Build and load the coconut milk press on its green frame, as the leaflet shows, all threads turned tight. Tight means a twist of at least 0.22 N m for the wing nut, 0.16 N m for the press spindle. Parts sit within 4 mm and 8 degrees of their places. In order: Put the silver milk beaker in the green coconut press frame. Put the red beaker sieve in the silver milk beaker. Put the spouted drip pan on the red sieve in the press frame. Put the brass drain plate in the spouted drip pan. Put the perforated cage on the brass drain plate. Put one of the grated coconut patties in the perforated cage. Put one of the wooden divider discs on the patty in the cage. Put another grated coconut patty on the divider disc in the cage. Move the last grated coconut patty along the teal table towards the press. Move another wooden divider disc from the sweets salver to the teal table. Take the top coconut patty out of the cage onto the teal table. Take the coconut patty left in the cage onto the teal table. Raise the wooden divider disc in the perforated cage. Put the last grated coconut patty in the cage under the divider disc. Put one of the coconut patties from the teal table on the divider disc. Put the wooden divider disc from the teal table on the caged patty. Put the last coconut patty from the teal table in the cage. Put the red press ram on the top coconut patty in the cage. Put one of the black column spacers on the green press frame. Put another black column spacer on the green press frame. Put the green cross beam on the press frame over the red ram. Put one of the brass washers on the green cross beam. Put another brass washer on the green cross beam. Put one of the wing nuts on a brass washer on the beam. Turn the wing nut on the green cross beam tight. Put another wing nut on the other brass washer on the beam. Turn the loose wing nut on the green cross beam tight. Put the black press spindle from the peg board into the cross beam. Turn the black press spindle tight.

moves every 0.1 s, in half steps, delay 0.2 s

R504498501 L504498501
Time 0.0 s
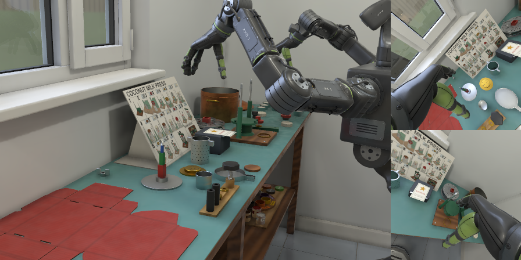C515 R580555686501600500421500561096t515488623i521606624m504606625r487607622l472604602e651522726 L508545588500600501579501439096t515512623i521394624m504394625r487393622l472396602e557547526

hold
Li501500500r500511501l500502501
L503496499i502500500m501500500r500542494l502524507
R503498499 Li502500500m502500500r502564467l506554496
Lr503551448l507561468
Ll504538454
L504498501l502511463
Ll500500484
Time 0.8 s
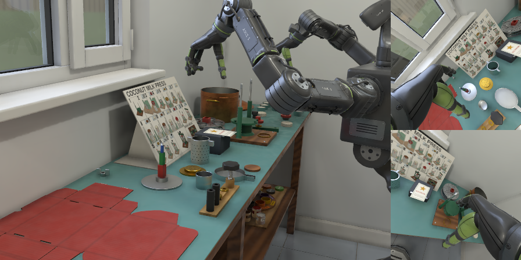C515 R580555686501600500421500561096t515488623i521606624m504606625r487607622l472604602e651522726 L508545588500600501579501439096t515512623i523394624m506394625r489457591l477450598e557547526

Lr500500495l501500494
Ll500500498
R504500500496500500500 Lr500499497
R508504497492502499500
R511510494488504498500
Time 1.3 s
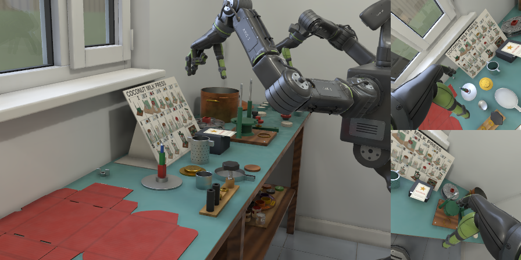C515 R580555686501600500421500561096t515488623i521606624m504606625r487607622l472604602e651522726 L508545588500600501579501439096t515512623i523394624m506394625r490460567l479461560e557547526

R512514490482506495500e504506506
R516516487477508493500e508506507
R522516483471508491500e511510511
R523518479465510491500e512516513
R526518476461514489500e514518514
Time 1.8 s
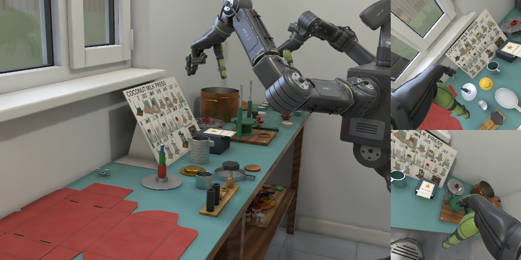C515 R582558683504599486424512564096t515488623i521606624m504606625r487607622l472604602e653524728 L508545588500600501579501439096t515512623i523394624m506394625r490460567l479461560e557547526

R530516473458516486500e516518515
R532510467453518484500e518520515
R535506464448522480500e519526518
R535500464445526477500e521524517
R535492464442528473500e525526518
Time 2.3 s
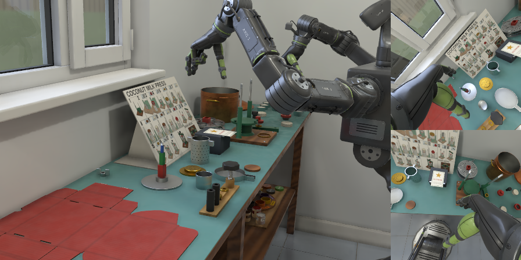C515 R589563674510586449436545563096t515488623i521606624m504606625r487607622l472604602e657529732 L508545588500600501579501439096t515512623i523394624m506394625r490460567l479461560e557547526

R537482465439532468500e527530519
R536474467436534465500e530532518
R533464470434534460500e532532517
R528452477434536455500e535532515
R523444485431536450500e537530514
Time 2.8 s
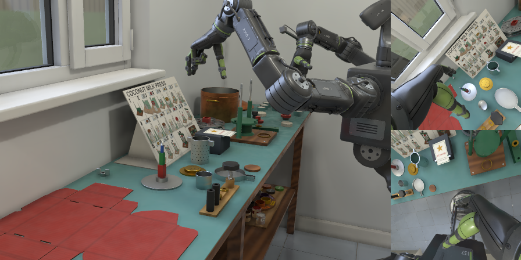C515 R598558662506542409470588538096t515488623i521606624m504606625r487607622l472604602e665537737 L508545588500600501579501439096t515512623i523394624m506394625r490460567l479461560e557547526

R519438495428536447500
R514432508427534440500
R509430523426532435500
R501430537425530433500e547532507
R499432549424526430500e550526504
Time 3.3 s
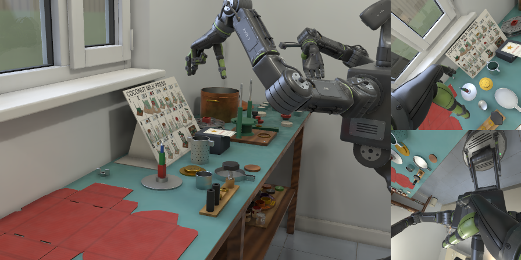C515 R602541659476481405522595476096t515488623i521606624m504606625r487607622l472604602e675546741 L508545588500600501579501439096t515512623i523394624m506394625r490460567l479461560e557547526

R494436562420522429500e551528502
R491442574418518430500e549528500
R487450585417514432500e550526498
R483460594418514434500e553520495
R482472602418514439500e552518492
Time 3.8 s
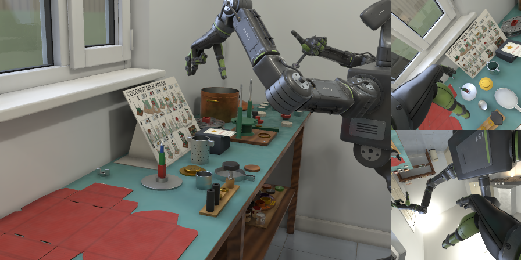C515 R598522675431455443552524418096t515488623i521606624m504606625r487607622l472604602e689554742 L508545588500600501579501439096t515512623i523394624m506394625r490460567l479461560e557547526

R482484609422516447500
R481496611426520452500
R482512609432524455500
R484528603441528454500
R490544595449530453500
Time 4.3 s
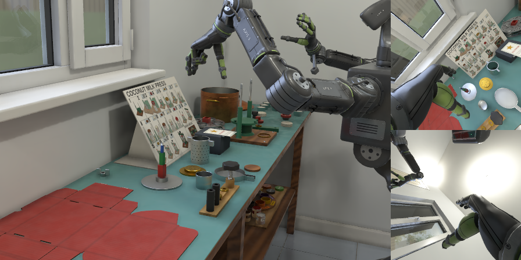C515 R592517705404475484528437428096t515488623i521606624m504606625r487607622l472604602e703559740 L508545588500600501579501439096t515512623i523394624m506394625r490460567l479461560e557547526

R497560580458528452500
R505572566465524450500
R512578547472520451500
R521580529476514450500
R528578511483506450500
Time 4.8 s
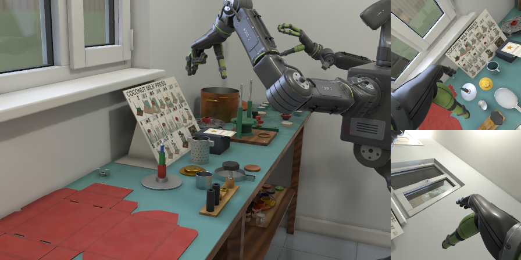C515 R589532730403520512477409464096t515488623i521606624m504606625r487607622l472604602e715560736 L508545589500600501579501439096t515512623i523394624m506394625r490460567l479461560e557547526

R535574498486500454500
R537568486486494458500
R541558477487490461500
R541552471488488463500
R540544468488488470500
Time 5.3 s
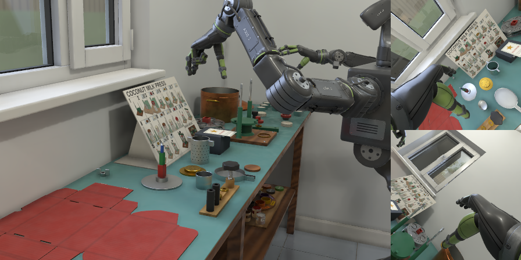C515 R598555732422562509438424481096t515488623i521606624m504606625r487607622l472604602e724558732 L508545588500600501579501439096t515512623i523394624m506394625r490460567l479461560e557547526

R540536468488486474500
R537528469491486477500
R535522470493486480500
R530516473493488485500
R523512479494490487500
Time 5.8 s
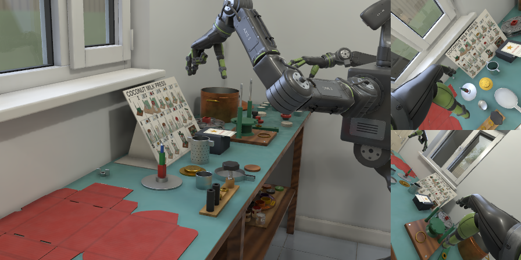C515 R609568723442581494421442479096t515488623i521606624m504606625r487607622l472604602e729557728 L508545588500600501579501439096t515512623i523394624m506394625r490460567l479461560e557547526

R519508484495492490500
R512504490498494495500
R506500496
R503500499
hold
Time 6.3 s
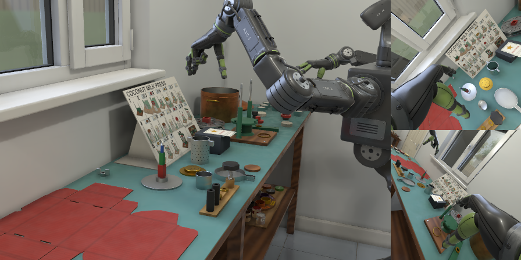C515 R616571717452586485418450474096t515488623i521606624m504606625r487607622l472604602e731556726 L508545588500600501579501439096t515512623i523394624m506394625r490460567l479461560e557547526

hold
hold
B501496503
B505485510
B509472520
R504502512498500499500 B514460528
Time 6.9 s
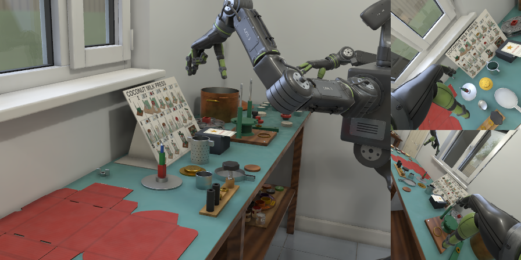C515 R616571717452586485418450474096t515488623i521606624m504606625r487607622l472604602e732556727 L508545588500600501580501440096t515512623i523394624m506394625r490460567l479461560e557547526

B517451534
B519445538
B520443541
B520444540
B518448537
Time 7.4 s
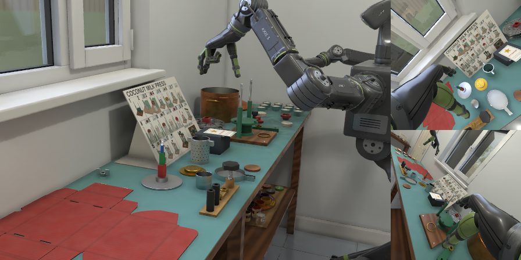C515 R612571735454587480421450465096t515488623i521606624m504606625r487607622l472604602e726556757 L519544595499600501586501448096t515512623i523394624m506394625r490460567l479461560e574547538

B516455532
B512464526
B508476517
B503489507
hold
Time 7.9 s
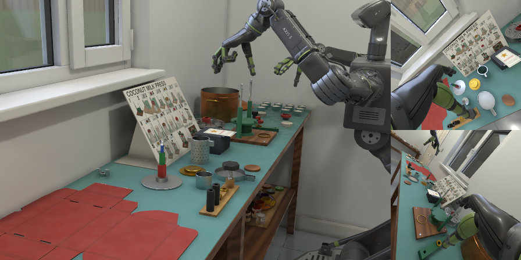C515 R604572756457587474426450455096t515488623i521606624m504606625r487607622l472604602e713556792 L530544605499600500592501460096t515512623i523394624m506394625r490460567l479461560e593547555

hold
hold
hold
hold
hold
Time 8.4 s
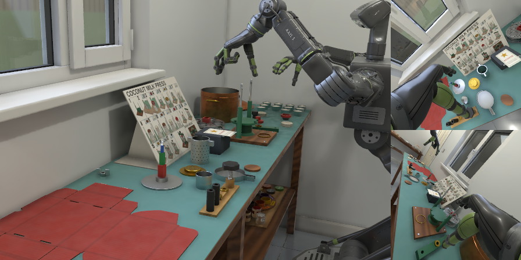C515 R603571756458587474427450454096t515488623i521606624m504606625r487607622l472604602e712556795 L531545604500600501592501462096t515512623i523394624m506394625r490460567l479461560e595547556

hold
hold
L494514493500502500500t500497501i501504501m500504500
L488534487500506500500t500488501i501515501m500512500
L482556480500514500500m500512500
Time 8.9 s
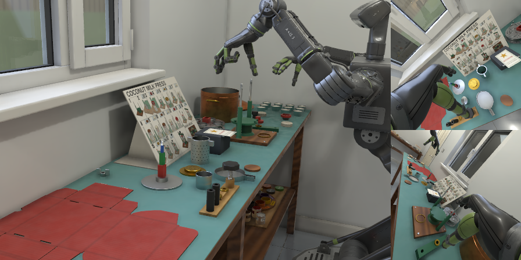C515 R603571757458587473427450454096t515488623i521606624m504606625r487607622l472604602e712556795 L531545605499600501592501462096t515512623i523394624m506394625r490460567l479461560e594547557

L476570474500524500500t500487500i500511500m500512500
L472580468500530500500t500496500i499500500m500503500r500500499
L470586467500532500500t500481500i499509500m500510499r500500497l500499498
L470586467500532500500t500493500i500503500m500503500r500500499l500500499
L471586470500532500500t501481499i500509500m500508499r500500498l501500498
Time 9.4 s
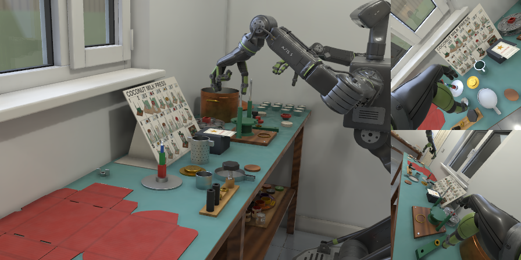C515 R603571757458587473427450454096t515488623i521606624m504606625r487607622l472604602e712556795 L526561599500600500585500447073t515497624i524410626m506409625r490460566l479461560e600553553

L471586470500532500500t500507500i500497500m500498501r500500501l501500501
L469586469500532500500l500500501
L470584467499532502500
L472584468499532502500
L473582470500530500500
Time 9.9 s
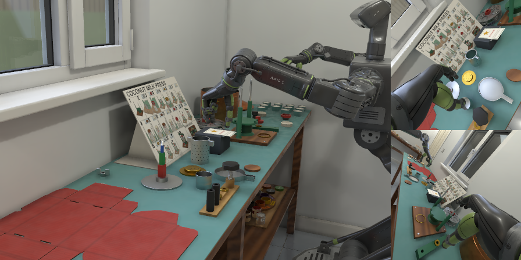C515 R603571757458587473427450454096t515488623i521606624m504606625r487607622l472604602e712556795 L517585590501600500565500424062t515490625i523414626m506413626r490460565l479461559e600556552

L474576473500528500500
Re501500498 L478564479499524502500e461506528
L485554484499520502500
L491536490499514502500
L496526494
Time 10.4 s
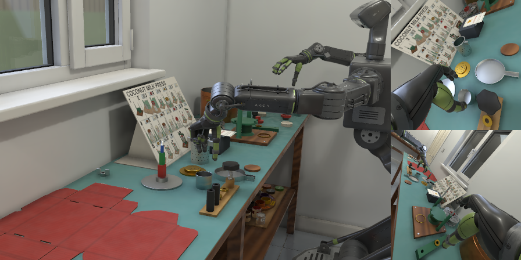C515 R603571757458587473427450454096t515488623i521606624m504606625r487607622l472604602e712556795 L510607582501600500542500409067t515494625i523412626m506411626r490460566l478461559e591559558

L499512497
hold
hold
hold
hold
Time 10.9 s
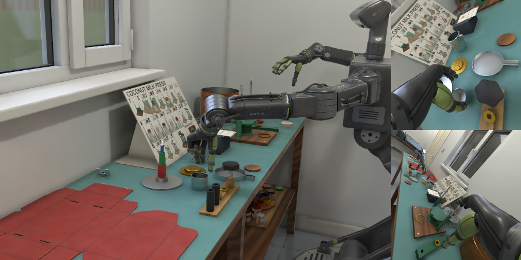C515 R603571757458587473427450454096t515488623i521606624m504606625r487607622l472604602e712556795 L508614580500600500536500407067t515494625i523412626m506411626r490460566l478461559e587560561

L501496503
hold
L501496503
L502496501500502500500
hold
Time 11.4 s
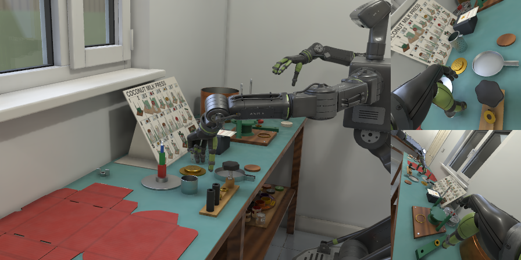C515 R603571757458587473427450454096t515488623i521606624m504606625r487607622l472604602e712556795 L508614580500600500537500407067t515494625i523412626m506411626r490460566l478461559e587560561

hold
L496482499500494500500
L492470493500488500500
L487476484500478500500
L481490478500468500500
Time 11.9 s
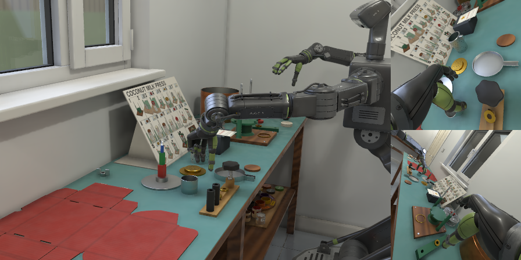C515 R603571757458587473427450454096t515488623i521606624m504606625r487607622l472604602e712556795 L508612580500600500537500407067t515494625i523412626m506411626r490460566l478461559e587560561

L475498476499462502500
L475502476499462502500
L477506476500464500500
L479508477498464499500
L483514483498472499500
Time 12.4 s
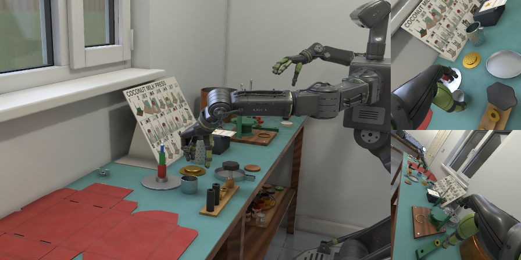C515 R603571757458587473427450454096t515488623i521606624m504606625r487607622l472604602e712556795 L502610574500600500563500422067t515494625i523412626m506411626r490460566l478461559e589559560

L488516487499484502500
L493510495499492502500
hold
L502498501
hold
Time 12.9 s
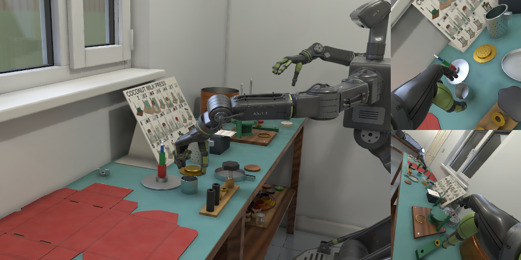C515 R603571757458587473427450454096t515488623i521606624m504606625r487607622l472604602e712556795 L498613570500600500578500437067t515494625i523412626m506411626r490460566l478461559e589560560

L502500501
L497510501
L494520500
L494528500
L496532500
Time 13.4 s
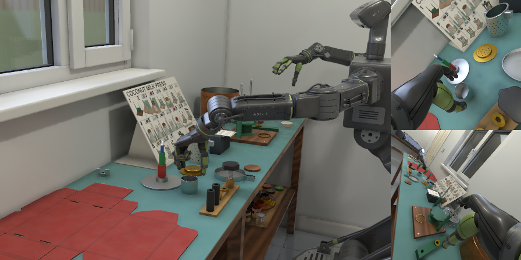C515 R603571757458587473427450454096t515488623i521606624m504606625r487607622l472604602e712556795 L497615570500600500578500437067t515494625i523412626m506411626r490460566l478461559e588561560

L497528501
L500520500
L502508501
hold
hold
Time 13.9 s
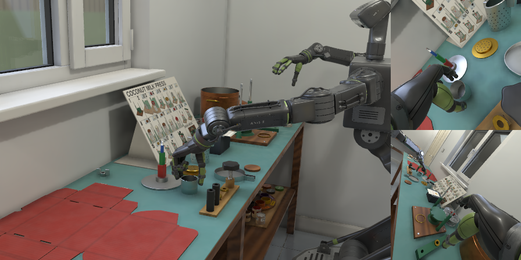C515 R603571757458587473427450454096t515488623i521606624m504606625r487607622l472604602e712556795 L496622570500600500578500437067t515494625i523412626m506411626r490460566l478461559e586564563

Lt500495500i500505500m500506500
Lt500489500i500511500m500512500
Lt500489500i500511500m500512500
Lt500490500i500511500
Lt500497500i500505500m500506500
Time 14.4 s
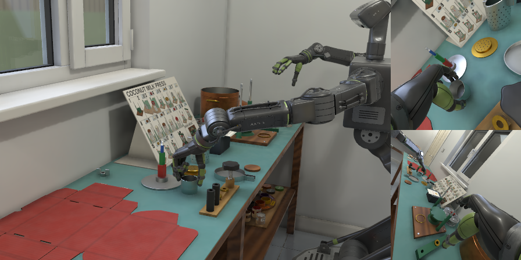C515 R603571757458587473427450454096t515488623i521606624m504606625r487607622l472604602e712556795 L496623570500600500578500437053t515487625i523420626m506420626r490460566l478461559e586564562

Lt500499500i500501500m500502499
Lt501493499i500502499m500504498r500500499l501500499
Lt501486498i500505499m500506498r500500497l501500497
Lt501486498
Lt500485497i499508499m500509498r500500497l501500497
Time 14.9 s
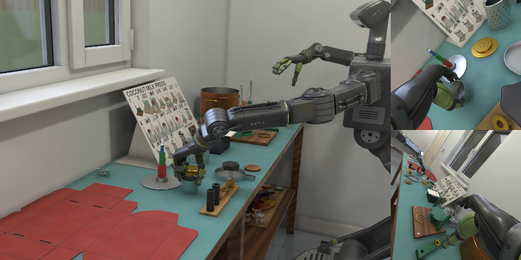C515 R603571757458587473427450454096t515488623i521606624m504606625r487607622l472604602e712556795 L496623570500600500578500437046t515485625i524424625m506424625r490460565l479461559e586564562

Lm500510498r500500497l501500498
Ll500500498
Lt501485498m500509498r500500497l500500498
L502494501
L503478503r499499497l500499498e504488495
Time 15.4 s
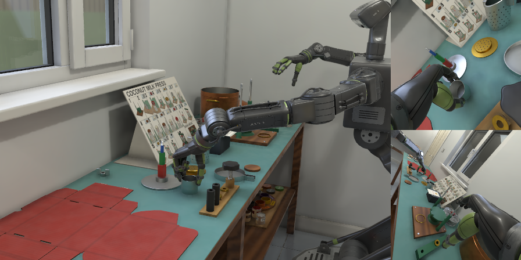C515 R603571757458587473427450454096t515488623i521606624m504606625r487607622l472604602e712556795 L496623570500600500578500437044t515484624i523425625m506425625r491460561l479461555e586564562

L506458511500502500500e508478490
L521450536500510500500
L538454562500516500500r500499498l500499499
L551472579500520500500
L556488590500524500500
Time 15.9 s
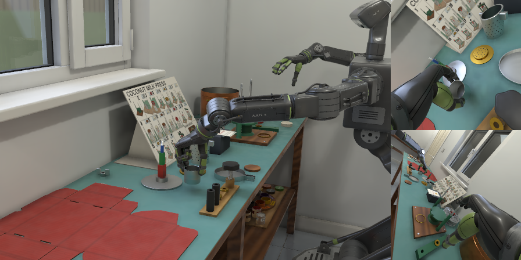C515 R603571757458587473427450454096t515488623i521606624m504606625r487607622l472604602e712556795 L499615575500600500575500434044t515484624i523425625m506425625r490459557l479460552e589560560

L557496592501524498500r500498499l500499499
L557496592503524499500
L557496592502524501500
L559496593500524500500
L557498592501524498500
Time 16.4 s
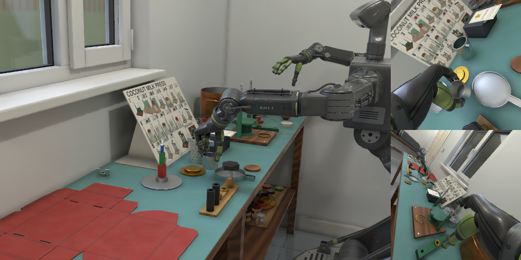C515 R603571757458587473427450454096t515488623i521606624m504606625r487607622l472604602e712556795 L514612599500600500559500419044t515484624i523425625m506425625r490457556l478458551e597559554

L556498594501522498500
L556496594501522498500
Re500502500 L557496592502524501500e482494513
L556496590502524501500
L555496592500524500500
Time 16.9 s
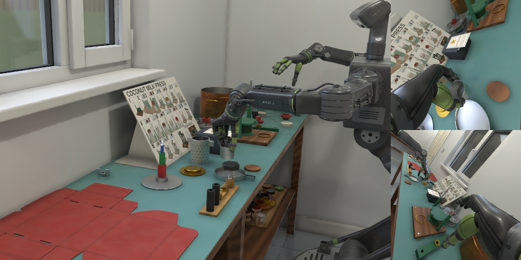C515 R603571757458587473427450454096t515488623i521606624m504606625r487607622l472604602e712556795 L530612625500600500539500408044t515484624i523425625m506425625r490457556l478458551e596560555

L557498592501524498500
L557498592501522498500
L557496592500522500500
L555496592500524500500e454494542
L556496590502524501500e451494550
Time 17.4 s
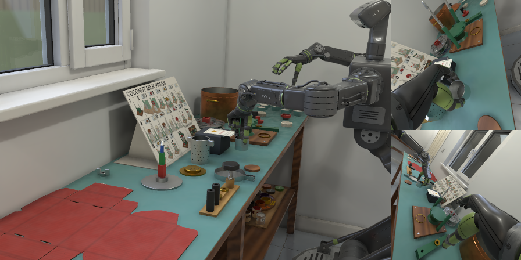C515 R603571757458587473427450454096t515488623i521606624m504606625r487607622l472604602e712556795 L546612650500600500518500402044t515484624i523425625m506425625r490457556l478458551e587559561

L556496590502524501500e454494558
L557498590500522500500e451494567
L557496592500522500500
L556498590501524498500
L556498590503524499500
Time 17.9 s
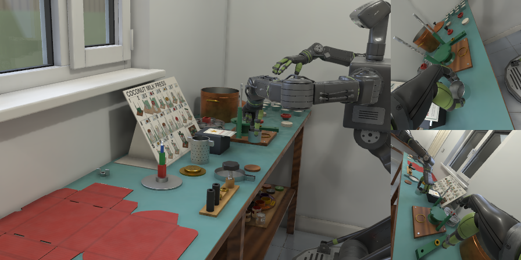C515 R603571757458587473427450454096t515488623i521606624m504606625r487607622l472604602e712557795 L561611676500600499495499400044t515484624i523425625m506425625r490457556l478458551e574557576

L550496592502522501500
L545496594502522501500e468492599
L534496596500522500500
L524498595500522500500
L514502582502520501500
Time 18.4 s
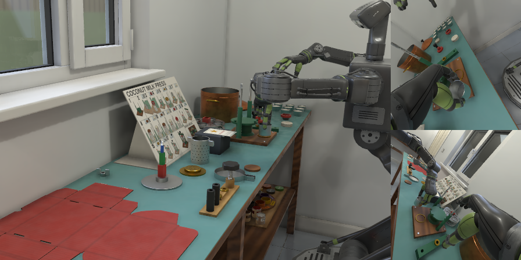C515 R603572757458587473427450454096t515488623i521606624m504606625r487607622l472604602e712557795 L575611702500600500473500404044t515484624i523425625m506425625r490457556l478458551e563557601

L507504567502516501500
L503510544502510501500
L501514524
L501508509
hold
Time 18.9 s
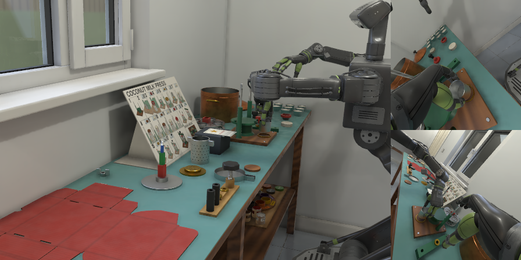C515 R603572757458587473427450454096t515488623i521606624m504606625r487607622l472604602e712557795 L577613721500600500460500408044t515484624i523425625m506425625r490457556l478458551e561560624

hold
hold
hold
L500498496
L500498494
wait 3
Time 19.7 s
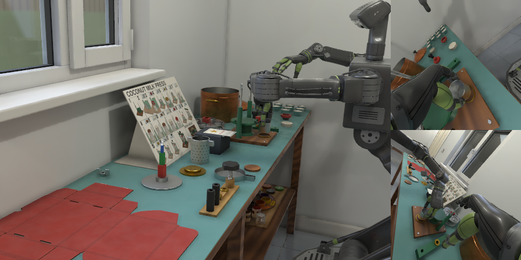C515 R603571757458587473427450454096t515488623i521606624m504606625r487607622l472604602e712557795 L577614721500600500460500408044t515484624i523425625m506425625r490457556l478458551e561561625

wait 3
L501500496
L501504496499500497500
L501508496
L501510496
L500510496
L500508496498500499500
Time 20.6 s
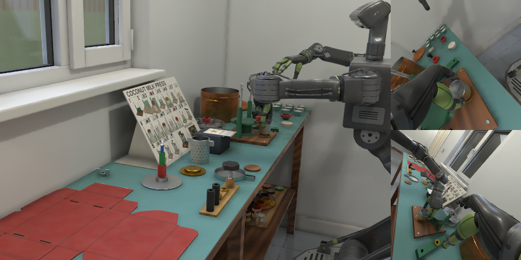C515 R603571757458587473427450454096t515488623i521606624m504606625r487607622l472604602e712557795 L578616721501600499460500408044t515484624i523425625m506425625r490457556l478458551e561562625

L501508498
L503510499
L501510498
L501508498e500498500
L501498498
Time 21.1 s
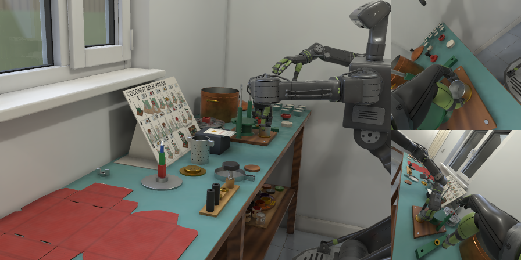C515 R603572757458587473427450454096t515488623i521606624m504606625r487607622l472604602e712557795 L577619721501600498460499408044t515484624i523425625m506425625r490457556l478458551e561564625

hold
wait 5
Rr500499500
Ri501500500m501500500r500482501l500495503
Ri502500500r501452490l503467506
Ri502500500m502500500r502438461l507440489
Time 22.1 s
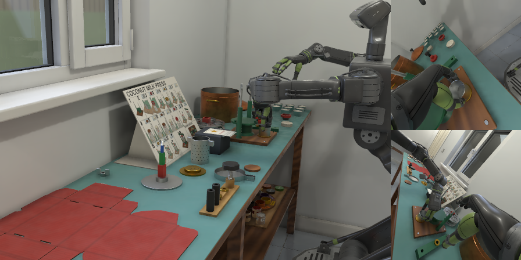C515 R603571757458587473427450454096t515488623i521606624m504606625r487607622l472604602e712557795 L577619721501600499460499408044t515485624i523426625m506425625r490457556l478458551e561563625

Rr502456449l507443460
Rr501482461l502470455
Rr501498481l500495471
Rl501501489
R501496498t500504501i501494501m500495500r500500495l501500495 Lt500487498i500506499m500506499
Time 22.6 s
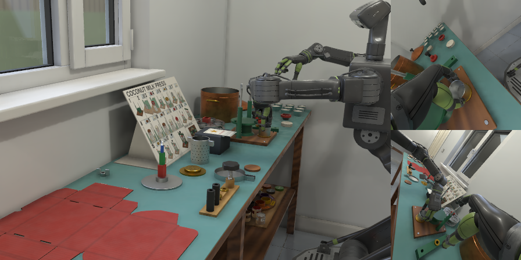C515 R603571757458587473427450454096t515488623i523606624m506606625r489540574l478538572e712557795 L577619721501600499460499408044t515485624i523426625m506425625r490457556l478458551e561563625

R504488506t500512501i501485501m500488500 Lt500495500i500502500m500502500
R506482517503498497500m500488500 L500496496t500501500i500499500m500499500
R512504541507498492500t500508500i500496500m500489500 L499480491502498501500t500503500i500497500m500497500
R517536562509496488500t500505500i500498500m500495500 L498462484504496500500t500505500i500495500m500495500
R520556572510496485500t500505501i499497500m500499500 L492448459511490500500t500508500i500490500m500491500r500501502l500501501
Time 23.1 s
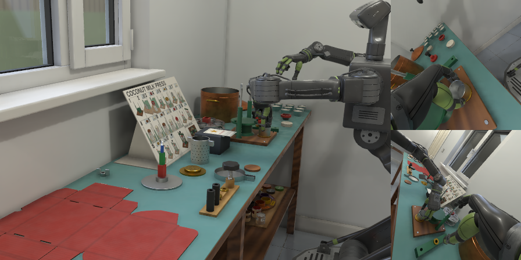C515 R604570760459587474426451453081t515498624i524592626m506596625r490540566l479539560e712557795 L577619721501600498460499408046t515486625i524425626m506424626r490457556l478458551e561563625

R520560576513496483500t500513501i499492500m500496500r500501498l500501498 L486442430517482500500t500505500i500492500r500502506l501502505
R520560576513494483500t500504500i500499500m500498500r501500500l501500500 L480440411520478497500t500502500m500496500r500502504l500502504
R520562576513494483500t500498499i500502500m500499500r500500501l500500501 L478442406520476497500r500502507l501502506
R521562579513496483500 L480444407520476497500t500499500
R521562581513496483500 L480442407520478499500r500501505l501500504
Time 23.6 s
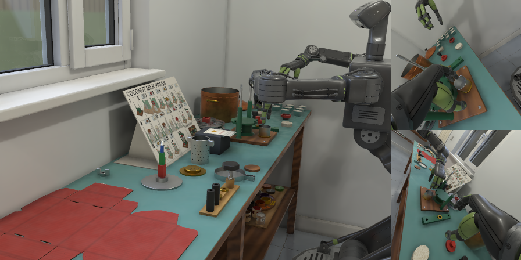C515 R609584780472594481423466446064t515509625i523587626m506589625r490540565l479539559e713557795 L574606707501599511472510405063t515493625i524415626m506415626r490459560l478460555e562559604

R519562578513494483500 L480444407518478498500l500500502
R520562576513494483500 L480444407520476497500
R520560576513496483500 L480444407520476497500
R518558571512496485500 L478444406520478499500
R516552560511496487500 L479446409518478498500
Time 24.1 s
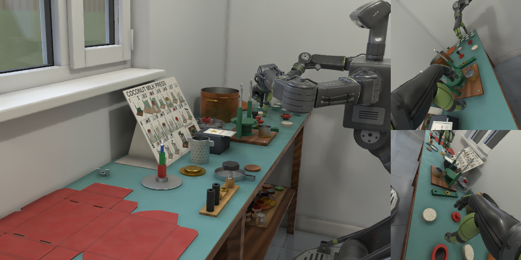C515 R616603802488599491422485439072t515503624i523590625m506590625r490540566l478539560e707559797 L568590683498595530494530405062t515492625i524415626m506415626r490460566l478461559e578559571

R511546549511496489500 L480450411519478496500
R509538533507498492500 L483458421516482498500
R504528517 L486468435513484499500
R502514507503500499500 L490482453509490499500
L492496469504496500500
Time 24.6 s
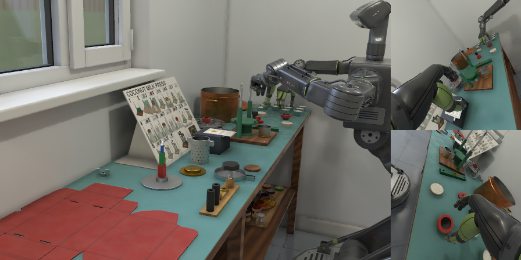C515 R620617818499600499424499435072t515503624i523590625m506590625r490540566l478539560e700562799 L562576659491589545514546412062t515492625i524415626m506415626r490460566l478461559e602558551

R500498500 L495502485503498499500
L498502495
hold
hold
hold
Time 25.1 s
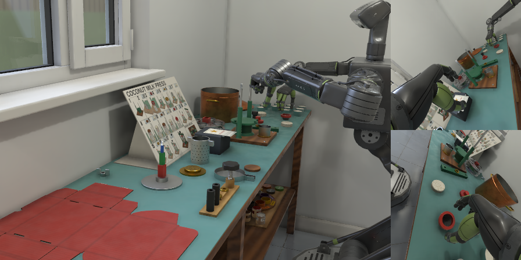C515 R620619819500600500424500435072t515503624i523590625m506590625r490540566l478539560e699563799 L561574652489586549519550416062t515492625i524415626m506415626r490460566l478461559e610557547

hold
hold
R499496497 L498500499
hold
L500500500
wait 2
R501510496
R503520493
R503528493
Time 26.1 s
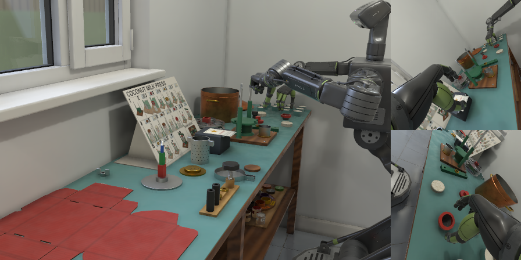C515 R620619819500600500424500435072t515503624i523590625m506590625r490540566l478539560e699563799 L561574652489587549519550416062t515492625i524415626m506415626r490460566l478461559e610557547

R501530496
R501526498
R501518498
hold
R498502499
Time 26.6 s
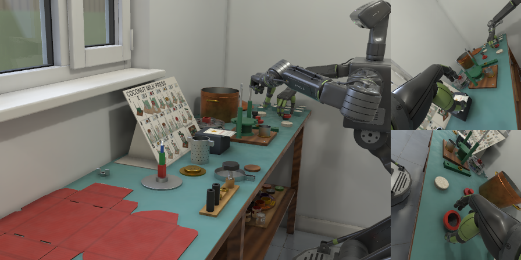C515 R621626818500600500424500435072t515503624i523590625m506590625r490540566l478539560e700564799 L561574652489587549519550416062t515492625i524415626m506415626r490460566l478461559e610557547

hold
Rt500514500i500489500m500488500
hold
Rt500512500i500489500m500488500
Rt500503500
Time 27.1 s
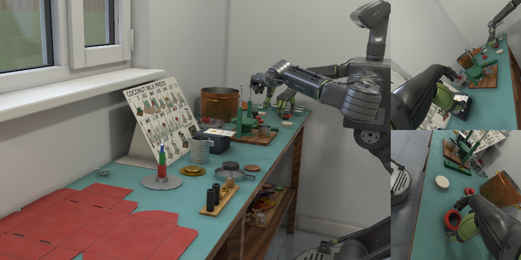C515 R621627818500600500424500435059t515510624i523584626m506584626r490540566l478539560e699564799 L561574652489587549519550416062t515492625i524415626m506415626r490460566l478461559e610557547

Rt500501500i500499500m500499500
Rt500507500i500498500m500497499r500500498l501500498
Rt501514498i500496499m500495498r500500497
Rt501515498i500495499m500494498l501500497
Rt501516498i499492499m500492498r500500497
Rt500514498m500491498r500500497l501500497
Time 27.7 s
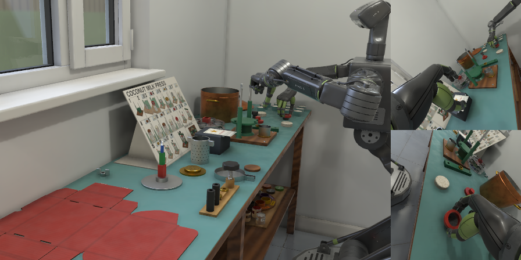C515 R621627818500600500424500435049t515515624i524579625m506579625r490540564l479539558e699564799 L561574652489587549519550416062t515492625i524415626m506415626r490460566l478461559e610557547

Rr500500497
Rr500500497l501501498
Rt501515498r500501497l500500498
R500488496
R496470488500498500500r500501497l500500498
R486462465500494500500
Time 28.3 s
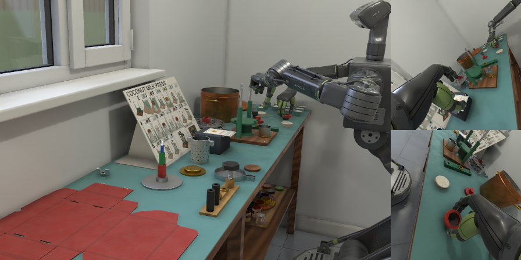C515 R621627818500600500424500435049t515515624i523579625m506579625r490540560l479540554e699564799 L561574652489587549519550416062t515492625i524415626m506415626r490460566l478461559e610557547

R472470434500490500500
R461478412500486500500m500492499r500501499l500501499
R456480402500486500500
R455482399500486500500e474500507
R455484399500484500500r499501499l500501499
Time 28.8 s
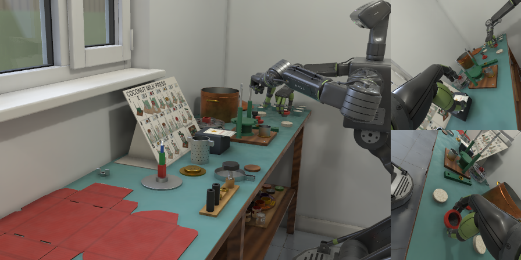C515 R615620805500600500429500430049t515515624i523579625m506579625r490541557l479540552e699563799 L561574652489587549519550416062t515492625i524415626m506415626r490460566l478461559e610557547

R456482402500484500500
R457482400498484499500
R456482402500484500500
R456484402500484500500
R456482402500486500500e430504499
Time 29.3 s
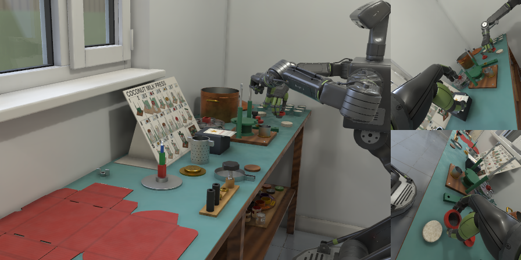C515 R603616777500600500440500420049t515515624i523579625m506579626r490542556l478542551e689565801 L560574652489587549519550416062t515492625i524415626m506415626r490460566l478461559e610558547

R456482402500486500500e423502494
R457482400499484502500e416502489
R457484400497484501500
R458484403498486499500
R457482406500486500500
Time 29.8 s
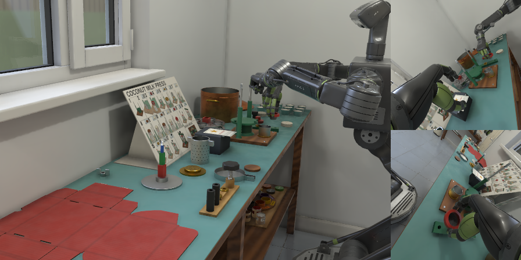C515 R590611750500600501452501412049t515515624i523579625m506579626r490542556l478542551e668567800 L560574652489587549519550416062t515492625i524415626m506415626r490460566l478461559e610558547

R462486415499486502500
R468492426499488502500
R478498445499492502500e452496475
R488506465
R494508483
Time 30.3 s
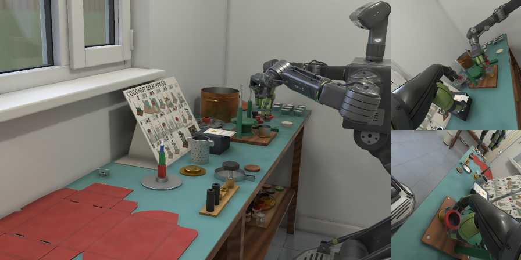C515 R579608725500600500464500407049t515515624i523579625m506579626r490542556l478542551e645568792 L560574652490586549519550416062t515492625i524415626m506415626r490460566l478461559e610558547

hold
R502500501
R502498501500498500500
hold
R502498501500500500500
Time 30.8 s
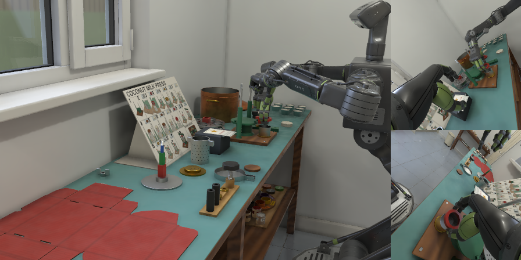C515 R576610720500600500465500406049t515515624i523579625m506579626r490542556l478542551e641568789 L560574652490586549519550416062t515492625i524415626m506415626r490460566l478461559e610557547

hold
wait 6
R505498504
hold
hold
hold
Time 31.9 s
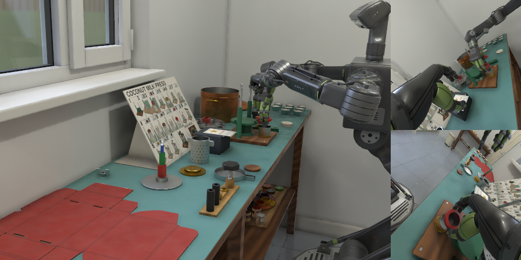C515 R577610720500600500466500406049t515515624i523579625m506579626r490542556l478542551e641568789 L560574652490586549519550416062t515492625i524415626m506415626r490460566l478461559e610557547

R502502501
R504506501499500502500
R504508500499500504500
R504508500
R504510501
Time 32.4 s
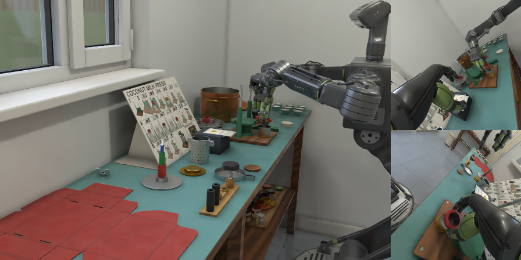C515 R577611720499600500466500406049t515515624i523579625m506579626r490542556l478542551e642568790 L560574652490586549519550416062t515492625i524415626m506415626r490460566l478461559e610557547

R502510501
R502510501
R502510501
R503510503
R503508503
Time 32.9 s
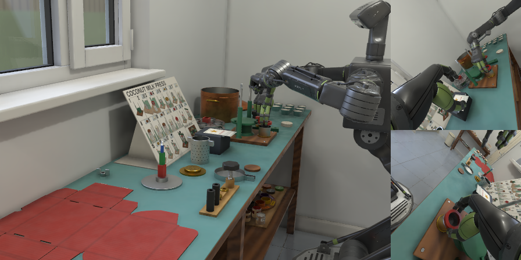C515 R577614720499600500466499406049t515515624i523579625m506579626r490542556l478542551e642570790 L560574652490586549519550416062t515492625i524415626m506415626r490460566l478461559e610557547

R502508501
R502510501
R502508501
R502498501
hold
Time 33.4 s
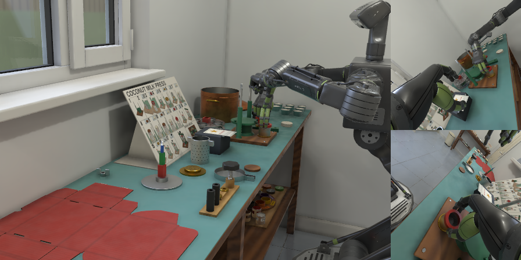C515 R577616720498600500466499406049t515515624i523579625m506579626r490542556l478542551e643572790 L560574652490586549519550416062t515492625i524415626m506415626r490460566l478461559e610557547

hold
hold
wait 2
Rt502513498i499494499m500493498r500501500 L498486495498498499500t500497500i500503500m500504500
R502496501t501505500i500497500m500497500 L493480485496496499500t500488500i500512500m500512500
R505480504499502502500t500499500i500501500m500501500r500499500 L481502465491492496500m500512500
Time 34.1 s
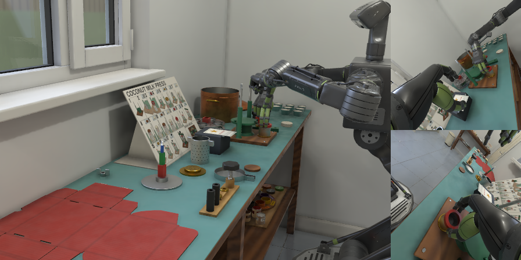C515 R577616720499600500466499406049t515515624i523579625m506579626r490542556l478542551e643572790 L560574652490586549519550416062t515492625i524415626m506415626r490460566l478461559e610557547

R509460510496506505500t499497500i500503500m500503500r500499500 L471534446486486492500t500489500i500512500m500513500
R522444528490514509500t499496500i500505500m500505500 L469552437484482492500t500491500i500506500m500506500
R534436545485524511500t500492500i500508500m500508500r500500503l500499503 L467556434481482493500t500497500i500506500m500505500
R543436555482528513500t500494500i500506500r500499503 L465554435479482492500t500496500
R547438556482526514500i500503500m500503500r500499507l501498506 L465556435480482490500t500498499m500503499
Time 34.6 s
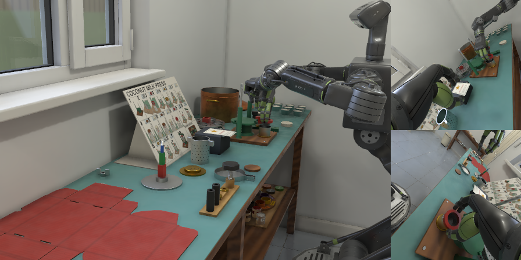C515 R579609723495600496461495408055t515512624i523582625m506582626r490542556l478542551e648569793 L554579640490591540530541414033t515478625i524429626m506430626r490460566l478461559e614557546

R545438556482526514500 L463558434480482490500t500492498i499504499m500504498r500499498l501499499
R543438555480528512500l500500503 L463558434479482492500t500499500i500501500m501500500r500499500l501500500
R543440555480528512500r500500502l500500502 L463558434479482492500i500499500
R543440555482526513500r500500502 L463558434482482491500m500498501r500500501l500500501
R543440555482526513500r500500502 L464554437482482491500i500499500
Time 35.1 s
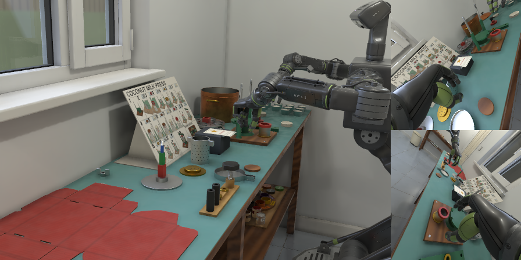C515 R590592737479596483440473424066t515506624i524587625m506587626r490541563l478539557e677565801 L543596621493598521547522415022t515471623i523435625m506435624r490459565l479461559e616556545

R541442554482526513500l501500501 L466552442481482493500
R539448549485524511500l501500501 L473546453485486494500
R533460543486520510500 L479540464489488496500
R524478533491512507500 L486532475491492496500
R516492521495506502500 L492524488
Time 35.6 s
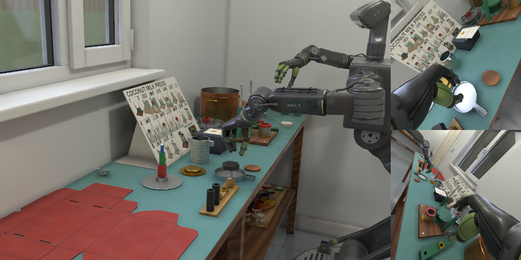C515 R601575752462589475429455447067t515506624i524587625m506587626r490541565l479539559e706558798 L534611605499600505561504421026t515474624i524433625m506433625r490459566l479461560e613557546

R506500511 L495514496
R500500504500500500500
R499500502
hold
hold
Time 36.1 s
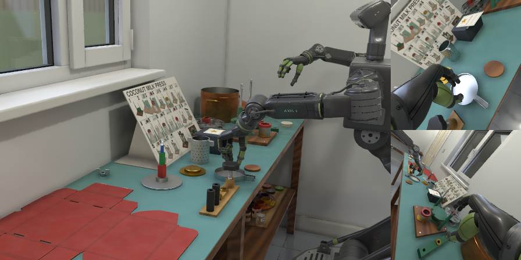C515 R604572757458587473427450454067t515506624i524587625m506587626r490541566l479539559e714556795 L532617601500600501564500423026t515474624i524433625m506433625r490459566l479461560e611557547

hold
R498500499 L501496503
hold
R497500501
R499500502
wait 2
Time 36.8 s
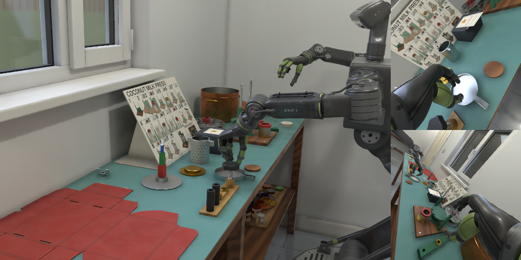C515 R604573757458587473427450453067t515506624i524587625m506587626r490541566l479539559e713556795 L532617601500600501564500423026t515474624i524433625m506433625r490459566l479461560e612557546

L487502517
L472506534500498500500
L457512550
L453518555497498501500
L465532542
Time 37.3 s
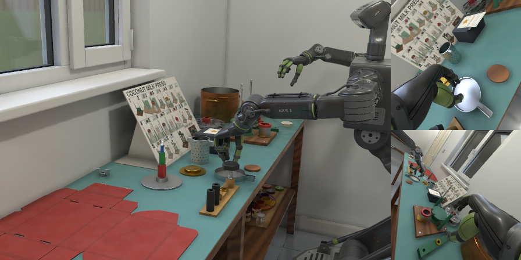C515 R604573757458587473427450453067t515506624i524587625m506587626r490541566l479539559e713556795 L528618606500600501565500424026t515474624i524433625m506433625r490459566l479461560e608559548

L481542523
L495538509
L501526503
L502512501
hold
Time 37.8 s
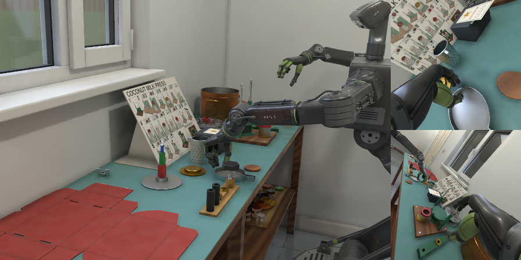C515 R604573757458587473427450453067t515506624i524587625m506587626r490541566l479539559e713556795 L521627613500600500565500424026t515474624i524433625m506433625r490459566l479461560e597564554

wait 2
L500502500
L500506500
L500510500
L500498500
hold
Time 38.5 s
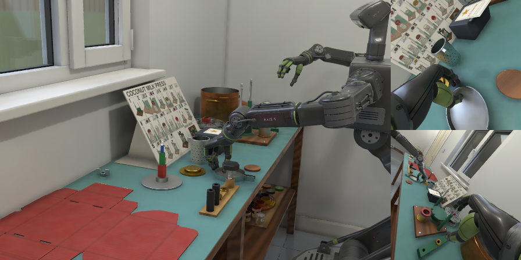C515 R604573757458587473427450453067t515506624i524587625m506587626r490541566l479539559e713556795 L522629613500600500565500424026t515474624i524433625m506433625r490459566l479461560e597564554

hold
hold
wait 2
Lt500498500i500501500m500502500
Lt500494500i500505500m500505500
Lm500505500
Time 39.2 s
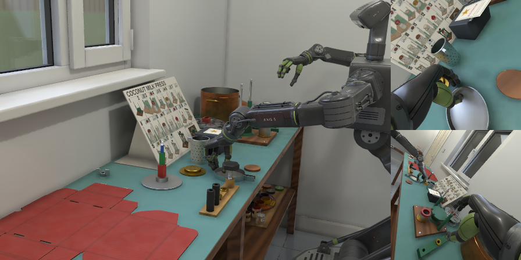C515 R604573757458587473427450453067t515506624i524587625m506587626r490541566l479539559e713556795 L521629613500600500565500424026t515474624i524433625m506433625r490459566l479461560e597564554

Lt500495500i500505500m500506500
Lt500495500i500505500m500506500
Lt500495500i500505500m500506500
Lt499495500i500505500m500506500
Lt499495500i500506500m500506500
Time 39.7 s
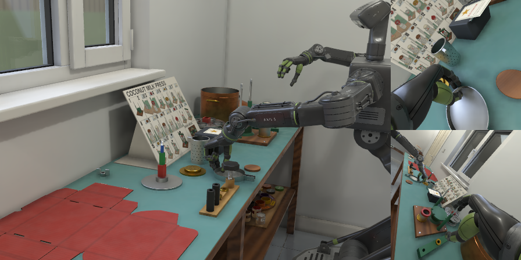C515 R604573757458587473427450453067t515506624i524587625m506587626r490541566l479539559e713556795 L521629613500600500565500424011t515467625i524440626m506441626r490459566l479461560e597564554

Lt500495500i500506500m500506500
Lt500494500i500506500m500502500
Lt500498499i500501499m500502499
Lt502482492i498508496m499509494r500500498l500500498
Lt504468483i496514492m498516490r500500497
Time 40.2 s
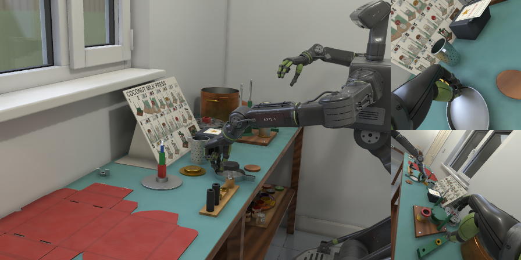C515 R604573757458587473427450453067t515506624i524587625m506587626r490541566l479539559e713556795 L521629613500600500565500424000t515462625i524447626m506447626r490459566l479461560e597564554

Lt506461477i495518490m498520487l501500497
Lr500500497
Lr500500497l501500497
hold
Li495518491r500500497l500500498
Ll500500498
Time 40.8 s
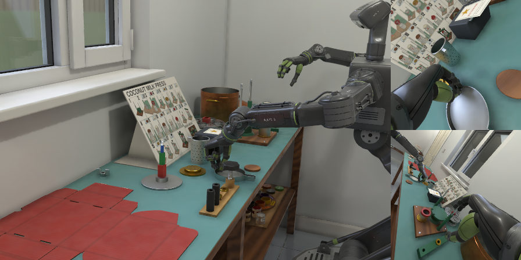C515 R604573757458587473427450453067t515506624i524587625m506587626r490541566l479539559e713556795 L521629613500600500565500424000t515459624i524448624m506448625r490460562l479461556e597564554

Lr499500497l500500498
L500492500
L500484500r500499498l500499498
L502478501
L502476501
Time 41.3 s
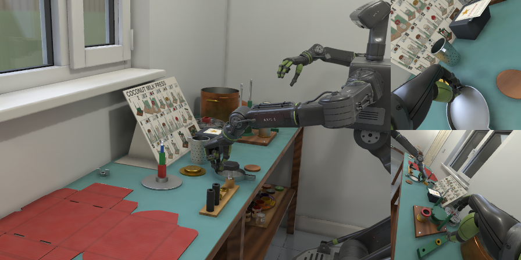C515 R604573757458587473427450453067t515506624i524587625m506587626r490541566l479539559e713556795 L521629613500600500565500424000t515459624i523448625m506448625r490460558l479461553e597564554

L501462503r499499499l500499499
L503444508
L513434527499500497500
L529436554497500497500t505463478r500498499l500499500
L539452577497500497500
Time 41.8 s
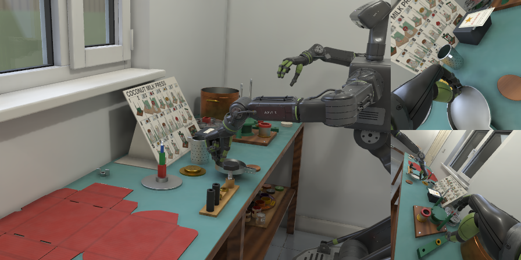C515 R604573757458587473427450453067t515506624i524587625m506587626r490541566l479539559e713556795 L522620614500600500565500424000t515459624i523448625m506448625r490458556l478459551e598563553

L546474588497500497500
L548488593
L548492593497500497500
L548490593
L550488594498500499500e451502545
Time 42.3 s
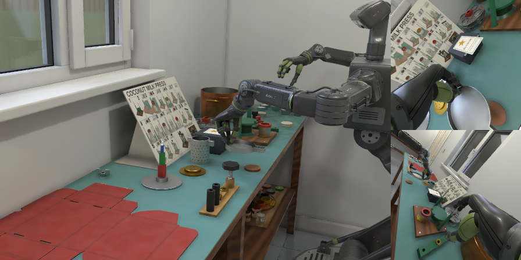C515 R604573757458587473427450453067t515506624i524587625m506587626r490541566l479539559e713556795 L532609634502600498565497424000t515459624i523448625m506448625r490457556l478458551e593563557

L550488594497500497500
L548490593
L549492591499500497500
L549490591496500499500
L550488592
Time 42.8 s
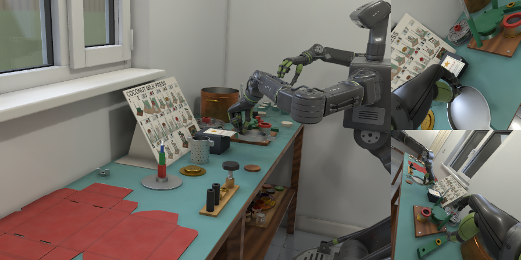C515 R604573757458587473427450453067t515506624i524587625m506587626r490541566l479539559e713556795 L546607660504600495565494424000t515459624i523448625m506448625r490457556l478458551e579565570

L550488594499500497500e452498593
L549490591497500497500e457494595
L549490591e464492606
L549490591499502497500
L547490591499502497500
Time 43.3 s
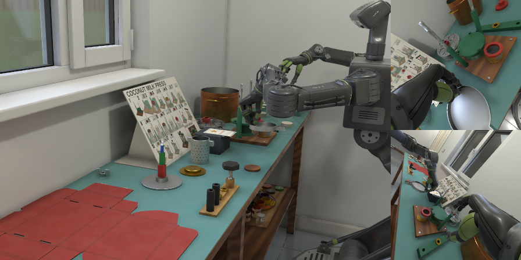C515 R604573757458587473427450453067t515506624i524587625m506587626r490541566l479539559e713556795 L559605686506600493565490424000t515459624i523448625m506448625r490457556l478458551e565566594

L535490595498500499500
L514490597498500499500
L485492595497500497500
L456496586
L437496575499500497500e511490566
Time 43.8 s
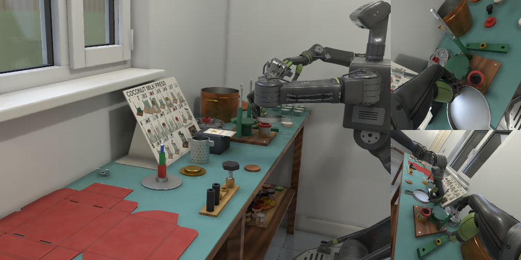C515 R604573757458587473427450454067t515506624i524587625m506587626r490541566l479539559e713556795 L569603712508599490564488424000t515459624i523448625m506448625r490457556l478458551e561565624

L428496565e512486563
L432500555500502500500
L442504546500502500500
L456506532500500500500
L472512517
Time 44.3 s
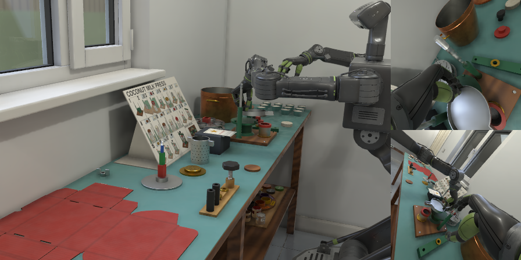C515 R604573757458587473427450454067t515506624i524587625m506587626r490541566l479539559e713556795 L554603733510599488563484424000t515459624i523448625m506448625r490457556l478458551e564562644

L485510507
hold
hold
hold
hold
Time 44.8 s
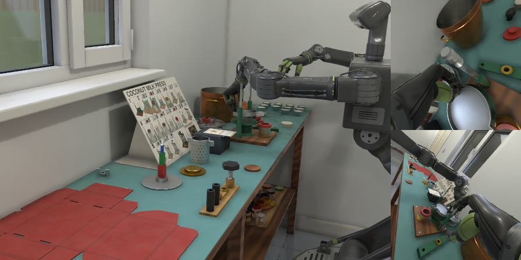C515 R604573757458587473427450454067t515506624i524587625m506587626r490541566l479539559e713556795 L547606739511599487563484424000t515459624i523448625m506448625r490457556l478458551e566563650

hold
L501498496
L502498494
Lt504463478i496517491
hold
L501496498
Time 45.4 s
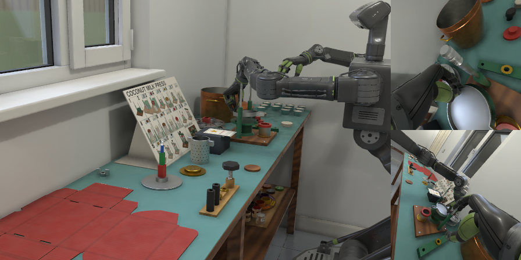C515 R604573757458587473427450454067t515506624i524587625m506587626r490541566l479539559e713556795 L547606739510599488563484424000t515459624i523448625m506448625r490457556l478458551e566563650

hold
hold
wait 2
L503500499510506506500
L504504500520512510500
L505504498515510506500
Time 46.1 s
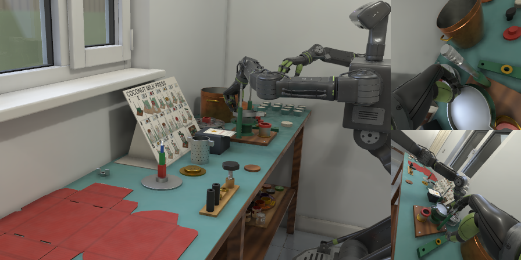C515 R604573757458587473427450454067t515506624i524587625m506587626r490541566l479539559e713556795 L547606739510599488563484424000t514459624i522448625m506448625r490457556l478458551e566563650

hold
hold
hold
hold
hold
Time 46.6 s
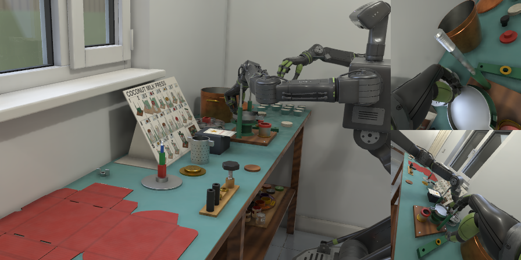C515 R604573757458587473427450453067t515506624i524587625m506587626r490541566l479539559e713556795 L548607739505600497559494419000t514459624i522448625m506448625r490457556l478458551e565567644

hold
hold
L501500498
L501504498
L501506498
L501508496
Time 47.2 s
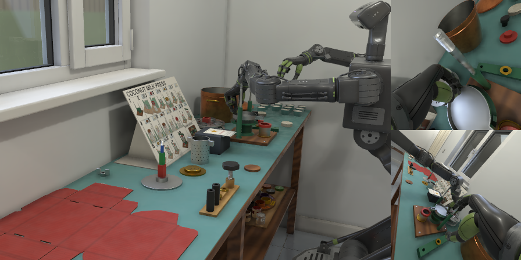C515 R604573757458587473427450454067t515506624i524587625m506587626r490541566l479539559e713556795 L548607739505600497559494420000t514459624i522448625m506448625r490457556l478458551e565567644

L501508496
L501508496
L501508498
L501508498
L501496496
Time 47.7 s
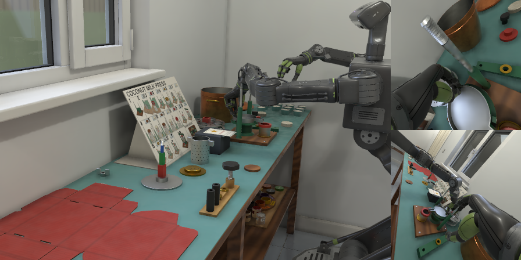C515 R604573757458587473427450454067t515506624i524587625m506587626r490541566l479539559e713556795 L548610739505600497559494420000t514459624i522448625m506448625r490457556l478458551e565568644

hold
hold
hold
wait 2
L503498499t502473487i498512495m499514492
Lt500492497i500504499m500504498
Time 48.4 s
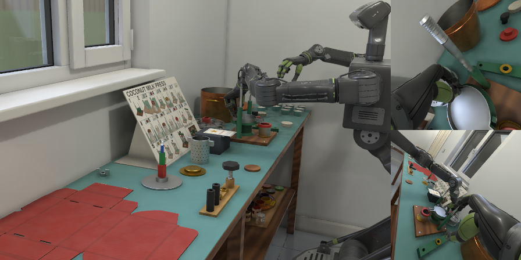C515 R604573757458587473427450454067t515506624i524587625m506587626r490541566l479539559e713556795 L548610739505600497559494420000t514459624i522448625m506448625r490457556l478458551e565568644

Lt500501500i500499500m501499500
Lt500503500i500497500m501497500
Lt500505500i499494500m500493500
Lt500512500i500485500m500485500r500501502l500500503
Lt501511500i500489500m500488500r500502506l501502505
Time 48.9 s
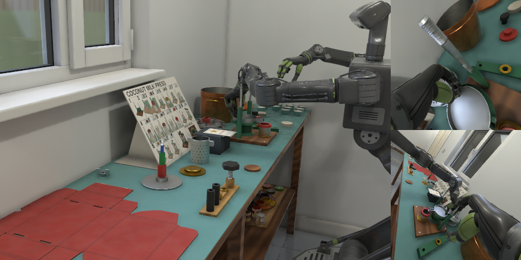C515 R604573757458587473427450454067t515506624i524587625m506587626r490541566l479539559e713556795 L548610739505600497559494420001t514462624i523446625m506446625r490457556l478458551e565568644

Lt501507500i501493500m500493500r500502504l501503506
Lm500499500r500502506l500501503
Lr500501505l500500502
L501492498l500500502
L501474498
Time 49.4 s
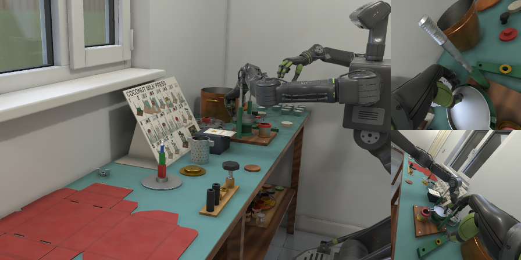C515 R604573757458587473427450454067t515506624i524587625m506587626r490541566l479539559e713556795 L548610739505600497559494420024t515473624i523434625m506433625r490460562l478460557e565568644

L501452498r500500501
L501424498r500500501l501500501
L501402498
L500392496501500503500
L498394489l500501501e503440503
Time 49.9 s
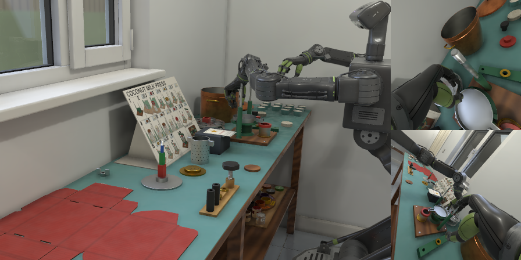C515 R604573757458587473427450454067t515506624i524587625m506587626r490541566l479539559e713556795 L548597739505600497559494420024t515473624i524434625m506433625r490460566l479460559e565564645

L491406467500498500500e499446487
L480428441e492466460
L469468418502500501500e483494433
L464502403
L464522398
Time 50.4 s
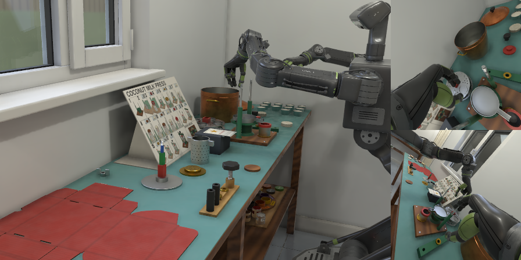C515 R604573757458587473427450454067t515506624i524587625m506587626r490541566l479539559e713556795 L544574731504600497560495420024t515473624i524434625m506433625r490460566l478461560e564550642

L466528399500500500500
L467528402
L465526401
L463528400500498500500e510518412
L465528401
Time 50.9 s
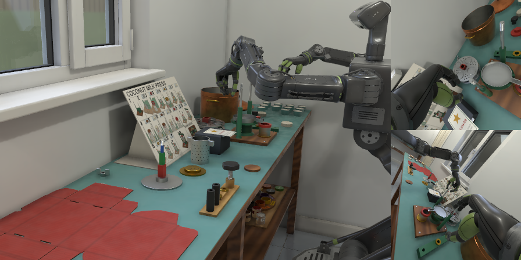C515 R604573757458587473427450453067t515506624i524587625m506587626r490541566l479539559e713556795 L534580704503600498560497420024t515473624i524434625m506433625r490460566l478461560e561557617

L465528401499500502500
L465528401
L463526400
L465526401502500501500
L465528401
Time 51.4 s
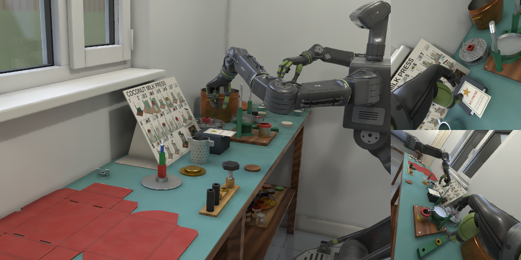C515 R604573757458587473427450454067t515506624i524587625m506587626r490541566l479539559e713556795 L524589676502600498561497420024t515473624i524434625m506433625r490460566l478461560e566563594

L465528401
L465526401e533502446
L465526401
L464528403499498502500
L464528403
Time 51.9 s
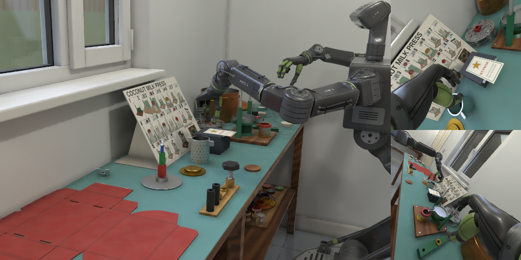C515 R604573757458587473427450454067t515506624i524587625m506587626r490541566l479539559e713556795 L514597649502600499561498421024t515473624i524434625m506433625r490460566l478461560e574566577

L464528403
L466532404502500501500
L469544413
L474556428
L483562455
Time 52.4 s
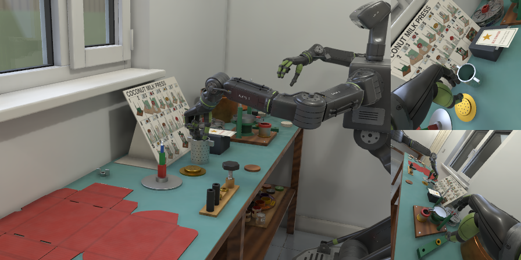C515 R604573757458587473427450453067t515506624i524587625m506587626r490541566l479539559e713556795 L503606623501600500561500421024t515473624i524434625m506433625r490460566l478461560e581568568

L492560476499498502500
L499548491
L501532496
L502514501
hold
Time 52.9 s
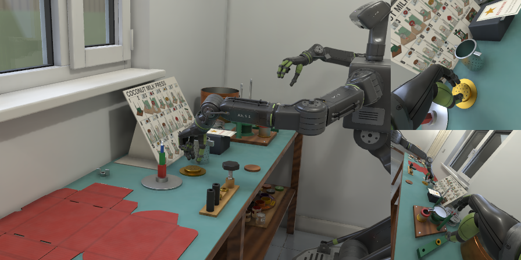C515 R604573757458587473427450453067t515506624i524587625m506587626r490541566l479539559e713556795 L500621614500600500562500422024t515473624i524434625m506433625r490460566l478461560e583573567

hold
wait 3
L501498503
hold
hold
hold
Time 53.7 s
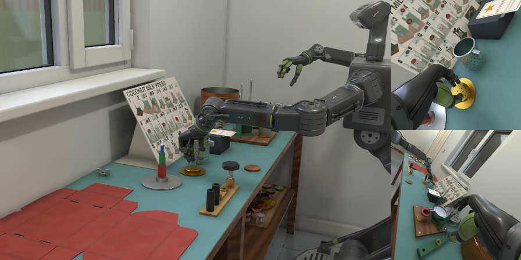C515 R604573757458587473427450453067t515506624i524587625m506587626r490541566l479539559e713556795 L500622614500600500562500422024t515473624i524434625m506433625r490460566l478461560e583573567

Lt500501501i500497501m500501500
Lt500510502i499487503m499510494
Lt500524502i497473502m499521476
Lt500533499i494468499m500521460
Lt500529497i493474496m501512460
Lm501501476
Li497495498m501500489
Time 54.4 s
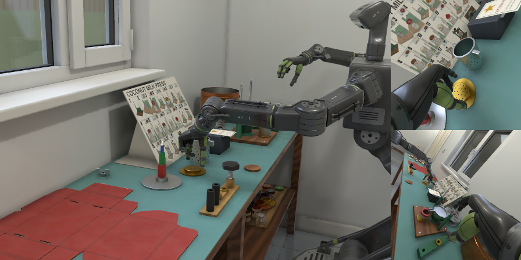C515 R604573757458587473427450453067t515506624i524587625m506587626r490541566l479539559e713556795 L500622614500600500562500422055t515500626i519403627m505456592r490460566l478461560e583573567

Lm500500496
hold
Li500501500
Lt500489501i500512501
L500502500i500512501
L501504498t500487500i500510499e498494499
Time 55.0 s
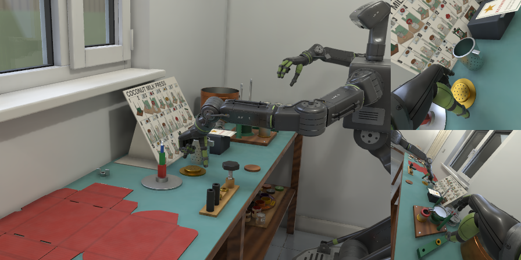C515 R604573757458587473427450453067t515506624i524587625m506587626r490541566l479539559e713556795 L500622614500600500562500422070t515512623i515397625m506457575r490460566l478461560e583573567

L501506498t500490496i500509490
L501504498t500489489i500510486
L500506500t500495493i500504492
L500506500t500498495i500502494
L500506500t500498497i500500499
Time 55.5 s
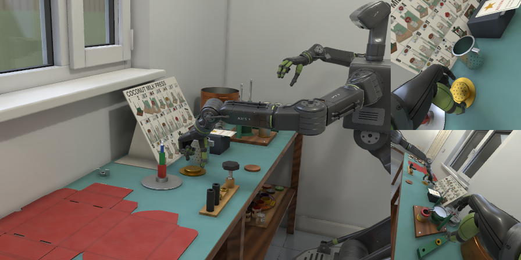C515 R604573757458587473427450453067t515506624i524587625m506587626r490541566l479539559e713556795 L500624614500600500562500422040t515492620i515417617m506457575r490460566l478461560e583573567

L501504498t500493498i500506498m500500499r500500499l500499499
L501504498t500497495i500500499m501500500r499500500
L503506499t500496500i500505499m500500499r500500499
L502506501t500491499i501509497m500500497r500500497l501500498
L500504500t500502499i500498500m499500500r500500501l501501501
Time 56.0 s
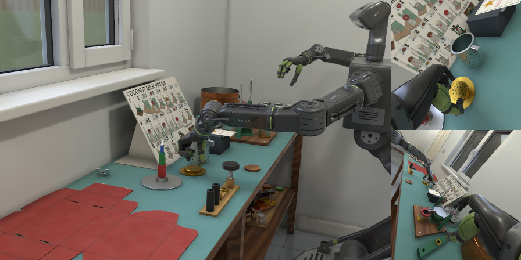C515 R604573757458587473427450453067t515506624i524587625m506587626r490541566l479539559e713556795 L500626613500600500562500422032t515486613i515422612m506457574r490460566l478461559e583573568

L500504500m500500501r500500501
L501504498t500506498
L503504499
L502504501
hold
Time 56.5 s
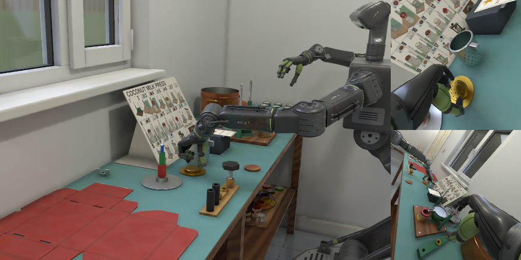C515 R604573757458587473427450453067t515506624i524587625m506587626r490541566l479539559e713556795 L500628613500600500562500422033t515487611i515420612m506457574r490460566l479461560e583574568

hold
hold
L500500500
L500506500
L502508501
L503508499
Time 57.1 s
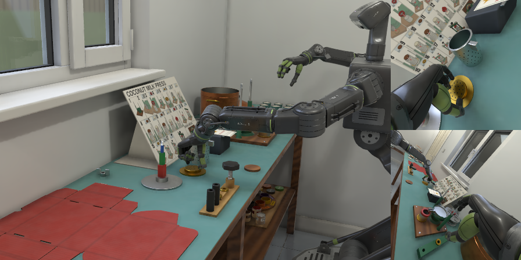C515 R604573757458587473427450453067t515506624i524587625m506587626r490541566l479539559e713556795 L499629613500600500562500422034t515487611i515419612m506457574r490460566l479461560e583575568

L503510499
L502510501
L502510501
L501510498
L501514498
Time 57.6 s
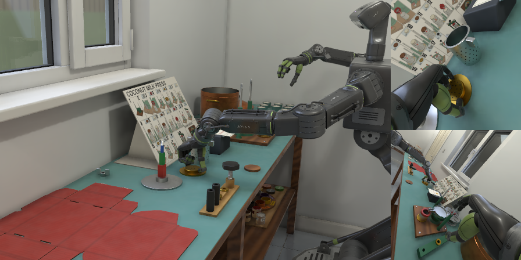C515 R604573757458587473427450453067t515506624i524587625m506587626r490541566l479539559e713556795 L500632614500600500562500422035t515488611i515418612m506457574r490460566l479461560e583576568

L501518498
L501522498
L503526499
L503530499499502497500
L499502497i500502501
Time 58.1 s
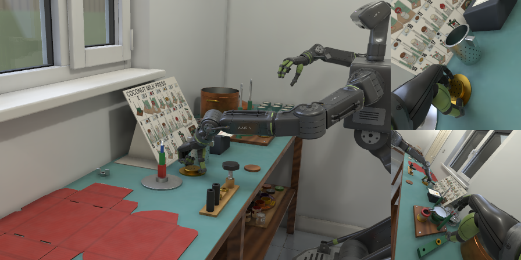C515 R604573757458587473427450453067t515506624i524587625m506587626r490541566l479539559e713556795 L499632614499600501562501422035t515488610i515418611m506457574r490460566l479461560e583576568

L498500499499500497500t500500502i500503502
hold
L503504499
hold
Lt500498500
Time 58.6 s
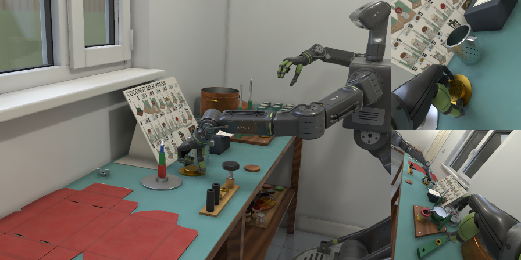C515 R604573757458587473427450453067t515506624i524587625m506587626r490541566l479539559e713556795 L499632614499600501562501422035t515488611i515419612m506457574r490460566l479461560e583576569

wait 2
L503508499498502499500t501489498i501510498m500500499r500500499l500499499
L503512499t502479495i503520494m500500497r500500497l500500497
Lt503471492i505527490l501500497
Lm500500497r500500497l501500497
L502510501m500500497r500500497l501499497
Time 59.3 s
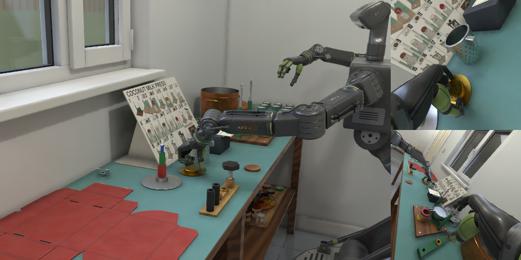C515 R604573757458587473427450453067t515506624i524587625m506587626r490541566l479539559e713556795 L499632613499600500562501421033t515486610i515420611m506456573r490460565l479461559e583576568

Lt502474493m500500497
L502508501m500500497r500500497l500500498
L502502501t503474493m500500497r500499497l500500498
L502494501
L502484501m500500497r500499498l500499498
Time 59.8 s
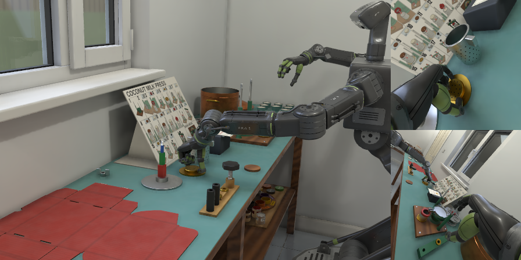C515 R604573757458587473427450453067t515506624i524587625m506587626r490541566l479539559e713556795 L499632613499600501562501421032t515485609i517421611m506456568r490460560l479460554e583576568

L502472501
L502450501i503526490m500499498r500499498
L500428500
L500404500t503473491m500499499l500499499
L503392503m500499499r499499499
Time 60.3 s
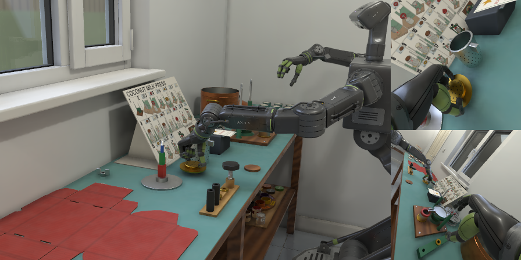C515 R604573757458587473427450453067t515506624i524587625m506587626r490541566l479539559e713556795 L499625613500600500562500421032t515486611i517422611m506456564r490459557l479459552e583575568

L509388510
L518398520
L537422542e503472493
L555448564
L565474576
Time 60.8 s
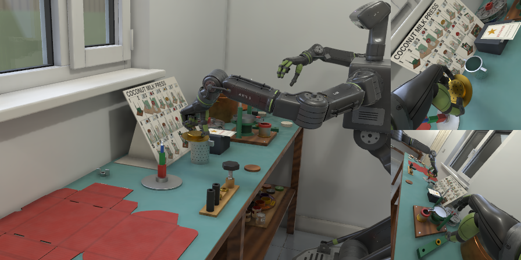C515 R604573757458587473427450453067t515506624i524587625m506587626r490541566l479539559e713556795 L502599617499600500562500421032t516486611i516422611m506455563r490458556l478458551e582567567

L570490580
L570498580
L570500580
L571500583
L569500582
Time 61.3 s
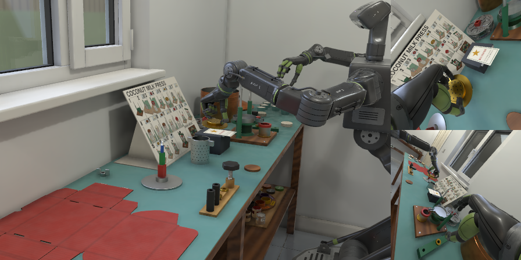C515 R604573757458587473427450453067t515506624i524587625m506587626r490541566l479539559e713556795 L520595638499600500561500421032t516486611i516422611m506455563r490458556l478458551e584565565

L569500582e478500524
L570500580
L568498580
L568498580
L570498580
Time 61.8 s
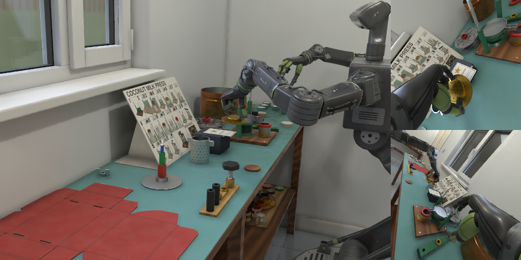C515 R604573757458587473427450454067t515506624i524587625m506587626r490541566l479539559e713556795 L539596660500600500561500421032t516486611i516422611m506455563r490458556l478458551e579566570

L570498580
L570500580e461500575
L568500580e462498582
L568498580e465502592
L568500580e470502596
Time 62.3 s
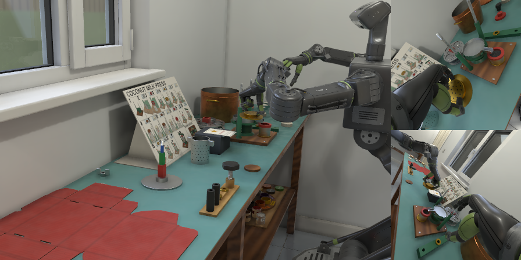C515 R604573757458587473427450453067t515506624i524587625m506587626r490541566l479539559e713556795 L558597683500600500561500421032t516486611i516422611m506455563r490458556l478458551e569568587

L562500584e476498602
L548500587502498501500
L516504592
L482508592500500500500
L454508581
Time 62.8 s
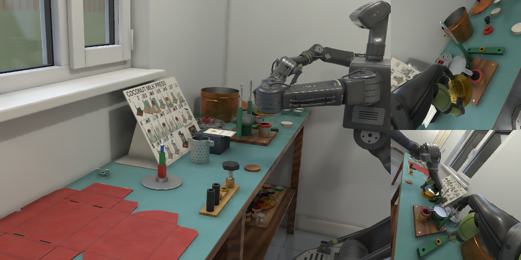C515 R604573757458587473427450453067t515506624i524587625m506587626r490541566l479539559e713556795 L574598707500600500562500421032t517486611i516422611m506455563r490458556l478458551e561568614

L438510566
L437510553
L448512542
L464514527
L480514514
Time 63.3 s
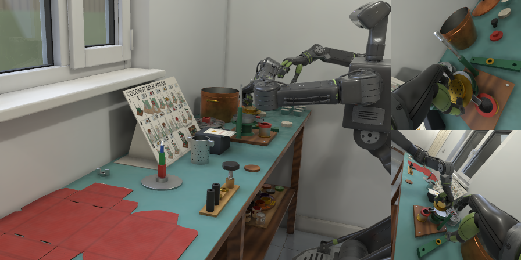C515 R604573757458587473427450454067t515506624i524587625m506587626r490541566l479539559e713556795 L560601727501600499562499421032t517486611i516422611m506455563r490458556l478458551e562569632

L490506503
hold
hold
hold
hold
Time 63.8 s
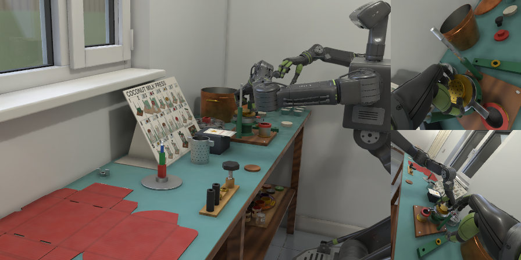C515 R604573757458587473427450454067t515506624i524587625m506587626r490541566l479539559e713556795 L556605730500600500562500421032t517486611i516422611m506455563r490458556l478458551e563571635

hold
hold
L500496496
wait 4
L501494496
Le498490499
hold
hold
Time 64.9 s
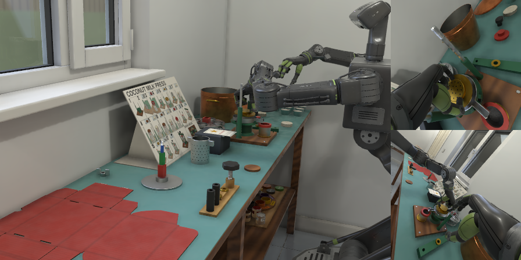C515 R604573757458587473427450454067t515506624i524587625m506587626r490541566l479539559e713556795 L556605730500600500562500421032t517486611i516422611m506455563r490458556l478458551e563571635

hold
L501498498498500499500
L501504498495500496500t500473491i503524491r500499500
L500506500491500495500
L500506500492500493500
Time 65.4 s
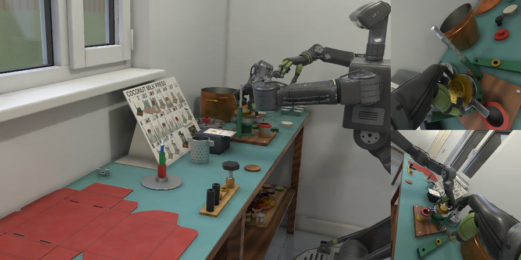C515 R604573757458587473427450454067t515506624i524587625m506587626r490541566l479539559e713556795 L556605730501600499562499421032t517486611i516422611m506455563r490458556l478458551e563570635

L502506501492500493500
L501506498
L501506498
L501508496
L501508496
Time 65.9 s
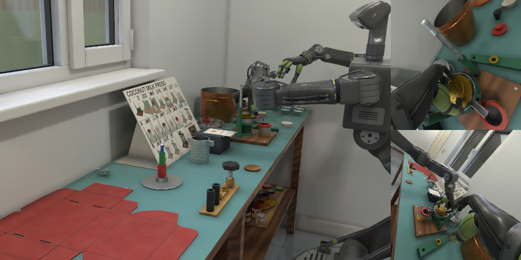C515 R604573757458587473427450454067t515506624i524587625m506587626r490541566l479539559e713556795 L556608730506600492561490422032t515486611i515422611m506455563r490457556l478458551e563570638

L501506498
L501506498
L501506498
L501508496
L501510496
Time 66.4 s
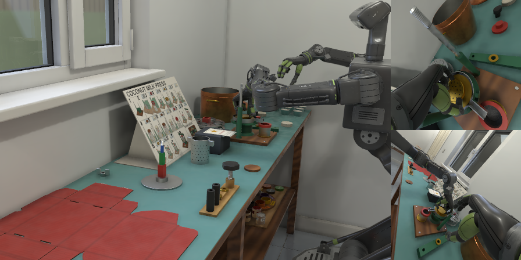C515 R604573757458587473427450454067t515506624i524587625m506587626r490541566l479539559e713556795 L556611730506600493561490422032t515486611i515422611m506455563r490457556l478458551e564572638

L501496498
hold
L501496498
hold
hold
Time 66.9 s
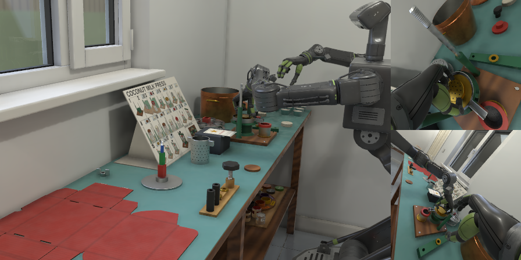C515 R604573757458587473427450454067t515506624i524587625m506587626r490541566l479539559e713556795 L556611730506600493562491422032t515486611i515422611m506455563r490457556l478458551e564572638

hold
hold
hold
L503496499
hold
hold
L503496499
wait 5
L501498496t501485497i502513497
Lt499500500i500501500
Lt500502503i500498504
L501498498t500503506i500497506
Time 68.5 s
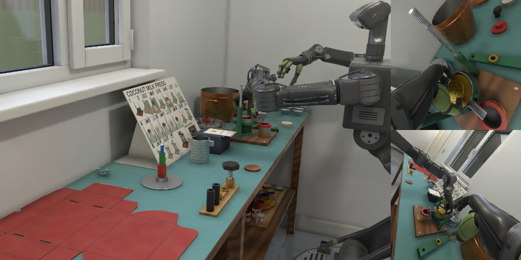C515 R604573757458587473427450454067t515506624i524587625m506587626r490541566l479539559e713556795 L557611730506600493562491422032t515486611i515422611m506455563r490457556l478458551e564572638

Lt499503505
Lt500501503
Li500497501
Li500497501
L505496493i500496501
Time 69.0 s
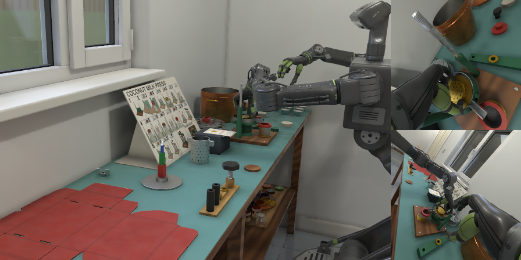C515 R604573757458587473427450454067t515506624i524587625m506587626r490541566l479539559e713556795 L557610730506600493561491422036t514489617i515421616m506455563r490457556l478458551e564572638

L511480489t500500499
L525470473500504500500i499497501
L549472450502508501500i499500501
L565480431502508501500t500501500m500501504r500502503l500501501
L570488422502508501500t500502500i500500499m500502507r500503504l501502505
L552490415500510500500m500502507r500502506l500501504e496500428
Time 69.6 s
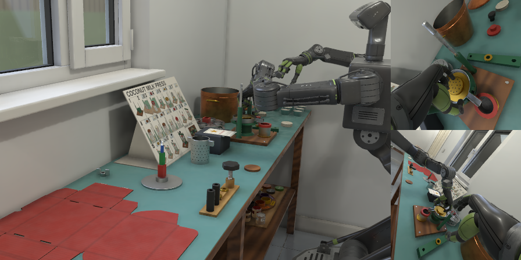C515 R604573757458587473427450454067t515506624i524587625m506587626r490541566l479539559e713556795 L562606725505600493559491420038t515489616i515416618m506455563r490457556l478458551e562571633

L519490406500510500500m500500506r500500504l500501503e499492412
L483492406500510500500i500499500m500500505r500500503l500500502
L452494413502510501500r500500502
L432494420503510499500r500500502l501500502
L424496424501510498500r500500502
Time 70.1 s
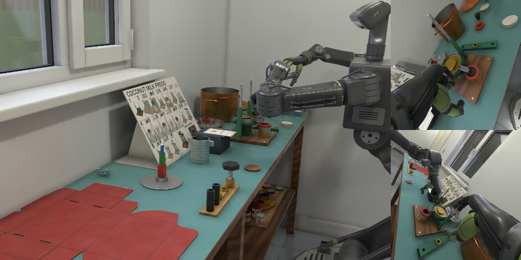C515 R604573757458587473427450454067t515506624i524587625m506587626r490541566l479539559e713556795 L571603701503600494552494415039t515491616i515416617m506456572r490459562l478460556e562571610

L423496428502510501500r500500502l500500502
L423496428502510501500r500500502l500500502
L423496426502510501500
L423496426502510501500
L423496426501510503500
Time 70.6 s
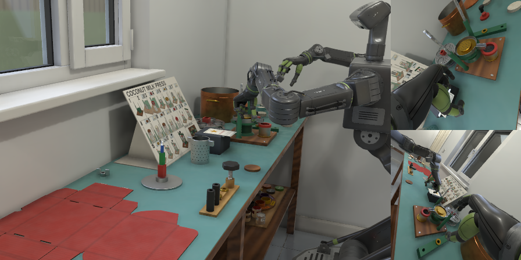C515 R604573757458587473427450454067t515506624i524587625m506587626r490541566l479539559e713556795 L550602681503600496544496410039t515491616i515416617m506457574r490460566l478460559e569571587

L425494428501510503500
L425494428502510501500
L425496428502510501500e507492488
L425496428501510503500e502492494
L426496431501510503500e499498502
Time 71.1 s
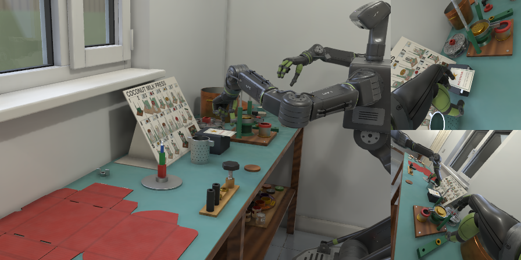C515 R604573757458587473427450454067t515506624i524587625m506587626r490541566l479539559e713556795 L529601661501600498535498407039t515491616i515416617m506457574r490460566l478461559e574570577

L436498439501508503500e495496507
L447500448501506503500e495498509
L459506461499506502500
L475512476500504500500
L488510487
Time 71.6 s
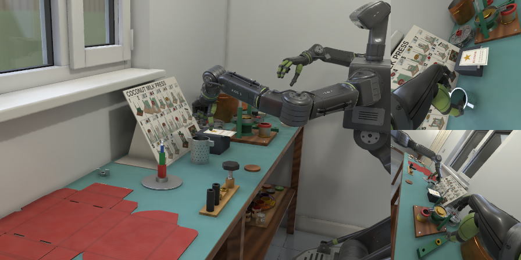C515 R604573757458587473427450453067t515506624i524587625m506587626r490541566l479539559e713556795 L510601644500600500528500404039t515491616i515416617m506457574r490460566l478461559e574569578

L496504494
hold
hold
hold
hold
L502498501
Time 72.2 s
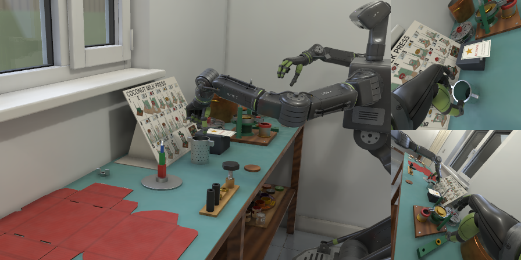C515 R604573757458587473427450453067t515506624i524587625m506587626r490541566l479539559e713556795 L506603640500600500526500404039t515491616i515416617m506457574r490460566l478461559e573570580

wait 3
Lt501501501i501499501m500500501
Lt501505504i502493505m499499512
Lt503512507i504486508m499486535
Lt501517506i506484506m499463546
Lt499515503i506488502m501442537
Lt499509500i505494500m501451516
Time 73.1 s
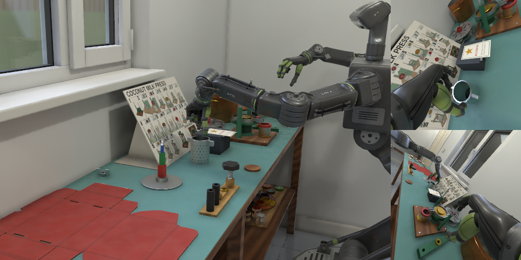C515 R604573757458587473427450453067t515506624i524587625m506587626r490541566l479539559e713556795 L506603640500600500526500404057t517499622i517404624m505452599r490460566l478461559e573570580

Lt499504499m501472502
Lm501490499
Li501500500
Lt500501500m500498500
hold
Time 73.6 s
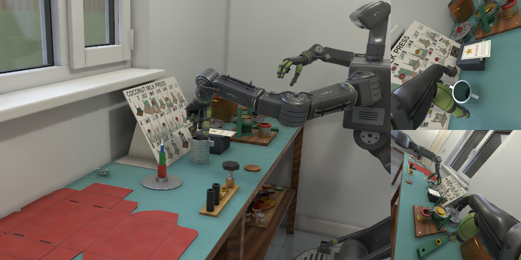C515 R604573757458587473427450453067t515506624i524587625m506587626r490541566l479539559e713556795 L506603640500600500526500404096t515512623i524395625m507394625r490460566l478461559e573570580

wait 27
L500510500t500489502i500505501m500511500
L498522499500502500500i500505501
L499526497i500503500m500505500
L501526498i500498499m500503500
L502524501
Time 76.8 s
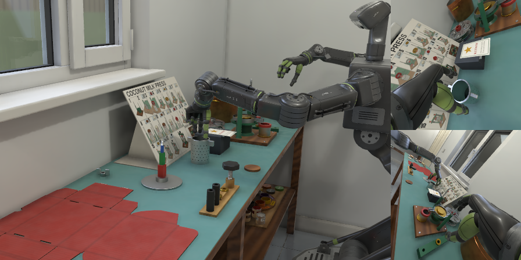C515 R604573757458587473427450453067t515506624i524587625m506587626r490541566l479539559e713556795 L506607640500600500526500403085t515504624i524404627m506403625r490460566l478461559e573571580

L503522499i500493498m500501500
L503512499t500493501i500496499m500503500r500500499l501500499
Lt499500500i500496498m500501500r500501500l501500500
Lt500501500i500499499m501500500
Lt500497499i500504498m500505500
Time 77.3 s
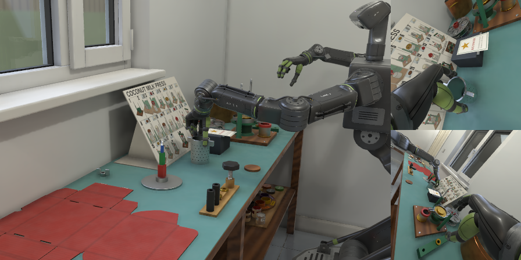C515 R604573757458587473427450453067t515506624i524587625m506587626r490541566l479539559e713556795 L506612640500600500526500403080t515499625i523402627m506405625r490460566l479461559e573573580

Lt500491499i501504498m500512500
Lt500490499m500512500r500499500
Lt500490500i500508499m500506500
Lt500500501i500512500m500498500
Lt500494500i500502500m500503499
L500498500t500484499i500502501m500509499r500500497l500500498
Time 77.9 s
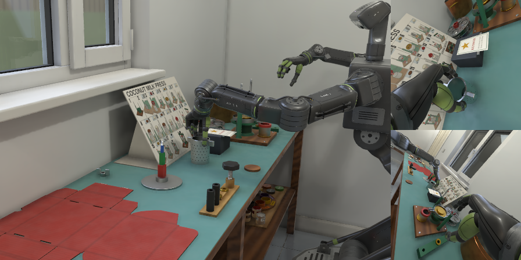C515 R604573757458587473427450453067t515506624i524587625m506587626r490541566l479539559e713556795 L506612640500600500526500403066t515493624i524409625m506414625r490460566l479461559e573573580

Lt501473496i499507500m500513498
Lt501473496i499510500m500514498r500500497l500500497
Lt501473495i499512499m499517497r500500497
Lt501473496r500500497l501499498
Lr500500497l501499498
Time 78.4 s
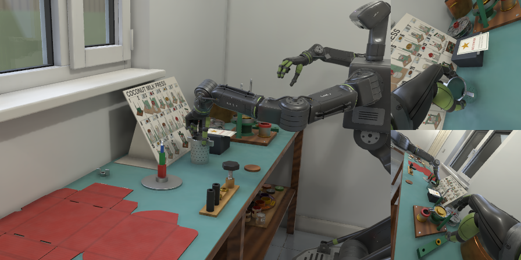C515 R604573757458587473427450453067t515506624i524587625m506587626r490541566l479539559e713556795 L506612640500600500526500403061t515490624i524414626m506413625r490460563l479460557e573573580

Lr500500497l500499498
L503494499
L503476499r500499497l500500498
L502452501
L502422501l500499498
L507400505e492460505
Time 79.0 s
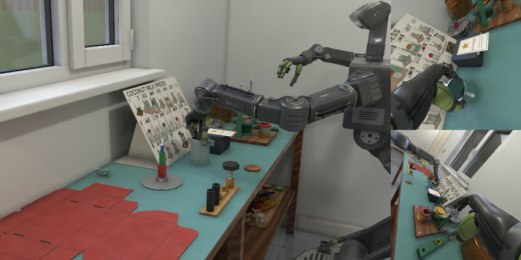C515 R604573757458587473427450453067t515506624i524587625m506587626r490541566l479539559e713556795 L506611640500600500526500403061t515490624i524415626m506414625r490460559l479459554e573573580

L523396519500496500500r499499499e496458500
L544410536500496500500
L563440554499496502500
L573472566500496500500r500499499l500500499
L579488573502496501500
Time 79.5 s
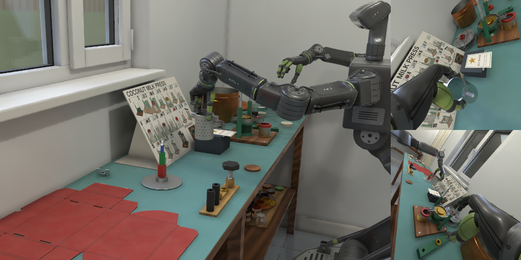C515 R604573757458587473427450453067t515506624i524587625m506587626r490541566l479539559e713556795 L510588645500600500527500404061t515490624i524415626m506414625r490458557l478458552e572564580

L581494574502496501500
L584496573e495496509
L584494573501496498500e489494517
L584494573e486496527
Re500498500 L583494574500496500500e480494535
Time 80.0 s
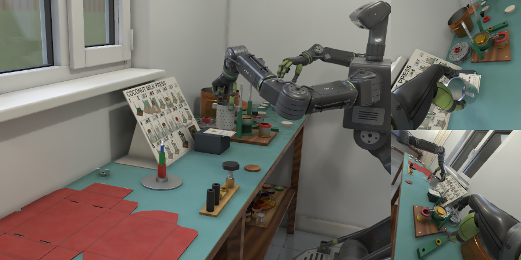C515 R604573757458587473427450453067t515506624i524587625m506587626r490541566l479539559e713556795 L532584664499600500530500405061t515490624i524415626m506414625r490457556l478458551e572564580

L581494574e478490541
Re500506500 L582496572500496500500
L582492572
L581492574502496501500
L578498575
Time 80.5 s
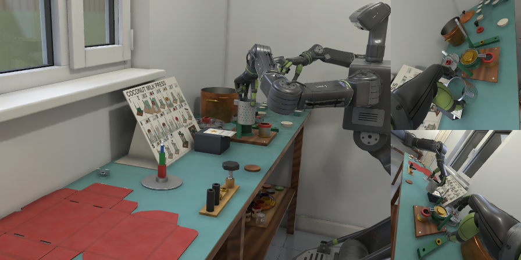C515 R604573757458587473427450454067t515506624i524587625m506587626r490541566l479539559e713557795 L554584685499600499534499406061t515490624i524415626m506414625r490457556l478458551e567561591

L571494578503496499500
L540494586
L503494593500496500500
L465496587500496500500
L438498573
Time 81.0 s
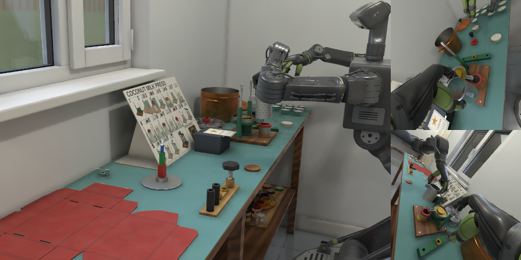C515 R604573757458587473427450454067t515506624i524587625m506587626r490541566l479539559e713556795 L573583707500600500536500407061t515490624i524415625m506414625r490457556l478458551e561558614

L434500556502498501500
L443504542502496501500
L461508528
L477512515
L490506505t500472496m501516498
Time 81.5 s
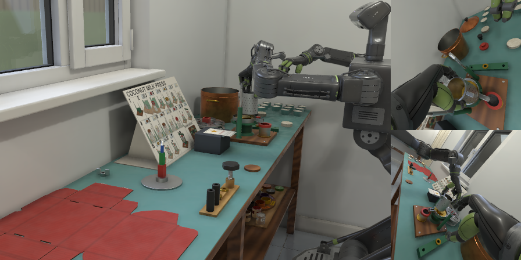C515 R604573757458587473427450454067t515506624i524587625m506587626r490541566l479539559e713556795 L559584727500600500539499408061t515490624i524415625m506414625r490457556l478458551e561558631

hold
L499496497
hold
hold
hold
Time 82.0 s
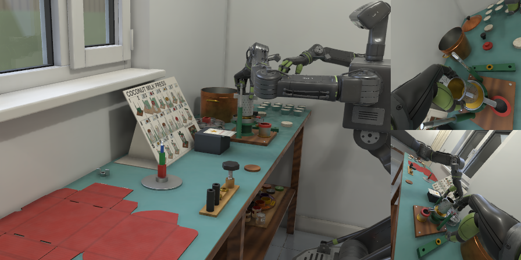C515 R604573757458587473427450454067t515506624i524587625m506587626r490541566l479539559e713556795 L556586729500600500540500408061t514490624i524415626m507414626r490457556l478458551e562559633

hold
hold
Lt502473496
hold
L502494494
hold
Lt503473496m499516497
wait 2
L501498496499498502500
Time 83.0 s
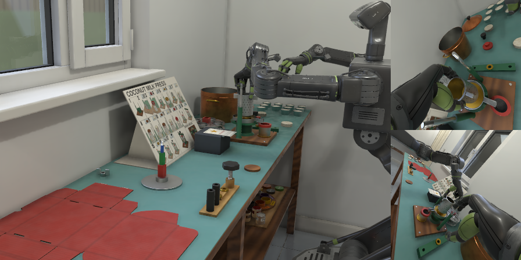C515 R604573757458587473427450454067t515506624i524587625m506587626r490541566l479539559e713556795 L556586729500600500540500408061t514490625i524415626m507414626r490457556l478458551e562559633

L504502495499496504500
L505506493498496506500
L504506495
L501508496
L501508498
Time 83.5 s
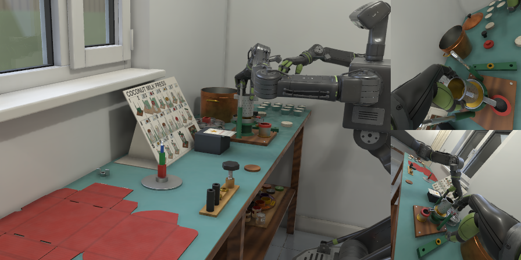C515 R604573757458587473427450454067t515506624i524587625m506587626r490541566l479539559e713556795 L556587728498600499542500409061t515490625i524415625m506414626r490457556l478458551e562559633

L501508498
L501508496
L501508496
L501506496
L501496496
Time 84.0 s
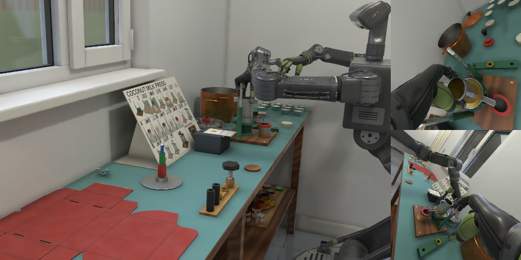C515 R604573757458587473427450454067t515506624i524587625m506587626r490541566l479539559e713556795 L556591728497600499542500409061t515490625i524415625m506414626r490457556l478458551e562561632

hold
L501496498
hold
hold
hold
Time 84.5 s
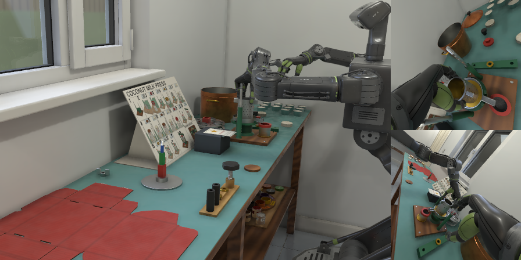C515 R604573757458587473427450454067t515506624i524587625m506587626r490541566l479539559e713556795 L556591728497600499542500409061t515490625i524415625m506414626r490457556l478458551e562561632

L500496500
hold
L502496501
L502496501
L500496500
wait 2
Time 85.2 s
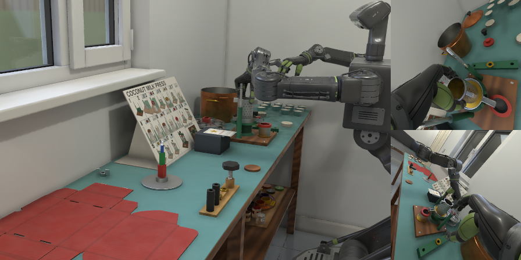C515 R604573757458587473427450454067t515506624i524587625m506587626r490541566l479539559e713556795 L556591729497600498542500409061t515490625i524415625m506414626r490457556l478458551e562561633

hold
hold
Lt501472495
L503498499
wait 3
L501496498
hold
hold
R505492504501502498500t500498500i500502500m500502500 L501498498t500486499i499505500m500508499
R508494514502504494500 L501496496t500501500i500501500m500501500
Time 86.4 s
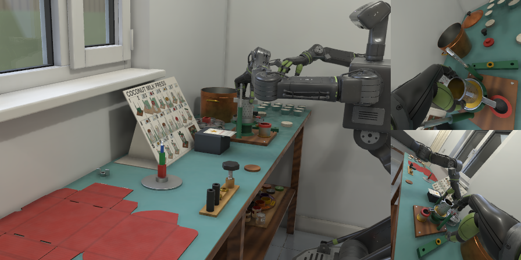C515 R604573757458587473427450454067t515506624i524587625m506587626r490541566l479539559e713556795 L556591729497600499542500409060t515490624i524415625m506414626r490457556l478458551e562561633

R511526528505512487500 L507478492502500501500t500502500i500498500m500498500
R514564537508518479500 L515460484506502502500t500504500i500496500m500496500
R518584541510520474500 L538454463509504504500t500510500i500490500m500491500r500501502l500501501
R518586543511522472500 L557456436516506504500t500508500m500491500r500503503l501503503
R517588545511524472500 L554462414518508505500t500505500i500497500m500497500r500502506l500501504
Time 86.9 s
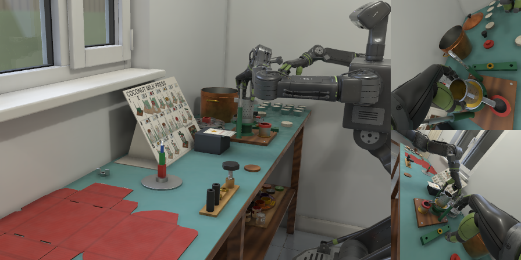C515 R606580763464591479419459458070t515504624i524589625m506589626r490541566l479539559e716555794 L558587728496600501541502409066t515493624i524412626m506411626r490457556l478458551e561560632

R517588545512524475500 L539470399518508503500r500501504l501501503
R515586544512522475500 L518476391520508503500t500499500r500500503l500499504
R514582542510520474500 L500482387520510503500t500499500r500500502l501501504e532516360
R512572535509518478500 L490486387518510505500r500500502l501501504
R509560527508516484500 L486488385518510505500r500500502
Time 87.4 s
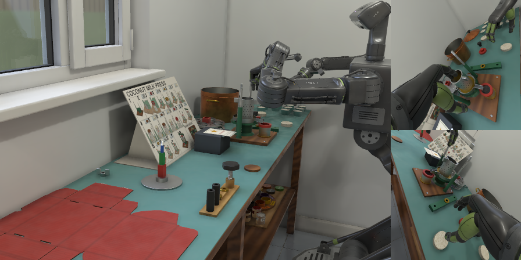C515 R612605777486599494404485475070t515504624i524589625m506589626r490541566l479539559e716555794 L569577706492598518535519408079t515501625i524406626m506406626r490460562l478460555e562562605

R506544517506510490500 L484488385518510503500r500500502
R503530508 L483488387518508503500r500500502
R503514503501502498500 L485490389518508503500
L485490394518510505500
L486492409516508504500
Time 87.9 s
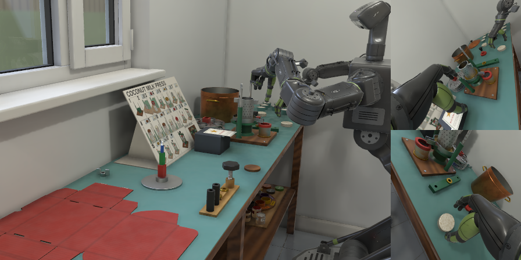C515 R614620784499600500401499485070t515504624i524589625m506589626r490541566l479539559e712557795 L565574676490593536526537411079t515500625i524406626m506406626r490460565l479461559e582565566

L487498427514506503500
L491506450
L495512468504502501500
L497510486
hold
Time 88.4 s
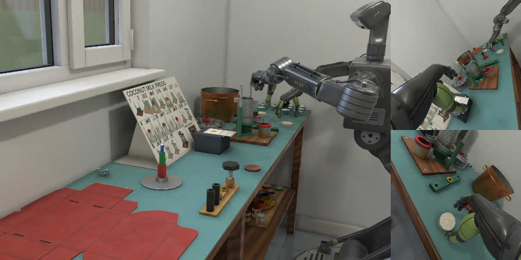C515 R615621784500600500401500486070t515504624i524589625m506589626r490541566l479539559e712557795 L561573654489587548519549415079t515500625i524406626m506406626r490460565l479461559e609556548

hold
hold
L500498500
hold
hold
L499500502
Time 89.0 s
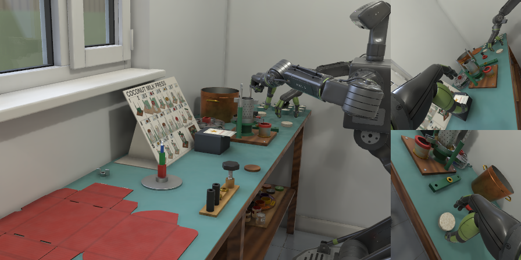C515 R615621784500600500401500486070t515504624i524589625m506589626r490541566l479539559e712557795 L561574652489586549518550416079t515500625i524406626m506406626r490460565l479461559e611555547

hold
hold
hold
R499518497
R500536496
R501538496
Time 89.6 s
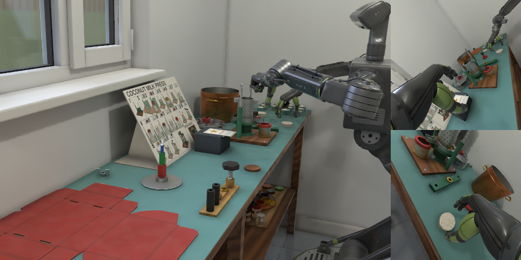C515 R615621784500600500401500486070t515504624i524589625m506589626r490541566l479539559e712557795 L561574652489586549518550415079t515500625i524406626m506406626r490460565l479461559e611555547

R501530498
R500518500
hold
hold
Rt500506500i500494500m500494500
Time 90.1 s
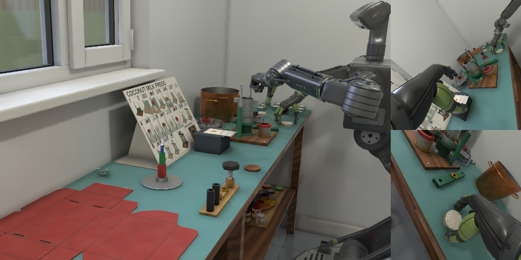C515 R615629783500600500401500486070t515504624i524589625m506589626r490541566l479539559e710559796 L561574652489587549518550415079t515500625i524406626m506406626r490460565l479461559e611555547

Rt500512500i500488500m500488500
Rt500512500i500488500m500488500
Rt500510500i500494500m500495500
Rt500498500i500495500m500499500
Rt500502500i500499500m500497499
Rt500503500i500498500m500496499r500500497l500500498
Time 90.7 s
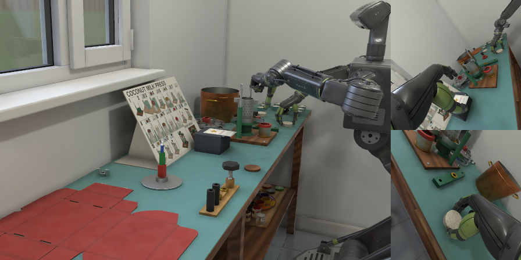C515 R615629783500600500401500486049t515515625i524578626m506578626r490541566l479539559e710559796 L561574652489587549518550415079t515500625i524406626m506406626r490460565l479461559e611555547

Rt500507499i500498500m500495499
Rr500500497l501500497
Rt500507499i500497499r500500497
Rl501501498
R500496500r500501497l500501498
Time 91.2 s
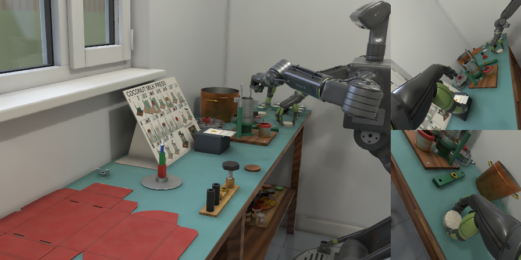C515 R615629783500600500401500486047t515515624i524576626m506577625r490541563l479539557e710559796 L561574652489587549518550415079t515500625i524406626m506406626r490460565l479461559e611555547

R497480497
R492460488
R478444468
R462436447
R454434435
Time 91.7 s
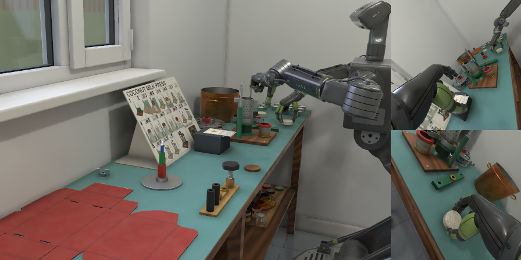C515 R614625782500600500401500486047t515515624i524576625m506577625r490541560l479540554e710558796 L561574652489587549518550415079t515500625i524406626m506406626r490460565l479461559e611555547

R451434432
R451434432501500498500e416526517
R452434430
R452434430
R452434430
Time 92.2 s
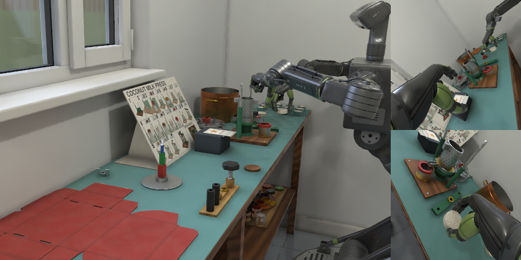C515 R602607765500600500401500486047t515515624i524576625m506577625r490541559l479540554e695565800 L561574652489587549518550415079t515500625i524406626m506406626r490460565l479461559e611555547

R452434430
R450434429
R449436431
R448438435
R437444440e401464462
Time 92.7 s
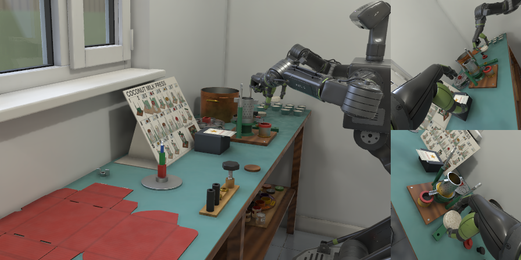C515 R588589746500600500401500486047t515515624i524576625m506577625r490541559l479540554e664567799 L561574652489587549518550415079t515500625i524406626m506406626r490460565l479461559e611555547

R426452446
R415470463
R410490478
R423512490
R444526496
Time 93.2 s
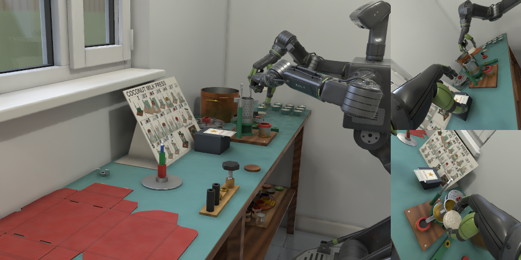C515 R569576731501600500401501486047t515515624i524576625m506577625r490541559l479540554e638559788 L560574652489587549518550415079t515500625i524406626m506406626r490460565l479461559e611555547

R470532499t501506499i499498500l500500499
R489528500
R499516502
R504504501499500502500
hold
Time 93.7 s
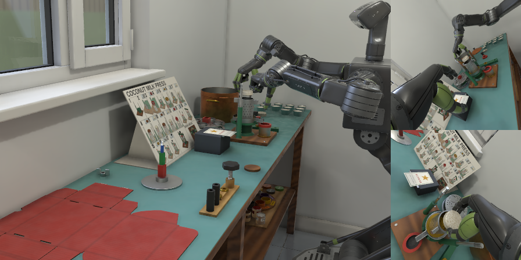C515 R555582728501600500401501486047t515515624i523576625m506577625r490541559l478540554e630562782 L560574652489587549518550415079t515500625i524406626m506406626r490460565l479461559e611555547

hold
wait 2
R504496501
R506496502
hold
hold
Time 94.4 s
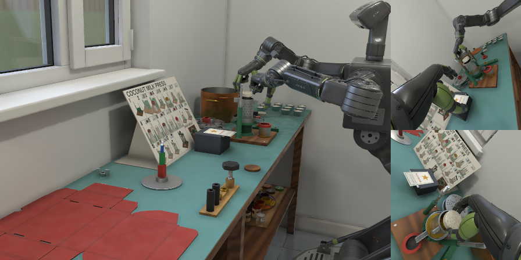C515 R555583729500600500401500486047t516515624i523576625m506577625r490541559l478540553e631562782 L560574652489586549519550416079t515500625i524406626m506406626r490460565l479461559e611555547

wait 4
R503504497501500503500
R503512493502500505500
R502516494503500503500t499506500i500497500
R503512499
hold
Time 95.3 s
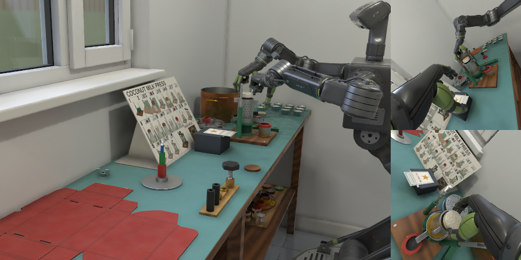C515 R555585728498600501401498486047t516515624i523576625m506577625r490541559l478540553e631563782 L560574652489586549518550416079t515500625i524406626m506406626r490460565l479461559e611555547

R504500501
hold
hold
Rt500505500i500498500 L501492492498498499500t500496500i500504500m500504500
R502494501t500502500i500499500m500499500 L496494481494494498500
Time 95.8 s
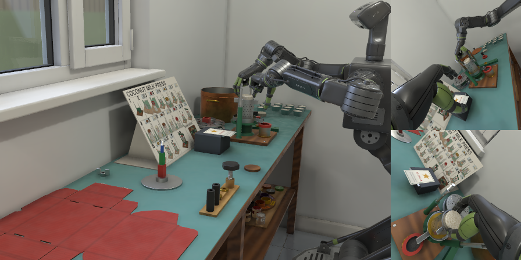C515 R555587727498600502401498486047t515515624i523576625m506577625r490541559l478540553e631564782 L560574652489586549518550416079t515500625i524406626m506406626r490460565l479461559e611555547

R506480502t500499500i500501500m500501500 L492524469488488493500t500496500i500504500m500504500
R511462504499498502500t500497500i500504500m500504500 L490562460478482490500t500497500i500501500m500501499
R530448518496492509500t500496500i500505500m500505500 L487580455475478488500t500488500i500505500m500505499r500499499l500499498
R552442531494486515500i500505500 L488584453475476488500t500495500i500502500m500503499r500499500l500499500e514492497
R573454545492484521500t500499500r500499503l500499502 L488584453474476490500t501487500i500507500m500508500r500499498l500500498
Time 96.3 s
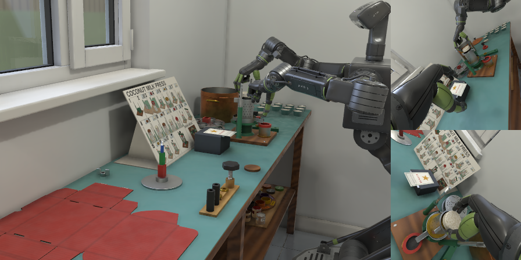C515 R557581728497600501401497484051t515513625i524578626m506579626r490541559l478540553e631563783 L558583644490592537531538413069t515495625i524411626m506410625r490460565l479461559e614553546

R586470550491480522500r500499505l500499504e613516562 L486584452474476490500t500506500i500498500m500499501r500500501l500500501
R591478554490478522500e631516556 L486584452475478488500
R589480553490478522500r500500504l501500504 L486580454475478488500m500496500
R589482553490480522500l501500502 L486570463478480491500
R589484553490478522500 L490560470481484493500
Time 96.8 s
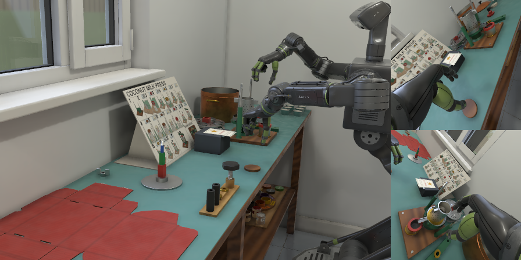C515 R577571740477597491408476469056t515511625i524582626m506582626r490540564l478539557e656565797 L554607630496599513553513416065t515493625i524412626m506413626r490459566l478461559e616551545

R586484550490478522500l500500501 L495544481487490495500
R580490548490480520500 L498530489
R566504540492484516500 L500514496497498501500
R550514532492488514500 L500504500
R527522519496492509500
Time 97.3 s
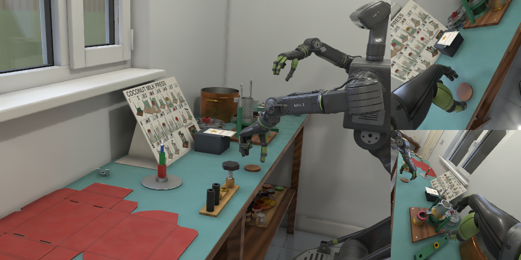C515 R599567753461589477422455456056t515511625i524582626m506582626r490540566l479539559e699562800 L552621623500600501562500421067t515494625i524412626m506412625r490459566l478461559e612553547

R509524510
R500516504498500499500
R499506502
hold
hold
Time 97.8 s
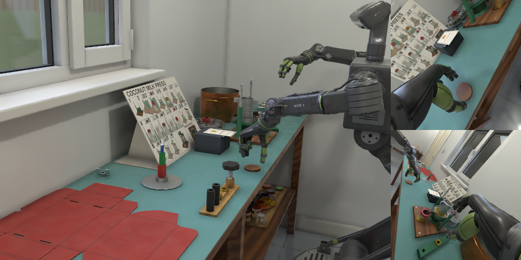C515 R604572757457586473427450454056t515511625i524582626m506582626r490540566l479539560e714553794 L552621623500600500562500421067t515494625i524412626m506412625r490459566l478461559e612554547

hold
hold
R496500499
hold
R497500501
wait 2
L500518500
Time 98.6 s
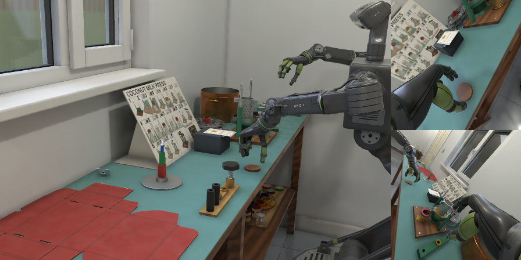C515 R604572756458587473427450454056t515511625i524582626m506582626r490540566l479539560e714554794 L552621623499600500562500421067t515494625i524412626m506412625r490459566l478461559e612554547

L500534500
L499534502
L499526502
L501514503
hold
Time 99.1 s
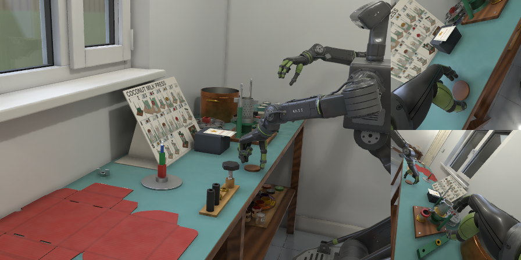C515 R604572756458587473427450454056t515511625i524582626m506582626r490540566l479539560e714554795 L552627623500600500562500421068t515494625i524412626m506412625r490459566l478461559e610555547

L500498500
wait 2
L500504500
L500508500
L500510500
L498510499
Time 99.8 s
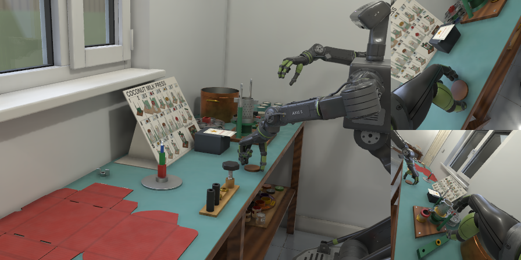C515 R604572756458586473427450454056t515511625i524582626m506582626r490540566l479539560e714554795 L552629623499600500562500421068t515494625i524412626m506412625r490459566l478461559e610556547

L500498500
hold
Lm500499500
hold
hold
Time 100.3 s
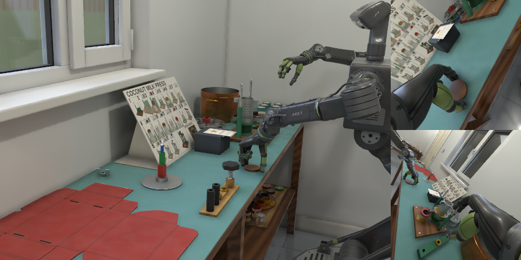C515 R604572756458586473427450454056t515511625i524582626m506582626r490540566l479539560e714554795 L552630623499600500562501421068t515495625i524412626m506412625r490459566l478461559e610556547

hold
Lm500501500
Lt500489500i500511500m500512500
hold
Lt500490500i500511500m500510500
Lt500503500m501500500
Lt500498500i500501500m500501500
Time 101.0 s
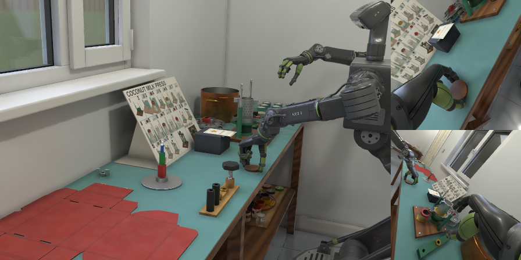C515 R604572756458586473427450454056t515511625i524582626m506582626r490540566l479539560e714554795 L552630623499600500562500421052t515487625i524421626m506421625r490459566l478461559e610556547

Lt500493499i500502499m500503499r500500498l501500498
Lt501489499m500504499r500500497
Li499504499m500505499l501500497
Li499505500m500506499r500500497
Lt500491499r500500497l500500498
Ll500500498
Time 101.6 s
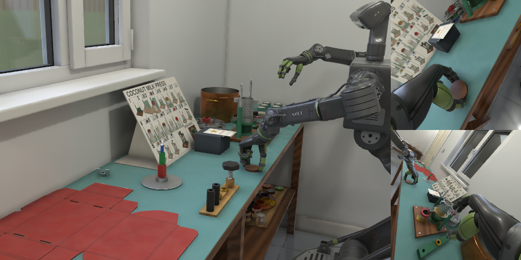C515 R604572756458586473427450454056t515511625i524582626m506582626r490540566l479539560e714554795 L552630623499600500562500421050t515487625i524422625m506421625r490459563l479460557e610556547

Lr500500497l500500498
hold
L501486503r500499497l500499498
L501468509
L508456531
L520452561r500499498l500499498
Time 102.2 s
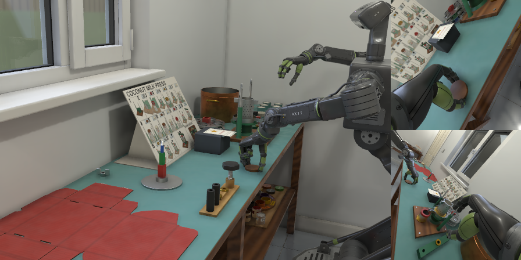C515 R604572756458587473427450454056t515511625i524582626m506582626r490540566l479539560e714554795 L552629623500600500562500421050t515487624i524422626m506422625r490459559l479460554e610556547

L525448580
L528450588
L530452591r499499499
L527450592
L527450592
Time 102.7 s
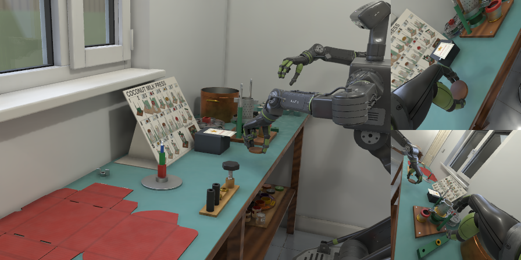C515 R604572757458587473427450454056t515511625i524582626m506582626r490540566l479539560e714554795 L557616640500600500562500421050t515487624i524422626m506422625r490458556l478459551e602563551

L530452591e413542587
L530452591
L530450591
L530452589
L530452589
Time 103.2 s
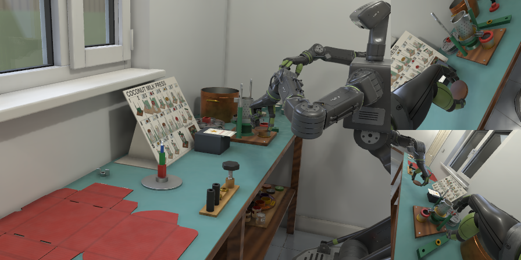C515 R604572757458587473427450454056t515511625i524582626m506582626r490540566l479539560e714554795 L565603665500600500562500421050t515487624i524422626m506422625r490457556l478459551e580576572

L530452591
L530450591
L526452589
L519454591
L499460592
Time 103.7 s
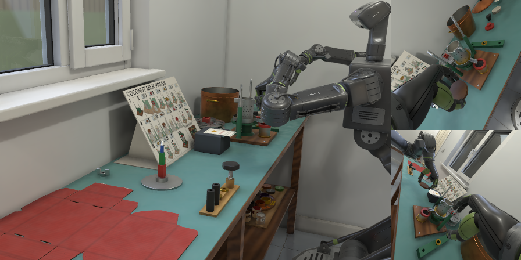C515 R604573757458587473427450454056t515511625i524582626m506582626r490540566l479539560e714554795 L574589690500600500562500421050t515487624i524422626m506422625r490457556l478459551e563574606

L474470591e499466577
L452482582e503476559
L436492572
L435500559
L442504546
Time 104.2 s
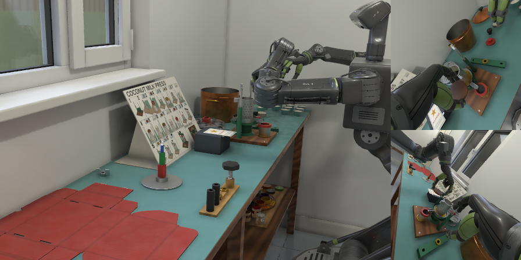C515 R604573757458586473427450454056t515511625i524582626m506582626r490540566l479539560e714554795 L570580715501600499562499421050t515487624i524422626m506422625r490457556l478459551e562565631

L456508532
L471514519
L485512507
L496504500501500503500
hold
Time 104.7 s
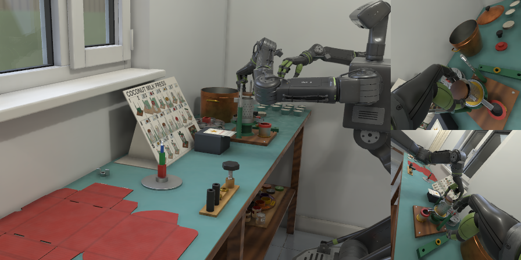C515 R604573757458587473427450454056t515511625i524582626m506582626r490540566l479539560e714553795 L557582728501600499562499421050t515487624i524422626m506422625r490457556l478459551e563565639

hold
hold
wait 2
L500498496
hold
hold
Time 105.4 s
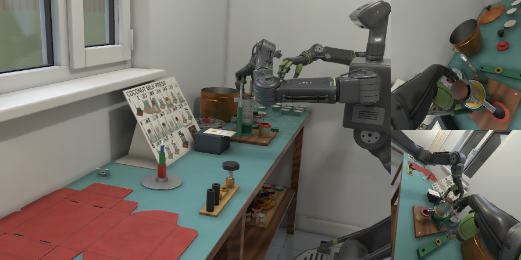C515 R604573757458586473427450454056t515511625i524582626m506582626r490540566l479539560e714553795 L556583728500600500562500421050t515487624i524422626m506422625r490457556l478459551e563565639

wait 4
L502502501501500498500
L502508505
L503510503
L503508499502500501500
hold
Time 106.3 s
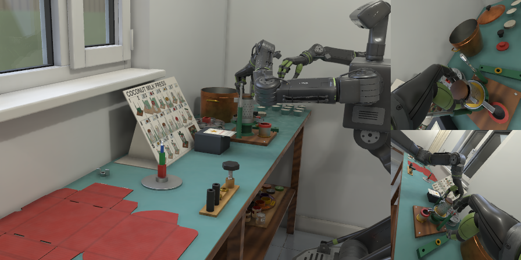C515 R604573757458586473427450454056t515511625i524582626m506582626r490540566l479539560e714553795 L556584729501600500562500421050t515487624i524422626m506422625r490457556l478459551e563566639

hold
hold
R499486508501502498500t500494500i500506500m500506500 L501498498t500493499i500503499m500504499
R498480523501504496500t500493500i500507500m500507500 L501494498t500498500i500501500m500501500
R492502548503506493500 L501478496t500501500i500499500m500499500
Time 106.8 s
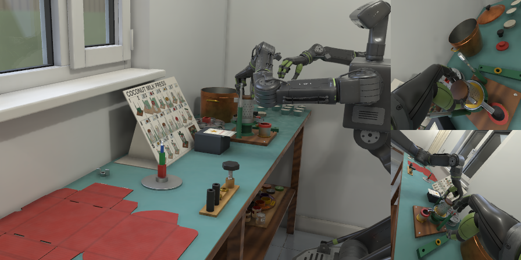C515 R604573757458586473427450454056t515511625i524582626m506582626r490540566l479539560e714553795 L556586729500600501562500421050t515487624i524422626m506422625r490457556l478459551e563567639

R487534572505510487500 L505458487502502501500t500503500i500497500m500497500
R485550584506514483500 L515450461507506503500t500504500i500495500m500495500
R484554586506514483500 L526452431513512505500
R484554586506514483500 L533466408516516508500t500501500i500496500m500497500r500500503l500500503
R484552586508514484500 L536482396518518509500r500501503l500501503e497522390
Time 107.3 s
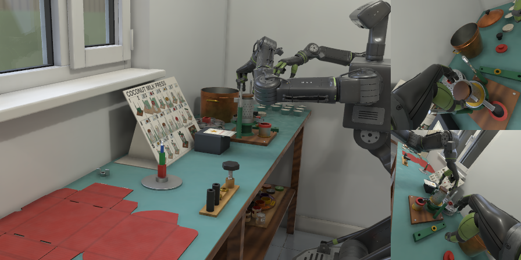C515 R601578773464591479419458459070t514504625i524589626m506589626r490540566l479539560e711556796 L558579726499600503560503420056t515490624i524419625m506419625r490457556l478459551e562565636

R484552586508514484500 L529490389519518507500i500499500r500502507l501502506
R484554588508514484500 L521492388519518507500r500501504l500501504
R485554590508514484500 L509494388519518507500l500500503
R485554590506514483500 L499496386517518506500r500500502l500500502
R484554588506514483500 L492496386517518506500
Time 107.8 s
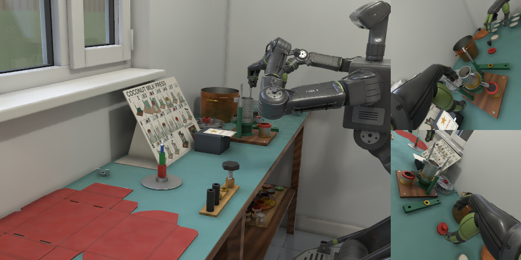C515 R597594798477597488409474468070t515504625i524589626m506589626r490540566l479539560e702563799 L565573699492597521546522414060t515491624i524416625m506416625r490459562l478460556e563571604

R484554586508514484500 L488496386519518507500r500500502
R484552586508514486500 L489496389519518507500r500500502l501500501
R484548582508514486500 L491498394516518508500
R487542568507510488500 L492500414514514508500
R489536551505508491500 L493500433511512504500r500501501l500501501
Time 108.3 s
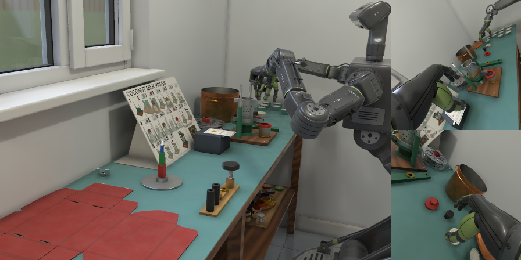C515 R593610823491600495403490479070t515504625i524589626m506589626r490540566l479539560e687572800 L563572669490592539529540413060t515491624i524416625m506416625r490459564l478460558e586574564

R492530538505506493500 L493504452507508503500e573406461
R495526524504504495500e481500499 L494510466506504502500r500500501e546438479
R498518512 L497510480504502501500
hold
L501502496
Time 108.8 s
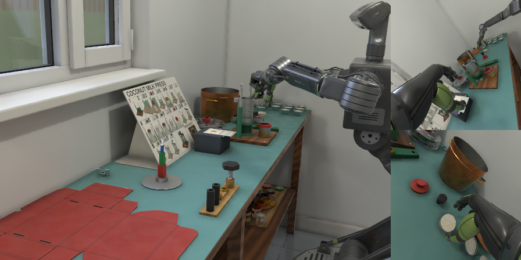C515 R591620836500600499401500486070t515504625i524589626m506589626r490540566l479539560e675575799 L561573653489587548519550415060t515491624i524416625m506416625r490460566l478461560e610552547

hold
hold
R502498501
hold
L502498501
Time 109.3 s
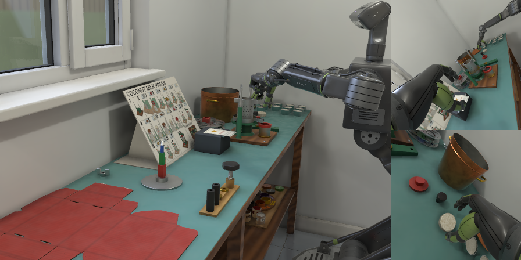C515 R591621837500600500401500486070t515504625i524589626m506589626r490540566l479539560e674575799 L560574652489587549519550415060t515491624i524416625m506416625r490460566l478461560e612550547

hold
hold
R501500498
R501508498
R501520498
R500528500
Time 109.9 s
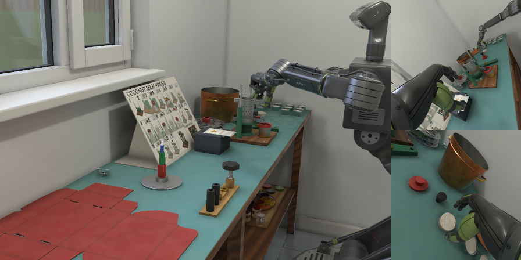C515 R591621837500600500401500486070t515504625i524589626m506589626r490540566l479539560e674575799 L560574652489587549518550415060t515491624i524416625m506416625r490460566l478461560e611551547

R500530500
R501526498
R501518498
hold
R501500498
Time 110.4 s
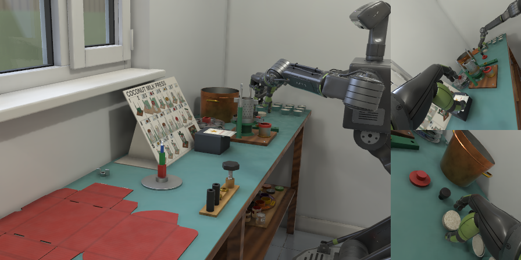C515 R591629837500600500401500486070t515504625i524589626m506589626r490540566l479539560e674578799 L560574652489587549518550415060t515491624i524416625m506416625r490460566l478461560e611551547

Rt500505500i500495500m500494500
Rt500511500i500489500m500488500
Rt500511500i500489500m500488500
R502498501t500510500i500490500m500495500
Rt500503500i500495500m500496500
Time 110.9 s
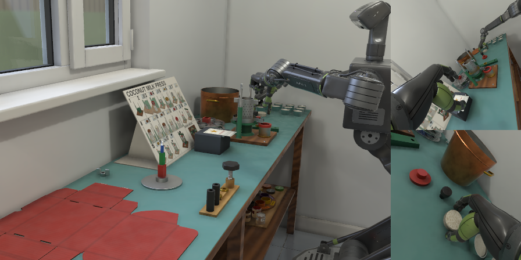C515 R591630837500600500401500486060t515509625i524584626m506583626r490540566l479539560e674579799 L560574652489587549518550415060t515491624i524416625m506416625r490460566l478461560e611551547

Rt500501500i500499500m500497499
Rt501503500m500496499r500500497l500500497
R501498498t501504499l501500497
Rt501507499i500497499m500496499r500500497
Rt500507499r500500497l501501498
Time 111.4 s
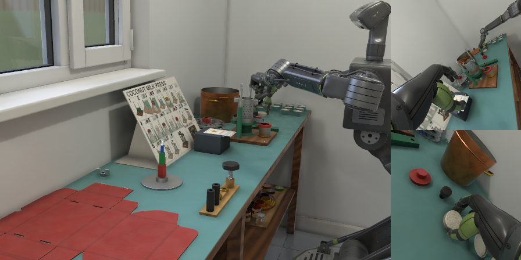C515 R591630837500600500401500486049t515513625i524577626m506577625r490540565l479539559e674579799 L560574652489587549518550415060t515491624i524416625m506416625r490460566l478461560e611551547

Rm500495499l500500498
Rr500501497l500500498
Rl500501498
hold
R503496499
hold
R501496498
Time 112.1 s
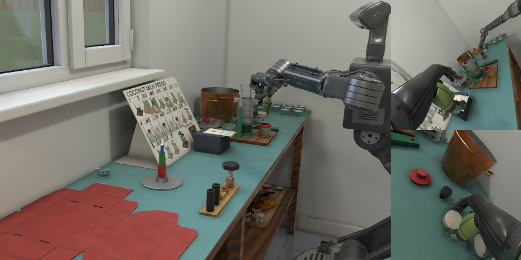C515 R591630837500600500401500486047t515514624i524576625m506576625r490541559l479541554e674579798 L560574652489587549518550415060t515491624i524416625m506416625r490460566l478461560e611551547

hold
hold
R501478496
R502458490
R501440470
R499434446
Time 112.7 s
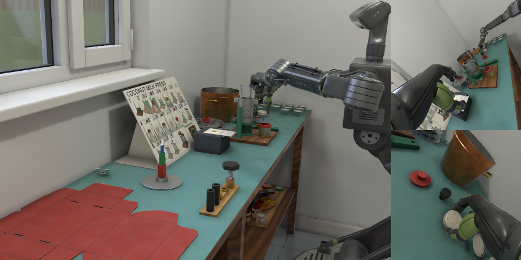C515 R591627836500600500401500486047t515514624i524576625m506576625r490541559l479541554e674578799 L560574652489587549519550415060t515491624i524416625m506416625r490460566l478461560e611551547

R500442423
R499454408t499506499
R498462403
R497464400
R497464400
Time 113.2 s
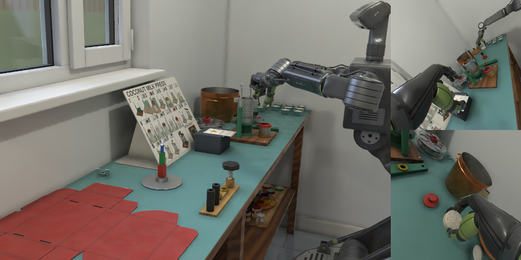C515 R591613818500600500401500486047t515514624i524576625m506576625r490541559l479541554e684573800 L561574652489587549518550415060t515491624i524416625m506416625r490460566l478461560e611551547

R497464402e506482502
R497464402e499486502
R497462402
R497464402
R497462402
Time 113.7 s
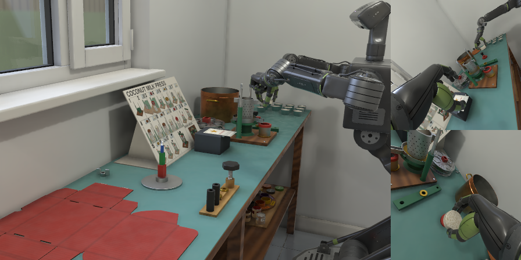C515 R590603791500600500401500486047t514514624i524576625m506576625r490541559l479541554e687569801 L561574652489587549518550415060t515491624i524416625m506416625r490460566l478461560e611551547

R497462402
R498464403
R498464403
R497464402
R496464404501500498500
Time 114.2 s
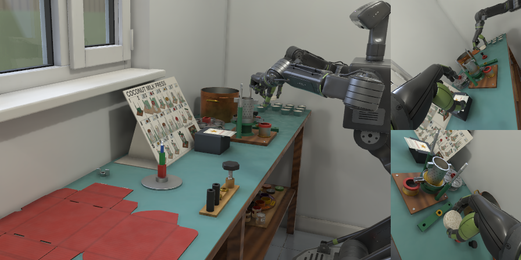C515 R589593764499600500401499486047t514514624i524576625m506576625r490541559l479541554e679570801 L561574652489587549518550415060t515491624i524416625m506416625r490460566l478461560e611551547

R496464404
R489464406e407478475
R477466410
R451470428
R425478450
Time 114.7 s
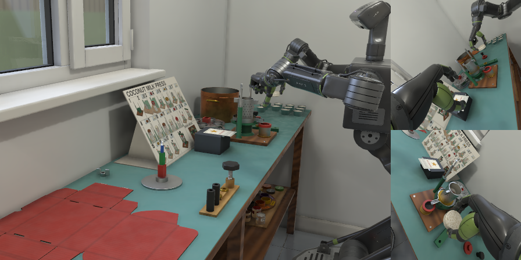C515 R586584738500600500401500486047t514514624i524576625m506576625r490541559l479541554e656568797 L560574652489587549519550415060t515491624i524416625m506416625r490460566l478461560e611551547

R411488475
R410496494
R421502504
R438506506
R457510505
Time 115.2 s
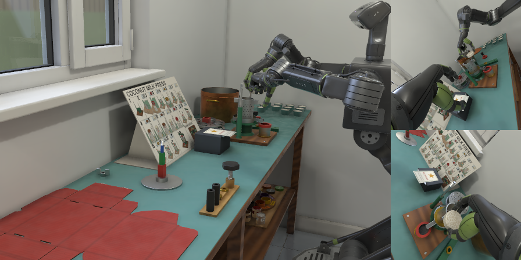C515 R565580728501600500401501486047t514514624i524576625m506576625r490541559l479541554e634564785 L560574652489587549519550415060t515491624i524416625m506416625r490460566l478461560e611551547

R475514503 L504498501
R490508503
hold
R503498503499500502500
hold
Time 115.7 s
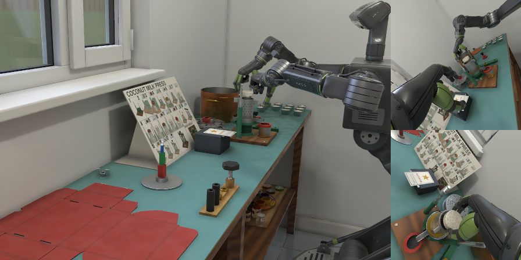C515 R556583728500600500401501486047t514514624i524576625m506576625r490541559l479541554e629565781 L560574652489587549519550415060t515491624i524416625m506416625r490460566l478461560e611551547

hold
hold
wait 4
R506498502
Rt501506500i499498500
hold
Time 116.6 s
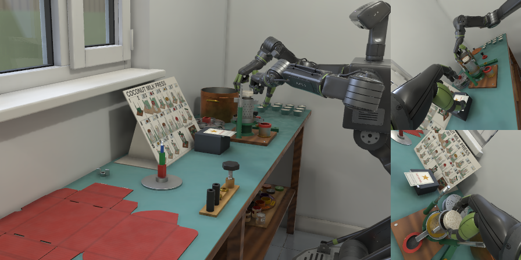C515 R556583728500600500401500486047t514514624i524576625m506576625r490541559l479541554e630566781 L560574652489587549519550415060t515491624i524416625m506416625r490460566l478461560e611551547

hold
R500506500499500502500
R501516498500500504500
R503516499
R503512499
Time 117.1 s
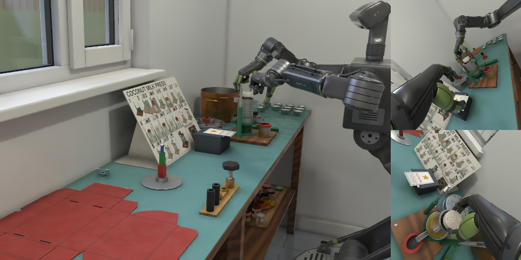C515 R556584728499600500401499486047t515514624i523576625m506576625r490541559l479541554e630566782 L560574652489587549519550415060t515491624i524416625m506416625r490460566l478461560e611551547

hold
hold
hold
Rt500503500i500499500m500498500
Rt500501500i500499500m500499500
Rt500498500i500502500m500502500
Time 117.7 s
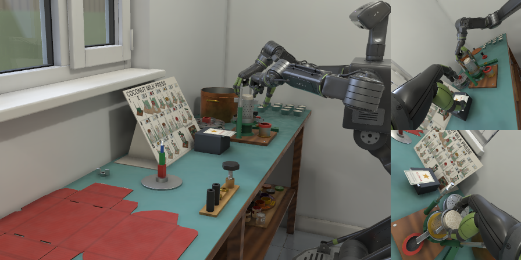C515 R556587728498600500401498486047t515514624i523576625m506576625r490541559l479541554e631568782 L560574652489587549519550415060t515491624i524416625m506416625r490460566l478461560e611551547

Rt500496500i500505500m500504500
hold
Rt500499500i500504500m500504500r500500502l500500501
Rr500500503l500500502
Rr500500503l500500503
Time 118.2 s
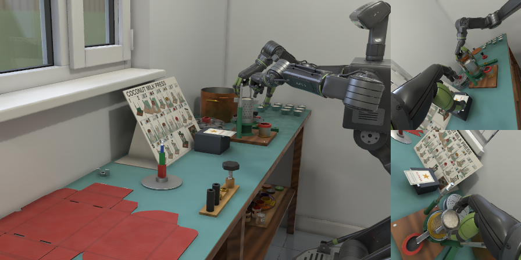C515 R556587728498600500401498486055t515510624i523581625m506580626r490541559l479541554e631568782 L560574652489587549519550415060t515491624i524416625m506416625r490460566l478461560e611551547

R506490500r499500503
R511474498
R528466489t500494500i500507500m500507500r500500502l500500502
R554468476r500500502
R571474461500502500500i500506500e503480503
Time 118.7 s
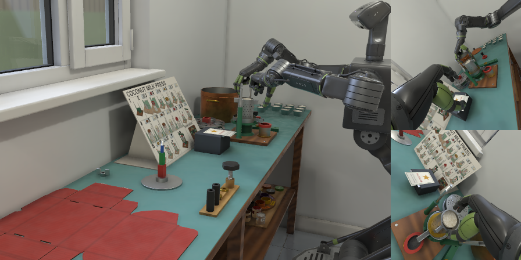C515 R557583727498600500401498486057t515511624i523582625m506582625r490541564l478541557e631567782 L560574652489587549519550415060t515491624i524416625m506416625r490460566l478461560e611551547

R574478447r500499501l500499501e493478495
R562482438t500499500m500501500r500499501e480478484
R543486437
R527494446l501499501
R517506461499500497500
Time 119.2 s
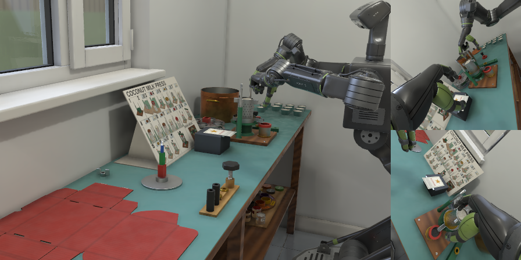C515 R574577714498600500401498487069t515505624i523589625m506589625r490540566l478540559e629562781 L560574652489587549519550415060t515491624i524416625m506416625r490460566l478461560e611550547

R510510478
hold
hold
hold
hold
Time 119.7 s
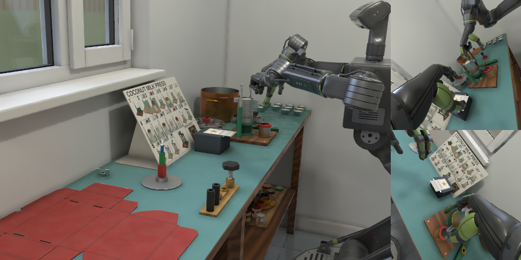C515 R577579706499600500401499487070t515504624i523589625m506589625r490540566l479539560e625561777 L560574652489587549519550415060t515491624i524416625m506416625r490460566l478461560e611550547

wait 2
B500502500
B500505500
B500508500
B500512500
B500516500
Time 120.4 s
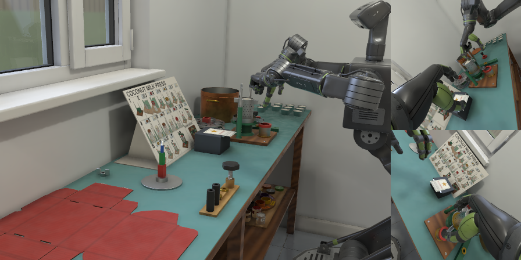C515 R576579705499600500401499487070t515504624i523589625m506589625r490540566l479539560e624561776 L560574651489587549518550415060t515491624i524416625m506416625r490460566l478461560e611550546

B500519500
B500522500
B500525500
B500528500
B500531500
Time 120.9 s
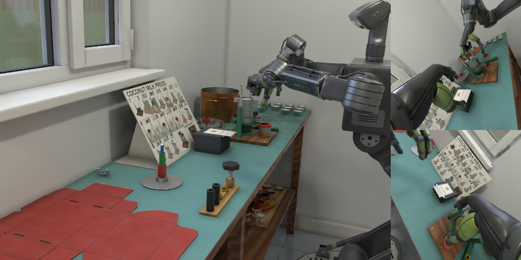C515 R572579696499600500401499487070t515504624i523589625m506589625r490540566l479539560e621561767 L556574641489587549519550415060t515491624i524416625m506416625r490460566l478461560e608550538

B500534500
B500537500
B499541500
B499543500
B500545500
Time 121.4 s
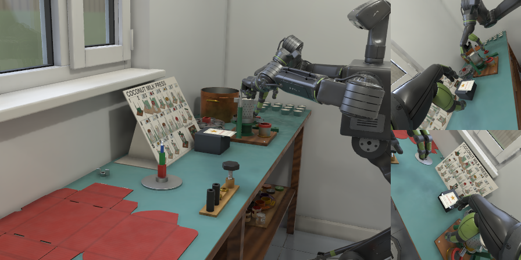C515 R565579679499600500401499487070t515504624i523589625m506589625r490540566l479539560e614561751 L549574624489587549519550415060t515491624i524416625m506416625r490460566l478461560e601550521

B500548500
B500551500
B500552500
B500554500
B500556500
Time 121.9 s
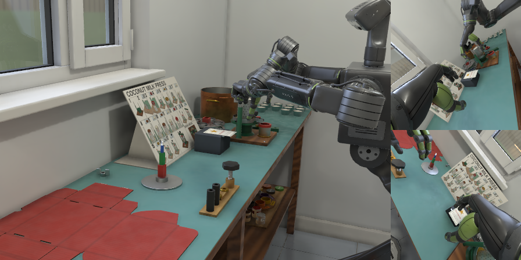C515 R555579654499600500401499487070t515504624i523589625m506589625r490540566l479539560e604561727 L539574600489587549519550415060t515491624i524416625m506416625r490460566l478461560e591550498

B500558500
B499560501
B499561500
B500562500
B500563500
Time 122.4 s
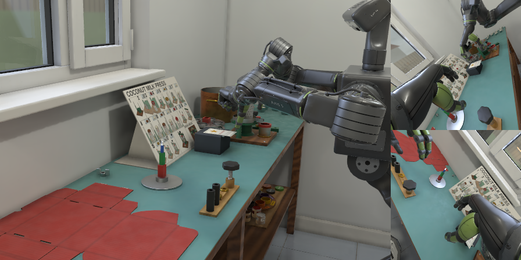C515 R543579625499600500401499487070t515504624i523589625m506589625r490540566l479539560e592561698 L527574570489587549519550415060t515491624i524416625m506416625r490460566l478461560e580550469

B500565500
B500566500
B500566500
B499566500
B499566500
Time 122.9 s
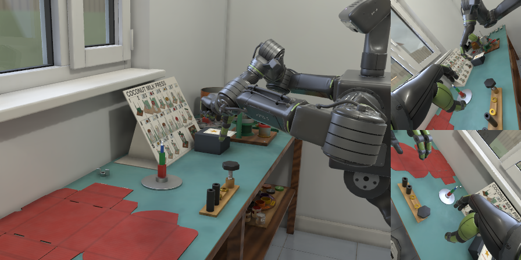C515 R530579592499600500401499487070t515504624i523589625m506589625r490540566l479539560e579561666 L514574537489587549519550415060t515491624i524416625m506416625r490460566l478461560e566550436

B500566500
B500566500
B500566500
B500566500
B500564501
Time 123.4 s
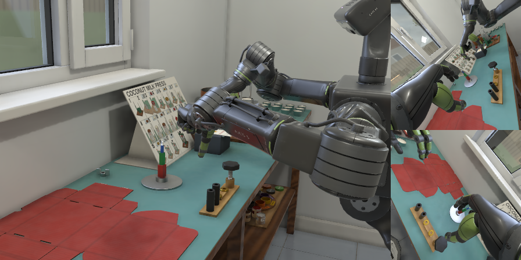C515 R516579558499600500401499487070t515504624i523589625m506589625r490540566l479539560e565561632 L500574503489587549519550415060t515491624i524416625m506416625r490460566l478461560e552550402

B499563501
B499563500
B500562499
B500560500
B500558500
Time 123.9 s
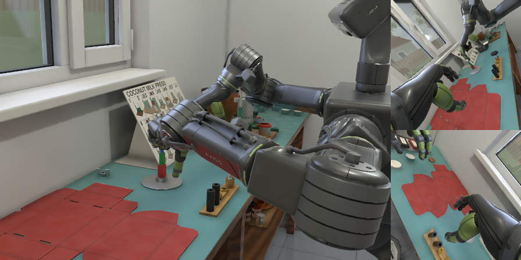C515 R503579525499600500401499487070t515504624i523589625m506589625r490540566l479539560e552561599 L487574470489587549519550415060t515491624i524416625m506416625r490460566l478461560e539550369

B500556500
B500555500
B500553500
B499551500
B499549500
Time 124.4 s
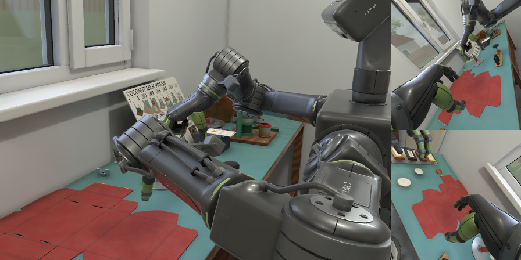C515 R491579496499600500401499487070t515504624i523589625m506589625r490540566l479539560e540561569 L475574441489587549519550415060t515491624i524416625m506416625r490460566l478461560e527550339

R504498501 B500546500
B500543500
B500541501
B500538500
B500535500
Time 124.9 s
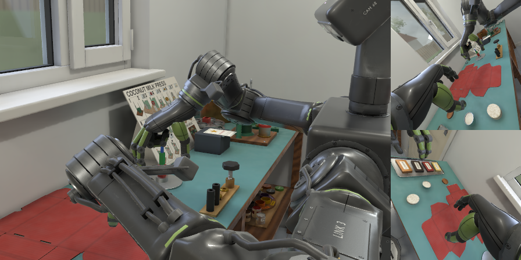C515 R481579472499600500401499487070t515504624i523589625m506589625r490540566l479539560e530561545 L465574417489587549519550415060t515491624i524416625m506416625r490460566l478461560e517550315

B500532500
B500529500
B500526500
B500523500
B500519500
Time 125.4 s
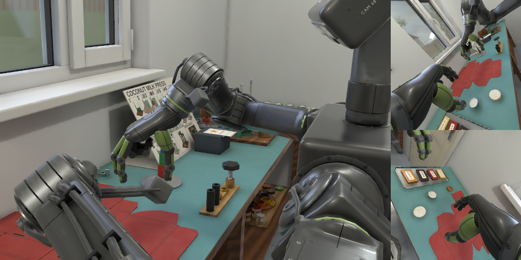C515 R475579455499600500401499487070t515504624i523589625m506589625r490540566l479539560e523561527 L458574401489587549519550416060t515491624i524416625m506416625r490460566l478461560e510550297

B500516500
B500513500
B500509500
B500506500
hold
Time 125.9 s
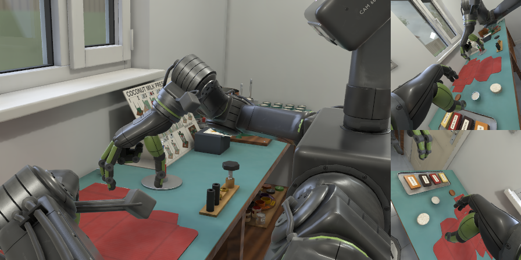C515 R471579447499600500401499487070t515504624i523589625m506589625r490540566l479539560e519561518 L455574392489587549519550416060t515491624i524416625m506416625r490460566l478461560e506550288

hold
hold
R501496496
R501502487
R500536478
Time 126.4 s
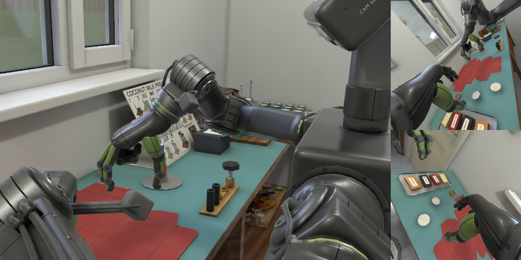C515 R471579446499600500401499487070t515504624i523589625m506589625r490540566l479539560e518561516 L454574391489587549519550415060t515491624i524416625m506416625r490460566l478461560e505550286

R497574473
R496594471
R496600471
R498598471500502500500
R500592472
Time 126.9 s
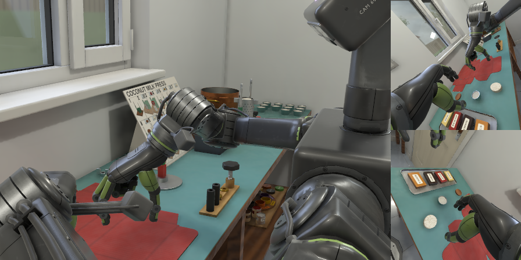C515 R470595439499600500401499487070t515504624i523589625m506589625r490540566l479539560e516569513 L454574391489587549519550415060t515491624i524416625m506416625r490460566l478461560e506550286

R499580476500500500500
R499566480e501532487
R500548489
R501532496
R503516499
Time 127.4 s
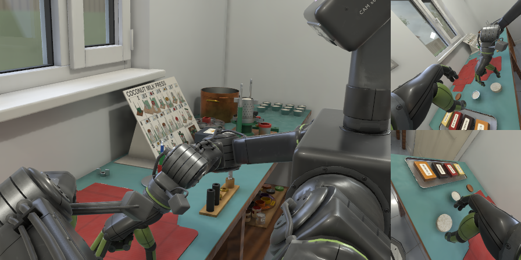C515 R469618432500600500401500487070t515504624i523589625m506589625r490540566l479539560e516582508 L454574391489587549519550415060t515491624i524416625m506416625r490460566l478461560e506550287

hold
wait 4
R499498502
hold
hold
hold
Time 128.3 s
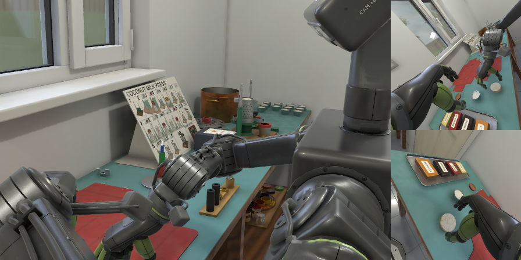C515 R469621431500600500401500487070t515504624i523589625m506589625r490540566l479539560e517585508 L454574391489587549519550416060t515491624i524416625m506416625r490460566l478461560e506550286

R504516501
R505534504
R504536506
R503530503498500499500
R502516501
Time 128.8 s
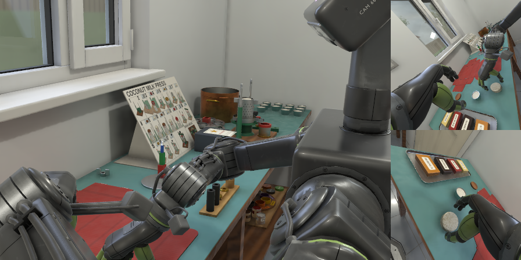C515 R469626432500600500401500487070t515504624i523589625m506589625r490540566l479539560e518587508 L454574391489587549519550416060t515491624i524416625m506416625r490460566l478461560e506550286

R502504501
hold
Rt500512500i500488500m500488500
R502498501
Rt500511500i500488500m500488500
Rt500503500i500495500
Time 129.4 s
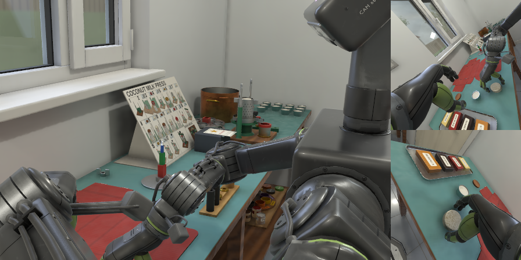C515 R469629432500600500401500487065t515507625i523587625m506587626r490540566l479539560e519589508 L454574391489587549519550416060t515491624i524416625m506416625r490460566l478461560e506550286

Rt500501500i500499500m500499500
Rt500505499i500499500m500499499r500500498l500500498
Rr500500497
Rt500507499i500497499m500497499l501500497
Ri500496499m500496499r500500497
Rr500500497l501501497
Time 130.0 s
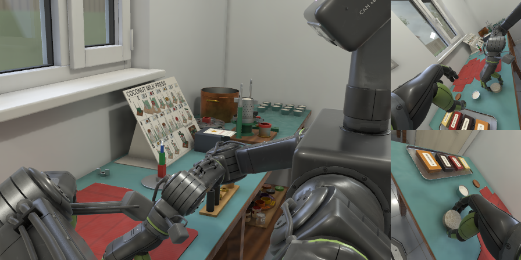C515 R469629432500600500401500487048t515515624i524578626m506578625r490540565l479539558e519589508 L454574391489587549519550415060t515491624i524416625m506416625r490460566l478461560e506550286

Rt501506500
R503488503r500501498 L498492506t500504500i500496500m500496500
R504470506499498502500r500501498l500501499 L493480512498498499500
R510456519498496506500 L481488523494494498500t500503500
R520450538498494510500 L465512536491488495500e426596536
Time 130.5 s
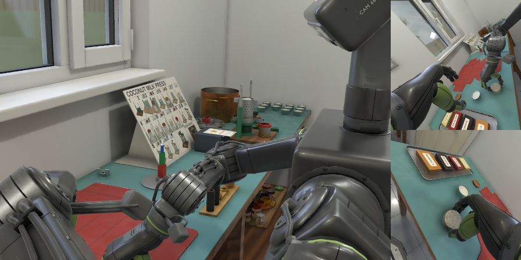C515 R469628432500600500401500487047t515515624i524577625m506577625r490540561l479540555e519589509 L454573391489587549519550415062t515492624i524415626m506415625r490460566l478461560e505551287

R525448552498490512500e544468559 L452532546490482494500e419598555
R530442563495488513500e565464572 L444542556488478493500e419580567
R535438571494486515500e584464577 L440550561484476492500
R538436574494484517500 L440554563484476492500
R538434574494484517500 L440554563484476492500
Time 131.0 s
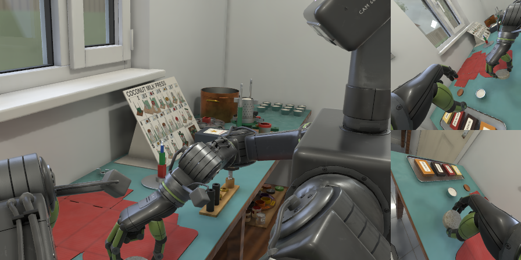C515 R474615443491600496403490480047t515515625i524577625m506577625r490541560l479541554e529582521 L443578401489591541532542415067t515495624i524412626m506412625r490460566l478461560e486573298

R538434574494486517500 L439554560484476492500
R538436574494486517500 L436554561483476494500
R538436574494486515500 L436556561483476494500
R537438576494486515500 L437556559484476492500
R536438574494484517500 L437556559484476492500
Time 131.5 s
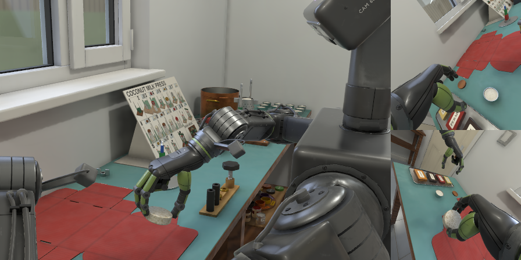C515 R483597463476596488409473467047t515515625i524577625m506577625r490541560l479541554e561571538 L426594418491597524553525419068t515495624i524412626m506412625r490460566l478461560e469584322

R536436574494484517500 L437556559486478492500
R535438571494486515500 L438554556485478494500
R533442566494486515500 L440552550485478494500
R528450556495488513500 L449548543488482493500
R523462545496490511500 L460542532491486495500
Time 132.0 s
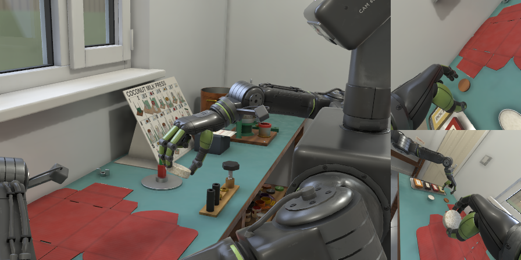C515 R492580484464591479420458458047t515515625i524577625m506577625r490541560l479541554e594560539 L409609435496600508571509430068t515495624i524412626m506412625r490460566l478461560e461586348

R518480532497492507500 L474536518494490498500
R512494520 L485528507497494501500
R506500507 L494514500
L499504497
L500500496500500500500
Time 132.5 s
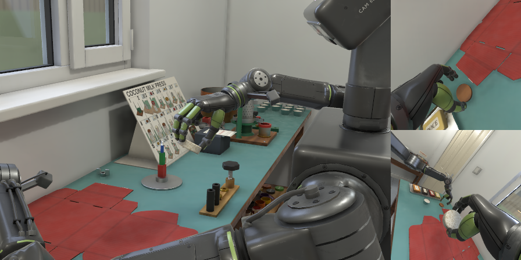C515 R497572496458587473427450454047t515515625i524577625m506577625r490541560l479541554e607556535 L399620443500600500579500439068t515495624i524412626m506412625r490460566l478461560e459586365

hold
L501498498
hold
R502498494
hold
R500498494
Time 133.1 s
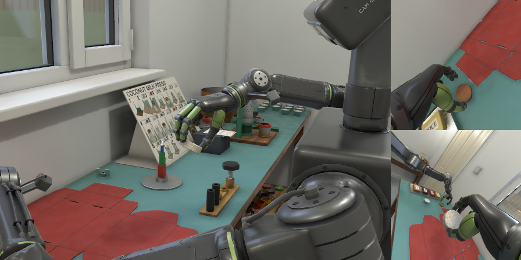C515 R497573496458587473427450453047t515515625i524577625m506577625r490541560l479541554e607556535 L399621443500600500579500439068t515495624i524412626m506412625r490460566l478461560e460586365

hold
hold
hold
L502508494
L503520493
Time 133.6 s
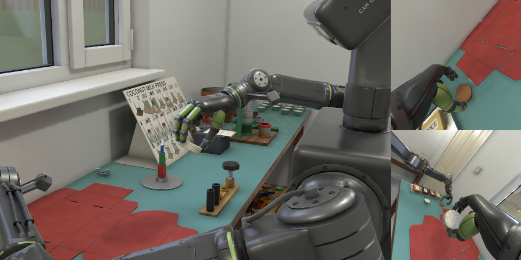C515 R497573495458587473427450453047t515515625i524577625m506577625r490541560l479541554e607556535 L399621443500600500579500439068t515495624i524412626m506412625r490460566l478461560e460586365

L501528492
L500526494
L501520496
L501512496e500502496
L501504498e499498497
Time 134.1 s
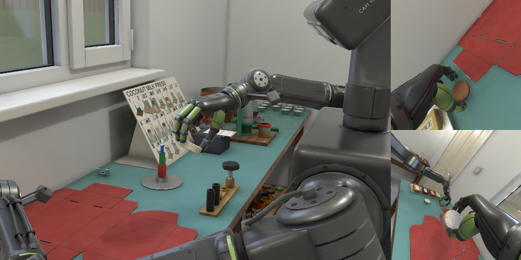C515 R497573495458587473427450453047t515515625i524577625m506577625r490541560l479541554e607556535 L399627442500600500579500439068t515495624i524412626m506412625r490460566l478461560e461588364

Le501498498
L501498498
hold
hold
hold
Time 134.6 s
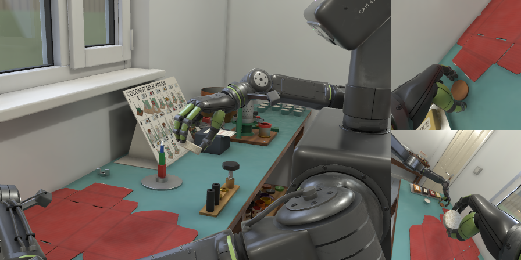C515 R497573495458587473427450453047t515515625i524577625m506577625r490541560l479541554e607556535 L399628442500600500579500439068t515495624i524412626m506412625r490460566l478461560e461589363

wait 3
L501500496
L501504496
L501508498
L501510498
L501510498
L501498496
hold
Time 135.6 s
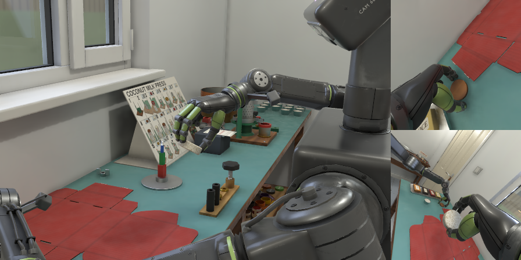C515 R497573495458587473427450453047t515515625i524577625m506577625r490541560l479541554e607556535 L399630442500600500579500439067t515495624i524412625m506413625r490460566l478461560e461589363

Lm500499500
hold
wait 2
L501498498t500488500i500512500m500512500
L501496498
Lt500489500i500511500m500511500
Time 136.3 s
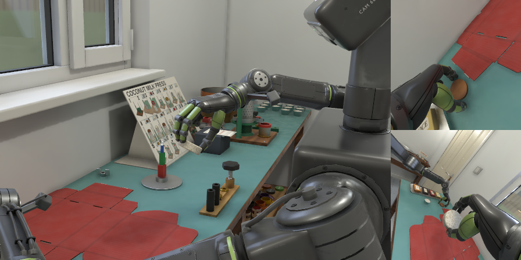C515 R497573495458587473427450453047t515515625i524577625m506577625r490541560l479541554e606556535 L399630441500600500579500439068t515495624i524412625m506412625r490460566l478461560e461589363

Lt500498500i500499500m500500499r500500499l501500499
Lt501493499i499500499m500501499r500500497l501499498
Lt501491499i499501499l501499497
Lt500491499i499505500m500505500r500500497
Li500506500r500500497l501500497
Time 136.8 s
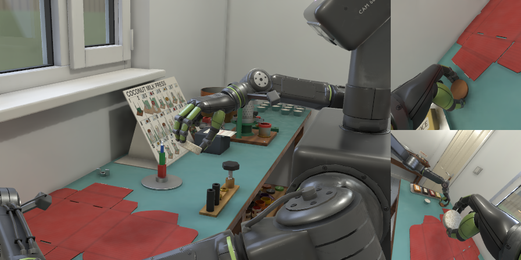C515 R497573495458587473427450453047t515515625i524577625m506577625r490541560l479541554e607556535 L399630441500600500579500439051t515486624i524419625m506420625r490460565l479461558e461589363

Lm500506499r500500497
Lr500500497l500500498
Lr500500497l500500498
L503488497502500501500
L507470494502502501500t500491499r500499497l500499498
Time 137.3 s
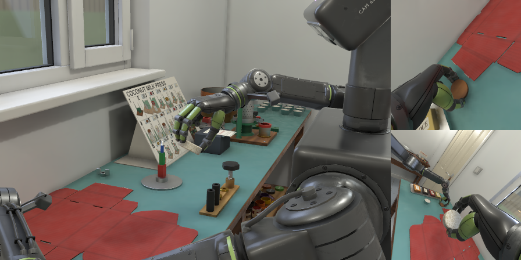C515 R497573495458587473427450453047t515515625i524577625m506577625r490541560l479541554e607556535 L399630441500600500579500439050t515486624i524420625m506421625r490460560l479460555e461589363

L519454479505508504500
L538442463510514506500
L552438447512520507500r500499499l500499499
L561436440514522508500
L564438439516522508500
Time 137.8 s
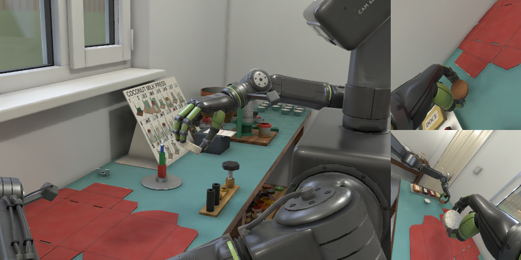C515 R497573495458587473427450453047t515515625i524577625m506577625r490541560l479541554e607556535 L405619436496600505574506433050t515486624i524420625m506421625r490459557l478459552e461589355

L563438441514522508500r499499499l500499499
L563438441514524508500
L564438439514524508500
L564438439516522508500e541472409
L564438439516522508500e547466411
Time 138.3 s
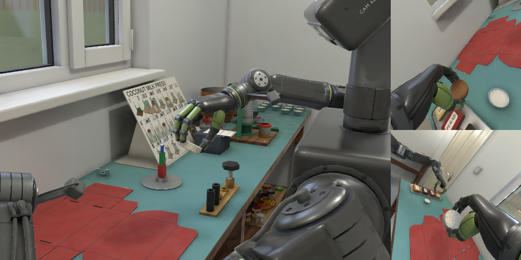C515 R497573495458587473427450453047t515515625i524577625m506577625r490541560l479541554e606556535 L421602421490597520557522421050t515486624i524420625m506421625r490458556l478458551e467588329

L564438439515524506500e552462415
L561438440515524506500e557456417
L561436442514522508500
L561438440514522508500
L558442443514522508500
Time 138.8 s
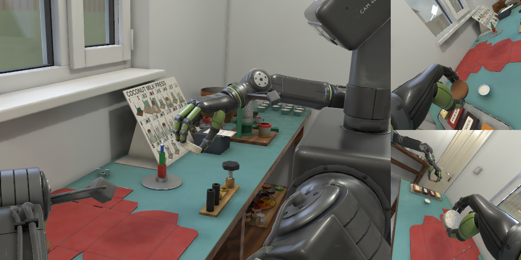C515 R497573495458587473427450453047t515515625i524577625m506577625r490541560l479541554e606556535 L439585405488593536538538415050t515486624i524420625m506421625r489458556l478458551e481578305

L552450449514520508500
L543464461511516504500
L530480471507510503500
L516492480
L504496491503502499500
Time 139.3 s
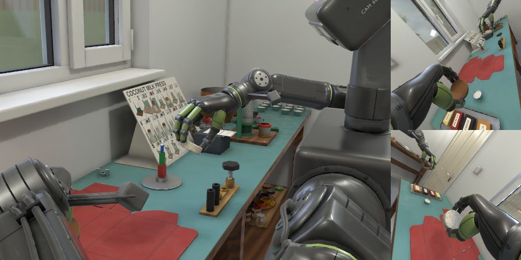C515 R498572495458587473427450453047t515515625i524577625m506577625r490541560l479541554e606556535 L453573392488587548520549415050t515486624i524420625m506421625r489458556l478458551e502555288

L499500497
L498500499
hold
B500499500
B500496500
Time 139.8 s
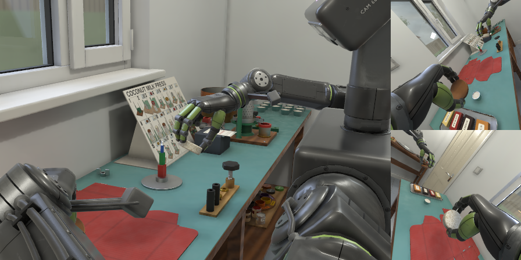C515 R497573495458587473427450453047t515515625i524577625m506577625r490541560l479541554e606556535 L454573390489586549519550416050t515486624i524420625m506421625r489458556l478458551e507549286

B500493500
B500489500
B500484500
B500480501
B500476501
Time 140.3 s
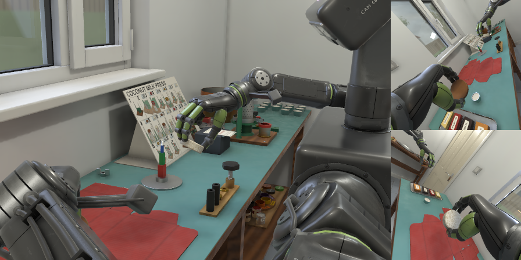C515 R499572498458587474427450453047t515515625i524577625m506577625r490541560l479541554e607556537 L456573393489586549519550416050t515486624i524420625m506421625r489458556l478458551e508549289

B500473500
B500469500
B499466501
B499462501
B500459501
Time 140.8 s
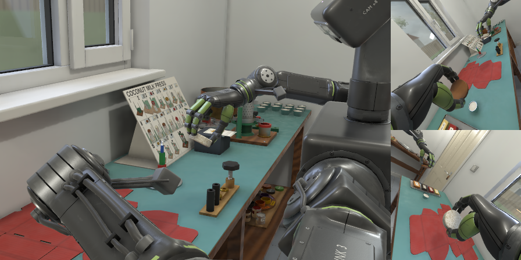C515 R504572512458587473427450453047t515515625i524577625m506577625r490541560l479541554e613556550 L461573407489586549519550416050t515486624i524420625m506421625r489458556l478458551e513549302

B500456501
B500453501
B500449501
B500447501
B500444501
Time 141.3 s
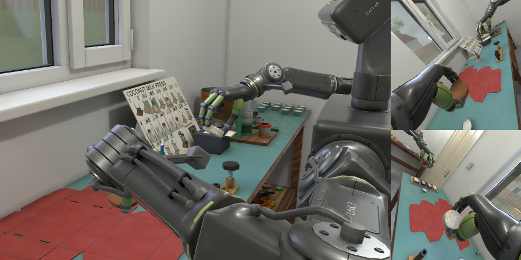C515 R513572534458587473427450453047t515515625i524577625m506577625r490541560l479541554e621556572 L471573429489586549519550416050t515486624i524420625m506421625r489458556l478458551e523549323

B499442501
B499440501
B500438501
B500435501
B500434501
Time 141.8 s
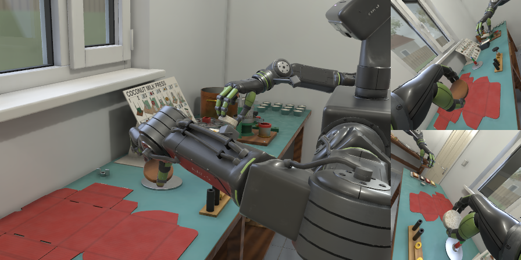C515 R525572563458587473427450453047t515515625i524577625m506577625r490541560l479541554e632556601 L483573458489586549520550416050t515486624i524420625m506421625r489458556l478458551e535549351

B500433501
B500432501
B499431501
B499430502
B500430502
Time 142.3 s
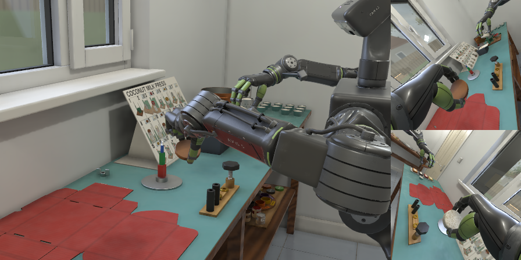C515 R538573597458587473428450452047t515515625i524577625m506577625r490541560l479541554e645556635 L497573492489586549520550416050t515486624i524420625m506421625r489458556l478458551e549549385

B500429501
B500429501
B500429501
B499430501
B499430501
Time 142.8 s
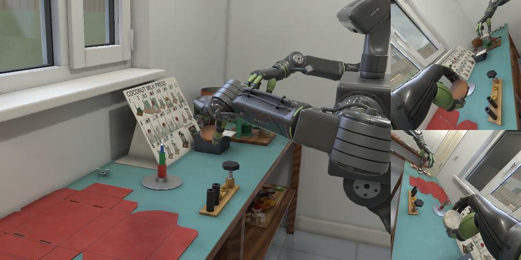C515 R552573633458587473428450452047t515515625i524577625m506577625r490541560l479541554e659556671 L511573528488586549521550416050t515486624i524420625m506421625r489458556l478458551e564549421

B500431502
B500432502
B500433501
B500435501
B499436501
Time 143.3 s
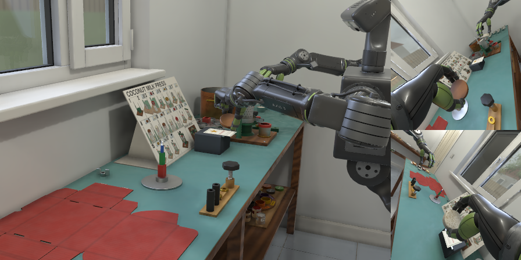C515 R566573668458587472428450452047t515515625i524577625m506577625r490541560l479541554e672556707 L525572563488586549521550416050t515486624i524420625m506421625r489458556l478458551e579549456

B499439501
B500441501
B500443501
B500445501
B500448501
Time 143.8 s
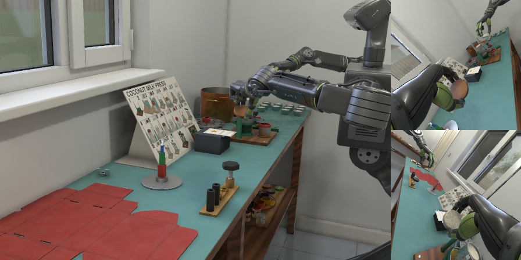C515 R578573700459587472428450451047t515515625i524577625m506577625r490541560l479541554e685556740 L538572594488586549521550416050t515486624i524420625m506421625r489458556l478458551e592549489

B500451501
B499454501
B499457501
B500460501
B500463501
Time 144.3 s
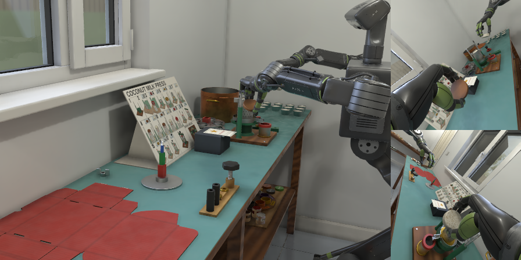C515 R587573726459587472429450451047t515515625i524577625m506577625r490541560l479541554e694556766 L548572619488587549522550416050t515486624i524420625m506421625r489458556l478458551e602549515

B500467500
B500471500
B500474500
B500478501
B500482501
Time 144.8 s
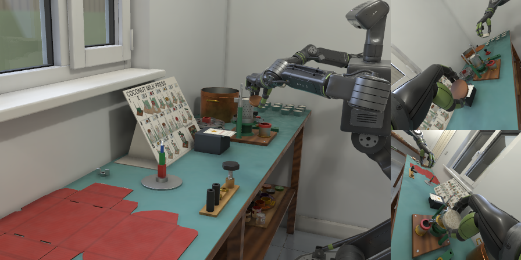C515 R594573743459587472429450451047t515515625i524577625m506577625r490541560l479541554e701556785 L554572637488587549522550416050t515486624i524420625m506421625r489458556l478458551e610549533

B500486500
B500489500
B500494500
hold
hold
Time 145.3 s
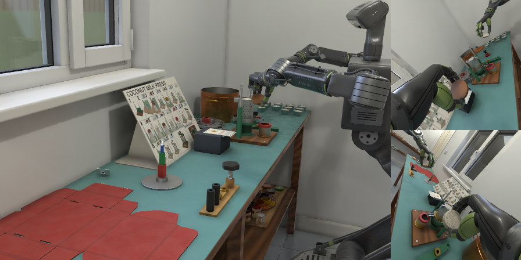C515 R597573751459587472429450451047t515515625i524577625m506577625r490541560l479541554e704556794 L557572644487587549522550416050t515486624i524420625m506421625r489458556l478458551e613549542

hold
hold
hold
hold
R502492507501500498500
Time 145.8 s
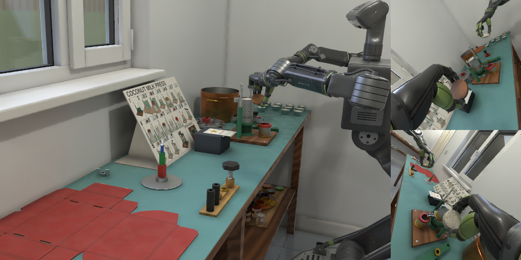C515 R596573750459587472429450451047t515515625i524577625m506577625r490541560l479541554e704556794 L557573644488586549522550416050t515486624i524420625m506421625r489458556l478458551e613549542

R505492515501500496500
R507524526505500491500
R509560538510500485500
R511580545513500482500
R510584547514500480500
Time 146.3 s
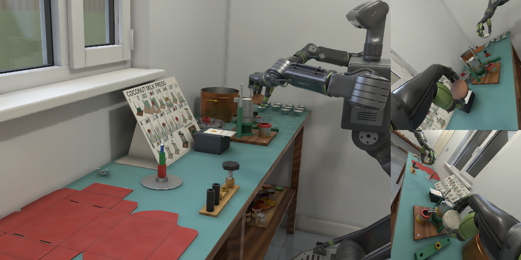C515 R598576755463589475426455449047t515515625i524577625m506577625r490541560l479541554e705556794 L557573644488586549522550416050t515486624i524420625m506421625r489458556l478458551e613549542

R510586547514500480500
R511586545514500480500
R511584545514500480500
R511584545514500480500
R511582545513500482500
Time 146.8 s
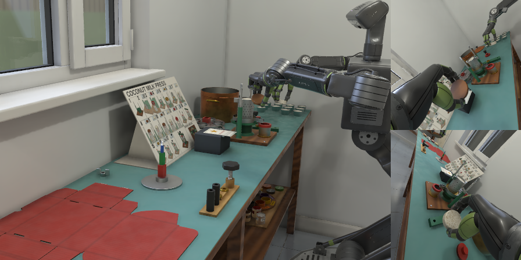C515 R602600768481597486420477445047t515515625i524577625m506577625r490541560l479541554e704556794 L557572644488586549522550416050t515486624i524420625m506421625r489458556l478458551e613549542

R510578540513500483500
R507566533510500485500
R505556526509500486500
R504542517507500492500
R503528508
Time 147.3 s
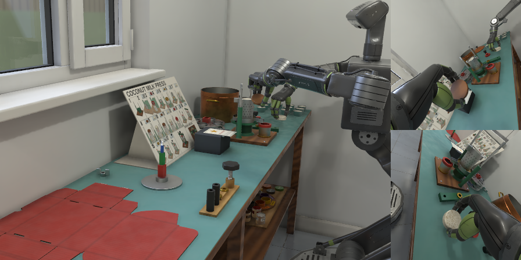C515 R605622779498600497418496443047t515515625i524577625m506577625r490541560l479541554e699560796 L557572644488586549522550416050t515486624i524420625m506421625r489458556l478458551e613549542

R501512503
R500502500 Lt501491499r500499500
hold
hold
hold
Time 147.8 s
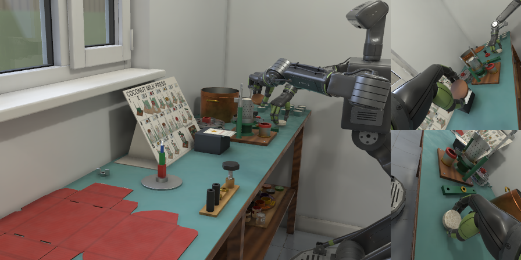C515 R606627781500600499418499443047t515515625i524577625m506577625r490541560l479541554e697562796 L557573644488586549522550416050t515486624i524420625m506421625r490457556l478458551e613549542

hold
R499498502
hold
R497498501
hold
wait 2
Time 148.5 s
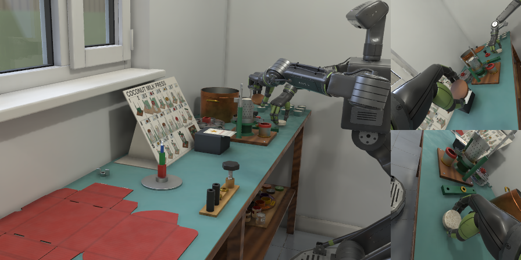C515 R606627781500600499418499443047t515515625i524577625m506577625r490541560l479541554e697562796 L557573644488586549522550416050t515486624i524420625m506421625r490457556l478458551e613549542

R500504500
R500508500
R500510500501500498500
R500510500
R501510498
R500510500
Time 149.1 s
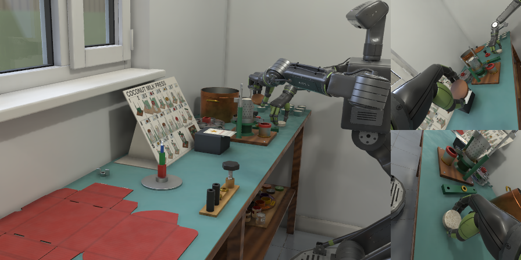C515 R606629781500600500418500443047t515515625i524577625m506577625r490541560l479541554e696562797 L557573644488586549522550416050t515486624i524420625m506421625r490457556l478458551e613549542

R500498500t499506499i499497500m501497500r500501499l500500499
hold
R500498500
hold
hold
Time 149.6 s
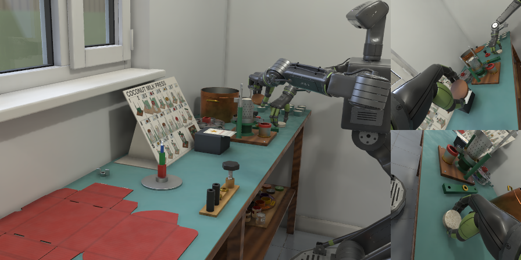C515 R606630781500600500418500443047t515515624i524577625m507577625r490542559l478541553e696563797 L557573644488586549522550416050t515486624i524420625m506421625r490457556l478458551e613549542

hold
Rt501505500i500498500m500498500
Rt500502500i500499500m500499500
Rt500499500i500501500m500501500
Rt500497500i500503500m500503500
Rt500495500i500505500m500505500
Rt500485500i500515500m500516500r500499503l500500502
Rt500488500m500514500r500498503
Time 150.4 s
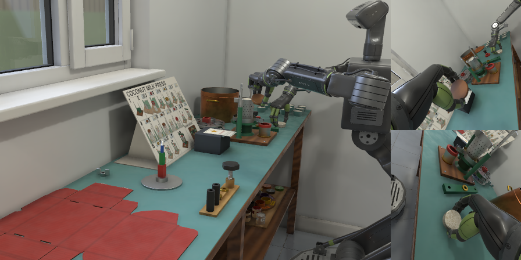C515 R606630781500600500418500443050t514513624i524578625m507578626r490542559l478541553e696563797 L557573644488586549522550416050t515486624i524420625m506421625r490457556l478458551e613549542

Rt501492500r500498504l501498503
Rr500499503l501498503
Rm499500500l500499504
R500496500r500500502
R500478500r500500502l500500502
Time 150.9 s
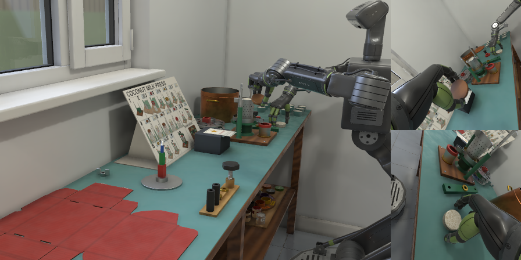C515 R606630781500600500418500443078t515500624i524593625m507594626r490539563l479539556e696563797 L557573644488586549522550416050t515486624i524420625m506421625r490457556l478458551e613549542

R500458500
R501450498r500501501
R501450498
R500468500
R500488500
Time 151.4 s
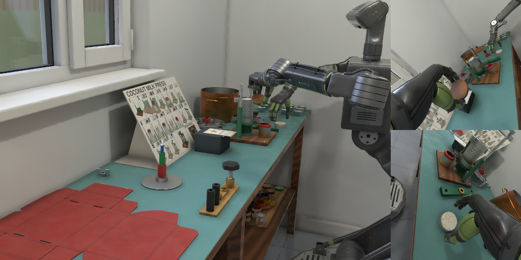C515 R606622781500600500418500443079t515500625i524593625m506593626r490540565l479539560e697561796 L557573644488586549522550416050t515486624i524420625m506421625r490457556l478458551e613549542

hold
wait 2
Lt499491499
Rt505503501i500503500m500501500
Rt532521500i501515496m500510500r500499505l500500501
Rt553547487i502528489m500531496r498509535l500500514
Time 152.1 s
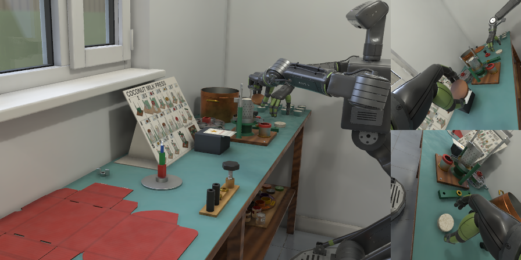C515 R606618781500600500418500443079t515500625i524593625m506593626r490540566l479539560e698560796 L557573644488586549522550416050t515486624i524420625m506421625r490457556l478458551e613549542

Rt551570468i502538480m499543488r493551554l492522540
Rt518578454i502531480m498545478r493595532l483565537
Rt488562460i501518486m498525485r495589501l481577513
Ri500509492m499512490l487561486
Rt490510493i499500500m500501499r500515489l496526484
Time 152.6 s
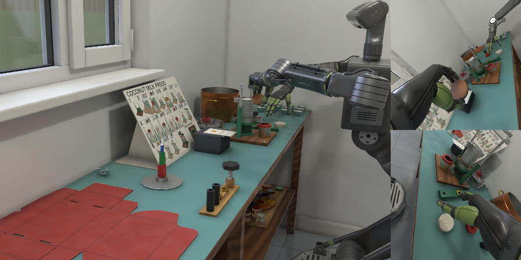C515 R606618781500600500418500443052t577569597i526633607m505638615r484588622l472560601e698560796 L557573644488586549522550416050t514486624i524421625m506421625r490457556l478458551e613549542

Rt496494506i493478517m499478514r500494504l499507494
Rt495479513i490445528m499431516r502457516l501484510 Lt501491500m499504500
Rt484466513i493420520m501403483r505414497l510441513
Rt472457503i498430506m503422455r506416460l517422483
Rt471463494i500460497m502464458r505449451l515440460
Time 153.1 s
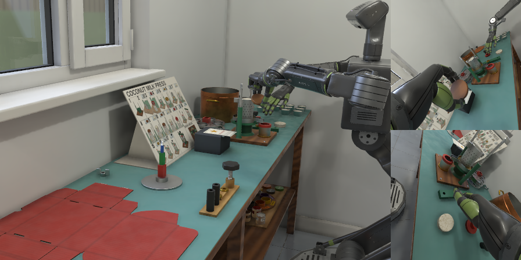C515 R606618781500600500418500443010t557595582i520618618m503621622r484624613l460617591e698560796 L557573644488586549522550416050t514486624i524421625m506421625r490457556l478458551e613549542

Rt480475493i501486497
Rt490489496i500496499m500498493l504497485
Rt497497499m500500495r500500494l501500495
R499488497t498498499l500501497
R498472495r500500496
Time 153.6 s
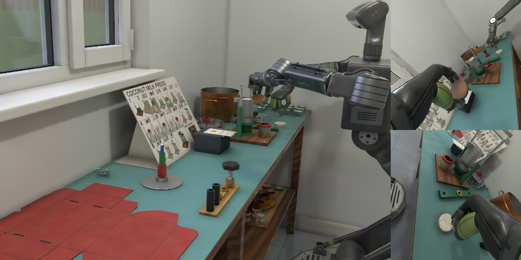C515 R606618781500600500418500443000t524546582i517550625m506543578r490540571l478538562e698560796 L557573644488586549522550416050t515486625i524420625m506421626r490457556l478458551e613549542

R489456479
R475446454t499499499
R465442435500502500500
R459442427
R458442424
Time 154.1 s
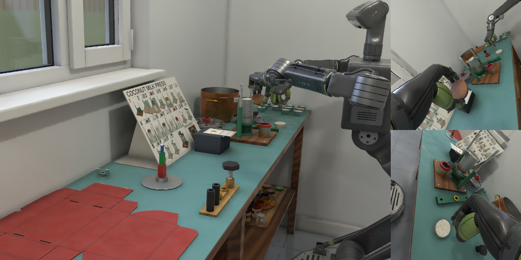C515 R603610776500600500418500443000t522544581i517548625m506544575r490540566l478539559e696561797 L557572644488586549522550416050t515486625i524420625m506421626r490457556l478458551e613549542

R458442424
R458442424e419506505
R458442424
R458444424500502500500
R458444424
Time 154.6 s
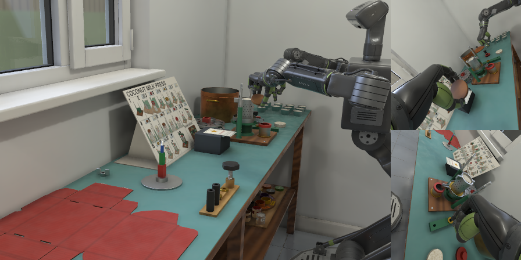C515 R592594755500600500417500444000t521544580i517548625m506544575r490540566l478539559e677565799 L557573644488587549522550416050t515486625i524420625m506421626r490457556l478458551e613548542

R452444428
R441448435
R429460449
R418476473
R422498492499502502500e442490472
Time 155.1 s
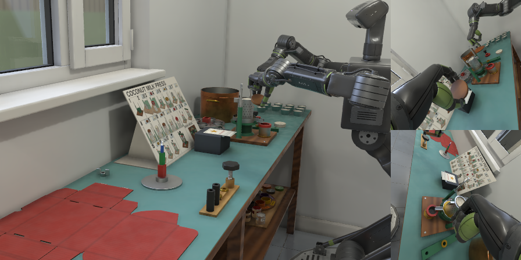C515 R578579735500600500417500445000t521544580i517548625m506544575r490540566l478539559e649562794 L557573644488586549522550416050t515486625i524420625m506421626r490457556l478458551e613548542

R437520502
R461530507
R485530505
R497522501
hold
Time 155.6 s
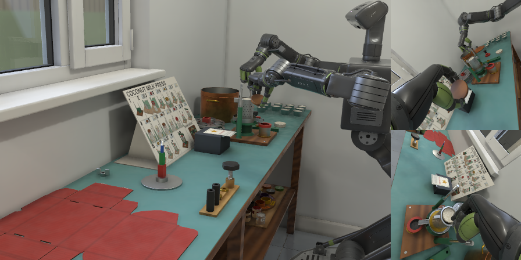C515 R559580732501600500416500445000t521544580i517548625m506544575r490540566l478539559e634562787 L557573644488586549522550416050t515486625i524420625m506421626r490457556l478458551e613549542

hold
hold
hold
R503498503
R505498504
hold
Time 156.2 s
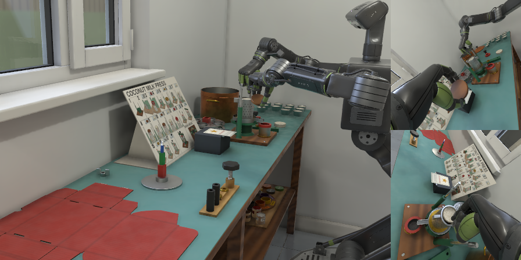C515 R559583732500600500416500445000t521544580i517548625m506544575r490540566l478539559e635563787 L557573644488586549522550416050t515486625i524420625m506421626r490457556l478458551e613549542

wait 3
Lt501491499m501505499
hold
hold
R504500501
R503504503
R500508504
R500510504
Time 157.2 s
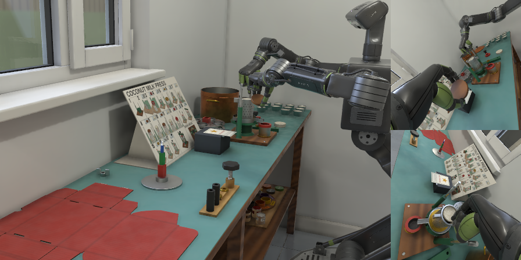C515 R559584732500600500416500445000t521544580i517548625m506544575r490540566l478539559e635563788 L557573644488586549522550416050t515486625i524421625m507421626r490457556l478458551e613549542

R503510503
R504510501
R502510501
R502510501
R502510501
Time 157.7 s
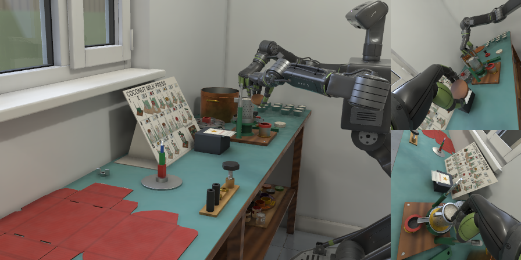C515 R559587733500600500416500445000t521544580i517548625m506544575r490540566l478539559e636565788 L557573644488586549522550416050t515486625i524421625m507421626r490457556l478458551e613549542

R502508501
R502508501
R504510501
R504512501
R502510501
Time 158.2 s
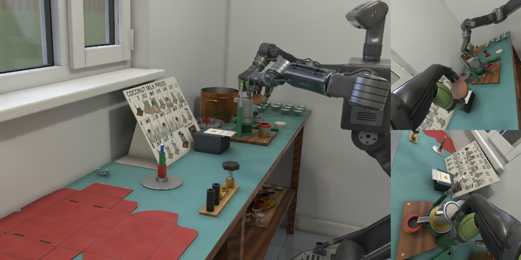C515 R559590733500600500416500445000t521544580i517547624m506544575r490540566l478539559e636566788 L557573644488586549522550416050t515486625i524421625m507421626r490457556l478458551e613549542

R500506500
Ri500502501
hold
R502498501i499503501
hold
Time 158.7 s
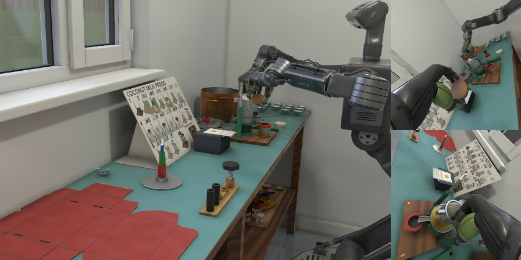C515 R559592733500600500416500445000t521544580i518546624m506544575r490540566l478539559e637567788 L557573644488586549522550416050t515486625i524421625m507421626r490457556l478458551e613549542

R502496501i499504501
R502484501
R502470501
R502462501i500502501
R502460501
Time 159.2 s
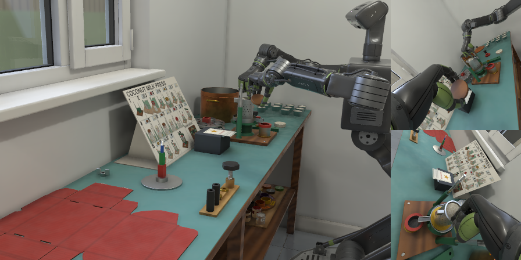C515 R559590733500600500416500445000t521544580i517547624m506544575r490540566l478539559e637567788 L557573644488586549522550416050t515486625i524421625m507421626r490457556l478458551e613549542

R504466501i500501500
R504476501
R502486501
hold
hold
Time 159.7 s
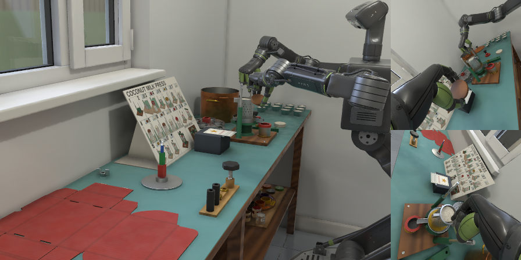C515 R559581733500600500416500445000t521544580i517548624m506544575r490540566l478539559e635563788 L557573644488586549522550416050t515486625i524421625m507421626r490457556l478458551e613549542

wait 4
R491510501
R480522501
R478522500
R482516502
R491510501
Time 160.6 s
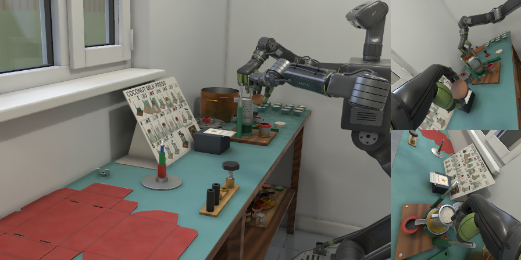C515 R557584733500600500416500445000t521544580i517548624m506544575r490540566l478539559e634564787 L557573644488586549522550416050t515486625i524421625m507421626r490457556l478458551e613549542

hold
R504498501
hold
hold
R502502501
R502506501
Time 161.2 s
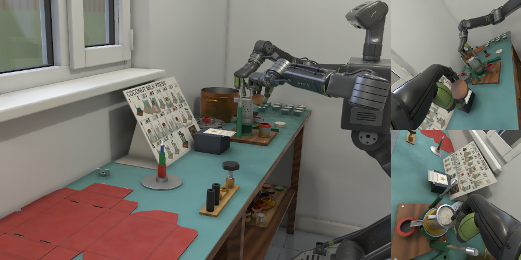C515 R554587733500600500416500445000t521544580i517548624m506544575r490540566l478539559e632565786 L557573644488586549522550416050t515486625i524421625m507421626r490457556l478458551e613549542

R504510501
R504510501
R502510501
R502508501
R502510501i499503501
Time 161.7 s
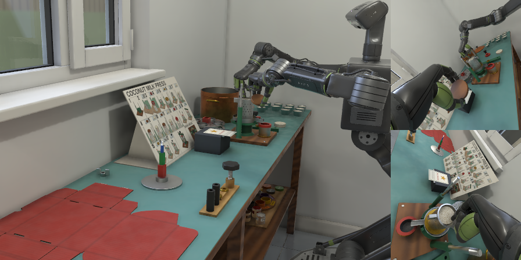C515 R554589733500600500416500445000t521544580i517548624m506544575r490540566l478539559e633566786 L557573644488586549522550416050t515486625i524421625m507421626r490457556l478458551e613549542

R504512501
R502498501i499503501
hold
hold
Ri500502501
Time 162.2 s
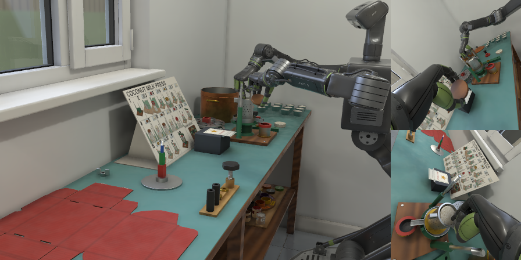C515 R554590733500600500416500445000t521544580i517549624m506544575r490540566l478539559e633567786 L557573644488586549522550416050t515486625i524421625m507421626r490457556l478458551e613549542

hold
Ri500501500
Ri500498499
Ri500497499
Ri500501500
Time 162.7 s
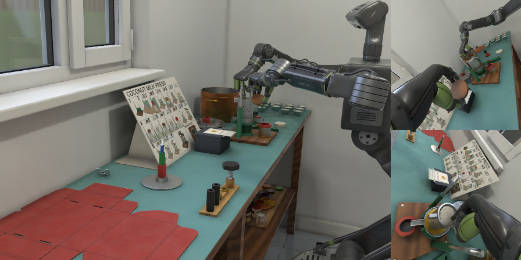C515 R554590733500600500416500445000t521544580i517549625m506544575r490540566l478539559e633567786 L557573644488586549522550416050t515486625i524421625m507421626r490457556l478458551e613549542

Ri500501500
Ri500499499
Ri499502501
Ri499503501
R504498501i500501500
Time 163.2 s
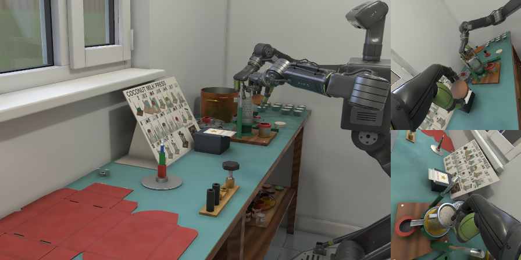C515 R554590733500600500416500445000t521544580i517547624m506544575r490540566l478539559e633567786 L557573644488586549522550416050t515486625i524421625m507421626r490457556l478458551e613549542

Ri500498499
R504488501i500500499
R504472500500504500500i501495498
R505464493500512500500i500499500
R508464484500522500500i500502502
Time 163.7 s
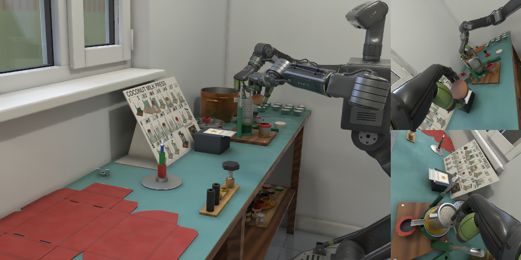C515 R554589733500600500416500445000t521544580i517547623m506544575r490540566l478539559e633567786 L557573644488586549522550416050t515486625i524421625m507421626r490457556l478458551e613549542

R510474480500522500500i499503502
R509488482500516500500
R506498490500510500500
hold
hold
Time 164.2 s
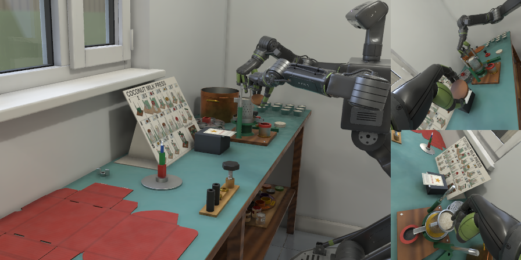C515 R555582729500600500409500459000t521544580i517548625m506544575r490540566l478539559e631562785 L557573644488586549522550416050t515486625i524421625m507421626r490457556l478458551e613549542

hold
Rt500501504i500505501m500500501
Rt498496522i499521504m500502515
Rt496476541i501536504m499516537
Rt495452538i505548500m500547547l501500500
Rt496449520i505540496m501558533
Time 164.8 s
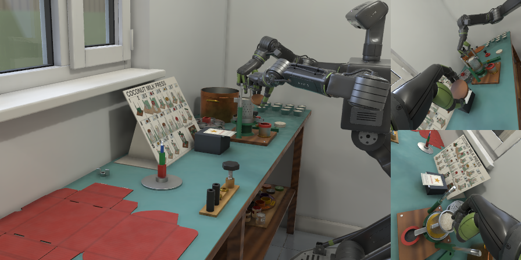C515 R555582728500600500408500461000t520543594i517558627m506544584r490540566l478539559e631562785 L557573644488586549522550416050t515486625i524421625m507421626r490457556l478458551e613549542

Rt498469504i506525495m502542513
Rt499486498i503513497m501523501
Rt499494499
Rt500496499
hold
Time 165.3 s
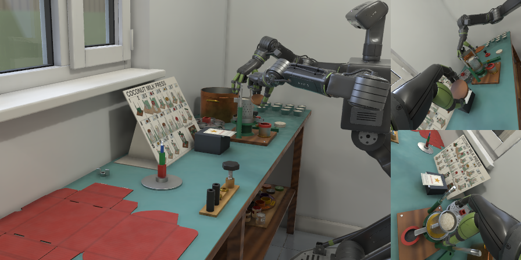C515 R555582728500600500408500461096t515491624i523603625m506604626r490540566l478539559e631562785 L557573644488586549522550416050t515486625i524421625m507421626r490457556l478458551e613549542

Rt500502501i500498501m500498500
R503506499t500511501i500492501m500489500
R503520499
R502530501t500506501m500496500
R501530503i500497500m500498500
R503528503
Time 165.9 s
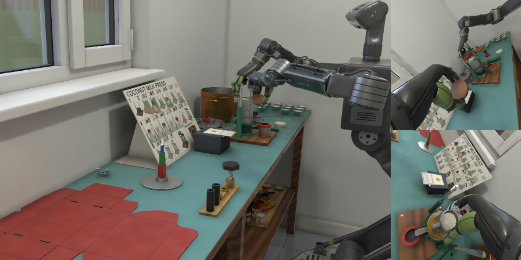C515 R556586728500600500408500460086t515496624i523597626m506597625r490540566l478539559e631563785 L557573644488586549522550416050t515486625i524421625m507421626r490457556l478458551e613549542

R504526501
R502516501t500500499
R502506501t500501500i500499500m500498500
Rt500499500i501500500m500499500
Rt500505501i500498500m500497500
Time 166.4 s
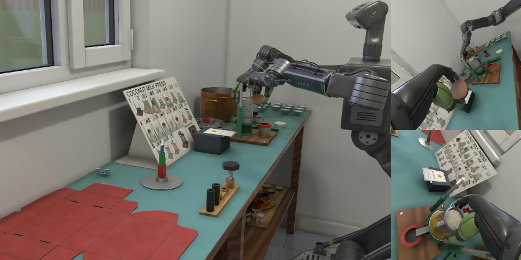C515 R555592728500600500408500460083t515497625i523595626m506596625r490540566l478539559e632567786 L557573644488586549522550416050t515486625i524421625m507421626r490457556l478458551e613549542

Rt500499500i501500500m500499500
Rt500509500i500489500m500488500
Rt500508499i500489500m500488500
Rt500508499i500490500m500488500
Rt500508500i500502500m500501500
Rt500505500i500498500m500497499
Rt500515500i499492499m500491498r500500497l501501498
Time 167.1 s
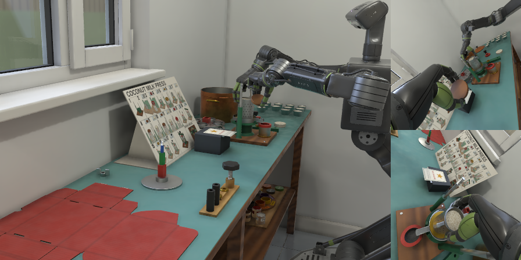C515 R555592728500600500408500460064t515505625i524585626m506584626r490540566l478539559e632567786 L557573644488586549522550416050t515486625i524421625m507421626r490457556l478458551e613549542

Rt501523498i499486499m500484497
Rt501524498r500500497l501501497
Rt502527497i499486499m500484497r500500497
Rr500500497l500500498
Ri499487499r500500497l500500498
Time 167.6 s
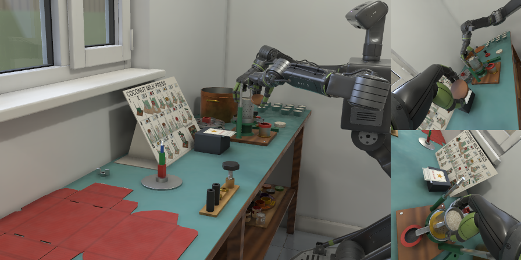C515 R555592728500600500408500460061t515507625i524583625m506583625r490540563l479540557e632568786 L557573644488586549522550416050t515486625i524421625m507421626r490457556l478458551e613549542

Rr500500497l500500498
R504494501
R504486501r500501497l500501498
R502480501
R503478499
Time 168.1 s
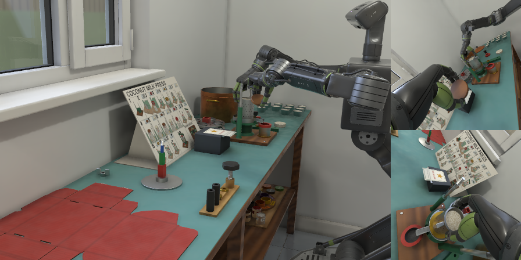C515 R556592728500600500408500460061t515507625i524583625m506583625r490540559l479540554e632567785 L557573644488586549522550416050t515486625i524421625m507421626r490457556l478458551e613549542

R504476500m500486497r500501499l500501498
R504476501
R501478503
R502482501r499502499
R502486501
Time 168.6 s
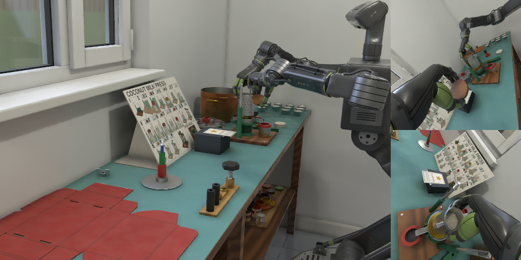C515 R556587728500600500408500460061t516507625i524583625m507583625r490541557l478542551e631565785 L557573644488586549522550416050t515486625i524421625m507421626r490457556l478458551e613549542

hold
hold
hold
hold
hold
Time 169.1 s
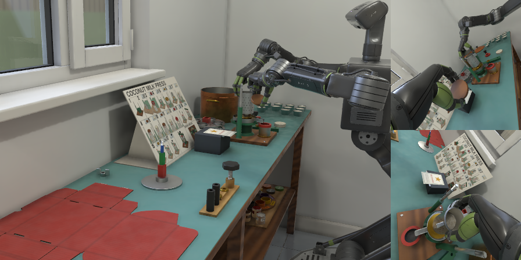C515 R555585728500600500408500461061t516507625i524583625m507583625r490543556l478542551e631564785 L557573644488586549522550416050t515486625i524421625m507421626r490457556l478458551e613549542

R500496500
R497496497
R496496494
R495496492
R495494492
R494494493
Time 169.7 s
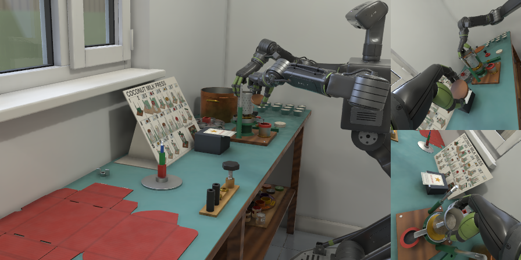C515 R554585727500600500408500460061t516507625i524583626m507583625r490543556l478542551e630564784 L557573644488586549522550416050t515486625i524421625m507421626r490457556l478458551e613549542

R494494493
R496496494
R497496497
hold
hold
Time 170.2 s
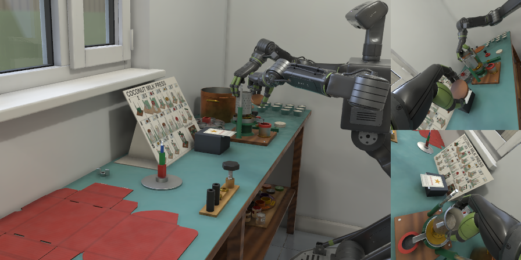C515 R552585725500600500408500460061t516507625i524583626m507583625r490543556l478542551e627564782 L557573644488586549522550416050t515486625i524421625m507421626r490457556l478458551e613549542

R504496501
hold
R507496505
R510498508
R510496508
R507490503
R504484500
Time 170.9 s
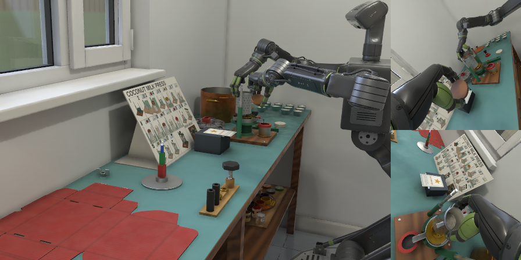C515 R553585725500600500408500461061t516507625i524583626m507583625r490543556l478542551e628564783 L557573644488586549522550416050t515486625i524421625m507421626r490457556l478458551e613549542

R503484499e498488499
R502484501e498486499
R501486503
R502486501
R504484501
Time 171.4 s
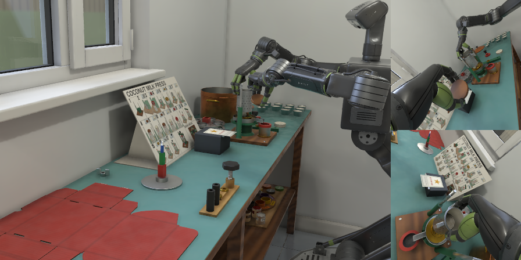C515 R553583726500600500408500461061t516507625i524583626m507583625r490543556l478542551e628562783 L557573644488586549522550416050t515486625i524421625m507421626r490457556l478458551e613549542

R504484501
hold
R502494501
hold
hold
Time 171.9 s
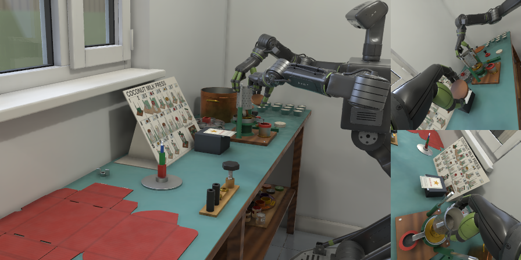C515 R553580726500600500408500461061t516507625i524583626m507583625r490543556l478542551e628561783 L557573644488586549522550416050t515486625i524421625m507421626r490457556l478458551e613549542

hold
R504496501
R508496501
R512496502
R513496505
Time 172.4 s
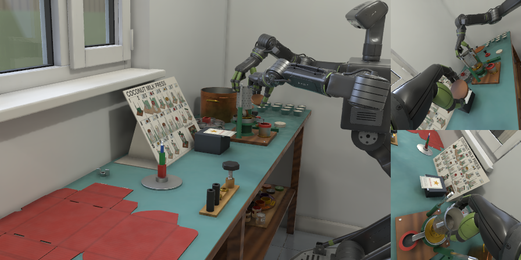C515 R553580726500600500408500461061t516507625i524583626m507583625r490543556l478542551e628561783 L557573644488586549522550416050t515486625i524421625m507421626r490457556l478458551e613549542

R516496504
R514498503
R513498505
R514496503
R514496503
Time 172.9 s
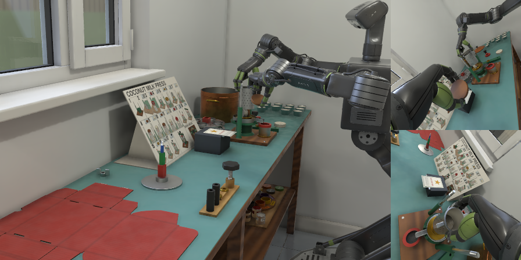C515 R556580726500600500408500461061t516507625i524583626m507583625r490543556l478542551e630561784 L557573644488586549522550416050t515486625i524421625m507421626r490457556l478458551e613549542

R514496503
R511496504
hold
hold
hold
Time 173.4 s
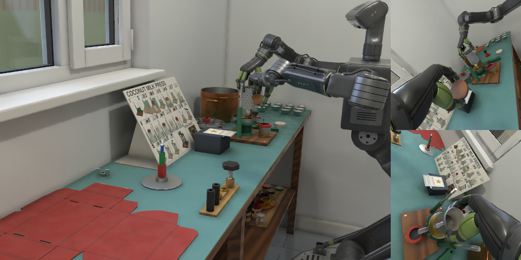C515 R559580727500600500408500461061t516507625i524583626m507583625r490543556l478542551e632561786 L557573644488586549522550416050t515486625i524421625m507421626r490457556l478458551e613549542

R500498500
R494498498
R493496497
R492496499
R492496499
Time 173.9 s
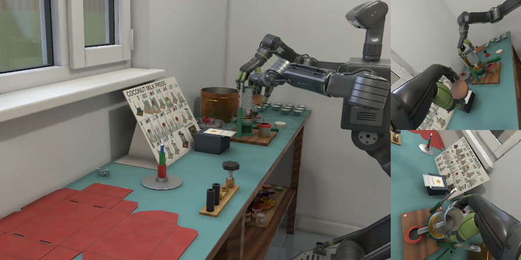C515 R558580727500600500408500461061t516507625i524583626m507583625r490543556l478542551e631561785 L557573644488586549522550416050t515486625i524421625m507421626r490457556l478458551e613549542

R493496497
R493496497
R492496499
R492498499
R493498497
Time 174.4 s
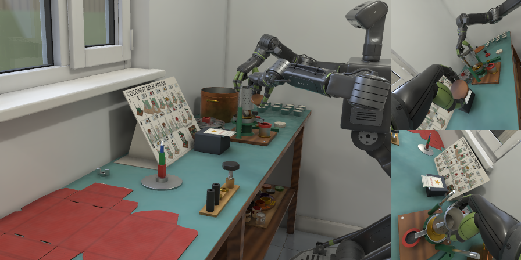C515 R555580726500600500408500460061t516507625i524583626m507583625r490543556l478542551e629561784 L557573644488586549522550416050t515486625i524421625m507421626r490457556l478458551e613549542

R493498497
R492498499
R492500499
R492500499
R492500499
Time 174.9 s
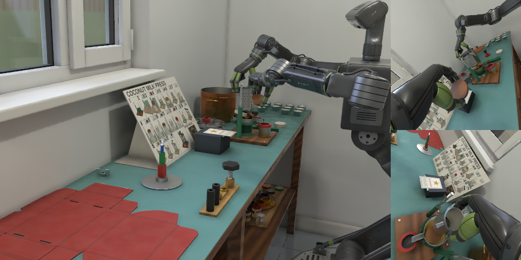C515 R552581725500600500408500461061t516507625i524583626m507583625r490543556l478542551e627561782 L557573644488586549522550416050t515486625i524421625m507421626r490457556l478458551e613549542

R494498500
hold
R502496501
hold
hold
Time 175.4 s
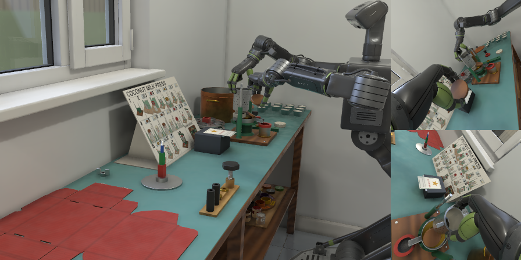C515 R549581725500600500408500460061t516507625i524583626m507583625r490543556l478542551e625561781 L557573644488586549522550416050t515486625i524421625m507421626r490457556l478458551e613549542

R502486501
R504476501
R504472501
R502472501
R502474501
R504480500
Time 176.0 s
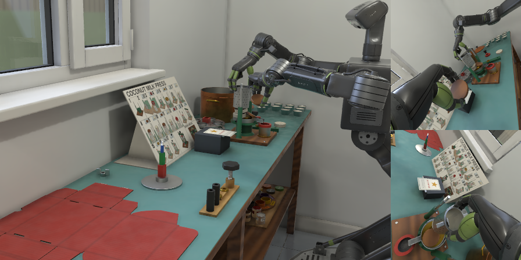C515 R549578725500600500408500461061t516507625i524583626m507583625r490543556l478542551e625560780 L557573644488586549522550416050t515486625i524421625m507421626r490457556l478458551e613549542

R504486501
Rt503527496m499486497
R502496501
hold
hold
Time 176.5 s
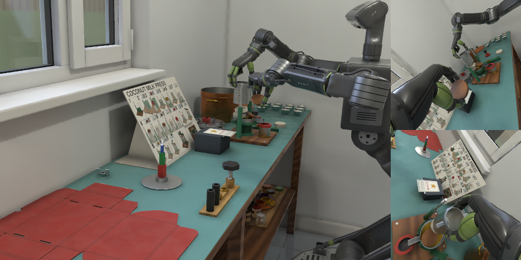C515 R549574725500600500408500461061t516507625i524583626m506583625r490543556l478542551e624558780 L557573644488586549522550416050t515486625i524421625m507421626r490457556l478458551e613549542

hold
R510478502t500527497 L501496498498498499500
R523464507 L498500495494496498500
R553468512e533482525 L494534493487488495500
R583484519e553492540 L492574493478482490500
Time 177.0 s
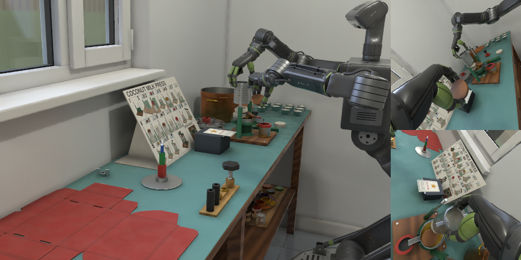C515 R550573725500600500408500461061t517507624i524583626m506583625r490543556l478542551e624557780 L557573644488587548523550416050t515486625i524421625m507421626r490457556l478458551e613548542

R598490529 L493592491475480488500
R599494538 L491596490475478488500
R589496553 L490598492475478488500
R577496568 L489598489472480489500
R563496582 L485596488474478490500
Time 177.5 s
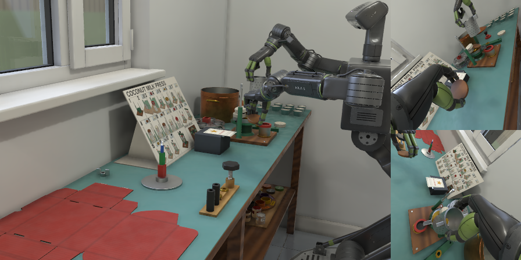C515 R570569731499600500408499461061t516507624i524583626m506583625r490543556l478542551e639556790 L554592641490595529540531414050t515486625i524421625m507421626r490457556l478458551e610549544

R550496592 L483590487476476491500
R545496596t499527497 L490578492478482491500
R542496597 L493566495481486493500
R539496594e576500508 L495548496486490497500
R537496589e567496504 L499532497492496499500
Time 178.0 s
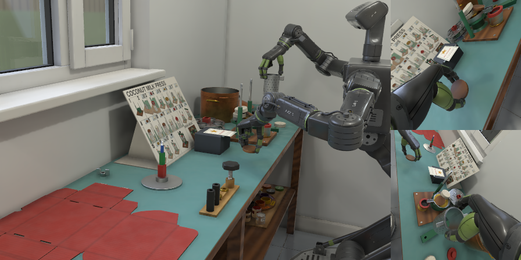C515 R586568753500600500408500461061t516507624i524583626m506583625r490543556l478542551e663559798 L551618637498600506558506419050t515486625i524421625m507421626r490457556l478458551e602579549

R532498574 L501516498
R527502559
R518508541
R510512523
R505506510
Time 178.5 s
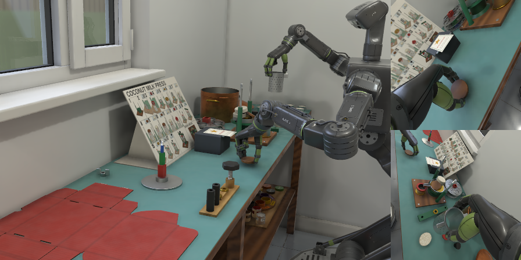C515 R596569776500600499408500461061t514507624i524583626m506583625r490543556l478542551e680559799 L550627636500600499562500421050t515486625i524421625m507421626r490457556l478458551e601585551

R502500501502500501500 L501498498
R501496498
hold
Rt502527497
hold
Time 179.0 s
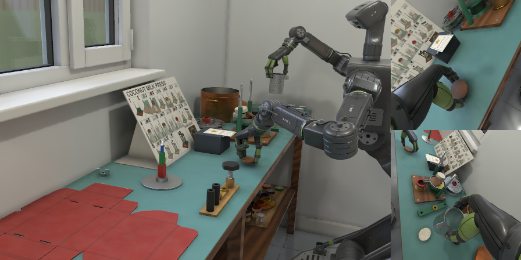C515 R597571779500600500408500461061t514507624i524583626m506583625r490543556l478542551e683559799 L550627636500600499562500421050t515486625i524421625m507421626r490457556l478458551e601585551

R500496496
L502500501
hold
R501496498 L500498500
hold
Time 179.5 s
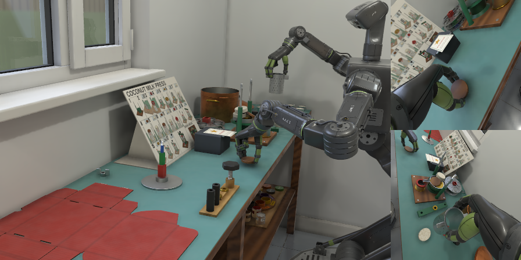C515 R597571779500600500408500461061t515507624i524583626m506583625r490543556l478542551e683559799 L550627636500600499562500421050t515486625i524421625m507421626r490457556l478458551e601585551

hold
L501502498
L501506498
L501508496
L503510497
L503510499500498500500
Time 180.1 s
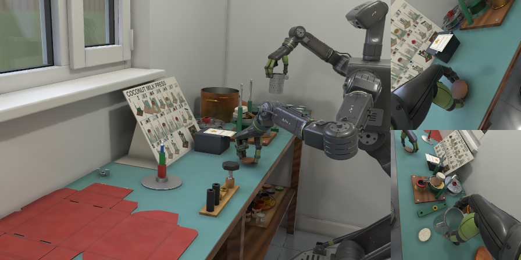C515 R597571779500600500408500461061t515507624i524583626m506583625r490543556l478542551e682559799 L550627636500600499562500421050t515486625i524421625m507421626r490457556l478458551e601585551

L501510498
L501508498
L501498498
hold
hold
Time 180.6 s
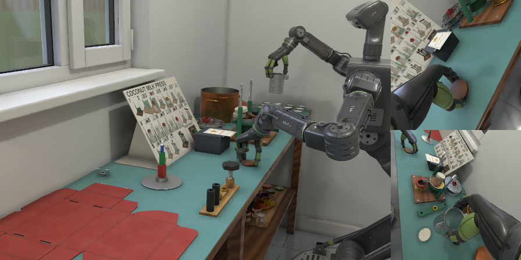C515 R597571779500600500408500461061t515507624i524583626m506583625r490543556l478542551e682559799 L550630636500600500562500422050t515486625i524421625m507421625r490457556l478458551e602585551

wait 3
Lt501492499i499503500
Rt503527497i498487498m501486497 Lt500497500i500501500m500502500
Lt500501500i500499500m500499500
Lt500503500i500497500m500497500
Lt500505500i500495500m500495500
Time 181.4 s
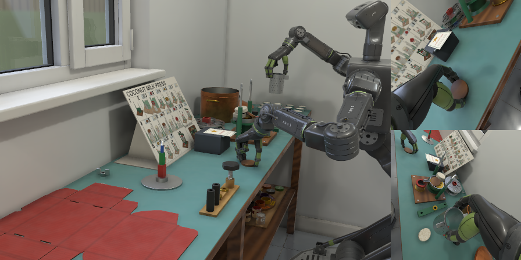C515 R597571779500600500408500461061t516507624i524583625m506583625r490543556l478542551e682559799 L550630636500600499562500422051t515487625i524420625m507421626r490457556l478458551e602585551

Lt500508500i500492500m500491500r500502503l501502502
Lt500506500i500494500m500493500r500501503l500501502
Lr500502506l500501504
Lm500498500r500500504l500501503
L500482500r500501503l501502505
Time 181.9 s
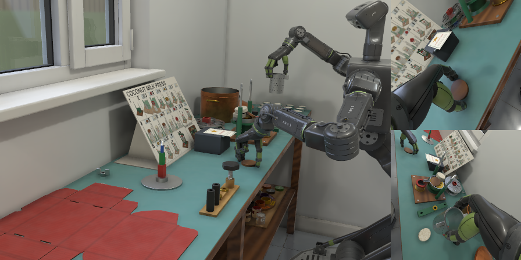C515 R597571779500600500408500461061t516506625i524583625m507583625r490543556l478542551e682559799 L550630636500600499563500422067t515494625i524412626m507412625r490458559l478459553e602585551

L500462504t500501500i500499500r500500502l501501504
Rt500528497i499488499 L500442522501498498500r500500502l501501503
L499428542499496497500r500500502
L497426563499494497500r500500502l500500501
L497434580499494497500
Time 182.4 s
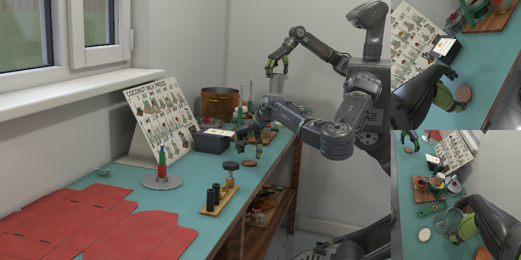C515 R597571779500600500408500461061t516507625i524583625m507583625r490543556l478542551e682559799 L550620639501600500563499423070t515496625i524411626m507411625r490459564l479461559e599586553

L496440588497494497500r500501501
L498440589497494497500r500501501
L499440587498494499500
L499440587498494499500
L499440587499494497500e443462605
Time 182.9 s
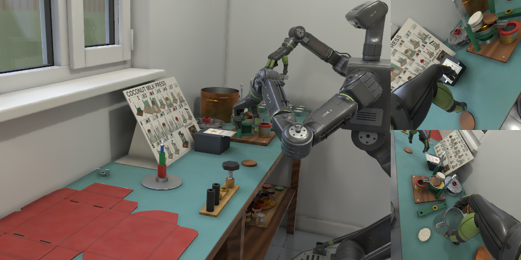C515 R596571779500600500408500461061t515507625i524583625m507583625r490543556l478542551e682559799 L549603662504600498567496426070t515496625i524411626m507411625r490460566l478461559e578594578

L499440587499494497500e447434587
L497440587499494497500e456420577
L498440585499494497500e466416577
L498440585501492498500e477426581
L497440587501492498500e488434594
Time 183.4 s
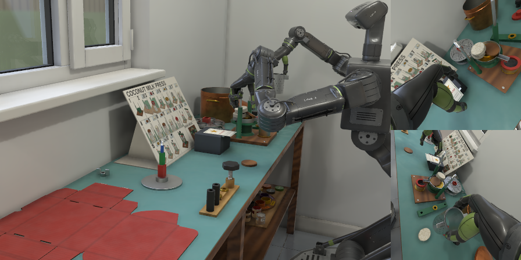C515 R597571779500600500408500461061t515507625i524583625m507583625r490543556l478542551e682560799 L548587687507600495571492430070t515496625i524411626m507411625r490460566l478461559e562580605

L499440587499494497500
L499442587498494499500e506436592
L498454589500494500500e512424580
L498472589501494498500e519426569
L498518566501494498500
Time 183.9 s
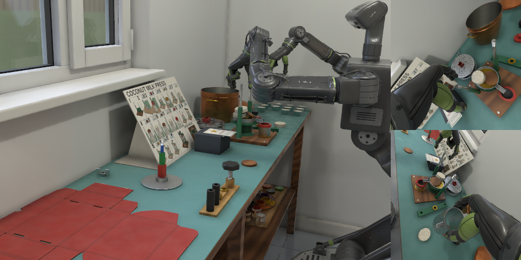C515 R597571779500600500408500461061t515507625i524583625m507583625r490543556l478542551e682560799 L548572712510599494575488435070t515496625i524411626m507411625r490460566l478461559e560561630

L499564536499494497500
L499580513501494498500
L500572500501496498500
L502554494500498500500
L501538496
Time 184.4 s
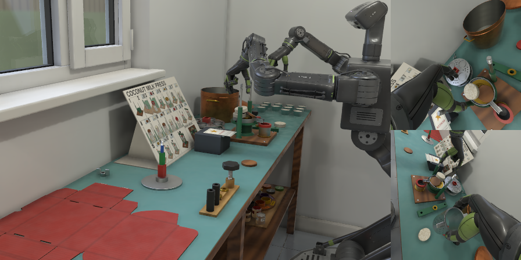C515 R596571779500600500408500461061t515507625i524583625m507583625r490543556l478542551e682560799 L547583725513599493579486440070t515496625i524411626m507411625r490460566l478461559e562558641

Rt502528497m499486497 L501518498
L501506496
hold
hold
hold
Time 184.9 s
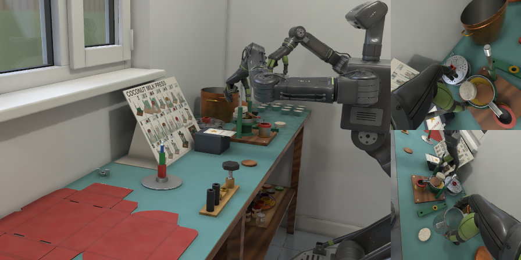C515 R597571779500600500408500461061t516507625i524583625m506583625r490543556l478542551e682560799 L547590725513599493579486440070t515496625i524411626m507411625r490460566l478461559e562563640

hold
hold
L501494496
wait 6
L509508499502500501500
L515520501
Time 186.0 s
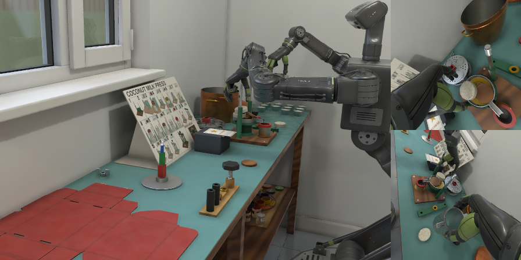C515 R597571779500600500408500461061t516507625i524583625m506583625r490543556l478542551e682560799 L547590725513599493579486440070t515496625i524411626m507411625r490460566l478461559e562563640

L515530501502500501500
L514532503504500501500
L512526502
L507518498e500504500
Rt500527497 L503508497
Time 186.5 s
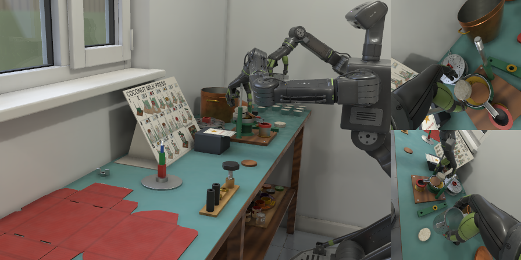C515 R597571779500600500408500461061t516507625i524583625m506583625r490543556l478542551e682560799 L550596726512599495579487440070t515496625i524411626m507411625r490460566l478461559e562567639

hold
hold
Lt500496500i500505500m500506500
Lt500490500i500512500m500512500
Lm500512500
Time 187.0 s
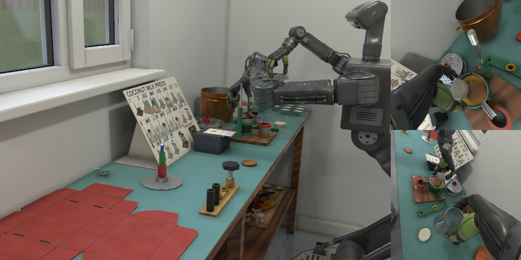C515 R597571779500600500408500461061t515507625i524583625m506583625r490543556l478542551e682560799 L551599726512599495579488440070t515496625i524411626m507411625r490460566l478461559e562568638

Lt500490500i500506500m500505500
Lt500493500i500505500m500505500
Lt500499499i499502499m500502499r500500499
Lt500499499i499503499m500504499r500500497l501500497
Lt500495499i499504500m500506499
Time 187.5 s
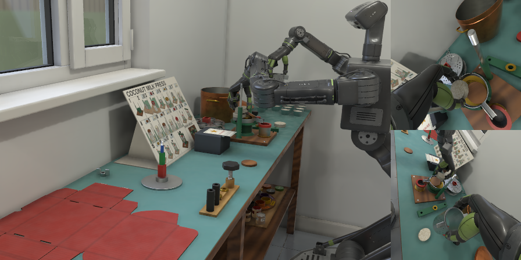C515 R597571779500600500408500461061t515507625i524583625m506583625r490543556l478542551e682560799 L551599726512599495579488440049t515486625i524422626m507422626r490460566l478461559e562568638

Lm500504499r500500497
Li500503500m500503500r500500497l500500498
Ll500499498
L503496499r500499498
L503490499l500499498
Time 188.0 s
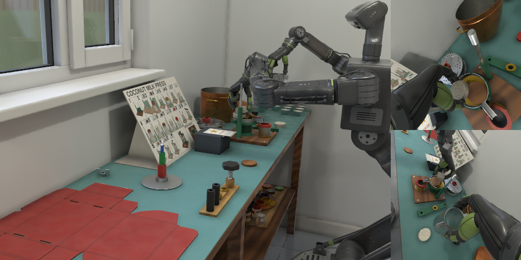C515 R597571779500600500408500461061t515507625i524583625m506583625r490543556l478542551e682560799 L551599726512599495579488440047t515487624i523424626m507424625r490460562l479461556e562568638

L501482496
L501470496r500499499
L501458498
L503434497499504504500
L507414494498506506500
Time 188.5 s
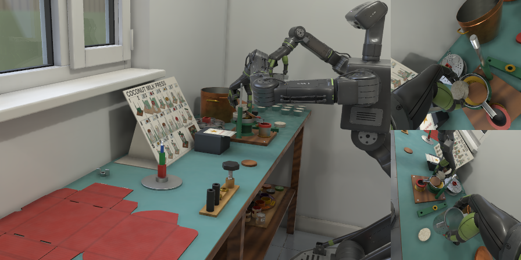C515 R597571779500600500408500461061t515507625i524583625m506583625r490543556l478542551e682560799 L551595726512599495579488440047t515487624i524424625m507424626r490459560l478460554e562566639

L522406483500506506500e500442500
L541414466500506504500e497430480
L559444447500506506500e494432455
L571482433498508506500e492462443
L560514420499508504500
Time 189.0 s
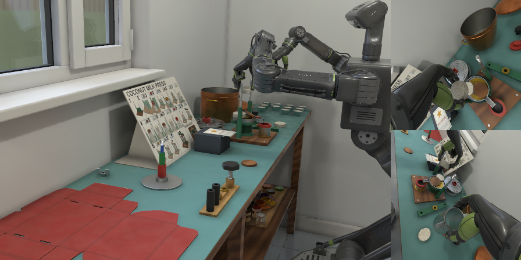C515 R597571779500600500408500461061t515507625i524583625m506583625r490543556l478542551e683559799 L555574723507600494577491436047t515487624i524424625m507424626r490459559l478460553e562552638

L542540413499506504500
L520558414499506504500
L502568415497508503500
L493572418496508505500
L490572419498508506500
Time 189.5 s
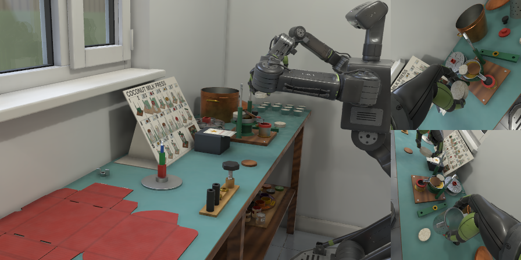C515 R597571779500600500408500461061t515507625i524583625m506583625r490543556l478542551e682560799 L568580702501600493573494432047t515487624i524424625m507424626r490459559l478460553e559553619

L489572421500508504500
L489572421499506504500
L489572421498506506500
L489572421498508506500
L489568423498508506500
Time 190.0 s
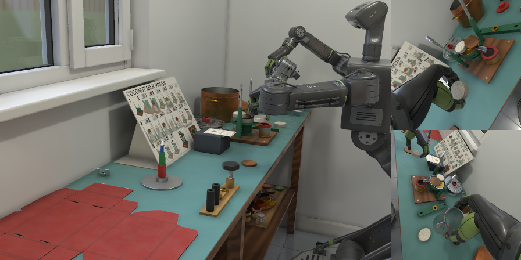C515 R597571779500600500408500461061t515507625i524583625m506583625r490543556l478542551e682560799 L565600680496600491568497427047t515487624i524424625m507424626r490459559l478460553e562566593

L490566425498506506500
L492560437499506504500
L495550451500504504500t501494500i500502500m499504499
L497538469501502503500
L498528482500502500500
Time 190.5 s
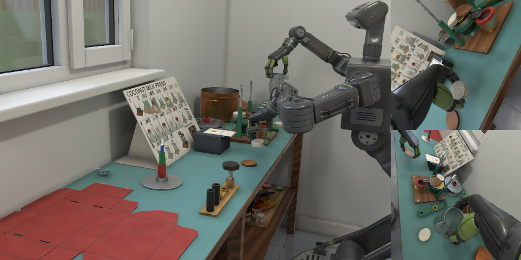C515 R597571779500600500408500461061t515507625i524583625m506583625r490543556l478542551e682560799 L562619660490599490563499422047t515487624i524424625m507424626r490459559l478460553e576573569

L499516491
hold
hold
hold
hold
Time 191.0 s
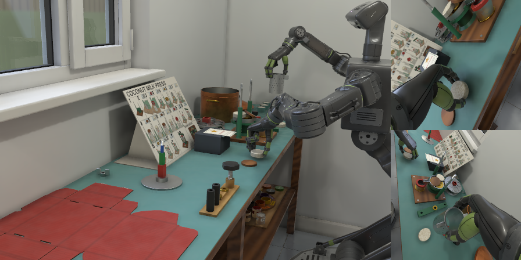C515 R597571779500600500408500461061t515507625i524583625m506583625r490543556l478542551e682560799 L561626656489599490562500422047t516486625i524424626m506424626r490459559l478460553e581575564

hold
L500498500
hold
Lt499494500
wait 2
L501500498
L501506498
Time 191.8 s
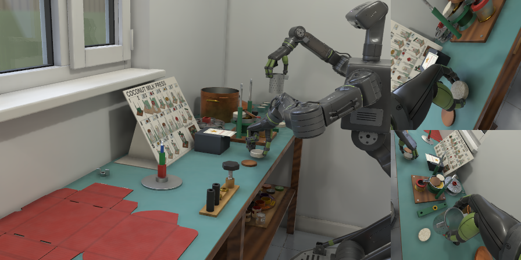C515 R597571779500600500408500461061t515507625i524583625m506583625r490543556l478542551e682560799 L561626656489599490562500422047t515486625i524424626m506424626r490459559l478460553e581575564

L503510499
L503510499
L501508498
L501508498
L503510499
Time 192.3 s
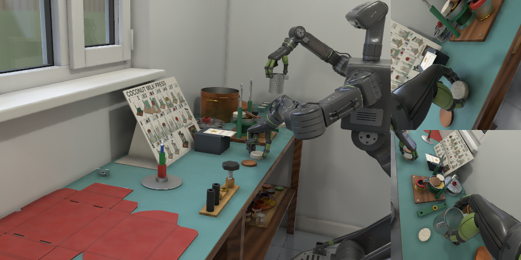C515 R597571779500600500408500461061t515507625i524583625m506583625r490543556l478542551e682560799 L561628656489599490562500422047t515486625i524424626m506424626r490459559l478460553e581576564

L501496498
hold
hold
hold
hold
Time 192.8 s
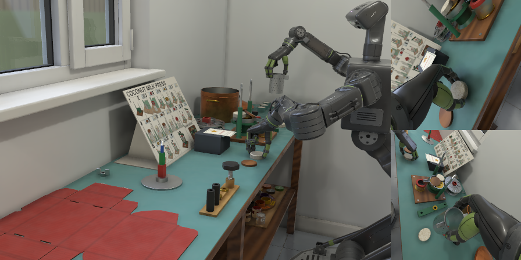C515 R597571779500600500408500461061t515507625i524583625m506583625r490543556l478542551e682560799 L561628656489599490562500422047t514486625i524425626m506424625r490459559l478460553e581576564

hold
Lt500496500i500501500m501502500
Lt500499500i500501500m500501500
Lt500502500i500498500m500498500
Lt500504500i500496500m499496500
Lt500508500i500489500m500490500r500500501l500500501
Lt501509500i500488500m500488500r500500502l500500502
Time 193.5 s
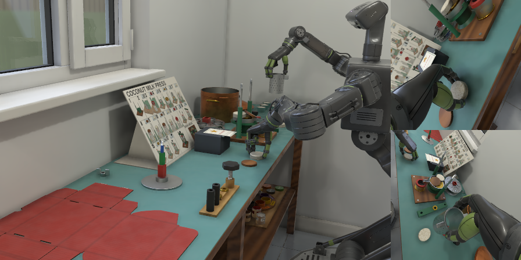C515 R597571779500600500408500461061t515507625i524583625m506583625r490543556l478542551e682560799 L561628656489599490562500422049t514488625i524424626m506423626r490459559l478460553e581576564

Lt501505500
Lr500500502l500500502
L503492499m501499500r500500502
L506476502r500500502l500500502
L511460515r500500502
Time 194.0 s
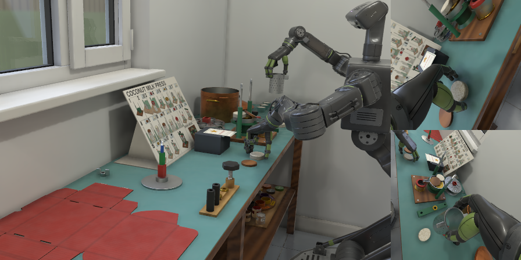C515 R597571779500600500408500461061t515507625i524583625m506583625r490543556l478542551e682560799 L561628656489599490562500422070t515496625i524411626m506411626r490459562l478460555e581576564

L522448538499500502500r500500502l500500502
L534444558
L543442568499498502500r500501501
L546442571r500501501l501501501e440490608
L545442573e446480614
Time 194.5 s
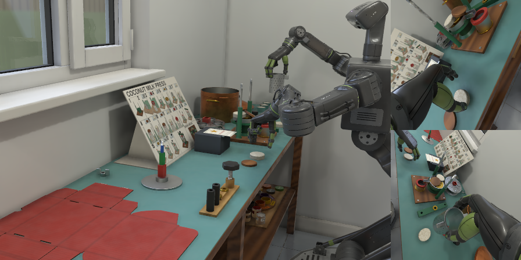C515 R597571779500600500408500461061t515507625i524583625m506583625r490543556l478542551e682560799 L565618664488599490562500422070t515496625i524411626m507410626r490459565l478460558e574575573

L543444572r500500501e457476618
L543444572499498502500e466472624
L543444572e477454622
L543442572e486420608
L530444573e499410592
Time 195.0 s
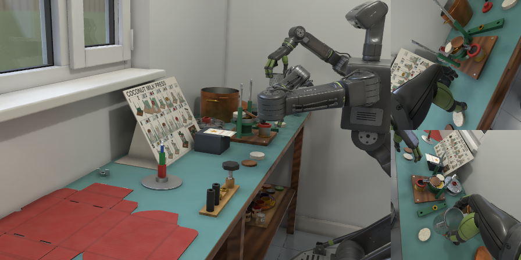C515 R597571779500600500408500461061t515507625i524583625m506583625r490543556l478542551e682560799 L577602684487599489563500423070t515496625i524411626m507410626r490460566l479461559e560570605

L507452578499500502500e505438577
L475462576e509464559
L445478565500498500500
L424486554
L413496548
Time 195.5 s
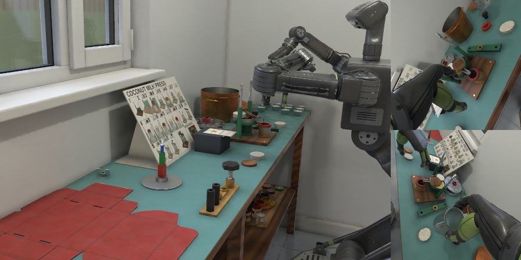C515 R597571779500600500408500461061t515507625i524583625m506583625r490543556l478542551e682560799 L581590706486598488564499423070t515496625i524411626m507410626r490460566l479461559e560553629

L410500545501500503500
L415504543
L426510538
L438520528
L457528518501500503500e502512511
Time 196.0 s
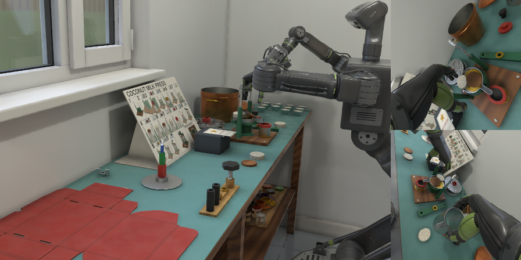C515 R597571779500600500408500461061t515507625i524583625m506583625r490543556l478542551e682560799 L559588720486598487565499424070t515496625i524411626m507410626r490460566l479461559e561554634

L478530507
L492524499
L499512497
hold
hold
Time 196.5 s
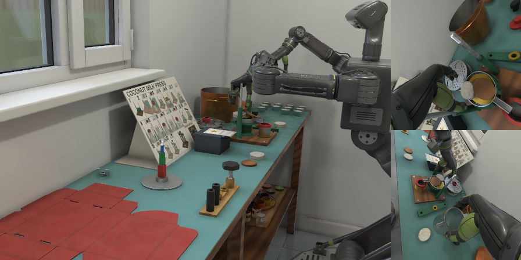C515 R597571779500600500408500461061t515507625i524583625m506583625r490543556l478542551e682559799 L549595725486598488565500424070t515496625i524411626m507410626r490460566l479461559e561557636

hold
hold
hold
L500498494
hold
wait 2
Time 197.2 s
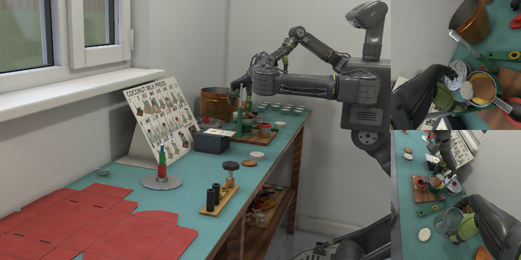C515 R597571779500600500408500461061t515507625i524583625m506583625r490543556l478542551e682559799 L548596725485598488565500424070t515496625i524411626m507410626r490460566l479461559e561558636

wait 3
L506508500
L511520500
L511528500
L507528498
L504526500
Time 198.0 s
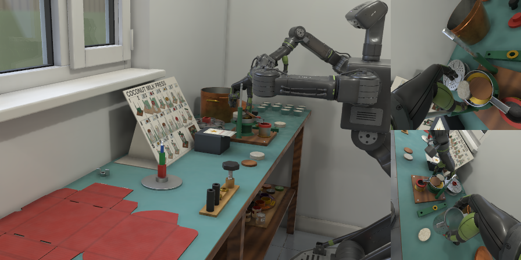C515 R597571779500600500408500461061t515507625i524583625m506583625r490543556l478542551e682559799 L550599726485598488565500424070t515496625i524411626m507410626r490460566l479461559e561559636

L503518499
L501508498
L501500496
hold
Lt500497500i500505500m500506500
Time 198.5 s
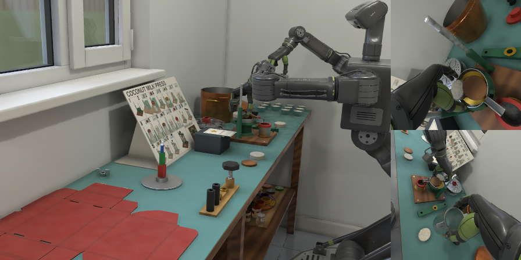C515 R597571779500600500408500461061t515507625i524583625m506583625r490543556l478542551e682559799 L550604726485598488565500424070t515496625i524411626m507410626r490460566l479461559e561563636

Lt500491500i500511500m500512500
Lt500491500i500511500m500512500
Lt500491500i500510500m500506500
Lt500492500m500505500
Lt500499500i500501500m500503499r500500499
Lt500497499i499501499r500500497l500500498
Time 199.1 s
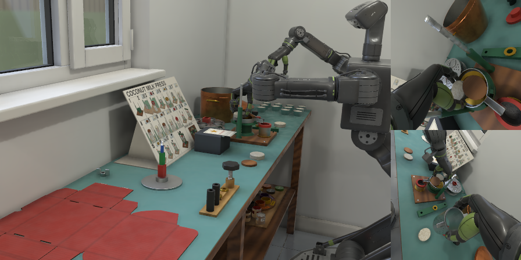C515 R597571779500600500408500461061t515507625i524583625m506583625r490543556l478542551e682559799 L550604726485598488565500424052t515488625i524422626m507421626r490460566l479461559e561563636

hold
Lt500494499i499503499m500504499r500500497l501500497
Lm500505499r500500497
Lr500500497l501499498
Li500503500l500499498
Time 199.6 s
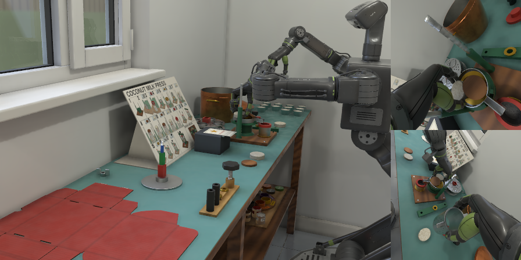C515 R597571779500600500408500461061t515507625i524583625m506583625r490543556l478542551e682559799 L550604726485598488565500424050t515488624i523423625m507422625r490460563l479461557e561563636

L496498499
L492496499r500499498l500500499
L490496498
L491496496
hold
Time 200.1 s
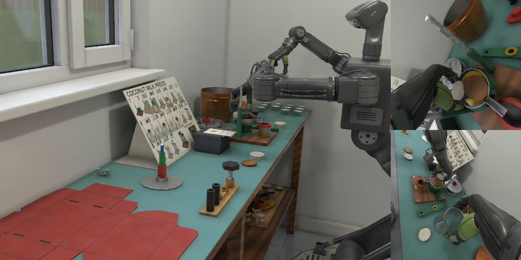C515 R597571779500600500408500461061t515507625i524583625m506583625r490543556l478542551e682559799 L549604726485598488565500424050t515488624i524424625m507423625r490459560l479460554e561563636

hold
hold
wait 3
L501490498
L501480498
L503470499
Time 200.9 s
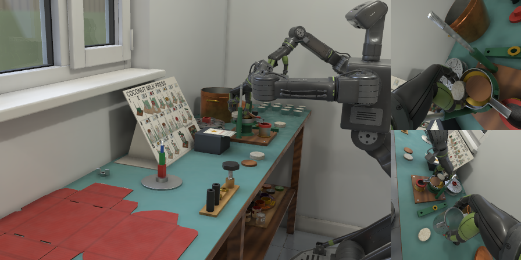C515 R597571779500600500408500461061t515507625i524583625m506583625r490543556l478542551e682559799 L548604726485598488565500424050t515488624i524424625m507423625r490459559l479460554e561563636

L503460497
L501438496e501462503
L504416495e503452508
Rt502527497i498487499 L520408486e503448497
L540416473
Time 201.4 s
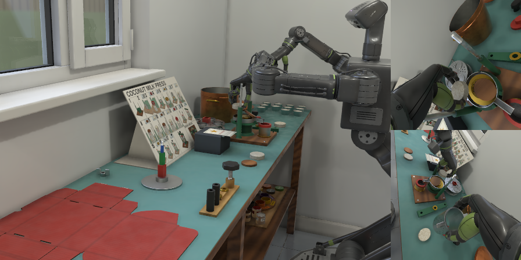C515 R597571779500600500408500461061t515507625i524583625m506583625r490543556l478542551e683559799 L548592726485598488565500424050t515488624i524424625m507423625r490459559l479460554e561557636

L560438454
L576472441500502500500
L573506432
L562530423
L540550419
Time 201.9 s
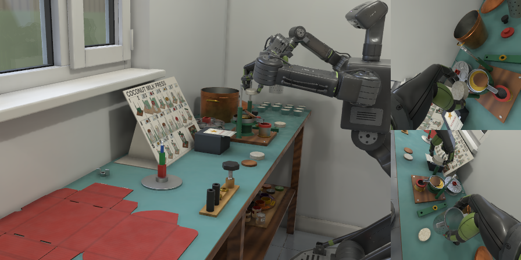C515 R597571779500600500408500461061t516507625i523583625m506583625r490543556l478542551e682559799 L563577715484598489564501423050t515488624i524424625m507423625r490459559l479460554e561547632

L521564418499502497500
L507574419e497544424
L501574423e500542421
L501574425e508542422
Rt500527497m501486497 L499576429
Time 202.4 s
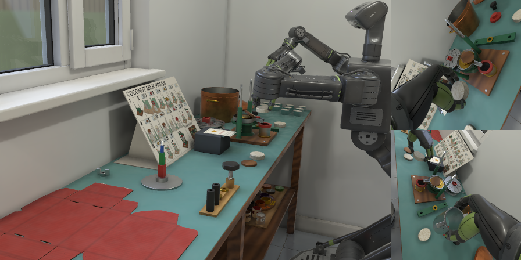C515 R597571779500600500408500461061t516507625i523583625m506583625r490543556l478542551e682560799 L570593694485598488563500422050t515488624i524424625m507423625r490459559l479460554e559556614

L499582440500502500500
L501584453
L501576468
L501564481
L501548492
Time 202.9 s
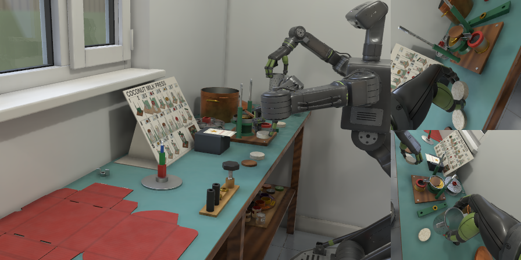C515 R597571779500600500408500461061t515507625i523583625m507583625r490543556l478542551e682560799 L569616678485598488562500422050t515488624i524424625m507423625r490459559l479460554e563569594

L501532496
L501514496500500500500
hold
L501498498
hold
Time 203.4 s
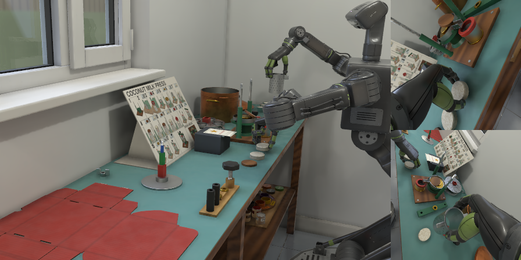C515 R597571779500600500408500461061t515507625i523583625m507583625r490543556l478542551e682560799 L569625677485598488562500422050t515488624i524424625m507423625r490459559l479460554e565576590

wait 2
L501500496
L501506496
L501510498
L501508498
L501508498e499498502
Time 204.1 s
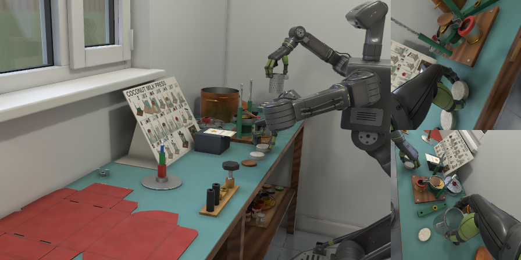C515 R597571779500600500408500461061t515507625i523583625m507583625r490543556l478542551e682560799 L569627677485598488562500422050t515488624i524424625m507423625r490459559l479460554e565577590

L501510496
L501508496
L501496496
hold
L501496498
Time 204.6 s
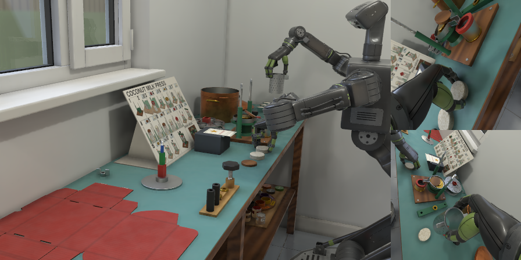C515 R597571779500600500408500461061t515507625i523583625m507583625r490543556l478542551e682560799 L569629677485598488563500422049t515488624i524424625m507423625r490459559l479460554e565577590

hold
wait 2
Lt500496500i500501500m500502500
Lt500499500i500501500m500501500
Lt500502500i500498500m500499500
Lt500504500i500496500m500496500
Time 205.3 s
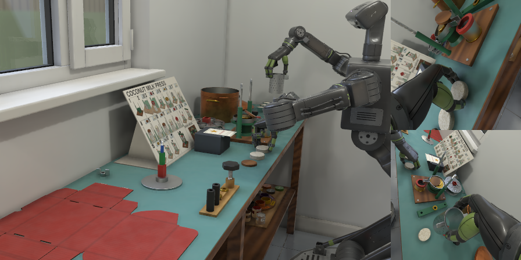C515 R597571779500600500408500461061t515507625i523583625m507583625r490543556l478542551e682560799 L569628677485598488562500422050t515489624i524424625m507423625r490459559l479460554e565577590

Lt500506500i500490500m500491500r500500501l500500501
Lt500508500i500489500m500488500r500501503l500501502
Lt500504500i500491500m500492500r500502503l500502503
Lr500502503
L501494498t500499500r500500502l500500502
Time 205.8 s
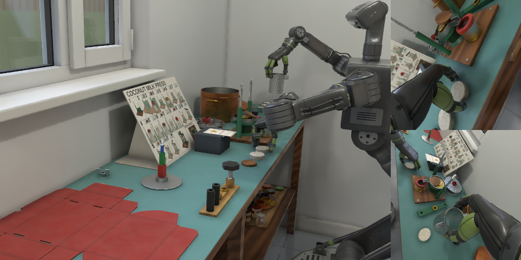C515 R597571779500600500408500461061t515507625i523583625m507583625r490543556l478542551e682560799 L569628677485598488562500422068t515496624i524413625m507412626r491460561l479460555e565577590

Rt501528497i500488499m499485497 L501476498r500500502l501500502
L502454501500498500500t500498500i500501500m500501500
L502432511503488499500r500500502l500500502
L500420528506478496500
L500422549508472495500e476464579
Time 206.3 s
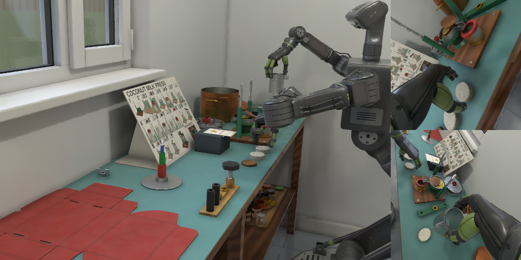C515 R597571779500600500408500461061t515507625i524583625m506583625r490543556l478542551e682560799 L569621678485598488564500423069t515495624i524411625m507411626r491461564l479462558e565575591

L500432566508468495500r499499501
L499446581508468497500
L501456588508468497500e493470615
L502460591508468497500e500452607
Re504492501 L502460589508468497500e511436600
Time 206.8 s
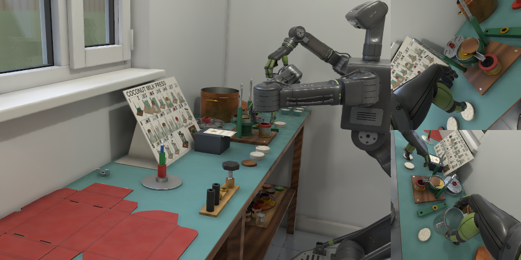C515 R597571779500600500408500461061t515507625i524583625m506583625r490543556l478542551e682560799 L569604695493599492583502444068t515495624i524412625m507412626r490460566l478461560e559567613

L500462584508470497500e519422591
L500468577508472497500e523442579
L500472566508476497500e525462569
L501482554508482497500e524464554
L501496537504490500500e518478537
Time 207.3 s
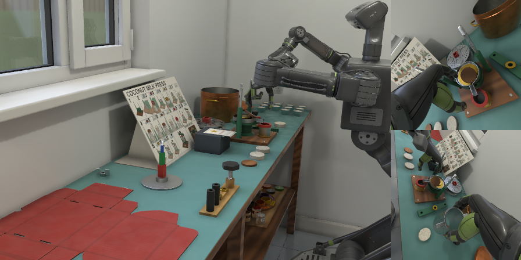C515 R597571779500600500408500461061t515507625i524583625m506583625r490543556l478542551e682559799 L570594719499600497595500470068t515495624i524412625m507412626r490460566l478461560e562551640

L501502520502496501500
L502502507
hold
hold
L501498496
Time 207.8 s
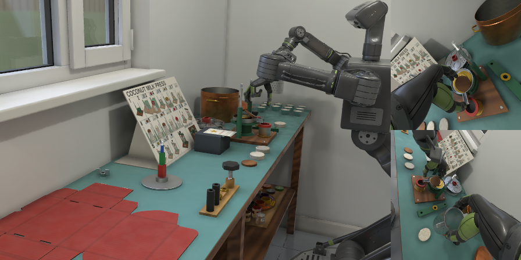C515 R597571779500600500408500461061t515507625i524583625m506583625r490543556l478542551e682559799 L570594727500600500597500477068t515495624i524412625m507412626r490460566l478461560e566547649

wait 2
L501514496
Rt502528497i498488499 L503528497
L503528497
L505520498
L503510497
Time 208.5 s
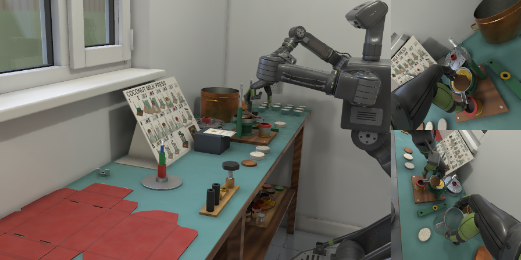C515 R597571779500600500408500461061t515507625i524583625m506583625r490543556l478542551e683559799 L570597727500600500597500476068t515495624i524412625m507412626r490460566l478461560e566549649

hold
hold
hold
L501502496
L501504498
L497506497
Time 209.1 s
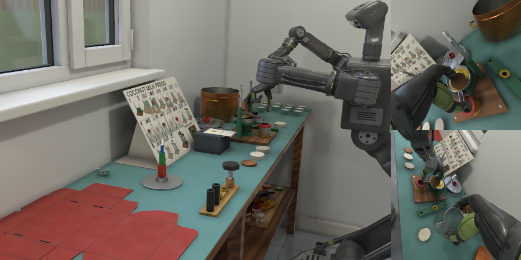C515 R597571779500600500408500461061t516507625i523583625m506583625r490543556l478542551e683559799 L570600727500600500597500476068t515495624i524412625m507412626r490460566l478461560e566550649

L495506496
L493506495
L491504496
L491504496
L493504495
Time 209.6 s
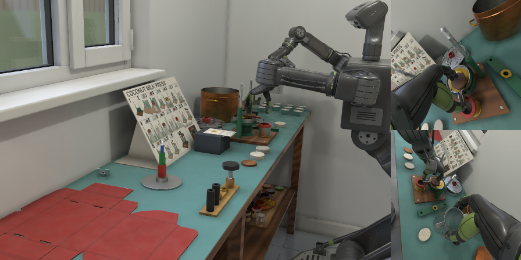C515 R597571779500600500408500461061t516507625i523583625m506583625r490543556l478542551e683559799 L569602727500600500597500476067t515495624i524412625m507412625r490460566l478461560e565552648

L493504495
Rt500527497m501486497 L493506497
L493506497
L501498498
Lm500498500
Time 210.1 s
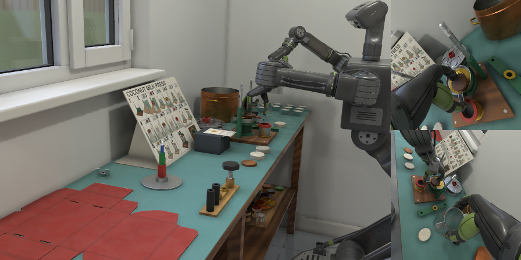C515 R597571779500600500408500461061t515507625i523583625m506583625r490543556l478542551e683559799 L566604727500600500597500476067t515495624i524412625m507413625r490460566l478461560e565553647

L503498497m499498500
hold
hold
Lm500499500
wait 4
L493490502500504500500
L485486507500508500500
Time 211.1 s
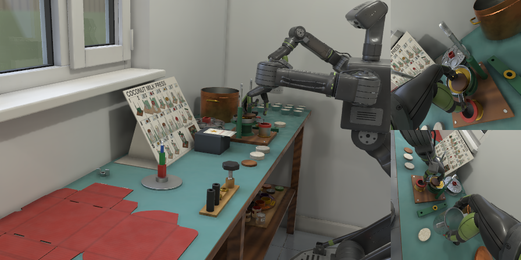C515 R597571779500600500408500461061t515507625i524583625m506583625r490543556l478542551e683559799 L566604727500600500597500476068t515495624i524412625m506411625r490460566l478461560e565553647

L477490510500512500500
L474500512502514501500m500501500
L483508506502510501500
L494510500
L501506496
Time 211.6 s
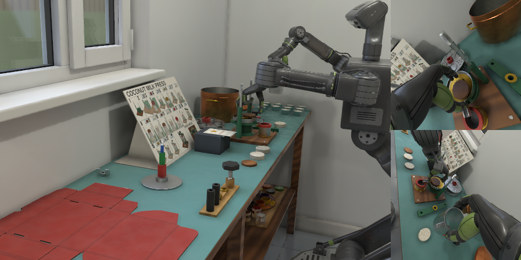C515 R597571779500600500408500461061t515507625i524583625m506583625r490543556l478542551e683559799 L561603729500600500595500468068t515495624i524412625m506411625r490460566l478461560e564553646

L503502497500500500500
hold
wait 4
L501500496
L501504496
Rt502528497 L501508498
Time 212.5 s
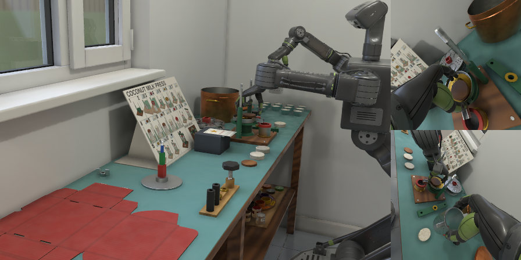C515 R597571779500600500408500461061t515507625i524583625m506583625r490543556l478542551e683559799 L561605729500600500594500467068t515495624i524412625m506412625r490460566l478461560e564554646

L501508498
L501504498
L501498496
hold
Lm501499501
hold
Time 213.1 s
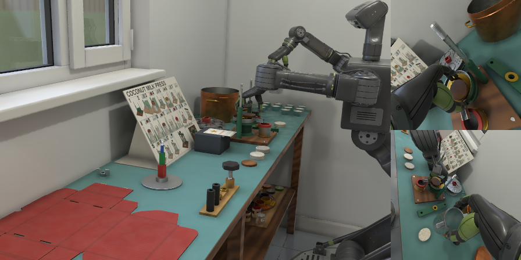C515 R597571779500600500408500461061t515507625i524583625m506583625r490543556l478542551e683559799 L561606729500600500594500467068t515495624i524412625m506412625r490460566l478461560e564555646

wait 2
L501498498t500491500i500509500m500508500
Lt500488500i500512500m500512500
Lt500489500i500511500m500512500
Lt500497500i500501500m500501500r500500499l501500499
Lt501492499i499501500m500500499r500500497l501500497
hold
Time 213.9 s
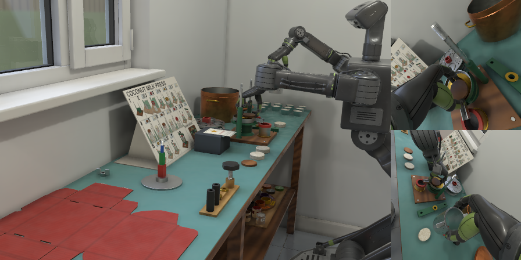C515 R597571779500600500408500461061t515507625i524583625m506583625r490543556l478542551e683559799 L561606729500600500594500467051t515487624i524421625m507421626r490460566l478461560e564555646

Lt501491499i499505499m500504499r500500497
Li500506499m499505499r500500497l501499497
Li500507499
Li500506500r500500497
Lm500504500r500499497l500500498
L501494498
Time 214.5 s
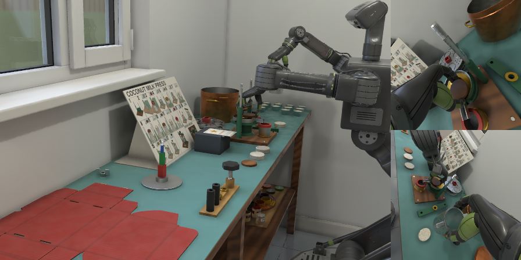C515 R597571779500600500408500461061t515507625i524583625m506583625r490543556l478542551e683559799 L561606729500600500594500467050t515485624i524420625m506420625r490460561l479460555e564555646

L501488498t500492500r500499497l500500498
L503478497
L504464495502502501500
L506450485504506501500t500491499r500499499l500499499
L517436461506518507500
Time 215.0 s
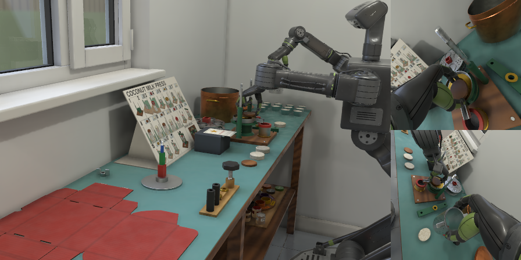C515 R597571779500600500408500461061t515507625i524583625m506583625r490543556l478542551e683559799 L561604729500600500594500467050t515486625i524421625m506420625r490459557l479460552e564554646

L530432439511526511500
L534436421513530511500t500491499r500499499l500499499e481472403
L531442407513532511500e486478385
L518452398513532511500e493492367
L504462394513532511500e504508354
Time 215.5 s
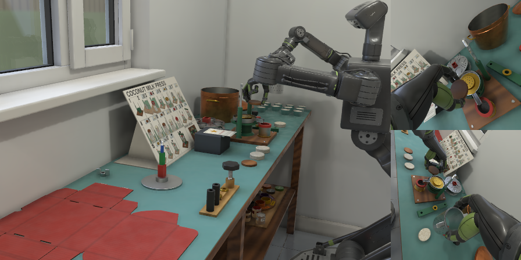C515 R597571779500600500408500461061t515507625i524583625m506583625r490543556l478542551e683559799 L566588718493599508587510451050t515486625i524421625m506420625r490458556l478459551e561547630

L492470392513534511500e522520337
L485476389513534511500e544530328
L481478388514532509500e569534325
L480478390514532509500e593532336
L480480390513532511500e612530352
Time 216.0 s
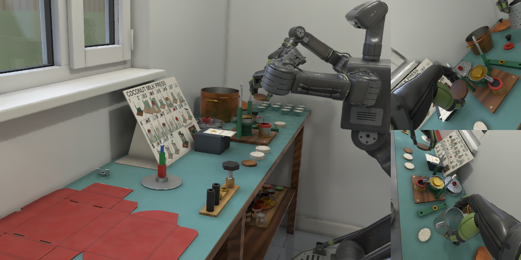C515 R597571779500600500408500461061t515507625i524583625m506583625r490543556l478542551e683559799 L566578690487596524565527429050t514486625i524421625m506420625r490457556l478458551e565549588

L481480394513532511500e621526373
L480480400511530511500e616516405
L481482409511528511500
L482486418512526509500
L485492428510522508500
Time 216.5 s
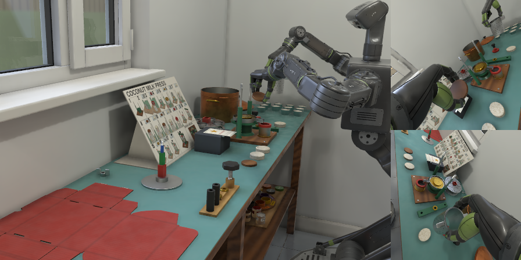C515 R597571779500600500408500461061t515507625i524583625m506583625r490543556l478542551e683559799 L560573662486591539539542418050t514486625i524421625m506420625r490457556l478458551e594557551

L490500447506516507500
L495508468503510503500
L499508485
Rt501528497i500488499m499485497
hold
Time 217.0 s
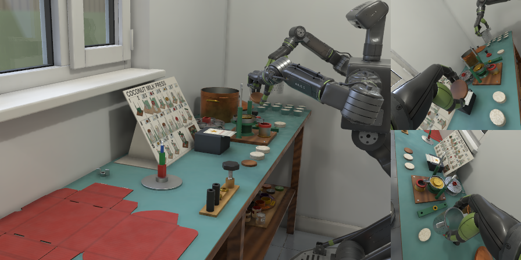C515 R597571779500600500408500461061t515507625i524583625m506583625r490543556l478542551e683559799 L557572645487586549522550416050t514486625i524421625m506420625r490457556l478458551e610558543

hold
hold
hold
L501500503
hold
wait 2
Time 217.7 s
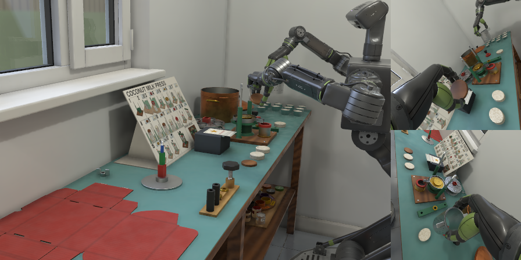C515 R597571779500600500408500461061t515507625i524583625m506583625r490543556l478542551e683559799 L557572645487587549522550416050t514486625i524421625m506420625r490457556l478458551e610558542

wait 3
R498482493
R495468481
R484478453
R472498427
R467510412
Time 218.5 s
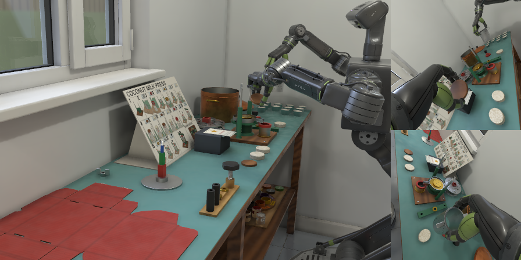C515 R596568777500600500408500461061t515507625i524583625m506583625r490543556l478542551e680559799 L557572645488587548522550416050t514486625i524421625m506420625r490457556l478458551e610558543

R464512409
R465514407
R465514407
R463514411e428496487
R458516413
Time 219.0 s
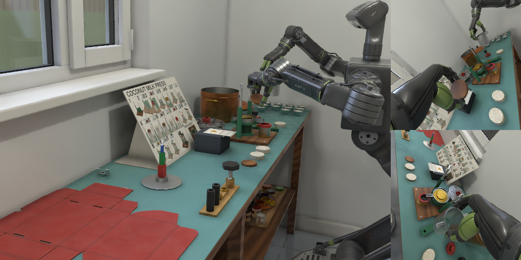C515 R587571754500600500408500461061t515507625i524583625m506583625r490543556l478542551e665560798 L557572645488587548522550416050t514486625i524421625m506420625r490457556l478458551e610558543

R448522422
R437526435
R428530458
R425530478
R433528490
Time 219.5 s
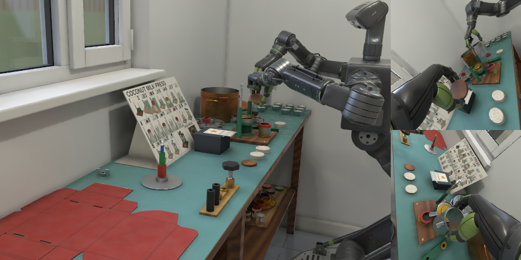C515 R573577732500600501408500460061t515507625i524583625m506583625r490543556l478542551e643560792 L556572645488587549522550416050t514486625i524421625m506420625r490457556l478458551e610558543

R448526495
R468524501
R485518501
R496510500
L502496501
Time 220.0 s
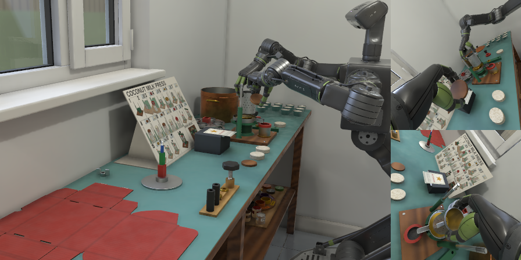C515 R557586728500600501408500460061t515507625i524583625m506583625r490543556l478542551e632565786 L556573645488587549522550416050t514486625i524421625m506420625r490457556l478458551e610558543

hold
hold
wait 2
R503494503
R505494504
hold
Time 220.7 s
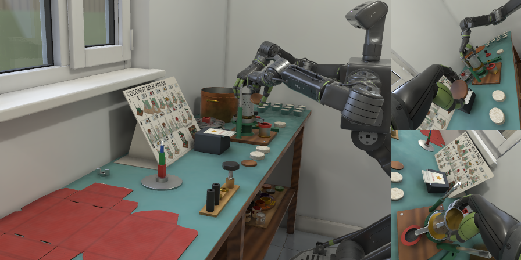C515 R556588728500600501408500460061t515507625i524583625m506583625r490543556l478542551e632566785 L556572645488587549522550416050t514486625i524421625m506420625r490457556l478458551e610558543

hold
Ri498488499m501485496
hold
hold
hold
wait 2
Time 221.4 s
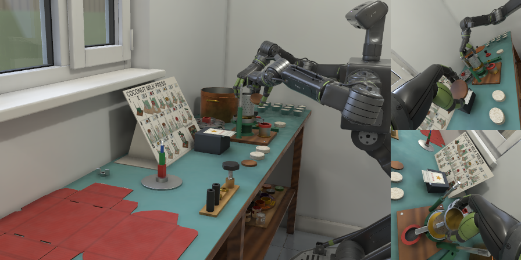C515 R556587728500600501408500460061t515507625i524583625m507583625r490543556l478542551e632565786 L556572645488587549522550416050t514486625i524421625m506420625r490457556l478458551e610558543

R501498503
R499502504498500499500
R499506504
R499508504500498500500 Li498505499m501503499
R501508503
R502506501
R502506501
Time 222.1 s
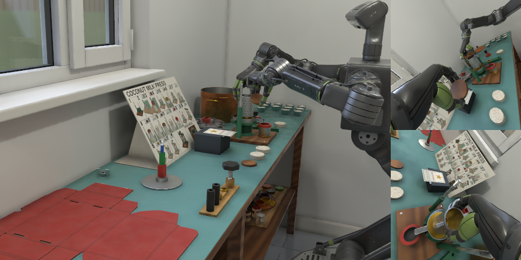C515 R555590729500600500409500460061t515507625i524583625m507583625r490543556l478542551e632566785 L556572645488587549522550416050t514486625i523421625m507420625r490457556l478458551e610558543

R502508501
R504508501
R504508501
R502504501
R502496501
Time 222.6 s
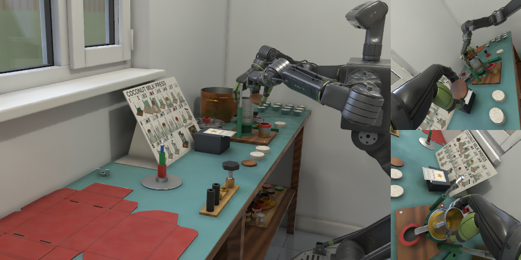C515 R555592729500600500409500460061t515507625i524583625m507583625r490543556l478542551e632568786 L556572645488587549522550416050t514486625i523420625m507420625r490457556l478458551e610558543

hold
hold
R504496501
hold
hold
R502496501
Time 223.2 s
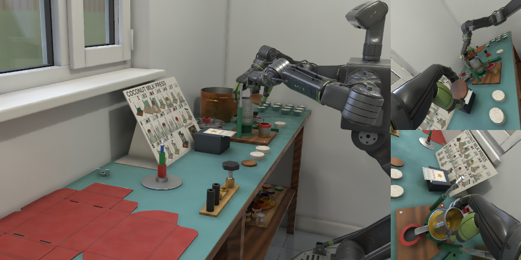C515 R555592729500600500409500460061t515507625i524583625m507583625r490543556l478542551e632568785 L556572645488587549522550416050t514486625i523420625m507420625r490457556l478458551e610558543

R500496500
hold
R500496500500500500500
R500496500
hold
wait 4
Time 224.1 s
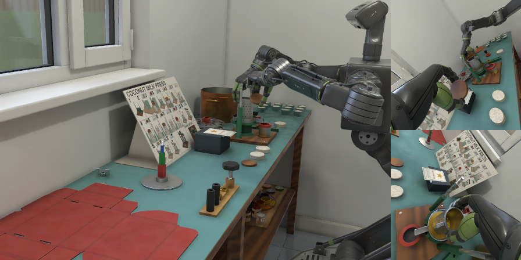C515 R555592729501600500409501460061t515507625i524583625m507583625r490543556l478542551e632568785 L556572645488587549522550416050t514486625i523420625m507420625r490457556l478458551e610558543

R503496499
Rt502528497m499486497
R501496498 Li500505500m500503500
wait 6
R502498501t501514500i500494500m500493499
Rt500499500i500499500m500499500
Rt500498500i500502500m500502500
Rt500497500i500505500m500504500
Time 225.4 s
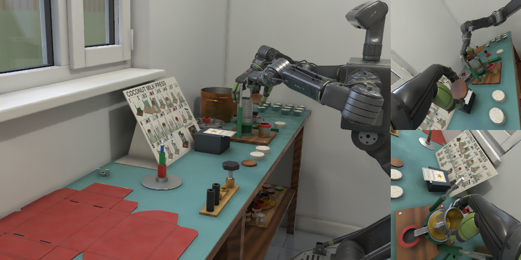C515 R554592728500600500409500460064t516504625i524583626m506583625r490543556l478542551e631568785 L556572645488587549522550416050t514486625i523420625m507420626r490457556l478458551e610558543

Rt500494500i500511500m500511500r500499502l500499501
Rt499493500i500509500r501497503l501497503
Rt499498500i500505500m500506500r500498506l500499504
Rr500499504l500499503
R504488500t500503500l501499506
R508470501r500500502
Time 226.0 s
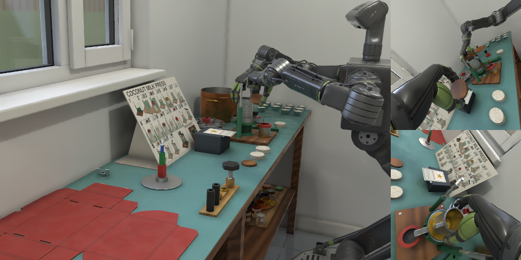C515 R554592728500600500409500460081t515498625i524594626m506594625r490540560l478540554e631568785 L556572645488587549522550416050t514486625i523420625m507420626r490457556l478458551e610558543

R525456501500502500500t500504500i500496500m500496500r500500505
R553454501500504500500
R579464500500506500500t500503500
R596482500500508500500t500506500i500498500m500497500r500501500
R602502507500508500500t500501500i500499500m500499500r500499500
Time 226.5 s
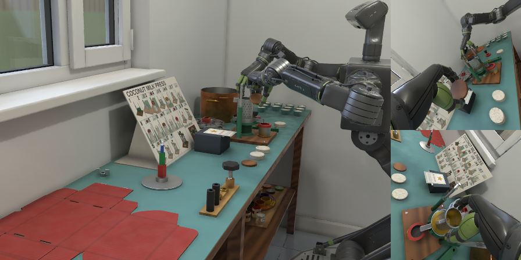C515 R562583728500600500408500462072t515503625i524590626m506590625r490540566l479539559e633564787 L556572645488587549522550416050t514486625i523420625m507420626r490457556l478458551e610558543

R602514520500508500500t500508500i499496500m500495499r500500499l500500499
R588526540501508498500t500498500i500500499m500501500r500500501l500501500
R569538561499508497500i500501500
R551548573498508499500r500500501l500500501
R538552581500508500500
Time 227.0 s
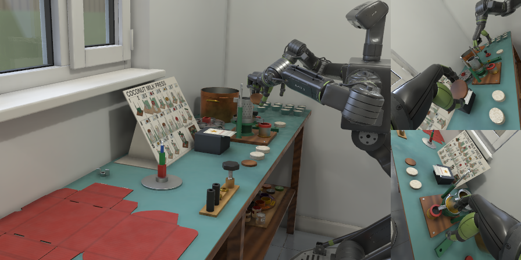C515 R587586734500600501405500469065t515507625i524588625m506588625r490540566l479539559e653565796 L556572645488586549522550416050t514486625i523420625m507420626r490457556l478458551e610558543

R531554582501508498500
R528554584500508500500
R528554584500510500500
R528552584500510500500
R527552581500508500500
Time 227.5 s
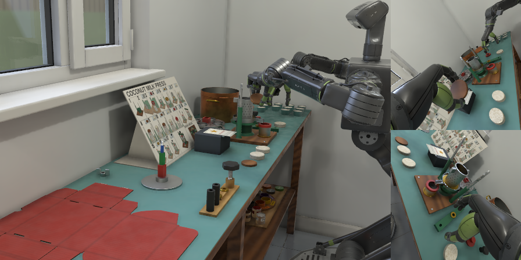C515 R597601756500600500403500477070t515504625i524589626m506589625r490540567l479539560e684565799 L556572645488586549522550416050t514486625i523420625m507420626r490457556l478458551e610558543

R526550578500508500500
R523548569500508500500
R519542557502506501500
R514536542502504501500
R507528526
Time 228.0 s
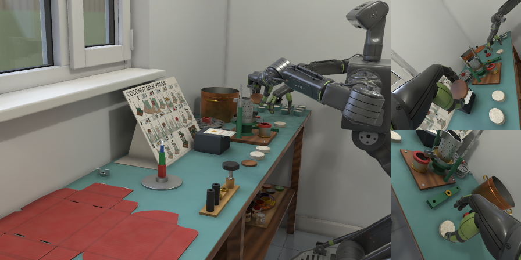C515 R604615777500600500401500484070t515504625i524589626m506589625r490540567l479539560e701558795 L557572645487587549522550416050t514486625i523420625m507420626r490457556l478458551e610558543

R504518512
R501508503
hold
hold
R500498500
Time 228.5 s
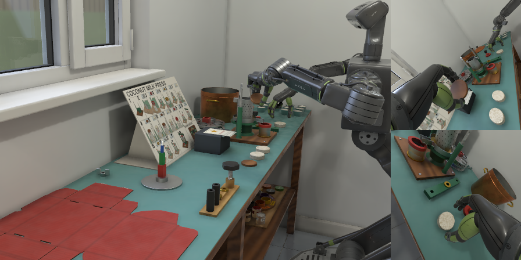C515 R606621782500600500401500485070t515504625i524589626m506589625r490540567l479539560e703557794 L557572645487587549522550416050t514486625i523420625m507420626r490457556l478458551e610558543

R499508497
R498526495
R498538493498500499500
R500538496
R501526498
R500510500 Lt501491499i501505500m499504500
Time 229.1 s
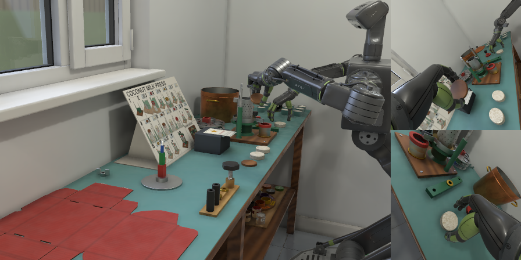C515 R606626781500600500401500485070t515504625i524589626m506589625r490540567l479539560e702558795 L557572645487587549522550416050t514486625i523420625m507420626r490457556l478458551e610558543

hold
hold
Rt500510500i500489500m500488500
hold
Rt500510500i500490500m500488500
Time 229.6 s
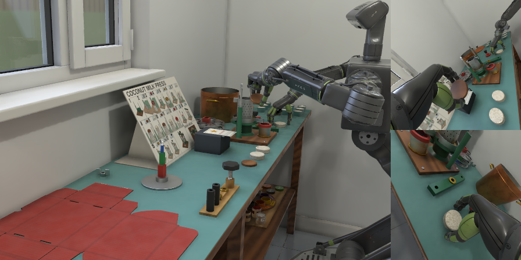C515 R606630781500600500401500485070t515504625i524589626m506589625r490540567l479539560e701559795 L557572645487587549522550416050t515485624i525420626m506420626r490457556l478458551e610558543

Rt500508500i500495500
Rt500498500i500499500m500499500
Rt500502499i500498499m500498499r500500498l500500499
Rt500503499m500497499r500500497l501500497
Rt500506499i500497499m500496499r500500497
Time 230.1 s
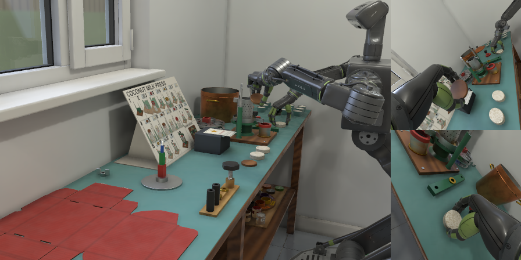C515 R606630781500600500401500485050t515513625i524578626m506578626r490540567l479539560e701559795 L557572645487587549522550416050t515485624i525420626m506420626r490457556l478458551e610558543

Ri500497500r500500497l501500497
Rr500500497l500500497
Rt500506499m500496499r500500497
Rt500506500l500501498
Rr500501498
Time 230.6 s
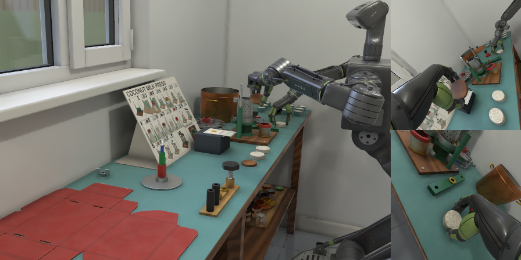C515 R606630781500600500401500485047t515514624i524576625m506576625r490540562l479539555e701559795 L557572645487587549522550416050t515485624i525420626m506420626r490457556l478458551e610558543

hold
hold
R496500499
hold
Li498505499m500504499
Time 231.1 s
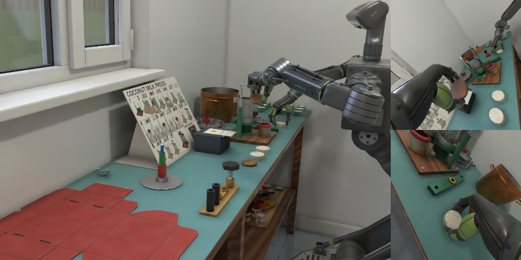C515 R606630781500600500401500485047t515514625i524576625m506576625r490541560l479540554e701559795 L557572645487587549522550416050t515485624i525420626m506420626r490457556l478458551e610558543

hold
hold
R500480496
R495460490
R484444470
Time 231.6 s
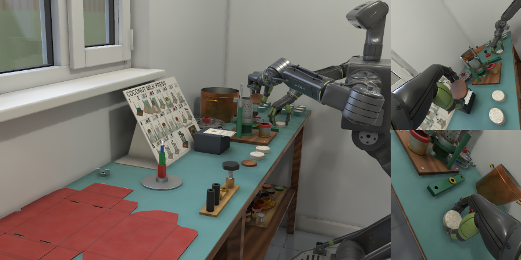C515 R605629780500600500401500485047t515514625i524576625m506576625r490541560l479540554e701559795 L557572645487587549522550416050t515486624i523420625m506420626r490457556l478458551e610558543

R472436451
R464432437
R463432434
R461432434e435522514
R462432432e421518511
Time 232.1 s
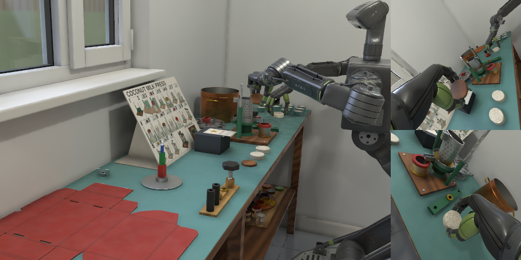C515 R599613769500600500401500485047t515514625i524576625m506576625r490541560l479540554e696561797 L557572645487587549522550416050t515486624i523420625m506420626r490457556l478458551e610558543

R462432432e411512509
R462434432
R462432432
R462432432
R459434433
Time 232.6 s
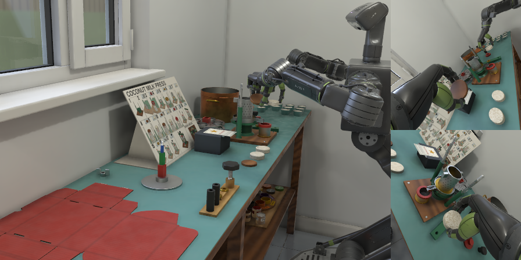C515 R588595750500600500401500486047t515514625i524576625m506576625r490541560l479540554e674566799 L556572645488587549522550416050t515486624i523420625m506420626r490457556l478458551e610559543

R456436436
R443444442
R429456451
R417474466
R415494482500500500500
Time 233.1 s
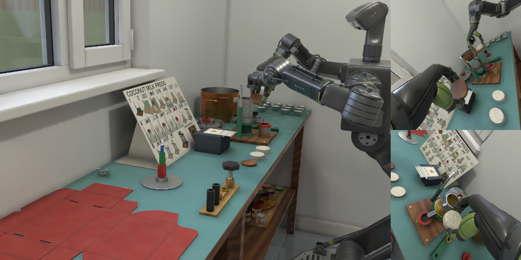C515 R574578733500600500401500485047t515514625i524576625m506576625r490541560l479540554e645561793 L556572645488587549522550416050t515486624i523420625m506420626r490457556l478458551e610559543

R428512492
R448526497
R472532500
R491528501
R502514501
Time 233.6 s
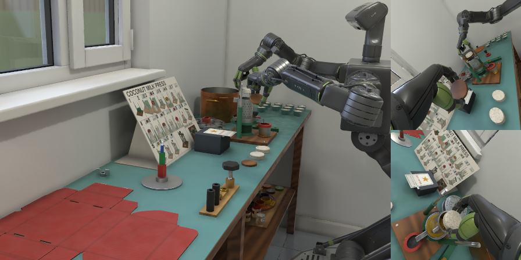C515 R555580728501600500401501486047t515514625i524576625m506576625r490541560l479540554e628561783 L556572645488587549522550416050t515486624i523420625m506420626r490457556l478458551e610559543

R504504501
hold
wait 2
Lt499491499m501504499
R506496502
hold
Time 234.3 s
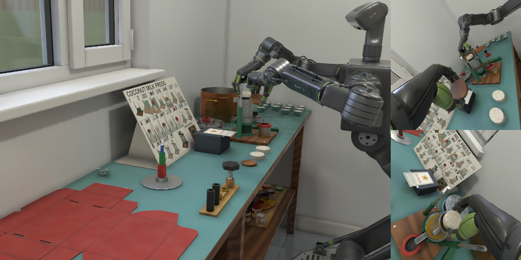C515 R554584728500600500401500486047t515514625i524576625m506576625r490541560l479540554e628563783 L556572645488587549522550416050t515486624i523420625m506420626r490457556l478458551e610559543

hold
hold
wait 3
R504506501497500501500
R504512501t501506500i499497500r500501499 Lt502491499
R504514501
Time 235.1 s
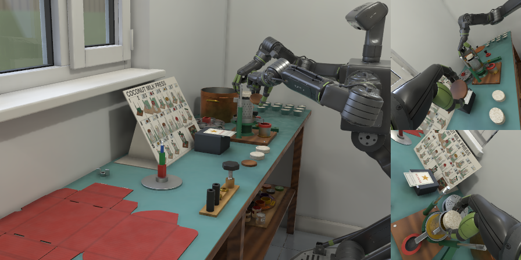C515 R555583728500600500401500486047t515514625i524576625m506576625r490541560l479540554e628563783 L556572645488587549522550416050t513485624i523421625m506420626r490457556l478458551e610559543

R502510501
R502504501
hold
hold
hold
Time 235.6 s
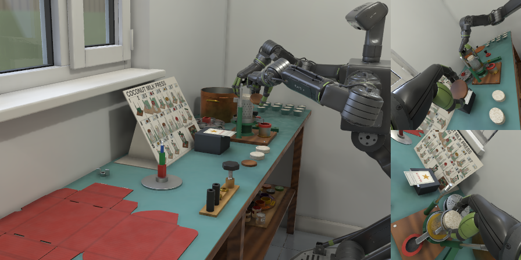C515 R555586728500600499401500486047t516514625i523576625m506576625r490542559l479540554e629565784 L556572645488587549522550416050t515486624i523421625m506420626r490457556l478458551e610559543

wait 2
Rt500503500i500499500m500499500
Rt500499500i500499500m500499500
Rt500498500i500502500m500502500
Rt500496500i500505500m500504500
Rt500494500i500509500m500508500r500500502l500500501
Rt500497500i500507500l500499503
Rl500499504
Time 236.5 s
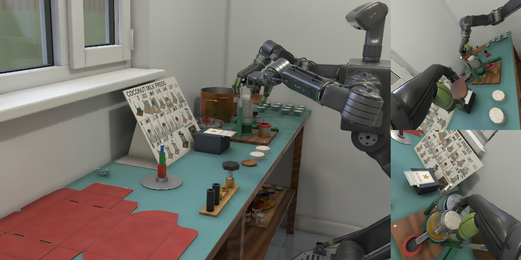C515 R555586728500600499401500486051t516512625i523578626m506578625r490542559l479540554e629565784 L556572645488587549522550416050t515486624i523421625m506420626r490457556l478458551e610559543

Rr500500502l500499504
Rl500500502
Rr499500502l501500502
Rr499500502
hold
Rr500500502
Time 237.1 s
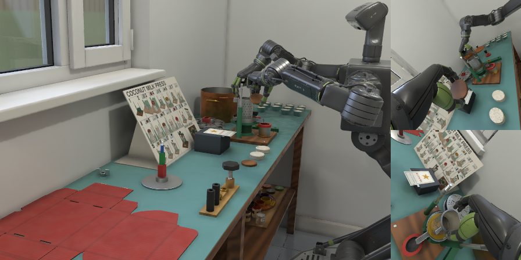C515 R555586728500600499401500486061t516509625i523585626m506584625r490542563l479539559e629565784 L556572645488587549522550416050t515486624i523421625m506420626r490457556l478458551e610559543

hold
Rr500499501
Rr500499501
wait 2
R505478504 L503480508498498499500
R512458507499500502500 L507466522496498499500t499491499
R532448517496492511500 L512472552493494497500
R555450530492482521500 L516484581487488495500e420486540
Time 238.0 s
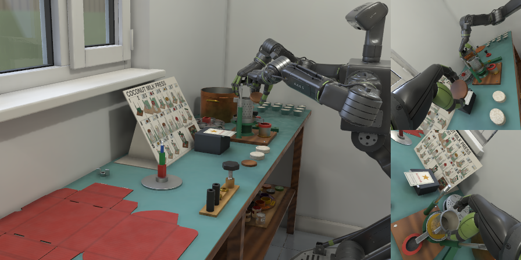C515 R555583728500600499401499486061t516509625i523585626m506584625r490541566l479539560e629564784 L556570646488587548523549416050t515486624i523421625m506420626r490457556l478458551e609559543

R572462542490478526500 L520490600485486494500e402480559
R581478546490476526500 L521494607486486492500e396474576
R584488545490474526500 L521496607484486492500e395466595
R582486542490476526500 L518494603483484494500e403458608
R582488542491476524500 L519496601485484494500t502491499e416456618
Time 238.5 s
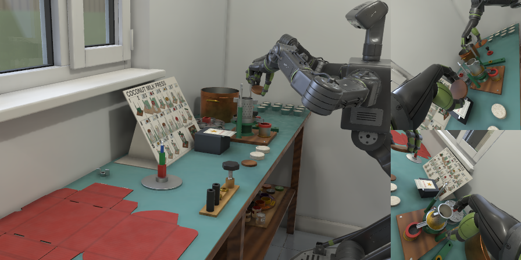C515 R571574737480597490407478469061t516509625i523585626m506584625r490541566l479539560e650565795 L561567669489593535534537413050t513486624i523421625m506420626r490457556l478458551e587555556

R581488541491474524500 L518498603486486492500e430456627
R573492539491476524500 L512502603486486492500e446458631
R562496534490480520500 L506510603486486492500e461462635
R545502523493488512500 L493518598486486492500
R525508514497494507500 L481526594485486494500
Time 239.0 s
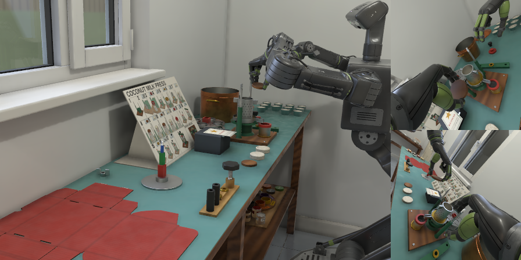C515 R591571748462589475424455453061t516509625i523585626m506584625r490541566l479539560e692562798 L565568698493598519548520415050t515486624i523421625m506420626r490457556l478458551e565543590

R511508504 L471534587485486494500
L467538580486488492500
L469536563490490494500
L477532549491492496500
L484528530494494498500
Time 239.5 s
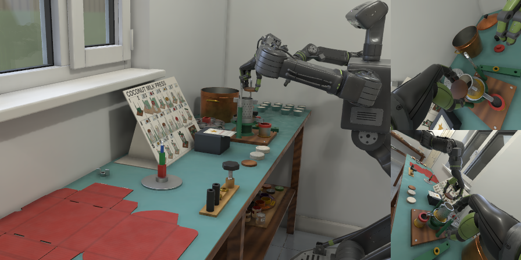C515 R596573752459587472429450451061t516509625i523585626m506584625r490541566l479539560e704554794 L559577722499600504559504420050t515486624i523421625m506420626r490457556l478458551e561539622

L492522514
L497512503
hold
hold
hold
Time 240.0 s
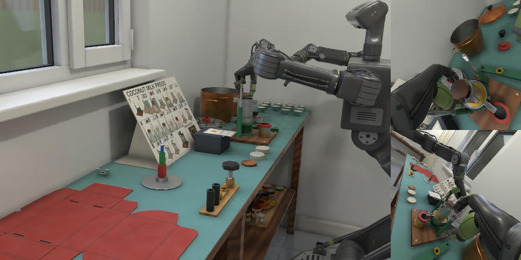C515 R596572751459587472429450451061t516509625i523585626m506584625r490541566l479539560e704554794 L555583728500600500562500422050t515486624i523421625m506420626r490457556l478458551e562542632

hold
hold
R498498495 L501496496
R498498493
L501496496
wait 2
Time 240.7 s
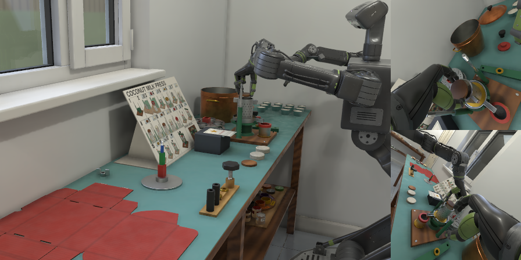C515 R596573751459587472429450451061t516509625i523585626m506584625r490541566l479539560e704555794 L555583728500600500562500422050t515486624i523421625m506420626r490457556l478458551e562542632

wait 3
L502504501t499491499e502494505
L505510504501500503500
L505510504
L503510499
hold
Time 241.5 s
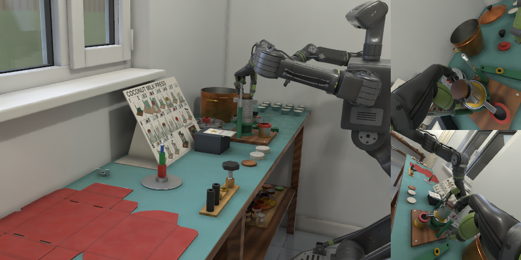C515 R596573751459587472429450451061t516509625i523585626m506584625r490541566l479539560e704555794 L556584729499600500562501422050t514486624i523421625m506420626r490457556l478458551e562542632

hold
hold
Lt501491499
hold
hold
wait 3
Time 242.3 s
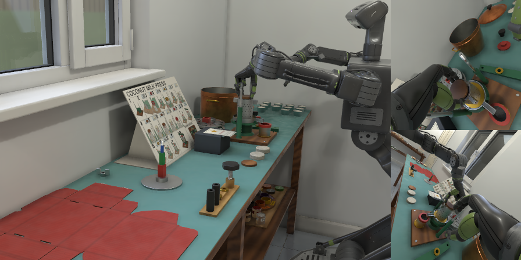C515 R596573751459587472429450451061t516509625i523585626m506584625r490541566l479539560e704555794 L556585729499600501562501422050t514486624i523421625m506420626r490457556l478458551e562542632

L503498499
hold
hold
L501498498
Lt502491499
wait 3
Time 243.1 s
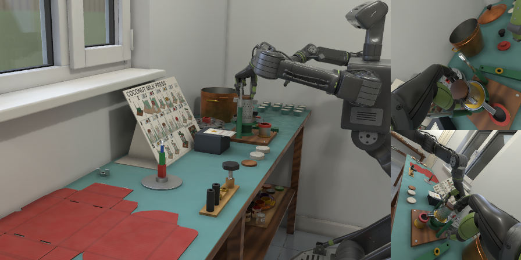C515 R596573751459587472429450451061t516509625i523585626m506584625r490541566l479539560e704555794 L556586729499600501562501422050t515486624i523421625m506420626r490457556l478458551e562542633

hold
Lt500496500i500502500m500502500
Lt499500500i500501500m500501500
Lt500502500i500498500m500498500
Lt500504500i500496500m500496500
Lt500505500i500494500m500494500r500501502l500501501
Li500496500m500496500r500503503l501502505
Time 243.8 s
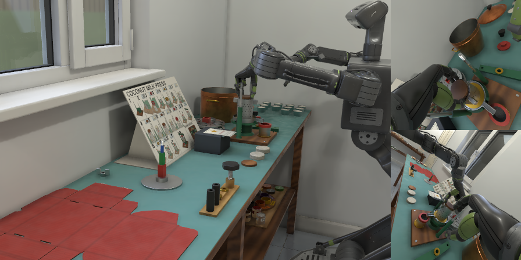C515 R596573751459587472429450451061t516509625i523585626m506584625r490541566l479539560e704555794 L556586729499600501562501422052t515487624i524420625m506420626r490457556l478458551e562543633

Lr500502506l500501504
Lr500501504l501502504
Lr500500503l501501504
Lr500500502l501501504
Lr500500502l500499503
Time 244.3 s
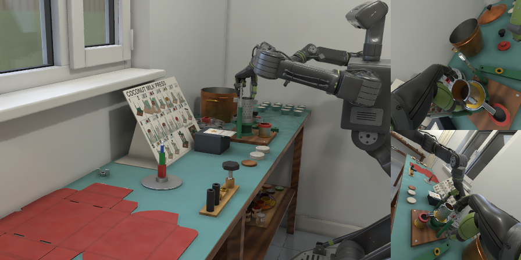C515 R596573751459587472429450451061t516509625i523585626m506584625r490541566l479539560e704555794 L556586729499600501562501422062t515492624i524415625m506414626r490460561l478460555e562542633

Lt500499500r500500502l500500501
Lr500500502l500500501
Lr500500502
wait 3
L504478495t500504500i500496500m500496500
L510458491
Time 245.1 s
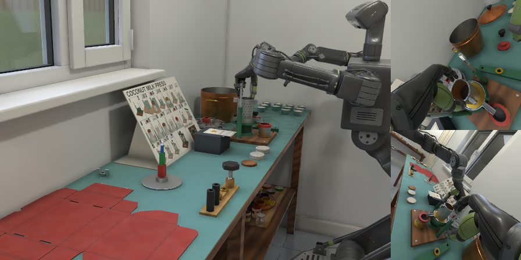C515 R596573751459587472429450451061t516509625i523585626m506584625r490541566l479539560e704555794 L556586729499600501562501422062t515492624i524415625m506414626r490460565l479461560e562542633

L530450471
L552458449
L556484427
L548516413e494498431
L527540407e494512421
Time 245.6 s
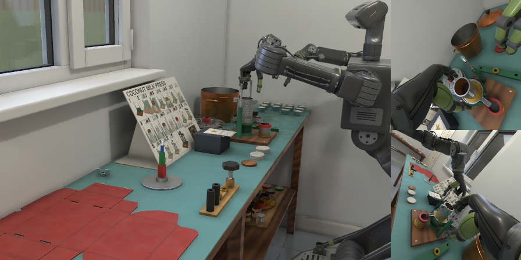C515 R596573751459587472429450451061t516509625i523585626m506584625r490541566l479539560e704555794 L562577724499600501562501422069t515495624i524411625m507411626r490460565l479461560e562538628

L507552409499500497500
L494560408
L488560408
L487560410
L489560410
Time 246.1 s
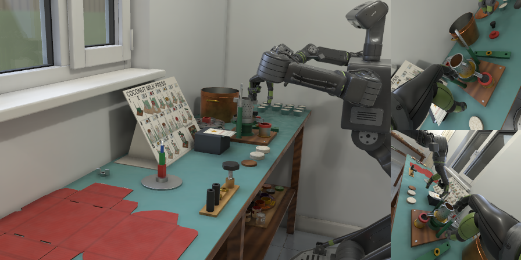C515 R596573751459587472429450451061t516509625i523585626m506584625r490541566l479539560e704555794 L568587700499600501562501422069t515495624i524411625m507411626r490460565l479461560e561543605

L489560410498500499500
L487558410e541532404
L487558411e549528412
L488556418e552528415
L490550430
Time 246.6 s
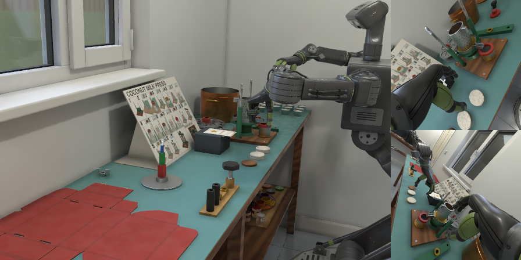C515 R596573751459587472429450451061t516509625i523585626m506584625r490541566l479539560e704555794 L564604675499600500562501422069t515495624i524411625m507411626r490460565l479461560e568554579

L494544444
L495536464
L497528480499500497500
L498514493
L499504497500500500500
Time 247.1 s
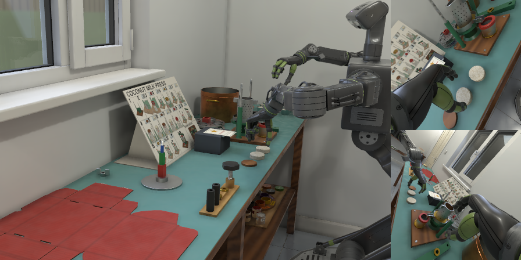C515 R596572751459587472429450451061t516509625i523585626m506584625r490541566l479539560e704555794 L562617658499600500562501422069t515495624i524411625m507411626r490460565l479461560e580561562

hold
hold
hold
hold
L499498502
hold
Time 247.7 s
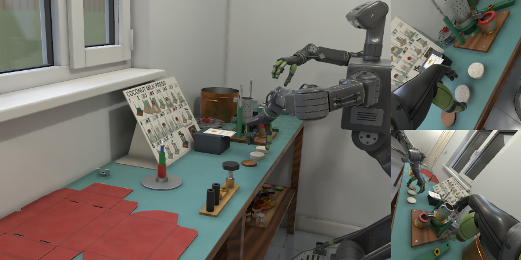C515 R596572751459587472429450451061t516509625i523585626m506584625r490541566l479539560e704555794 L561620657500600500562500422069t515495624i524411625m507411626r490460565l479461560e581561562

L499500502
hold
hold
hold
L498510493
L498520489
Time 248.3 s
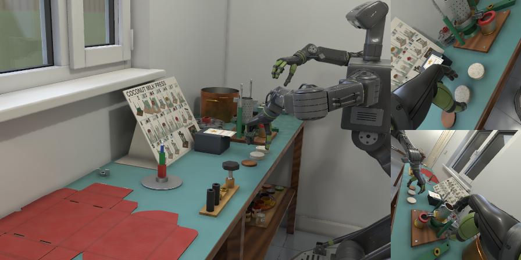C515 R596572751459587472429450451061t516509625i523585626m506584625r490541566l479539560e704555794 L561620658500600500562500422069t515495624i524411625m507411626r490460565l479461560e581562562

L498530489
L497532492
L498528495
L499518497
L501510498
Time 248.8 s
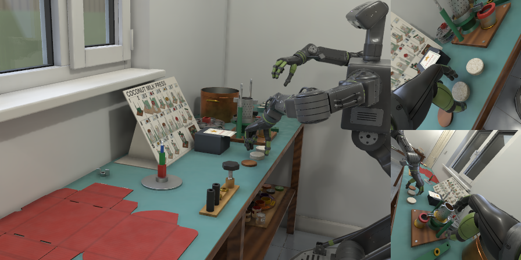C515 R596572751459587472429450451061t516509625i523585626m506584625r490541566l479539560e704555794 L561626656500600500562500422069t515495624i524411625m507411626r490460565l479461560e582564561

hold
hold
L500498500t500494500i500506500m500506500
Lt500488500i500512500m500512500
Li500512500m500512500
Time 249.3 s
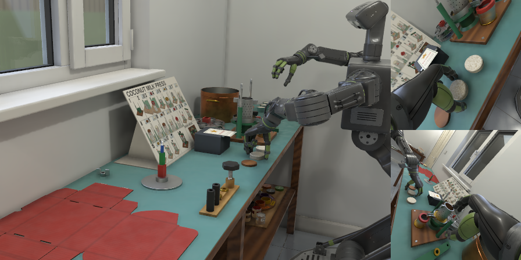C515 R596572751459587472429450451061t516509625i523585626m506584625r490541566l479539560e704555794 L560629655500600500562500422069t515495624i524411625m507411626r490460565l479461560e582565561

Lt501500500i500502500m500503500
Lt501497500i500501500m500501499r500500499l500500499
Lt501495500i500501500m500501499r500500497l501500497
Lt500494499i500503500m500503499
Lt500495499i500503499m500504499r500500497
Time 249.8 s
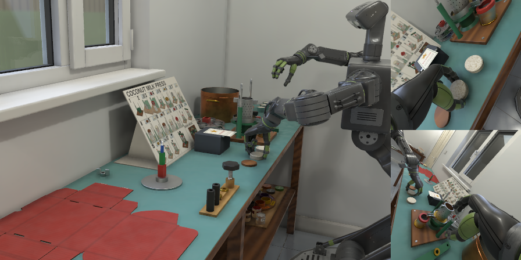C515 R596572751459587472429450451061t516509625i523585626m506584625r490541566l479539560e704555794 L560629655500600500562500422051t515486625i524421625m506421625r490460565l479461559e582565561

Lt500495499i500504499r500500497l500500498
hold
Lt500494500r499499498l500499498
L500496500i499502500
L501480503
L502460511
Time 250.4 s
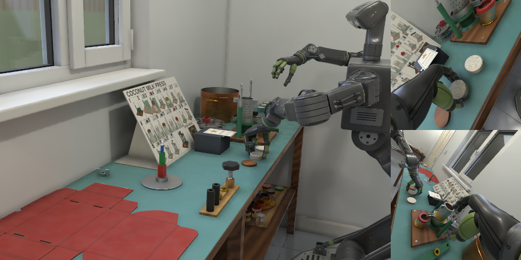C515 R596572751459587472429450451061t516509625i523585626m506584625r490541566l479539560e704555794 L560629655500600500562500422048t515485624i524423625m507422625r490460560l479461555e582565561

L506446534i500503500r500499499l500499499
L510438557e454476553
L511434573e444470568
L511434579e446470580
L512434580e451464584
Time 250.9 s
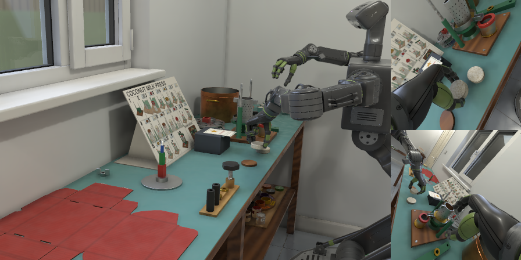C515 R596572751459587472429450451061t516509625i523585626m506584625r490541566l479539560e704555794 L562618663500600500562500422047t515485625i524422625m507422625r490459559l478459554e576561567

L513434578
L513434578
L515434579
L513434578
L513434578
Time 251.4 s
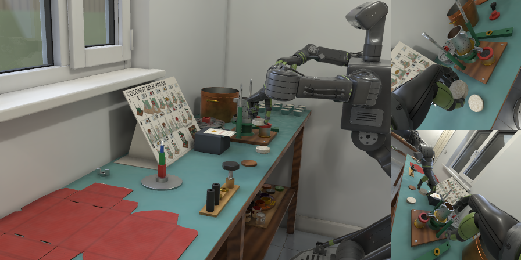C515 R596573751459587472429450451061t516509625i523585626m506584625r490541566l479539560e704555794 L565600685500600500562500422047t515485625i524422625m507422625r490459559l478459554e564552590

L513434578e495454586
L509436578e502454584
L500440579
L486448580
L464464576
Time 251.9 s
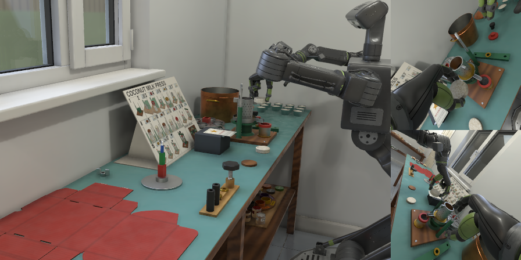C515 R596572751459587472429450451061t516509625i523585626m506584625r490541566l479539560e704555794 L569582707501600499562499422047t515485625i524422625m507422625r490459559l478459554e561540614

L449488566
L451512550
L462528533
L477532515501500503500
L490526503
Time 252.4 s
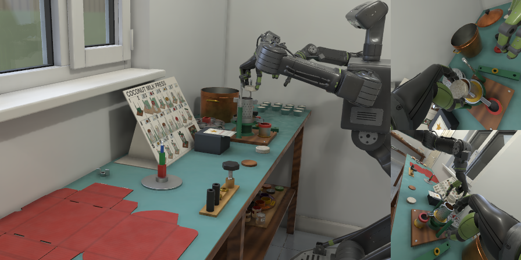C515 R596573751459587472429450451061t516509625i523585626m506584625r490541566l479539560e704555794 L559576727501600499562499422047t515485625i524422625m507422625r490459559l478459554e563538632

L499514497
Le501496498
hold
hold
L501498498
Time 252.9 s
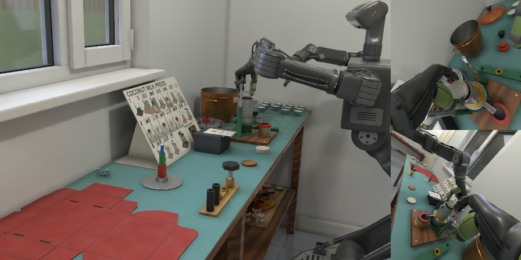C515 R596573751459587472429450451061t516509625i523585626m506584625r490541566l479539560e704555794 L556582729500600500562500422047t515485625i524422625m507422625r490459559l478459554e562541633

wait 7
L502496494
hold
hold
hold
L501506496501500498500
L500516496503500497500
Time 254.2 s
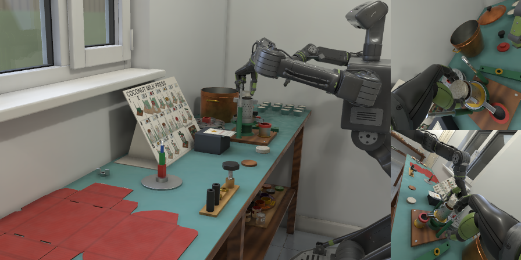C515 R596573751459587472429450451061t516509625i523585626m506584625r490541566l479539560e704555794 L556582729500600500562500422047t515485625i524422625m507422625r490459559l478459554e562541633

L500516496
L501510496
L503504499
hold
hold
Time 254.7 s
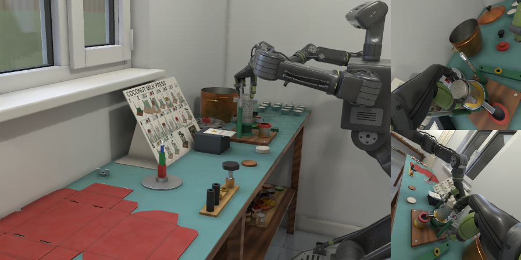C515 R596573751459587472429450451061t516509625i523585626m506584625r490541566l479539560e704555794 L556585729501600501562500422047t515485625i524422625m507422625r490459559l478459554e562543632

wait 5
L500498500
Lt501495499m500503500
hold
hold
L501496496
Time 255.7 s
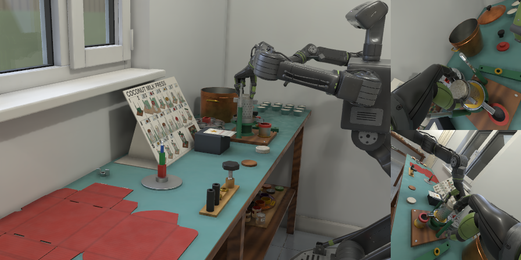C515 R596573751459587472429450451061t516509625i523585626m506584625r490541566l479539560e704555794 L556586729501600501562500422047t515485624i524422625m507422625r490459559l478459554e562544632

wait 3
Lt500497500i500501500m500501500
Lt499500500i500501500m500501500
Lt500502500i500498500m500498500
Lt500504500i500495500m500496500
Lt500505500i500493500m500493500r500500502l500500501
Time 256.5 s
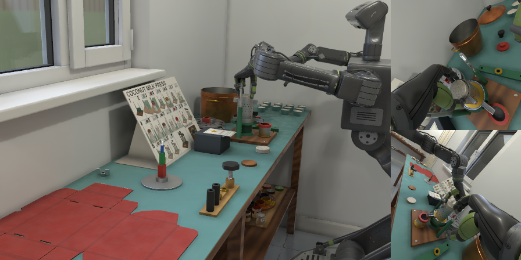C515 R596573751459587472429450451061t516509625i523585626m506584625r490541566l479539560e704555794 L556585729501600501562500422049t515486624i524422625m507422625r490459559l478459554e562543632

Li500495500m500495500r500502503l501502503
Lt500502500i500498500r500502503
Lr500502503l501501504
Lr500500502l500500503
Lr500500502l500500502
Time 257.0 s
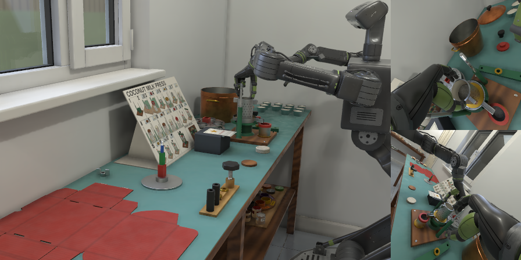C515 R596573751459587472429450451061t516509625i523585626m506584625r490541566l479539560e704555794 L556585729501600501562500422060t515491624i524416625m507415625r490460562l479461556e562543632

Lr500500502l500500501
Lr500500502
Lr500499501
Lr500499501
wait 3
L500478496t500504500i500496500m500496500
L498460489
L488450463
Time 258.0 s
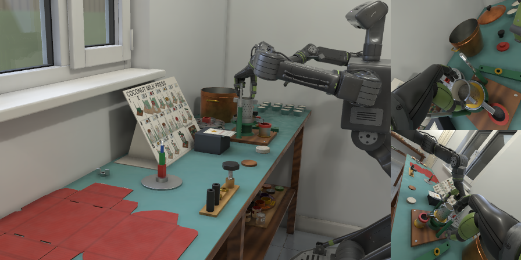C515 R596573751459587472429450451061t516509625i523585626m506584625r490541566l479539560e704555794 L556585729501600501562500422060t515491624i524416625m507415625r490460566l479461559e562543632

L476454435
L467472412e494492421
L462490402e496502411
L461498400498500499500e500510410
L463502400e505514414
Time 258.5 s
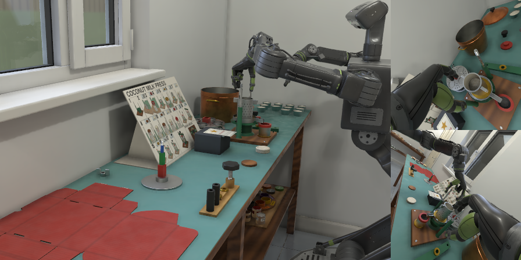C515 R596573751459587472429450451061t516509625i523585626m506584625r490541566l479539560e704555794 L551575717501600501562500422068t515494624i524412625m507412625r490460566l479461559e561540620

L471510401e511518410
L480520400
L490534402
L502546406
L510556412
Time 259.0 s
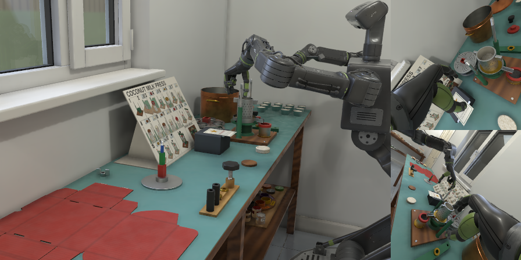C515 R596573751459587472429450451061t516509625i523585626m506584625r490541566l479539560e704555794 L542578690501600501562500422068t515495624i524412625m507412625r490460566l479461559e563545595

L517562417
L520564420
L520564420
L519564417
L519564417
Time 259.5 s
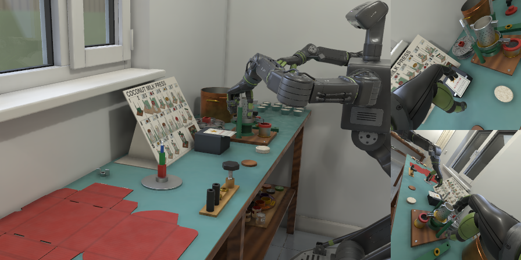C515 R596572751459587472429450451061t516509625i523585626m506584625r490541566l479539560e704555794 L544594666501600501562500422068t515495624i524412625m507412625r490460566l479461559e573555572

L519564422499500502500
L517560427
L515552439
L512546453
L507538471
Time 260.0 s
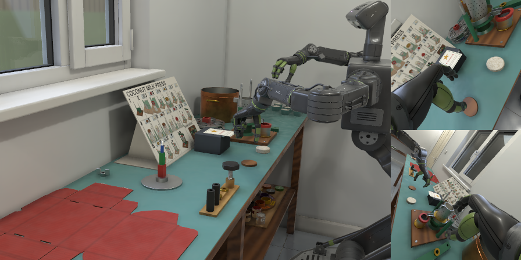C515 R596572751459587472429450451061t516509625i523585626m506584625r490541566l479539560e704555794 L549611644500600500562501422068t515495624i524412625m507412625r490460566l479461559e590561553

L503528482
L501514492498500499500
hold
hold
hold
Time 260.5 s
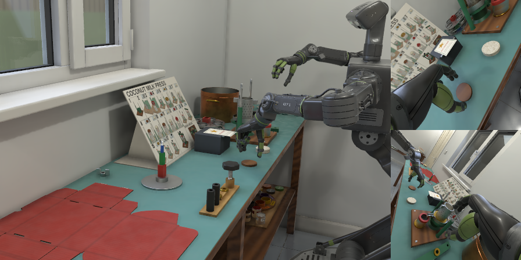C515 R596572751459587472429450451061t516509625i523585626m506584625r490541566l479539560e704555794 L551621637500600500562500422068t515495624i524412625m507412625r490460566l479461559e597562549

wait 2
L499500502
hold
L497500501
hold
L500498500
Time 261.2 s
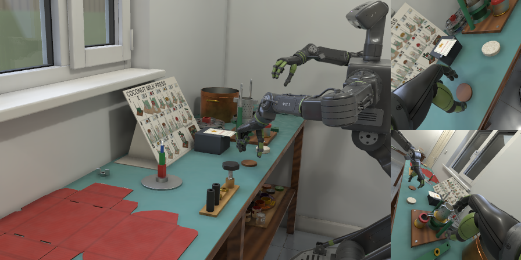C515 R596572751459587472429450451061t516509625i523585626m506584625r490541566l479539560e704555794 L551621637500600500562500422068t515495624i524412625m507412625r490460566l479461559e597562549

L500500500
L501510498
L499522497
L499526497
L499526497
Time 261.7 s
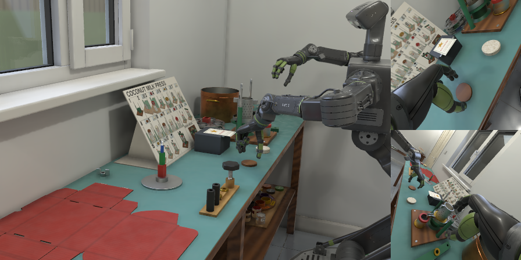C515 R596572751459587472429450451061t516509625i523585626m506584625r490541566l479539560e704555794 L551622637500600500562500422068t515495624i524412625m507412625r490460566l479461559e597562549

L501522498
L500514500
L500506500
hold
hold
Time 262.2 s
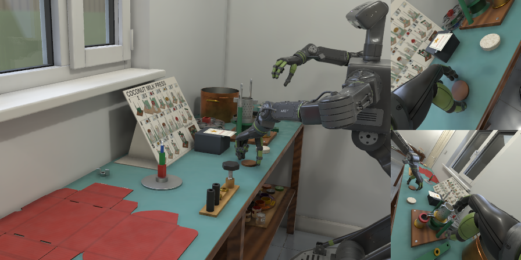C515 R596572751459587472429450451061t516509625i523585626m506584625r490541566l479539560e704555794 L550628636500600500562500422068t515495624i524412625m507412625r490460566l479461559e596564550

hold
L500504500
L500508500
L500510500
L500510500
L500498500
hold
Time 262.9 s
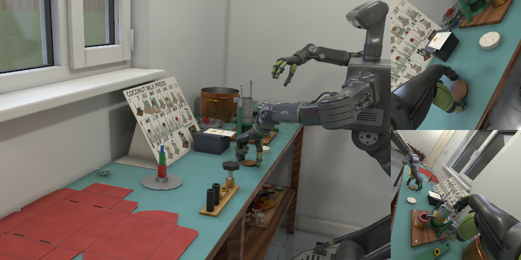C515 R596572751459587472429450451061t516509625i523585626m506584625r490541566l479539560e704555794 L550630637500600500562500422067t515495624i524412625m507412625r490460566l479461559e596564550

hold
hold
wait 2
Lt500494500i500505500m500505500
Lt500487500i500513500m500512500
Lm500512500
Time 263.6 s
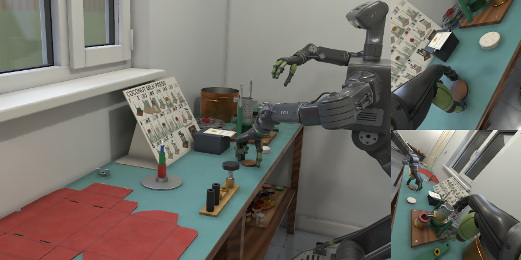C515 R596572751459587472429450451061t516509625i523585626m506584625r490541566l479539560e704555794 L550630637500600500562500422068t515494624i524412625m507411625r490460566l479461559e596564550

Lt500496500i500501500m500501500
Lt500493500i499501500m500500499r500499498l500500498
Lt500491499r500500497l501500497
Li499505499m500504499
Li500506499m500505499r500500497l501499497
Lt501493499i500507499r500500497
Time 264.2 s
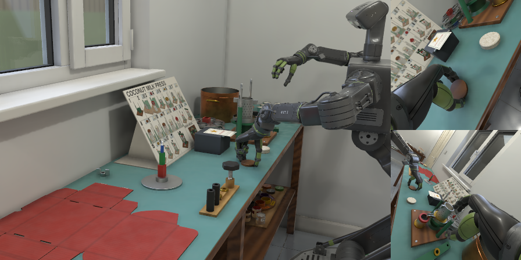C515 R596572751459587472429450451061t516509625i523585626m506584625r490541566l479539560e704555794 L550630637500600500562500422051t515485625i524419625m507419625r490459564l479461557e596564550

Lt501492499i500506500l500500498
Li499505500r500500497l500500498
L500496500
L503480503r500499497l500499498
L506462513
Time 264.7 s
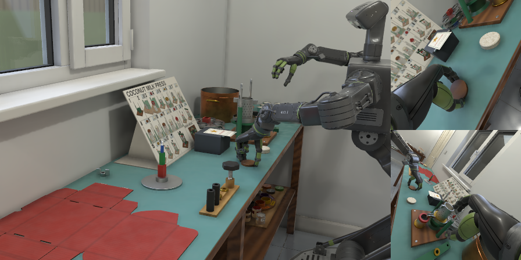C515 R596572751459587472429450451061t516509625i523585626m506584625r490541566l479539560e704555794 L550630637500600500562500422050t515485624i524420625m507420625r490460560l479460554e596564550

L514450537
L527446564m500504500r499499499l500499499
L532444579
L534444586
L536444586r500499499
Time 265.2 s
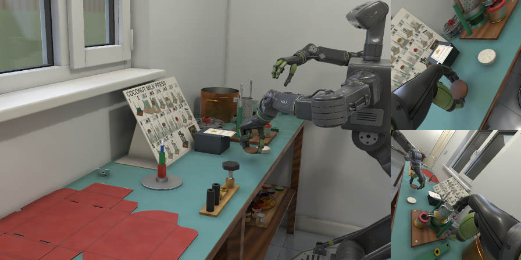C515 R596572751459587472429450451061t516509625i523585626m506584625r490541566l479539560e704555794 L555618647500600500562500422050t515485624i524420625m507420625r490459557l478459552e591563553

L536444586e429484574
L536446586e430476587
L536446584e435476593
L536444584e445472599
L536444586502500501500e454466604
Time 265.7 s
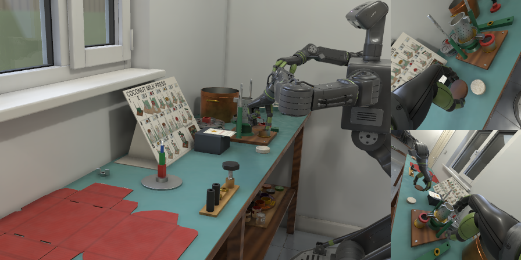C515 R596573751459587472429450451061t516509625i523585626m506584625r490541566l479539560e704555794 L564603671500600499562499422050t515485624i524420625m507420625r490458556l478458551e572561572

L536446586e464460606
L536444584
L531446587
L520448589
L496458588
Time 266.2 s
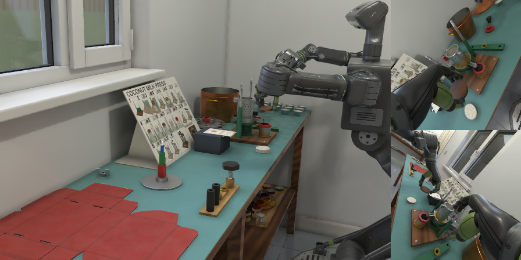C515 R596573751459587472429450451061t516509625i523585626m506584625r490541566l479539560e704555794 L574588695500600500562500422050t515485624i524420625m507420625r490458556l478458551e561551601

L471468587
L446482580
L432494571
L434502556e505504543
L444506545e505502532
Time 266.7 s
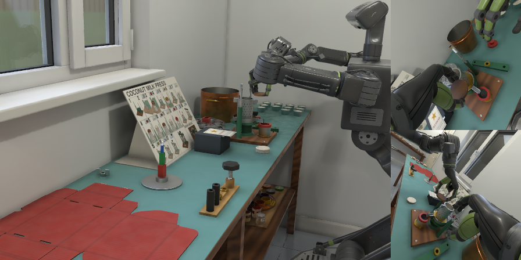C515 R596573751459587472429450451061t516509625i523585626m506584625r490541566l479539560e704555794 L568580719501600499562499422050t515485624i524420625m507420625r490458556l478458551e560545625

L461510530
L475516514
L488510504
L496502499
hold
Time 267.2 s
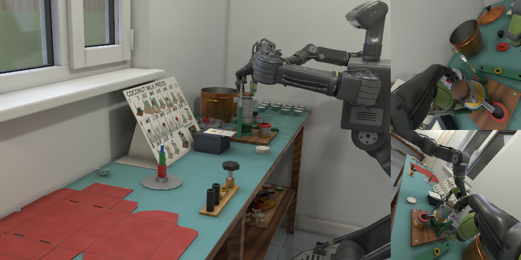C515 R596573751459587472429450451061t516509625i523585626m506584625r490541566l479539560e704555794 L556583729500600500562499422050t515485624i524420625m507420625r490458556l478458551e561547634

hold
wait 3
L502496494
hold
hold
hold
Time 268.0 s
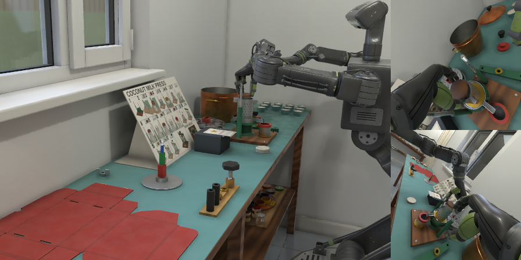C515 R596573751459587472429450451061t516509625i523585626m506584625r490541566l479539560e704555794 L556583729500600500562500422050t515485624i524420625m507420625r490458556l478458551e561547633

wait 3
L500504500
L499510502498500499500
L500512500
L501508498
hold
hold
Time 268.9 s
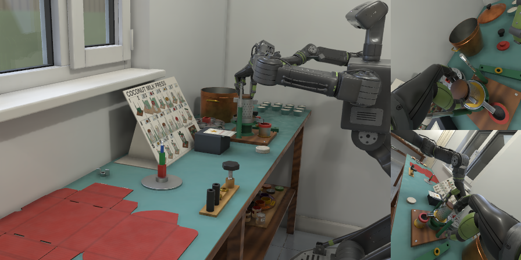C515 R596573751459587472429450451061t516509625i523585626m506584625r490541566l479539560e704555794 L556585729501600499562499422050t515485624i524420625m507420625r490458556l478458551e561548634

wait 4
Lt500496500i500502500m500502500
Lt500501500i500501500m500501500
Lt500502500i500498500m500498500
Lt500504500i500496500m500496500
Lt500504500i500495500m500495500
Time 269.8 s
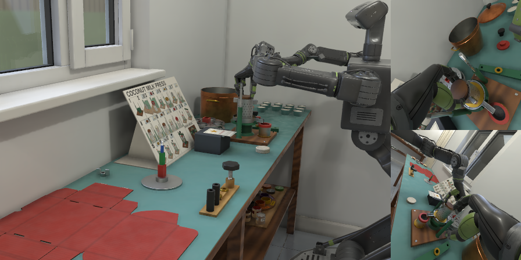C515 R596573751459587472429450451061t516509625i523585626m506584625r490541566l479539560e704555794 L556586729501600499562499422051t515486624i524420625m507420625r490458556l478458551e561549634

Lt500504500r500502502l500501502
Lr500501504l500501503
Ll501503504
Lr500501506l501501505
Lr500501505
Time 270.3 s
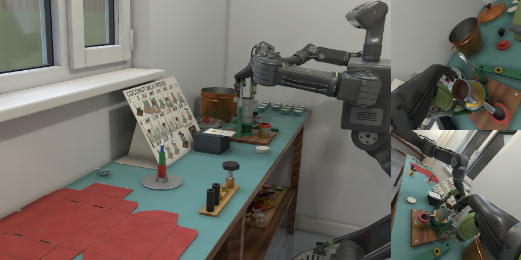C515 R596573751459587472429450451061t516509625i523585626m506584625r490541566l479539560e704555794 L556585729501600499562499422061t515491624i524415625m507415625r490459558l478459553e561549634

Lr500501505l500500503
Lr500500502
Lr500500501l500500502
hold
hold
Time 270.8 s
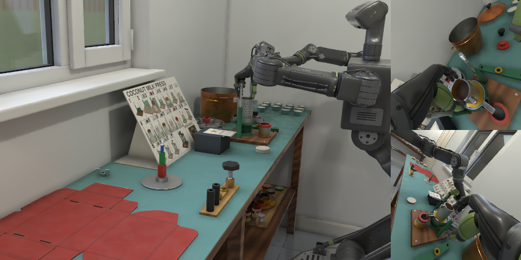C515 R596573751459587472429450451061t516509625i523585626m506584625r490541566l479539560e704555794 L556585729501600499562499422062t515492624i524415625m507415625r490460566l478461559e561549634

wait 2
L507482492t500504500i500496500m500496500
L516466485
L539470466
L560486444
L571496431
L573504427500500500500e495492451
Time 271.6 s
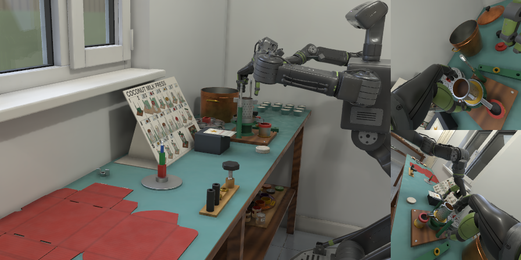C515 R596573751459587472429450451061t516509625i523585626m506584625r490541566l479539560e704555794 L560581726500600499562499422069t515495624i524411625m507411625r490460566l478461560e561546631

L560522422e495500445
L542540418
L518558419
L496570426
L484576430
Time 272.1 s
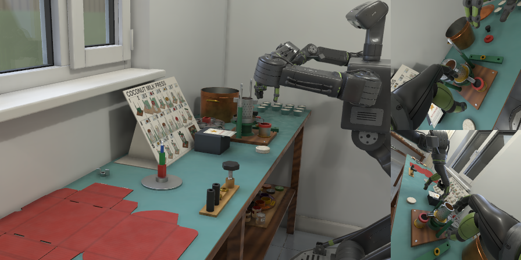C515 R596573751459587472429450451061t516509625i523585626m506584625r490541566l479539560e704555794 L576585706500600500562500422069t515495624i524411625m507411625r490460566l478461560e560547616

L481576433
L479574436500500500500
L482570442
L485560449e522528438
L488550459
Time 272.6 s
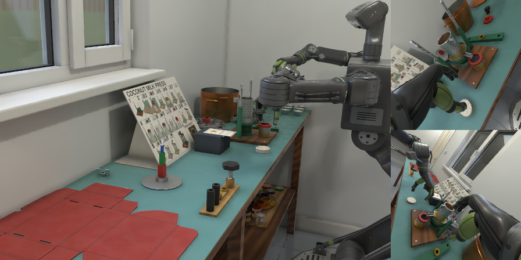C515 R596573751459587472429450451061t516509625i523585626m506584625r490541566l479539560e704555794 L573606687500600500562500422069t515495624i524411625m507411625r490460566l478461560e562561595

L492538476
L497528486
L498516493
hold
hold
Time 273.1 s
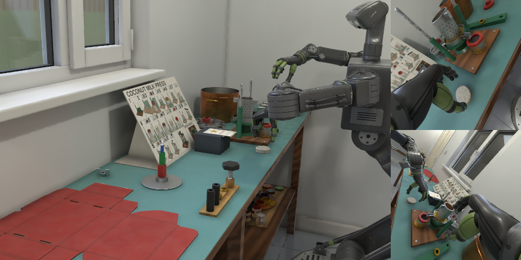C515 R596572751459587472429450451061t516509625i523585626m506584625r490541566l479539560e704555794 L570619678500600500562500422069t515495624i524411625m507411625r490460566l478461560e566567584

hold
hold
hold
L500498500
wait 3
L498510493
L498520489
L498528489
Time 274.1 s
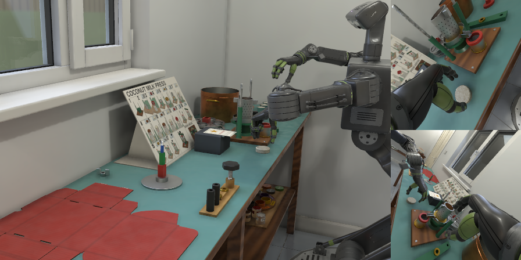C515 R596573751459587472429450451061t516509625i523585626m506584625r490541566l479539560e704555794 L570620678500600500562500422069t515495624i524411625m507411625r490460566l478461560e566568584

L499532491
L500528494
L499518497
L501510498
hold
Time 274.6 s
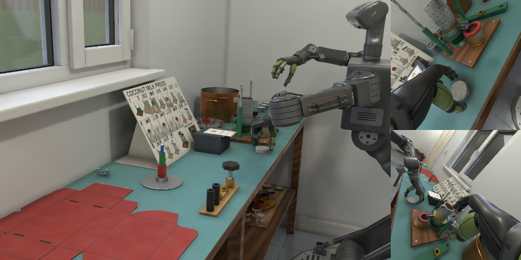C515 R596572751459587472429450451061t516509625i523585626m506584625r490541566l479539560e704555794 L569627676500600500562500422069t515495624i524411625m507411625r490460566l478461560e568572582

hold
Lt500493500i500506500m500506500
Lt500487500i500512500m500512500
Li500512500m500512500
Lt500498500i500501500m500501500
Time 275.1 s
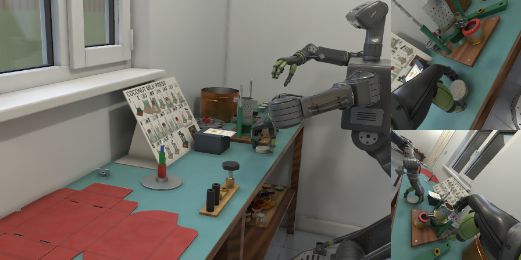C515 R596572751459587472429450451061t516509625i523585626m506584625r490541566l479539560e704555794 L569629676500600500562500422063t515492624i524414625m507414625r490460566l478461560e568573581

Lt500496500i499500500m500501500r500499498l501500498
Lm500500499r500500497
Lt500494500i500503500m500503499l501500497
Lm500504499r500500497
Li500504500r500500497l500500498
Lt501495499l500500498
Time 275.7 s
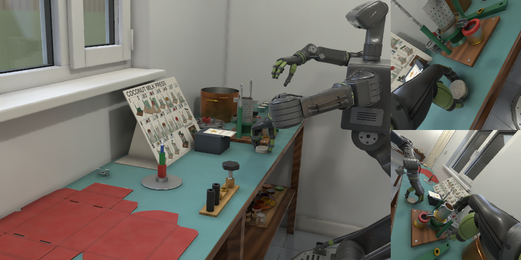C515 R596573751459587472429450451061t516509625i523585626m506584625r490541566l479539560e704555794 L569629676500600500562500422051t515485625i523420626m507419625r490460563l479461557e568573581

Lt501494499r500499498l500499498
L501494498
L500478500
L499456502
L500430511e488458510
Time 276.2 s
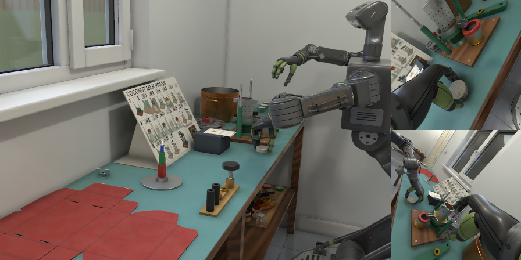C515 R596573751459587472429450451061t516509625i523585626m506584625r490541566l479539560e704555794 L569628676500600500562500422050t515485624i524421626m507420625r490459560l479460554e568573581

L500412522e482446525
L503408542
L502412561
L504422574
L505430581
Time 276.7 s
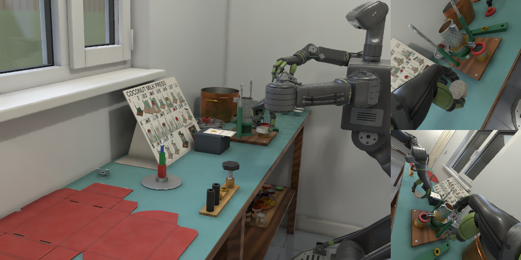C515 R596572751459587472429450451061t516509625i523585626m506584625r490541566l479539560e704555794 L570607683500600500562500422049t515485624i524421626m507420625r490459560l479460554e564562587

L505432583502500501500e485456589
L505432583e494454590
L500434584e499458585
L491440584
L473452582
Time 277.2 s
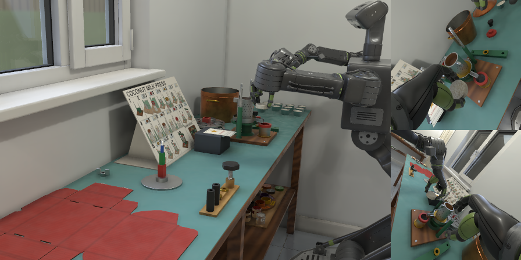C515 R596573751459587472429450451061t516509625i523585626m506584625r490541566l479539560e704555794 L571588706500600500562500422049t515485624i524421626m507420625r490459560l479460554e559550612

L455466573
L446484557
L448500540
L461512524t499495500r499499499l500500499
L477516510
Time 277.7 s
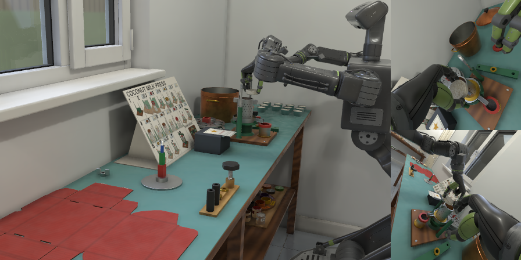C515 R596573751459587472429450451061t516509625i523585626m506584625r490541566l479539560e704555794 L561579726500600500562499422049t515485624i524421626m507420625r490459560l479460554e561545631

L490510503
hold
hold
hold
hold
hold
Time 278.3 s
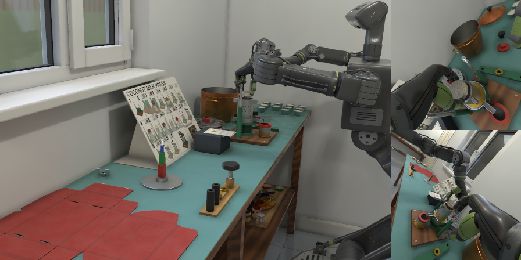C515 R596573751459587472429450451061t516509625i523585626m506584625r490541566l479539560e704555794 L556582729500600500562500422050t514485625i524421626m507420625r490458559l478459553e561547634

hold
hold
Lt501494499
L501496496
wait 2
L501498496
hold
L501500498
L501506498503500499500
L501514496
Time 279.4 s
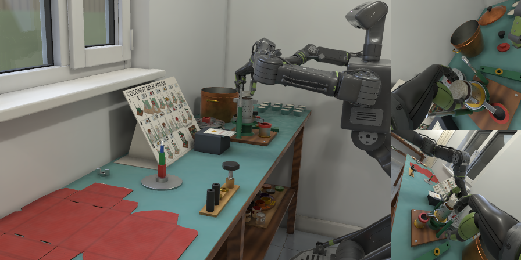C515 R596573751459587472429450451061t516509625i523585626m506584625r490541566l479539560e704555794 L556582729500600500562500422049t515485624i524421626m507420625r490458559l478459553e561547634

L501516496503500499500
L501512498
Le501494498
hold
L501496496
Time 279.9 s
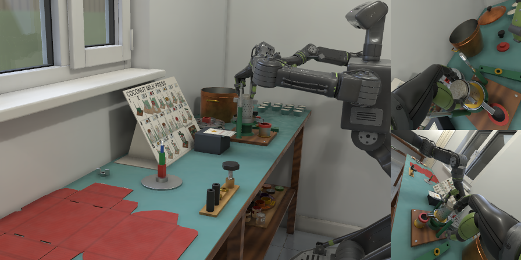C515 R596573751459587472429450451061t516509625i523585626m506584625r490541566l479539560e704555794 L556586729501600502562501422049t515485624i524421626m507420625r490458559l478459553e561550633

hold
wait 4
Lt501497500i500501500m500501500
Lt499500500i500501500m500501500
Lt500502500i500498500m500498500
Lt500504500i500496500m500496500
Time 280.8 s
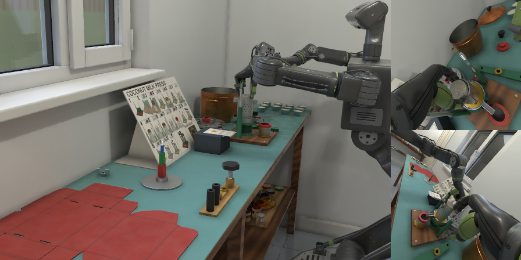C515 R596573751459587472429450451061t516509625i523585626m506584625r490541566l479539560e704555794 L556586729501600502562501422050t515485624i524421626m507420625r490458559l478459553e561548632

Lt500504500i500495500m500495500
Lm500497500r500500501l500500501
Lt500502500m500499500r500502503l501501502
Lr500501505l501501504
Lr500501505l501501504
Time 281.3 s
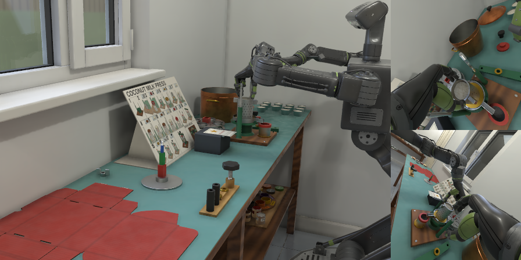C515 R596573751459587472429450451061t516509625i523585626m506584625r490541566l479539560e704555794 L556586729501600502562501422059t514490624i524416626m507415625r490458559l478459554e561548633

Lr500499503l500500503
Lr500500502l500500502
hold
hold
Lr500500501
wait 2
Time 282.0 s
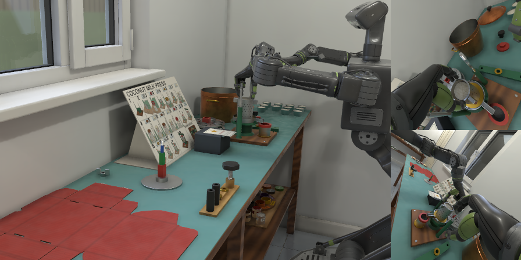C515 R596573751459587472429450451061t516509625i523585626m506584625r490541566l479539560e704555794 L556586729501600502562501422060t515491624i524416626m507415625r490460566l478461559e561548633

R498488506501502498500t499510500i500496500m500495500 L505480493502502501500
R495484519501504496500 L515462484504504501500
R487512540504510489500i500496500m500495500 L536460462509506504500
R479548554507516481500t500503499i500495500m501495500 L553466439512510507500
R476566564510520480500i500495500 L551474417514512508500
R476568568510520478500i500499500m500499500 L539478404514514508500
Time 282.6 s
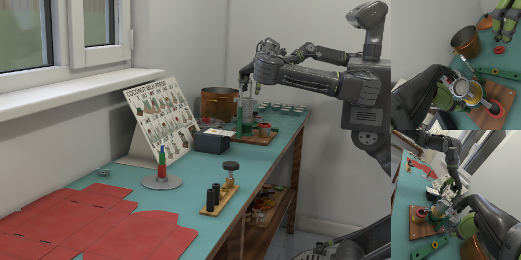C515 R594575758463590476423456454047t515518625i523580626m506579625r490541566l479539560e702556795 L561579724499600507559506420060t515491624i524416626m507415625r490460566l478461559e560546628

R475568570509520478500t500505499i500498499m500498499r500500499l500500498 L518484396514514508500
R474570569509520478500t500499500i500499500m500499500r500500501l500501500 L500488393515514506500
R475570570510520478500t500503500i500497500m500497500r500500499l500500499 L488492392515514506500e534528361
R476570568510520478500t500497500i500499500m500500501r500500501l500500501 L483494393514514508500e550528358
R476568568510520480500t500498500 L482494390514514508500e568530361
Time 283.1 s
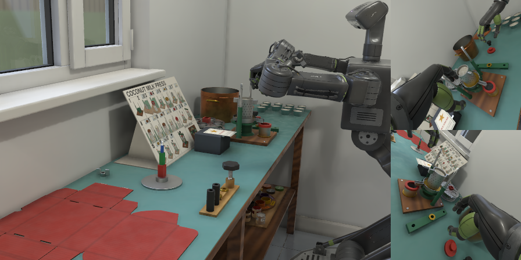C515 R587595778480597488408477467041t515520624i523576625m506575625r490540566l479539559e694563797 L567574698493597521548522415060t515491624i524416626m507415625r490460566l478461559e561551598

R478566564510520480500m500501500 L481492392514514508500e583524371
R482558553509518482500 L482492395514514508500
R484548541508514486500 L482492395515514506500
R490536526505508491500 L482494397515514506500
R495526513503504497500 L482496401514514508500
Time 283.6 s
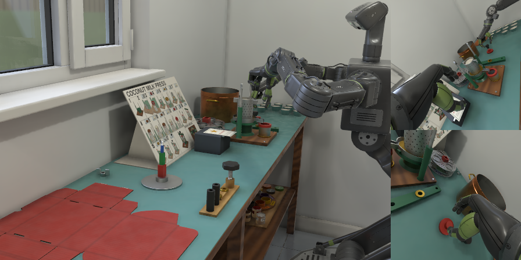C515 R582613795497600498402497483042t515518624i523575625m506575625r490540566l478539560e683571798 L561573669489593536534538414060t515491624i524416626m507415625r490460566l478461559e581558561

R500514506e500496500 L485498415512512507500
L489500434510510506500
R500496500 L492508454
L495514473502504501500
L498510489
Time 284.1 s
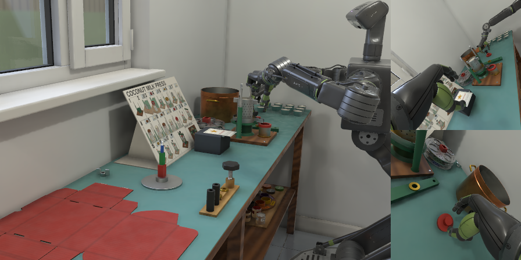C515 R581619798500600500401500486042t515518624i523575625m506575625r490540566l478539560e680573798 L557572647487587548523550416060t515491624i524416626m507415625r490460566l478461559e607558544

hold
hold
L503498499
hold
hold
hold
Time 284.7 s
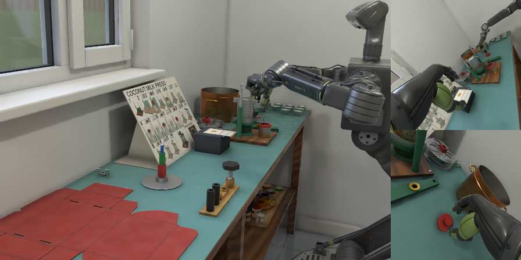C515 R581618798500600500401500486042t515518624i523575625m506575625r490540566l478539560e680573798 L556574645488587549522550416060t515491624i524416626m507415625r490460566l478461559e611557542

L501500503
R501500503
hold
hold
hold
R501508498
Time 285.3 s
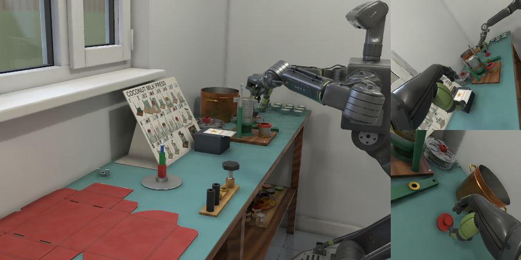C515 R581619799500600500401500486042t515518624i523575625m506575625r490540566l478539560e680573798 L556574645488587549522550416060t515491624i524416626m507415625r490460566l478461559e610557542

R503522499
R503530499
R502532501
R500526500
R500518500
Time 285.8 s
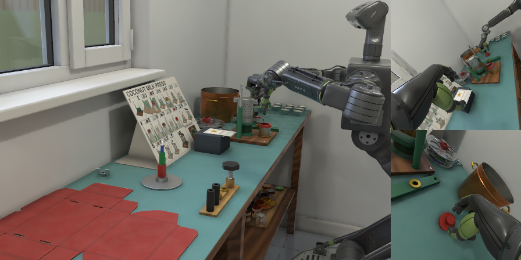C515 R581623799500600500401500486042t515518624i523575625m506575625r490540566l478539560e680574798 L556574645488587549522550416060t515491624i524416626m507415625r490460566l478461559e610557542

hold
R501502498
hold
Rt500511500i500489500m500488500
hold
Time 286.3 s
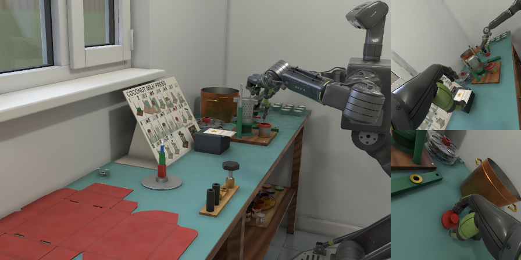C515 R581628798500600500401500486042t515518624i523575625m506575625r490540566l478539560e680575797 L556574645488587549522550416060t515491624i524416626m507415625r490460566l478461559e610557542

Rt500511500i500489500m500488500
Rt500503500
Rt500498500i501500500m500499499
Rt501505498i500498499m500497498r500500499l500500499
Rt502513496i499496498m499495497r500500497l501500497
Rt502517495i498493498m499493497
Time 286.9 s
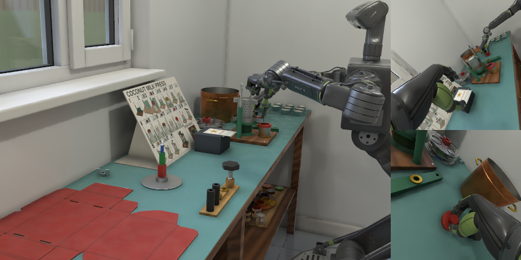C515 R581627798500600500401500486022t515527624i524564626m507564626r490540566l478539560e680575797 L556574645488587549522550416060t515491624i524416626m507415625r490460566l478461559e610557542

Rt501515496r500500497l501501497
Ri499492498m500493497r500500497l501501497
hold
Rr500500497l500500498
Rm500493498l500500498
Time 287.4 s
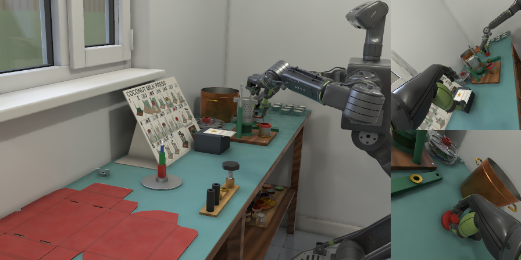C515 R581628798500600500401500486019t515530623i523564625m506563625r490540562l479540556e680575797 L556574645488587549522550416060t515491624i524416626m507415625r490460566l478461559e610557542

R501488498r500501497l500500498
R500470494
R503454475t500514496r500501498l500501498
R507444447
R507440426
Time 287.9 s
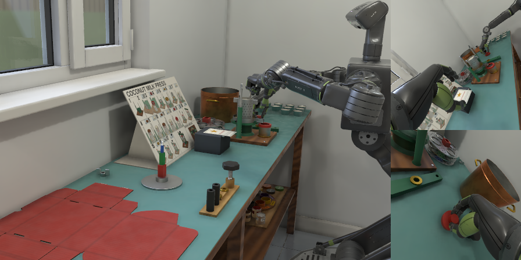C515 R581625798500600500401500486019t515529623i524563625m506563625r490541558l479540553e680575798 L556574645488587549522550416060t515491624i524416626m507415625r490460566l478461559e610557542

R506442417r500501499l500501499
R508444413
R509444414
R509444414
R508444413
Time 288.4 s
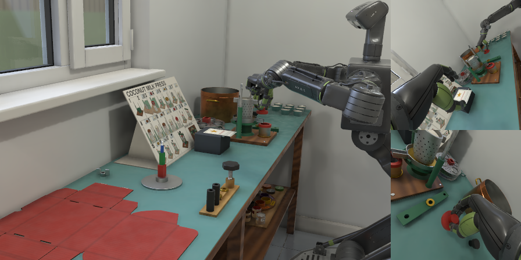C515 R583610779499600500401499486019t514529623i524563625m506563625r490542556l478542551e680571798 L556574645488587549522550416060t515491624i524416626m507415625r490460566l478461559e610557542

R508444413501500498500
R507446415
R507446415e439492498
R508444413
R503444413
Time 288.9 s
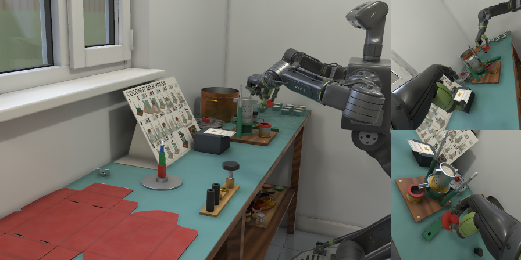C515 R585595755500600501401500486019t514529623i524563625m506563625r490542556l478542551e669571798 L556574645488587549522550416060t515491624i524416626m507415625r490460566l478461559e610557542

R493444416
R470452428
R439464447
R418478469
R410490489
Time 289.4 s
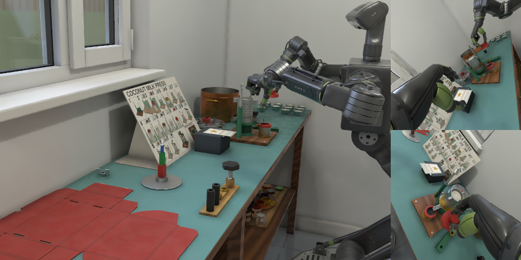C515 R583581732500600501401500486019t514529623i524563625m506563625r490542556l478542551e645567793 L556574645488587549522550416060t515491624i524416626m507415625r490460566l478461559e610558542

R416498502
R430502505
R448508506
R468512505 L504498501
R486510503499500502500
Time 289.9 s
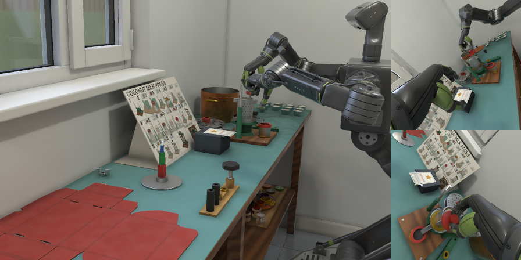C515 R560579728501600501401501486019t514529623i524563625m506563625r490542556l478542551e628565783 L556574645488587549522550416060t515491624i524416626m507415625r490460566l478461559e610558542

R497504503
R501500503
hold
hold
hold
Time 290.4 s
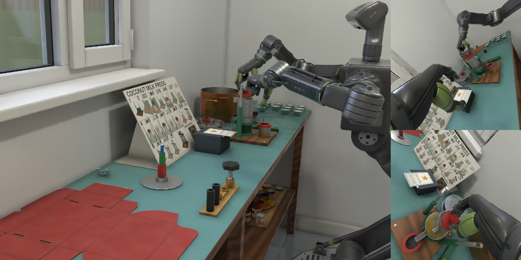C515 R555581729500600500401500486019t514529623i524563625m506563625r490542556l478542551e627567782 L556574645488587549522550416060t515491624i524416626m507415625r490460566l478461559e610558542

R504496501
hold
hold
R504496501
hold
R504496501
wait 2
R502498501499500502500
R502504501
R503508499500500504500
R503508499
R503508499
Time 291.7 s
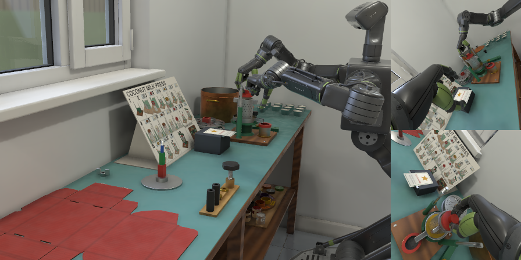C515 R555582729499600500401500486019t514529623i524563625m506563625r490542556l478542551e627567782 L556574645488587549522550416060t515491624i524416626m507415625r490460566l478461559e610558542

R502508501
R504508501
R504508501
R502508501
R502506501
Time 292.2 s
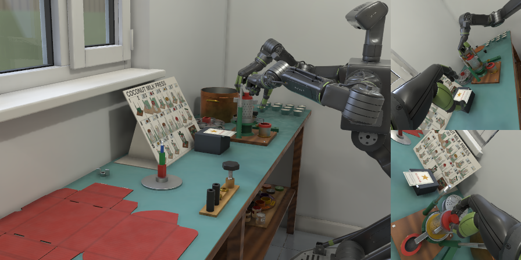C515 R555585728498600501401498486019t514529623i524563625m506563625r490542556l478542551e628569782 L556574645488587549522550416060t515491624i524416626m507415625r490460566l478461559e610558542

R504496501
hold
hold
R502498501
hold
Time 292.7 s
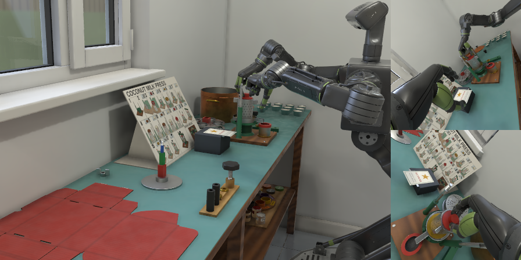C515 R555586728498600501401498486019t514529623i524563625m506563625r490542556l478542551e628570782 L556574645488587549522550416060t515491624i524416626m507415625r490460566l478461559e610558542

hold
Rt501512497i499494498r499501499
Rt500505499i500497499m500497499r500501500
Rt500499500i500501500m500501500r500499500
Rt500497500i500503500m500503500r500499500
Rt500496500i500505500m500505500
Rt500493500i500508500m500509500r500499504l500499503
Rt501495500i500506500m500507500
Rm500504500r500499507l501498506
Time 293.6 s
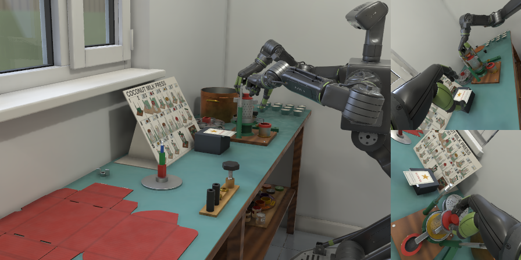C515 R555586728498600501401498486027t514525624i524567625m506567625r490542556l478542551e628570782 L556574645488587549522550416060t515491624i524416626m507415625r490460566l478461559e610558542

Rt501499501l500499503
Rr500500504
Rr500500502l500500502
Rr500500502
hold
Rr500500501l501500502 L502496501t500496500i500503500m499504500
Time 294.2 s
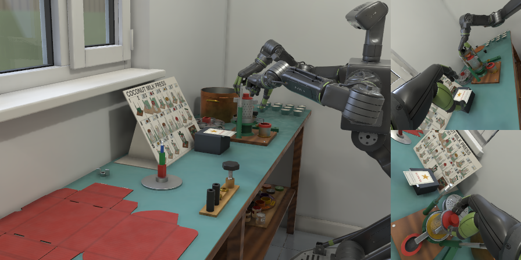C515 R555586728498600501401498486036t515521625i524572625m506573625r490540564l478540557e628570782 L556574645488587549522550416060t515491624i524416626m507415625r490460566l478461559e610558542

R505482504 L500484496t500488500i500511500m499512500
R509462505499500502500 L497470486498498499500t500488500m500512500
R527450514496492509500l500499501 L488484459494494498500t500498500i500501500m500501500
R550448526493484519500 L477508431489490496500t501494499i500502499m500502499r500500498l501500498
R569460537491478522500 L470524416487488495500t500501500m500501500r500501500l501500500
R580476543491476524500 L467530412488488493500t501497500i500505500m500504500r500500499
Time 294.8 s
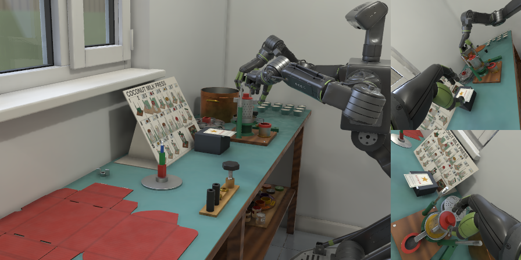C515 R557579730495600499402495483036t515521625i524572625m506573625r490540566l479539559e630568784 L554571640488587547524548416040t515481624i524425626m506426625r490460566l478461559e612557542

R581486546490474526500 L466532410488486493500t500497500i500504500m500503500r500499498l500500498
R581490546489474524500 L464532409488486493500t500499500i500501500m500502500r500500501l500500501
R581490546489474524500 L464530409486488492500t500498500i500501500m500502500r500500501l500500501
R580492543489474524500 L464530409485488494500t500500501m500501500
R572494540490478522500 L465530412487486495500t500497500i500502500m500501500
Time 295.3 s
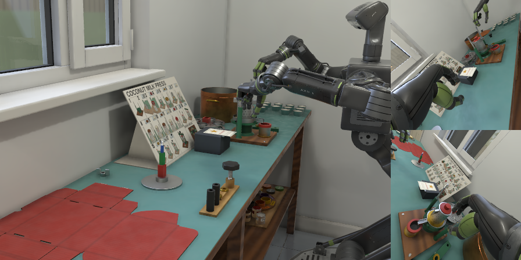C515 R577572740474596487412471464036t515521625i524572625m506573625r490540566l479539560e661572797 L545580615488593535537537415034t515478624i524429625m506428625r490459564l479461558e621555540

R562496534491480518500 L466530414488486493500t500501500i500501500m500499500
R546502526493486512500 L466530414488488493500t500501500i500499500
R527508519495492509500 L463532411487488495500i500499500
R513510511 L461534410486488492500
R503506508 L461532410486488492500
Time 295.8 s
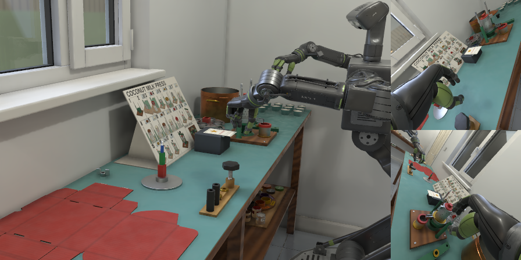C515 R595571750460588473427452451036t515521625i524572625m506573625r490540566l479539560e700557795 L535588590491597523549525416033t515477624i524429625m506429625r490460566l479461559e621555540

R499502504500500500500 L461530412487486495500
R499500502 L461532410487486495500
L463530411486488492500
L464530416486488492500
L467530425487488495500
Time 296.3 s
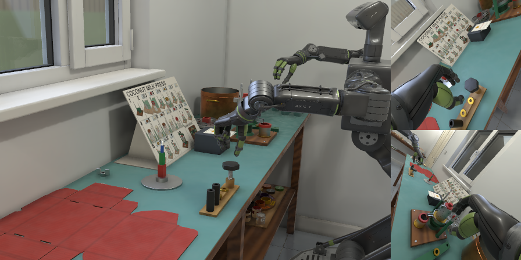C515 R596572751458587472429450451036t515521625i524572625m506573625r490540566l479539560e705552793 L525598564495599511560512421034t515478625i524429625m506428625r490460566l479461559e614557541

L472528438491490496500
L480524456493494497500
L488522474494496498500
L496514488
L499504497
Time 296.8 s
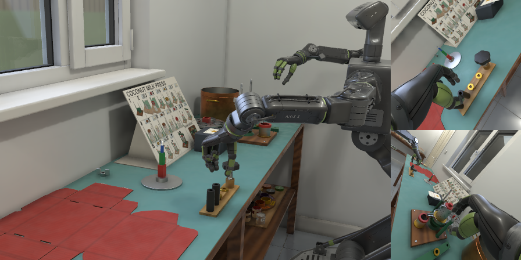C515 R596572751459587472429450451036t515521625i524572625m506573625r490540566l479539560e705552793 L517607545500600501568501427034t515478625i524429625m506428625r490460566l479461559e602561546

hold
hold
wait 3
R499502502 L499496502
hold
R499500504
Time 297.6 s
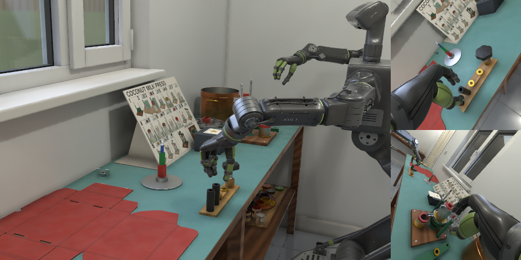C515 R596572751459587472429450451036t515521625i524572625m506573625r490540566l479539560e705552793 L516609543500600500569500427034t515478625i524429625m506428625r490460566l479461559e601562547

L501496503
hold
L499500502
L497510503
L496522505
L496528505
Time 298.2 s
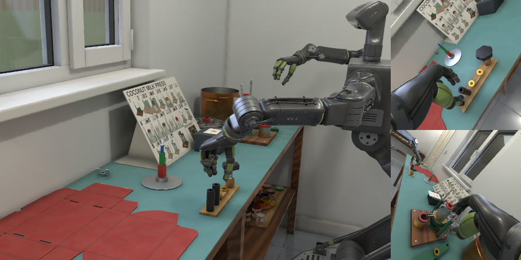C515 R596572751459587472429450451036t515521625i524572625m506573625r490540566l479539560e704552794 L516609543500600500569500427034t515478625i524429625m506428625r490460566l479461559e600562547

L497530503
L499526502
L501518503
hold
hold
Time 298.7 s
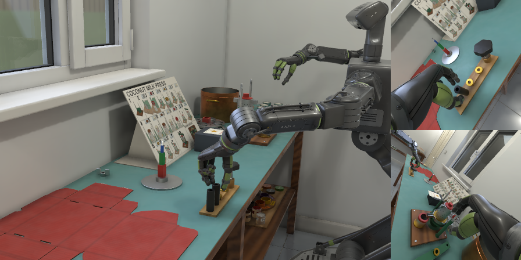C515 R596572751459587472429450451036t515521625i524572625m506573625r490540566l479539560e704552794 L515616544500600500569500427034t515478625i524429625m506428625r490460566l479461559e599563548

Lt500498500i500501500m500501500
Lt500494500i500505500m500505500
L500498500
Lt500495500i500505500m500505500
Lt500495500i500505500m500505500
Lt500495500i500505500m500505500
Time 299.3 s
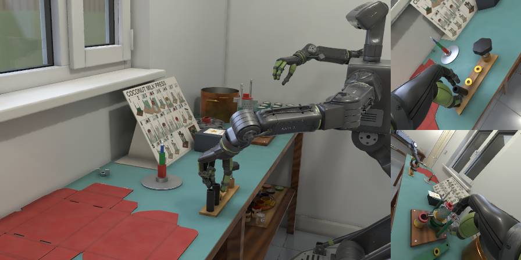C515 R596572751459587472429450451036t515521625i524572625m506573625r490540566l479539560e704552794 L515617544500600500569500427026t515474625i524432625m506432625r490460566l479461559e599563548

Lt500495500i500505500m500505500
Lt500497500i500505500m500502500
Lt500500499i500505500m500499500
Li500505500m500499500
Lt500493498i499502499m500504499
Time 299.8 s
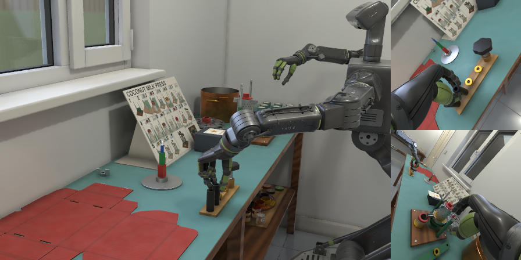C515 R596572751459587472429450451036t515521625i524572625m506573625r490540566l479539560e704552794 L515617544500600500569500427016t515469625i524439626m506437626r490460566l479461559e599564548

Lt501485497i499503498m500507498r500500498l500500498
Lt501487497m500506498r500500497l501500497
Lt501487496i499505498
Lt501487496i499506498m500507497r500500497l501499497
Lr500500497
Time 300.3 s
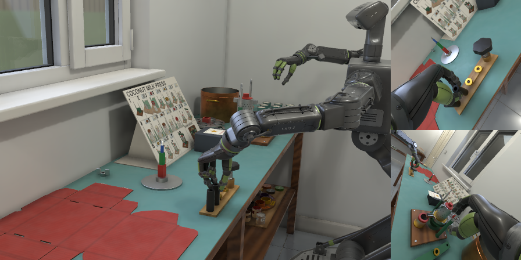C515 R596572751459587472429450451036t515521625i524572625m506573625r490540566l479539560e704552794 L515617544500600500569500427013t516467624i524441625m506437626r490460564l479461558e599564548

Lm499508497l500500498
Lr500500497l500500498
L501492503t500487496l500500498
L501484503i499507498r500499497l500499498
L500476500t500486496l500499498
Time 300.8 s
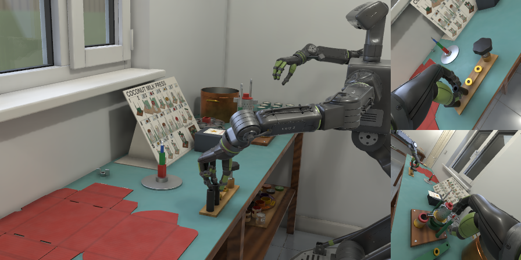C515 R596572751459587472429450451036t515521625i524572625m506573625r490540566l479539560e704552794 L515617544500600500569500427013t516467624i524441625m506437626r490460560l479460554e599564548

L500466500
L502448511r500499499l500499499
L505430526t501485495m500509496
L511428549
L516442575r499499499
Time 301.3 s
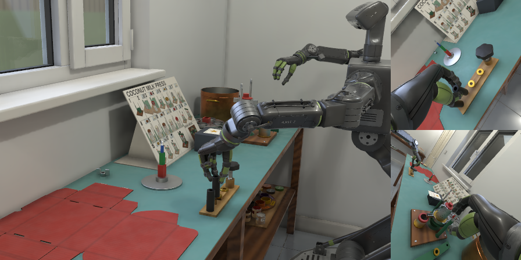C515 R596572751459587472429450451036t515521625i524572625m506573625r490540566l479539560e704552794 L515610544500600500569500427012t515467624i524441625m506437626r490459557l478459551e600562547

L519460595
L521474602500498500500t501484495i498507497r500499499
L520482604
L520482604t501483494i498508497m500510496
L520482604
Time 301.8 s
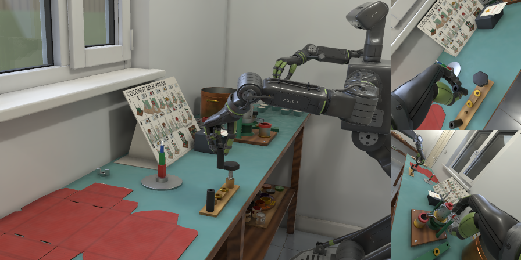C515 R596572751459587472429450451036t515521625i524572625m506573625r490540566l479539560e704552794 L520596565500600500569500428012t516467624i524441625m506437625r490458556l478458551e607558544

L520482604
L520482604
L520480604
L521480602
Re501500498 L521482602e463504518
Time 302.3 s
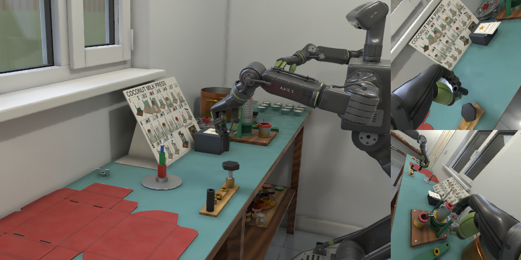C515 R596572751459587472429450451036t515521625i524572625m506573625r490540566l479539560e704552794 L525592593500600500569500428012t516467624i524441625m506438625r490457556l478458551e607558544

L521482602e455502523
L520480604e448502529
L519486595500498500500e447504531
L515488583e451502533
L514498565e464504527
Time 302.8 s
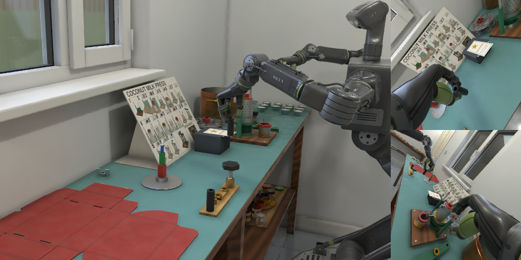C515 R596572751459587472429450451036t515521625i524572625m506573625r490540566l479539560e704552794 L531587622500600500569500428012t516467624i524441625m506438625r490457556l478458551e595560550

L510506547e475502520
L507510526
L503504510
hold
L500498500
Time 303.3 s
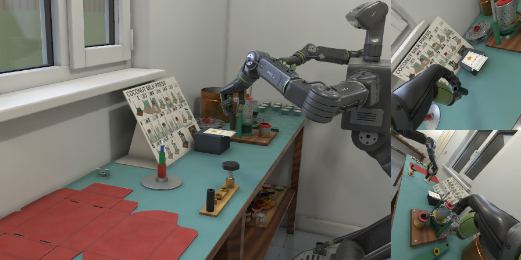C515 R596573751459587472429450451036t515521625i524572625m506573625r490540566l479539560e704552794 L534587638500600500570500428012t516467624i524441625m506438625r490457556l478458551e586560557

hold
B499495499
B496483496
B493470493
B492465492
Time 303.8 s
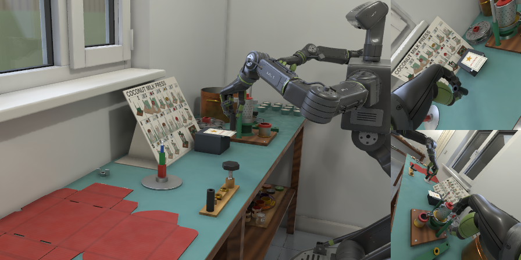C515 R596572752459587472428450451036t515521625i524572625m506573625r490540566l479539560e705552794 L534587639501600500569500428012t516467624i524441625m506438625r490457556l478458551e586561558

B494471494
B497485497
Lt500484495i499507498
hold
hold
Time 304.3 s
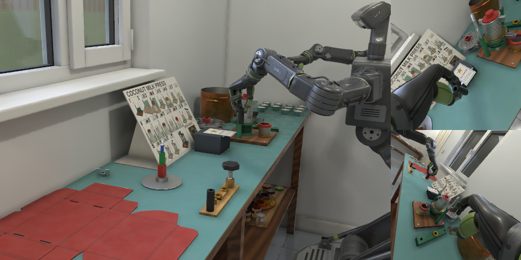C515 R607573768458586472428449453036t515521625i524572625m506573625r490540566l479539560e716552806 L543586656500600499568500426012t516467624i524441625m506438625r490457556l478458551e592561572

hold
hold
hold
hold
hold
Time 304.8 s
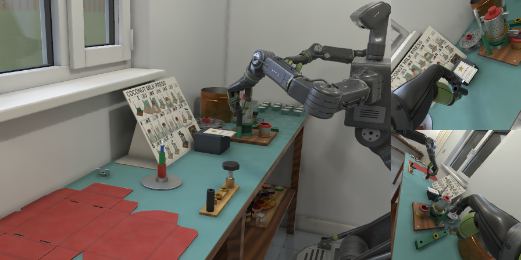C515 R606573765458587473428450453036t515521625i524572625m506573625r490540566l479539560e715552805 L542587654500600500568500427012t515467624i524441625m506438625r490457556l478458551e592561571

hold
L502480505
L509462516
L523458545
L537466572
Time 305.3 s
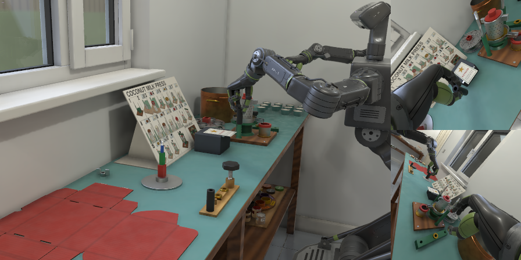C515 R606573765458587473428450453036t515521625i524572625m506573625r490540566l479539560e715552805 L542584654500600500568500427012t515467624i524442625m506438625r490457556l478458551e591560572

L543468585
L545468590
L547470591e452472576
L547470591
L545470590
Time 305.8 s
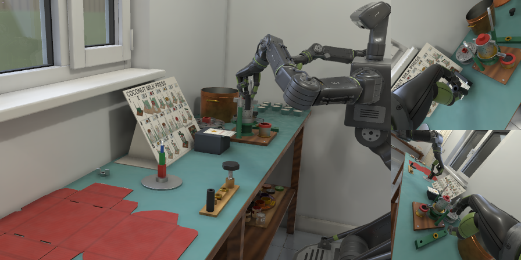C515 R606573765458587473428450453036t515521625i524572625m506573625r490540566l479539560e715552805 L552575675501600500568500427012t515467624i524442625m506438625r490457556l478458551e579557585

L544470592502498501500
L537470593m500511495
L530466595
L519466597
L508464597
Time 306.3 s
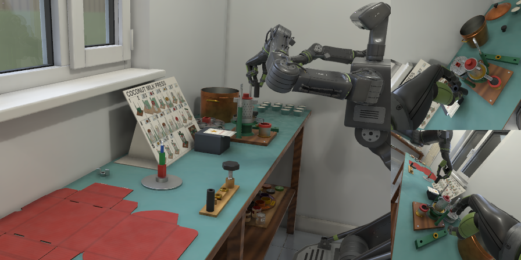C515 R606573765458587473428450453036t515521625i524572625m506573625r490540566l479539560e715553805 L564567701500600500568500427012t515467624i524442625m507438625r490457556l478458551e569549610

L500464596e504462596
L494464594
L490464593501500503500
L492468589
L494472577
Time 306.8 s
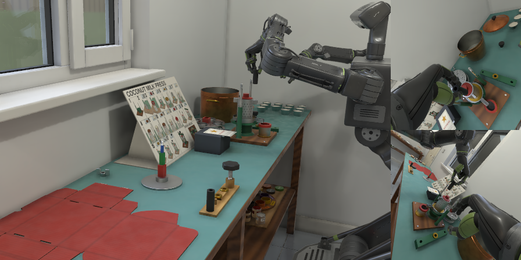C515 R606573766458587473428450453036t515521625i524572625m506573625r490540566l479539560e715552805 L565558729501600500568499427012t515467625i524442625m507438625r490457556l478458551e569539637

L494480562
L495492541
L497502525
L498502510
hold
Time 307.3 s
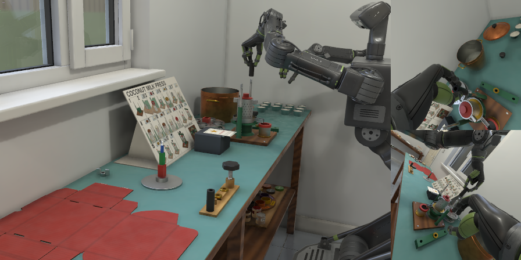C515 R606573766458587473428450453036t515521625i524572625m506573625r490540566l479539560e715552805 L563554747500600499568499427012t515467625i524442625m507438625r490457556l478458551e575534657

L501498496
hold
Lt502483495
hold
L502498494
hold
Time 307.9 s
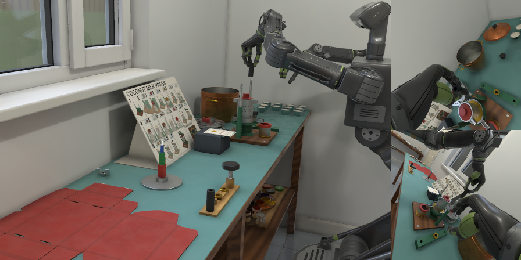C515 R606573766458587473428450453036t515521625i524572625m506573625r490540566l479539560e715552805 L563554748500600500568500427012t515467625i524442625m507438625r490457556l478458551e575535658

L502498494
hold
hold
hold
hold
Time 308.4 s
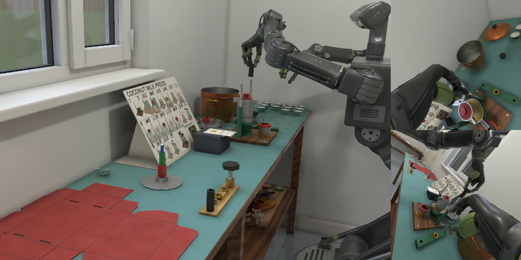C515 R606573766458587473428450453036t515521625i524572625m506573625r490540566l479539560e715552805 L563554747500600500568500427012t516467625i524442625m507438625r490457556l478458551e575535658

hold
hold
L503504497499500497500
L503508497498500495500
L503508499
L503506499
L501502496
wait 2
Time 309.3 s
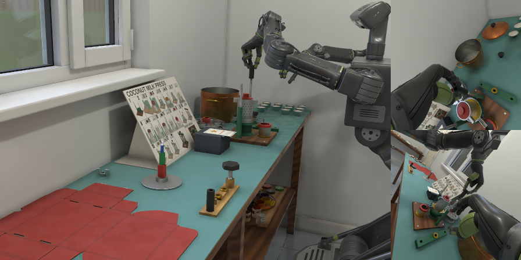C515 R606573766458587473428450453036t515521625i524572625m506573625r490540566l479539560e715552805 L563556747502600499568497427012t516467625i524442625m507438625r490457556l478458551e575536658

Lt500483494
L501498498
L501502498
L503508497
L501510496
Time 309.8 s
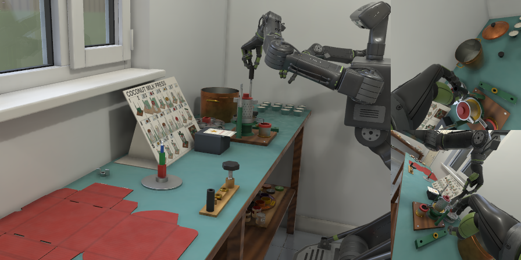C515 R606573766458587473428450453036t515521625i524572625m506573625r490540566l479539560e715552805 L563557747502600499568498427012t516467625i524442625m507438625r490457556l478458551e574536658

L501510496
L501510496
L501510496
L501508498
L501508498
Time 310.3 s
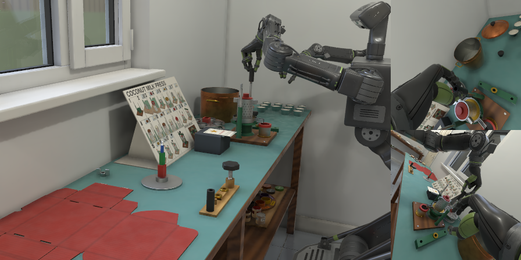C515 R606573766458587473428450453036t515521625i524572625m506573625r490540566l479539560e715552805 L563560747502600499568498427012t516467625i524442625m507438625r490457556l478458551e574538657

L501508496
L501508496
L501510496
L501508496
Le501496498
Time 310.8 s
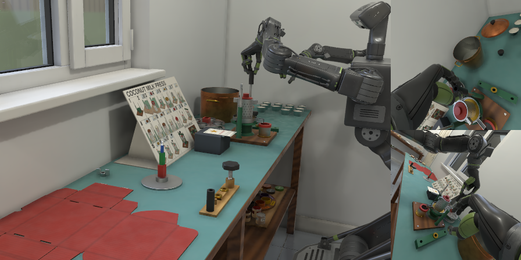C515 R606573766458587473428450453036t515521625i524572625m506573625r490540566l479539560e715552805 L563563747502600499568498427012t516467625i524442625m507438625r490457556l478458551e573540657

L501498498
hold
hold
L501514496
L501532496
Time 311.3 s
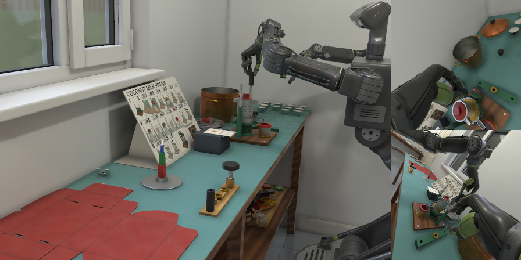C515 R606573766458587473428450453036t515521625i524572625m506573625r490540566l479539560e715552805 L563564747502600499568498427012t516467625i524442625m507438625r490457556l478458551e573540657

L501548496
L501552498
L501550498
L501544496
L503532497
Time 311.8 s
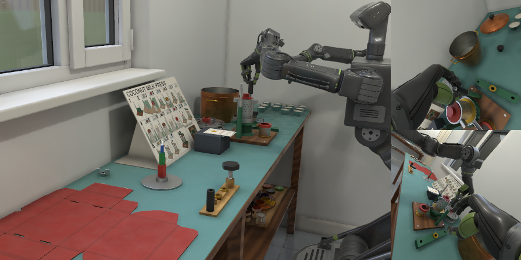C515 R606573766458587473428450453036t515521625i524572625m506573625r490540566l479539560e715552805 L563575747502600499568498427012t516467625i524442625m507438625r490457556l478458551e571545655

L501520496
L501508496
hold
hold
Lt500487496i499505498m499508496
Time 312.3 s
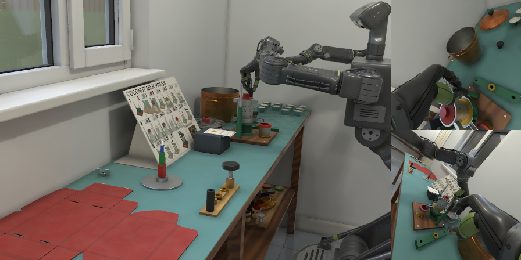C515 R606573766458587473428450453036t515521625i524572625m506573625r490540566l479539560e715552805 L563582747502600499568498427012t516467625i524442625m507438625r490457556l478458551e570550655

Lt500496499i500502500m500503499
Lt500501500i500499500m500499500
Lt500503500i500497500m500497500
Lt500505500i500495500m500495500
Lt499508500i500491500m500493500r500500503l501502502
Lt499505500m500496500r500501504l501503503
L501498498i499496500m499499500r500502507l501502506
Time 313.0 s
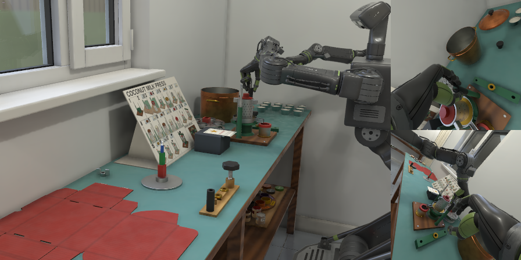C515 R606573766458587473428450453036t515521625i524572625m506573625r490540566l479539560e715552805 L563582747502600499569498427019t516470625i524438625m507434625r490457556l478458551e570550655

Lr500501504l500501505
Lr499500504
L501494498m500501500r500500502l500500502
L501478496r500500502l500500502
L500456494t500503500i500497500m500497500r500500502e504470500
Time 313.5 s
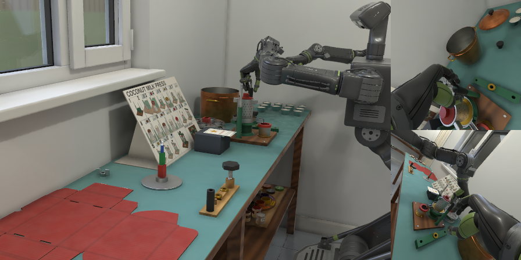C515 R606573766458587473428450453036t515521625i524572625m506573625r490540566l479539560e715552805 L563582747502600499569498427029t515475625i524431626m506431625r490459563l479461557e570550655

L493432478500494500500m500497500
L486420458500490500500r500501501
L475438431500488500500
L467464408500486500500
L462484398500486500500
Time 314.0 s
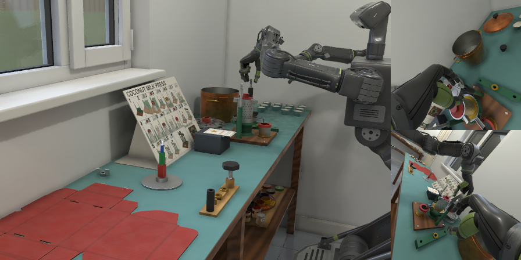C515 R606573766458587473428450453036t515521625i524572625m506573625r490540566l479539560e715552805 L562569743502600499571498430034t515478625i523429626m506429625r490459566l478461559e571543652

L463494396500486500500e489504410
L463498396500486500500e495504412
L464498398500486500500e499508412
L464498398500486500500
L462500398498486499500
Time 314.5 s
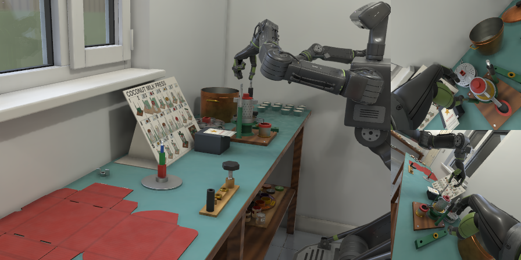C515 R606573765458587473428450453036t515521625i524572625m506573625r490540566l479539560e715552805 L551564716502600500580498440034t515478625i523429626m506429625r490460566l478461559e567543629

L463500396498486499500
L463498396500486500500
L462498398500486500500
L462498398500486500500
L463498396499486502500e532504429
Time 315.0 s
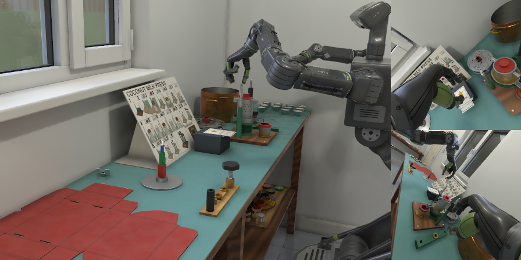C515 R606573766458587473428450453036t515521625i524572625m506573625r490540566l479539560e715552805 L541564689502600500587498451034t515478625i523429626m506429625r490460566l478461559e570547606

L462500398497486501500
L464498398500486500500
L464500398500486500500
L469508396500488500500
L473514396500486500500
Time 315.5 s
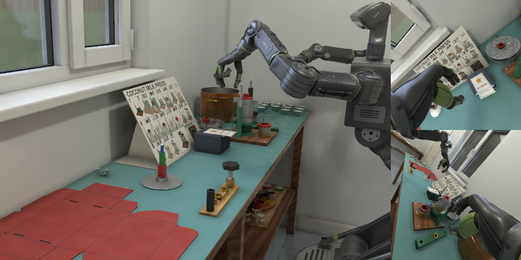C515 R606573765458587473428450453036t515521625i524572625m506573625r490540566l479539560e715552805 L530564661502600500593499464034t515478625i523429626m506429625r490460566l478461559e578550588

L480522396500486500500
L484528397499486502500
L487532399497486501500
L491534400498486499500
L492536398500486500500
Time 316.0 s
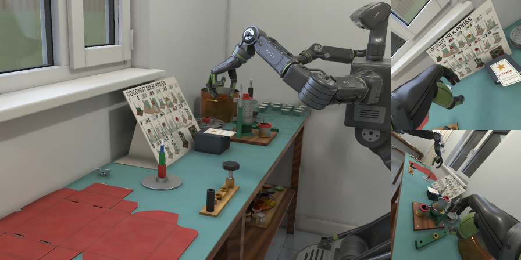C515 R606573765458587473428450453036t515521625i524572625m506573625r490540566l479539560e715552805 L523570632501600501597499476034t515478625i523429626m506429625r490460566l478461559e590555573

L492538398499486502500
L491536400499486502500
L491536400500486500500
L491536400500486500500
L491536400500486500500
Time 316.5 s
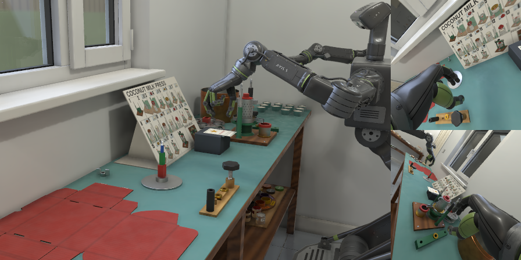C515 R606572765458587473428450453036t515521625i524572625m506573625r490540566l479539560e715552805 L520580604501600500599499489034t515478625i523429626m506429625r490460566l478461559e604558562

L491536400500486500500
L491536400499486502500
L490536402499486502500
L490536402499486502500
L491536400497486501500
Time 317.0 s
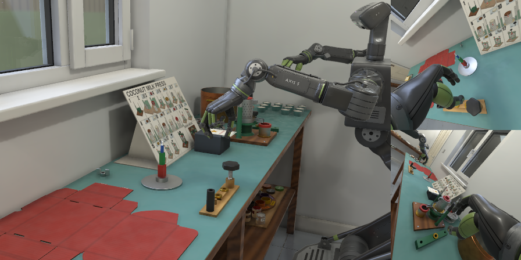C515 R606572765458587473428450453036t515521625i524572625m506573625r490540566l479539560e715552805 L517590576501600501600499502034t515478625i523429626m506429625r490460566l478461559e613558557

L491536400498486499500
L490534404500486500500
L489534410499488502500
L493532422497490501500
L494528438497490501500
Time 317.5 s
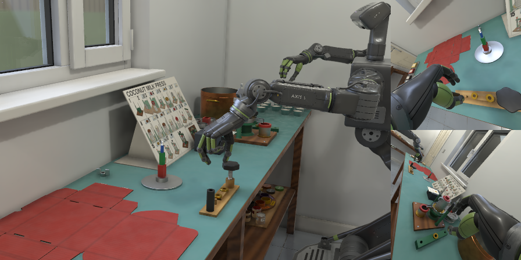C515 R606572765458587473428450453036t515521625i524572625m506573625r490540566l479539560e715552805 L514601548501600501599499516034t515478625i523429626m506429625r490460566l478461559e613559557

L496526460
L498520478500496500500
L498510493
hold
hold
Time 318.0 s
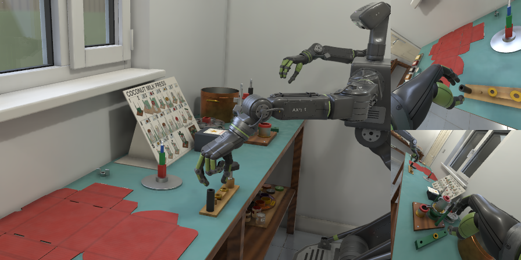C515 R606572765458587473428450452036t515521625i524572625m506573625r490540566l479539560e715552805 L513609533500600500597500523034t515478625i523429626m506429625r490460566l478461559e608561559

L502496501
L500500500
L494514504
L489528506
L492532505497500501500
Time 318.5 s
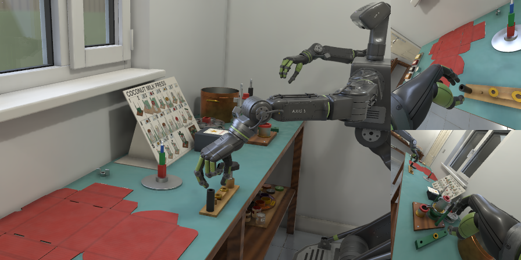C515 R606572765458587473428450452036t515521625i524572625m506573625r490540566l479539560e715552805 L512610533500600500597500523034t515478625i523429626m506429625r490460566l478461559e608561560

L496528505
L499514502
hold
hold
Lt500493500i500505500m500505500
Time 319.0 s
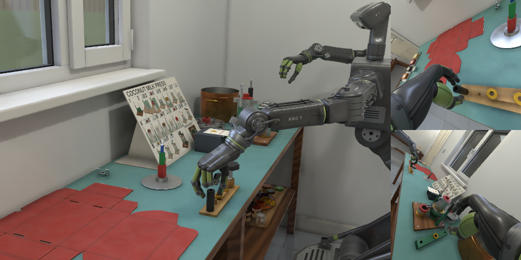C515 R606572765458587473428450452036t515521625i524572625m506573625r490540566l479539560e715552805 L511618533500600499597500523034t515478625i523429626m506429625r490460566l478461559e606562561

hold
Lt500493500i500506500m500505500
Lt500494500i500506500m500505500
Lt500495500i500506500m500505500
Lt500495500i500506500m500505500
Lt500499500i500501500m500505500
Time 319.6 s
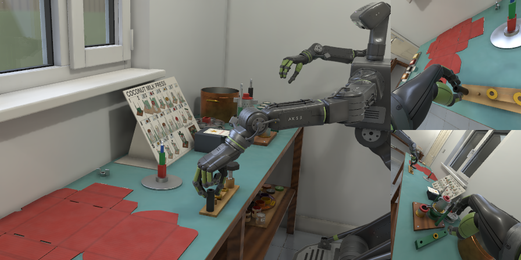C515 R606572765458587473428450452036t515521625i524572625m506573625r490540566l479539560e715552805 L511617533500600499597500523018t515469625i524436626m506436625r490460566l478461559e606562561

Lt500495498i500503499m500502499
Lt501488496i499505498m500504498r500500498l501499498
Lt501482494i499508497m500505497r500500497
Lt501486496i499507498l501499497
Lr500500497
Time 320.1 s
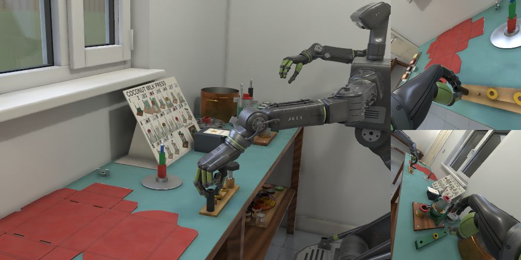C515 R606572765458587473428450452036t515521625i524572625m506573625r490540566l479539560e715552805 L511617533500600499597500523014t515468624i524438626m506438625r490460565l479461558e606562561

Lr500500497l500500498
Ll500500498
Lm500506497r500500497l500500498
Lt501487496i498507497l500499498
Lt501486496r500499497l500499498
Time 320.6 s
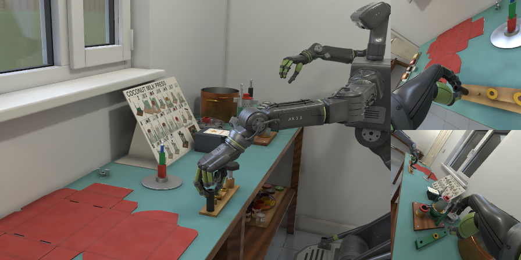C515 R606572765458587473428450452036t515521625i524572625m506573625r490540566l479539560e715552805 L511617533500600499597500523013t515467624i524439626m506438625r490460561l479460555e606562561

L500498504i498508498l500499498
L500498506m500507498r500499498l500499498
L500496504t501485495
Li499508497r499499499
Li499509497m499507497
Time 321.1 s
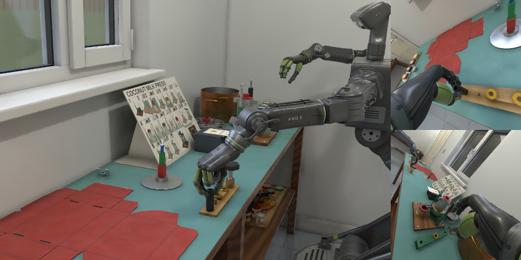C515 R606572765458587473428450452036t515521625i524572625m506573625r490540566l479539560e715552805 L511617534500600499597500523013t515467624i524439626m506438625r490459557l478458552e606562561

Lt501484495r500499499
L501496503m499508497r500498499
L501488503
L501478503t501483494
L501466503
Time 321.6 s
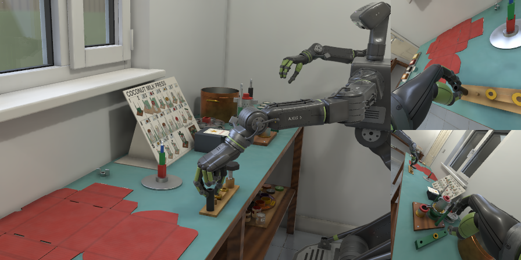C515 R606572765458587473428450452036t515521625i524572625m506573625r490540566l479539560e715552805 L511617534500600499597500523012t515466624i525440625m505438625r490457556l478458551e606562560

L502458511500504500500
L508450540500510500500
L514446570500514500500
L521454590500516500500
L523462601501516498500
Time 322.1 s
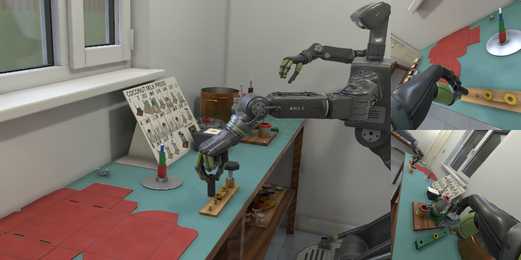C515 R606572765458587473428450452036t515521625i524572625m506573625r490540566l479539560e715552805 L512607540500600499598500518012t516466624i525439625m505438625r490457556l478458551e609560559

L522466605501516498500
L519466606502518501500
L522468605502518501500
L522466605501518498500
L522466605501518498500t501484495i497509497m501509496
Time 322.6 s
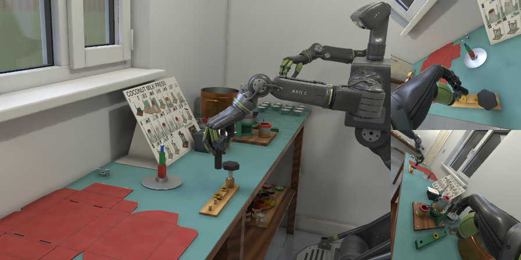C515 R606572765458587473428450452036t515521625i524572625m506573625r490540566l479539560e715552805 L518597567499600499600501502012t516466624i525439625m505438625r490457556l478458551e617558556

L522466605500518500500
L522466605500518500500
L520466604503518499500
L520466604503518499500
L522466605501518498500
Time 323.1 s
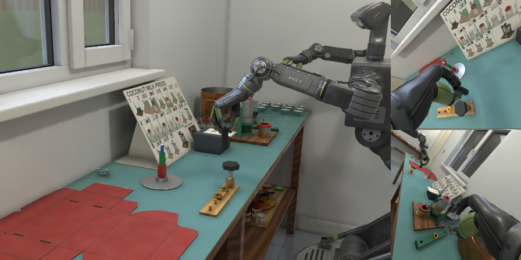C515 R606572765458587473428450452036t515521625i524572625m506573625r490540566l479539560e715552805 L524588596499600499599501486013t515467624i524439625m506438625r490457556l478458551e614558557

L522468605500516500500
Re501500498 L520466604500516500500e450498530
L521466602500518500500
L523464603500518500500
L523468603501518498500
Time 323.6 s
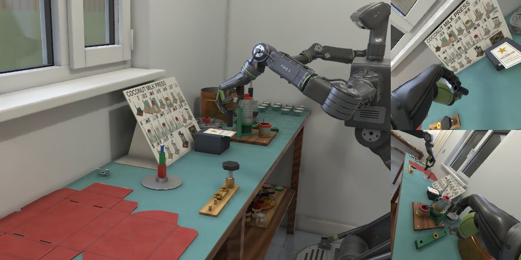C515 R606573765458587473428450453036t515521625i524572625m506573625r490540566l479539560e715552805 L530579624499600500595501470013t515467624i524439625m506438625r490457556l478458551e602559563

L522466605501518498500
L522466605500518500500
L523466603500518500500
L523466601502516501500
L523466603502516501500e452474576
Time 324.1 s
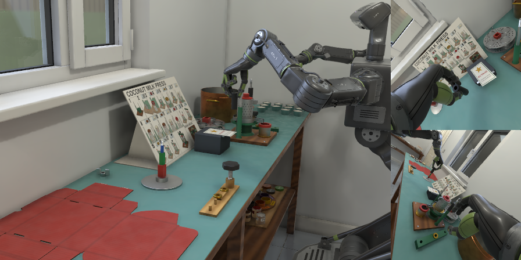C515 R606573765458587473428450453036t515521625i524572625m506573625r490540566l479539560e715552805 L536570653500600499589500454013t515467624i524439625m506438625r490457556l478458551e586557577

L521466602500518500500
L522466600500518500500
L523468601502518501500
L523468601502516501500
L522466598500516500500
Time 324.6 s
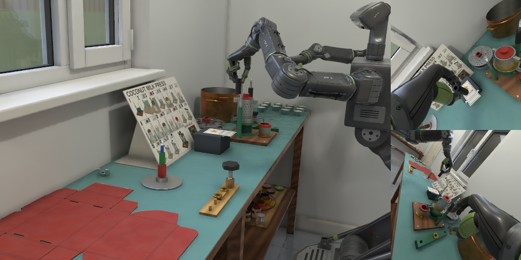C515 R606573765458587473428450453036t515521625i524572625m506573625r490540566l479539560e715552805 L542561682500600499580500440013t515467624i524439625m506438625r490457556l478458551e572551599

L521470591500516500500
L519476580502514501500e494476566
L514486563502512501500
L512496541
L509506523502502501500
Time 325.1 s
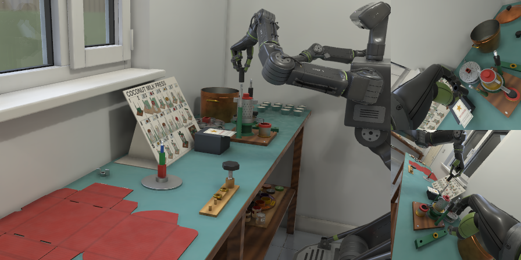C515 R606573766458587473428450453036t515521625i524572625m506573625r490540566l479539560e715552805 L548554707500600499570500429013t515467624i524439625m506438625r490457556l478458551e568544622

L503504508
L500500500
hold
hold
hold
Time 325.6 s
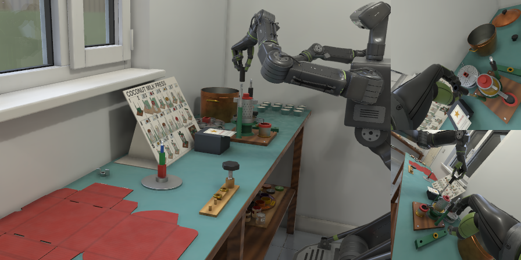C515 R606573765458587473428450453036t515521625i524572625m506573625r490540566l479539560e715552805 L549555712500600500569500427013t515467624i524439625m506438625r490457556l478458551e567544627

hold
L502498494
L503498493
L503498493
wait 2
L501498498
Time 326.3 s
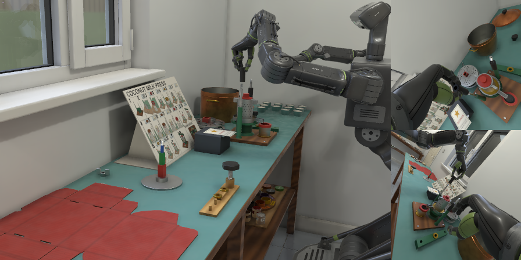C515 R606573766458587473428450453036t515521625i524572625m506573625r490540566l479539560e715552805 L549555711500600500569500428013t515467624i524439625m506438625r490457556l478458551e567544626

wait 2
L500500494502502501500
L499504491505502504500
L498506493
L500504496
L501502498
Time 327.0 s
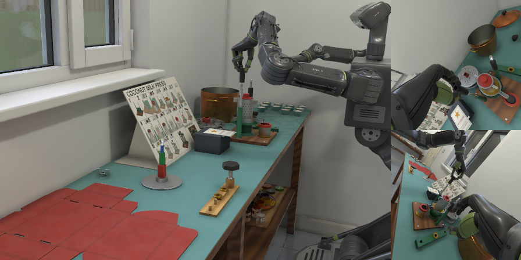C515 R606573766458587473428450453036t515521625i524572625m506573625r490540566l479539560e715552805 L549556711498600502568503427013t515467624i524439625m506438625r490457556l478458551e567545625

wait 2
L501498496
hold
L501502496
L501508496
L501510496
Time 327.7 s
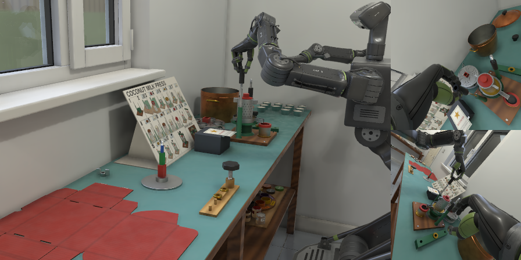C515 R606573766458587473428450453036t515521625i524572625m506573625r490540566l479539560e715552805 L548557711498600502568503427013t515467624i524439625m506438625r490457556l478458551e567546624

L501510496
L501508498
L501508498
L501510496
L501510496
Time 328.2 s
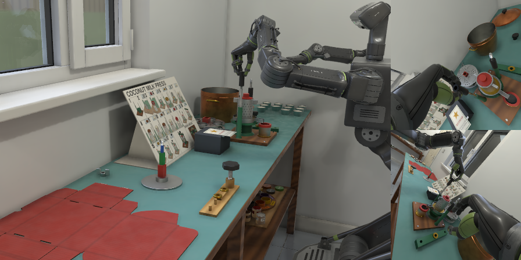C515 R606573766458587473428450453036t515521625i524572625m506573625r490540566l479539560e715552805 L548560711498600502568503427013t515467624i524439625m506438625r490457556l478458551e567547624

L501510496
L501508496
L501508496
L501508496t500484495i499509497
hold
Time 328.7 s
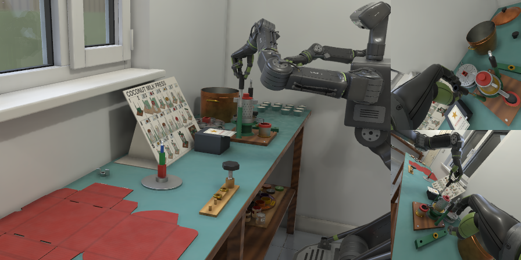C515 R606573766458587473428450453036t515521625i524572625m506573625r490540566l479539560e715552805 L549563711498600502568503427013t515467624i524439625m506438625r490457556l478458551e567549623

hold
hold
L501514498
L501532498
L501546496
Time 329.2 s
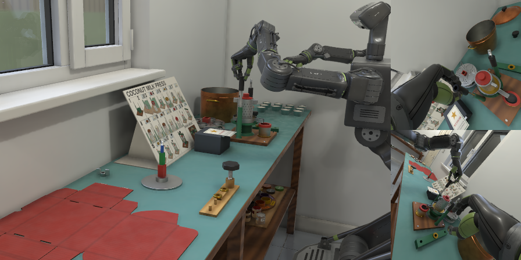C515 R606573766458587473428450453036t515521625i524572625m506573625r490540566l479539560e715552805 L549564711498600502568503427012t515467624i525440625m507438625r490457556l478458551e566550623

L501552496
L501550498e500526489
L501544496e501520487
L501532496e501514492
L501522498
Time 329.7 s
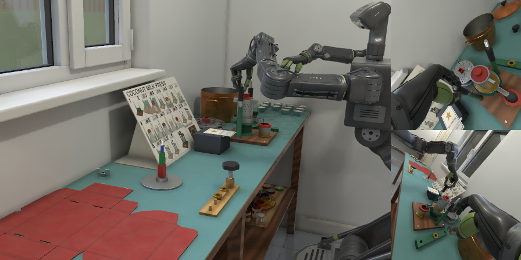C515 R606573765458587473428450453036t515521625i524572625m506573625r490540566l479539560e715552805 L548576711498600502568503427012t515467624i524440625m507438625r490457556l478458551e566557620

hold
Lt502484494i498508497m499509495
L501498496
hold
Lt501488496i498506498m500507497
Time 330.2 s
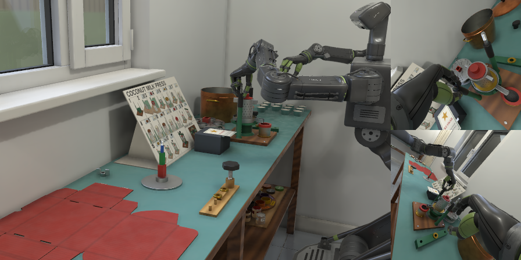C515 R606573766458587473428450453036t515521625i524572625m506573625r490540566l479539560e715552805 L548582711498600502568503427012t515467624i524440625m506439625r490457556l478458551e566559619

Lt500496499i499502499m500502499
Lt500501500i500499500m500499500
Lt500503500i501497500m500496500
Lt500505500i500495500m500495500
Lt500507500i500492500m501492500r500502504l501502502
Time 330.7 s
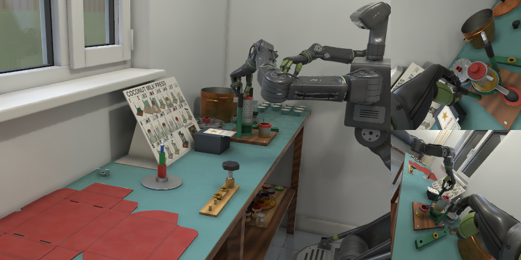C515 R606573766458587473428450453036t515521625i524572625m506573625r490540566l479539560e715552805 L548582711498600502568503427014t516468624i524439625m506438625r490457556l478458551e566559619

Lt500505500i499494500m501496501r500501503l500501503
Li499497500r500502507l501502506
Lr500501504
Lr500500504l500500503
Lr500500502l500500502
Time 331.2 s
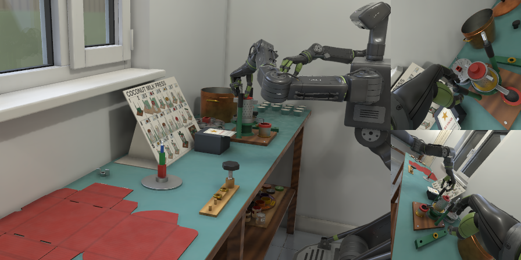C515 R606573766458587473428450453036t515521625i524572625m506573625r490540566l479539560e715552805 L548582711498600502568503427029t515475624i524431625m507431625r490458560l478460554e566559619

Lr500500502l500500502
hold
R500496496t500495500i500505501m500505500 L501494498r500500502
R491494495503496499500 L501480498r500501501
R482496495506490496500i500504500 L501460496r500501501
R472522496511482494500 L501436496506506502500
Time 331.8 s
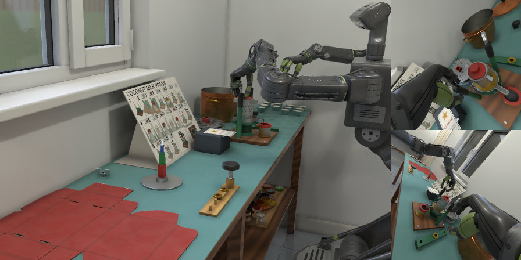C515 R606573765458587473428450453038t515520625i524573625m506574625r490540566l479539560e715553805 L548582711498600502568503427029t515475624i523431625m507431625r490459565l478461559e566559619

R461552496515476489500 L502420494513512505500
R456566492518472487500 L507414477516516508500
R455566489520470488500 L515422454518520509500
R457566488520470488500 L523454428518522509500
R457566488520468488500 L529490408518522509500e533528391
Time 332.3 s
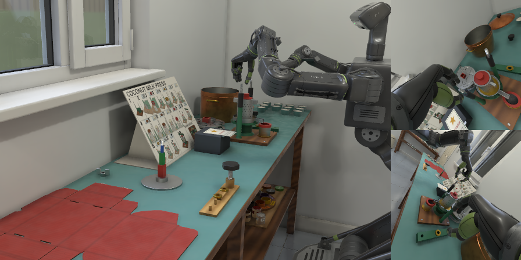C515 R597582765470592475435461435046t515516625i524577625m506577625r490540566l479539560e693574810 L549565710495599510562511422029t515475624i523431625m507431625r490460566l478461559e567554617

R457566490520470488500 L531514403518522509500
R457566490520470486500 L533526403518522509500
R458566492518470487500e419512476 L534530406518520509500
R458568492518470487500 L532532405518522509500
R464564493517472489500 L532530410517522506500
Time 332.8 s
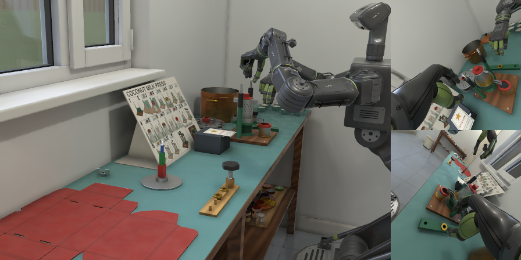C515 R586602762488598486454482413046t515516625i524577625m506577625r490540566l479539560e668585805 L556562687489595528543530415029t515475624i523431625m507431625r490460566l478461559e578562587

R469560492516476491500 L530530417517520506500
R478546496511484494500 L525526430515516506500
R490532498506492496500 L519524445511512504500
R497516501503496499500 L513522466507510503500
L507520481
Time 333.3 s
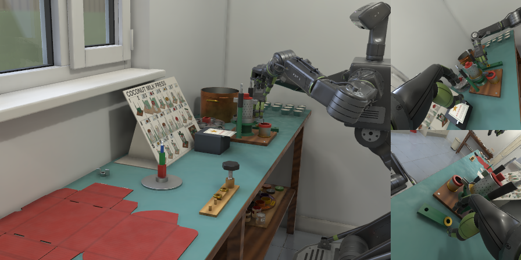C515 R577619761500600499475499403046t515516625i524577625m506577625r490540566l479539560e650588798 L563569664488588545525547415029t515475624i523431625m507431625r490460566l478461559e609560559

hold
L503502497
hold
hold
hold
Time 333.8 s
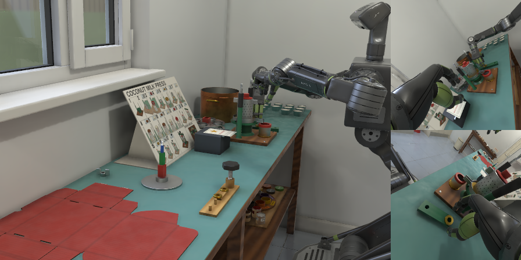C515 R576621761501600500477500403046t515516625i524577625m506577625r490540566l479539560e649588797 L565574659489587549521550416029t515475624i523431625m507431625r490460566l478461559e618555556

hold
L503498503
L504498506
hold
hold
hold
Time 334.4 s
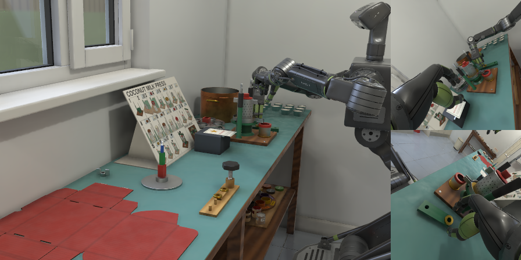C515 R576621761500600500477500403046t515516625i524577625m506577625r490540566l479539560e649588797 L565574660489587549521550416029t515475624i523431625m507431625r490460566l478461559e617555556

R503508497
R504520495500502500500
R503530497
R503532499
R503526499
R503518499
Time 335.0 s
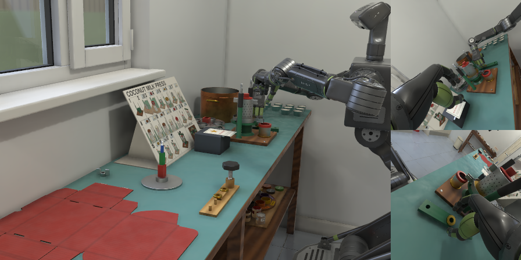C515 R576625760501600500476500403046t515516625i524577625m506577625r490540566l479539560e650590796 L565574660489587549521550416029t515475624i523431625m507431625r490460566l478461559e617555556

R503510499
R502502501
hold
Rt500507500i500495500m500495500
hold
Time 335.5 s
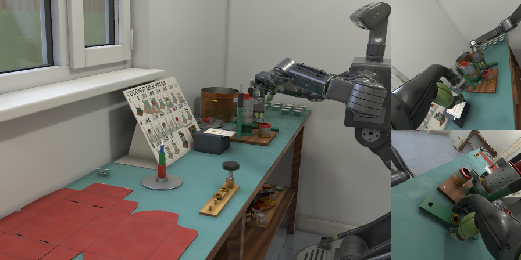C515 R577630760501600500476500403046t515516625i524577625m506577625r490540566l479539560e651592796 L565574660489587549521550416029t515475624i523431625m507431625r490460566l478461559e617555556

Ri500495500m500495500
Rt500505500i500495500m500495500
Rt500500499i500495500m500495500
Ri500495500m500495500
Rt500503500i500499500m500499500
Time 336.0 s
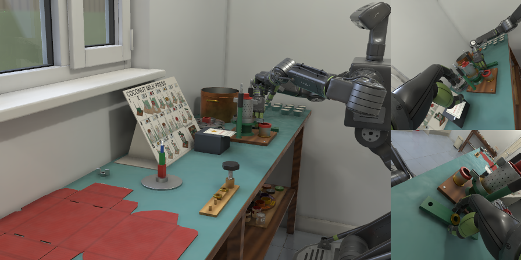C515 R577630760501600500476500403032t515523625i524570625m506571625r490540566l479539560e651592796 L565574660489587549521550416029t515475624i523431625m507431625r490460566l478461559e617555556

Rt501515497i499496499m500496498r500500499l500501498
Rt502526493i499492497m500492496r500500497l501500497
Rt503531490i498487496m500487495l501500497
Rt503528491r500500497l501501497
Ri498486496m499486495r500500497l501500497
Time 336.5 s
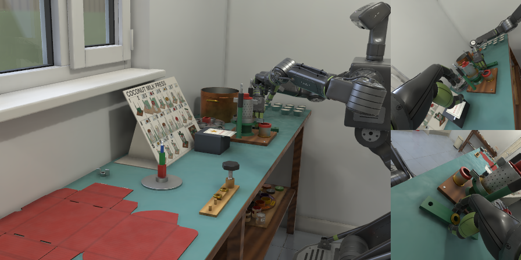C515 R576630760501600500476500403029t515525624i524569625m506569625r490540564l479539558e651592796 L565574660489587549521550416029t515475624i523431625m507431625r490460566l478461559e617555556

Rl500500498
Rr500500497l500500498
hold
R502494501499502502500r500501497l500501498
R503478499499506502500
R506458496500510500500
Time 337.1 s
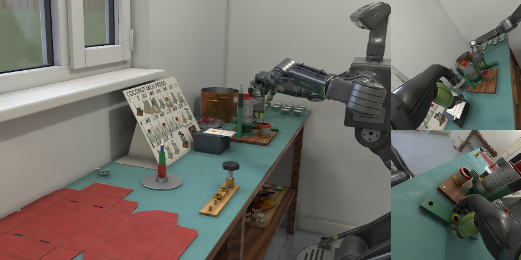C515 R576630760501600500476500403028t515526624i523569625m506569625r490540559l479540554e651592796 L565574660489587549521550416029t515475624i523431625m507431625r490460566l478461559e617555556

R509440488500520500500r499501498l500501499
R514428480500530500500
R517426477500534500500e522472521
R518428475500536500500
R516430474500536500500t502528490r500502499l500501499
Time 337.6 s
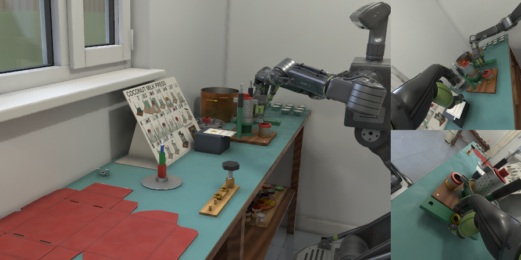C515 R578619758500600500462500408028t515525624i523569625m506569625r490542557l478541552e654589799 L565574660489587549521550416029t515475624i523431625m507431625r490460566l478461559e617555556

R516430474500536500500
R516430476500536500500
R516430474500536500500
R518430475498538499500
R518430475498536499500
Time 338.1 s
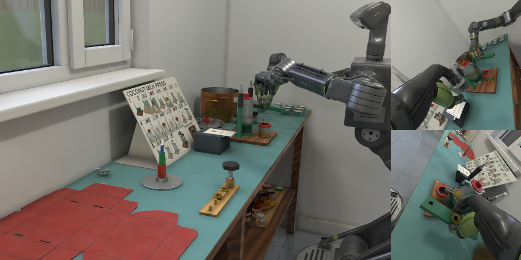C515 R582600751500600501433500426028t515526624i523569625m506569625r490543556l478542551e657581803 L565574660489587549521550416029t515475624i523431625m507431625r490460566l478461559e617555556

R516430474500536500500
R516430474500536500500
R516432474500536500500
R514432473498536499500
R504432474498536499500
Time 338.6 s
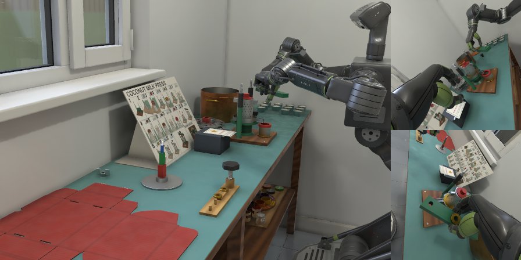C515 R586582744500600500412500453028t515526624i523569625m506569625r490543555l478542551e652572803 L565574660489587549521550416029t515475624i523431625m507431625r490460566l478461559e617555556

R491434473500536500500
R470444471500536500500e445440464
R452458473500536500500e455434466
R440476479500536500500e459446463
R434488483500536500500e459462461
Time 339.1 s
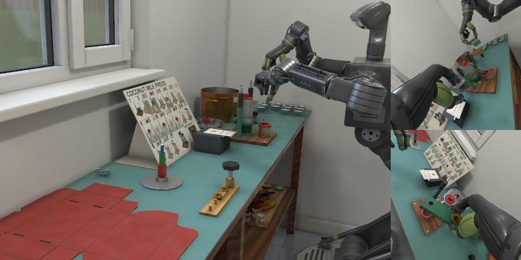C515 R584565736500600500401500486028t515526624i523569625m506569625r490543555l478542551e639558796 L565574660489587549521550416029t515475624i523431625m507431625r490460566l478461559e617555556

R432496487500536500500e463462458
R432496487499536502500e465462457
R436500488499534502500e464474454
R442504489499530502500
R458510492499520502500
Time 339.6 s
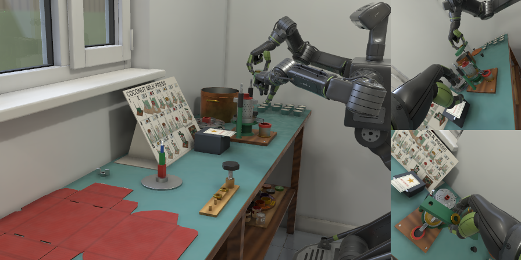C515 R565562731501600500402501520028t515526624i523569625m506569625r490543555l478542551e628545785 L565574660489587549521550416029t515475624i523431625m507431625r490460566l478461559e617555556

R475510497499510502500
R491506501500504500500
R502500501
hold
hold
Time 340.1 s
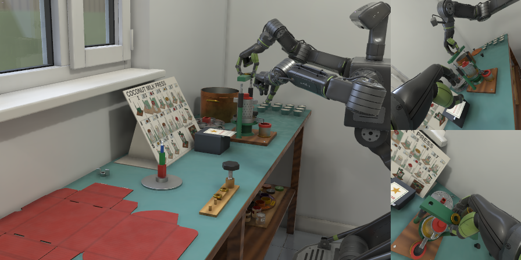C515 R555565729500600500407500536028t515526624i523569625m506569625r490543555l478542551e622544777 L565574660489587549521550416029t515475624i523431625m507431625r490460566l478461559e617555556

hold
hold
Rt502527491i499486496
hold
hold
R501500498502502501500
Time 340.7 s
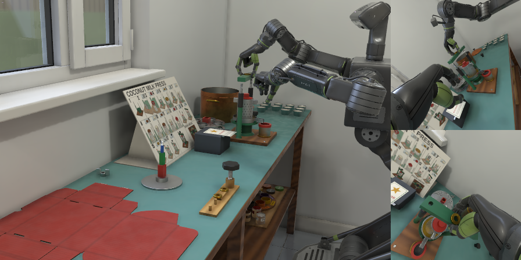C515 R555565729500600500407500536028t515526624i524569625m506569625r490543555l478542551e622544777 L565574660489587549521550416029t515475624i523431625m507431625r490460566l478461559e617555556

R498504495
R500504496
R502504501
hold
hold
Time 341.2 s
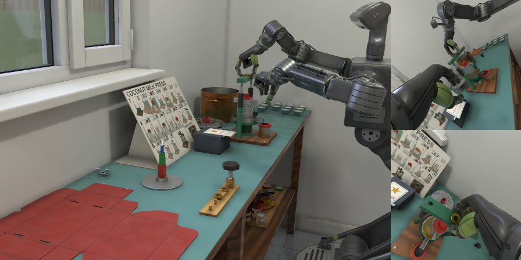C515 R554566728500600501407500537028t515526624i524569625m506569625r490543555l478542551e621544776 L565574660489587549521550416029t515475624i523431625m507431625r490460566l478461559e617555556

hold
hold
R503498499
R502504501
R504508501
R504510501
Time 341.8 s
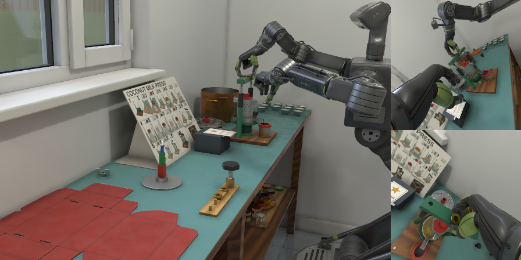C515 R554567728500600501407500537028t515526624i524569625m506569625r490543555l478542551e621545777 L565574660489587549521550416029t515475624i523431625m507431625r490460566l478461559e617555556

R502496501
R502488501
hold
hold
hold
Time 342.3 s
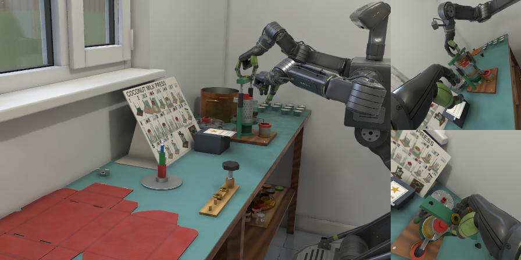C515 R554568728500600501407500537028t515526624i524569625m506569625r490543555l478542551e621545777 L565574660489587549521550416029t515475624i523431625m507431625r490460566l478461559e617555556

R502496501
R502492501
R504486501
R504482500
hold
R502492501
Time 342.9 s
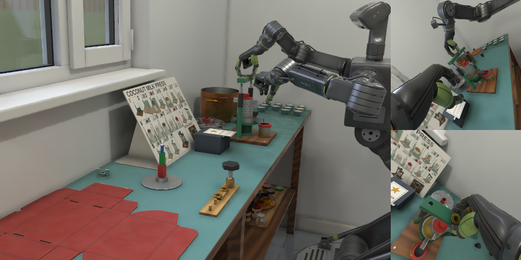C515 R555566728500600501407500537028t515526624i524569625m506569625r490543555l478542551e621545777 L565574660489587549521550416029t515475624i523431625m507431625r490460566l478461559e617555556

hold
hold
hold
R504496501
hold
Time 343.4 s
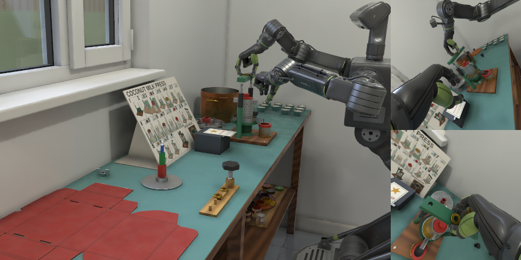C515 R554565728500600501407500537028t515526624i524569625m506569625r490543555l478542551e621544776 L565574660489587549521550416029t515475624i523431625m507431625r490460566l478461559e617555556

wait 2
R504500501500504500500
R504502501
R502504501
R502504501
R504500501
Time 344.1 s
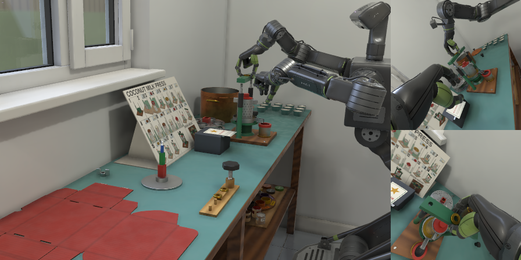C515 R555566728500600501408500539028t515526624i524569625m506569625r490543555l478542551e621544776 L565574660489587549521550416029t515475624i523431625m507431625r490460566l478461559e617555556

hold
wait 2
R504498501
R502504501
R502508501
R504508501
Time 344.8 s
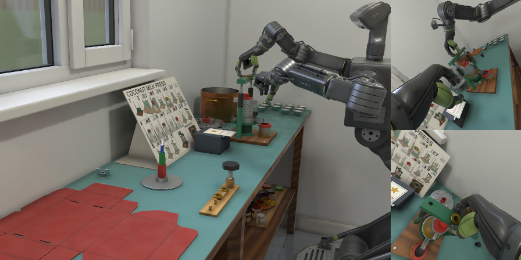C515 R555567728500600501408500539028t515526624i524569625m506569625r490543555l478542551e621545776 L565574660489587549521550416029t515475624i523431625m507431625r490460566l478461559e617555556

R504508501
R502506501
R502506501
R504506501
R504508501
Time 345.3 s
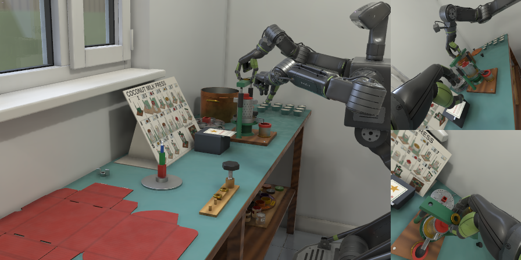C515 R554571728500600501408500539028t515526624i524569625m506569625r490543555l478542551e621547777 L565574660489587549521550416029t515475624i523431625m507431625r490460566l478461559e617555556

R502508501t504527491
R502508501
R504506501
R502496501
hold
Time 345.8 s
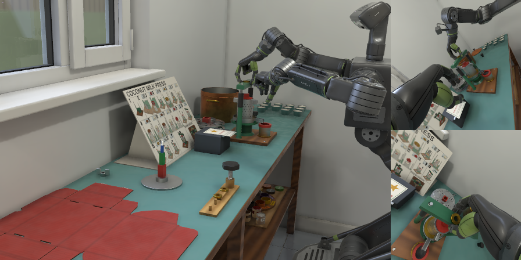C515 R554573728500600501408500539028t515526624i524569625m506569625r490543555l478542551e621549777 L565574660489587549521550416029t515475624i523431625m507431625r490460566l478461559e617555556

hold
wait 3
R504496501
R504492501
R503490503
hold
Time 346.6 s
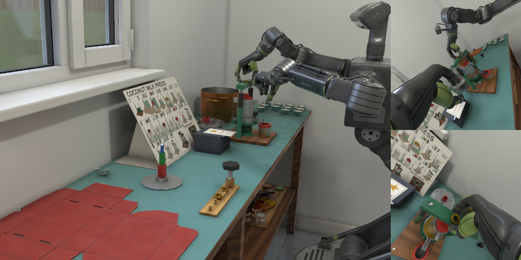C515 R554573728500600501408500539028t515526624i524569625m506569625r490543555l478542551e621548777 L565574660489587549521550416029t515475624i523431625m507431625r490460566l478461559e617555556

R504496501
R504502501500502500500
R504506501
R504508501
R504508501
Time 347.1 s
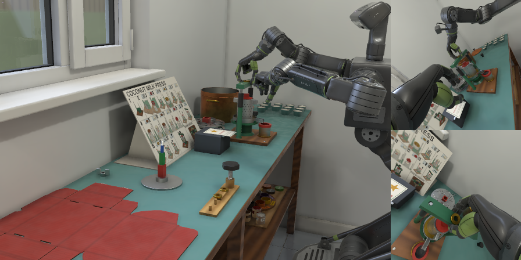C515 R555573728501600501408500539028t515526624i524569625m506569625r490543555l478542551e621548777 L565574660489587549521550416029t515475624i523431625m507431625r490460566l478461559e617555556

R502508501
R502508501
R502496501
hold
hold
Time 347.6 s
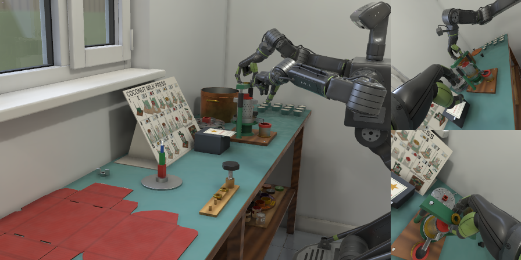C515 R555575728500600501408500539028t515526624i524569625m506569625r490543555l478542551e621550778 L565574660489587549521550416029t515475624i523431625m507431625r490460566l478461559e617555556

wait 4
R504492501
R504490501
hold
R504496501
R504502501
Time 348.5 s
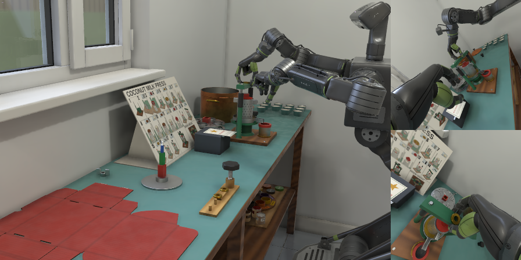C515 R555574728501600501408500539028t515526624i524569625m506569625r490543555l478542551e621549778 L565574660489587549521550416029t515475624i523431625m507431625r490460566l478461559e617555556

R504506501
R504506501
R504506501
R504508501i498486496m499485494
R504510501
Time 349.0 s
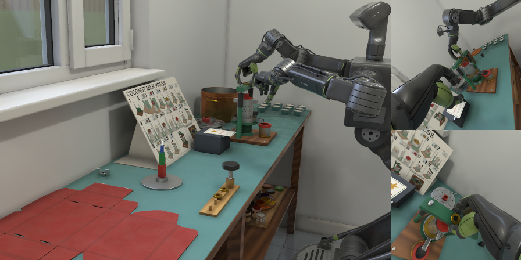C515 R555575729501600501408500539028t515526624i524569625m506569625r490543555l478542551e621550778 L565574660489587549521550416029t515475624i523431625m507431625r490460566l478461559e617555556

R504508501
R504504501
R504496501
hold
hold
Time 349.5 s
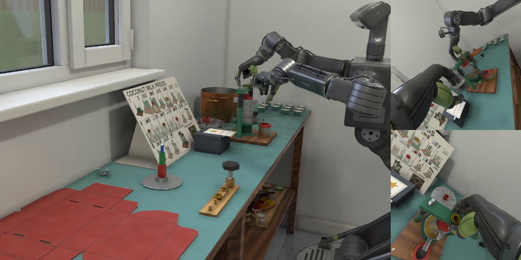C515 R555577728500600501408500539028t515526624i524569625m506569625r490543555l478542551e621552778 L565574660489587549521550416029t515475624i523431625m507431625r490460566l478461559e617555556

hold
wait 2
R501498503t502518495i499491497m500490496
Rt500504499i500498499m500498499
R504498501t500499500i500502500m500502500
Rt500497500i500504500m500504500
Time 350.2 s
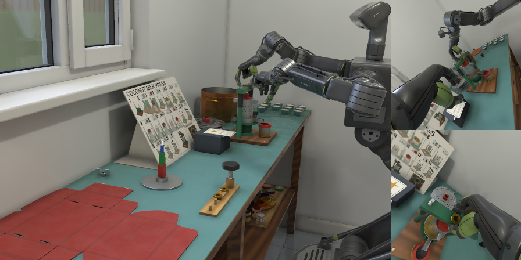C515 R555577729501600501408500539029t515525624i524569625m506569625r490543555l478542551e621551778 L565574660489587549521550416029t515475624i523431625m507431625r490460566l478461559e617555556

Rt500493500i500506500m500506500r500499501l500500501
Rt500493500i500506500m500506500r500498504l500498503
Rt500496500i500502501m500503500l501498505
Rr500498506l501499503
Rt500501500m500499500r500500504l501498503
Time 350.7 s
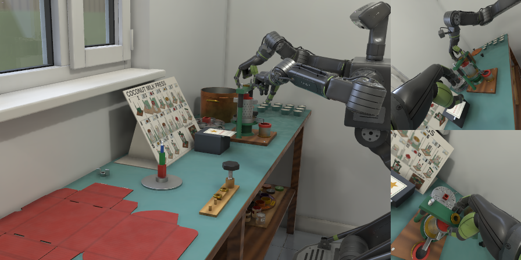C515 R555577729501600501408500539043t515518624i524576625m506576625r490542558l478541553e621551778 L565574660489587549521550416029t515475624i523431625m507431625r490460566l478461559e617555556

Rr500500502l501498503
Rr500500502l500499504
Rr500500502
Rr500500502
R504492501r500500502 L501494498t500504500i500497500m500496500
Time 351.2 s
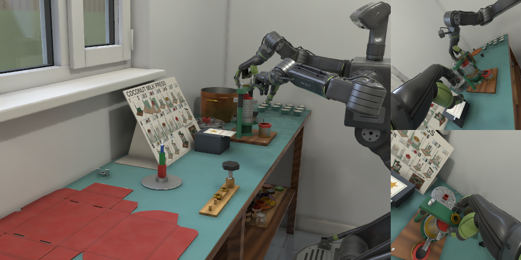C515 R555577729501600501408500539042t515518624i524575626m506575625r490541563l478539558e621551778 L565574660489587549521550416029t515475624i523431625m507431625r490460566l478461559e617555556

R506474502 L497480490498498499500
R513458505500496504500 L492476476496494499500i500497500
R534456513498486510500l501500500 L479496447495490496500t500501500
R554462521499476515500 L469518424491486495500
R567478528498470516500 L464530414490482494500
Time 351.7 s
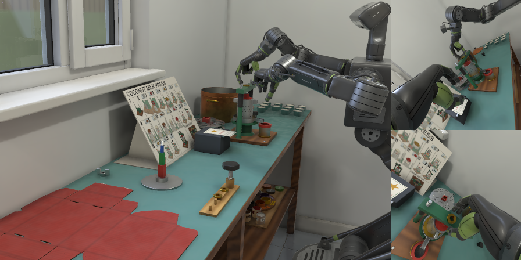C515 R557572729498600501407498537042t515518624i524575626m506575625r490541565l478539559e622549779 L563571655489588547524548416036t515479624i523428625m507427626r490460566l478461559e618554555

R570494529498468516500 L463532413488482493500
R570502531498468516500 L463534413488482491500
R569502533498468516500 L461534410488480491500
R567502536498468516500 L461534410488480493500
R563502541498468516500e614528554 L461532410488482493500
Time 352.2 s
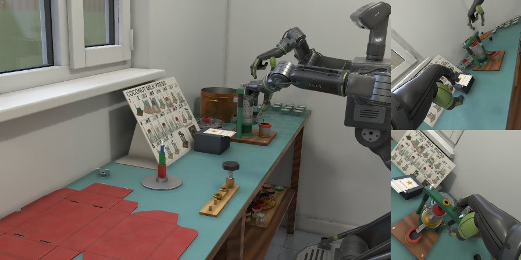C515 R574568736483598497402483509042t515518624i524575626m506575625r490541566l479539559e639555796 L553580631488592536541538417036t515479624i523428625m507427626r490460566l478461559e629548553

R562502545498468516500 L461534410488482493500
R559502548498468516500 L461534412488482493500
R555504551498468516500 L461534410488482493500
R553504552496468516500 L461532412488482493500
R552502554495468518500 L461534412488482493500
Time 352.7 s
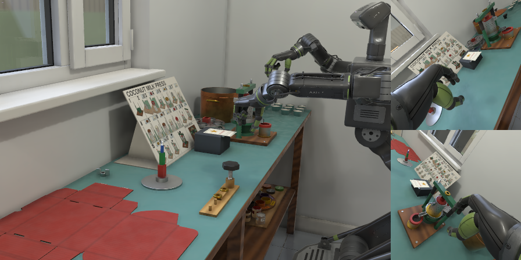C515 R590569748469594488408467480042t515518624i524575626m506575625r490541566l479539559e670563810 L541590605490596524557526422036t515479624i523428625m507427626r490460566l478461559e630547553

R552504554497468518500 L459534411488482493500
R549506551498470516500 L459534411488480491500
R540508545499474515500 L459534411488480491500
R526512533498482510500 L459534411488482493500
R514514520498490506500 L458536413488482493500
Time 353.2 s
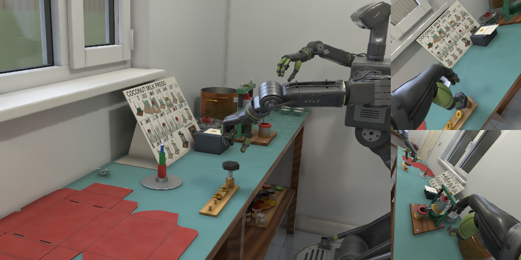C515 R604570761460588476423453457042t515518624i524575626m506575625r490541566l479539559e707559808 L531600580494599513572513432036t515479624i523428625m507427626r490460566l478461559e624550554

R505510508 L459536416490482494500
L463538424490484494500
L471542442489486496500
L480542462491488496500
L489534479
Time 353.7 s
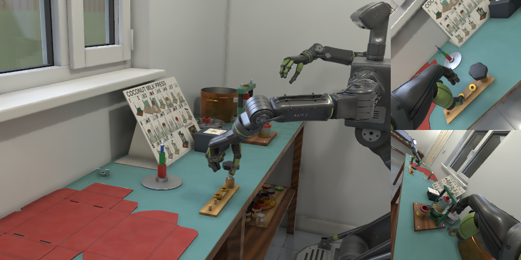C515 R606572765458586472428450452042t515518624i524575626m506575625r490541566l479539559e715555805 L520611556499600503583502444036t515479624i523428625m507427626r490460566l478461559e612560558

L497524492
L500512500
hold
hold
R501498503
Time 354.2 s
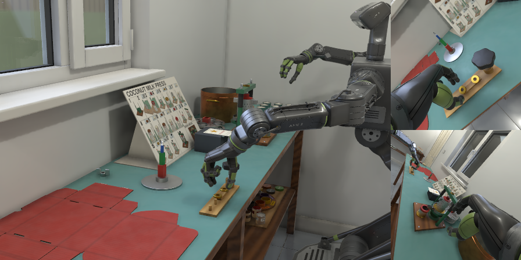C515 R606572765458586472428450452042t515518624i524575626m506575625r490541566l479539559e715555805 L518619552501600500585500447036t515479624i523428625m507427626r490460566l478461559e607564560

hold
L499496502
hold
R499500504
L499498502
R501500503
hold
L499500502
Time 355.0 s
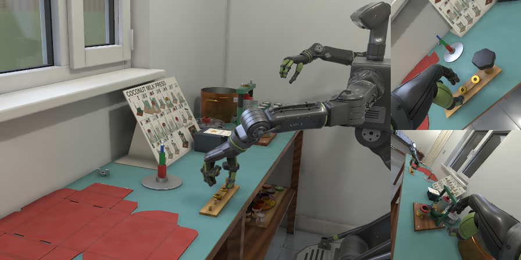C515 R606572765458586472428450452042t515518624i524575626m506575625r490541566l479539559e715556805 L518619552500600500585500447036t515479624i523428625m507427626r490460566l478461559e607564560

L499510504
L499522504
L499530504
L499530504
L499524502
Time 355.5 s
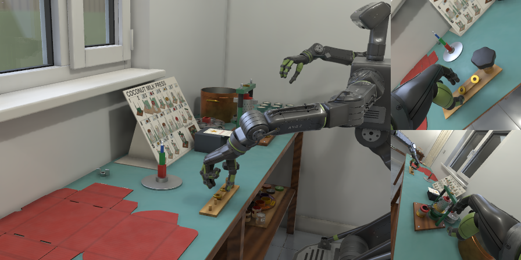C515 R607572765458586472428450452042t515518624i524575626m506575625r490541566l479539559e715555805 L518621552500600500585500447036t515479624i523428625m507427626r490460566l478461559e606565561

L500514500
L500506500
hold
hold
Lt500495500i500504500m500506500
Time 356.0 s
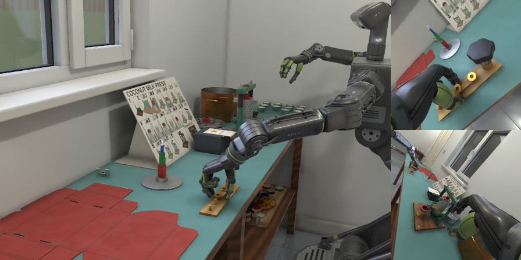C515 R606572765458586472428450452042t515518624i524575626m506575625r490541566l479539559e715555805 L517628552500600500585500447036t515479624i523428625m507427626r490460566l478461559e605567562

hold
Lt500495500i500504500m500506500
Lt500496500i500504500m500506500
Lt500496500i500504500m500506500
Lt500496500i500504500m500506500
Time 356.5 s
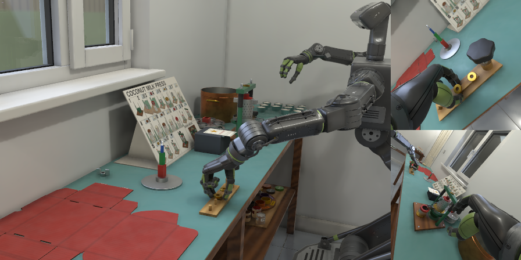C515 R606572765458586472428450452042t515518624i524575626m506575625r490541566l479539559e715555805 L517627552500600500585500447026t515474624i523432625m507434626r490460566l478461559e605567562

L501498503t500501500i500505500m500501499
hold
Li500505500
Li500505500
Lt500498500i500501500
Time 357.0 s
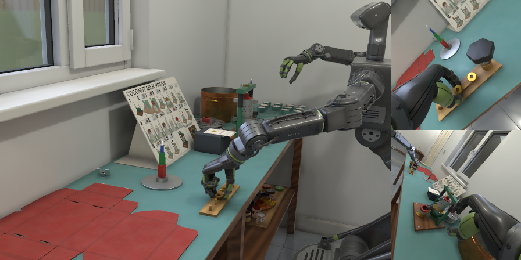C515 R607572765458586472428450452042t515518624i524575626m506575625r490541566l479539559e715555805 L517627552500600500585500447021t515474625i524438625m507437625r490460566l478461559e605567562

Lt500493498i500501499m499502499r500500499l500500499
Lt500493499r500500497l501500498
Ll501500497
Li499503499m500503499r500500497
Lt500494499m500504499r500500497l500500498
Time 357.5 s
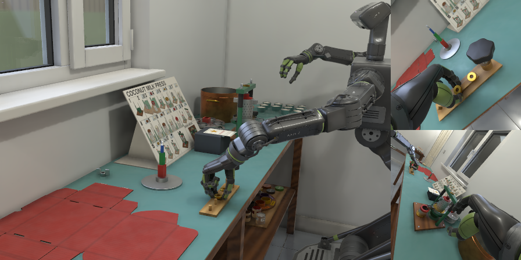C515 R606572765458586472428450452042t515518624i524575626m506575625r490541566l479539559e715555805 L517628552500600500585500447019t515472624i524439625m506437625r490460564l479461558e605567562

Ll500500498
L499490502r500499498
L501472503t500493498i500503499r500499498l500499498
L503448508
L507424522r500499498
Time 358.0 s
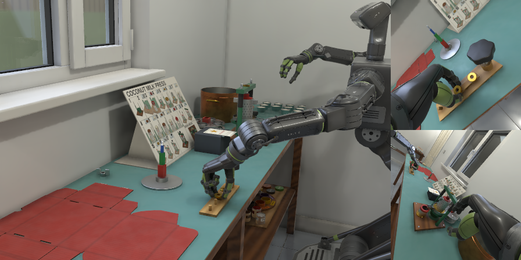C515 R606572765458586472428450452042t515518624i524575626m506575625r490541566l479539559e715555805 L517626552500600500585500447018t515472624i523440625m506438625r490459560l479460555e605567562

L513412539m500504499l500499499
L523424564
L529440586i499503499r499499499
L533456598t501492498i499504499m500505498l500500499
L534464603r500499498
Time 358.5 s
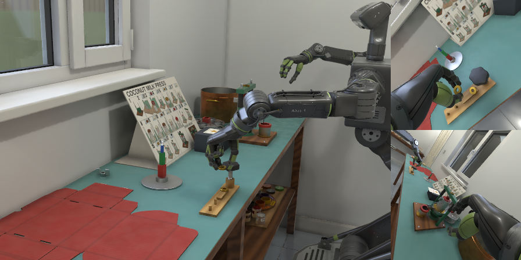C515 R607572765458586472428450452042t515518624i524575626m506575625r490541566l479539559e715555805 L521607563500600500585500447018t515472624i524440625m506437625r490458558l478459553e612559557

L534468603l500500499
L532468602
L532468602500498500500
L534468603e498508499
L534468603e486516503
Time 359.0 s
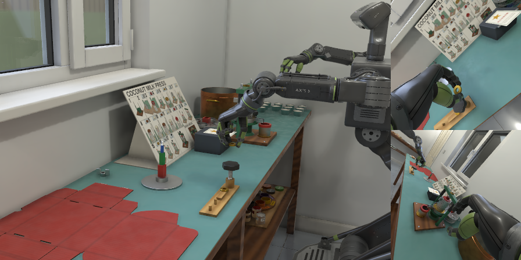C515 R607572765458586472428450452042t515518624i524575626m506575625r490541566l479539559e715555805 L530598591500600500585500447017t515472624i524440625m506438625r490457556l478459552e621551555

L531468604
L530468601
L532468602
L532468602
L532466602
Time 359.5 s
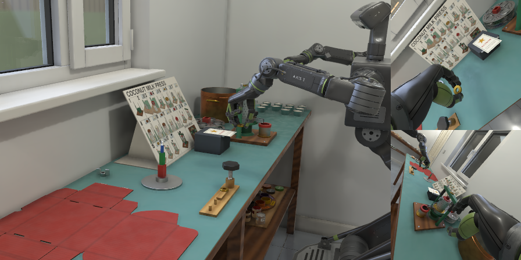C515 R607572765458586472428450452042t515518624i524575626m506575625r490541566l479539559e715555805 L539589619500600499585500448017t515472624i524440625m506438625r490457556l478459552e616555556

L532466600
L532468600
L532468602
L532468602
L534468601
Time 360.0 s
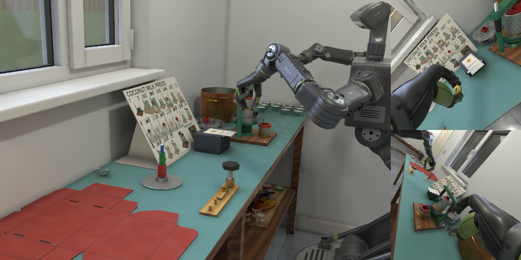C515 R607572765458586472428450452042t515518624i524575626m506575625r490541566l479539559e715555805 L548580647500600500585500448017t515472624i524440625m506438625r490457556l478459552e595567568

L534468601e430484593
L534468601e444452586
L533468598e455436579
L533466598e466428579
L532468600502500501500e475424582
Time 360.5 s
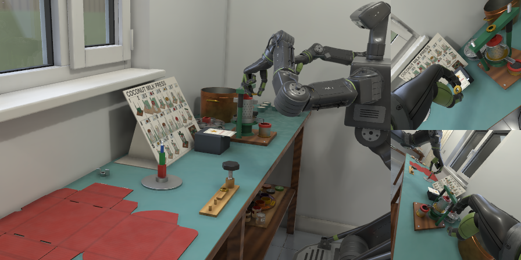C515 R606572765458586472428450452042t515518624i524575626m506575625r490541566l479539559e715555805 L557572675501600499585499448017t515472624i524440625m506438625r490457556l478459552e574564594

L530470601e481434589
L523474601e488442592
L514480604e495454597
L507486605e500468601
L501492605
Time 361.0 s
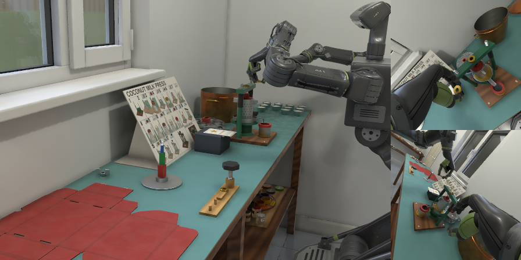C515 R607573765458586472428450452042t515518624i524575626m506575625r490541566l479539559e715555805 L565565703501600499585499448017t515472624i524440625m506438625r490457556l478459552e568545618

L494496605
L490498603
L491498597
L492502583
L493506564
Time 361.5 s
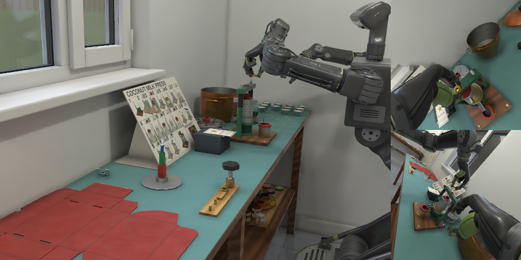C515 R606573766458586472428450452042t515518624i524575626m506575625r490541566l479539559e715555805 L564563733501600499585498448017t515472624i524440625m506438625r490457556l478459552e570540646

L495512541
L498514523
L499506508
L500500500
hold
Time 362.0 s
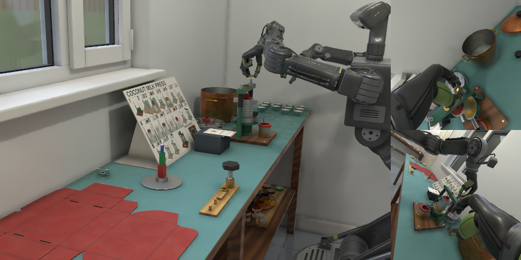C515 R606573765458586472428450452042t515518624i524575626m506575625r490541566l479539559e715555805 L562566747501600500585499447017t515472624i524440625m506438625r490457556l478459552e574540660

hold
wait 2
L502498494
L501498492
hold
Lt499492498l500499499
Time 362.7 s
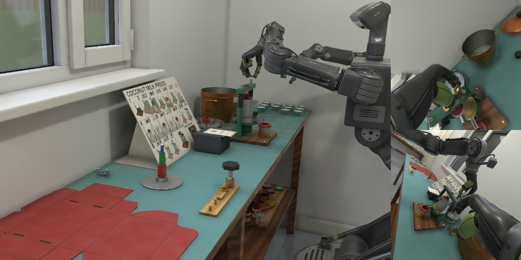C515 R606573765458586472428450452042t515518624i524575626m506575625r490541566l479539559e715555805 L562566747501600500585499447017t515472624i524440625m506438625r490457556l478459552e574541660

hold
hold
hold
hold
hold
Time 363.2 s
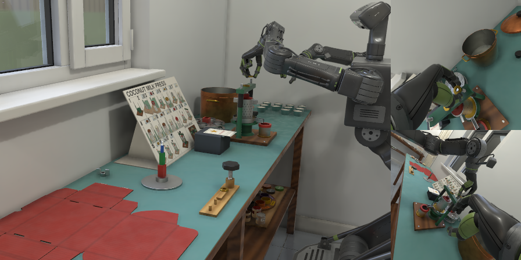C515 R606573765458586472428450452042t515518624i524575626m506575625r490541566l479539559e715555805 L562566747501600500585499447017t514472624i524440625m506438625r490457556l478458551e574541660

L506502502499500504500
L506508507498500506500
L504508506499500504500
L502506501499500502500t501492498m500506497
L501502496
hold
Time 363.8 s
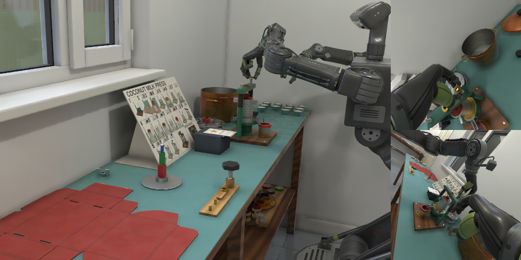C515 R607573765458586472428450452042t515518624i524575626m506575625r490541566l479539559e715555805 L563568748498600499585501447017t514472624i524440625m506438625r490457556l478458551e574541661

hold
hold
L501500498
L501504498
L501506496
L501508496
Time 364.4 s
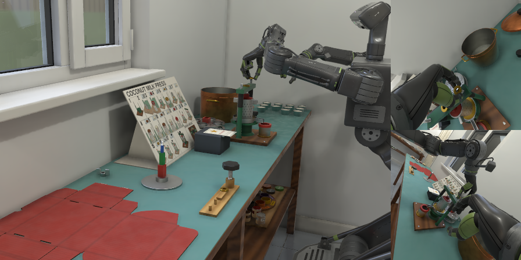C515 R606573765458586472428450452042t515518624i524575626m506575625r490541566l479539559e715555805 L563569748498600499585501447017t515472624i524441625m507438624r490457556l478458551e574541661

L501510496
L501510498
L501508498e500498500
L503506497
hold
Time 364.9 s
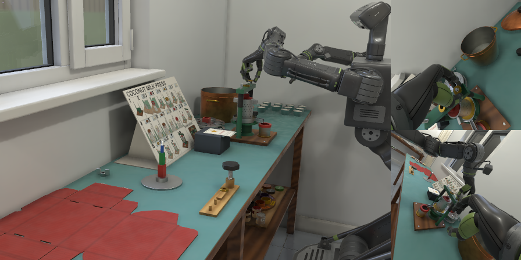C515 R606573765458586472428450452042t515518624i524575626m506575625r490541566l479539559e715555805 L563572748498600499585501448017t515472624i524441625m507438624r490457556l478458551e574543661

hold
Lt501492498m500504498
Lt501496499i500501499m500502499
Lt500501500i500499500m500499500
L501498498t500502500i500498500m500498500
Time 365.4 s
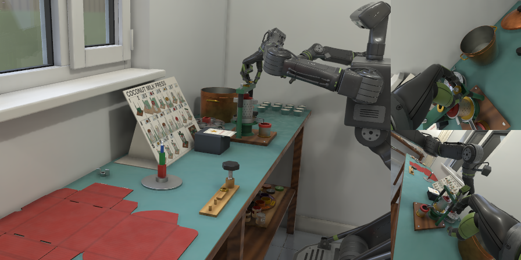C515 R606573765458586472428450452042t515518624i524575626m506575625r490541566l479539559e715555805 L563573748498600499585501447018t515472624i524441625m507438624r490457556l478458551e574543661

Lt500504500i500496500m500496500
Lt500504500i500496500m500496500
Lt500502500i500494500m500496500r500501502l500501501
Li500495500l500501502
Lt500499500r500502506l501502505
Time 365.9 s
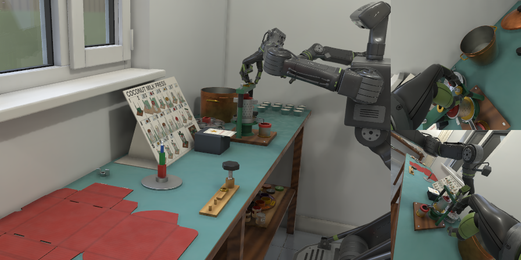C515 R606573765458586472428450452042t515518624i524575626m506575625r490541566l479539559e715555805 L563573748498600499585501447027t515476624i524436625m507433624r490457556l478458551e574543661

L499486491i500498500m500499500r500501504l501501503
L496468483t500501500i500497501m500497501l501502505
L486468458t500503500i500496501m500496501r500500502l501501504
L473482425
L462492402r500500502
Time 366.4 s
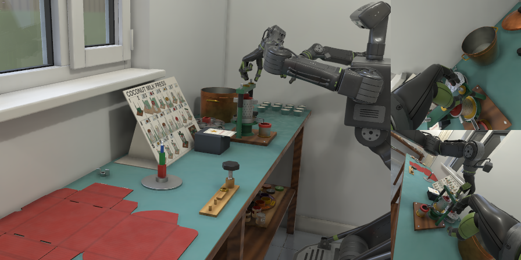C515 R606573766458586472428450452042t515518624i524575626m506575625r490541566l479539559e715555805 L562569746498600499585501447031t515476624i524430625m507430625r490459562l479461556e574541660

L459496394r500500502l500500501e477508403
L461498395l500500501e484508402
L463498396499500497500r500500502
L463498396
L463498396
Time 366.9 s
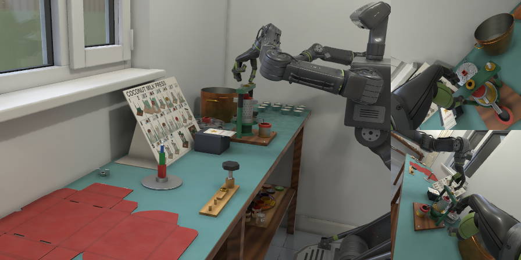C515 R606572765458586472428450452042t515518624i524575626m506575625r490541566l479539559e715555805 L552568719498600499585501447036t515479624i524428626m507428625r490459565l479461559e567543636

L461498395
L461500395
L462498398e522514410
L462498398e527512414
L463500396501500498500e531514418
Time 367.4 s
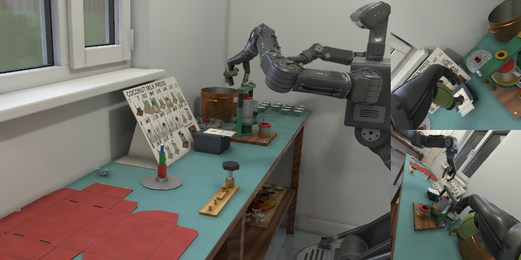C515 R606572765458586472428450452042t515518624i524575626m506575625r490541566l479539559e715555805 L541568691499600499585501448036t515479624i524428626m507428625r490459566l479461559e569549610

L463502394e536512424
L468506394
L474512394
L482522395
L489530395
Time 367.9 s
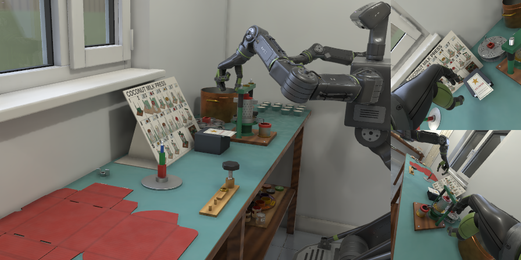C515 R606572765458586472428450452042t515518624i524575626m506575625r490541566l479539559e715555805 L531569662499600499585500447036t515479624i524428626m507428625r490459566l479461559e578553588

L492534396
L494536397
L494538397501500498500
L494538397
L494536397
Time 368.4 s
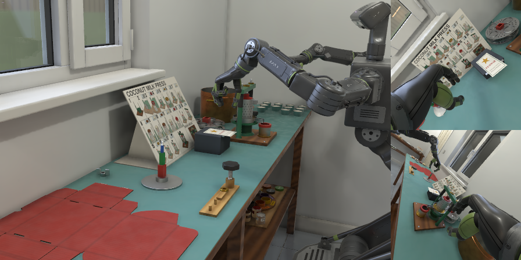C515 R606572765458586472428450452042t515518624i524575626m506575625r490541566l479539559e715555805 L527578634499600499585501447036t515479624i524428626m507428625r490459566l479461559e593558570

L494536397
L496538398
L496538398
L494536397
L494536399
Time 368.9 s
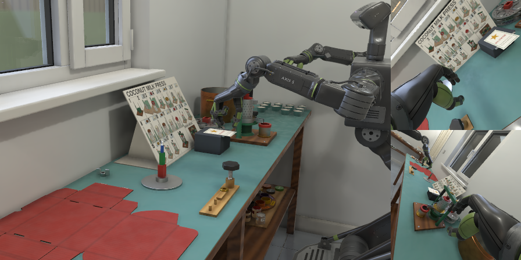C515 R607572765458586472428450452042t515518624i524575626m506575625r490541566l479539559e715555805 L526589605500600500585500448036t515479624i524428626m507428625r490459566l479461559e610559559

L494538399501500498500
L494538399
L495546406
L497558418
L498566439
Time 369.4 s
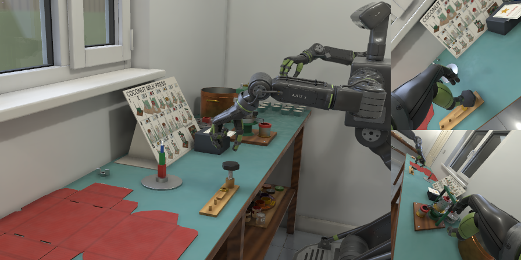C515 R607572765458586472428450452042t515518624i524575626m506575625r490541566l479539559e715555805 L524600577500600500585500448036t515479624i524428626m507428625r490459566l479461559e617557556

L498566465
L499556485
L500542496
L499524502
hold
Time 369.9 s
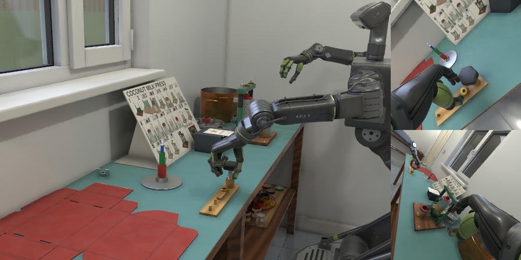C515 R607572765458586472428450452042t515518624i524575626m506575625r490541566l479539559e715555805 L523617565500600500585500448036t515479624i524428626m507428625r490459566l479461559e616558556

hold
hold
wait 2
L500496506
hold
hold
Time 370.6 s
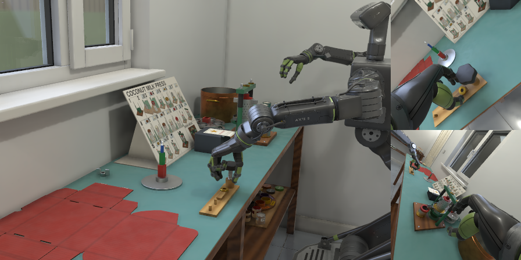C515 R607572765458586472428450452042t515518624i524575626m506575625r490541566l479539559e715555805 L523619565500600500585500448036t515479624i524428626m507428625r490459566l479461559e616558556

hold
L497516501
L496534500
L497538501
L500530500
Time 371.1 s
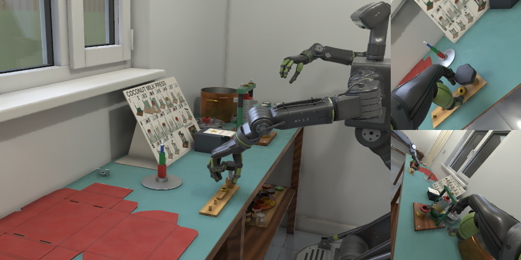C515 R607572765458586472428450452042t515518624i524575626m506575625r490541566l479539559e715555805 L523621565500600500585500448036t515479624i524428626m507428625r490459566l479461559e616559556

L499516502
hold
hold
Lt500495500i500506500m500505500
hold
Li500507500m500505500
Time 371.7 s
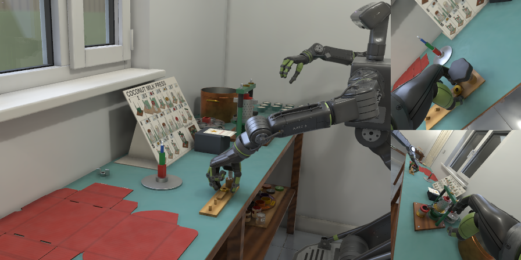C515 R607572765458586472428450452042t515518624i524575626m506575625r490541566l479539559e715555805 L523627565500600500585500448036t515479624i524428626m507428625r490459566l479461559e614560557

Lt500496500i500507500m500505500
Li500507500m500505500
Lt500496500i500507499m500506500
Lt500501500i500507499m500500499
Lt500496499i499503499m499502499
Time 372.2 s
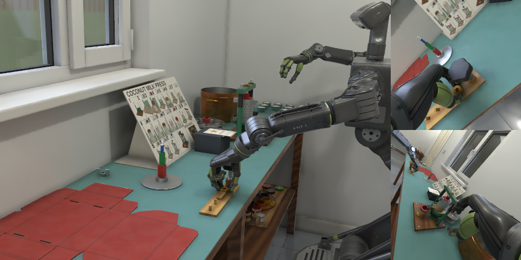C515 R607572765458586472428450452042t515518624i524575626m506575625r490541566l479539559e715555805 L523627565500600500585500448021t515473624i524438626m507435626r490459566l479461559e614560557

Lt501491498i499503499m499504498r500500497l500500498
Lt501489498l501500497
Lt500494499i500502499m500503499
Lr500500497l501500497
Lm500504499
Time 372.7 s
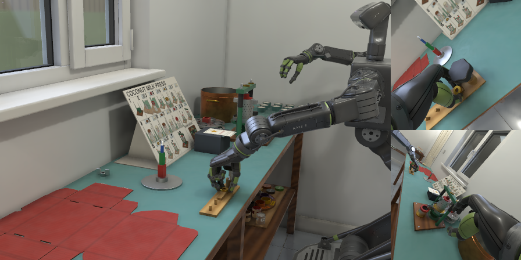C515 R607572765458586472428450452042t515518624i524575626m506575625r490541566l479539559e715555805 L523627565500600500585500448018t515472624i524441626m506436625r490459564l479461558e614560557

Lr499500497l500500498
hold
L502494501
L502478501i499503499r500499498l500499499
L499456502m500505498
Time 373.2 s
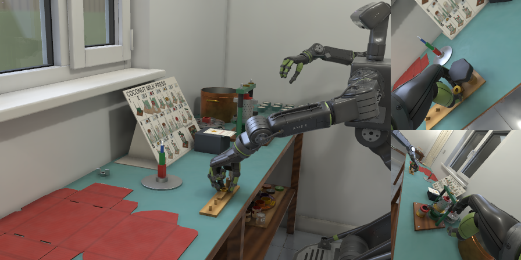C515 R607572765458586472428450452042t515518624i524575626m506575625r490541566l479539559e715555805 L523627565500600500585500448018t515472624i524441625m506436626r490460560l479461555e614560557

L499430502t500494498l500499499
L500410506t500495499i499502500r500499499l500499499
L505404521
L508406541
L510424564m500503499e508500495
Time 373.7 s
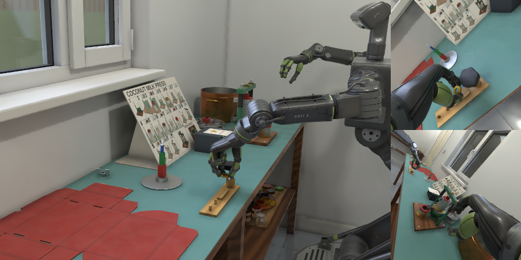C515 R607572765458586472428450452042t515518624i524575626m506575625r490541566l479539559e715555805 L523613566500600500585500448018t515472624i524441625m506436625r490459558l478459553e616558556

L515444585e506504496
L517462596t500492498i500502499m500504499
L517470601m500504498
L516474603t500491498r500499499l500500499
L516474603t500492498i499503499m500505498r500499498
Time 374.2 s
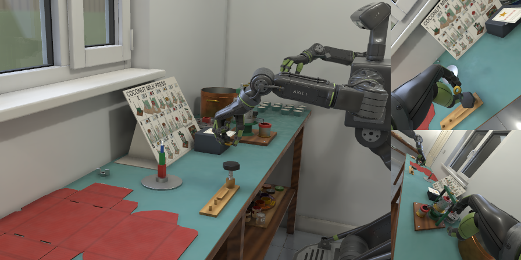C515 R607572765458586472428450452042t515518624i524575626m506575625r490541566l479539559e715556805 L526595584500600500585500448019t515472624i523441626m506436626r490458558l478459553e618558555

L517474601l500499499
L519474601
L519474601
L517474601e451502526
Re503494497 L516474603t500494498i500502499e446498531
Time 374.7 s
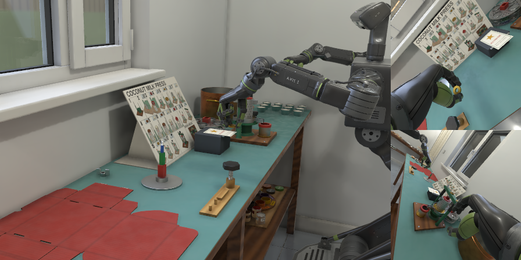C515 R607572765458586472428450452042t515518624i524575626m506575625r490541566l479539559e715556805 L531588612500600500585500448018t515472624i523441625m506436625r490457556l478458551e612558558

L517474601t500493498e445498537
L517474601t500495499i500501500m500504499r500500501l501501500e438498545
L517474601l501501501e435494552
L517474601
L517474601r500501501
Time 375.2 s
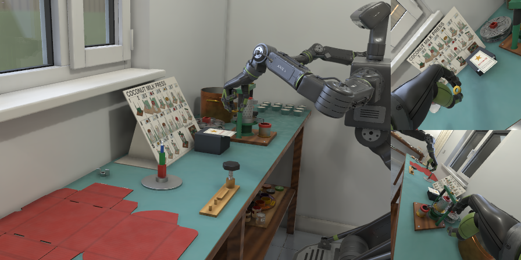C515 R607572765458586472428450452042t515518624i524575626m506575625r490541566l479539559e715555805 L536581640500600500585500448018t515472624i524441625m506436625r490457556l478458551e596558567

L519472601
L520472600
L518474599
L518474599499500502500e455474584
L518474599e462468588
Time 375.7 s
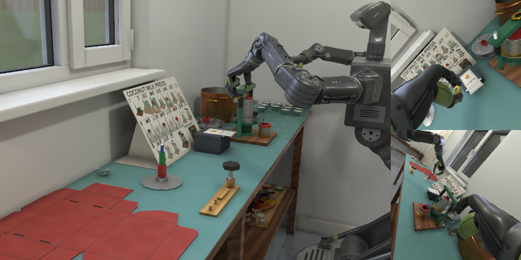C515 R606572765458586472428450452042t515518624i524575626m506575625r490541566l479539559e715555805 L541574668501600500585499447019t515472624i524441626m506436626r490458558l479459552e579555586

L519474597
L519474595
L517476590502500501500
L515482579
L514490563
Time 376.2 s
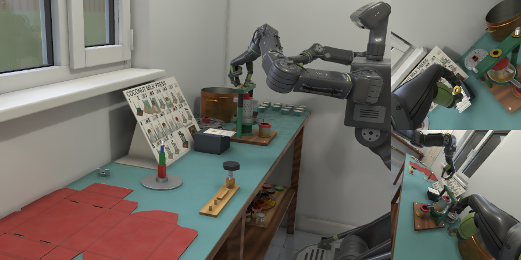C515 R606572765458586472428450452042t515518624i524575626m506575625r490541566l479539559e715555805 L546567695501600499585499447019t515472624i524441626m506436626r490458558l479459552e569548611

L510500542
L506506524
L503506508
L502500501
hold
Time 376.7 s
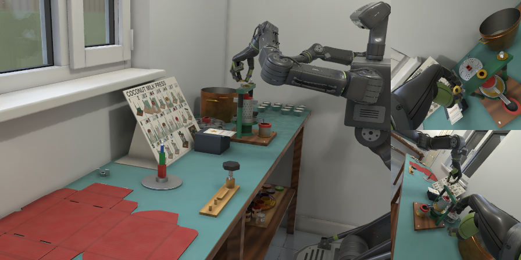C515 R606573766458586472428450452042t515518624i524575626m506575625r490541566l479539559e715555805 L549566711500600500585499448019t515472624i524441626m506436626r490458558l479459552e567546626

hold
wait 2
L502498494
L503500493
hold
hold
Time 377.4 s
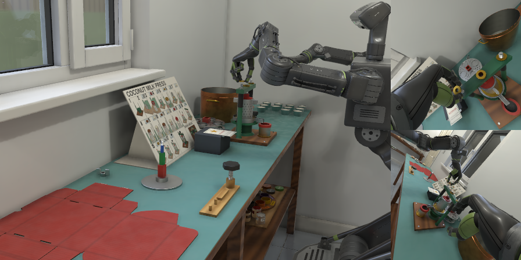C515 R606573765458586472428450452042t515518624i524575626m506575625r490541566l479539559e715555805 L549566711500600500585500447019t515472624i524441626m506436626r490458558l479459552e567546626

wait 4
L500500500501500503500
L499502504
L499506502502500501500
L501506498
hold
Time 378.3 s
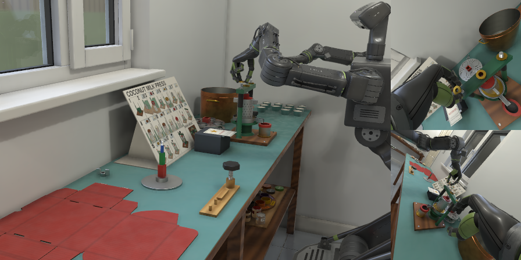C515 R606572765458586472428450452042t515518624i524575626m506575625r490541566l479539559e715555805 L549567712499600500585501447019t515472624i524441626m506436626r490458558l479459552e567546626

hold
hold
L501500498e501496498
L501506498e501496498
L501508496
L501510496
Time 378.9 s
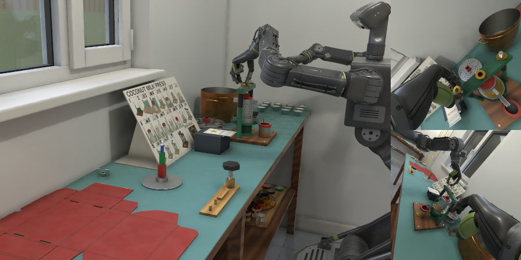C515 R606573765458586472428450452042t515518624i524575626m506575625r490541566l479539559e715555805 L549568712499600501585501448019t515472624i524441626m506436626r490458558l479459552e567547626

L501510496
L501510498
L501508498
hold
hold
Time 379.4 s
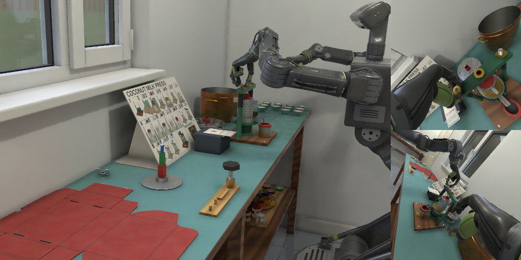C515 R606573765458586472428450452042t515518624i524575626m506575625r490541566l479539559e715555805 L549571712499600501585501447019t515472624i524441626m506436626r490458558l479459552e567548625

Lm500504498l500500501
Lt500498499m500502499
Lt500501500i500499500m500499500l500500499
Lt500502500i500497500m500497500l500500499
Lt500504500i500495500m500495500
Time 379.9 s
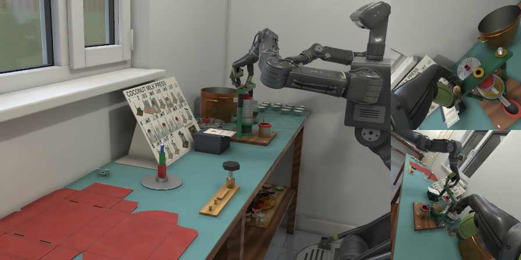C515 R606573765458586472428450452042t515518624i524575626m506575625r490541566l479539559e715555805 L549572712499600501585501447019t515473624i524441626m506436625r490458558l478459553e566548625

Lt500505500i500490500m500495500r500500502l500500502
Lt500502500i500492500m500497500l500500503
Lr500503504l500501503
Lt501499500i500499500m500501500r500503504
L501486496l501502503
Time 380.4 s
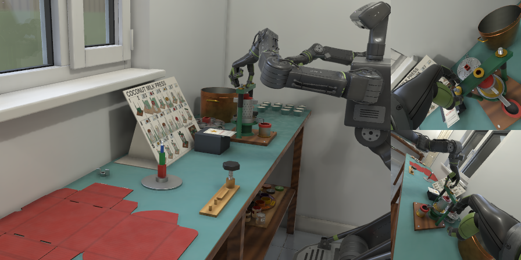C515 R606573765458586472428450452042t515518624i524575626m506575625r490541566l479539559e715555805 L549572712499600501585501448031t514477624i524431626m506430626r490458560l478459554e566548625

L503468493r500500502l501501504
L509460478503506503500l501501503
L516460457510518508500r500499501
L519474439515524510500r500499501l500500501
L521494429515528510500r500499501
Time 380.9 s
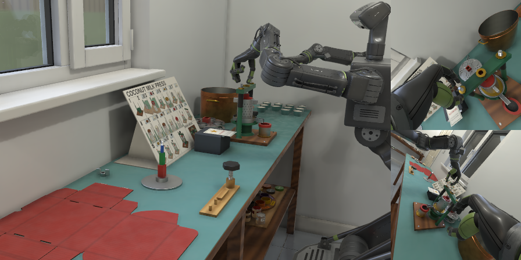C515 R606573766458586472428450452042t515518624i524575626m506575625r490541566l479539559e715555805 L550566709498600503583504444030t515476624i524431626m506431626r490461564l479461559e567546623

L523508428515530510500r500499502
L525510428515530510500
L525510428515528510500
L523510428515528510500
L523512428515530510500
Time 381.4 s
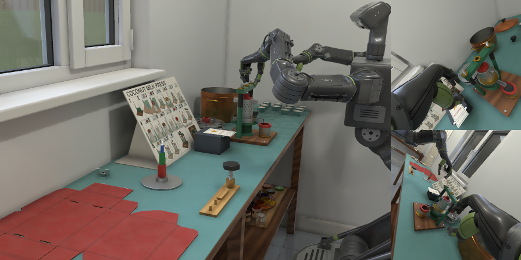C515 R606572765458586472428450452042t515518624i524575626m506575625r490541566l479539559e715555805 L555565691490598519564522426030t515476624i524431626m506431626r490460566l479461560e573555597

L523512428515530510500
L523512428515530510500
L521514429515530510500
L519514432515528510500
L519516439515526510500
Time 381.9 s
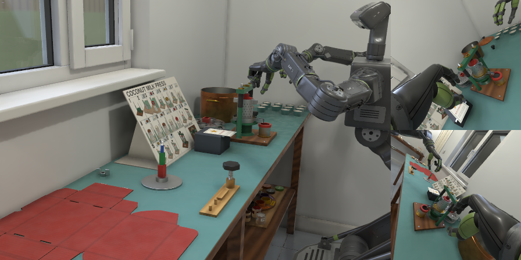C515 R607572765458586472428450452042t515518624i524575626m506575625r490541566l479539559e715555805 L562569672487592537539539416030t515476624i524431626m506431626r490460566l479461560e595561569

L513516454512520507500
L507518471507512505500
L503514486
L501506496500504500500
hold
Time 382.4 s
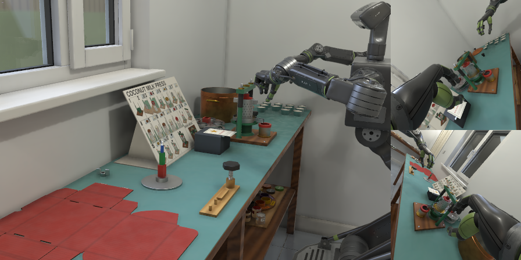C515 R607572765458586472428450452042t515518624i524575626m506575625r490541566l479539559e715555805 L565573659487587548521550416030t515476624i524431626m506431626r490460566l479461560e617556556

hold
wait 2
L499500502
L499500504
hold
hold
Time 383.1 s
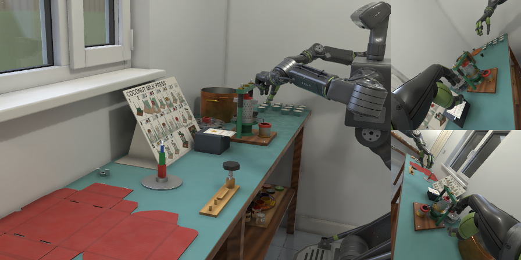C515 R607572765458586472428450452042t515518624i524575626m506575625r490541566l479539559e715555805 L565574659488587549520550416030t515476624i524431626m506431626r490460566l479461560e617556556

hold
B500500504
B500499514
B500499527
B501498540
B501497551
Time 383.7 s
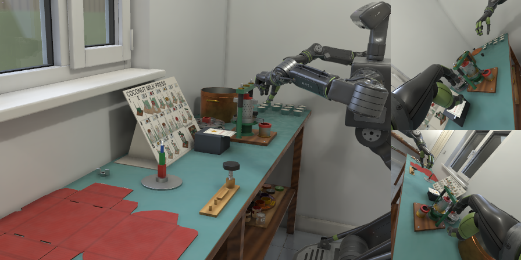C515 R605572764459586471429450451042t515518624i524575626m506575625r490541566l479539559e713555806 L566574658487587548521550416030t515476624i524431626m506431626r490460566l479461560e619556555

B501497561
B500497568
B500497572
B501496573
B501496573
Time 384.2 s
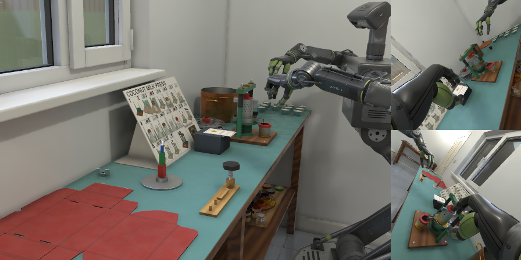C515 R589572750465586464440450438042t515518624i524575626m506575625r490541566l479539559e686555813 L572574638478587545538550422030t515476624i524431626m506431626r490460566l479461560e645556548

B501496570
B501497564
B501498555
B500498545
B500498533
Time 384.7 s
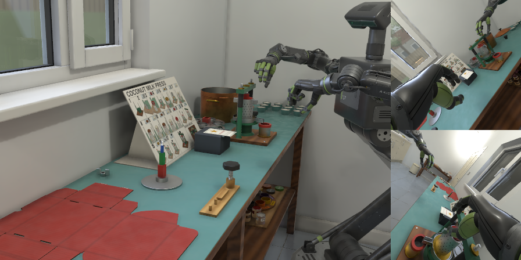C515 R573572726476586456459450424042t515518624i524575626m506575625r490541566l479539559e650555813 L586574614467587537557550435030t515476624i524431626m506431626r490460566l479461560e681556547

B500499521
hold
hold
R498496499t500501500i499497500m500499500 B500500500
R494482504501502498500t500505500i499494500m500495500
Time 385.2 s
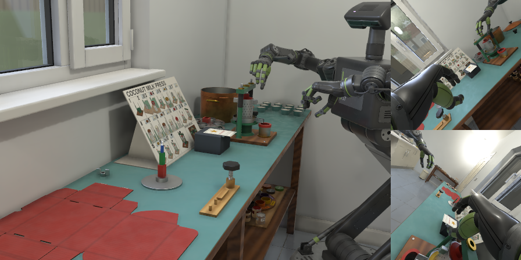C515 R568572715482586453468450420042t515518624i524575626m506575625r490541566l479539559e635555810 L594574605463587533564550442030t515476624i524431626m506431626r490460566l479461560e696556549

R485470511503506499500i500494500
R463474529506512496500t500505500m500495500
R440486546509520493500t500504500m500496500
R425496557512526492500t500506499i499496499m500497499
R420502559514528492500t500502500i500499500m500499500
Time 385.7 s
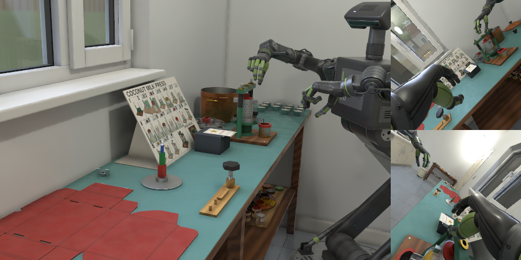C515 R564568718481588456463452420032t515523624i524569626m506571625r490541566l479539559e633556810 L594574605463587533564550442030t515476624i524431626m506431626r490460566l479461560e696556549

R418512557514528492500
R420526553514526492500
R423540550514526492500i500501500
R425550544514528492500
R429558539514528492500
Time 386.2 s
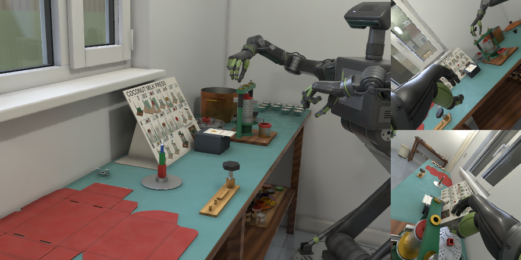C515 R543571734479594472441465427027t515526624i524567626m506568625r490541566l479539559e623561806 L594574605463587533564550442030t515476624i524431626m506431626r490460566l479461560e696556549

R431562536514528492500
R433566536514528492500
R433566536514528492500
R431566536514526492500
R431564536514526492500e456516468
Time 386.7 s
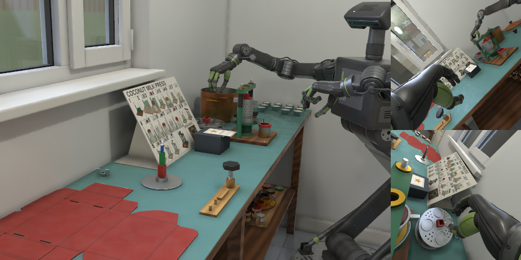C515 R523587746482598489421479442027t515526624i524568626m506568625r490541566l479539559e613567801 L594574605463587533564550442030t515476624i524431626m506431626r490460566l479461560e696556549

R431564536514528492500
R431562536514528492500
R434564533514526492500
R438560532513524494500
R449554528512520496500
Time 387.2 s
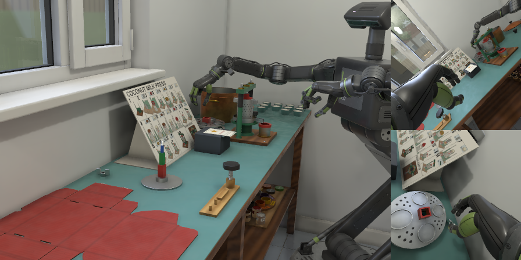C515 R504605757490599504407492463027t515526624i524568626m506568625r490541566l479539559e600572792 L594574605463587533564550442030t515476624i524431626m506431626r490460566l479461560e696556549

R460546521510516497500
R473534513507510498500
R486524508504506500500
R497512503
hold
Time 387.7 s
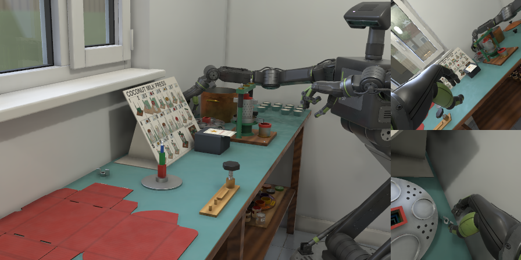C515 R492619764497599515402500479027t515526624i524568626m506568625r490541566l479539559e590576780 L594574605463587533564550442030t515476624i524431626m506431626r490460566l479461560e696556549

hold
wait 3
R503496499
hold
R503496499
hold
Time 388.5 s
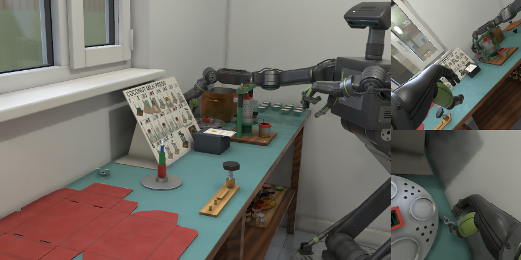C515 R491621765497599516402500480027t515526624i524568626m506568625r490541566l479539559e590577779 L594574605463587533564550442030t515476624i524431626m506431626r490460566l479461560e696556549

hold
R502498501
R502504501
R502518501
R503528499500498500500
R501530498
R501526498500498500500
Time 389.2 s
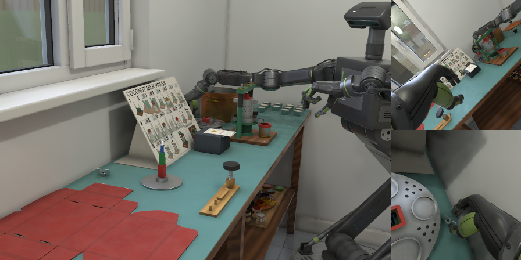C515 R491624764497599516402500480027t515526624i524568626m506568625r490541566l479539559e590577779 L594574605463587533564550442030t515476624i524431626m506431626r490460566l479461560e696556549

R502518501
R502510501
hold
hold
hold
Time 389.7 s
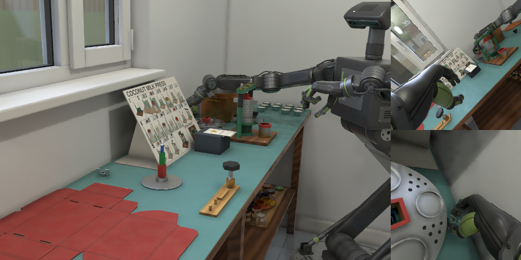C515 R491630764497599516402500479027t515526624i524568626m506568625r490541566l479539559e590580778 L594574605463587533564550442030t515476624i524431626m506431626r490460566l479461560e696556549

R502500501
R502504501
R502508501
R503508499
R502498501
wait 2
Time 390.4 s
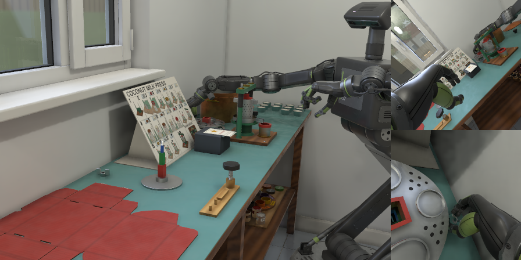C515 R491631764496599515402500479027t515526624i523567625m506568625r490541566l479539559e590581778 L594574605463587533564550442030t515476624i524431626m506431626r490460566l479461560e696556549

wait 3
Rt500502500i500497500m500498500
R503498499t500505500i500495500m500495500
R503496499i500494500
R502496501500498500500t500505500i500494500m500495500
Rt500504500i500494500m500495500
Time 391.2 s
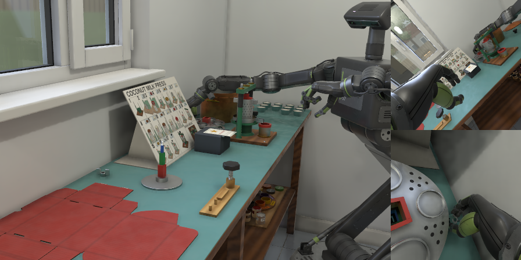C515 R491631764497599516402500478021t515529624i524564626m506565625r490541566l479539559e590580778 L594574605463587533564550442030t515476624i524431626m506431626r490460566l479461560e696556549

Rt500504500i500494500m500495500
Rt499499500i500494500m500500499
Ri500494499m500501499
Rt500503499i500495499m500498499
Rt501509498i499497499m500495499
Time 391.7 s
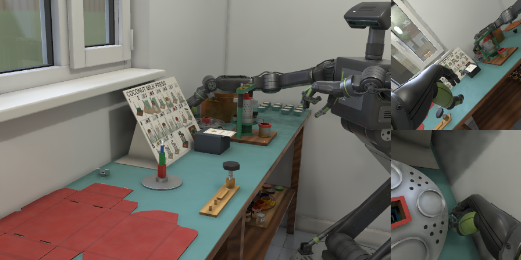C515 R491631764497599516403500478014t515530625i524556626m506562625r490541566l479539559e590580778 L594574605463587533564550442030t515476624i524431626m506431626r490460566l479461560e696556549

Rt501512497i499497499m500494499r500500497l500500497
Ri499497498
Rt501512497i499496498m500494498r500500497l501500497
Rr500500497l501501498
Rm499493497l501501498
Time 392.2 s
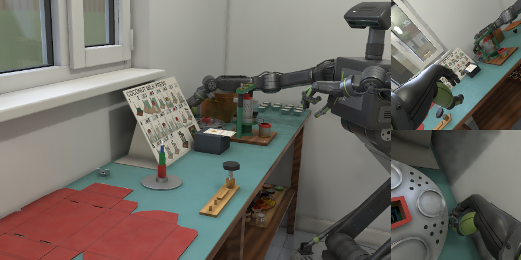C515 R491631764497599515403500478010t515532624i524554625m507561626r490541563l479539557e590580778 L594574605463587533564550442030t515476624i524431626m506431626r490460566l479461560e696556549

Rr500500497l500500498
Rt500511497l500500498
Rr500501497l500500498
R502492501
R502484501r500501498l500501498
R503464499499498502500
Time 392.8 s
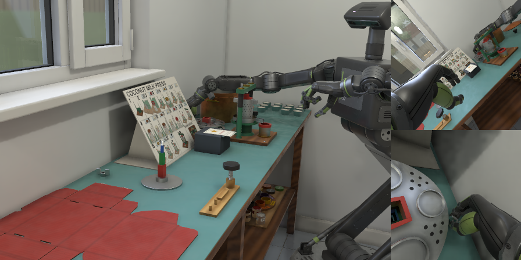C515 R491631764497599515403500478010t515533625i524554625m506561625r490541559l479540553e590580778 L594574605463587533564550442030t515476624i524431626m506431626r490460566l479461560e696556549

R507446494500492500500r499501498
R517430483500482500500
R527420468500470500500
R534418457500464500500r500501500l500501500
R538420452500462500500t500513496m500492496
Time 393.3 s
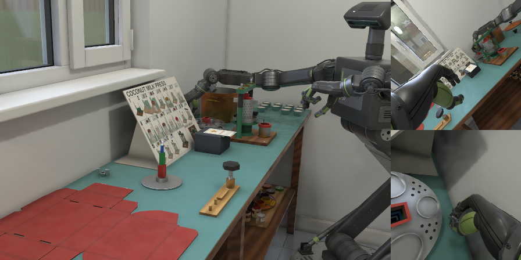C515 R493620762495599515404500471010t515533625i524554625m506561625r490542556l478541551e591577780 L594574605463587533564550442030t515476624i524431626m506431626r490460566l479461560e696556549

R539420449500462500500t500514495i499495498
R539422449500462500500m500491496
R541422449500462500500
R541422449498464499500e493472497
R539422449499464497500e490468492
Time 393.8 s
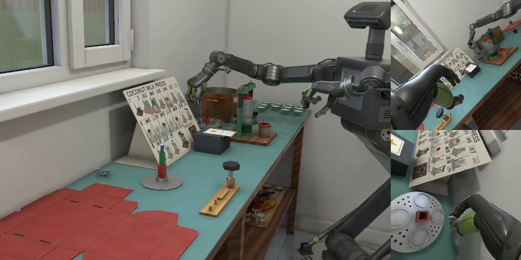C515 R502598749490599513420500440009t515533624i524553625m506561625r490543556l478542551e592571784 L594574605463587533564550442030t515476624i524431626m506431626r490460566l479461560e696556549

R539422449501462498500e483472483
R539422449500462500500e479476477
R538424450500464500500e480474475
R538426452500464500500e478470472
R534434455498468499500e481470471
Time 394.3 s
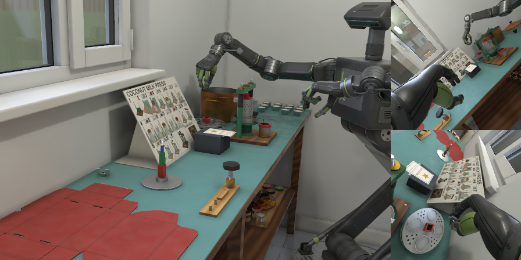C515 R512578735487599509446500416009t515533624i524553625m506561625r490543556l478542551e589564781 L594574605463587533564550442030t515476624i524431626m506431626r490460566l479461560e696556549

R529452462498476499500e485480477
R524470471500484500500e490484486
R515488482500492500500
hold
hold
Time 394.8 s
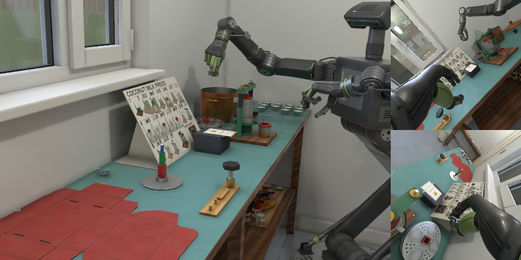C515 R520563723485599505470500405009t515533624i524553625m506561625r490543556l478542551e585557775 L594574605463587533564550442030t515476624i524431626m506431626r490460566l479461560e696556549

R501498503
hold
hold
R501498503
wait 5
B500501497
B501505488
B503510475
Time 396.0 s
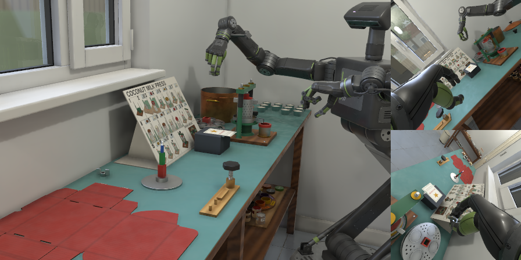C515 R521563722485599504471500404009t515533624i524553625m506561625r490543556l478542551e585557775 L594574605463587533564550442030t515476624i524431626m506431626r490460566l479461560e696556549

R503496499 B505515462
B506519451
Rt501514496i499496499m499490495 B507523441
B508526434
B509527429
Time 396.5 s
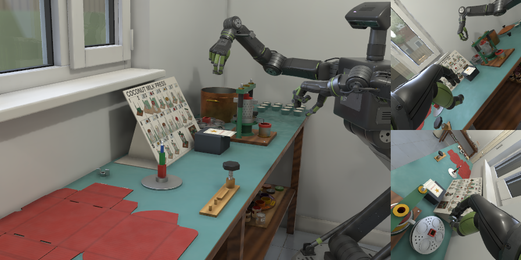C515 R526562733485599506460500408009t515533624i524553625m506561625r490543556l478542551e595557778 L586574608467587537558550435030t515476624i524431626m506431626r490460566l479461560e680556541

Rt500510497i499498499m500492497r500500499 B509528426
B509528426
B509528428
B508526433
B507523440
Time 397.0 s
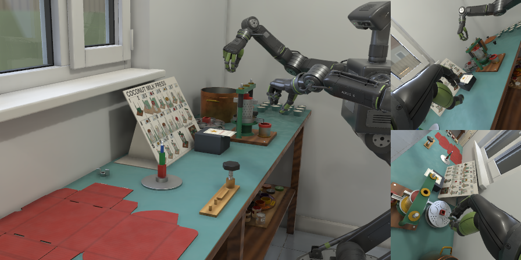C515 R543562755488599510437500422010t515532624i523554625m506561625r490543556l478542551e621557780 L567574619478587545538550422030t515476624i524431626m506431626r490460566l479461560e640556529

B506519450
B505515460
B503511472
B501506485
hold
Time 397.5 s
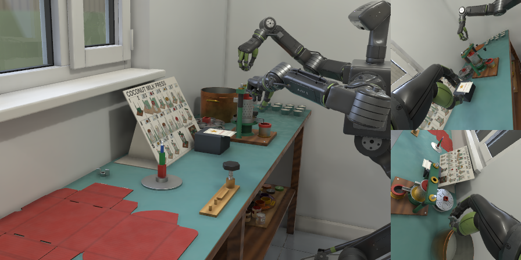C515 R560562769490599512422500437010t515533624i523554625m506561625r490543556l478542551e642557776 L554574631488587548521550416030t515476624i524431626m506431626r490460566l479461560e607556527

hold
hold
hold
hold
hold
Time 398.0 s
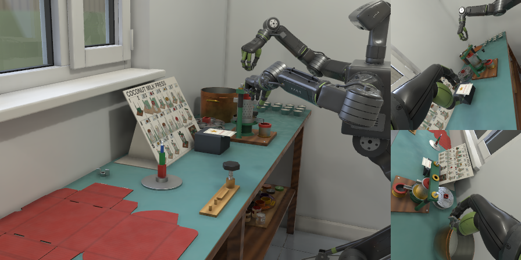C515 R563562771490599512420500439010t515533624i523554625m506561625r490543556l478542551e644557776 L553574632489587549518550415030t515476624i524431626m506431626r490460566l479461560e603556527

hold
hold
R502484494500498500500t499510497i500498499
R504472484500496500500
R505480459500486500500
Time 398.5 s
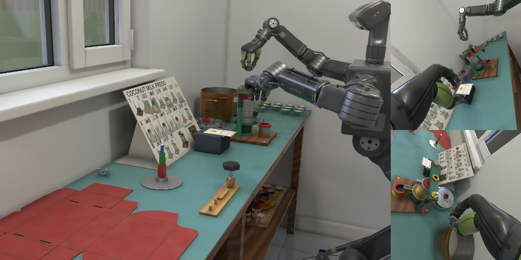C515 R562562770490599512421500439010t515533624i523554625m506561625r490543556l478542551e644557776 L553574632489587549519550415030t515476624i524431626m506431626r490460566l479461560e603556527

R505498436500476500500
R505510425500472500500
R504516427500472500500
R505518438500476500500
R504518450500482500500
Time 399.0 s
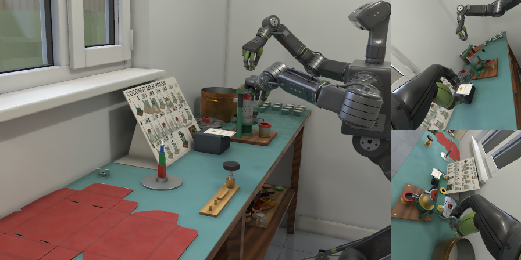C515 R563561756488599511433500426010t514532624i524554625m506561625r490543556l478542551e641557774 L553574632489587549519550415030t515476624i524431626m506431626r490460566l479461560e603556527

R504516467500488500500
R505516482
R503508493498498499500
R503502499
hold
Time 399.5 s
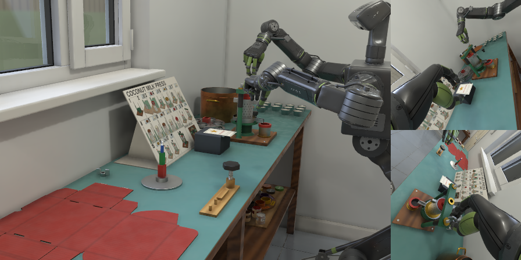C515 R563566746487599509443500418010t514532624i524554625m506561625r490543556l478542551e639561773 L553574632489587549519550415030t515476624i524431626m506431626r490460566l479461560e603556527

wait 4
R504500501
R504504501
R502504501
R502504501
hold
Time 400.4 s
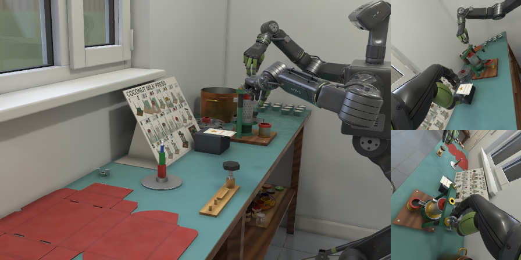C515 R563567746488599509443500418010t514532624i524554625m506561625r490543556l478542551e640562774 L553574632489587549519550415030t515476624i524431626m506431626r490460566l479461560e603556527

hold
hold
R502500501
R502504501
R502508501
R503510499
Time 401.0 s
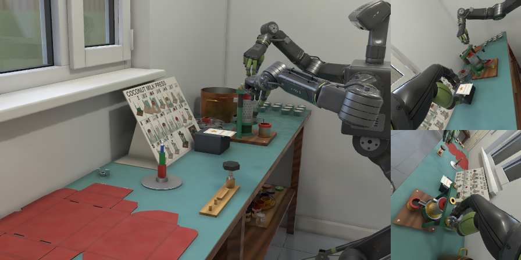C515 R563568746488599509443500418010t514532624i524554625m506561625r490543556l478542551e640563774 L553574632489587549519550415030t515476624i524431626m506431626r490460566l479461560e603556527

R504510500
R504510501
R502508501
R502506501
R502498501t500511497
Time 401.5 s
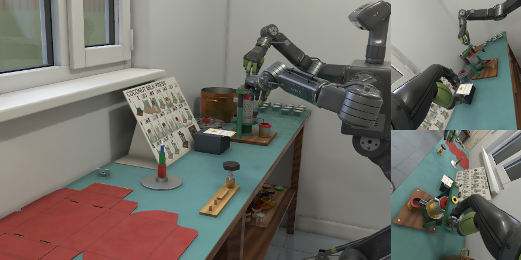C515 R563571746488599509443500418010t514533624i524554625m506561625r490543556l478542551e641564774 L553574632489587549519550415030t515476624i524431626m506431626r490460566l479461560e603556527

Rm500491496
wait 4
Rt501510498m499492497
Rt500504499i500499500m500497499
Rt500499500i500501500m500501500
Rt500497500i500503500m500503500
Rt500495500i500505500m500504500
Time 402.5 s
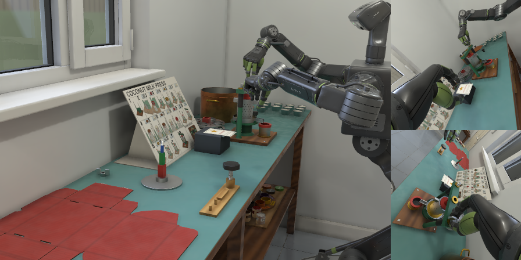C515 R563571746488599509443500418010t515532625i524554625m507561625r490543556l478542551e641565774 L553574632489587549519550415030t515476624i524431626m506431626r490460566l479461560e603556527

Rt500486499i500519500m500514499r500499504l501498502
Rt500487500i500520501m500513500l500499503
Rm500509500r500498507l501498506
Rt500497500
Rr500500504l500500503
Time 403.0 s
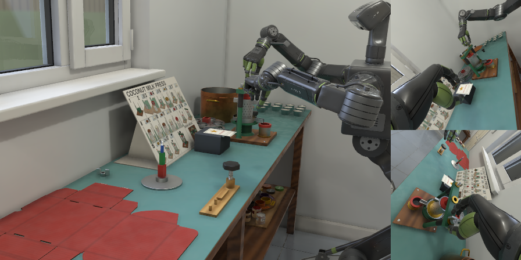C515 R563571746488599509443500418037t514520624i524570625m507574625r490542559l478540553e641565774 L553574632489587549519550415030t515476624i524431626m506431626r490460566l479461560e603556527

Rr500500502l500500502
Rr500500502l500500502
hold
R503494497497500497500r500500502
R502490490492500488500
R501488485489500483500
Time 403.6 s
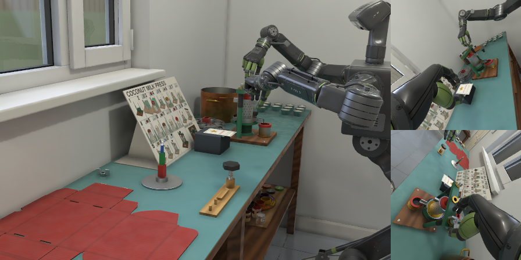C515 R563571746488599509443500418044t514517624i524576626m507576625r490541565l478539559e641565774 L553574632489587549519550415030t515476624i524431626m506431626r490460566l479461560e603556527

R500488483489500483500
R500492472491500490500
R498496461
R484498464500500500500t501500500
R465498474
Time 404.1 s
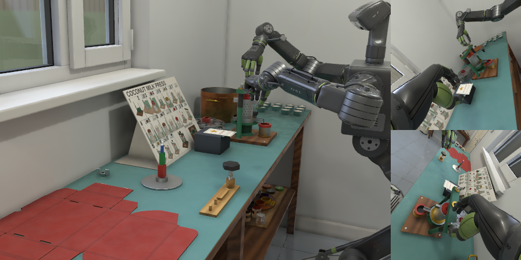C515 R563569741500600500443500418044t514517624i524576626m507576625r490541566l478539559e635563771 L553574632489587549519550415030t515476624i524431626m506431626r490460566l479461560e603556527

R457498494t501504500
R458498516t500505500
R473498537t498505500
R492500548t496504500
R516502549t495500500
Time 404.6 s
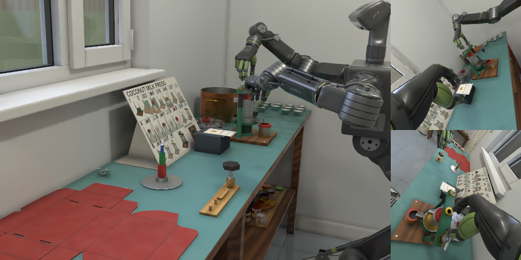C515 R555569737500600500443500418045t519516625i524576626m507576625r490541566l478539559e628561766 L553574632489587549518550415030t515476624i524431626m506431626r490460566l479461560e603556527

R536502541t495497500
R550500521t496494500
R553500495t499493500
R541498471t501493500e526506516
R523498457t503495500
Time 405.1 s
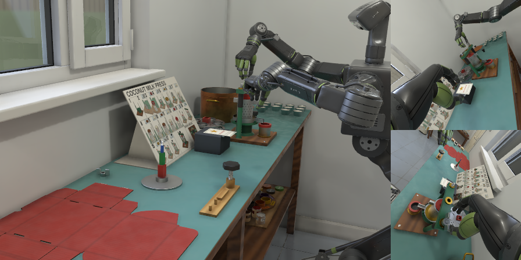C515 R559569746500600500443500418039t512522624i524576626m507576625r490541566l478539559e632561769 L553574632489587549519550415030t515476624i524431626m506431626r490460566l479461560e603556527

R498498454t504497501
R477500459t504500501
R462498477t504503501
R454498497t503506500
R461500519t501507500
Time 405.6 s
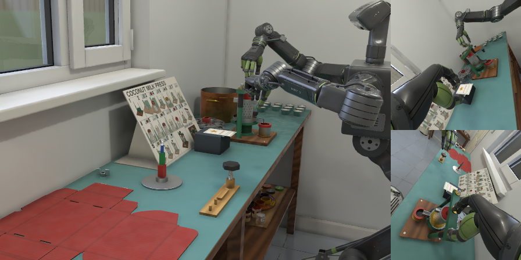C515 R562569736500600500443500418050t514511625i524576626m507576625r490541566l478539559e633563770 L553574632489587549518550415030t515476624i524431626m506431626r490460566l479461560e603556527

R472500539t498507499
R494500549t495506499
R515500551t491504499
R537502538t492497500
R552502520t494494501
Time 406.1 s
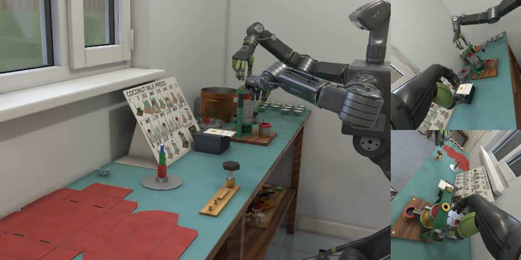C515 R553569741500600500443500418039t521522624i524576626m507576625r490541566l478539559e627560766 L553574632489587549519550415030t515476624i524431626m506431626r490460566l479461560e603556527

R553500495t497492501
R543498471t500493501
R519498456t503495500
R495498451
R474500460t505500500e477492487
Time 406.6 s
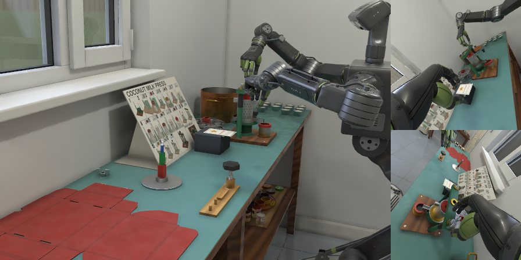C515 R564570743499600500443500418044t510517624i524576626m507576625r490541566l478539559e636563771 L553574633489587549518550415030t515476624i524431626m506431626r490460566l479461560e603556527

R459498478t505503500
R456498503t504505500
R460498521t501507500
R476498540t498507500
R496500550t494506500
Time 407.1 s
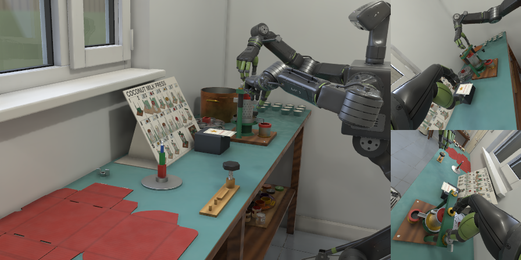C515 R557570736500600500443500418049t518512624i524576626m507576625r490541566l478539559e629561768 L553574632489587549519550415030t515476624i524431626m506431626r490460566l479461560e603556527

R518500548
R538502540t491498500
R549502517t494493501
R552502492t497492501
R539498470t500492501
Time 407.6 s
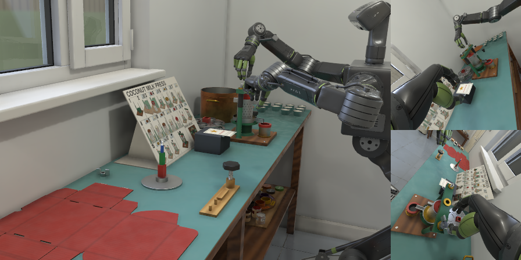C515 R557569745500600500443500418036t514525624i524576626m507576625r490541566l478539559e631561769 L553574632489587549519550415030t515476624i524431626m506431626r490460566l479461560e603556527

R519498456t503494500
R492498454t505497500
R470500461t506500500
R458498480t505503500
R454498502t503506500
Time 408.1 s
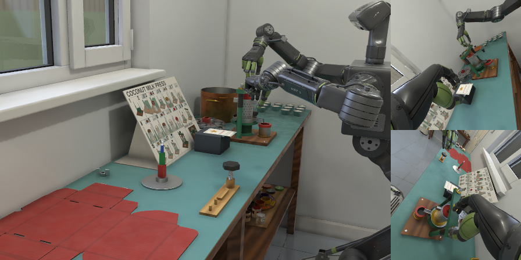C515 R563570738499600500443500418049t511512624i524576626m507576625r490541566l478539559e634564771 L553574632489587549518550415030t515476624i524431626m506431626r490460566l479461560e603556527

R461498528500512500500t501507500
R473498548500526500500t498508500
R494500555499532502500t494506500e529492520
R517502556499534502500t492501500e544498530
R536502541500536500500t493497500e551512530
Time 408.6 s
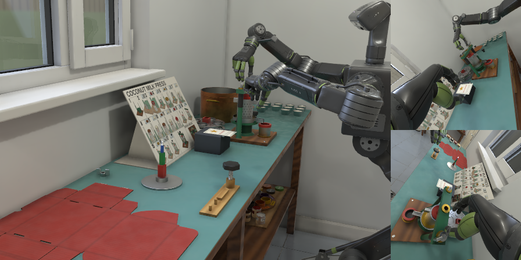C515 R553570740500600500435500424042t522519624i524576626m507576625r490541566l478539559e628561767 L553574632489587549519550415030t515476624i524431626m506431626r490460566l479461560e603556527

R546502520500534500500t495494500e557514530
R541500494502534501500t498492500e545506523
R524500475500534500500t501501500i500496499m500497500
R513498477500522500500t503504501i500494500m500489501
R507498492500508500500t504504501m500490500
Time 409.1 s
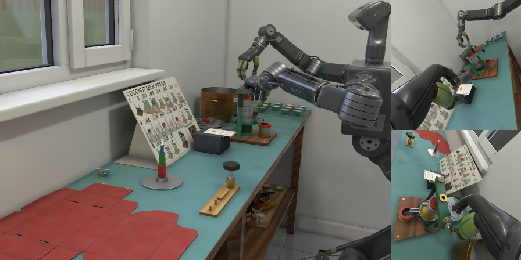C515 R560570747500600500414500448041t511521624i524576626m507576625r490541566l478539559e641562774 L553574633489587549518550415030t515476624i524431626m506431626r490460566l479461560e603557527

R506498500t504499500i500496500m500495500
R504498501i500494500m500498500
Rt503505499i500498499m500498499r500500499
Rt502511498i499497499m499495498r500500498l501500499
Rt502516498i499497499m499494498r500500497l501500497
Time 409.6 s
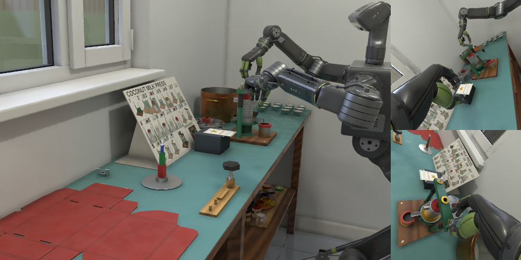C515 R562570745500600500410500457032t513520624i524569625m507567625r490541566l478539559e643563775 L553574632489587549519550415030t515476624i524431626m506431626r490460566l479461560e603557527

Rt502516497i499496499m499495498r500500497
R501498498t502514497i500496499m500496499r500500497l501500497
Rt502512497i500496499m500497499r500500497l500500498
Rr500500497l500500498
R501498498t502511497m500498500r500500497l500500498
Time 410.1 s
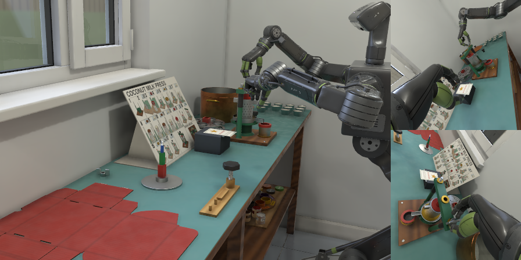C515 R562570745500600500410500457017t514529623i523563624m506560623r490541563l479540556e643563775 L553574633489587549518550415030t515476624i524431626m506431626r490460566l479461560e603557527

R504498501t502510498l500501498
R507498505t501506499i500501501m500499501r500501497l500501498
R507498505t501502500i500502501m500500501l500501498
R507498505t500499500i500503501l500501499
Rt500498501m501500500r499501500
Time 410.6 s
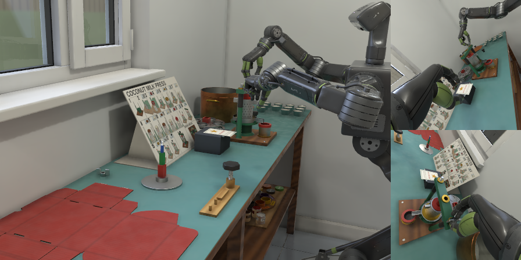C515 R563570745500600500410500457012t515533623i523561624m506559624r490541559l479540553e644563775 L553574632489587549519550415030t515476624i524431626m506431626r490460566l479461560e603557527

Rt500497501r499500502l500500502
Ri501502501m500500501r500500503l501499503
R504500501500502500500t500497501m499505501r500499508l501498507
R502500501500516500500m499506501
R501502503500530500500
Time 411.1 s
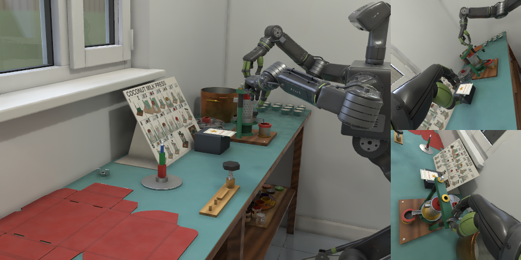C515 R563570746500600500410500457018t515530624i523564625m507561625r490541560l479540554e644563776 L553574632489587549519550415030t515476624i524431626m506431626r490460566l479461560e603557527

R499500502500538500500m500504501
R500498500500540500500m501500500
R501498498500538500500m500499500
R502498501500538500500m500498499
R501498503500538500500m499497499
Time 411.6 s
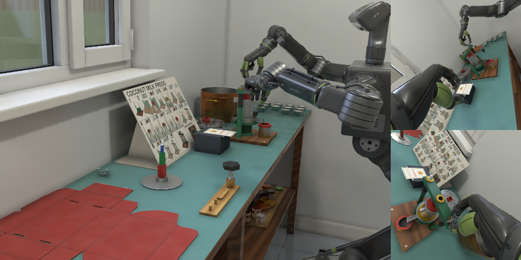C515 R563571746500600500401500486024t514528625i524565625m507568626r490541566l479539559e645562776 L553574632489587549519550415030t515476624i524431626m506431626r490460566l479461560e603557527

R501498503500538500500m499496499
R501498503500540500500t501501499
R501498503500540500500m499495499
R502498505500538500500
R502498505500538500500t502501500m499494498
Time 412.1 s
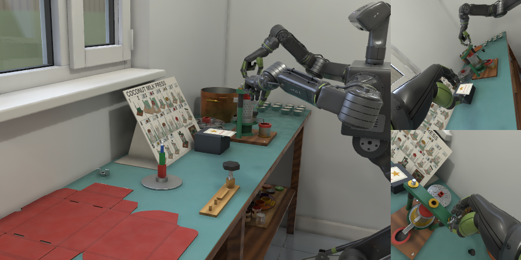C515 R562570745500600500402500522024t514528624i524565625m507568626r490541566l479539559e643560775 L553574632489587549519550415030t515476624i524431626m506431626r490460566l479461560e603557527

R505498504500540500500t502502500
R505498504500540500500m499494498e482484491
R504498506500540500500e488474493
R504498506500540500500t503503500m499493498e488460491
R505498504501538498500m499493497e490462492
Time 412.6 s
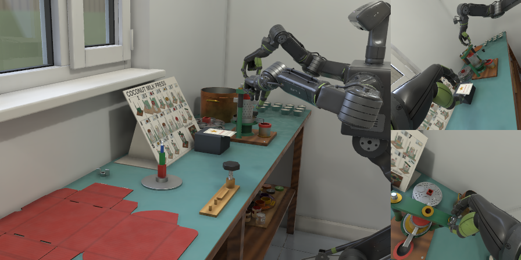C515 R562570745499600500417499555025t514527624i524565625m507568626r490541566l479539559e639558773 L553574632489587549519550415030t515476624i524431626m506431626r490460566l479461560e603557527

R507498505501532498500m499492497e487466489
R507500505501524498500t505505499e492478493
R507500505498518499500m498491497e494482493
R507498505498514499500e497488497
R507500505501514498500t507506499m498490496e495490496
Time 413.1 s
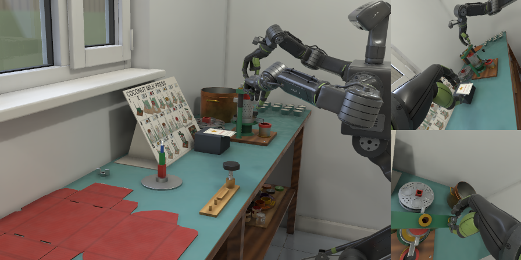C515 R561570745499600500435499576025t512526625i524565625m508568626r490541566l479539559e636549771 L553574632489587549519550415030t515476624i524431626m506431626r490460566l479461560e603556527

R507500505501514498500e492486493
R509498505501514498500m497490496e494486493
R509498505499512497500t508507499m497489496e497492497
R509498505499512497500t508508499e497492497
R506498502500498500500t509508498e500500500
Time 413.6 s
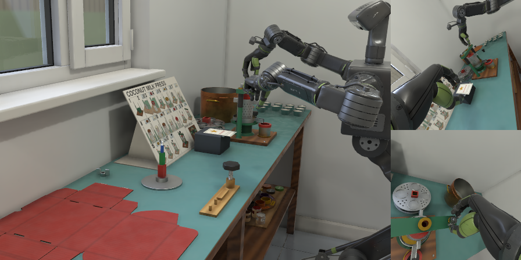C515 R561570746499600500443499582025t512526625i524565625m507568626r490541566l479539559e635546770 L553574632489587549519550415030t515476624i524431626m506431626r490460566l479461560e603556527

Rm498488495
R506498502t510509498
Rm498488495
Rm498487495
R504498501500500500500t510510498
R504498501m499487495
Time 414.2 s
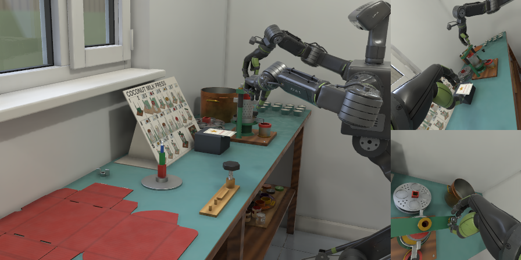C515 R561570746499600500442499581025t513526624i524565625m506567626r490541566l479539559e635546770 L553574632489587549518550415030t515476624i524431626m506431626r490460566l479461560e603556527

Rt511511498
Rm500487494
R502498501500500500500t511511498
Rt512512498m499486494
hold
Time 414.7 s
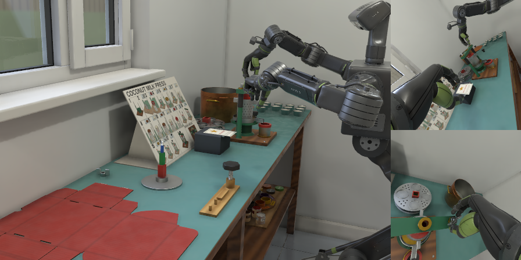C515 R561570746498600500441499580024t514526624i524565625m506566625r490541566l479539559e635546770 L553574632489587549518550415030t515476624i524431626m506431626r490460566l479461560e603556527

hold
R504498501501494498500t512511497i500502500m499488495e507492503
R506498500501482498500e521484508
R504498500500476500500t511512497i500501500m499489495
R504496501500472500500t510511497
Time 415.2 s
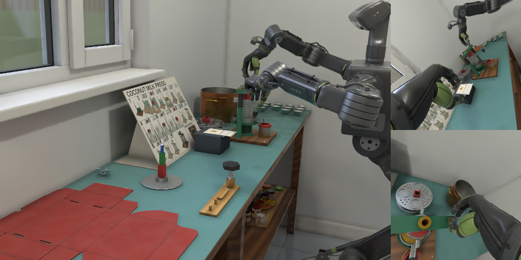C515 R561570746499600500436499577024t515527625i524566625m506566625r490541566l479539559e636545770 L553574632489587549518550415030t515476624i524431626m506431626r490460566l479461560e603556527

R502496501500472500500
R503494499501474503500t506510497m500491496
R503476497499484502500t504509497
R508460497499494502500t503508498m500494497
R517458494502488507500t501507498
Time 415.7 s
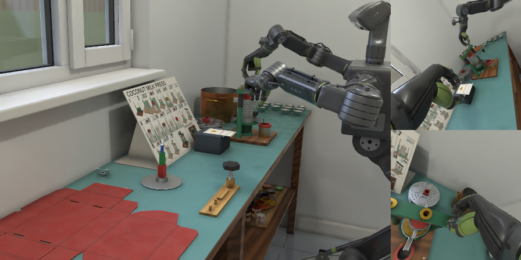C515 R562570746499600500418499558021t521529624i524567625m506563624r490541566l479539559e642546773 L553574632489587549519550415030t515476624i524431626m506431626r490460566l479461560e603556527

R530470494502478511500t496498501m500501500
R536482495501472513500t493492502m501508503
R539494493501470515500t494492502m501508504
R537502493499468515500t496494501m501506503
R535506492499468515500
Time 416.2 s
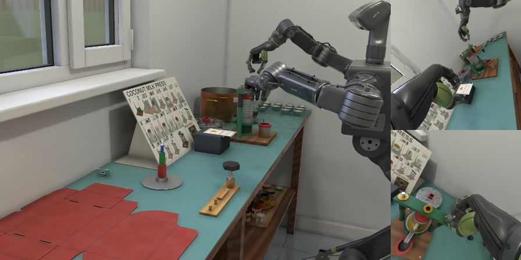C515 R567562744490600500410491542019t518531624i524567625m506563623r490541566l479539559e649546776 L553574632489587549518550415030t515476624i524431626m506431626r490460566l479461560e603556527

R535506492501468515500m500501500
R537508493501468515500
R537510493501468515500
R535508492501468515500
R535508492499466515500
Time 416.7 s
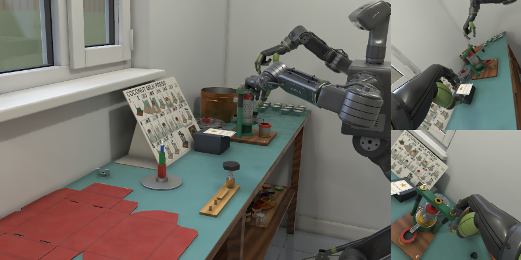C515 R576564742477597495403477513025t515527624i524567625m506567625r490541566l479539559e667553781 L553574632489587549518550415030t515476624i524431626m506431626r490460566l479461560e603556527

R533508493499466515500
R533510493501468515500
R535510492501468515500
R534510494501468515500
R533510493501468515500
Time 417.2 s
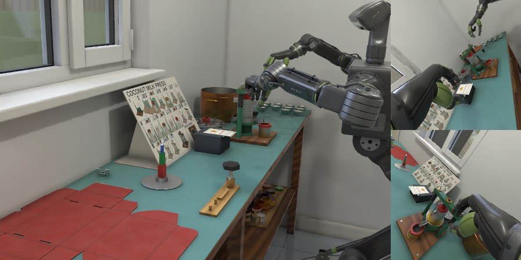C515 R585567739466593486409464483025t515527624i524567625m506567625r490541566l479539559e686558781 L553574632489587549518550415030t515476624i524431626m506431626r490460566l479461560e603556527

R531512492501468515500
R528514494501468513500
R523516496500476511500
R516518498500486506500
R510512497499492502500
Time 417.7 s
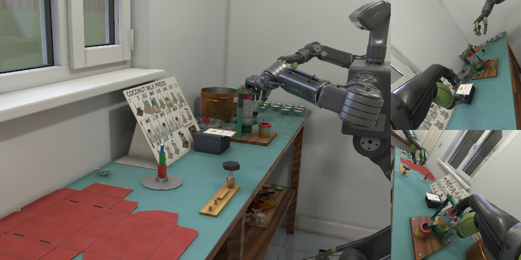C515 R594570737458588476423452458025t515527624i524567625m506567625r490541566l479539559e701558777 L553574632489587549518550415030t515476624i524431626m506431626r490460566l479461560e603556527

hold
hold
hold
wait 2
R497500501
hold
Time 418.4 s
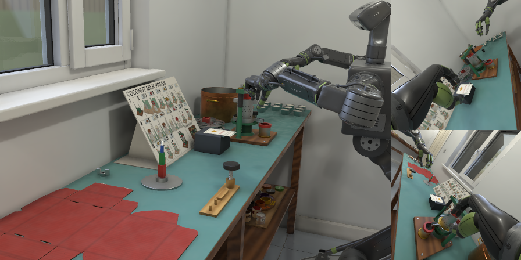C515 R596572736458587473426450454025t515527624i524567625m506567625r490541566l479539559e704558776 L553574632489587549518550415030t515476624i524431626m506431626r490460566l479461560e603556527

R497500501
hold
hold
B500501499
B499506494
B498515484
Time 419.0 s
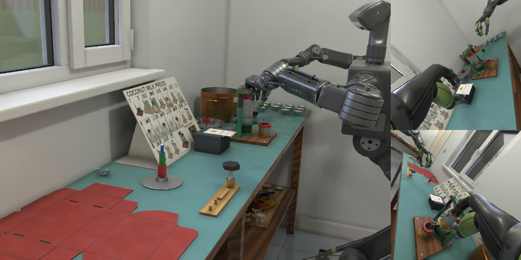C515 R595572736458587473426450454025t515527624i524567625m506567625r490541566l479539559e704558776 L553574632489587549518550415030t515476624i524431626m506431626r490460566l479461560e603556527

B497527472
B496537461
R495496490502500501500 B496546452
B496553444
B496558439
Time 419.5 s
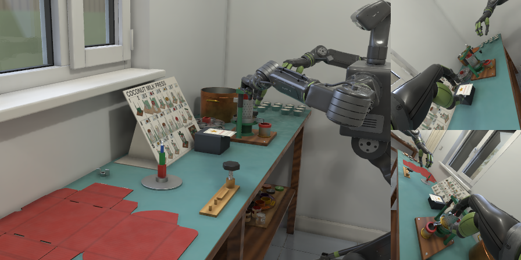C515 R599572732456587477423450460025t515527624i524567625m506567625r490541566l479539559e710558762 L550574631493587549512550414030t515476624i524431626m506431626r490460566l479461560e591556522

B495561437
B495562436
B496560437
B496556441
B496551446
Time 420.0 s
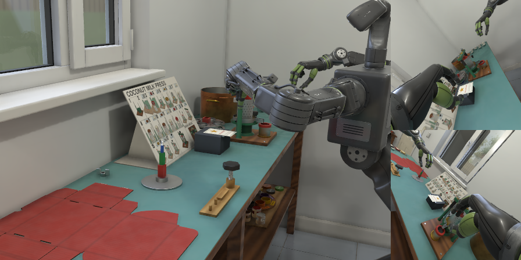C515 R608572714452587488416450479025t515527624i524567625m506567625r490541566l479539559e724558718 L537574627504587550492550414030t515476624i524431626m506431626r490460566l479461560e552556513

B496543454
B497534464
B498524475
B498513486
hold
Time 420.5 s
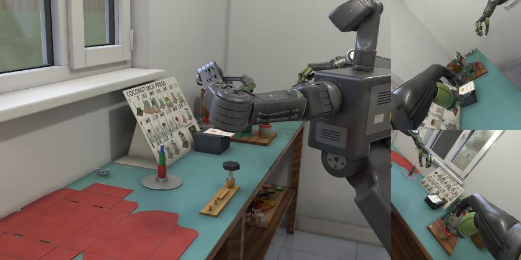C515 R612572698450587498413450495025t515527624i524567625m506567625r490541566l479539559e727558681 L525574627514587548475550417030t515476624i524431626m506431626r490460566l479461560e519556512

hold
hold
hold
hold
hold
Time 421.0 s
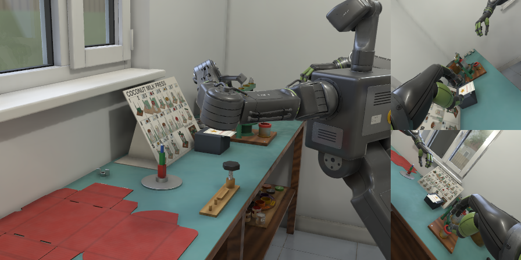C515 R614572697450587498413450498025t515527624i524567625m506567625r490541566l479539559e727558676 L525574628515587547473550418030t515476624i524431626m506431626r490460566l479461560e515556512

hold
hold
L493486497t500498501i500501500m500501500
L479478488497498501500t500496499i500503499m500503499r500500499l500500499
L456502475492492503500t500498500i500501500m500501500r499500500l501500500
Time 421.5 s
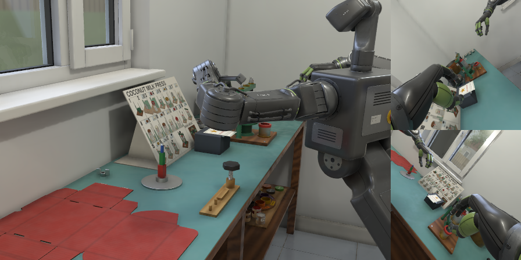C515 R613572697450587499413450497025t515527624i524567625m506567625r490541566l479539559e727558676 L525574628515587548473550418030t515476624i524431626m506431626r490460566l479461560e515556512

L437532463488488504500
L427546457488488504500l500500501
L423550456487488506500
L422552457485486505500
L419552459485486505500
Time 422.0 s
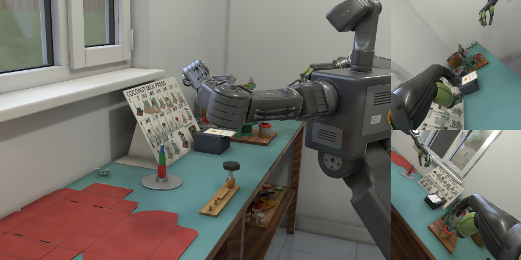C515 R613572697450587499413450497025t515527624i524567625m506567625r490541566l479539559e727558676 L511578620509590542478543412027t515474624i524432626m506432625r490460566l479461560e519554508

L418548462485486505500
L417546466485486505500
L412544473485486505500
L408540478486488508500
L406536483486486508500
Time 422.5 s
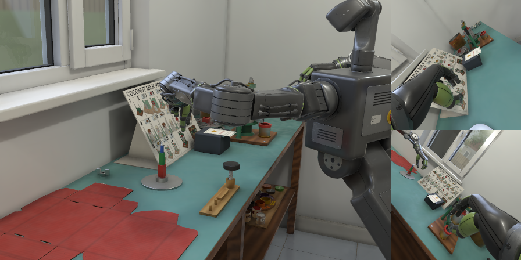C515 R613572697450587499413450497025t515527624i524567625m506567625r490541566l479539559e727558676 L489592608501595530489530405027t515474624i524432626m506432625r490460566l478461560e520553507

L404536487485486507500
L404536489485486505500
L404534489485486505500
L405534490486486508500
L405534490486486508500
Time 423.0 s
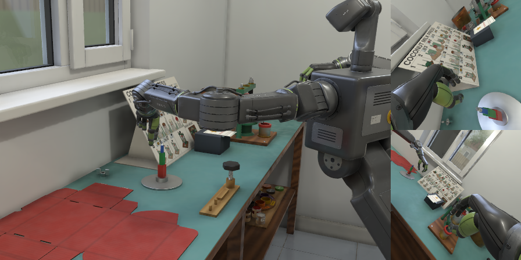C515 R613572697450587499413450497025t515527624i524567625m506567625r490541566l479539559e727558676 L462603603493598517500517401027t515474624i524432626m506432625r490460566l478461560e512559515

L407532490486488508500
L412530490487488506500
L424528492489488506500
L440526494489490506500e480508557
L461522496
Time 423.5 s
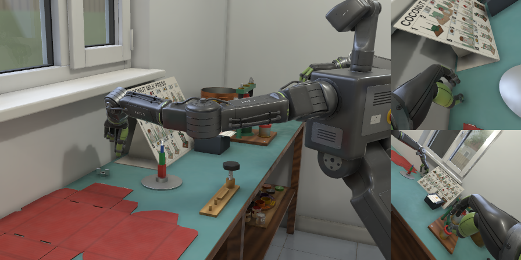C515 R613572697450587499413450497025t515527624i524567625m506567625r490541566l479539559e727558676 L436613599487599503512505401027t515474624i524432626m506432626r490460566l478461560e504568532

L477518498497498503500
L492510499
L497500501
hold
hold
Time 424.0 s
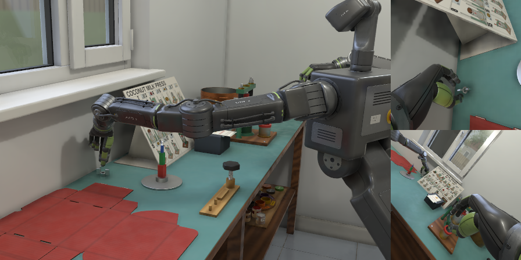C515 R613572697450587499413450497025t515527624i524567625m506567625r490541566l479539559e727558676 L426620598485599497516499401027t515474624i524432626m506432626r490460566l478461560e501570542

hold
hold
L503496499
hold
hold
L502496501
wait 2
L504510501501502503500
L504524501500504504500
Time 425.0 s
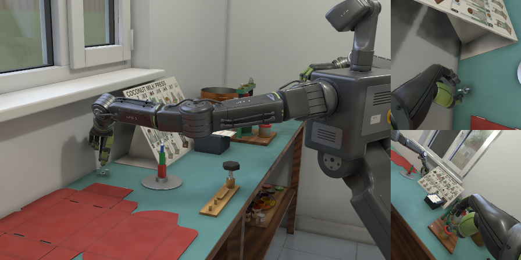C515 R613572697450587499413450497025t515527624i524567625m506567625r490541566l479539559e727558676 L426619598485599497516500401027t515474624i524432626m506432626r490460566l478461560e501570542

L504530500499506504500
L504530500499508504500
L503524499
L502516501501504503500
hold
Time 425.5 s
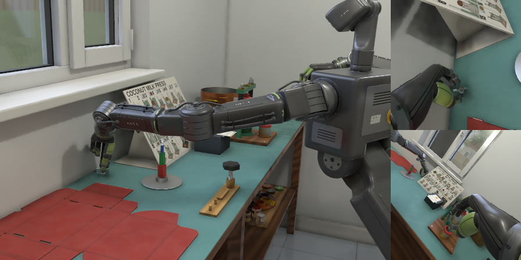C515 R613572697450587499413450497025t515527624i524567625m506567625r490541566l479539559e727558676 L426626598482598497512500401027t515474624i524432626m506432626r490460566l478461560e501572542

hold
hold
hold
L503502499
L503508499
L500510500
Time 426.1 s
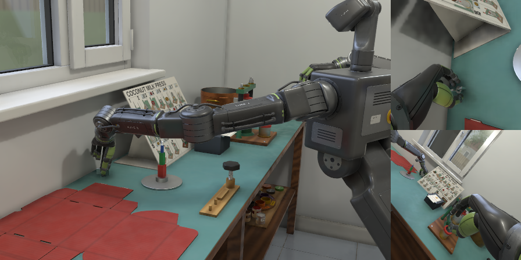C515 R613572697450587499413450497025t515527624i524567625m506567625r490541566l479539559e727558676 L426628598481598498510500401027t515474624i524432626m506432626r490460566l478461560e501573542

L500508500
L503498499
hold
L500498500
hold
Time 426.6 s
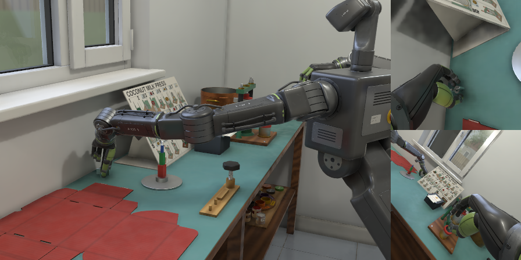C515 R613572697450587499413450497025t515527624i524567625m506567625r490541566l479539559e727558676 L427629598481598498510500401027t515474624i524432626m506432626r490460566l478461560e501574542

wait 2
Lt500496500i500505500m500505500
Lt500495500
L500496500i500506500m500506500
Lt500496500i500506500m500506500
Lt500496500i500506500m500506500
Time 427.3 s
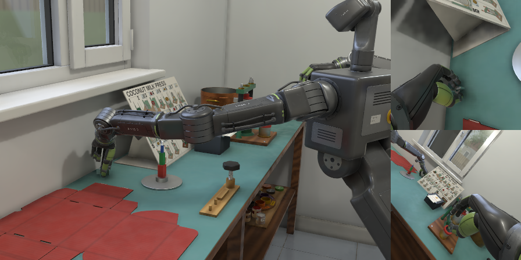C515 R613572697450587499413450497025t515527624i524567625m506567625r490541566l479539559e727558676 L426629598481598498510500401019t515470624i524436626m506436626r490460566l478461560e501574542

Lt500501500i500506500m500501499
Li500506500
Li500506500
Lt500496499i500502499m500502499
Lt500490498i499502498m500504499r501500498l501500498
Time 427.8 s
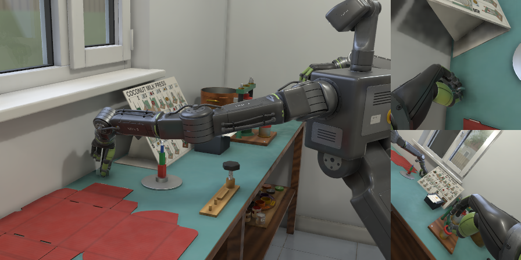C515 R613572697450587499413450497025t515527624i524567625m506567625r490541566l479539559e727558676 L426629598481598498510500401015t515471625i524444626m506439625r490460566l478461560e501574542

Lr501500497
Lt501490498i499503499m500504499l501500497
Lt501490497i499505498m500505498r500500497l501500497
Lm500506498r500500497
Ll501500497
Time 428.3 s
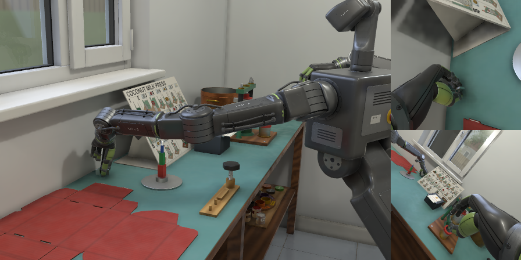C515 R613572697450587499413450497025t515527624i524567625m506567625r490541566l479539559e727558676 L426629598481598498510500401012t515469624i524444626m506439625r491460563l479461557e501574542

Lr500500497
Ll500500498
L503496499i499504499r499500497l500499498
L507482498
L512462496
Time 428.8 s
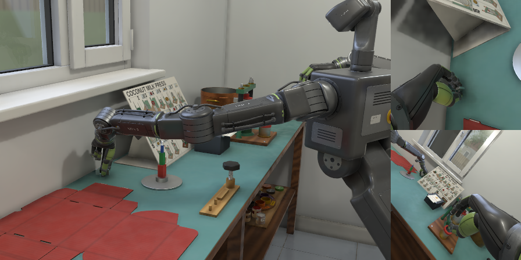C515 R613572697450587499413450497025t515527624i524567625m506567625r490541566l479539559e727558676 L426629598481598498510500401011t515469624i524445625m507440625r491460559l479461554e501574542

L528436494500494500500i499505498m499506497r500499498l500499499
L543418489500488500500
L555412485500482500500
L562412483500476500500t502490498m500506497r500498499l500499499
L566414484500472500500t502489497m500507497
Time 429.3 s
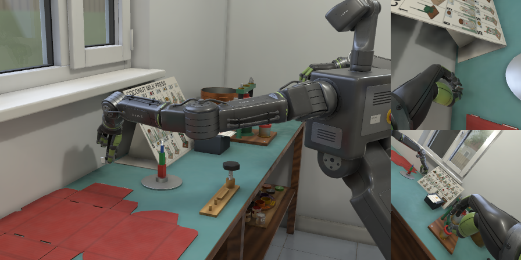C515 R613572697450587499413450497025t515527624i524567625m506567625r490541566l479539559e727558676 L433615596481598497516500401008t515467624i524447625m506441625r490459557l479459552e504568532

L565414486501472498500t502487496i498505498m500508496
L565416486501472498500m499508496
L564416488501472498500m499509496
L567418498500474500500
L572422513500474500500
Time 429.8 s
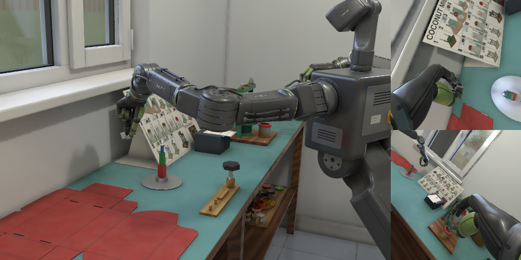C515 R613572697450587499413450497025t515527624i524567625m506567625r490541566l479539559e727558676 L451591591482598492541500409007t515466624i523446625m506441625r490457556l478458551e512558515

L574438537499472497500
L571454559499472497500
L568466575500472500500
Re498500499 L565474583500472500500e448518596
L563476586501474498500
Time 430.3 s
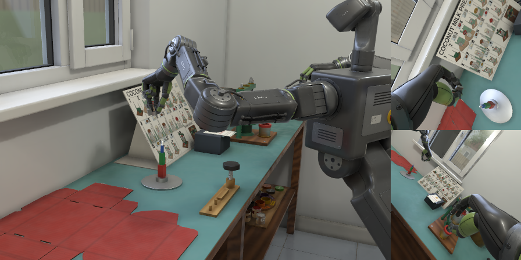C515 R613572696450587499413450497025t515527624i524567625m506567625r490541566l479539559e727558676 L471574599485598488563500422007t515466624i523446625m506441625r490457556l478458551e511558517

L563476586500474500500
Re498500499 L566480585500472500500e469486621
L567480583500472500500e482462613
L565478583498474499500e494438605
L565478583498474499500e507416595
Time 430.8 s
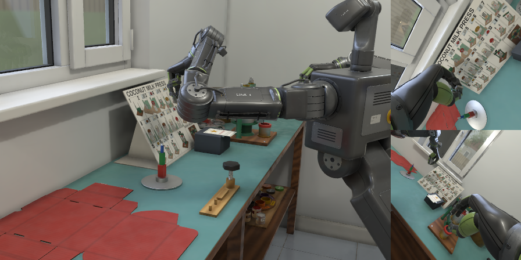C515 R613572697450587499413450497025t515527624i524567625m506567625r490541566l479539559e727558676 L488569623488598485581500441007t515466624i523446625m506441625r490457556l478458551e499560547

L564476580500472500500e520406589
L564474580502472501500e532406589
L564478578502472501500t501488497i499505499m500510495e543416594
L564478580502472501500e554424594
L564476580503474499500e563434593
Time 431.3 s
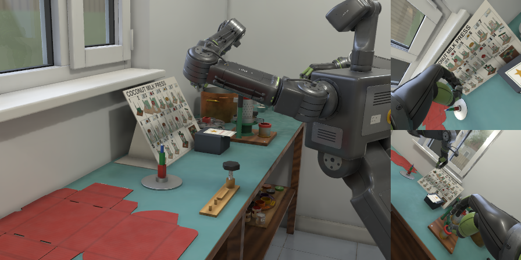C515 R613572697450587499413450497025t515527624i524567625m506567625r490541566l479539559e727558676 L506563645493598481593500464007t515466624i523446625m506441625r490457556l478458551e502538574

L562476577503474499500e572444592
L556480571500476500500e573456584
L549482562500480500500e572466570
L538486547502484501500e561478553
L528488534502488501500e547486539
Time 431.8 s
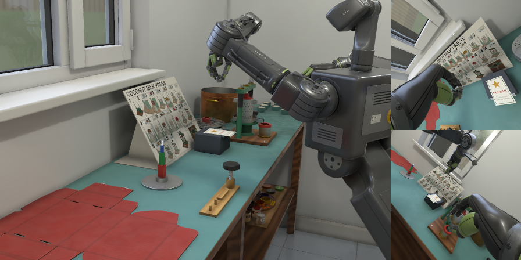C515 R613572697450587498413450498025t515527624i524567625m506567625r490541566l479539559e727558676 L523557667498598480599500488007t515467624i523447625m507441625r490457556l478458551e520520600

L515492516t502490497i500502499e527494523
L505496504502498501500t502492498m499508496e510498508
Li500501500
hold
Li499502499
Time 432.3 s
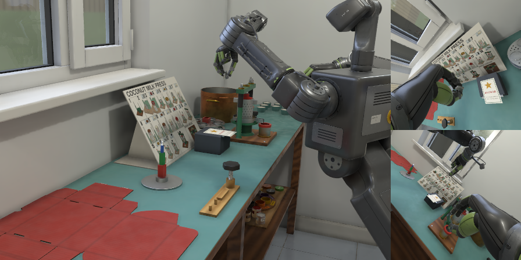C515 R613572697450587498413450498025t515527624i524567625m506567625r490541566l479539559e727558676 L529556674499598481600500495008t515467624i524447625m507441625r490457556l478458551e531517609

hold
L500498496
L498498493
hold
hold
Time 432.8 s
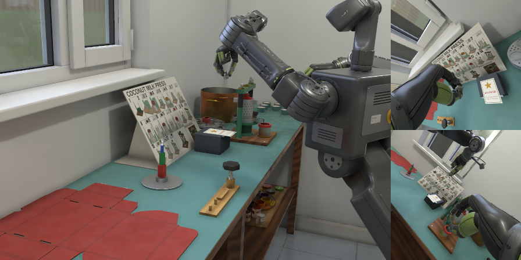C515 R613572697450587498413450498025t515527624i524567625m506567625r490541566l479539559e727558676 L529556674499598481600501495008t516467624i523446625m506441625r490457556l478458551e530517609

L499498497
hold
L498506493
L498522484500502500500e492494486
L493540474499506502500e490484475
L491558462498512506500e490476464
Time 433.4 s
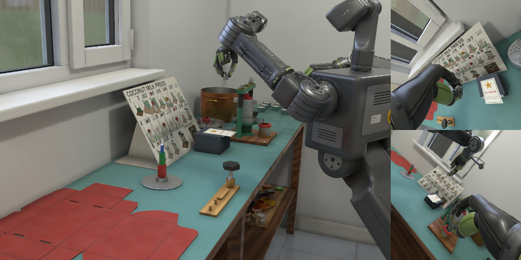C515 R613572697450587498413450498025t515527624i524567625m506567625r490541566l479539559e727558676 L528557673499598481600501495008t516467624i523446625m506441625r490457556l478458551e530517608

L489576455495518507500t501490497i500503499m499509495e486482465
L489584451495520509500t501488496e475500469
L490586449496520509500i499504499m499510495e469516475
L490588449496520509500t501490497i499503499m500509496e469522482
L489586451495520509500t501493498i499502499m500507496
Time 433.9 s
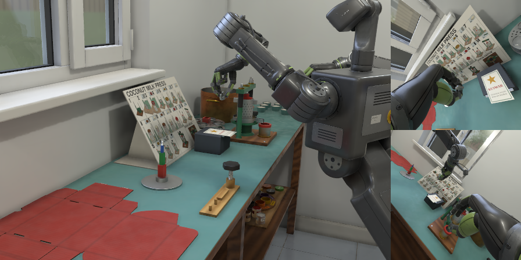C515 R613572697450587498413450497025t515527624i524567625m506567625r490541566l479539559e727558676 L525577662489597479598507481008t516466624i524446625m506441625r490457556l478458551e525514599

L489586451495520509500t501492498i499503499m500508496
L490586449496520511500i499502499e469542492
L491586450496520511500t500492498m500507496e472542496
L489584451495520509500e478540500
L490580453495520509500e481538504
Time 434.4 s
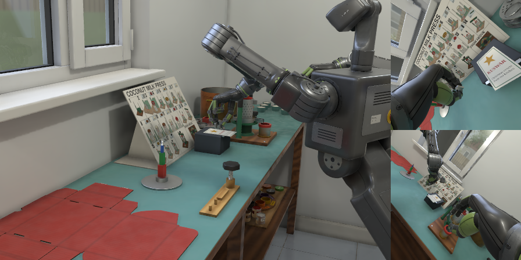C515 R613573697450587498413450498025t515527624i524567625m506567625r490541566l479539559e727558676 L522601649476594478591515462008t516467624i523446625m506441625r490457556l478458551e516522595

L492574459497518507500e485538507
L493564467498514506500e481548504
L494550476498510506500e479554498
L496538483499506504500
L497522490
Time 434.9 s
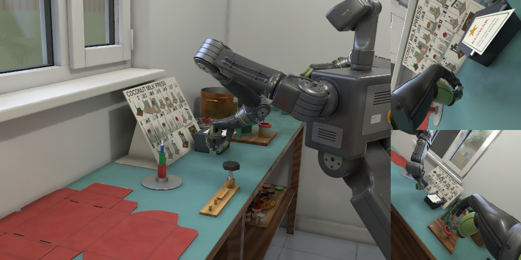C515 R613572697450587498413450498025t515527624i524567625m506567625r490541566l479539559e727558676 L520622638465591479583519447008t515467624i523446625m506441625r490457556l478458551e511534596

L500508496
hold
hold
L499498497
L499502497
L499508497
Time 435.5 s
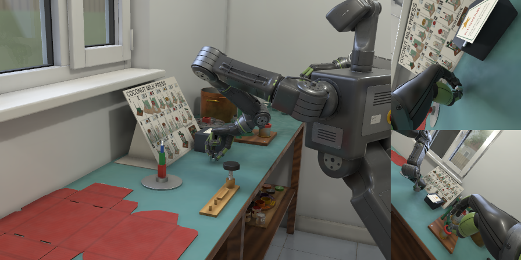C515 R613572697450587498413450498025t515527624i524567625m506567625r490541566l479539559e727558676 L519626637464591479581520445008t515467624i523446625m506441625r490457556l478458551e509540596

L499510497
L501510498
L501510498
L499510497
L499510497
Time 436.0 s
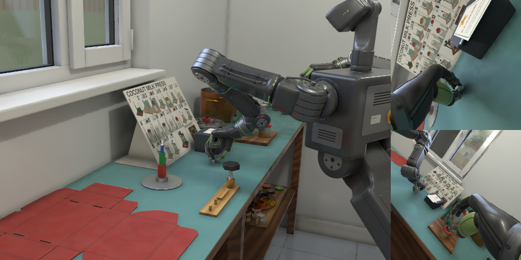C515 R613572697450587498413450498025t515527624i524567625m506567625r490541566l479539559e727558676 L519629637464591479581520445008t515467624i523446625m506441625r490457556l478458551e509541597

L499498497t500490497m500508496
Li500503499m500509496
Lt501490497
hold
hold
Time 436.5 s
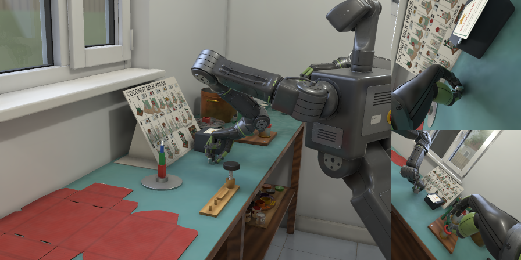C515 R613572697450587498413450498025t515527624i524567625m506567625r490541566l479539559e727558676 L519629637464591479581520445008t515467624i524446625m507441625r490457556l478458551e509542597

hold
Lt501492498i499502500m499508497
Lt500496499i500501500m500503499
Lt500501500i500499500m500499500
Lt500503500i500497500m500497500
Lt500505500i500495500m500495500
Lt500510500i501485500m500490500r500500503l500501503
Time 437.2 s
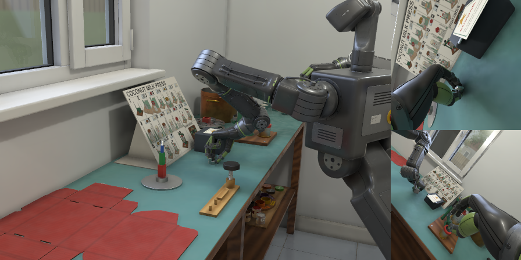C515 R613572697450587498413450498025t515527624i524567625m506567625r490541566l479539559e727558676 L519629637464591479581520445010t515468624i524446625m507440625r490457556l478458551e509542597

Lt500507500i500486500m500492500r500501504
Li500490500r500502507l501502506
Lt501503500
Lr500500503l500500503
Lt501503501r500500502l500500502
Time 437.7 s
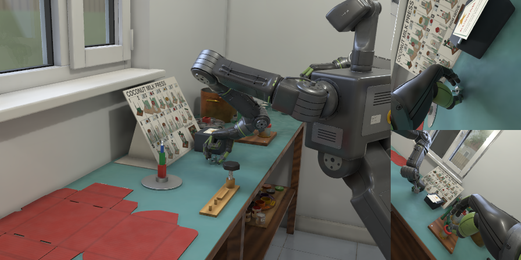C515 R613572697450587498413450498025t515527624i524567625m506567625r490541566l479539559e727558676 L519629637464591479581520445030t514475624i524430625m507430625r490459562l479460556e509542597

L499488497501502496500r500500502l500500502e490500481
L499474497504504491500t501500501i500502500m500502500r500501503e479502455
L496470494509508482500t500495499r500500501e467510423
L495476492513512473500t500497500r500500501e461522395
L493478491516514470500e463528379
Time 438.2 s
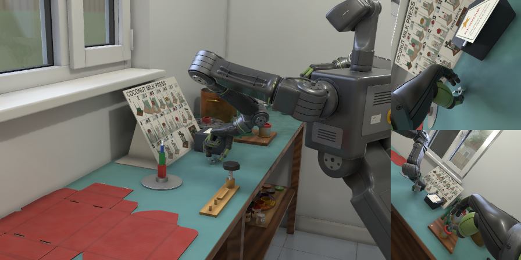C515 R613573697450587498413450498025t515527624i524567625m506567625r490541566l479539559e727558676 L519626637468593482581517444031t515477625i524431625m506431625r490460566l479461559e507542592

L494478489516514470500e475520381
L494480489514512469500
L495482492513512471500
L497488497509508482500
hold
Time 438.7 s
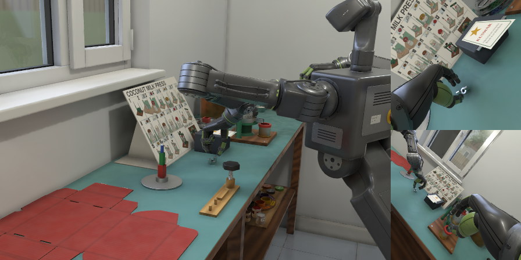C515 R613572697450587498413450497025t515527624i524567625m506567625r490541566l479539559e727558676 L518620635494600497576502436027t515475625i524432625m506432625r490460566l479461559e499547563

L500498500501500498500
hold
hold
hold
hold
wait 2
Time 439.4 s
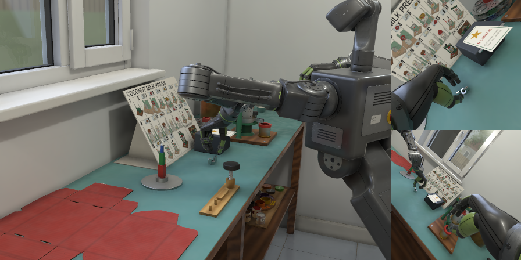C515 R613572697450587499413450497025t515527624i524567625m506567625r490541566l479539559e727558676 L518619635500600500575500434027t515475625i524432625m506432625r490460566l479461559e499548555

hold
hold
L500500500
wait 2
L498512499
L500524500500502500500
L501530498
L501530498
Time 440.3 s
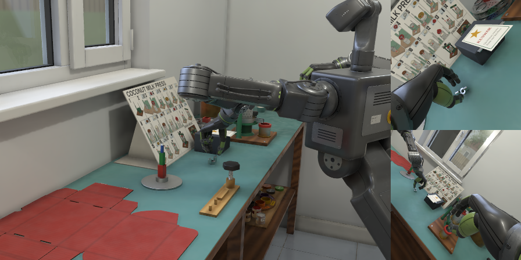C515 R613572697450587499413450497025t515527624i524567625m506567625r490541566l479539559e727558676 L518622635500600500575500433027t515475625i524432625m506432625r490460566l479461559e499549556

L500524500
L500516500500502500500
hold
hold
hold
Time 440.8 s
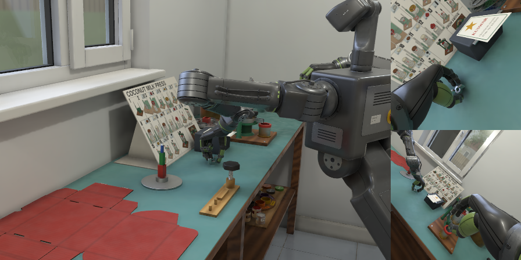C515 R613572697450587499413450497025t515527624i524567625m506567625r490541566l479539559e727558676 L518628635500600500574500432027t515475625i524432625m506432625r490460566l479461559e498552557

L501502498
L498506499
L498510499
L501510498
L501510498e500498506
L501498498
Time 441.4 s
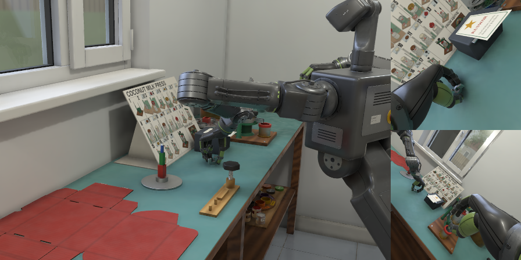C515 R613572697450587499413450497025t515527624i524567625m506567625r490541566l479539559e727558676 L518630635500600500574500432027t515474625i524432625m506432625r490460566l479461559e498553558

Le500506496
hold
hold
hold
hold
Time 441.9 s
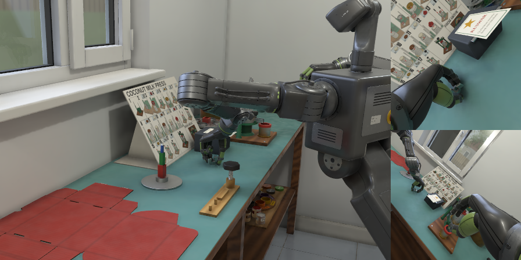C515 R613572697450587498413450497025t515527624i524567625m506567625r490541566l479539559e727558676 L518630635500600500574499432027t515474625i524432625m506432625r490460566l479461559e498554557

L498498499t500494500i500505500m500505500
hold
L498498499t500494500i500505500m500505500
Lt500494500i500505500m500505500
Lt500494500i500505500m500505500
Lt500499499i499505500m500500499
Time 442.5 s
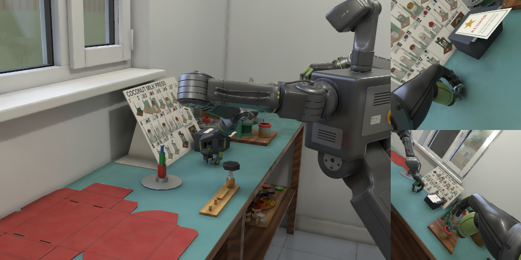C515 R613572697450587499413450497025t515527624i524567625m506567625r490541566l479539559e727558676 L518630635500600500574500432017t515469625i524437625m507437625r490460566l479461559e498553557

Li499505500m500500499
Lt500495499i499501500m500503499
Lt500489498i500502499m500506499r500500499
Lt501485496i499503498m499507498r500500497l500500497
Li499504498l501500497
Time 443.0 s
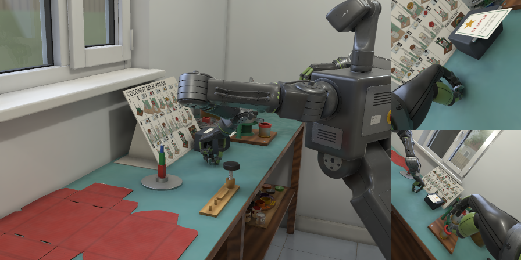C515 R613572697450587499413450497025t515527624i524567625m506567625r490541566l479539559e727558676 L518630635500600500574500432013t515468625i523442626m507438626r490460566l479461559e498553557

Lm499508497r500500497
Lt500489497r500500497l501499498
Ll500500498
Lr500500497l500500498
L500496500r500500497l500500498
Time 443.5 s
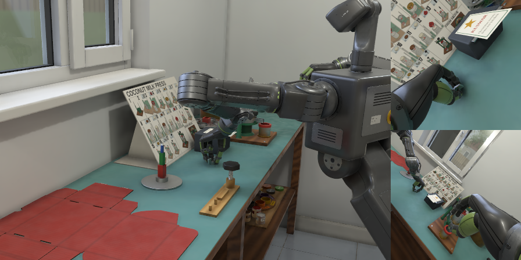C515 R613572697450587499413450497025t515527624i524567625m506567625r490541566l479539559e727558676 L518630635500600500574500432011t516466625i523443625m506438626r491460562l479460555e498553557

L500480500
L500460504500498500500r499499497l500499498
L501438515500492500500
L501422526500490500500e505458521
L502412535500488500500t499489497i500503499r500499499l500499499e508446531
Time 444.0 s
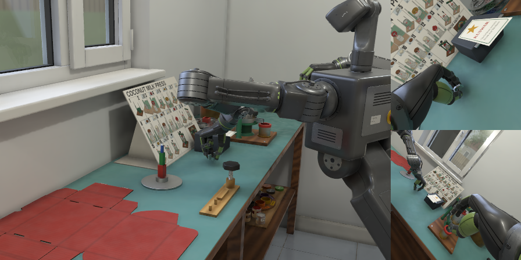C515 R613572697450587499413450497025t515527624i524567625m506567625r490541566l479539559e727558676 L518624636500600500575500433011t516466625i523443625m506438626r490459558l479459552e498552557

L502406539500486500500
L504406540500486500500
L504408540500488500500r500499499
L502408539500488500500
L502406539500488500500e522448536
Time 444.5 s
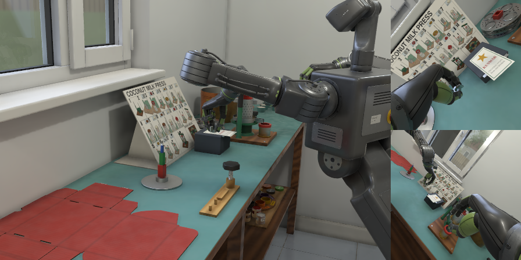C515 R613572697450587498413450498025t515527624i524567625m506567625r490541566l479539559e727558676 L519600646500600500582500443011t515466625i524443625m506438626r490458556l478458551e501539565

L502406539499488502500e526446538
L503406537499486502500e528452539
L503408537502486501500e529458537
L501412537502488501500e531460537
L501420532500490500500e530464535
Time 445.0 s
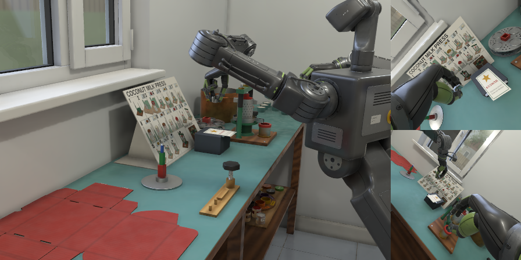C515 R613572697450587498413450498025t515527624i524567625m506567625r490541566l479539559e727558676 L520574658500600500588500453011t515466625i524443625m506438626r490458556l478458551e507526575

L502432529500490500500
L501452524
L500472517502496501500
L499486508
hold
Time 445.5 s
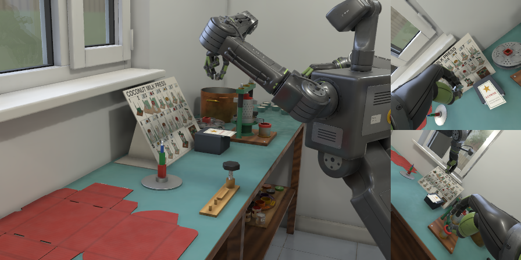C515 R613572697450587498413450498025t515527624i524567625m506567625r490541566l479539559e727558676 L521557666500600500592500461011t515466625i524443625m506438626r490458556l478458551e514517584

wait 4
L500498496
hold
hold
hold
B500498501
B501494504
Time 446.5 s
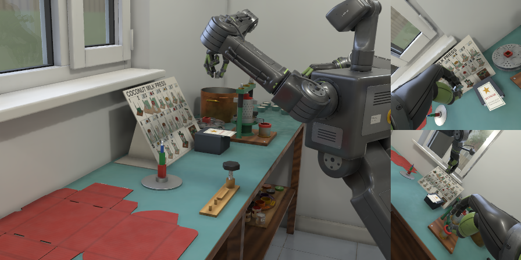C515 R613572697450587498413450498025t515527624i524567625m506567625r490541566l479539559e727558676 L521556667500600500592500461011t515466625i524443625m506438626r490458556l478458551e515517586

B503487509
B505479514
Lt498489496m500509496 B506471519
B507465522
L504498501 B509460526
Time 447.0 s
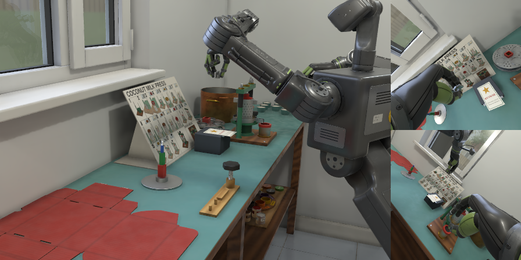C515 R613572700451587498413450495025t515527624i524567625m506567625r490541566l479539559e728558683 L521556668500600501593500464011t515466625i524443625m506438626r490458556l478458551e519517587

B510455530
B511450533
B513446536
B514443538
Lt501488497i500501500 B514440539
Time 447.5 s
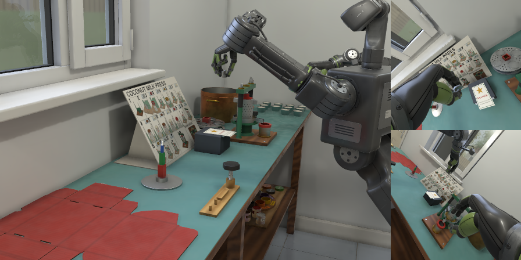C515 R617572717451587492414450486025t515527624i524567625m506567625r490541566l479539559e732558711 L528556675500600501597500474010t514466624i524443625m506438626r490458556l478458551e534517594

B514439540
B515439541
B515438541
B514439541
B514441540
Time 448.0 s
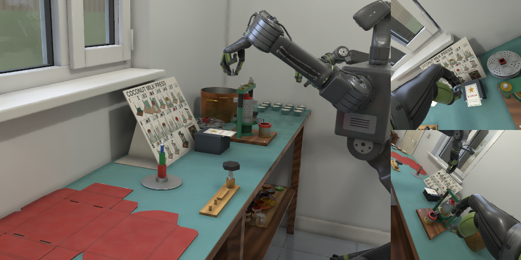C515 R618572741453587485418450473025t515527624i524567625m506567625r490541566l479539559e733558753 L537556686500600500599500489010t515466625i524443625m506438626r490458556l478458551e554517606

B513443538
B512446535
B511451533
B511456530
B509461526
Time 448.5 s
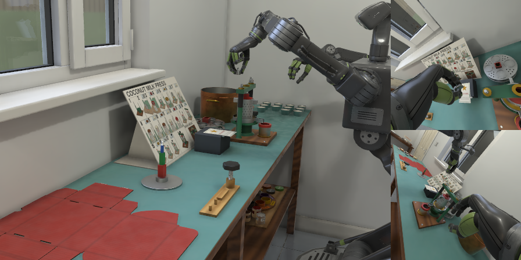C515 R615573764455587478422450461025t515527624i524567625m506567625r490541566l479539559e727558793 L543556698500600500600500504010t515466625i524443625m506438626r490458556l478458551e572517621

B507466522
B506472518
B504479513
B503487509
B501494504
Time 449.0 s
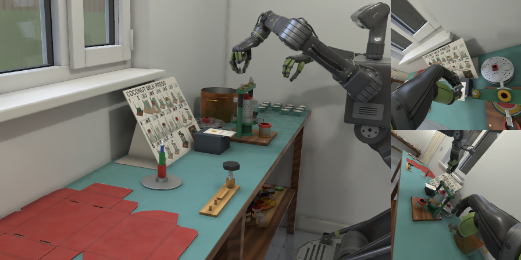C515 R611572779458587473426450454025t515527624i524567625m506567625r490541566l479539559e720558818 L546556706500600500599500513010t515466625i524443625m506438626r490458556l478458551e582517632

hold
hold
hold
hold
hold
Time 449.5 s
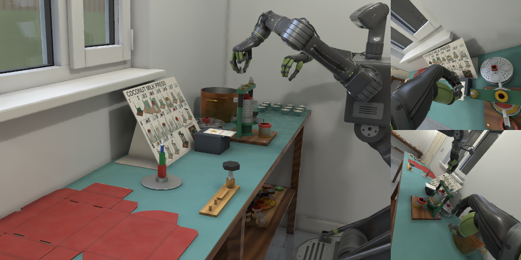C515 R610572780458587473427450453025t515527624i524567625m506567625r490541566l479539559e718558822 L546556707500600500599500515010t515466625i524443625m506438626r490458556l478458551e584517634

hold
hold
L505508504
L510518514
L511528521500502500500
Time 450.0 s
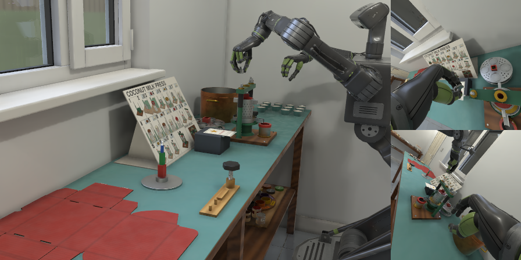C515 R610573781458587473427450453025t515527624i524567625m506567625r490541566l479539559e719558822 L546556707500600500599500515010t515466625i524443625m506438626r490458556l478458551e584517635

L509530521
L506528511
L504520501
L503510497
L501502496
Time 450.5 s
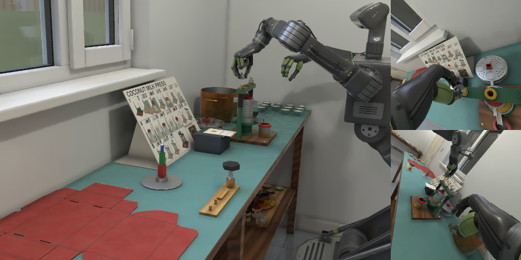C515 R610573781458587473427450453025t515527624i524567625m506567625r490541566l479539559e719558822 L549563712500600500599500514010t515466625i524443625m506438626r490458556l478458551e582519639

hold
L501498498t500489497i499503499m500510496
hold
hold
hold
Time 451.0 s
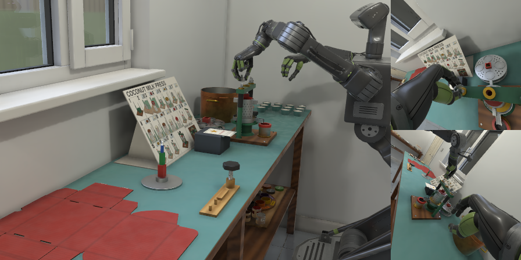C515 R610572781458587473427450453025t515527624i524567625m506567625r490541566l479539559e719558822 L549565712500600500599500514010t515466625i524443625m506438626r490458556l478458551e582520639

hold
L499502497
L496508499
L496508499
L499506497
hold
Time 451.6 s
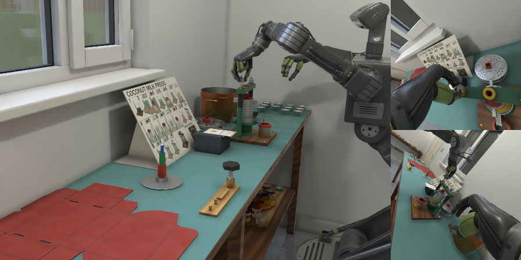C515 R610572781458587473427450453025t515527624i524567625m506567625r490541566l479539559e719558822 L548566713500600500599500514011t515466625i524443625m506438626r490458556l478458551e582520639

hold
hold
L501500498
L501504498
L501508496
L501510496
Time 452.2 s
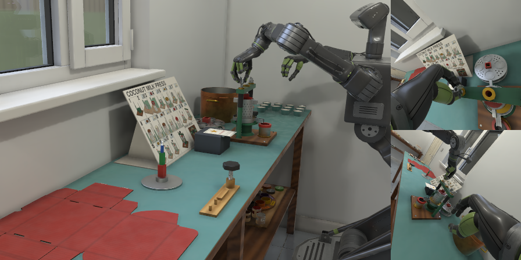C515 R610572781458587473427450453025t515527624i524567625m506567625r490541566l479539559e719558822 L548567713500600500599500514011t515466625i524443625m506438626r490458556l478458551e581521639

L501512498
L501510498
L501510498t501488497i500501500
L501506498
L501498498t502485495i500501499m499510495
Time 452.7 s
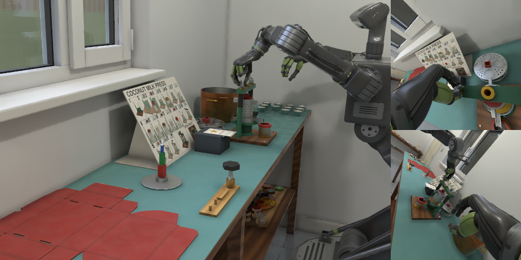C515 R610572781458587473427450453025t515527624i524567625m506567625r490541566l479539559e719558822 L548570713500600500599500514010t514467625i523444625m506438626r490458556l478458551e580522639

Li499502499
hold
Lt501486496
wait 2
Lt501492498i500501500m500506498
Lt500499500i500501500m500501500
Lt500502500i500498500m500498500
Lt500504500i500496500m500496500
Lt500509499i500489500m500491499r500501502l500501501
Lt501516499i500482501m500484500r500501504l501502503
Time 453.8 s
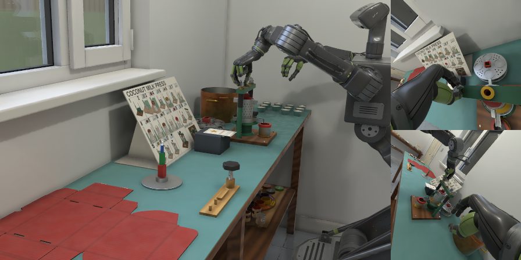C515 R610572781458587473427450453025t515527624i524567625m506567625r490541566l479539559e719558822 L548570713500600500599500514012t514468625i523443625m506437626r490458556l478458551e580522639

Lt501513499m500490500l501502506
Lt500507500r500501506l500500504
Lr500501505l500500502
Lr500501505l500500502
L498492493r500500502
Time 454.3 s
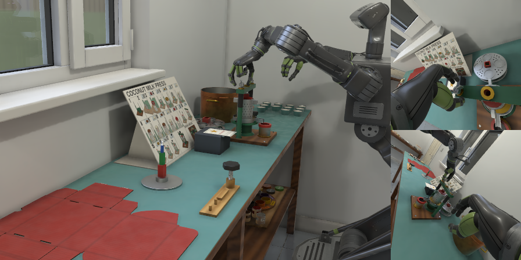C515 R610572781458587473427450453025t515527624i524567625m506567625r490541566l479539559e719558822 L548570713500600500599500514044t515483624i523425626m506423625r490459561l479460556e580522639

L492484488r500500502l500500502
L487482478
L486490463l500500501
L479496460
L465500474
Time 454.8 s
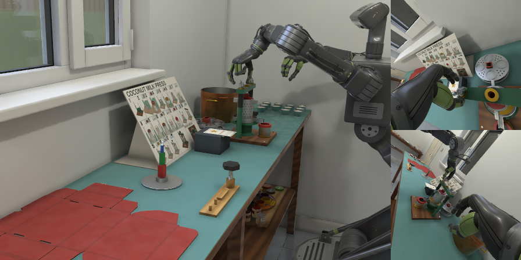C515 R610572781458587473427450453025t515527624i524567625m506567625r490541566l479539559e719558822 L546568711500600500599500514044t515483625i523424626m506423625r490460566l478460558e581522637

L457500494l501501501
L458500516
L470500534t501496500
L491500546t503495500e497494546
L513498544t505495500e501490541
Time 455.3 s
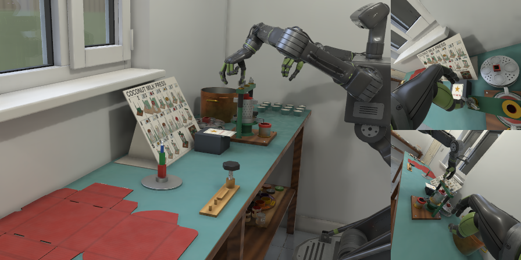C515 R610572781458587473427450453025t515527624i524567625m506567625r490541566l479539559e719558822 L537568707500600500599500514048t513487625i523424626m506423625r490460566l479461560e580524635

L537498533e505490527
L548498514t504500500e506490507
L551498490t503502500
L540498468t501504500
L520498454t500505500
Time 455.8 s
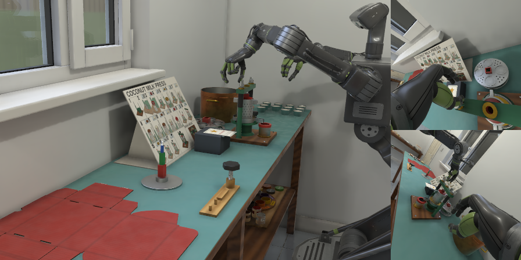C515 R610573781458587473427450453025t515527624i524567625m506567625r490541566l479539559e719558822 L541568716500600500599500514039t516478624i523424626m506423625r490460566l479461560e580523643

L496498449t498505500
L476500457t497504500
L461500472t495502500
L453500495t495500500
L458500516t495497500
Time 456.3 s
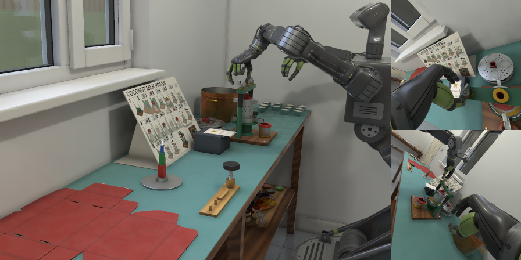C515 R610572781458587473427450453025t515527624i524567625m506567625r490541566l479539559e719558822 L544568706500600500599500514046t519485624i523424626m506423625r490460566l479461560e581523633

L471500536t498494500e494496543
L492498544t501493500e497492546
L515498544t504493500e501492541
L536500535t506496500
L550498515t506500500
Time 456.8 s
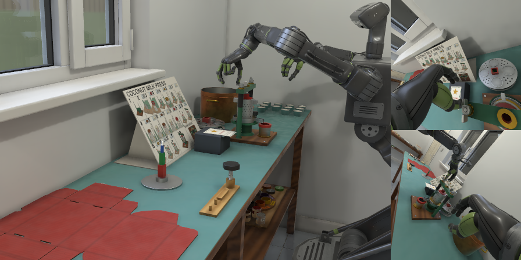C515 R610572781458587473427450453025t515527624i524567625m506567625r490541566l479539559e719558822 L536568711500600500599500514045t509484624i523424626m506423625r490460566l479461560e579524640

L551496490t505503500
L538498467t503504500
L520500454t500505501
L496500449t498505501
L476500457t497505501
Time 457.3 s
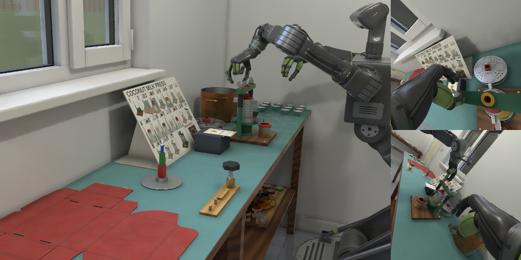C515 R610572781458587473427450453025t515527624i524567625m506567625r490541566l479539559e719558822 L546568713500600500599500514040t518479624i523424626m506423625r490460566l479461560e580522639

L461500474t496503500
L455498496t495500500e497502507
L457500518t495496499
L472498534t498494499
L494500545t501492500
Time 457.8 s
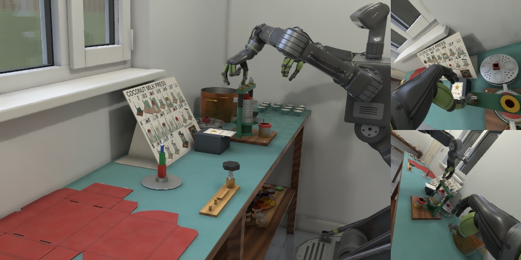C515 R610572781458587473427450453025t515527624i524567625m506567625r490541566l479539559e719558822 L539568706500600500599500514050t516489625i523424626m506423625r490460566l479461560e580524633

L515498544t504494500
L537498533t506496500
L549498512t506500500
L551498490t505503501
L538498467t503505501e508490469
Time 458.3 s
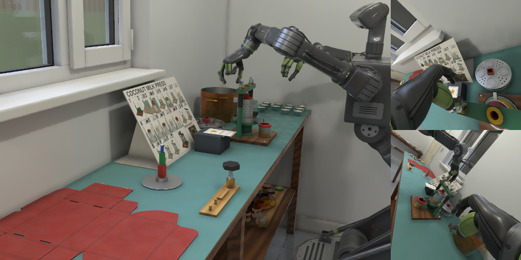C515 R610573781458587473427450453025t515527624i524567625m506567625r490541566l479539559e719558822 L539569715500600500599500514039t512478624i523424626m506423625r490460566l479461560e579524643

L520500454t501506501e508494458
L497500452t499505501
L475500458t497504500
L461500474t495502500
L453500495t494499500
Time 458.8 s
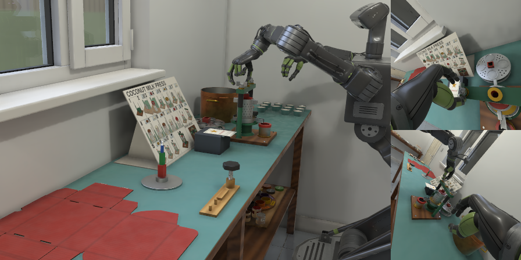C515 R610572781458587473427450453025t515527624i524567625m506567625r490541566l479539559e719558822 L546569708500600501599500514044t520483625i523424626m506423625r490460566l479461560e581523634

L457498518500508500500t495496500
L471498542500524500500t498494499
L493498553500534500500t501493499
L516500553502538501500t504493500e498500516
L537500542502538501500t506496500
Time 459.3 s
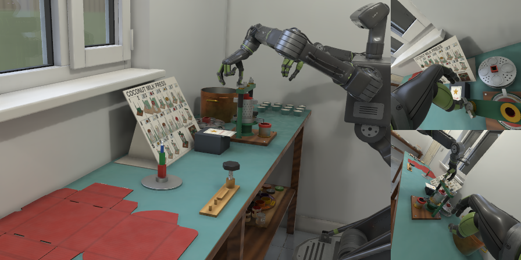C515 R610572781458587473427450453025t515527624i524567625m506567625r490541566l479539559e719558822 L536569710501600500600499506049t510487624i523424626m506423625r490460566l479461560e579526636

L552498520500538500500t506499500
L551500496500536500500t505502500
L540500474502536501500t503504501
L520500465502538501500t502505501
L495500464500538500500t500506501
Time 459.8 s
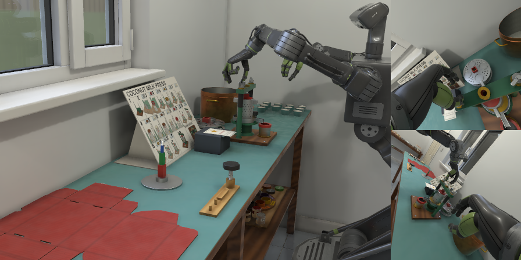C515 R610573781458587473427450453025t515527624i524567625m506567625r490541566l479539559e719558822 L545569718500600500595500470038t516477623i523424626m506423625r490460566l479461560e579527634

L485500473501530498500t498497501i500506500m501511500
L493500485501514498500t496496500
L501500492500504500500i500506500m500506500
Lt496500500i500506500m500503500
Lt497496499i500502499m500501499r500500499l500500499
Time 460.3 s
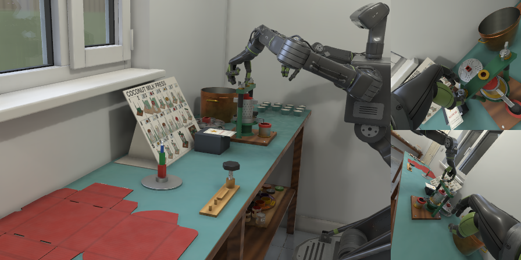C515 R610572781458587473427450453025t515527624i524567625m506567625r490541566l479539559e719558822 L546569712500600500583500445034t519479625i523429626m507431626r490460566l479461560e579532623

Lt498491498i500503499m500504498r500500497l500500498
Lt498486497i500504499m500506498l501500497
Lt498486497i500504499r500500497
Lt499486497i500505499m500505499r500500497l501499497
Lt499487497i500504499m500504499r500500497
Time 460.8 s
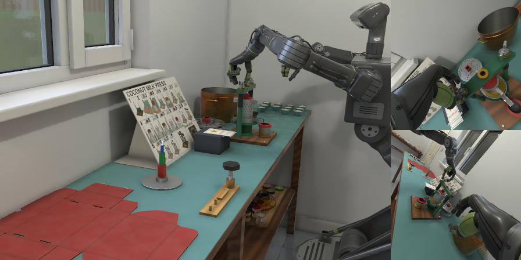C515 R610572781458587473427450453025t515527624i524567625m506567625r490541566l479539559e719558822 L546569711500600500583500444025t518475624i523434625m506436624r490460564l479461558e580532622

Li500504499r500500497l500500498
L498496499t499488497m500502500r500500497l500500498
L503498497t497500501i500495502m500493503r500500505l500500504
L506498496i500494502l500500505
L506498496t497503501i500494502r499499504
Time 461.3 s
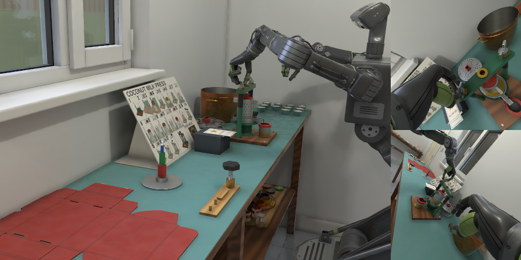C515 R611572781458587473427450453025t515527624i524567625m506567625r490541566l479539559e719558822 L547569711500600500583500444014t517471624i523441623m506442623r491460560l479461554e580532622

Li500498500r499500502
L503498497t500501500m500499500r500500501l500500501
Lt501500500r500500501
hold
L501498498500502500500
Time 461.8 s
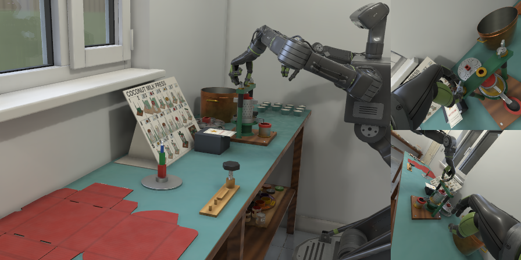C515 R610572781458587473427450453025t515527624i524567625m506567625r490541566l479539559e719558822 L548569711500600500583500444022t514472625i523434625m506435626r490460566l479461559e580532621

L501498498500516500500e502500494
L501498498500530500500
L501498498500538500500
L500498500501540498500
L500498500501538498500i501501501
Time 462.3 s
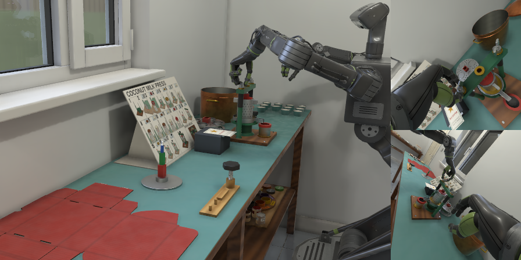C515 R610572781458587473427450453025t515527624i524567625m506567625r490541566l479539559e719558822 L548569711500600500576500435023t515472625i523434625m506435626r490460566l479461560e580533620

L502498501500538500500
L503500499500538500500i501502500
L503500499500538500500t499499499
L503500499500540500500t498498499
L503498499500540500500e495508507
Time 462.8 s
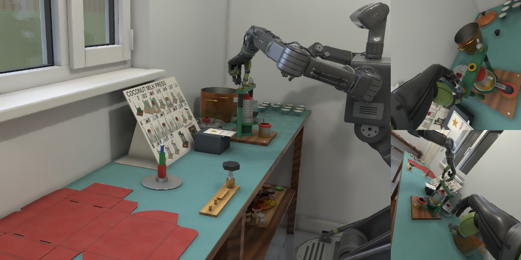C515 R610572781458587473427450453025t515527624i524567625m506567625r490541566l479539559e719558822 L547569711500600500548500412023t516473625i524434626m506435626r490460566l479461560e579538618

L503498499500540500500
L502498501500538500500i500502499
L502498501500538500500
L503498499500540500500t497497500
L503498499500540500500
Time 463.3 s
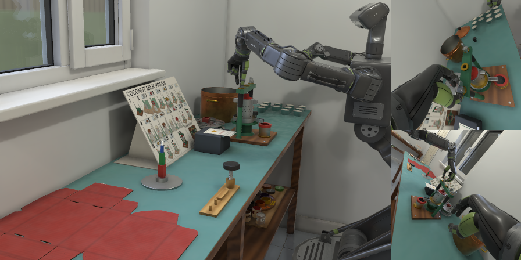C515 R610572781458587473427450453025t515527624i524567625m506567625r490541566l479539559e719558822 L547569712500600500513500401024t516473624i524434626m506435626r490460566l479461560e577541621

L503498499500540500500t496496499i500503499
L503498499500536500500
L504498500500532500500t494495499
L504498500501524498500
L503498499500516500500t493494499i501504500
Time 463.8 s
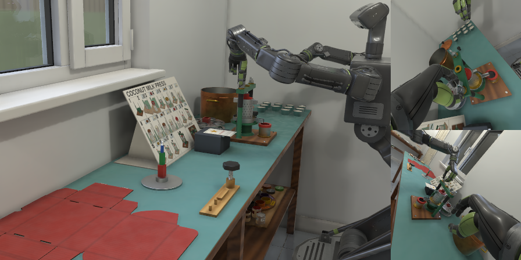C515 R610572781458587473427450453025t515527624i524567625m506567625r490541566l479539559e719558822 L547569712500600500478500402024t518473625i523433625m506435626r490460566l479461560e574544628

L503498499500512500500t492494498
L503498499500512500500t491493498
L503498499500514500500i502505499
L503498499500514500500t490492498
L503498499500512500500t490492497
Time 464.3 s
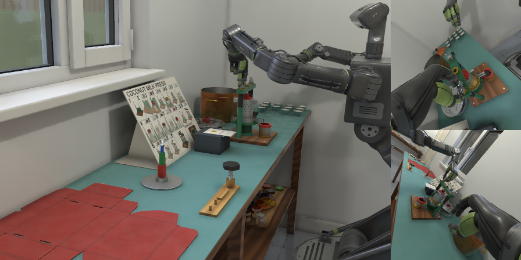C515 R610572781458587473427450453025t515527624i524567625m506567625r490541566l479539559e719558822 L547569712500600500464500407025t518474625i523434626m506435626r490460566l479461560e573545631

L503498497500512500500t489492497i502505498e498496510
L503498497500514500500t488491497
L503498499500514500500t488491497i501506498
L503498499500514500500
L501498496500496500500t487490497
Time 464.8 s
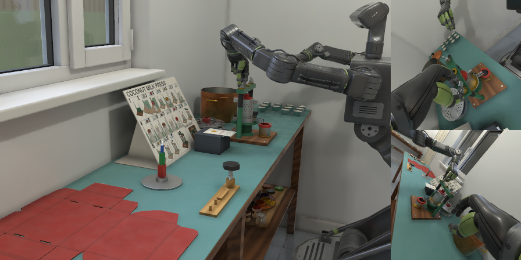C515 R610572781458587473427450453025t515527624i524567625m506567625r490541566l479539559e719558822 L547569712500600500454500411024t518474625i524434625m506435626r490460566l479461560e573545634

hold
Lt487489496
hold
Lt487490496i500507499
L503498499500496500500t487491496i500505499m500499500
L503498499500484500500
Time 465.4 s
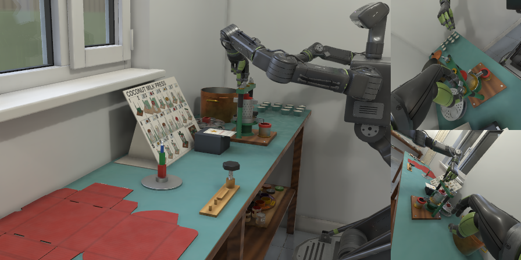C515 R610572781458587473427450453025t515527624i524567625m506567625r490541566l479539559e719558822 L547569712500600500455500411023t516473625i524434625m506435626r490460566l479461560e573545634

L501498498502476501500t487491496
L500498500502472501500
L500496500500470500500
L497496501500470500500t492492497i500503499
L497484501501478503500t494493497e508482484
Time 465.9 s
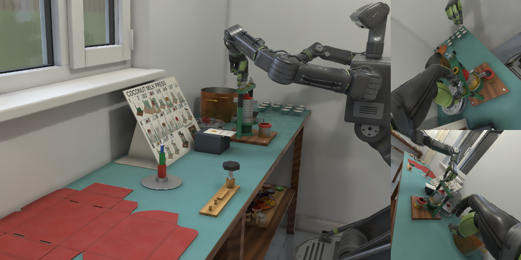C515 R610572781458587473427450453025t515527624i524567625m506567625r490541566l479539559e719558822 L548570712500600500472500404023t512472624i524435625m507434626r490460566l479461560e574545629

L498464499501490503500t496494498i499501500
L498446493500490500500t497506499i501488501m500488500
L498438484500478500500t500517501i499479501m500483500
L497450480500476500500t507520502
Lt508514502i499490500
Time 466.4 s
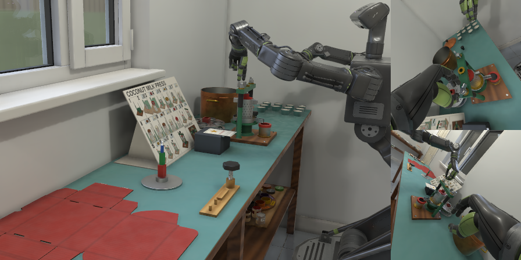C515 R610572781458587473427450453025t515527624i524567625m506567625r490541566l479539559e719558822 L547563711500600500490500401021t506469622i524435625m507431626r490460566l479461560e575541626

L500494494t507506501
hold
hold
L503480499
L503466499
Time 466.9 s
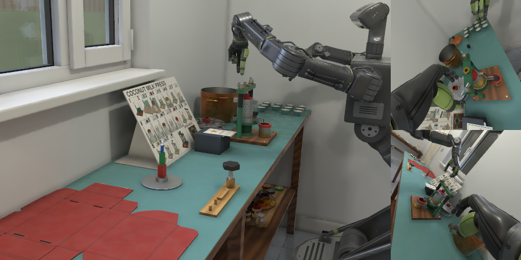C515 R610572781458587473427450453025t515527624i524567625m506567625r490541566l479539559e719558822 L547557709500600500500500400058t515489625i524416626m507417626r490460566l479461560e577538624

L503472499
L501488496
L501494496
hold
hold
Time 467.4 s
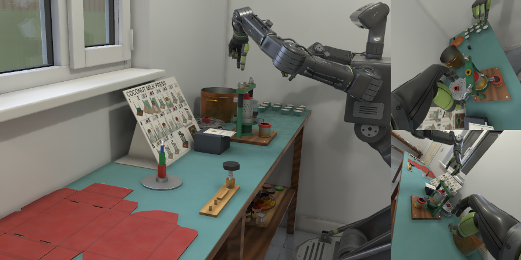C515 R610572781458587473427450453025t515527624i524567625m506567625r490541566l479539559e719558822 L547552709500600500500500400058t515489625i524416626m507417626r490460566l479461560e577536626

hold
L500500496500498500500
L492502486498492499500
L479504466494480498500
L464508443491466496500
L450512419487450495500
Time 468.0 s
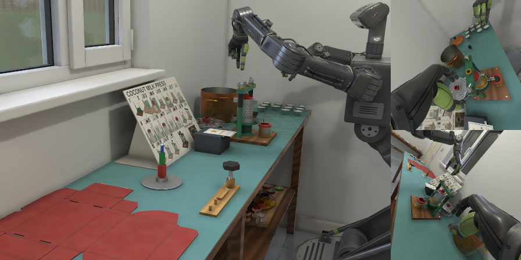C515 R610572781458587473427450453025t515527624i524567625m506567625r490541566l479539559e719558822 L546553708501600499503499400058t515489625i524416626m507417626r490460566l479461560e577536625

L439516395485436494500e510514457
L435518374485424494500e513518449
L433522357485412494500e519516445
L436520336484400496500e524514443
L444520320486392497500e530520439
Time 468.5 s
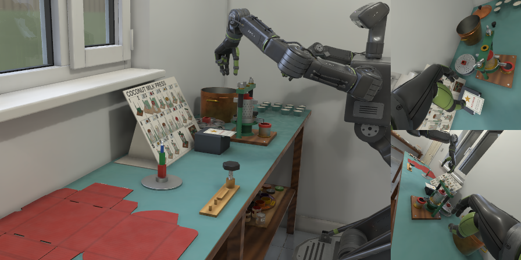C515 R610572781458587473427450453025t515527624i524567625m506567625r490541566l479539559e719557822 L532557684510599490551486415058t515489625i524416626m507417626r490460566l479461560e580538615

L458518308489388500500e535522436
L472518303490386505500e539522438
L485516304490386509500e542522441
L500512309491390514500e536522450
L515510321490398515500
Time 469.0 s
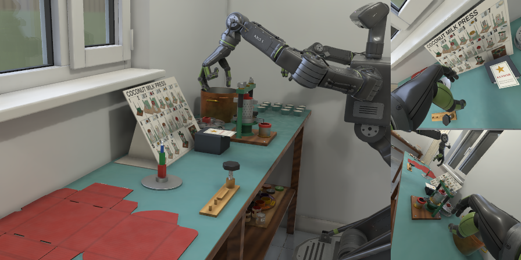C515 R610572781458587473427450453025t515527624i524567625m506567625r490541566l479539559e719558822 L518563635521598496598479500058t515489625i524416626m507417626r490460566l479461560e589543598

L526508341490408515500
L532506365490420515500
L531504390491434514500
L528500416491450512500
L520498448493468508500
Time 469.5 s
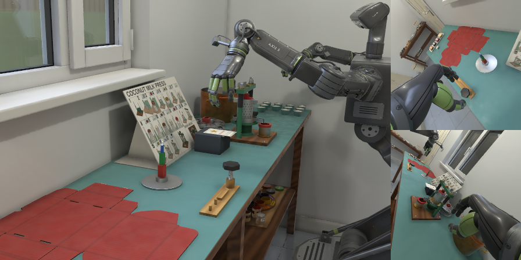C515 R610572780458587473427450453025t515527624i524567625m506567625r490541566l479539559e719558822 L521566590507600504560493579058t515489625i524416626m507417626r490460566l479461560e599549586

L511498476496484505500
hold
hold
hold
hold
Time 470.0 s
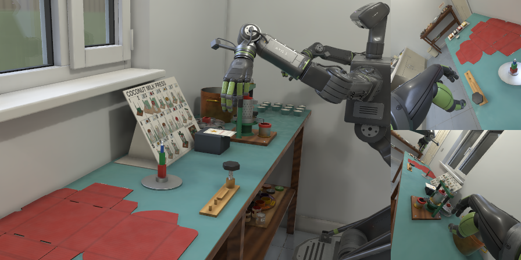C515 R610572780458587473427450453025t515527624i524567625m506567625r490541566l479539559e719558822 L526566576499600500537500593058t515489625i524416626m507417626r490460566l479461560e602551583

hold
L500498504
hold
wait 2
L502494501
L502498501
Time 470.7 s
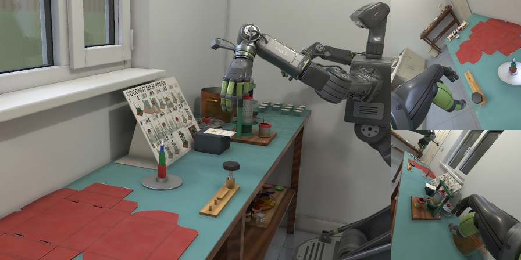C515 R610572780458587473427450453025t515527624i524567625m506567625r490541566l479539559e719558822 L525566577500600500537500593058t515489625i524416626m507417626r490460566l479461560e602551583

L501530503
L502566501
L503586499
L502592501500500500500
L502588501
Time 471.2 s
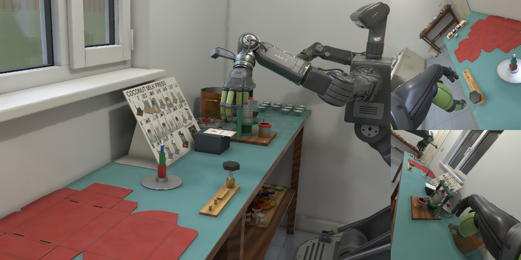C515 R610572781458587473427450453025t515527624i524567625m506567625r490541566l479539559e719558822 L526576577500600500537500593058t515489625i524416626m507417626r490460566l479461560e604553581

L502582501
L502568501500500500500
L502554501
L502540501
L502526501
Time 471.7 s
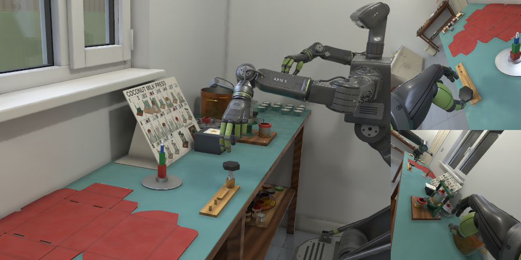C515 R610572780458587473427450453025t515527624i524567625m506567625r490541566l479539559e719558822 L526598577500600500537500593058t515489625i524416626m507417626r490460566l479461560e609558578

L501512503
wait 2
L500498500
hold
Lt500503500i499497500m499505498
Lt500509501i497489501m498519489
Lt500517500i494483500m499536468
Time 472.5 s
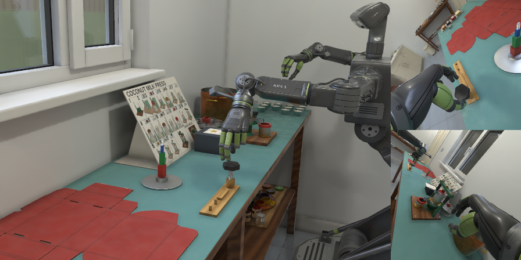C515 R610572780458587473427450453025t515527624i524567625m506567625r490541566l479539559e719558822 L526604577500600500537500593058t515489625i524416626m507417626r490460566l479461560e609559578

Lt500519498i494484498m500533460
Li494490497m501518463
Lt500507498
Lm501501491
Li500496499
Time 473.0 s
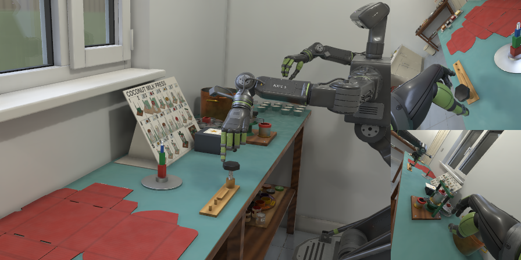C515 R610572780458587473427450453025t515527624i524567625m506567625r490541566l479539559e719558822 L526604577500600500537500593067t515509624i517399625m505456584r490460566l479461560e609559578

hold
Lm500500499
hold
hold
L504502501t500485502i500508502
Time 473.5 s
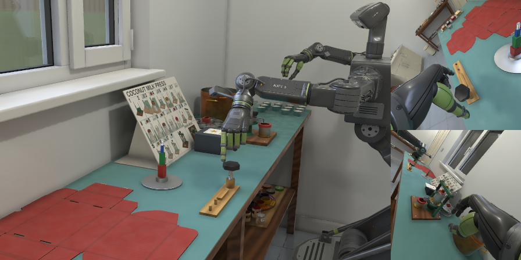C515 R610572780458587473427450453025t515527624i524567625m506567625r490541566l479539559e719558822 L526604577500600500537500593071t515512623i515395624m506457574r490460566l479461560e609559578

L504506500t500483502i500511502
L504508500t500485501i500515501
L504508501t500489500i500511500
L506510502t500496500i500510500
L504510501t500496500i500504500
L504508501i500504500
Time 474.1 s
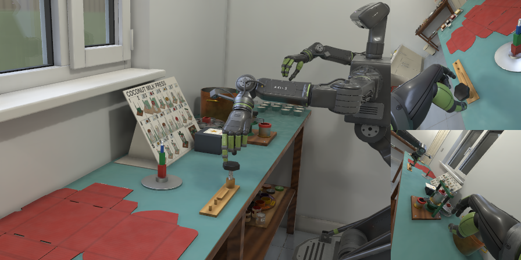C515 R610572780458587473427450453025t515527624i524567625m506567625r490541566l479539559e719558822 L527606577500600500537500593045t515494625i515411626m506457574r490460566l479461560e610559577

L504508500t500495500
L503508499t500499500
L502510501t500495500i500506500m500500499r500500499l500500499
L502510501t500501500i500501500m500499500r500499500l500501500
L502510501i500499500r500500501
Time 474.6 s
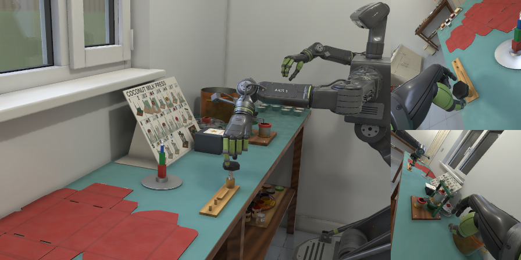C515 R610572780458587473427450453025t515527624i524567625m506567625r490541566l479539559e719558822 L528609577500600500537500593037t515489625i515417626m506457574r490460566l479461560e611560577

L502508501m500500501r500500501
L500508500
L500504500l500499500
hold
Lt500495500i500504500
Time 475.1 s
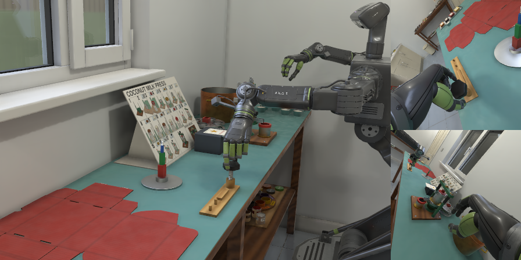C515 R610572780458587473427450453025t515527624i524567625m506567625r490541566l479539559e719558822 L528612577500600500537500593038t515490625i515417626m506456575r490460566l478462560e611560577

Lt500496500l501500500
Lt500496500i500504500
Lt500496500i500505500
Li500500499
Lt500498499i500504499m500500499r500500499
Lt501491499i501510499m500500497r500500497l500500498
Lt501485498i501517498
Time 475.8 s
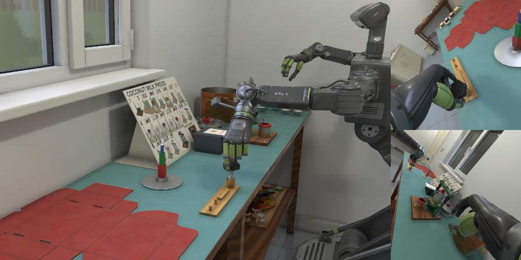C515 R610572780458587473427450453025t515527624i524567625m506567625r490541566l479539559e719558822 L528612577500600500537500593032t515485625i515420625m506456575r490460566l479461560e611560577

Lt501484497i501517497m500500497r500500497l501500497
Lt501482497i501518497m500500497r500500497
Lt501482497i502518497m500500497r500500497l501499497
Lm500500497r500500497
Lm500500497r500500497l500500498
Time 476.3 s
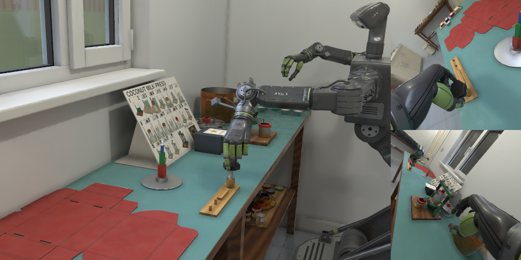C515 R610572780458587473427450453025t515527624i524567625m506567625r490541566l479539559e719558822 L528612577500600500537500593030t515484624i515423625m506456570r490460562l479461556e611560577

Lm500500497l500500498
L501490503m500500497r500499497l500500498
L501484503
L500480500m500499497l500499498
L500476500
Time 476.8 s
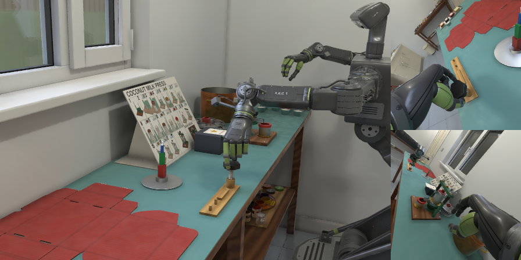C515 R610572780458587473427450453025t515527624i524567625m506567625r490541566l479539559e719558822 L528611577500600500537500593030t515484624i515423625m506456565r490460558l479460553e611560577

L501468503r499499499
L502458505
L505438515500506500500
L509422533500514500500r500499499l500499500
L518432560500516500500
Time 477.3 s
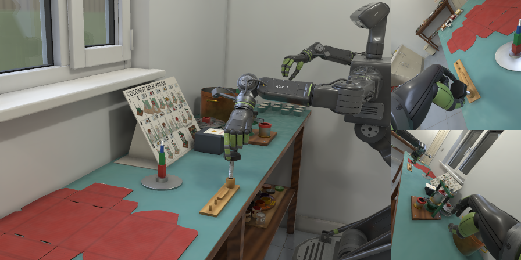C515 R610572780458587473427450453025t515527624i524567625m506567625r490541566l479539559e719558822 L528603577500600500538500593030t515484624i515423625m506455563r490458557l478459551e611559577

L525448585501516498500
L527458596501518498500e488490508
L529464599500518500500e483488511
L528466601500518500500e479486516
L529466599500518500500e473486520
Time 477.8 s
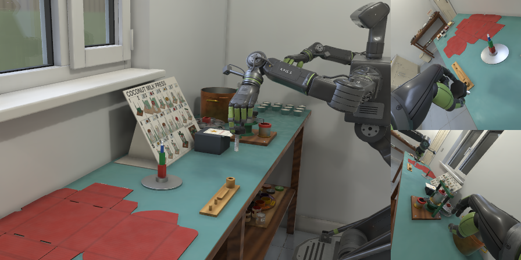C515 R610572781458587473427450453025t515527624i524567625m506567625r490541566l479539559e719557822 L534588597500600500552500586030t515484624i515423625m506455563r490458556l478458551e610557577

L529466599501518498500
L531466599501516498500
L528466601501516498500e464460531
L529464599500518500500e470442534
L529462597500518500500e471442538
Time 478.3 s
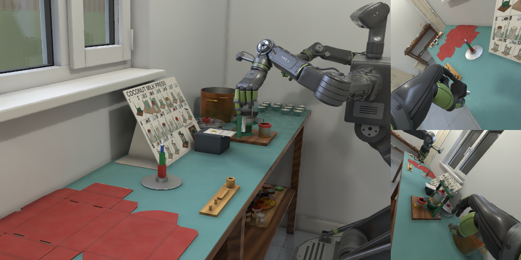C515 R610572781458587473427450453025t515527624i524567625m506567625r490541566l479539559e719558822 L542579624500600500565500576030t515484624i515423625m506455563r490458556l478458551e602554583

L529466597501518498500e468446545
L527466596503516499500e470444551
L529464597503516499500e475438555
L529464597500518500500e485424561
L529464597500518500500e495414564
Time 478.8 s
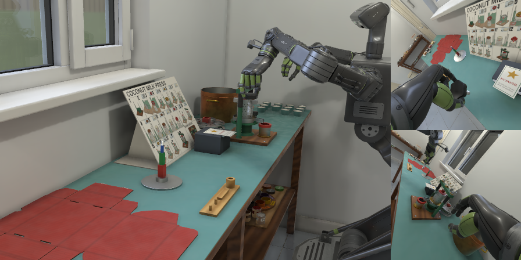C515 R610572781458587473427450453025t515527624i524567625m506567625r490541566l479539559e719558822 L550570651500600500577500564030t515484624i515423625m506455563r490458556l478458551e593538595

L529464597503518499500e504414568
L527464596503518499500e515414574
L528464594500516500500e522418577
L530464595500516500500e515438579
L527464596502518501500e505458577
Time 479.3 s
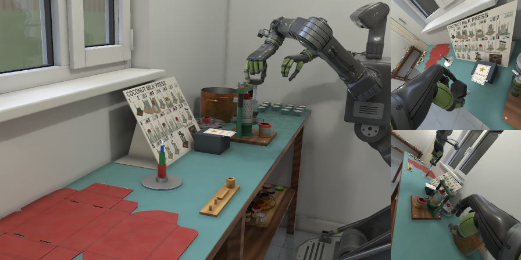C515 R610573781458587473427450453025t515527624i524567625m506567625r490541566l479539559e719558822 L558560678501600499586500550030t515484624i515423625m506455563r490458556l478458551e593515613

L525466597502518501500e500470577
L517470596502518501500e499480581
L503476598501518498500e498488583
L485482595501516498500
L473490588502516501500
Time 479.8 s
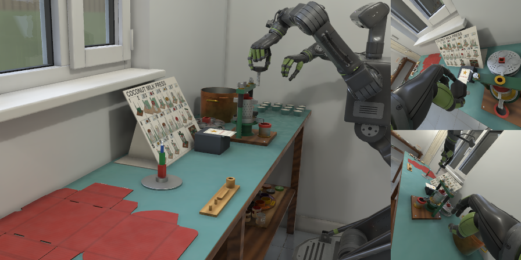C515 R610573781458587473427450453025t515527624i524567625m506567625r490541566l479539559e719557822 L564552706500600499594500535030t515484624i515423625m506455563r490458556l478458551e594503636

L468500573502514501500
L470506557502512501500
L477510538501508503500
L488512521
L495508507
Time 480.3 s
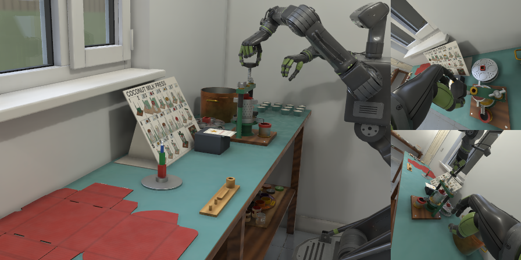C515 R610573781458587473427450453025t515527624i524567625m506567625r490541566l479539559e719557822 L557552727501600499597499523030t515484624i515423625m506455563r490458556l478458551e592506655

hold
hold
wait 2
L502498494
L501496492
hold
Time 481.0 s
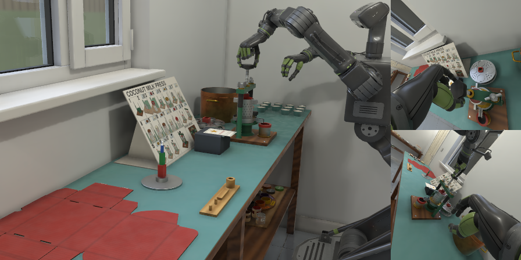C515 R610572781458587473427450453025t515527624i524567625m506567625r490541566l479539559e719557822 L556553729500600499597500522030t515484624i515423625m506455563r490458556l478458551e591507658

hold
hold
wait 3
L502506501501500498500
L502512505501500496500
L501510503501500496500
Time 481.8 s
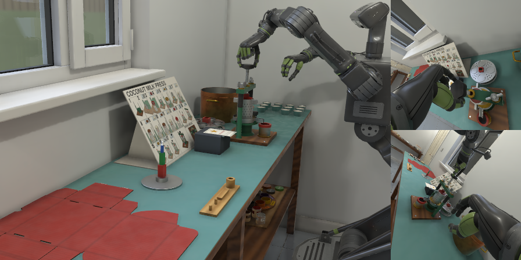C515 R610572781458587473427450453025t515527624i524567625m506567625r490541566l479539559e719557822 L556553729500600500597500523030t515484624i515423625m506455563r490458556l478458551e591507658

L501506498
L501502496
hold
hold
L501500496
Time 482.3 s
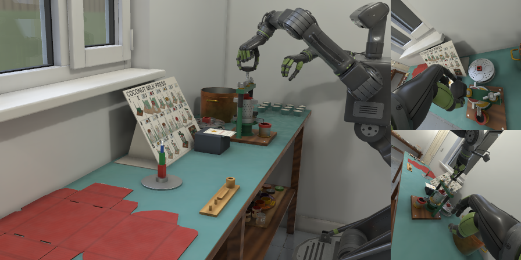C515 R610572781458587473427450453025t515527624i524567625m506567625r490541566l479539559e719557822 L556556730502600500597498523030t515484624i515423625m506455563r490458556l478458551e590508658

L501506496
L501508498
L501510498
L501508496
L501508496
L503508497
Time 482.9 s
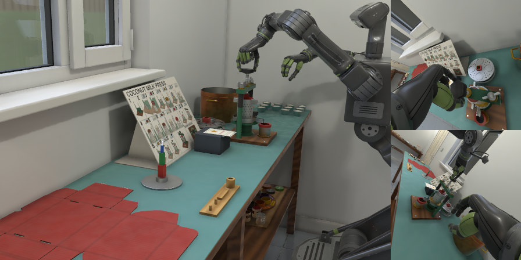C515 R610572781458587473427450453025t515527624i524567625m506567625r490541566l479539559e719557822 L556558730502600500597498523030t515484624i515423625m506455563r490458556l478458551e590509658

L503510499
L501510498
L501510498
L501498496
L501496496
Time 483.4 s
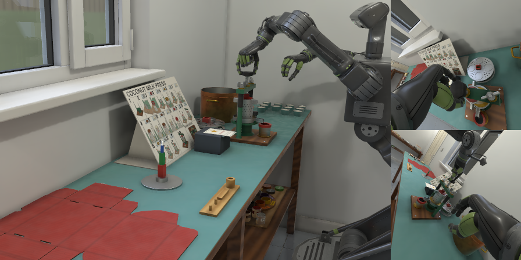C515 R610572781458587473427450453025t515527624i524567625m506567625r490541566l479539559e719557822 L556561730502600500597498523030t515484624i515423625m506455563r490458556l478458551e589510658

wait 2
Lt500482497r500499500
hold
Lt500481497i502519497
L501498496500512500500t501475494i503526494
L501498496500528500500t501474494
L501498498501538498500t501473494i503527494
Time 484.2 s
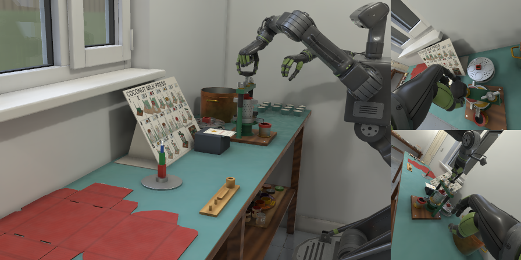C515 R610572781458587473427450453025t515527624i524567625m506567625r490541566l479539559e719557822 L556561730502600500597498523030t515484624i515423625m506455563r490457556l478458551e589510658

L501498498501540498500
L501498498501538498500
L501498498500538500500
L501498498500538500500e492510469
L501500498501538498500t501475494i502524494
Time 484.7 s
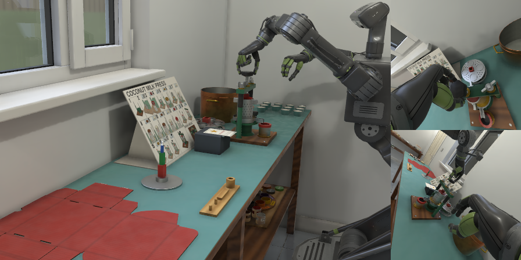C515 R610572781458587473427450453025t515527624i524567625m506567625r490541566l479539559e719557822 L556561730502600499600498490030t515484624i516423625m506455563r490457556l478458551e586513650

L501500498501528498500t501488498i501511498
Lt500501500i500499500
Lt500502500i500497500
L501498498500500500500t500503500i500496500
hold
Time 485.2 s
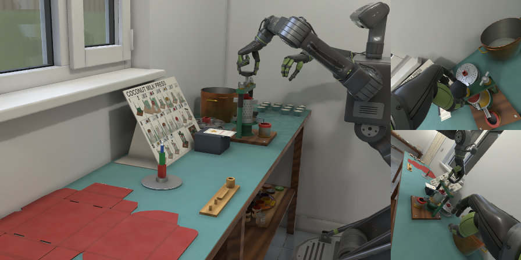C515 R610572781458587473427450453025t515527624i524567625m506567625r490541566l479539559e719558822 L556561730502600499593498464032t515486624i516423625m506455563r490457556l478458551e584516644

Lt500502500i500499500
L498500495502500501500m500501502r500501502l500501501
L491502495503500503500t501500500m500501506r500502503l501502503
L477502487t501499500m500502507r500503504l501503504
L462502477m500500506r500503503
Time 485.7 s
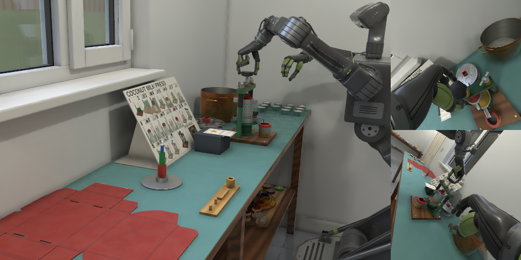C515 R610572781458587473427450453025t515527624i524567625m506567625r490541566l479539559e719558822 L555561730502600499593498464036t514489624i516419625m506456563r490457557l478458551e584516644

L450502485t499494500r500501503l500500502
L445500505t499490500l500500501
L456500532t503486500l500500501e496504539
L477500553t507486500r500499501l500500501e501498554
L508500559t512490501r500499501
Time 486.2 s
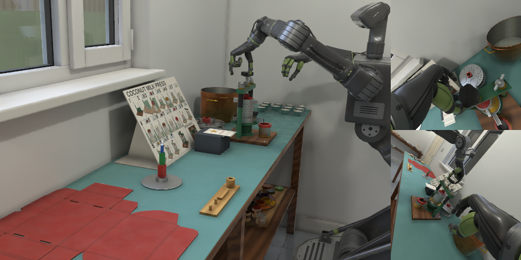C515 R611572780458587473427450453025t515527624i524567625m506567625r490541566l479539559e719558822 L545562727501600499593499464043t509496624i516419625m506456571r490460562l478461556e582519643

L536500552l501499501
L554502527t511505501r500500501
L560502499t507509501
L547500471t503510501
L529498453t498508501
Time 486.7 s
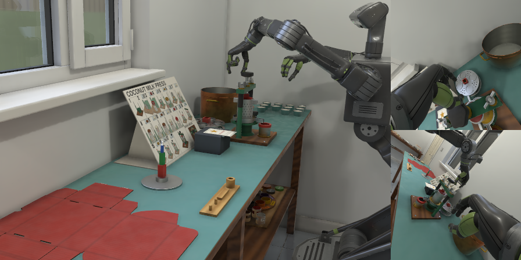C515 R610573782458587473427450453025t515527624i524567625m506567625r490541566l479539559e719557822 L547562739501600499593499464024t518477624i516419625m506456571r490459563l479460557e582518653

L505500448t494505500m500500501e503494454
L483500450t491503500
L462500464t490498499
L446500484t492494500
L446500512t495490500
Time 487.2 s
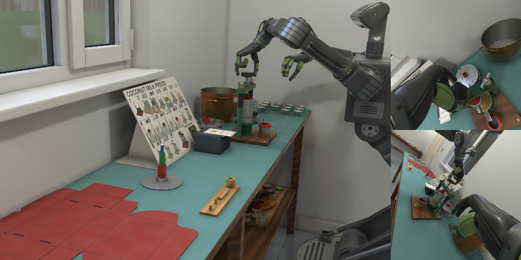C515 R611572781458587473427450453025t515527624i524567625m506567625r490541566l479539559e719557822 L553562729500600500593500464041t520494625i516419625m506456572r490459564l479460557e583516643

L458500537t501488500
L482500553t506489500
L509500559t510492501
L538500547t511499501e510488540
L556502526t511506502
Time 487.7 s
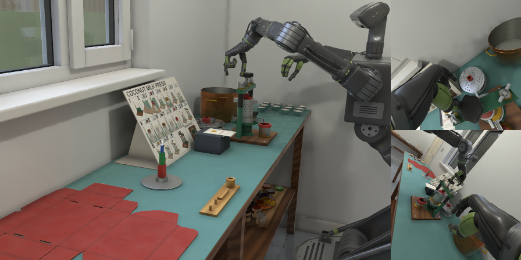C515 R610572780458587473427450453025t515527624i524567625m506567625r490541566l479539559e719557822 L542563732501600500593499464030t504483623i516419625m506456572r490459564l479460557e581520648

L559502497t509512502
L548502469t505515502
L525500452t501513501
L502500445t497510500
L477500453t495505500
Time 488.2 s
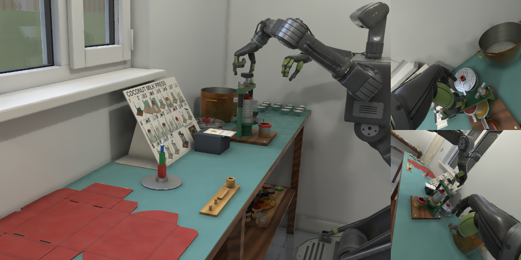C515 R611572781458587473427450453025t515527624i524567625m506567625r490541566l479539559e719558822 L553563737500600500593500464030t521483624i516419625m506456572r490459564l479460557e583517650

L459500467t494501500e496506477
L450502491t494496500
L449500517t495491500
L463500540t500487500
L483500556t507485501
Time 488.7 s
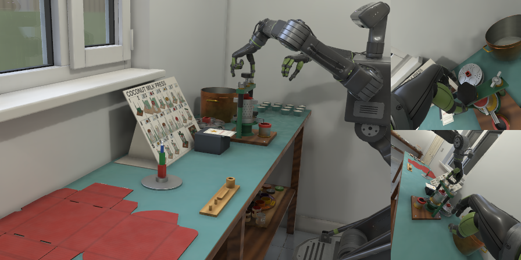C515 R611572781458587473427450453025t515527624i524567625m506567625r490541566l479539559e719557822 L548564727501600500593499464047t513500624i516419625m506456572r490459564l479460557e582518641

L514500559t512488501
L543500551t516495501
L561502525t515505502e513484518
L563502496t510511502e511482494
L544502468t504513502e507486471
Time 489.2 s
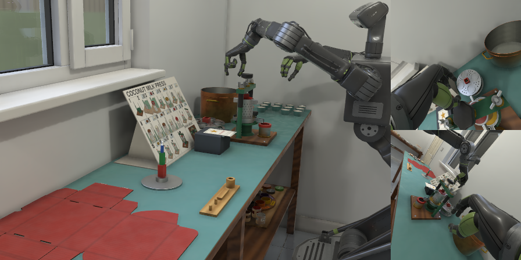C515 R610573781458587473427450453025t515527624i524567625m506567625r490541566l479539559e719557822 L544564738501600500593499463021t512474622i516419625m506456572r490459564l479460557e581520652

L522500448t498508501l500501501
L497502447t494505500
L474500456t492501499
L457500473t491497499
L445500494t493493499
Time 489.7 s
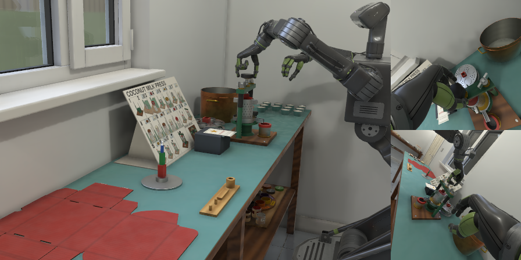C515 R611572781458587473427450453025t515527624i524567625m506567625r490541566l479539559e719558822 L554565731500600500593500464038t522491625i516419625m506456572r490460564l479461558e583517644

L450500519t497489500
L464500544t503488500
L492498559500508500500t508489501
L523498564502522501500t511493501e501500543
L549500551502528501500t511501502
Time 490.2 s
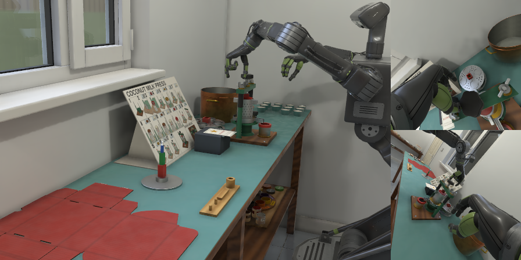C515 R610572780458587473427450453025t515527624i524567625m506567625r490541566l479539559e719558822 L542565730501600500593499464036t503489623i516419625m506456572r490460564l479461558e581521646

L564502529500530500500t511508502
L550502509500522500500t508513502
L520500497t504514501
Lt501510500
L500500500t497505500r500500501
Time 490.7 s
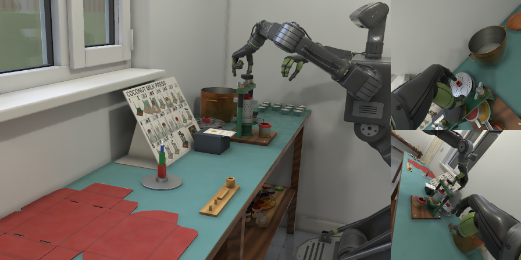C515 R611572781458587473427450453025t515527624i524567625m506567625r490541566l479539559e719557822 L552565741500600499583499444028t519481624i516419625m506456572r490460564l479461558e581521650

Lt495502500
L513498488500510500500t495501500
L529498470500522500500t495500500
L522500455500528500500
L503500448500530500500t495499500i500502500m500500502r500500502l500500501
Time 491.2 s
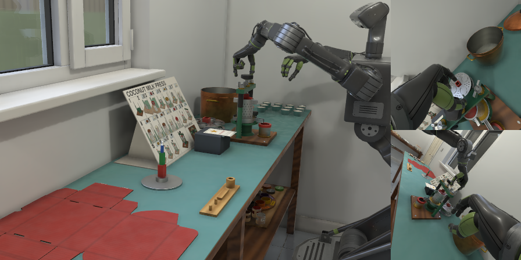C515 R610573781458587473427450453025t515527624i524567625m506567625r490541566l479539559e719557822 L553565740500600500581500441036t518489624i516419625m506456572r490460564l479461558e581521648

L497500456500522500500t496500500i499509500
L502498473t497490499i500507499m500500501r499500500
L504496489t500482498i501514498m500500497r500500497l500499498
Lt502474496i503522495l501500497
Li503524495m500500497r500500497l501499497
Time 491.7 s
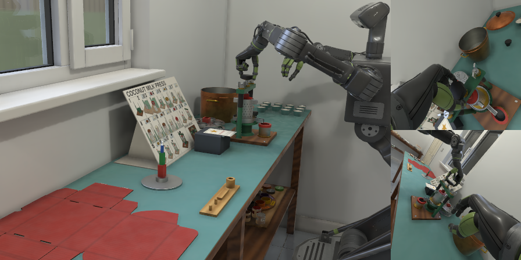C515 R610572781458587473427450453025t515527624i524567625m506567625r490541566l479539559e719557822 L556565730500600500568500427033t515488624i515423625m506456574r490460566l478461559e579525636

Lt502474494i503527493m500500497r500500497l501499498
Lm500500497r500500497l501499498
Lm500500497r500500497l500500498
Lt502475495m500500497r500500497l500500498
hold
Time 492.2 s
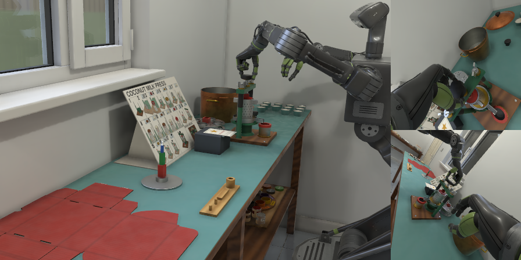C515 R610572781458587473427450453025t515527624i524567625m506567625r490541566l479539559e719557822 L556565730500600500568500427030t515484624i516423625m506456569r490460561l479460555e579525635

L503496497500504500500m500500497r500499497l500499498
L503496497500518500500e498504493
L501496498501530498500
L501496498501534498500m500499498r499499499l500499499
L503496497502534501500
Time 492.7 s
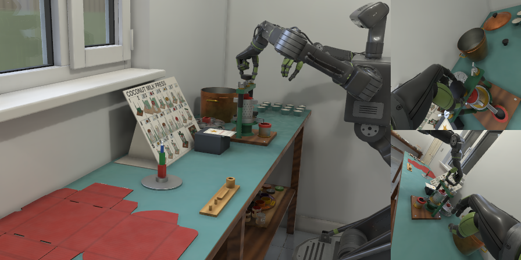C515 R610572781458587473427450453025t515527624i524567625m506567625r490541566l479539559e719557822 L556565730500600500564500423030t515485624i515423625m506456564r490459557l478459552e579525635

L503496497502534501500
L503496499500536500500t502474494r500498499
L501498498500536500500
L503496499500534500500
L503496499500534500500
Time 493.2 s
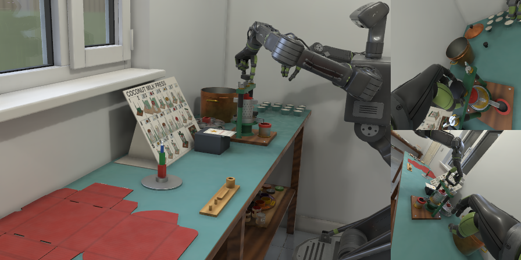C515 R610572781458587473427450453025t515527624i524567625m506567625r490541566l479539559e719557822 L556565730500600500535500406031t515485624i515424625m506455562r490458556l478458551e577531633

L503496499501534498500e496510511
L501496498501534498500
L503496499500534500500
L503496499500534500500
L503496499500536500500
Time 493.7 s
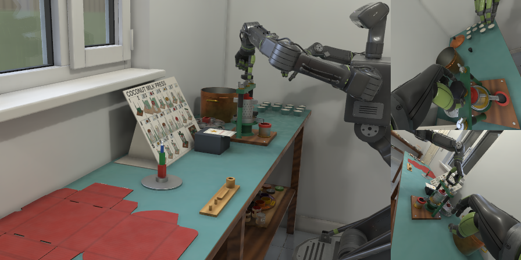C515 R610572781458587473427450453025t515527624i524567625m506567625r490541566l479539559e719558822 L556565730501600500504500400031t516486624i516424625m506455562r490457556l478458551e575536636

L503496499500536500500
L503496499500534500500
L503496499500534500500
L502496501500534500500
L502496501500534500500
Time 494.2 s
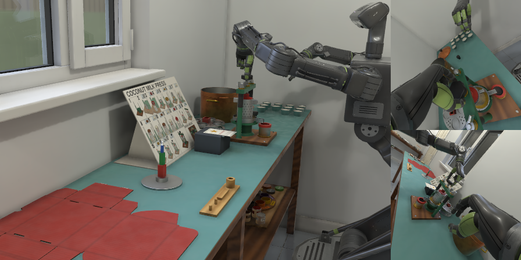C515 R610572781458587473427450453025t515527624i524567625m506567625r490541566l479539559e719558822 L556565730500600500471500404031t516486624i516425625m506455562r490457556l478458551e573540642

L503496499500534500500
L503496499500534500500t498472494i502524494e502496535
L503496499500536500500
L503496499500536500500
L502494501500532500500
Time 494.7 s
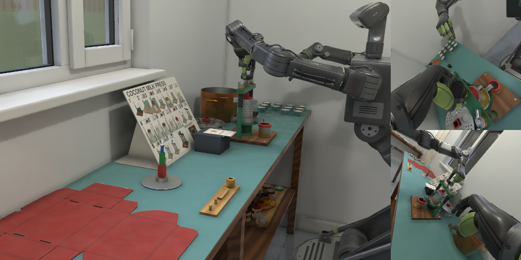C515 R610572781458587473427450453025t515527624i524567625m506567625r490541566l479539559e719557822 L556566730500600500442500418031t519486624i515425625m506455562r490457556l478458551e573541650

L500494500500524500500
L502494501500516500500t493472494
L502496501500512500500
L502496501500512500500
L502494501500512500500t491472494i505525494
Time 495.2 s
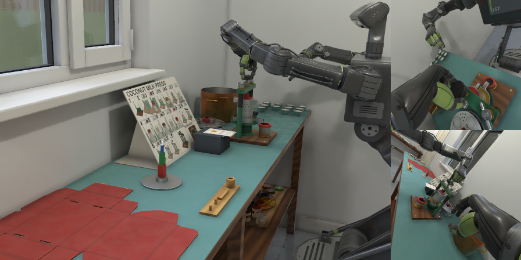C515 R610572781458587473427450453025t515527624i524567625m506567625r490541566l479539559e719557822 L556566730501600500424500435031t521486624i514425625m506455562r490457556l478458551e574541659

L502494501499512502500
L502496501499514502500t489472493
L503498499500500500500
hold
hold
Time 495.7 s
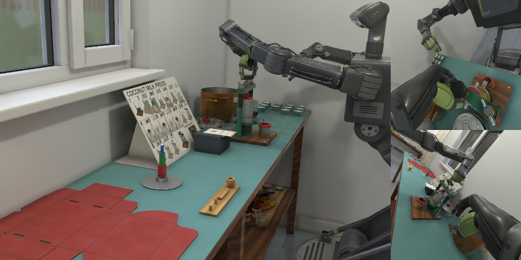C515 R610572781458587473427450453025t515527624i524567625m506567625r490541566l479539559e719557822 L556566730501600500418500443031t521486624i516425625m506455562r490457556l478458551e574541663

hold
hold
L503498499500500500500
hold
Lt491472494
hold
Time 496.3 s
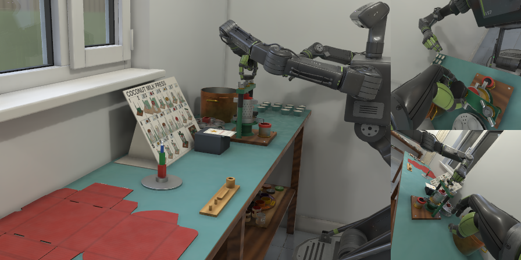C515 R610572781458587473427450453025t515527624i524567625m506567625r490541566l479539559e719557822 L556566729501600501420501440031t518486624i516425626m506455562r490457556l478458551e574542661

hold
Lt494484497i501514497
Lt500498500i500501500
L500498500t501502500i500498500
Lt500503500i500496500
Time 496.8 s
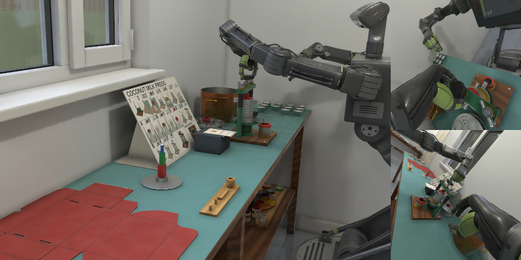C515 R610572781458587473427450453025t515527624i524567625m506567625r490541566l479539559e719557822 L556566729501600501420502440031t517487624i516425626m506455562r490457556l478458551e574542661

Lt498506500i500491500m500501502r500501502l500501501
Lt497505500m500501506r500502504l501502503
Lt497502500i499495500r500504505l501502506
Lt498498500m500500506r500502506l500500504
L501490496t499505500i499493500m500500506r500500504l500501502
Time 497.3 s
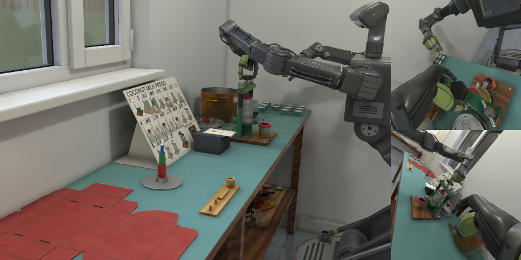C515 R610573781458587473427450453025t515527624i524567625m506567625r490541566l479539559e719557822 L556566730501600500419501441042t517494625i516416626m506456566r490458558l478460553e574542661

L502470494m500500505r500499503l500500502
L506448483499496502500t500505500r500500502
L516436459499482502500r500500502
L524438432499470502500m500500501r500500502l500500501
L528452410500466500500i500499500e499486380
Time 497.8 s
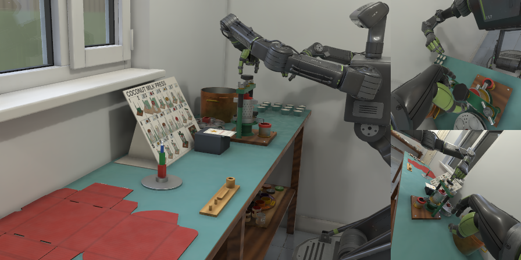C515 R610573781458587473427450453025t515527624i524567625m506567625r490541566l479539559e719557822 L557558728500600500421500439050t515498625i515409626m506456573r490460564l478460558e575539661

L533468401500464500500
L533478401500464500500l501500501
L532480411500468500500
L527484425500472500500l501501501
L523486440500478500500
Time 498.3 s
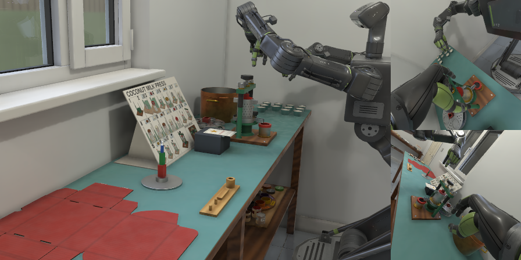C515 R610572781458587473427450453025t515527624i524567625m506567625r490541566l479539559e719557822 L565548703499600500445500416051t515498625i515408626m506456574r490460566l478460559e576536630

L516488457501486498500
L509494471501492498500
L503498486500496500500
L501498496
hold
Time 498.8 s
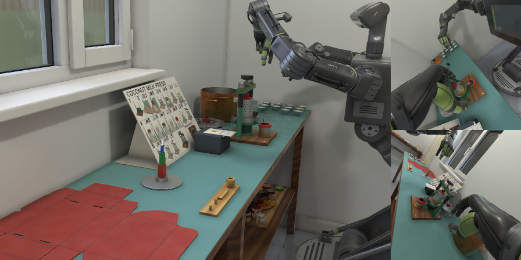C515 R610572781458587473427450453025t515527624i524567625m506567625r490541566l479539559e719557822 L569545691500600500459500409051t515498625i515408626m506456574r490460566l479461560e581538613

hold
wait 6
L500498500
hold
hold
hold
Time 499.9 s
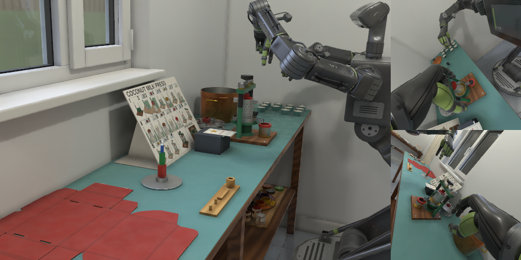C515 R610572781458587473427450453025t515527624i524567625m506567625r490541566l479539559e719557822 L569545691500600500459500409051t515498625i515408626m506456574r490460566l479461560e581538613

hold
hold
hold
hold
hold
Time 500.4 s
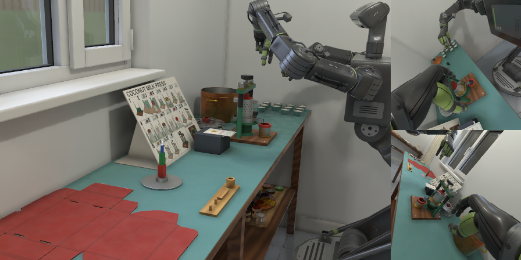C515 R610572781458587473427450453025t515527624i524567625m506567625r490541566l479539559e719557822 L569545691500600500459500409051t515498625i515408626m506456574r490460566l479461560e581538613

hold
hold
hold
hold
hold
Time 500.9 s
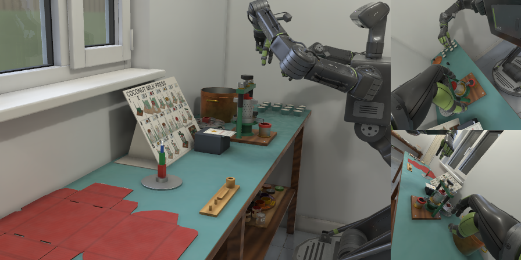C515 R610572781458587473427450453025t515527624i524567625m506567625r490541566l479539559e719557822 L569545691500600500459500409051t515498625i515408626m506456574r490460566l479461560e581538613

done
